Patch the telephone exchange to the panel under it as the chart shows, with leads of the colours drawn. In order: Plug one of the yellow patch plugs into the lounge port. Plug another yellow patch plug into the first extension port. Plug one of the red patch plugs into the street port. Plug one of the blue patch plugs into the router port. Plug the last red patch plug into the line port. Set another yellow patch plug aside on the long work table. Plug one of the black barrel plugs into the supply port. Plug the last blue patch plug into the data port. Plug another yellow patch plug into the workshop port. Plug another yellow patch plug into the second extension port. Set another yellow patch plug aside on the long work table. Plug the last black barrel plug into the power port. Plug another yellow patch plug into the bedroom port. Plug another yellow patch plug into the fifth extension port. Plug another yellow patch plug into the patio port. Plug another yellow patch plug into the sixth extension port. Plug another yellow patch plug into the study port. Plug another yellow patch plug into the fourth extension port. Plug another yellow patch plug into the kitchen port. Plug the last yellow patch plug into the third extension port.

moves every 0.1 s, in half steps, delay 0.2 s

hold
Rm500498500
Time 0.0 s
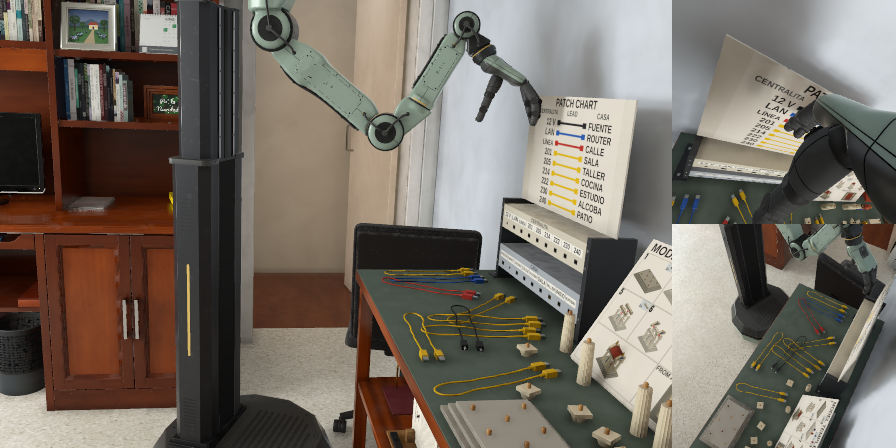C513 R615520667500600500596500473115t519487648i527625649m505626650r484626645e536533677

Ri497500500m500477498r500488501
Ri495500500m501448482r500451492
Ri493500499m502435455r502430465
Rm502453449r503440438
Rm502479464r504471444
hold
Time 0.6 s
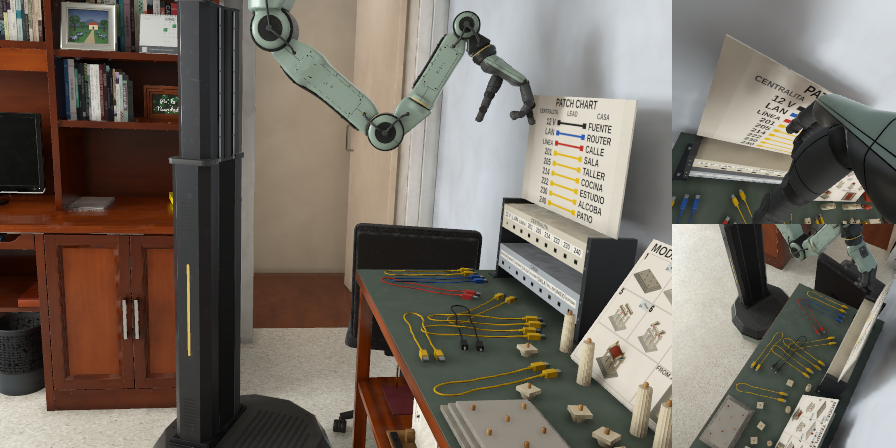C513 R615520667500600500596500473087t519487648i521622649m506563619r484564625e536533677

Rm500498492r500500491
Rm500500494r500500498
B500500498
B500500494
B499500488
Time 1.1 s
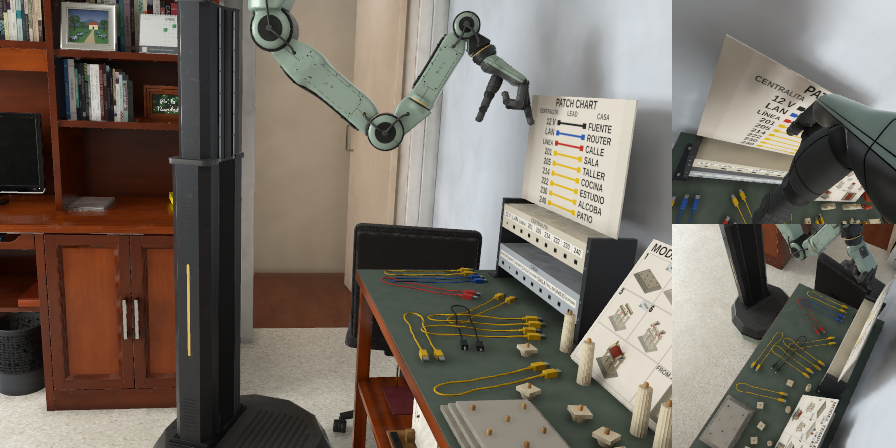C513 R615520667500600500596500473080t520487647i520621650m508552591r487548580e536533677

B498500481
B498500475
R497498497 B498500470
B498500465
B497500459
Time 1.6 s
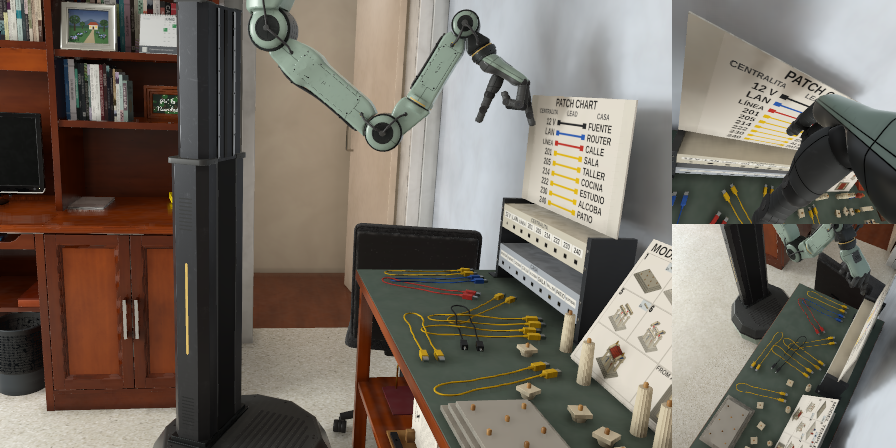C513 R612520655500600500594500467081t520487647i520621650m508553590r487548580e535533672

B497500454
R499500498 B496500450
B496500446
R499500498 B496500443
B496500440
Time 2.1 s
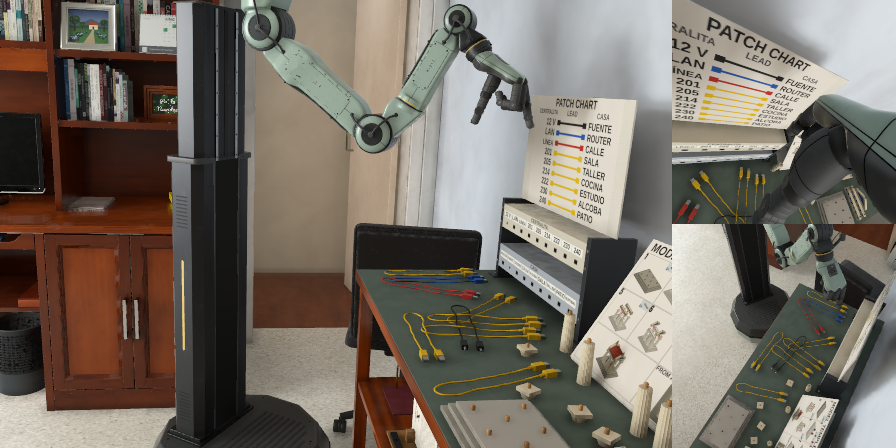C513 R602520626500600500587500451081t520487647i520621650m508553590r487548580e529533657

B496500437
B495500434
B495500433
B495500432
B495500432
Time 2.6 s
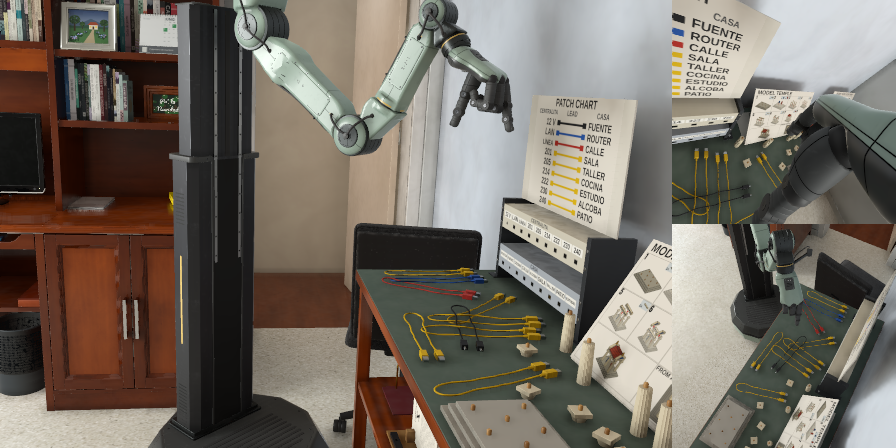C513 R579520590500600500573500431081t520487647i520621650m508553590r487548580e515533637

R500500500 B495500432
B495500432
B495500434
B495500435
B496500437
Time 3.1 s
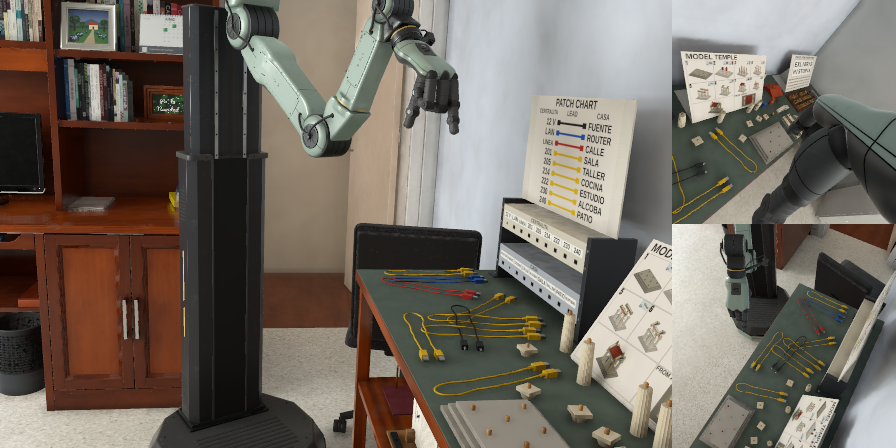C513 R545520558500600500553500415081t520487647i520621650m508553590r487548580e496533620

B496500440
B496500444
B496500447
B496500452
B497500456
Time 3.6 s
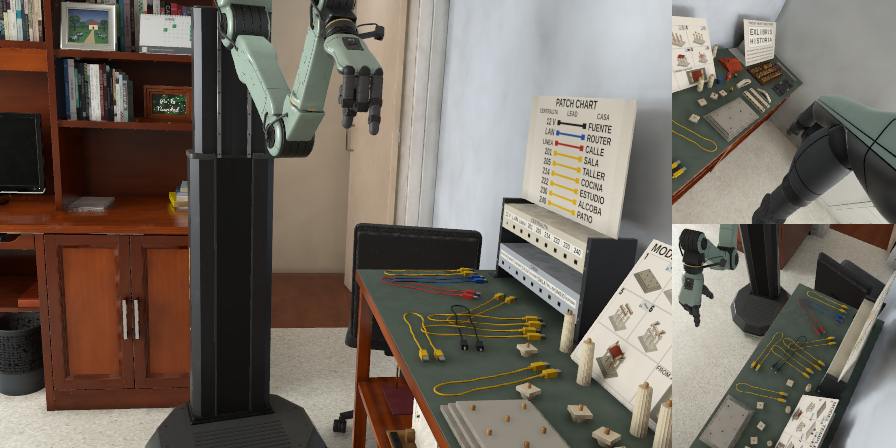C513 R509520538500600500531500405081t520487647i520621650m508553590r487548580e475533609

B497500461
R503500500 B497500466
B498500472
B499500477
B499500483
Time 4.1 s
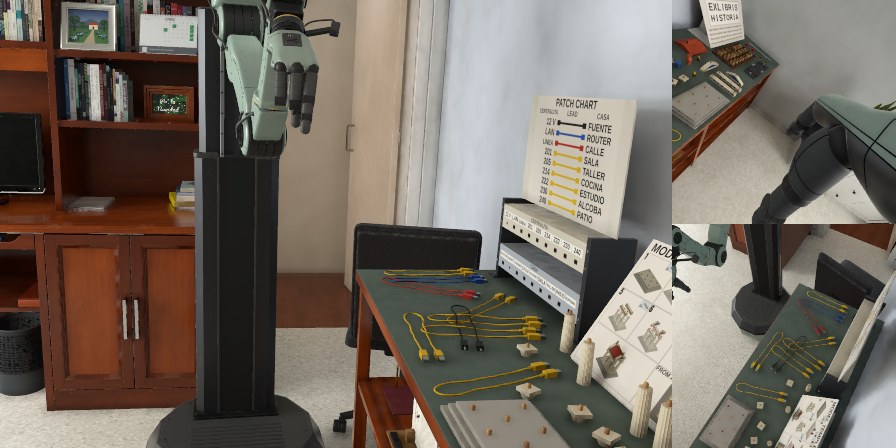C513 R483520529500600500517500401081t520487647i520621650m508553590r487548580e459533605

R503500500 B499500489
hold
B505500499
B516500500
B530500501
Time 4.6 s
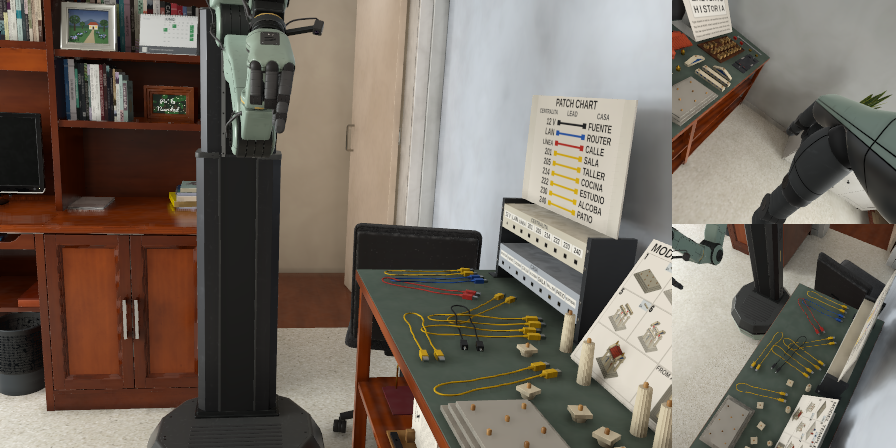C513 R475520528500600500512500401081t520487647i520621650m508553590r487548580e454533604

B541500502
B548500502
B551500501
B550500501
B545500501
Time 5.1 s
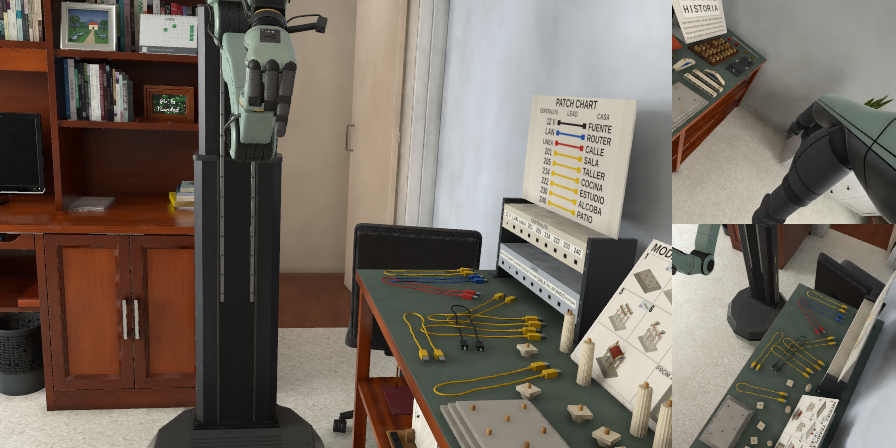C513 R477520507500600500512500401081t520487647i520621650m508553590r487548580e456533587

B536500500
B525500500
B512500500
hold
hold
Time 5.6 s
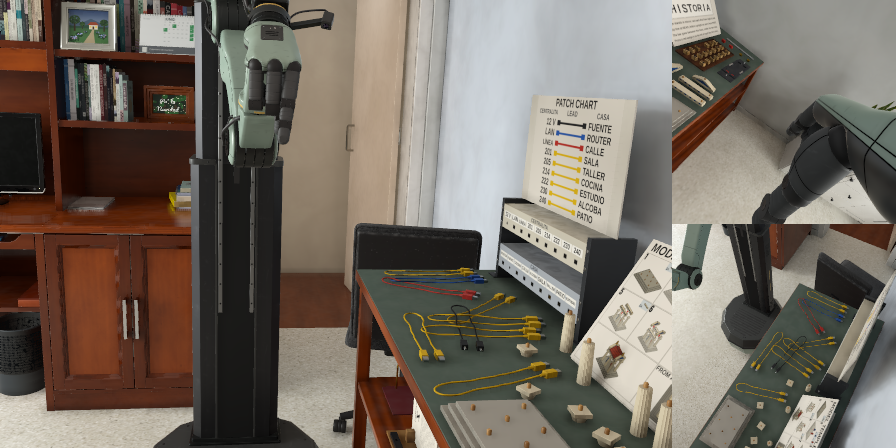C513 R480520487500600501512501401081t520487647i520621650m508553590r487548580e459533565

hold
hold
hold
hold
hold
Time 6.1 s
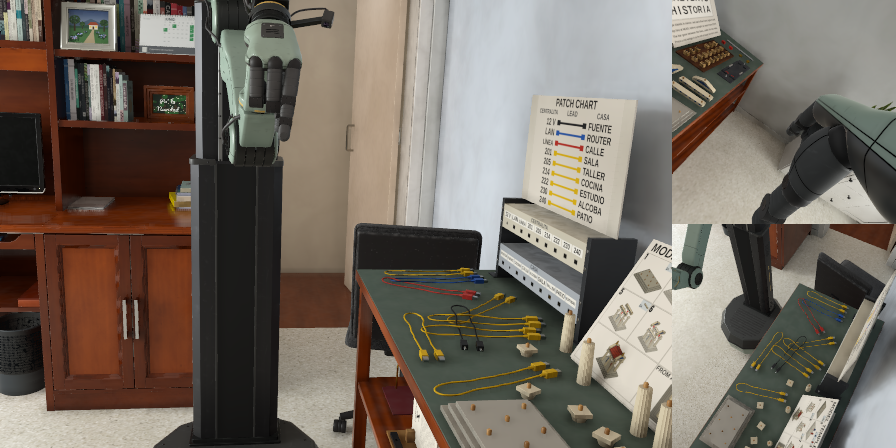C513 R480520488500600500512500401081t520487647i520621650m508553590r487548580e459533565

hold
hold
hold
R500506497
R500516500e500516500
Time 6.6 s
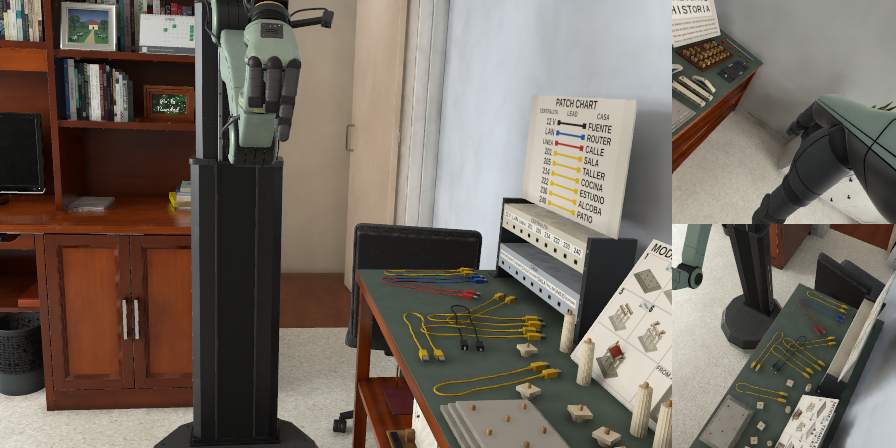C513 R480520488500600500512500401081t520487647i520621650m508553590r487548580e459533565

R500528503e502530499
R498540501e500540500
R502548499e498546504
R502550499e498546504
R500546500e500544503
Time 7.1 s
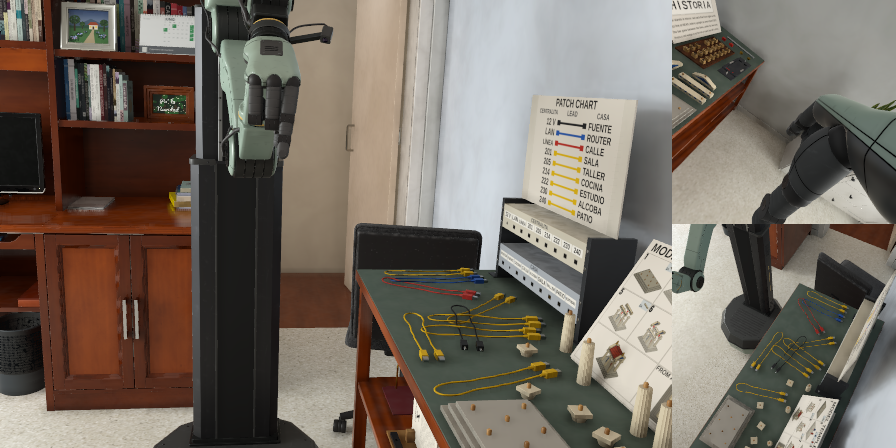C513 R479527488500600500512500401081t520487647i520621650m508553590r487548580e458539565

R498542501e500542500
R498540501e500540500
R500536500e500538497
R500538500e502540499
R500544500e500542500
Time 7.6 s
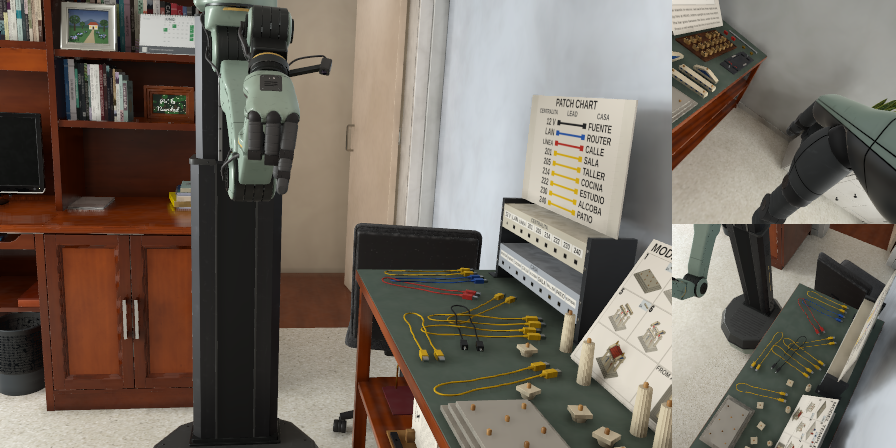C513 R480540488500600500512500401081t520487647i520621650m508553590r487548580e458551566

R500542500e500540500
R500538500e500538500
R500536500e500538500
R500538500e500538500
R500534500e500536497
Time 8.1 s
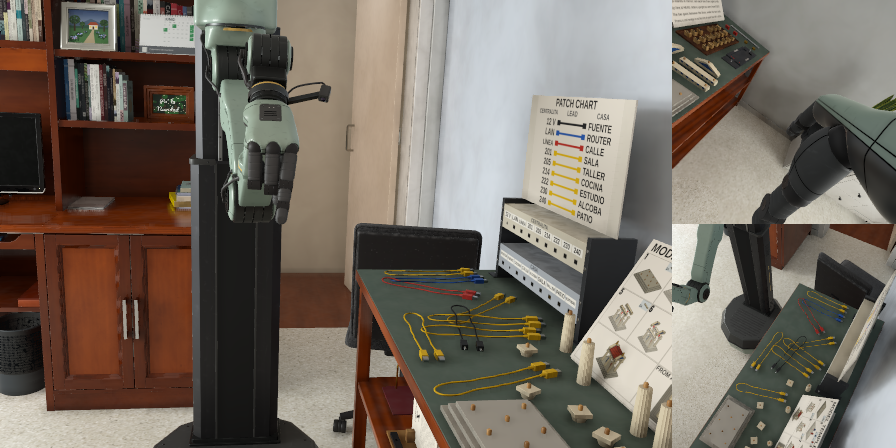C513 R480551488500600500512500401081t520487647i520621650m508553590r487548580e458562565

R500524500e502528493
Re502514493
hold
hold
hold
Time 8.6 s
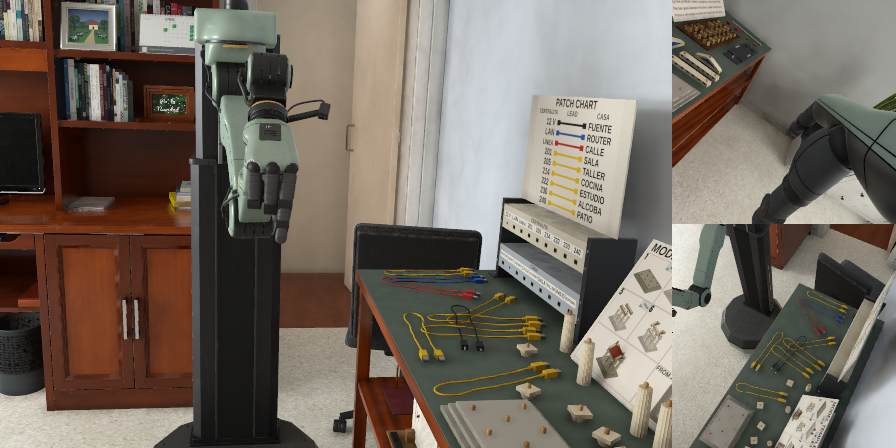C513 R480557488500600500512500401081t520487647i520621650m508553590r487548580e459570564

R500502500
R501502502t500501500i499500500
R513504510499498498500t500504501i500496500
R530508519500496497500t500507501i500493500
R554516533500494494500t500510501i500491500
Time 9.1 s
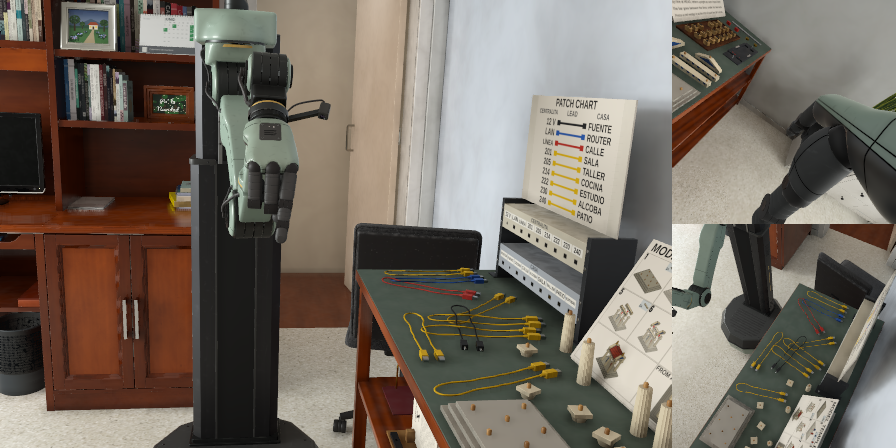C513 R480557488500600500512500401080t520488648i519620650m508553590r487548580e459570565

R574522547499492493500t500511501i500491500
R592524558498490491500t500511500i500490500
R601528566499488490500t500511500i500489500
R602530570501488489500t500510500i500489500
R602528570501488489500t500510500i500489500
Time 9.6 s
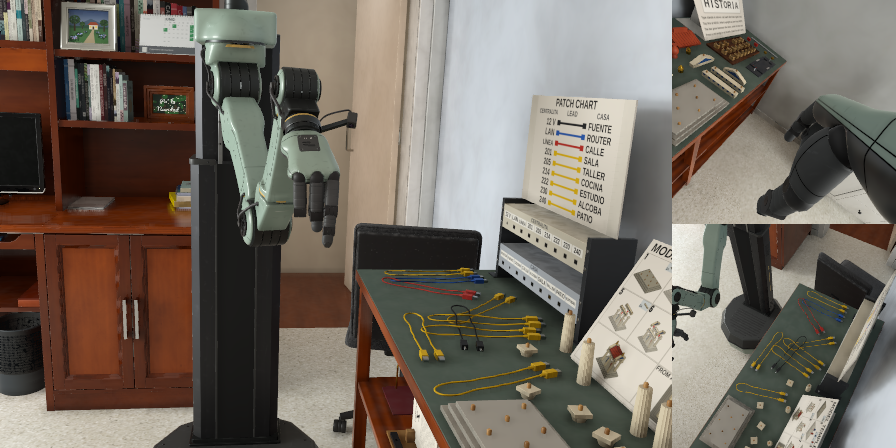C513 R499562500507600499519498402057t520503649i520605650m508553590r487548580e465576572

R601528572501488489500t500510500i500489500
R598528574501488489500t500509500i500489500
R596528575502488487500t499509500i500489500
R596528578502488487500t500510500i501489500
R593528581502488487500t500510500i500494500
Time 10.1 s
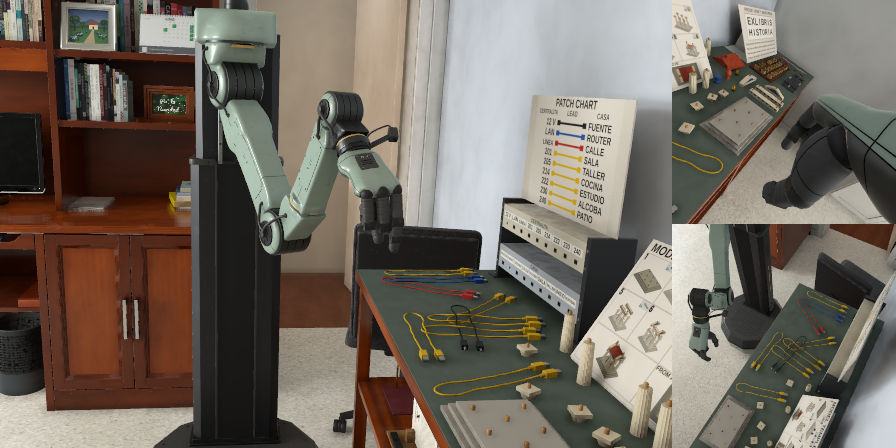C513 R528570520517599500530495405033t520518649i520588650m508552590r487548580e475585587

R593528584504488489500t500511500i500494500
R589528585505488488500t500507500i500498500
R585528587505488488500t501508498i502488497m500500499r500500498
R585526590505488488500t500501500i500498500m500501500r500500499
R584526592507486489500t500503500m500500501
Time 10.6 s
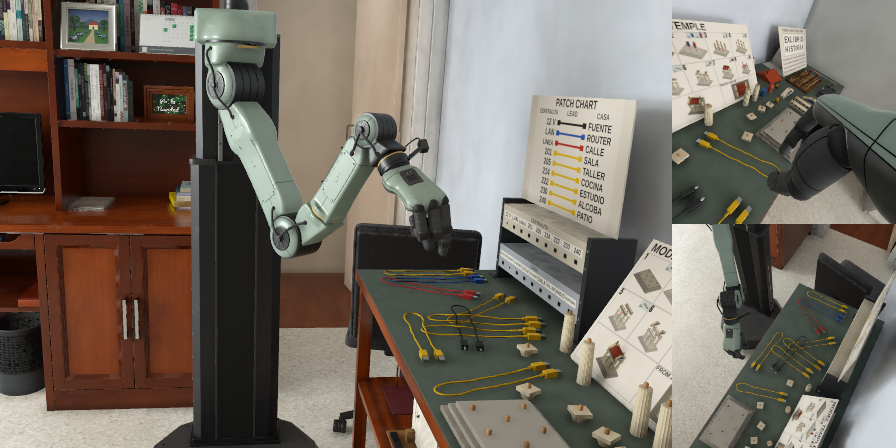C513 R552577541526597505539495408015t519531649i520579650m508552590r487548580e480590602

R581528594507486489500t500512497i501492497m500500499r500500499
R576528595507488489500t500502500i500502500m500499500r500500501
R573526598507488489500
R572528599507488489500i499507502m500500501
R570530600509488489500
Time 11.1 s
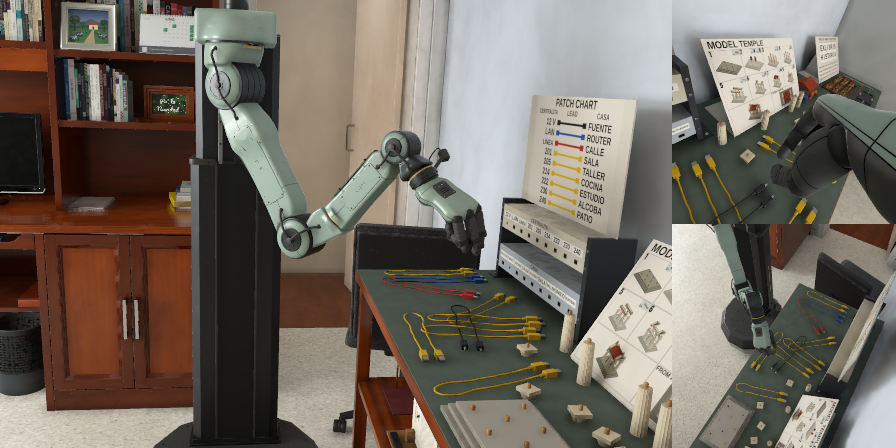C513 R577585570534593514550495414003t520540648i521572649m508552589r487548579e483594615

R567528603509488489500
R566526604509488489500
R564526606511486491500
R561526605511486491500
R560526607511488491500
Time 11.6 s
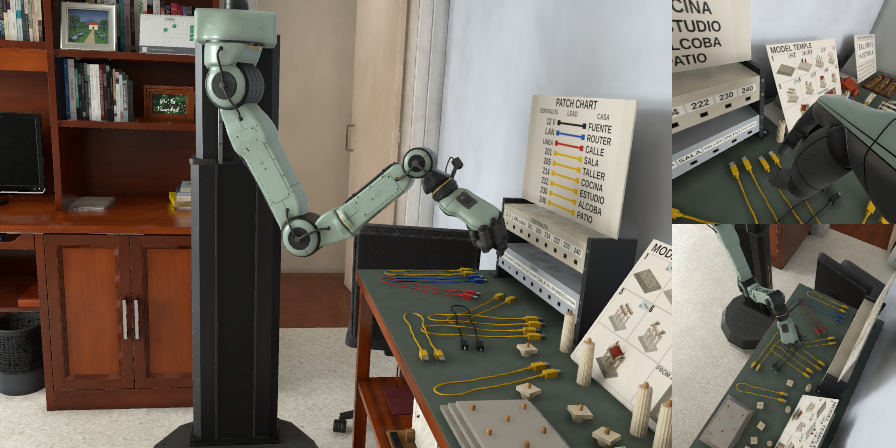C513 R597593599540588526559497420010t520536649i521577650m508552590r487548580e485595626

R555526601511488491500
R549522587510488494500
R536516564509492495500
R525510544505496496500
R512504524503498497500
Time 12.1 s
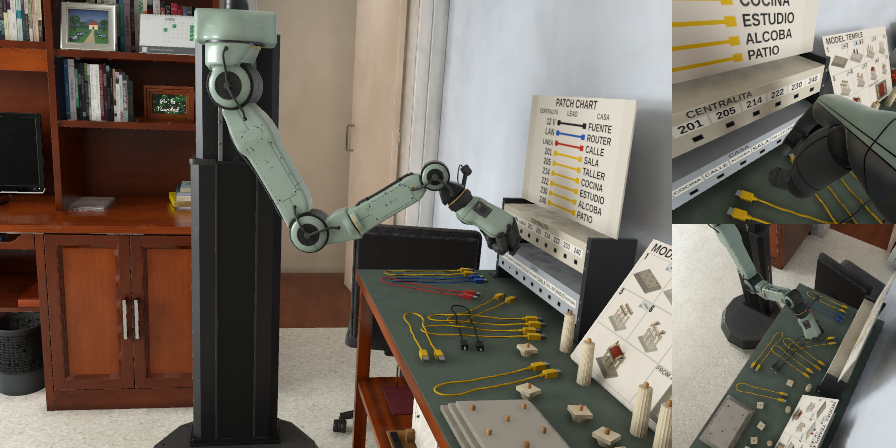C513 R612600627542582539568500427010t520536649i521577650m508552590r487548580e488595634

hold
hold
hold
hold
hold
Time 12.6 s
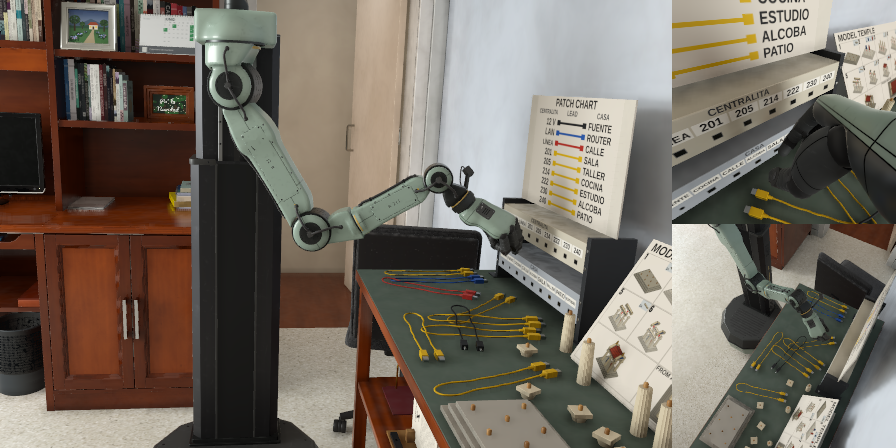C513 R614600631542581541569500428010t520536649i521577650m508552590r487548580e489594636

R500520500
R501542502
R501562504
R501574504499498498500
R501580504
R501578504
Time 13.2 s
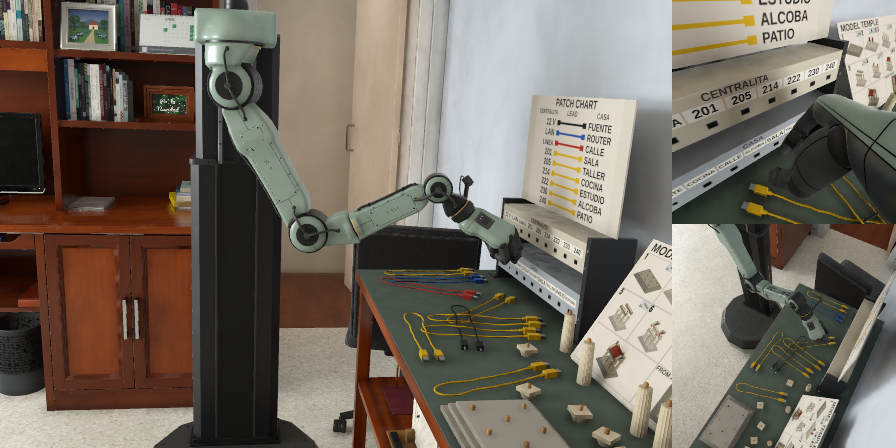C513 R614609632542581541569501428010t520536649i521577650m508552590r487548580e487596636

R500562503
R500544503
R500522500500500500500
hold
hold
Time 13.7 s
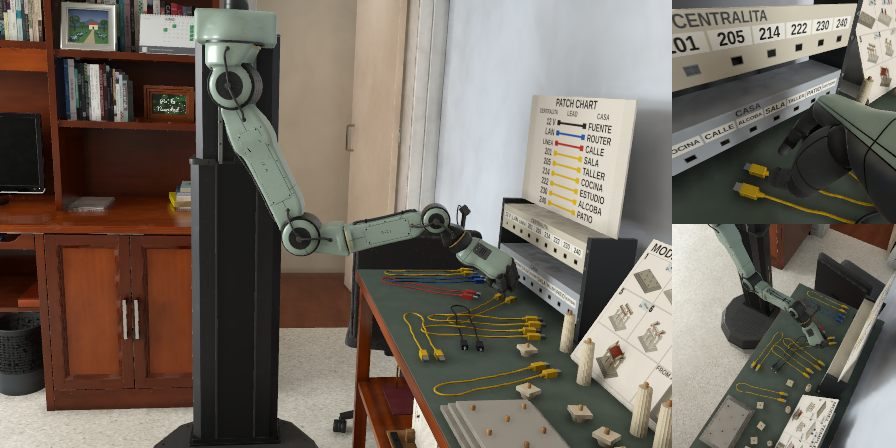C513 R615627633542581541570500428010t520536649i521577650m508552590r487548580e483598637

hold
hold
R511512509
R521524519
R525528520500502500500
R523528517
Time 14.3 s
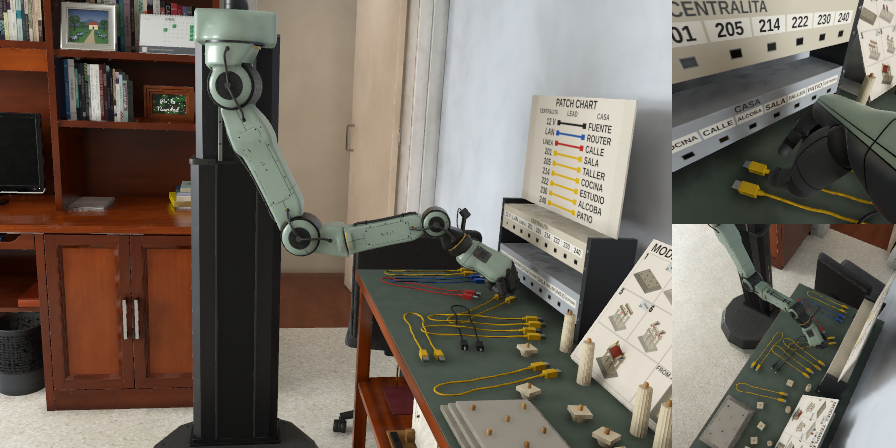C513 R616629633542581541570500429010t520536649i521577650m508552590r487548580e483598637

R517526517
R515522514
R507512508
R500506503
hold
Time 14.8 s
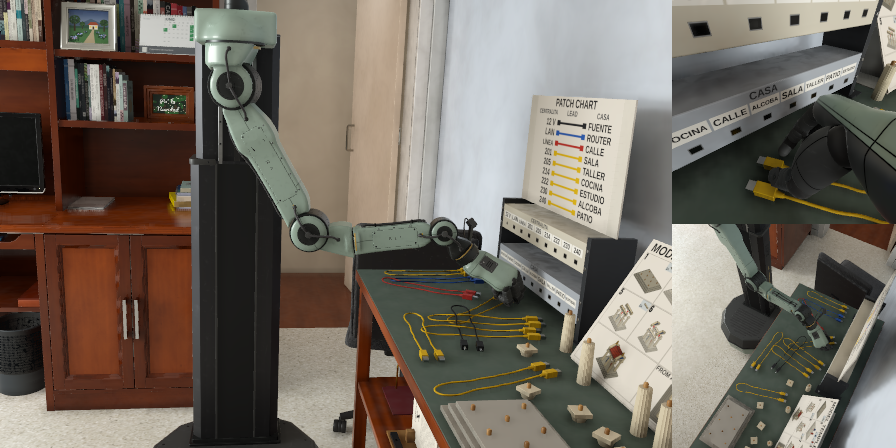C513 R622636638542581541569500428010t520536649i521577650m508552590r487548580e488595639

Rt498499500
Rt498501500i500499500
Rt498504500i500496500
Rt499504500
Rt499504500i500496500
Rt499505500i501496500
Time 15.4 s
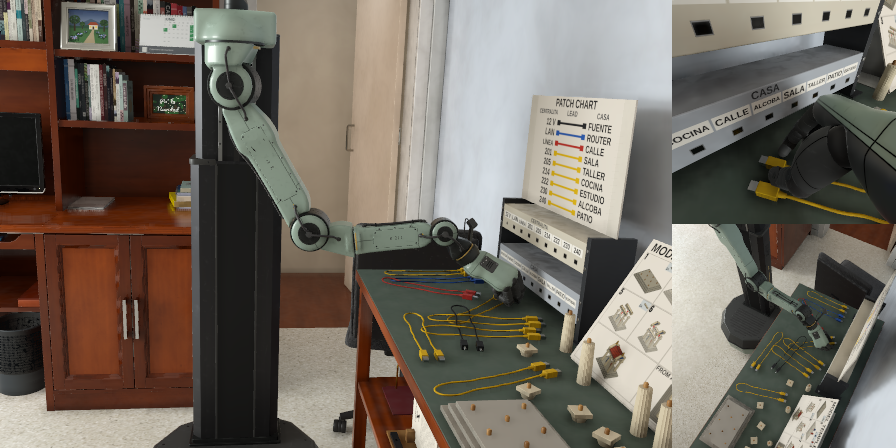C513 R622636639542581541569500428007t521537649i521574650m508552590r487548580e488595639

Ri501496500
Rt499505500i501495500
Rt499505498i500496499m500500499r500500499
Rt499512496i501490496m500500496r500500497
Rt500518493i502484493r500500496
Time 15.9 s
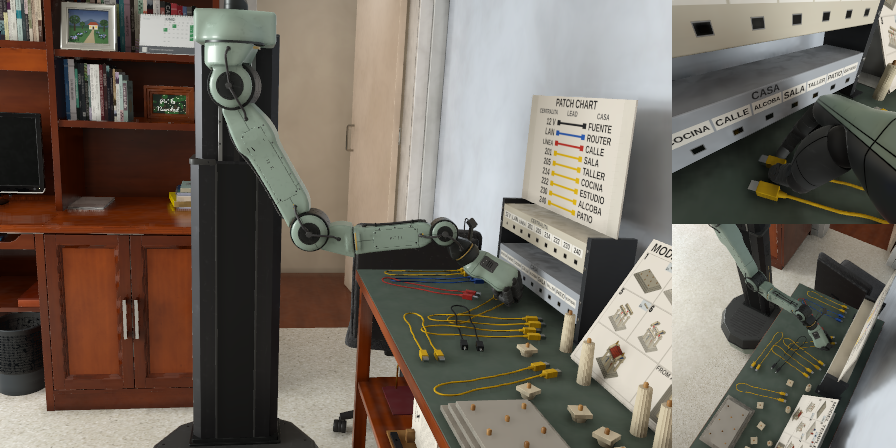C513 R622636639542581541569500428002t521540650i522570651m508552590r487548580e488595639

Rt500519494i503484494m500500496
Rm500500496r500500496
Rm500500496
Rm500500496r500500497
Rm500500496r500501497
R500502500
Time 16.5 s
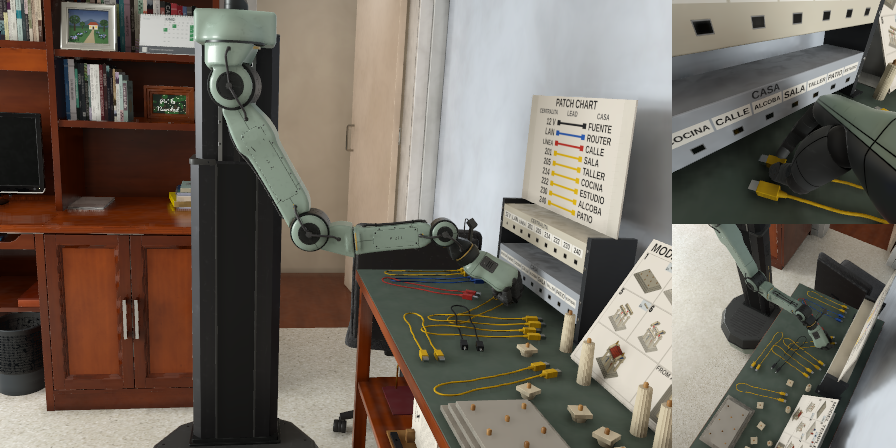C513 R622636639542581541569500428000t521542649i522570650m508553583r487548574e488595639

R500486500i502483494m500500497r500501497
R500462497m500500497r500501497
R496430495500504500500t501511496i502488496m500501497
R491410489500512500500t501507498i501493498m500501497r499501498
R475422471500534500500t501508498i501492498r499502499
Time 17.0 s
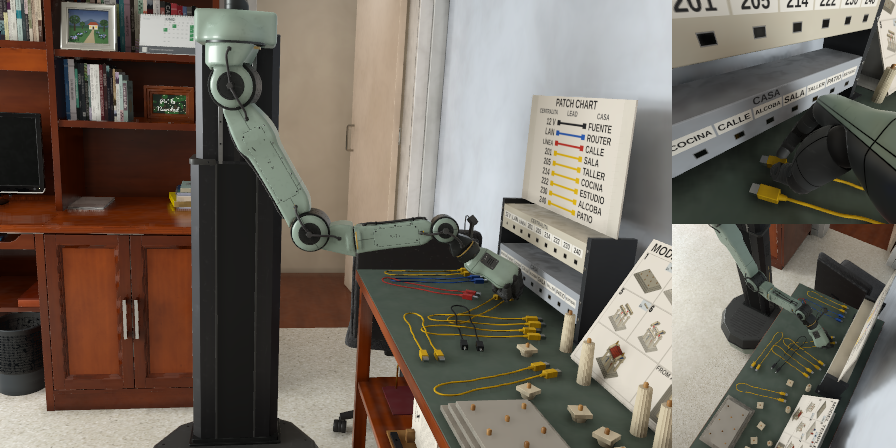C513 R622633639542581541569500428000t520542648i521570650m508553578r487550570e488595639

R460446453500556500500t502510497i502490497
R453464443498570501500t502512497i502488496
R462476443498570501500t502514496i502486495
R496506461498552501500t502516495i502484494
R533536483498528501500t502517494i503483494
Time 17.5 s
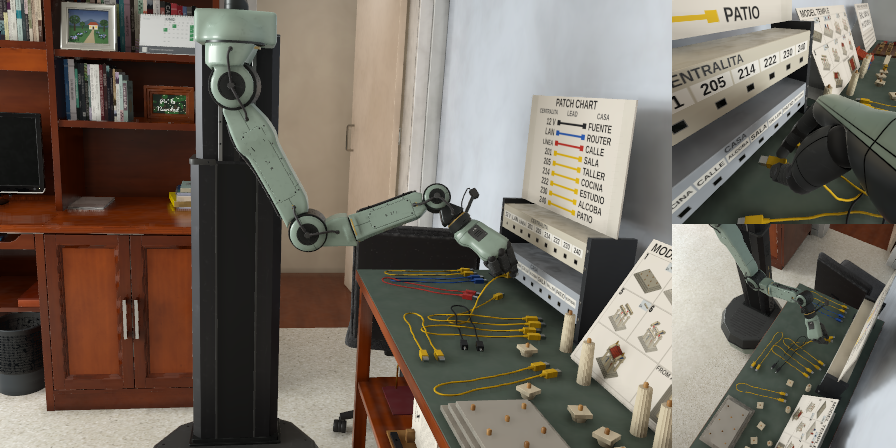C513 R616616630553581526544500410001t520542649i522570650m508554575r486552568e486596642

R549544495498512501500t502515495i503486495
R548538504t502516494i503484494
R538526507t502517495i502483494
R528516505
R515506503
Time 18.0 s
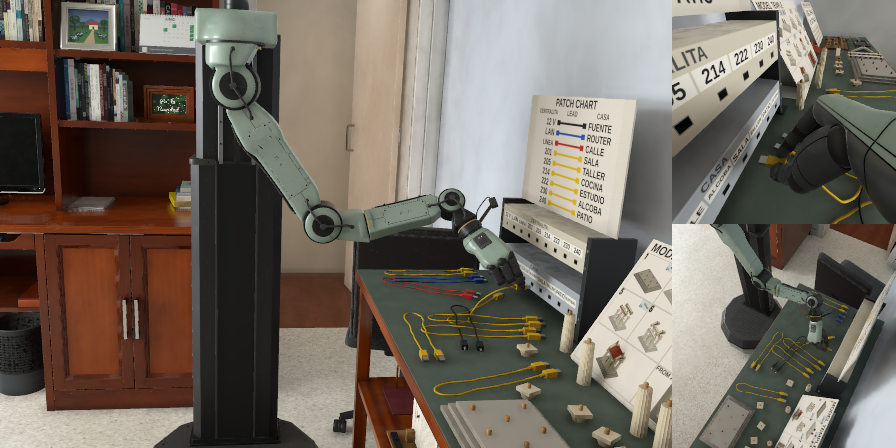C513 R622622623558581507512500401001t520542648i522570650m508554575r486552568e496590644

R506502500t502514495i502486495
Rt502512496i502487496r500500499
Rt501507498i501492498
R500498500500502500500
R503496500499508508500
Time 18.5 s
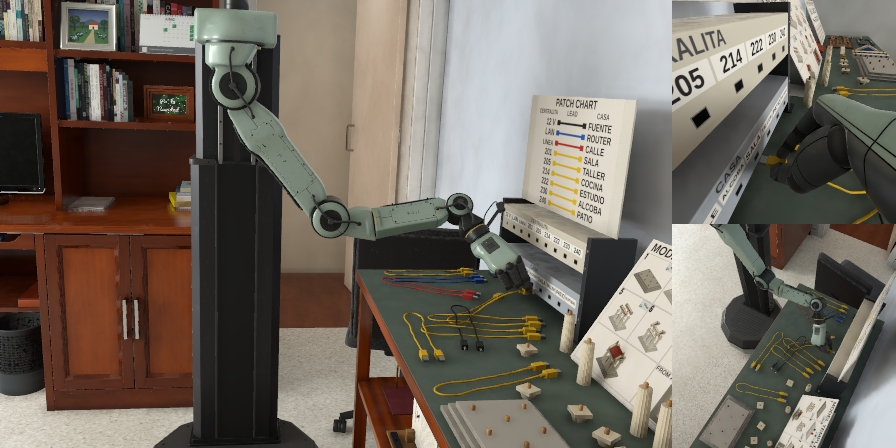C513 R626624623558581507512500401001t520542648i521570650m508554575r486552568e500588645

R506492500500512516500i501492497
R508492501500510513500t502509498i502491497
R506498500t502508498i501492497
R506500500
R506498500
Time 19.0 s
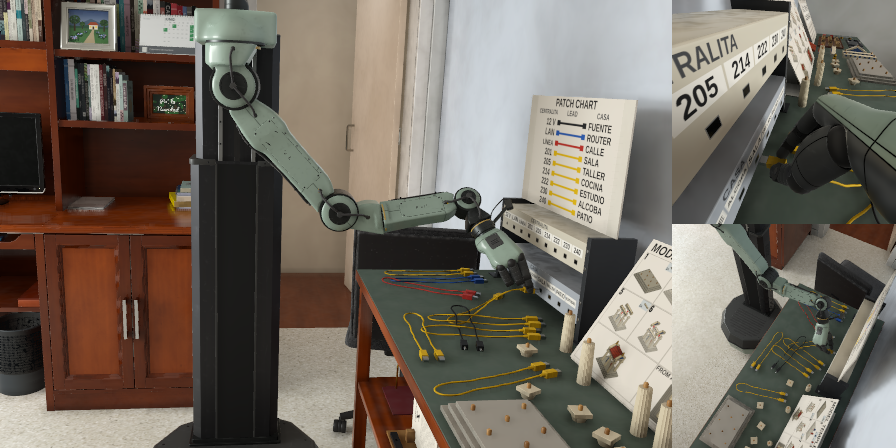C513 R627623623552585503505500400002t520541649i521570650m508554575r486552567e506582646

R508498501
R510500502
R515500503t502509497
R518500503t503511497i502490497
R511502501t503512496i502488496
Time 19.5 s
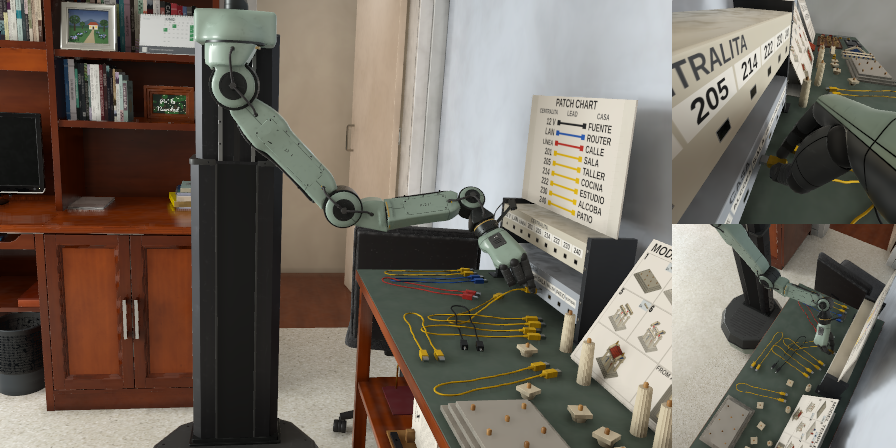C513 R628623623551586503505500400002t520541649i521570650m508554575r486552567e508580646

Rt503514496i502486496
R504500502t504515495i502485495
Rt505517495i503483494
Rt505520493i503480492m500500501r500500501
Rt506527489i505473488
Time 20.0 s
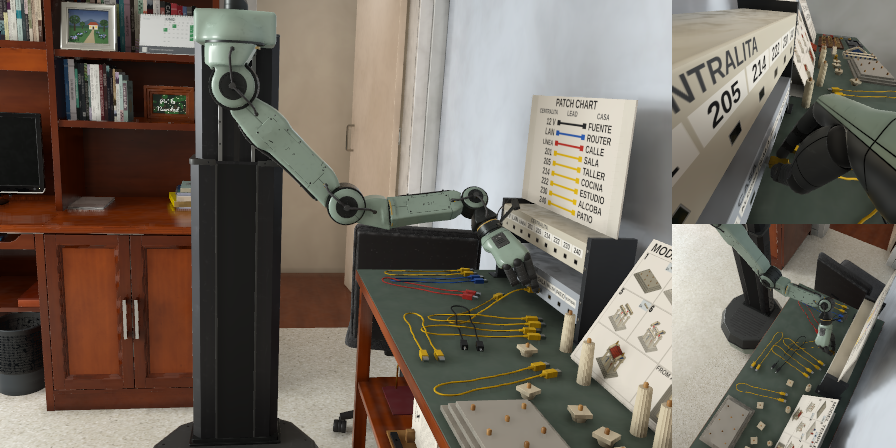C513 R630623624551586503505500400001t519542648i521570650m508554575r486552567e510579646

R507502502t506529488i505472487
R508502503
R510502505i505471487
hold
R512502505
Rt508528489
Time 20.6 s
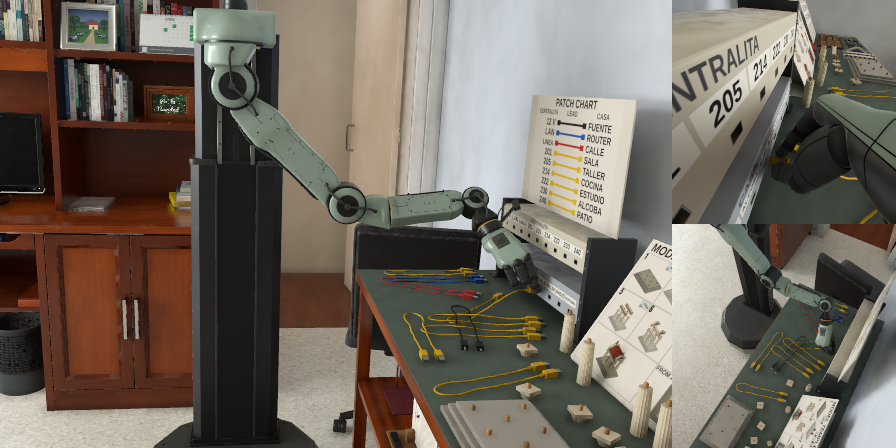C513 R630623624551586503505500400000t519543648i521570650m508554576r486552568e510578647

hold
hold
R510502505t509533485i507466483
R512502505t509534485i507465483
R515504505t509535484i507465482
R516504507
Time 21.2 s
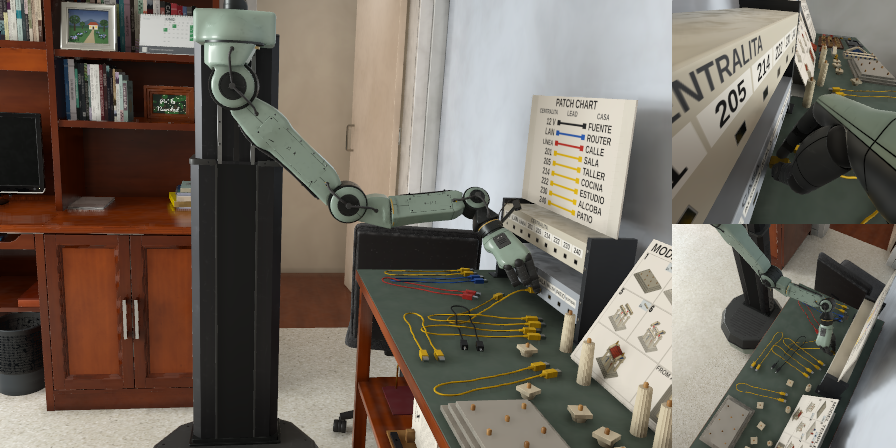C513 R631623624551586502504500400000t519543648i521570650m508554576r486552568e511578647

R515504508t509535484
R516502507i507465483
Rt505535484i507465482
hold
hold
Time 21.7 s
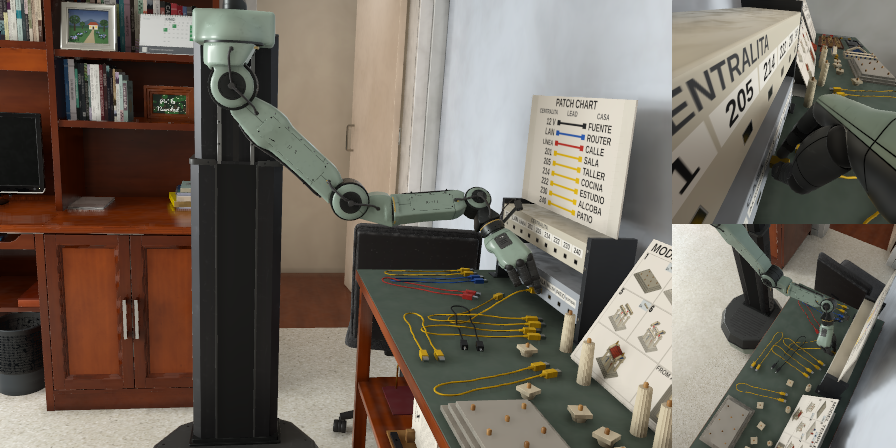C513 R632623624551586502504500400000t519544648i521570650m508554576r486552568e512576647

hold
R510504505t505526489i505472488
R508502503t502509497i502490497
R507502505t500499500i499500500
R505502503i499500500
R501502502t501499500i500500499
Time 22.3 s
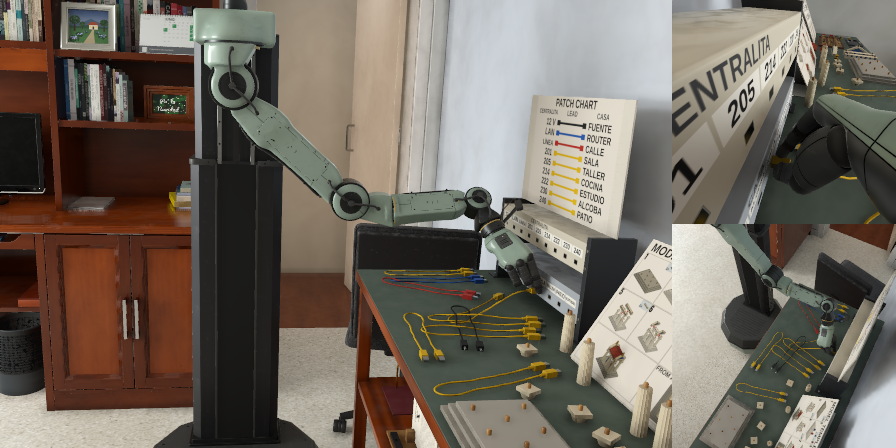C513 R632623624551586502504500400000t517544647i522571650m508554576r486552568e512576647

R494504500t501499500
R480506496500496494500t501497500i500501499
R467508492501492492500t501493500i499504499m500499503r500499503
R462504493501490489500t502494501i499505500m500498505r500499506
R465494493501490489500t502496501i499503501m500499509r500499506
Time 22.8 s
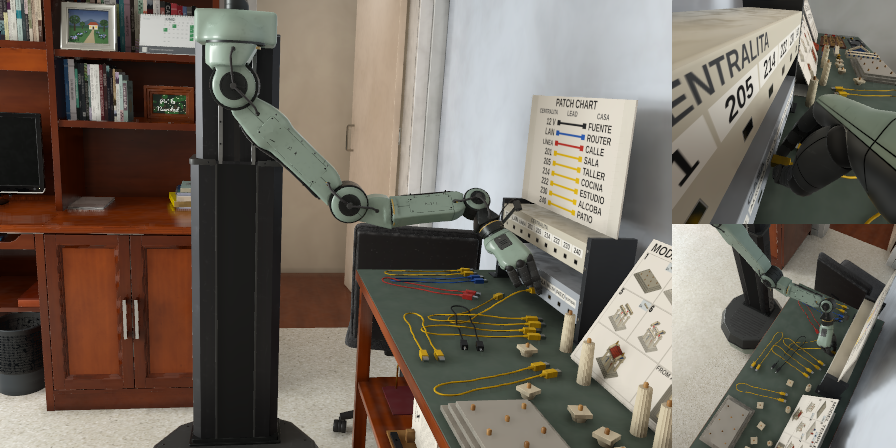C513 R631624624553585503506500400003t517541648i521573650m508554576r486552568e510579647

R465484493r500499506
R465474496i500499500m500501505r501498505
R462464496t501500500m500500503r501498505
R462458496m500500503
R475472498500500500500
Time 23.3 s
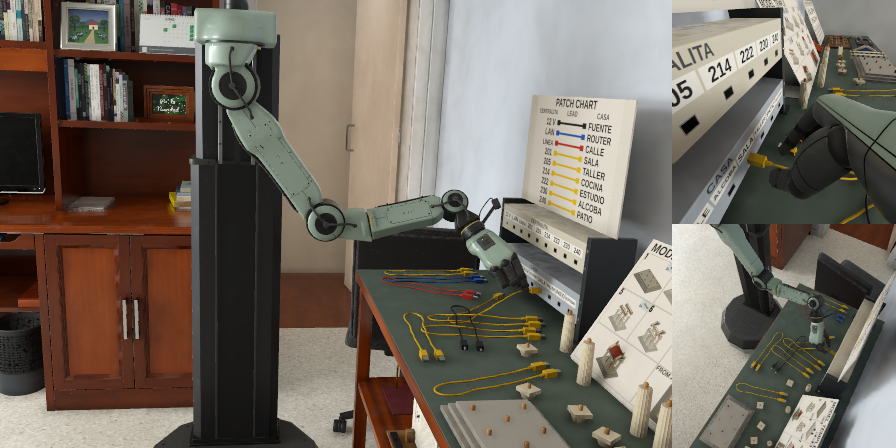C513 R622622623558581507512500401011t519535649i520578651m508552585r486550575e496590644

Rm499500502
hold
Rm500500501
hold
hold
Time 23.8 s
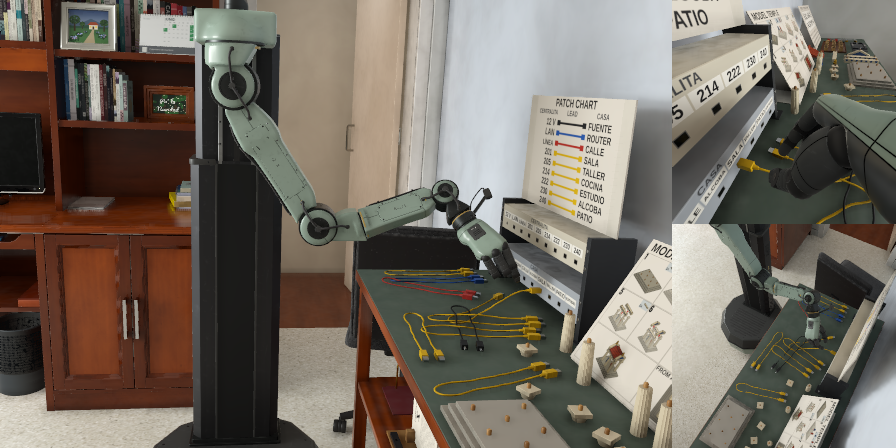C513 R616615622558581507512500401010t519535649i521577650m508552589r487548579e492593644

R495498507500490500500
R492500515500480500500
R487504525499468498500
R482510531499456498500
R480522535500452500500
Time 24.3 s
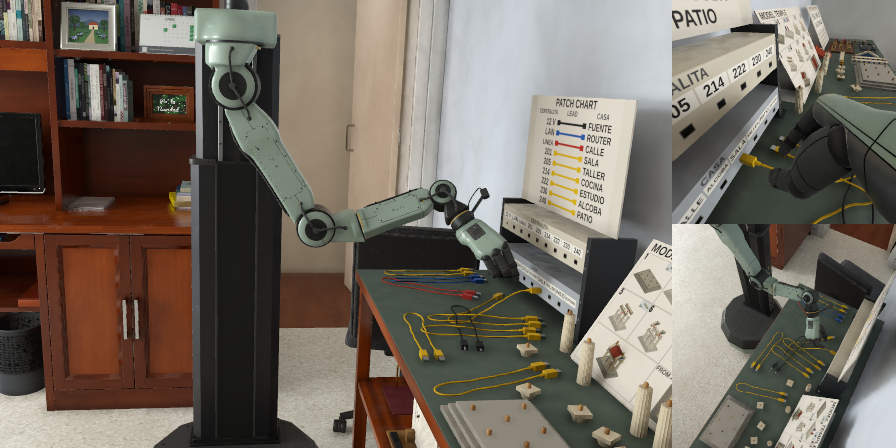C513 R616615623557581510517500402010t519535649i521577650m508552589r487548579e490594643

R482532537502450499500
R485540534502454499500
R486540530502460499500
R490534522500470500500
R493526514500482500500
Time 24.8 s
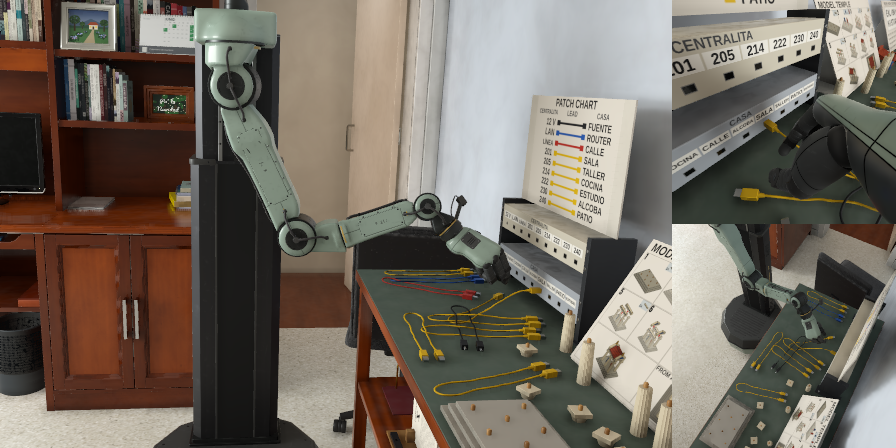C513 R611621634549581532556499417010t519535649i521577650m508552589r487548579e479600640

R497512505502492499500
R498504501
hold
hold
R508512509500498500500
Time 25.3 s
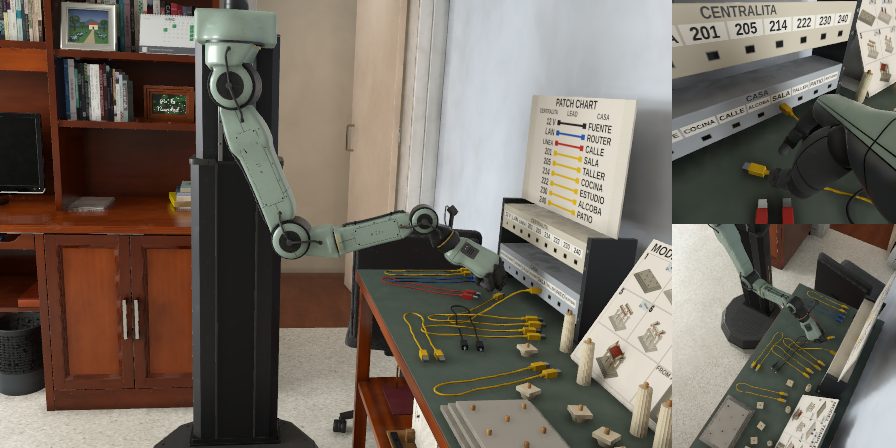C513 R608627639542581541571499430010t519535649i521577650m508552589r487548579e476601639

R518524518
R522530523
R522528523
R517526520
R512520514500500500500
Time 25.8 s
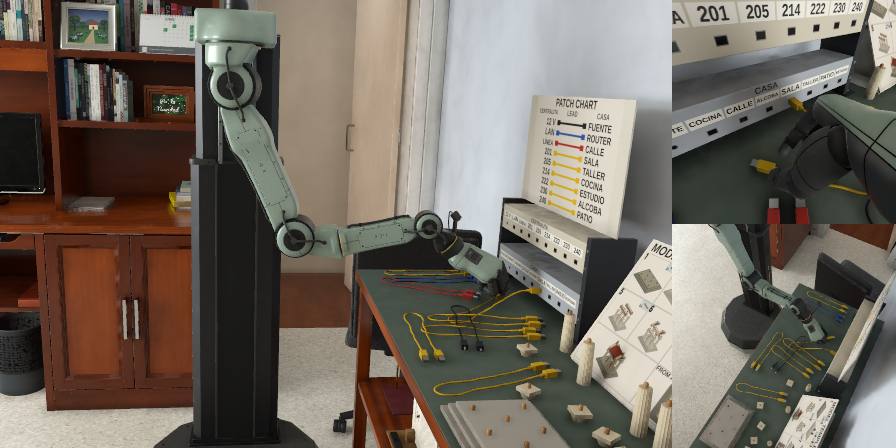C513 R612632642541581542572499430010t519535649i521577650m508552589r487548579e478600640

R507510508
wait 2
Rt499501500i500499500
Rt500504500i501495500
hold
Rt499504500i500495500
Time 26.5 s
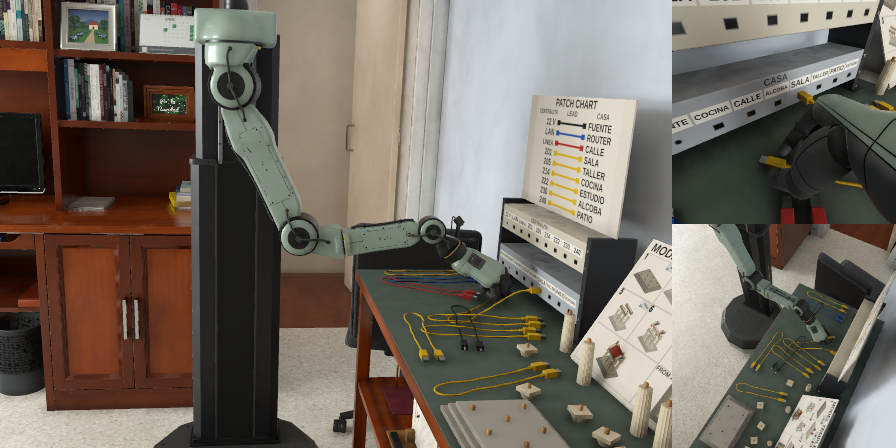C513 R615636645541581542572499431010t520536648i521577650m508552589r487548579e481599641

Rt499504500i500495500
Rt499504500i500495500
Rt499505500i500497500
Rt500506498i501494498
Rt500512496i502488496m500500496r500500497
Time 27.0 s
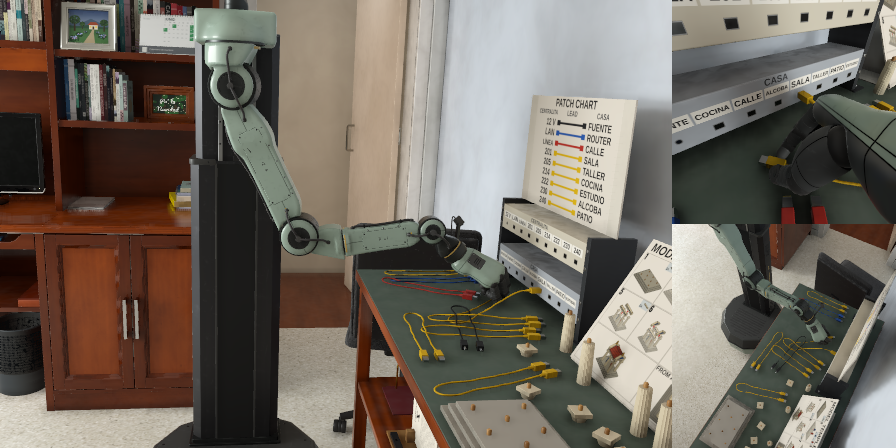C513 R615636645541581542572500431003t520539649i521571651m508552589r487548579e481599641

Rt501518493i503482493r500500496
Ri503484494m500500496
Rt500518494i503482493m500500496r500500497
Rm500500496r500500497
Rm500500496r500500497
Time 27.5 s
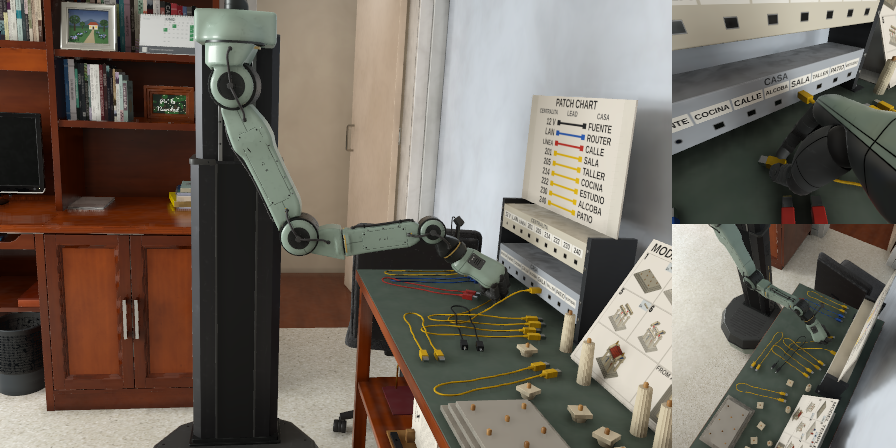C513 R615636645541581542572500430000t521541648i522569650m508552585r487548576e481599641

Rm500500496r500500497
R500498500m500500496r500501497
R500484500
R500462500t501515496i503485495m500501497r500501497
R500432500500502500500t502510498i502490497
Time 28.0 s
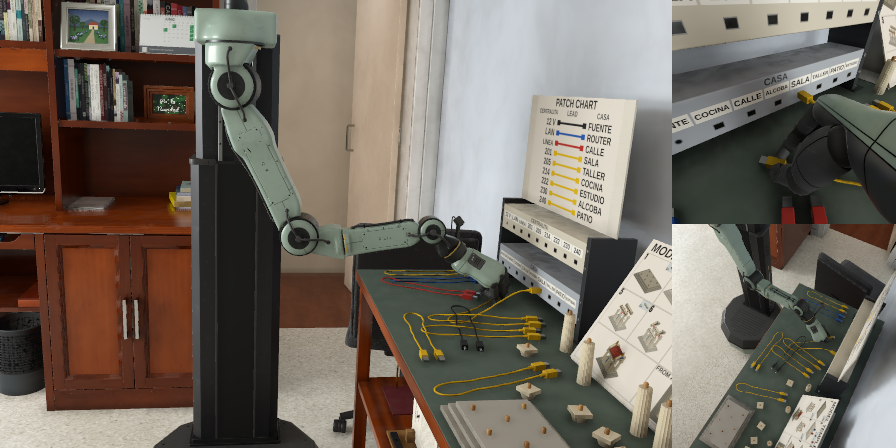C513 R615636645541581542572500430000t520541648i522569650m508553579r487549571e481599641

R496408501500510500500t501508498i501492498m500501498r499501498
R485398505500528500500t502509497i501491497r499502499
R480394507498546501500t502512497i502488496
R477392510497560500500t502514496i502486495
R477394510499568498500t502516495i502484494
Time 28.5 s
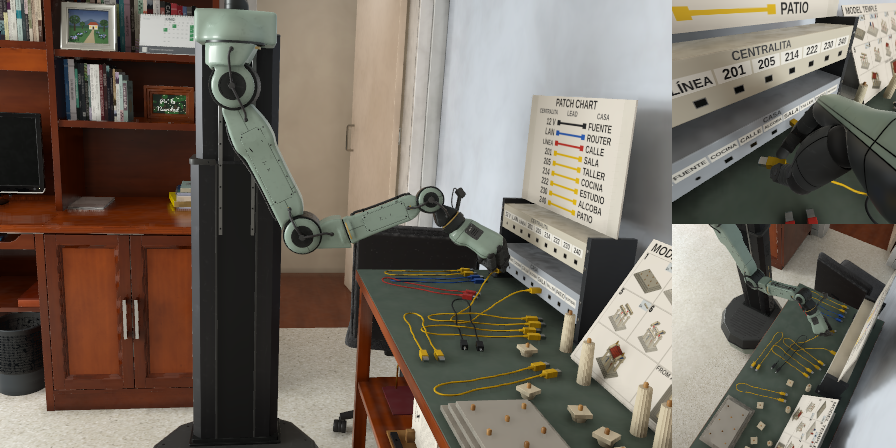C513 R613617645546581538564499423002t519541649i522570651m508554576r486551568e482598642

R493414511499564498500t503518494i503482493
R519438513497552500500
R540470510497532503500
R552500508498514501500
R548512507
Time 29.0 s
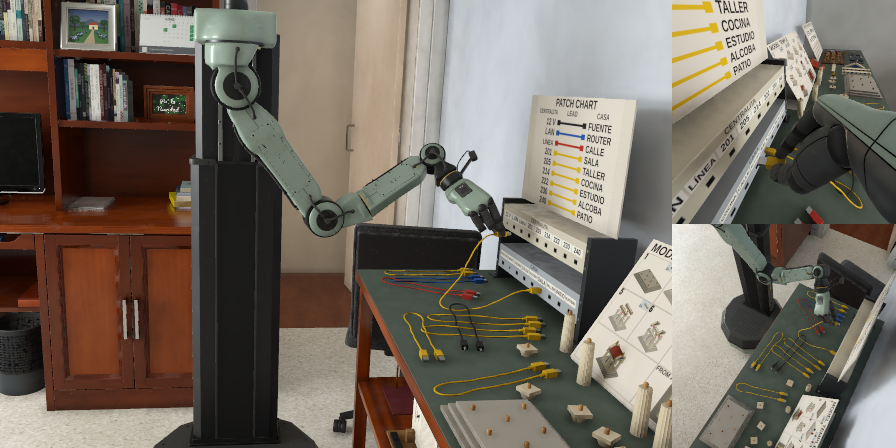C513 R613591647560580505511498401001t520541649i523569650m508554576r486552568e495590655

R538508504
R523502502
Rt503516495i501484494
Rt503511497i500489497r500500499
Rt502508498i500492498
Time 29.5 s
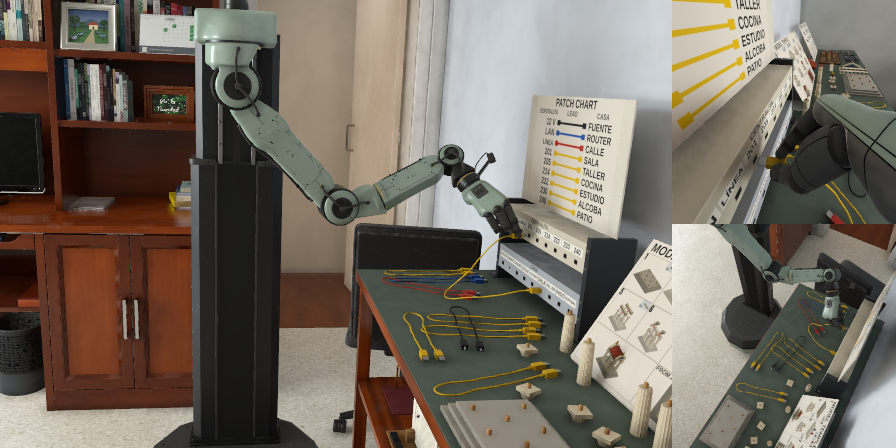C513 R623593648559581502508497400001t520541649i523569650m508554576r486552568e505582658

Rt502508498
hold
R501500502500500503500
R505498503500502506500
R510494502499504508500
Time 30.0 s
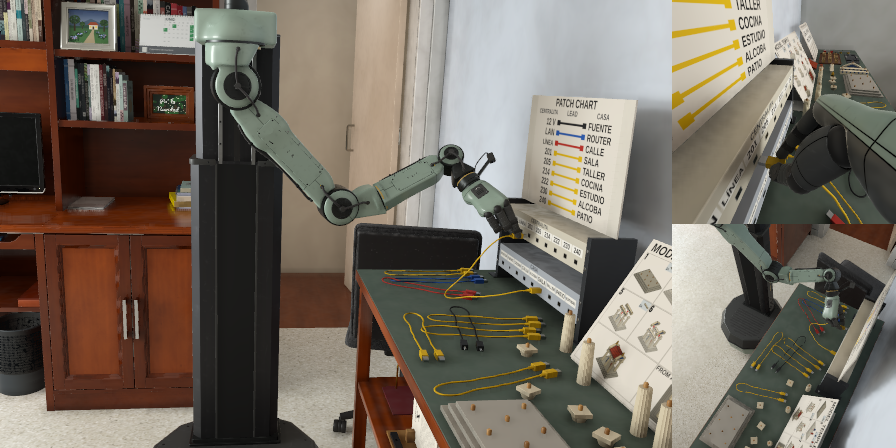C513 R623593648559581503508497400002t521541649i521570651m508554576r486552567e505582658

R510496502
R508498501
R507500502
R508500501
R514500501
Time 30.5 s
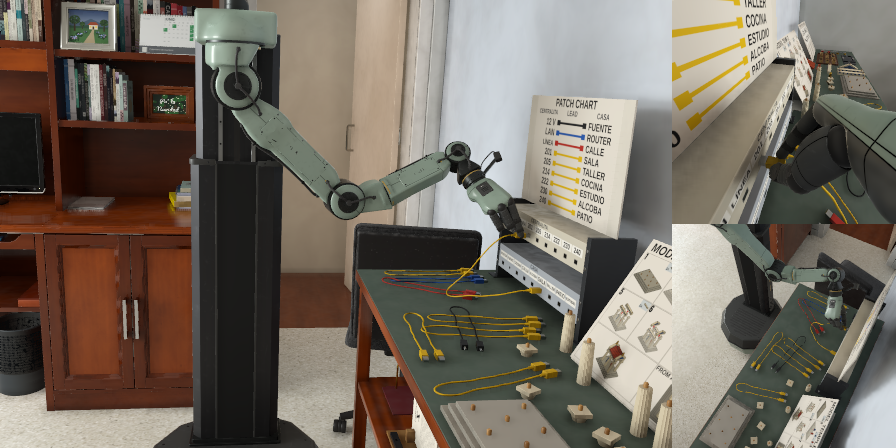C513 R625593648556583501506497400002t521541649i521570651m508554576r486552567e509578659

R518500503t502510497i502489496
Rt503512496i502487495
Rt504514496i503485495
Rt504515495i503484494
Rt504517494i503482493
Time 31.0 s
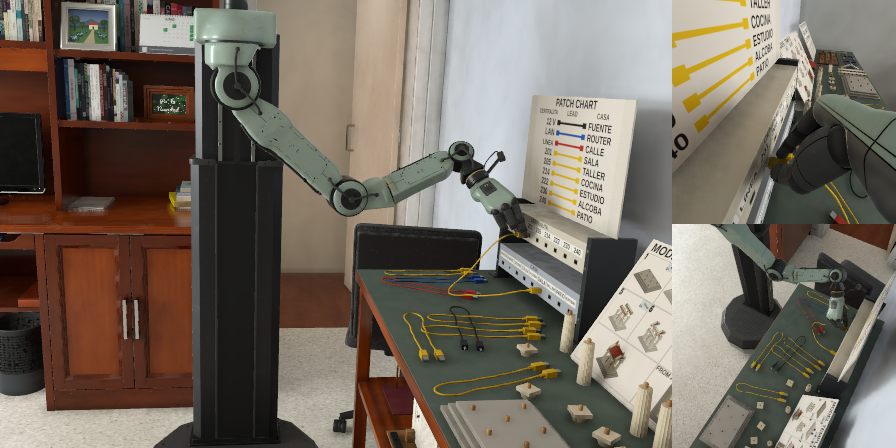C513 R627593648555583501506497400001t519541648i521570650m508554576r486552567e511576659

Rt505518494i503481492r500500501
R507502502t506527490i505472488
R510502502t506528489i506471487
R513502502
R515502505
R517502504t507528489i506470487
R517504504
hold
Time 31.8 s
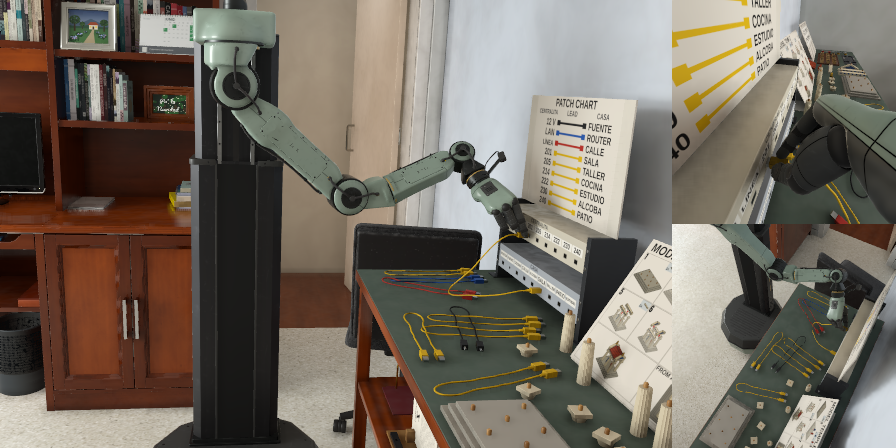C513 R628593649555583501506497400000t519543648i521570650m508554576r486552568e511575659

R515504505
hold
hold
R508502503t507525491i505472488
R507502502t503511497i502487496
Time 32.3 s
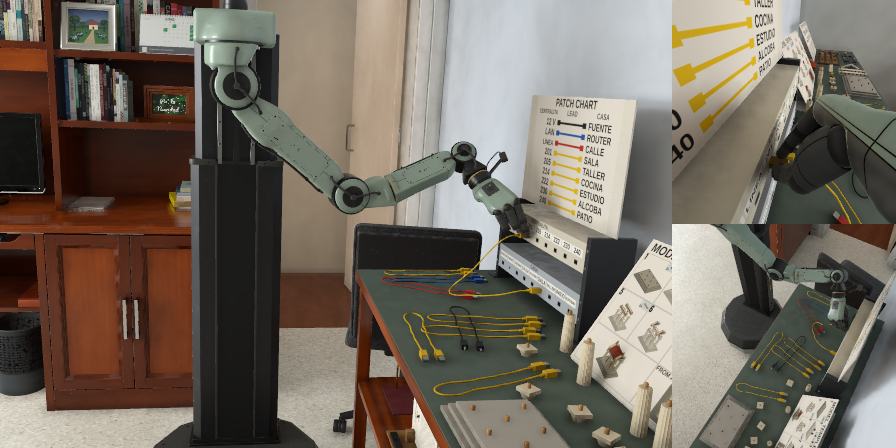C513 R629593649555583501506497400000t519543648i521570650m508554576r486552568e512574659

R504502502t499500500i499500500
R501502502t499500500i499501500
R487506498502496499500t500499500
R474508494505494496500i500500499
R467502492503492495500t500498499i500501499
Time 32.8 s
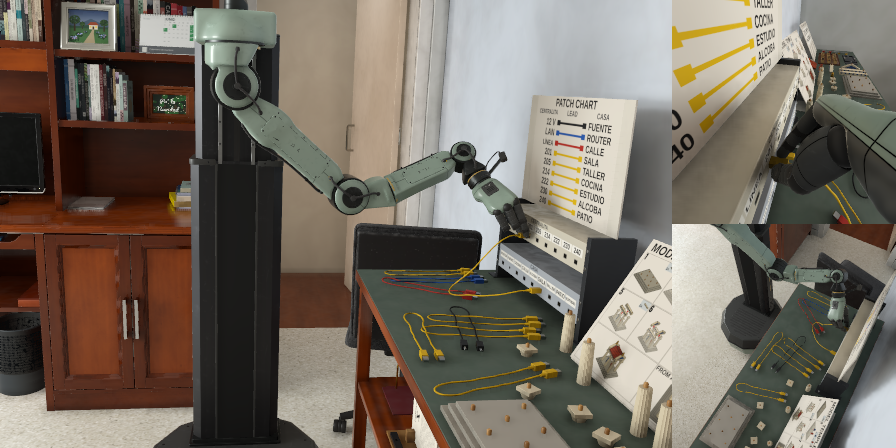C513 R628593649556583501506497400002t518542648i521572651m508554576r486552568e511575659

R465492493503492495500t500494499i499506499m500500502r500499502
R465484493t500494500i499506500r500498506
R464474494t501496501i500503500m500499508r501497508
R462464496m500499505r501498508
R462458496i500499500m499499509r500499506
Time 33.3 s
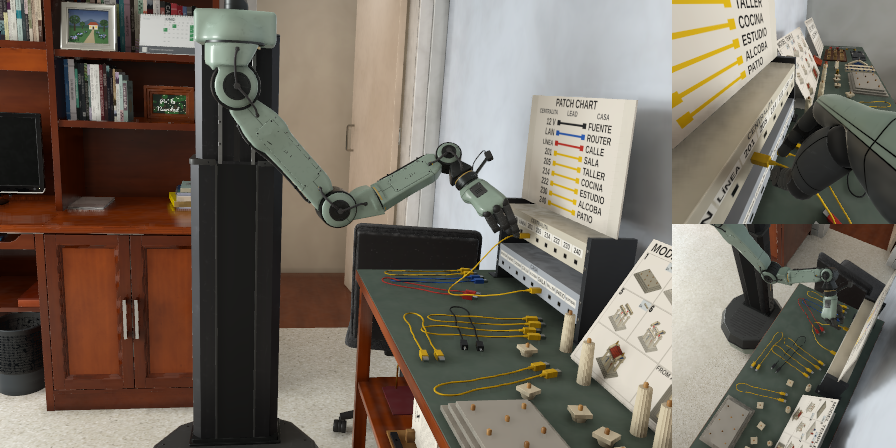C513 R620592648559581507512500401010t518536648i521577650m508554577r486550570e503584656

R476472497m499500506
R492490499m500500506
Rr500500501
Rm500500502
R497500500
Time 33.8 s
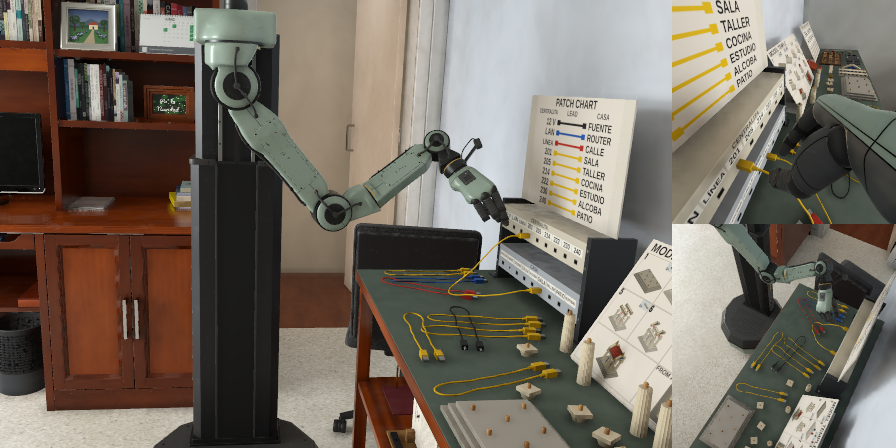C513 R613584647559581507512500401010t519535649i521577650m508552588r486548579e501586656

R480504501500504500500
R460512505500512500500
R435524511500520500500
R415538518500528500500
R407556524500538500500
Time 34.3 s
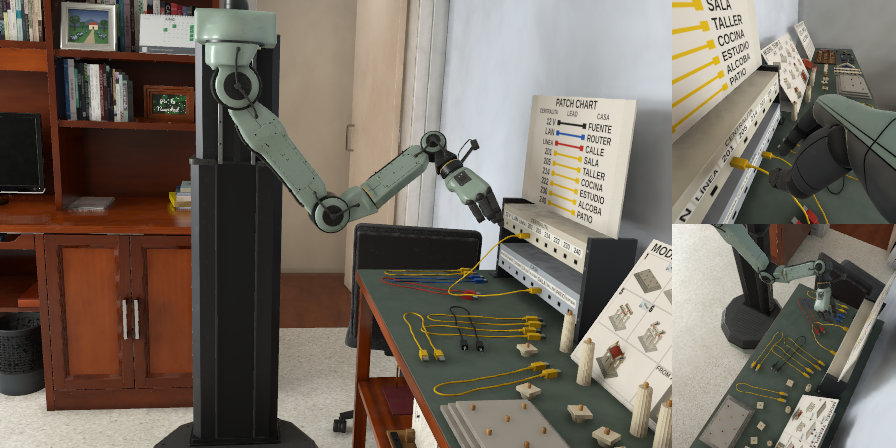C513 R608586647559581505508500400010t519535649i521577650m508552589r486548580e498587657

R414576529500544500500
R449594530498540501500
R486606530500536503500
R502606524500528503500
R503596516501518502500
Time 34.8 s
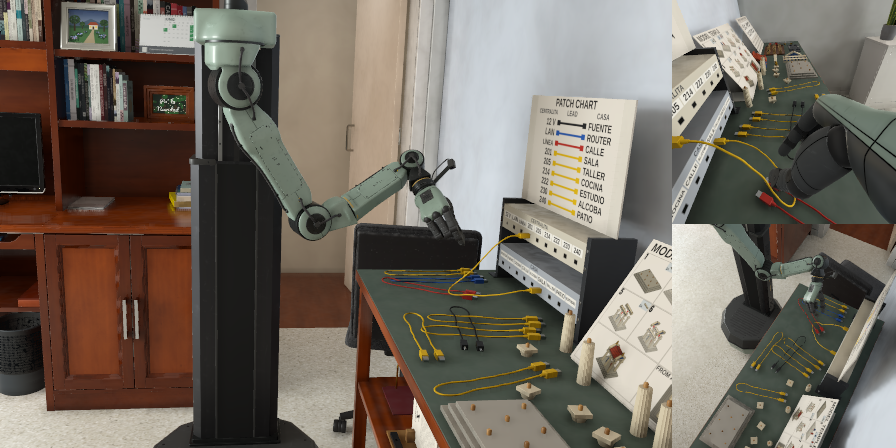C513 R588600652558580487478500403010t519535649i521577650m508552589r486548580e486594662

R501576507501508502500
R500552503
R498528501
hold
hold
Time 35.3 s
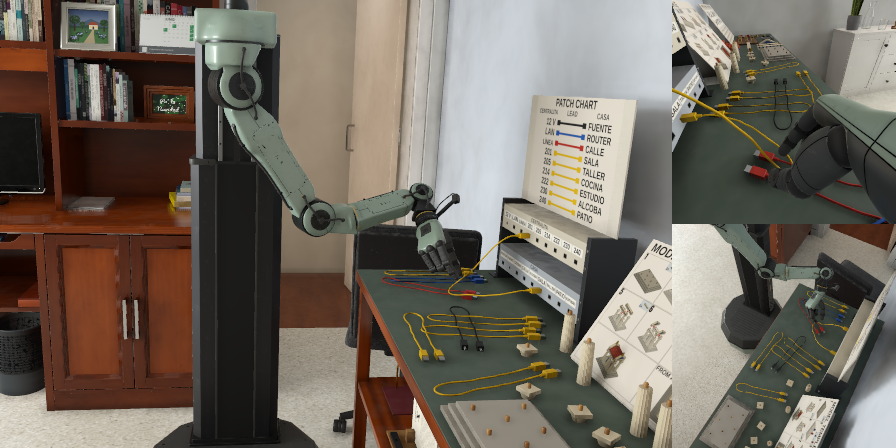C513 R588625656554581476460499409010t519535649i521577650m508552589r486548580e488592664

R500498500
R500500500
R511508498500502500500
R525520495500504500500
R529528494500504500500
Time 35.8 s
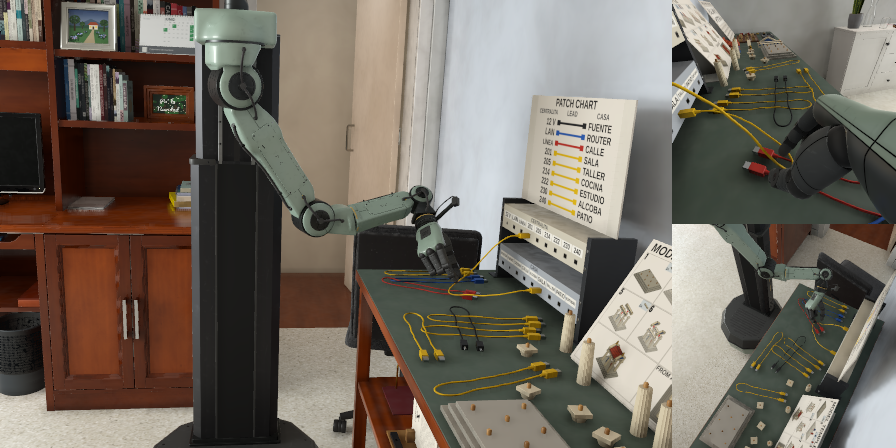C513 R588628656554581476460500408010t519535649i521577650m508552589r486548580e488592664

R528530492500504500500
R526526491
R521522490
R512514495
hold
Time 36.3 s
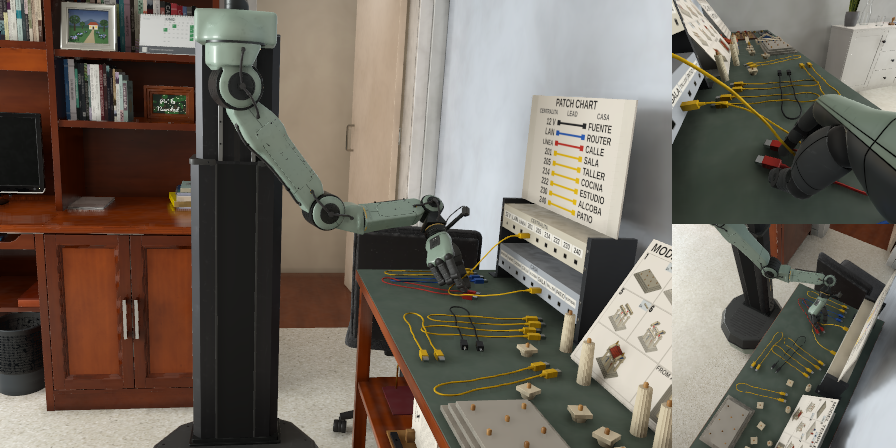C513 R594634654553581474457499410010t519535649i521577650m508552589r486548580e496587665

hold
hold
Rt499501500i500498500
Rt499503500i500495500
hold
Rt499504500i501495500
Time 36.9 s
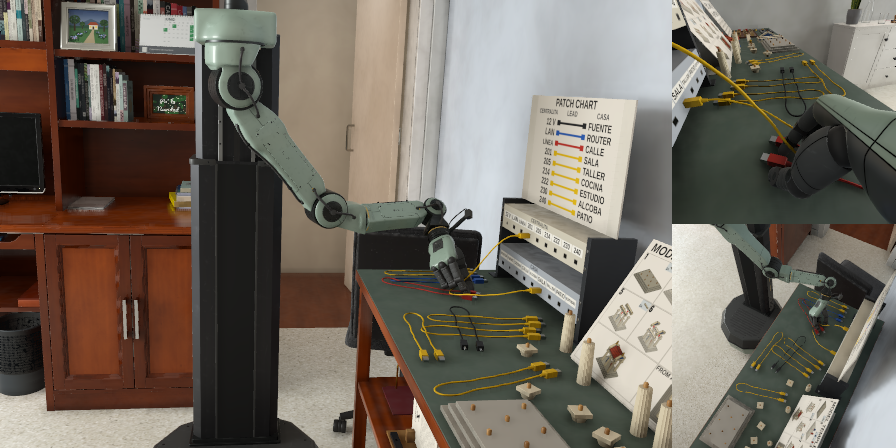C513 R597636654553581475457500410009t520537648i521577650m508552589r486548580e497586665

Rt499504500i501495500
Rt499504500i501495500
Rt499501500i500498500
Rt499509497i501491497m500500498r500500499
Rt500517495i502484494m500500496r500500496
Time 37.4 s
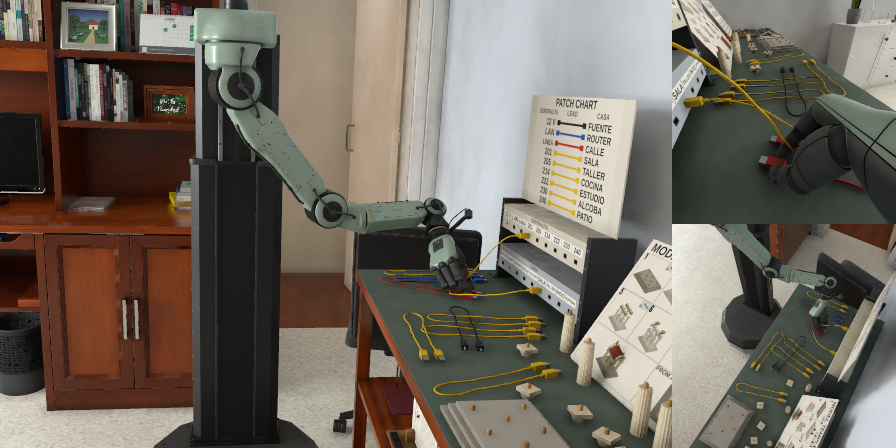C513 R597636654553581475457500410003t521539649i522570651m508552589r486548580e497586665

Rt500520494i503481493
Rm500500496r500500496
Rm500500496r500500497
Rm500500496r500500497
Rm500500496r500501497
Rm500500496r500501497
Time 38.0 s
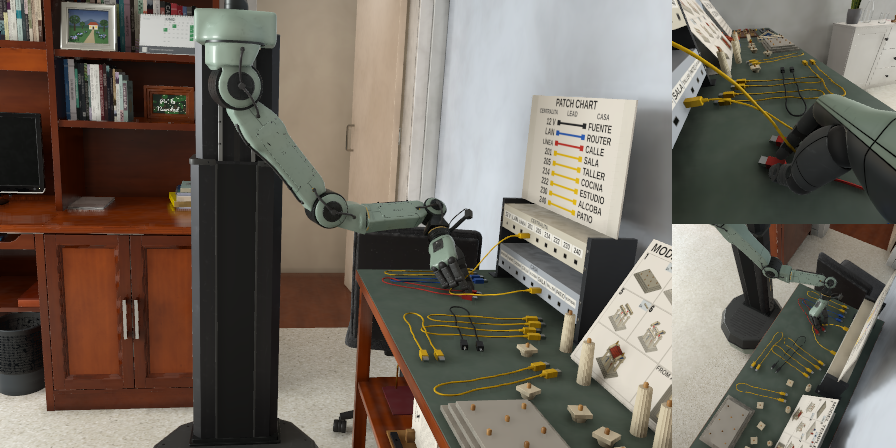C513 R597636654554581475457500410001t521540649i522568650m508553584r486548574e497586665

R503496497
R510478497500496500500m500500497r500501497
R523462493500488500500t501518495i503483494m500501497r500501497
R538458486500472500500t501512496i502489496
R550460478500460500500t501509497i501491497m500501498r500501498
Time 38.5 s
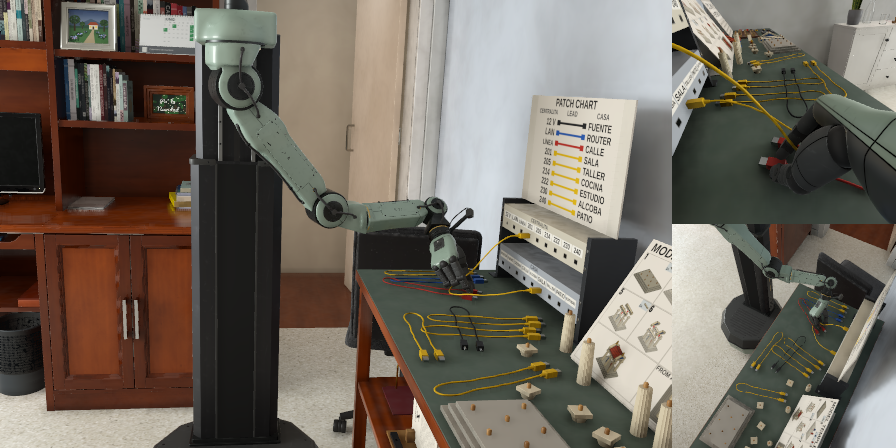C513 R597635654553581475457500409001t520541649i522568650m508553579r486549571e497586665

R554468474499454498500t501511497i502489497r500502499
R557474472500452497500t501513497i502487496
R560480478500456497500t502515496i503485495
R556486486499468498500t502517495i503483494
R549494495499482498500t502519494i503481493
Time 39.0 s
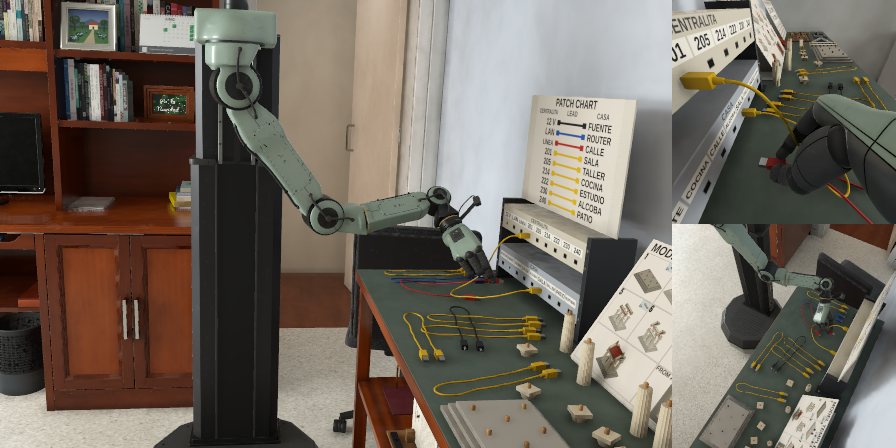C513 R612625649559581496493500400002t519540649i522569651m508554576r486552567e495589658

R534500500t502520494
R515502503502498499500i503481493
Rt502518494i503482493
Rt502513496i502487496
Rt501510497i501490497
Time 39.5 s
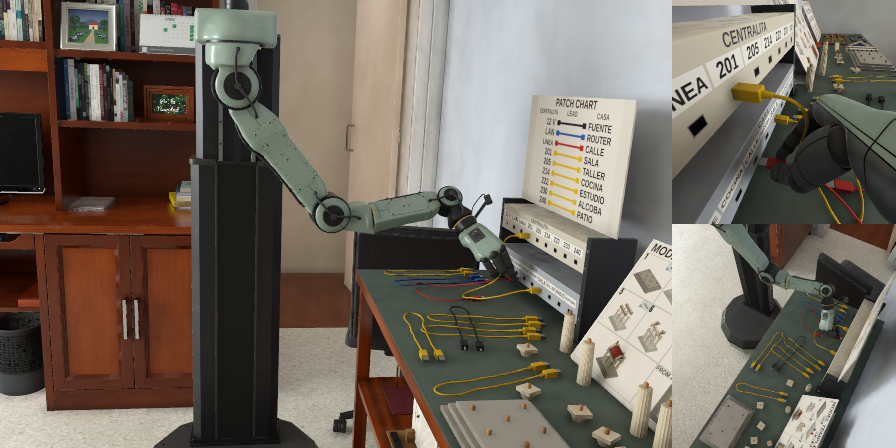C513 R623623647559581505509500400001t519541649i522568651m508554576r486552567e499587655

hold
hold
hold
hold
hold
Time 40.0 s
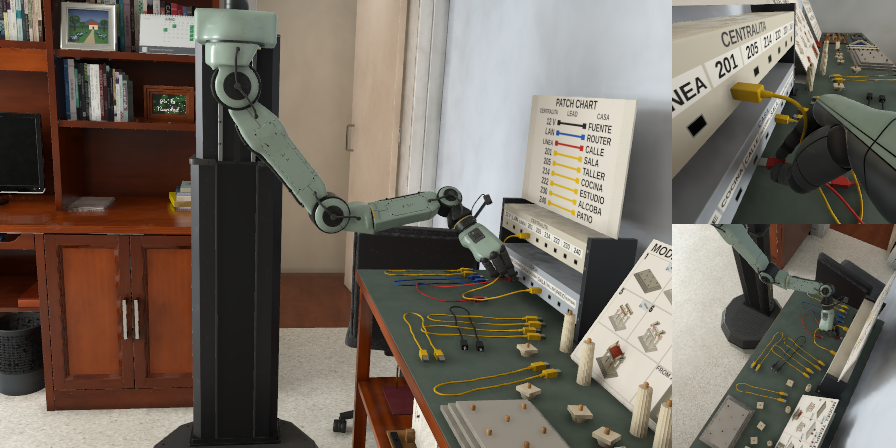C513 R623623647559580505509500400002t519541649i522569651m508554576r486552567e499587655

hold
hold
hold
hold
hold
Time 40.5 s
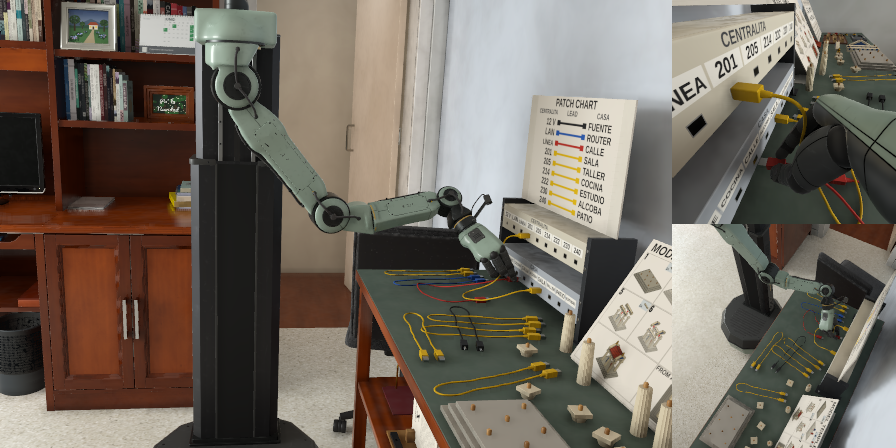C513 R623623647559580505509500400002t519541649i522569651m508554576r486552567e499587655

hold
hold
hold
hold
hold
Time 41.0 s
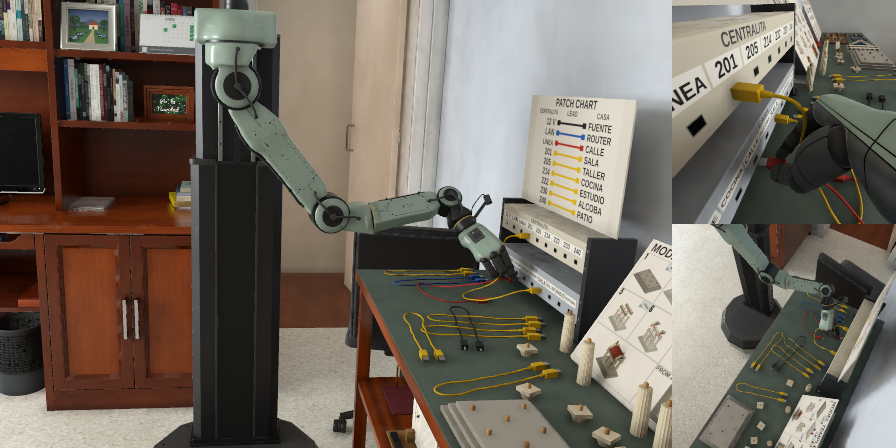C513 R623623647559580505509500400002t519541649i522569651m508554576r486552567e499587655

hold
hold
hold
hold
hold
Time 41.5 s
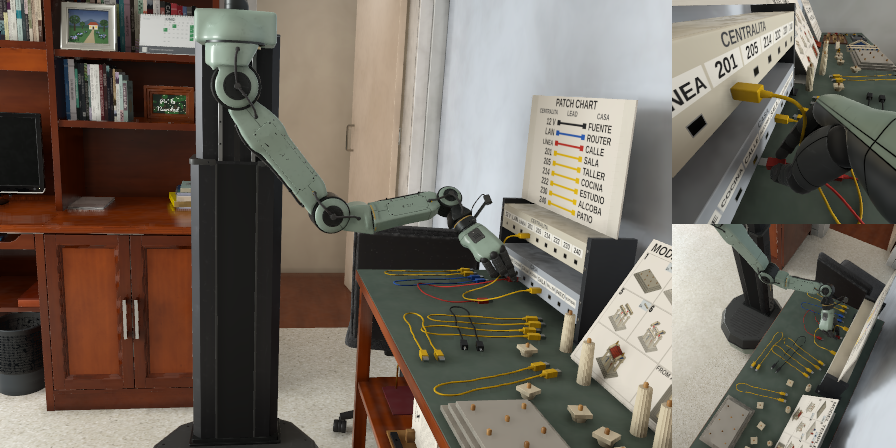C513 R623623647559580505509500400002t519541649i522569651m508554576r486552567e499587655

R501496502510512505500
R504494502516524510500
R507494502512518508500t501511497i501488496
R507500502t502513496i502486495
R507500499t501511497i501488496
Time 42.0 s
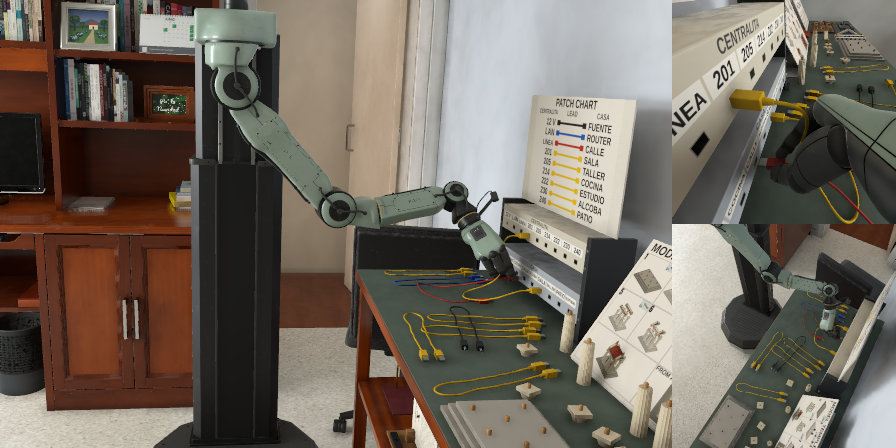C513 R623623648557582505498508400002t519541649i522569651m508554576r486552567e503583656

R507496499t501510497i501489497
R508498501
R510500502
R513500502t502511497
R517500501t502512497i502487496
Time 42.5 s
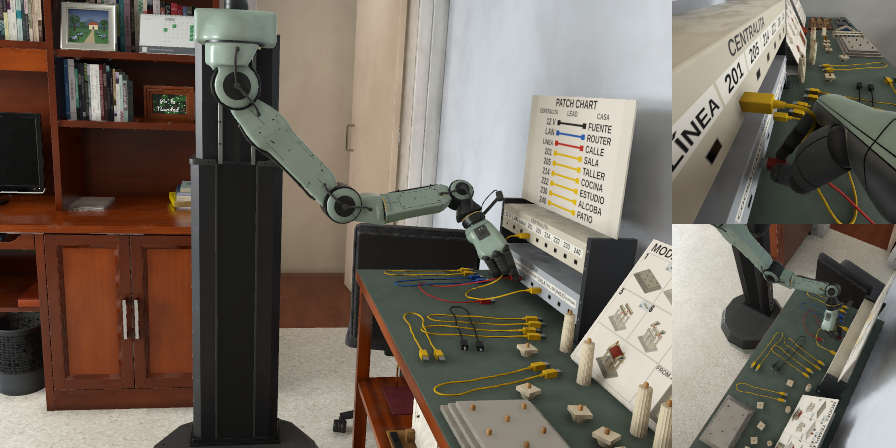C513 R625623648556583506497509400002t518541649i521569651m508554576r486552567e507580657

R514500501t503514496i502485495
Rt504516496i503483494
Rt505517495i503482493
Rt505519494i504480492
Rt505520494i504479492
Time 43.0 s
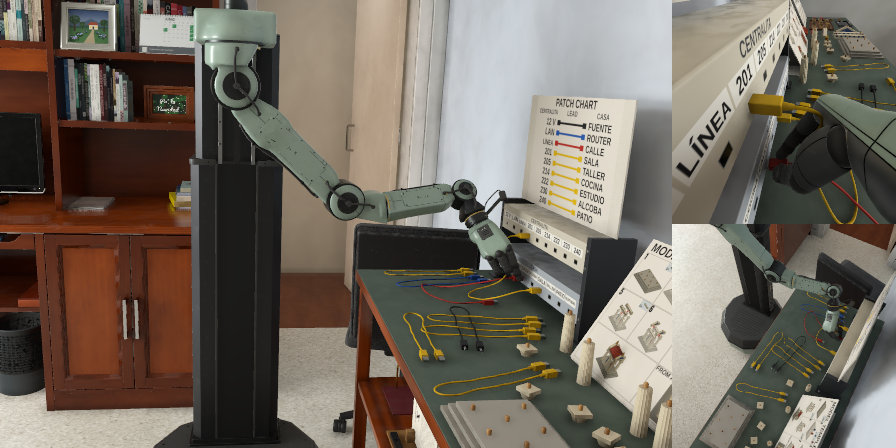C513 R627622648556583505497509400001t516542648i521569651m508554576r486552567e509578657

hold
R505500503
hold
hold
R508502503t505522492i503475490r500499500
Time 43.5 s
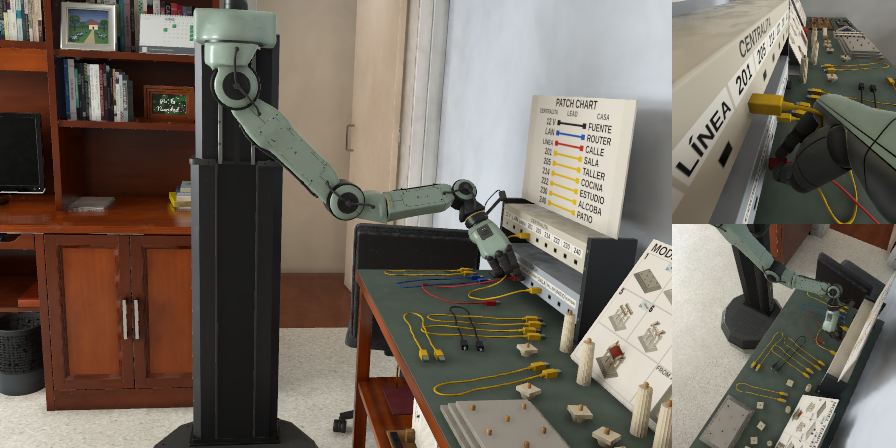C513 R627622648556583505497509400000t516543648i523569651m508554576r486552567e509578657

R511502504t507529488i505468485
R514502504t507530488i506467485
R515502505
R516502507t508530488
R518504508
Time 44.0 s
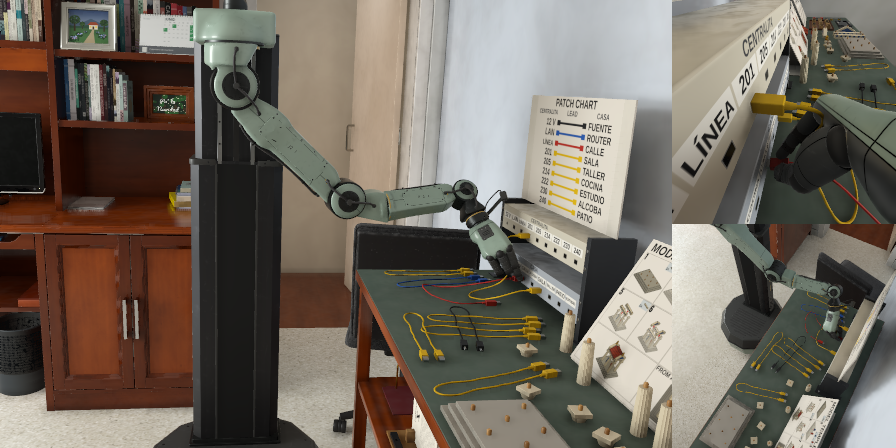C513 R628623648555583505497508400000t515544648i521569651m508554576r486551567e510577657

R516504507
hold
hold
R511504504
R508504503t509521492i505474489m500500502r500499502
R508504503t508505498i502491496m500498509r500498507
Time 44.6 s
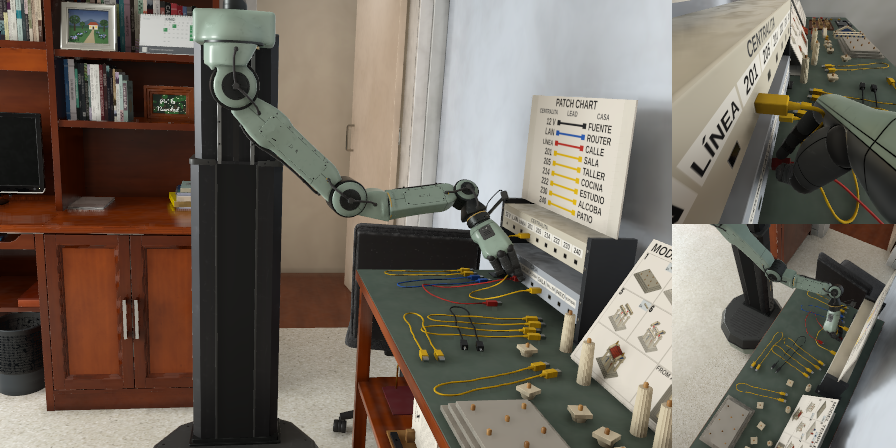C513 R628622648555583505496509400000t513545647i521570651m508554576r486551567e511576658

R505502503t507493501i500505499m500499507r500497509
R504502502t506491501i499507499m500499510r500497508
R501502502499498498500t505491501i499507499r500499506
R483502499495492494500t502495501i499505500m500500506
R466502497492484488500t501499500i500501500r500501502
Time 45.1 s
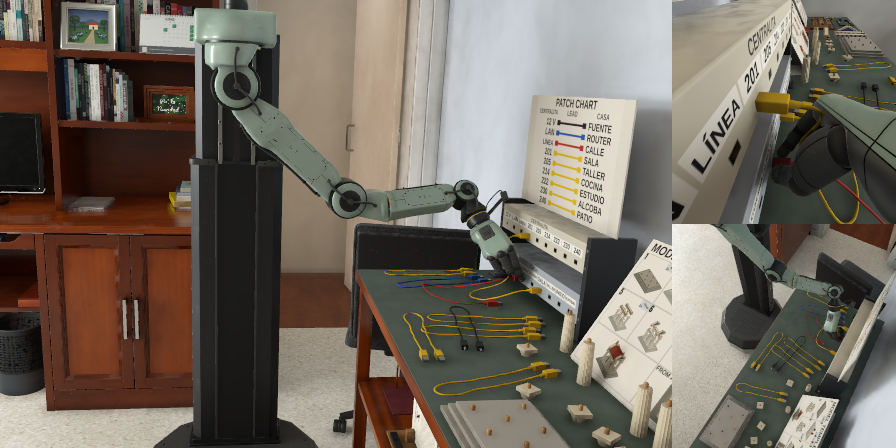C513 R629623649556583506497509400005t519539648i521574650m508553584r486548576e510577658

R462504498490482485500t499501500
R467502505490482485500
R480502517494488490500
R492502525
R508500522
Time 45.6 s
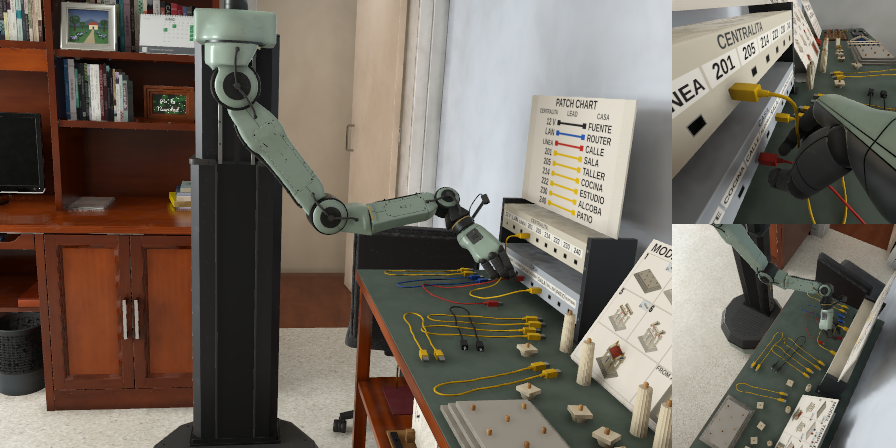C513 R622623649563578507511501401011t520535649i521577650m508552590r486548580e496589655

R519502513
R522500507
R526500509
R530504511i500498500
R530504511i500496500
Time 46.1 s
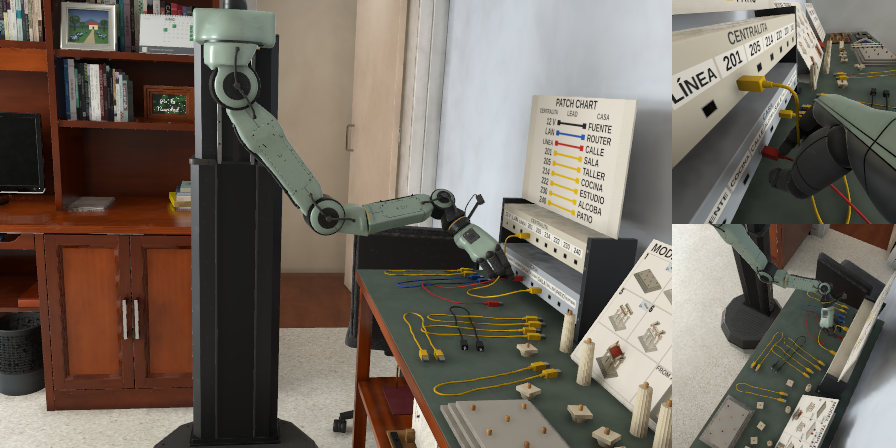C513 R622623652564577507511500401011t519535649i520578650m508553590r486548580e497588657

R533504514i501495500
R538506517i501494500
R540508513i501493500
R538506507i501492500
R524504506i501491500
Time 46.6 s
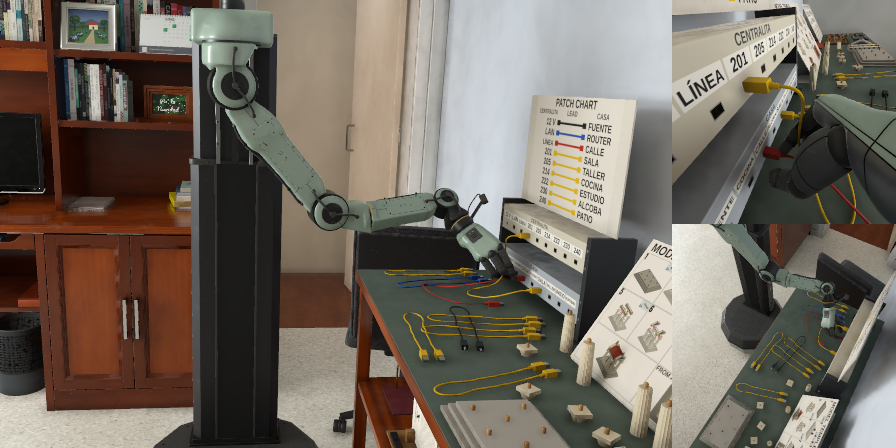C513 R624623652563577505509499400012t519535649i520581650m508553590r486548580e500586658

R510504505
R498504501i501492499
R487502498i501491498
R475492492
R466478487i501493498
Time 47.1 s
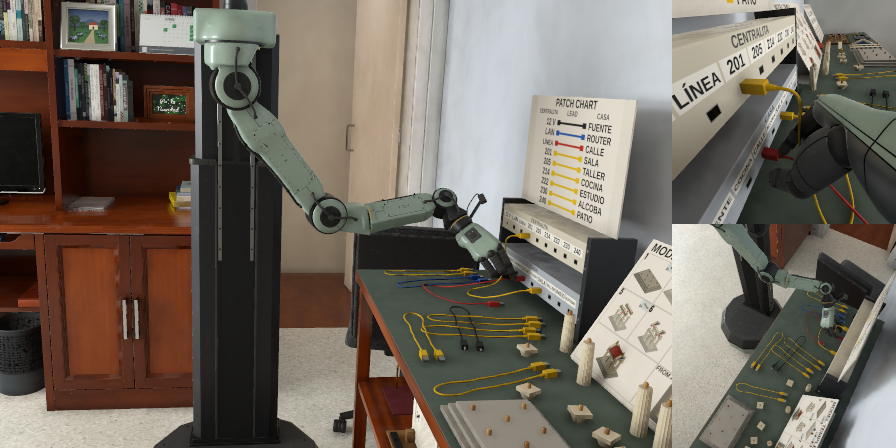C513 R623623652564577506510499401011t519535649i520579651m508553590r486548580e497588657

R459462485i500500499
R457458487500500500500i499505500
R474474491i499506501
R492492497
hold
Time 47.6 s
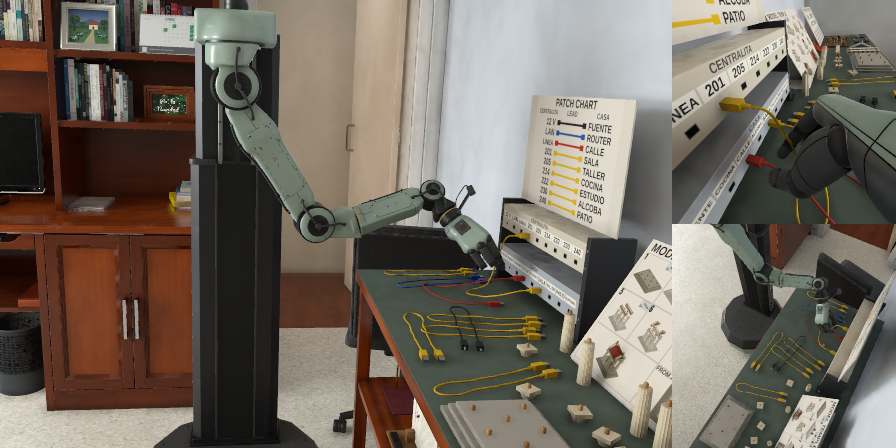C513 R614616649564576508512500401008t519535649i521572649m508553590r486548580e489594654

R501500502i500501500
hold
R496496511500500503500
R489490528499500511500
R483480554497500521500
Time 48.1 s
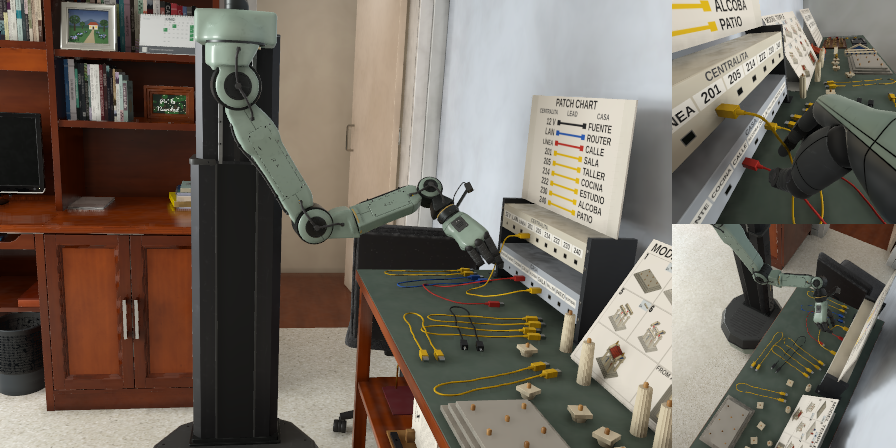C513 R613614649564576508512500401010t519536649i521576650m508553590r486548580e488594654

R474476586495500528500
R463484608497500524500
R455502623501500507500
R454532613501500492500
R462564585501500483500
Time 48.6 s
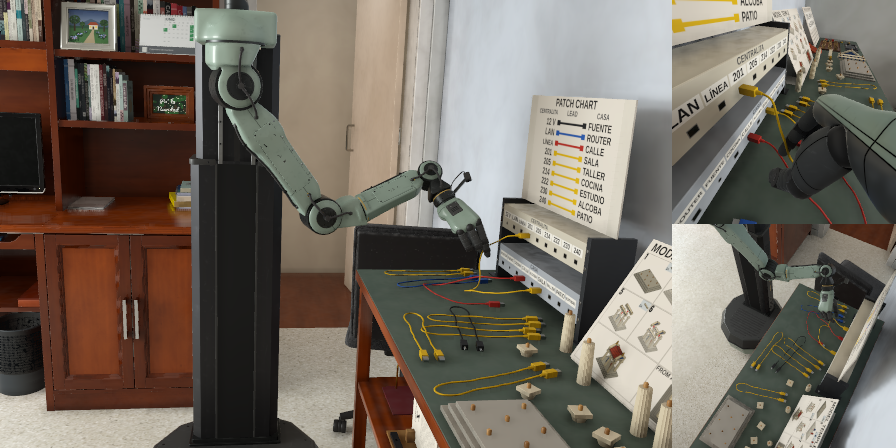C513 R607611663551586506512499401010t519536649i521577650m508553590r486548580e494589663

R477576554503500485500
R490566525503498492500
R497544508
R497522503
Ri500496499
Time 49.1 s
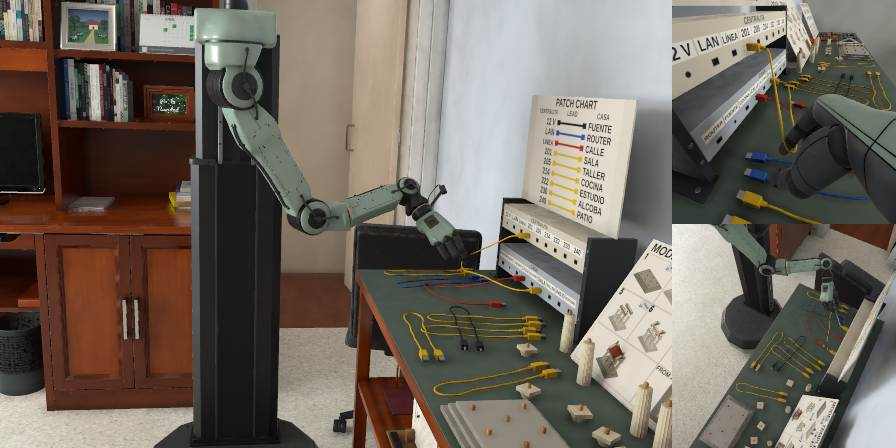C513 R598624686558581506511499401011t519535649i521579650m508553590r486548580e485593669

Ri500495499
Ri500494499
R505508503i499494499
R519520507501502502500i500493499
R529528509i500493499
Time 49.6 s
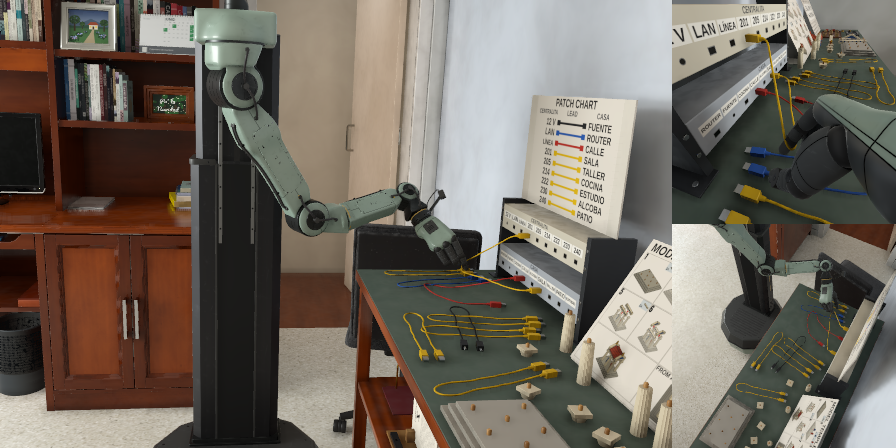C513 R598628687559581507512500401012t519535649i521580650m508553590r486548580e484593669

R529532509i500492499
R525532508
R521528506
R515522505501500502500i500492499
hold
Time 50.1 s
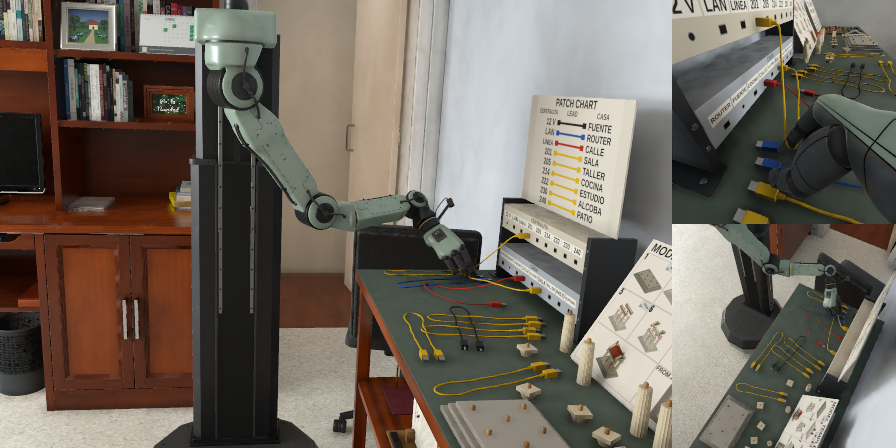C513 R606634688559581507511500401011t519535649i520578651m508553590r486548580e490589672

hold
Ri500492498
Ri501492498
Rt500503500i500494499
Rt500505500i500498500
hold
Rt500504500i500497499
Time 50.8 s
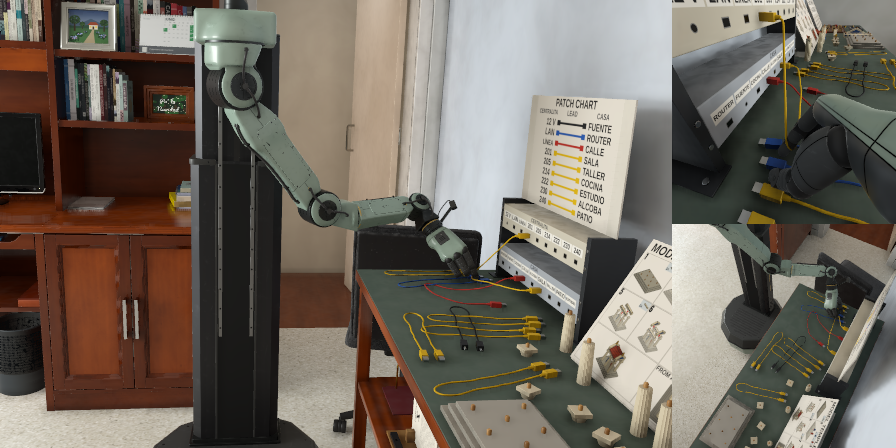C513 R607636688559581507511500401010t519536649i521576650m508553590r486548580e492587672

Rt500504500
Rt500504500
Rt500504500i500497499
Rt500504500
Rt500504500
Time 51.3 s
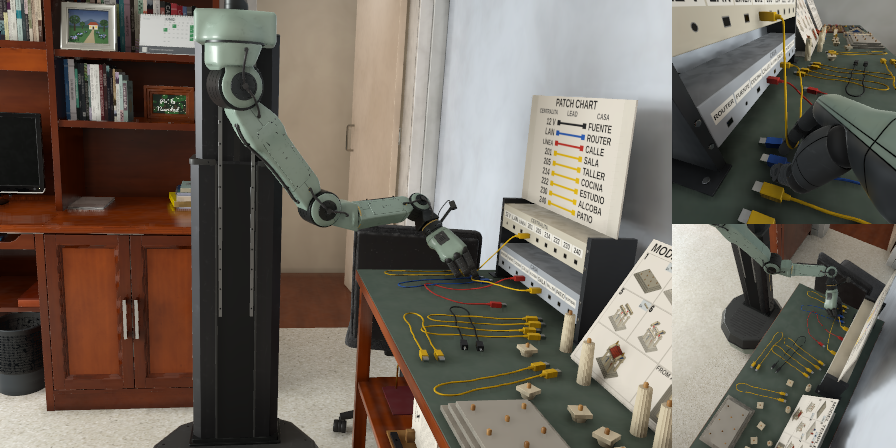C513 R607636688559581507511500401005t520543649i520580651m508553590r486548580e492587672

Rt500504500i500498500
Rt499504500
Rt499504500
Rt499504500
Rt499505500
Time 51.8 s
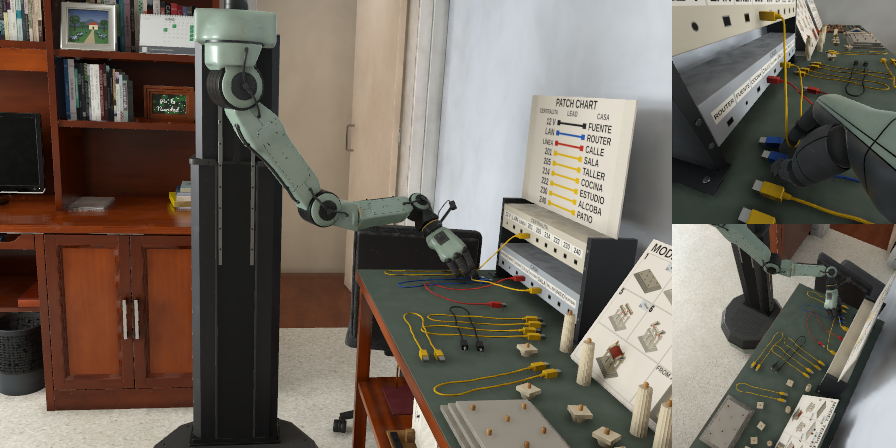C513 R607636688559581507511500401000t520548649i520582651m508553590r486548580e492587672

Rt500506498i501490498m500500499
Rt501512495i502483496m500499496r500500497
Rt501517492i503477493r500500496
R500506503i503478494m500500496
Rm500500496r500500497
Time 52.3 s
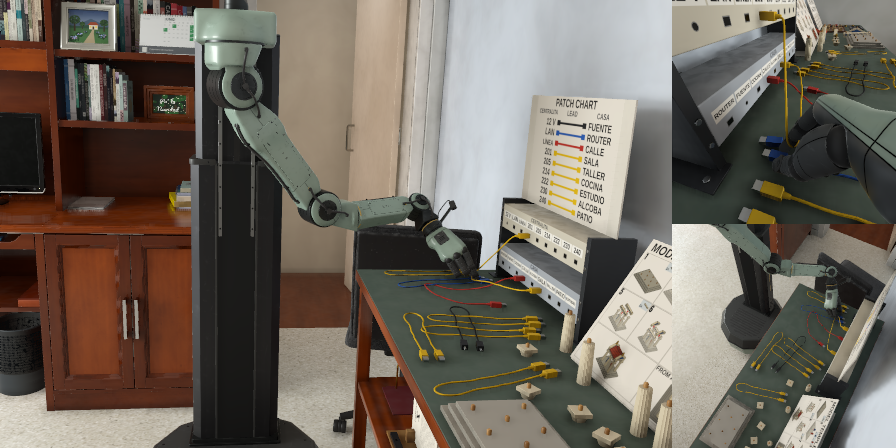C513 R607636688559581507511500401000t520552649i521582651m508552589r486548579e492587672

Rm500500496r500500497
Rm500500496r500500497
Rm500500496r500501497
Rm500500496r500501497
R500498503
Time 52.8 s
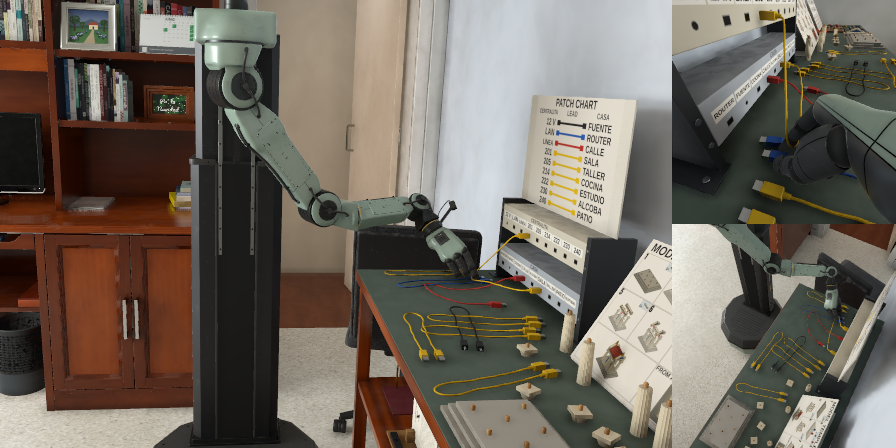C513 R607636688558581507511500401000t520553648i521581650m508552582r486548573e492587672

R505482503m500501497r500501497
R515464503498502501500
R523448499494506500500
R529446497494508500500t501511496i502485496m500501498r500501498
R533462498496506501500t501507498i501490498
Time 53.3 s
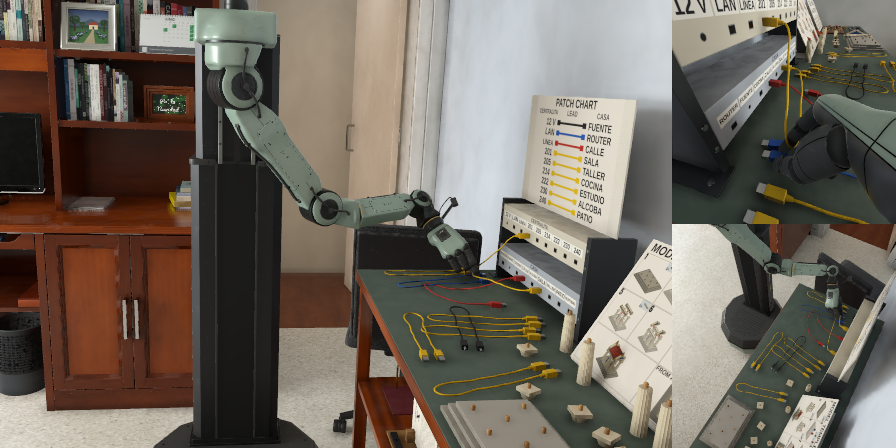C513 R609632689558581506511500401000t520552648i521580650m508553577r486550569e494586673

R536478498496504501500m500501499r500501499
R528492499497502500500
R517500501
hold
hold
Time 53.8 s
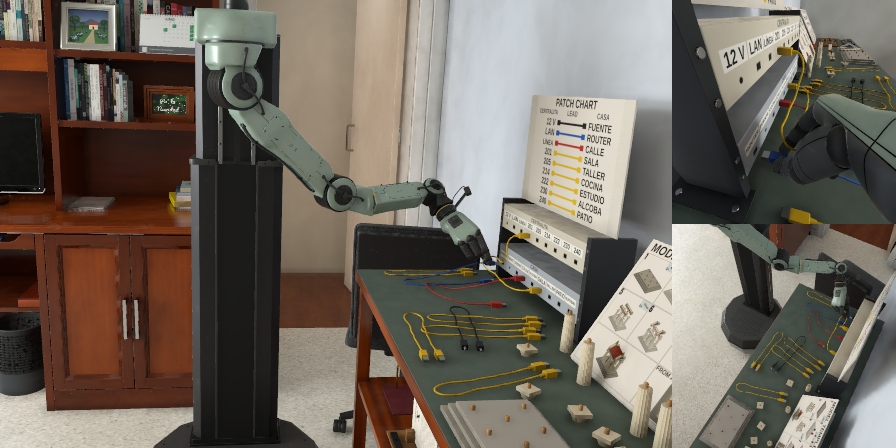C513 R616624688558581500506496400000t519551649i520579650m508554575r486551567e503576677

R500498500
hold
R503498497503500500500
R503494495506500500500
R505494493507498502500
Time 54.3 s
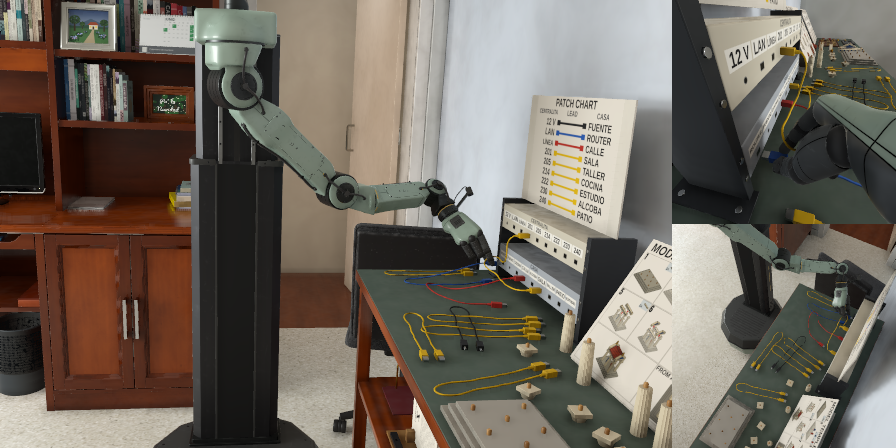C513 R618624688558581500506495400000t519551649i520579650m508554575r486551567e504575678

R506496498
R506500500
R507500502
R508500501
R508498501
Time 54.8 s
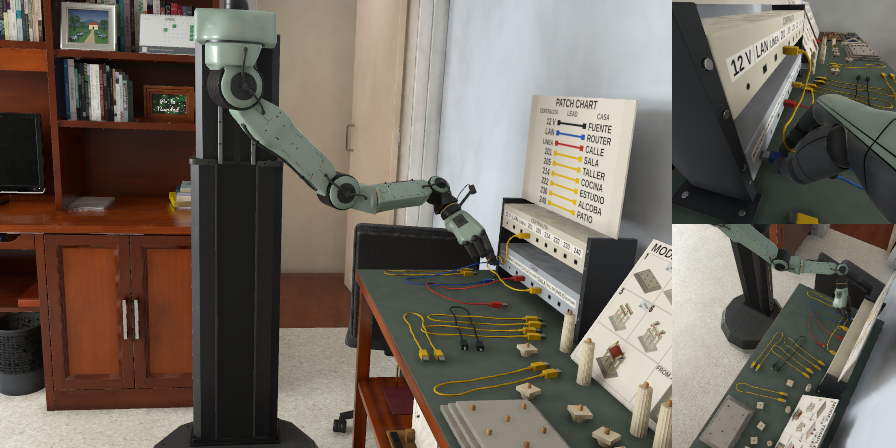C513 R620623688557582503507499400000t519551649i520579650m508554575r486551567e505575676

R511498501
R515500503t502510497i502488497
R517500501t502512496i502486496
R511502501t503514495i503485496
Rt503515494i503483495
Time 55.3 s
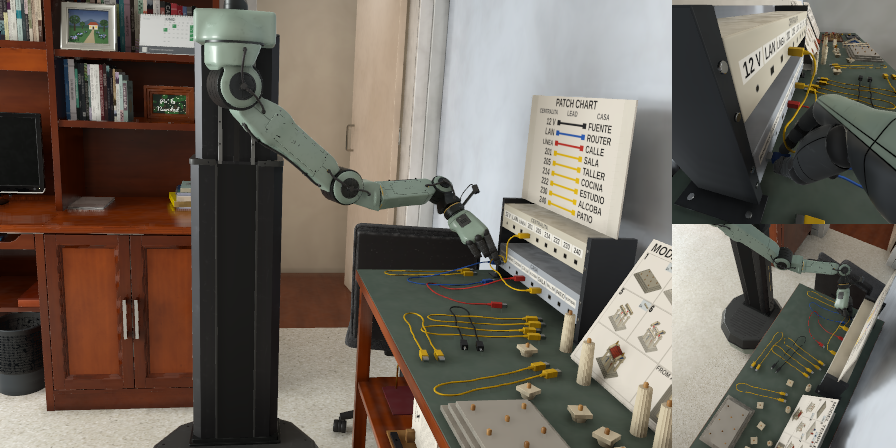C513 R622623688557582503507499400000t518551649i520579650m508554575r486551567e507572677

Rt503517494i503482495
Rt503518493i502481494
Rt502512496i501486497
Rt502511496i501488497
R503500500t503514495i503484496
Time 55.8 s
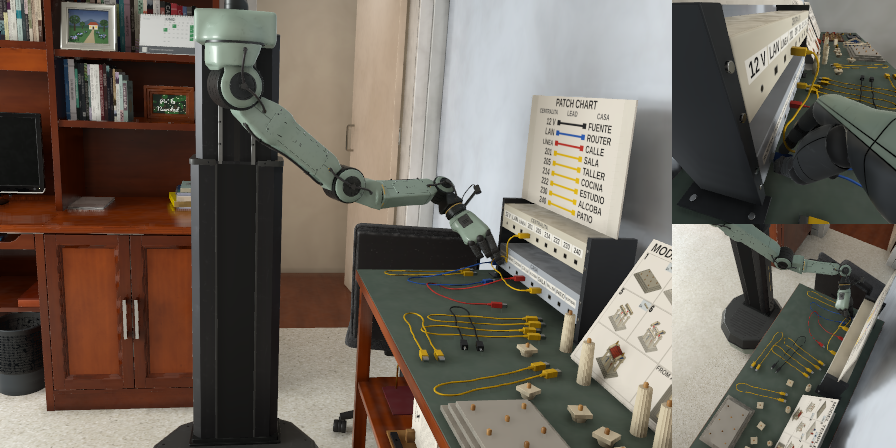C513 R623623688557582503507499400000t518551648i520579650m508554575r486551567e509570678

R507502502i503485496
R508502503t503515494i503483495
R511502504t504518493i503480494
R512502505t504521492i503477493
R512504505t505523490i504474491
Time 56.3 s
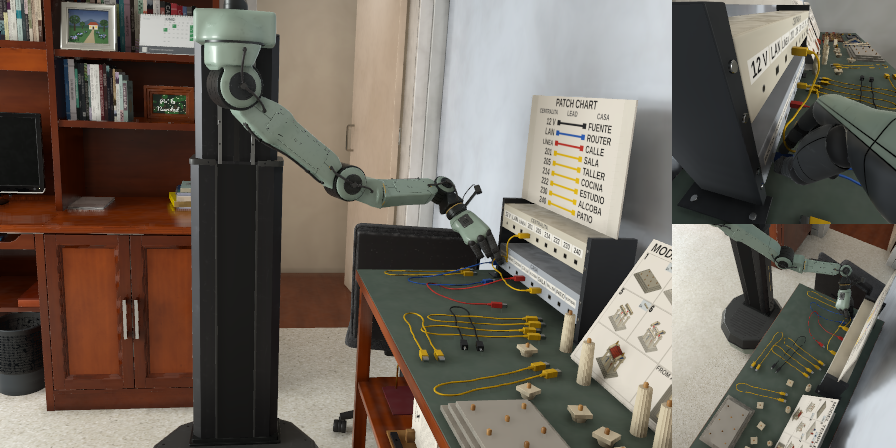C513 R624623688557582503506499400000t518552648i521579650m508554575r486551567e509569678

Rt506526489i505471490
Rt506528487i505468488
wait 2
R508502503t506524489i505471490m500499502r500500501
R505502503t505508496i503481495m500499506r500498505
R503502503t503490500i501493499m500499510r500497508
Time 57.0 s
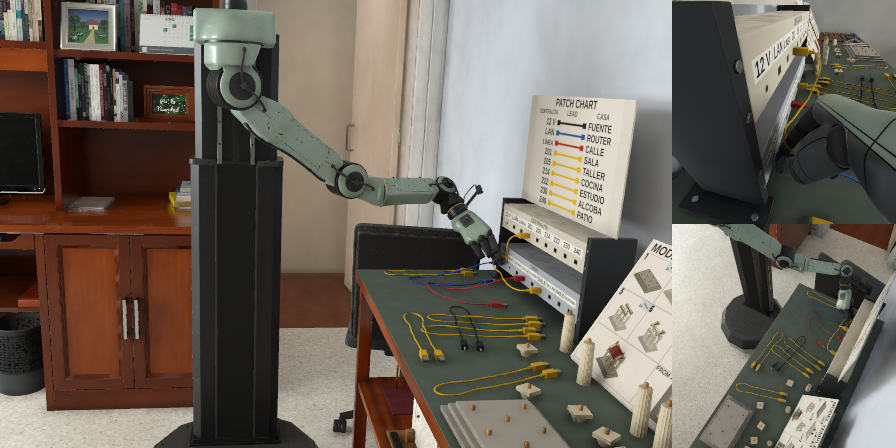C513 R624623688557582503506499400000t516553648i520579650m508554575r486551567e511567679

R500502500t503483501i501498500m500499511r500499507
R489502493502496496500t502483501i500498500r500499507
R474504485502494493500t501489501r500500505
R466502485502494490500t500497500m499500502
R467500492501494489500t500501500
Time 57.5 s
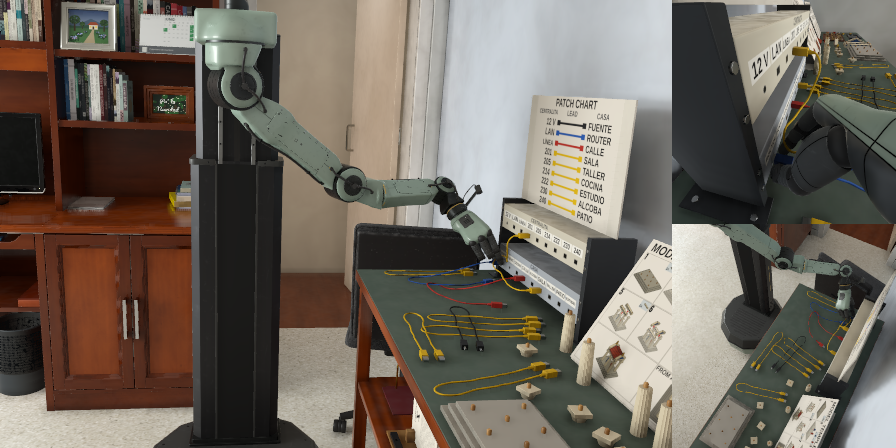C513 R624623688558581504507500400008t519538648i521578650m508552587r486549576e508571677

R477502507499496490500
R490502522
R504502526
R513502518
R519500510
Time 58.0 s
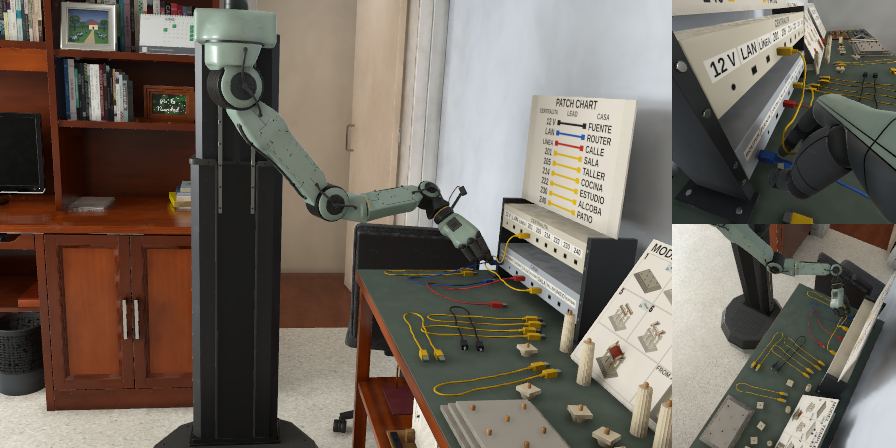C513 R617623688564576507511500401010t520535649i521577650m508552589r486549579e498583673

R526500509
R530502511
R530502511i501495499
R533504514
R539504514i502491498
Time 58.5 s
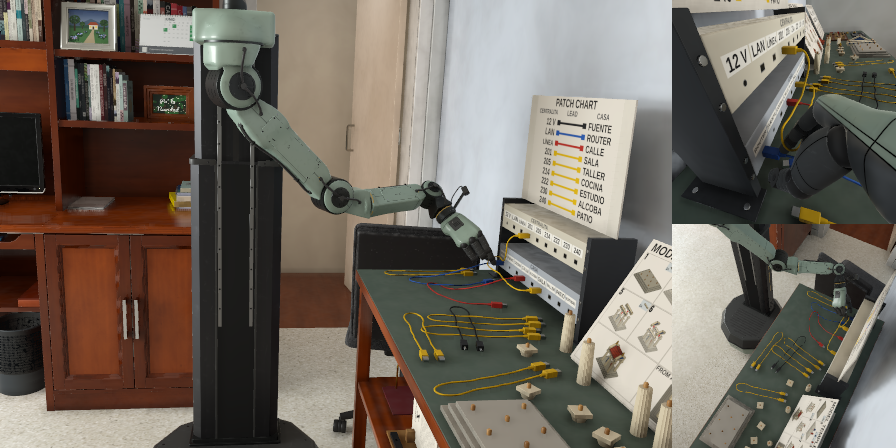C513 R619623690564577505509499400013t520535649i520582651m508552589r486549579e502578676

R540504513i502489498
R528508505503494500500i502484497
R498500501i502483497
R474492501i502482497
R466494500i502482496
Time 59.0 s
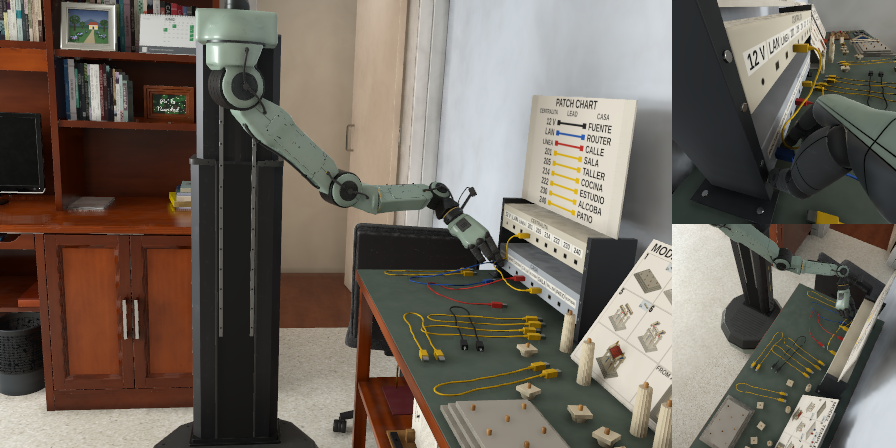C513 R625624690564577506510499400014t519535649i520585651m508552589r486549579e506574677

R469498500i502482496
R469492500i502482496
R462480496i503483496
R460468490
R457460487i500498499
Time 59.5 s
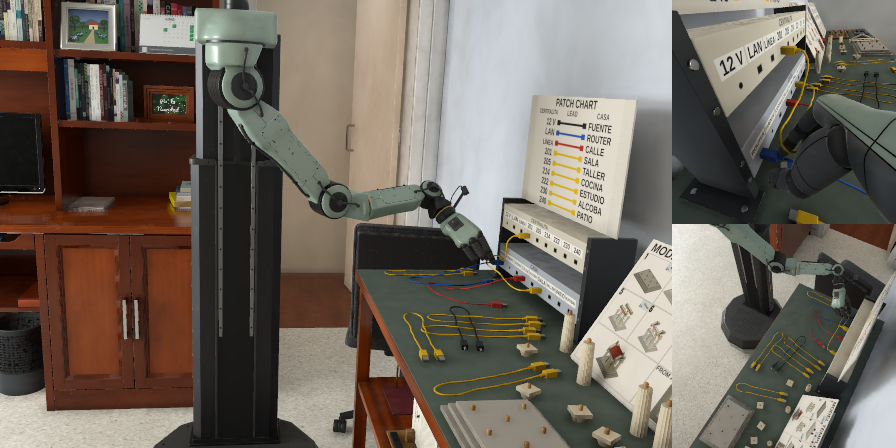C513 R618623689564577507511500401008t519535649i521572649m508552589r486549579e498582674

R465464490i499502500
R482482494i499505501
Ri499506502
R501502502i499507502
R501500502i499506501
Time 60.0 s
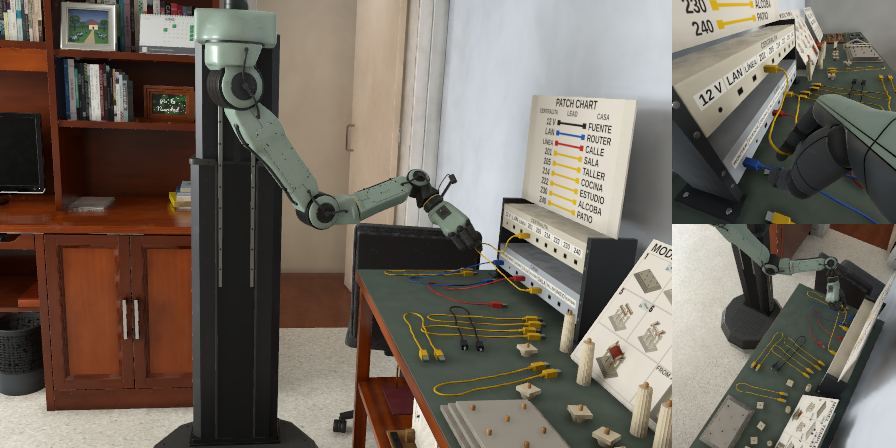C513 R608614686564576508512500401005t520535649i522566647m507552589r486549579e491588671

Ri499506501
hold
hold
hold
R489486491500500503500
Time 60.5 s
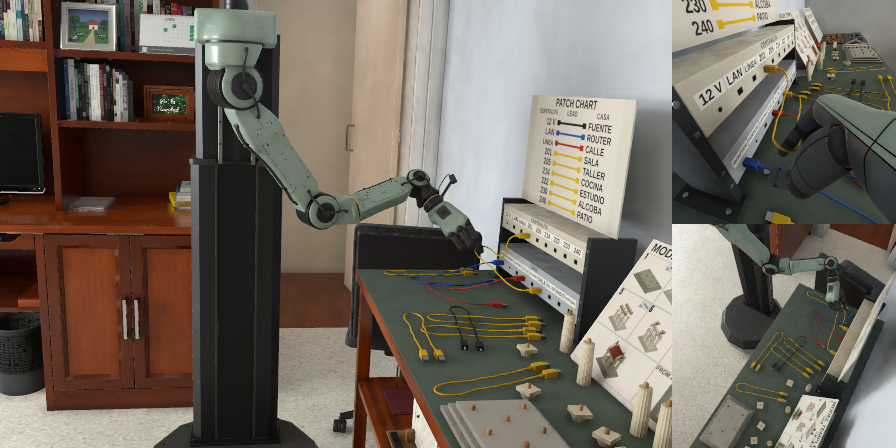C513 R608614686564577507511500401010t520535649i521576650m507552590r486549579e491588671

R475472480500500506500
R466464469498500507500
R461458460499502508500
R455456444499506508500
R449462428499510508500
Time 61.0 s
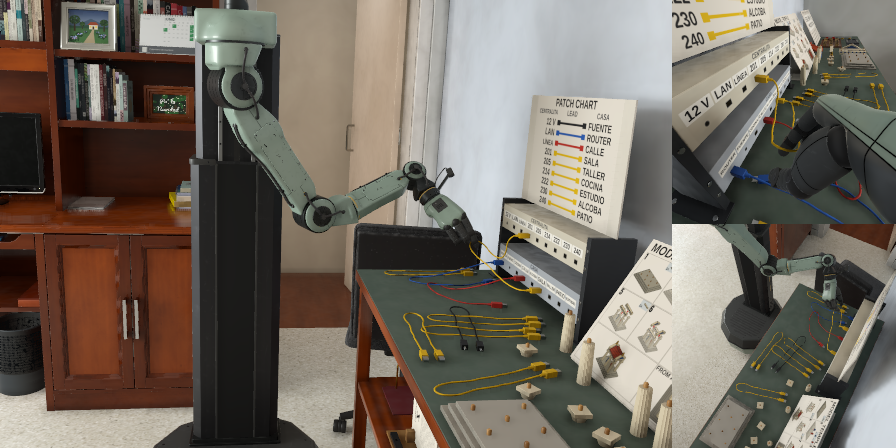C513 R603608681561579507512500401010t520535649i521577650m507552590r486549579e489590669

R449470410498516507500
R456480396500520506500
R473500386500520503500
R492518383497520500500
R507532391497520497500
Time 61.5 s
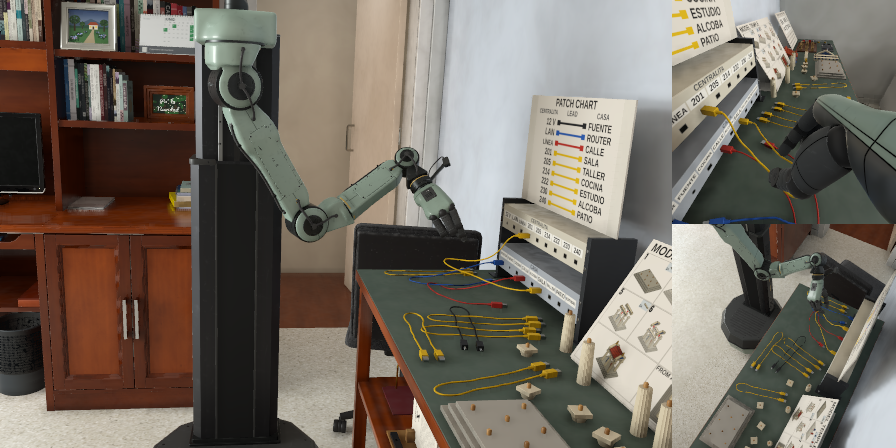C513 R590600658556583500499501400010t520535649i521577650m507552589r486549579e484595661

R514536406499518496500
R512530431499514496500
R509520455497508497500
R506510479499504498500
hold
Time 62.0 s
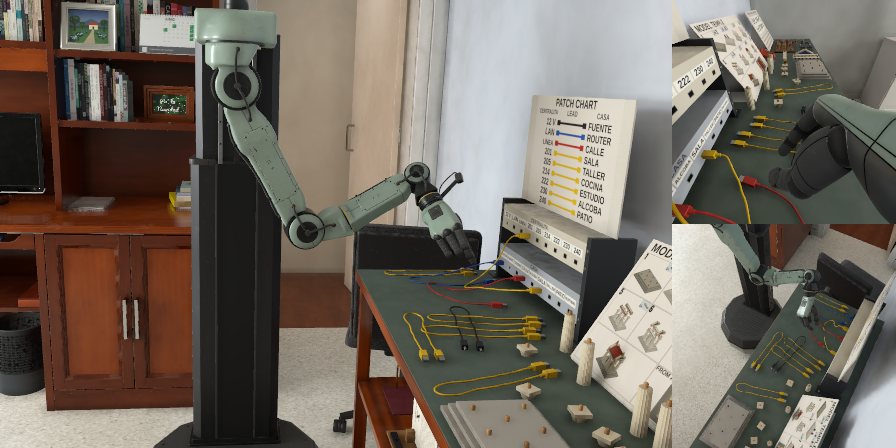C513 R591607634558581492485501401010t520535649i521577650m507552590r486549579e483597652

hold
hold
R508518501500500503500
R518538500501498507500
R530558501501498510500
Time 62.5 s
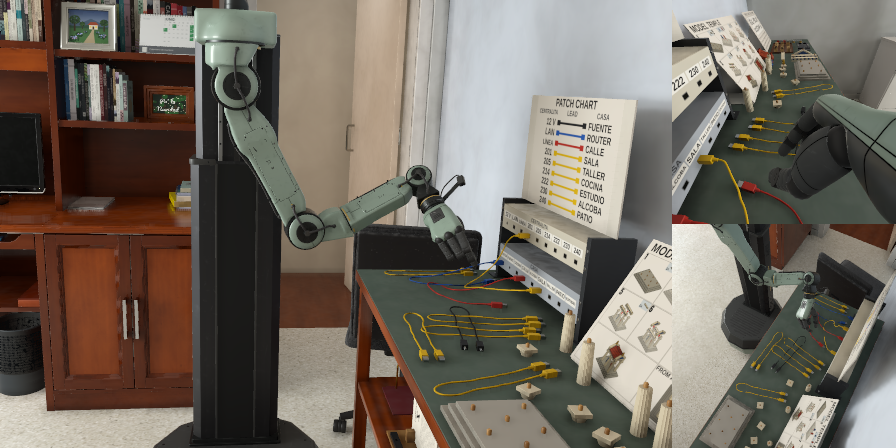C513 R592609631558581490483500401010t520535649i521577650m507552590r486549579e483597651

R535568501502498511500
R530558501502498509500
R520542499502498506500
R510520499501498504500
hold
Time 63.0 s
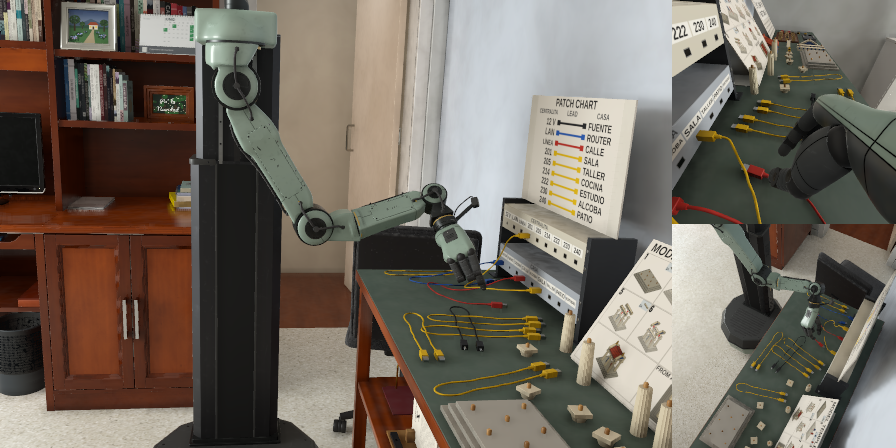C513 R599624631551586492485500401010t520535649i521577650m507552590r486549579e488594651

R500500500
hold
R502502499
R511512498500502500500
R523526499
R527532498500502500500
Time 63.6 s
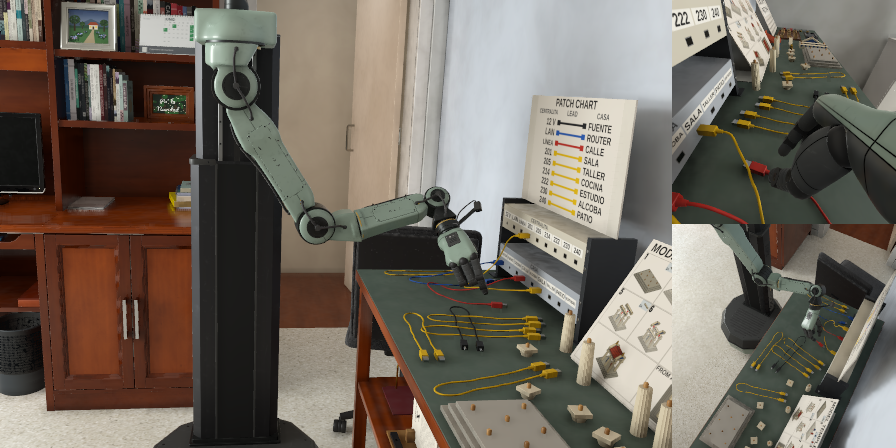C513 R601627631549587493486500401010t520535649i521577650m507552590r486549579e490594651

R526532496500502500500
R521526497
R516522497
R509512498
hold
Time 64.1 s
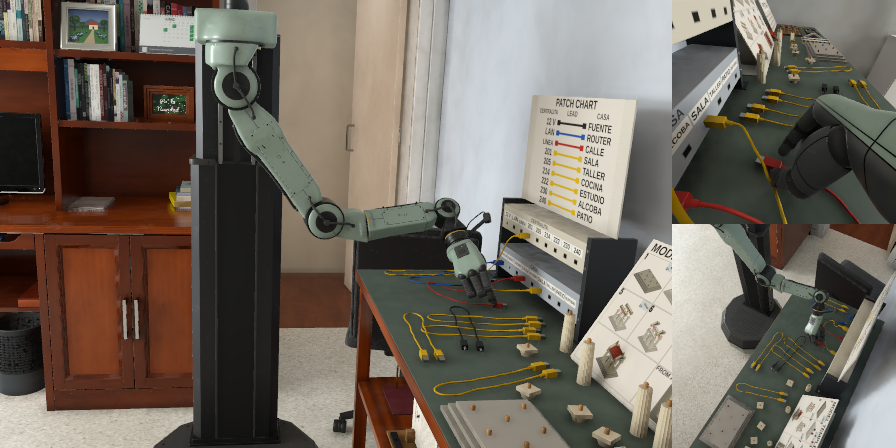C513 R608635630549587492484500401010t520535649i521577650m507552590r486549579e496590651

hold
hold
Rt499503500i500497500
Rt499505500i500496500
Ri500495500
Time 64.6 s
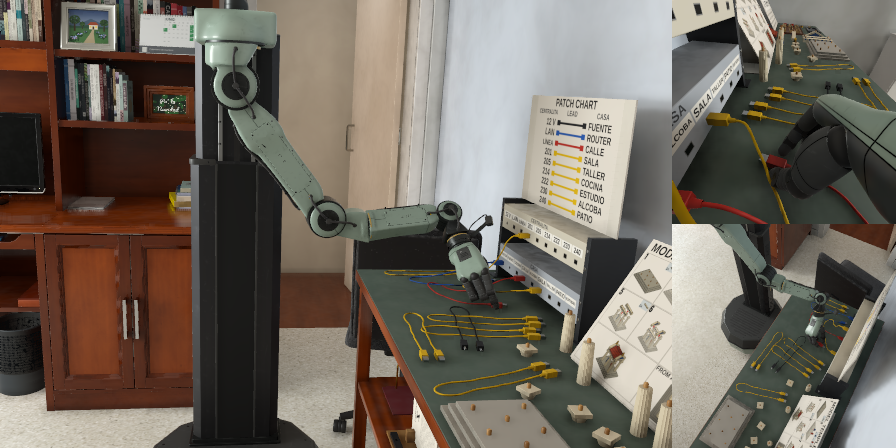C513 R609636630549587492484500401010t520536648i521577650m507552590r486549579e497589651

Rt500505500i501495500
Rt499505500i500495500
Ri500495500
Rt500507498i501493498m500500499
R500504500t500515495i502485495m501500496r500500496
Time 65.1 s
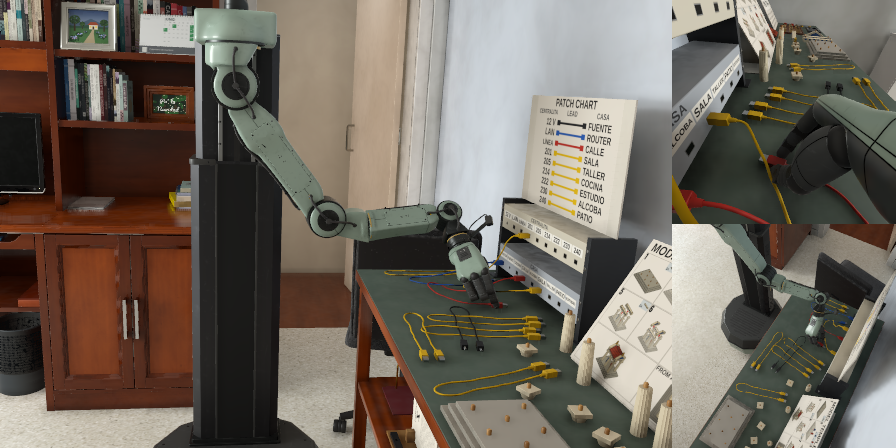C513 R609636630549587492484500401003t520540649i521571650m507552589r486549579e497589651

Rt501521493i503480493
Rm500500496
Rm500500496r500500497
Rm500500496r500500497
Rm500500496r500500497
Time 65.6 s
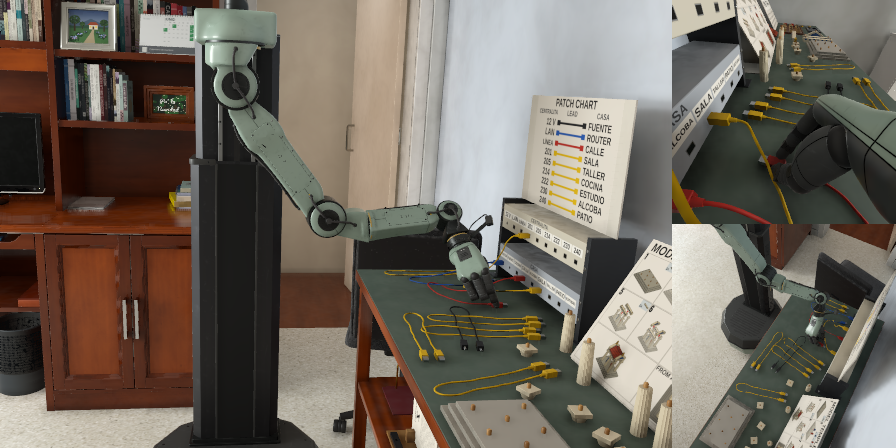C513 R609636630549587492484500401000t520541649i521569651m508552585r486549576e497589651

Rm500500496r500501497
hold
R493494498m500500497r500501497
R487478498
R482452500500498500500t501515496i502486495m500501497r500501497
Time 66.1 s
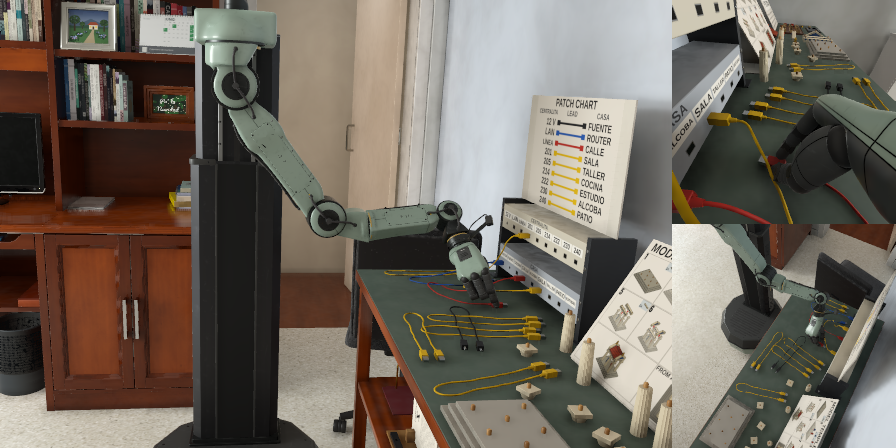C513 R609636630550587492484500401000t520541649i521569651m508553579r486550571e497589651

R471424503500494500500t501510498i501490497
R467404510500490500500t502511497i502489496m500501498r500501498
R469392519500488500500t502513496i502488496r500501499
R482392537498486501500t502515495i502486495
R497398561498484501500t502517495i503484495
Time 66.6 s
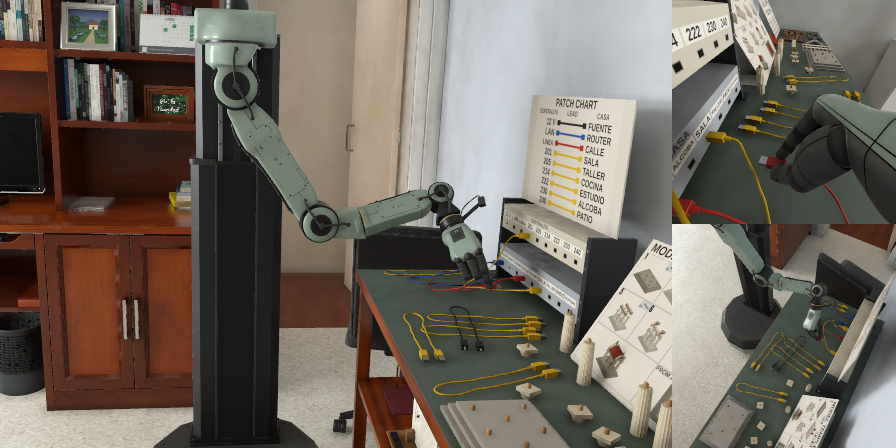C513 R603620631550587494488500401002t519541649i521569651m508554576r486551568e492593651

R512410579498484501500t502518494i503482493
R526428591498484501500t502520494i503480493
R539448585500488500500t502517495i502483494
R553470568500490500500t502512497i502489497
R559492544t502511497
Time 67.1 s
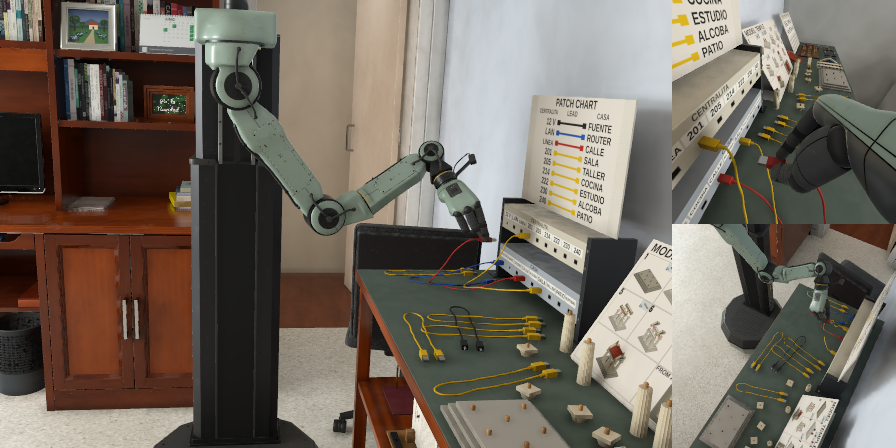C513 R603594649550587501503499400001t518542649i521569651m508554575r486552567e497588658

R559508520t502513496i502487495
R552514508t502514496i502485495
R542510503502498499500t503516495i503484494
R527504501t503518494i503482494
R511502498502500499500t503520493i503480492
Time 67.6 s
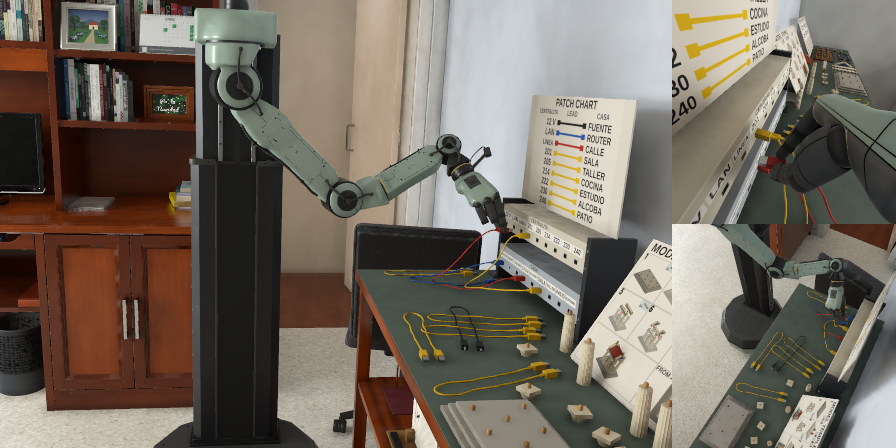C513 R618592660549587502507499400001t518541649i521569651m508554575r486552567e508577664

Rt502517495i502483494
Rt502511497i502488496
Rt502510497i502490497
R500498500503504503500
R501496502508510506500
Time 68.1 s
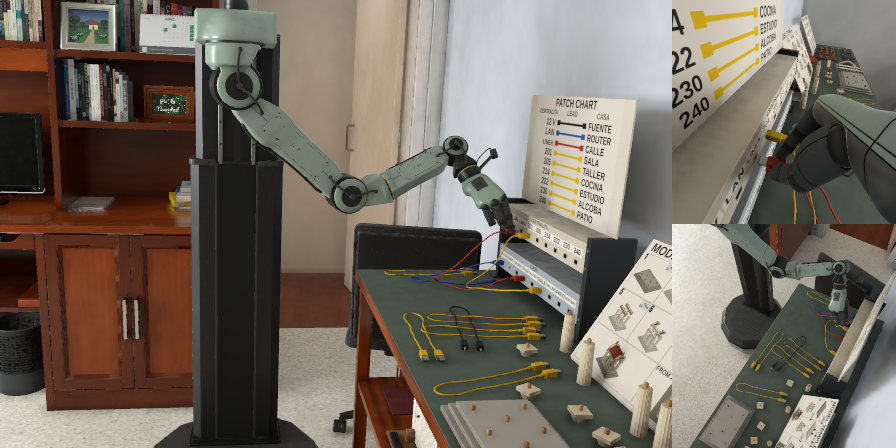C513 R622593660549587503507499400001t518541649i521569651m508554575r486552567e510575664

R504494502508512506500t502511497
R506498500t502510497
R507500502
R507500502
R508498501i501490497
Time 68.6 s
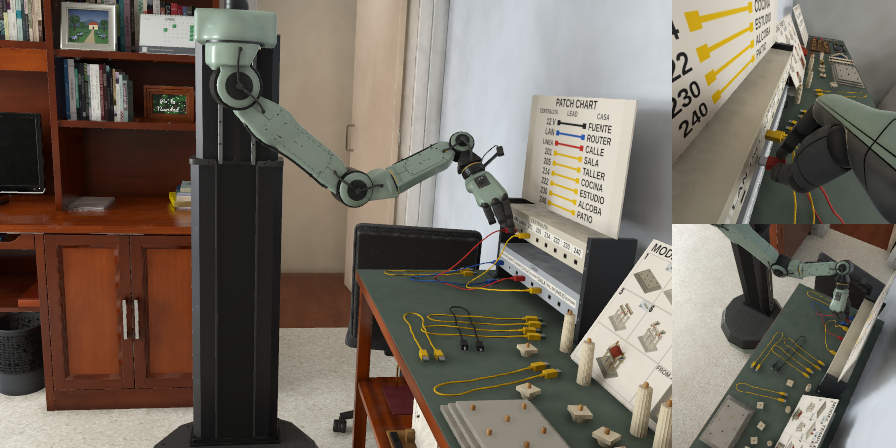C513 R622592660546588504501504400001t519541649i522569651m508554575r486552567e514570665

R508498501
R511500501
R515500503
R514500501t503512497i502488496
Rt504514496i502486495
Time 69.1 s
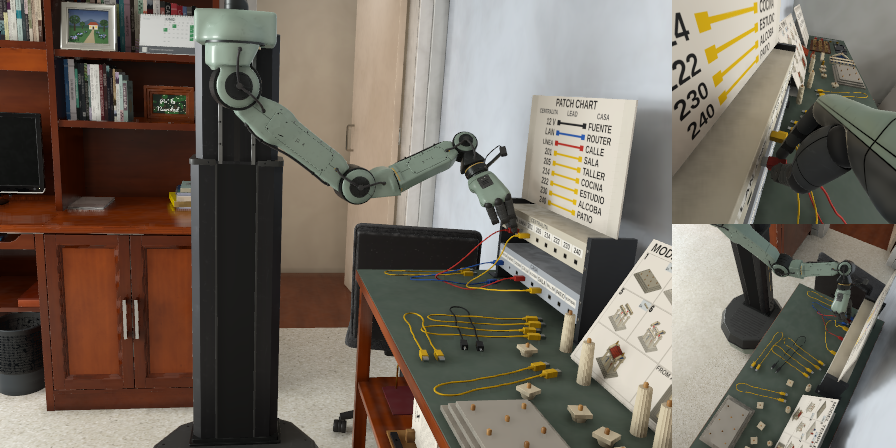C513 R624592661546589504501504400001t518541649i521570651m508554575r486552567e516568665

R507500502502500499500t505515496i502484495
Rt506517495i503483494
Rt506518495i503481493
Rt503509498i502490497
R503500500t500499500i500499500
Ri500501500
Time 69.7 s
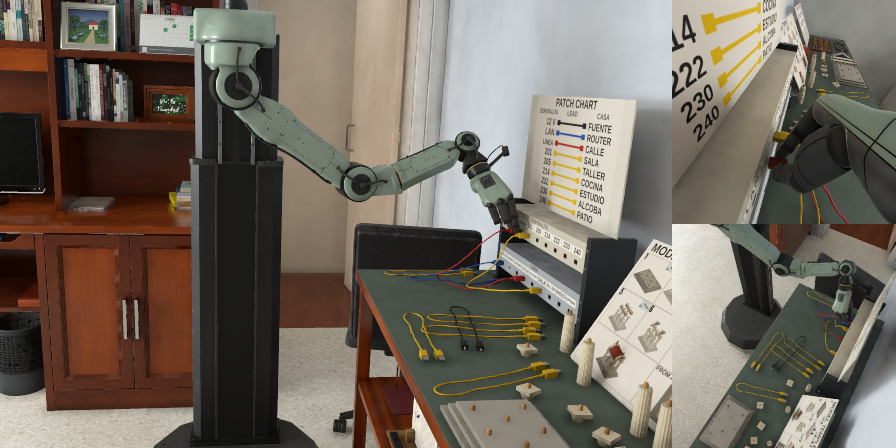C513 R626592661546589504501504400000t517542649i521570651m508554575r486552567e517567665

R500502500t500499500
R492502499499496493500t501499500i500501500
R480506498497492481500
R470508499496488474500t500495499i499505499m500500501r500500501
R466506503495486473500t501494500i499508499m500500502r500498506
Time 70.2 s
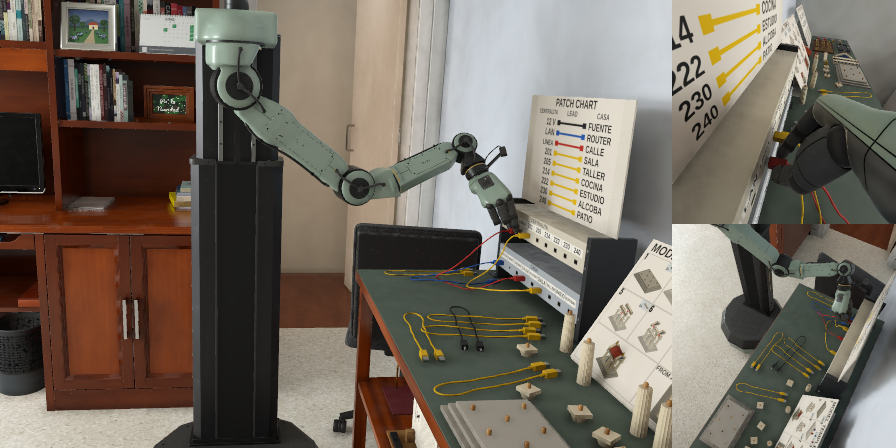C513 R625593661550586505503504400004t517540649i521572651m508554575r486552567e515569665

R472504511496490477500t502496500i499506499m500499509
R487502522i500502500m500499506r500499506
R504502523i500499500m500499509r500499506
R517500517i500498500m500500506r500499506
R521502509t501501500m500500506r500499505
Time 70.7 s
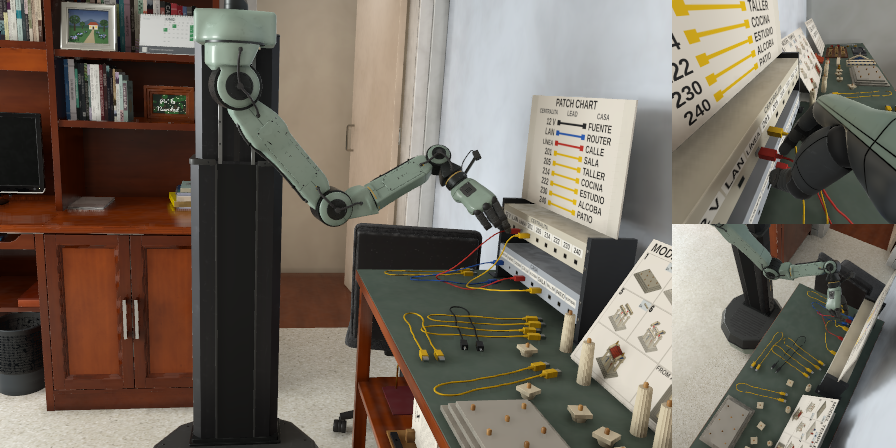C513 R619593663564577507512500401012t518535649i520579650m508553582r486550573e501584663

R523502509i501496499
R526504509
R528504511i501494499
R533506514i501492499
R537506516i501491499
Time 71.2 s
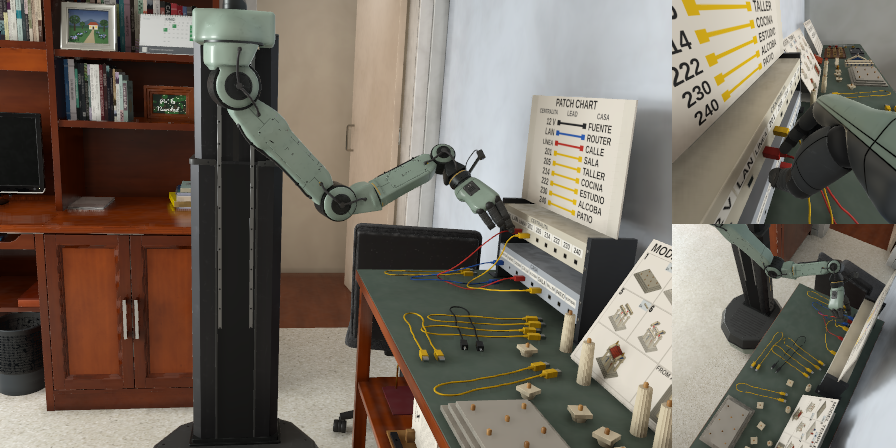C513 R622593665564577506509499400012t519536649i520582650m508553589r486549580e504581665

R540508513i501490499
R542508509i502488499
R532506507i502487498
R508508503i502483497
R474500501i503483497
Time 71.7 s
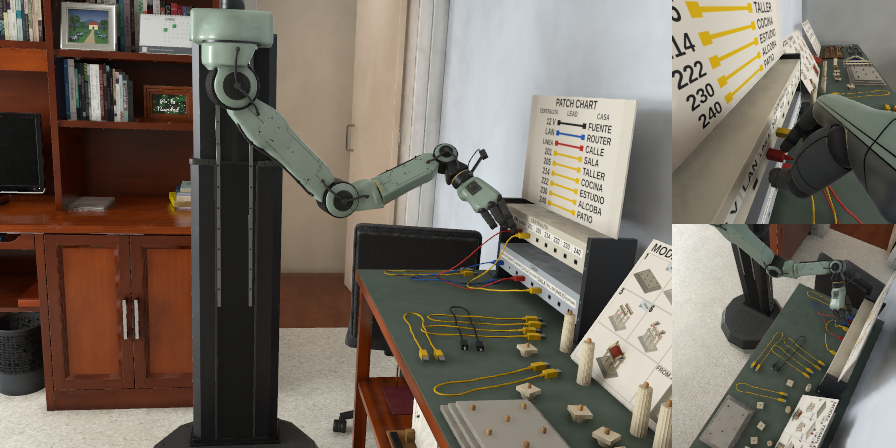C513 R624593665564577505508499400014t519536649i519585651m508553589r486549580e506579665

R462496501i502483496
R462490498i502482496
R466482495i502483496
R464474489i501495498
R459460485i499508502
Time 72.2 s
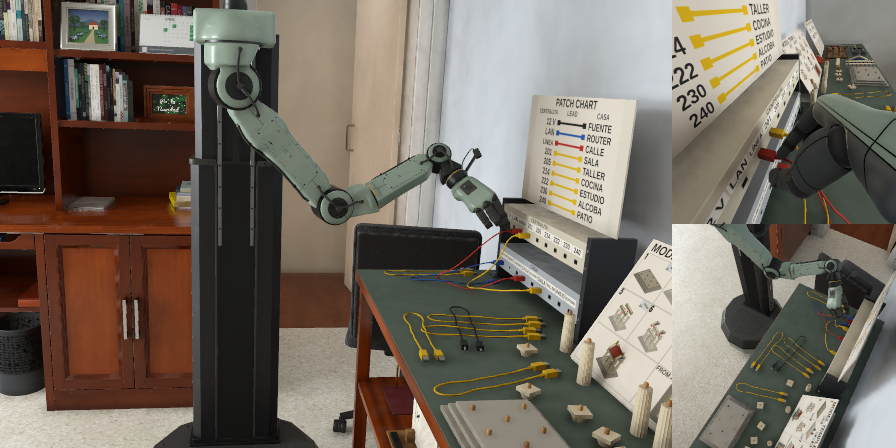C513 R619592664564576507511500401005t519536649i522567648m508552589r486549580e501583664

R464462489i498512503
R482480494
Ri499505501
R503502500
R501500502
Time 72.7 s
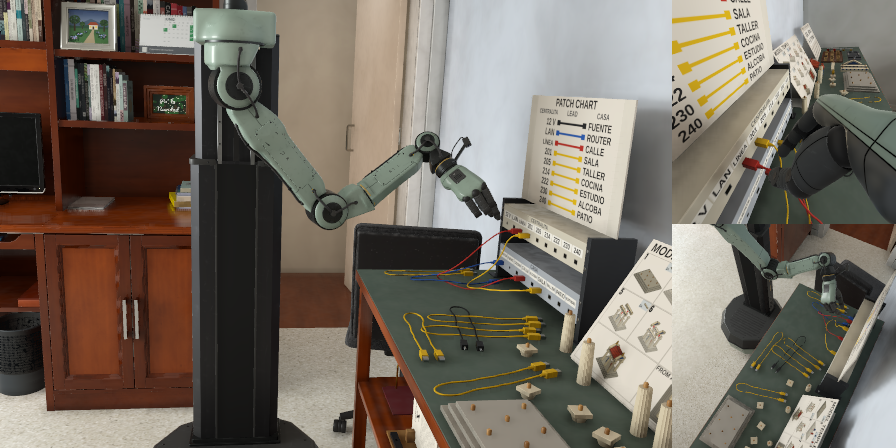C513 R611584661564577507512500401009t519536649i521575650m508553589r486549580e498586663

R499498490
R501498470500502500500
R503504442500504503500
R507512413500506503500
R507522391500508503500
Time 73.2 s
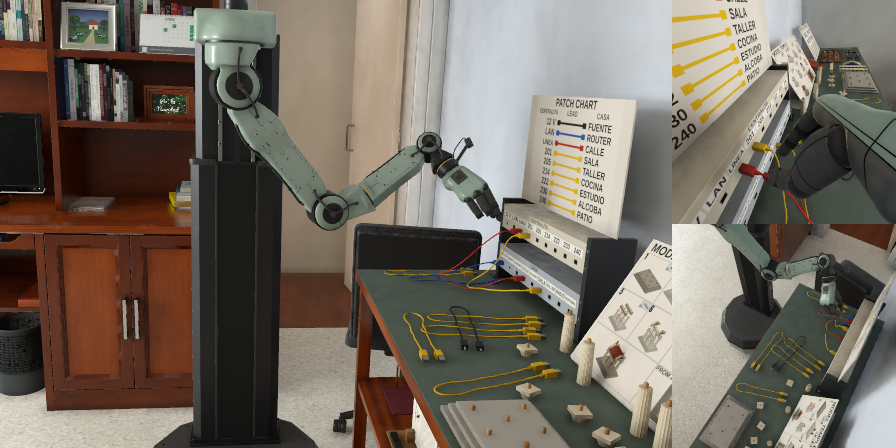C513 R612584657564577507510500401009t519536649i521576650m508553589r486549580e498586661

R506536381500510506500
R506552384498510504500
R507570391500508503500
R506584403500508503500
R504594415500508503500
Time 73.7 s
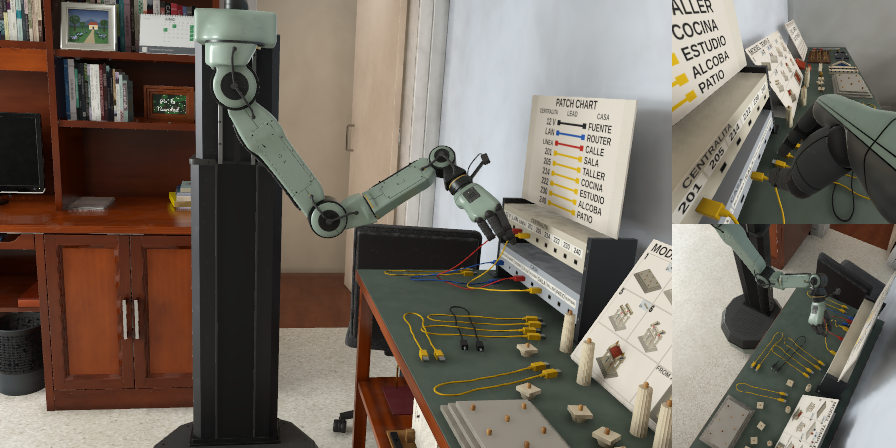C513 R614595627561579502503500400010t519536649i521576650m508553589r486549580e498589649

R502598432498506501500
R501598452498504501500
R501584470
R500562487500502500500
R499538498
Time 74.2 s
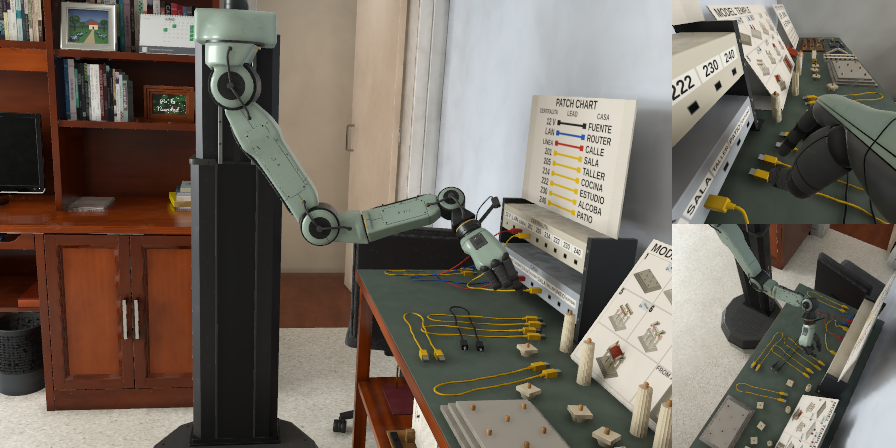C513 R615618608559581499498500400010t519536649i521577650m508553589r486549580e494592641

hold
hold
hold
hold
R511510501500502500500
R521520503
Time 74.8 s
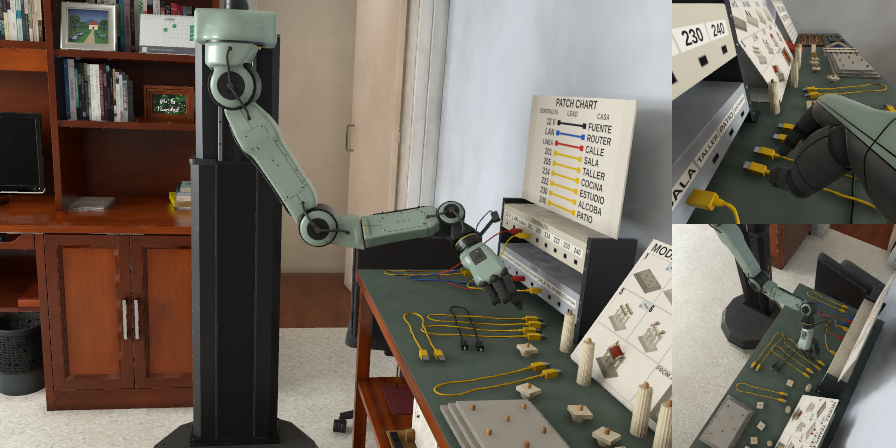C513 R615627606559581498497500400010t519536649i521577650m508553589r486549580e493592640

R525522505500502500500
R525522505500502500500
R523520502500502500500
R518518500
R516516500
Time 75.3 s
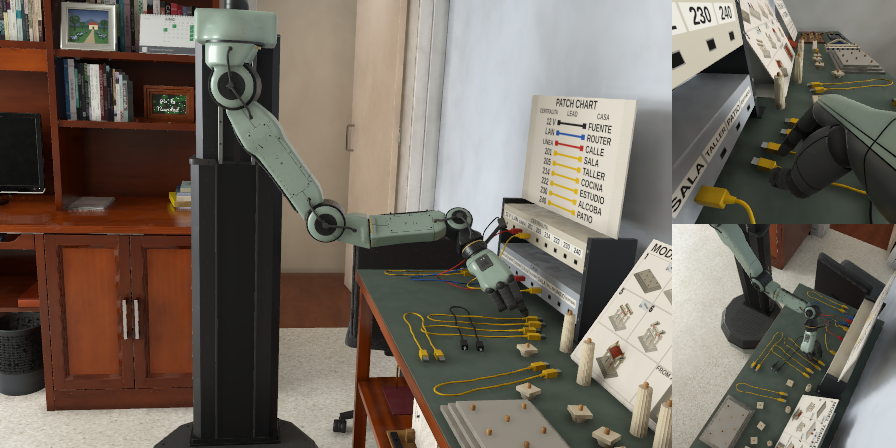C513 R620632607559581497495500400010t519536649i521577650m508553589r486549580e498589641

R511514501
R506508500
hold
hold
Rt499503500i500496500
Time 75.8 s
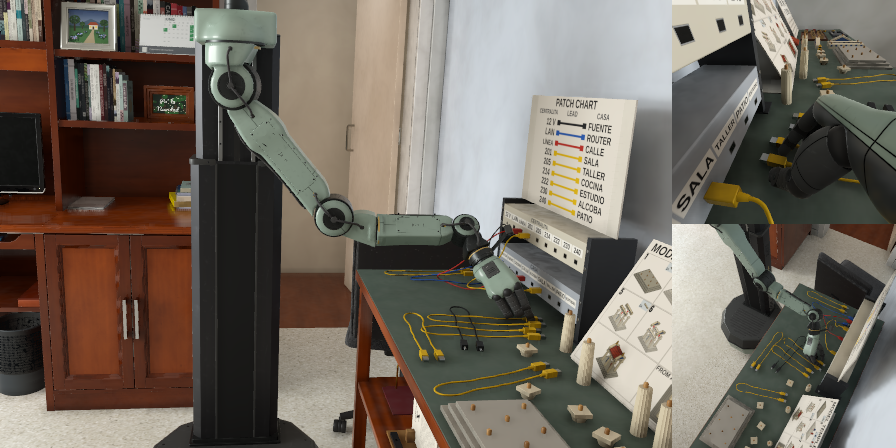C513 R624636607559581497495500400009t520536649i521577650m508553589r486549580e503585641

Rt500505500i501494500
Ri501494500
Rt499505500i501494500
Rt499502500
Rt500506498i501493498m500500499r500500499
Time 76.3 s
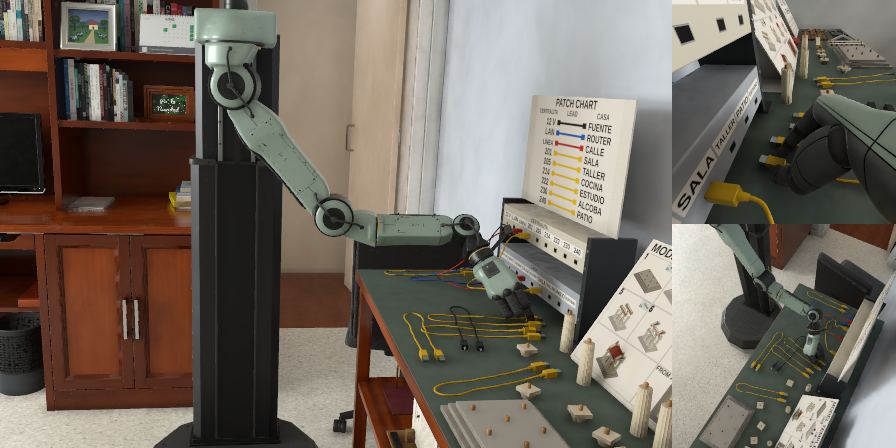C513 R624636607559581497495500400003t521539649i521571651m508553589r486549580e503585641

Rt500513496i502487495m500500496r500500496
Rt501518494i503483493
Rm500500496r500500496
Rt501519494i503483494m500500496r500500497
Rm500500496r500500497
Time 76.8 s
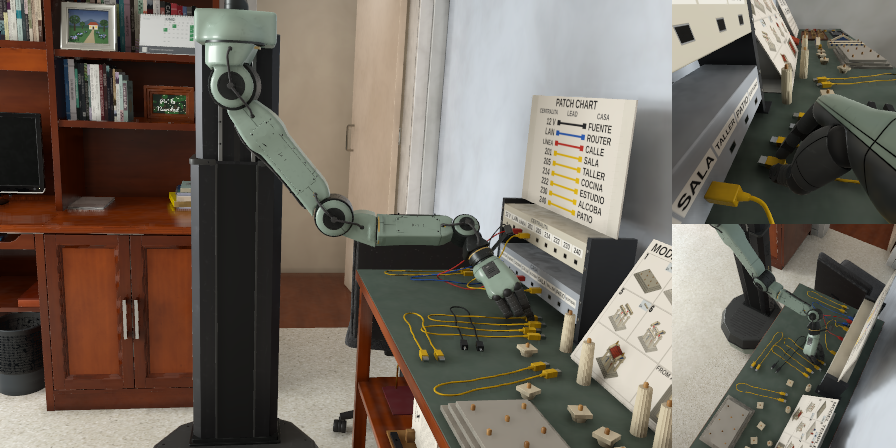C513 R624636607559581497495500400001t521540649i522568650m508553586r486549576e503585641

Rm500500496r500501497
hold
R497490500m500500496r500501497
R494470500
R490442501500496497500t501513496i501488496m500500497r500501497
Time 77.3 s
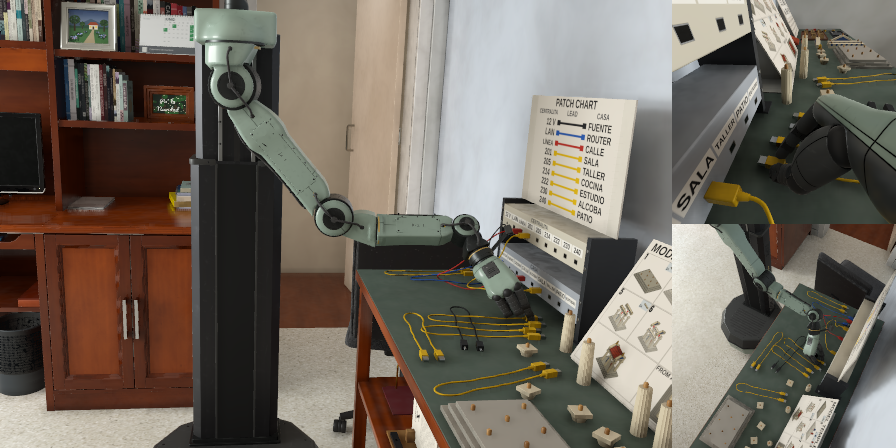C513 R624636607559581497495500400001t521541649i522569650m508553580r486550572e503585641

R484420503499490496500t501508498i500492498m500501498r500501497
R480408507499486493500t502509497i501491497m500501498r500501498
R479400510499484490500t502511497i502489496r500501499
R478396511499480490500t502513496i502486495
R477390510502478490500t502515496i503485495
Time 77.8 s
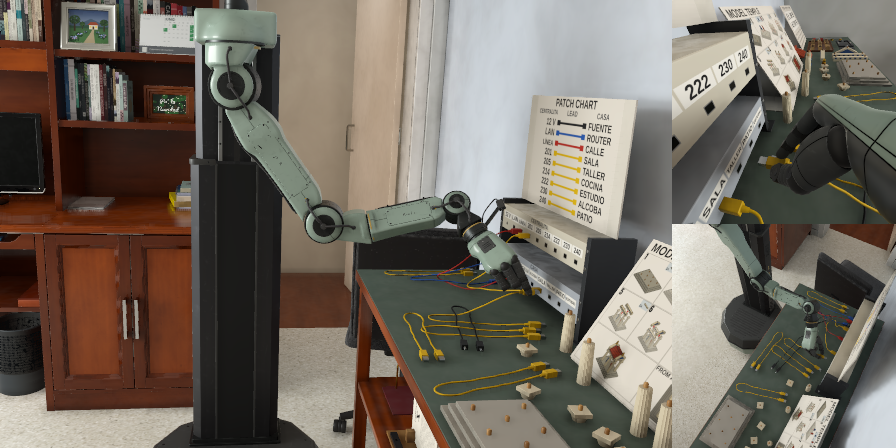C513 R620616608562578502503500400002t520541649i521569651m508554576r486551568e496590640

R477384510502476490500t502517495i503484494
R478384511501476489500t502518494i503483493
R478386511502478487500i502482493
R478390511504478489500
R481400511503480492500
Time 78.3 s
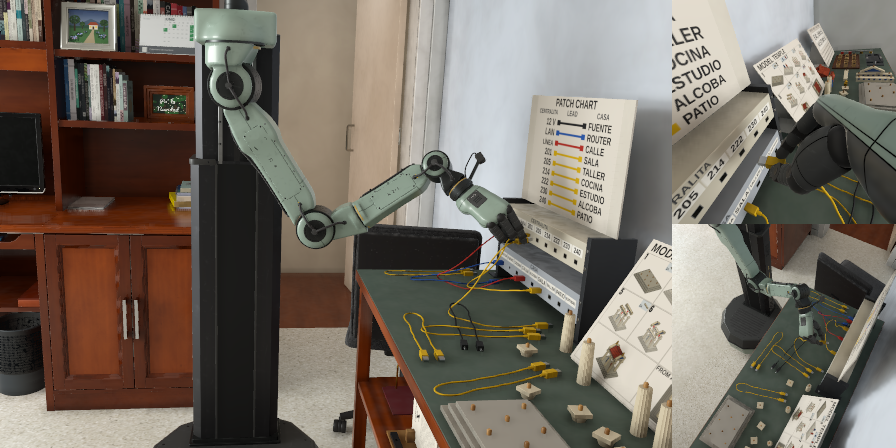C513 R614585612568572516523499403001t520541649i522569650m508554576r486552567e492593638

R487426506503484495500
R493452504502490496500
R496478501t503517495i503483494
Rt502511496i502488496
Rt502507498i501492498
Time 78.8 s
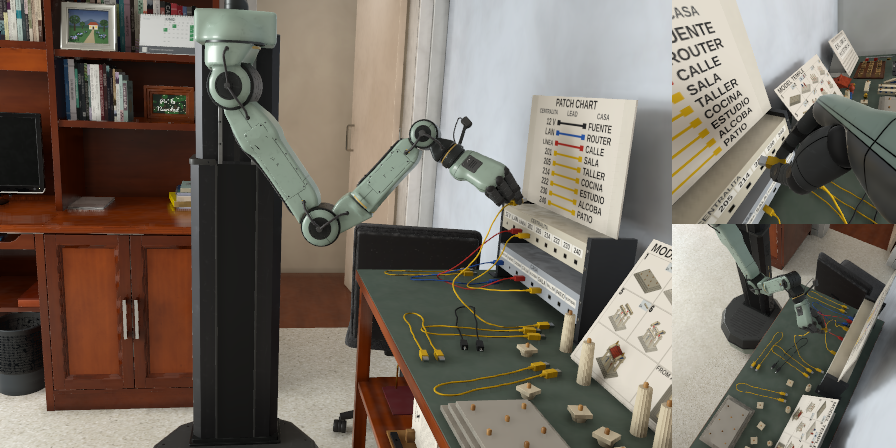C513 R610565615569567527536500407001t520542648i521569650m508554576r486552567e495590634

R500500500
hold
Rt501508498
hold
hold
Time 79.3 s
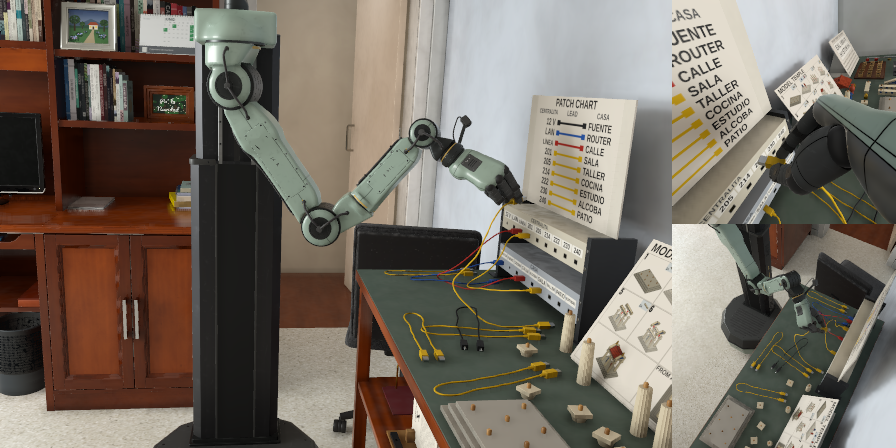C513 R610565615569567527537500407002t521541649i521570651m508554576r486552567e495590634

hold
hold
hold
hold
hold
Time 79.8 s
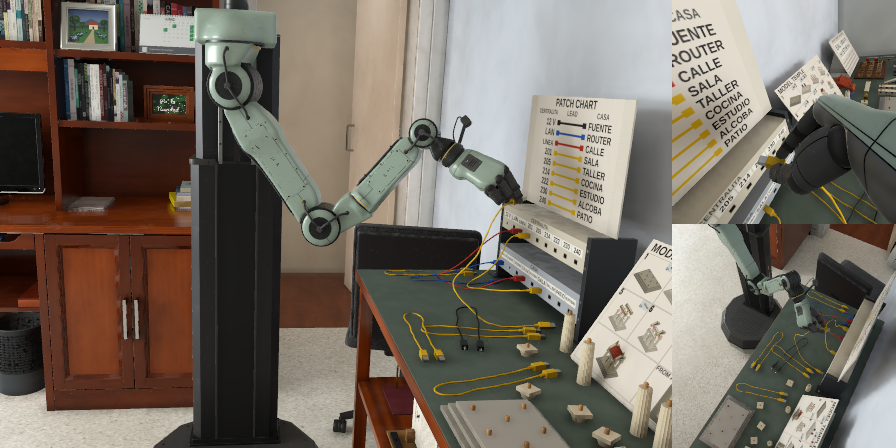C513 R610565615569567527537500407002t521541649i521570651m508554576r486552567e495590634

hold
hold
hold
hold
hold
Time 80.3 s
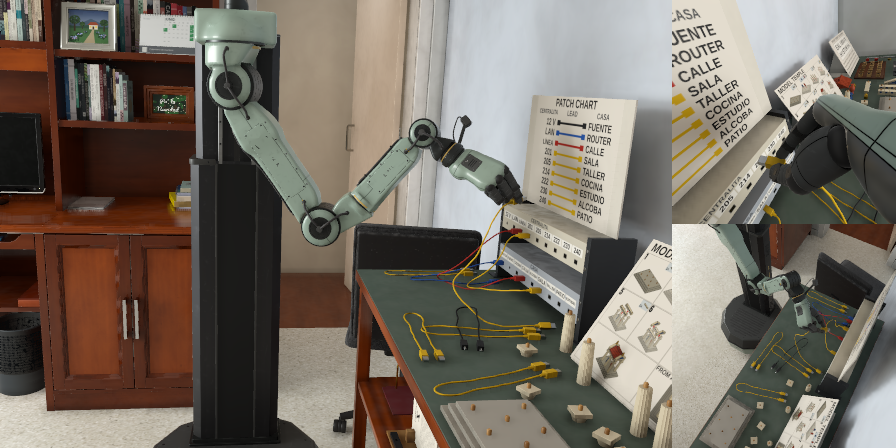C513 R610565615569567527537500407002t521541649i521570651m508554576r486552567e495590634

hold
hold
hold
hold
hold
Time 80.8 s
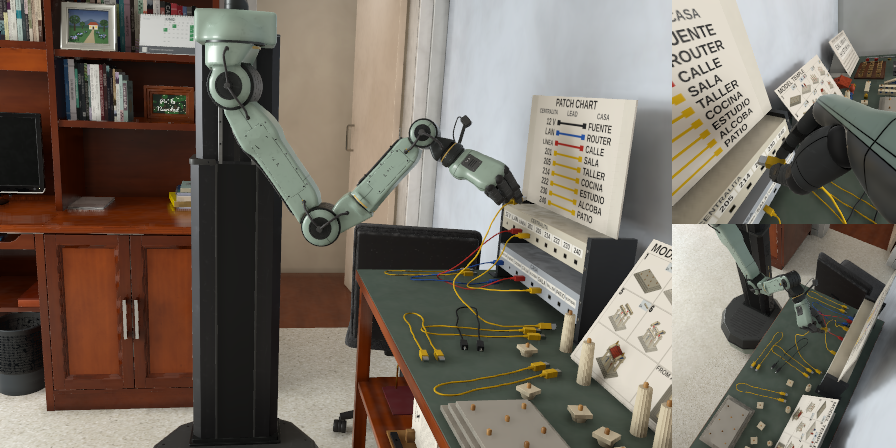C513 R610565615569567527537500407002t521541649i521570651m508554576r486552567e495590634

hold
hold
hold
hold
hold
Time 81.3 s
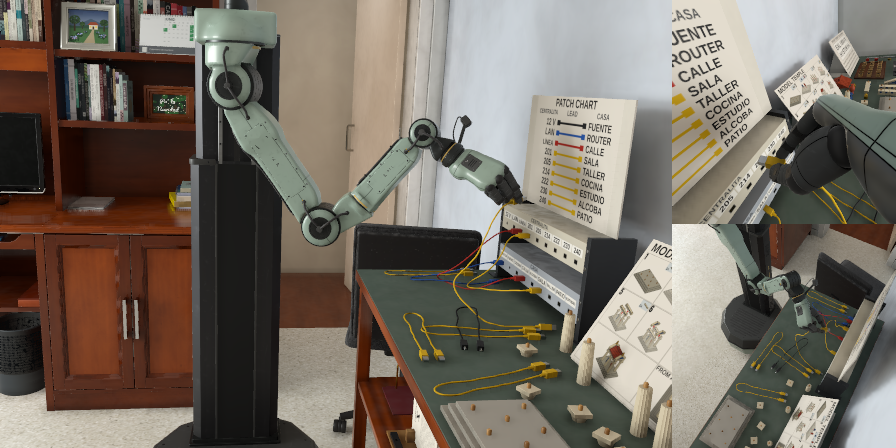C513 R610565615569567527537500407002t521541649i521570651m508554576r486552567e495590634

hold
hold
hold
hold
hold
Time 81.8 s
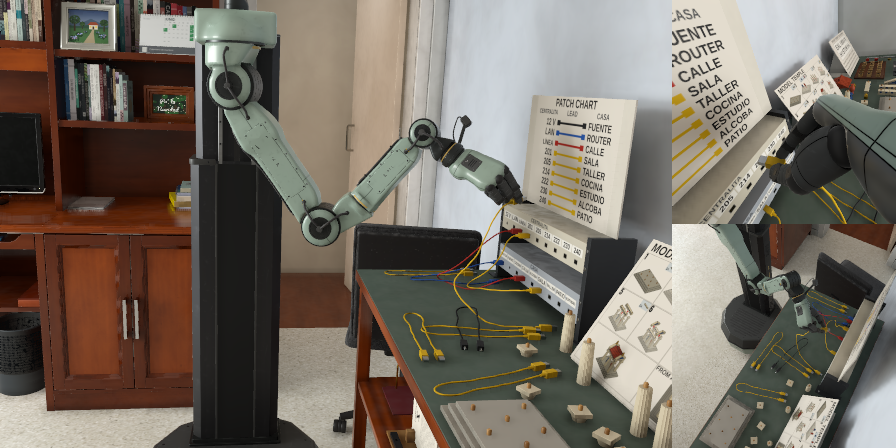C513 R610565615569567527537500407002t521541649i521570651m508554576r486552567e495590634

R480504498500492500500
R456512495500482500500
R427522492500472503500t501509498i501490497
R406528491498464504500
R393534489498458504500t501511497i502489496
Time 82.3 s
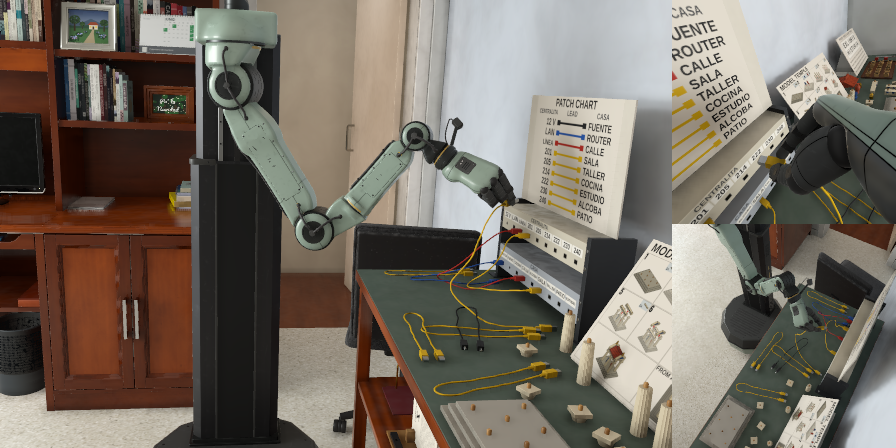C513 R603567615566567533545500411002t521541649i521570651m508554576r486552567e492593633

R387538491498454504500t501513496i502487495
R387542497497450505500t502515496i503486495
R392546506495450504500t502516494i503484494
R403556522495448504500t502518494i503482494
R416566538494448505500i502482493
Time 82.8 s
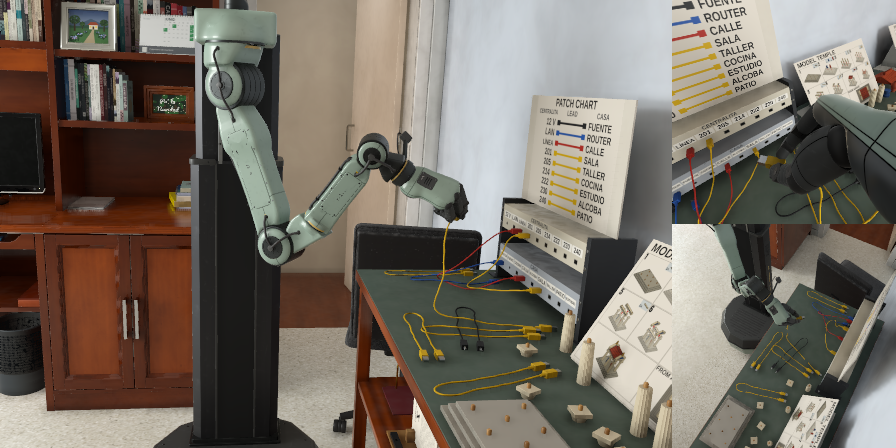C513 R572577614545571554577499436001t521541649i522569650m508554576r486552567e470602626

R435572553494450505500
R451576566494454505500
R465578572493458504500
R474578577494460502500
R479578584494464502500
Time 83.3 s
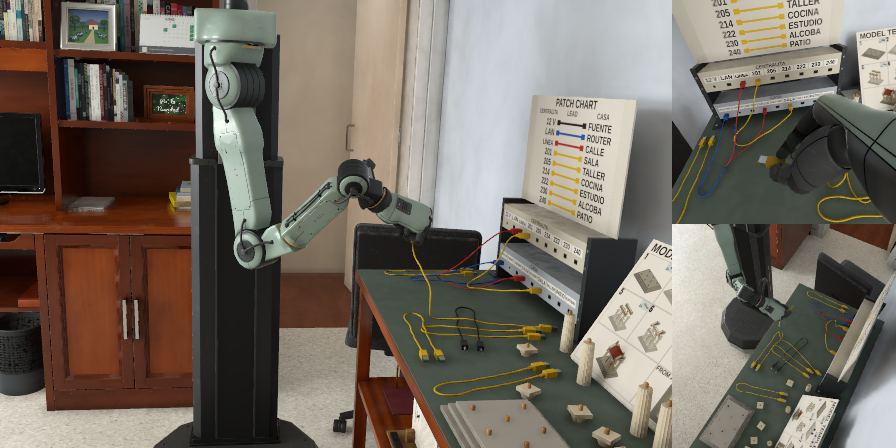C513 R552596628516576563597499476001t521541648i522569650m508554576r486552567e455606631

R482580587493468504500
R486580594491476502500
R491582597493484501500
R493582587496490501500
R496576566496494501500
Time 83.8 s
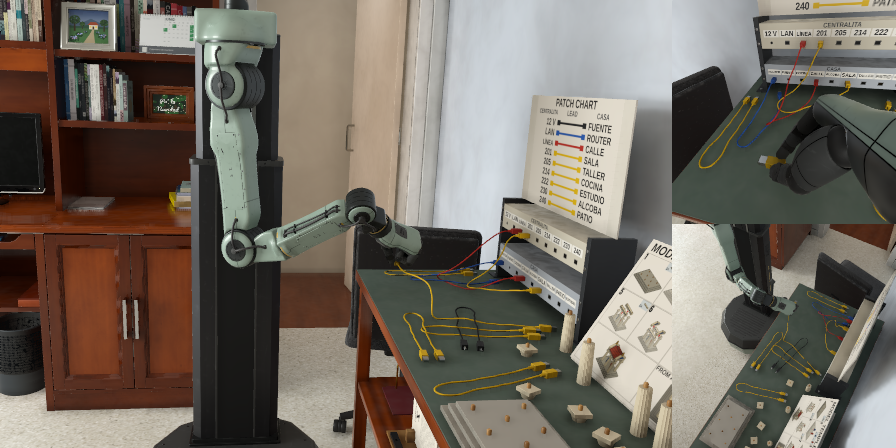C513 R547616649497580560600501504001t521541648i522569650m508554576r486552567e445608638

R498564538
R502548517
R501526504
Rt502515496i502485495
Rt502509498i502490497
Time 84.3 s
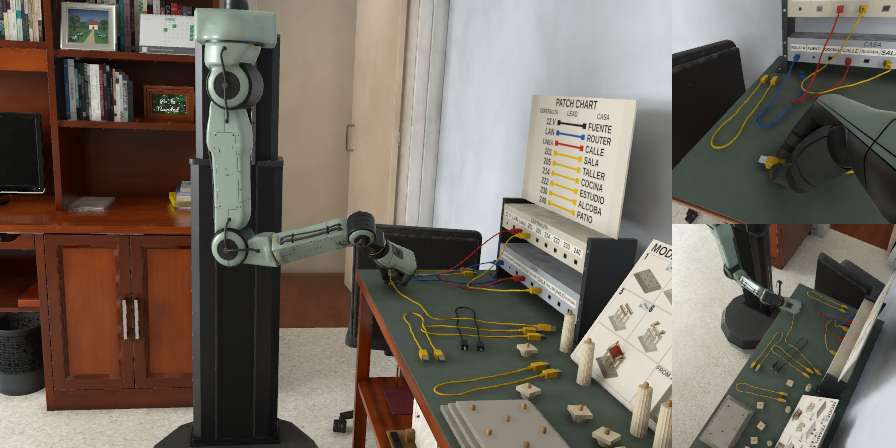C513 R546636665493582557599502510001t521541648i522569650m508554576r486552567e438608641

Rt501508498i501492498
hold
Rt501505499i501495499
R500498500t500501500i500499500
Rt500499500i500500499
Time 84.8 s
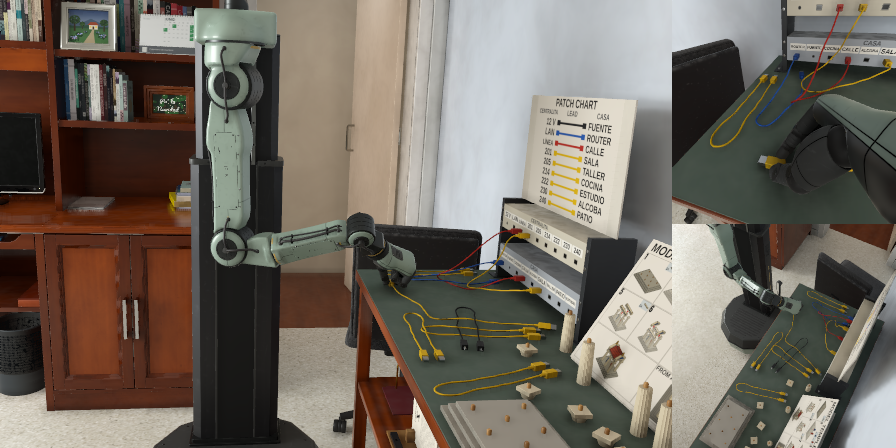C513 R546636665493582557600502509002t521541649i521570651m508554576r486552567e437608641

R500498500i500500499
R500494497t500499500i500501500
R502490490i500501500
R503486482t500496500i499505500
R503478476t500495499i499506499m500499506r500498505
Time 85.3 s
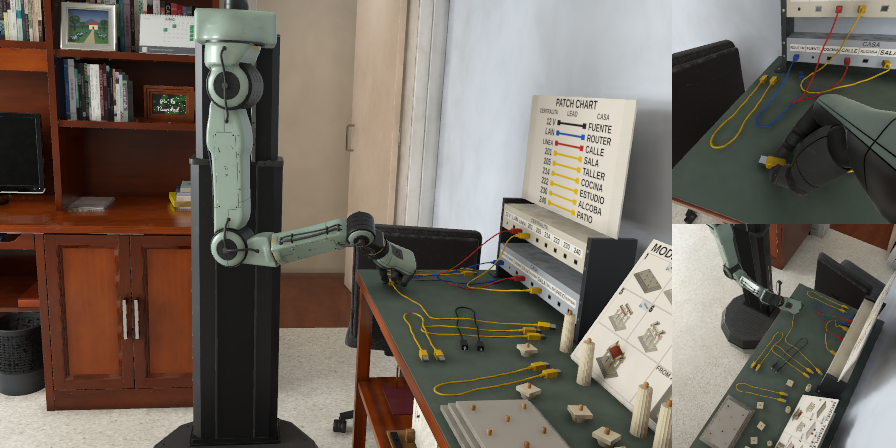C513 R546635664493582557600502509005t520539649i521572651m508554576r486552567e437608641

R504470470t499497500i499505500m500499505r500499506
R504466468m500499509r500499506
R502472475m499500505r500499507
R501488489498498501500t500501500m499501505
Rm500500503r500499505
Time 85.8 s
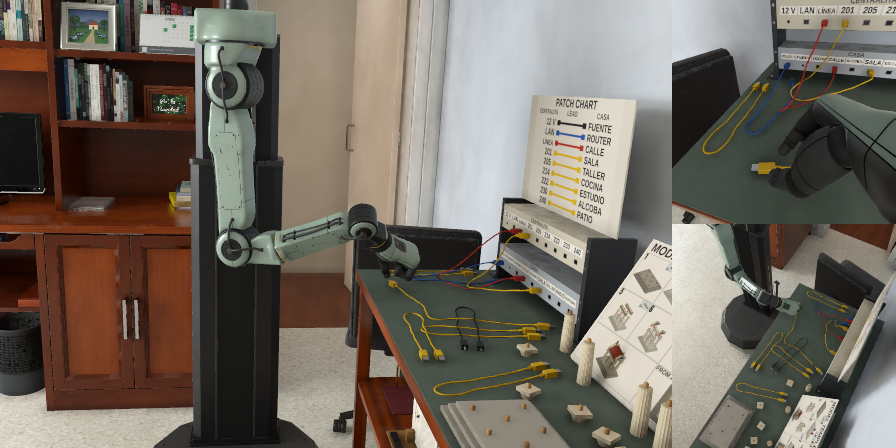C513 R547628657494582557600501509011t520535649i520577650m509552581r486550573e441608640

Rm500500503
Rm500500503
R503496492497502500500
R512492477490504498500m500500502
R520488456479504497500
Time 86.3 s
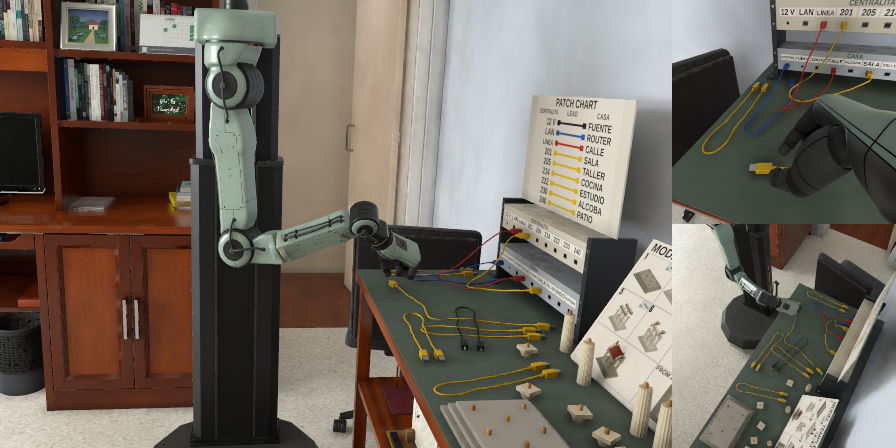C513 R547627656493582556599502510011t520535649i520577650m508553588r487549580e443608640

R532486433467506499500
R542482414459510498500
R547478402452510496500
R549476395449510499500
R552476392448512500500
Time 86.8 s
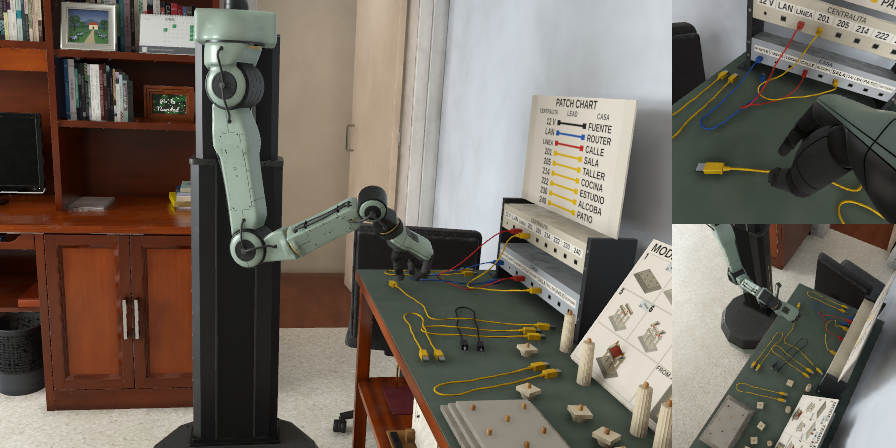C513 R554624640497593537600502504010t520535649i520577650m508552589r487549580e451607637

R552478392446512502500
R554480393444512503500
R554480393444510503500
R554482393444510503500
R554484393446510504500
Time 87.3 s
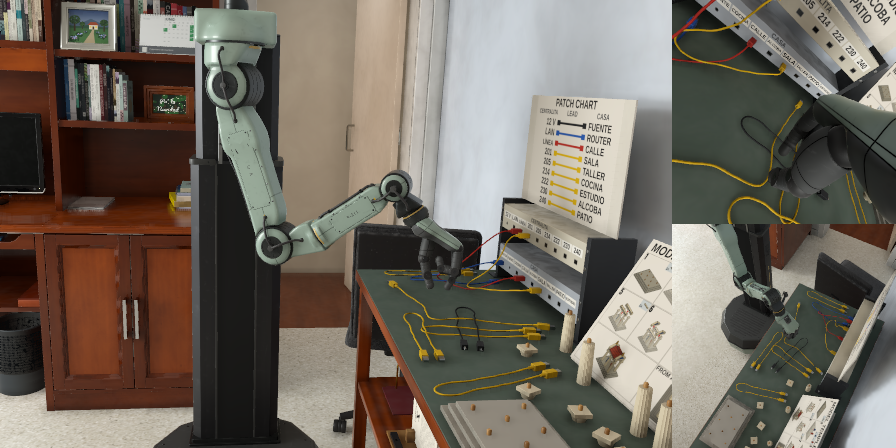C513 R570618606497599484600502491010t520535649i520577650m508552589r487549580e468604633

R555486392447510506500
R552502400451510505500
R542530420459508504500
R528548444469504503500
R513548473
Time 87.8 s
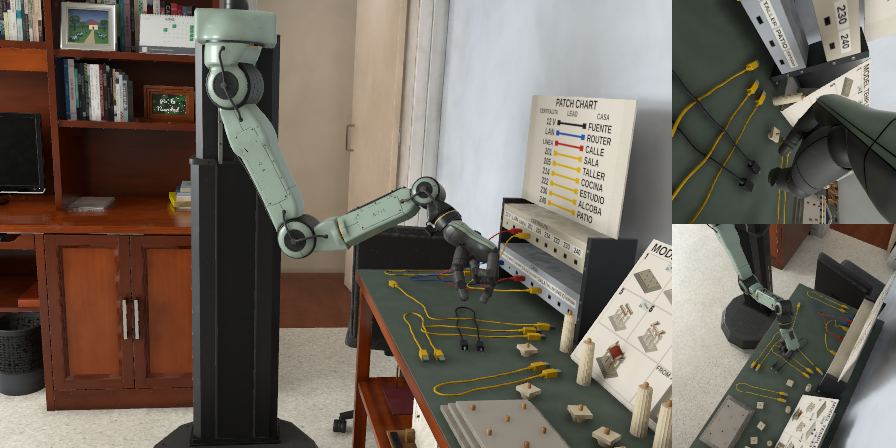C513 R584615575488581443598501480010t520535649i520577650m508552589r486549580e482598630

R503538492494500500500
hold
R498506501
hold
hold
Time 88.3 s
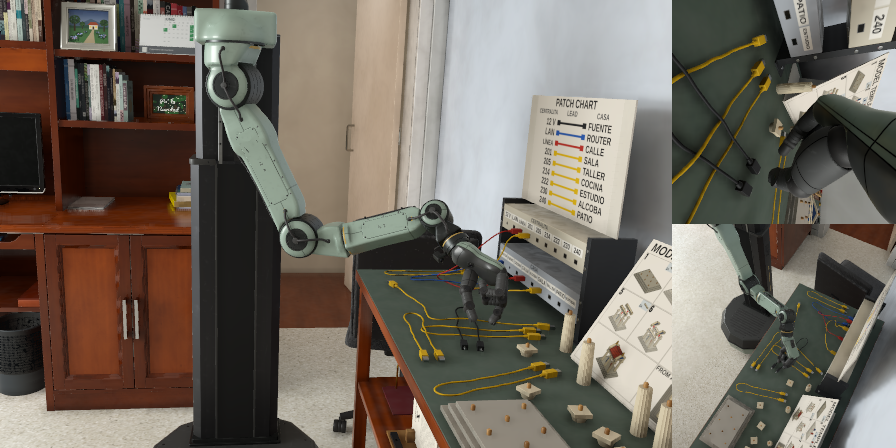C513 R586624569486574435598500479010t520535649i520577650m508552589r486549580e483597630

R499518496500496500500
R496536493500494500500
R495544488500494500500
R498542486500494500500
R497536484
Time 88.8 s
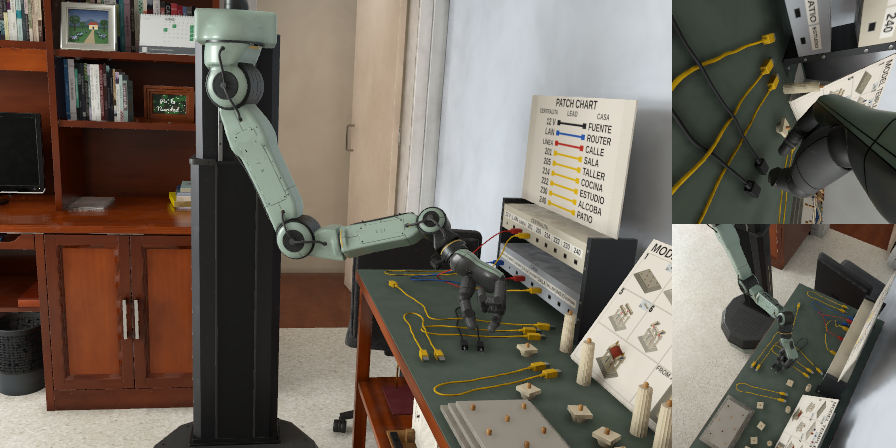C513 R586629568488574434598500482010t520535649i520577650m508552589r486549580e481598630

R497526484
R498514491
hold
hold
Rt500503500i501497500
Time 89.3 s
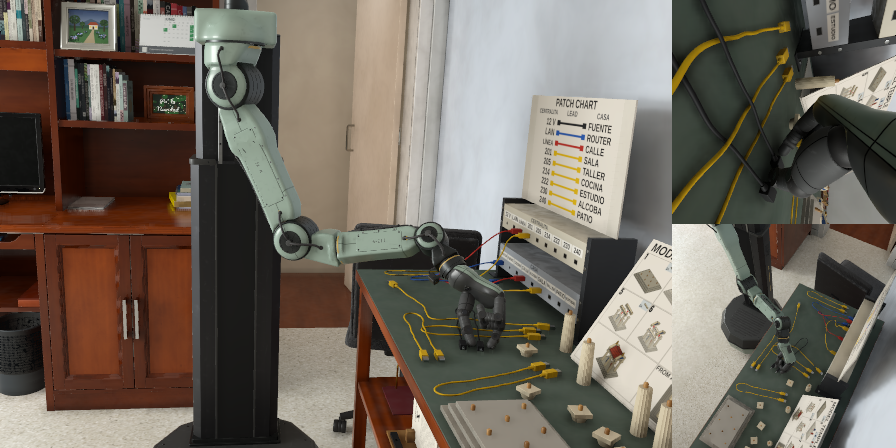C513 R585636565489574434599500484010t520536649i520577650m508552589r486549580e479599629

Rt500506500i501494500
Ri501493500
Rt500506500i501492500
R499502498t500506499i501492499
Rt500503499i501495498
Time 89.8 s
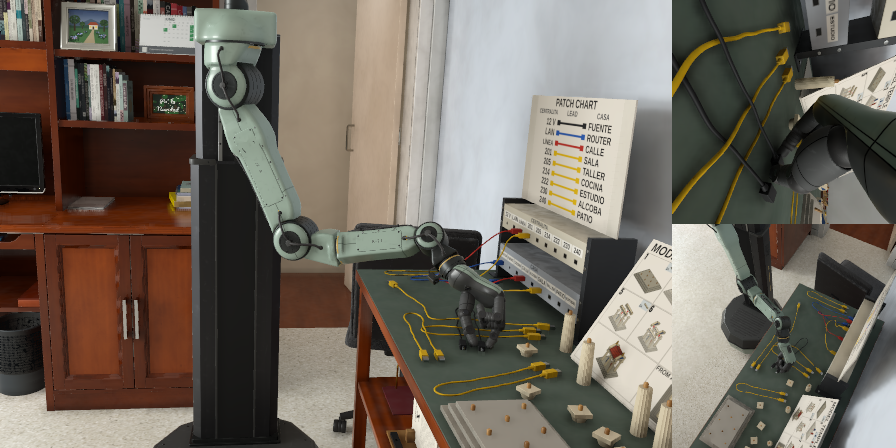C513 R585636565489574434599500484003t520541649i521573651m508552589r486549580e479599629

Rt501509497i502489496m500500498r500500498
Rt502515495i503483494m500499496r500500496
Rt502518493i503480493
Rm500500496r500500496
Rm500500496r500500497
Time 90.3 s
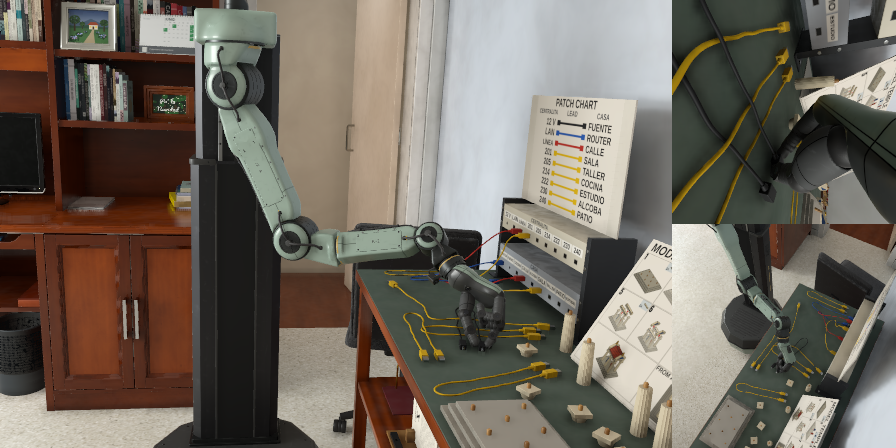C513 R585636565489574434599500484000t520543649i521571650m508552587r487549577e479599629

Rt502517494m500500496r500500497
Rt502517495m500500496r500501497
R500500500
R497484503500498500500m500500496r500501497
R495460510500494500500t502515495i503483494r500501497
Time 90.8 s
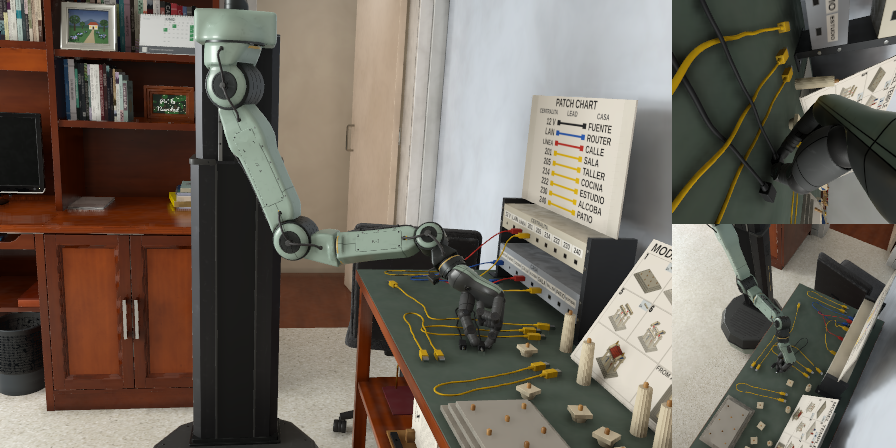C513 R585636565489574434599500484000t520543648i521571650m508552582r487549573e479599629

R498436531499484498500t502510497i502489497m500500497r500501497
R503420556499472498500t501509497i501490497m500501498r500501498
R503412577500460500500r500501498
R503412592502454499500t502511497i502488496m500502499
R500422605500450497500t502513496i502486495m500501499
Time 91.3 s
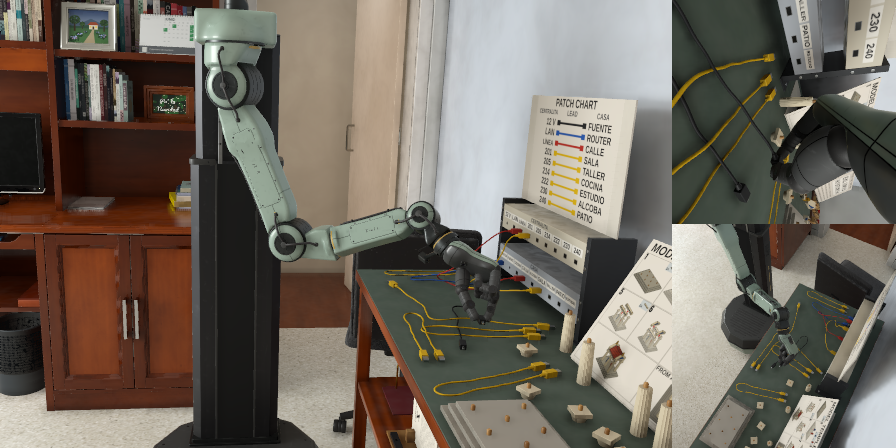C513 R585623572498574433600499496000t520542649i521571651m508553577r486551568e476600630

R494438613502448499500t502515496i503485495
R488452621502448499500t502517495i503483494
R482466626502448499500t502518494i503482494
R480476628502450499500
R480482628502450499500i503482493
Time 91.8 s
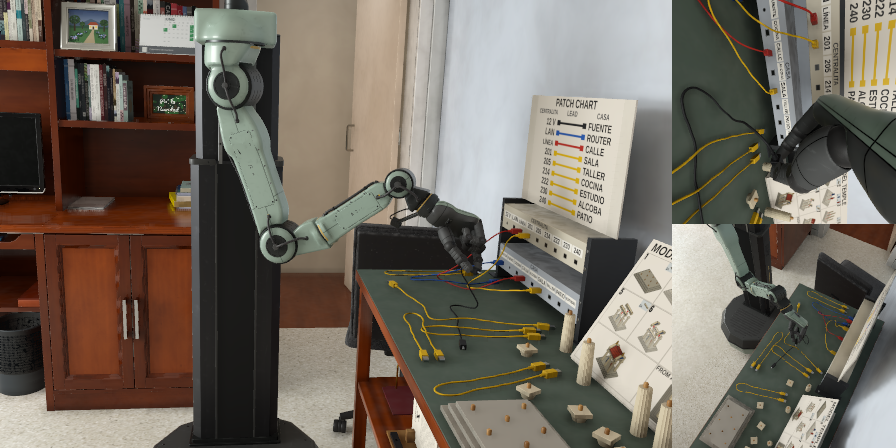C513 R585603605534573441588497547001t520542649i522570650m508554576r486552567e470603635

R482486629503450500500t503518494
R483492628503450500500
R492498628504448499500
R500504629504448499500
R513516626504448499500
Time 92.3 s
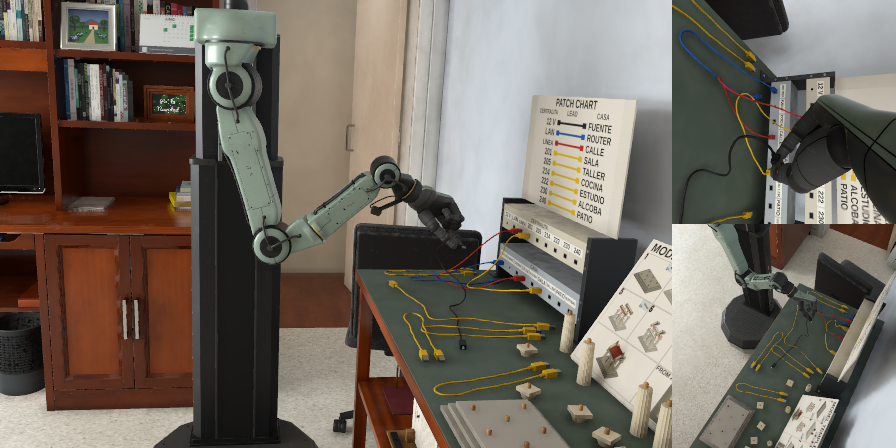C513 R581599638556573460561496579000t520543648i522570650m508554576r486552567e464605639

R529528617504448502500
R549532582504450502500
R563532543504454499500
R571532518504458499500
R572530501503468500500
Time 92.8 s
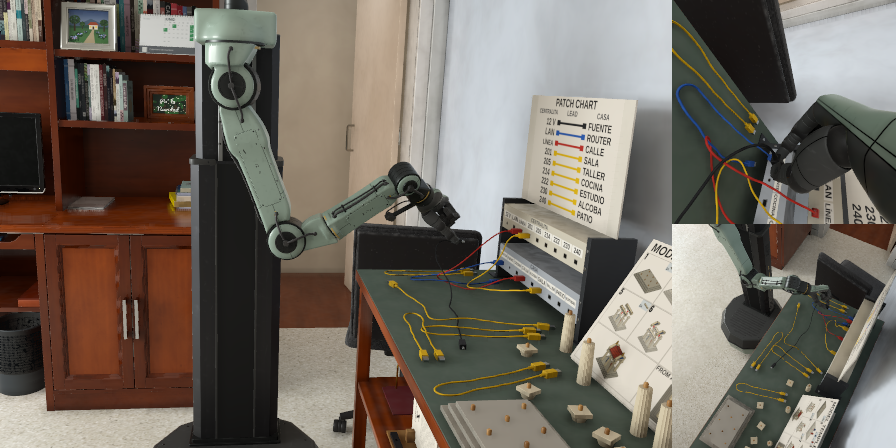C513 R589605671568573495513494599000t520543648i522570650m508554576r486552567e472602642

R570530490503476500500
R569536488503482500500
R564542492503488500500
R558544497500494500500
R552542503
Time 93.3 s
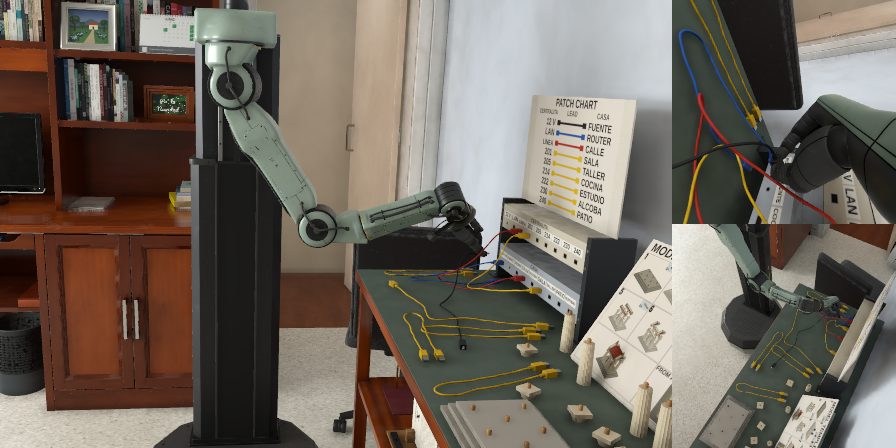C513 R609614672567573514488492599000t520543648i522570650m508554576r486552567e493592638

R544532505
R535520504
R524510500
R510504499
Rt501513496i502486495
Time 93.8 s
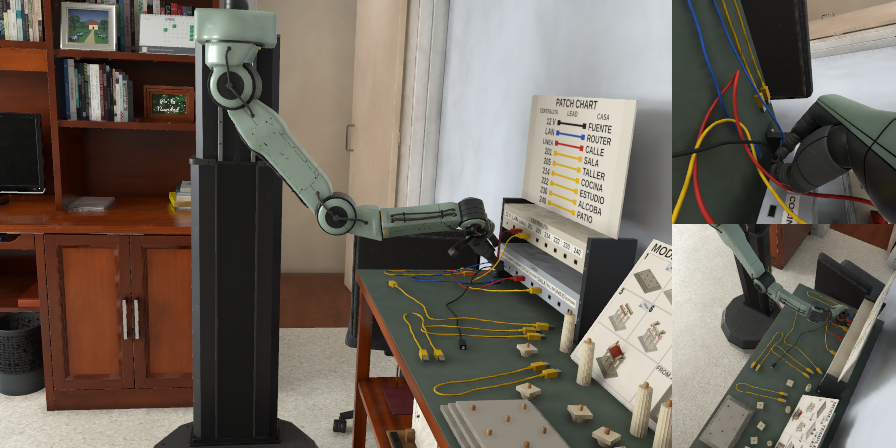C513 R621623673567573515486492599000t520543648i522570650m508554576r486552567e504584638

Rt501508498i501491497
hold
R501502502503502500500
R504502502507506502500
R504500502507506502500
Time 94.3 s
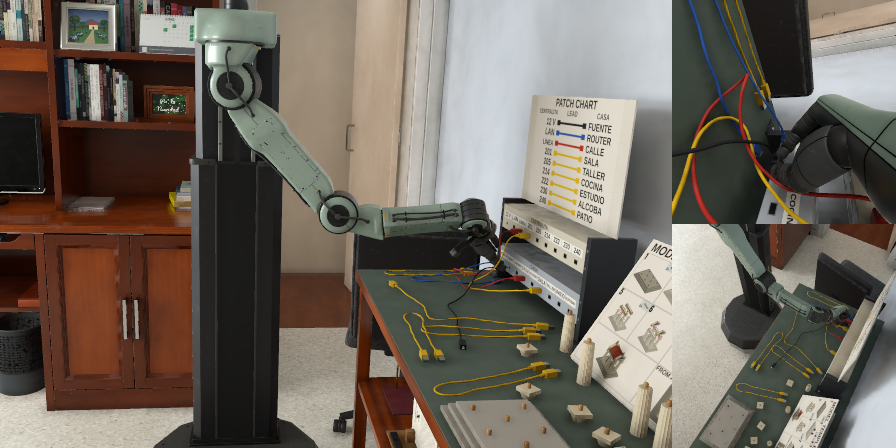C513 R622623673567573515487492599001t519542649i522570650m508554576r486552567e506583638

R506500500
R507500502
R507500502
R508500501
R513498502i501490497
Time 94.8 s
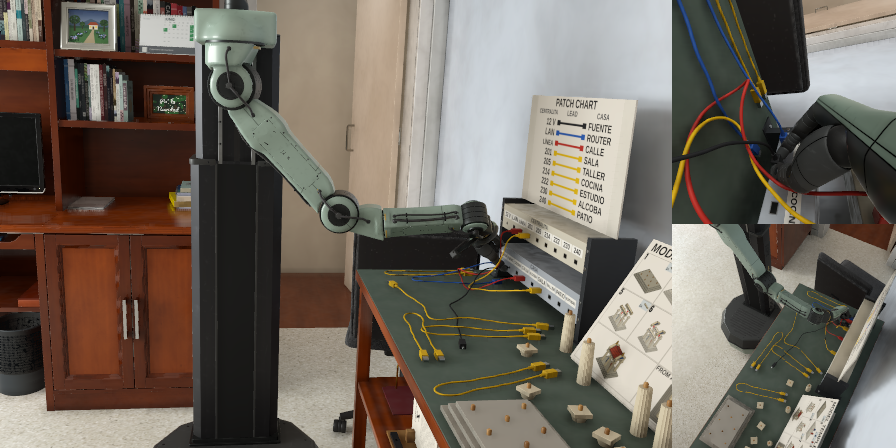C513 R623623673567573516490488599001t519542649i522570650m508554576r486552567e506582638

R514498501t501511496i502488496
Rt501513496i502486496
R508502501t500515495i502485495
Rt500517495i502483494
Rt501519494i503482493
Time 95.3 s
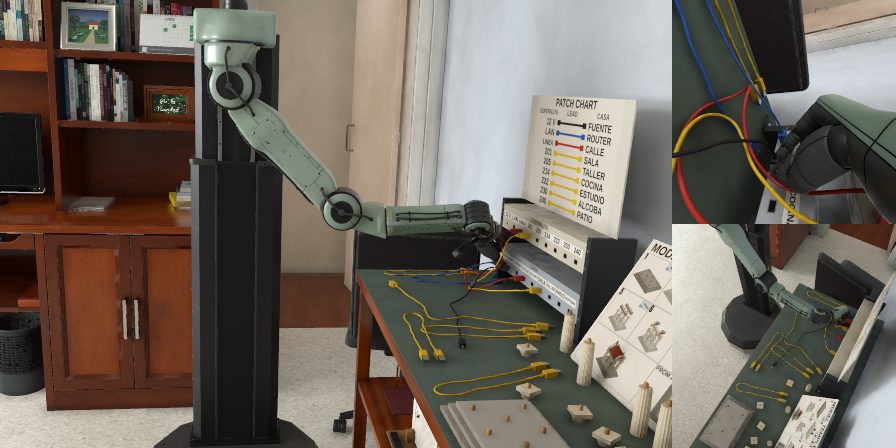C513 R624623673566573516490488599001t521542649i522570650m508554576r486552567e508580638

Ri503481493
R508500501t503531487i506470486m500500501r500500501
R511502501t504539482i507463481
R516502500i508463480
R518502500
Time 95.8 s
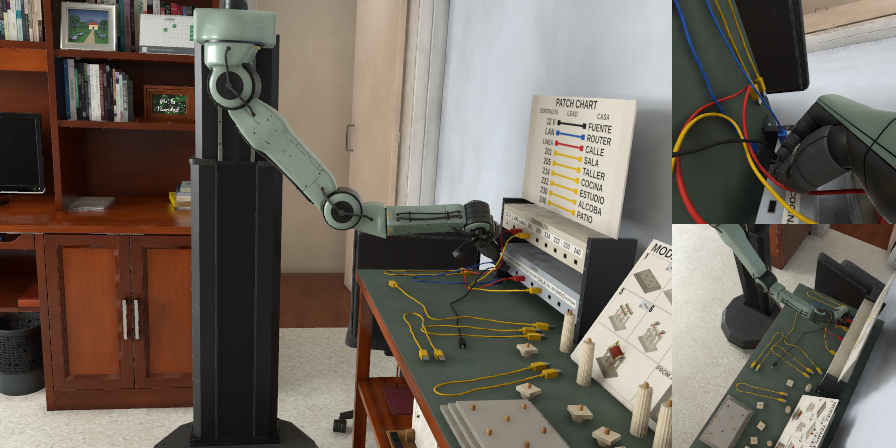C513 R625623673566573516490488599000t521542648i522569650m508554576r486552567e508580638

R518500500m500500499
R518502500
R520502499
hold
hold
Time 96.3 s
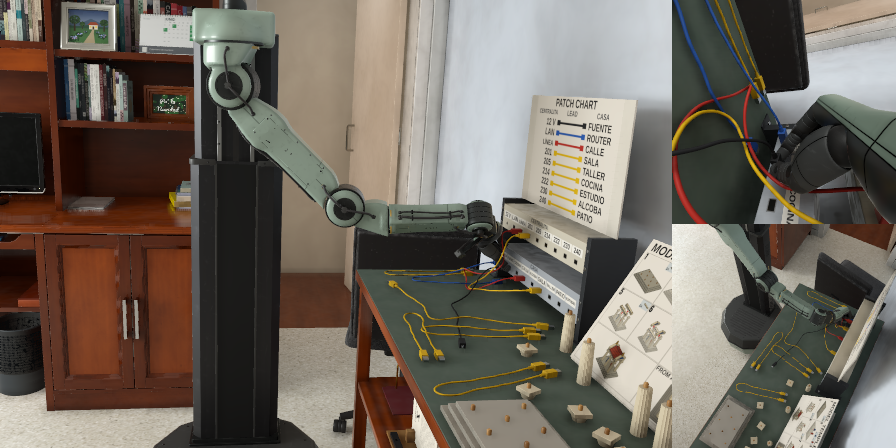C513 R626623673566573516489488599000t521543648i522569650m508554576r486552568e510578638

R516502500t503537483i507464482
R513502500t501525490i504476489m500498503r500499503
R510500499t500505498i501496498m500499505r500497508
R507502499t498494500i498507500m500500509r500498507
R506502500t498492500i498508500m500500507r500499507
R500500500t498492500i498507500m500501505r500499505
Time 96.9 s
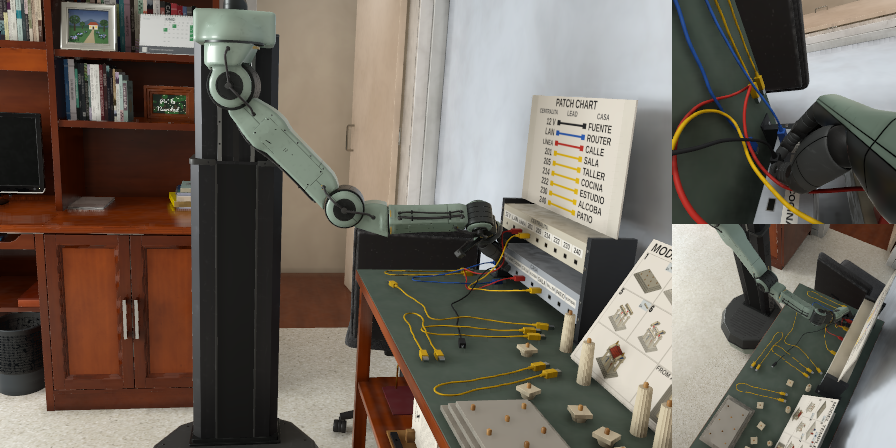C513 R626623673566573516489488599000t521543648i523569650m508553577r486551570e510579638

R484502500493500498500t499494500i499503500m499500503
R470506499487500498500m499500503
R467500502485498497500t500499500i500499500r500500501
R472492501486498499500t500502500m500500502
R469482498492500499500m500500502
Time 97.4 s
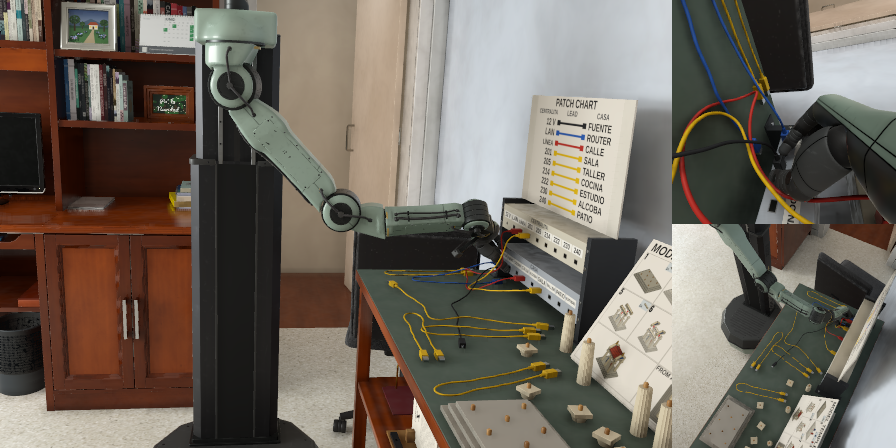C513 R624624673567573513490492599013t519534648i521578650m508553586r487548579e506582639

R464474494
R459462495
R462458496
R476474497
hold
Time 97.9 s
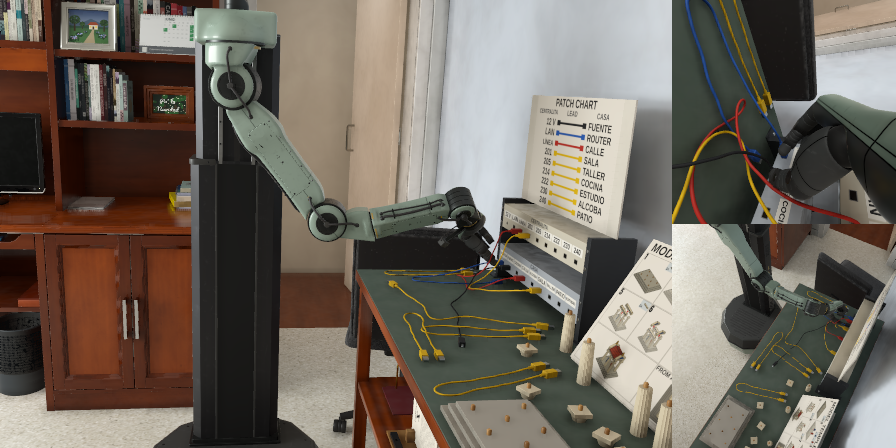C513 R614618672568573507489500599011t519535648i521577650m508553589r487548580e498589640

R500500500
hold
R497496500
R486486502500504503500
R473472502500510506500
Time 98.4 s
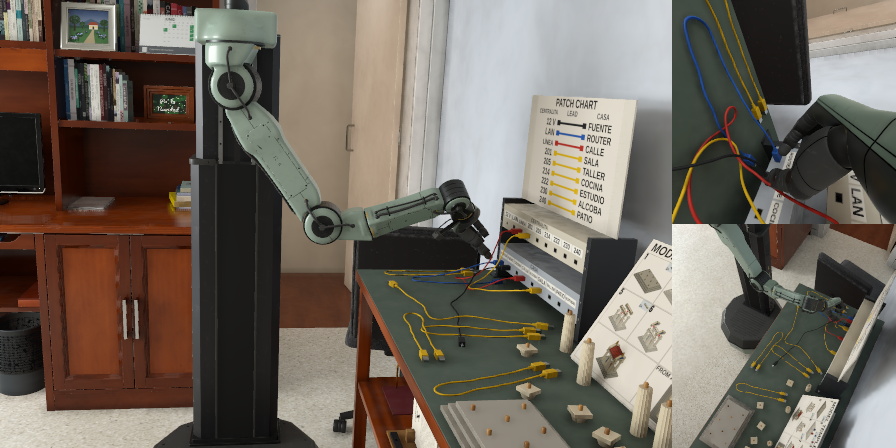C513 R611615672568573507489500599011t519535648i521577650m508553589r487548580e496590640

R456452507499518511500
R444436508502526517500
R451430510504534520500
R469430510508542522500
R495432512515548524500
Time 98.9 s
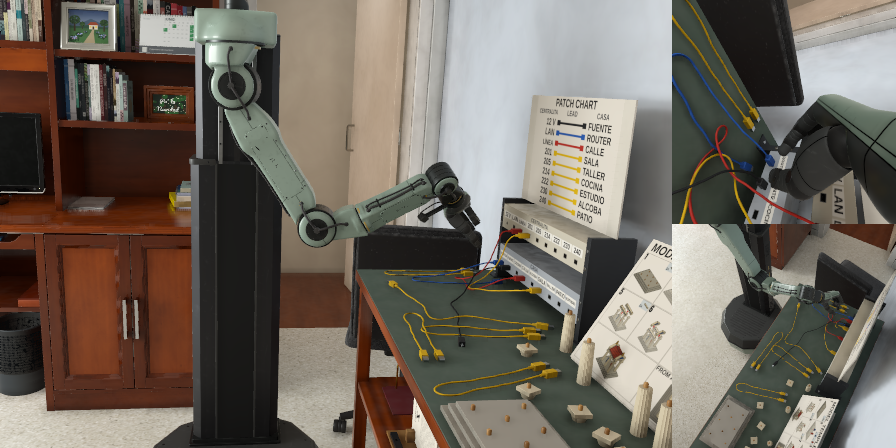C513 R603607672563577501499500600011t519535648i521577650m508553589r487548580e491593642

R518436511521554521500
R532442512524560519500
R534450513526564518500
R530462514529564515500
R526476512530566514500
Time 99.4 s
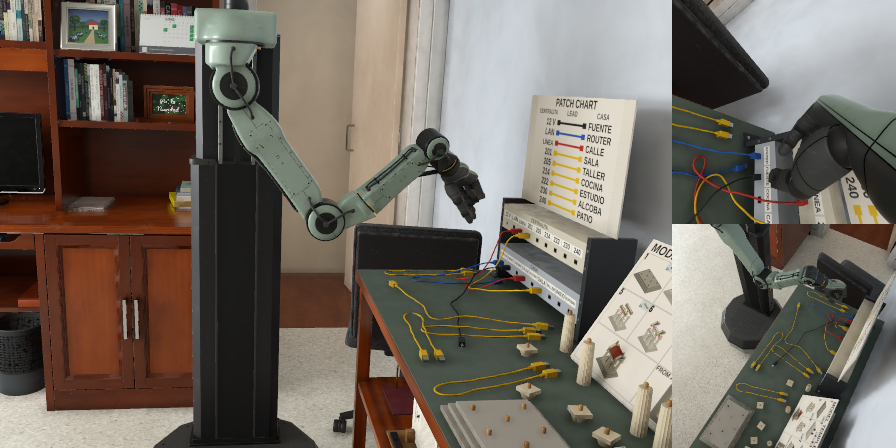C513 R600588675541590488549489586011t519535648i521577650m508553589r487548580e498589647

R523494512530566514500
R520506511530564514500
R518516511532564512500
R515520511533564511500
R515520508532562507500
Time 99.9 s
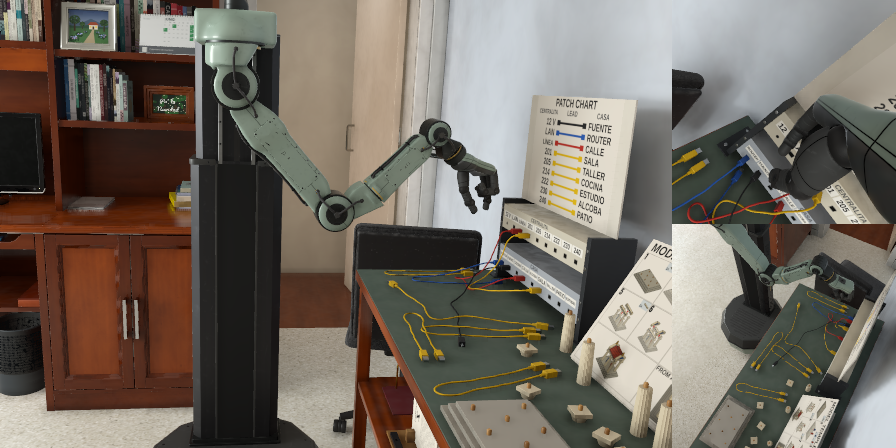C513 R606583679520598496591482537011t519535648i521577650m508553589r487548580e502585653

R516516507534562503500
R515512505533562498500
R515510505532562494500
R515516503530562492500
R511522501529560491500
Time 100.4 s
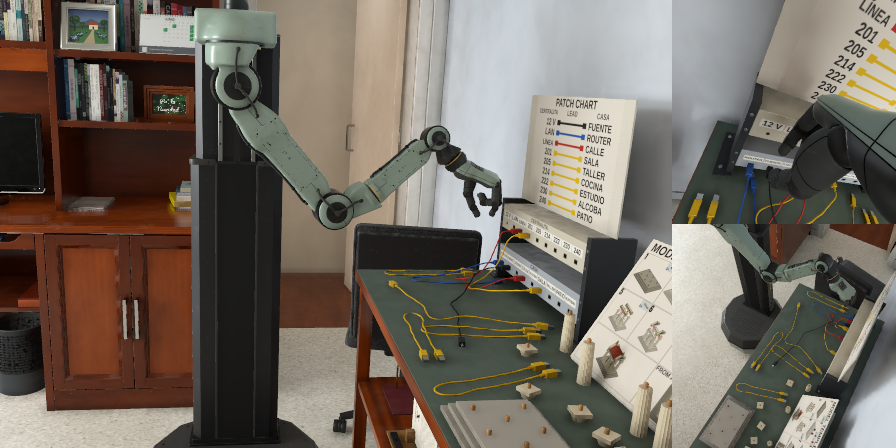C513 R611587682519597517595486473011t519535648i521577650m508553589r487548580e501585658

R506532498526558488500
R502544496522558486500
R498558491520556486500
R492570491517552486500
R491580489514550485500
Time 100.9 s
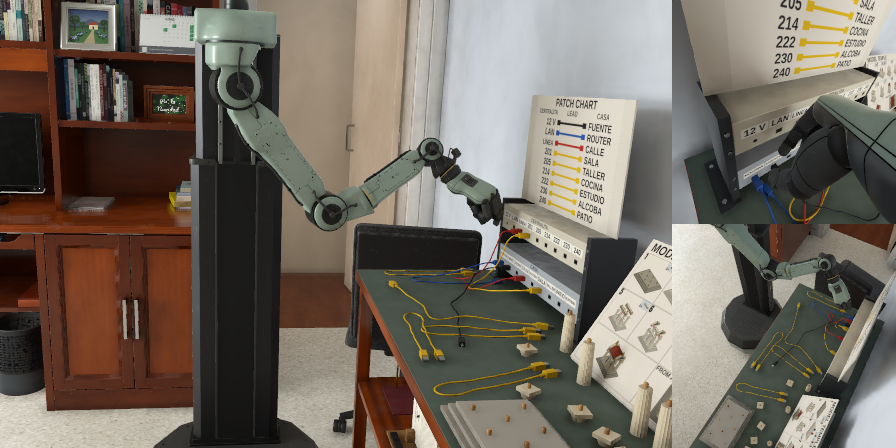C513 R615595682541588525563493423011t519535648i521577650m508553589r487548580e496587662

R488586489512546487500
R491590492509536489500
R493590492506526492500
R496574495503516495500
R497550500
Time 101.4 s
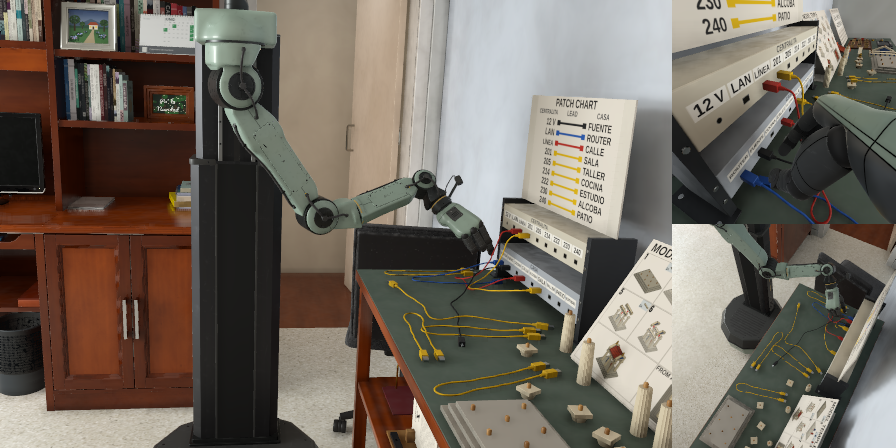C513 R613617679560578514524499403011t519535648i521577650m508553589r487548580e491590665

R497524500
Rt500500501
hold
hold
R511508504500504500500i499501501
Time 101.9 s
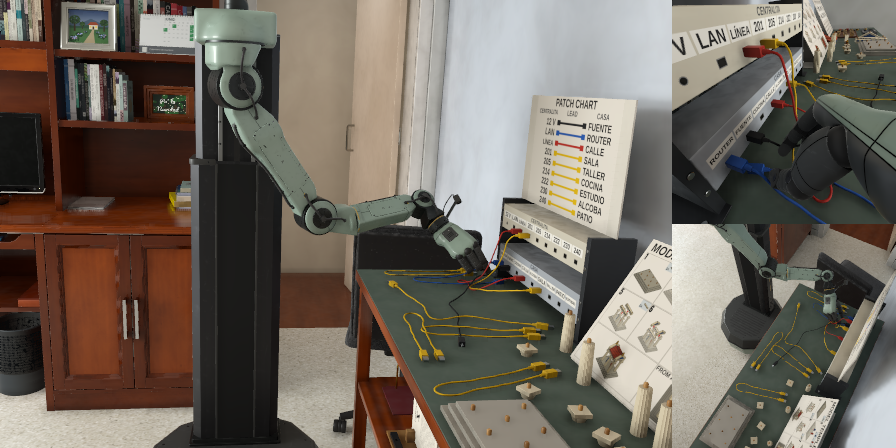C513 R612628678563577511517500401010t519535649i521576650m508553589r487548580e490591665

R519514507500506500500
R522516507500508500500
R524516506500508500500
R524514506
R522516505501504502500t501500499
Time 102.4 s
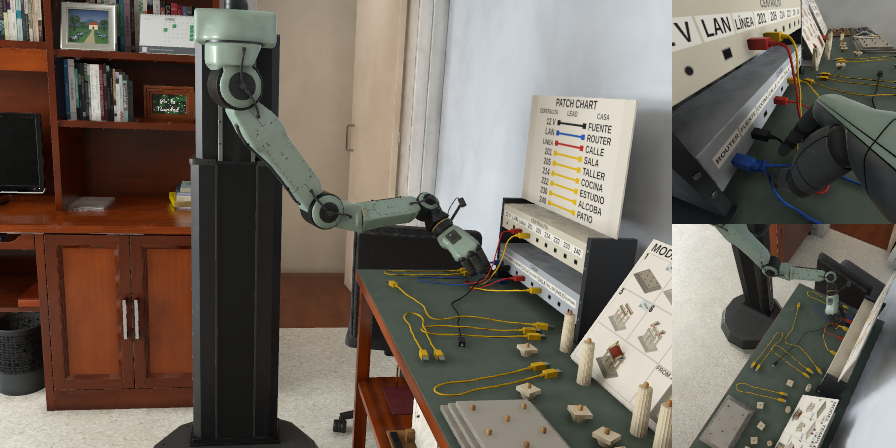C513 R616631679564577507512499401010t519536649i520577651m508553589r487548580e494587668

R521516503i500500499
R521516503
R518518503500500500500
R518514503t501498501
Ri499501500
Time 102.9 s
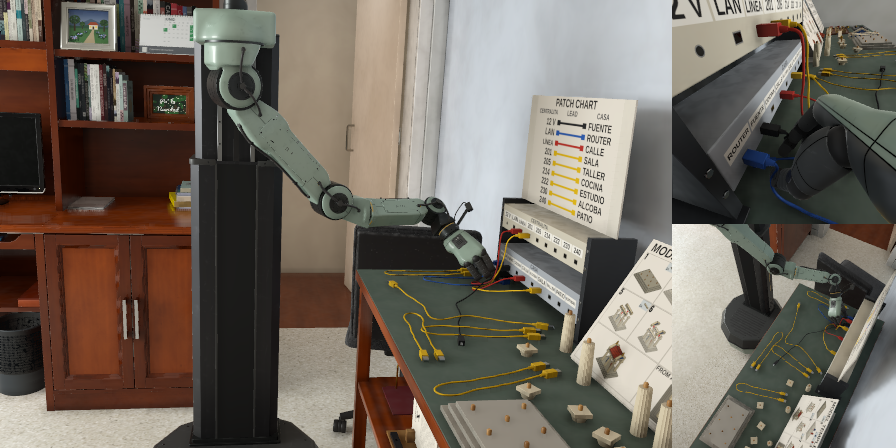C513 R620634680564577506509500400009t519537648i521576650m508553590r487548580e501581671

R507502499t501504499i500495499m500500499r500500499
R506502500t502513496i502487496m500500496r500500497
Rt502519494i503482494r500500496
Rt502513496i502488496m500500496
Rt501505499i501496499m500500496r500500496
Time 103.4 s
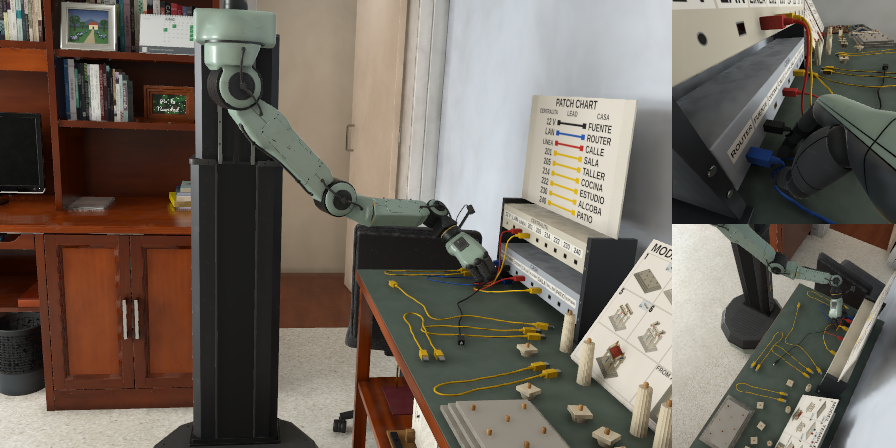C513 R622636680564576505509500400000t520543646i522569648m508553587r487548578e503579671

Rt501503500i500496500m500500496
Rt501505499i501495499m500500496r500500497
Rt501506498i501493498m500500496r500501497
Rt501507498i501492497r500501497
Rm500500497r500501497
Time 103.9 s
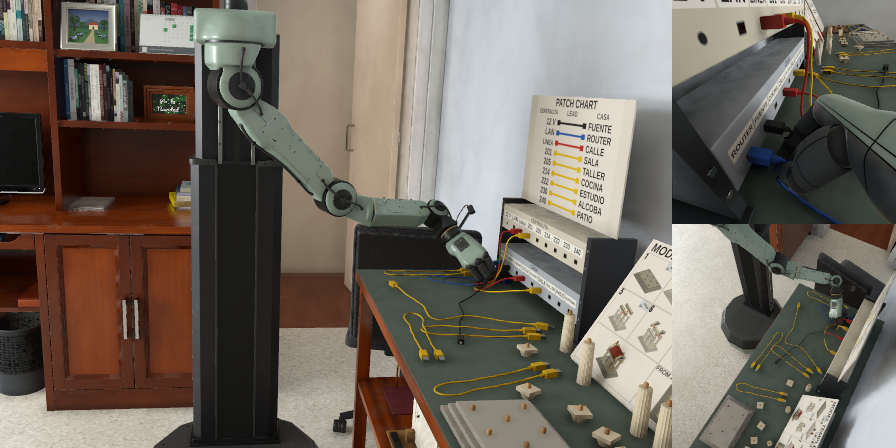C513 R622636680564576505509500400000t520549645i523564647m508553581r487548573e503579671

Ri501493498m500500497r500501497
Rt502507498m500501497
R500500500500500500500i501492498r500501498
Rt502508498r500502499
Ri502491497
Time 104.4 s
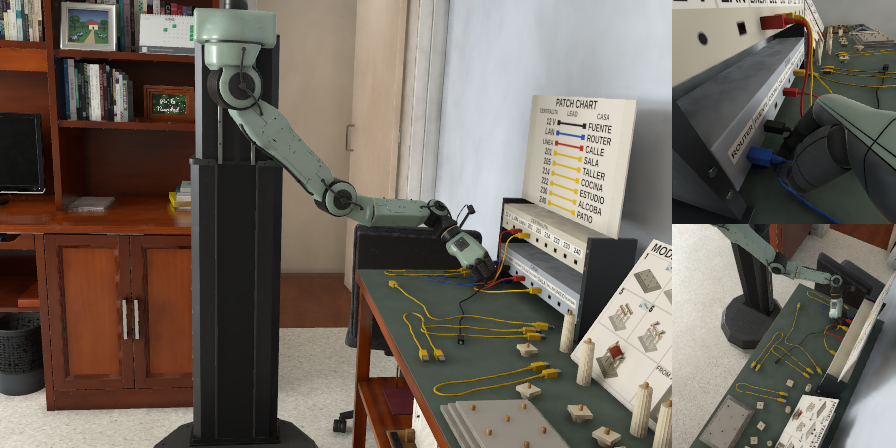C513 R622636680564576505509500400000t519549645i523564647m508554576r486550568e503579671

R504500502t502509498
hold
Rt501507498i500493497m500500501r500499501
Rt500498500i499502500m500498504r500498505
Rt500489502i498511502m500500507r500500508
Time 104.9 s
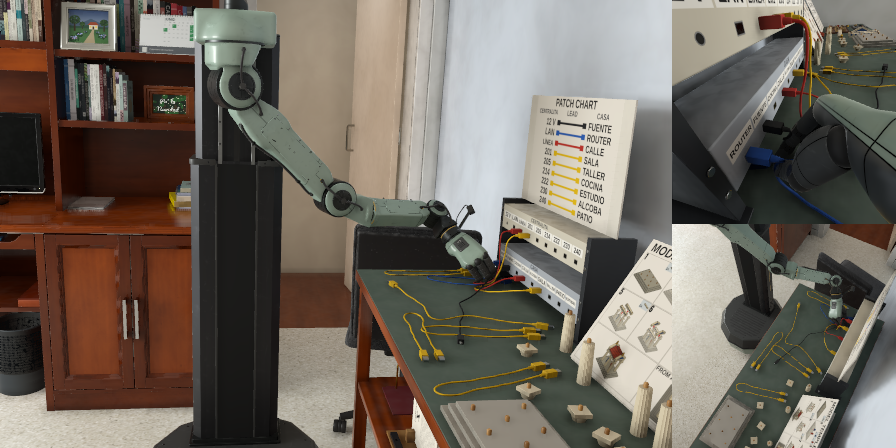C513 R622636679565576505509500400000t520549646i523563648m508554576r486552568e503579671

Rt500487502i498513502m500499511r500498510
Rt500487502i498512502r500498508
Rt500489502i499509502
Rt500491501i499506501m500500502
Rm500500502
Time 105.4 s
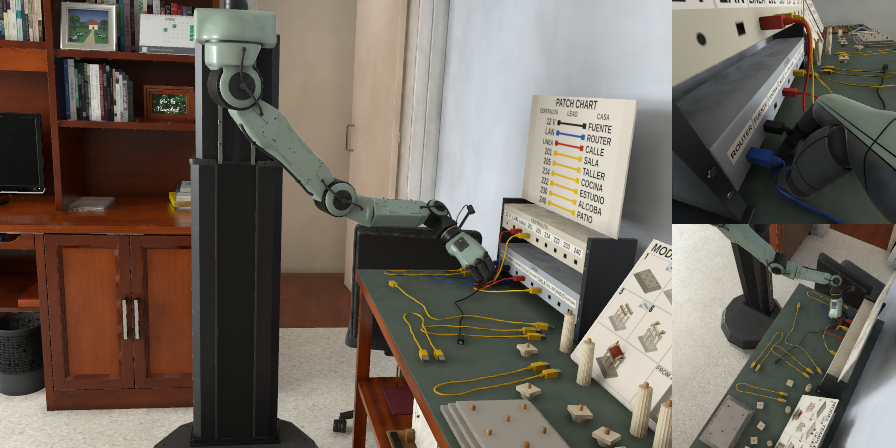C513 R622636680565576505509500400008t519538648i521576650m508553588r487548579e503579671

Rt500496501
Rt500498501i499501500
R496496501t501506499i501494499m500500499r500500499
R487490500t501514497i502486497m500499496r500500496
R479478500t502517495i503484495
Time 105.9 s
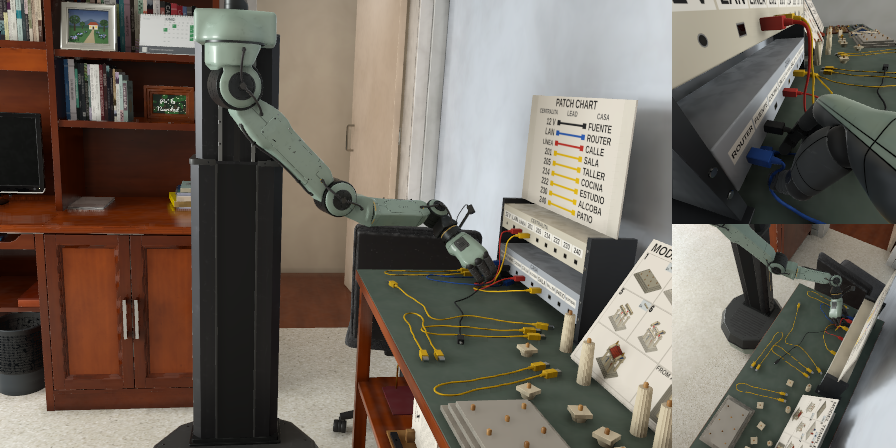C513 R622636680565576505509500400015t519532649i520580650m508553590r487548580e503579671

R469470498t500508498i501493498m500500496r500500496
R465466496t499492502i498510502m500500503r500500503
R468472496t499488504i498513504m500500503
R480484498t499491502i498509502m500500503
Ri500502501m500501501
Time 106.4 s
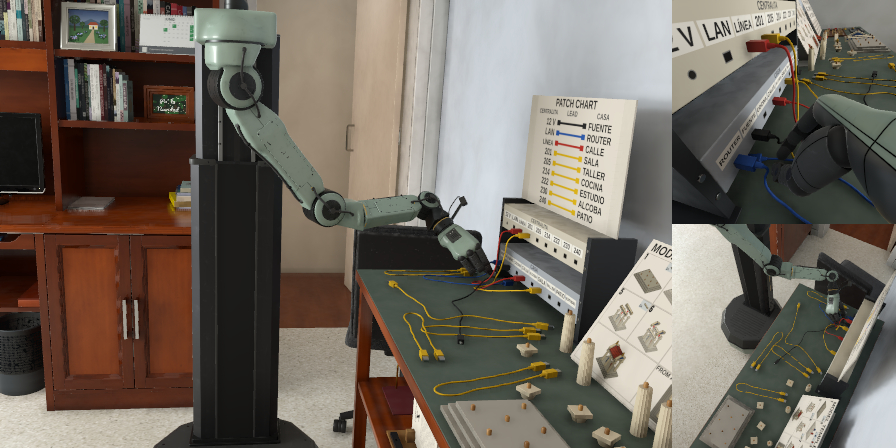C513 R616630679564576506509500400000t520544646i522568648m508552586r487548576e496586669

R500500500
hold
hold
R492492499
R477482501
R465472499499500508500
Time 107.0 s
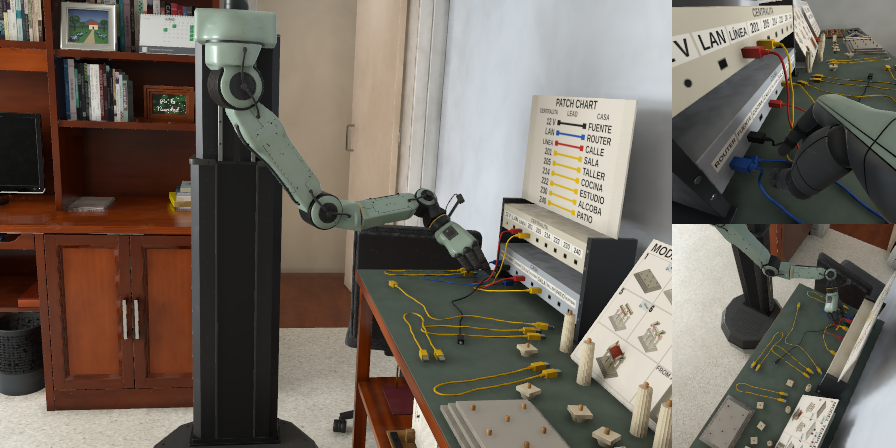C513 R613628679564576506509500400010t519535648i521577650m508553589r487548580e493588668

R455464497498502520500
R461464494498504531500
R472474489497506545500
R480478486496506554500
R483480486497506555500
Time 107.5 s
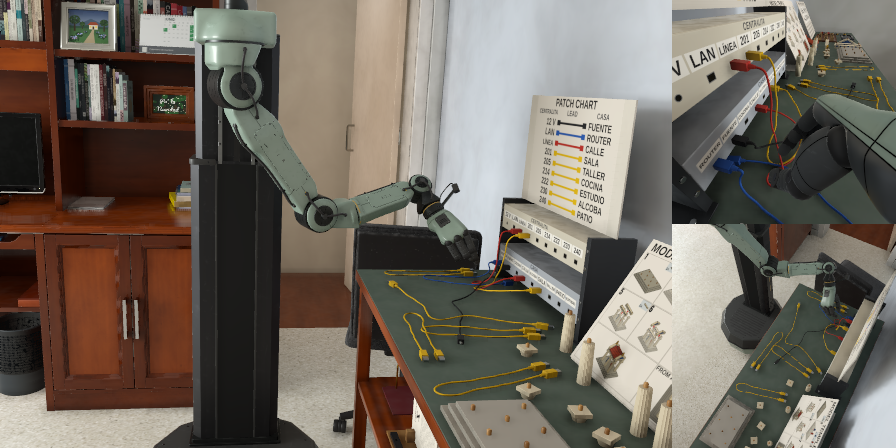C513 R603621678554584504508500400010t519535648i521577650m508553589r487548580e491589668

R485484489498504547500
R488486492499504533500
R492492494498502520500
R497496497
hold
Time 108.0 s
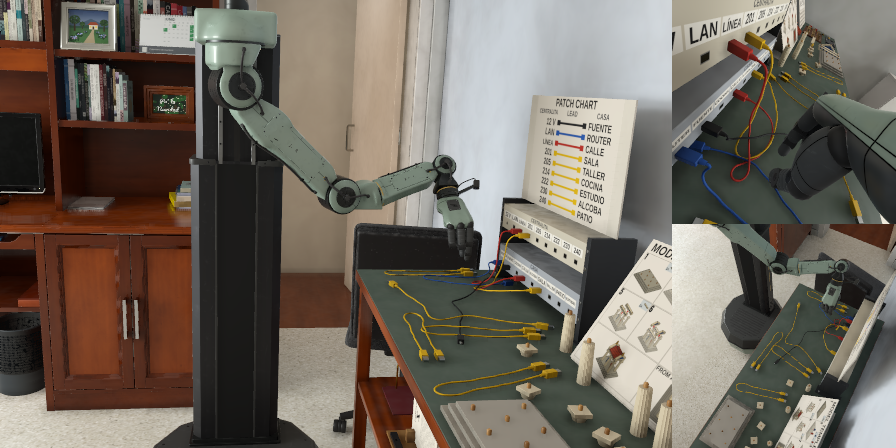C513 R598617675517599500504500400010t519535648i521577650m508553589r487548580e506576671

R500500500501500502500
hold
hold
Rt500498501i499503501
Rt500487503i498516502
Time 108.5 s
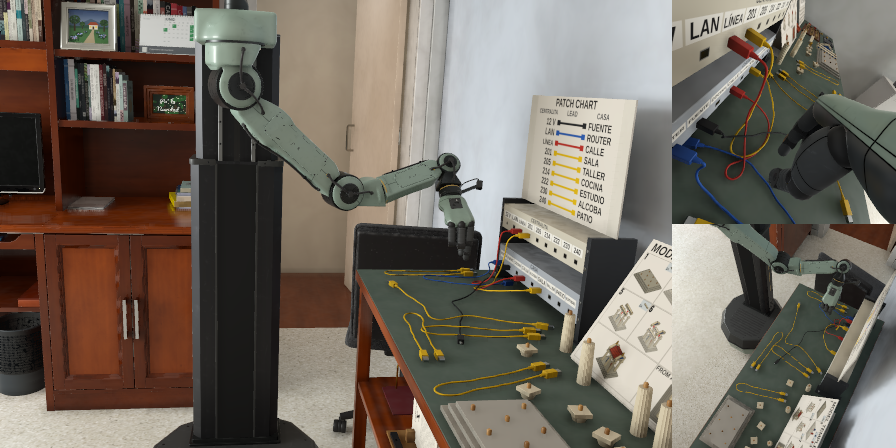C513 R597616675510599500503500400010t519535648i521577650m508553589r487548580e508574672

Rt500473503i498532501
Rt501460499i499537498
Rt501467497i500528497
Rt501479497i501517497
Rt500490498i501509498
hold
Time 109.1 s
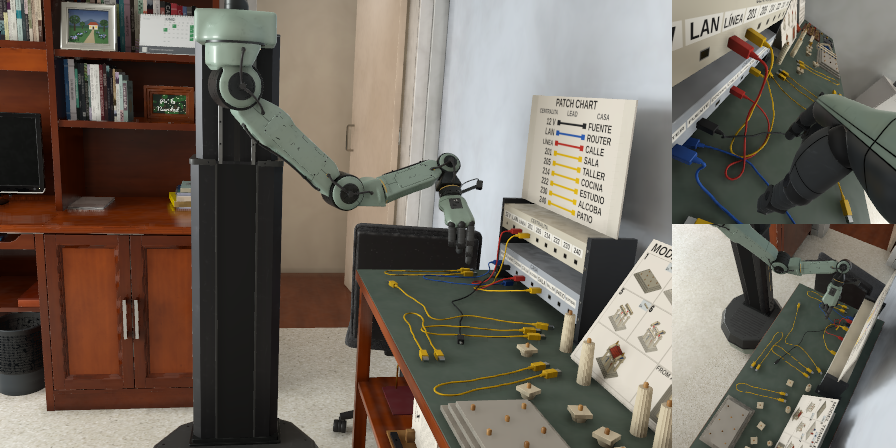C513 R597616675510599500503500400068t520497650i519616650m508553589r487548580e508574672

Rt499500500i500499500
Rt500505501i500496501
Rt500508501i500493501
Rt500510501i500491501
Rt500510500i500490501
Rt500510500i500490500
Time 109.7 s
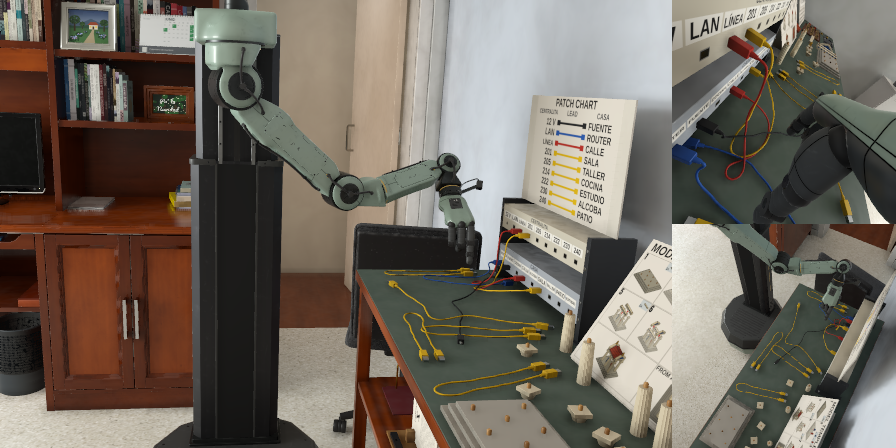C513 R597616675510599500503500400075t520493649i520620650m508553589r487548580e508574672

Rt500509500i500489500
Rt500509499i500490497
Rt500509494i500490492
Rt500510488i500490486
Rt501509484i502491483
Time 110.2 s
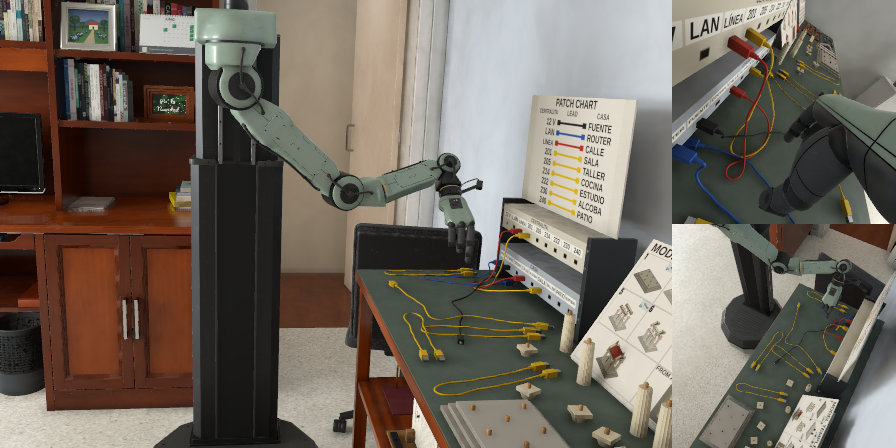C513 R597616675510599500503500400053t520506649i520605650m508553589r487548580e508574672

Rt501506487i502491488
Rt502506491i502491495
Rt501508495i501490499
Rt501510498i501490500
Rt500509499i500495500
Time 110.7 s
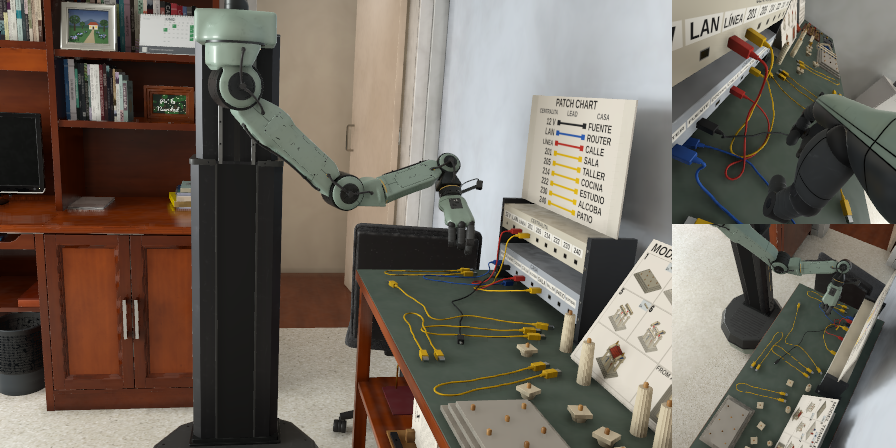C513 R597616675510599500503500400029t521522631i522586631m508553589r487548580e508574672

Ri500495500
Rt500506500i500497500
Rt500497500i500498499
Rt501500499i501495498m500500498r500500498
Rt500499500i500499500m499500500r500501500
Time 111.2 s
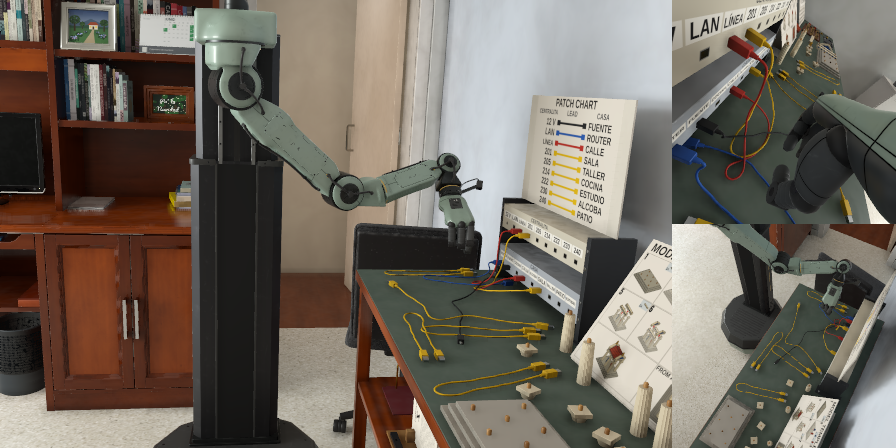C513 R597616675510599500503500400012t522534629i523576631m508553589r487548580e508574672

Rt500504500i500501501m500500501r500500501
Rt500504500r500500501
Rt500503499i500498499m500499500r500500499
Rt501505498i501493497m500499496r500500496
Rt500499500i499500500m499500500r500499500
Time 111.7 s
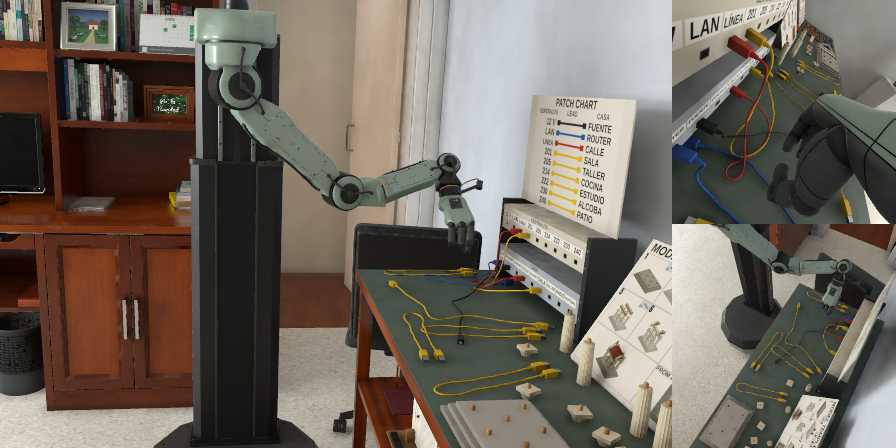C513 R597616675510599500503500400010t522535629i524575631m508553590r487549580e508574672

Rt500500501i500503501m500500501r500500501
hold
Rm500500501
hold
R500504500
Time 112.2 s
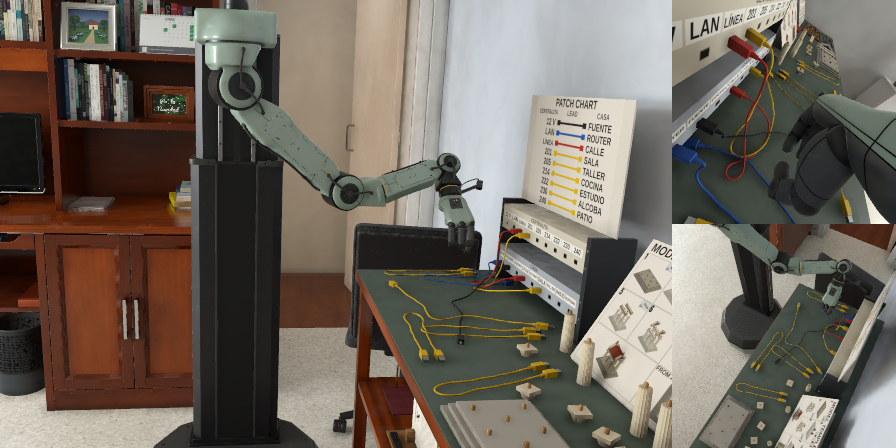C513 R597616675510599500503500400007t522537629i524575630m508552589r487548579e508574672

R500510497500500503500
R502514496500500506500
R503516497500500506500
R502516496
R502514496500500503500
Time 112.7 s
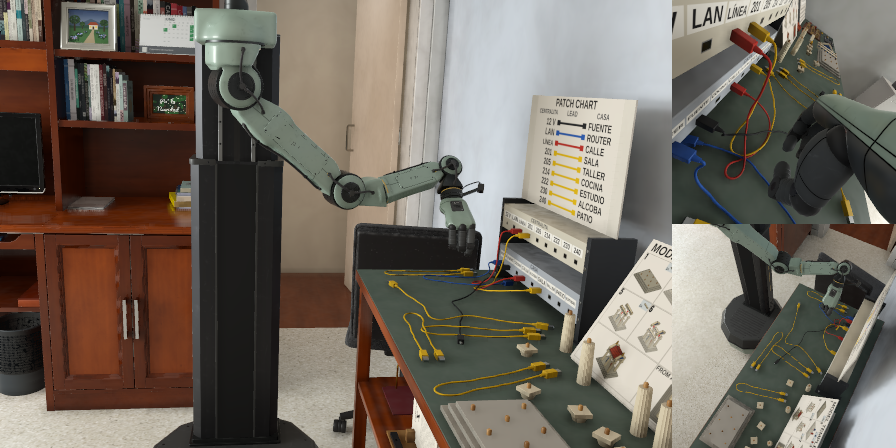C513 R597619674508600500503500400007t522537629i524575630m508552590r487549579e509574671

R502514499500500506500
R502514499500500506500
R502512499501500504500
R500512497501500504500
R502512496500500503500
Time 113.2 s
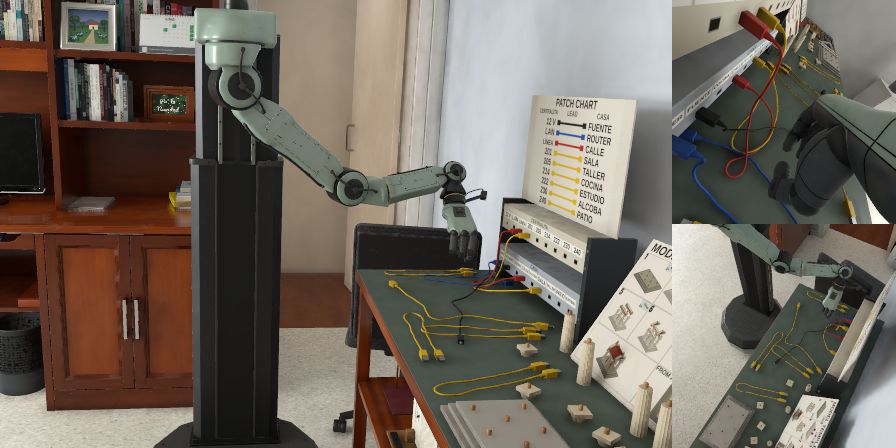C513 R597623674503600500503500400007t522537629i524575630m508552590r487549579e511571672

R502512496500500503500
R502508499
hold
hold
R500502500
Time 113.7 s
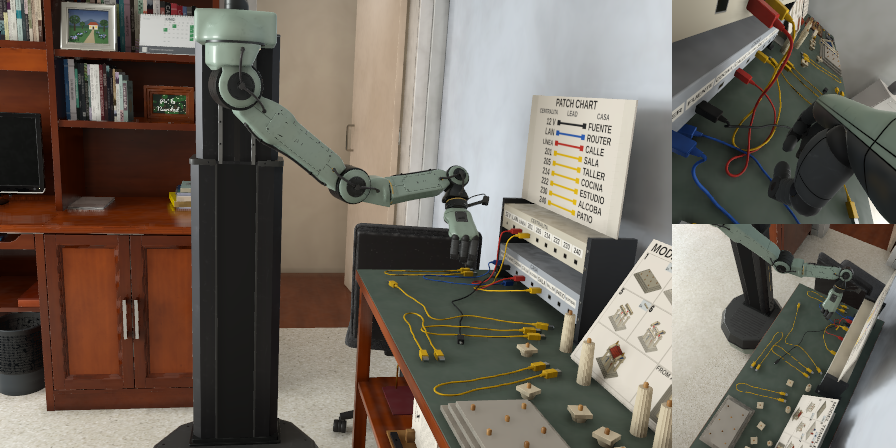C513 R598626673500600500503500400007t522537629i524575630m508552590r487549579e512570671

R500514500
R500528500
R499538498
R500542500
R500538500
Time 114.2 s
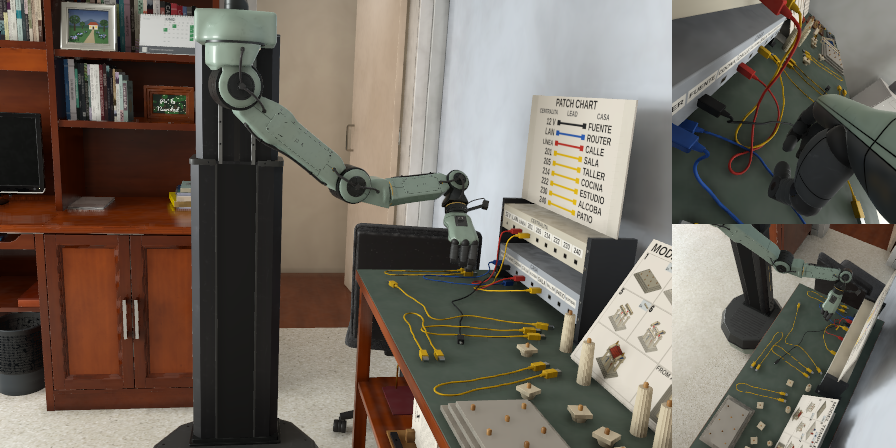C513 R598630673500600500503500400007t522537629i524575630m508552590r487549579e512569671

R500532500
R499526498
R500518500
R500510500
R500506500
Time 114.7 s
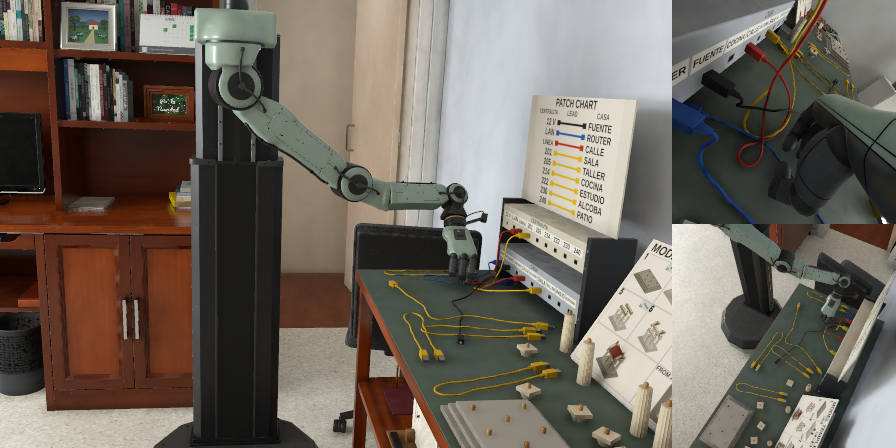C513 R598640673500600500503500400007t522537629i524575630m508552590r487549579e513568672

hold
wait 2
R500500500
R500502500
hold
R498502501
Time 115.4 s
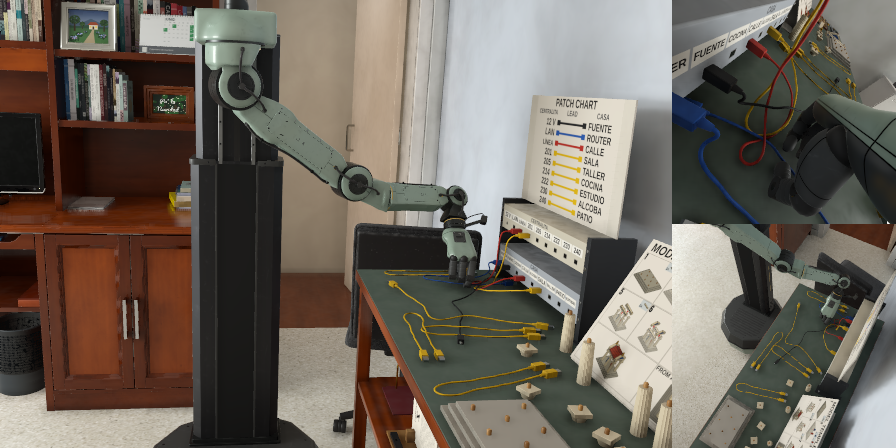C513 R598641673500600500503500400007t522537629i524575630m508552590r487549579e514568672

hold
R500502500
Ri499500501
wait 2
Rt500503500i500497500
Rt500505500i501495500
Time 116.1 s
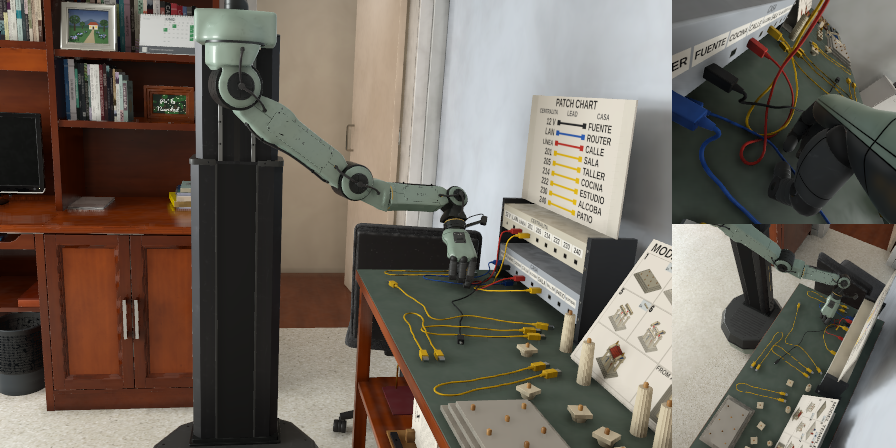C513 R598641673501600500503500400007t522537629i524575630m508552590r487549579e514567672

hold
Rt500503500i501496500
Rt500502500i500496501
Rt500503500i500496501
Rt500503500i500496501
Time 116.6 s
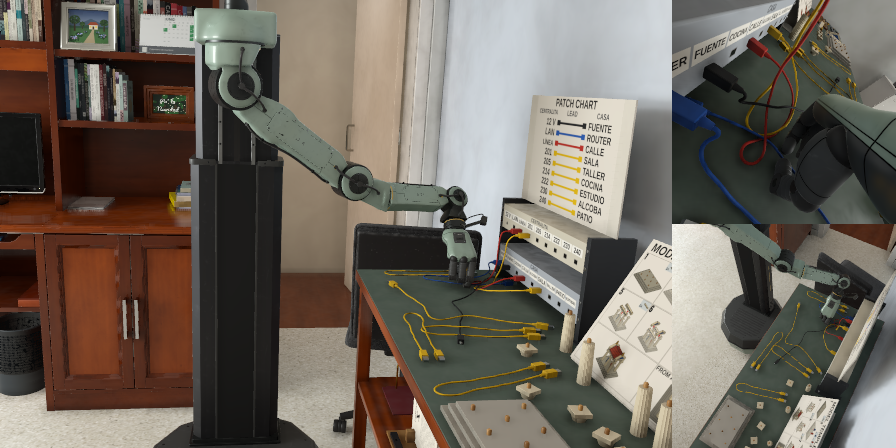C513 R598641673501600500503500400000t523542629i525569630m508552590r487549579e514567672

R498504501t500504500i501495500
Rt500504500i501495500
Rt500504500
R500502500t500505499i500496499
Rt500500499i500499500
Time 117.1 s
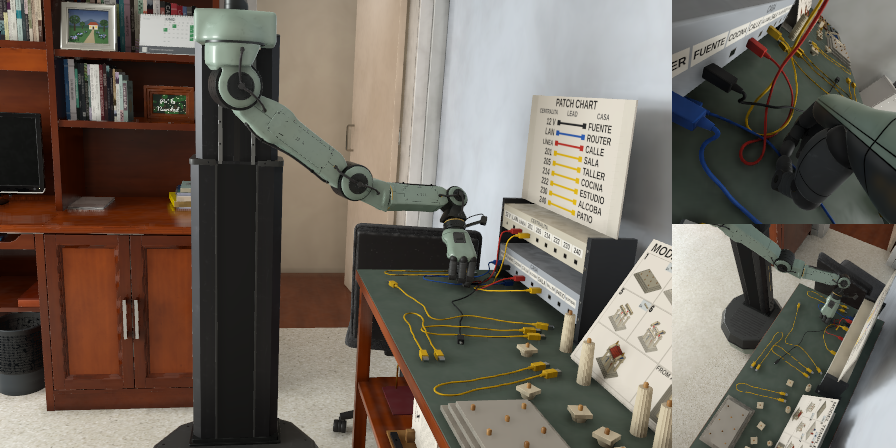C513 R598641673501600500503500400000t522546629i526564631m508552590r487549579e514567672

R500504500t500503498i500497498m500500499
Rt501505497i501495497m500500496r500500496
hold
Ri501496498m500500496
Rm500500496r500500497
Rm500500496r500500497
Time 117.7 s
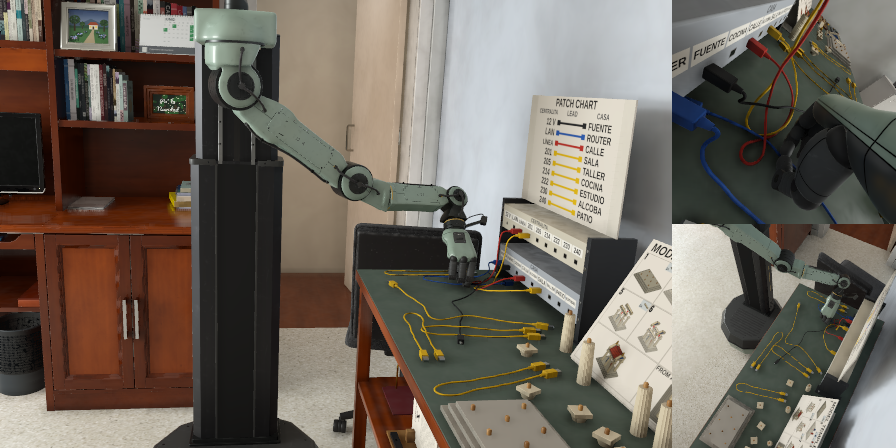C513 R598641673501600500503500400000t522546629i525564631m508552586r487549576e514567672

Rm500500496r500500497
Rm500500496r500501497
Rr500501497
Rm500501498
Rr500501498
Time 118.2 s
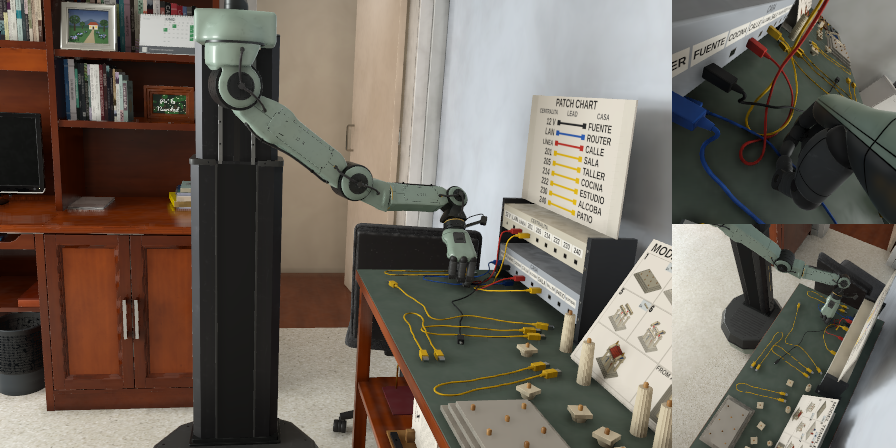C513 R598641673501600500503500400000t523546629i526564631m508552580r487549571e514568672

Rm500501499
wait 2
R500494500t501507497i501494497
R498486501t501508496i501492496m500500499r500501499
R497482500
R493482498m500500498
R487484498
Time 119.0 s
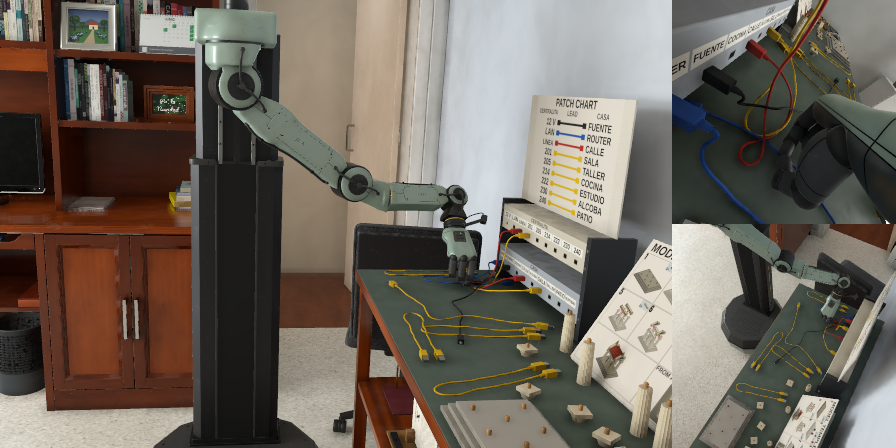C513 R598640673501600500503500400000t523547629i526564631m508554578r486551569e513568672

R483486499r500500499
R489492499
hold
hold
R493498501499500498500
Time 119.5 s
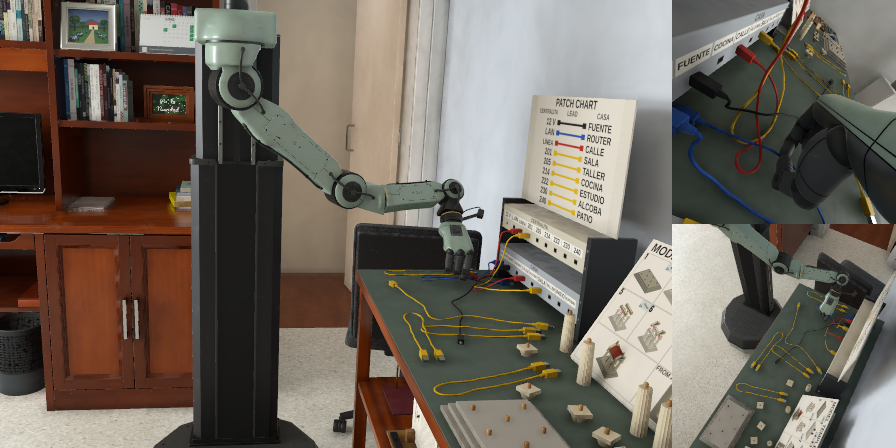C513 R595636673501600500503500400000t522547629i525563631m508554576r486551567e509573671

R483496502499498496500
R476496502502498493500
R472496501501498492500
R469496500499498490500
R469496500499498490500
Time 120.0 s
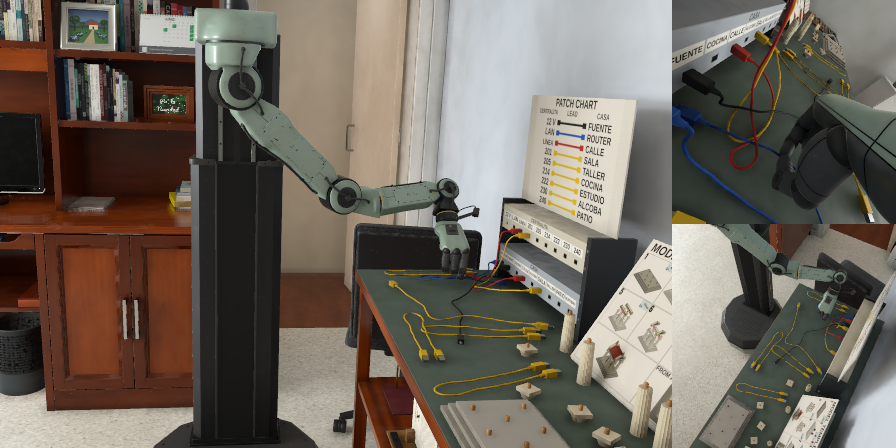C513 R593635673503600500504500400000t522547629i525563631m508554576r486551567e505578670

R464496502502498490500
R462496501501498489500
R459496501501498489500
R456496501501496489500
R453498503500496487500
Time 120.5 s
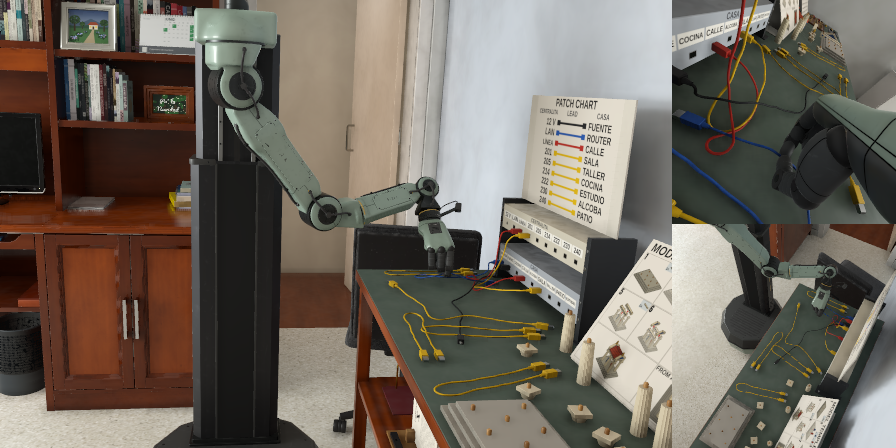C513 R584634673513599501506500400000t522547629i525563631m508554576r486551567e492589667

R450498503500496487500
R446500502501496486500
R444504503502496487500
R446512502502498487500
R449518502501498489500
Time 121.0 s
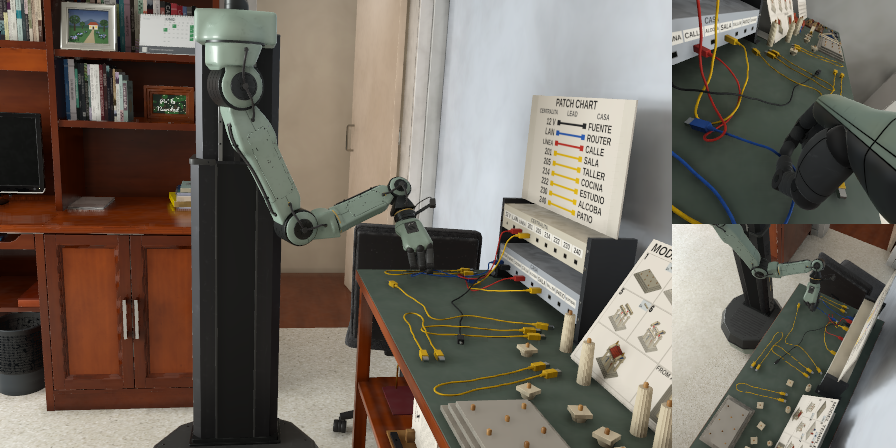C513 R570633674526596503510500400000t522547629i525563631m508554576r486551567e475599662

R457524502499498490500
R467524505501500492500
R481514503
R494504500
hold
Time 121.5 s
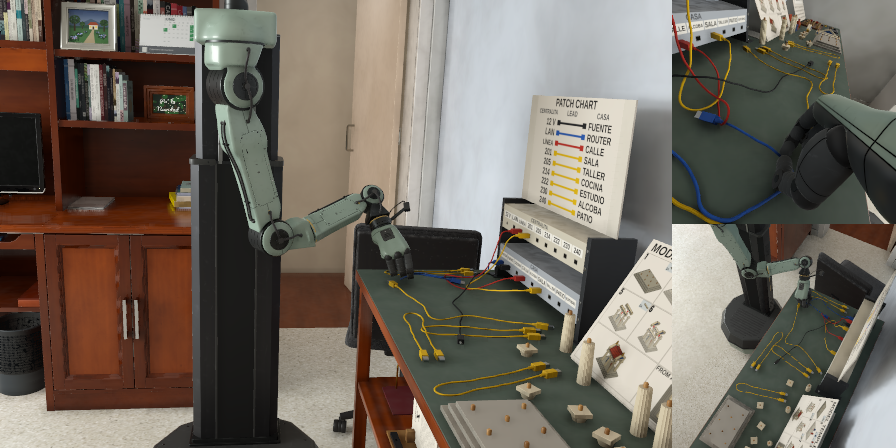C513 R558637675536593504512500401000t522547629i525563631m508554576r486551567e459605656

hold
hold
R500500500
hold
R502500496500498500500
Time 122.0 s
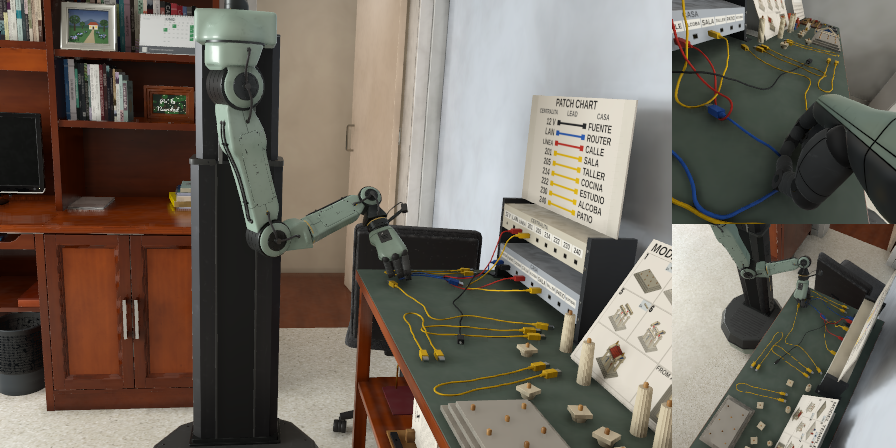C513 R557638675537593504511500401000t522547629i525563631m508554576r486551567e459605655

R503494482500494497500
R505490466502490496500
R508488457502488496500
R508490451500486494500
R510494450500486494500
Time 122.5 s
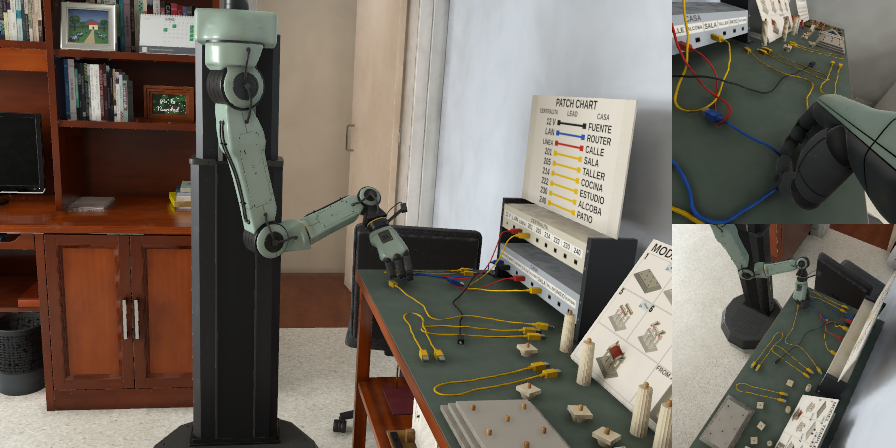C513 R558637671538592506516500401000t522547629i525563631m508554576r486551567e456606653

R508496451500486494500
R498498454500486494500
R486498459502488493500
R469498479502494493500
R456498501501502492500
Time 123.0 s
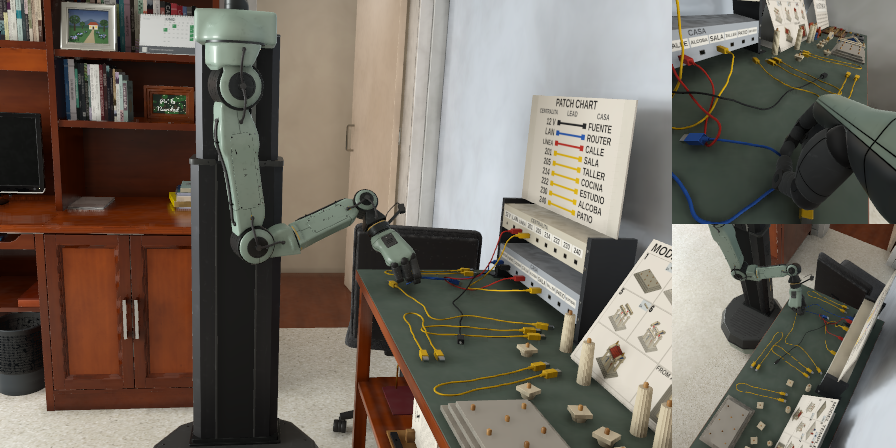C513 R560636658540591513529500404000t522547629i525563631m508554576r486551567e448608645

R455498518501510492500
R461496525500514494500
R469496529500514497500
R477498525502512499500
R487500516
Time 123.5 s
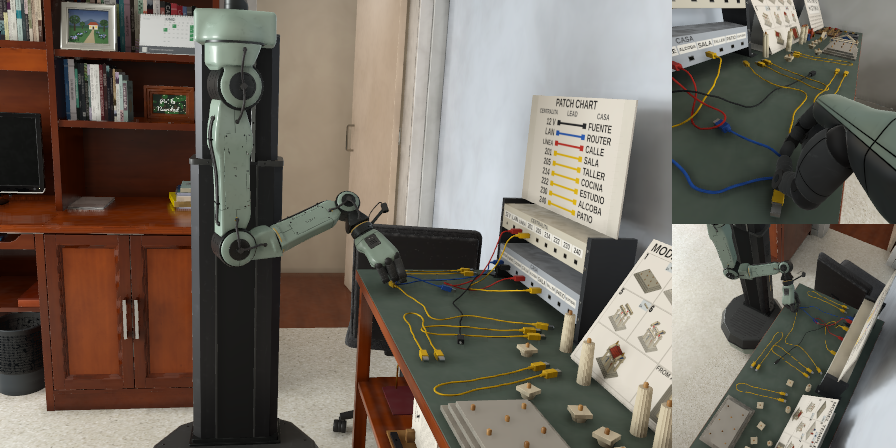C513 R550634658547587512526500403000t522547629i525563631m508554576r486551567e437608641

R495500504500502500500
R500500500
hold
hold
hold
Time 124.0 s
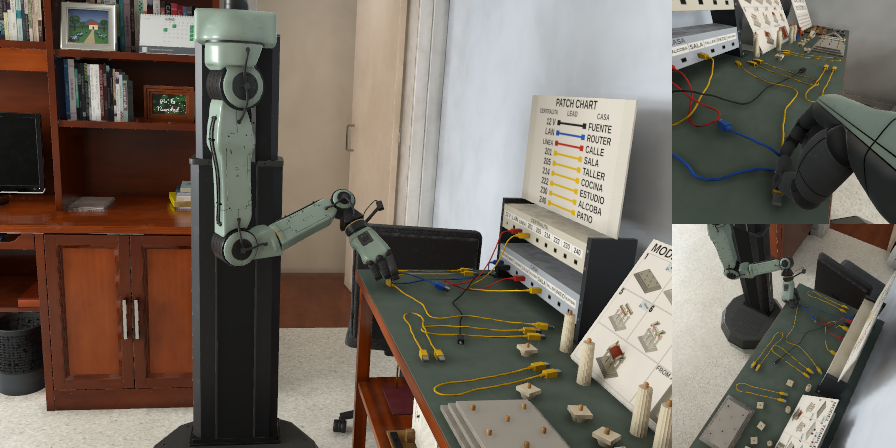C513 R546634662549587510520500402000t522547629i525563631m508554576r486551567e438608641

hold
hold
hold
hold
hold
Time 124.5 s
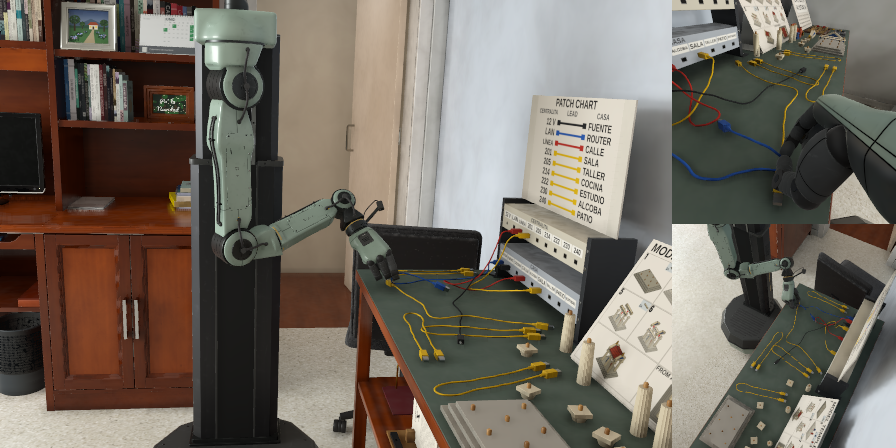C513 R546634662549587510520500402000t522547629i525563631m508554576r486551567e438608641

hold
hold
hold
hold
hold
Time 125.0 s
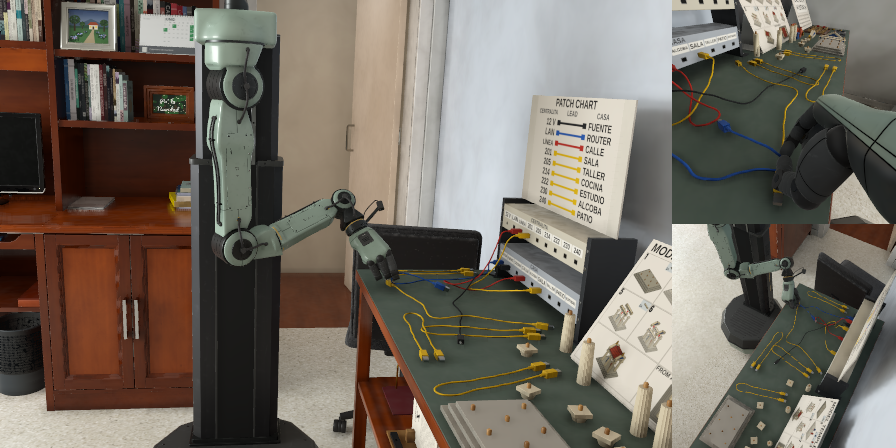C513 R546634662548587510520500402000t522547629i525563631m508554576r486551567e438608641

R500500518500492506500
R500500537498484513500
R502500546495482515500
R505502549495480515500
R507506552496478517500
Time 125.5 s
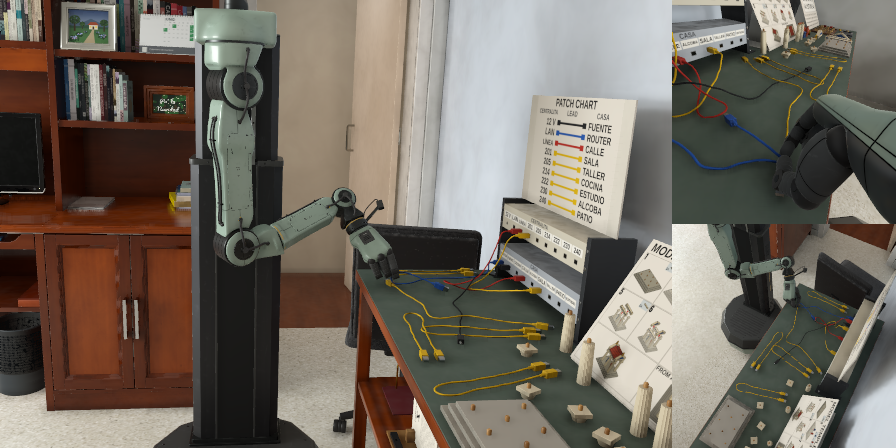C513 R546634666544589512526500404000t522547629i525563631m508554576r486551567e440608642

R509510548495480515500
R508518538496484511500
R505524525498490507500
R502516511
R500504503501498502500
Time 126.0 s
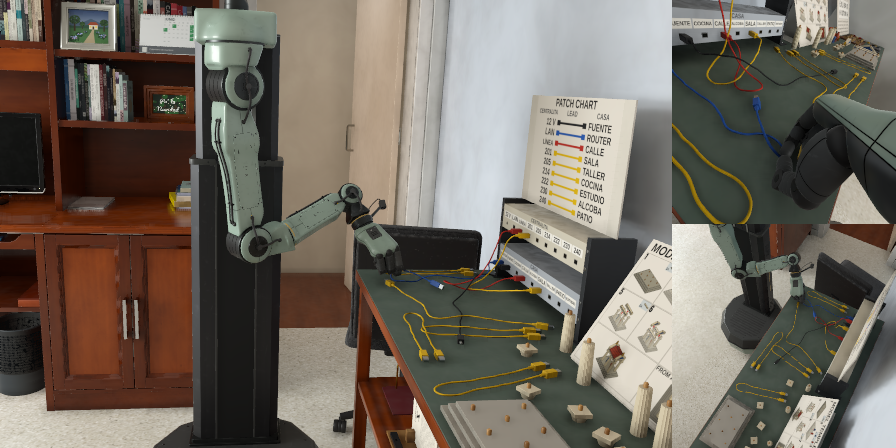C513 R547636678530594513542500409000t522547629i525563631m508554576r486551567e447608648

R500500500
R500500500500500500500
hold
hold
Rt501507496i501494496m500500501r500500501
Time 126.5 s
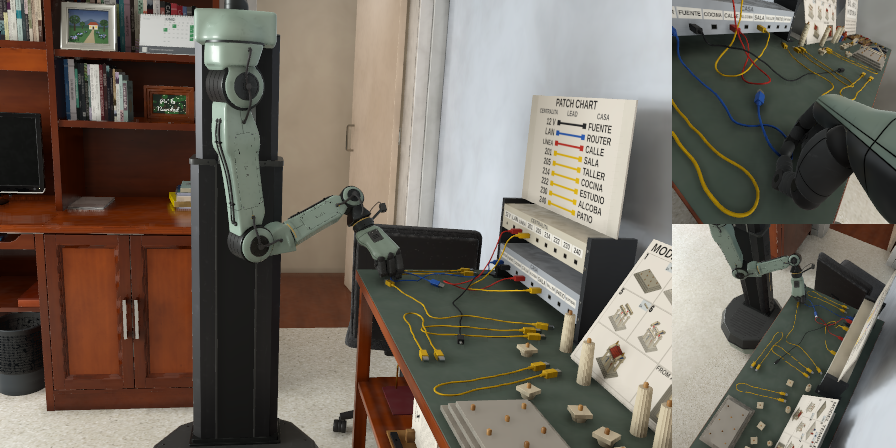C513 R548639680527595514545501411000t522547629i525563631m508554576r486551567e448608648

Rt500499498i500502498m500501504r500498505
Rt500490500i499512500m500499511r500500508
Rt500486501i498515500m500499507r500498510
Ri498514501m500500504r500498508
Rt500494500i499506500m500500503
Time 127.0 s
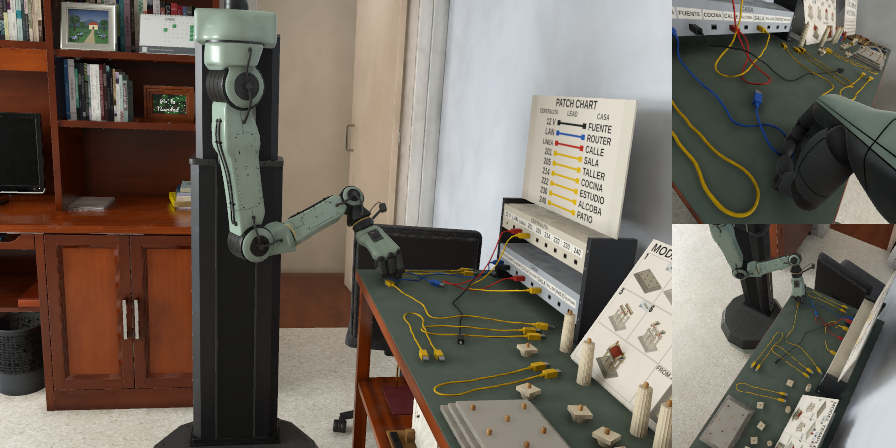C513 R548639680527595514545500411000t522546628i525565630m508554578r487550570e448608648

Rm500500505
hold
hold
hold
hold
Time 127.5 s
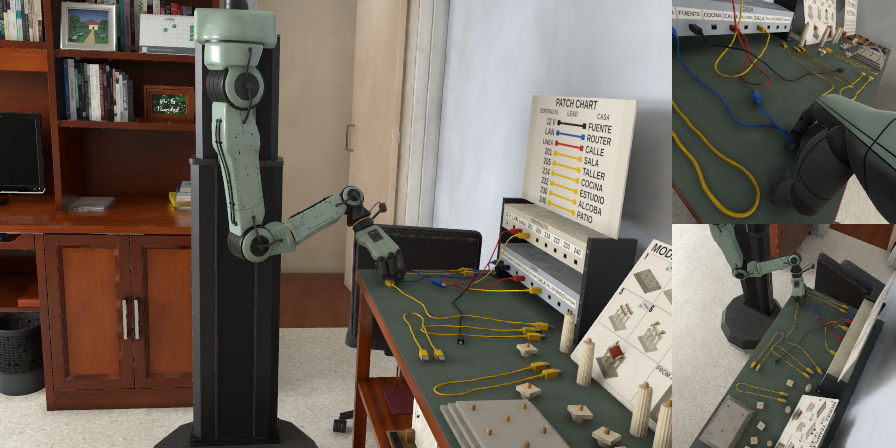C513 R548639680527595514545500411014t522533629i523580630m508553589r487548580e448608648

hold
R502490499
R503470497
R510450494502506496500
R530438485503514492500
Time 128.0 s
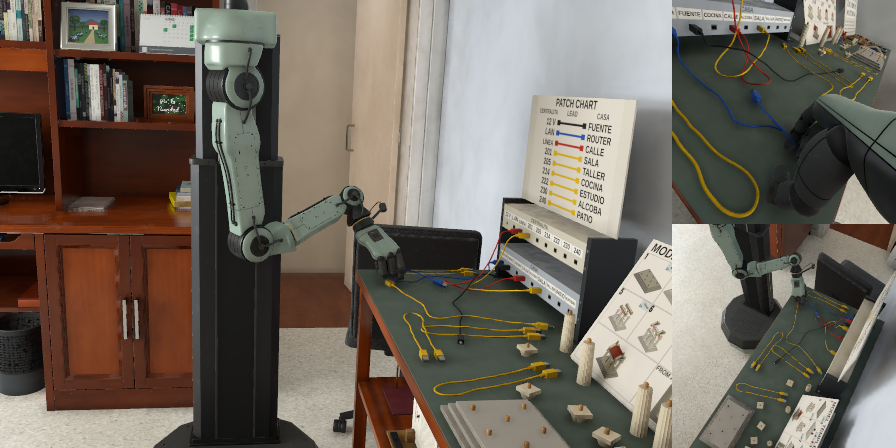C513 R548639680527595514545500411014t522533629i523580630m508553589r487548580e448608648

R540440482505518488500
R538456483504516489500
R526472488502512490500
R510488494
R502496499
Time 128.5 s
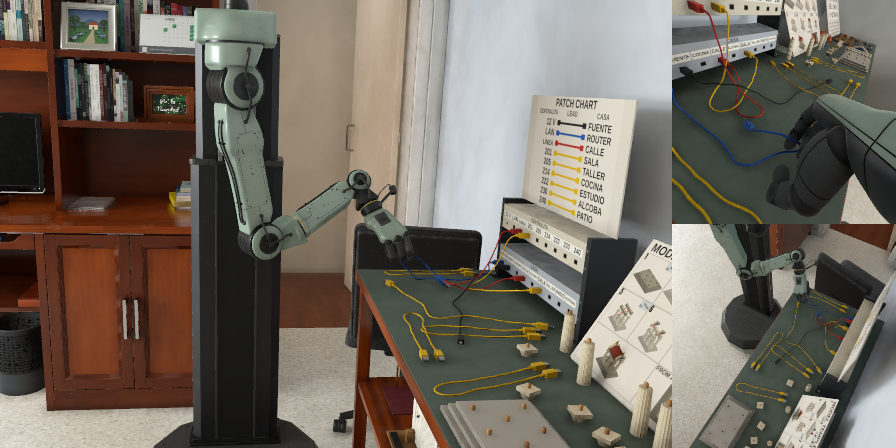C513 R556624676536592514535500406014t522533629i523580630m508553589r487548580e455606652

hold
hold
hold
Rt500498503i499503505
Rt500488513i497515515
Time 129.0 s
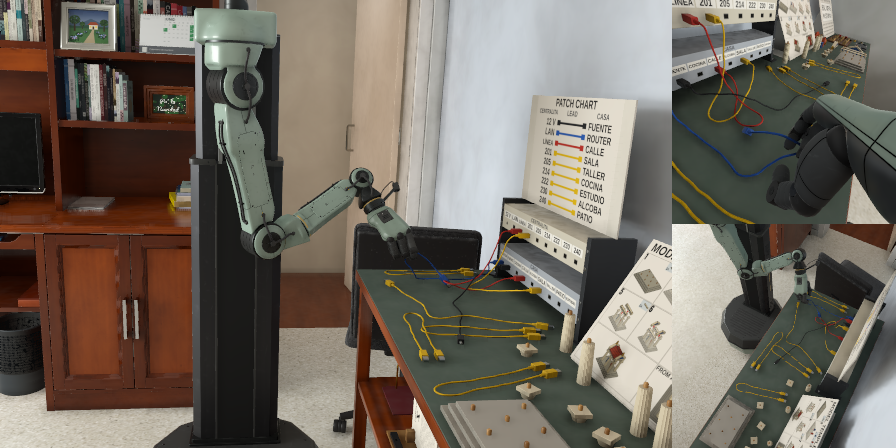C513 R557622676538591513532500405014t522533629i523580630m508553589r487548580e455606653

Rt501473520i497532519
Rt501463516i498537512
Rt498467506i500529502
Rt496480499
Ri500504499
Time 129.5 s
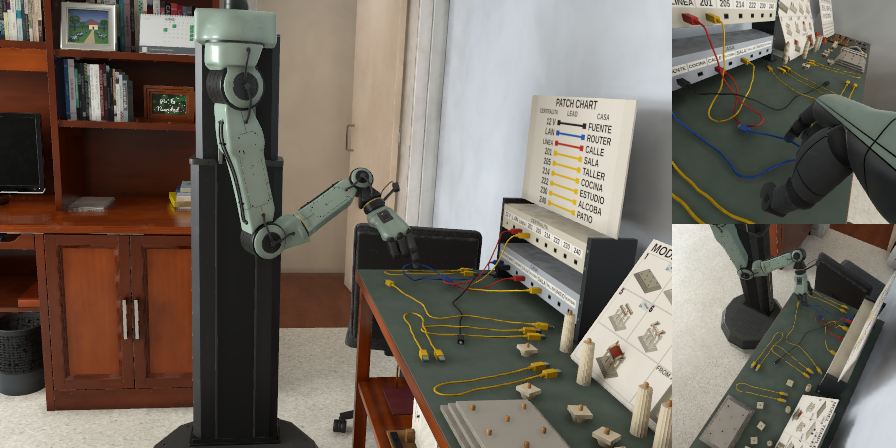C513 R557623676538591513532500405056t523507649i519612650m508553589r487548580e455606653

hold
hold
hold
hold
hold
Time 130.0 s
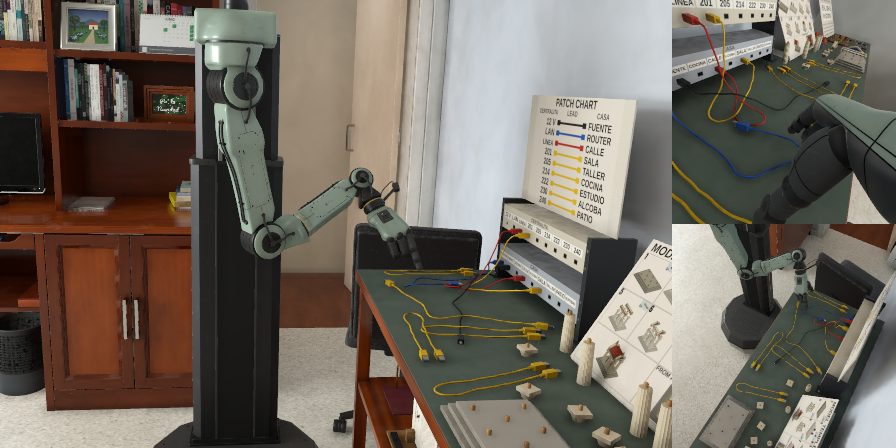C513 R557623676538591513532500405083t519487648i520625648m508553589r487548580e455606653

hold
hold
hold
hold
hold
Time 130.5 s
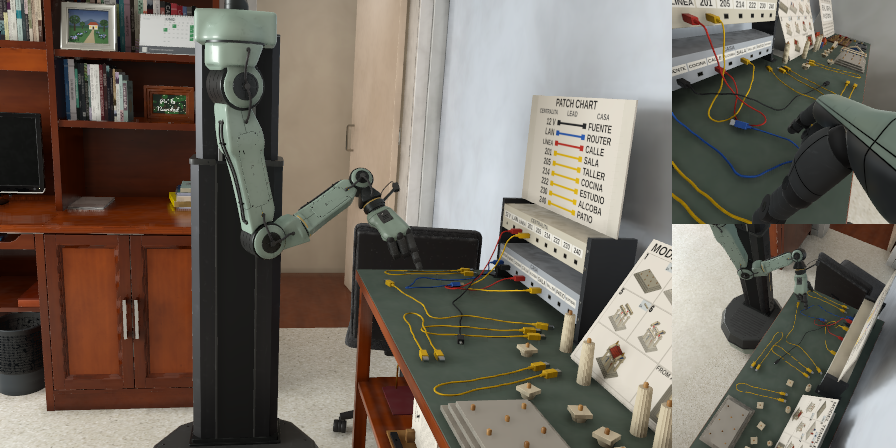C513 R557623676538591513532500405083t519487647i520625648m508553589r487548580e455606653

hold
hold
hold
hold
hold
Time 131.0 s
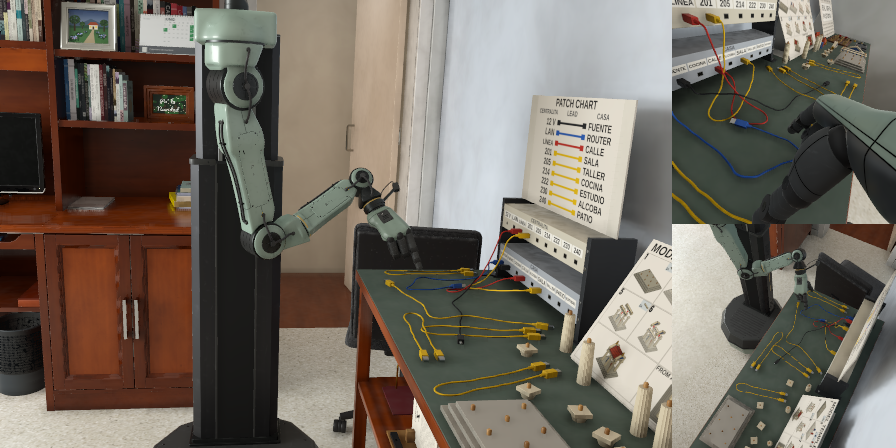C513 R557623676538591513532500405083t519487647i520625648m508553589r487548580e455606653

hold
hold
hold
hold
hold
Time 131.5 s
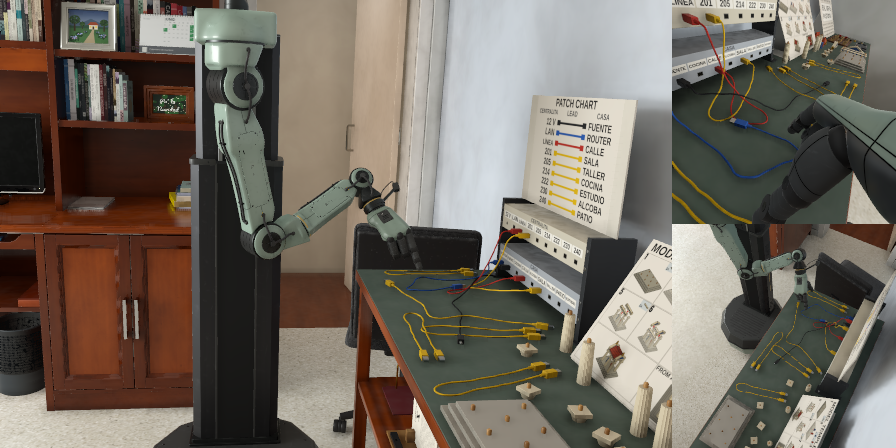C513 R557623676538591513532500405083t519487647i520625648m508553589r487548580e455606653

R513504491502500499500t500505501i500499500
R527506482503498495500t500509501i500496501
R533508477503498492500t500511501i500493501
R536508474502498490500t500511500i500491501
R538508473504498489500t500511500i500490501
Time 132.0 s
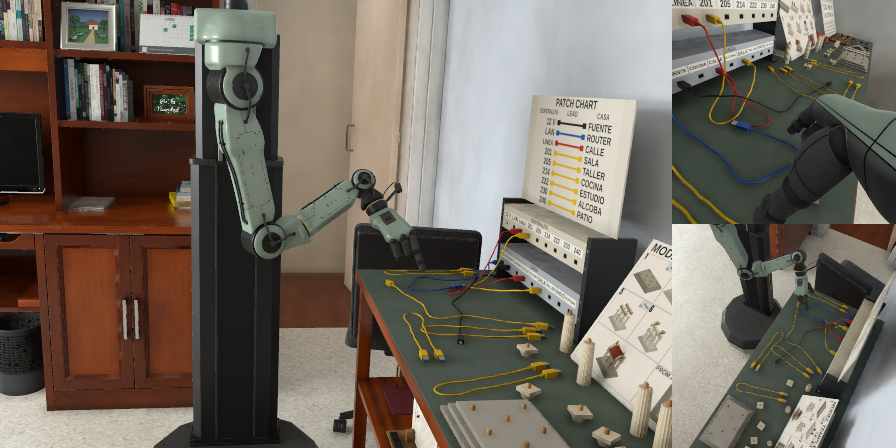C513 R560623674540591514533500406077t519492648i520623649m508553589r487548580e456606652

R538508473504496489500t500511500i500490500
R536510474504496489500t500511500i500489500
R536510474502498490500t500511500i500489500
R536508472502498490500t500511500i500489500
R538508473505498490500t500510500i500489500
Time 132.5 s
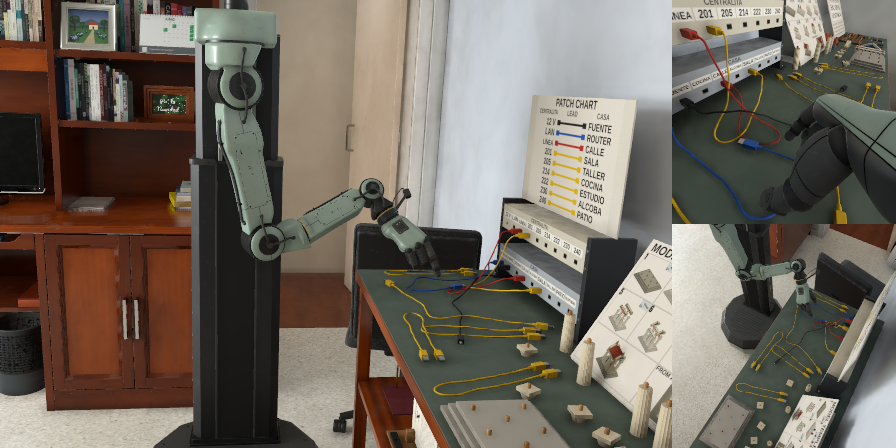C513 R570625668547587518536500407054t520508649i520609650m508553589r487548580e456606649

R533508477505498490500t500509500i500489500
R526506481502498493500t500509500i500489500
R514504488500500494500t500509500i500489500
R506500498500500497500t500509500i501489500
Rt500502500i500496500
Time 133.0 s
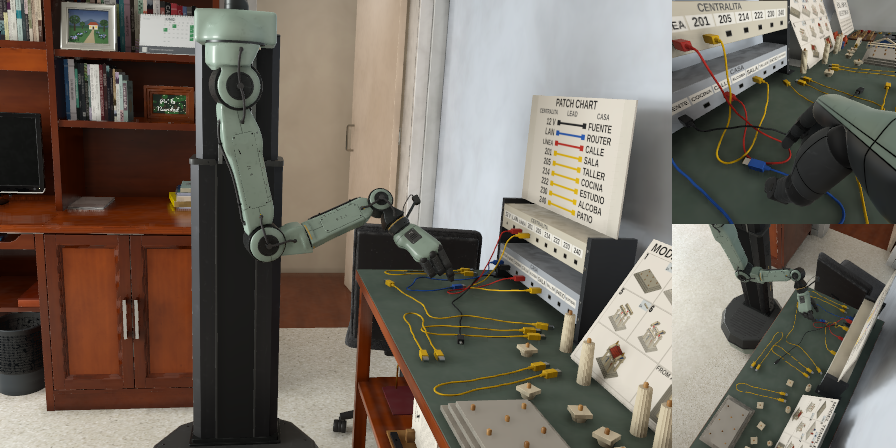C513 R581628660553582522538501407028t520524649i520590650m508553589r487548580e457606648

R498500501t500503499i500495499m500500499r500500499
Rt500499500i500498500m500500501r500501500
Rt500504500i500496500
Rm500500501r500500501
Rt500501500i500499500
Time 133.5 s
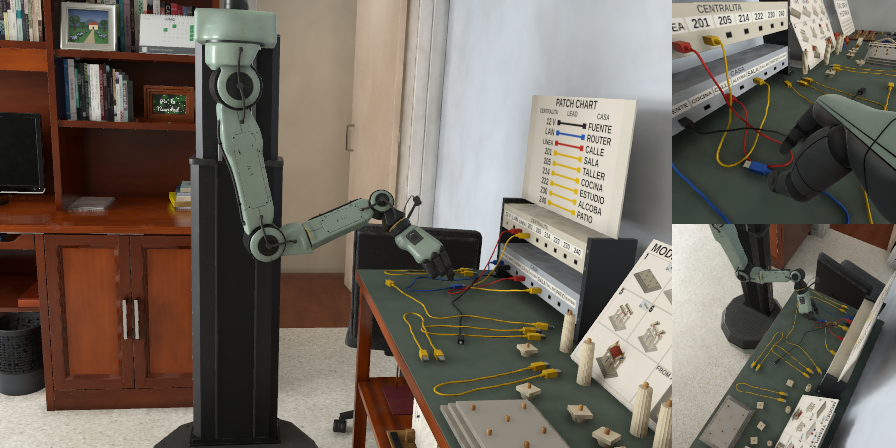C513 R581628660554581523538500407015t520532648i520580650m508553589r487548579e457606648

R500502500t500505499i501494499m500500498r500500499
R495516504t500502500i500499500m500500499r500500499
R489532509t500504499i500496499
R491540508t500499501i500502501m500500501r500500501
R498536504
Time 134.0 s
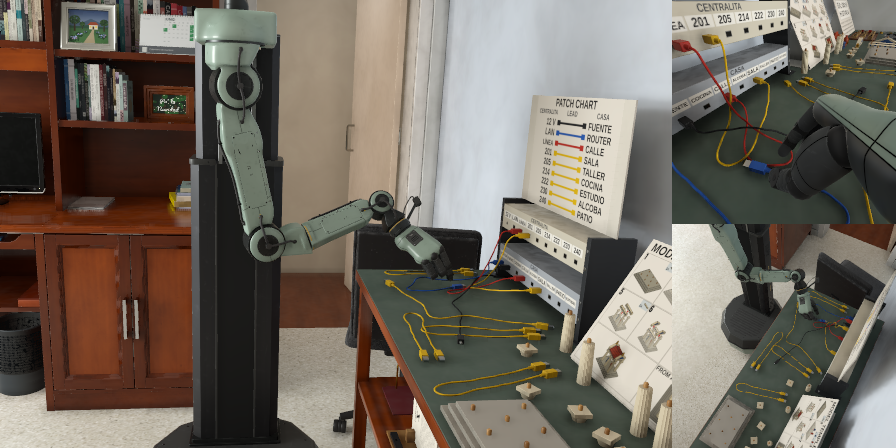C513 R581629660554581523538500407008t520536648i521575650m508553589r487549579e456606648

R512522505
R525508505
R531504505
R534504505t499499500
R531504505
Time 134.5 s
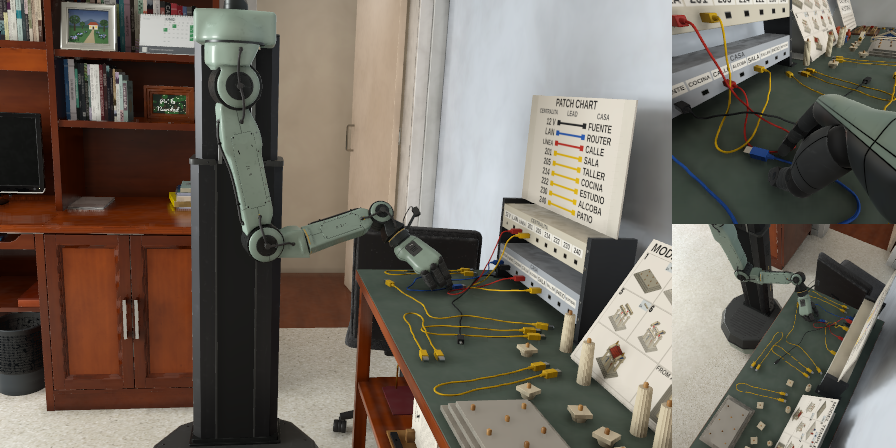C513 R582636662554581523538500408010t520536649i521577651m508553589r487549580e457606648

R527504503t498499500
R517504501i499500499
hold
hold
Rt498500499i500501500
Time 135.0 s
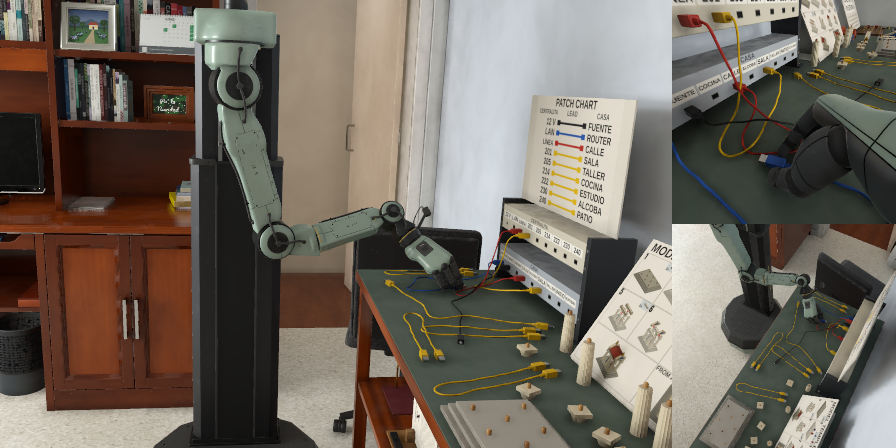C513 R589636663554581523538501408010t520535649i521576650m508553589r487549580e463605650

Rt498502500i500500501
Rt499505500i500497501
Rt499504500i500496500
Rt499506500i501493500
Rt499506500i501493500
hold
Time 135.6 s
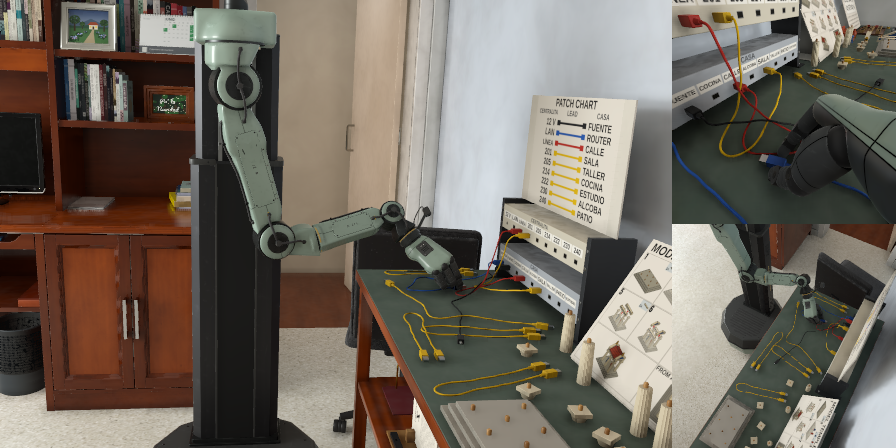C513 R589636664554581523538501408007t521537649i521574651m508553590r487549580e463605650

Rt499504499i501496499
Rt500512496i502488496m500500498r500500498
Rt500519494i503482494m500499496r500500496
Rt500522493i503479493
Rm500500496r500500496
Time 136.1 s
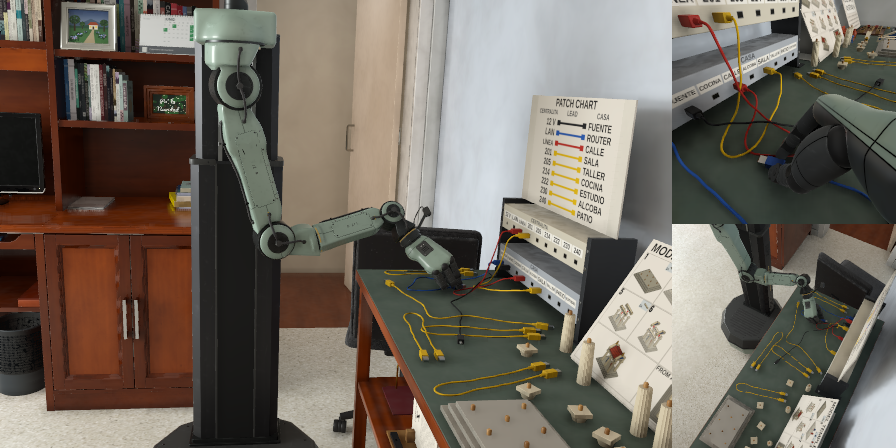C513 R589636664554581523538501408002t521540649i522569651m508553589r487549579e463605650

Rm500500496r500500497
R500504500m500500496r500500497
Rm500500496r500501497
hold
R500502500t501522493m500500496r500501497
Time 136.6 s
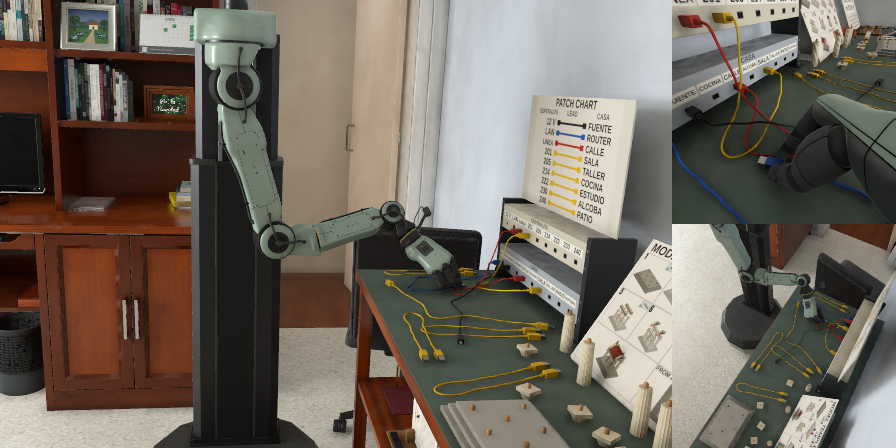C513 R589636663554581523538501407001t521540649i522568651m508552583r487549574e463605650

R498488501
R498466504m500501497r500501497
R504434517500506500500t501517495i503484494m500501498r500501497
R509412529500514500500t501511497i502489496m500501498
R520394536500520500500t501513497i502487496r500501499
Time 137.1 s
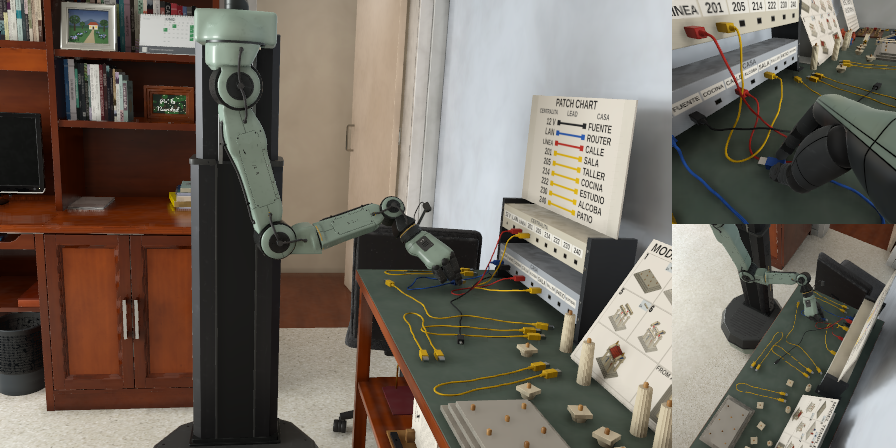C513 R589631664554581522537501407001t520541649i521568651m508553577r487550569e463605650

R531384534498522501500t501515496i502485495m500501499
R544382520500524503500t501517495i503483494
R553388507501524502500t501519494i503481493
R564412501501518502500t502517495i503483494
R571444500498514501500t502519494i503482493
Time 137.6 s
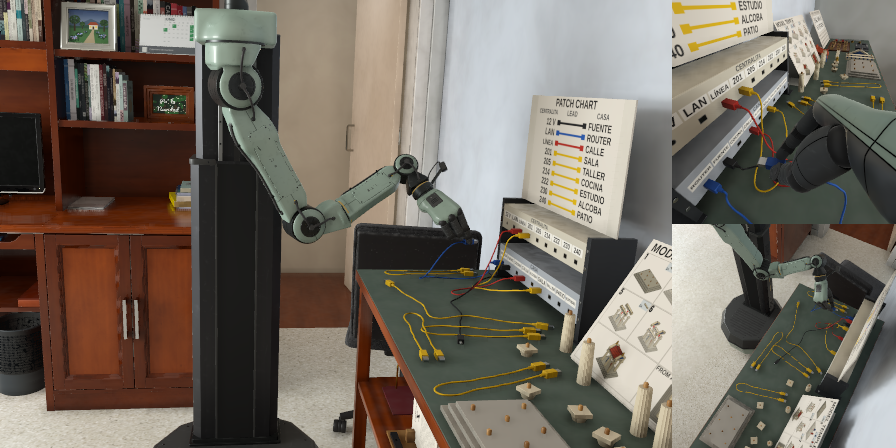C513 R598601671557581511518501402002t519541649i522569651m508554575r486552568e482596661

R569480504t503521493i504480492
R562506508i504479492
R549514505502500499500
R538510504
R521506503
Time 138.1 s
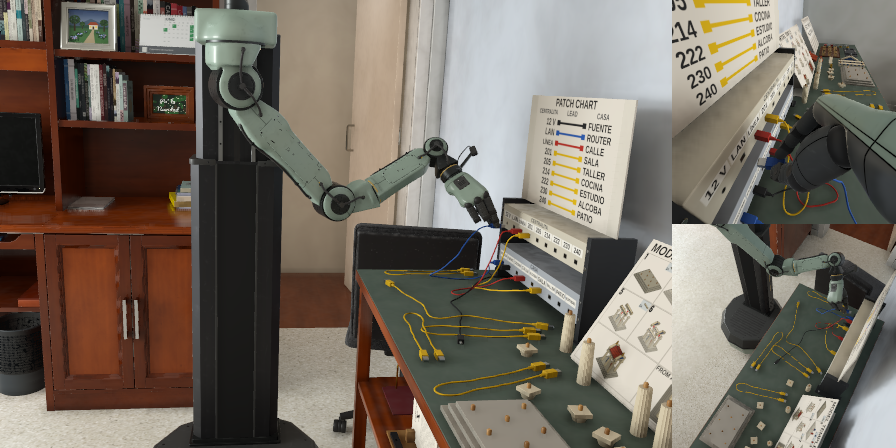C513 R614592672557582506509500400001t519541649i523568651m508554575r486552568e502581668

hold
Rt503519494i501482493
Rt503513496i501487495
Rt503511497i501489497
R500500500
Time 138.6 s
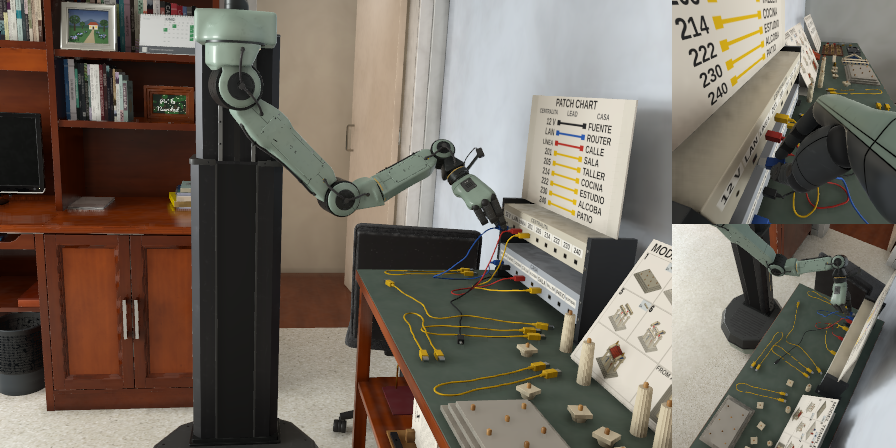C513 R620594672558581506510501400001t519541649i522569651m508554575r486552568e505578669

hold
Ri501488496
hold
R500498500500502500500
R501496502501512504500
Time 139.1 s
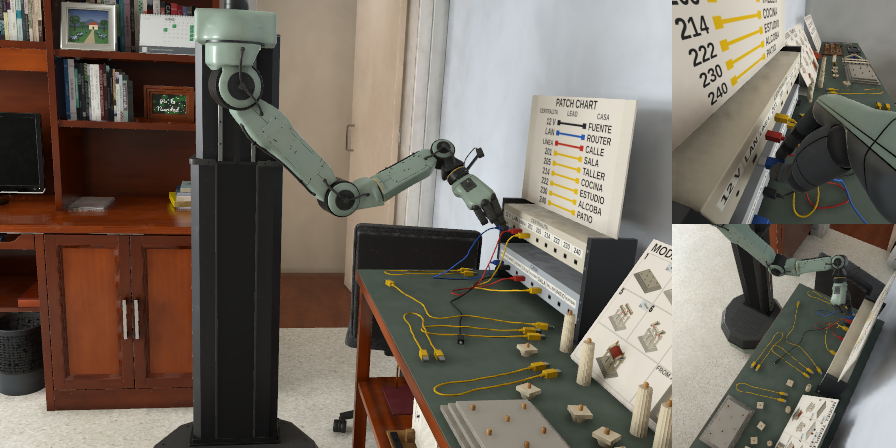C513 R620594672558581506510501400002t520541649i522569651m508554575r486552568e505578668

R501492504504518507500
R504492505504512505500t501512497i502488496
R507498502
R507500499
R506500500
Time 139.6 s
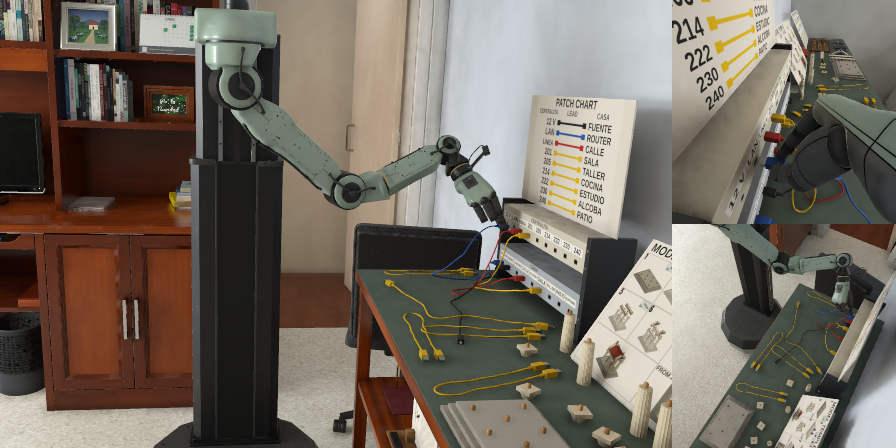C513 R620593673555583503500503400002t520541650i521569651m508554575r486552568e509574671

R507498502
R510498502
R514500501
R517500501t503513496
Rt504514496i502486496
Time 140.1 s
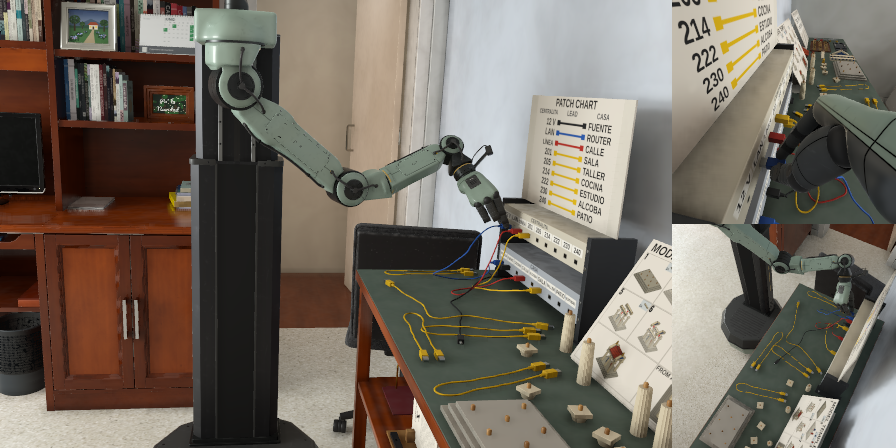C513 R622592673555583503500503400002t519541650i521569651m508554575r486552568e511572671

R510504502500500500500t506515495i503484494
Rt505517495i503481493
Rt506518494i504479492
Rt506520494i504478492
R506500500
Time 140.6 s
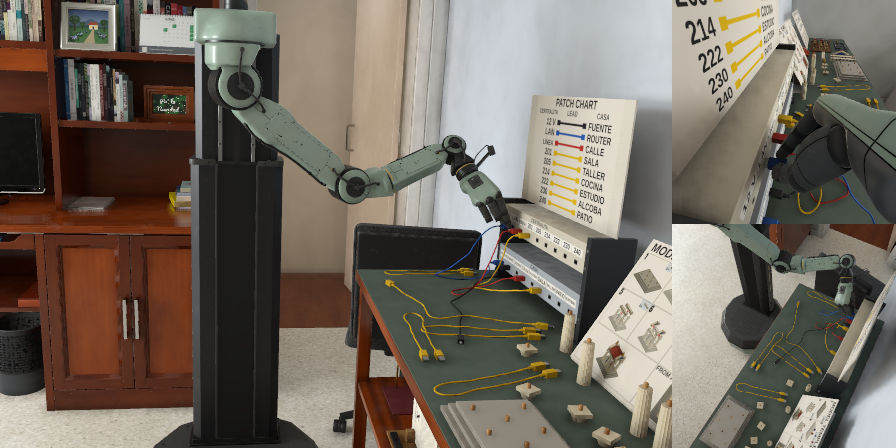C513 R624592673555583502500503400001t517542649i521569651m508554575r486552568e512570671

Ri503479492
hold
Rt503510498i501489497
R503502500t501500500i501500500
Rt500499500
R500502500i501500500
R493502498499496496500t501499500i500500499
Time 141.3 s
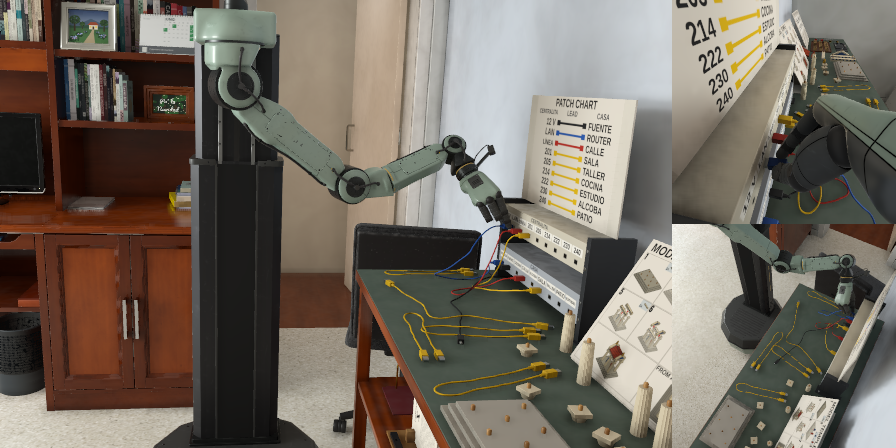C513 R624592673555583503500503400002t517542649i521570651m508554575r486552568e512570671

R483506499498490491500i500501500
R474508501497486487500t501496499i499505499m500500501r500500501
R470506502497486484500t501492499i498509499m500500502r500498505
R474504509498488489500t501494500i498506499m500498508r500497508
R487500522t501498500i499502499m500498510r500497508
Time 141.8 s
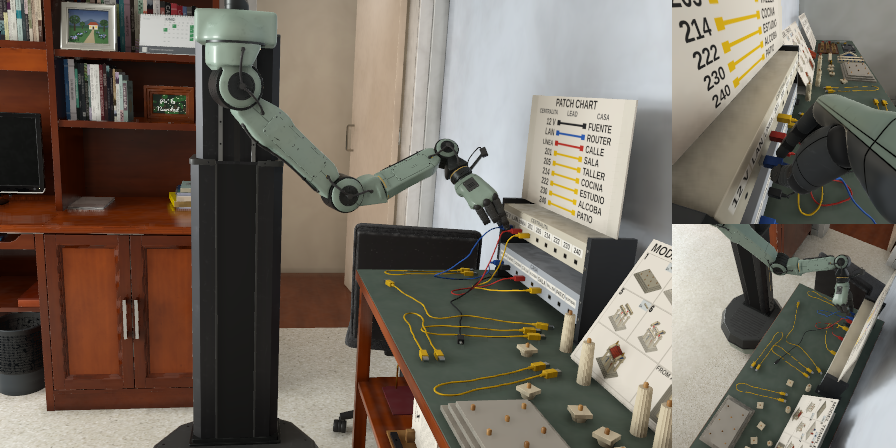C513 R621593673560580505507502400005t518539649i522573651m508554576r486552568e506577669

R504500523t501502500m500500506r500499506
R516502515i500498500m500501504r500500504
R522502510m500500503
R523500509m500500503r500500502
R528504511502498499500i500496500m500500503
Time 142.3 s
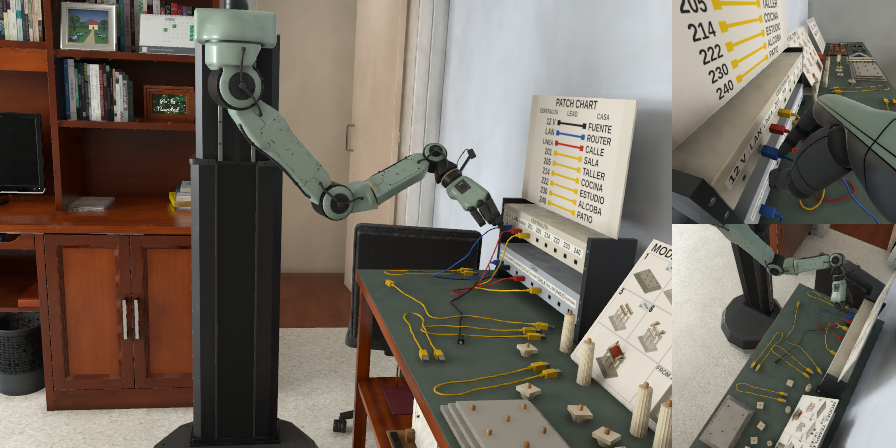C513 R618594677563577508512500401012t519535649i520579650m508553585r487548577e502581670

R533506511i501495500
R533506511
R537508516i501492499
R540510513i501490498
R539510509i502489498
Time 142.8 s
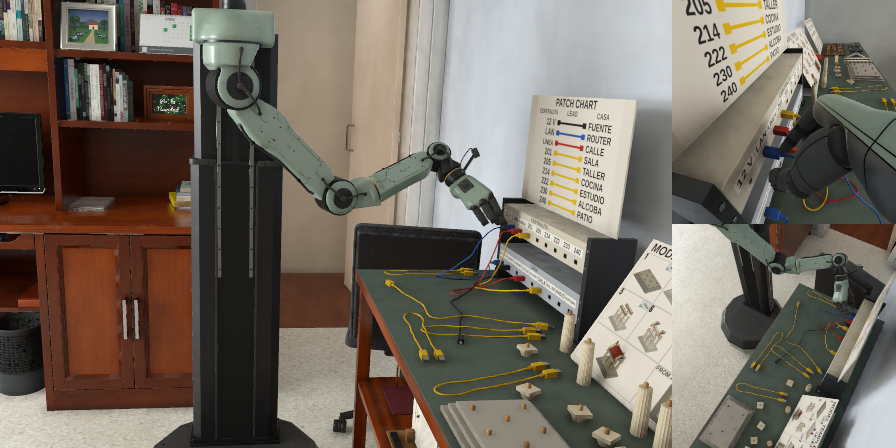C513 R621593677563577506509500400013t519536648i520582651m508553589r487548580e504578671

R531508505i502488498
R515506505i502488498
R503504503i502488498
R493502501i502488498
R479496497
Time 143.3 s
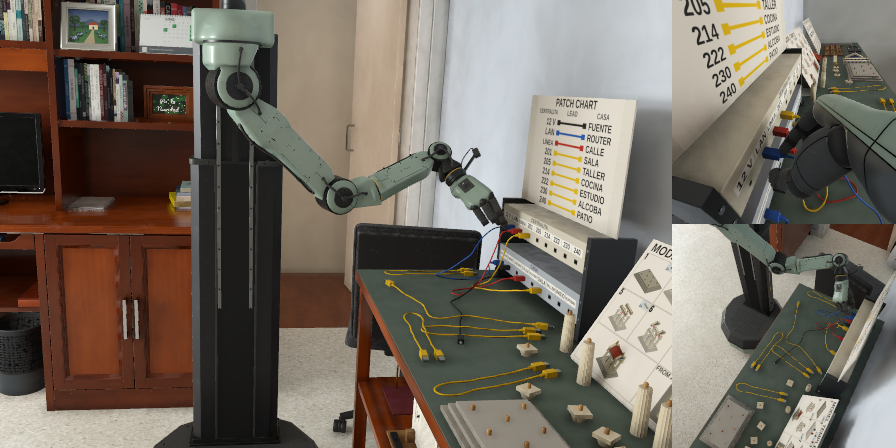C513 R621593677563577506509500400012t519536648i520580650m508553589r487548580e504578671

R469484492i501491498
R461470489i500496499
R456456485i499505501
R465464490i499508502
R485482495
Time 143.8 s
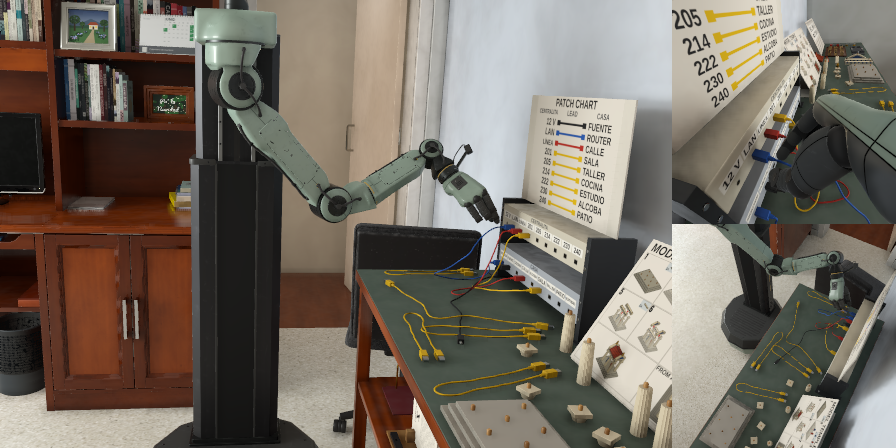C513 R614589675564577508512500401006t519536649i522568648m508553589r487548580e499583669

Ri499504501
R500502500
hold
R501500489500502503500
R505498469498504507500
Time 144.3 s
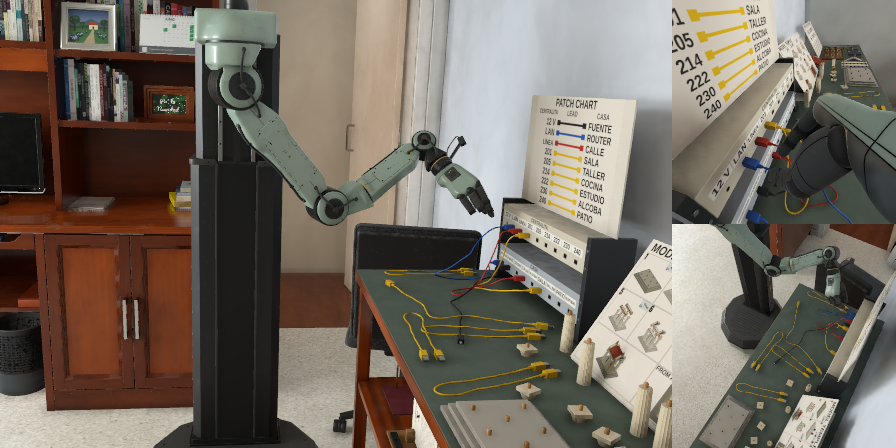C513 R610585674563577508512500401010t520536648i521576650m508553589r487548580e498585668

R509500440498508513500
R513504410500512518500
R517510388500516521500
R518518374498518520500
R517526372499518514500
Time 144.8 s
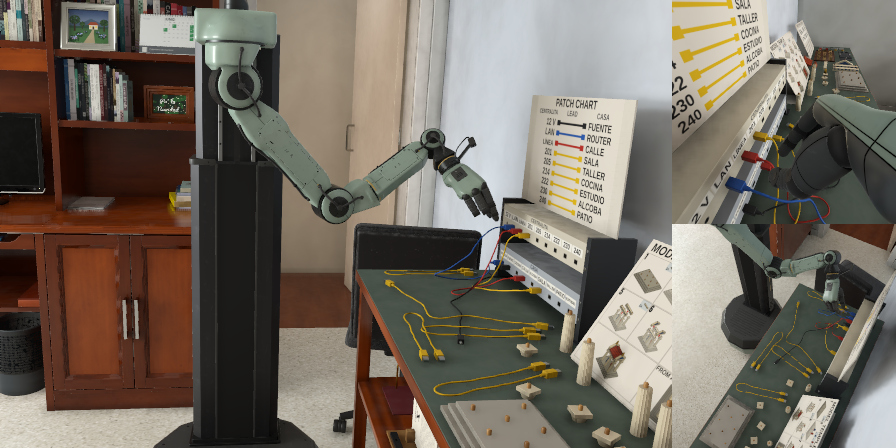C513 R611585661557582504506500400010t519536648i521576650m508553589r487548580e502582664

R515538374499518508500
R514552378500518500500
R510568386499516493500
R508580393498516489500
R508586401497514484500
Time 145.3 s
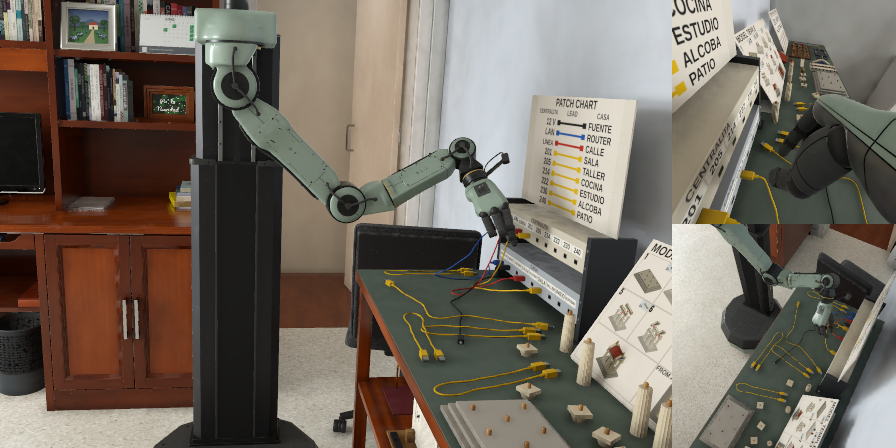C513 R616595626547588495489501401010t520536648i521576650m508553589r487548580e509579650

R505590417495512485500
R503594439497510487500
R501584465497506490500
R501564486
R500538497
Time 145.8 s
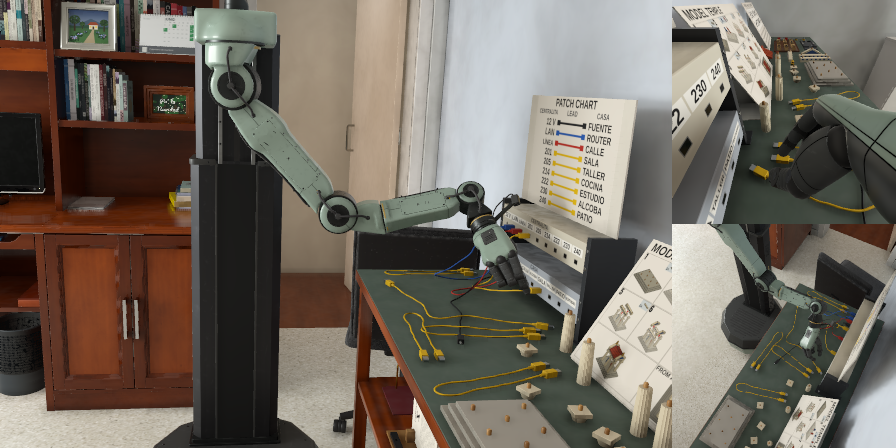C513 R618619601555583488477501403010t520536648i521576650m508553589r487548580e505584640

R498516501
hold
hold
hold
R510508499
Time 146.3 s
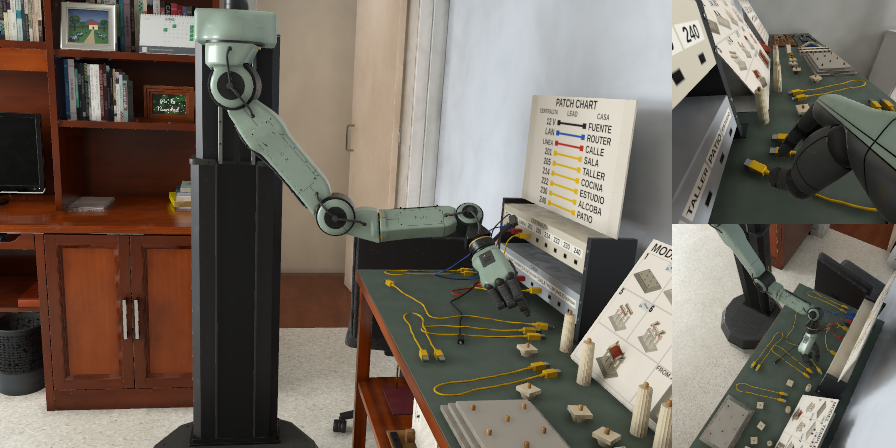C513 R618628598557581486476500403010t520536648i521576650m508553589r487548580e504584639

R519518497
R522520495
R520520493
R519516494
R516516497500502500500
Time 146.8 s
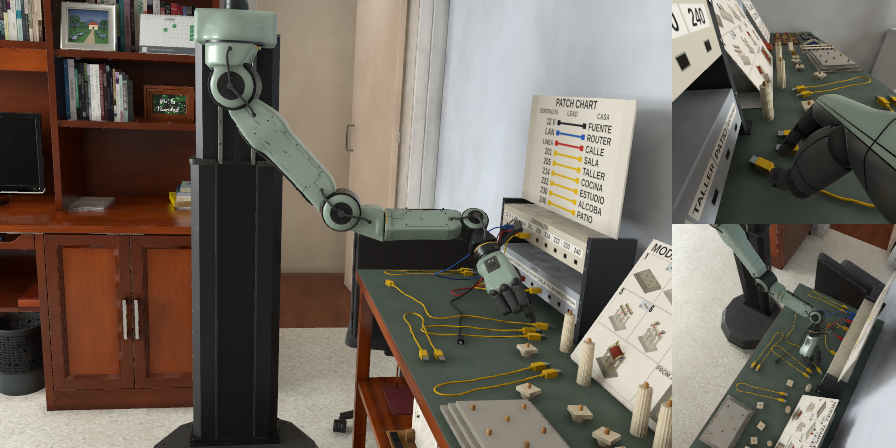C513 R622632598557581486476500403010t520536648i521576650m508553589r487548580e507581639

R514514498
R510512499
R509510498
R506508498
R503508497
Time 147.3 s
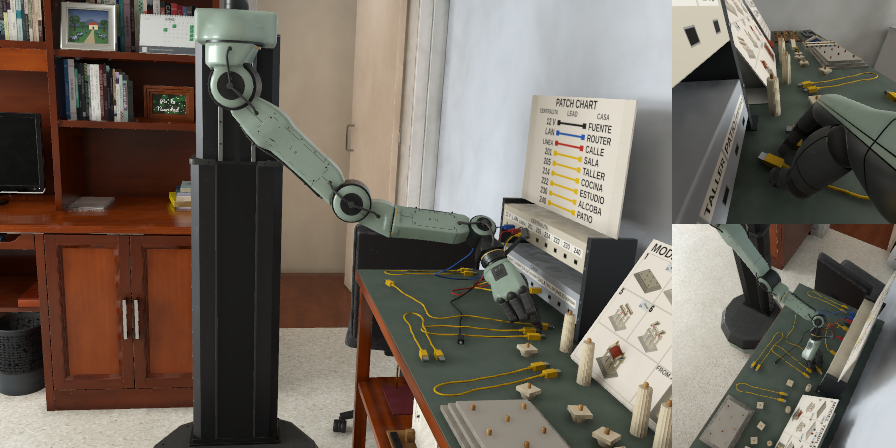C513 R626636597557581485475500403010t520536648i521576650m508553589r487548580e513575639

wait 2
Rt499499501
Rt499501501i501498500
Rt499504500i501494500
Rt499505500
Rt499506500i500494500
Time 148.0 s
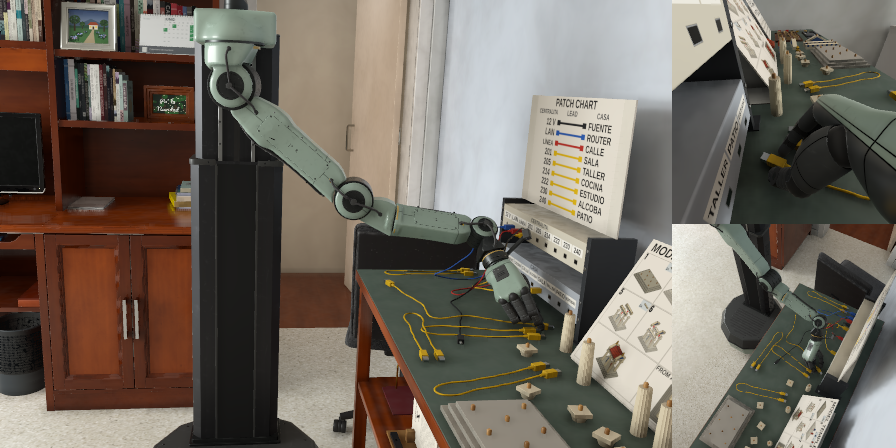C513 R627636597557581486475500403009t520537649i521576650m508553589r487548580e515573638

Rt498506500i500494500
Rt499504499i501496499
Rt500511496i502490496m500499498r500500497
Rt500517493i503484493m500500496r500500496
Rt500519493i503483493m500500496
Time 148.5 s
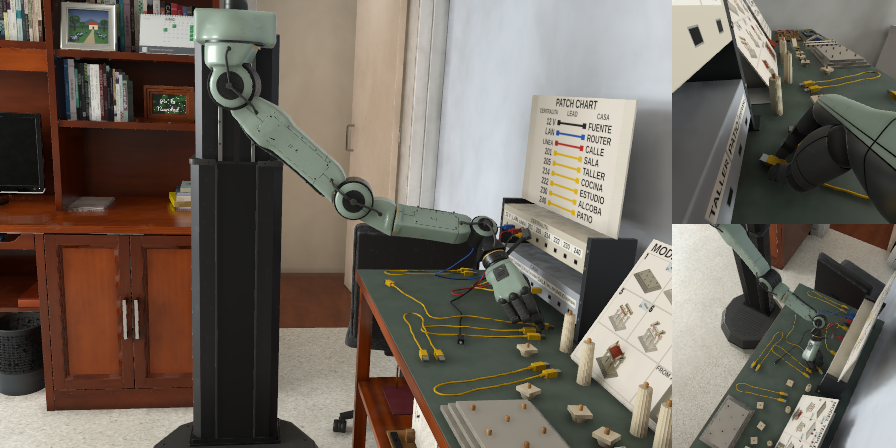C513 R627636597557581486476500403003t521539650i521570651m508553589r487548580e515573638

Rt500519494m500500496r500500496
Rm500500496
Rm500500496r500500497
Rm500500496r500501497
R497504500
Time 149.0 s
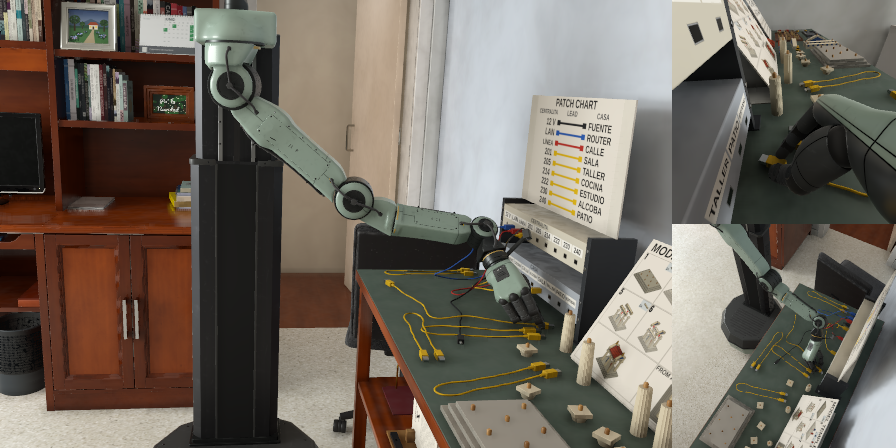C513 R627636597557581486476500403001t521540649i522568650m508553584r487548575e515573638

R493498498m500500496r500501497
R486492499
R482482500500498500500t501515495i502485495m500501497r500501497
R480474501500494500500t502509497i501491497m500501498
R481472508500488500500t502508498i500492498r500501498
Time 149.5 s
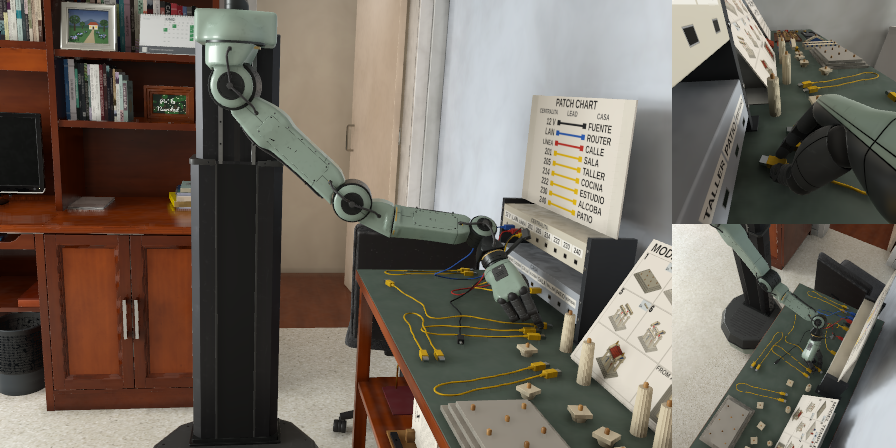C513 R626636596557581486475500403000t519541648i522569650m508553578r487550570e513576638

R486472517500482500500t503509498i501490497r500501499
R492472531500472500500t502512497i501488496
R498472538500464500500t502510498i501490497
R507474542501460502500t502512497i502488496
R514478538501462502500t502513496i502486495
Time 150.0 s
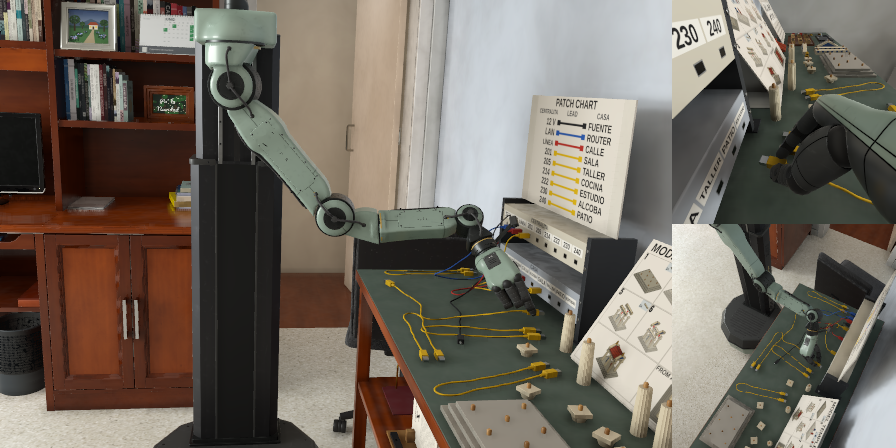C513 R622628601558581494490500400002t520541649i522569650m508554576r486551567e502586639

R525490526500476500500t503515495i503484494
R529500515500488500500t503517495i503483494
R519502507t503511497i502488496
Rt502508498i501492498
hold
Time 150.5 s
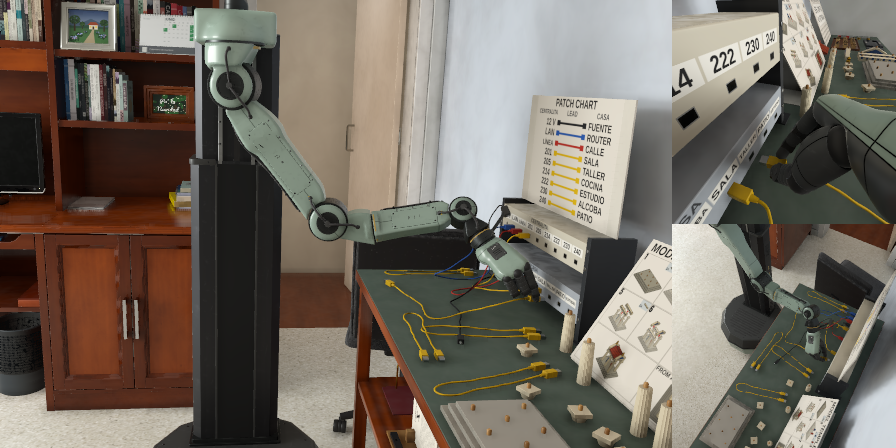C513 R626624610556582510516500401001t520541649i522569650m508554576r486551567e500587638

Rt502508498
Ri501491497
R501498502500504500500
R503496503499510498500
R504494505499512498500
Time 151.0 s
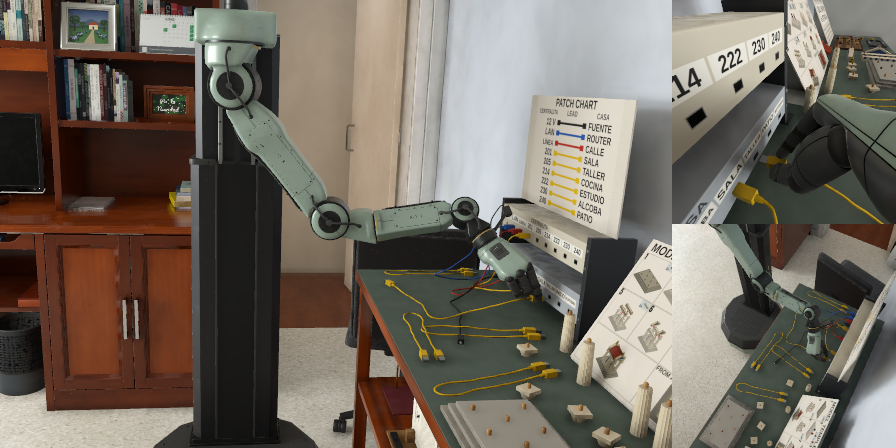C513 R627624610556582510517501402002t521541649i521570651m508554576r486551567e500587638

R505494503
R506496500
R507500499
R507500499
R508500501
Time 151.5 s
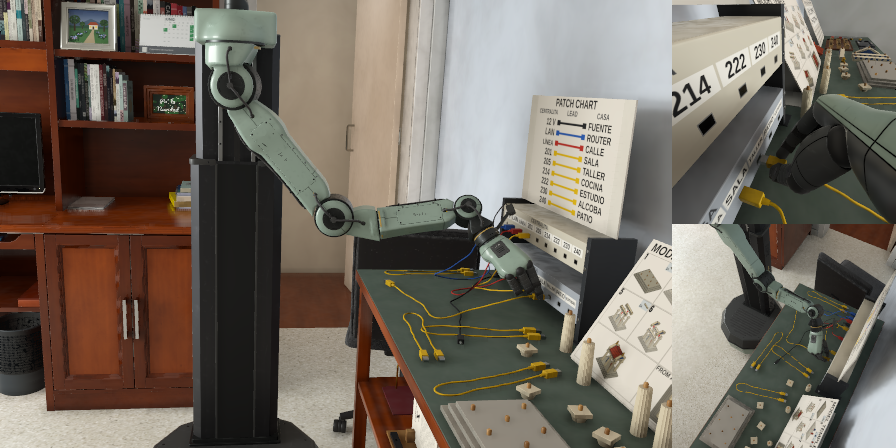C513 R628623611557582506511500401002t521541649i521570650m508554576r486551567e503585640

R511500501
R515498503
R515500503
Rt503511497i502489496
R506500500499500498500t504513496i502487496
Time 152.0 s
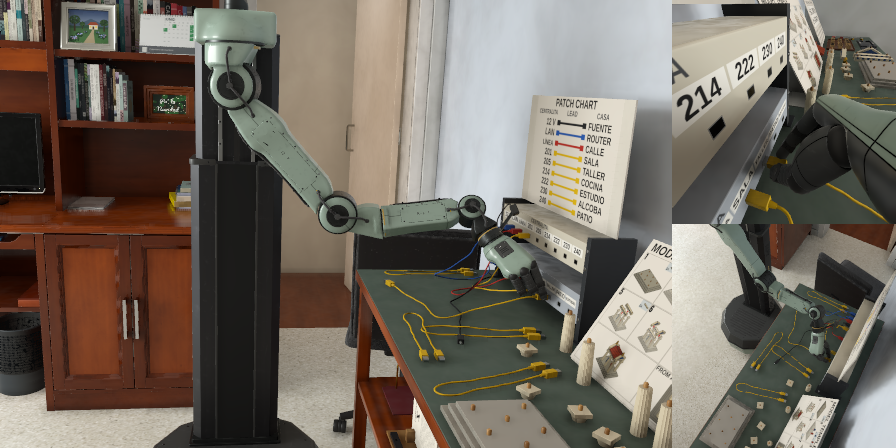C513 R631623611557582506511500401002t520541649i521570650m508554576r486551567e505583640

Rt503514495i502486495
Rt504516495i503484495
Rt502509498i501491497
Rt500501500i500499500
R501500502t500499500i500501500
R500500500
R492502499t501499500i500501500
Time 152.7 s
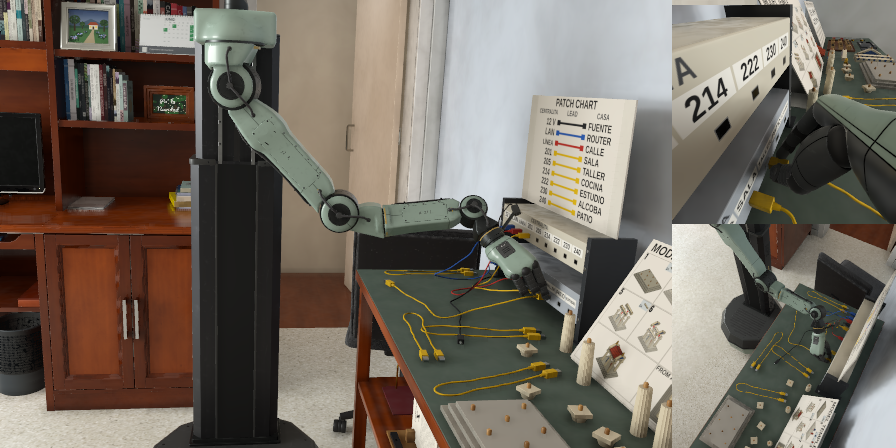C513 R632623611558581506511499401002t520541649i521569650m508554576r486551567e506582640

R480502498500500494500t501499500
R470502499502500490500t500495500i499504499
R470502502502498487500i499507499m500499506r500498505
R477500510502498490500t499497500i499505500m500499505r500497508
R489502520m500499509r500497508
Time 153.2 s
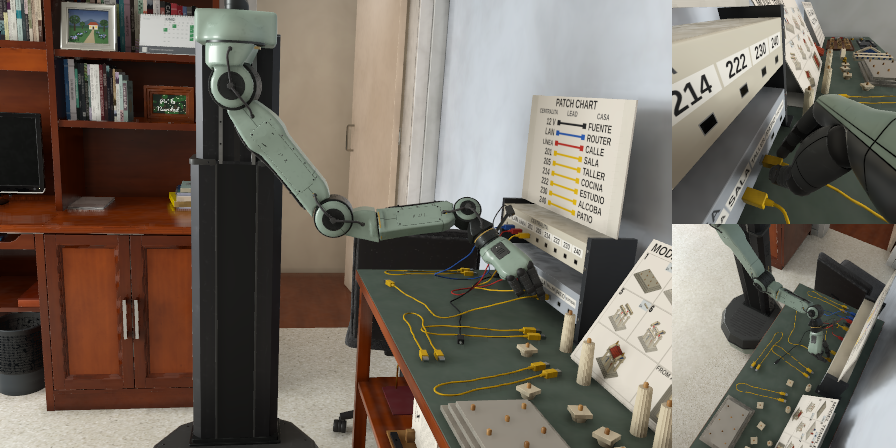C513 R628623611561579506511500401006t520538649i521572650m508554576r486551567e501587640

R502502524t500501500r500499507
R514500520m499501505
R520500511m499500503r500501503
R521500509i501497499m500500503
R525500510r500500501
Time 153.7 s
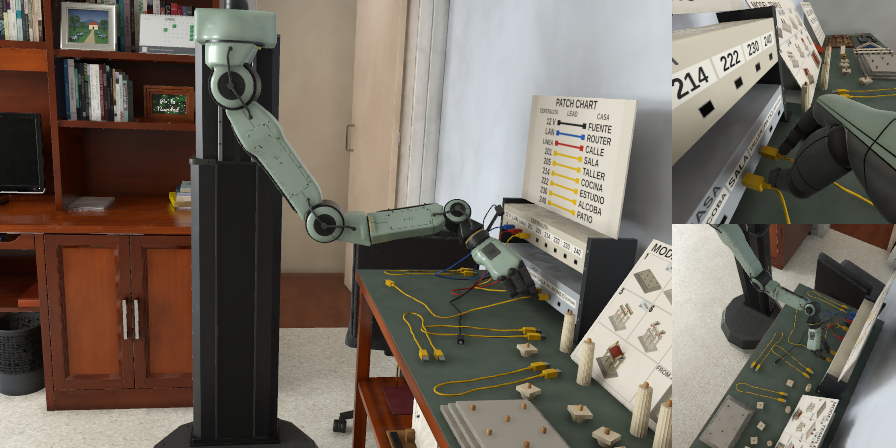C513 R626623615564577507511500401012t519535649i520579651m508553586r487548578e497589641

R528502511i501495499m500500502
R530502514i501494499
R534502518t502498500i501492499
R537502518
R537502513t503496501i501490499
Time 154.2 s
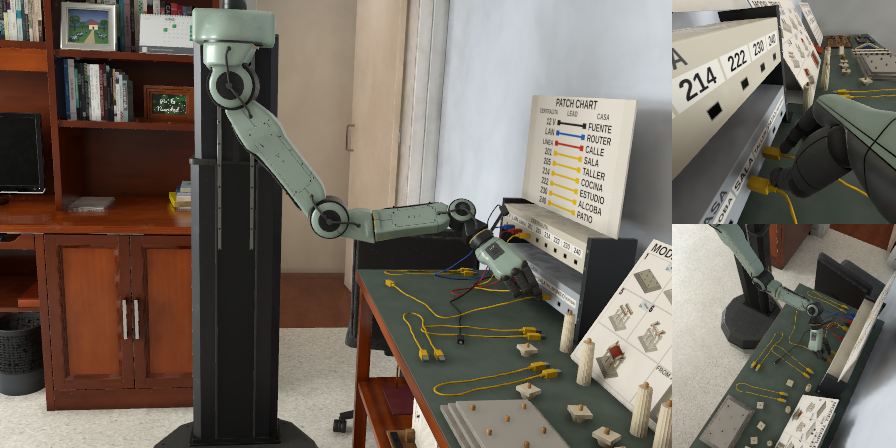C513 R628623615563577506510500400010t518537648i520581650m508552589r487548580e501587641

R526502509i502487498
R488502505t502493502i502485497
R467498505i502484497
R463498500t498493501i502483496
R466496497i503482496
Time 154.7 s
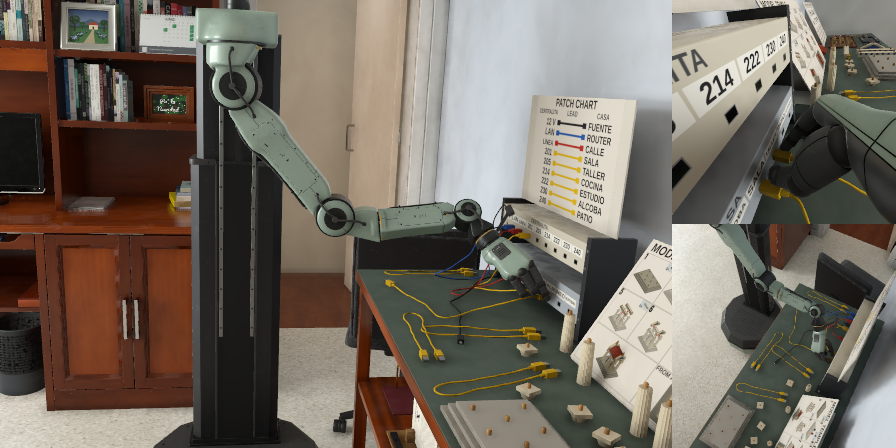C513 R632623615564577507511500401011t522538648i520584651m508552589r487548580e502586641

R466484495i503484496
R463472487500500500500t498501500i501492498
R456460482t499503499i499505501
R463462487i498511503
R480480496t500502500i498511503
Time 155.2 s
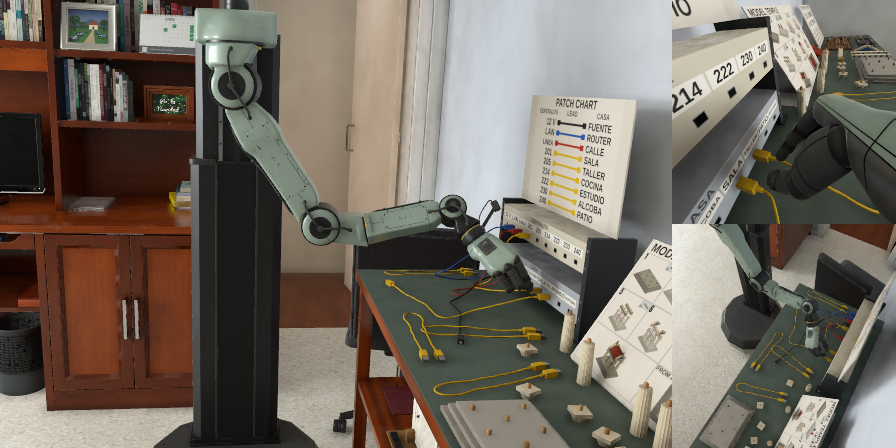C513 R622619614564576508512500401008t520532649i523565647m508552589r487548580e493592640

hold
hold
R501502502i500501500
R493500504500496500500
R475498508500486500500
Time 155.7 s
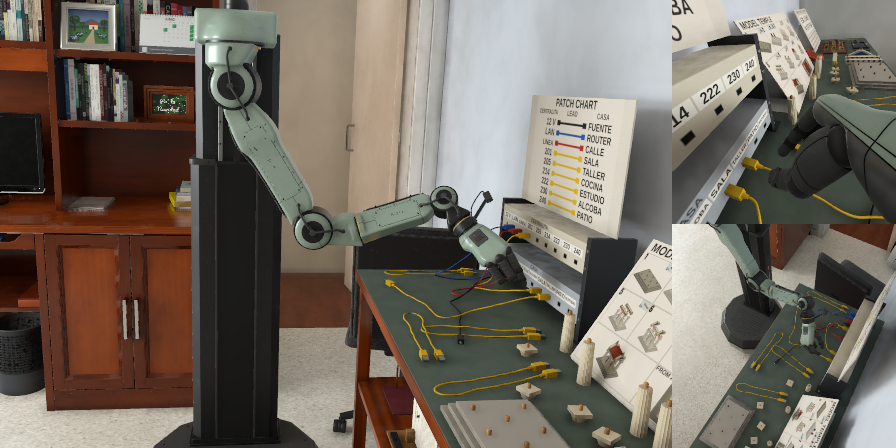C513 R617614612564576508512500401010t519535649i521576650m508552589r487548580e490594640

R452500515500474500500
R430502523500462500500
R414500532498450501500
R403500538500444503500
R403500541500440503500
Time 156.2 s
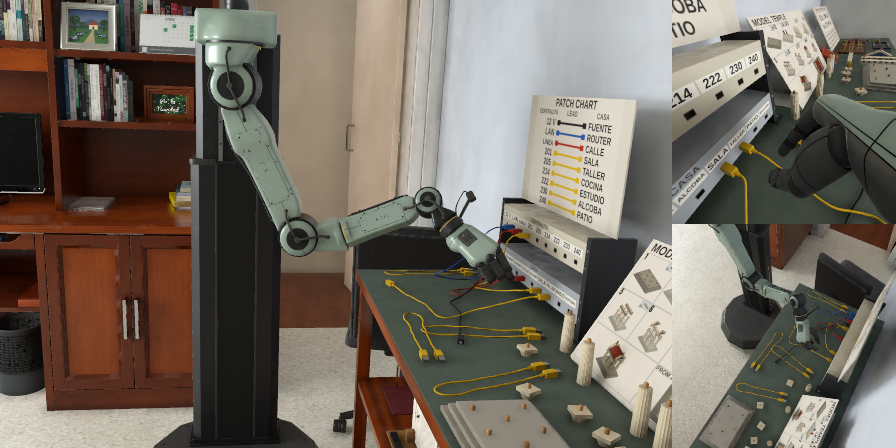C513 R609615615562577516526500403010t519535649i521576650m508552589r487548580e478600639

R406500541498438501500
R412502541500438500500
R416502546500436503500
R421500549500434503500
R425500557498428501500
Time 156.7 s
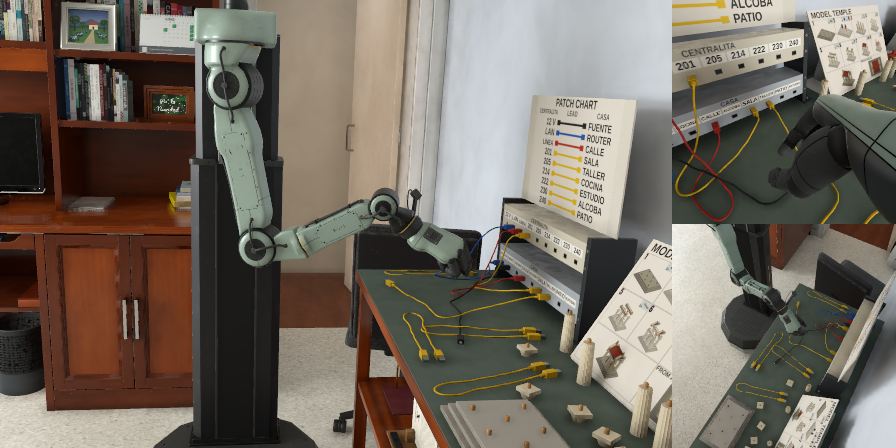C513 R580615628541578546576499435010t519535649i521576650m508552589r487548580e455607637

R428500564498420501500
R438502569498416501500
R448508568498418501500
R457530563498428501500
R466552553498440501500
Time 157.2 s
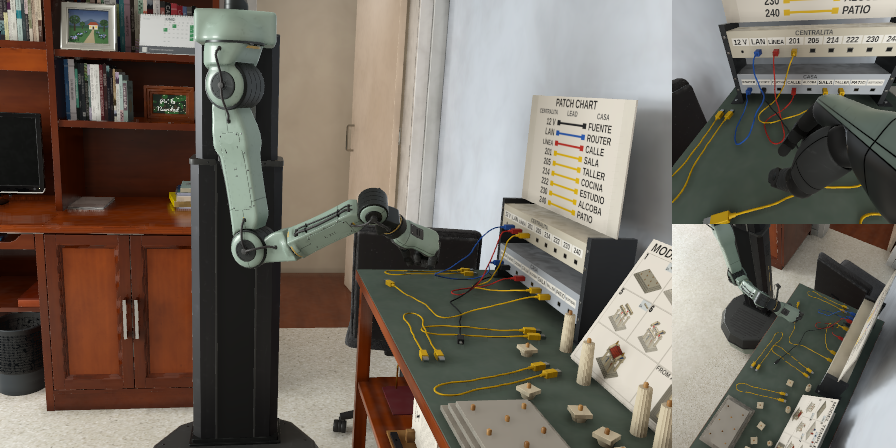C513 R558615645502580559600498498010t519535649i521576650m508552589r487548580e453607635

R479554531500464503500
R493544511501486502500
R500528503501496502500
hold
R500500500
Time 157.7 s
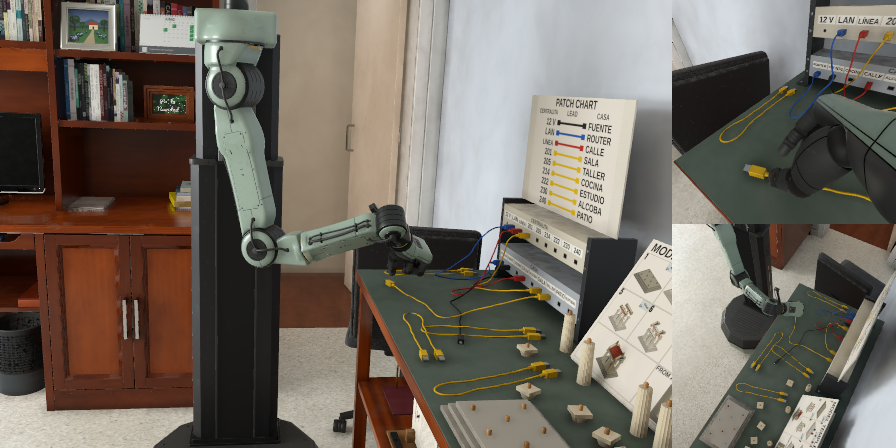C513 R550626656477581554591499541010t519535649i521576650m508552589r487548580e458606635

hold
R498502501
R493512511
R490522522
R489528528
R488530529500502500500
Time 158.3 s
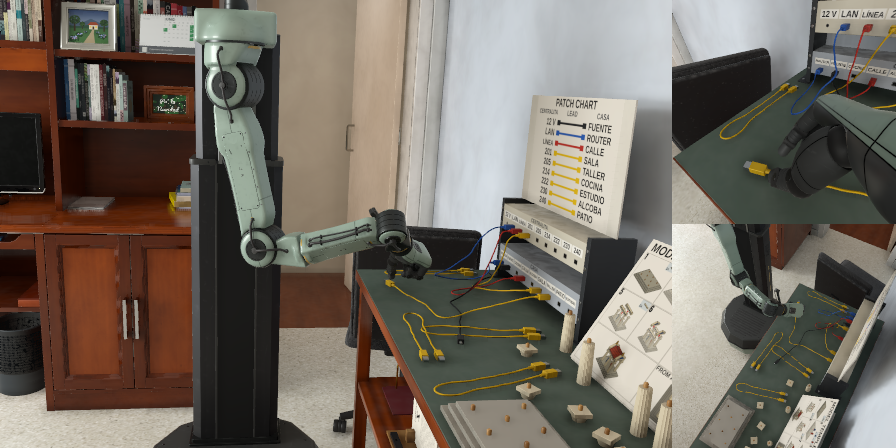C513 R549629657476581554591500542010t519535649i521576650m508552589r487548580e458606635

R490526525
R492520518
R495512510
hold
hold
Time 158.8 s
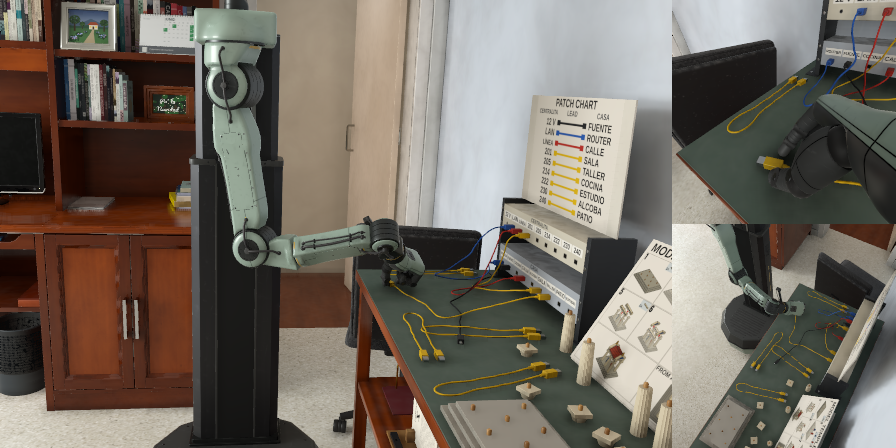C513 R546636664476581554591500541010t520535649i521576650m508552589r487548580e452607638

Rt499504500i500496500
Rt499505500i500495500
Rt499506500i500494500
Rt499506500i501494500
Rt499507499i501494500
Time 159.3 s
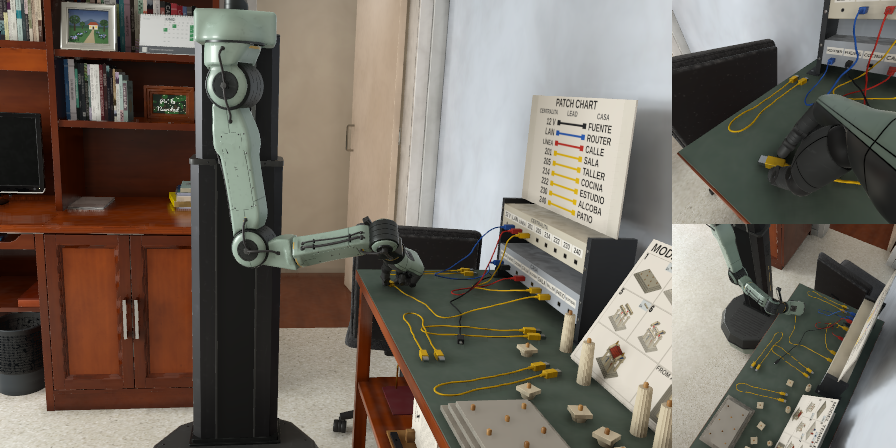C513 R546636664476581554591500541006t521538649i521573650m508552589r487548580e452607638

Rt498503499i500498499
Rt499510497i501492497m500500499r500500499
Rt499516495i502486495m500500496r500500496
Rt500520493i503482493
Rm500500496r500500496
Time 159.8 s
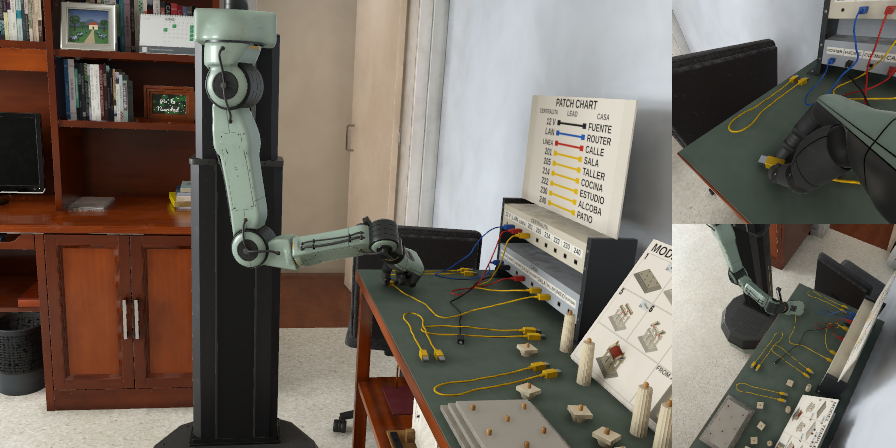C513 R546636664476581554591500541002t521540649i521570650m508552589r487548579e452607638

Rt500520493m500500496r500500497
Rm500500496r500500497
Rm500500496r500501497
hold
Rm500500496r500501497
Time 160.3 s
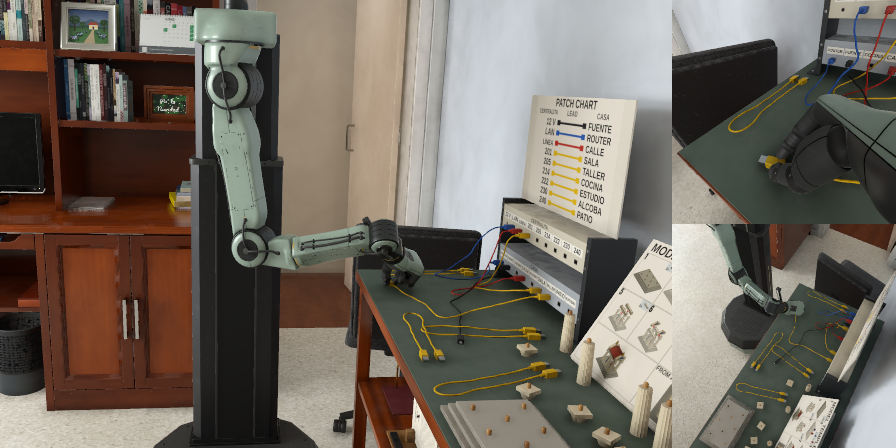C513 R546636664476581554591500541001t521541649i522569650m508553583r487548574e452607638

R502492499499502498500
R505472496500506500500m500500497r500501497
R518448487502520499500t501516495i503485495m500501497
R536428472502542499500t501511497i502490497r500501498
R550420460500560500500t501510497r500502498
R557422456500570500500t501511497i501488496r500501499
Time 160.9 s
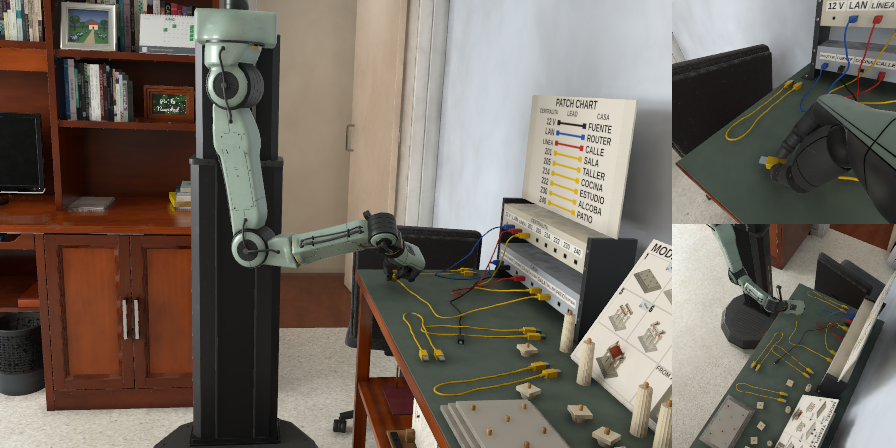C513 R547632664478581555593500537000t520541649i522569650m508553577r487550569e451607638

R563426457502572499500t502514496i502485495
R566432460502572499500t502516495i502484494
R567440461502570499500t502519494i503481493
R569446464502568499500i503482493
R572450467500566497500
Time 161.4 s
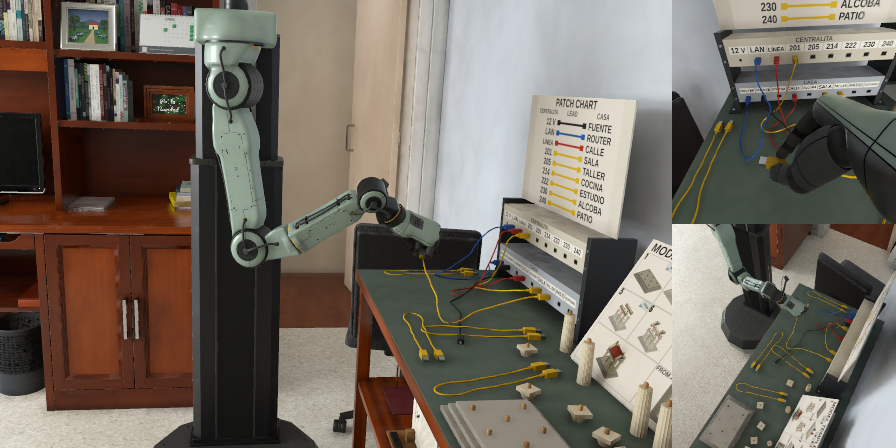C513 R566609651517580557596500472001t520541649i522569650m508554575r487552567e452607638

R575456470499566498500t503519494
R577464473499566498500
R583468474499564498500
R587470473500566500500
R590472476500562500500
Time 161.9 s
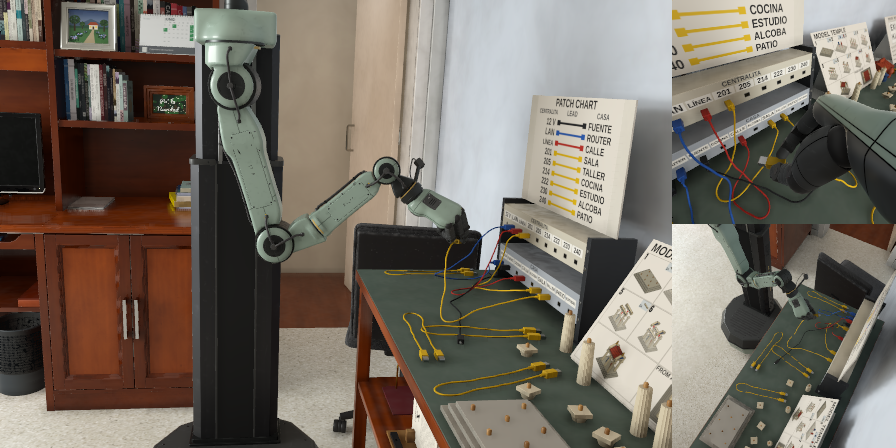C513 R584597642546579540566500424001t520542649i522569650m508554575r487552567e468604642

R591480483497552500500
R586492490497540500500
R575506499497522500500
R565516505
R552516505
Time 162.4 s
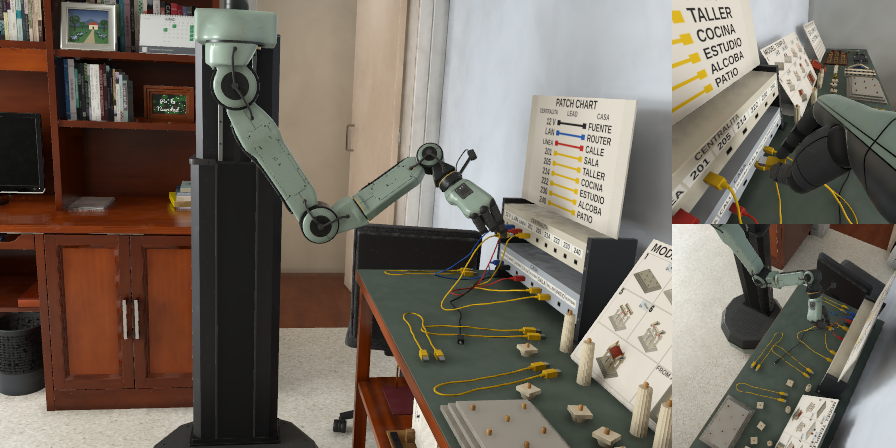C513 R611590634561579508514499401001t520542649i522569650m508554575r487552567e495591649

R539510506500500500500
R520504504
R504502502
Rt503516495i503485495
Rt503511497i502490497
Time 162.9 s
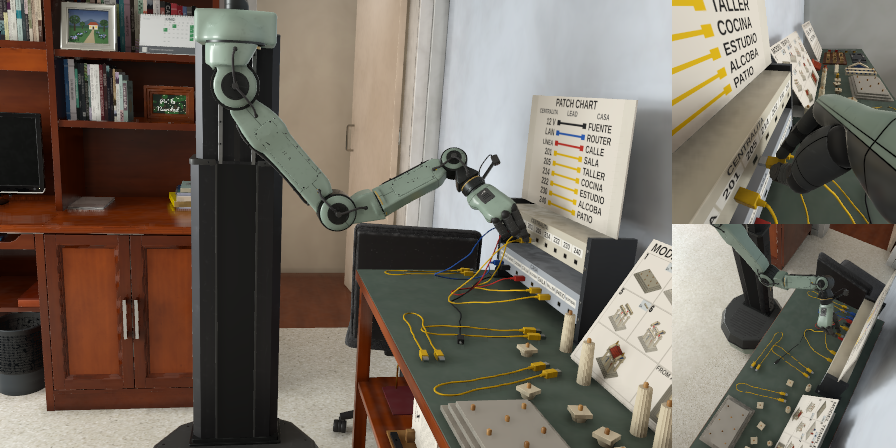C513 R624593635561579505511499401001t520542649i522569650m508554575r487552567e503584651

R501500502501502502500t502509498i501492498
R503498503502508506500
R504496505503514510500i501491497
R504498505504510507500i501489496
R505498503i501490497
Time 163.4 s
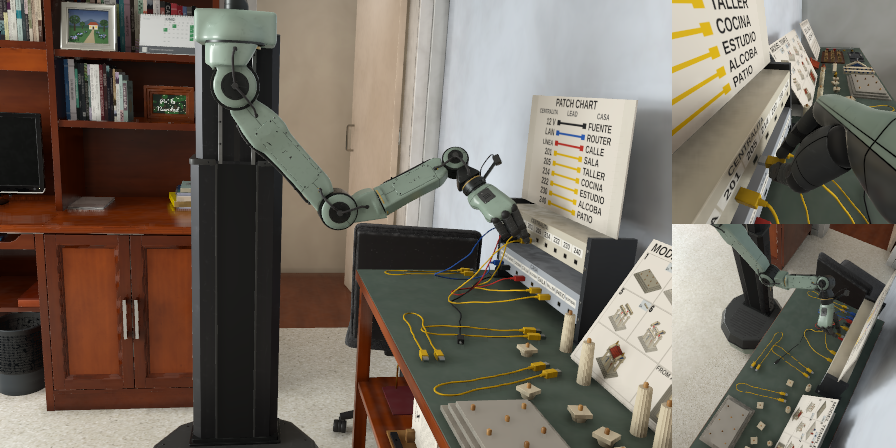C513 R624593635560580505508500400002t521541649i521570651m508554575r487552567e505583651

R506500500
R507498499
R508500501
R511500501
R514500501
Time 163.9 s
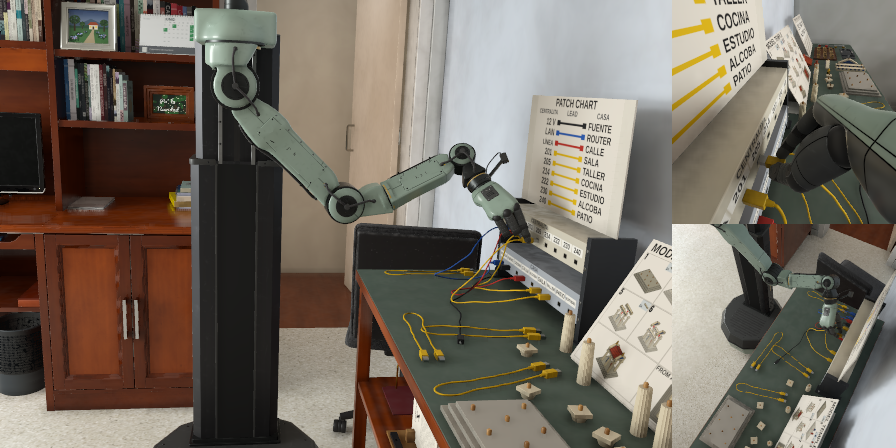C513 R626593636558582503503502400002t521541649i521570651m508554575r487552567e509579652

R517500501t503511497i502489497
Rt504513496i502487495
Rt503514496i502485495
R503500500t504516495i503484494
Rt504518494i503482493
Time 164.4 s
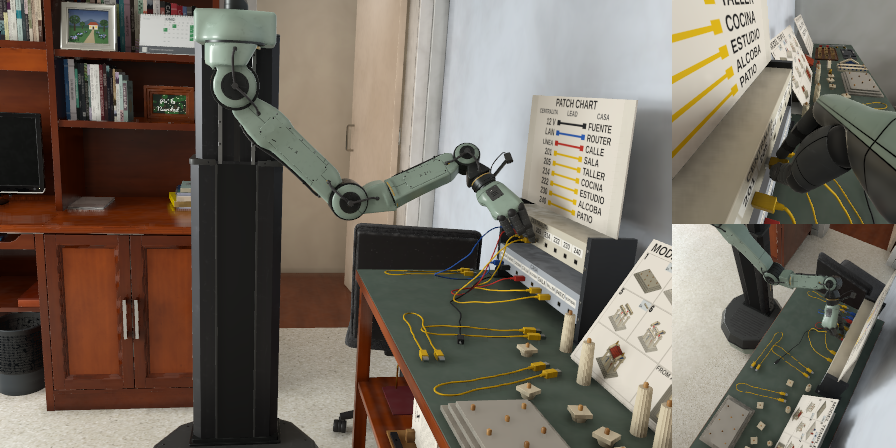C513 R629593636557582503503502400001t520541649i521570651m508554575r487552567e511577652

Rt503513496i502487496
Rt501504499i501496499
R500500500t500499500i500501500
hold
R497502500t500499500i499501500
R486502499499496496500t500499500
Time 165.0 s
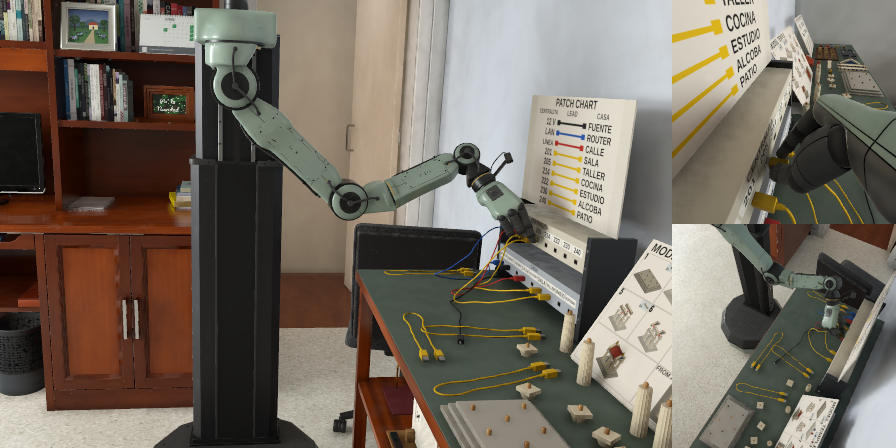C513 R628593636558582503504502400003t520540649i521571651m508554575r487552567e511577652

R475502498499490490500t500497500i499503500
R467500499500490487500t500494500i499507499m500500502r500498504
R470500505498490489500t500496499i500506499m500499509r500497507
R483502517499494493500i500503500m500499506r500498509
R498502525m500497506r500499507
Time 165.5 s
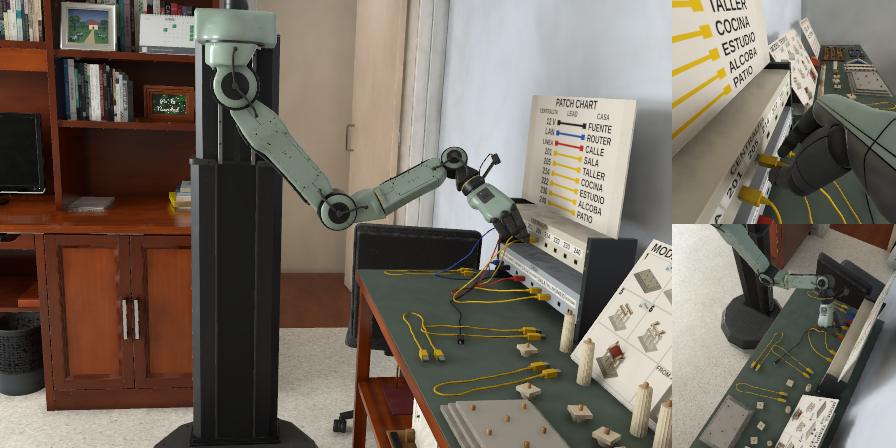C513 R624593636562578506509501400008t520537649i521574650m508554576r487551568e504584651

R513500521m500500506r500500505
R519502513m500500506r500500503
R521500509t499501501m500502504r500500502
R526502509i500498499m500500503
R530506511i500497499m500500502
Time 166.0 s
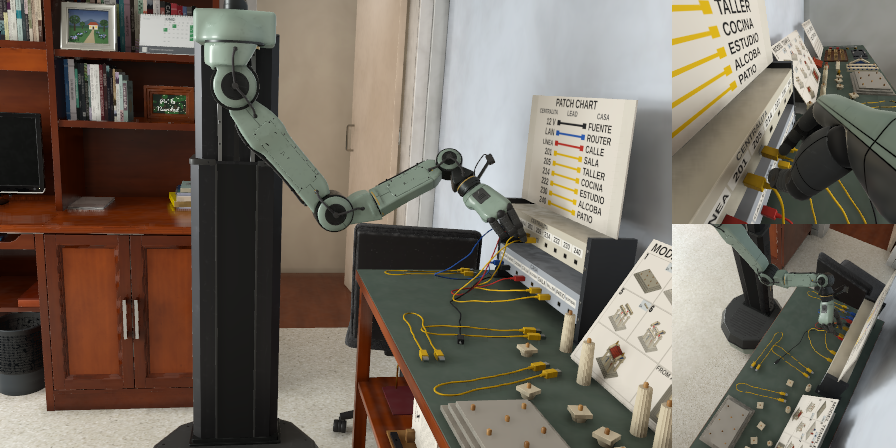C513 R623593640564576507511500401011t520535648i520579651m508552588r487549579e502585652

R532506512
R533506514t502497500i501495499
R537506518t503497500i501494499
R537506516i501493500
R533506508t505495501i501492500
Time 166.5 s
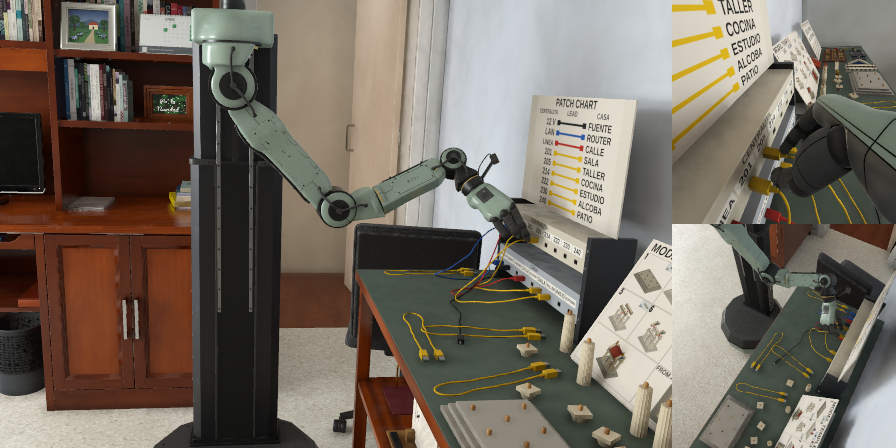C513 R625593640564577505509500400009t517538648i520581650m508552590r487549579e505583653

R519506507i501491499
R505504506t505496501i501491499
R495504504t502496501
R483500499i501491499
R471488493t499496501
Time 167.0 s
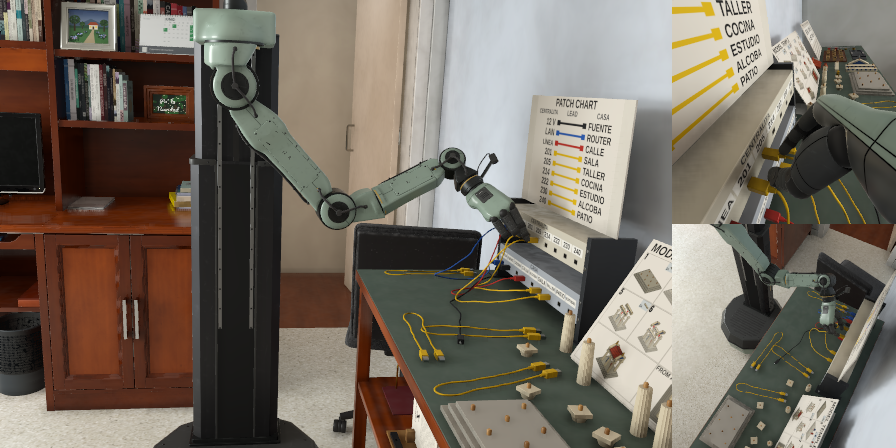C513 R625593640564576506509500400010t521536648i520579650m508552590r487549579e504584653

R463476487t498499501
R459462483t498502500i500503500
R459460485t498503499i499506500
R475474492
hold
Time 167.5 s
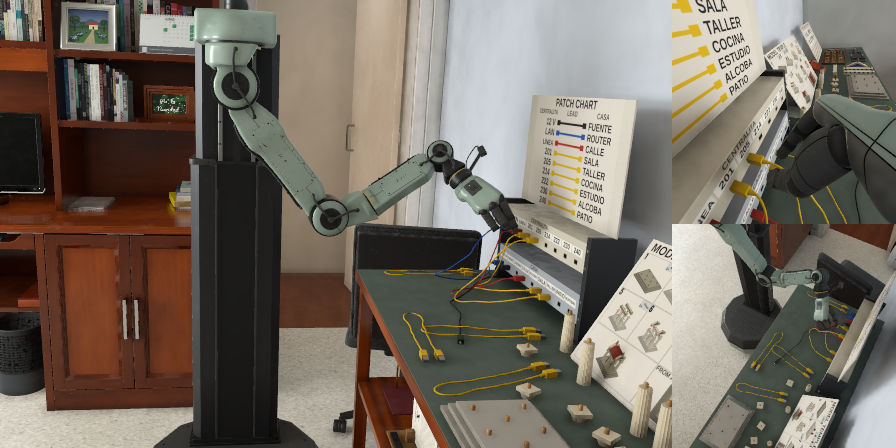C513 R616586637564576508512500401009t521534649i521572650m508552590r487549579e499588651

hold
R501500502
R500500497
R499500480500502500500
R496502459498504501500
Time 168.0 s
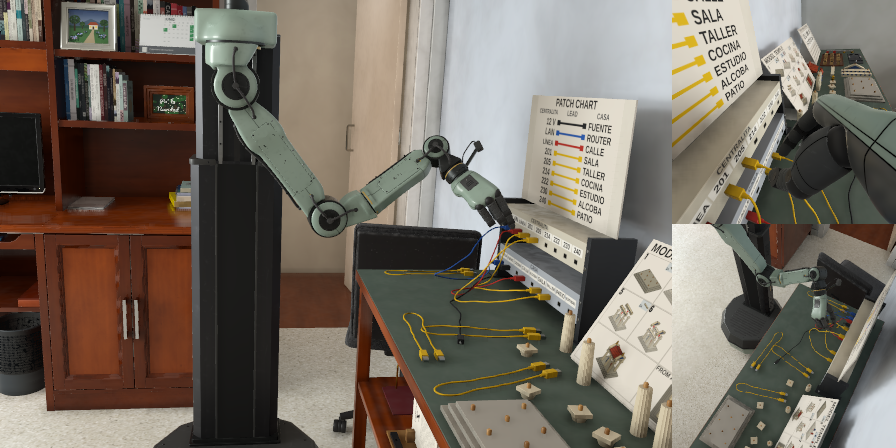C513 R614584637564576508512500401010t520535648i521576650m508552590r487549579e498589651

R495510433498508504500
R494520413498510504500
R491540400500510503500
R488558397501510504500
R485568397501512504500
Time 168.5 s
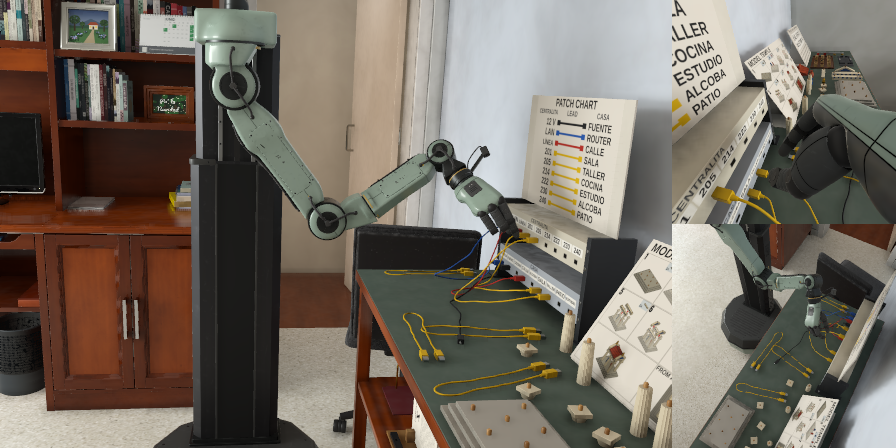C513 R613588620563578503505499400010t520535648i521576650m508552590r487549579e498589646

R485574405500512503500
R484586416500510503500
R485594431500508503500
R489594454498506501500
R493584474
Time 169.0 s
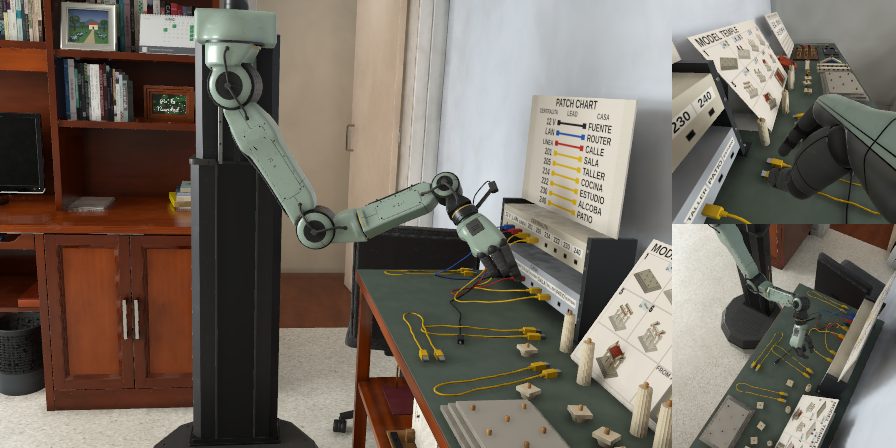C513 R609609593560580498496501400010t520535648i521576650m508552590r487549579e492593636

R497566490500502500500
R499544498
R498520501
hold
hold
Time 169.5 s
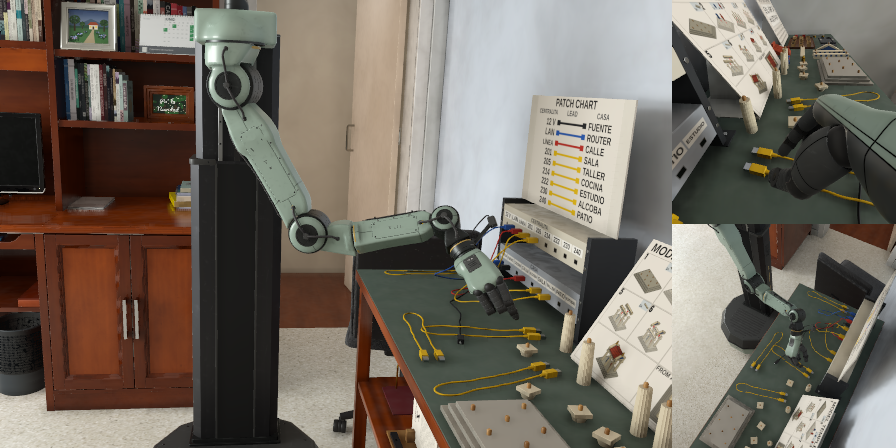C513 R607627588559580497494501400010t520535648i521576650m508552590r487549579e488595634

hold
R514512501
R530524501500498500500
R535528501
R530530501
R524524500
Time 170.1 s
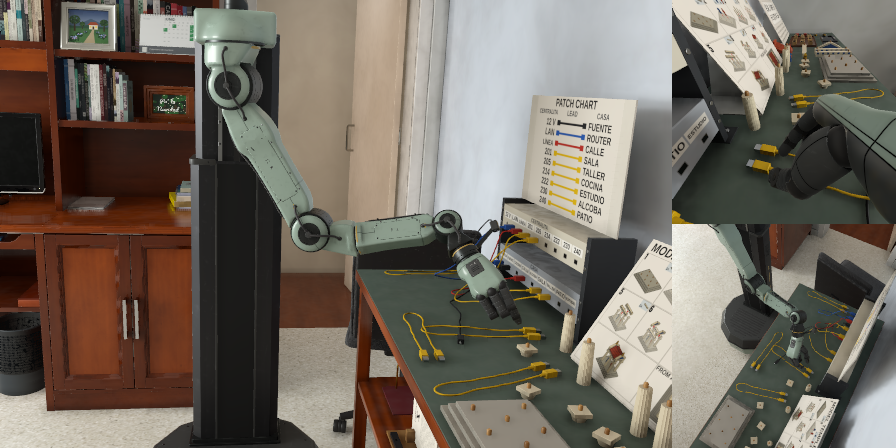C513 R610630588559580497494500400010t520535648i521576650m508552590r487549579e490594633

R517520501
R508510501
hold
hold
Rt499501500
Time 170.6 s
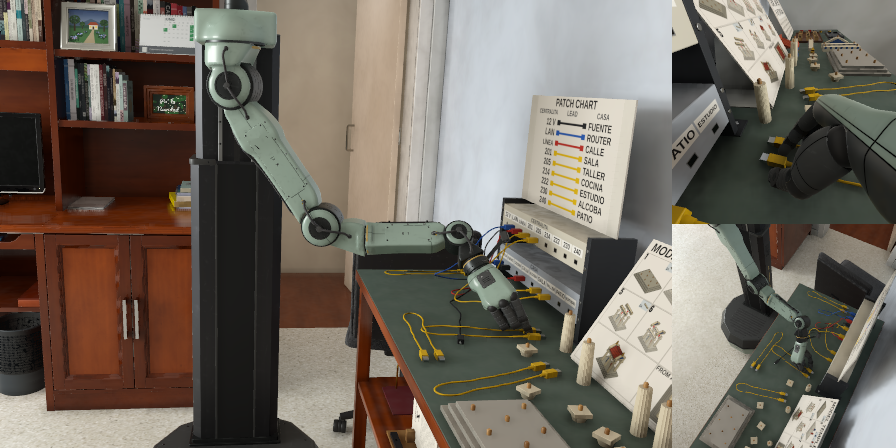C513 R616636588559580497494500400009t520536648i521576650m508552590r487549579e496590633

Rt499504500i500497500
hold
Rt499504500
Rt499504500i501497500
Rt498504500i500497501
Rt498505500
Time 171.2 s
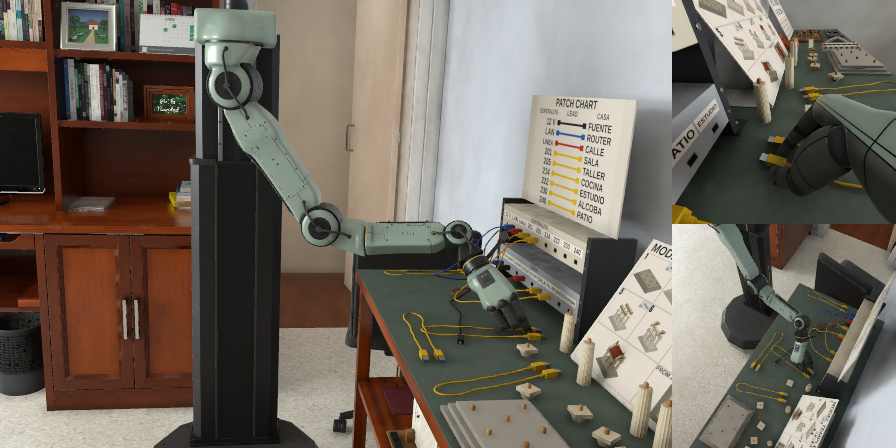C513 R616636589559580497495501400006t521538649i521574650m508552590r487549579e495590633

R502502499t499505500
Rt499506498i501494498m500500499r500500499
Rt500512495i502487495m500500496r500500497
Rt500517493i503482493r500500496
Rt501518494i503484494m500500496
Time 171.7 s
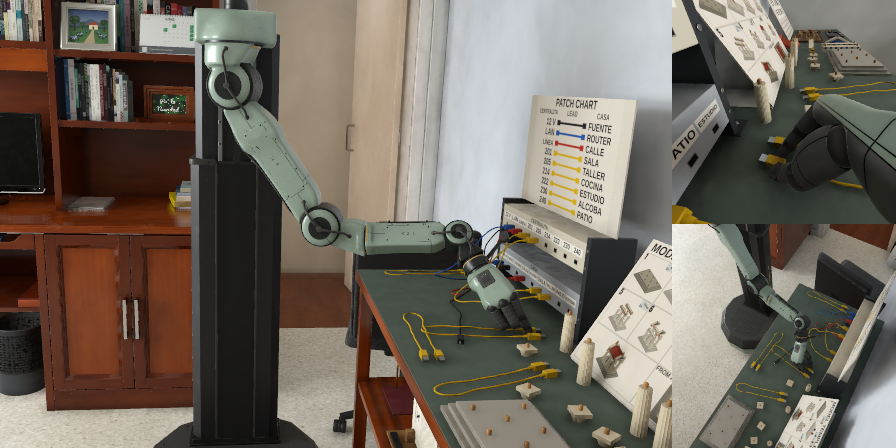C513 R616636589559580497495501400002t521541650i521572651m508552590r487549579e496590633

Ri503484494m500500496r500500497
Rm500500496r500500497
Rm500500496r500500497
R499498498m500500496r500501497
R494480500498496501500m500500496r500501497
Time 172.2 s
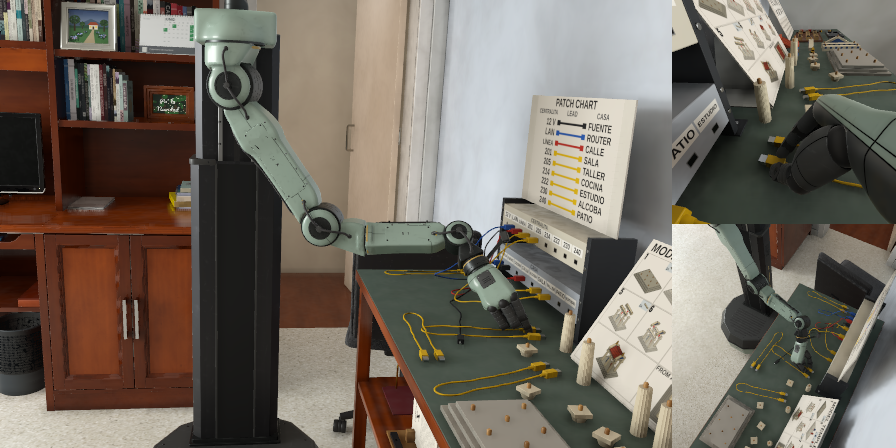C513 R616636588559580497494501400000t521542648i522570650m508553583r487549574e496590633

R487460503498492501500t500512496i501489496m500500496r500501497
R474450509500484500500t500507498i500493498m500500497r500501497
R462450514502476499500t501508498i501492498m500501498
R453450516500468500500t502511497i502489497r500501498
R447448521500462500500t502513496i502487495m500501499r500501499
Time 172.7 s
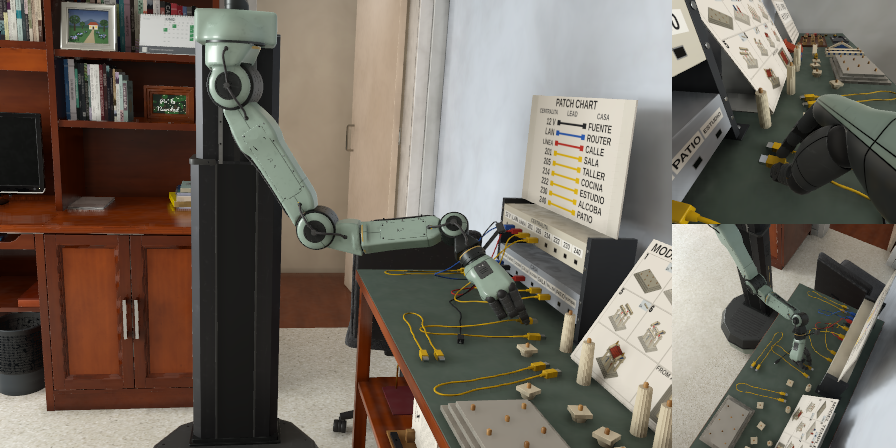C513 R613629590559581501501500400000t520542648i521570650m508553577r487550569e491593633

R443450528502456499500t502515496i502485495
R433456542500448497500t502516495i503484494
R425466554499440498500t502517494i503483494
R418482570500434500500
R417500584503430500500
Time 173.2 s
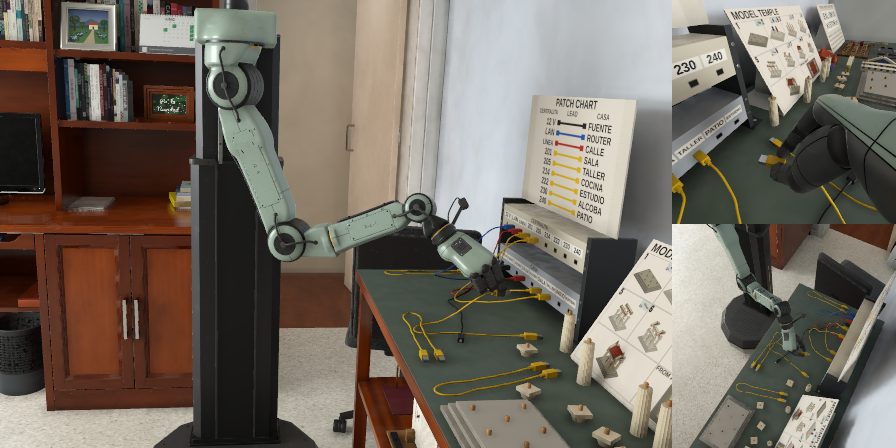C513 R600617596556581520533500406001t520542648i521570650m508554576r487551568e473602632

R418516594503428500500
R421528599503428500500
R427540602503428500500
R436550600503430500500
R451562581503444500500
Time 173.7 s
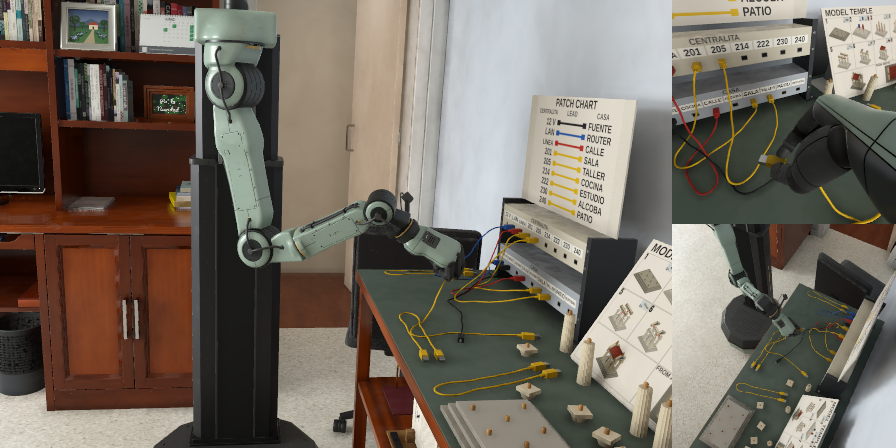C513 R574617623530581551586499449000t520543648i522570650m508554576r487551568e455607635

R469570556503460500500
R482564531501476502500
R492550512501490502500
R498528504t502514496i502485495
R500510500t502509498i501490497
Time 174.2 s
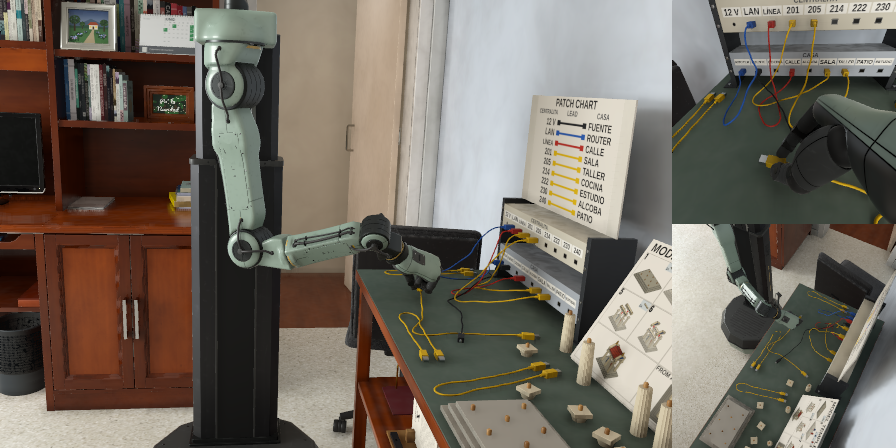C513 R561633642505581559600499492000t520543648i522570650m508554576r487551568e450608637

Rt502506499i501493498
R500502500
Rt501506498
Rt500503499i500497499
R500500500t499500500i500501500
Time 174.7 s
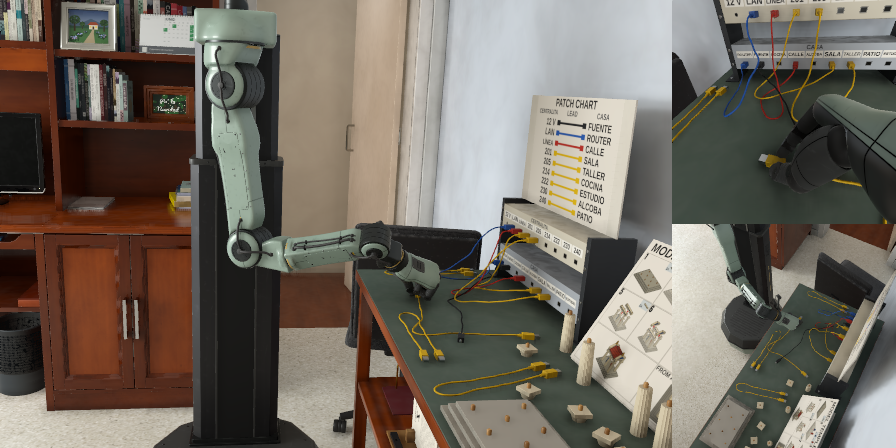C513 R561636642504580560600500493001t521542649i521571650m508554576r487551568e449608637

R500498500
R500496500t500499500
R500494494t500499500i500501500
R500490487t500497500i499502500
R499480477t500494500i499505500m500500502r500499503
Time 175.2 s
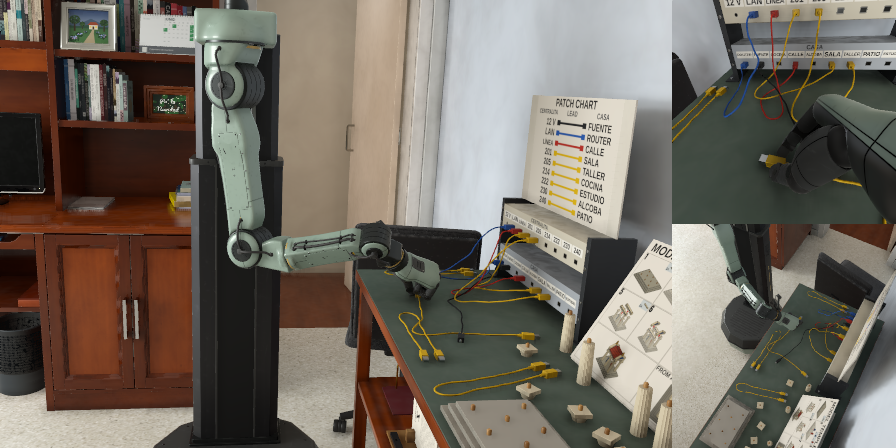C513 R561636642504580560600500493003t521541649i521573651m508554576r487551568e449608637

R497472471t499496500i499504500m500496505r500499506
R497468469i500502500m500500506r500499506
R500468469m500498507r500499507
R499480480m499501508r500499506
Rr500499505
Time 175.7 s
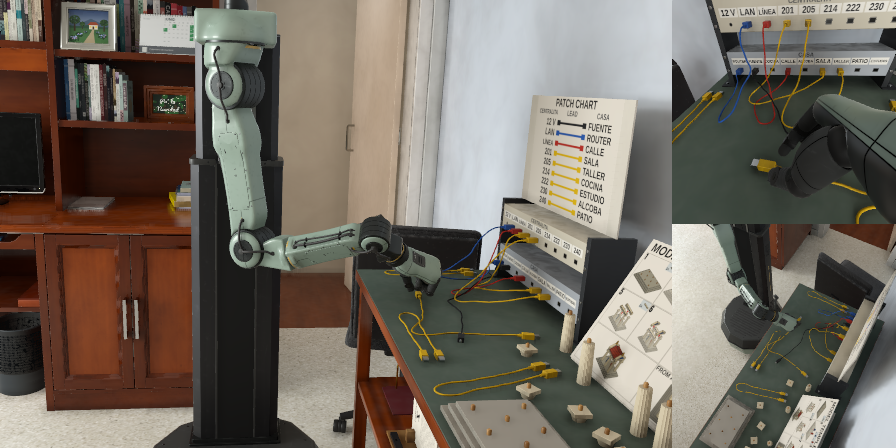C513 R561630636505580560600500493009t520536649i520577651m509551580r487550573e452607635

R500500500r500499503
Rm500501502
R502500499m500500502
R505494488490502501500
R509488471476504502500
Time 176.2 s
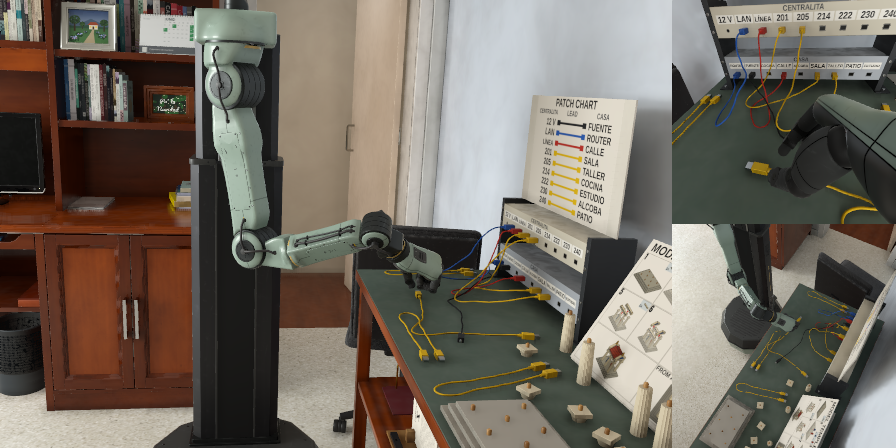C513 R561627633504580560600500493010t520536649i521577651m508553588r487548580e453607634

R519480452460508503500
R526474435447510506500
R528472428440512510500
R530472424437512509500
R531474426437512509500
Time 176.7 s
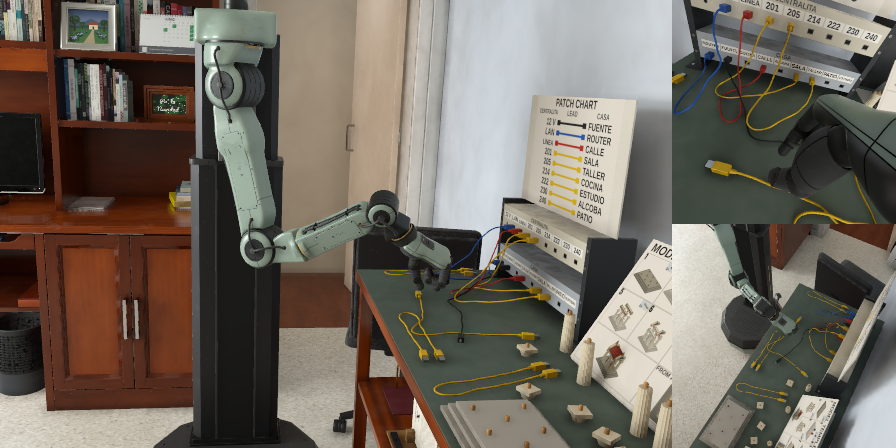C513 R564624622505594535599500488010t520536649i521577651m508552590r487548580e458606632

R530474427438512511500
R531476426438512514500
R531480423435514516500
R534488423436514518500
R531512429441510517500
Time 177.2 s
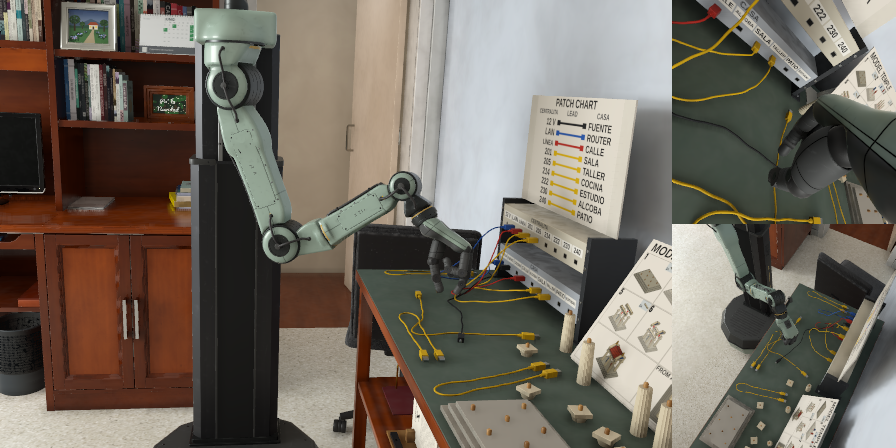C513 R572617599495597478597500476010t520536649i521577651m508552590r487548580e472602633

R526536441452508515500
R514548464471504509500
R507542486487502503500
R500526497
hold
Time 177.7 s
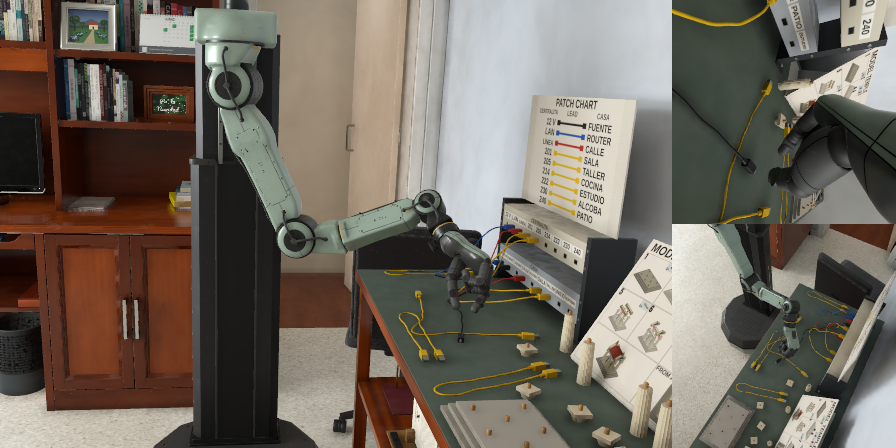C513 R579622580478575438594500466010t520536649i521577651m508552590r487548580e480599635

hold
R500504500500498500500
R496520498500492500500
R492536494500488500500
R488542489499488498500
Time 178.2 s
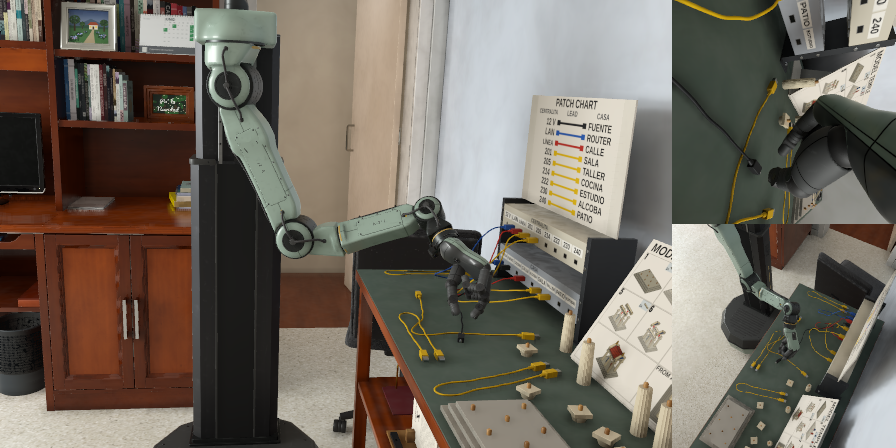C513 R579624580478574437594500467010t520536649i521577651m508552590r487548580e479599635

R490542485500490497500
R493536485500494500500
R495526485
R498514491
hold
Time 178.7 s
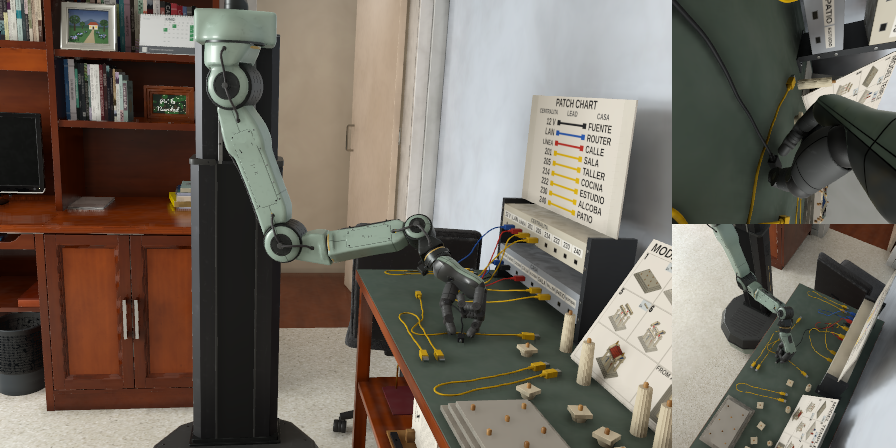C513 R577635576484574435597500475010t520536649i521577651m508552590r487548580e473602634

R497504500
hold
Rt500502500i500497500
Rt500505500i501494500
Rt500506500i501493500
R499504498t500505500i501492500
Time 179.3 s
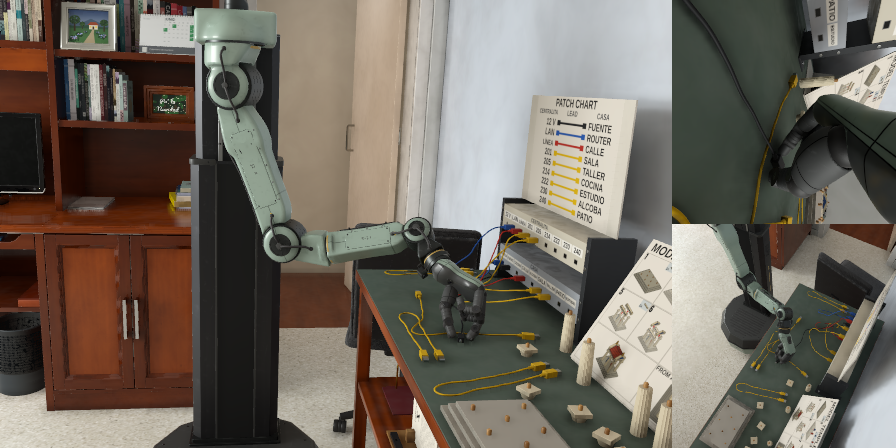C513 R577636575484574435597499476009t520536649i521577651m508552590r487548580e472602634

Rt500505500i501491499
Rt500503500
Rt501507498i502490497m500500499r500500499
Rt501513495i503484494m500500496r500500496
Rt502518493i504479492
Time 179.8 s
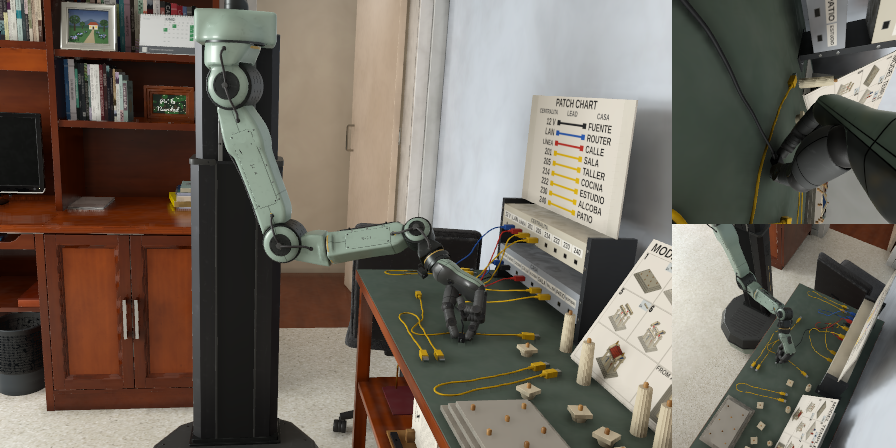C513 R577636575485574435597499476002t520542649i521572652m508552590r487548580e472602634

Rm500500496r500500496
Rt502518494i504479493m500500496r500500497
Rm500500496r500500497
Rm500500496r500500497
Ri502479492m500500496r500501497
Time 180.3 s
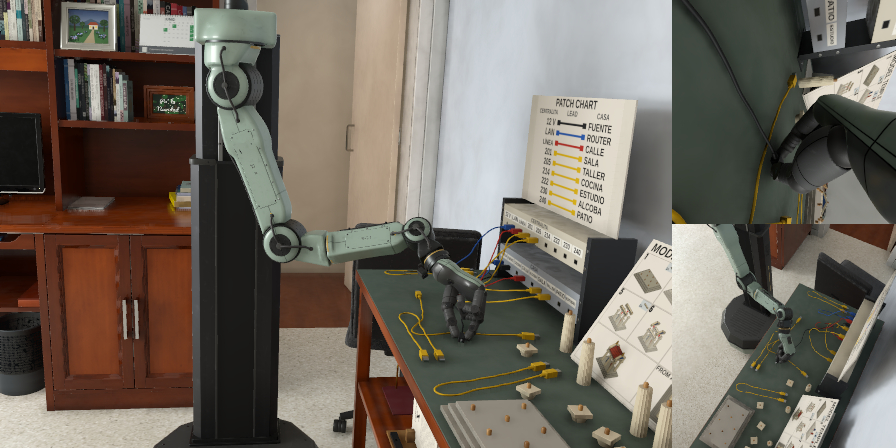C513 R577636575484574435597499476000t520543648i522571651m508552585r487548575e472602634

hold
R497496503501498502500m500500497r500501497
R497472505501496502500m500501497r500501497
R495444522502488499500t503515495i503482494
R490426550500474497500t502509497i502488496m500501498r500501498
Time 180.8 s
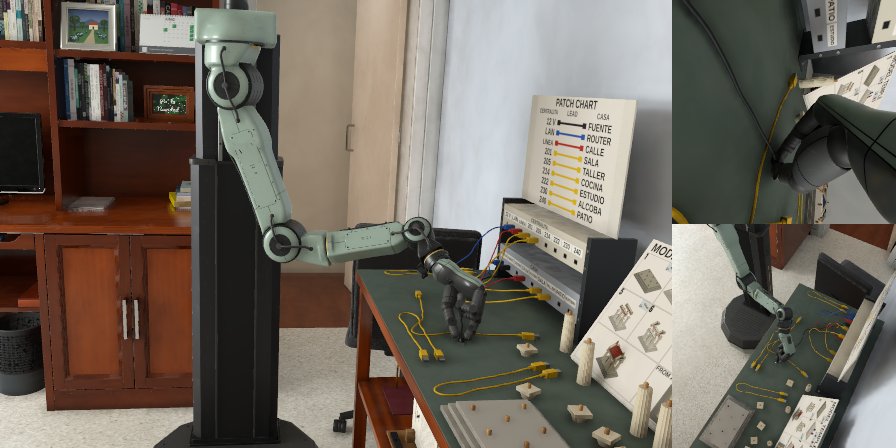C513 R576636575485574435597499476000t519543648i521570651m508553579r487549570e472602634

R486416575500462497500t502509498i502489497r500502499
R484410592500452497500t502511497i502487496
R484410601500448497500t502514496i502486495
R486414604500448497500t503516495i503484494
R486416604500448497500t503518494i503482493
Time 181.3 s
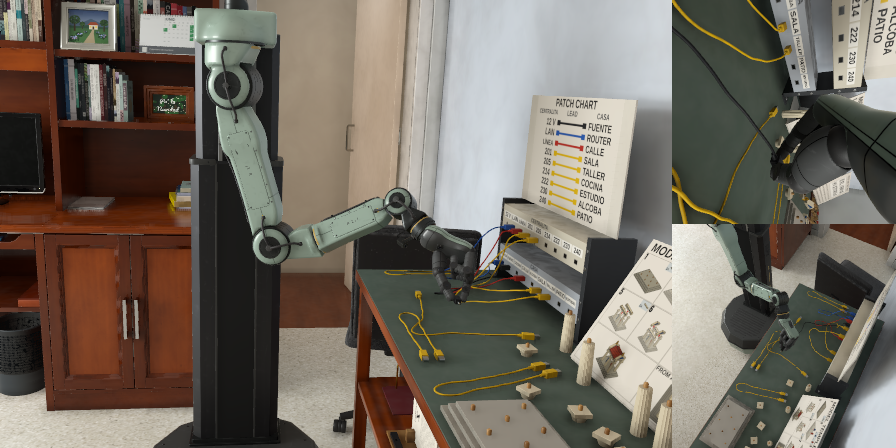C513 R575616591505574433600497504001t519542649i521570651m508554576r487552567e464605637

R486418607502446496500t503519493i503481493
R490426608503446497500
R495434615503444497500t503518494
R503444621504444499500
R510456623504444499500
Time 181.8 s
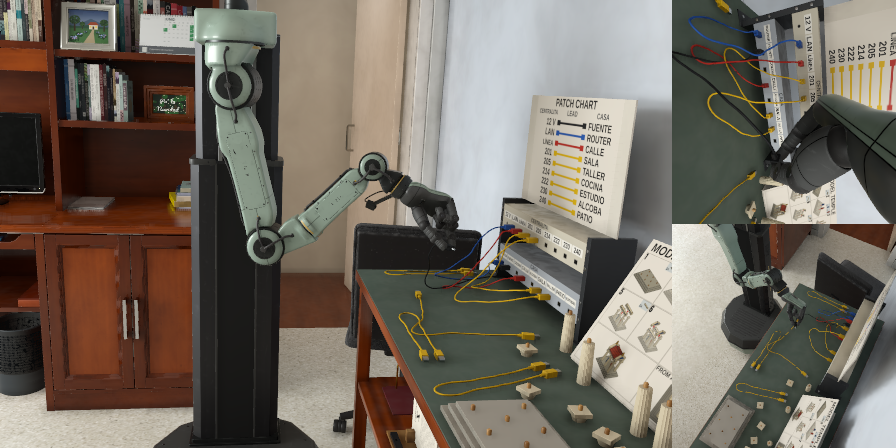C513 R572593621540573445585493552000t520542648i521570651m508554576r487552567e461606639

R517468625506444498500
R526478625506444498500
R539490622506444498500
R556502615507440499500
R569510593506444500500
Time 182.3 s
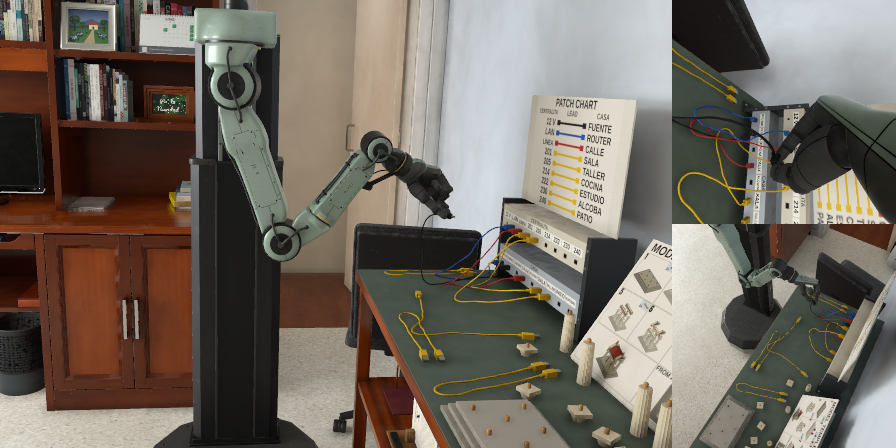C513 R577582656563573474547490588000t520542648i521570651m508554576r487552567e471603641

R575518560504454499500
R578524539504462499500
R579526530506468500500
R579526525506474500500
R578526517503482500500
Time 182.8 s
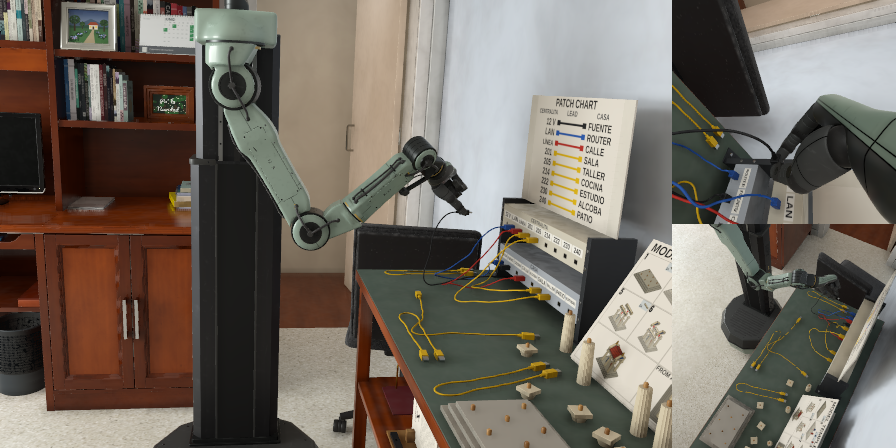C513 R595586679568573508503487599000t520542648i521570651m508554576r487552567e489594642

R573524511
R562518508
R549512505
R535506504
hold
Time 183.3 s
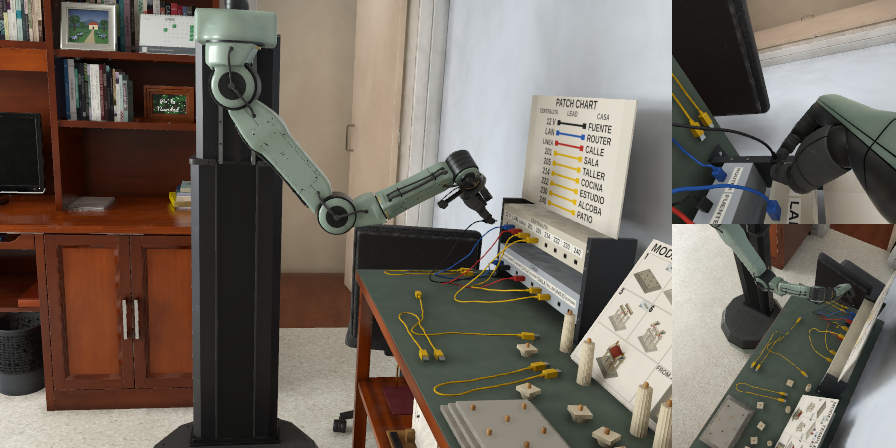C513 R614592684566573519489485598000t520542648i521570651m508554576r487552567e505583642

Rt504516495i503483494
Rt503511497i502489497m500500499
R500500500t502509498i501491498
Ri501491497
hold
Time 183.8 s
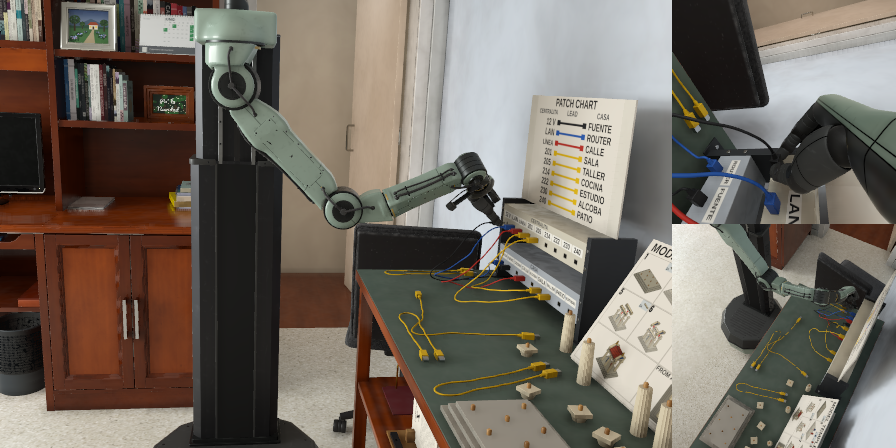C513 R620593684566573518489485598001t520542649i521570651m508554576r487552567e508581642

hold
R501500502496494501500
R504500505489486502500
R505498506490486503500
R505500503t502510497
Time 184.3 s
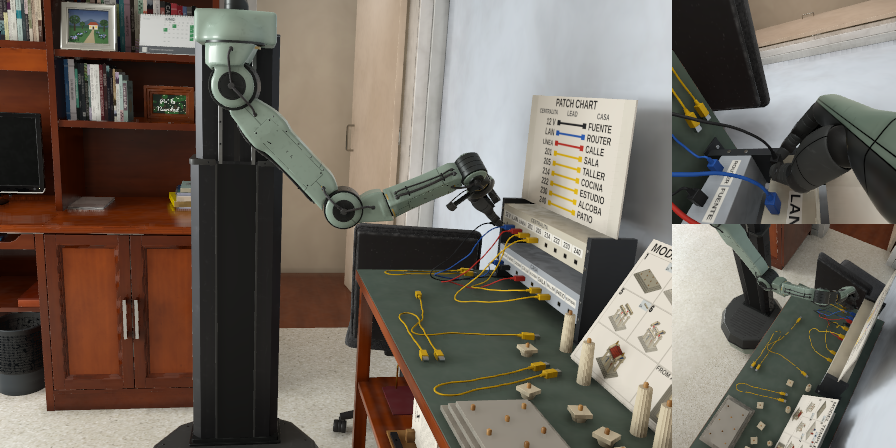C513 R620593685565573519488486598001t521542649i521570651m508554575r487552567e509580642

R506500500
R506498500
R507498499
R508500501t501509497
R510500502
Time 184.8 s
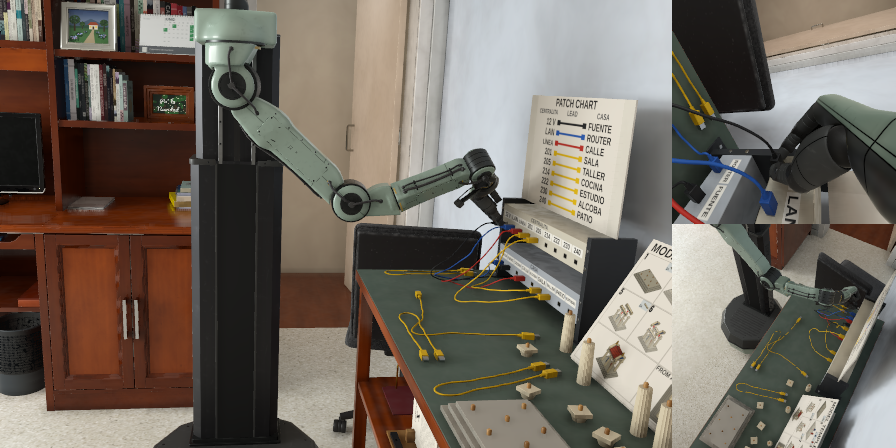C513 R621593685563575519482490598001t521542649i521571651m508554575r487552567e513576643

R513500502t500511497i502489497
R511500501t500513496i502487496
Rt499514496i502485496
R508502501t499516495i503483494
Rt499517494i503481493
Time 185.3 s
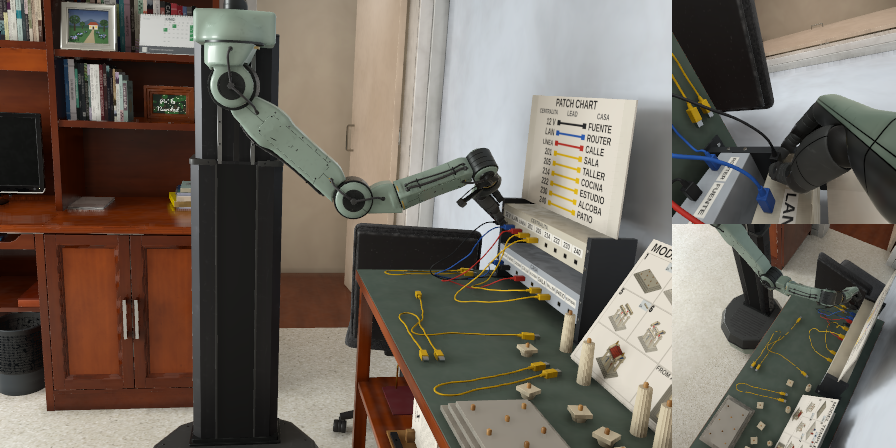C513 R623593686563575519482490598001t522542648i522571651m508554575r487552567e515574643

Rt499518494i503480493
hold
Rt499523491i504475490m500500501
R510504499t501535484i507464482r500499501
R516504500t502538482i508460480
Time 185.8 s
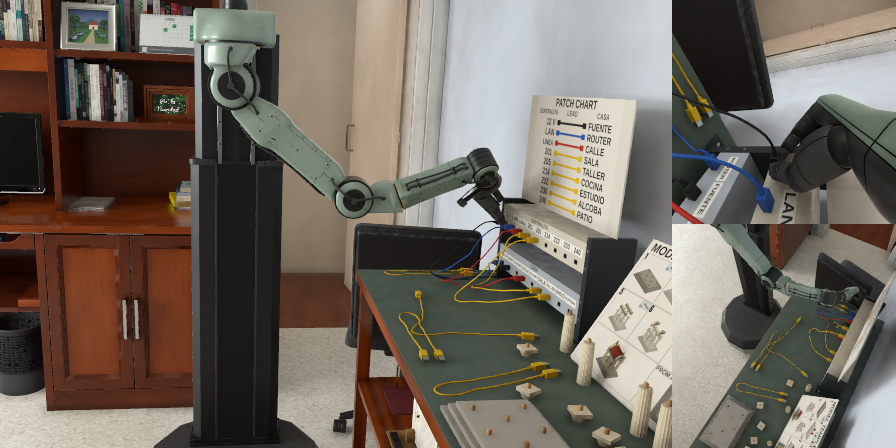C513 R623593686563575519482490598000t523543648i521570651m508554575r487552567e515574643

R518504500i508460479
R521504500r500501499
R524504500t501537482
R524506500
R524506500
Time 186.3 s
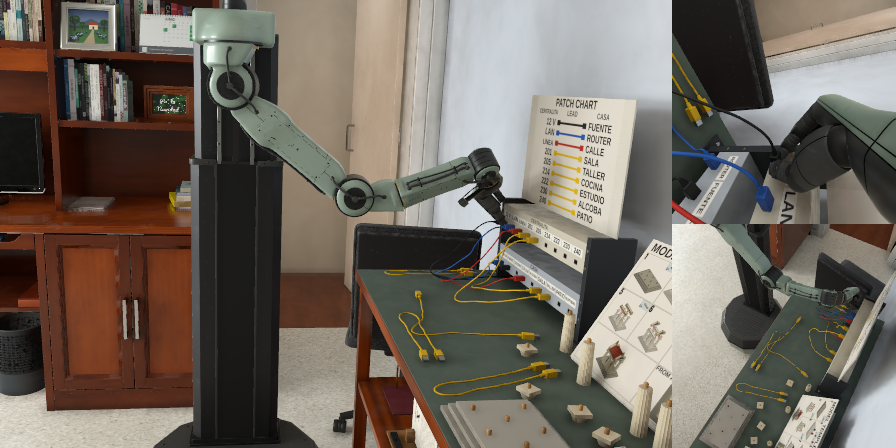C513 R624593686563576519482490598000t523544648i522570651m508554576r487551568e516572643

hold
hold
Rt500535484i507461480
R518506500t499517494i503480493
R514506501t499500500i500499500
R511506501t500499500i500501500
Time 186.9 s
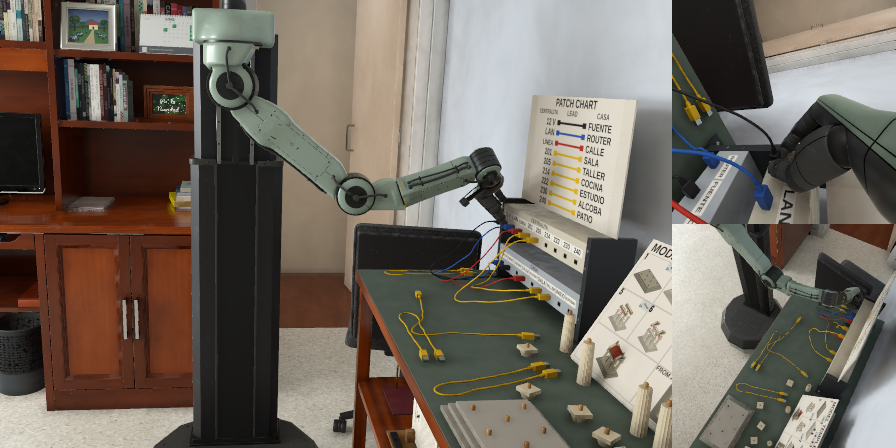C513 R624592686562576520481490598000t525545648i522570651m508554576r487552567e516572643

R507506502t499499500
R500502500i500500499
R492500499499502498500t500499500i500501500
R476502500495504497500t499495499i499505499m500500501r500499501
R462508498490506495500t496492500i498506499m500498504r500498506
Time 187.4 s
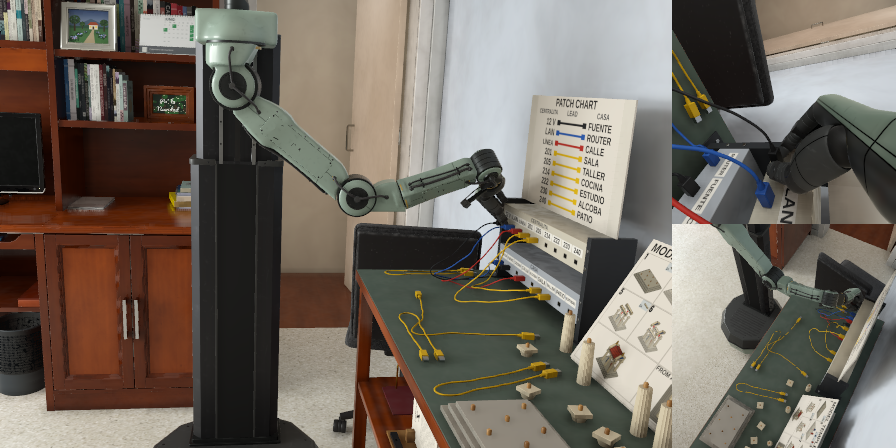C513 R626593686563575519482490598002t525542648i522573651m508554576r487552567e516572643

R466510500489508493500i499504499m500497506r500496508
R480506501489508493500t496498501i499501500m500500506r500497508
R493502501493506495500i500499500m500500505r500499506
Rt498501500r500500504
Rm500500503r500500503
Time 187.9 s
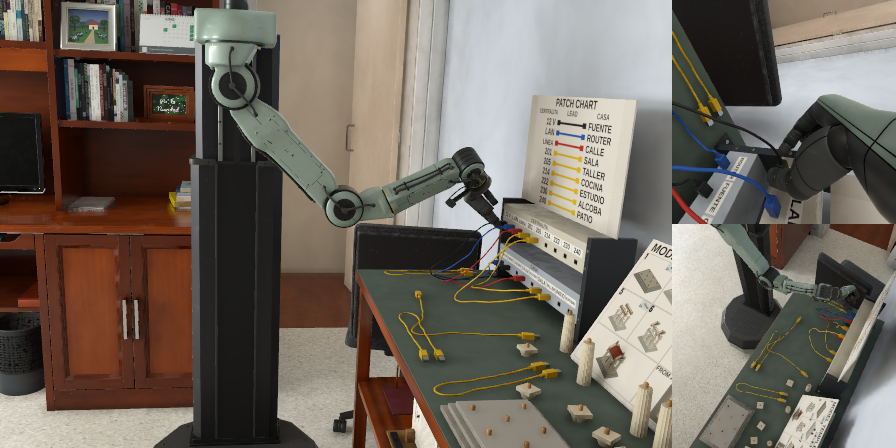C513 R619595685567574511487498599011t522535648i521578650m508551581r487549574e508581645

Rt499500500i500499500m500500503
Rt500501500i500498500m500501505
Rt500504500i501494500
hold
Rt500504500i501494500
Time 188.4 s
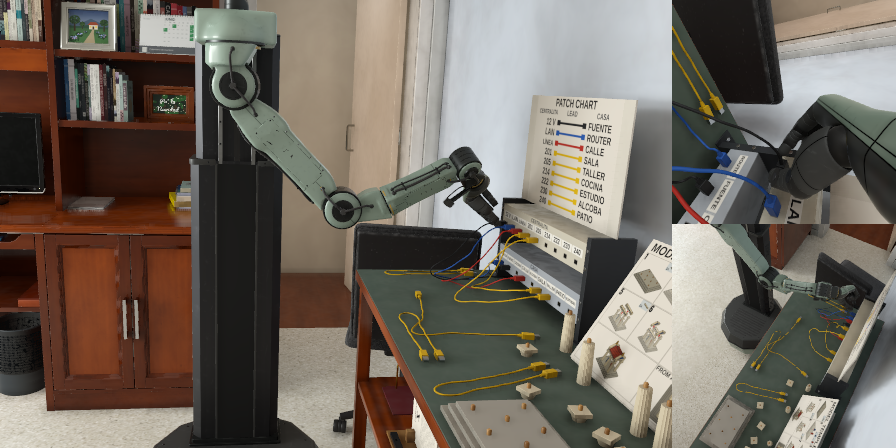C513 R619595685568573508489500599010t520536648i521577650m508552587r487548579e507581646

Rt499503500i500494500
Rt499503500i500494500
Rt500504500i500500499
Rt500501500
Rt501506498i501492497m500500499r500500499
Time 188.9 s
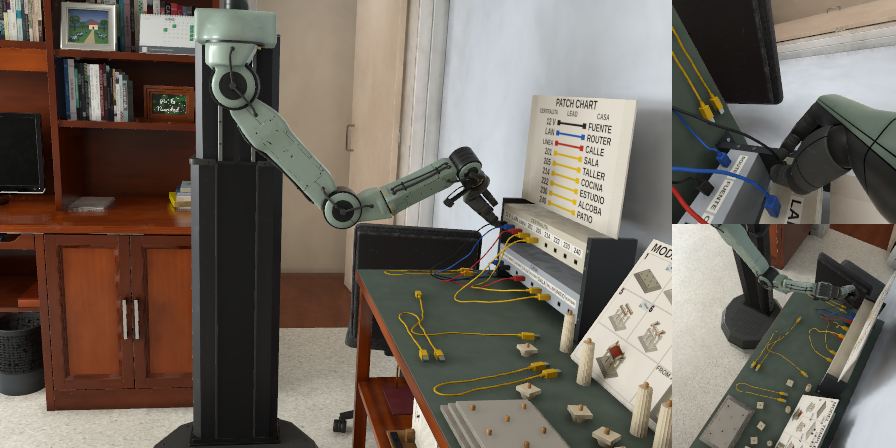C513 R619595685568573508489500599001t519541648i522570651m508553590r487548579e507581646

Ri501491498m500500498r500501498
Rm500500497
Rt500505499i501494499r500500498
Ri501493498m500500498r500500498
Rt500507498i501492498m500500498r500500498
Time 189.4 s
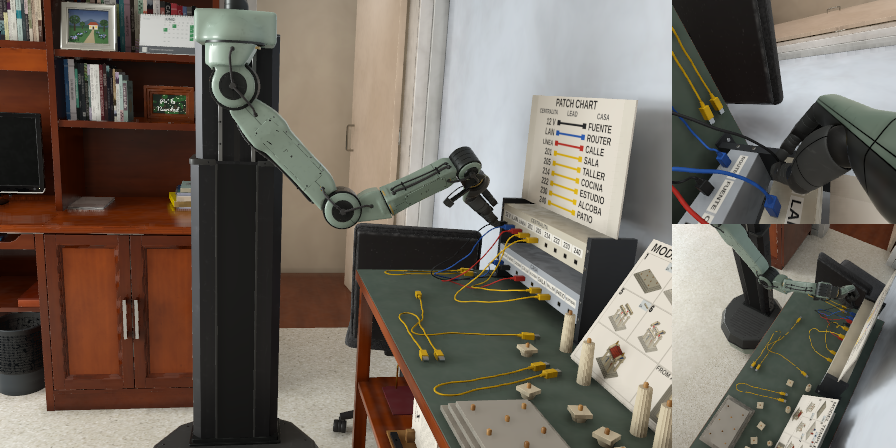C513 R619595685568573508489500599000t520543648i522566649m508553588r487549578e507581646

Rt500508497i501491497
Rt501510497i502490497m500500498r500500499
Rt501511497i502489496r500500499
hold
Rt501513496i502487495m500500499r500501498
hold
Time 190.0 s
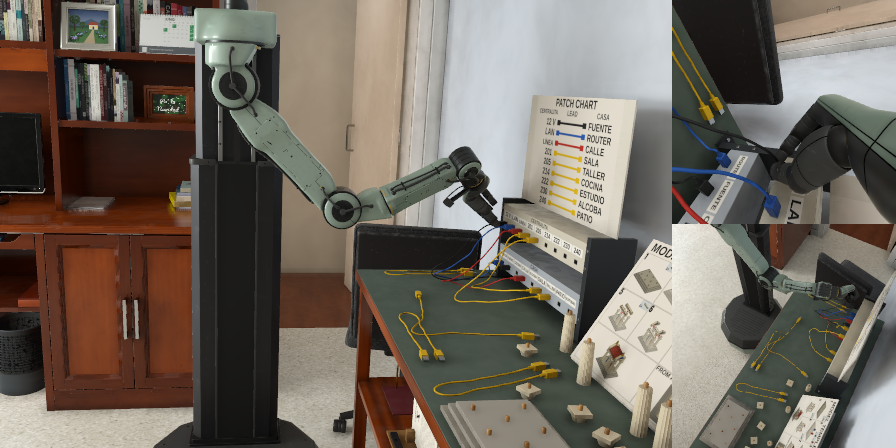C513 R618595685568573508489500599000t520544648i522564650m508553584r487549575e507581646

Rt501515495i503485494m500500498
R503500500
R507498499t501517494i503483493r500500499
R510498499t501518494i502482493m500500499
R513498500i501481492m500500499r500500499
R517498501t500520493i501480492
R521496500t500521492i502479491m500500499r500500499
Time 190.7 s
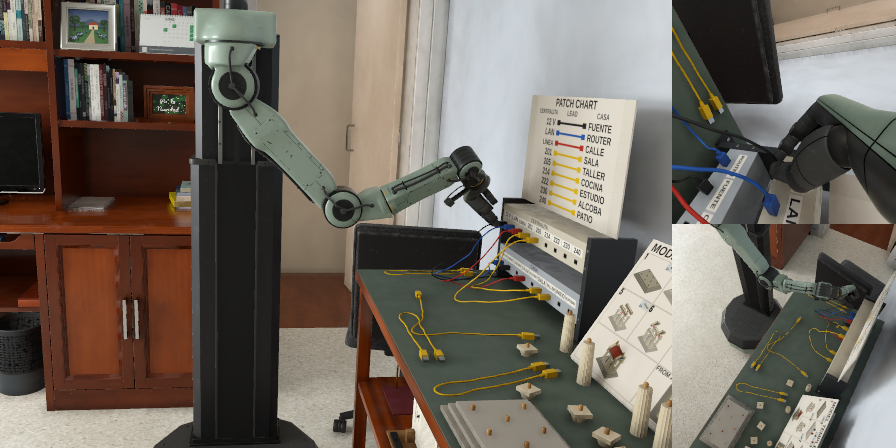C513 R619594685568573508489500599000t522544648i525563650m508553582r487550573e508581646

R523496499t501523492i504479491
Rt501524491i503477490m500500499
hold
Rt501526490i504475488m500500499r500501499
hold
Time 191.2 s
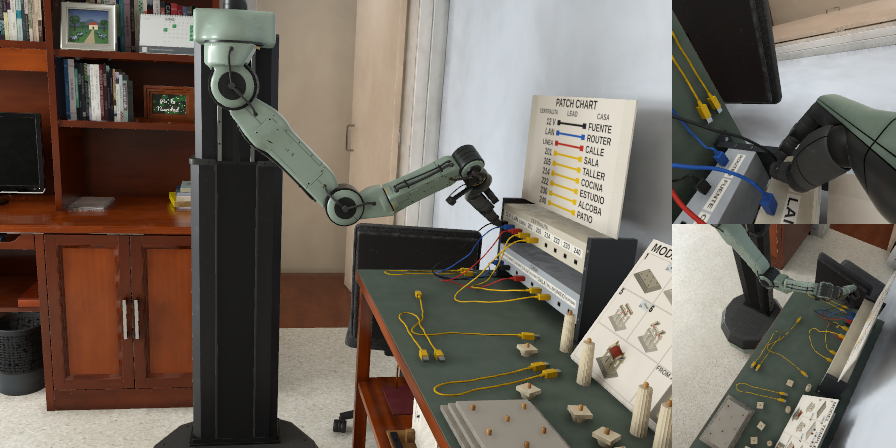C513 R620594685567573508488500599000t521544648i523563650m508553580r487550572e509579646

Rt501527489i504474487m500500499
R513500500t501519493i503483492m500500502r500499501
R507502499t499504498i500501498m500499506r500498505
R500502500t499493500i498513500m500500507r500498508
R492498499t498491500i497514500m500500507
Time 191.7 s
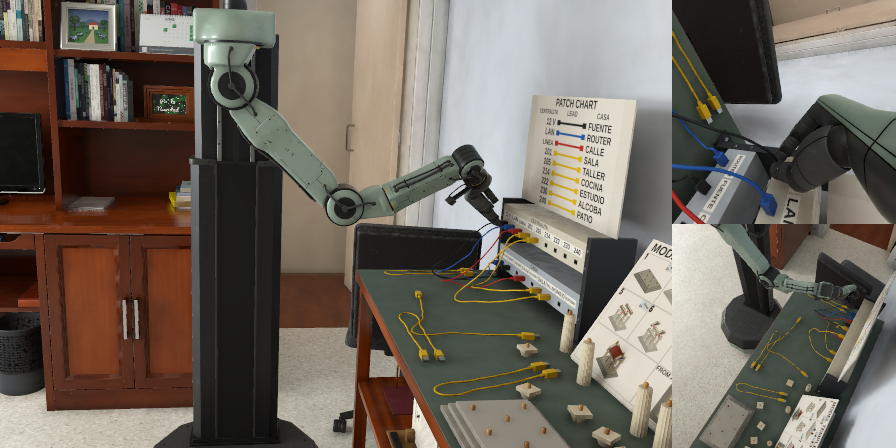C513 R620594685568573508488500599000t521544648i523563650m508553580r487551571e509580646

R477486498t498490501i497514501m500500505r500500504
R463474497t499495501i499506501m500500503r500500502
R455460494t500499500i500501500
R455454494t500501500i500498500
R470472496
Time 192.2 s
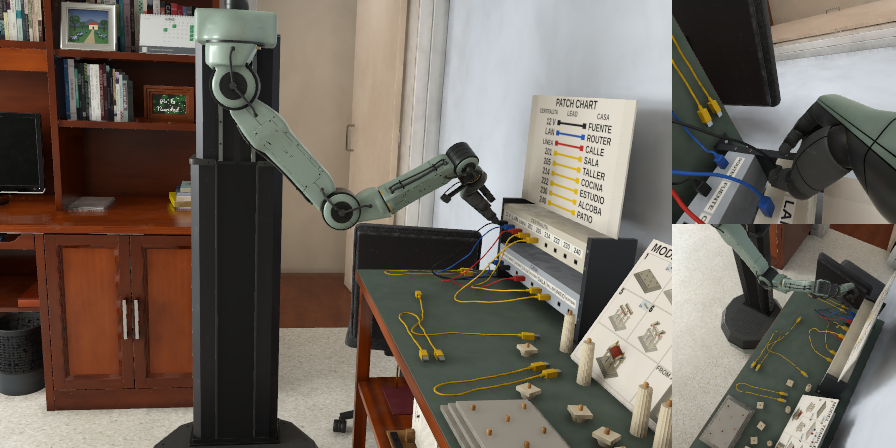C513 R615591685568573508489500599012t519534649i520579650m508552589r487549579e506582645

hold
R500500500
hold
R497498500
R479494497
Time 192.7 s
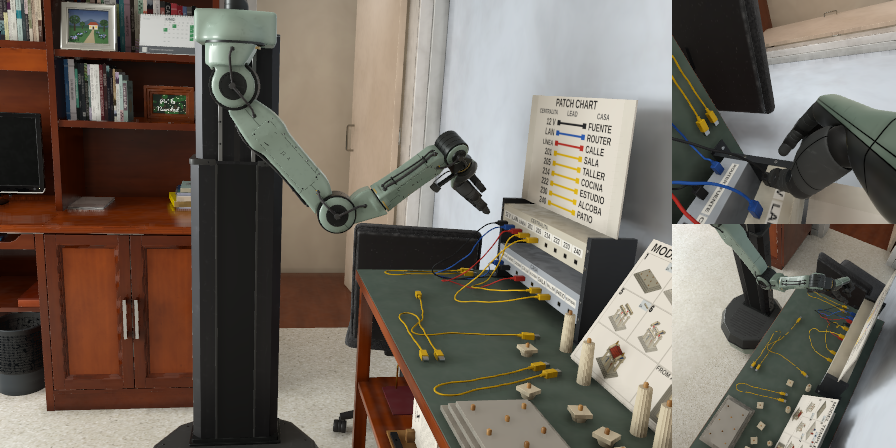C513 R609585684568573508489500599011t519535649i521577650m508552589r487548580e504584645

R455492494500502503500
R429494485499510508500
R413498472499522517500
R421512457502540533500
R440528446505556546500
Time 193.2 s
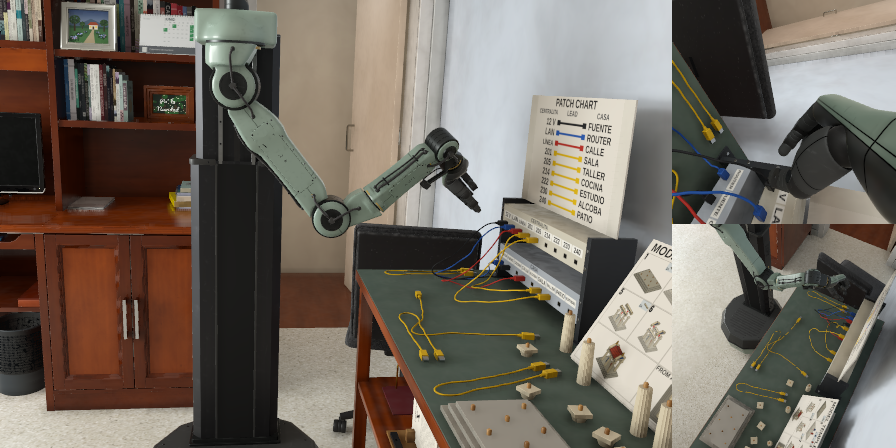C513 R600583682566575505492500600011t519535649i521577650m508552589r487548580e499588645

R458538439510562552500
R468542435516564552500
R470542434522564550500
R470542434528562545500
R468542432532562541500
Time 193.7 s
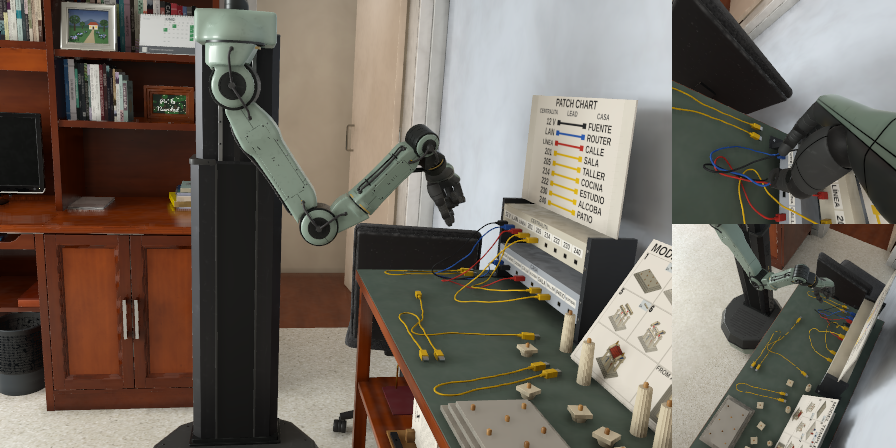C513 R582592667529595488541499591011t519535649i521577650m508552589r487548580e493592642

R467544431537562537500
R464546428540562531500
R463546426543562526500
R462548428545562519500
R460556432546560513500
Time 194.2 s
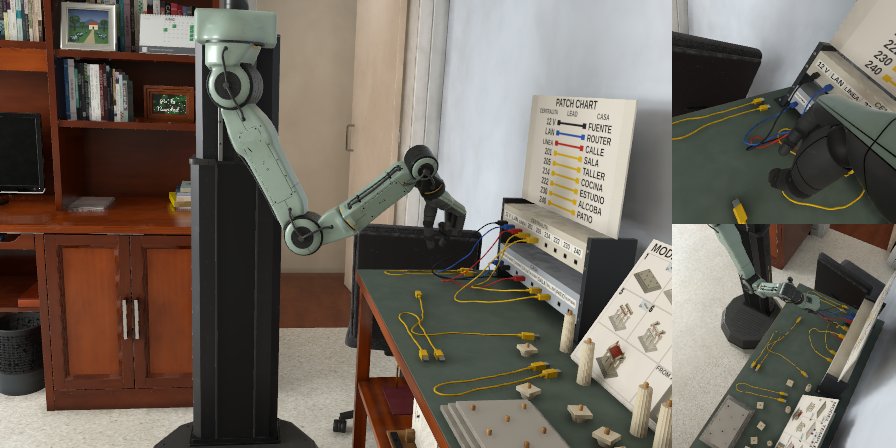C513 R572604649491598516586499551011t519535649i521577650m508552589r487548580e483597633

R465570443541550507500
R474582457530538504500
R485572476517522501500
R493552492506510500500
R500526500
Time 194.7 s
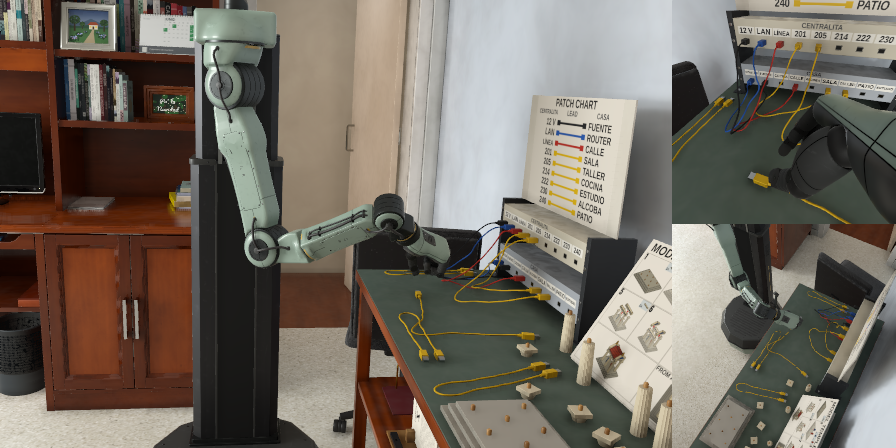C513 R562621634499582557600499503011t519535649i521577650m508552589r487548580e460605631

R500508500
hold
hold
R500512513
R501524526
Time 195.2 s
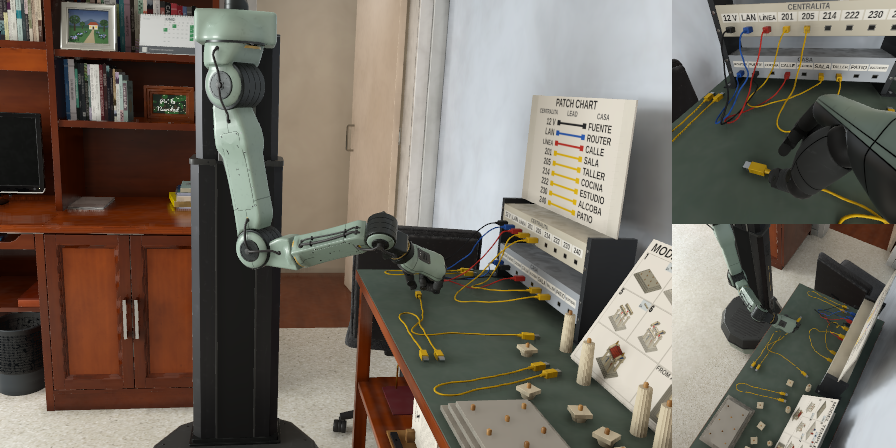C513 R562628633501581559600500498011t519535649i521577650m508552589r487548580e456606632

R500530531
R499528530
R499526527
R500522518
R501512510
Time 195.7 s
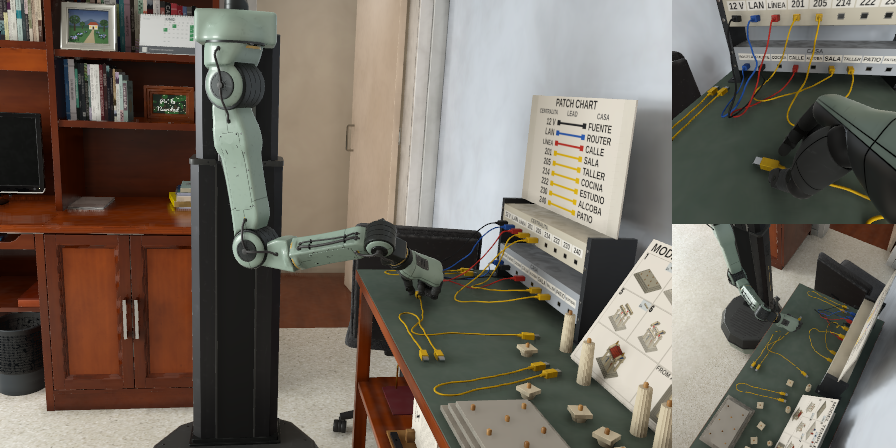C513 R562634639501581559600500498011t519535649i521577650m508552589r487548580e453607635

hold
hold
hold
Rt499503500i500497500
Rt499504500i500495500
Rt499504500
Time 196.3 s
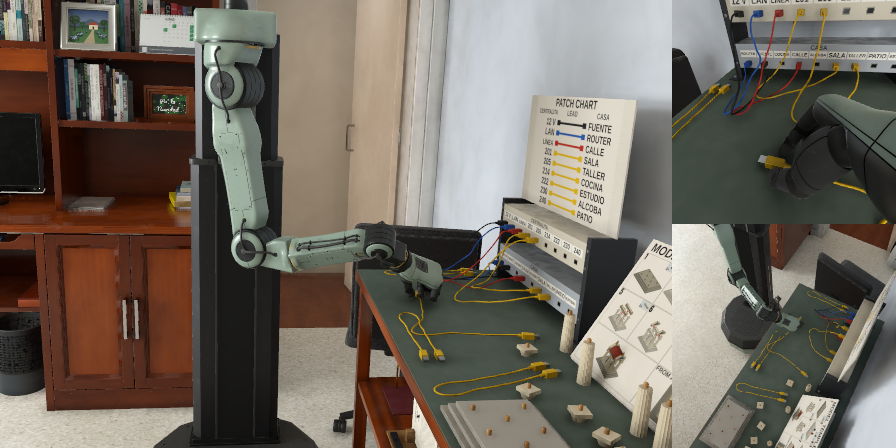C513 R562636641501581559600500498010t520536649i521577650m508552589r487548580e452607635

Rt499505500i501495500
Rt499505500i501495500
Rt499505500i501495500
Rt499502499i500499499
Rt499508497i501493497m500500499r500500499
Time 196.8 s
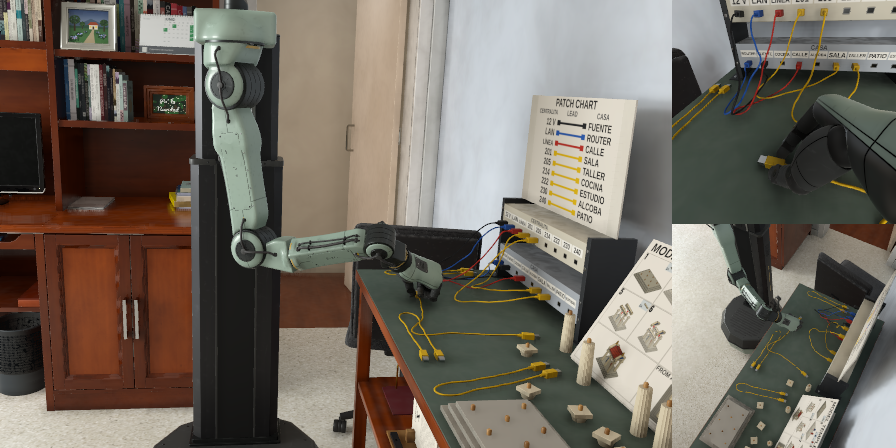C513 R562636641501581559600500498003t521539649i522570651m508553590r487548580e452607635

Rt500515495i502487495m500499496r500500496
Rt500520494i503483494
Rm500500496r500500496
Rt500518494m500500496r500500497
Rm500500496r500500497
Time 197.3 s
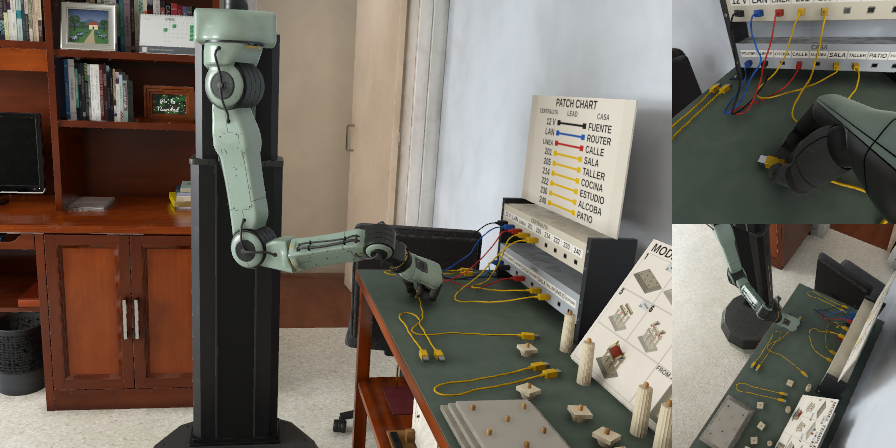C513 R562636641501581559600500498000t521541649i522569650m508552586r487549576e452607636

Rm500500496r500500497
Rm500500496r500501497
R502492499
R503472495500504500500m500500496r500501497
R514450480500522500500t501514496i502486495m500501497r500501497
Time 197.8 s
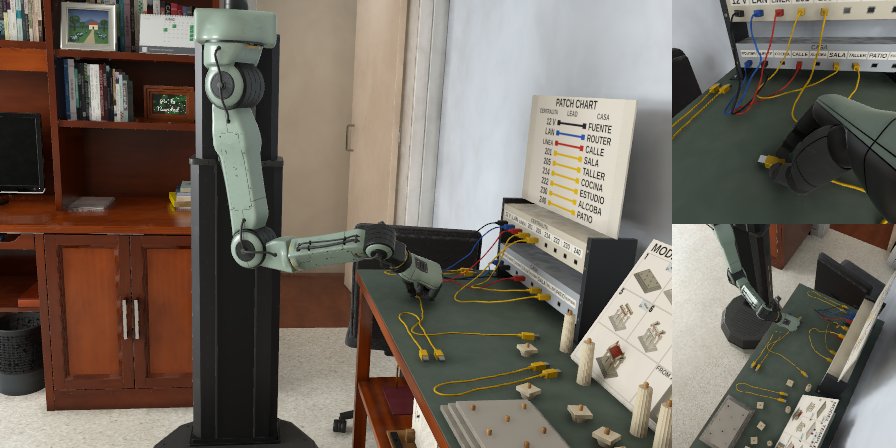C513 R562636641501581559600500498000t521541648i522569650m508552580r487549571e452607636

R530440458500546500500t501508497i501491497
R539442448502560499500t501508498i501492498m500502498r500501498
R545448445502566499500t501510497i501490497m500501499r499502499
R551456451500566500500t502513496i502487496
R557464465500564500500t502515496i502485495
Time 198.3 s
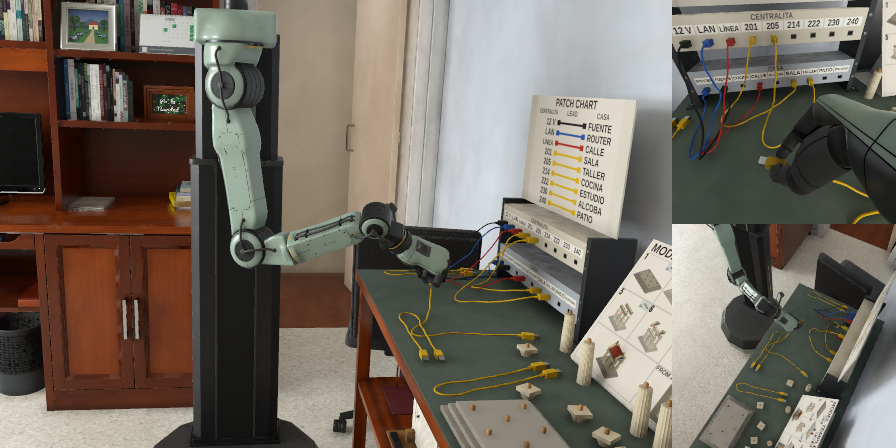C513 R568624633519581556595500469002t520541648i522569650m508553576r487550568e451607636

R559472476500560500500t502517495i503483494
R561476488500558500500
R566480497499558498500
R573488506499556498500
R578494515500554500500
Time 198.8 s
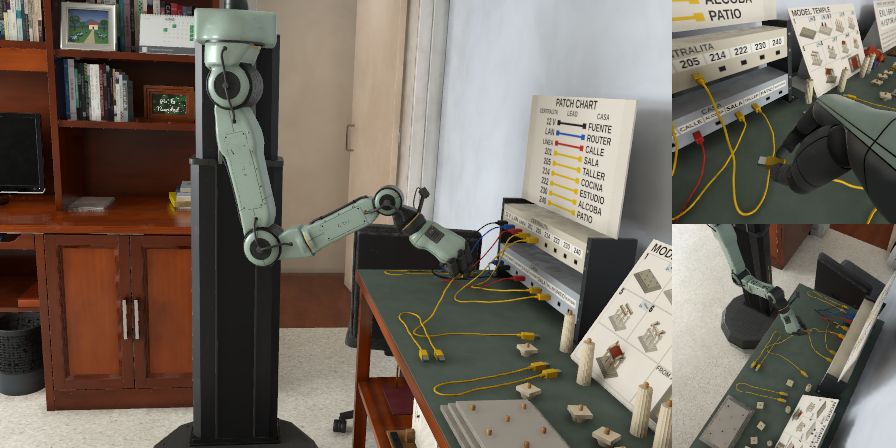C513 R587614623549580535557501418001t520541649i522569650m508554576r486552567e459606637

R581500520500550500500
R580508526499544498500
R573522533499530498500
R562532539500516500500
R554536538500508500500t501518494i502482493
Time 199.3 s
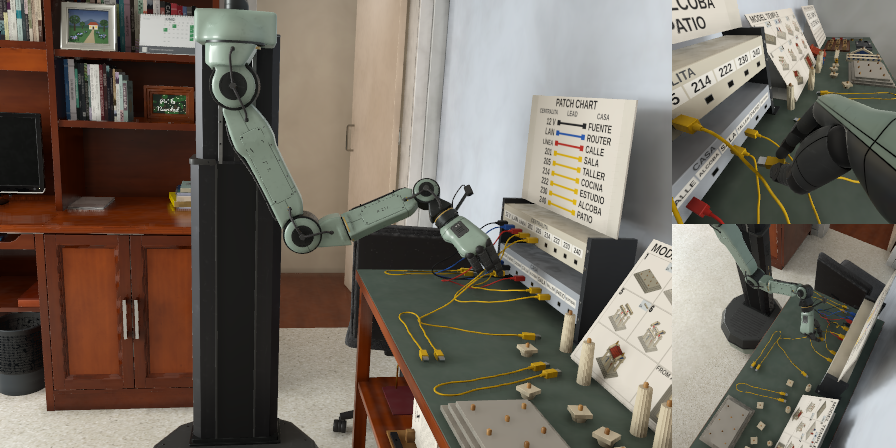C513 R609614627560579510515501401001t520541649i522569650m508554576r486552567e482598644

R549534532
R541528523
R533518511
R517508504
R504500502
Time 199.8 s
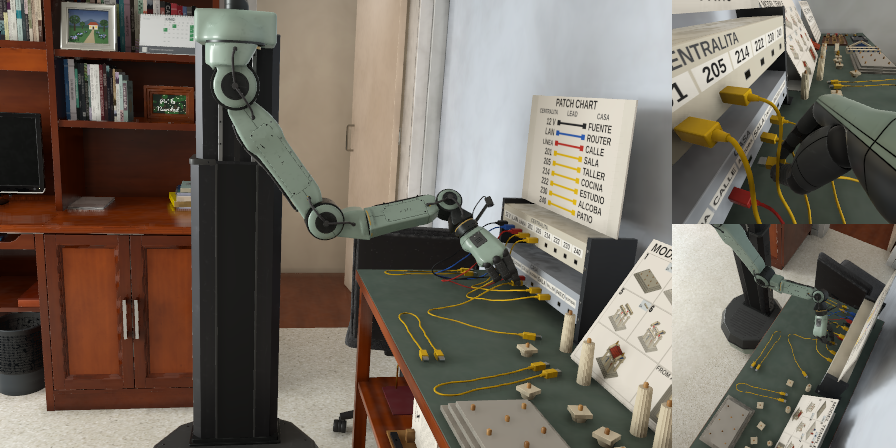C513 R622623635561579506509501400001t519542648i521569650m508554576r486552567e496590649

Rt502515495i503485494
Rt501510497i502490497
Rt501508498i501492498
R500500500500504503500
R504500502501512507500
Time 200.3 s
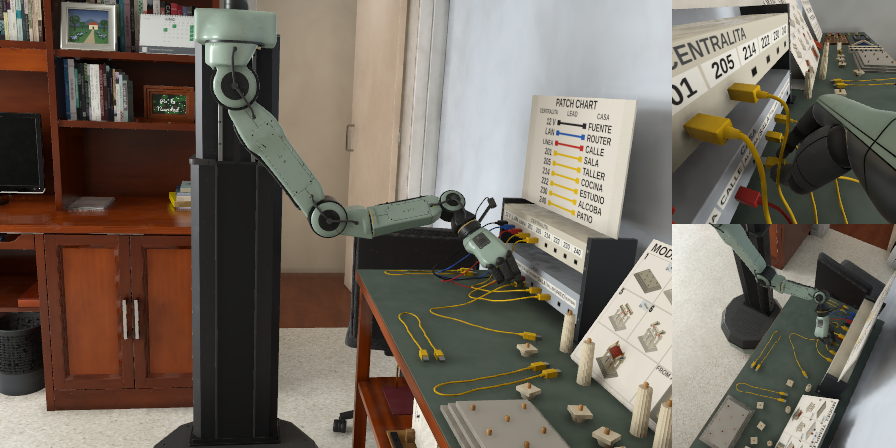C513 R624623635561579506510501400001t519541648i522570650m508554576r486552567e498589650

R507496505504516507500t501509498
R507498505502512506500
R506500500i502491497
R506498500i502490497
R507498499
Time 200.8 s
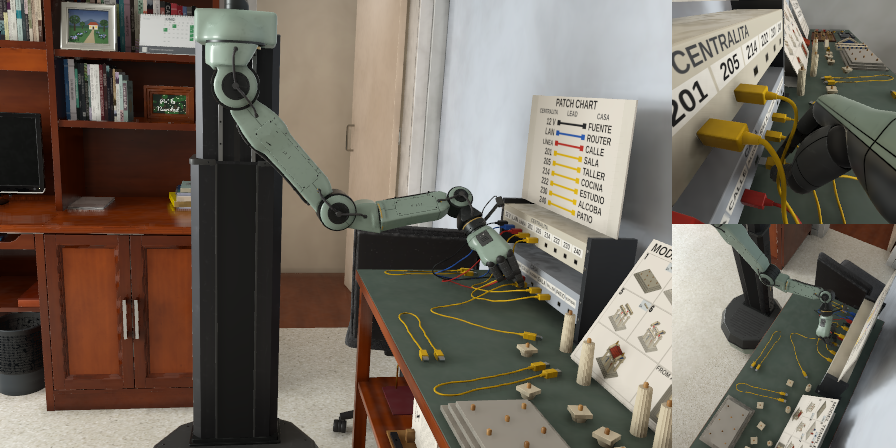C513 R625623636557582502500502400002t519541649i521570651m508554576r486552567e503584652

R508500501
R511500501
R515498503
R515500503t501511497i501489497
Rt502513496i502487496
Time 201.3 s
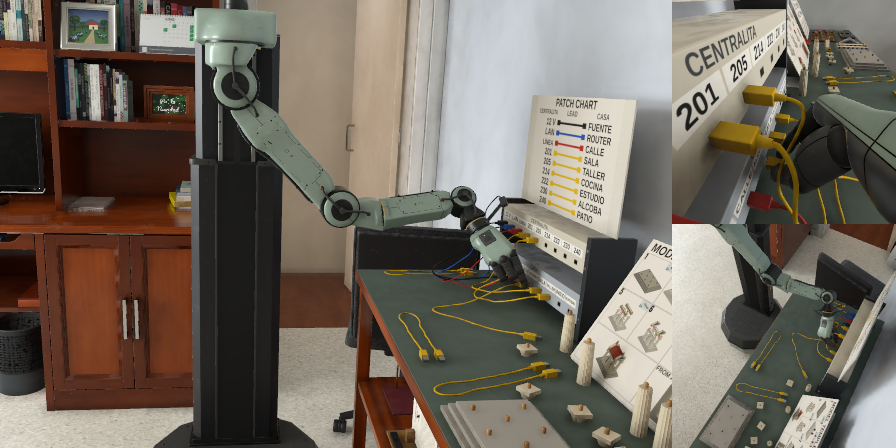C513 R627623636557582502500502400002t519541649i522570651m508554576r486552567e506582652

Rt503514496i502485495
Rt504516495i503482494
Rt504517495i503481493
Rt504516495i503482494m500500501r500499500
Rt504509497i502490496m500500502r501498504
R503502500t503498500i500501499m500499508r501497508
Rt503493500i499507499m499499512r500499507
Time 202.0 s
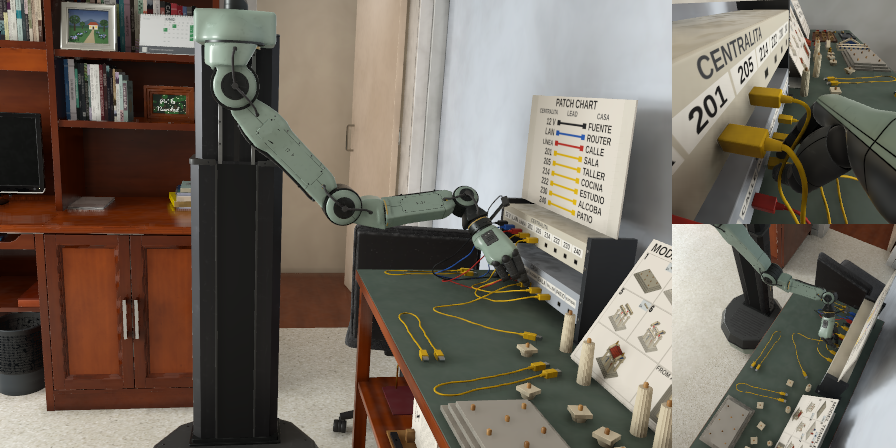C513 R628623636557582502500502400000t517543648i521570651m508554576r486552568e507581652

R497502500500498497500t503493501i499507500r500499507
R486500499499492493500t502494500i499506500m500500506r500499506
R473500499498486489500t500498500i500502500
R470500502497486487500
R472502508498488489500i500499500m500500501
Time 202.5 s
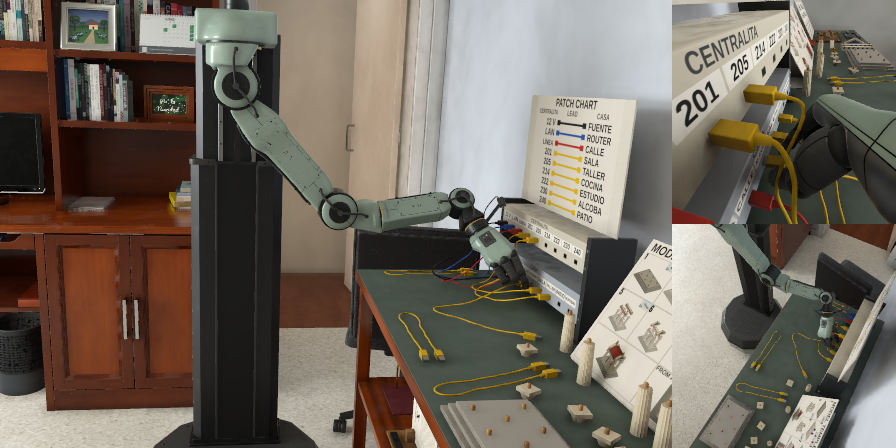C513 R627623636559581503503502400010t520536649i521577650m508553588r487549578e504583652

R486502520
R501502526
R514500520
R519502510
R523502509
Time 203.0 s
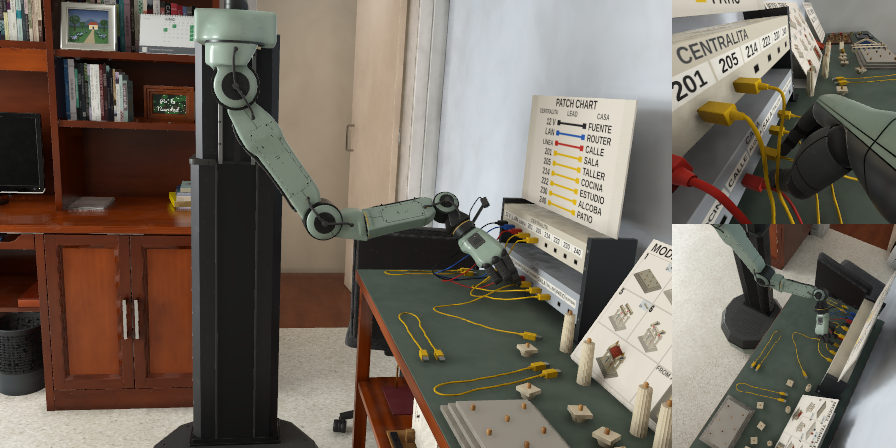C513 R623623640564576507511500401011t520535648i520578650m508553590r487548580e495591651

R528502511
R529504512
R530506514i501496500
R536506517
R541506517502494499500t503498501i501495500
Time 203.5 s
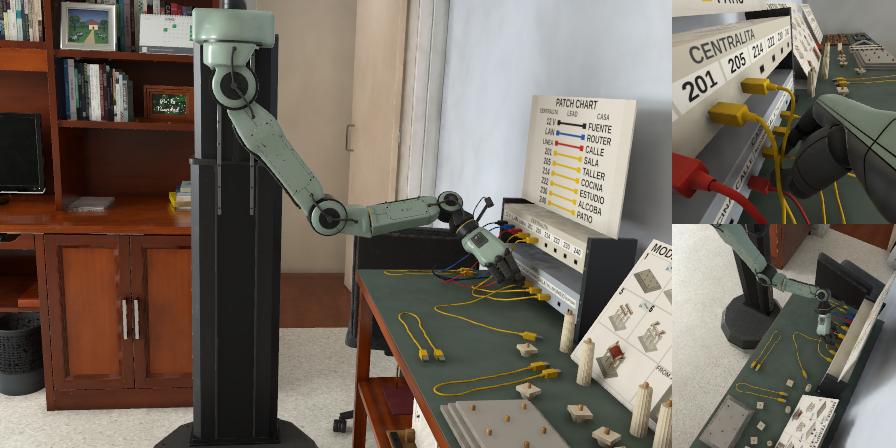C513 R625623640564577506509499400010t518537648i520580650m508553590r487548580e498588652

R540508513i501494499
R533508508t505497502
R521506506i501493499
R505502506t505496501i501494500
R494502502t505496501i501493500
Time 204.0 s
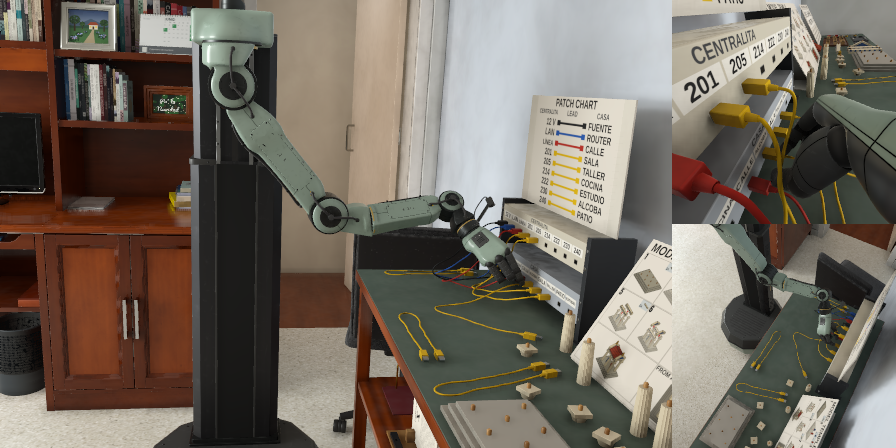C513 R625623640564577505509499400010t518537649i520579650m508553590r487548580e499587652

R485498497
R472486492
R461472489t500498500
R457460484t498501499i500502500
R461462486t497502499i499504500
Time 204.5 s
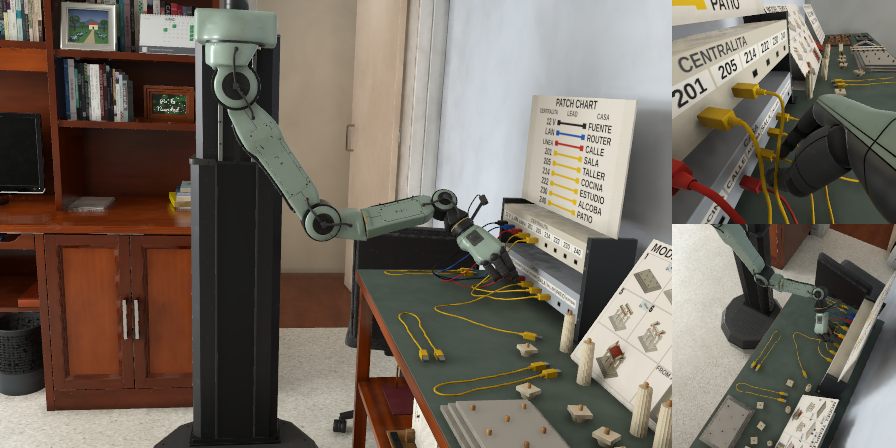C513 R621621639564576507512500401010t523534650i521573650m508553590r487548580e494591651

R479478491i499505500
hold
R501500502
R501500504
R495496497
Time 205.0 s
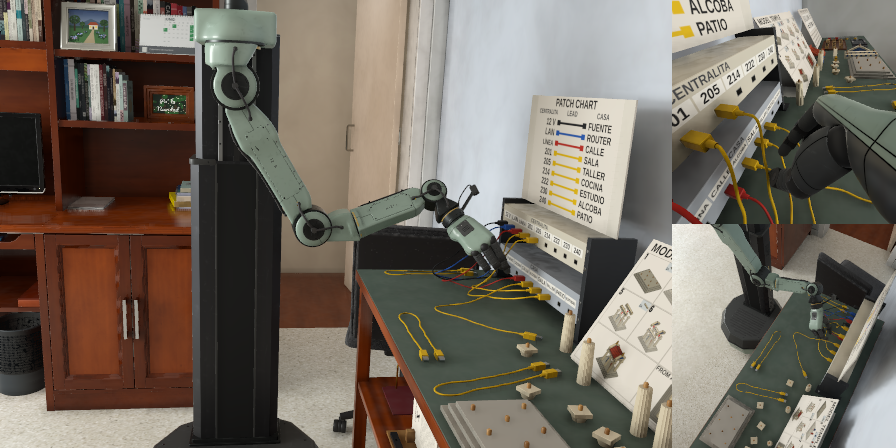C513 R614614637564576508512500401011t520535649i521577650m508553590r487548580e488595649

R479490481
R463480463500502500500
R453464443501506502500
R459444425503516503500
R483430409502530506500
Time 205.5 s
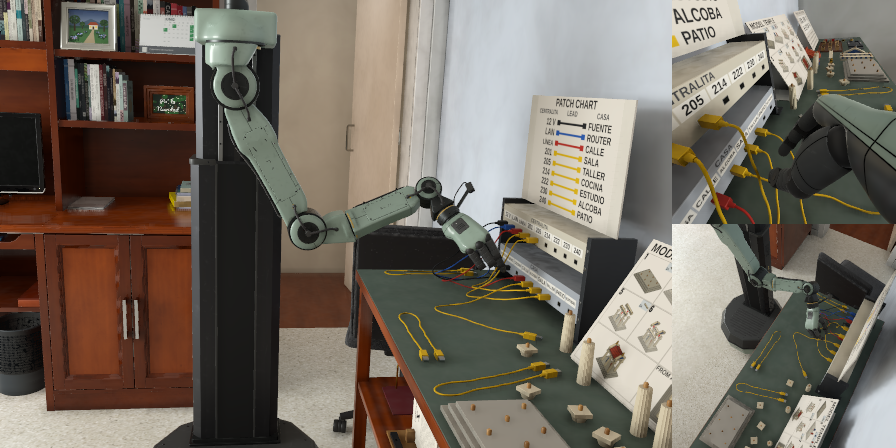C513 R610612633564576507511500401011t520535649i521577650m508553590r487548580e485597648

R506438400504544507500
R517476388502554509500
R516516386501556507500
R509552400498548504500
R503576421497538503500
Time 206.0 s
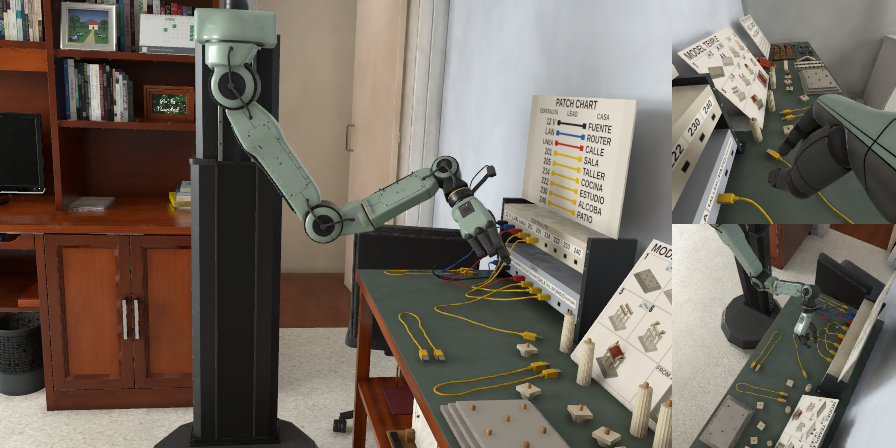C513 R606599603559580487474503403011t520535649i521577650m508553590r487548580e496590642

R500592445497528503500
R503596466497518503500
R501582483498510501500
R500556494
R497530500
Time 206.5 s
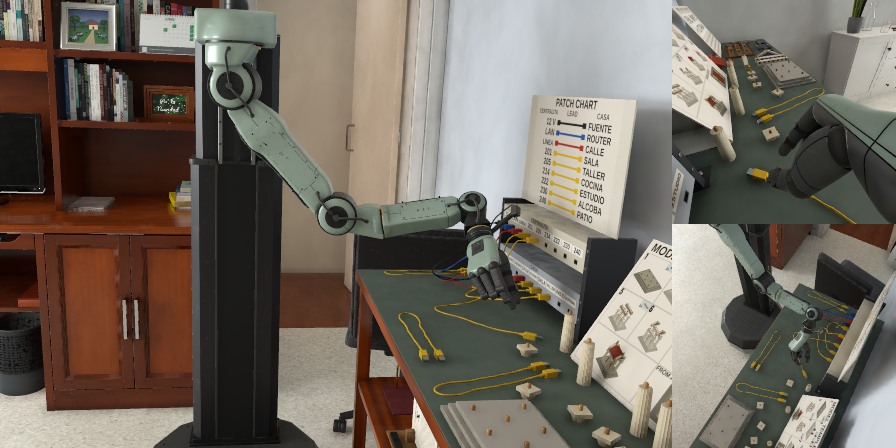C513 R607620586551581471450500414011t520535649i521577650m508553590r487548580e505583637

R498510501
hold
hold
R507508496
R515516490
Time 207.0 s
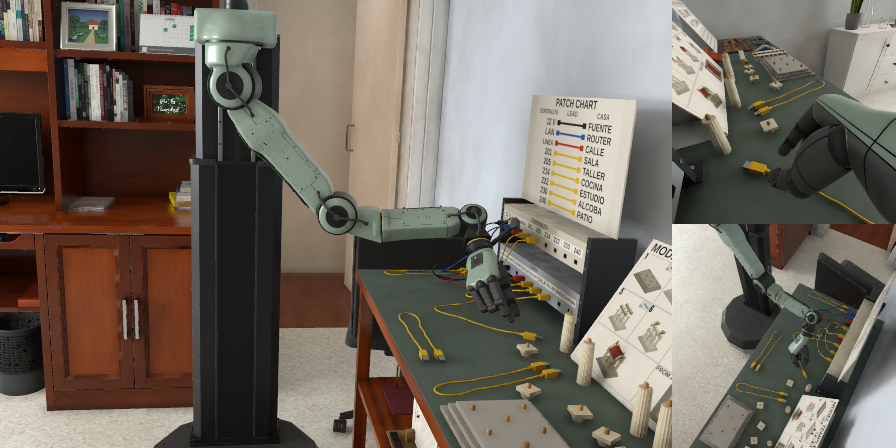C513 R607627586551581470448500414011t520535649i521577650m508553590r487548580e505583637

R521520487500502500500
R522520489
R518518490
R513516491
R510514494
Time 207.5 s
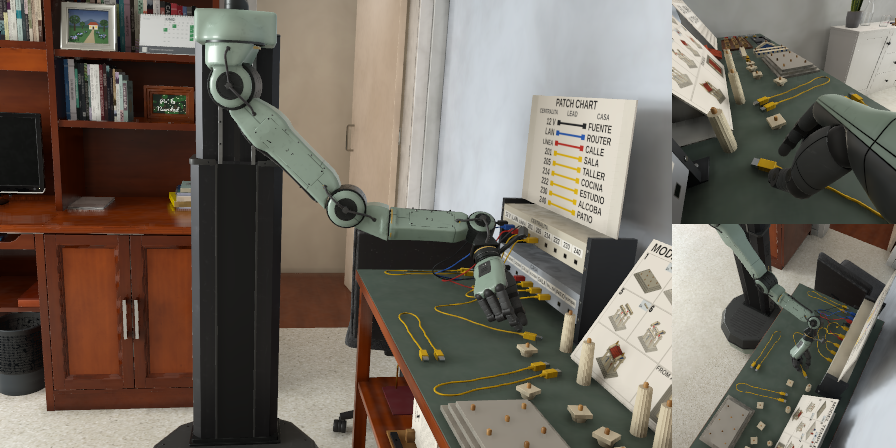C513 R612632583550581469447500415011t520535649i521577650m508553590r487548580e510578636

R509512495
R509510495
R506508495
R503504497
hold
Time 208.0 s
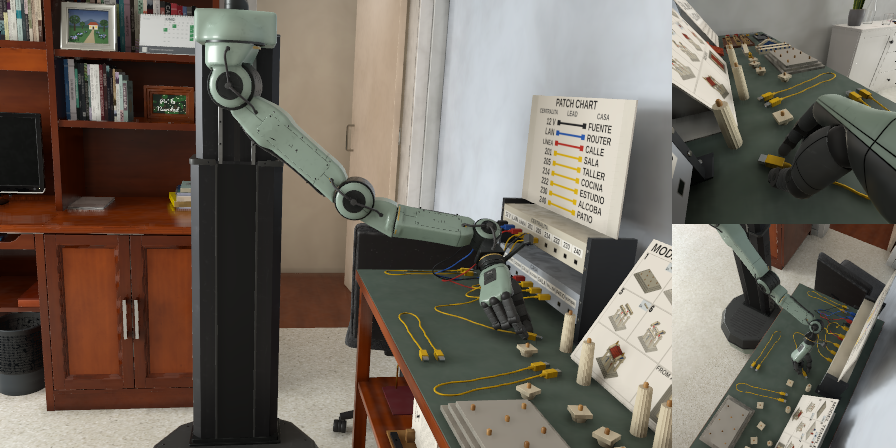C513 R615636581550581469447500415011t520535649i521577650m508553590r487548580e515573634

hold
Rt499502500i500499500
Rt499505500i500496500
hold
Rt499505500i500495500
Rt499505500i500495500
Rt499505500i501495500
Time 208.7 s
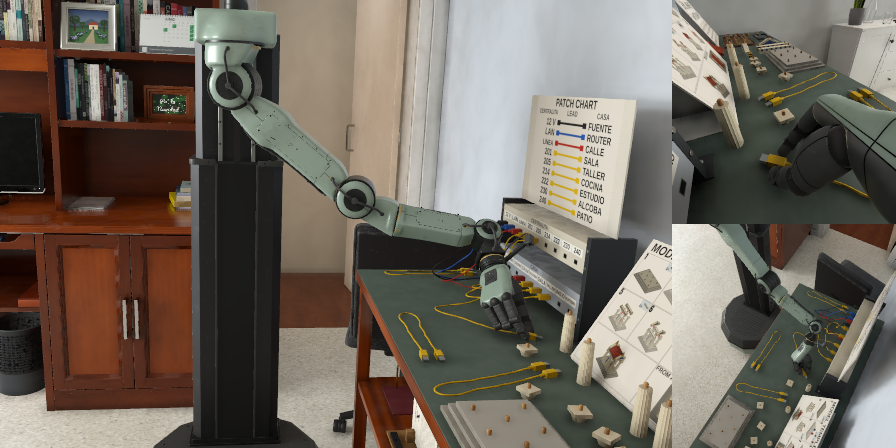C513 R615636581551581469447501415006t520538649i521574650m508553590r487548580e516572634

Rt499502499i500499499
R499504498t500508497i501493497m500500498r500500498
Rt500515495i502487495m500499496r500500496
Rt501519493i503483494
R499502498m500500496r500500496
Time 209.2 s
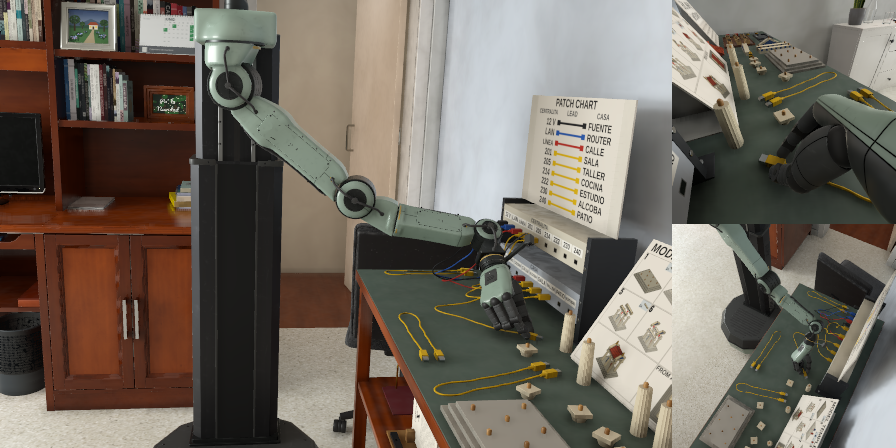C513 R615636581551581469447501415003t521540649i521571650m508553590r487548580e516572634

Rm500500496r500500497
Rm500500496r500500497
Rt500516495m500500496r500501497
Rm500500496r500501497
R499498498
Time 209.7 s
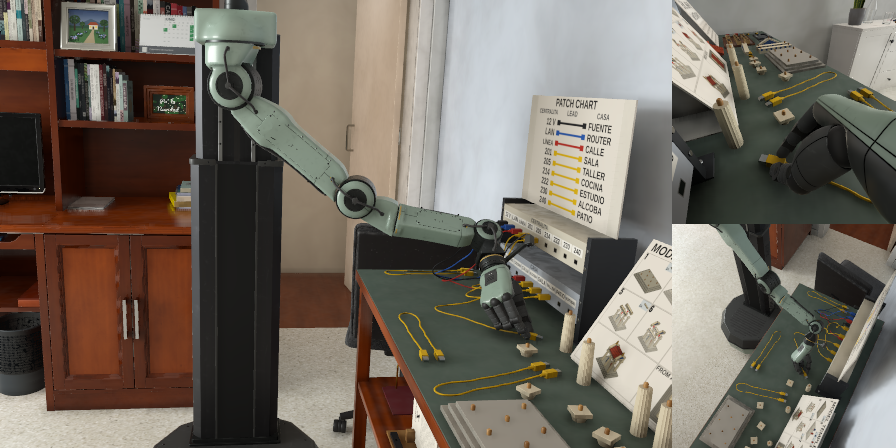C513 R615636581551581469447501415000t521542648i522570650m508553584r487548574e516572634

R497486500m500500496r500501497
R497472503500498500500t501511497i502489497r500501497
R497456505500492500500t501506498i501493498m500501497
R495446507499486498500r500501498
R495442510499480498500t502508498i501492497m500501499
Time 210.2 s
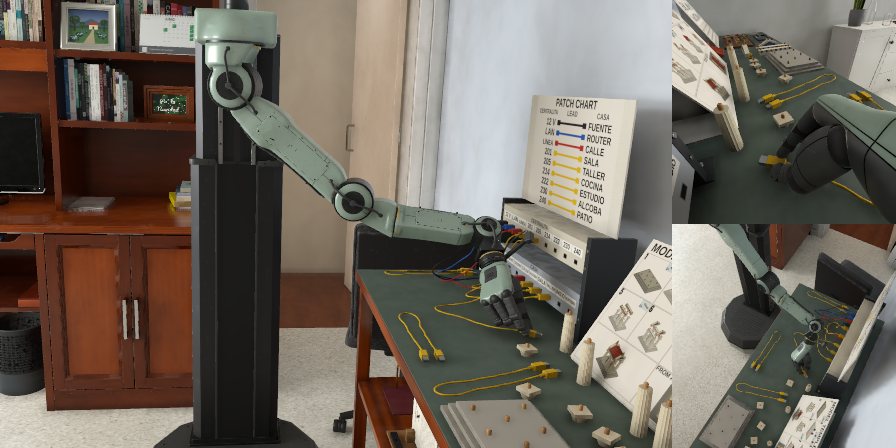C513 R614633581551581470448501415000t519542648i522570650m508553577r487550569e514574634

R495440512498474501500t502510497i501490497r500501499
R496436514497470500500t502512497i501489497
R497432518499466498500t502515496i502486496
R497424521499462498500t502516495i503484494
R495416522499460498500t502517495i503483494
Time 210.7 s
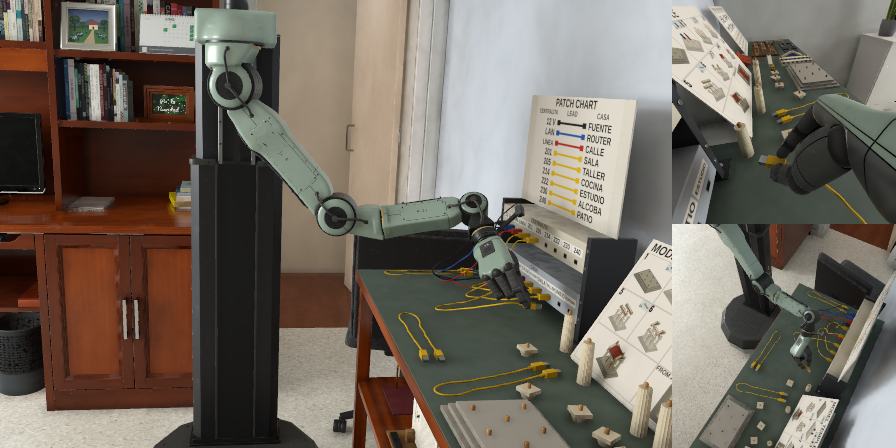C513 R613617585556581480467500406001t520542648i521570650m508554576r487551567e503584635

R508416528499458498500
R524418534499458498500
R543446534500470500500
R557482530500486500500t502513495i502487495
R556504523t502509497i501491497
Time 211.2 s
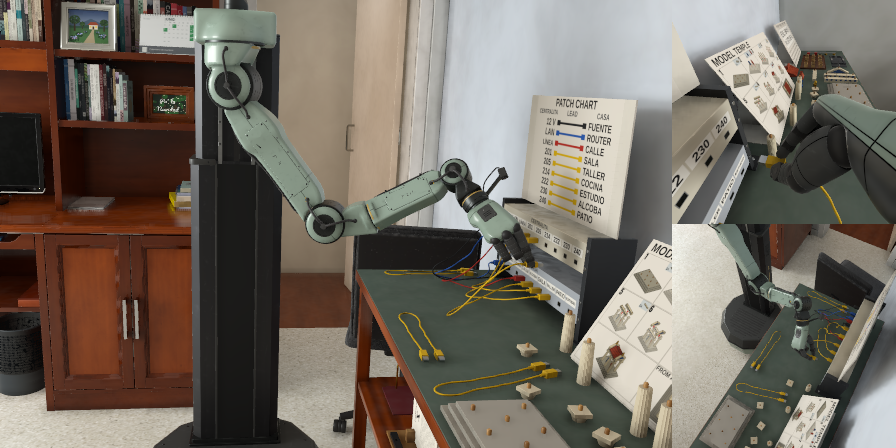C513 R615595593560580502505499400000t520542649i522570650m508554576r487552567e499588633

R544506512t502511496i501489496
R525504505t502513496i502487495
R508502501t502515496i502486495
R501500502t502512497i502489497
Rt502507498i501493498
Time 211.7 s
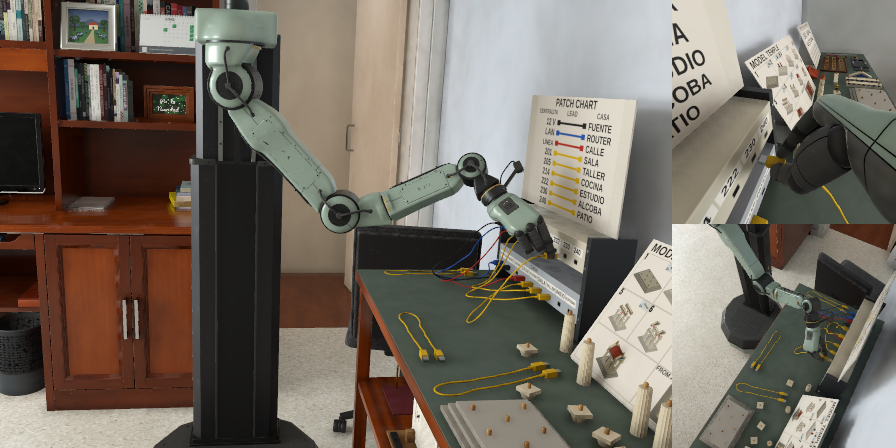C513 R628593598559580505511498401001t520542648i521570650m508554576r487552567e507581634

hold
R506498500501502504500
R511496501503506510500t501507498
R513496502502506509500
R510498502
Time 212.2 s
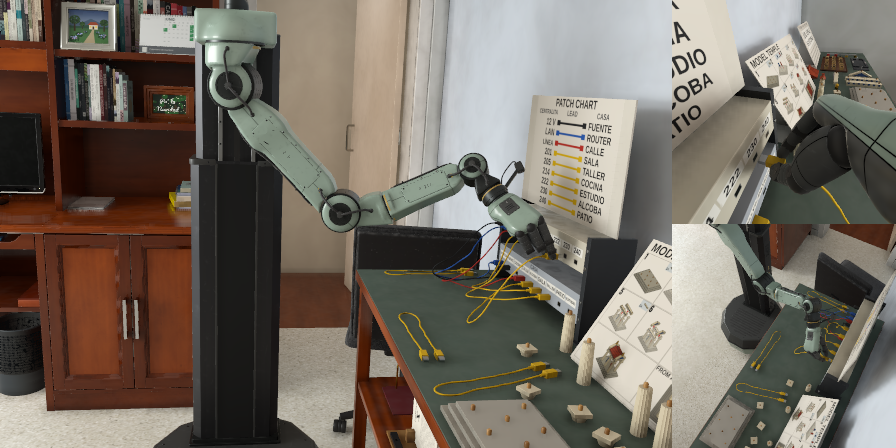C513 R629593598559581505510499401002t521542648i521571650m508554576r487552567e508580634

R507500499
R507498499
R511500501
R517500504t502508498i501492498
R515500503t503510497i502490497
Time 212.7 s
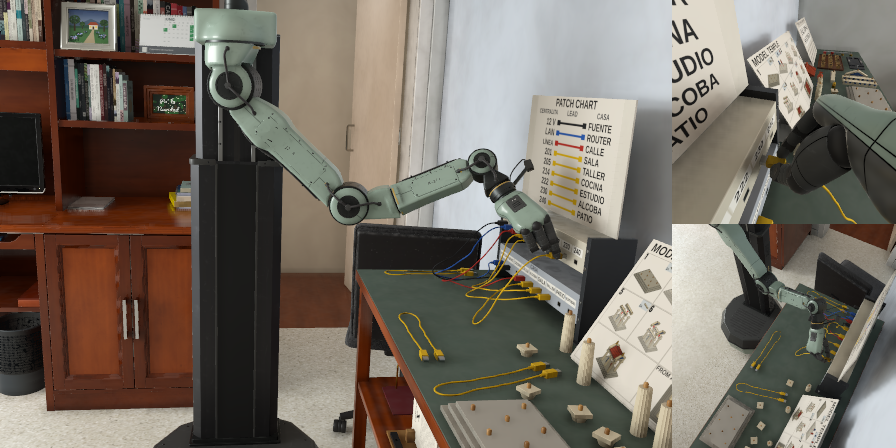C513 R631593599556583504507500400002t520542648i521570650m508554576r487552567e512576634

R510500502500500500500t503512497i502488496
Rt503514496i502486495
R504500502500500500500t504515495i502484494
hold
Rt502507498i501493498
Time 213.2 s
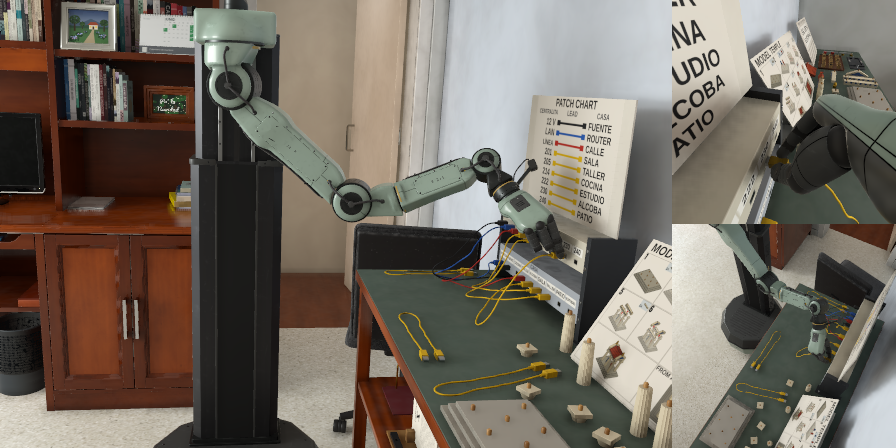C513 R633593599555583504507500400001t519542648i521570650m508554576r487552567e514574634

R503500500t500499500i500501500
hold
R500502500t500499500i500501500
R490502498500498494500t501499500
R475502495501496489500t501498500i500502500
R468502496501494486500t500495500i499504500
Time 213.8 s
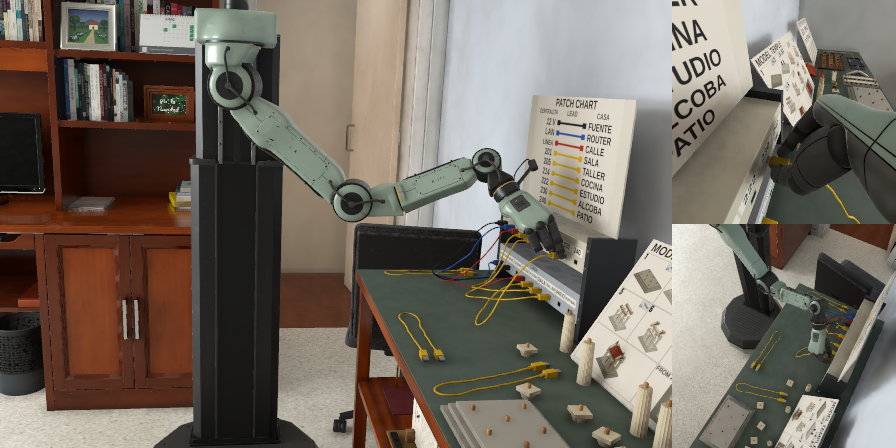C513 R633593599555583504507500400003t519541648i521572650m508554576r487552567e514574634

R467502502501494486500t500496500
R479502515501496489500m500499503r500499504
R492502525i500501500m500500505r500499506
R507500523m500499509r500499506
R517500514m500499508r500499506
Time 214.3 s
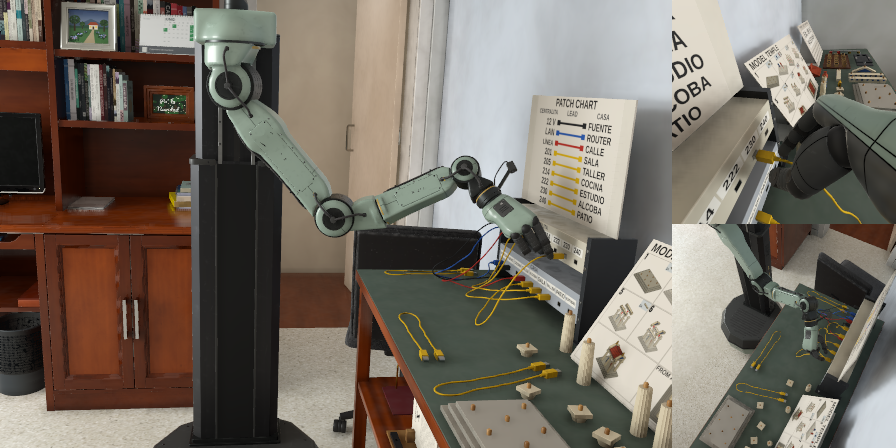C513 R627593600564576508512500401010t519536648i521576650m508554576r487551568e504584634

R521500509r500498505
R523500509
R528504511m499500502
R529506512i500497499
R530506514i501495499
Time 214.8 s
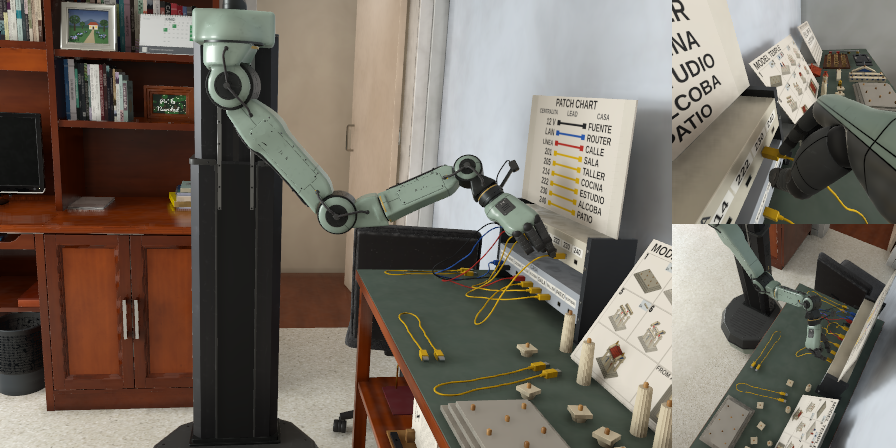C513 R629593603564576507510500401011t519536648i520580651m508552586r487548577e506583636

R537506518i501494499
R537506516
R538506510i501493499
R528506508
R512502508i501493500
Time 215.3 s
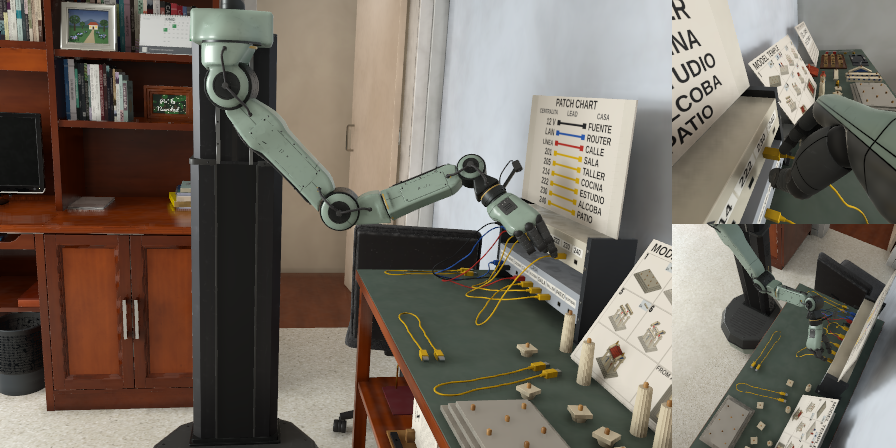C513 R630593603564577505508500400011t519536648i520580650m508552588r487548577e508581636

R500502506
R490500501i501491499
R476494494
R466482487
R459468483i500498499
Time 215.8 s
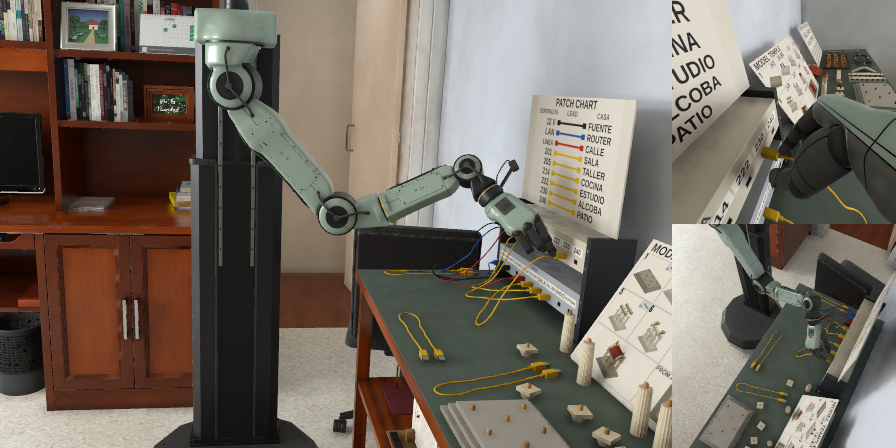C513 R629593603565576507510500401010t519536648i520578651m508552587r487548577e505583636

R456456482i499504500m500500501r500500501
R468468490i499505501r500500502
R487486498i499505501m500500502
hold
hold
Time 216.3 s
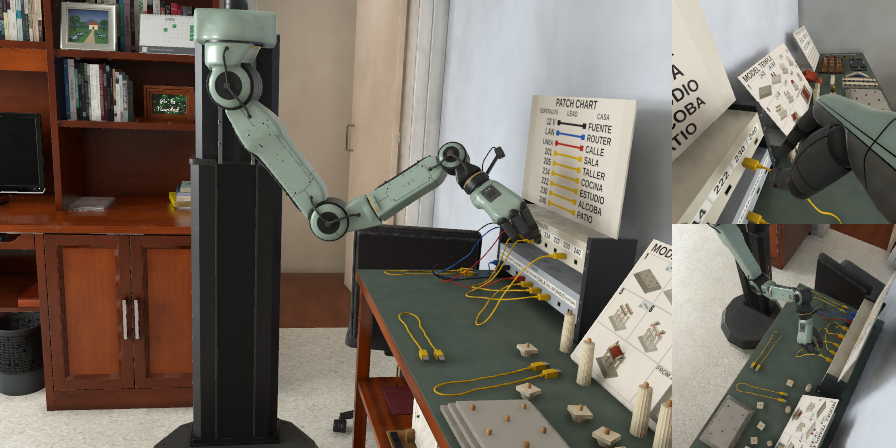C513 R618584599565576508512500401009t519536648i521575650m508552588r487548579e500587634

R501500502
hold
hold
R500498503
hold
hold
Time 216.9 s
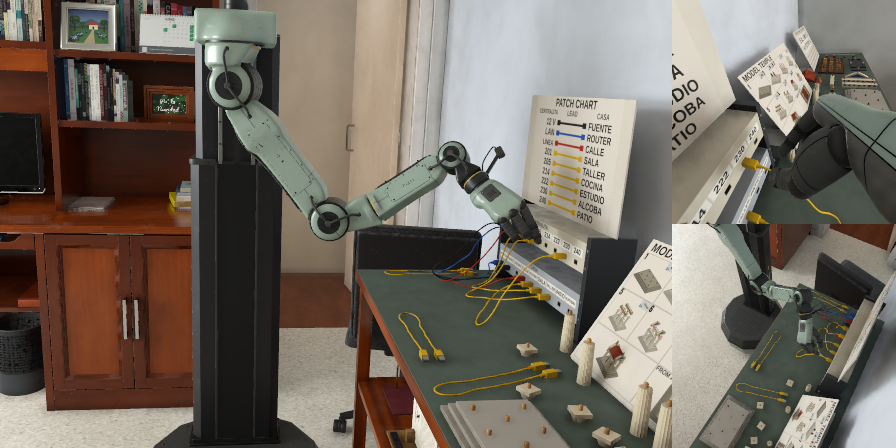C513 R618584599564576508512500401009t519536648i521576650m508552590r487548579e501587634

R485500486
R471502469
R457510447500498500500
R450520427501494502500
R455536407500490503500
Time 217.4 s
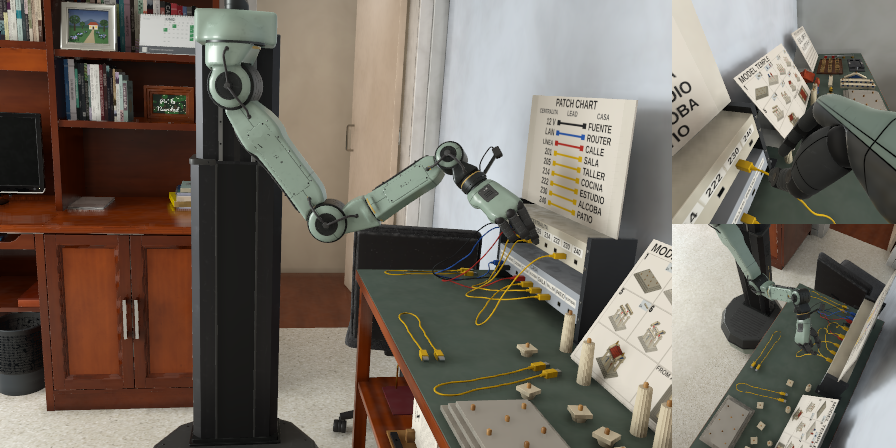C513 R615585596564576507511500401009t519536648i521576650m508552590r487548579e499588633

R466548395498486504500
R476556389498486504500
R480560388500486503500
R479560389500486503500
R479560389498486504500
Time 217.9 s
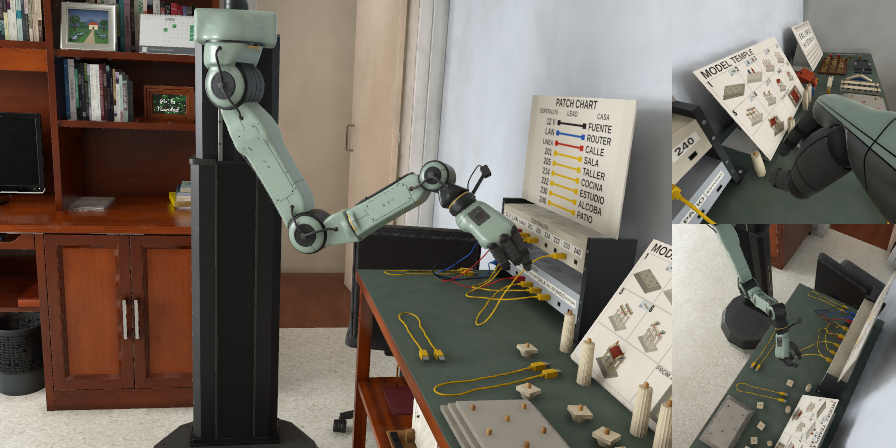C513 R605593574561578513520500402009t519536648i521576650m508552590r487548579e489592621

R481564395497486503500
R483568404498486501500
R489574425498490501500
R491574450498494501500
R495564475
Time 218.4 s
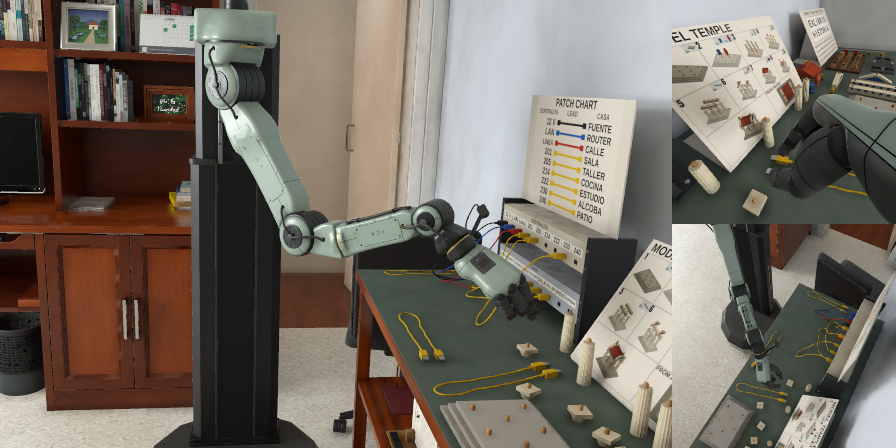C513 R599613542556580522536500407009t519536648i521576650m508552590r487548579e485590606

R499546493
R502524499
hold
hold
hold
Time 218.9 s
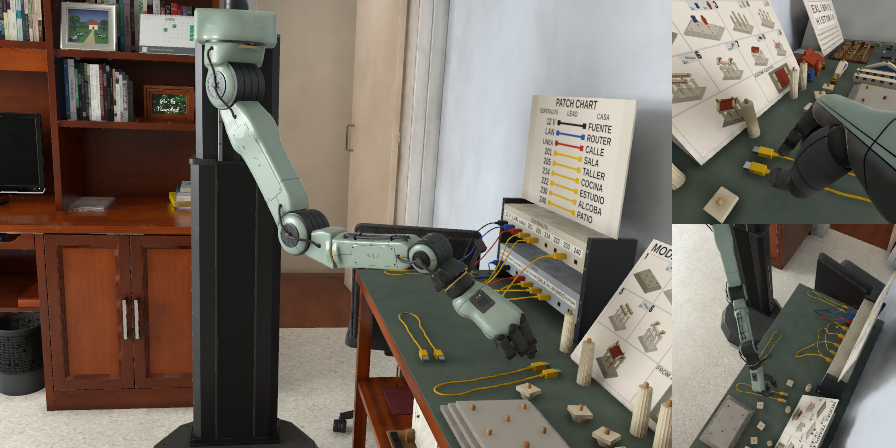C513 R598627535555580523539500408009t519536648i521576650m508552590r487548579e485588603

R511512509
R523524515
R527530516
R527528513
R523526512
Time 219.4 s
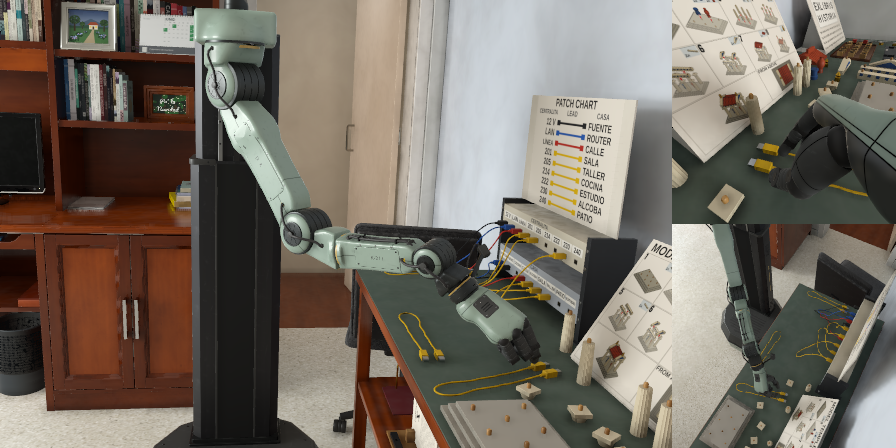C513 R601631537555580523538500408009t519536648i521576650m508552590r487548579e486588603

R518520508
R510512505
hold
hold
Rt499501500i500499500
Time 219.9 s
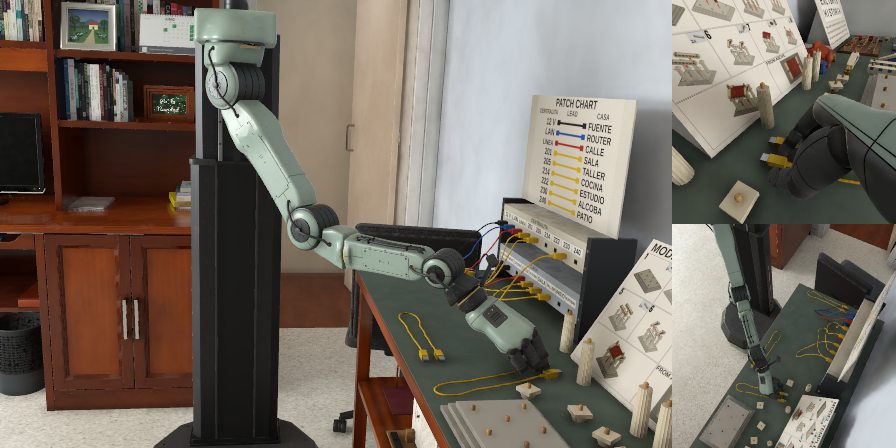C513 R606636539555580523538500408009t520536648i521576650m508552590r487548579e490585603

Rt499504500i500495500
hold
R500502500t499504500i500495500
Rt499504500i500495500
Rt499504500i500495500
Rt499502499i500497499
Rt500509497i502491497m500500497r500500498
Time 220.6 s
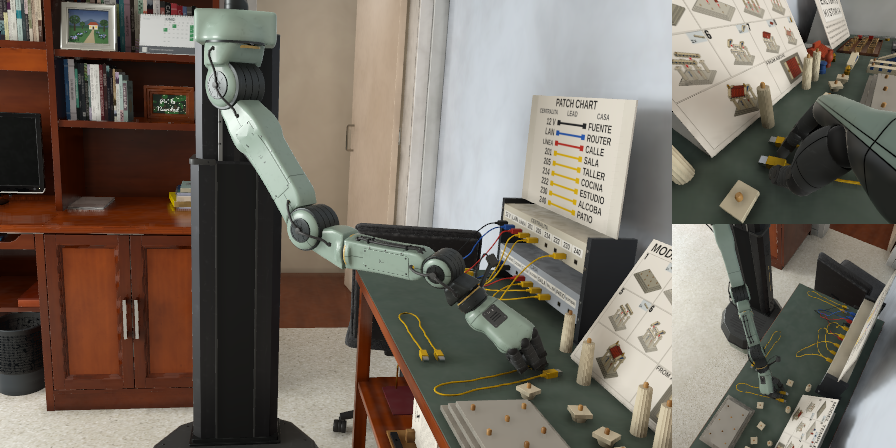C513 R606636540555580523538500408004t520539649i521571650m508552590r487548579e490585603

Rt501515495i503485494m500500496r500500496
Rt501518494i503484494
Ri503483494m500500496r500500496
Rt501518494i502484494m500500496r500500497
Rt501515496i502485495r500500497
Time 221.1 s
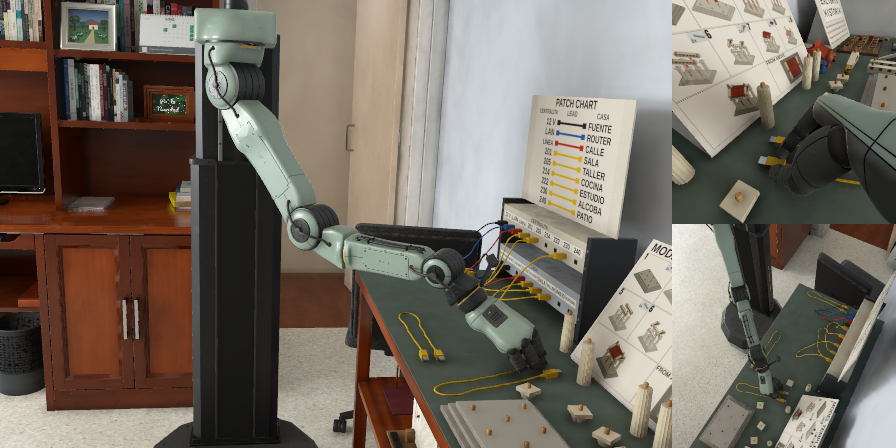C513 R606636540555580523538500408001t521540648i522568650m508552586r487548576e490585603

Rt500513496i501487495m500500496r500501497
Rt500515496i502485495r500501497
R500498500t501517495i503483494m500500496r500501497
R494480500m500500497r500501497
R487460503500502500500t501514496i502486495m500500497
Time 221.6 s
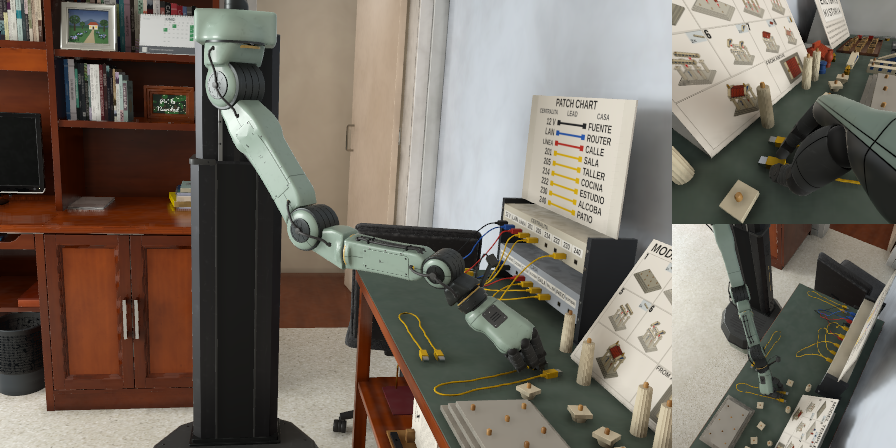C513 R606636539555580523538500408001t521541648i522569650m508552581r487549571e490585603

R475442514500506500500t501509498i501491497m500501497r500501498
R466436524500508500500t501508498i500492497r500502499
R462438538500510500500t502511496i502489496m500501499
R464442560500512500500t502514496i502488496
R468448580500516500500t502515495i502486495
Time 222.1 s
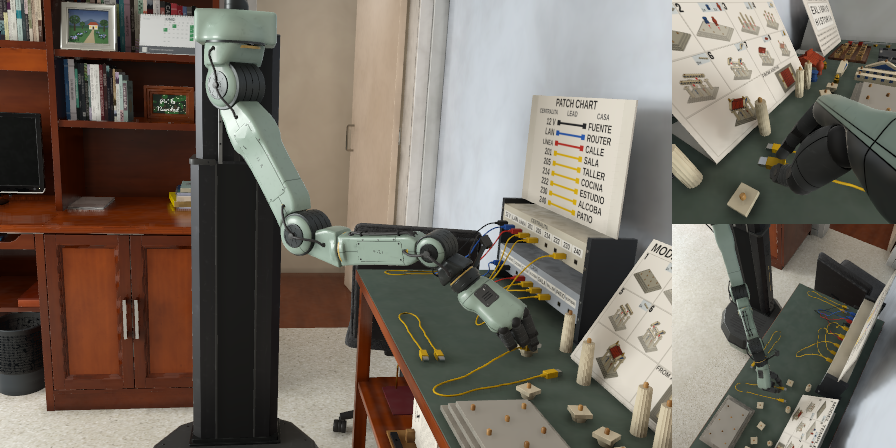C513 R601625542556580520534500406002t520540649i522569650m508553576r487551568e485590607

R482458602501518502500t502517495i503483494
R500470623501518502500
R534484626500520500500
R569494617501520502500
R586504597501516502500
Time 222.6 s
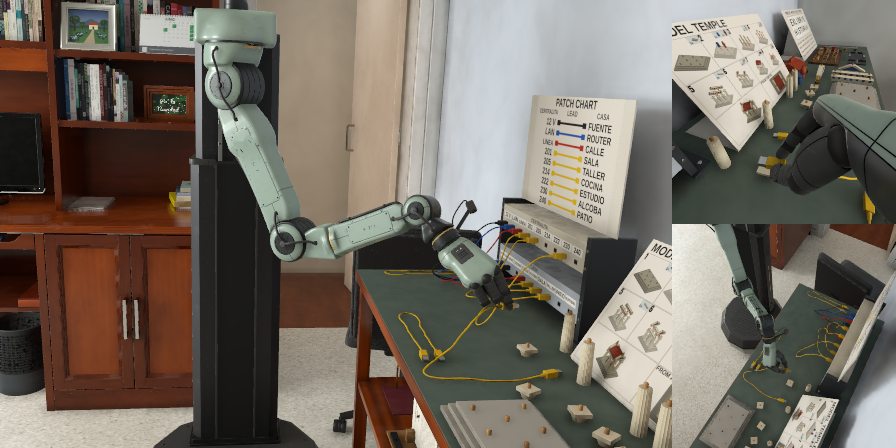C513 R594612562558580512521500402001t520541648i522569650m508554576r487552567e479598622

R586516579500512500500
R575528562500508500500
R560534551
R551536541t501518494i502482493
R547536533
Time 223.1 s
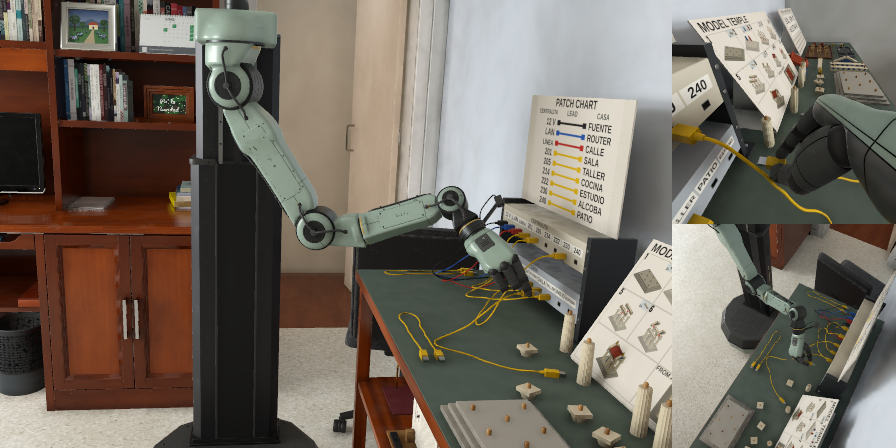C513 R615615590559581502504500400001t520541648i522569650m508554576r487552567e494591632

R542528525
R534516513
R521508506
Rt502517495i503483494
Rt502511497i502488496
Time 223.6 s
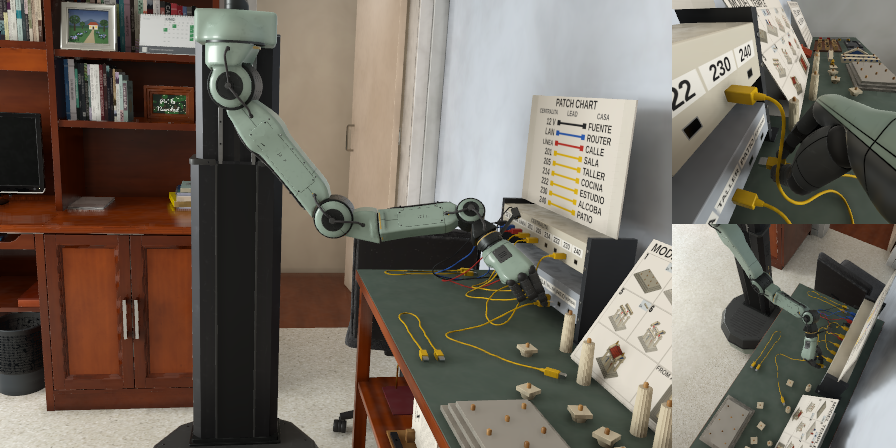C513 R628623598559581502504500400001t519541648i522569650m508554576r487552567e504584635

R499498498t501508498i501492497
hold
hold
hold
R500500497
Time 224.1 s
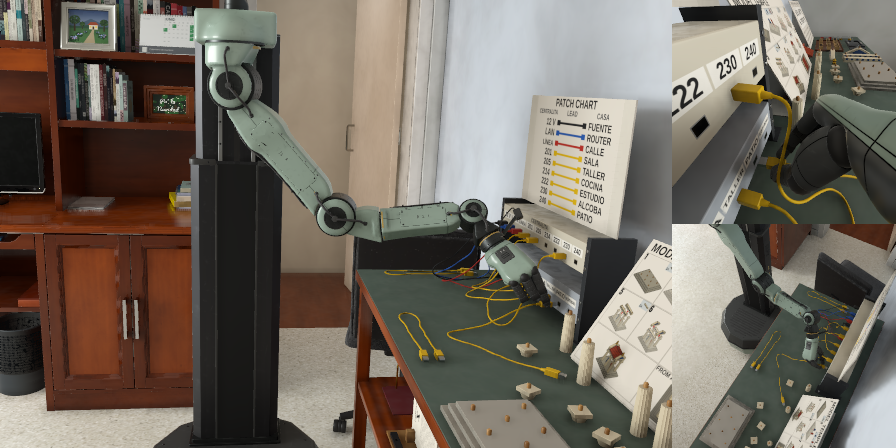C513 R629623598559581502504500400002t519541649i521569650m508554576r487552567e504584635

hold
hold
hold
R501498502511502504500
R504498502518504508500
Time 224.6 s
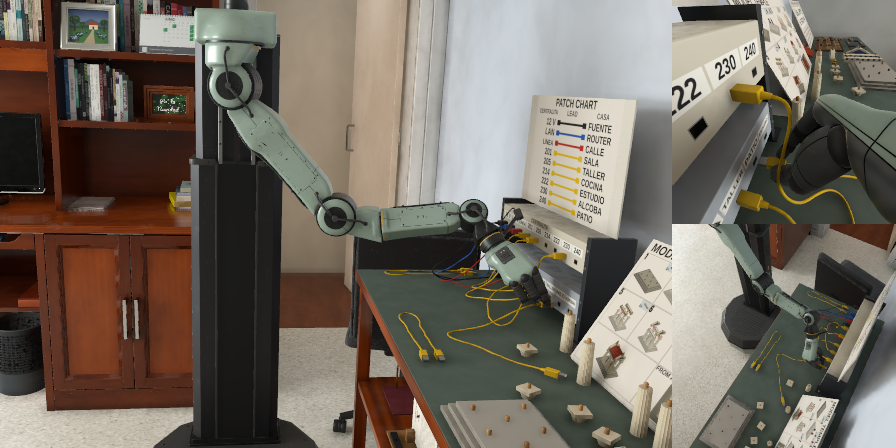C513 R629623598559581503504500400002t519541649i522569650m508554576r487552567e504584635

R506498500511504507500t501509497i501490497
R506500500504502502500t501509498i501491498
R507500502
R507498502
R508498501
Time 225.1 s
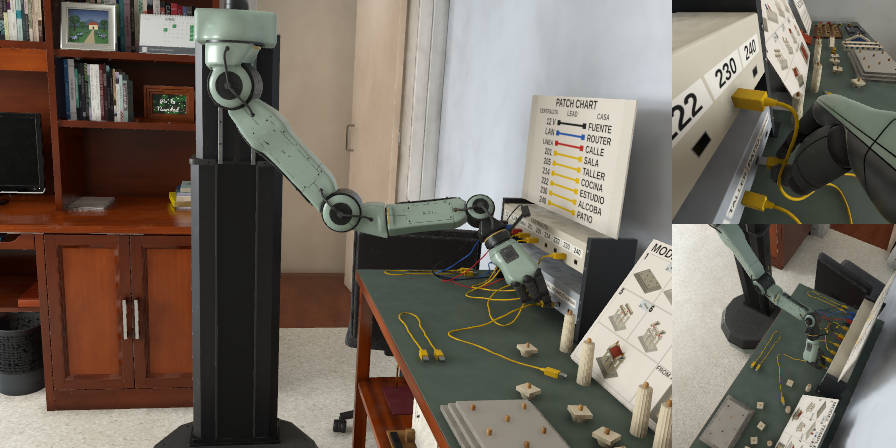C513 R630623598556582508502509400002t519541648i521569650m508554576r487552567e508580634

R510500502
R513500502t502510497i502489496
R515500503t502512497i502487496
R513500502t502514496i502485495
Rt503515495i503484494
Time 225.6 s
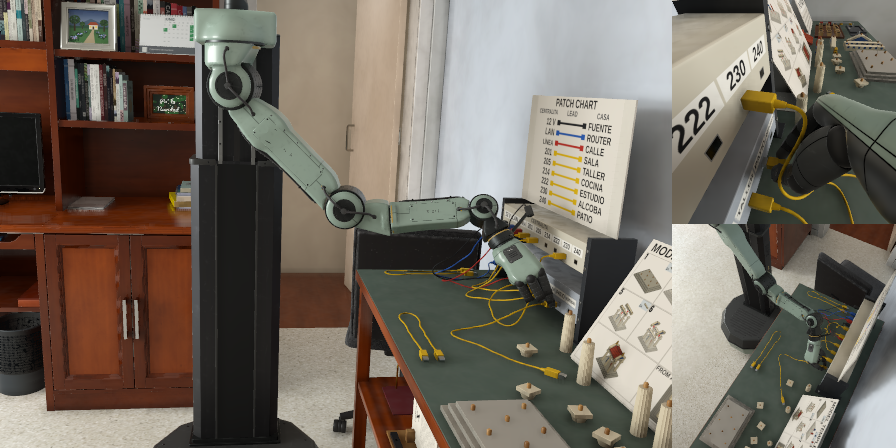C513 R632623598556582508502509400002t518541649i521570651m508554576r487552567e510578634

Rt504517495i503482494
Rt504518494i503480493
hold
Rt504512496i503487495m500500502r500498503
R503502503t503502499i500498498m500500505r500497508
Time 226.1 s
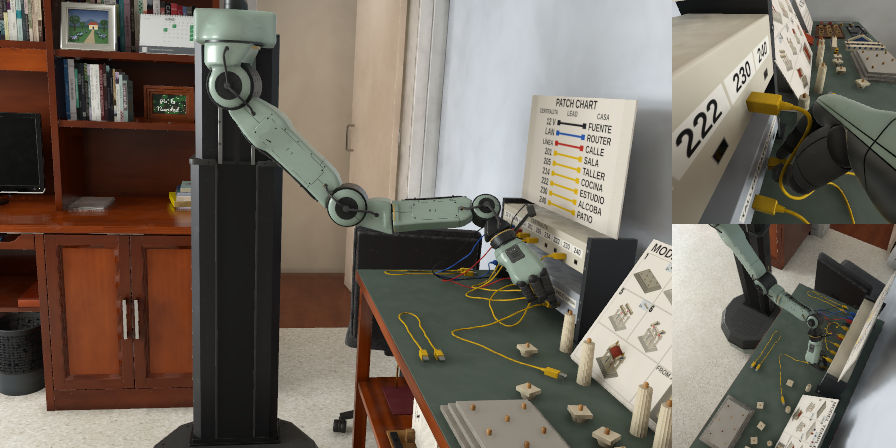C513 R633623598556582508501509400000t517542648i521569651m508554576r487552567e511577634

Rt502494500i499506499m500497510r500499508
R500500500t502493501i499507500m500499511r500498508
R489500499495494494500t502493501i499507500r500499506
R476502500491490489500i499504500
R470504502491488487500t501499500i500501500m500500502
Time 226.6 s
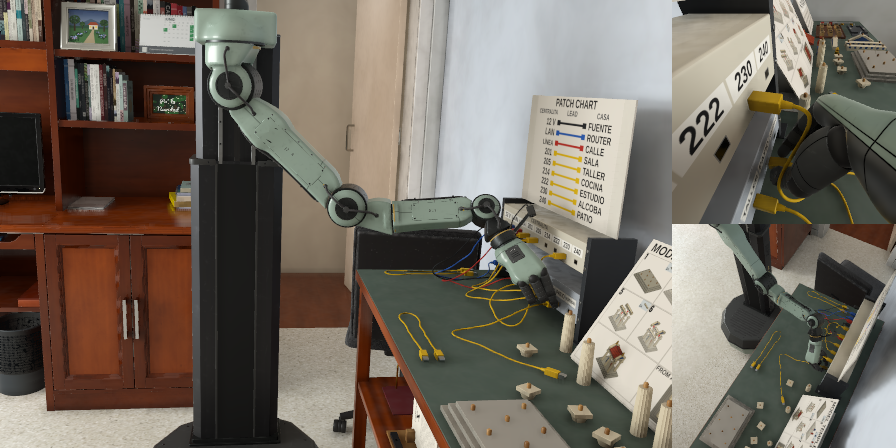C513 R633623599557582508502508400008t519537649i521575650m508552587r487549577e511577634

R471504506490488485500t500501500i500499500m500500501
R480504517
R495502525497498497500
R510500521
R517504514
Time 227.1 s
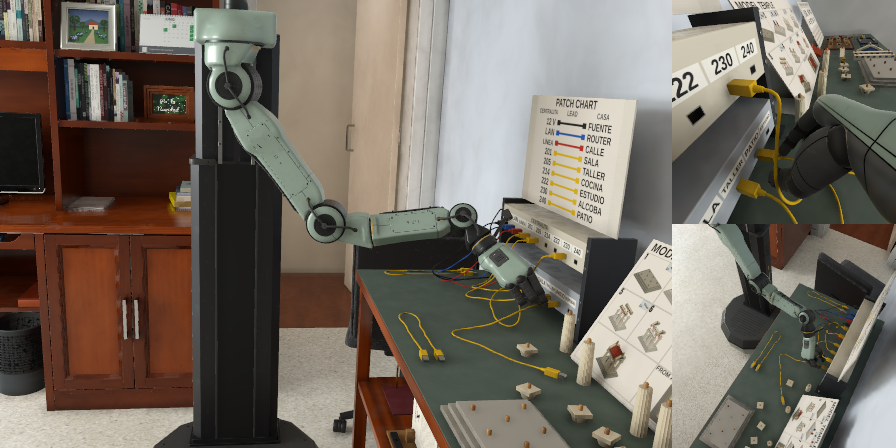C513 R627623601564576507511500401010t520535649i521577650m508552590r487548580e498588635

R521502509
R526502509502498499500
R528504511i500498500
R529504512i500497500
R534506518
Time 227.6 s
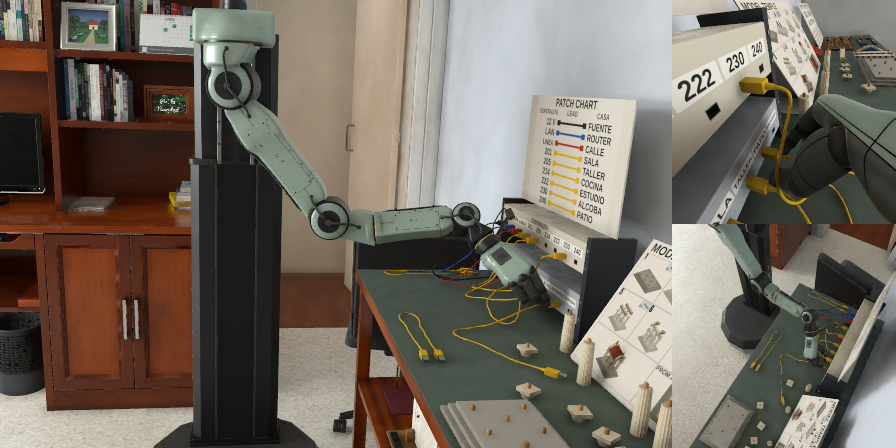C513 R629623602564577506510500401010t519536649i520579650m508552590r487548580e501586636

R540506519i501496500
R540508516t502498500
R538508510t503497500i501495500
R525506508i501495500
R509502508i501495500
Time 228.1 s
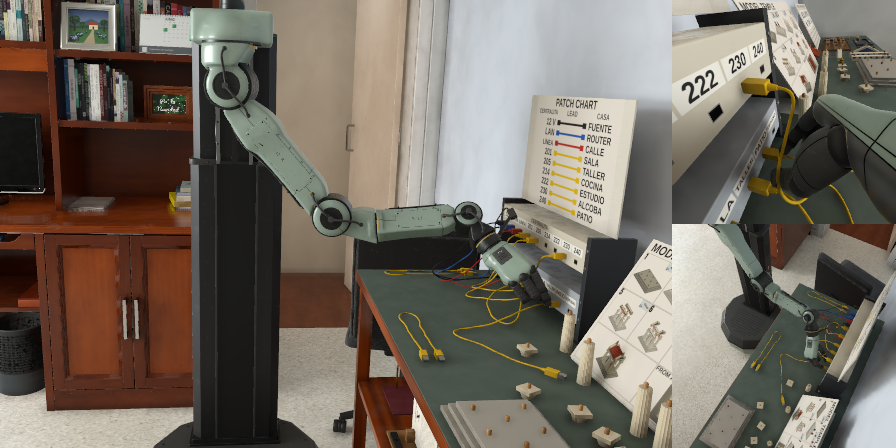C513 R630623602564577505508499400010t518537648i520579650m508552590r487548580e503585636

R498502504t501497501
R487502498
R475492492i501493499
R464478486
R456464482t499501500i500499499
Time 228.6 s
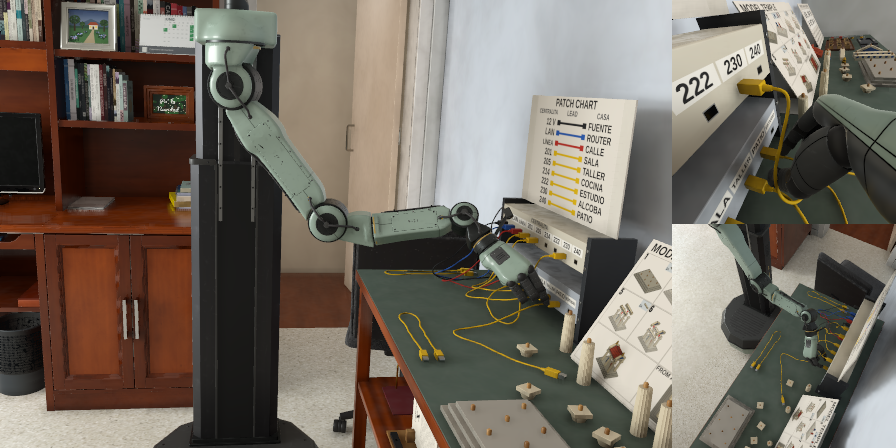C513 R628622602564576507511500401011t521534649i521576651m508552590r487548580e499588636

R457458484i500503500
R474472494
Ri499503501
Ri499502500
hold
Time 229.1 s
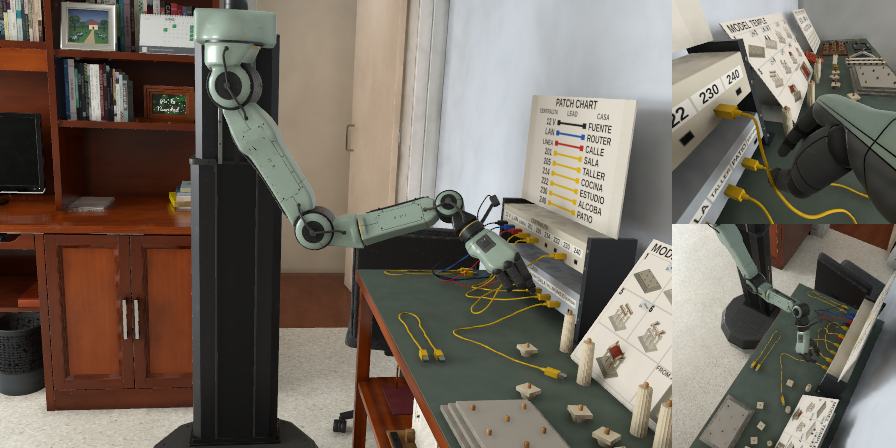C513 R618614599564576508512500401010t520535649i521575650m508552590r487548580e491593635

R501498502
hold
hold
hold
hold
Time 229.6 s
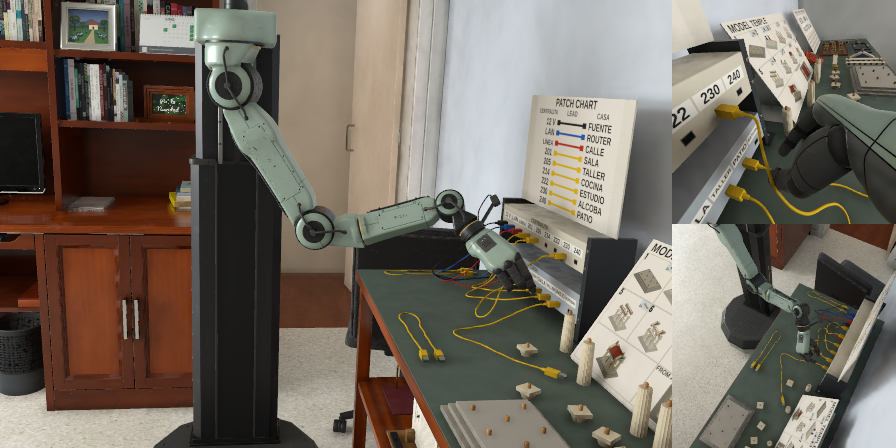C513 R619614599564576508512500401011t520535649i521577650m508552590r487548580e492593635

hold
hold
hold
hold
hold
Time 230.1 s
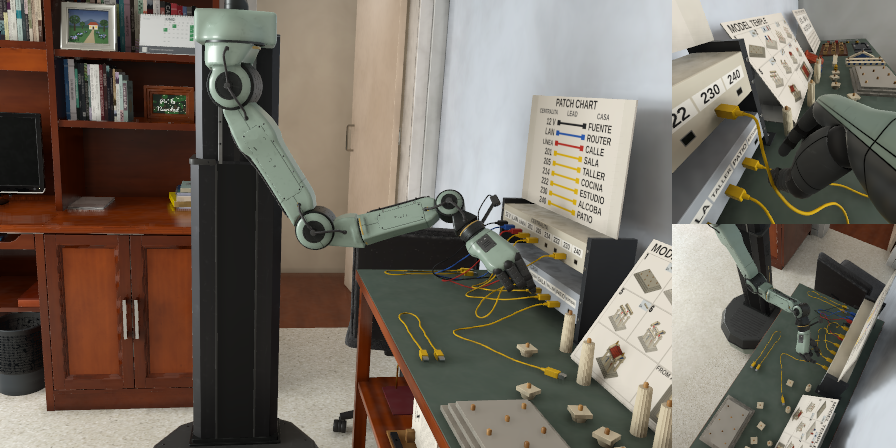C513 R619614599564576508512500401011t520535649i521577650m508552590r487548580e492593635

hold
hold
hold
hold
hold
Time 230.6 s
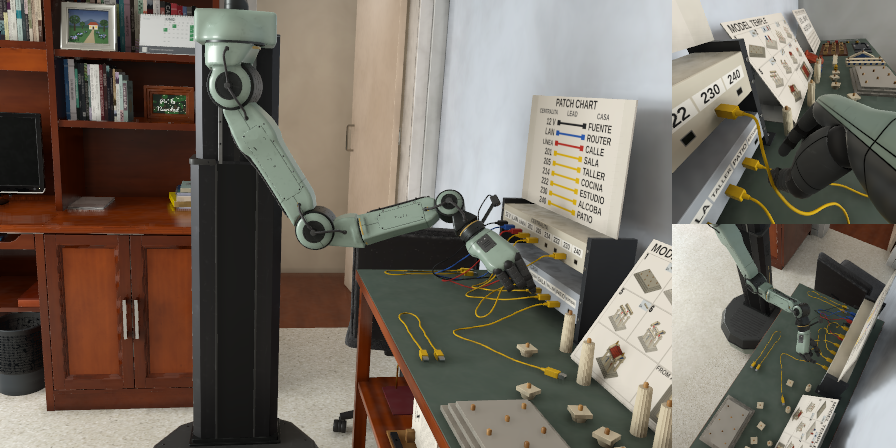C513 R619614599564576508512500401011t520535649i521577650m508552590r487548580e492593635

hold
R483492486
R467484468
R452472444500504500500
R445462423501508502500
R462458401501522502500
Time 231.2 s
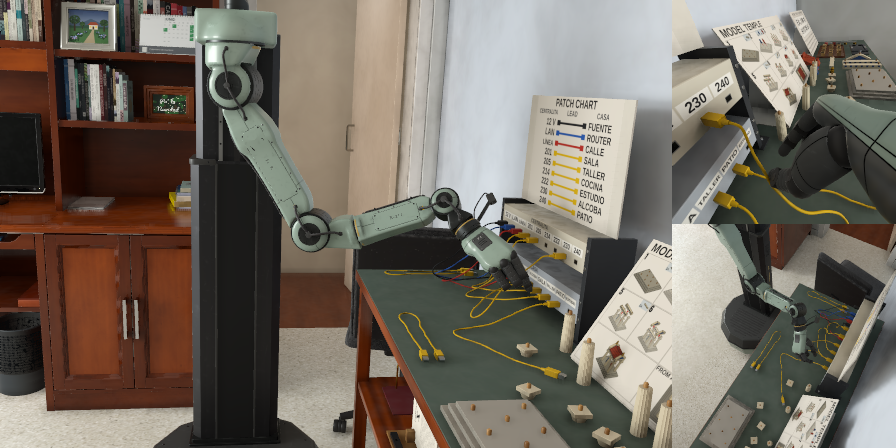C513 R614612595564576507511500401011t520535649i521577650m508552590r487548580e489594634

R486464383504536502500
R498486372503544503500
R496512369500546503500
R490536374497546500500
R483554385496542498500
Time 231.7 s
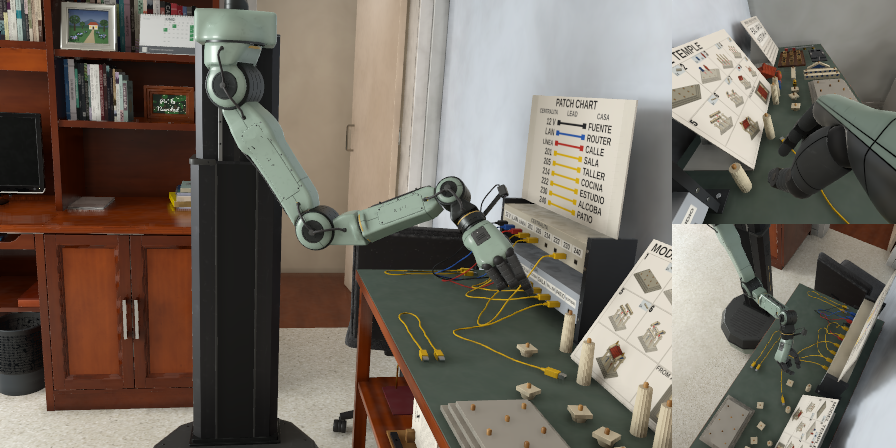C513 R607605563563577491483502402011t520535649i521577650m508552590r487548580e493590625

R485576418496530498500
R490588448497520500500
R495578475
R499554493497504500500
R498530501
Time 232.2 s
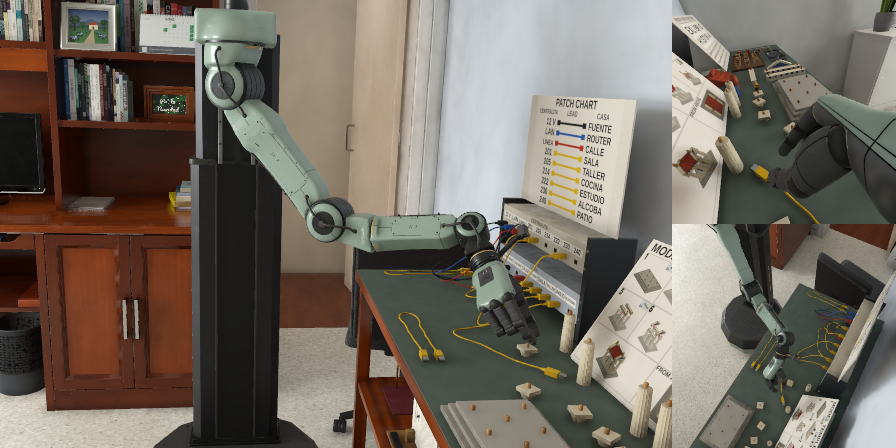C513 R603623539558577472456501410011t520535649i521577650m508553590r487548580e500583616

hold
hold
hold
R510510497
R519516492
R521518490
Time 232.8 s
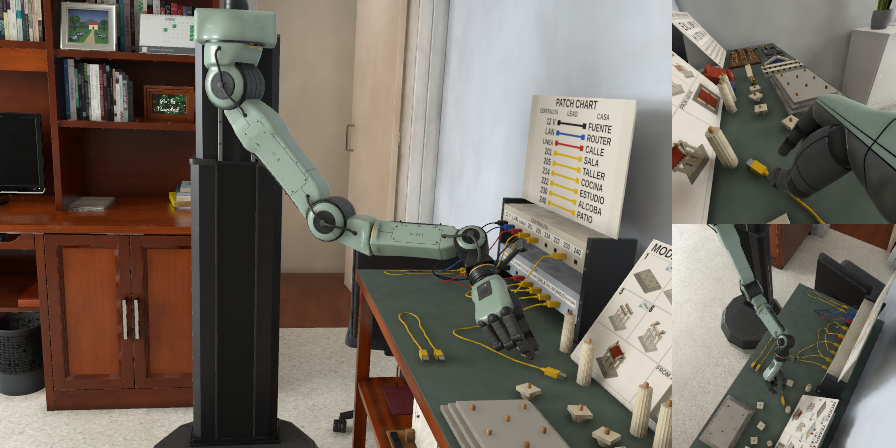C513 R603628539558576471455500411011t520535649i521577650m508553590r487548580e501583616

R518518490
R516514491
R515512493
R512512495
R512510495
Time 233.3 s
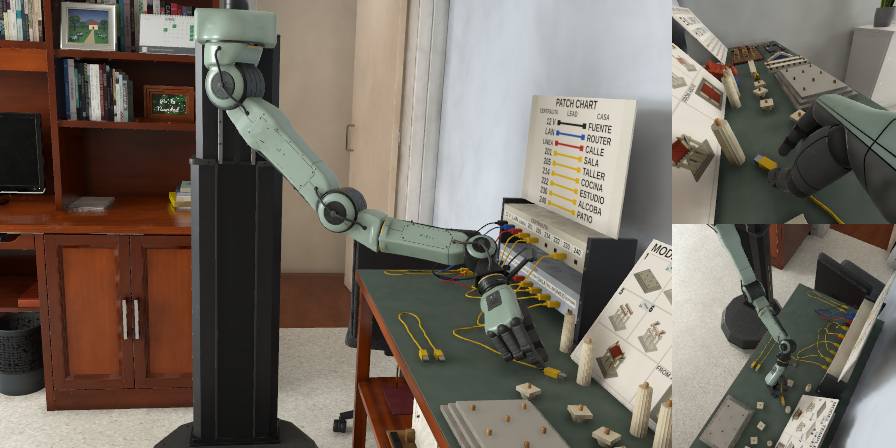C513 R608633536558576471455500411011t520535649i521577650m508553590r487548580e508575613

R507508496
R506506498
R505506496
R505504496
R502504499
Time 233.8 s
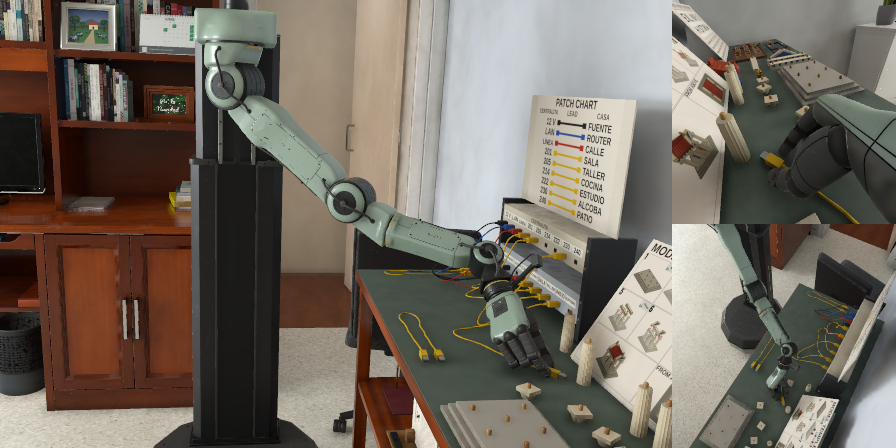C513 R611636535558576471455500411011t520535649i521577650m508553590r487548580e513569611

hold
Rt498501499
hold
Rt498502500i500499500
Rt499504500i501496500
hold
Rt499505500i500496500
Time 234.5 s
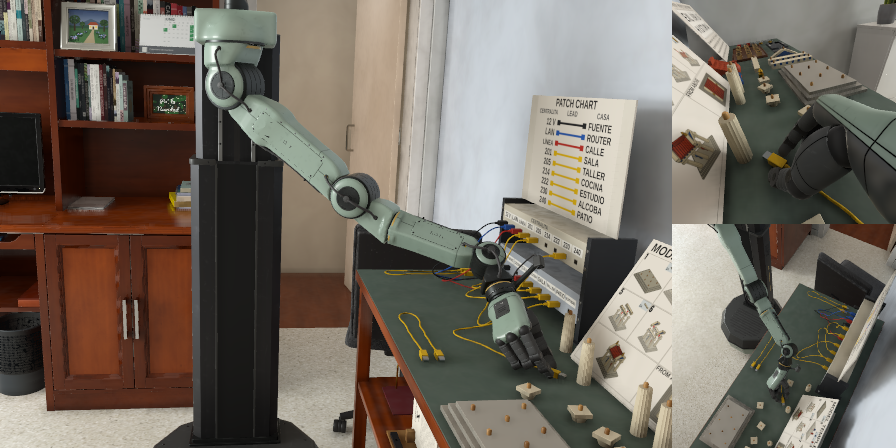C513 R612636535558576471455500411010t520536648i521576650m508552590r487548580e514567610

Rt499504500i500496500
Rt499505500i500496500
Rt499504499i500497499r500500499
Rt500510497i502491497m500500497r500500497
Rt500517494i502485494m500499496r500500496
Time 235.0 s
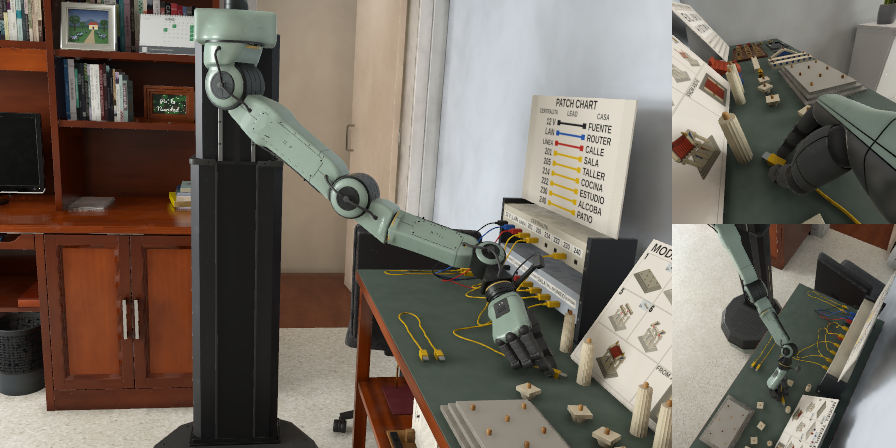C513 R612636535558576471455500411004t521539649i521572650m508552590r487548580e514567610

Rt500517494i502484494
Rt500517494i503483494m500500496r500500496
Rm500500496
Rm500500496r500500497
Rm500500496r500501497
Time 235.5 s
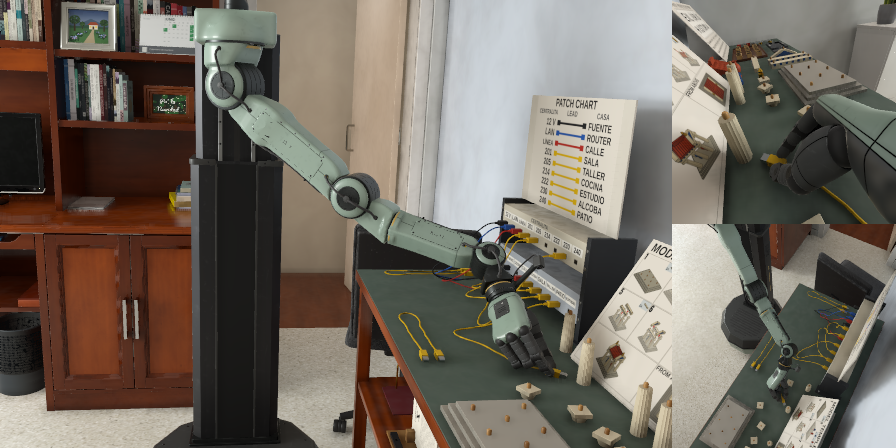C513 R612636535558576471455500411000t521542648i522570650m508552585r487549575e514567610

hold
Rm500500496r500501497
R497496500
R494488500m500501497r500501497
R493476498t502513496i502486495m500501498
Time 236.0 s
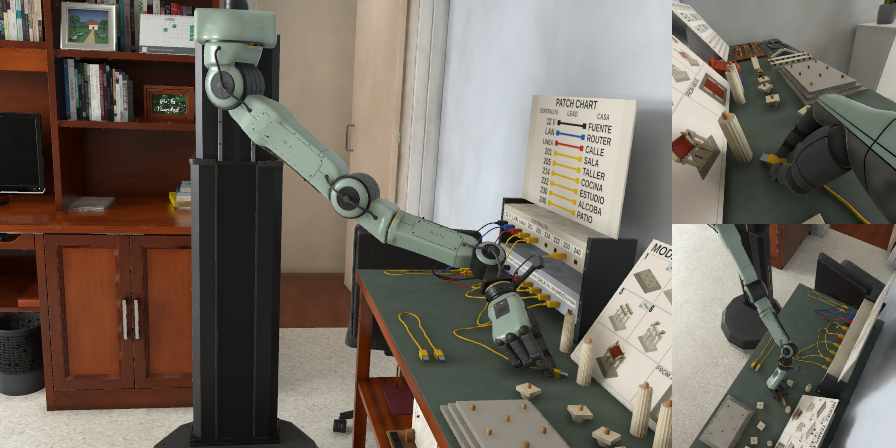C513 R612636535558576471455500411000t520542648i522570650m508552579r487550570e514567610

R490468501t503507498i501491497m500501498r500501498
R485460505500496500500t503505499i500493498m500501499r500501499
R481456506500492500500t503507498i501491497
R477454510500490500500t503510498i502489497
R474454512500488500500t503512497i502488496
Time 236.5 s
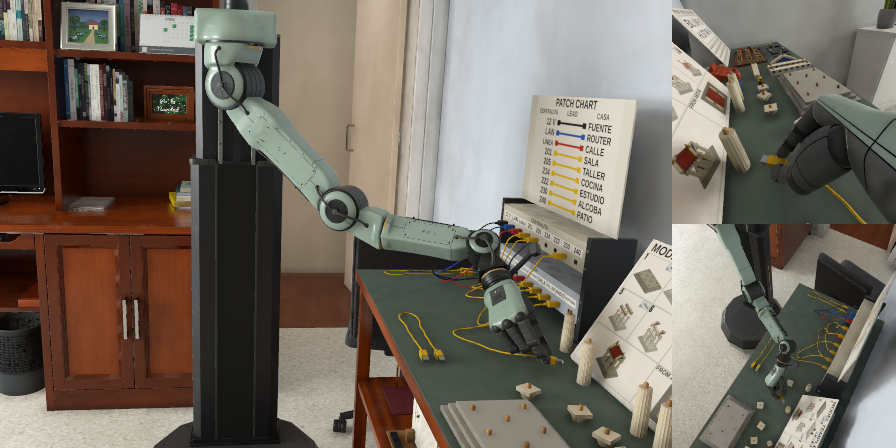C513 R609628535558576472457500410002t519541648i521571650m508554576r487551567e508575612

R472454513499486498500t503514496i502486495
R471448522499484498500t503516495i502484494
R473442533499480498500
R475438542499478498500
R479432558500476500500
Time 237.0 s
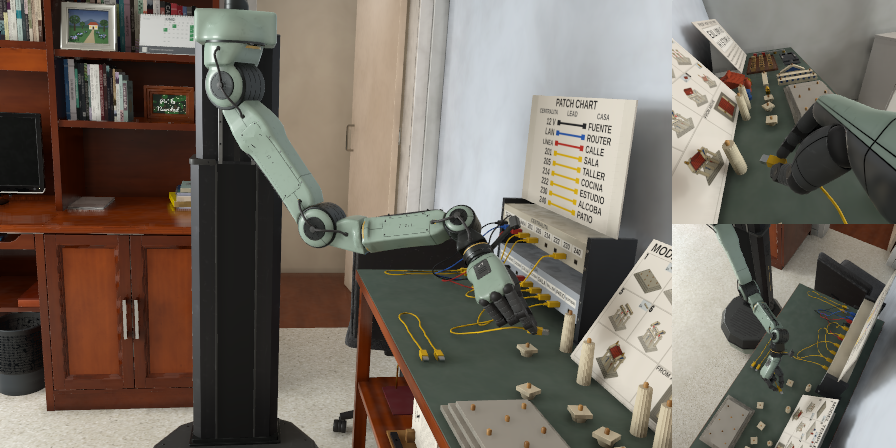C513 R601614540562576480469500405001t520542648i521570650m508554576r487551567e496587616

R487424580500470500500
R501424597499466498500
R518432603500464497500
R543450603502464499500
R571474595500464500500
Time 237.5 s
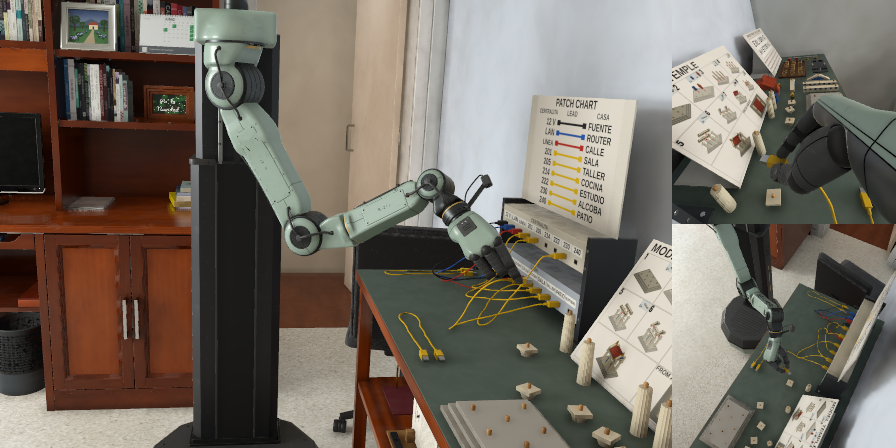C513 R598595562566575496496499400001t520542648i521570650m508554576r487551567e487594622

R585492577500470500500
R586504558502480499500
R578514536502488499500
R570518517
R557516509
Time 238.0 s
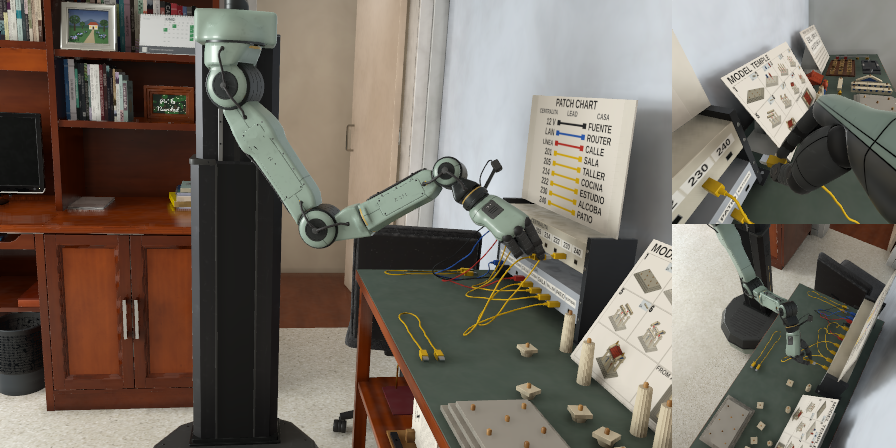C513 R615590582565575513521499402001t520542648i521570650m508554576r487551567e495589625

R546512505t504516494
R528506502
R511500501
Rt503513496i502486495
Rt503508498i501492497
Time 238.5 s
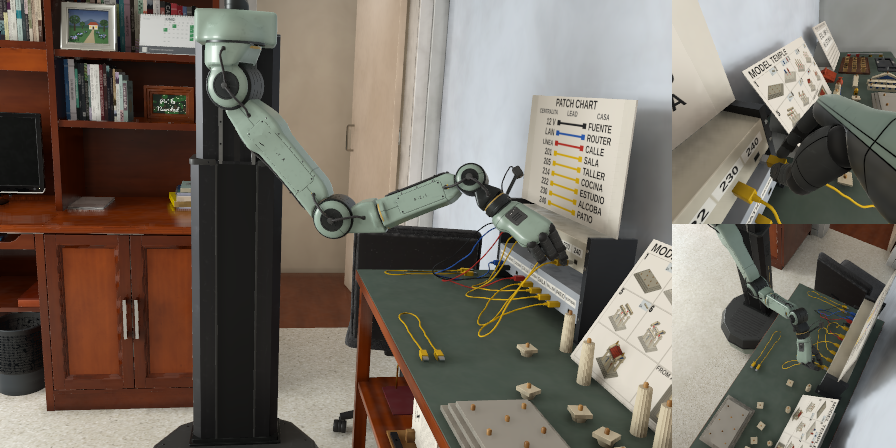C513 R630594585564575514523499403001t520542648i521570650m508554576r487551567e504583625

Rt503506499i501494498
hold
Ri501493498
Rt501507498
hold
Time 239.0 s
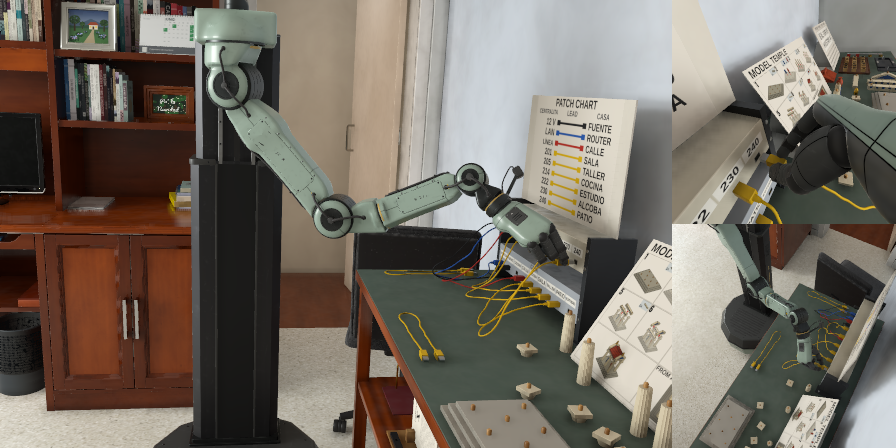C513 R630594585565575514523499403002t521541649i521571650m508554576r487551567e504583625

hold
hold
hold
hold
hold
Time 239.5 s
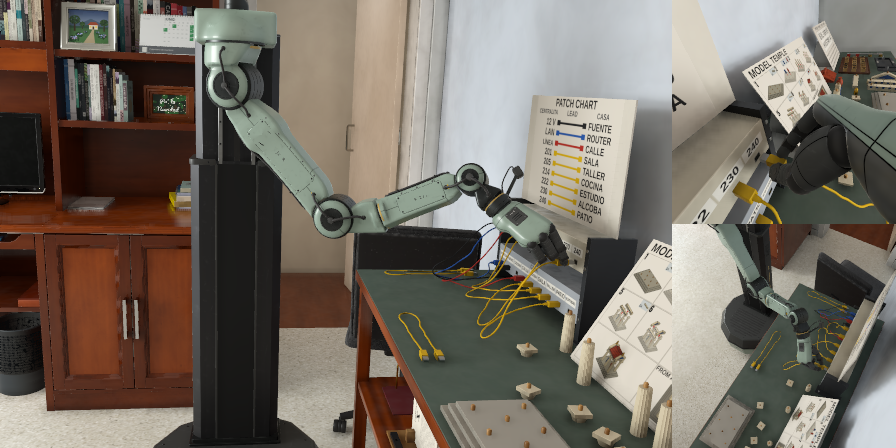C513 R630594585565575514523499403002t521541648i521571650m508554576r487551567e504583625

hold
hold
hold
R507498502494498505500
R511498504489496512500
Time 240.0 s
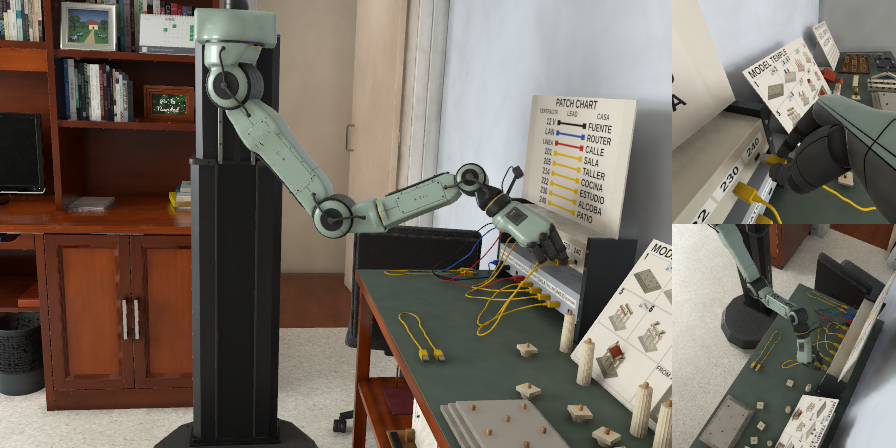C513 R630594585565575514523499403002t521541648i521571650m508554576r487551567e504583625

R511498504
R510498502
R508498501
R508498501
R513500502
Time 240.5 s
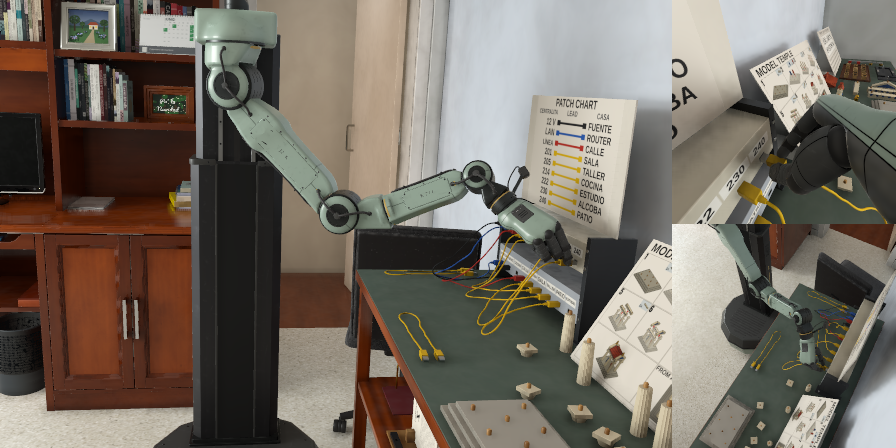C513 R632594586560579512524496403002t521541648i521571650m508554576r487551567e507580626

R515500503
R513500502t501508498i501491498
Rt501510497i501489497
Rt502512497i502487496
Rt502514496i502486495
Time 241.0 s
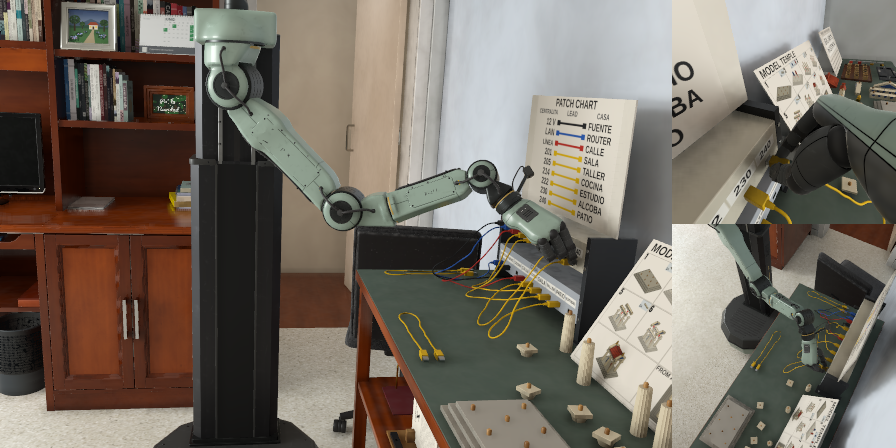C513 R635593586560579512524496403002t521542648i521571650m508554576r487551567e509578626

Rt502515495i503484494
Rt502516495i503483494
hold
Rt501508498i501492498
R501500502t500499500i499500500
Ri500501500
Rt500499500
R500502500t500499500i500500499
Ri500501500
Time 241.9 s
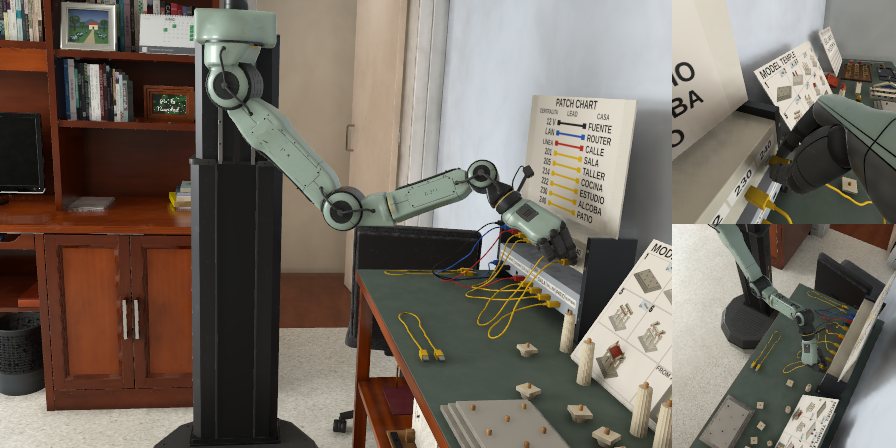C513 R635593586560579512524496403003t521541649i521572650m508554576r487551567e509578626

Rt500496500i499504500
hold
Rm500499502r500499502
Ri500501500m500501505r500498506
Rt499499500m500499508r500499506
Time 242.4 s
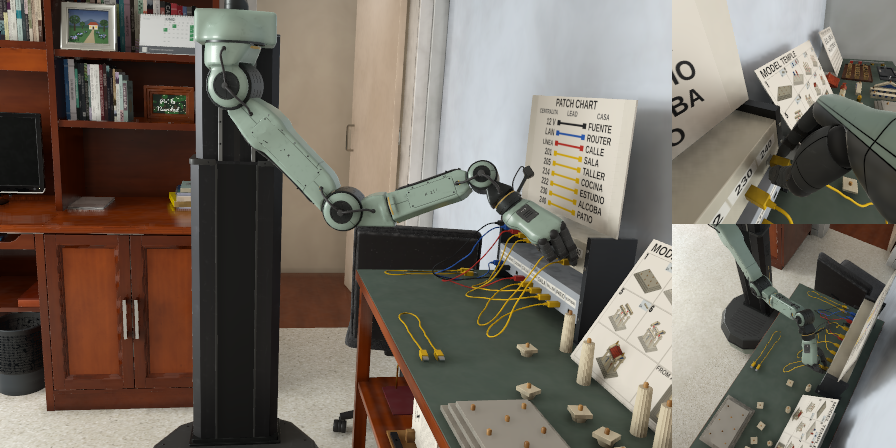C513 R635593586560579512524496403008t520538649i521576650m508554576r487551567e509578626

Rm500499504r500499507
R490500498500504500500m500498506r500499506
R476500497503512497500m500500506r500499505
R469500500506516495500m500500506r500499503
R471500506507516496500
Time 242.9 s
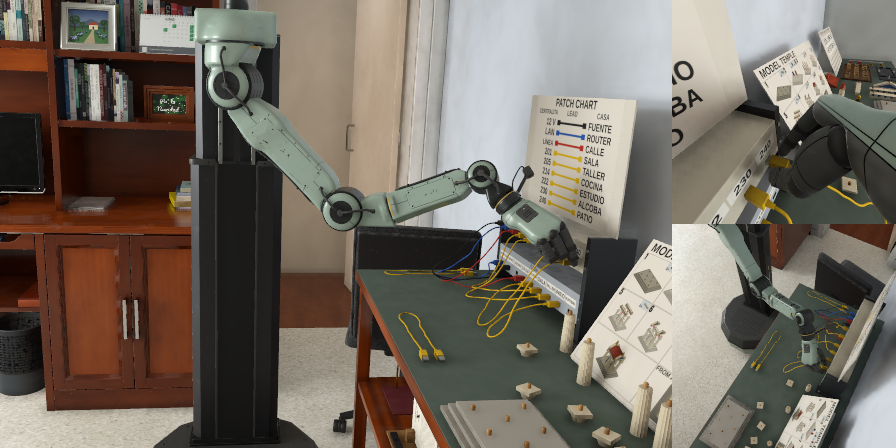C513 R634593586561579511523496403009t520536649i521577650m508552583r487549576e509578626

R480500514506512498500r500500501
R492500525
R505500525
R514500517
R519500510500500500500
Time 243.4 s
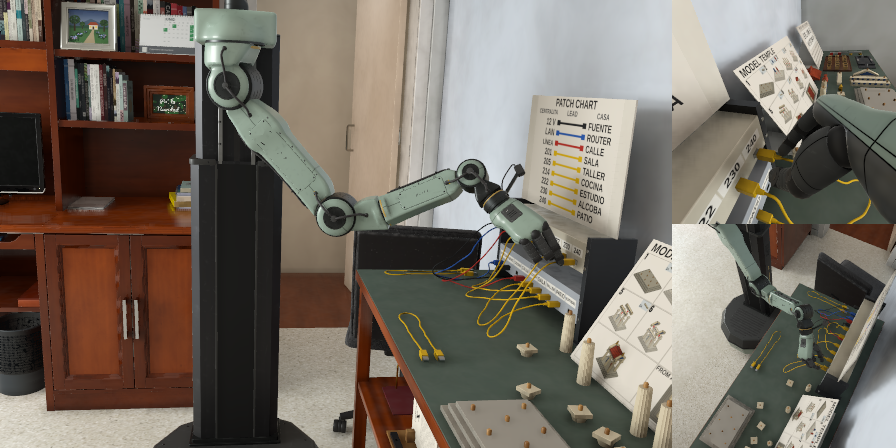C513 R628593589564576508512500401010t520536649i521577650m508552589r487548579e505582629

R523502509
R528504511
R528504511
R530506516i501496499
R535506520
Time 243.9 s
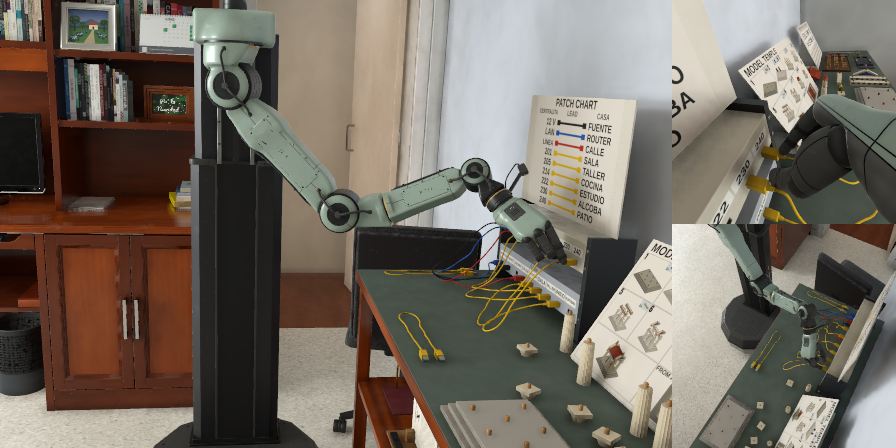C513 R631593590564576506510500401011t519536648i520579650m508552589r487549580e508580630

R538508517t502498501i501495500
R539508511t503497501i501494500
R529506509i501494500
R515504508t504497501i501494500
R502504506i501494499
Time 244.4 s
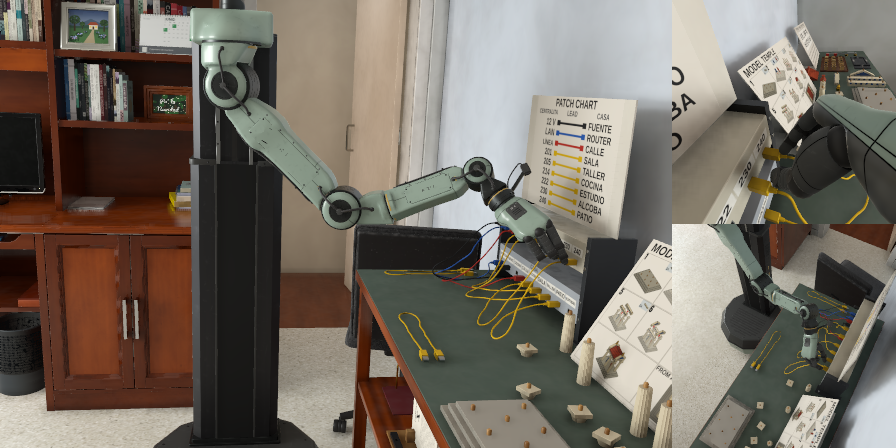C513 R631593590564577505508500400010t518537648i520579650m508552589r487549580e509578630

R491502502
R480496496i501493498
R468486490t499497500i501493498
R459470483t498499499
R455458481t498501500i500502501
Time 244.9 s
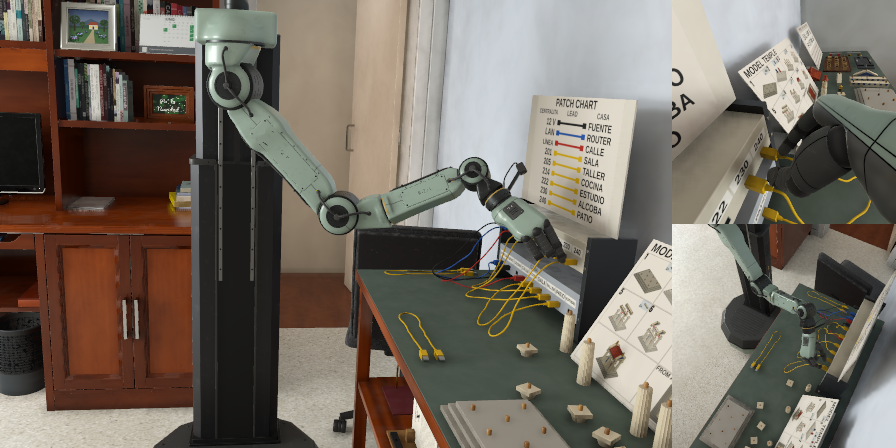C513 R629592590564576507511500401010t522535649i521575650m508552589r487549580e506582630

R463464487i499504501
R485482497i499504501
Rt500501500
R501500502
Ri500501500
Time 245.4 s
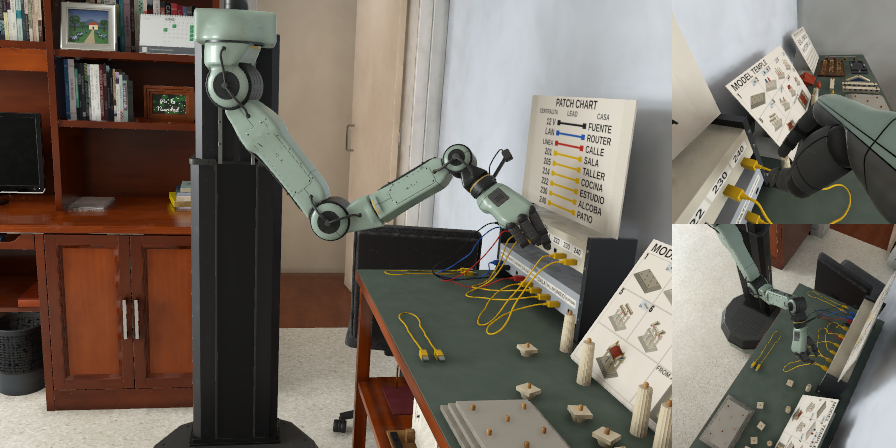C513 R619584587564576508512500401010t520535649i521575650m508552589r487549580e502585628

R500500503
hold
R497500500500502500500
R482500494500506500500
R461500491500512500500
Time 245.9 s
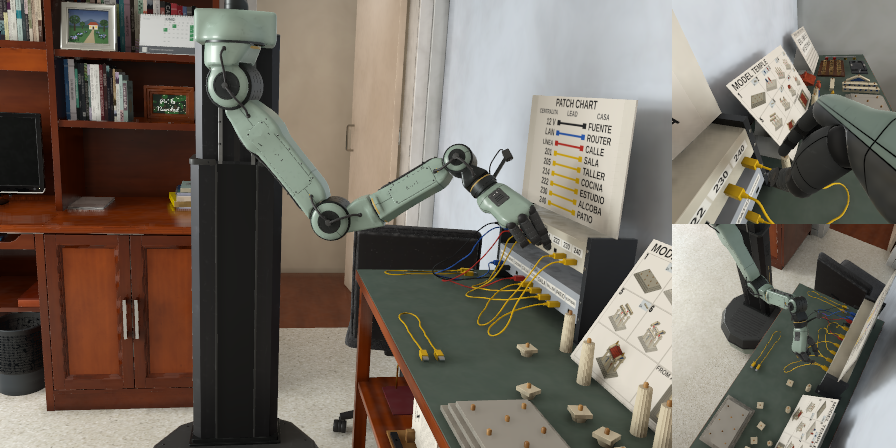C513 R620585587564576508512500401010t520535649i521576650m508552589r487549580e502585628

R433506484500524500500
R411512476500534500500
R399530471500548500500
R396544465501560502500
R399556462500568503500
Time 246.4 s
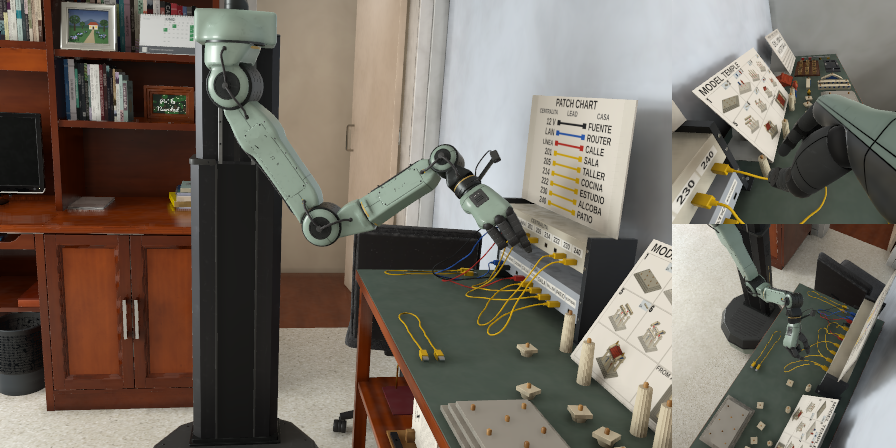C513 R609586584565576499498500400010t520535649i521576650m508552589r487549580e495590630

R404564461500572503500
R405568460500574503500
R407568459500574503500
R411570461500570503500
R418572462501566502500
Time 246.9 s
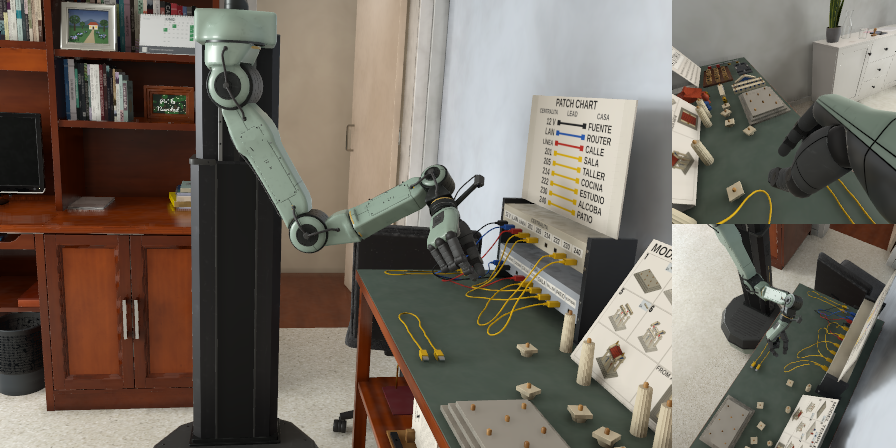C513 R578601571550576459437501423010t520535649i521576650m508552589r487549580e488595633

R437578470501552502500
R458580478500534503500
R475566490500518503500
R490546498501508502500
R497522500
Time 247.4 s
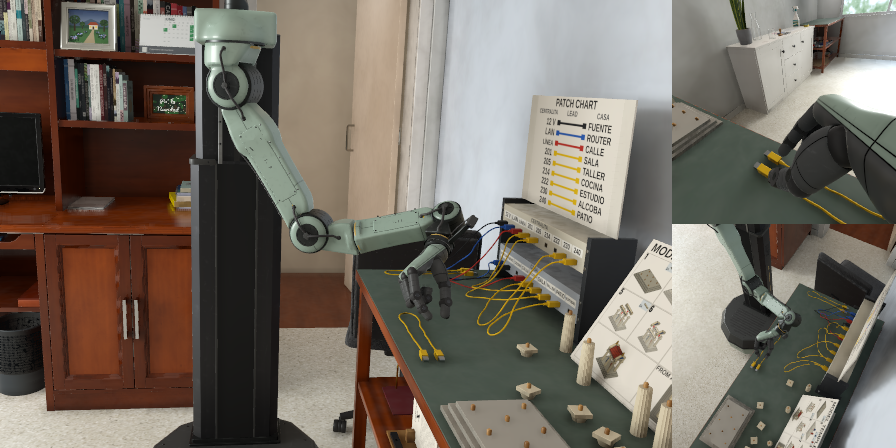C513 R557622561523576440407500464010t520535649i521577650m508552589r487549580e489594630

R500506500
hold
hold
R508510488500502500500
R513522475
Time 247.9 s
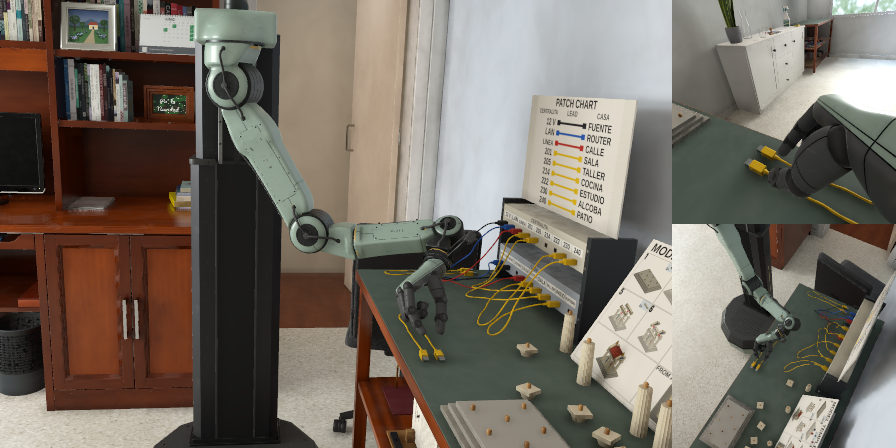C513 R556628561520577439405500468010t520535649i521577650m508552589r487549580e489594629

R515526469500504500500
R514528470
R510524475
R506520482
R504510489
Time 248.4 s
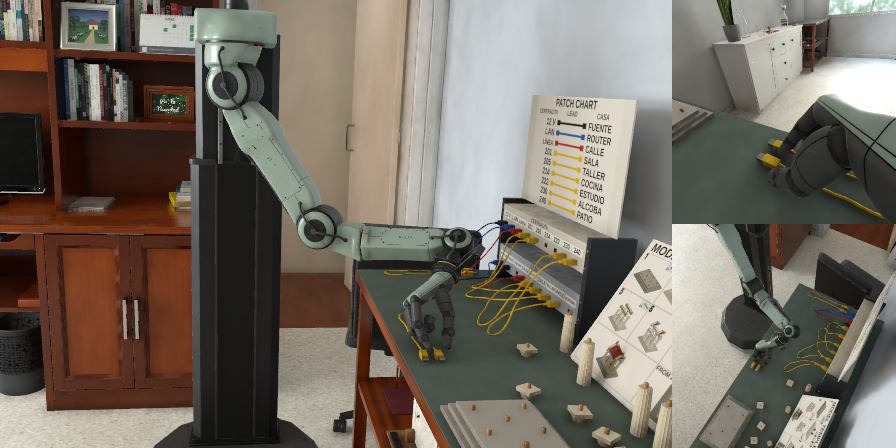C513 R559635554519577439405499470010t520535649i521576650m508552589r487549580e494590626

R500504497502500499500
hold
Rt498499499
Rt498502499i500499500
Rt498505500i500496500
Rt498503500
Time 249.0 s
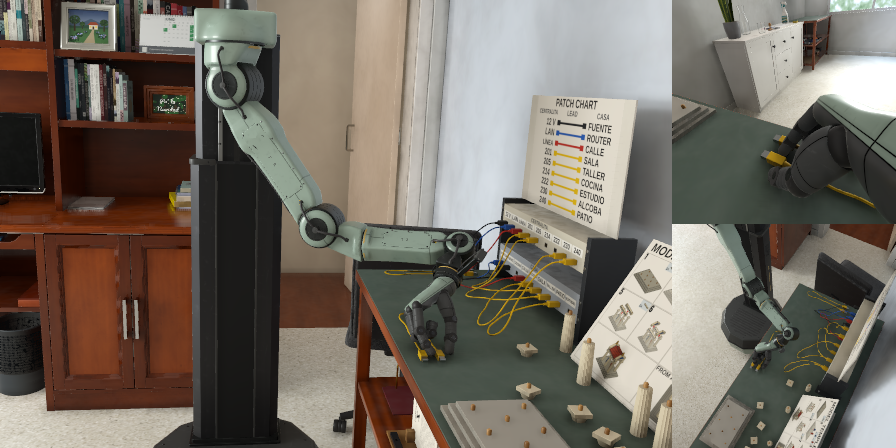C513 R560636552519577439405500470009t521536649i521576650m508552589r487549580e495589624

Rt499504500i501496500
Rt499505500i501496500
Ri501496500
Rt499501500i499500500
Rt499506498i500494498m500500499r500500499
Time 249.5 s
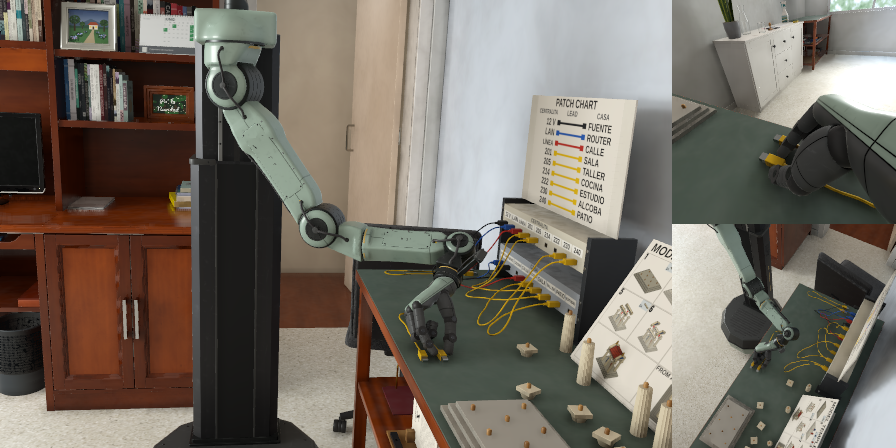C513 R560636552520577439405500470004t521539649i522572650m508552589r487549580e495589624

Rt500513495i502487495m500500496r500500496
Rt500518494i503483494
Rt500517494m500500496r500500496
Rm500500496r500500497
Rm500500496r500500497
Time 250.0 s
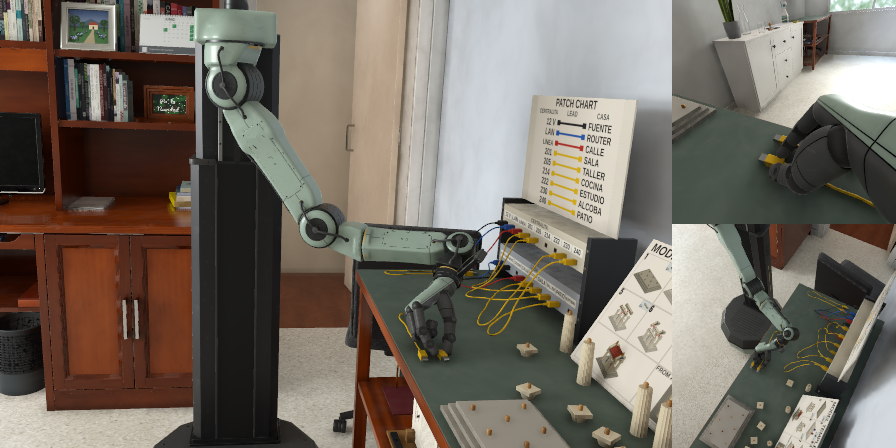C513 R560636552519577439405500470001t521541648i522570650m508553586r487549576e495589624

Ri503484494m500500496r500500497
Rm500500496r500501497
R499498498
R503482500500498500500m500500497r500501497
R511464504500492500500t501513496i502486495m500501497r500501497
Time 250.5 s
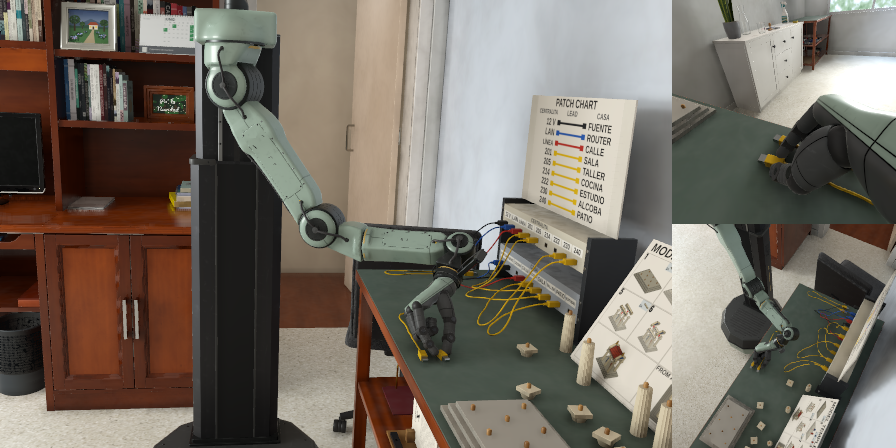C513 R560636552519577439405500470000t521542648i522570650m508553581r487549572e495589624

R527444516498474501500t502508498i501491497
R542432525498456501500t502506499i500493498m500501498r500501498
R553428531500440500500t502507498r500502499
R564428535499430498500t502510497i501490497
R575440533497424500500t503513496i502488496
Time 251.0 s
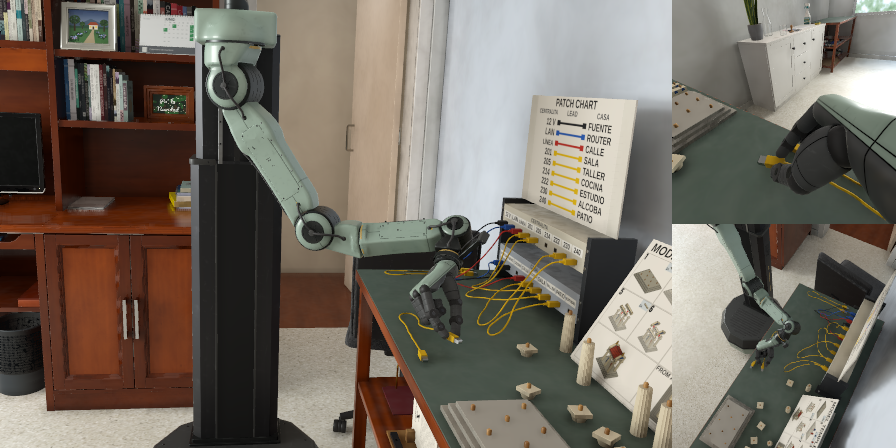C513 R566625555530577444412500453001t519541648i522570650m509554576r487551568e492592627

R585454532497422500500t502514496i502486495
R594470530499422498500t502515495i502484494
R603482528499422496500t503516495i503483494
R606494528499428496500
R603506531500436497500
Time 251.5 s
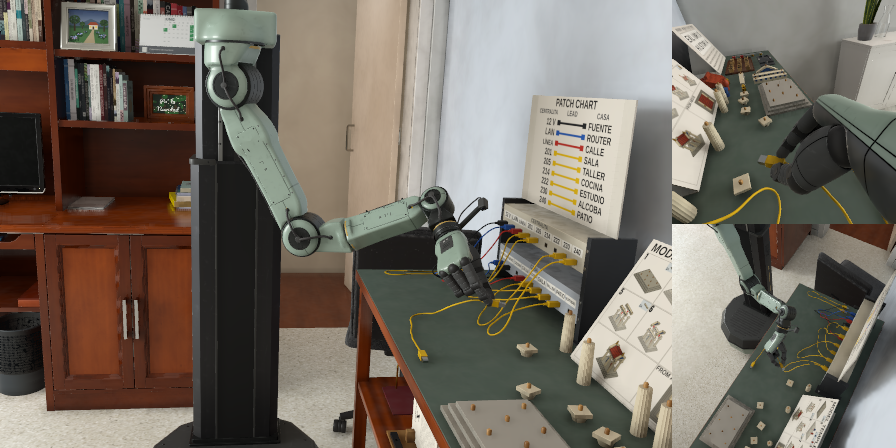C513 R589611566559577476463499407001t520542648i521570650m509554575r487552567e484596629

R591520535500450497500
R575526538500468497500
R559534541500482497500t501517495
R548536541
R543536537
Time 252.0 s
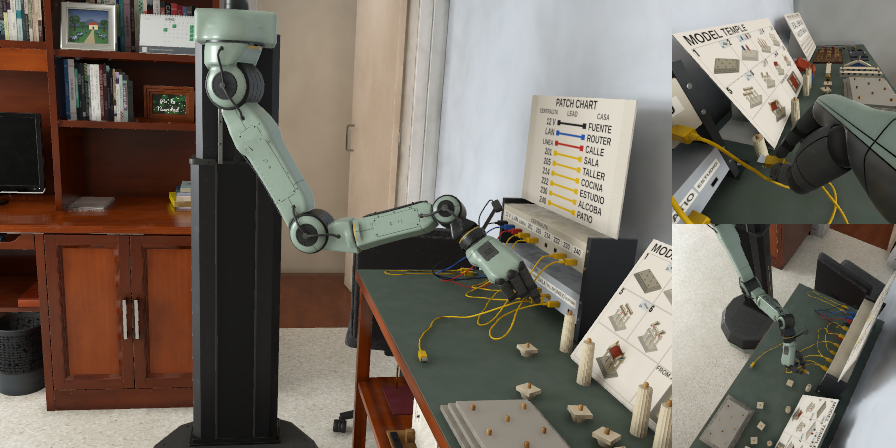C513 R613613575564577507512499401001t520542648i523570650m509554575r487552567e491592625

R541532533
R537526521
R530516511
R518506506t503515495i501485495
Rt503513496i501486496
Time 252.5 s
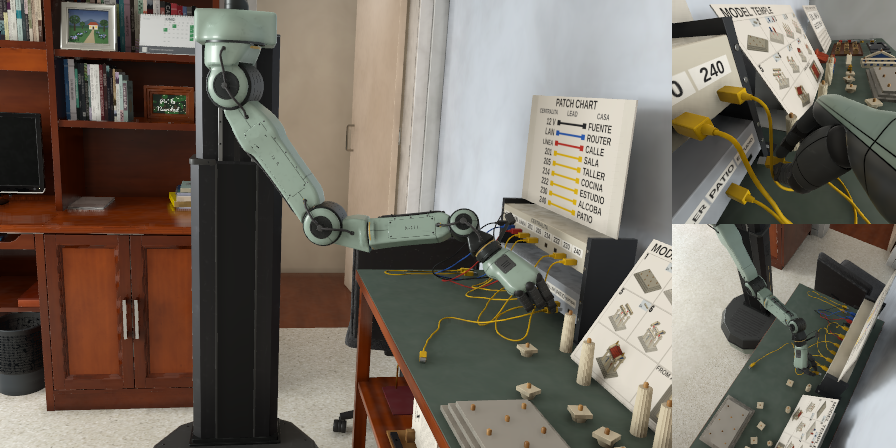C513 R627623585564576510518498402000t518543648i523570650m509554575r487552567e498588628

Rt502508498i500491498
R499500498
hold
Ri501490497
R500500500500502500500
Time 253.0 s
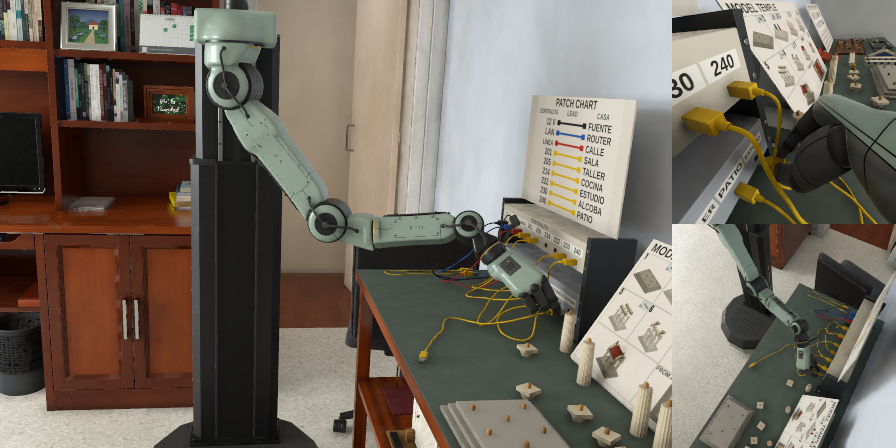C513 R630623586564576510518499402001t518542648i522571651m509554575r487552567e500586628

R501498502503510503500
R501496502505518503500
R501496504507522505500t502510497i502489496
R501500504507520505500t502509498i502490497
R504498502504512502500t502510497i502490497
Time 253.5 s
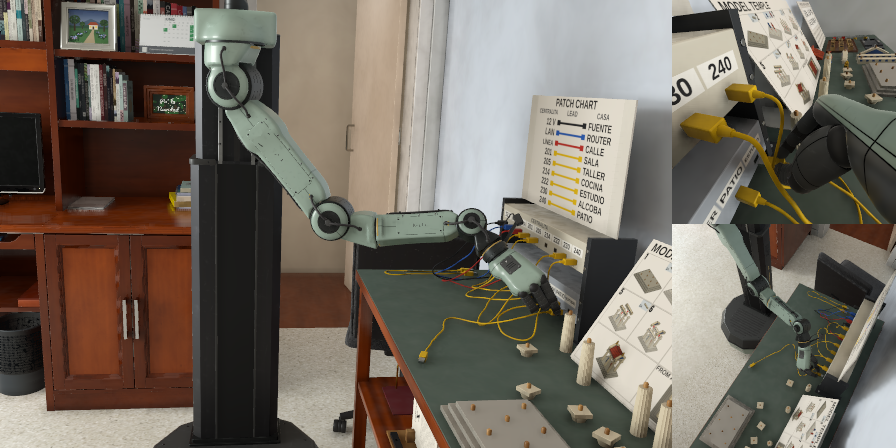C513 R630623586564576508512500401001t518542649i521570651m509554575r487552567e502584628

R506502500
R508500501
R508498501t502509498
R507498502i501490497
R508500503
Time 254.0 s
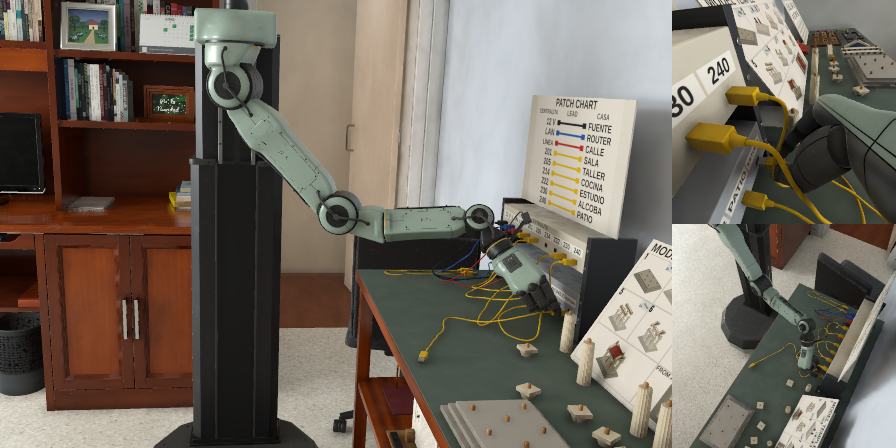C513 R631623586563578504501504400001t518542649i522570651m509554575r487552567e507581629

R514500501t502510497
R517500501t503512496i502488496
R515500503t503514496i502486495
R508502503t504515496i503484495
Rt504516495i503482494
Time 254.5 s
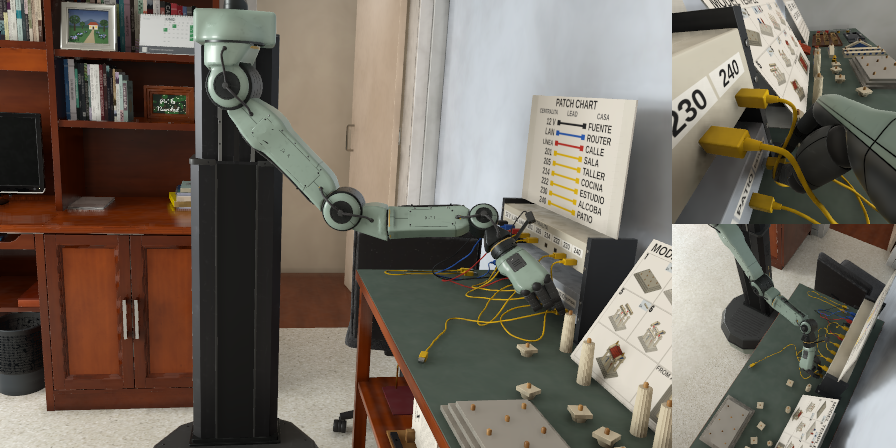C513 R633623586563578504500504400000t517543648i521571651m509554575r487552567e509578629

Rt505518494i503480493
hold
Rt505515495i503483494m500500502r500499501
R504502502t504505498i501493497r500498505
Rt503495500i500503499m500499507r500496511
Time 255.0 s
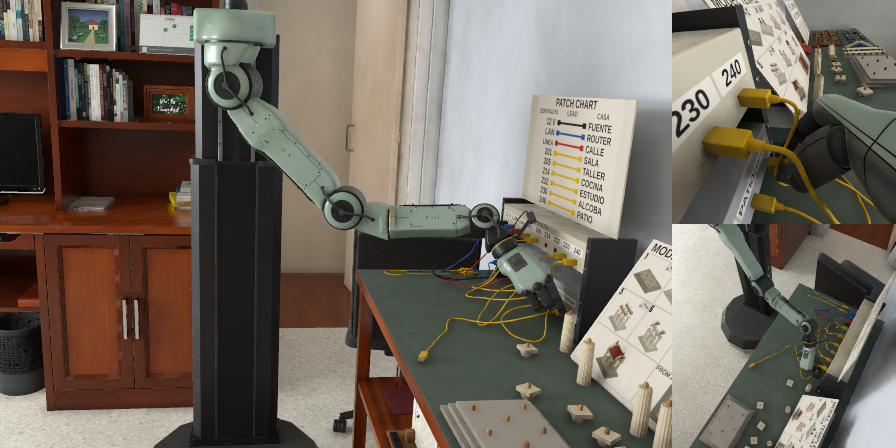C513 R634623586563578504500504400000t516544648i521571651m509554575r487552567e510578629

R501502502t503492501i499506500m499499511r500498510
R496502501497496500500t503492501i499506500
R486502499496490498500t501493501m499500506r500500503
R477500501496486498500t501495500i500501500m500500503
R471500503496486498500m500500502
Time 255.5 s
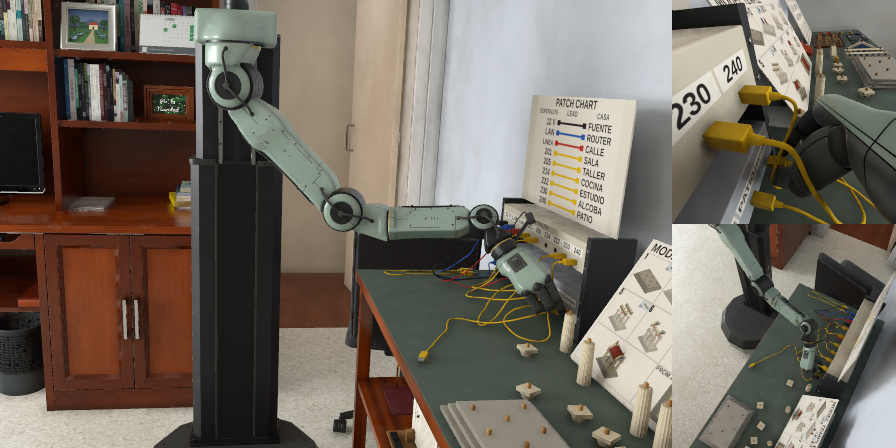C513 R633623587563578504503503400010t520536649i521577650m508553587r487549579e509579629

R478500511497490497500
R490502522t499500500i500499500
R505502525499498498500
R517502517t499501500
R522502510t499501500
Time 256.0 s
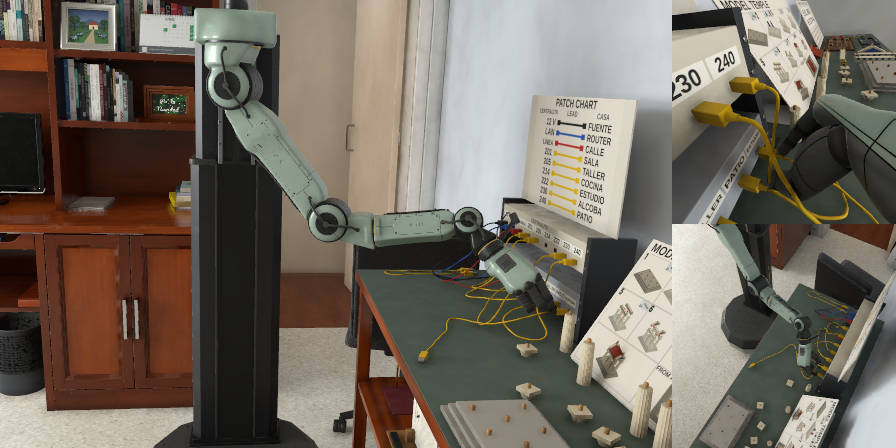C513 R628623590564577508512500401013t520533649i521578650m508553589r487548580e500586630

R525502510
R529502512
R534504515t499500500i500497499
R538504517
R538506520t502499501i501494499
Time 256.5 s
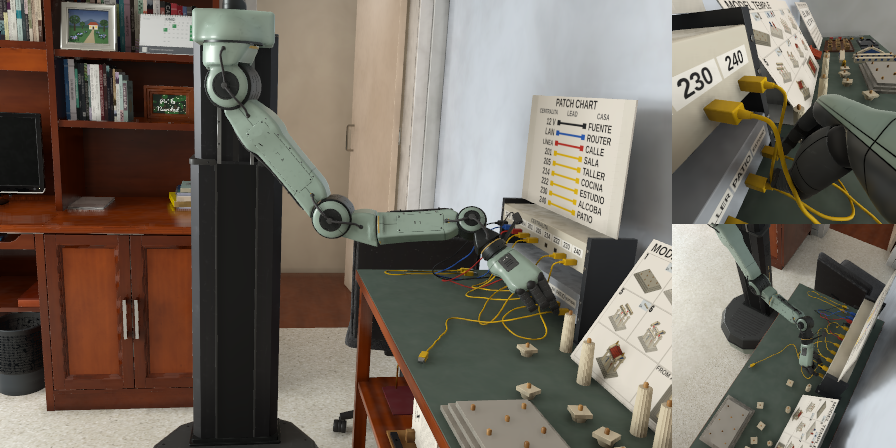C513 R630623590564577506510500401011t518536648i520580651m508553589r487548580e503584631

R540506519t503498501i501493499
R539508514t504497502i501492500
R530506511i501491500
R513502510t504496501
R502502509t504496501i501491499
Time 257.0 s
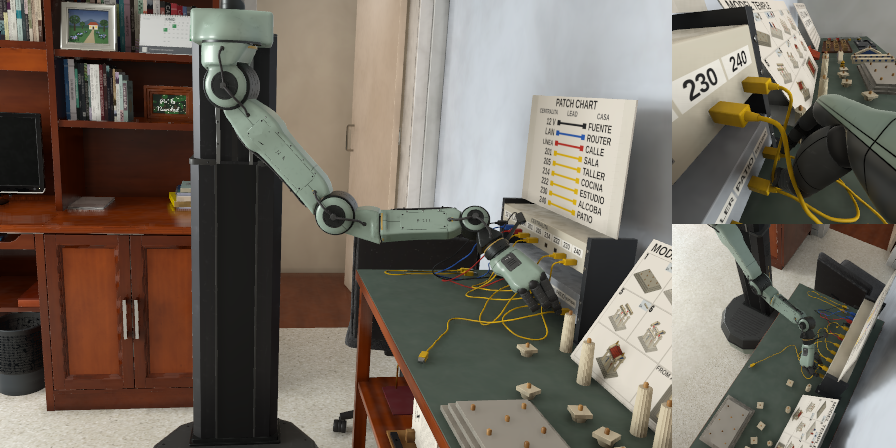C513 R631623590563577505508499400010t517537649i520580650m508553589r487548580e506582631

R494504505i502490498
R480496498t503495501i502489498
R469484492i502489497
R460470484t499499500
R455456481t498502499i499503500
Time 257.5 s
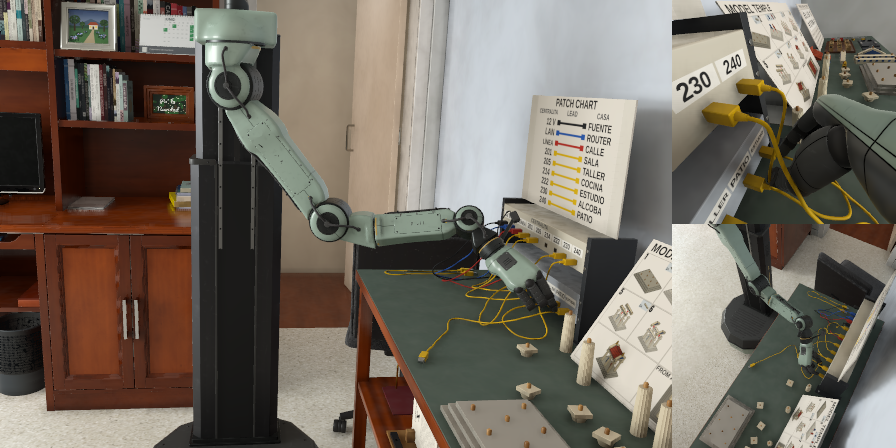C513 R628622590564577507512500401010t522534650i522573650m508553589r487548580e501586631

R466464487i499507501
R485484495
R497498500i499504501
R501500502
R503500503
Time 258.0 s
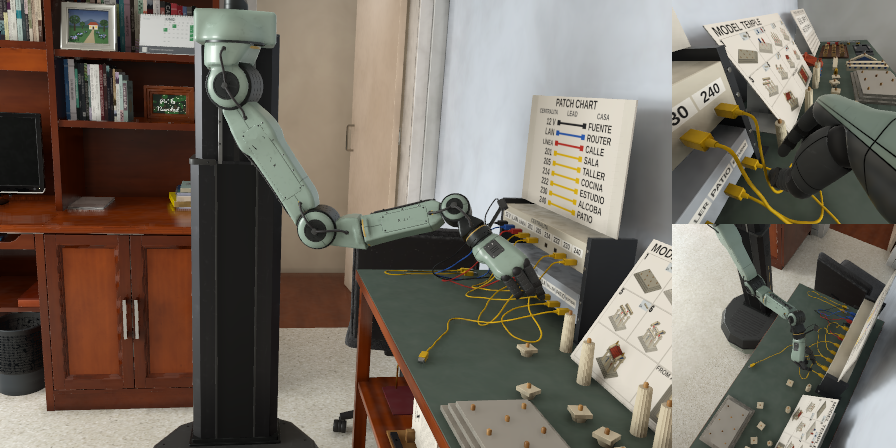C513 R620615587564577508512500401009t520536649i521575649m508553589r487548580e494591630

R501500504
R496498501
R479490497
R458480491500500503500
R432466485500496506500
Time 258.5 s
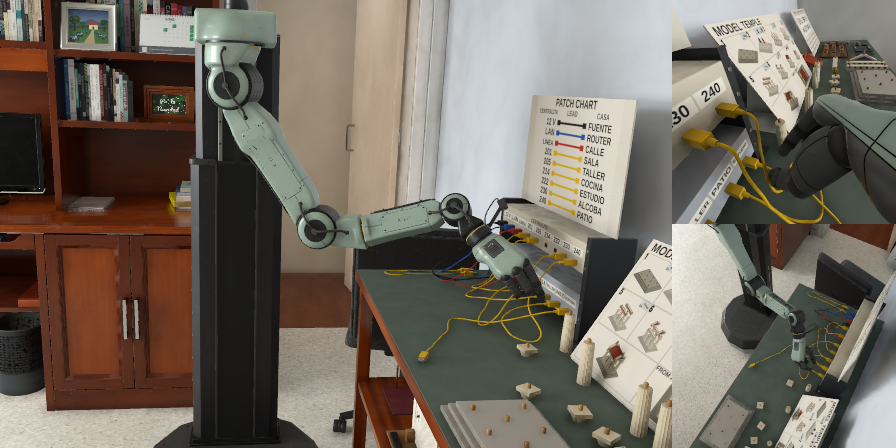C513 R619614587564577508512500401010t520536649i521577650m508553589r487548580e494591630

R414454476499492511500
R410444466495482522500
R418438460493474535500
R434438459490468543500
R445442460485462547500
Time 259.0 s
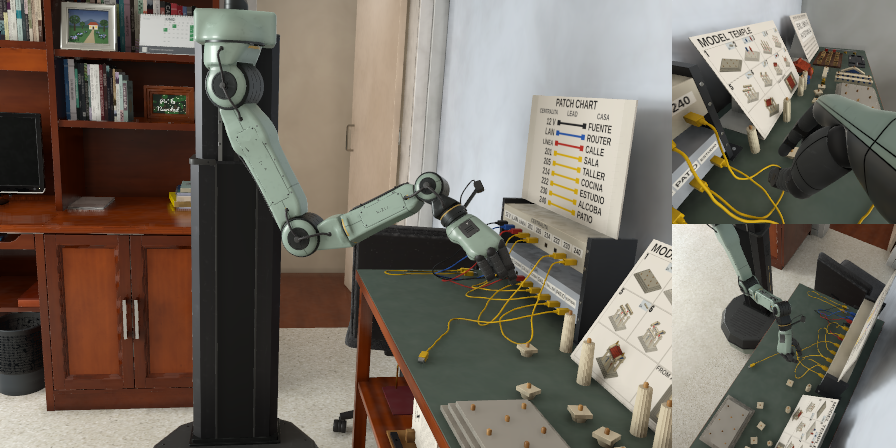C513 R601604582556582510519500402010t520536649i521577650m508553589r487548580e485596628

R446448459480460551500
R445460460475458553500
R442482460468456551500
R439504460464454550500
R436532460459454548500
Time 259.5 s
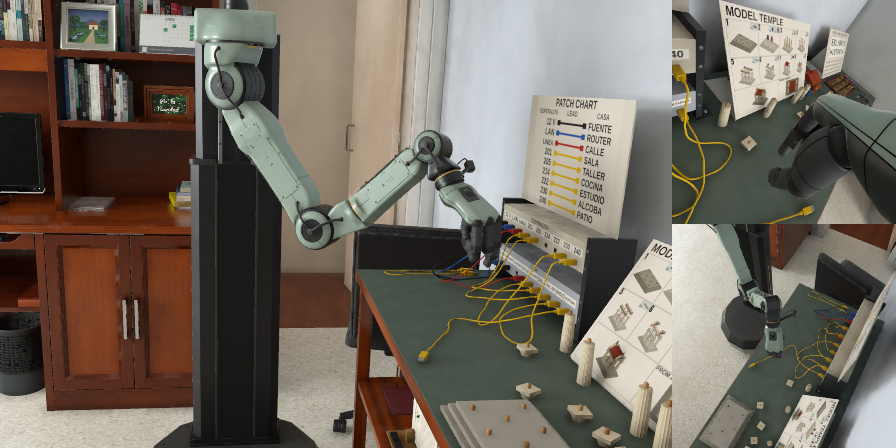C513 R580590570507600504555499417010t520536649i521577650m508553589r487548580e494588618

R434558459454454545500
R433580462450454537500
R434590467451458532500
R447596475458466525500
R462596483470476515500
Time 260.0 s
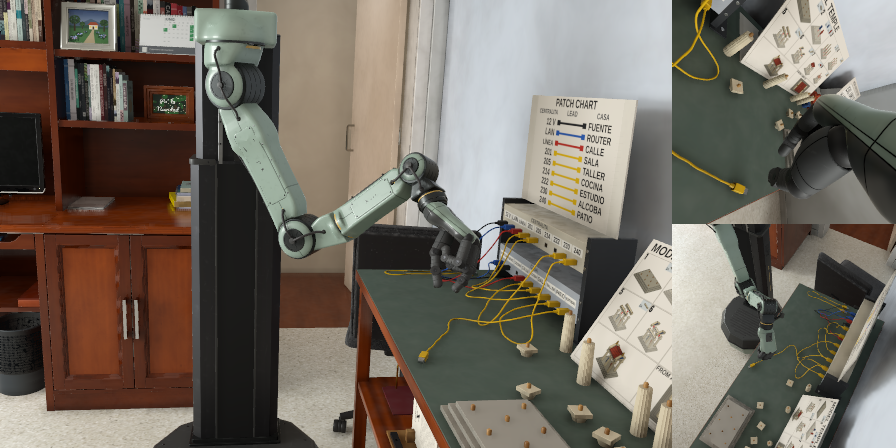C513 R561604557475587458585500448010t520536649i521577650m508553589r487548580e483596621

R478578490482486507500
R492556497
R500530500497498500500
hold
hold
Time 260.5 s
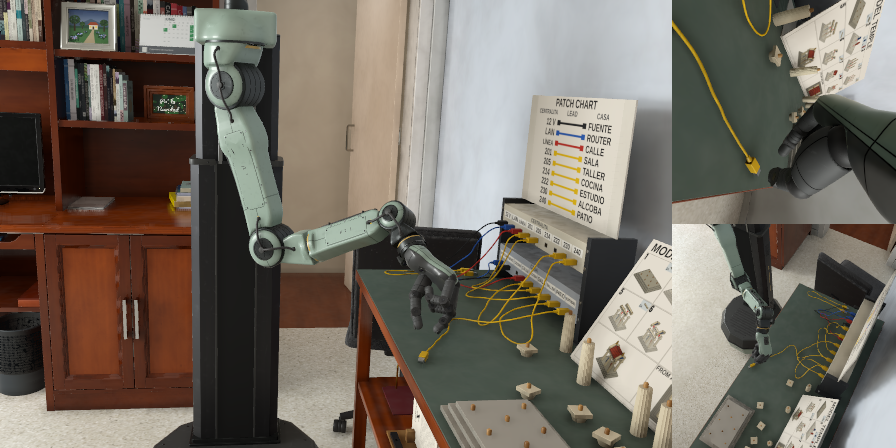C513 R554624553474574438593500462010t520536649i521577650m508553589r487548580e464604629

hold
R498518494
R497536490
R495544488500502500500
R494542484
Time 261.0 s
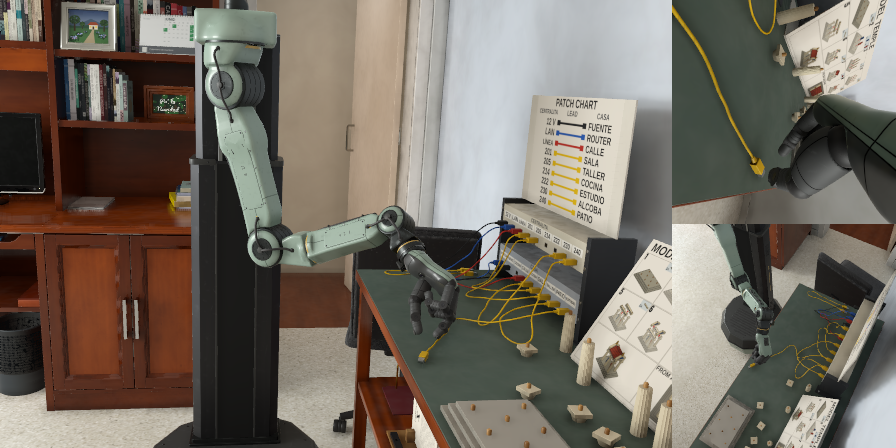C513 R554627552475574438593500462010t520536649i521577650m508553589r487548580e463604630

R493534482
R493526485
R496514493
hold
hold
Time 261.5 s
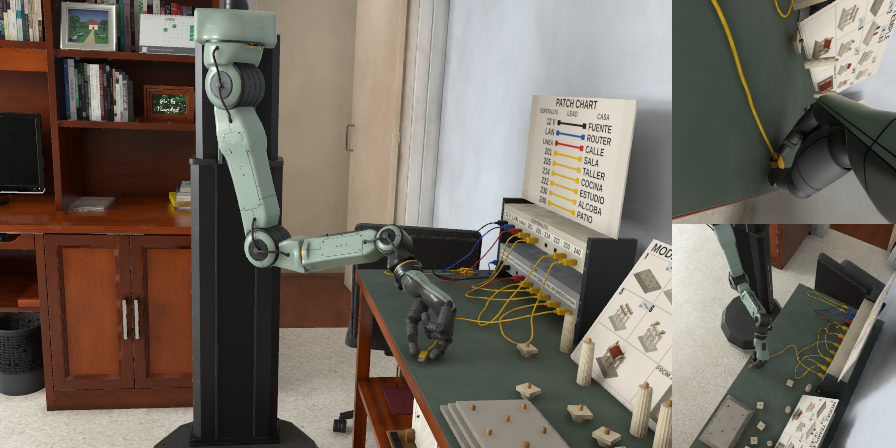C513 R552636548474574438592500462010t520536649i521576650m508553589r487548580e462605630

Rt499504500i500497500
Rt500505500i501495500
Rt500505500
Rt500505500i501494500
Rt500504500i501494500
Rt500504500i501493500
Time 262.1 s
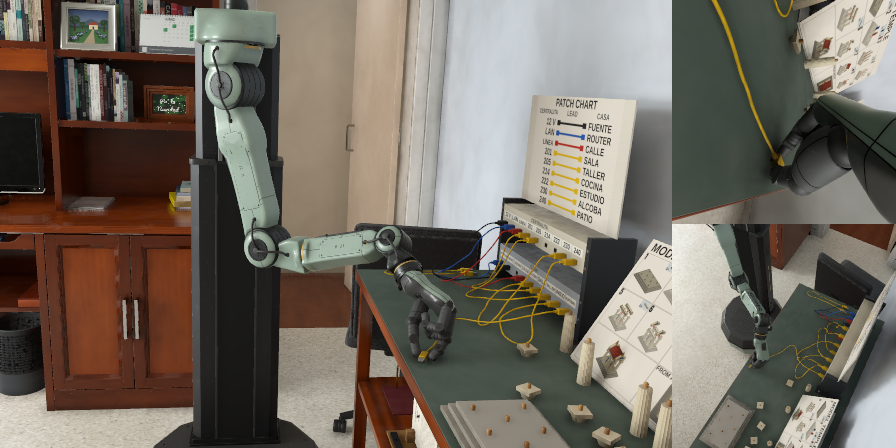C513 R552636548474574438592500462006t520539649i521575651m508553589r487548580e461605630

Rt500503499i501494498
Rt501510496i502488495m500500497r500500497
Rt502517494i503482493m500500496r500500496
Rt502518494i503482493
Rm500500496r500500496
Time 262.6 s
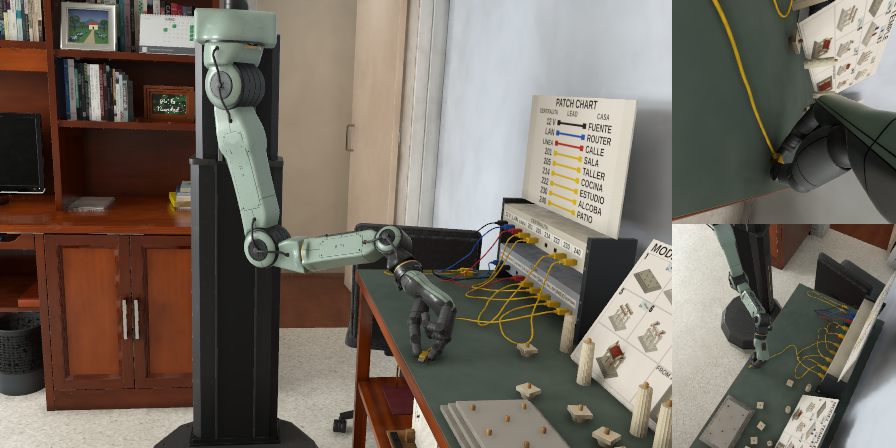C513 R552636548475574438592500462002t519542649i521572651m508553589r487548580e461605630

Rm500500496
Rr500500497
Rm500500496r500501497
hold
R501492502m500500496r500501497
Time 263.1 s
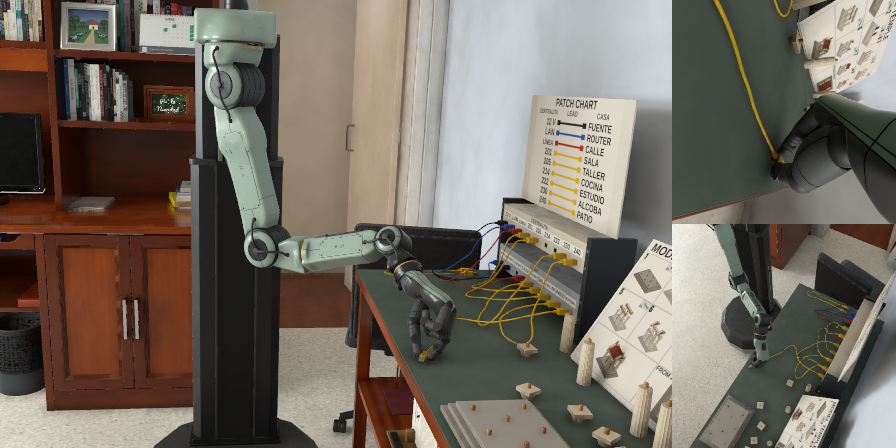C513 R552636548475574438592500462000t519543648i521571650m508553582r487549573e461605630

R504472505501496502500
R511444516500484500500t502514495i502485495m500500497r500501497
R517424535502466499500t502509497i502491497m500501497
R521414553502450499500t501508498r500501498
R524412561500440500500t502510497i502490497r500501499
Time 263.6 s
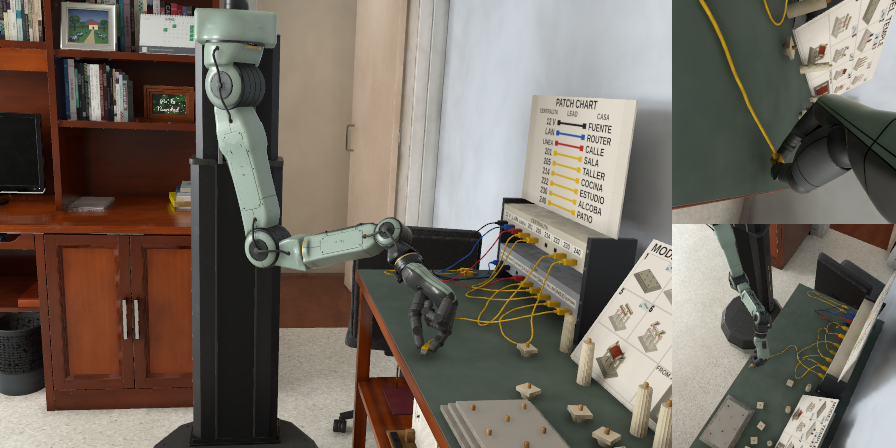C513 R553632549476574437593500464000t519543648i521571650m508553578r487550570e462605630

R530412569500432500500t502513496i502487496
R539414577502428499500t502515495i502485495
R546420584502426499500t502517494i502483494
R550428589502424499500
R558434590503422497500t503517494
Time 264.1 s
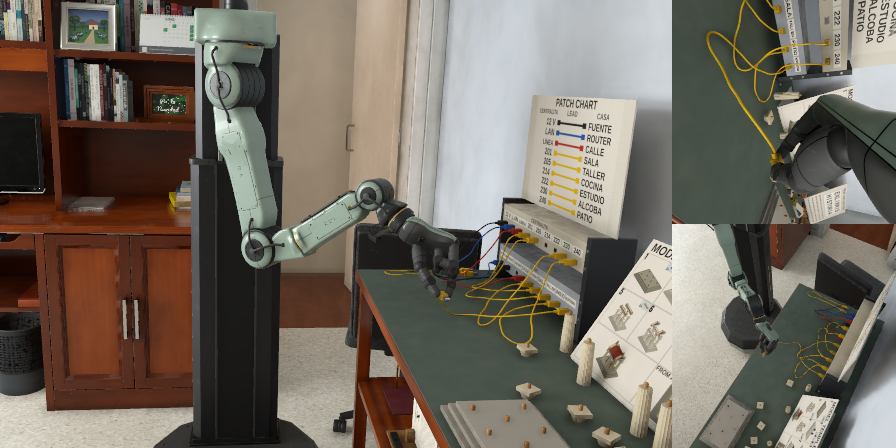C513 R563606568517574435597499524001t520543648i522571650m508554575r487551567e460605629

R567440590504420499500
R574452584504422499500
R581468567504426499500
R584482555503432500500
R578490541503442500500
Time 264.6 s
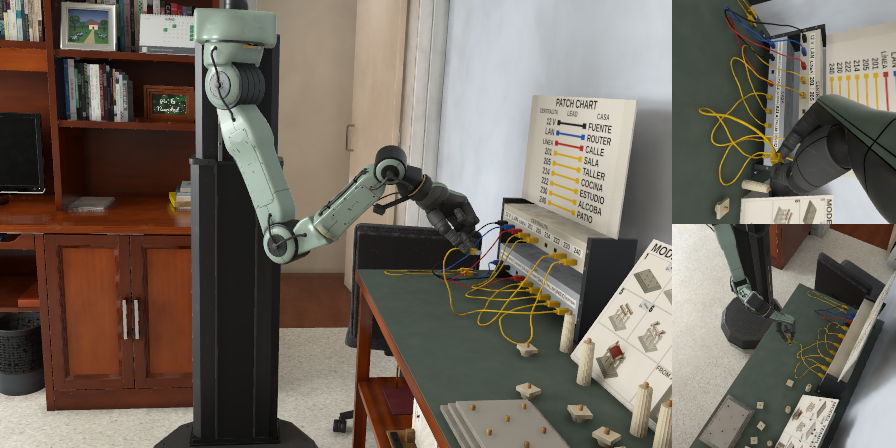C513 R582589593557574463556498583000t519543648i521571650m508554575r487551567e477598619

R569500528504454499500
R565506521504460499500
R562508518503464500500
R563510515500470500500
R561512513500476500500
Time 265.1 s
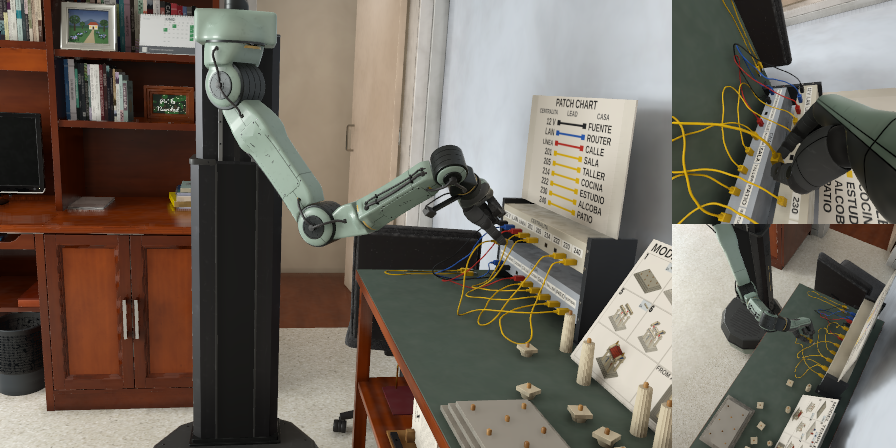C513 R601587605567574494512497599000t520543648i521571650m508554575r487551567e498583610

R560514515500484500500
R557516511500492500500
R553516507
R546512505500500500500
R535508504
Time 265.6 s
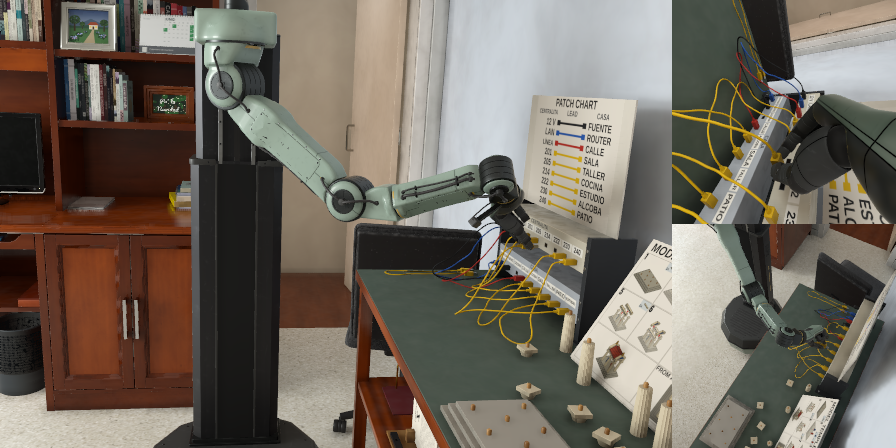C513 R618591610566574511488496599000t520543648i521571650m508554575r487551567e513567607

R524504500
R511502501t504516495
R503500500t503510497i502489497
Rt502507498i501493498
hold
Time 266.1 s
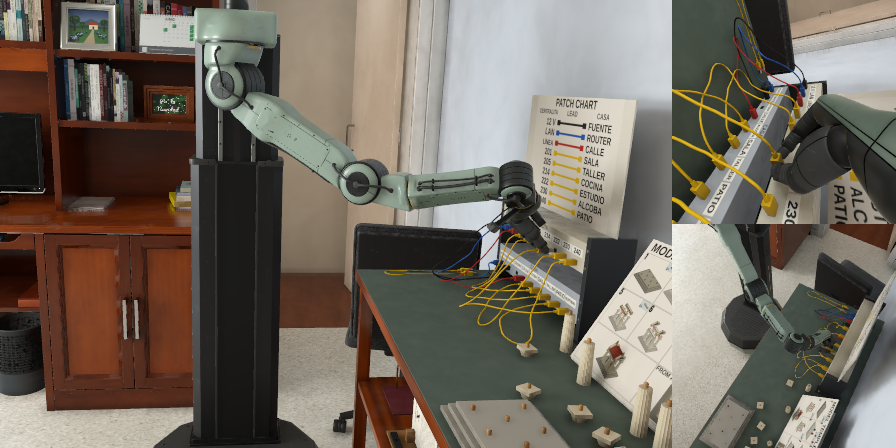C513 R628593611566574512487495599000t520543648i521571650m508554575r487551567e519557607

hold
hold
hold
hold
hold
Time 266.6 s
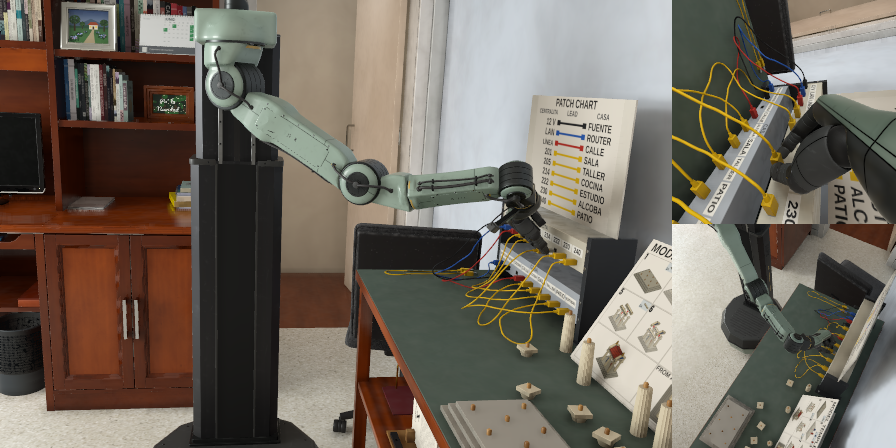C513 R628593611566574512488495599001t520543648i521571650m508554575r487551567e519558607

hold
hold
hold
hold
R503500500498494501500
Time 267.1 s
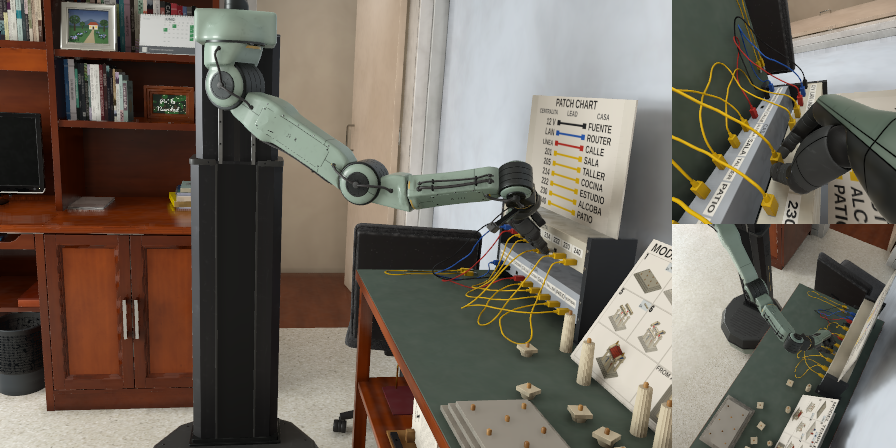C513 R628593611566574512488495599001t520543648i521571650m508554575r487551567e519558607

R506498500498490501500
R508496501t501508498i501491497
R507500499t501507498
R508500501
R508498501i501492498
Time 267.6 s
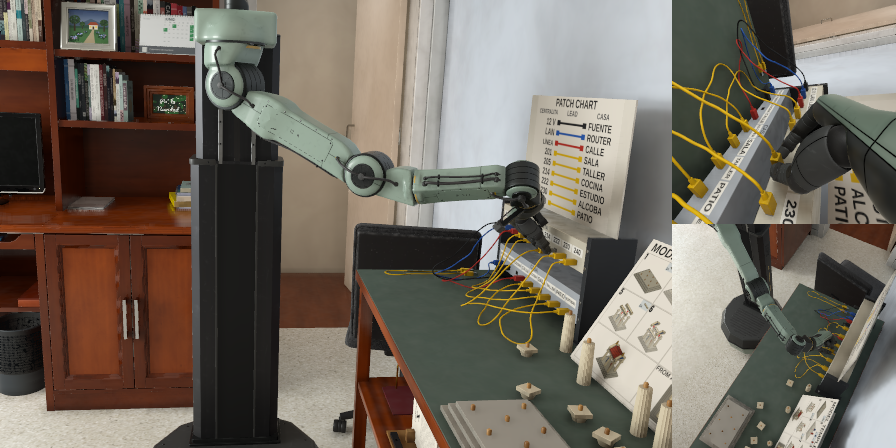C513 R630593611565575514483496599001t520542648i521571650m508554575r487551567e522553606

R513498502
R517500504t501509498
Rt501510497i502489497
R508500501t500512496i502488496
Rt499513496i502486495
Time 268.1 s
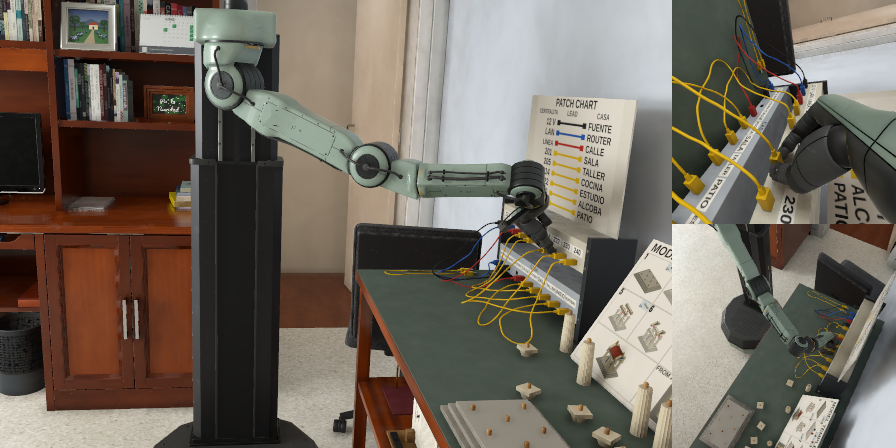C513 R632593611565575514483496599001t522542648i521571650m508554575r487551567e525547606

Rt499515495i502484494
Rt500517495i503482494
hold
Rt500517494
Rt500516495i503483494
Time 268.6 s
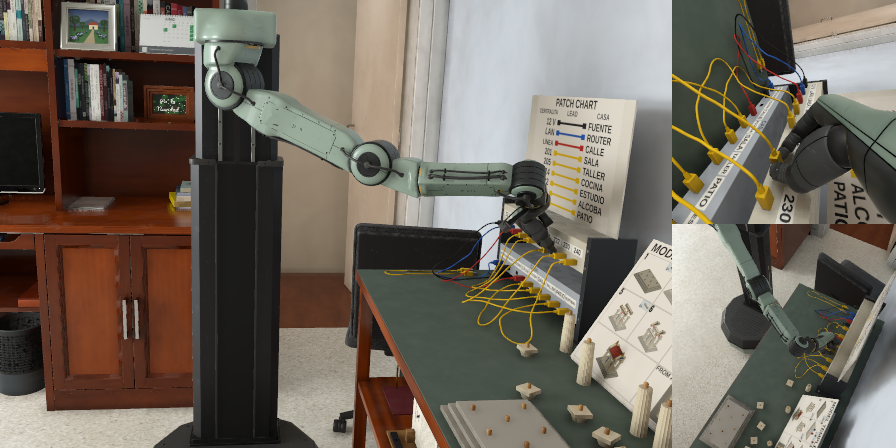C513 R633593611565575514483496599000t522543648i521571650m508554575r487551567e525546606

R503502503t500507498i501492498
R501502502t500499500i499500500
R500502503
Rt500499500i500501500
R493502501499500498500
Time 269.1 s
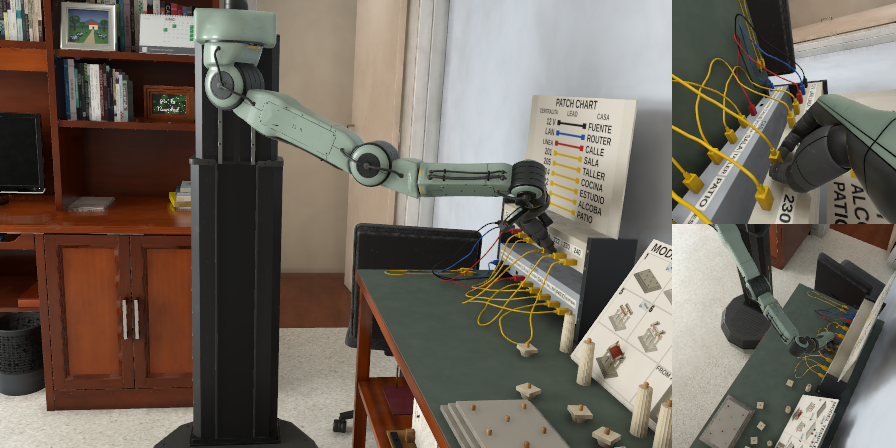C513 R632593611565575514484496599002t522542649i521572651m508554575r487551567e525547606

R484502500498502494500t500499500i500501500
R477502501498506491500t500495500i500505499m500500501r500499501
R473500497498506489500t498494500i499505499m500499506r500498506
R474500491498506489500i499503500m500499505r500497508
R484500482499504493500t498498500m500499508r500498508
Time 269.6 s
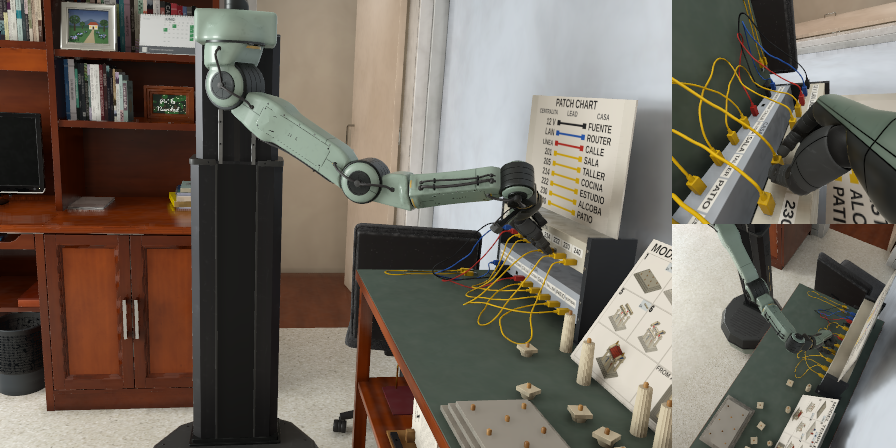C513 R629593611569572511486499599007t521538649i521575650m508554576r487551568e520557607

R499502474i500499500m500500504r500499506
R514500480r500500504
R521502490m500500503r500500503
R523500496
R529502497499502498500
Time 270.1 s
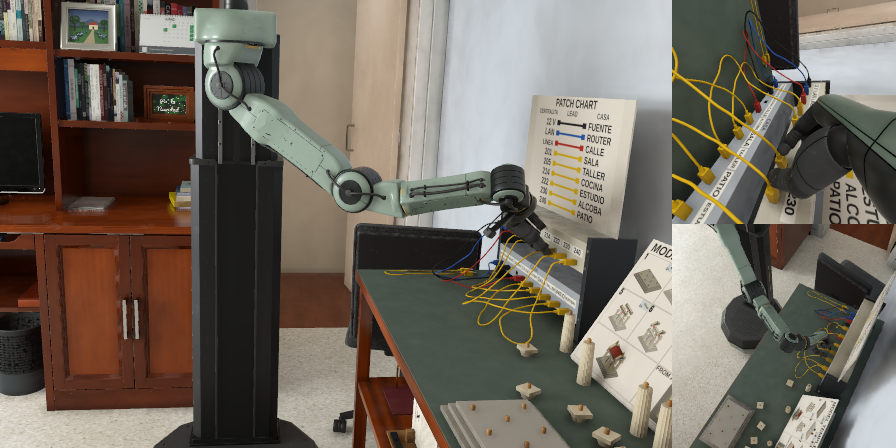C513 R627593607572569509488499599011t519535649i521578650m508553584r487548578e516562606

R534504497m500500503
R539506496i498498500
R543506495i498497500m500500503
R533508493i499491499
R516504494t500494501i500490498
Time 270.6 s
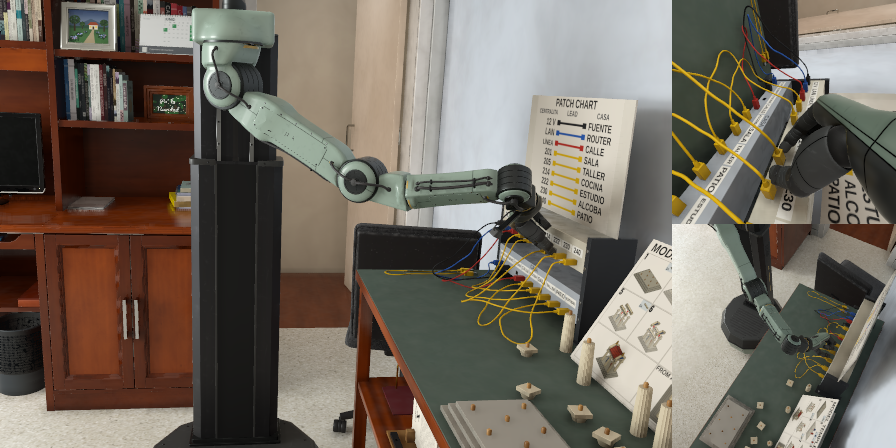C513 R632593607572569510487499599009t520540648i520583651m508552588r487548580e519557605

R503502495t500493502i500488498
R491500492t500493502i501488498
R477498491t501493501i501487497
R468498490t501493501i501487497
R465496490t502494501i501487497
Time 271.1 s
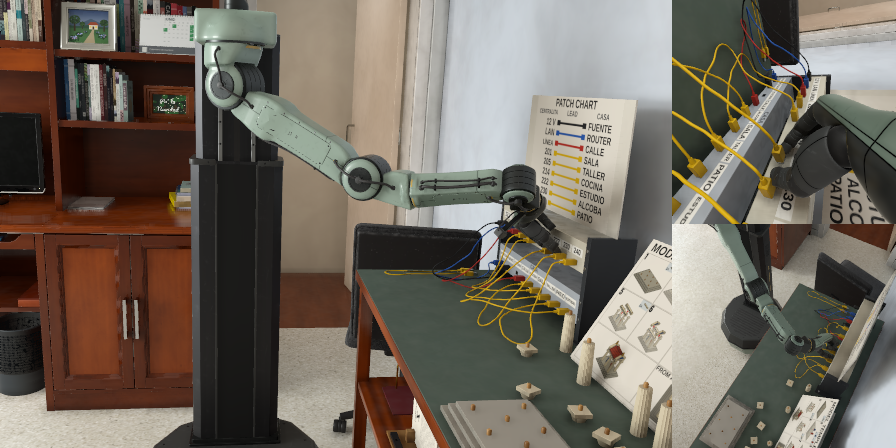C513 R633593608572569509488500599011t518537649i520582651m508552590r487548580e521555606

R464488494i501488497
R462478501t501499500i501488497
R459466504t500503500i500497499
R456458504t500504499i499506501
R469470500i499509502
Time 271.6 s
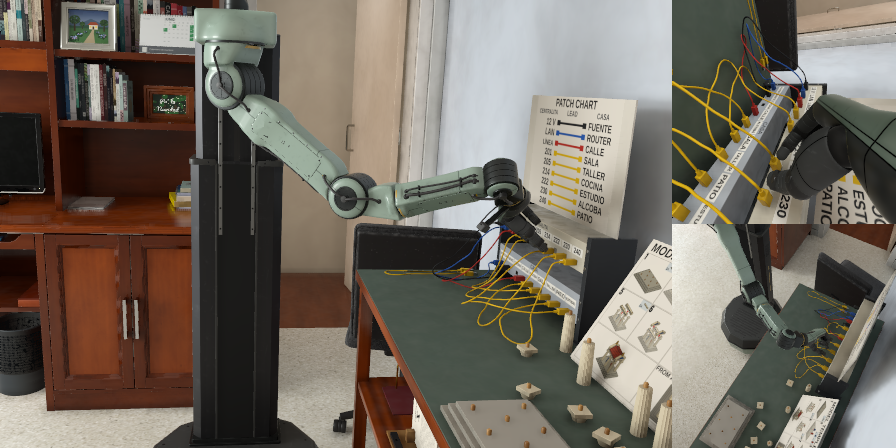C513 R624590607573568508489500599010t520531649i522568648m508553590r487548580e513566607

R489490502
hold
R502500499
hold
hold
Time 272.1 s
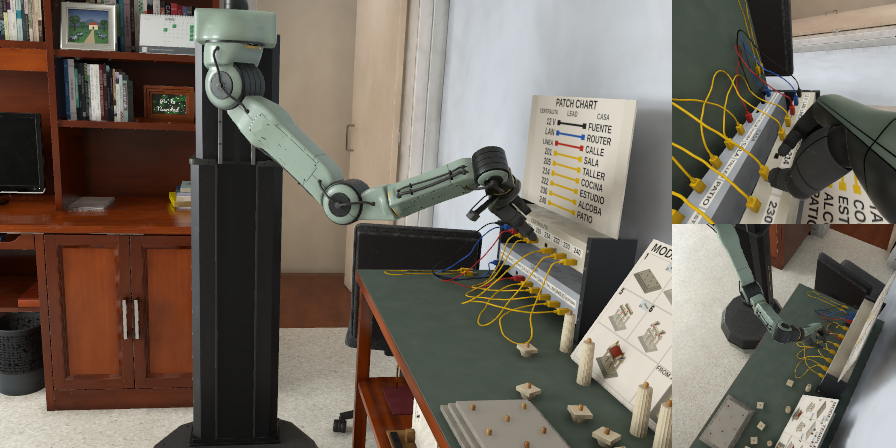C513 R618585608572569508488500599010t520535649i521576650m508553590r487548580e510570607

R513516502
R530532504
R537536503
R534532500
R523522493
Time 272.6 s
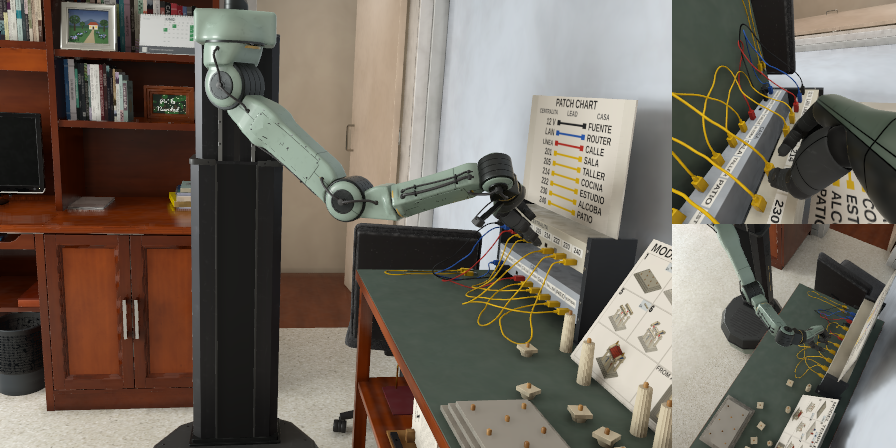C513 R622589608572569509488500599010t520535649i521576650m508553590r487548580e512568607

R515512490
R516504491
R520502496
R526502496i499500500
R531504497
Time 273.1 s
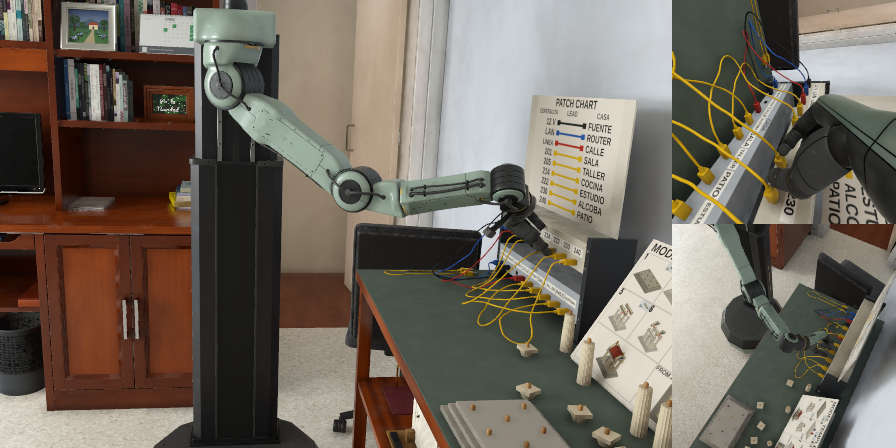C513 R627593607572569509488499599010t520535649i522577650m508553590r487548580e516562606

R534506497i498499500
R533506495i498498500
R537508494i498497500
R544508493t499499501i498496500
R549510492t498498501i497495500
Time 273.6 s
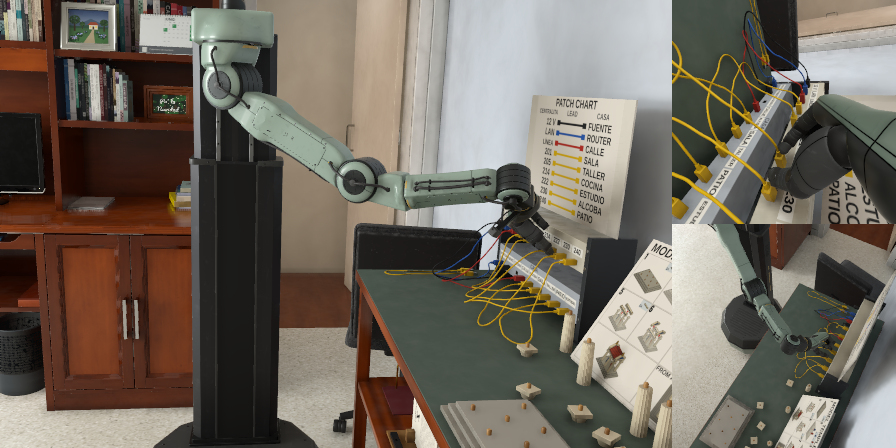C513 R629593607571569511486499599010t520537648i522580650m508553590r487548580e519557605

R553510494
R552512500i497494500
R551512504t498496501i497493500
R533510501
R515506495t500499500i496495500
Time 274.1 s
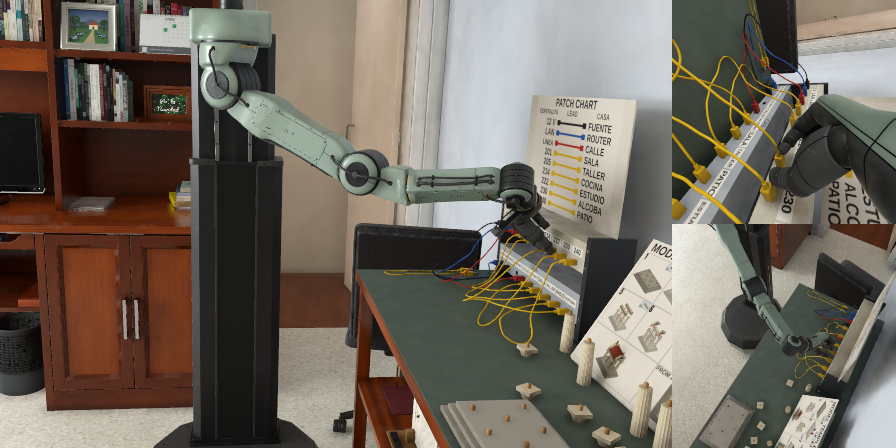C513 R629593607570570513484499599010t519536649i522578650m508553590r487548580e521552604

R503504495
R492500497t501501499
R477490501
R464478504i498496498
R456464504i498500499
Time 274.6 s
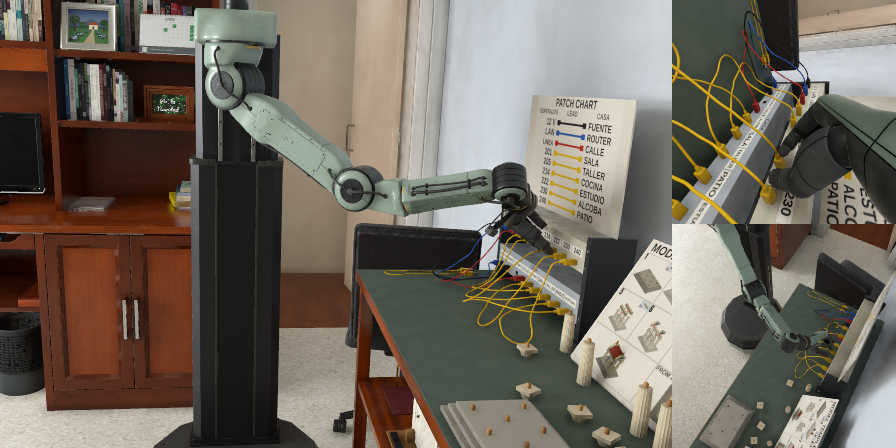C513 R628593607572569510487500599010t519535649i520576651m508553590r487548580e516562606

R456458501i499503499
R473472499i499504500
hold
R500500500
Ri500501500
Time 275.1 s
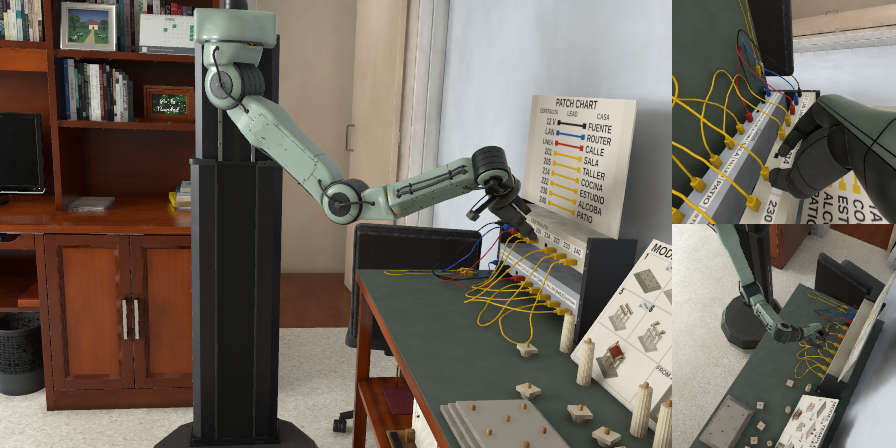C513 R618584608573568508489500599010t519536648i521576650m508553590r487548580e510570607

hold
R489496499
R470492496
R452490499501504502500
R438486508501512504500
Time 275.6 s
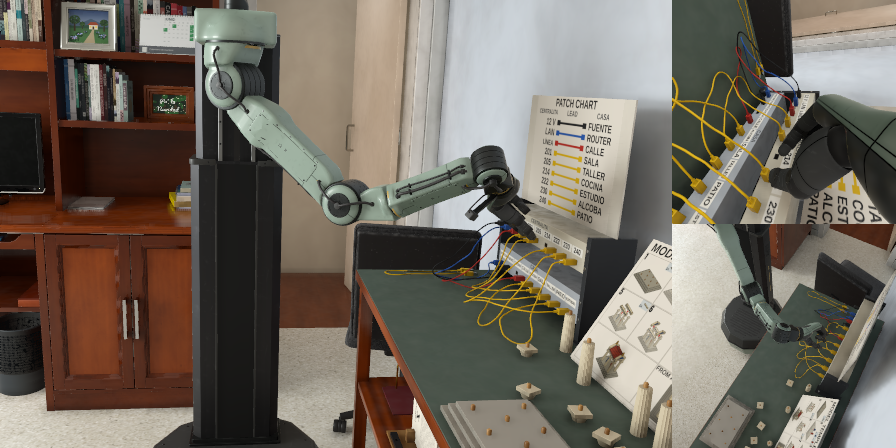C513 R616584608572569508488500599010t519536648i521577650m508553590r487548580e510570607

R432484516499518508500
R448486531499532514500
R473492552501548520500
R492496565505558525500
R500496571508564525500
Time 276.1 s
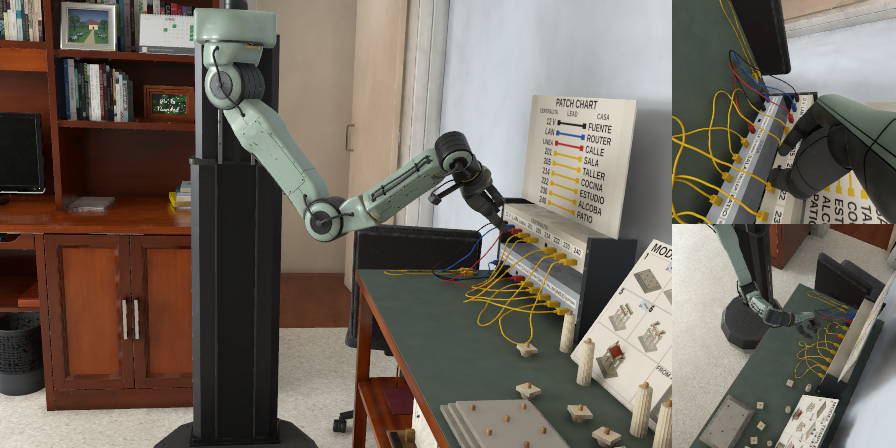C513 R601581612567574494509500600010t519536648i521577650m508553590r487548580e500582612

R503496571511566525500
R503496568514564522500
R505496567515566521500
R505498567520568520500
R505498567523568517500
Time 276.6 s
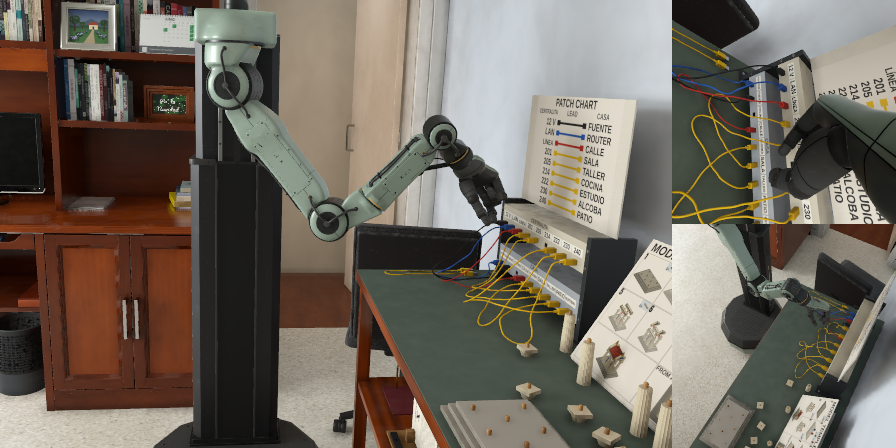C513 R600581629535589470565500576010t519536648i521577650m508553590r487548580e501586629

R502498567525566513500
R501496565526568509500
R499498564526568506500
R500498561527568503500
R500498561527568501500
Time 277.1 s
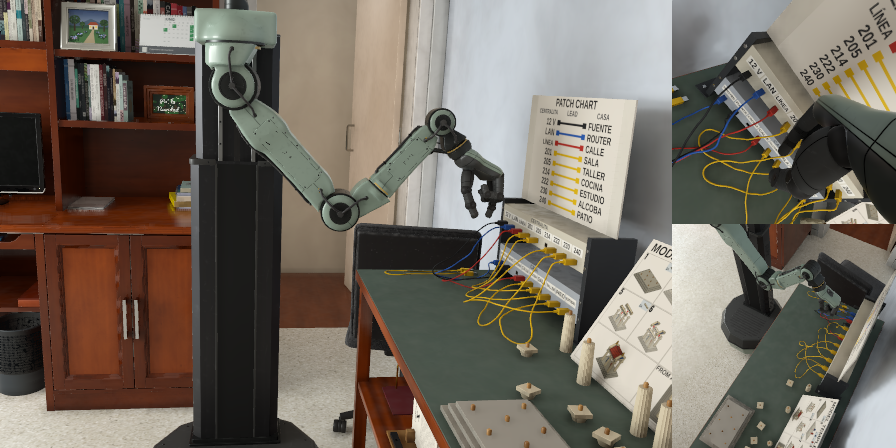C513 R600580646506597478596500527010t519536648i521577650m508553590r487548580e506582644

R498500562527566495500
R495502562528566492500
R494504561525566489500
R494508561522566486500
R492516562521564485500
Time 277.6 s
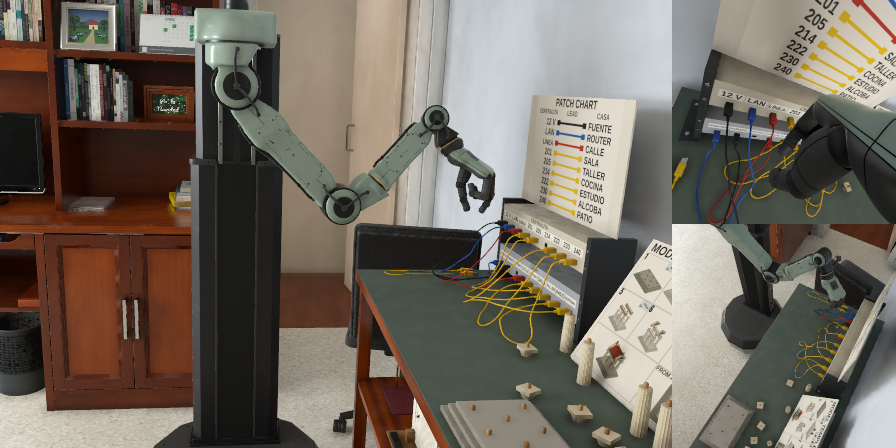C513 R599581666502600505590500457010t519536648i521577650m508553590r487548580e506581656

R492522562518562484500
R493530559516560481500
R493538556511556480500
R493552553510552481500
R495566549508548482500
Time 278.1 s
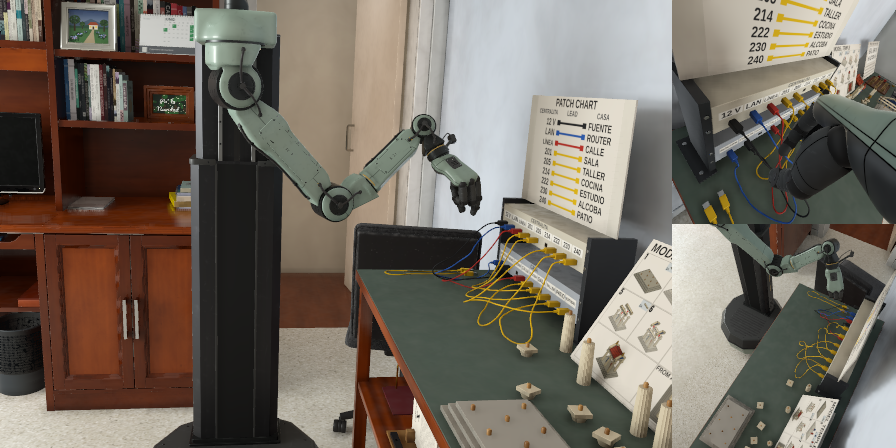C513 R598587683525596515551500414010t519536648i521577650m508553590r487548580e501582669

R494582545506544482500
R494596542504542483500
R494604536501534486500
R498602528501526489500
R497588518502516493500
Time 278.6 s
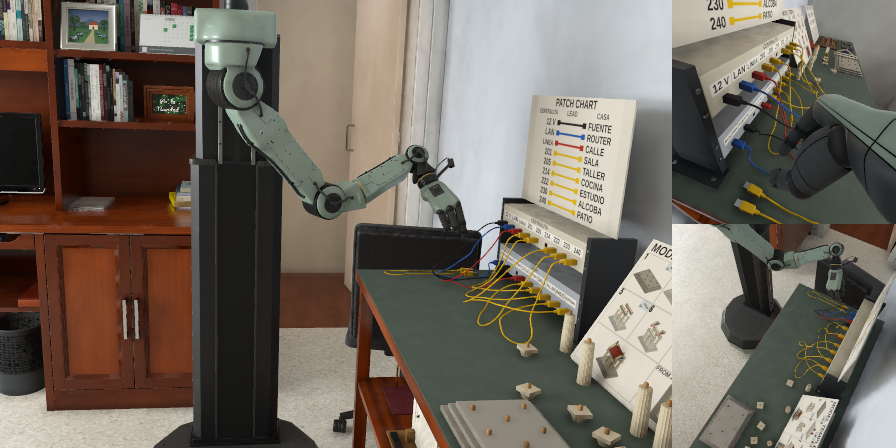C513 R597608696546589504510500400010t519536648i521577650m508553590r487548580e495583678

R498564507503508497500
R498538501
R500514500
hold
hold
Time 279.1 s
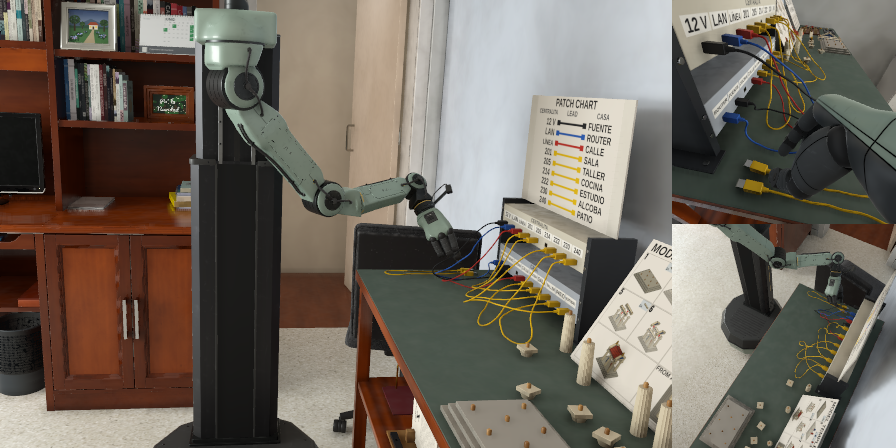C513 R597627699550587500499500400010t519536648i521577650m508553590r487548580e495581681

R508516491
R515534484500502500500
R514542485
R509540492
R502524506
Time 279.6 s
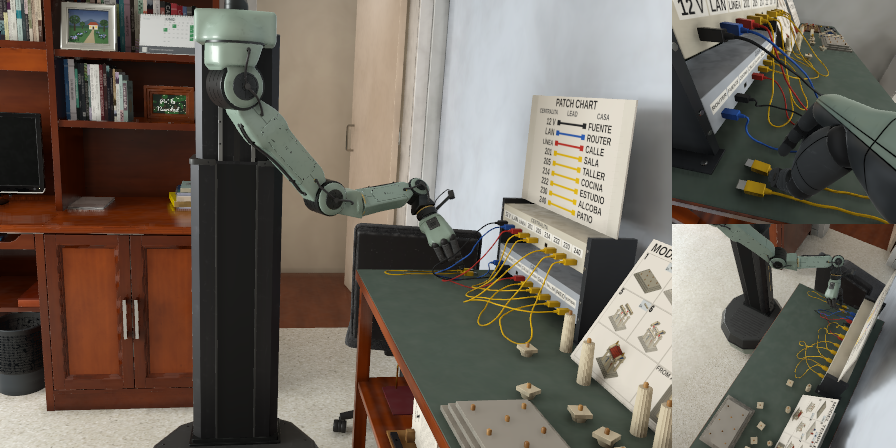C513 R599631697550587500498501400010t519536648i521577650m508553590r487548580e496581680

R500506518
R500500524
R500498521
R498480507
R495462494
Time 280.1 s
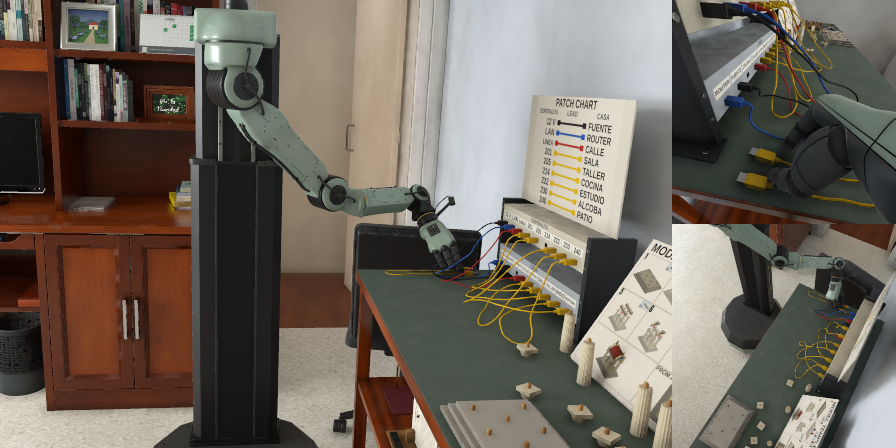C513 R600636700550587499498500400010t520536648i521577650m508553590r487548580e498578683

R485456489
R481462490
R488478495
hold
hold
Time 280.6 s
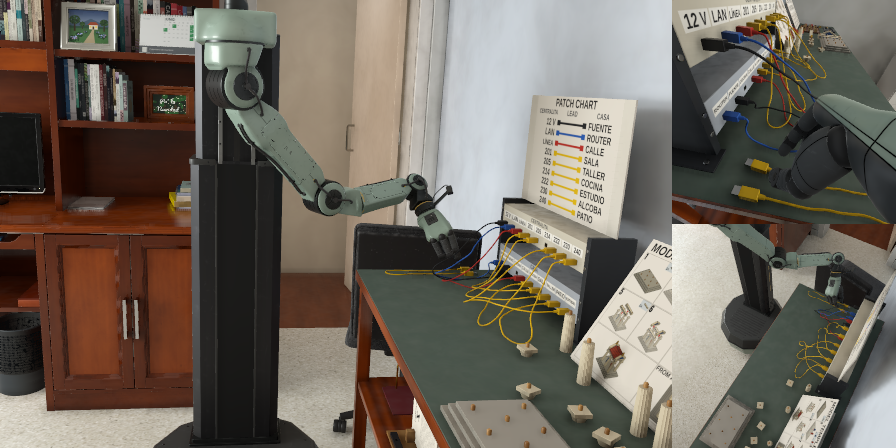C513 R598627699550587500498501400010t520536648i521577650m508553590r487548580e495581681

hold
R510510499
R520522502
R524528500500502500500
R523526499
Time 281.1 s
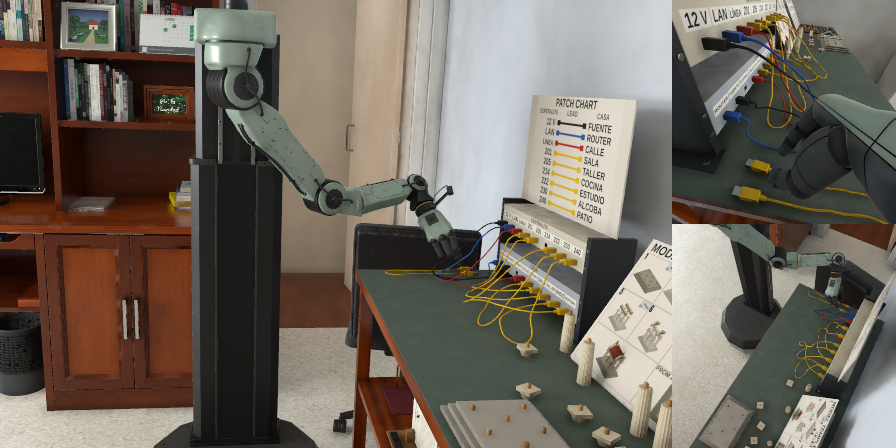C513 R599628699550587500498501400010t520536648i521577650m508553590r487548580e495581681

R519522497
R516518500
R511516501
R508514501
R504510499
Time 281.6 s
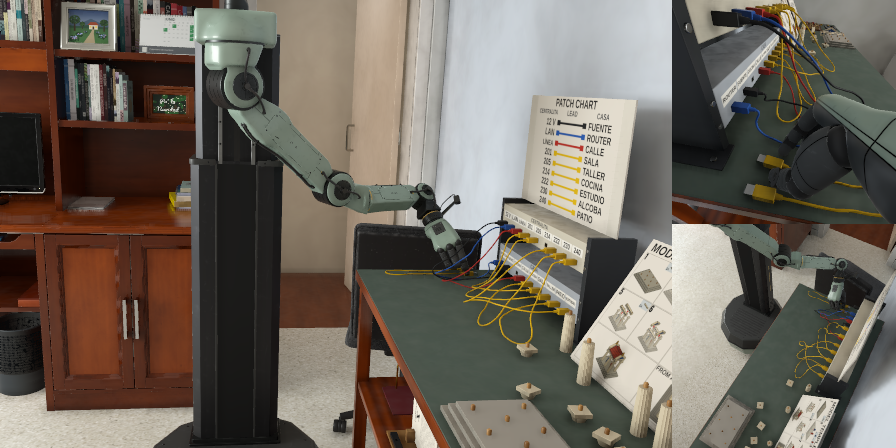C513 R604635699550587499497500400010t520536648i521577650m508553590r487548580e501574683

hold
hold
Ri500499500
Rt499503500i500496500
hold
Rt500503500i501496500
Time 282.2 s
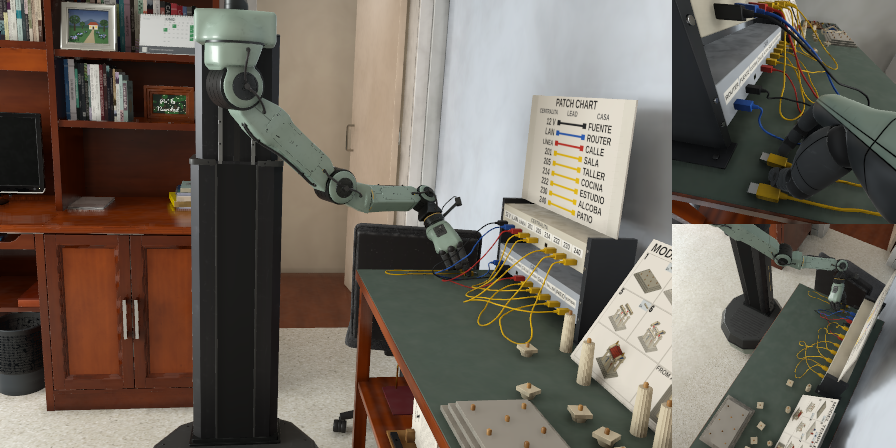C513 R605636699550587499497501400009t520536648i521576650m508553590r487548580e503573684

Rt500504500i501496500
Ri500496500
Rt499504500i500496500
Rt499501500i499500500
Rt500507498i501494498m500500498r500500499
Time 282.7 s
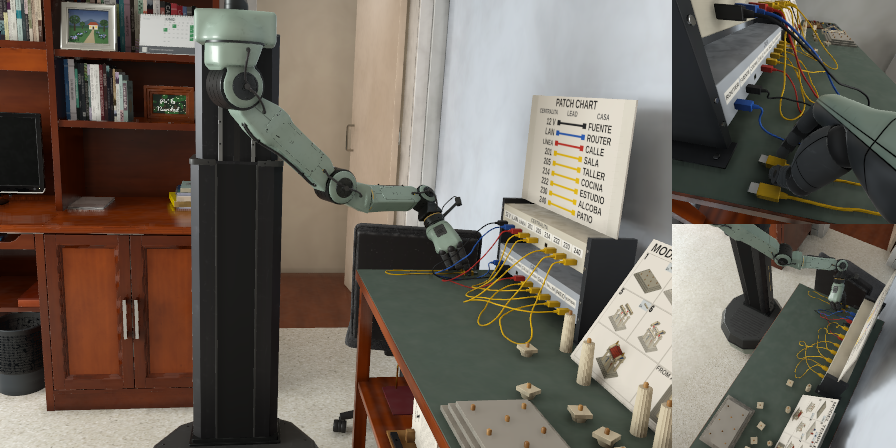C513 R605636699550587500498501400004t520539649i521571650m508553590r487548580e503573684

Rt500514495i502488495m500499496r500500496
Rt501518494i503483494
R499502498m500500496r500500496
Rm500500496r500500497
Rm500500496r500500497
Rm500500496r500500497
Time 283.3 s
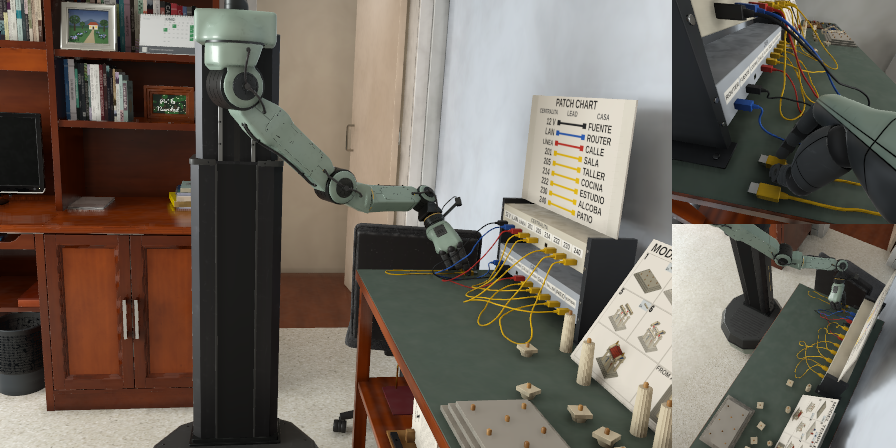C513 R605636699550587499497501400001t521541648i522569650m508552585r487548575e503573684

R499500498m500500496r500501497
R493488498
R486476496t500514496i502487496m500500496r500501497
R474466494t500509498i501493498r500501497
R460462490t501508498m500501497
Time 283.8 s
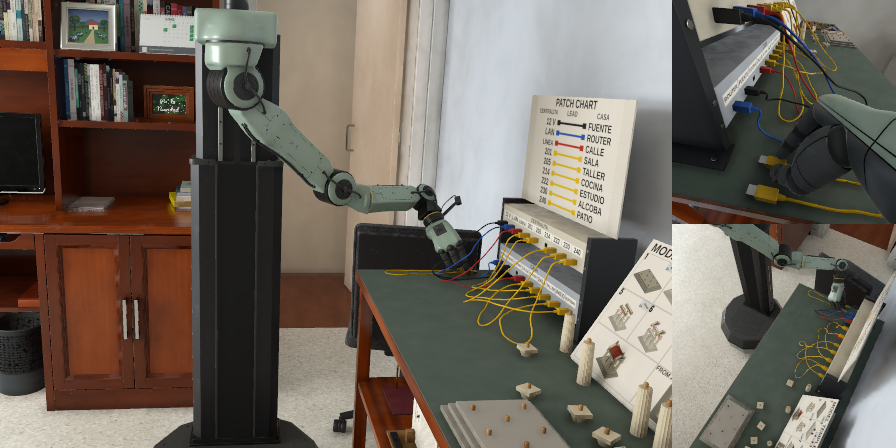C513 R604634699550587499497501400001t520541648i522569650m508552579r487549571e502574683

R449468483497498500500t502510497i502490496r500502499
R439476478t502512496i502488495m500501499r500502499
R434482475500498500500t502514496i502486495
R430480471t502516495i502485494
R423478466500498500500i503484494
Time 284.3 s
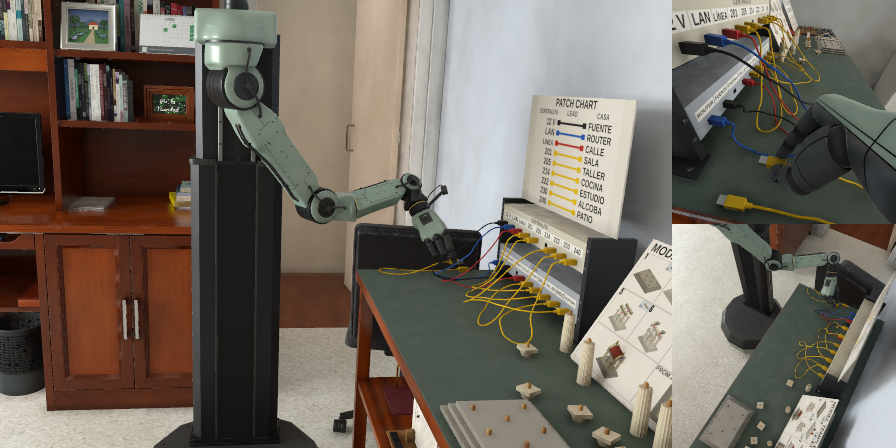C513 R591626694550587499499500400001t520541648i522569650m508554576r487552568e490586678

R418478462i503484494
R422478446498498501500
R429478421498498501500
R445480399498496501500
R472486379
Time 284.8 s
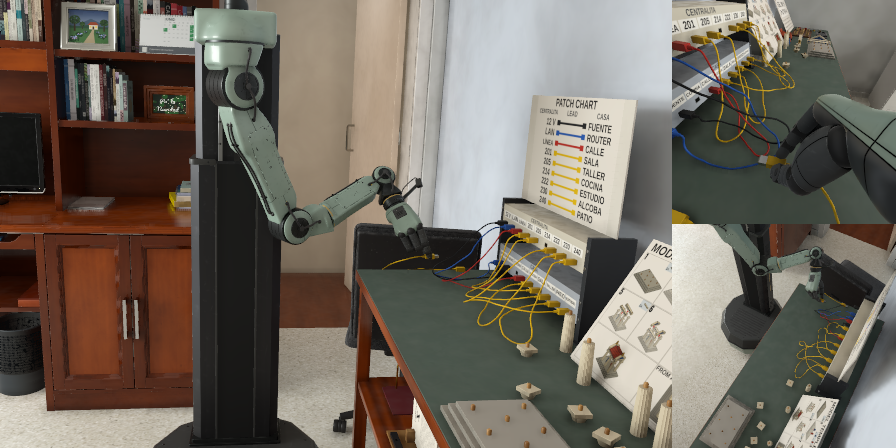C513 R572620685550587501501501400001t520541648i522569650m508554576r487552567e473599667

R501492372498498501500
R531496386498496501500
R549498410
R547498441
R534500469499500498500
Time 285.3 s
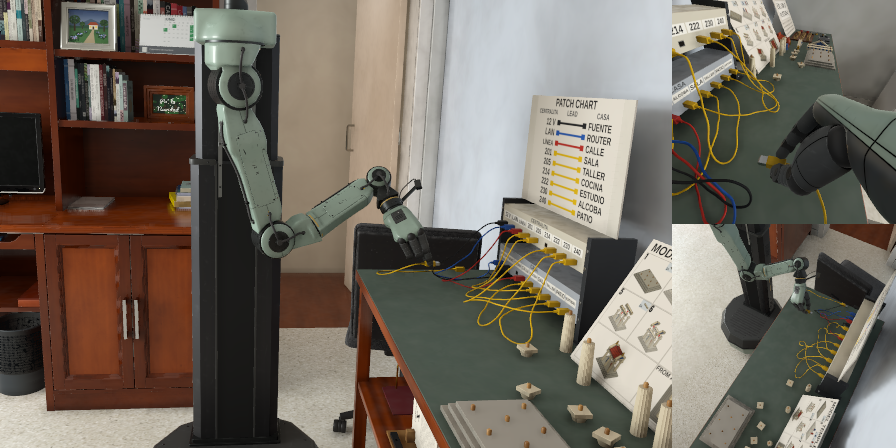C513 R569617651549587503506501400001t520541648i522569650m508554576r487552567e462605652

R516500489
R506498498499500498500t503515495i502486495
Rt502509497i501491497
Rt502506498i500494498
hold
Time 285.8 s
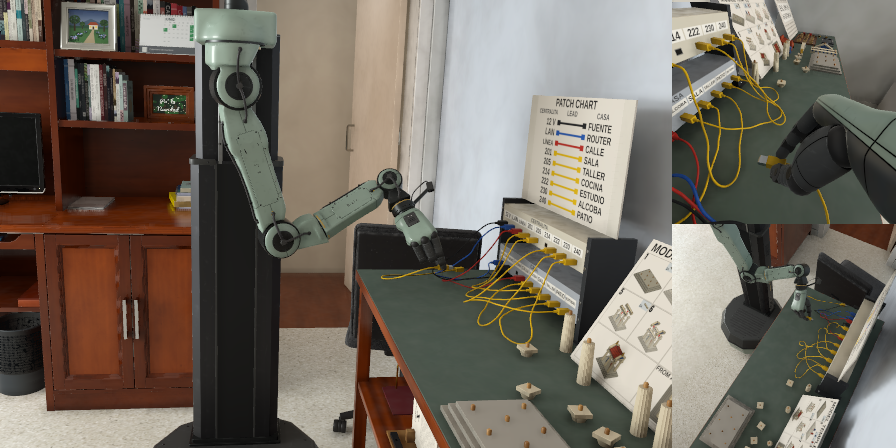C513 R575616645549587503506500400001t520541648i522569650m508554576r487552567e466604650

hold
hold
R497502481
R495504457
R490508430
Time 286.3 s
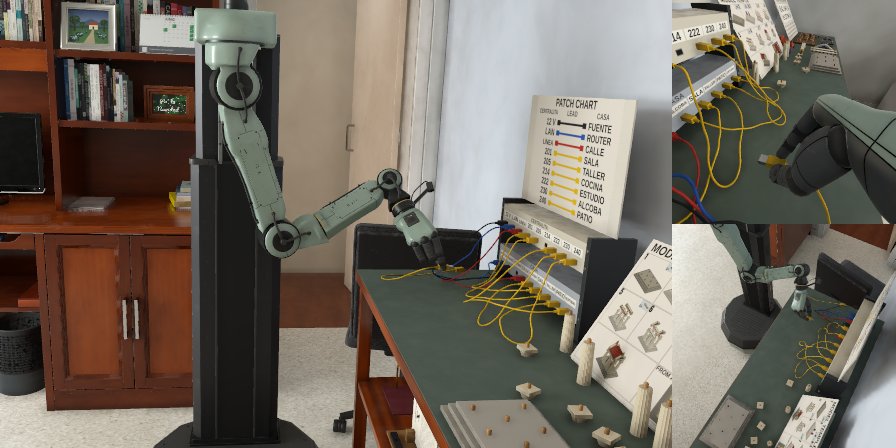C513 R575617645549587503506500400002t521540648i522569650m508554576r487552567e466604650

R488508410
R488510397
R488510394t500509498i501492498
R488510397t501511497i502490497
R487510405t501512497i502488496
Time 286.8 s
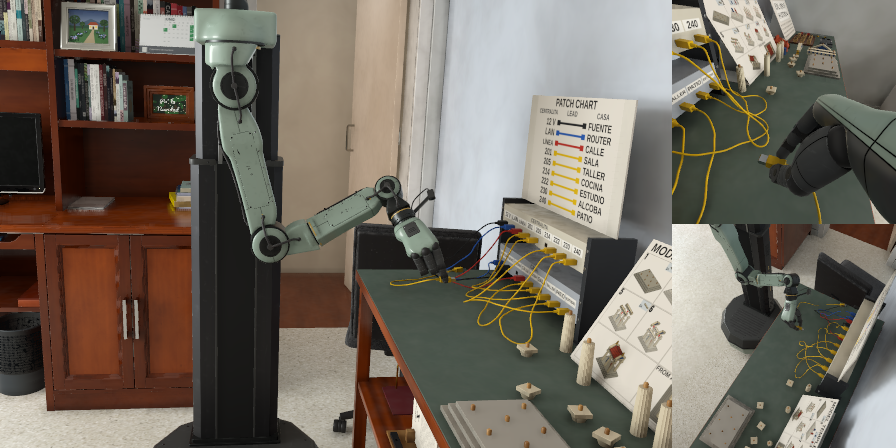C513 R572619622549587503506500400002t521540648i522569650m508554576r487552567e461606644

R490506427t501514496i502486495
R492502451t501515495i502484494
R498502476t501513496i502486495
Rt501511497i502488496
Rt500506499i501493498
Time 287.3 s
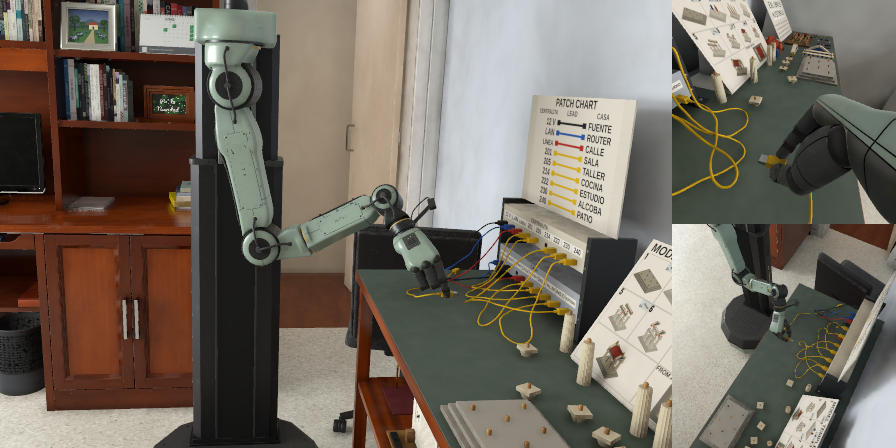C513 R570621602549587503506500400001t520541648i522569650m508554576r487552567e457606639

hold
hold
Rt501507498i501493498
hold
hold
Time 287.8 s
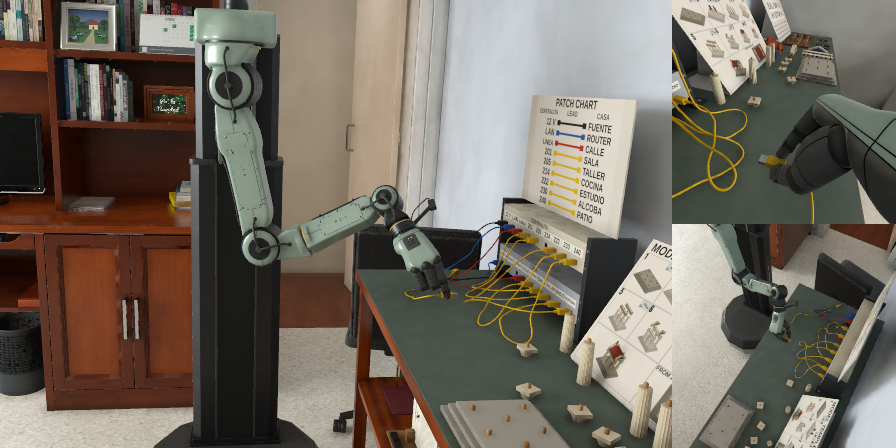C513 R570621602549587503506500400002t520540649i521570650m508554576r487552567e457606639

hold
hold
R509496516
R518490537
R530484559500498503500
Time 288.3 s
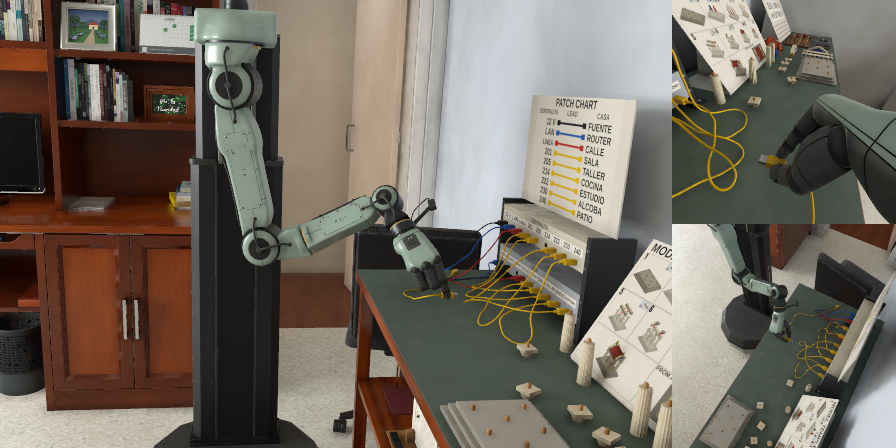C513 R570621602549587503506500400002t520541649i521570650m508554576r487552567e457606639

R541482578
R549482595
R555480601500500503500t500508497i501491497
R557486601500498503500t501510497i502489496
R559494597t501512496i502488495
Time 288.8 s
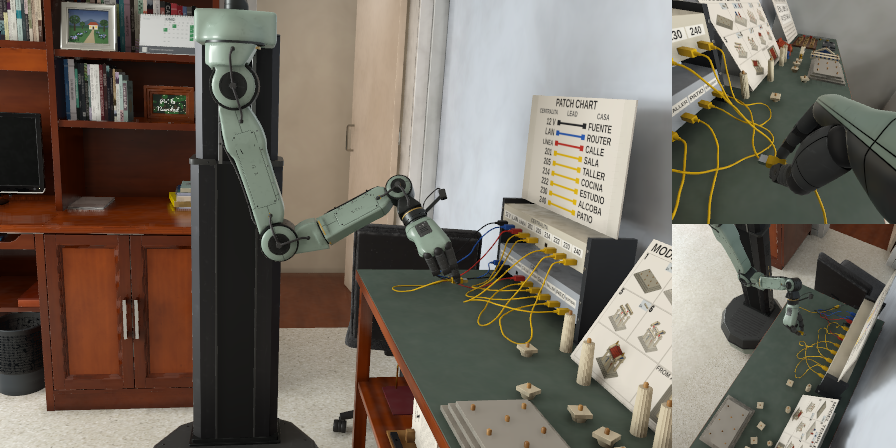C513 R579617620548588503507500400002t520541649i521570650m508554576r487552567e467604643

R561506590t501514496i502486495
R564514577t501516495i502485495
R565520560i503484495
R568520542t502516495i503484494
R566518528
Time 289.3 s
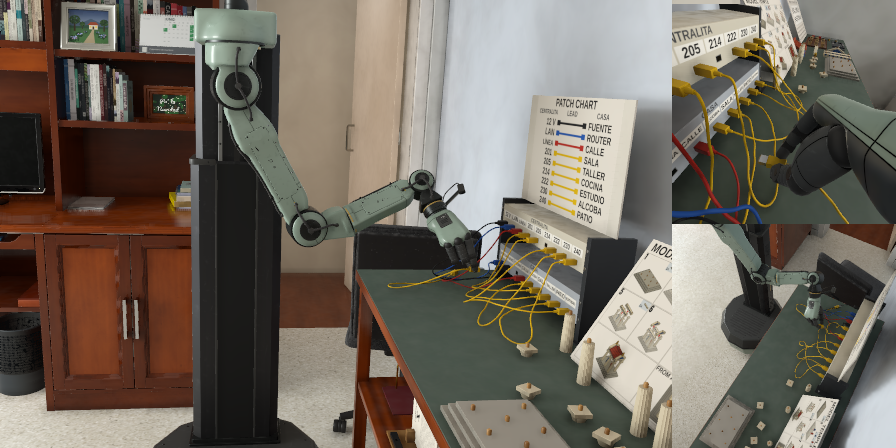C513 R598618647547588503507499400001t520541648i522569650m508554576r487552567e484596654

R561514519
R549510521
R539506530
R532504531
R529504528500500500500
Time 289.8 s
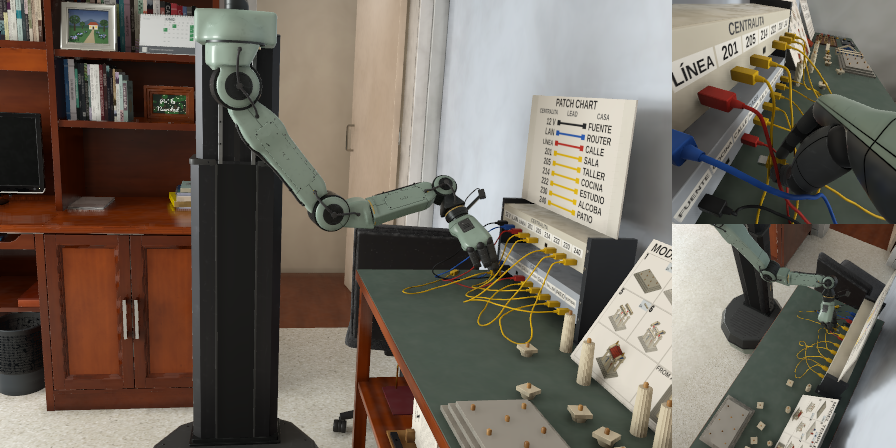C513 R614622655547588503507499400001t520541648i522569650m508554576r487552567e499586659

R528504518t501514495i502486495
R522504507t501509498i501492498
R511502501t501507498i501493498
hold
Rt501508498
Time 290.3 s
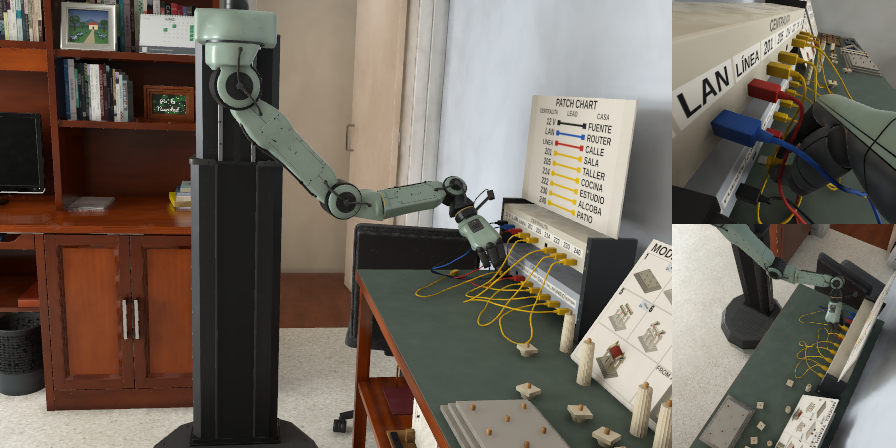C513 R621623661547588503507499400001t520541648i522569650m508554576r487552567e506579663

R500500500
hold
hold
R502500499503508503500
R504498499505516506500
R507498499504512505500t501509498i501491497
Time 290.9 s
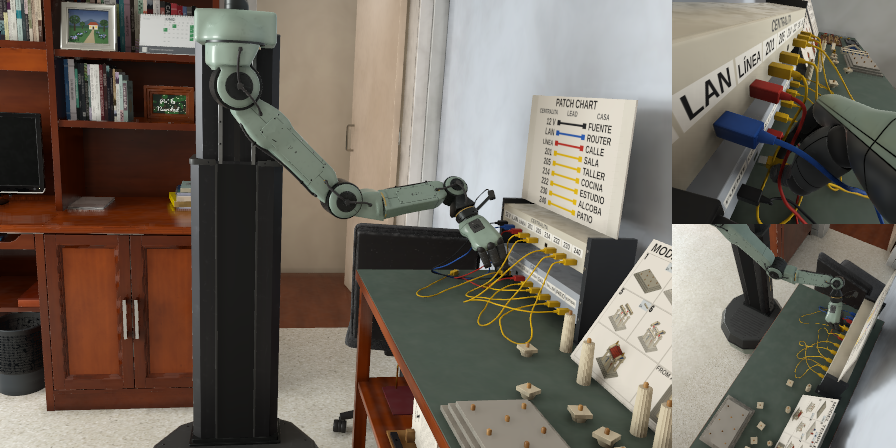C513 R622623661547588503507499400002t519541648i522569650m508554576r487552567e507578663

R507500499t501508498i501492497
R506500500
R506498500i501492498
R508498501
R511500501
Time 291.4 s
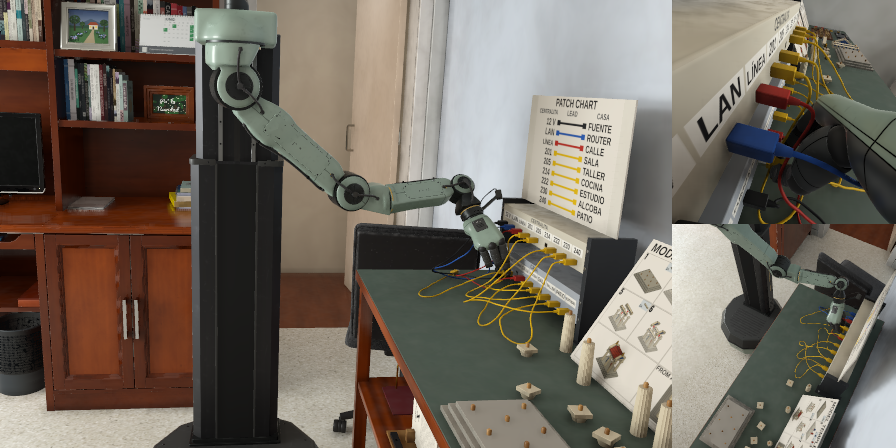C513 R623623660544590502500502400002t519541649i522569650m508554576r487552567e512573664

R515500503
R517500504t502510497i502489496
R513500502t503512497i502488496
Rt503514496i502486495
Rt503515496i502484495
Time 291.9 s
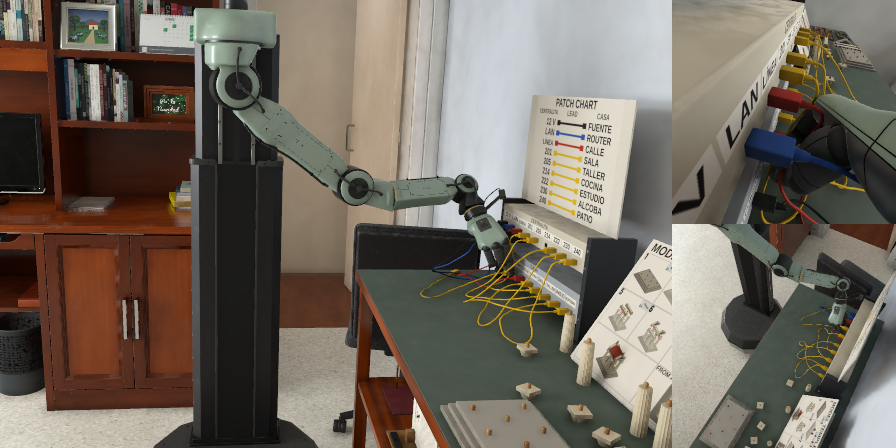C513 R626623661544590502500502400001t518541648i522570650m508554576r487552567e515569665

Rt503517495i502483494
Ri503482493
R494500500t504518494i503481493
R487500498
R483500499t503516495i503484494
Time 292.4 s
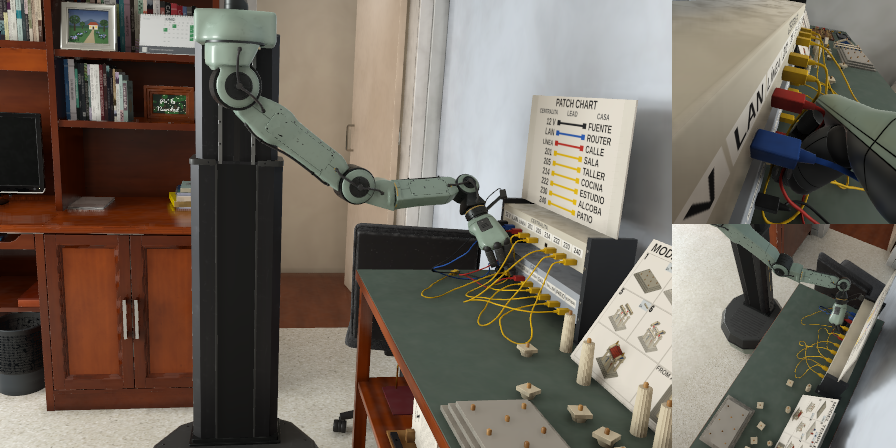C513 R626623661545589502500502400001t517542648i522569650m508554576r487552567e515569665

R480500498t503517495i503482494
R485500497t502512497i502488496
R492500499t502508498i501491497
Rt502509498
hold
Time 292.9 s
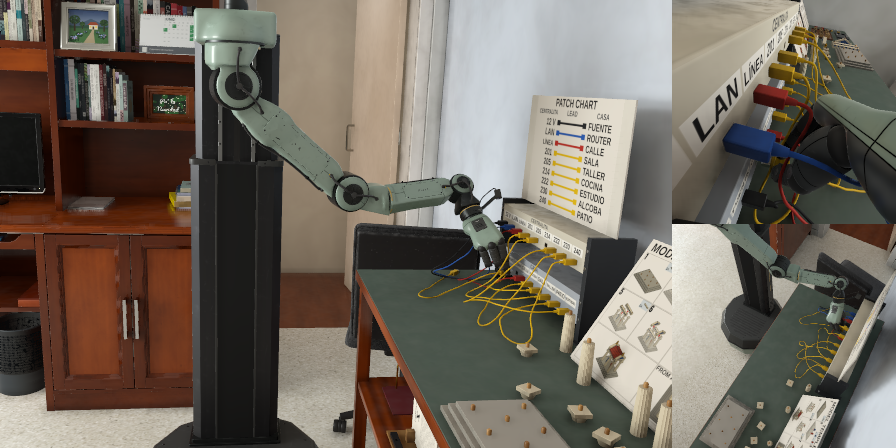C513 R623623660545590502500502400001t518541649i522569650m508554576r487552567e511574664

hold
R499500498
R499500498
R504500499500500503500
R513498500502502509500
R514498501502502509500
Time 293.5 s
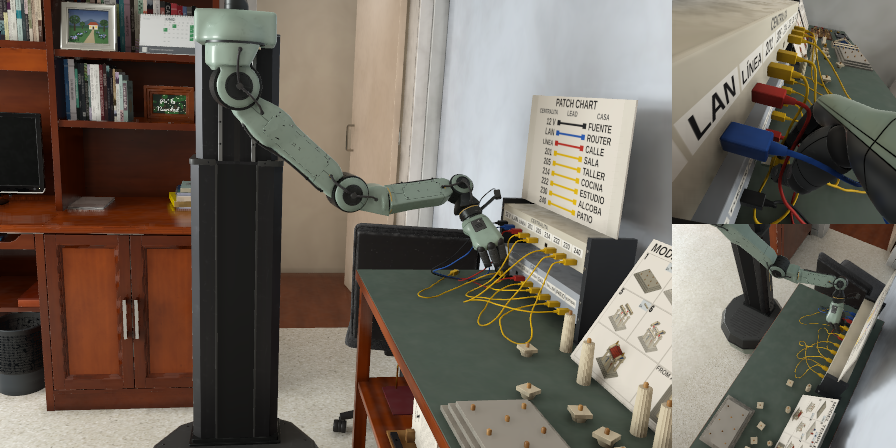C513 R622623660544590502500502400002t518541649i521569650m508554576r487552567e511574664

R511498501t503511497i502490497
R508498501t502510497
R508498501
R510498502
R513500502
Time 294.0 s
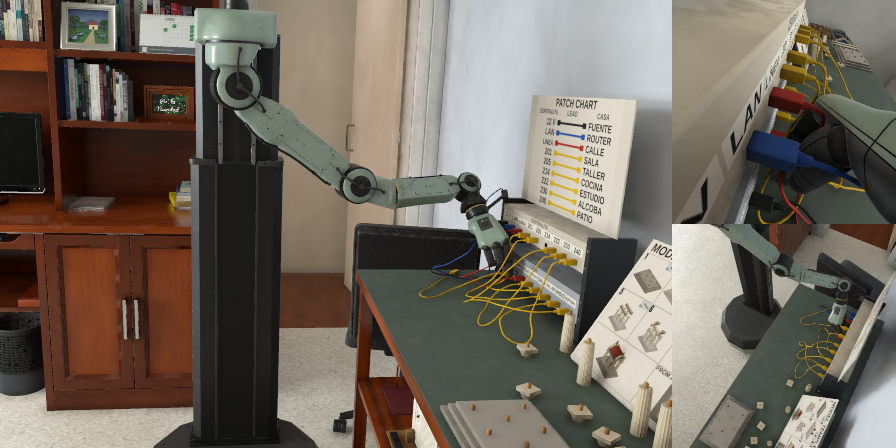C513 R625623660540592502499503400001t518541649i522569650m508554576r487552567e516568665

R514500501t503512497i501488496
Rt504513496i502486495
Rt505515496i502484495
Rt506517495i503482494
Rt506518494i503481493
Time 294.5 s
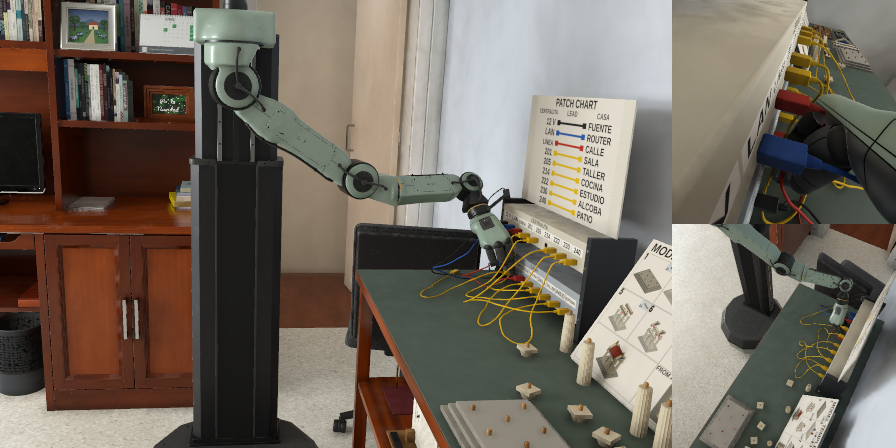C513 R626623661541591502499503400001t515542648i521569650m508554576r487552567e518565666

R508502501502500499500
R507504502499498493500
R507504502498498491500
R510504502499498493500
R513502502500498494500
R510504502
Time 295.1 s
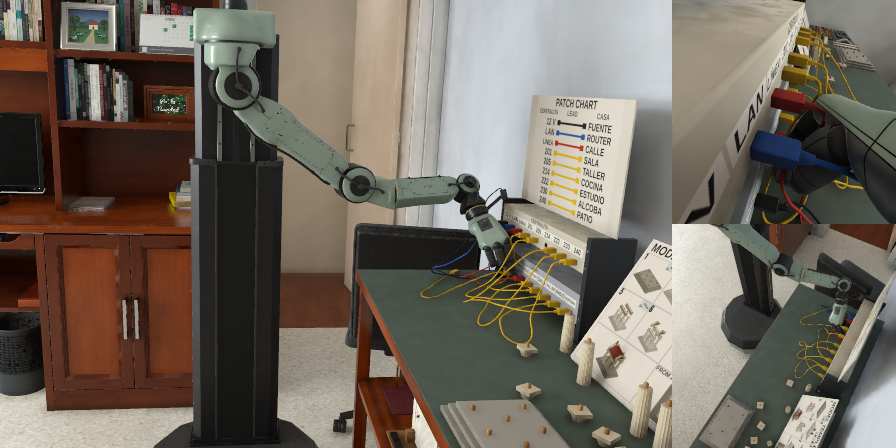C513 R626623661544590502499502400000t515542648i521569650m508554576r487552567e516568665

hold
hold
hold
R508506501
R507508502
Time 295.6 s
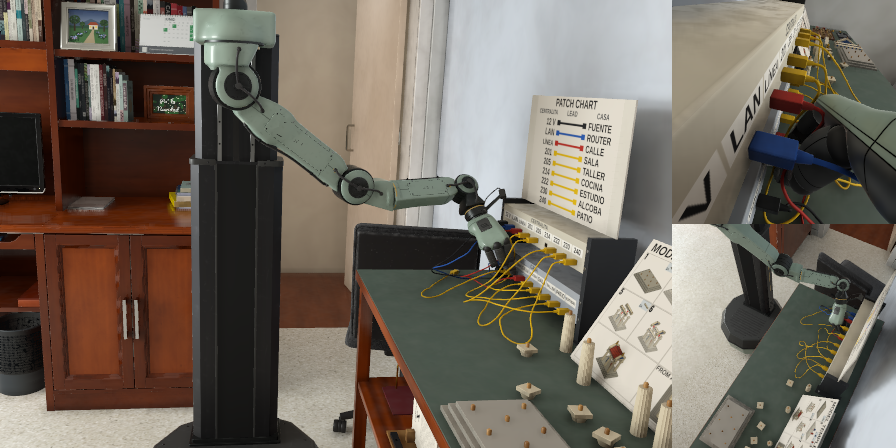C513 R627622661546589502500502400000t514543648i521569651m508554576r487552567e515569665

R507510502
R507508502
hold
hold
hold
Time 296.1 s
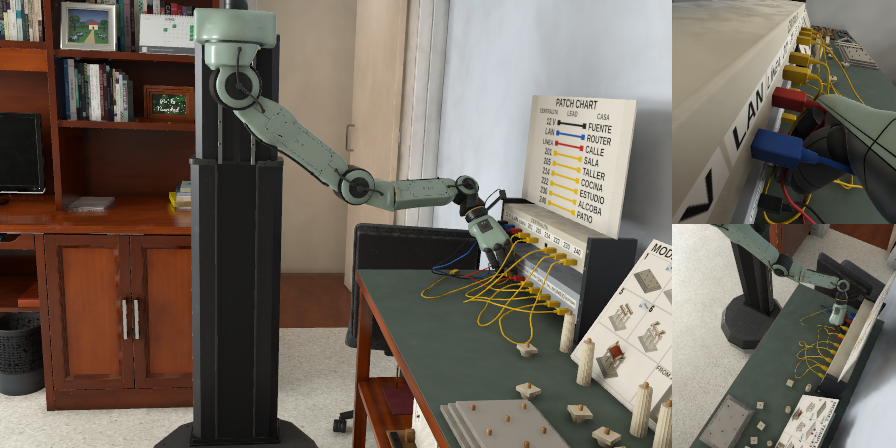C513 R627623661547588502500502400000t515543648i521569651m508554576r487552567e515569665

R504506502499500498500
R504508502
R507508502
R508508503502500499500
hold
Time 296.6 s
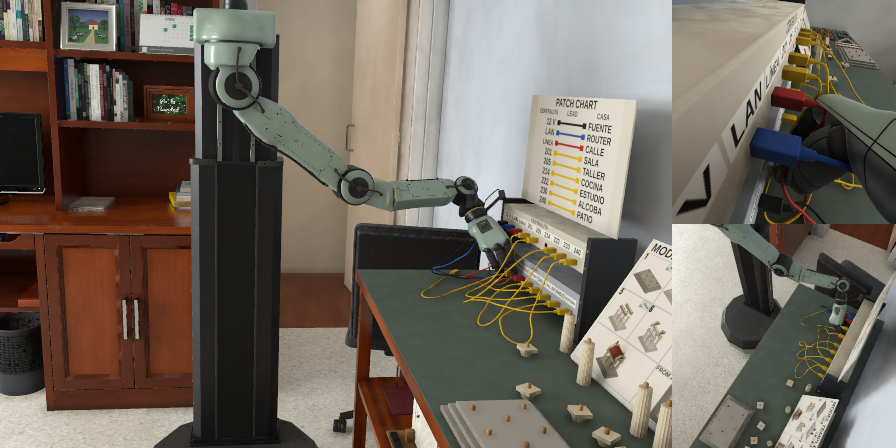C513 R627623661548588501500502400000t515543648i521569651m508554576r487552567e515569665

R507508502
hold
hold
R504506502t507515496i503483494m500500501r500500501
Rt506506499i501493497m500499506r500498505
R501504502t506496501i500503499m500499512r500500508
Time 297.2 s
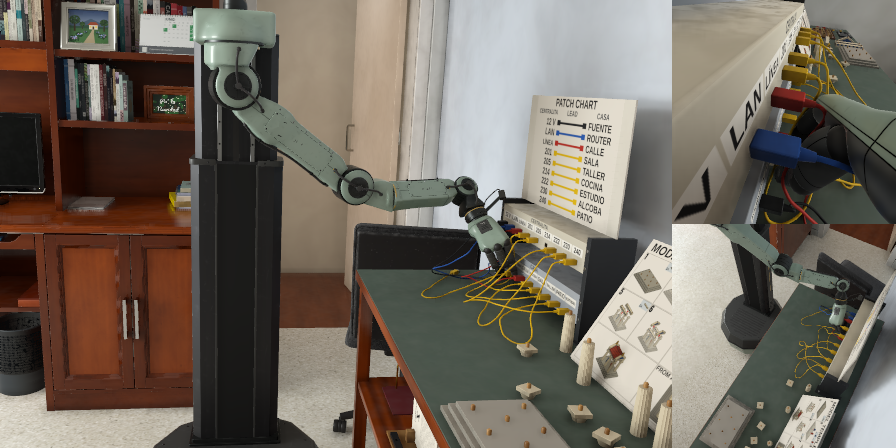C513 R628623661548587502499502400000t514543647i521569651m508554576r487552567e515569665

R498504501499498498500t505493501i499507500m500500508r500497510
R489502502499494493500t505493501i499508500m500500504r500498508
R474500501500490484500t502494500m499500503
R464500502499488480500i500502500m499499504
R457502502499488477500m500500503
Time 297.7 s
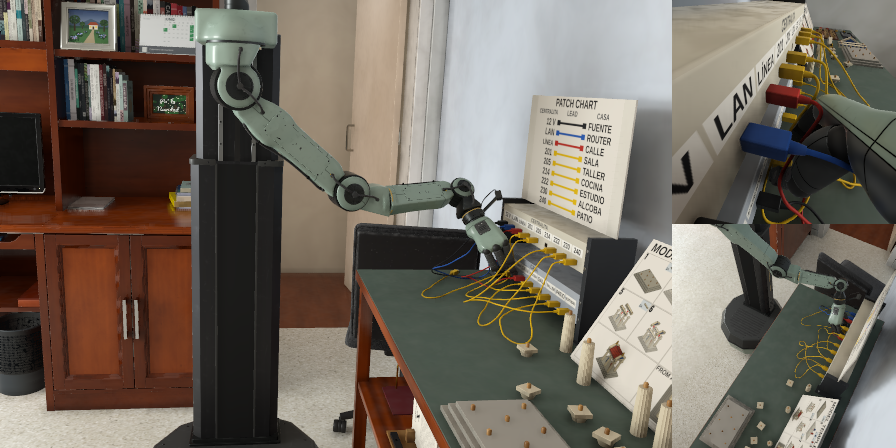C513 R626624661552586503503502400009t520536649i521576650m508553586r487549579e511573664

R463502503499488480500t500501500i500499500
R480502501498494489500t499501500
R494502500t499502500
Rt499501500
hold
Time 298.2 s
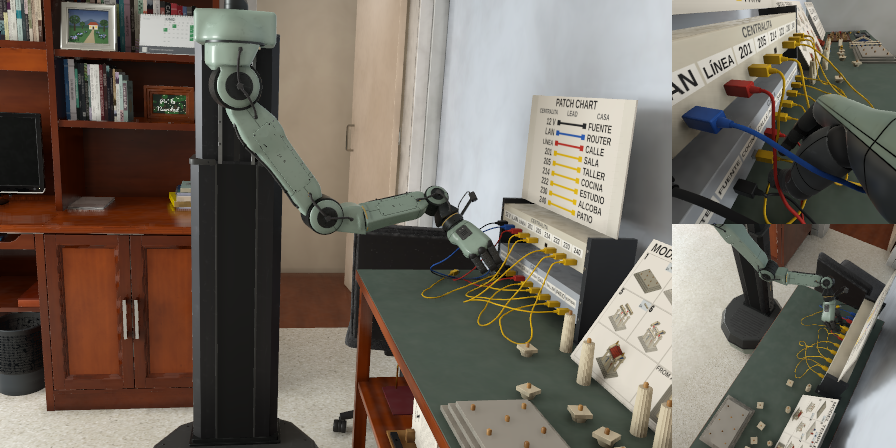C513 R619623662564577507512500401011t520535648i521577650m508552589r487548580e494589660

hold
R500498513
R504500523
R513502521
R520502514
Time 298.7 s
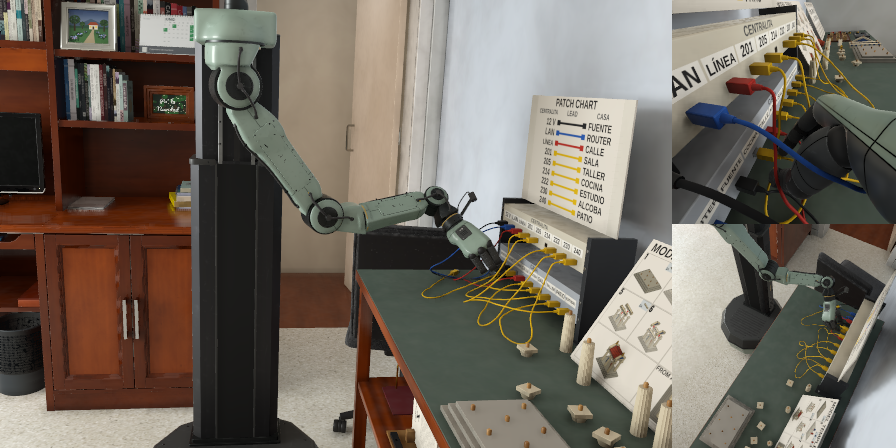C513 R619623663564577507511500401010t519536648i521577650m508552589r487548580e495589661

R523500512
R529502512i500497500
R533506511
R539504514
R541506515t502498501i501495499
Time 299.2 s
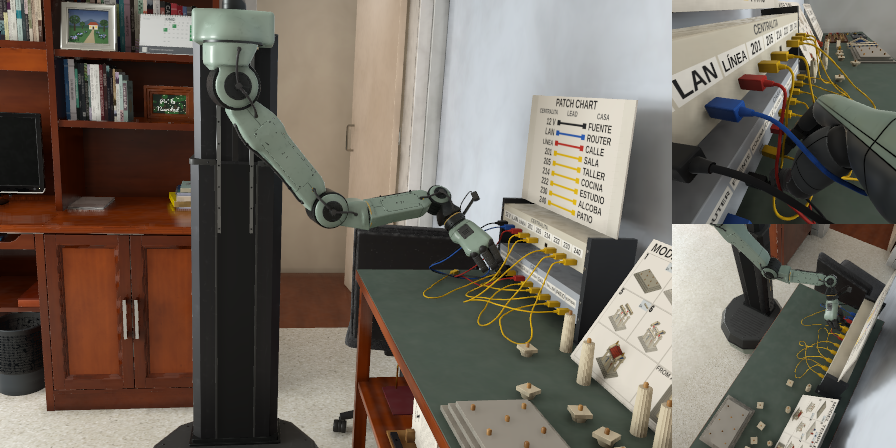C513 R621623665563577506510499400011t519536648i520579650m508553589r487548580e498586663

R546508516503494497500i501494499
R543510513t505497501i501492499
R540510510t506496501i502491499
R525508508t506495501i501490499
R511504507t507495501
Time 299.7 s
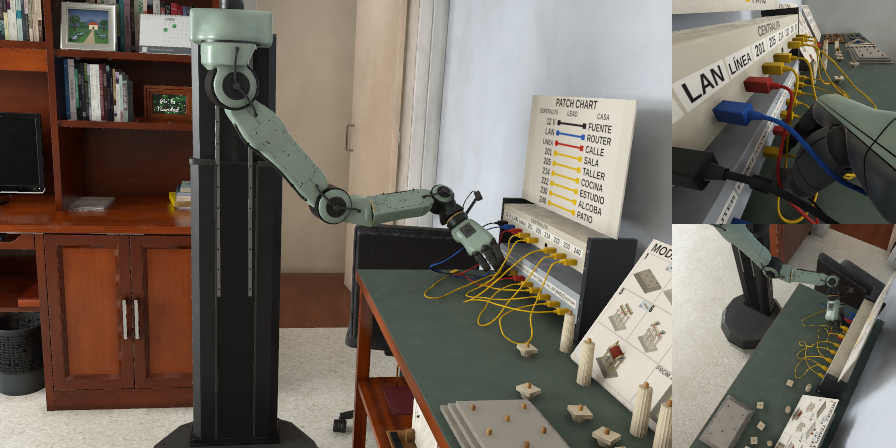C513 R622623665563578504508499400010t516538648i520581650m508553589r487548580e501583664

R500502503t506495502i501490499
R487500500t506495502
R475490495i501491499
R465478490
R459462485t500499500i500499500
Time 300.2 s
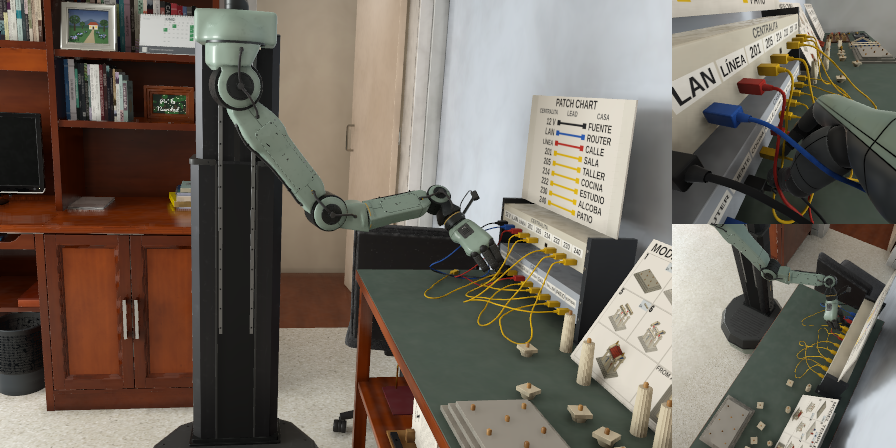C513 R621623665564577506511500401010t522535649i521576650m508552589r487548580e497587662

R459458485t496502499i499505500
R474474491t496503499i499507501
hold
R500500500
Ri500501500
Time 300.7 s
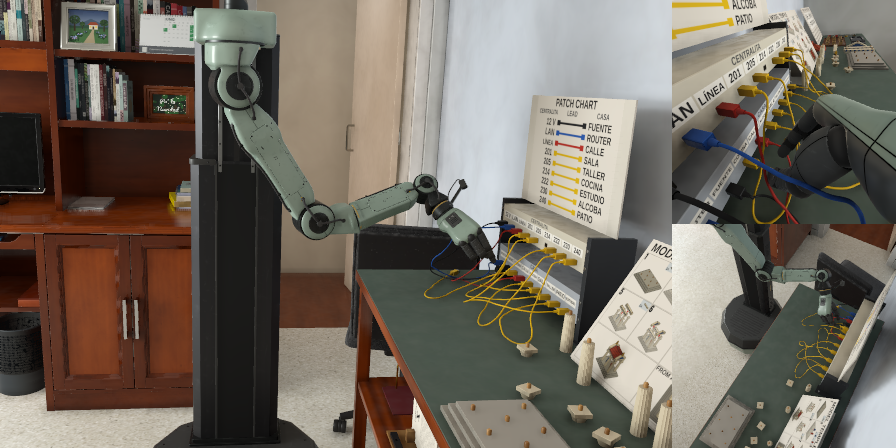C513 R611615662564577508512500401010t520535649i521575650m508553589r487548580e489593660

R498498501
R492494499500498500500
R479486494500496503500
R461476486500496506500
R442464479500494506500
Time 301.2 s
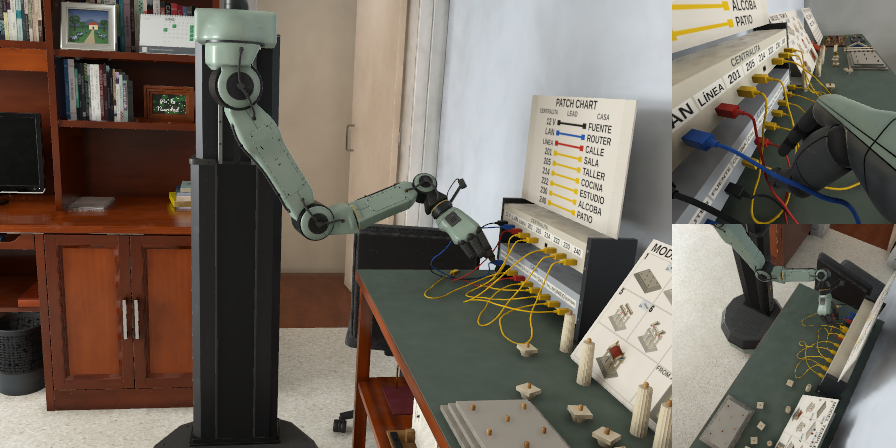C513 R610614662563577508513500401010t520535649i521577650m508553589r487548580e488593659

R427456486498486507500
R421454510498476510500
R428462546496466511500
R451476584496458511500
R474488604498450507500
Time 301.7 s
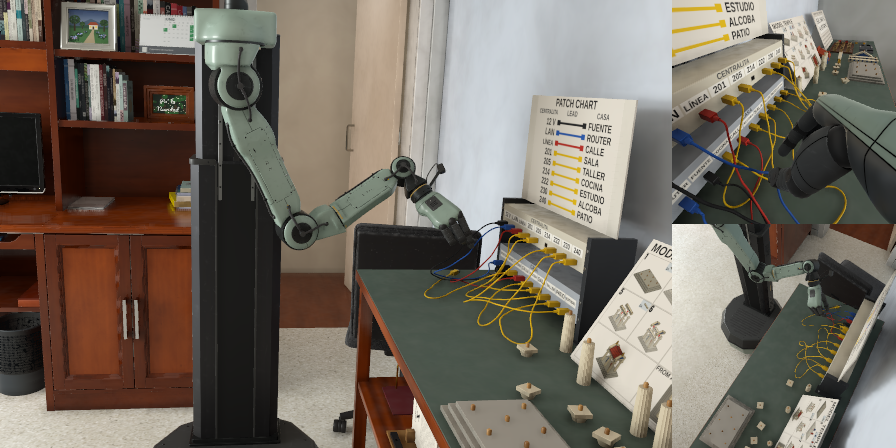C513 R594604660557581514524500403010t520535649i521577650m508553589r487548580e478599655

R495494605500444503500
R508518586502446499500
R515564558506456495500
R514600535508470493500
R509604516506484495500
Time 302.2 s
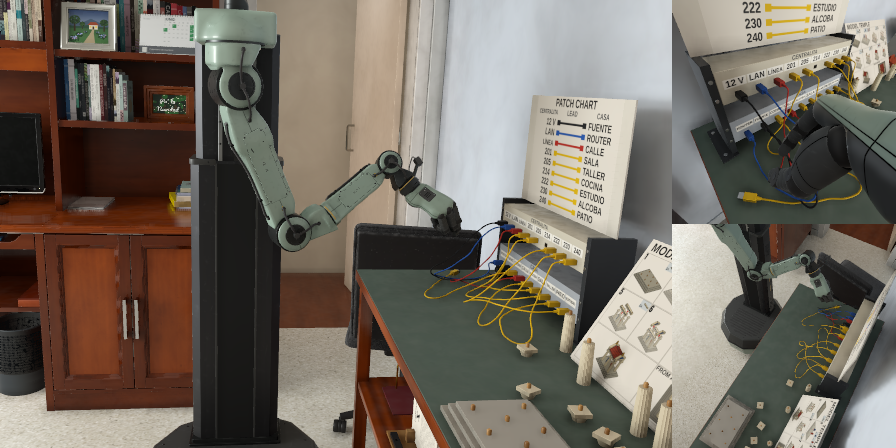C513 R587602685542584535564500423010t520535649i521577650m508553589r487548580e473601657

R502586506
R498562501
R500538500
R500518500
R499506498500500500500
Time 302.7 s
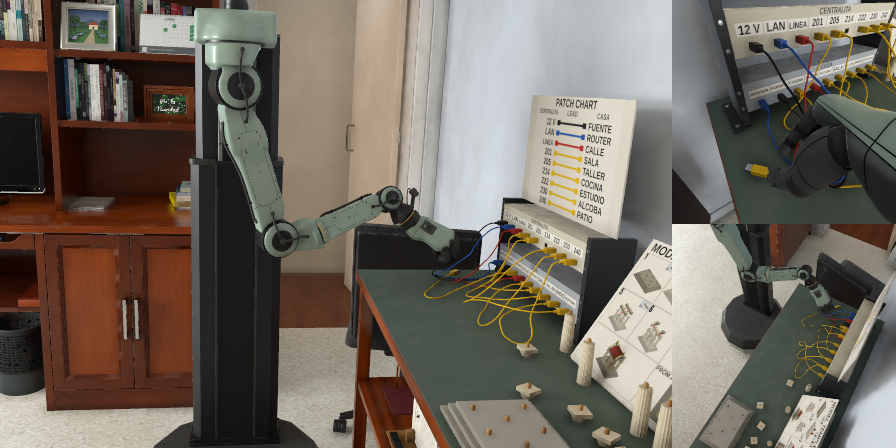C513 R589626691539581544575500434010t520535649i521577650m508553589r487548580e465604652

R500500500
hold
hold
R509512511500498500500
R518524518
R522528523500498500500
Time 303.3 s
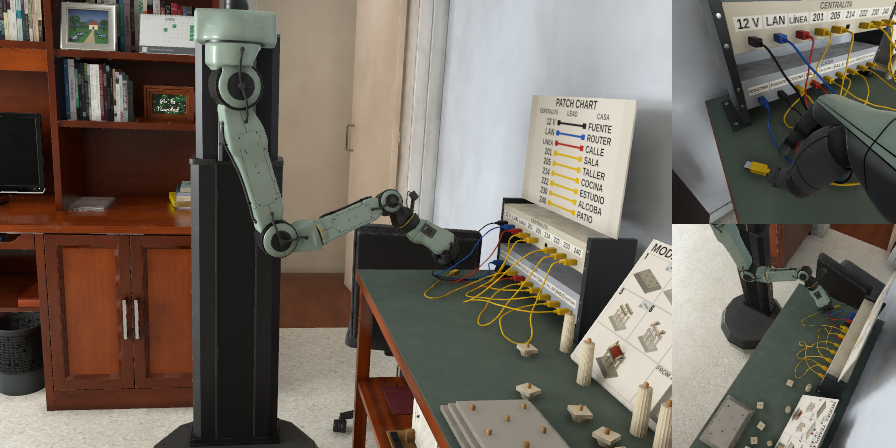C513 R589628691539581544575500434010t520535649i521577650m508553589r487548580e464604652

R521528524
R517526520
R512520514
R507510508
hold
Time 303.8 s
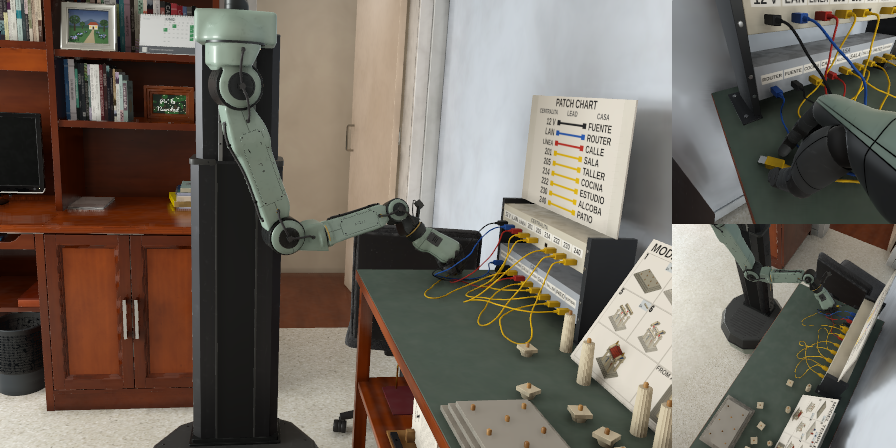C513 R595635697538581545576501435010t520535649i521577650m508553589r487548580e469603654

Rt499500500
hold
Rt499502500i500497500
Rt499506500i501494500
hold
Rt499506500i501494500
Rt499506500i501494500
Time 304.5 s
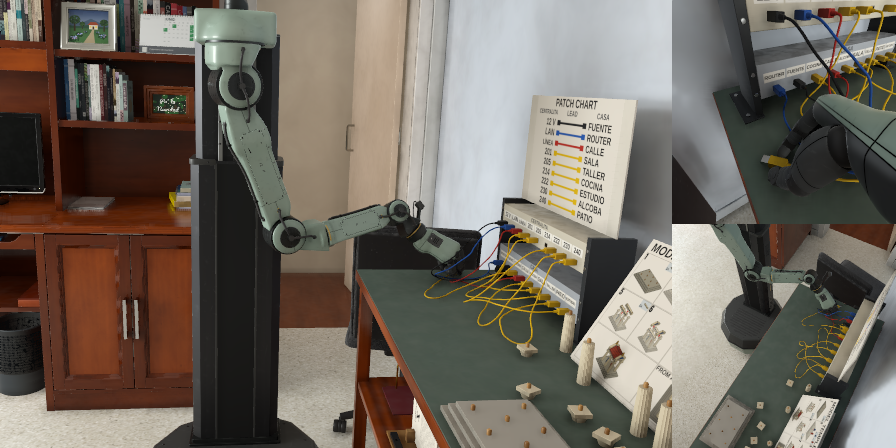C513 R595636697538581545576500435007t520537649i521574650m508553589r487548580e470602655

Rt499505498i500496498
Rt500512496i501490496m500500497r500500497
Rt500518493i502484493m500499496r500500496
Rt500519494i503483494
Ri503482494m500500496r500500496
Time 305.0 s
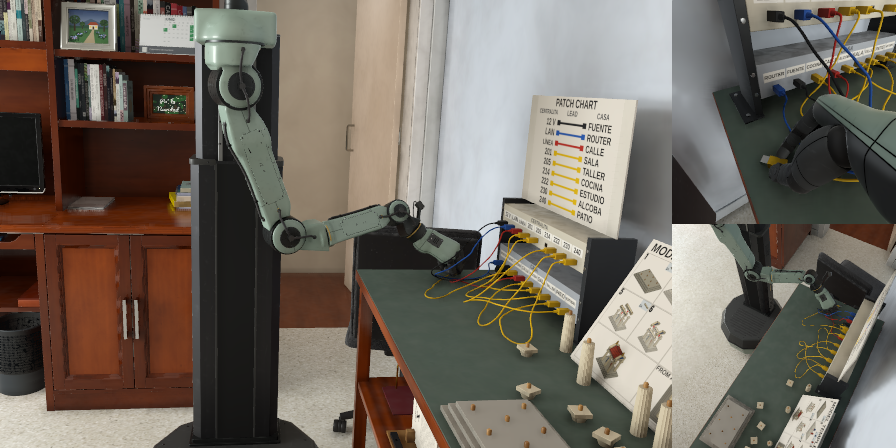C513 R595636697538581545576501435002t521541649i521570650m508553589r487548579e470602655

Rm500500496
Rm500500496r500500497
Rm500500496r500501497
R497498500
R486486499m500500496r500501497
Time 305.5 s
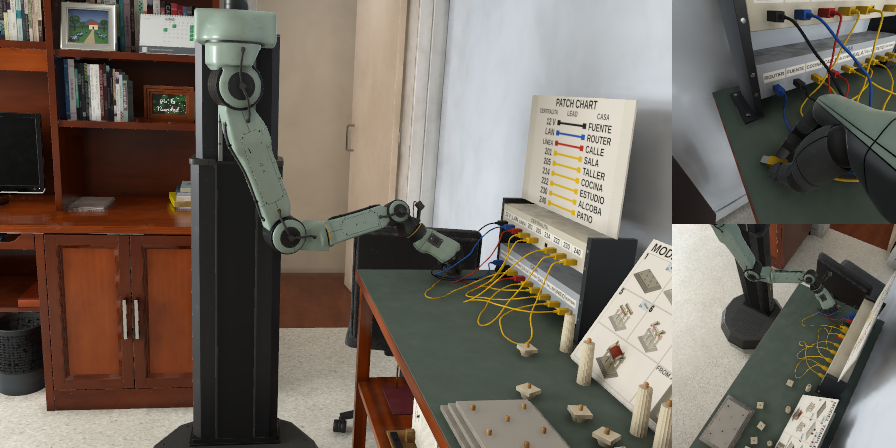C513 R595636697538581545576500435000t521542649i521570650m508552582r487549573e470602655

R468474496t501512496i502488496r500501497
R435472492500504500500t501509497i502491497m500501497r500501497
R405480487498510501500t501510497i502490497
R385484480498514501500t501512496i502488496m500502498r499501499
R380480468498516501500t501514496i501486496
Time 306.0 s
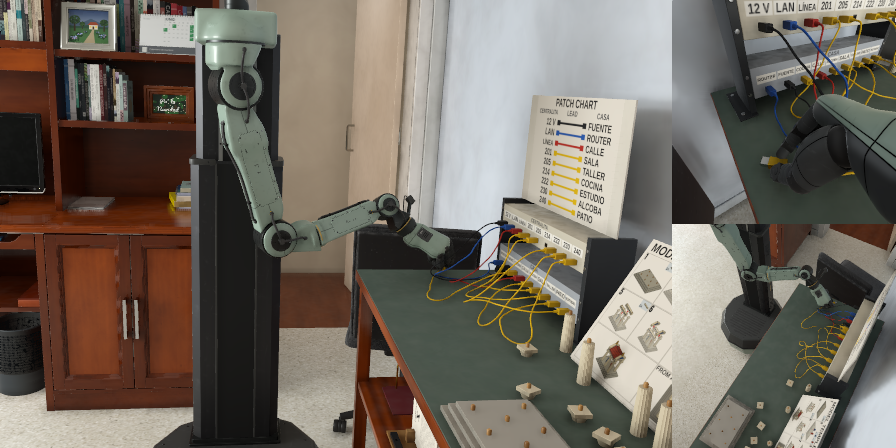C513 R584631696539581544574501433001t519541649i522570650m508553577r487550568e463604653

R400466441498522501500t501516496i502485495
R429452414498526501500t502517495i503483494
R464442397501528502500t502519494i503481493
R490436390501530502500
R510432389498530501500
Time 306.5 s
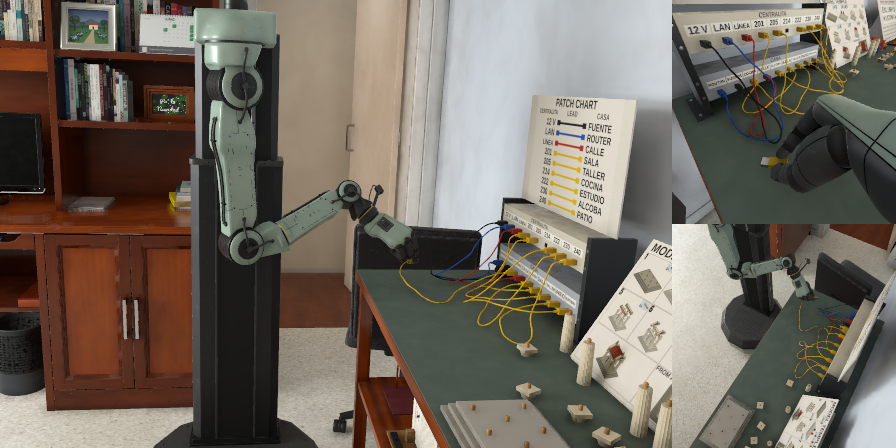C513 R559622679546582534559500419001t519542649i522570651m508554575r486551568e442608644

R524432390498530501500
R542432395499530498500
R560432401499528498500
R574436408497526500500
R585438414497524500500
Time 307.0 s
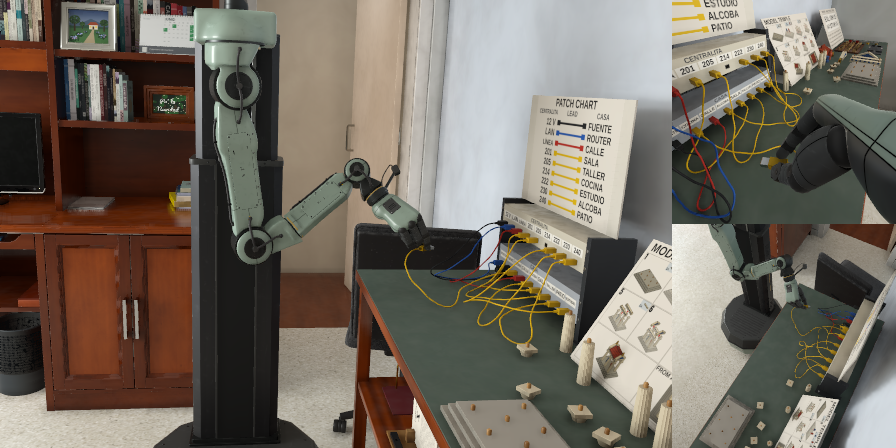C513 R565604649554581521536501407001t519542649i521570651m508554575r486551568e449608645

R590440420499524498500
R594444425497522497500
R597460441497518497500
R597476456499514498500
R593494473499510498500
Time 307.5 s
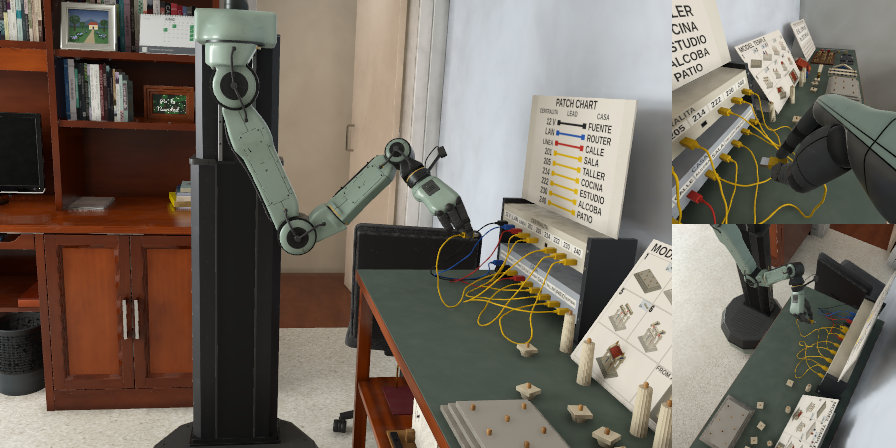C513 R589588627558581509516500401001t519542649i521570651m508554575r486551568e478600646

R586508490
R575516499499502498500
R571518503
R568520505
R565518505
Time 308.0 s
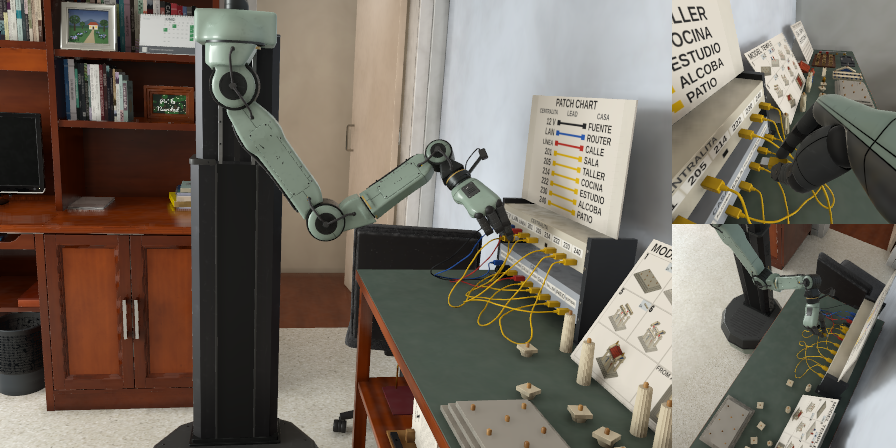C513 R610589622558581505510500400001t519542649i521570651m508554575r486551568e497590645

R554512504
R539506503
R523502502
hold
Rt503516494i503484494
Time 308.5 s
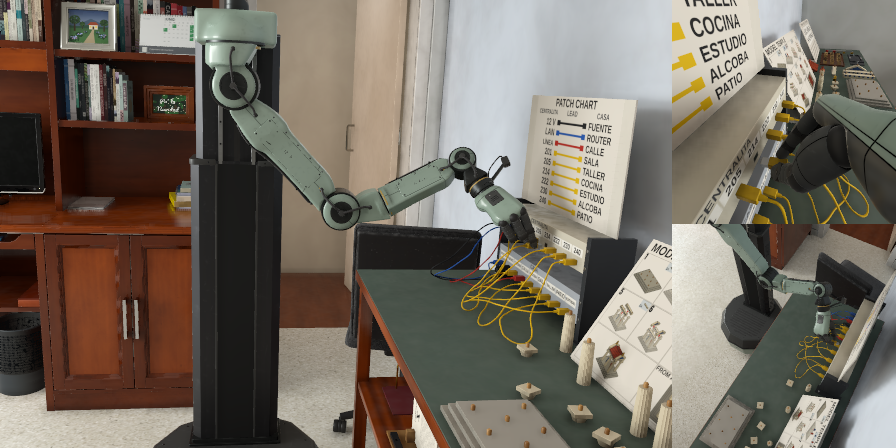C513 R626594624558581505509499400001t519542649i521570651m508554575r486551568e506582646

R500498500t502511497i502489497r500501499
R500498500500502500500t502509497i502491497
R503494500502514506500i501491497
R504490502505524512500
R507492502503518510500t501510497i501490497
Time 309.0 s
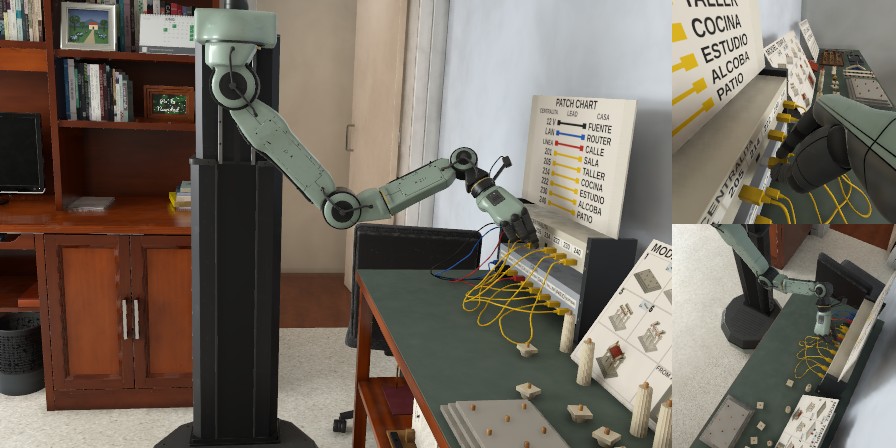C513 R626593623558581504507500400002t519542649i522570651m508554575r486552567e507582646

R507498502i501491497
R506500500
R506498500
R508498501
R510500502
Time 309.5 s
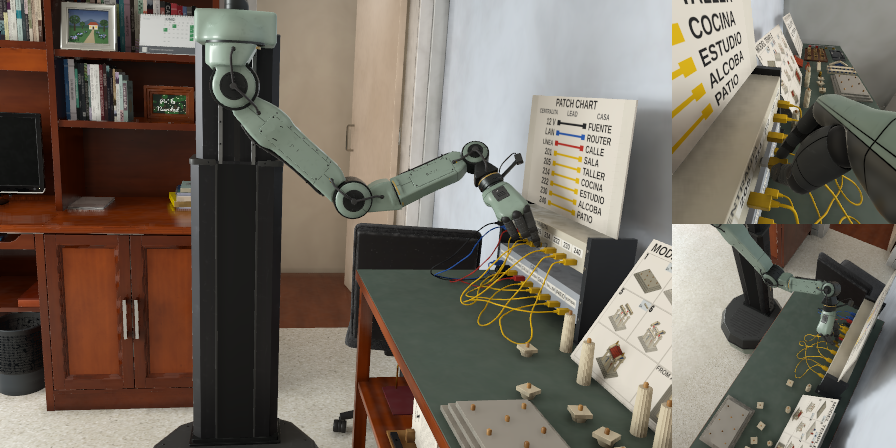C513 R628592624554584500497502400002t519542649i521570650m508554575r486552567e514575648

R513500502
R515500503i502489497
R514502504t503511497i502487496
Rt505513497i502485495
Rt506514496i503484494
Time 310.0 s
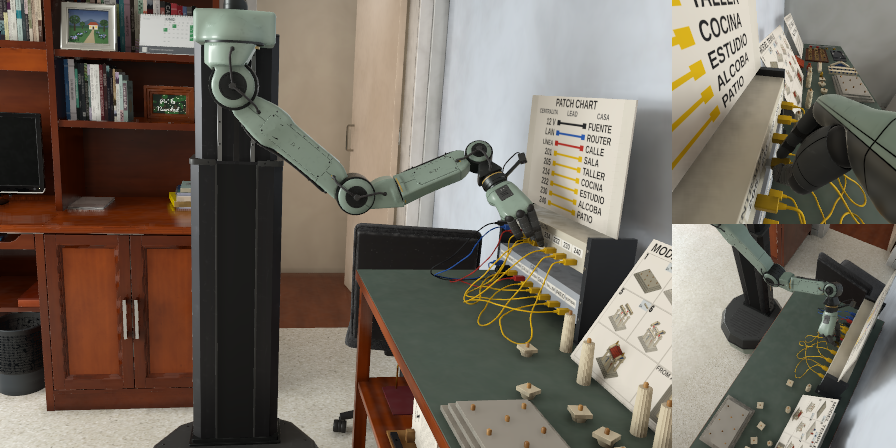C513 R630592624553584500497502400001t516543648i521571651m508554575r486552567e516572648

Rt506516495i503482493
R506504500t506518495i503480493
hold
Rt507517494
Ri503481493
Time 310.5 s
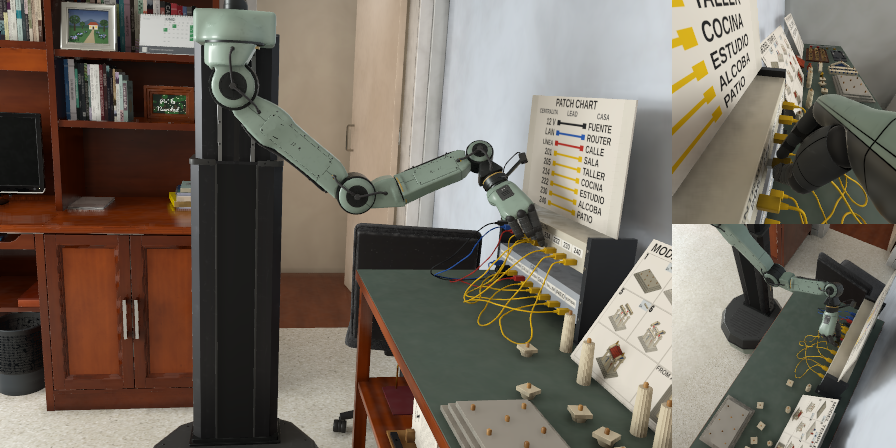C513 R631592624554584500497502400000t516543648i521570650m508554575r486552567e516572648

Rt507520493i504478491r500499501
R507504502t508528489i506470486m500500501
R508504503t509529488i506469486
R511504504
Ri506470487
R512506505
hold
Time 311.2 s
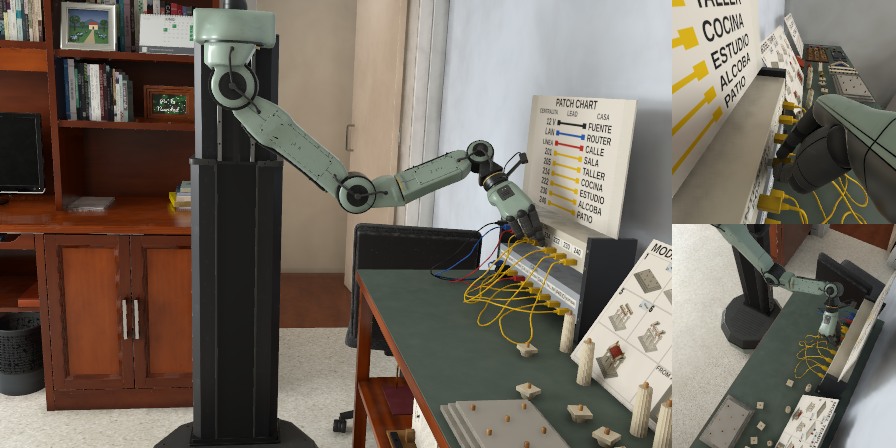C513 R631592624553585500497502400000t516544648i521570650m508554576r486551568e516571648

hold
hold
hold
hold
hold
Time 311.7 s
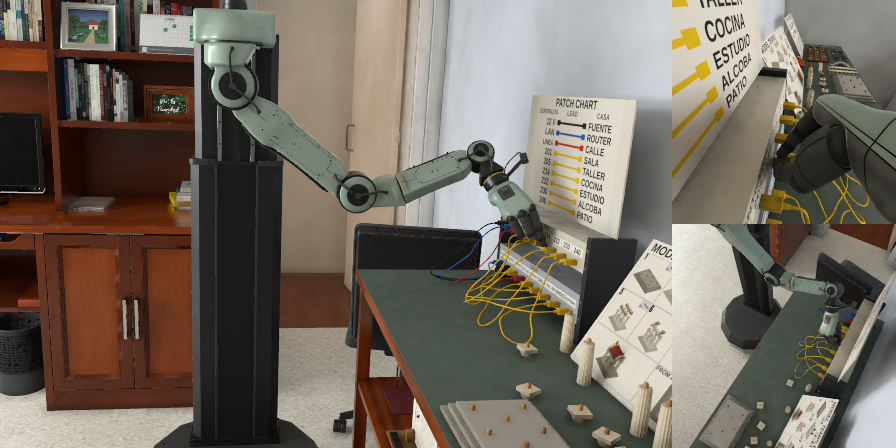C513 R631592624554584499497502400000t516544648i521570651m508554576r486551568e517571648

hold
Rt509524491i505474489
R505506503t504510497i502489496
R504506502t500499500i500501500
R500506500502498499500
R485508497499492493500t500499500
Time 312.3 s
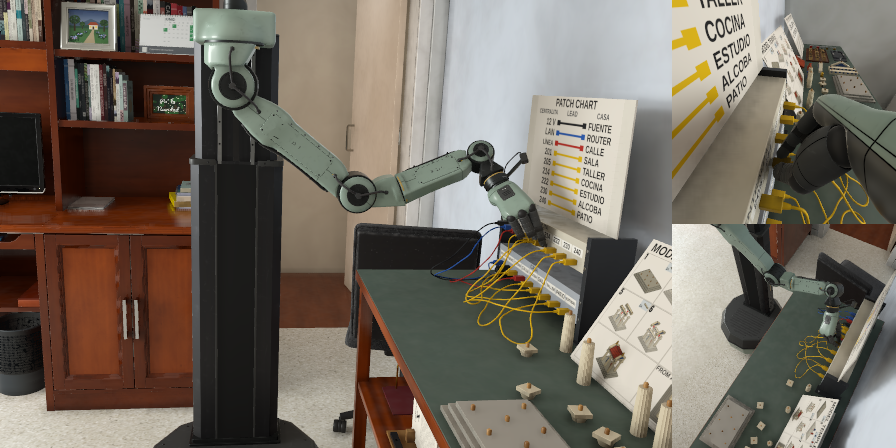C513 R631592624554584500497502400000t516544648i521571651m508554576r486551568e516571648

R468508496500484487500t501499500i500500499
R459504498498482483500t500498500i499501500
R463500503498482483500t501494500i499505500m500500502r500499502
R479500515499488490500t502494500i499506499m500499506r500499506
R497502524i500503499m500498509r501497508
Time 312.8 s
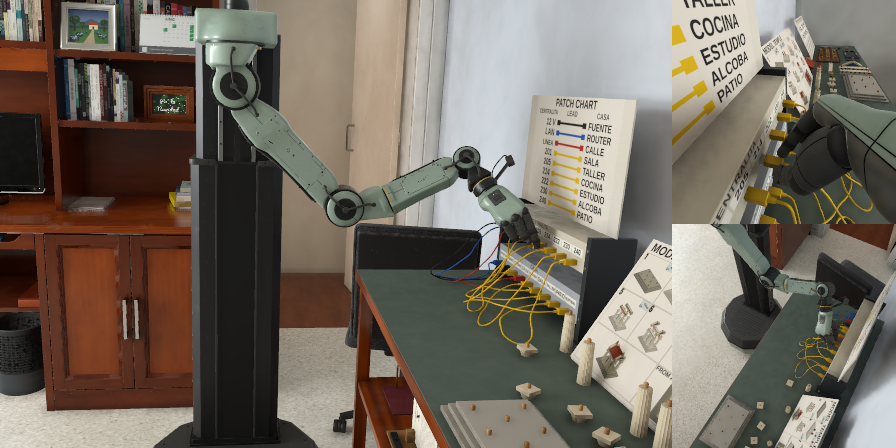C513 R626593624560580505507501400004t516541648i521573650m509554576r486551568e506582646

R513502521t502499501m500499505r501498508
R520502514t501500501m499500503r501499506
R525500510i500498500m499500503
R529504509t501500500r500500502
R533508511i501496500m500500503
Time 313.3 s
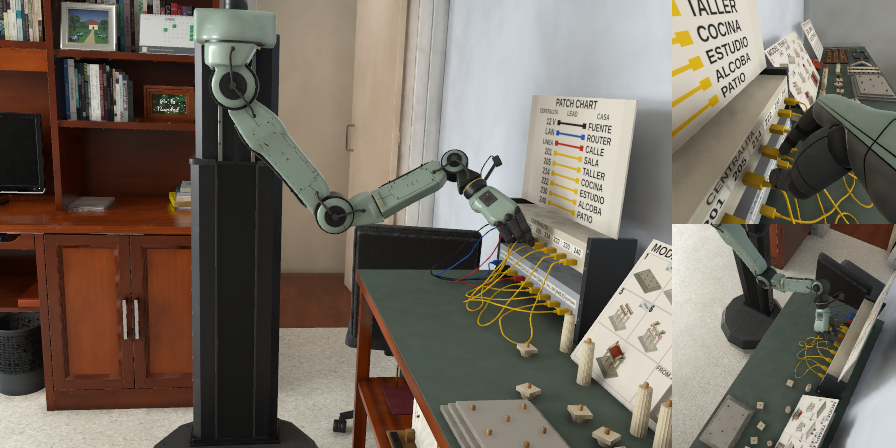C513 R624593628563577507511500401011t519536649i520579650m508553584r487548578e503585647

R533508514i501495500m500500503
R537510516t505500500i501493500
R544512518t507499501m500500502
R546512513t508499501i501492500
R543514510t509499501i501491499
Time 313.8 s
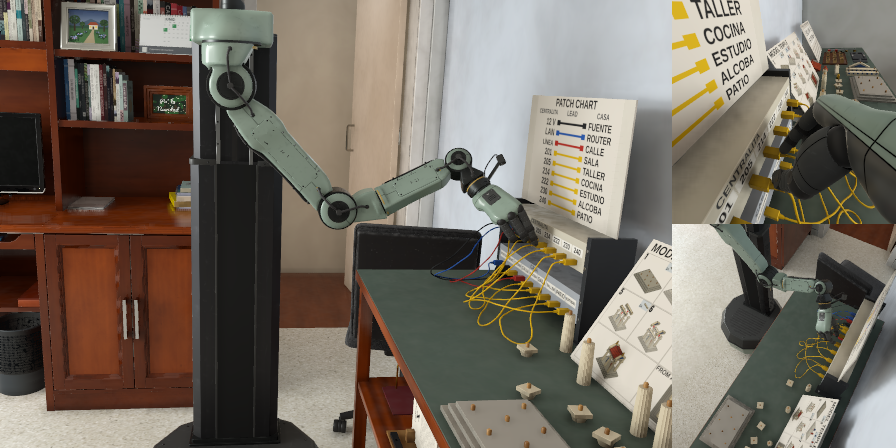C513 R626592628563577506510500400012t515536648i520581650m508552588r487548579e506582648

R529512507t510500501
R512510505t512500500i502491498
R501508504
R490504498t512501500i502490498
R478490493
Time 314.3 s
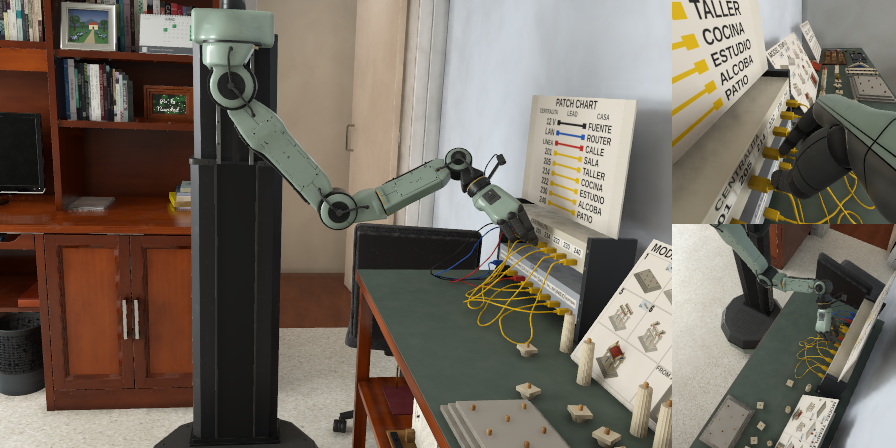C513 R626592628563577506510500400012t516535649i520579651m508552589r487548579e505583647

R467476489
R459464485t497500500i499501499
R459458485t493500500i499506501
R474474491t493500500i499507501
R492492497
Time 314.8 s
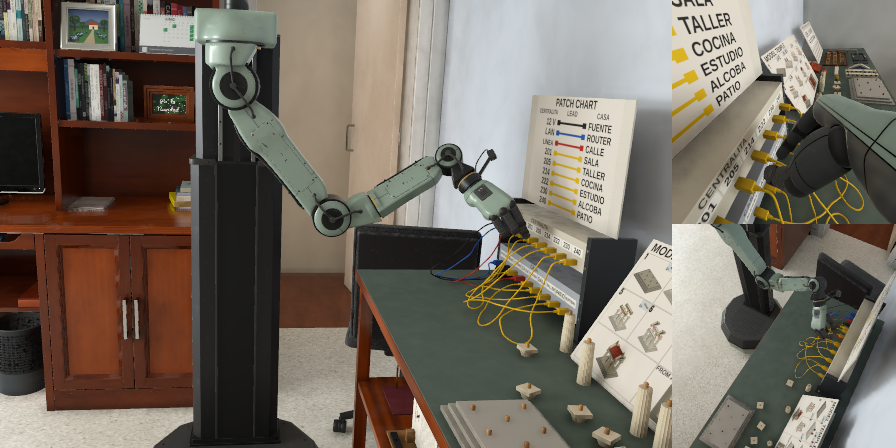C513 R619588626564577508512500401006t527536649i522570649m508552590r487548579e500587646

R500500500
hold
R498498501
R486486499
R472474498
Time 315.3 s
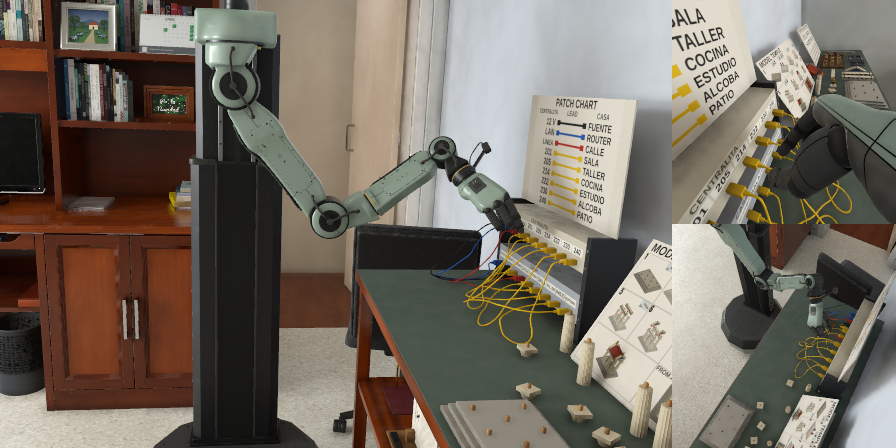C513 R616584625563577508512500401010t520536649i521576650m508553590r487548579e499588645

R451462495
R430454492
R409454489
R396456486
R389460484
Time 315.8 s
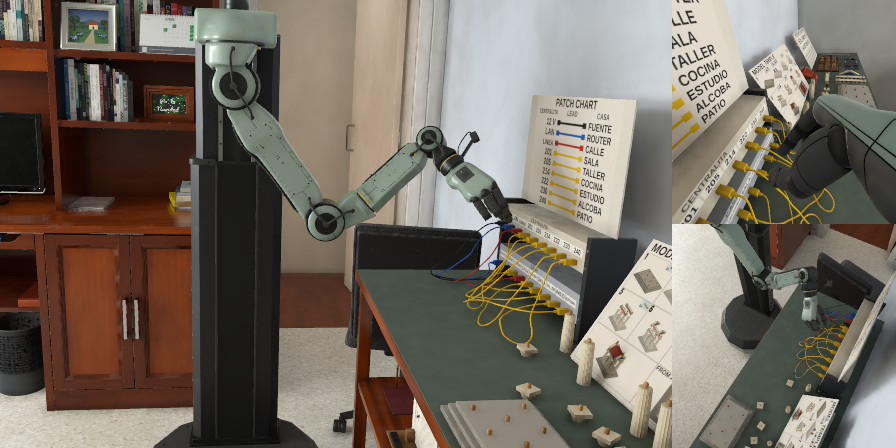C513 R605576624564577508512500401010t520536649i521576650m508553590r487548579e496590645

R388462486
R399466489
R416470491
R438478492
R459486495
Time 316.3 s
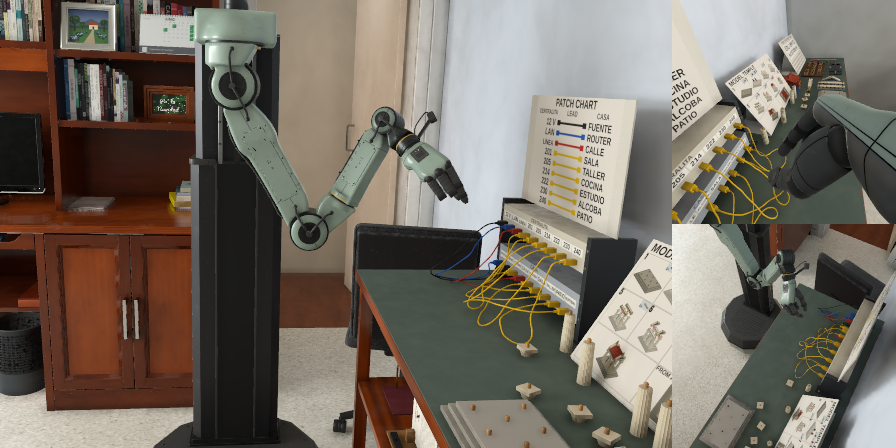C513 R576565620564576508512500401010t520536649i521576650m508553590r487548579e486596644

R479494497
hold
hold
hold
hold
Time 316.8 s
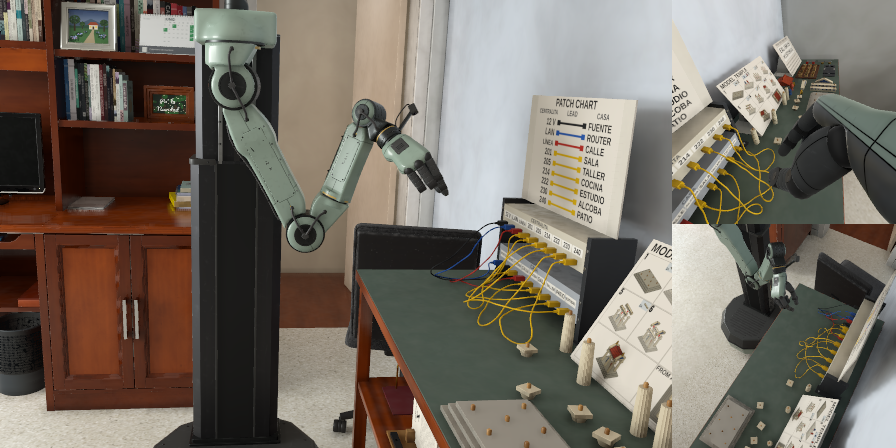C513 R566562619564577508512500401010t520536649i521576650m508553590r487548579e484597643

hold
hold
hold
hold
hold
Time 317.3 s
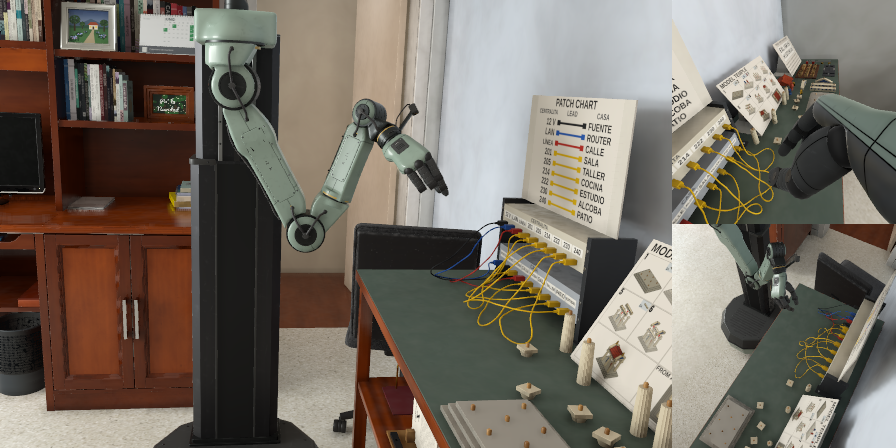C513 R566562619563577508512500401010t520536649i521576650m508553590r487548579e484597643

hold
hold
hold
hold
hold
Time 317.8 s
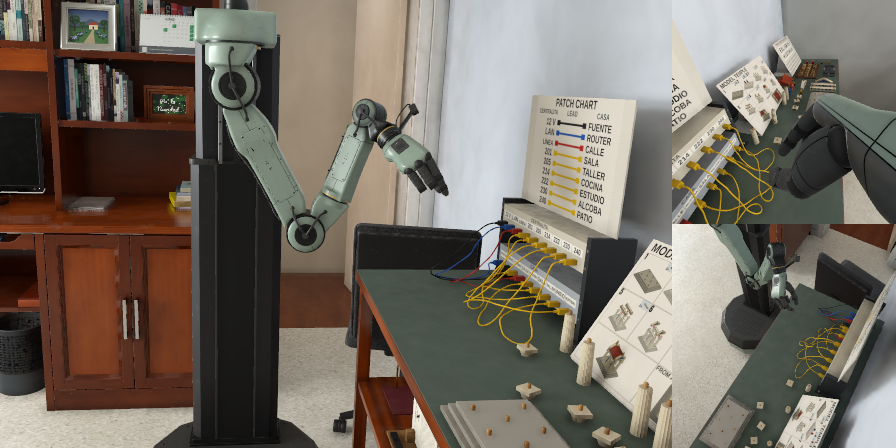C513 R566562619563577508512500401010t520536649i521576650m508553590r487548579e484597643

done
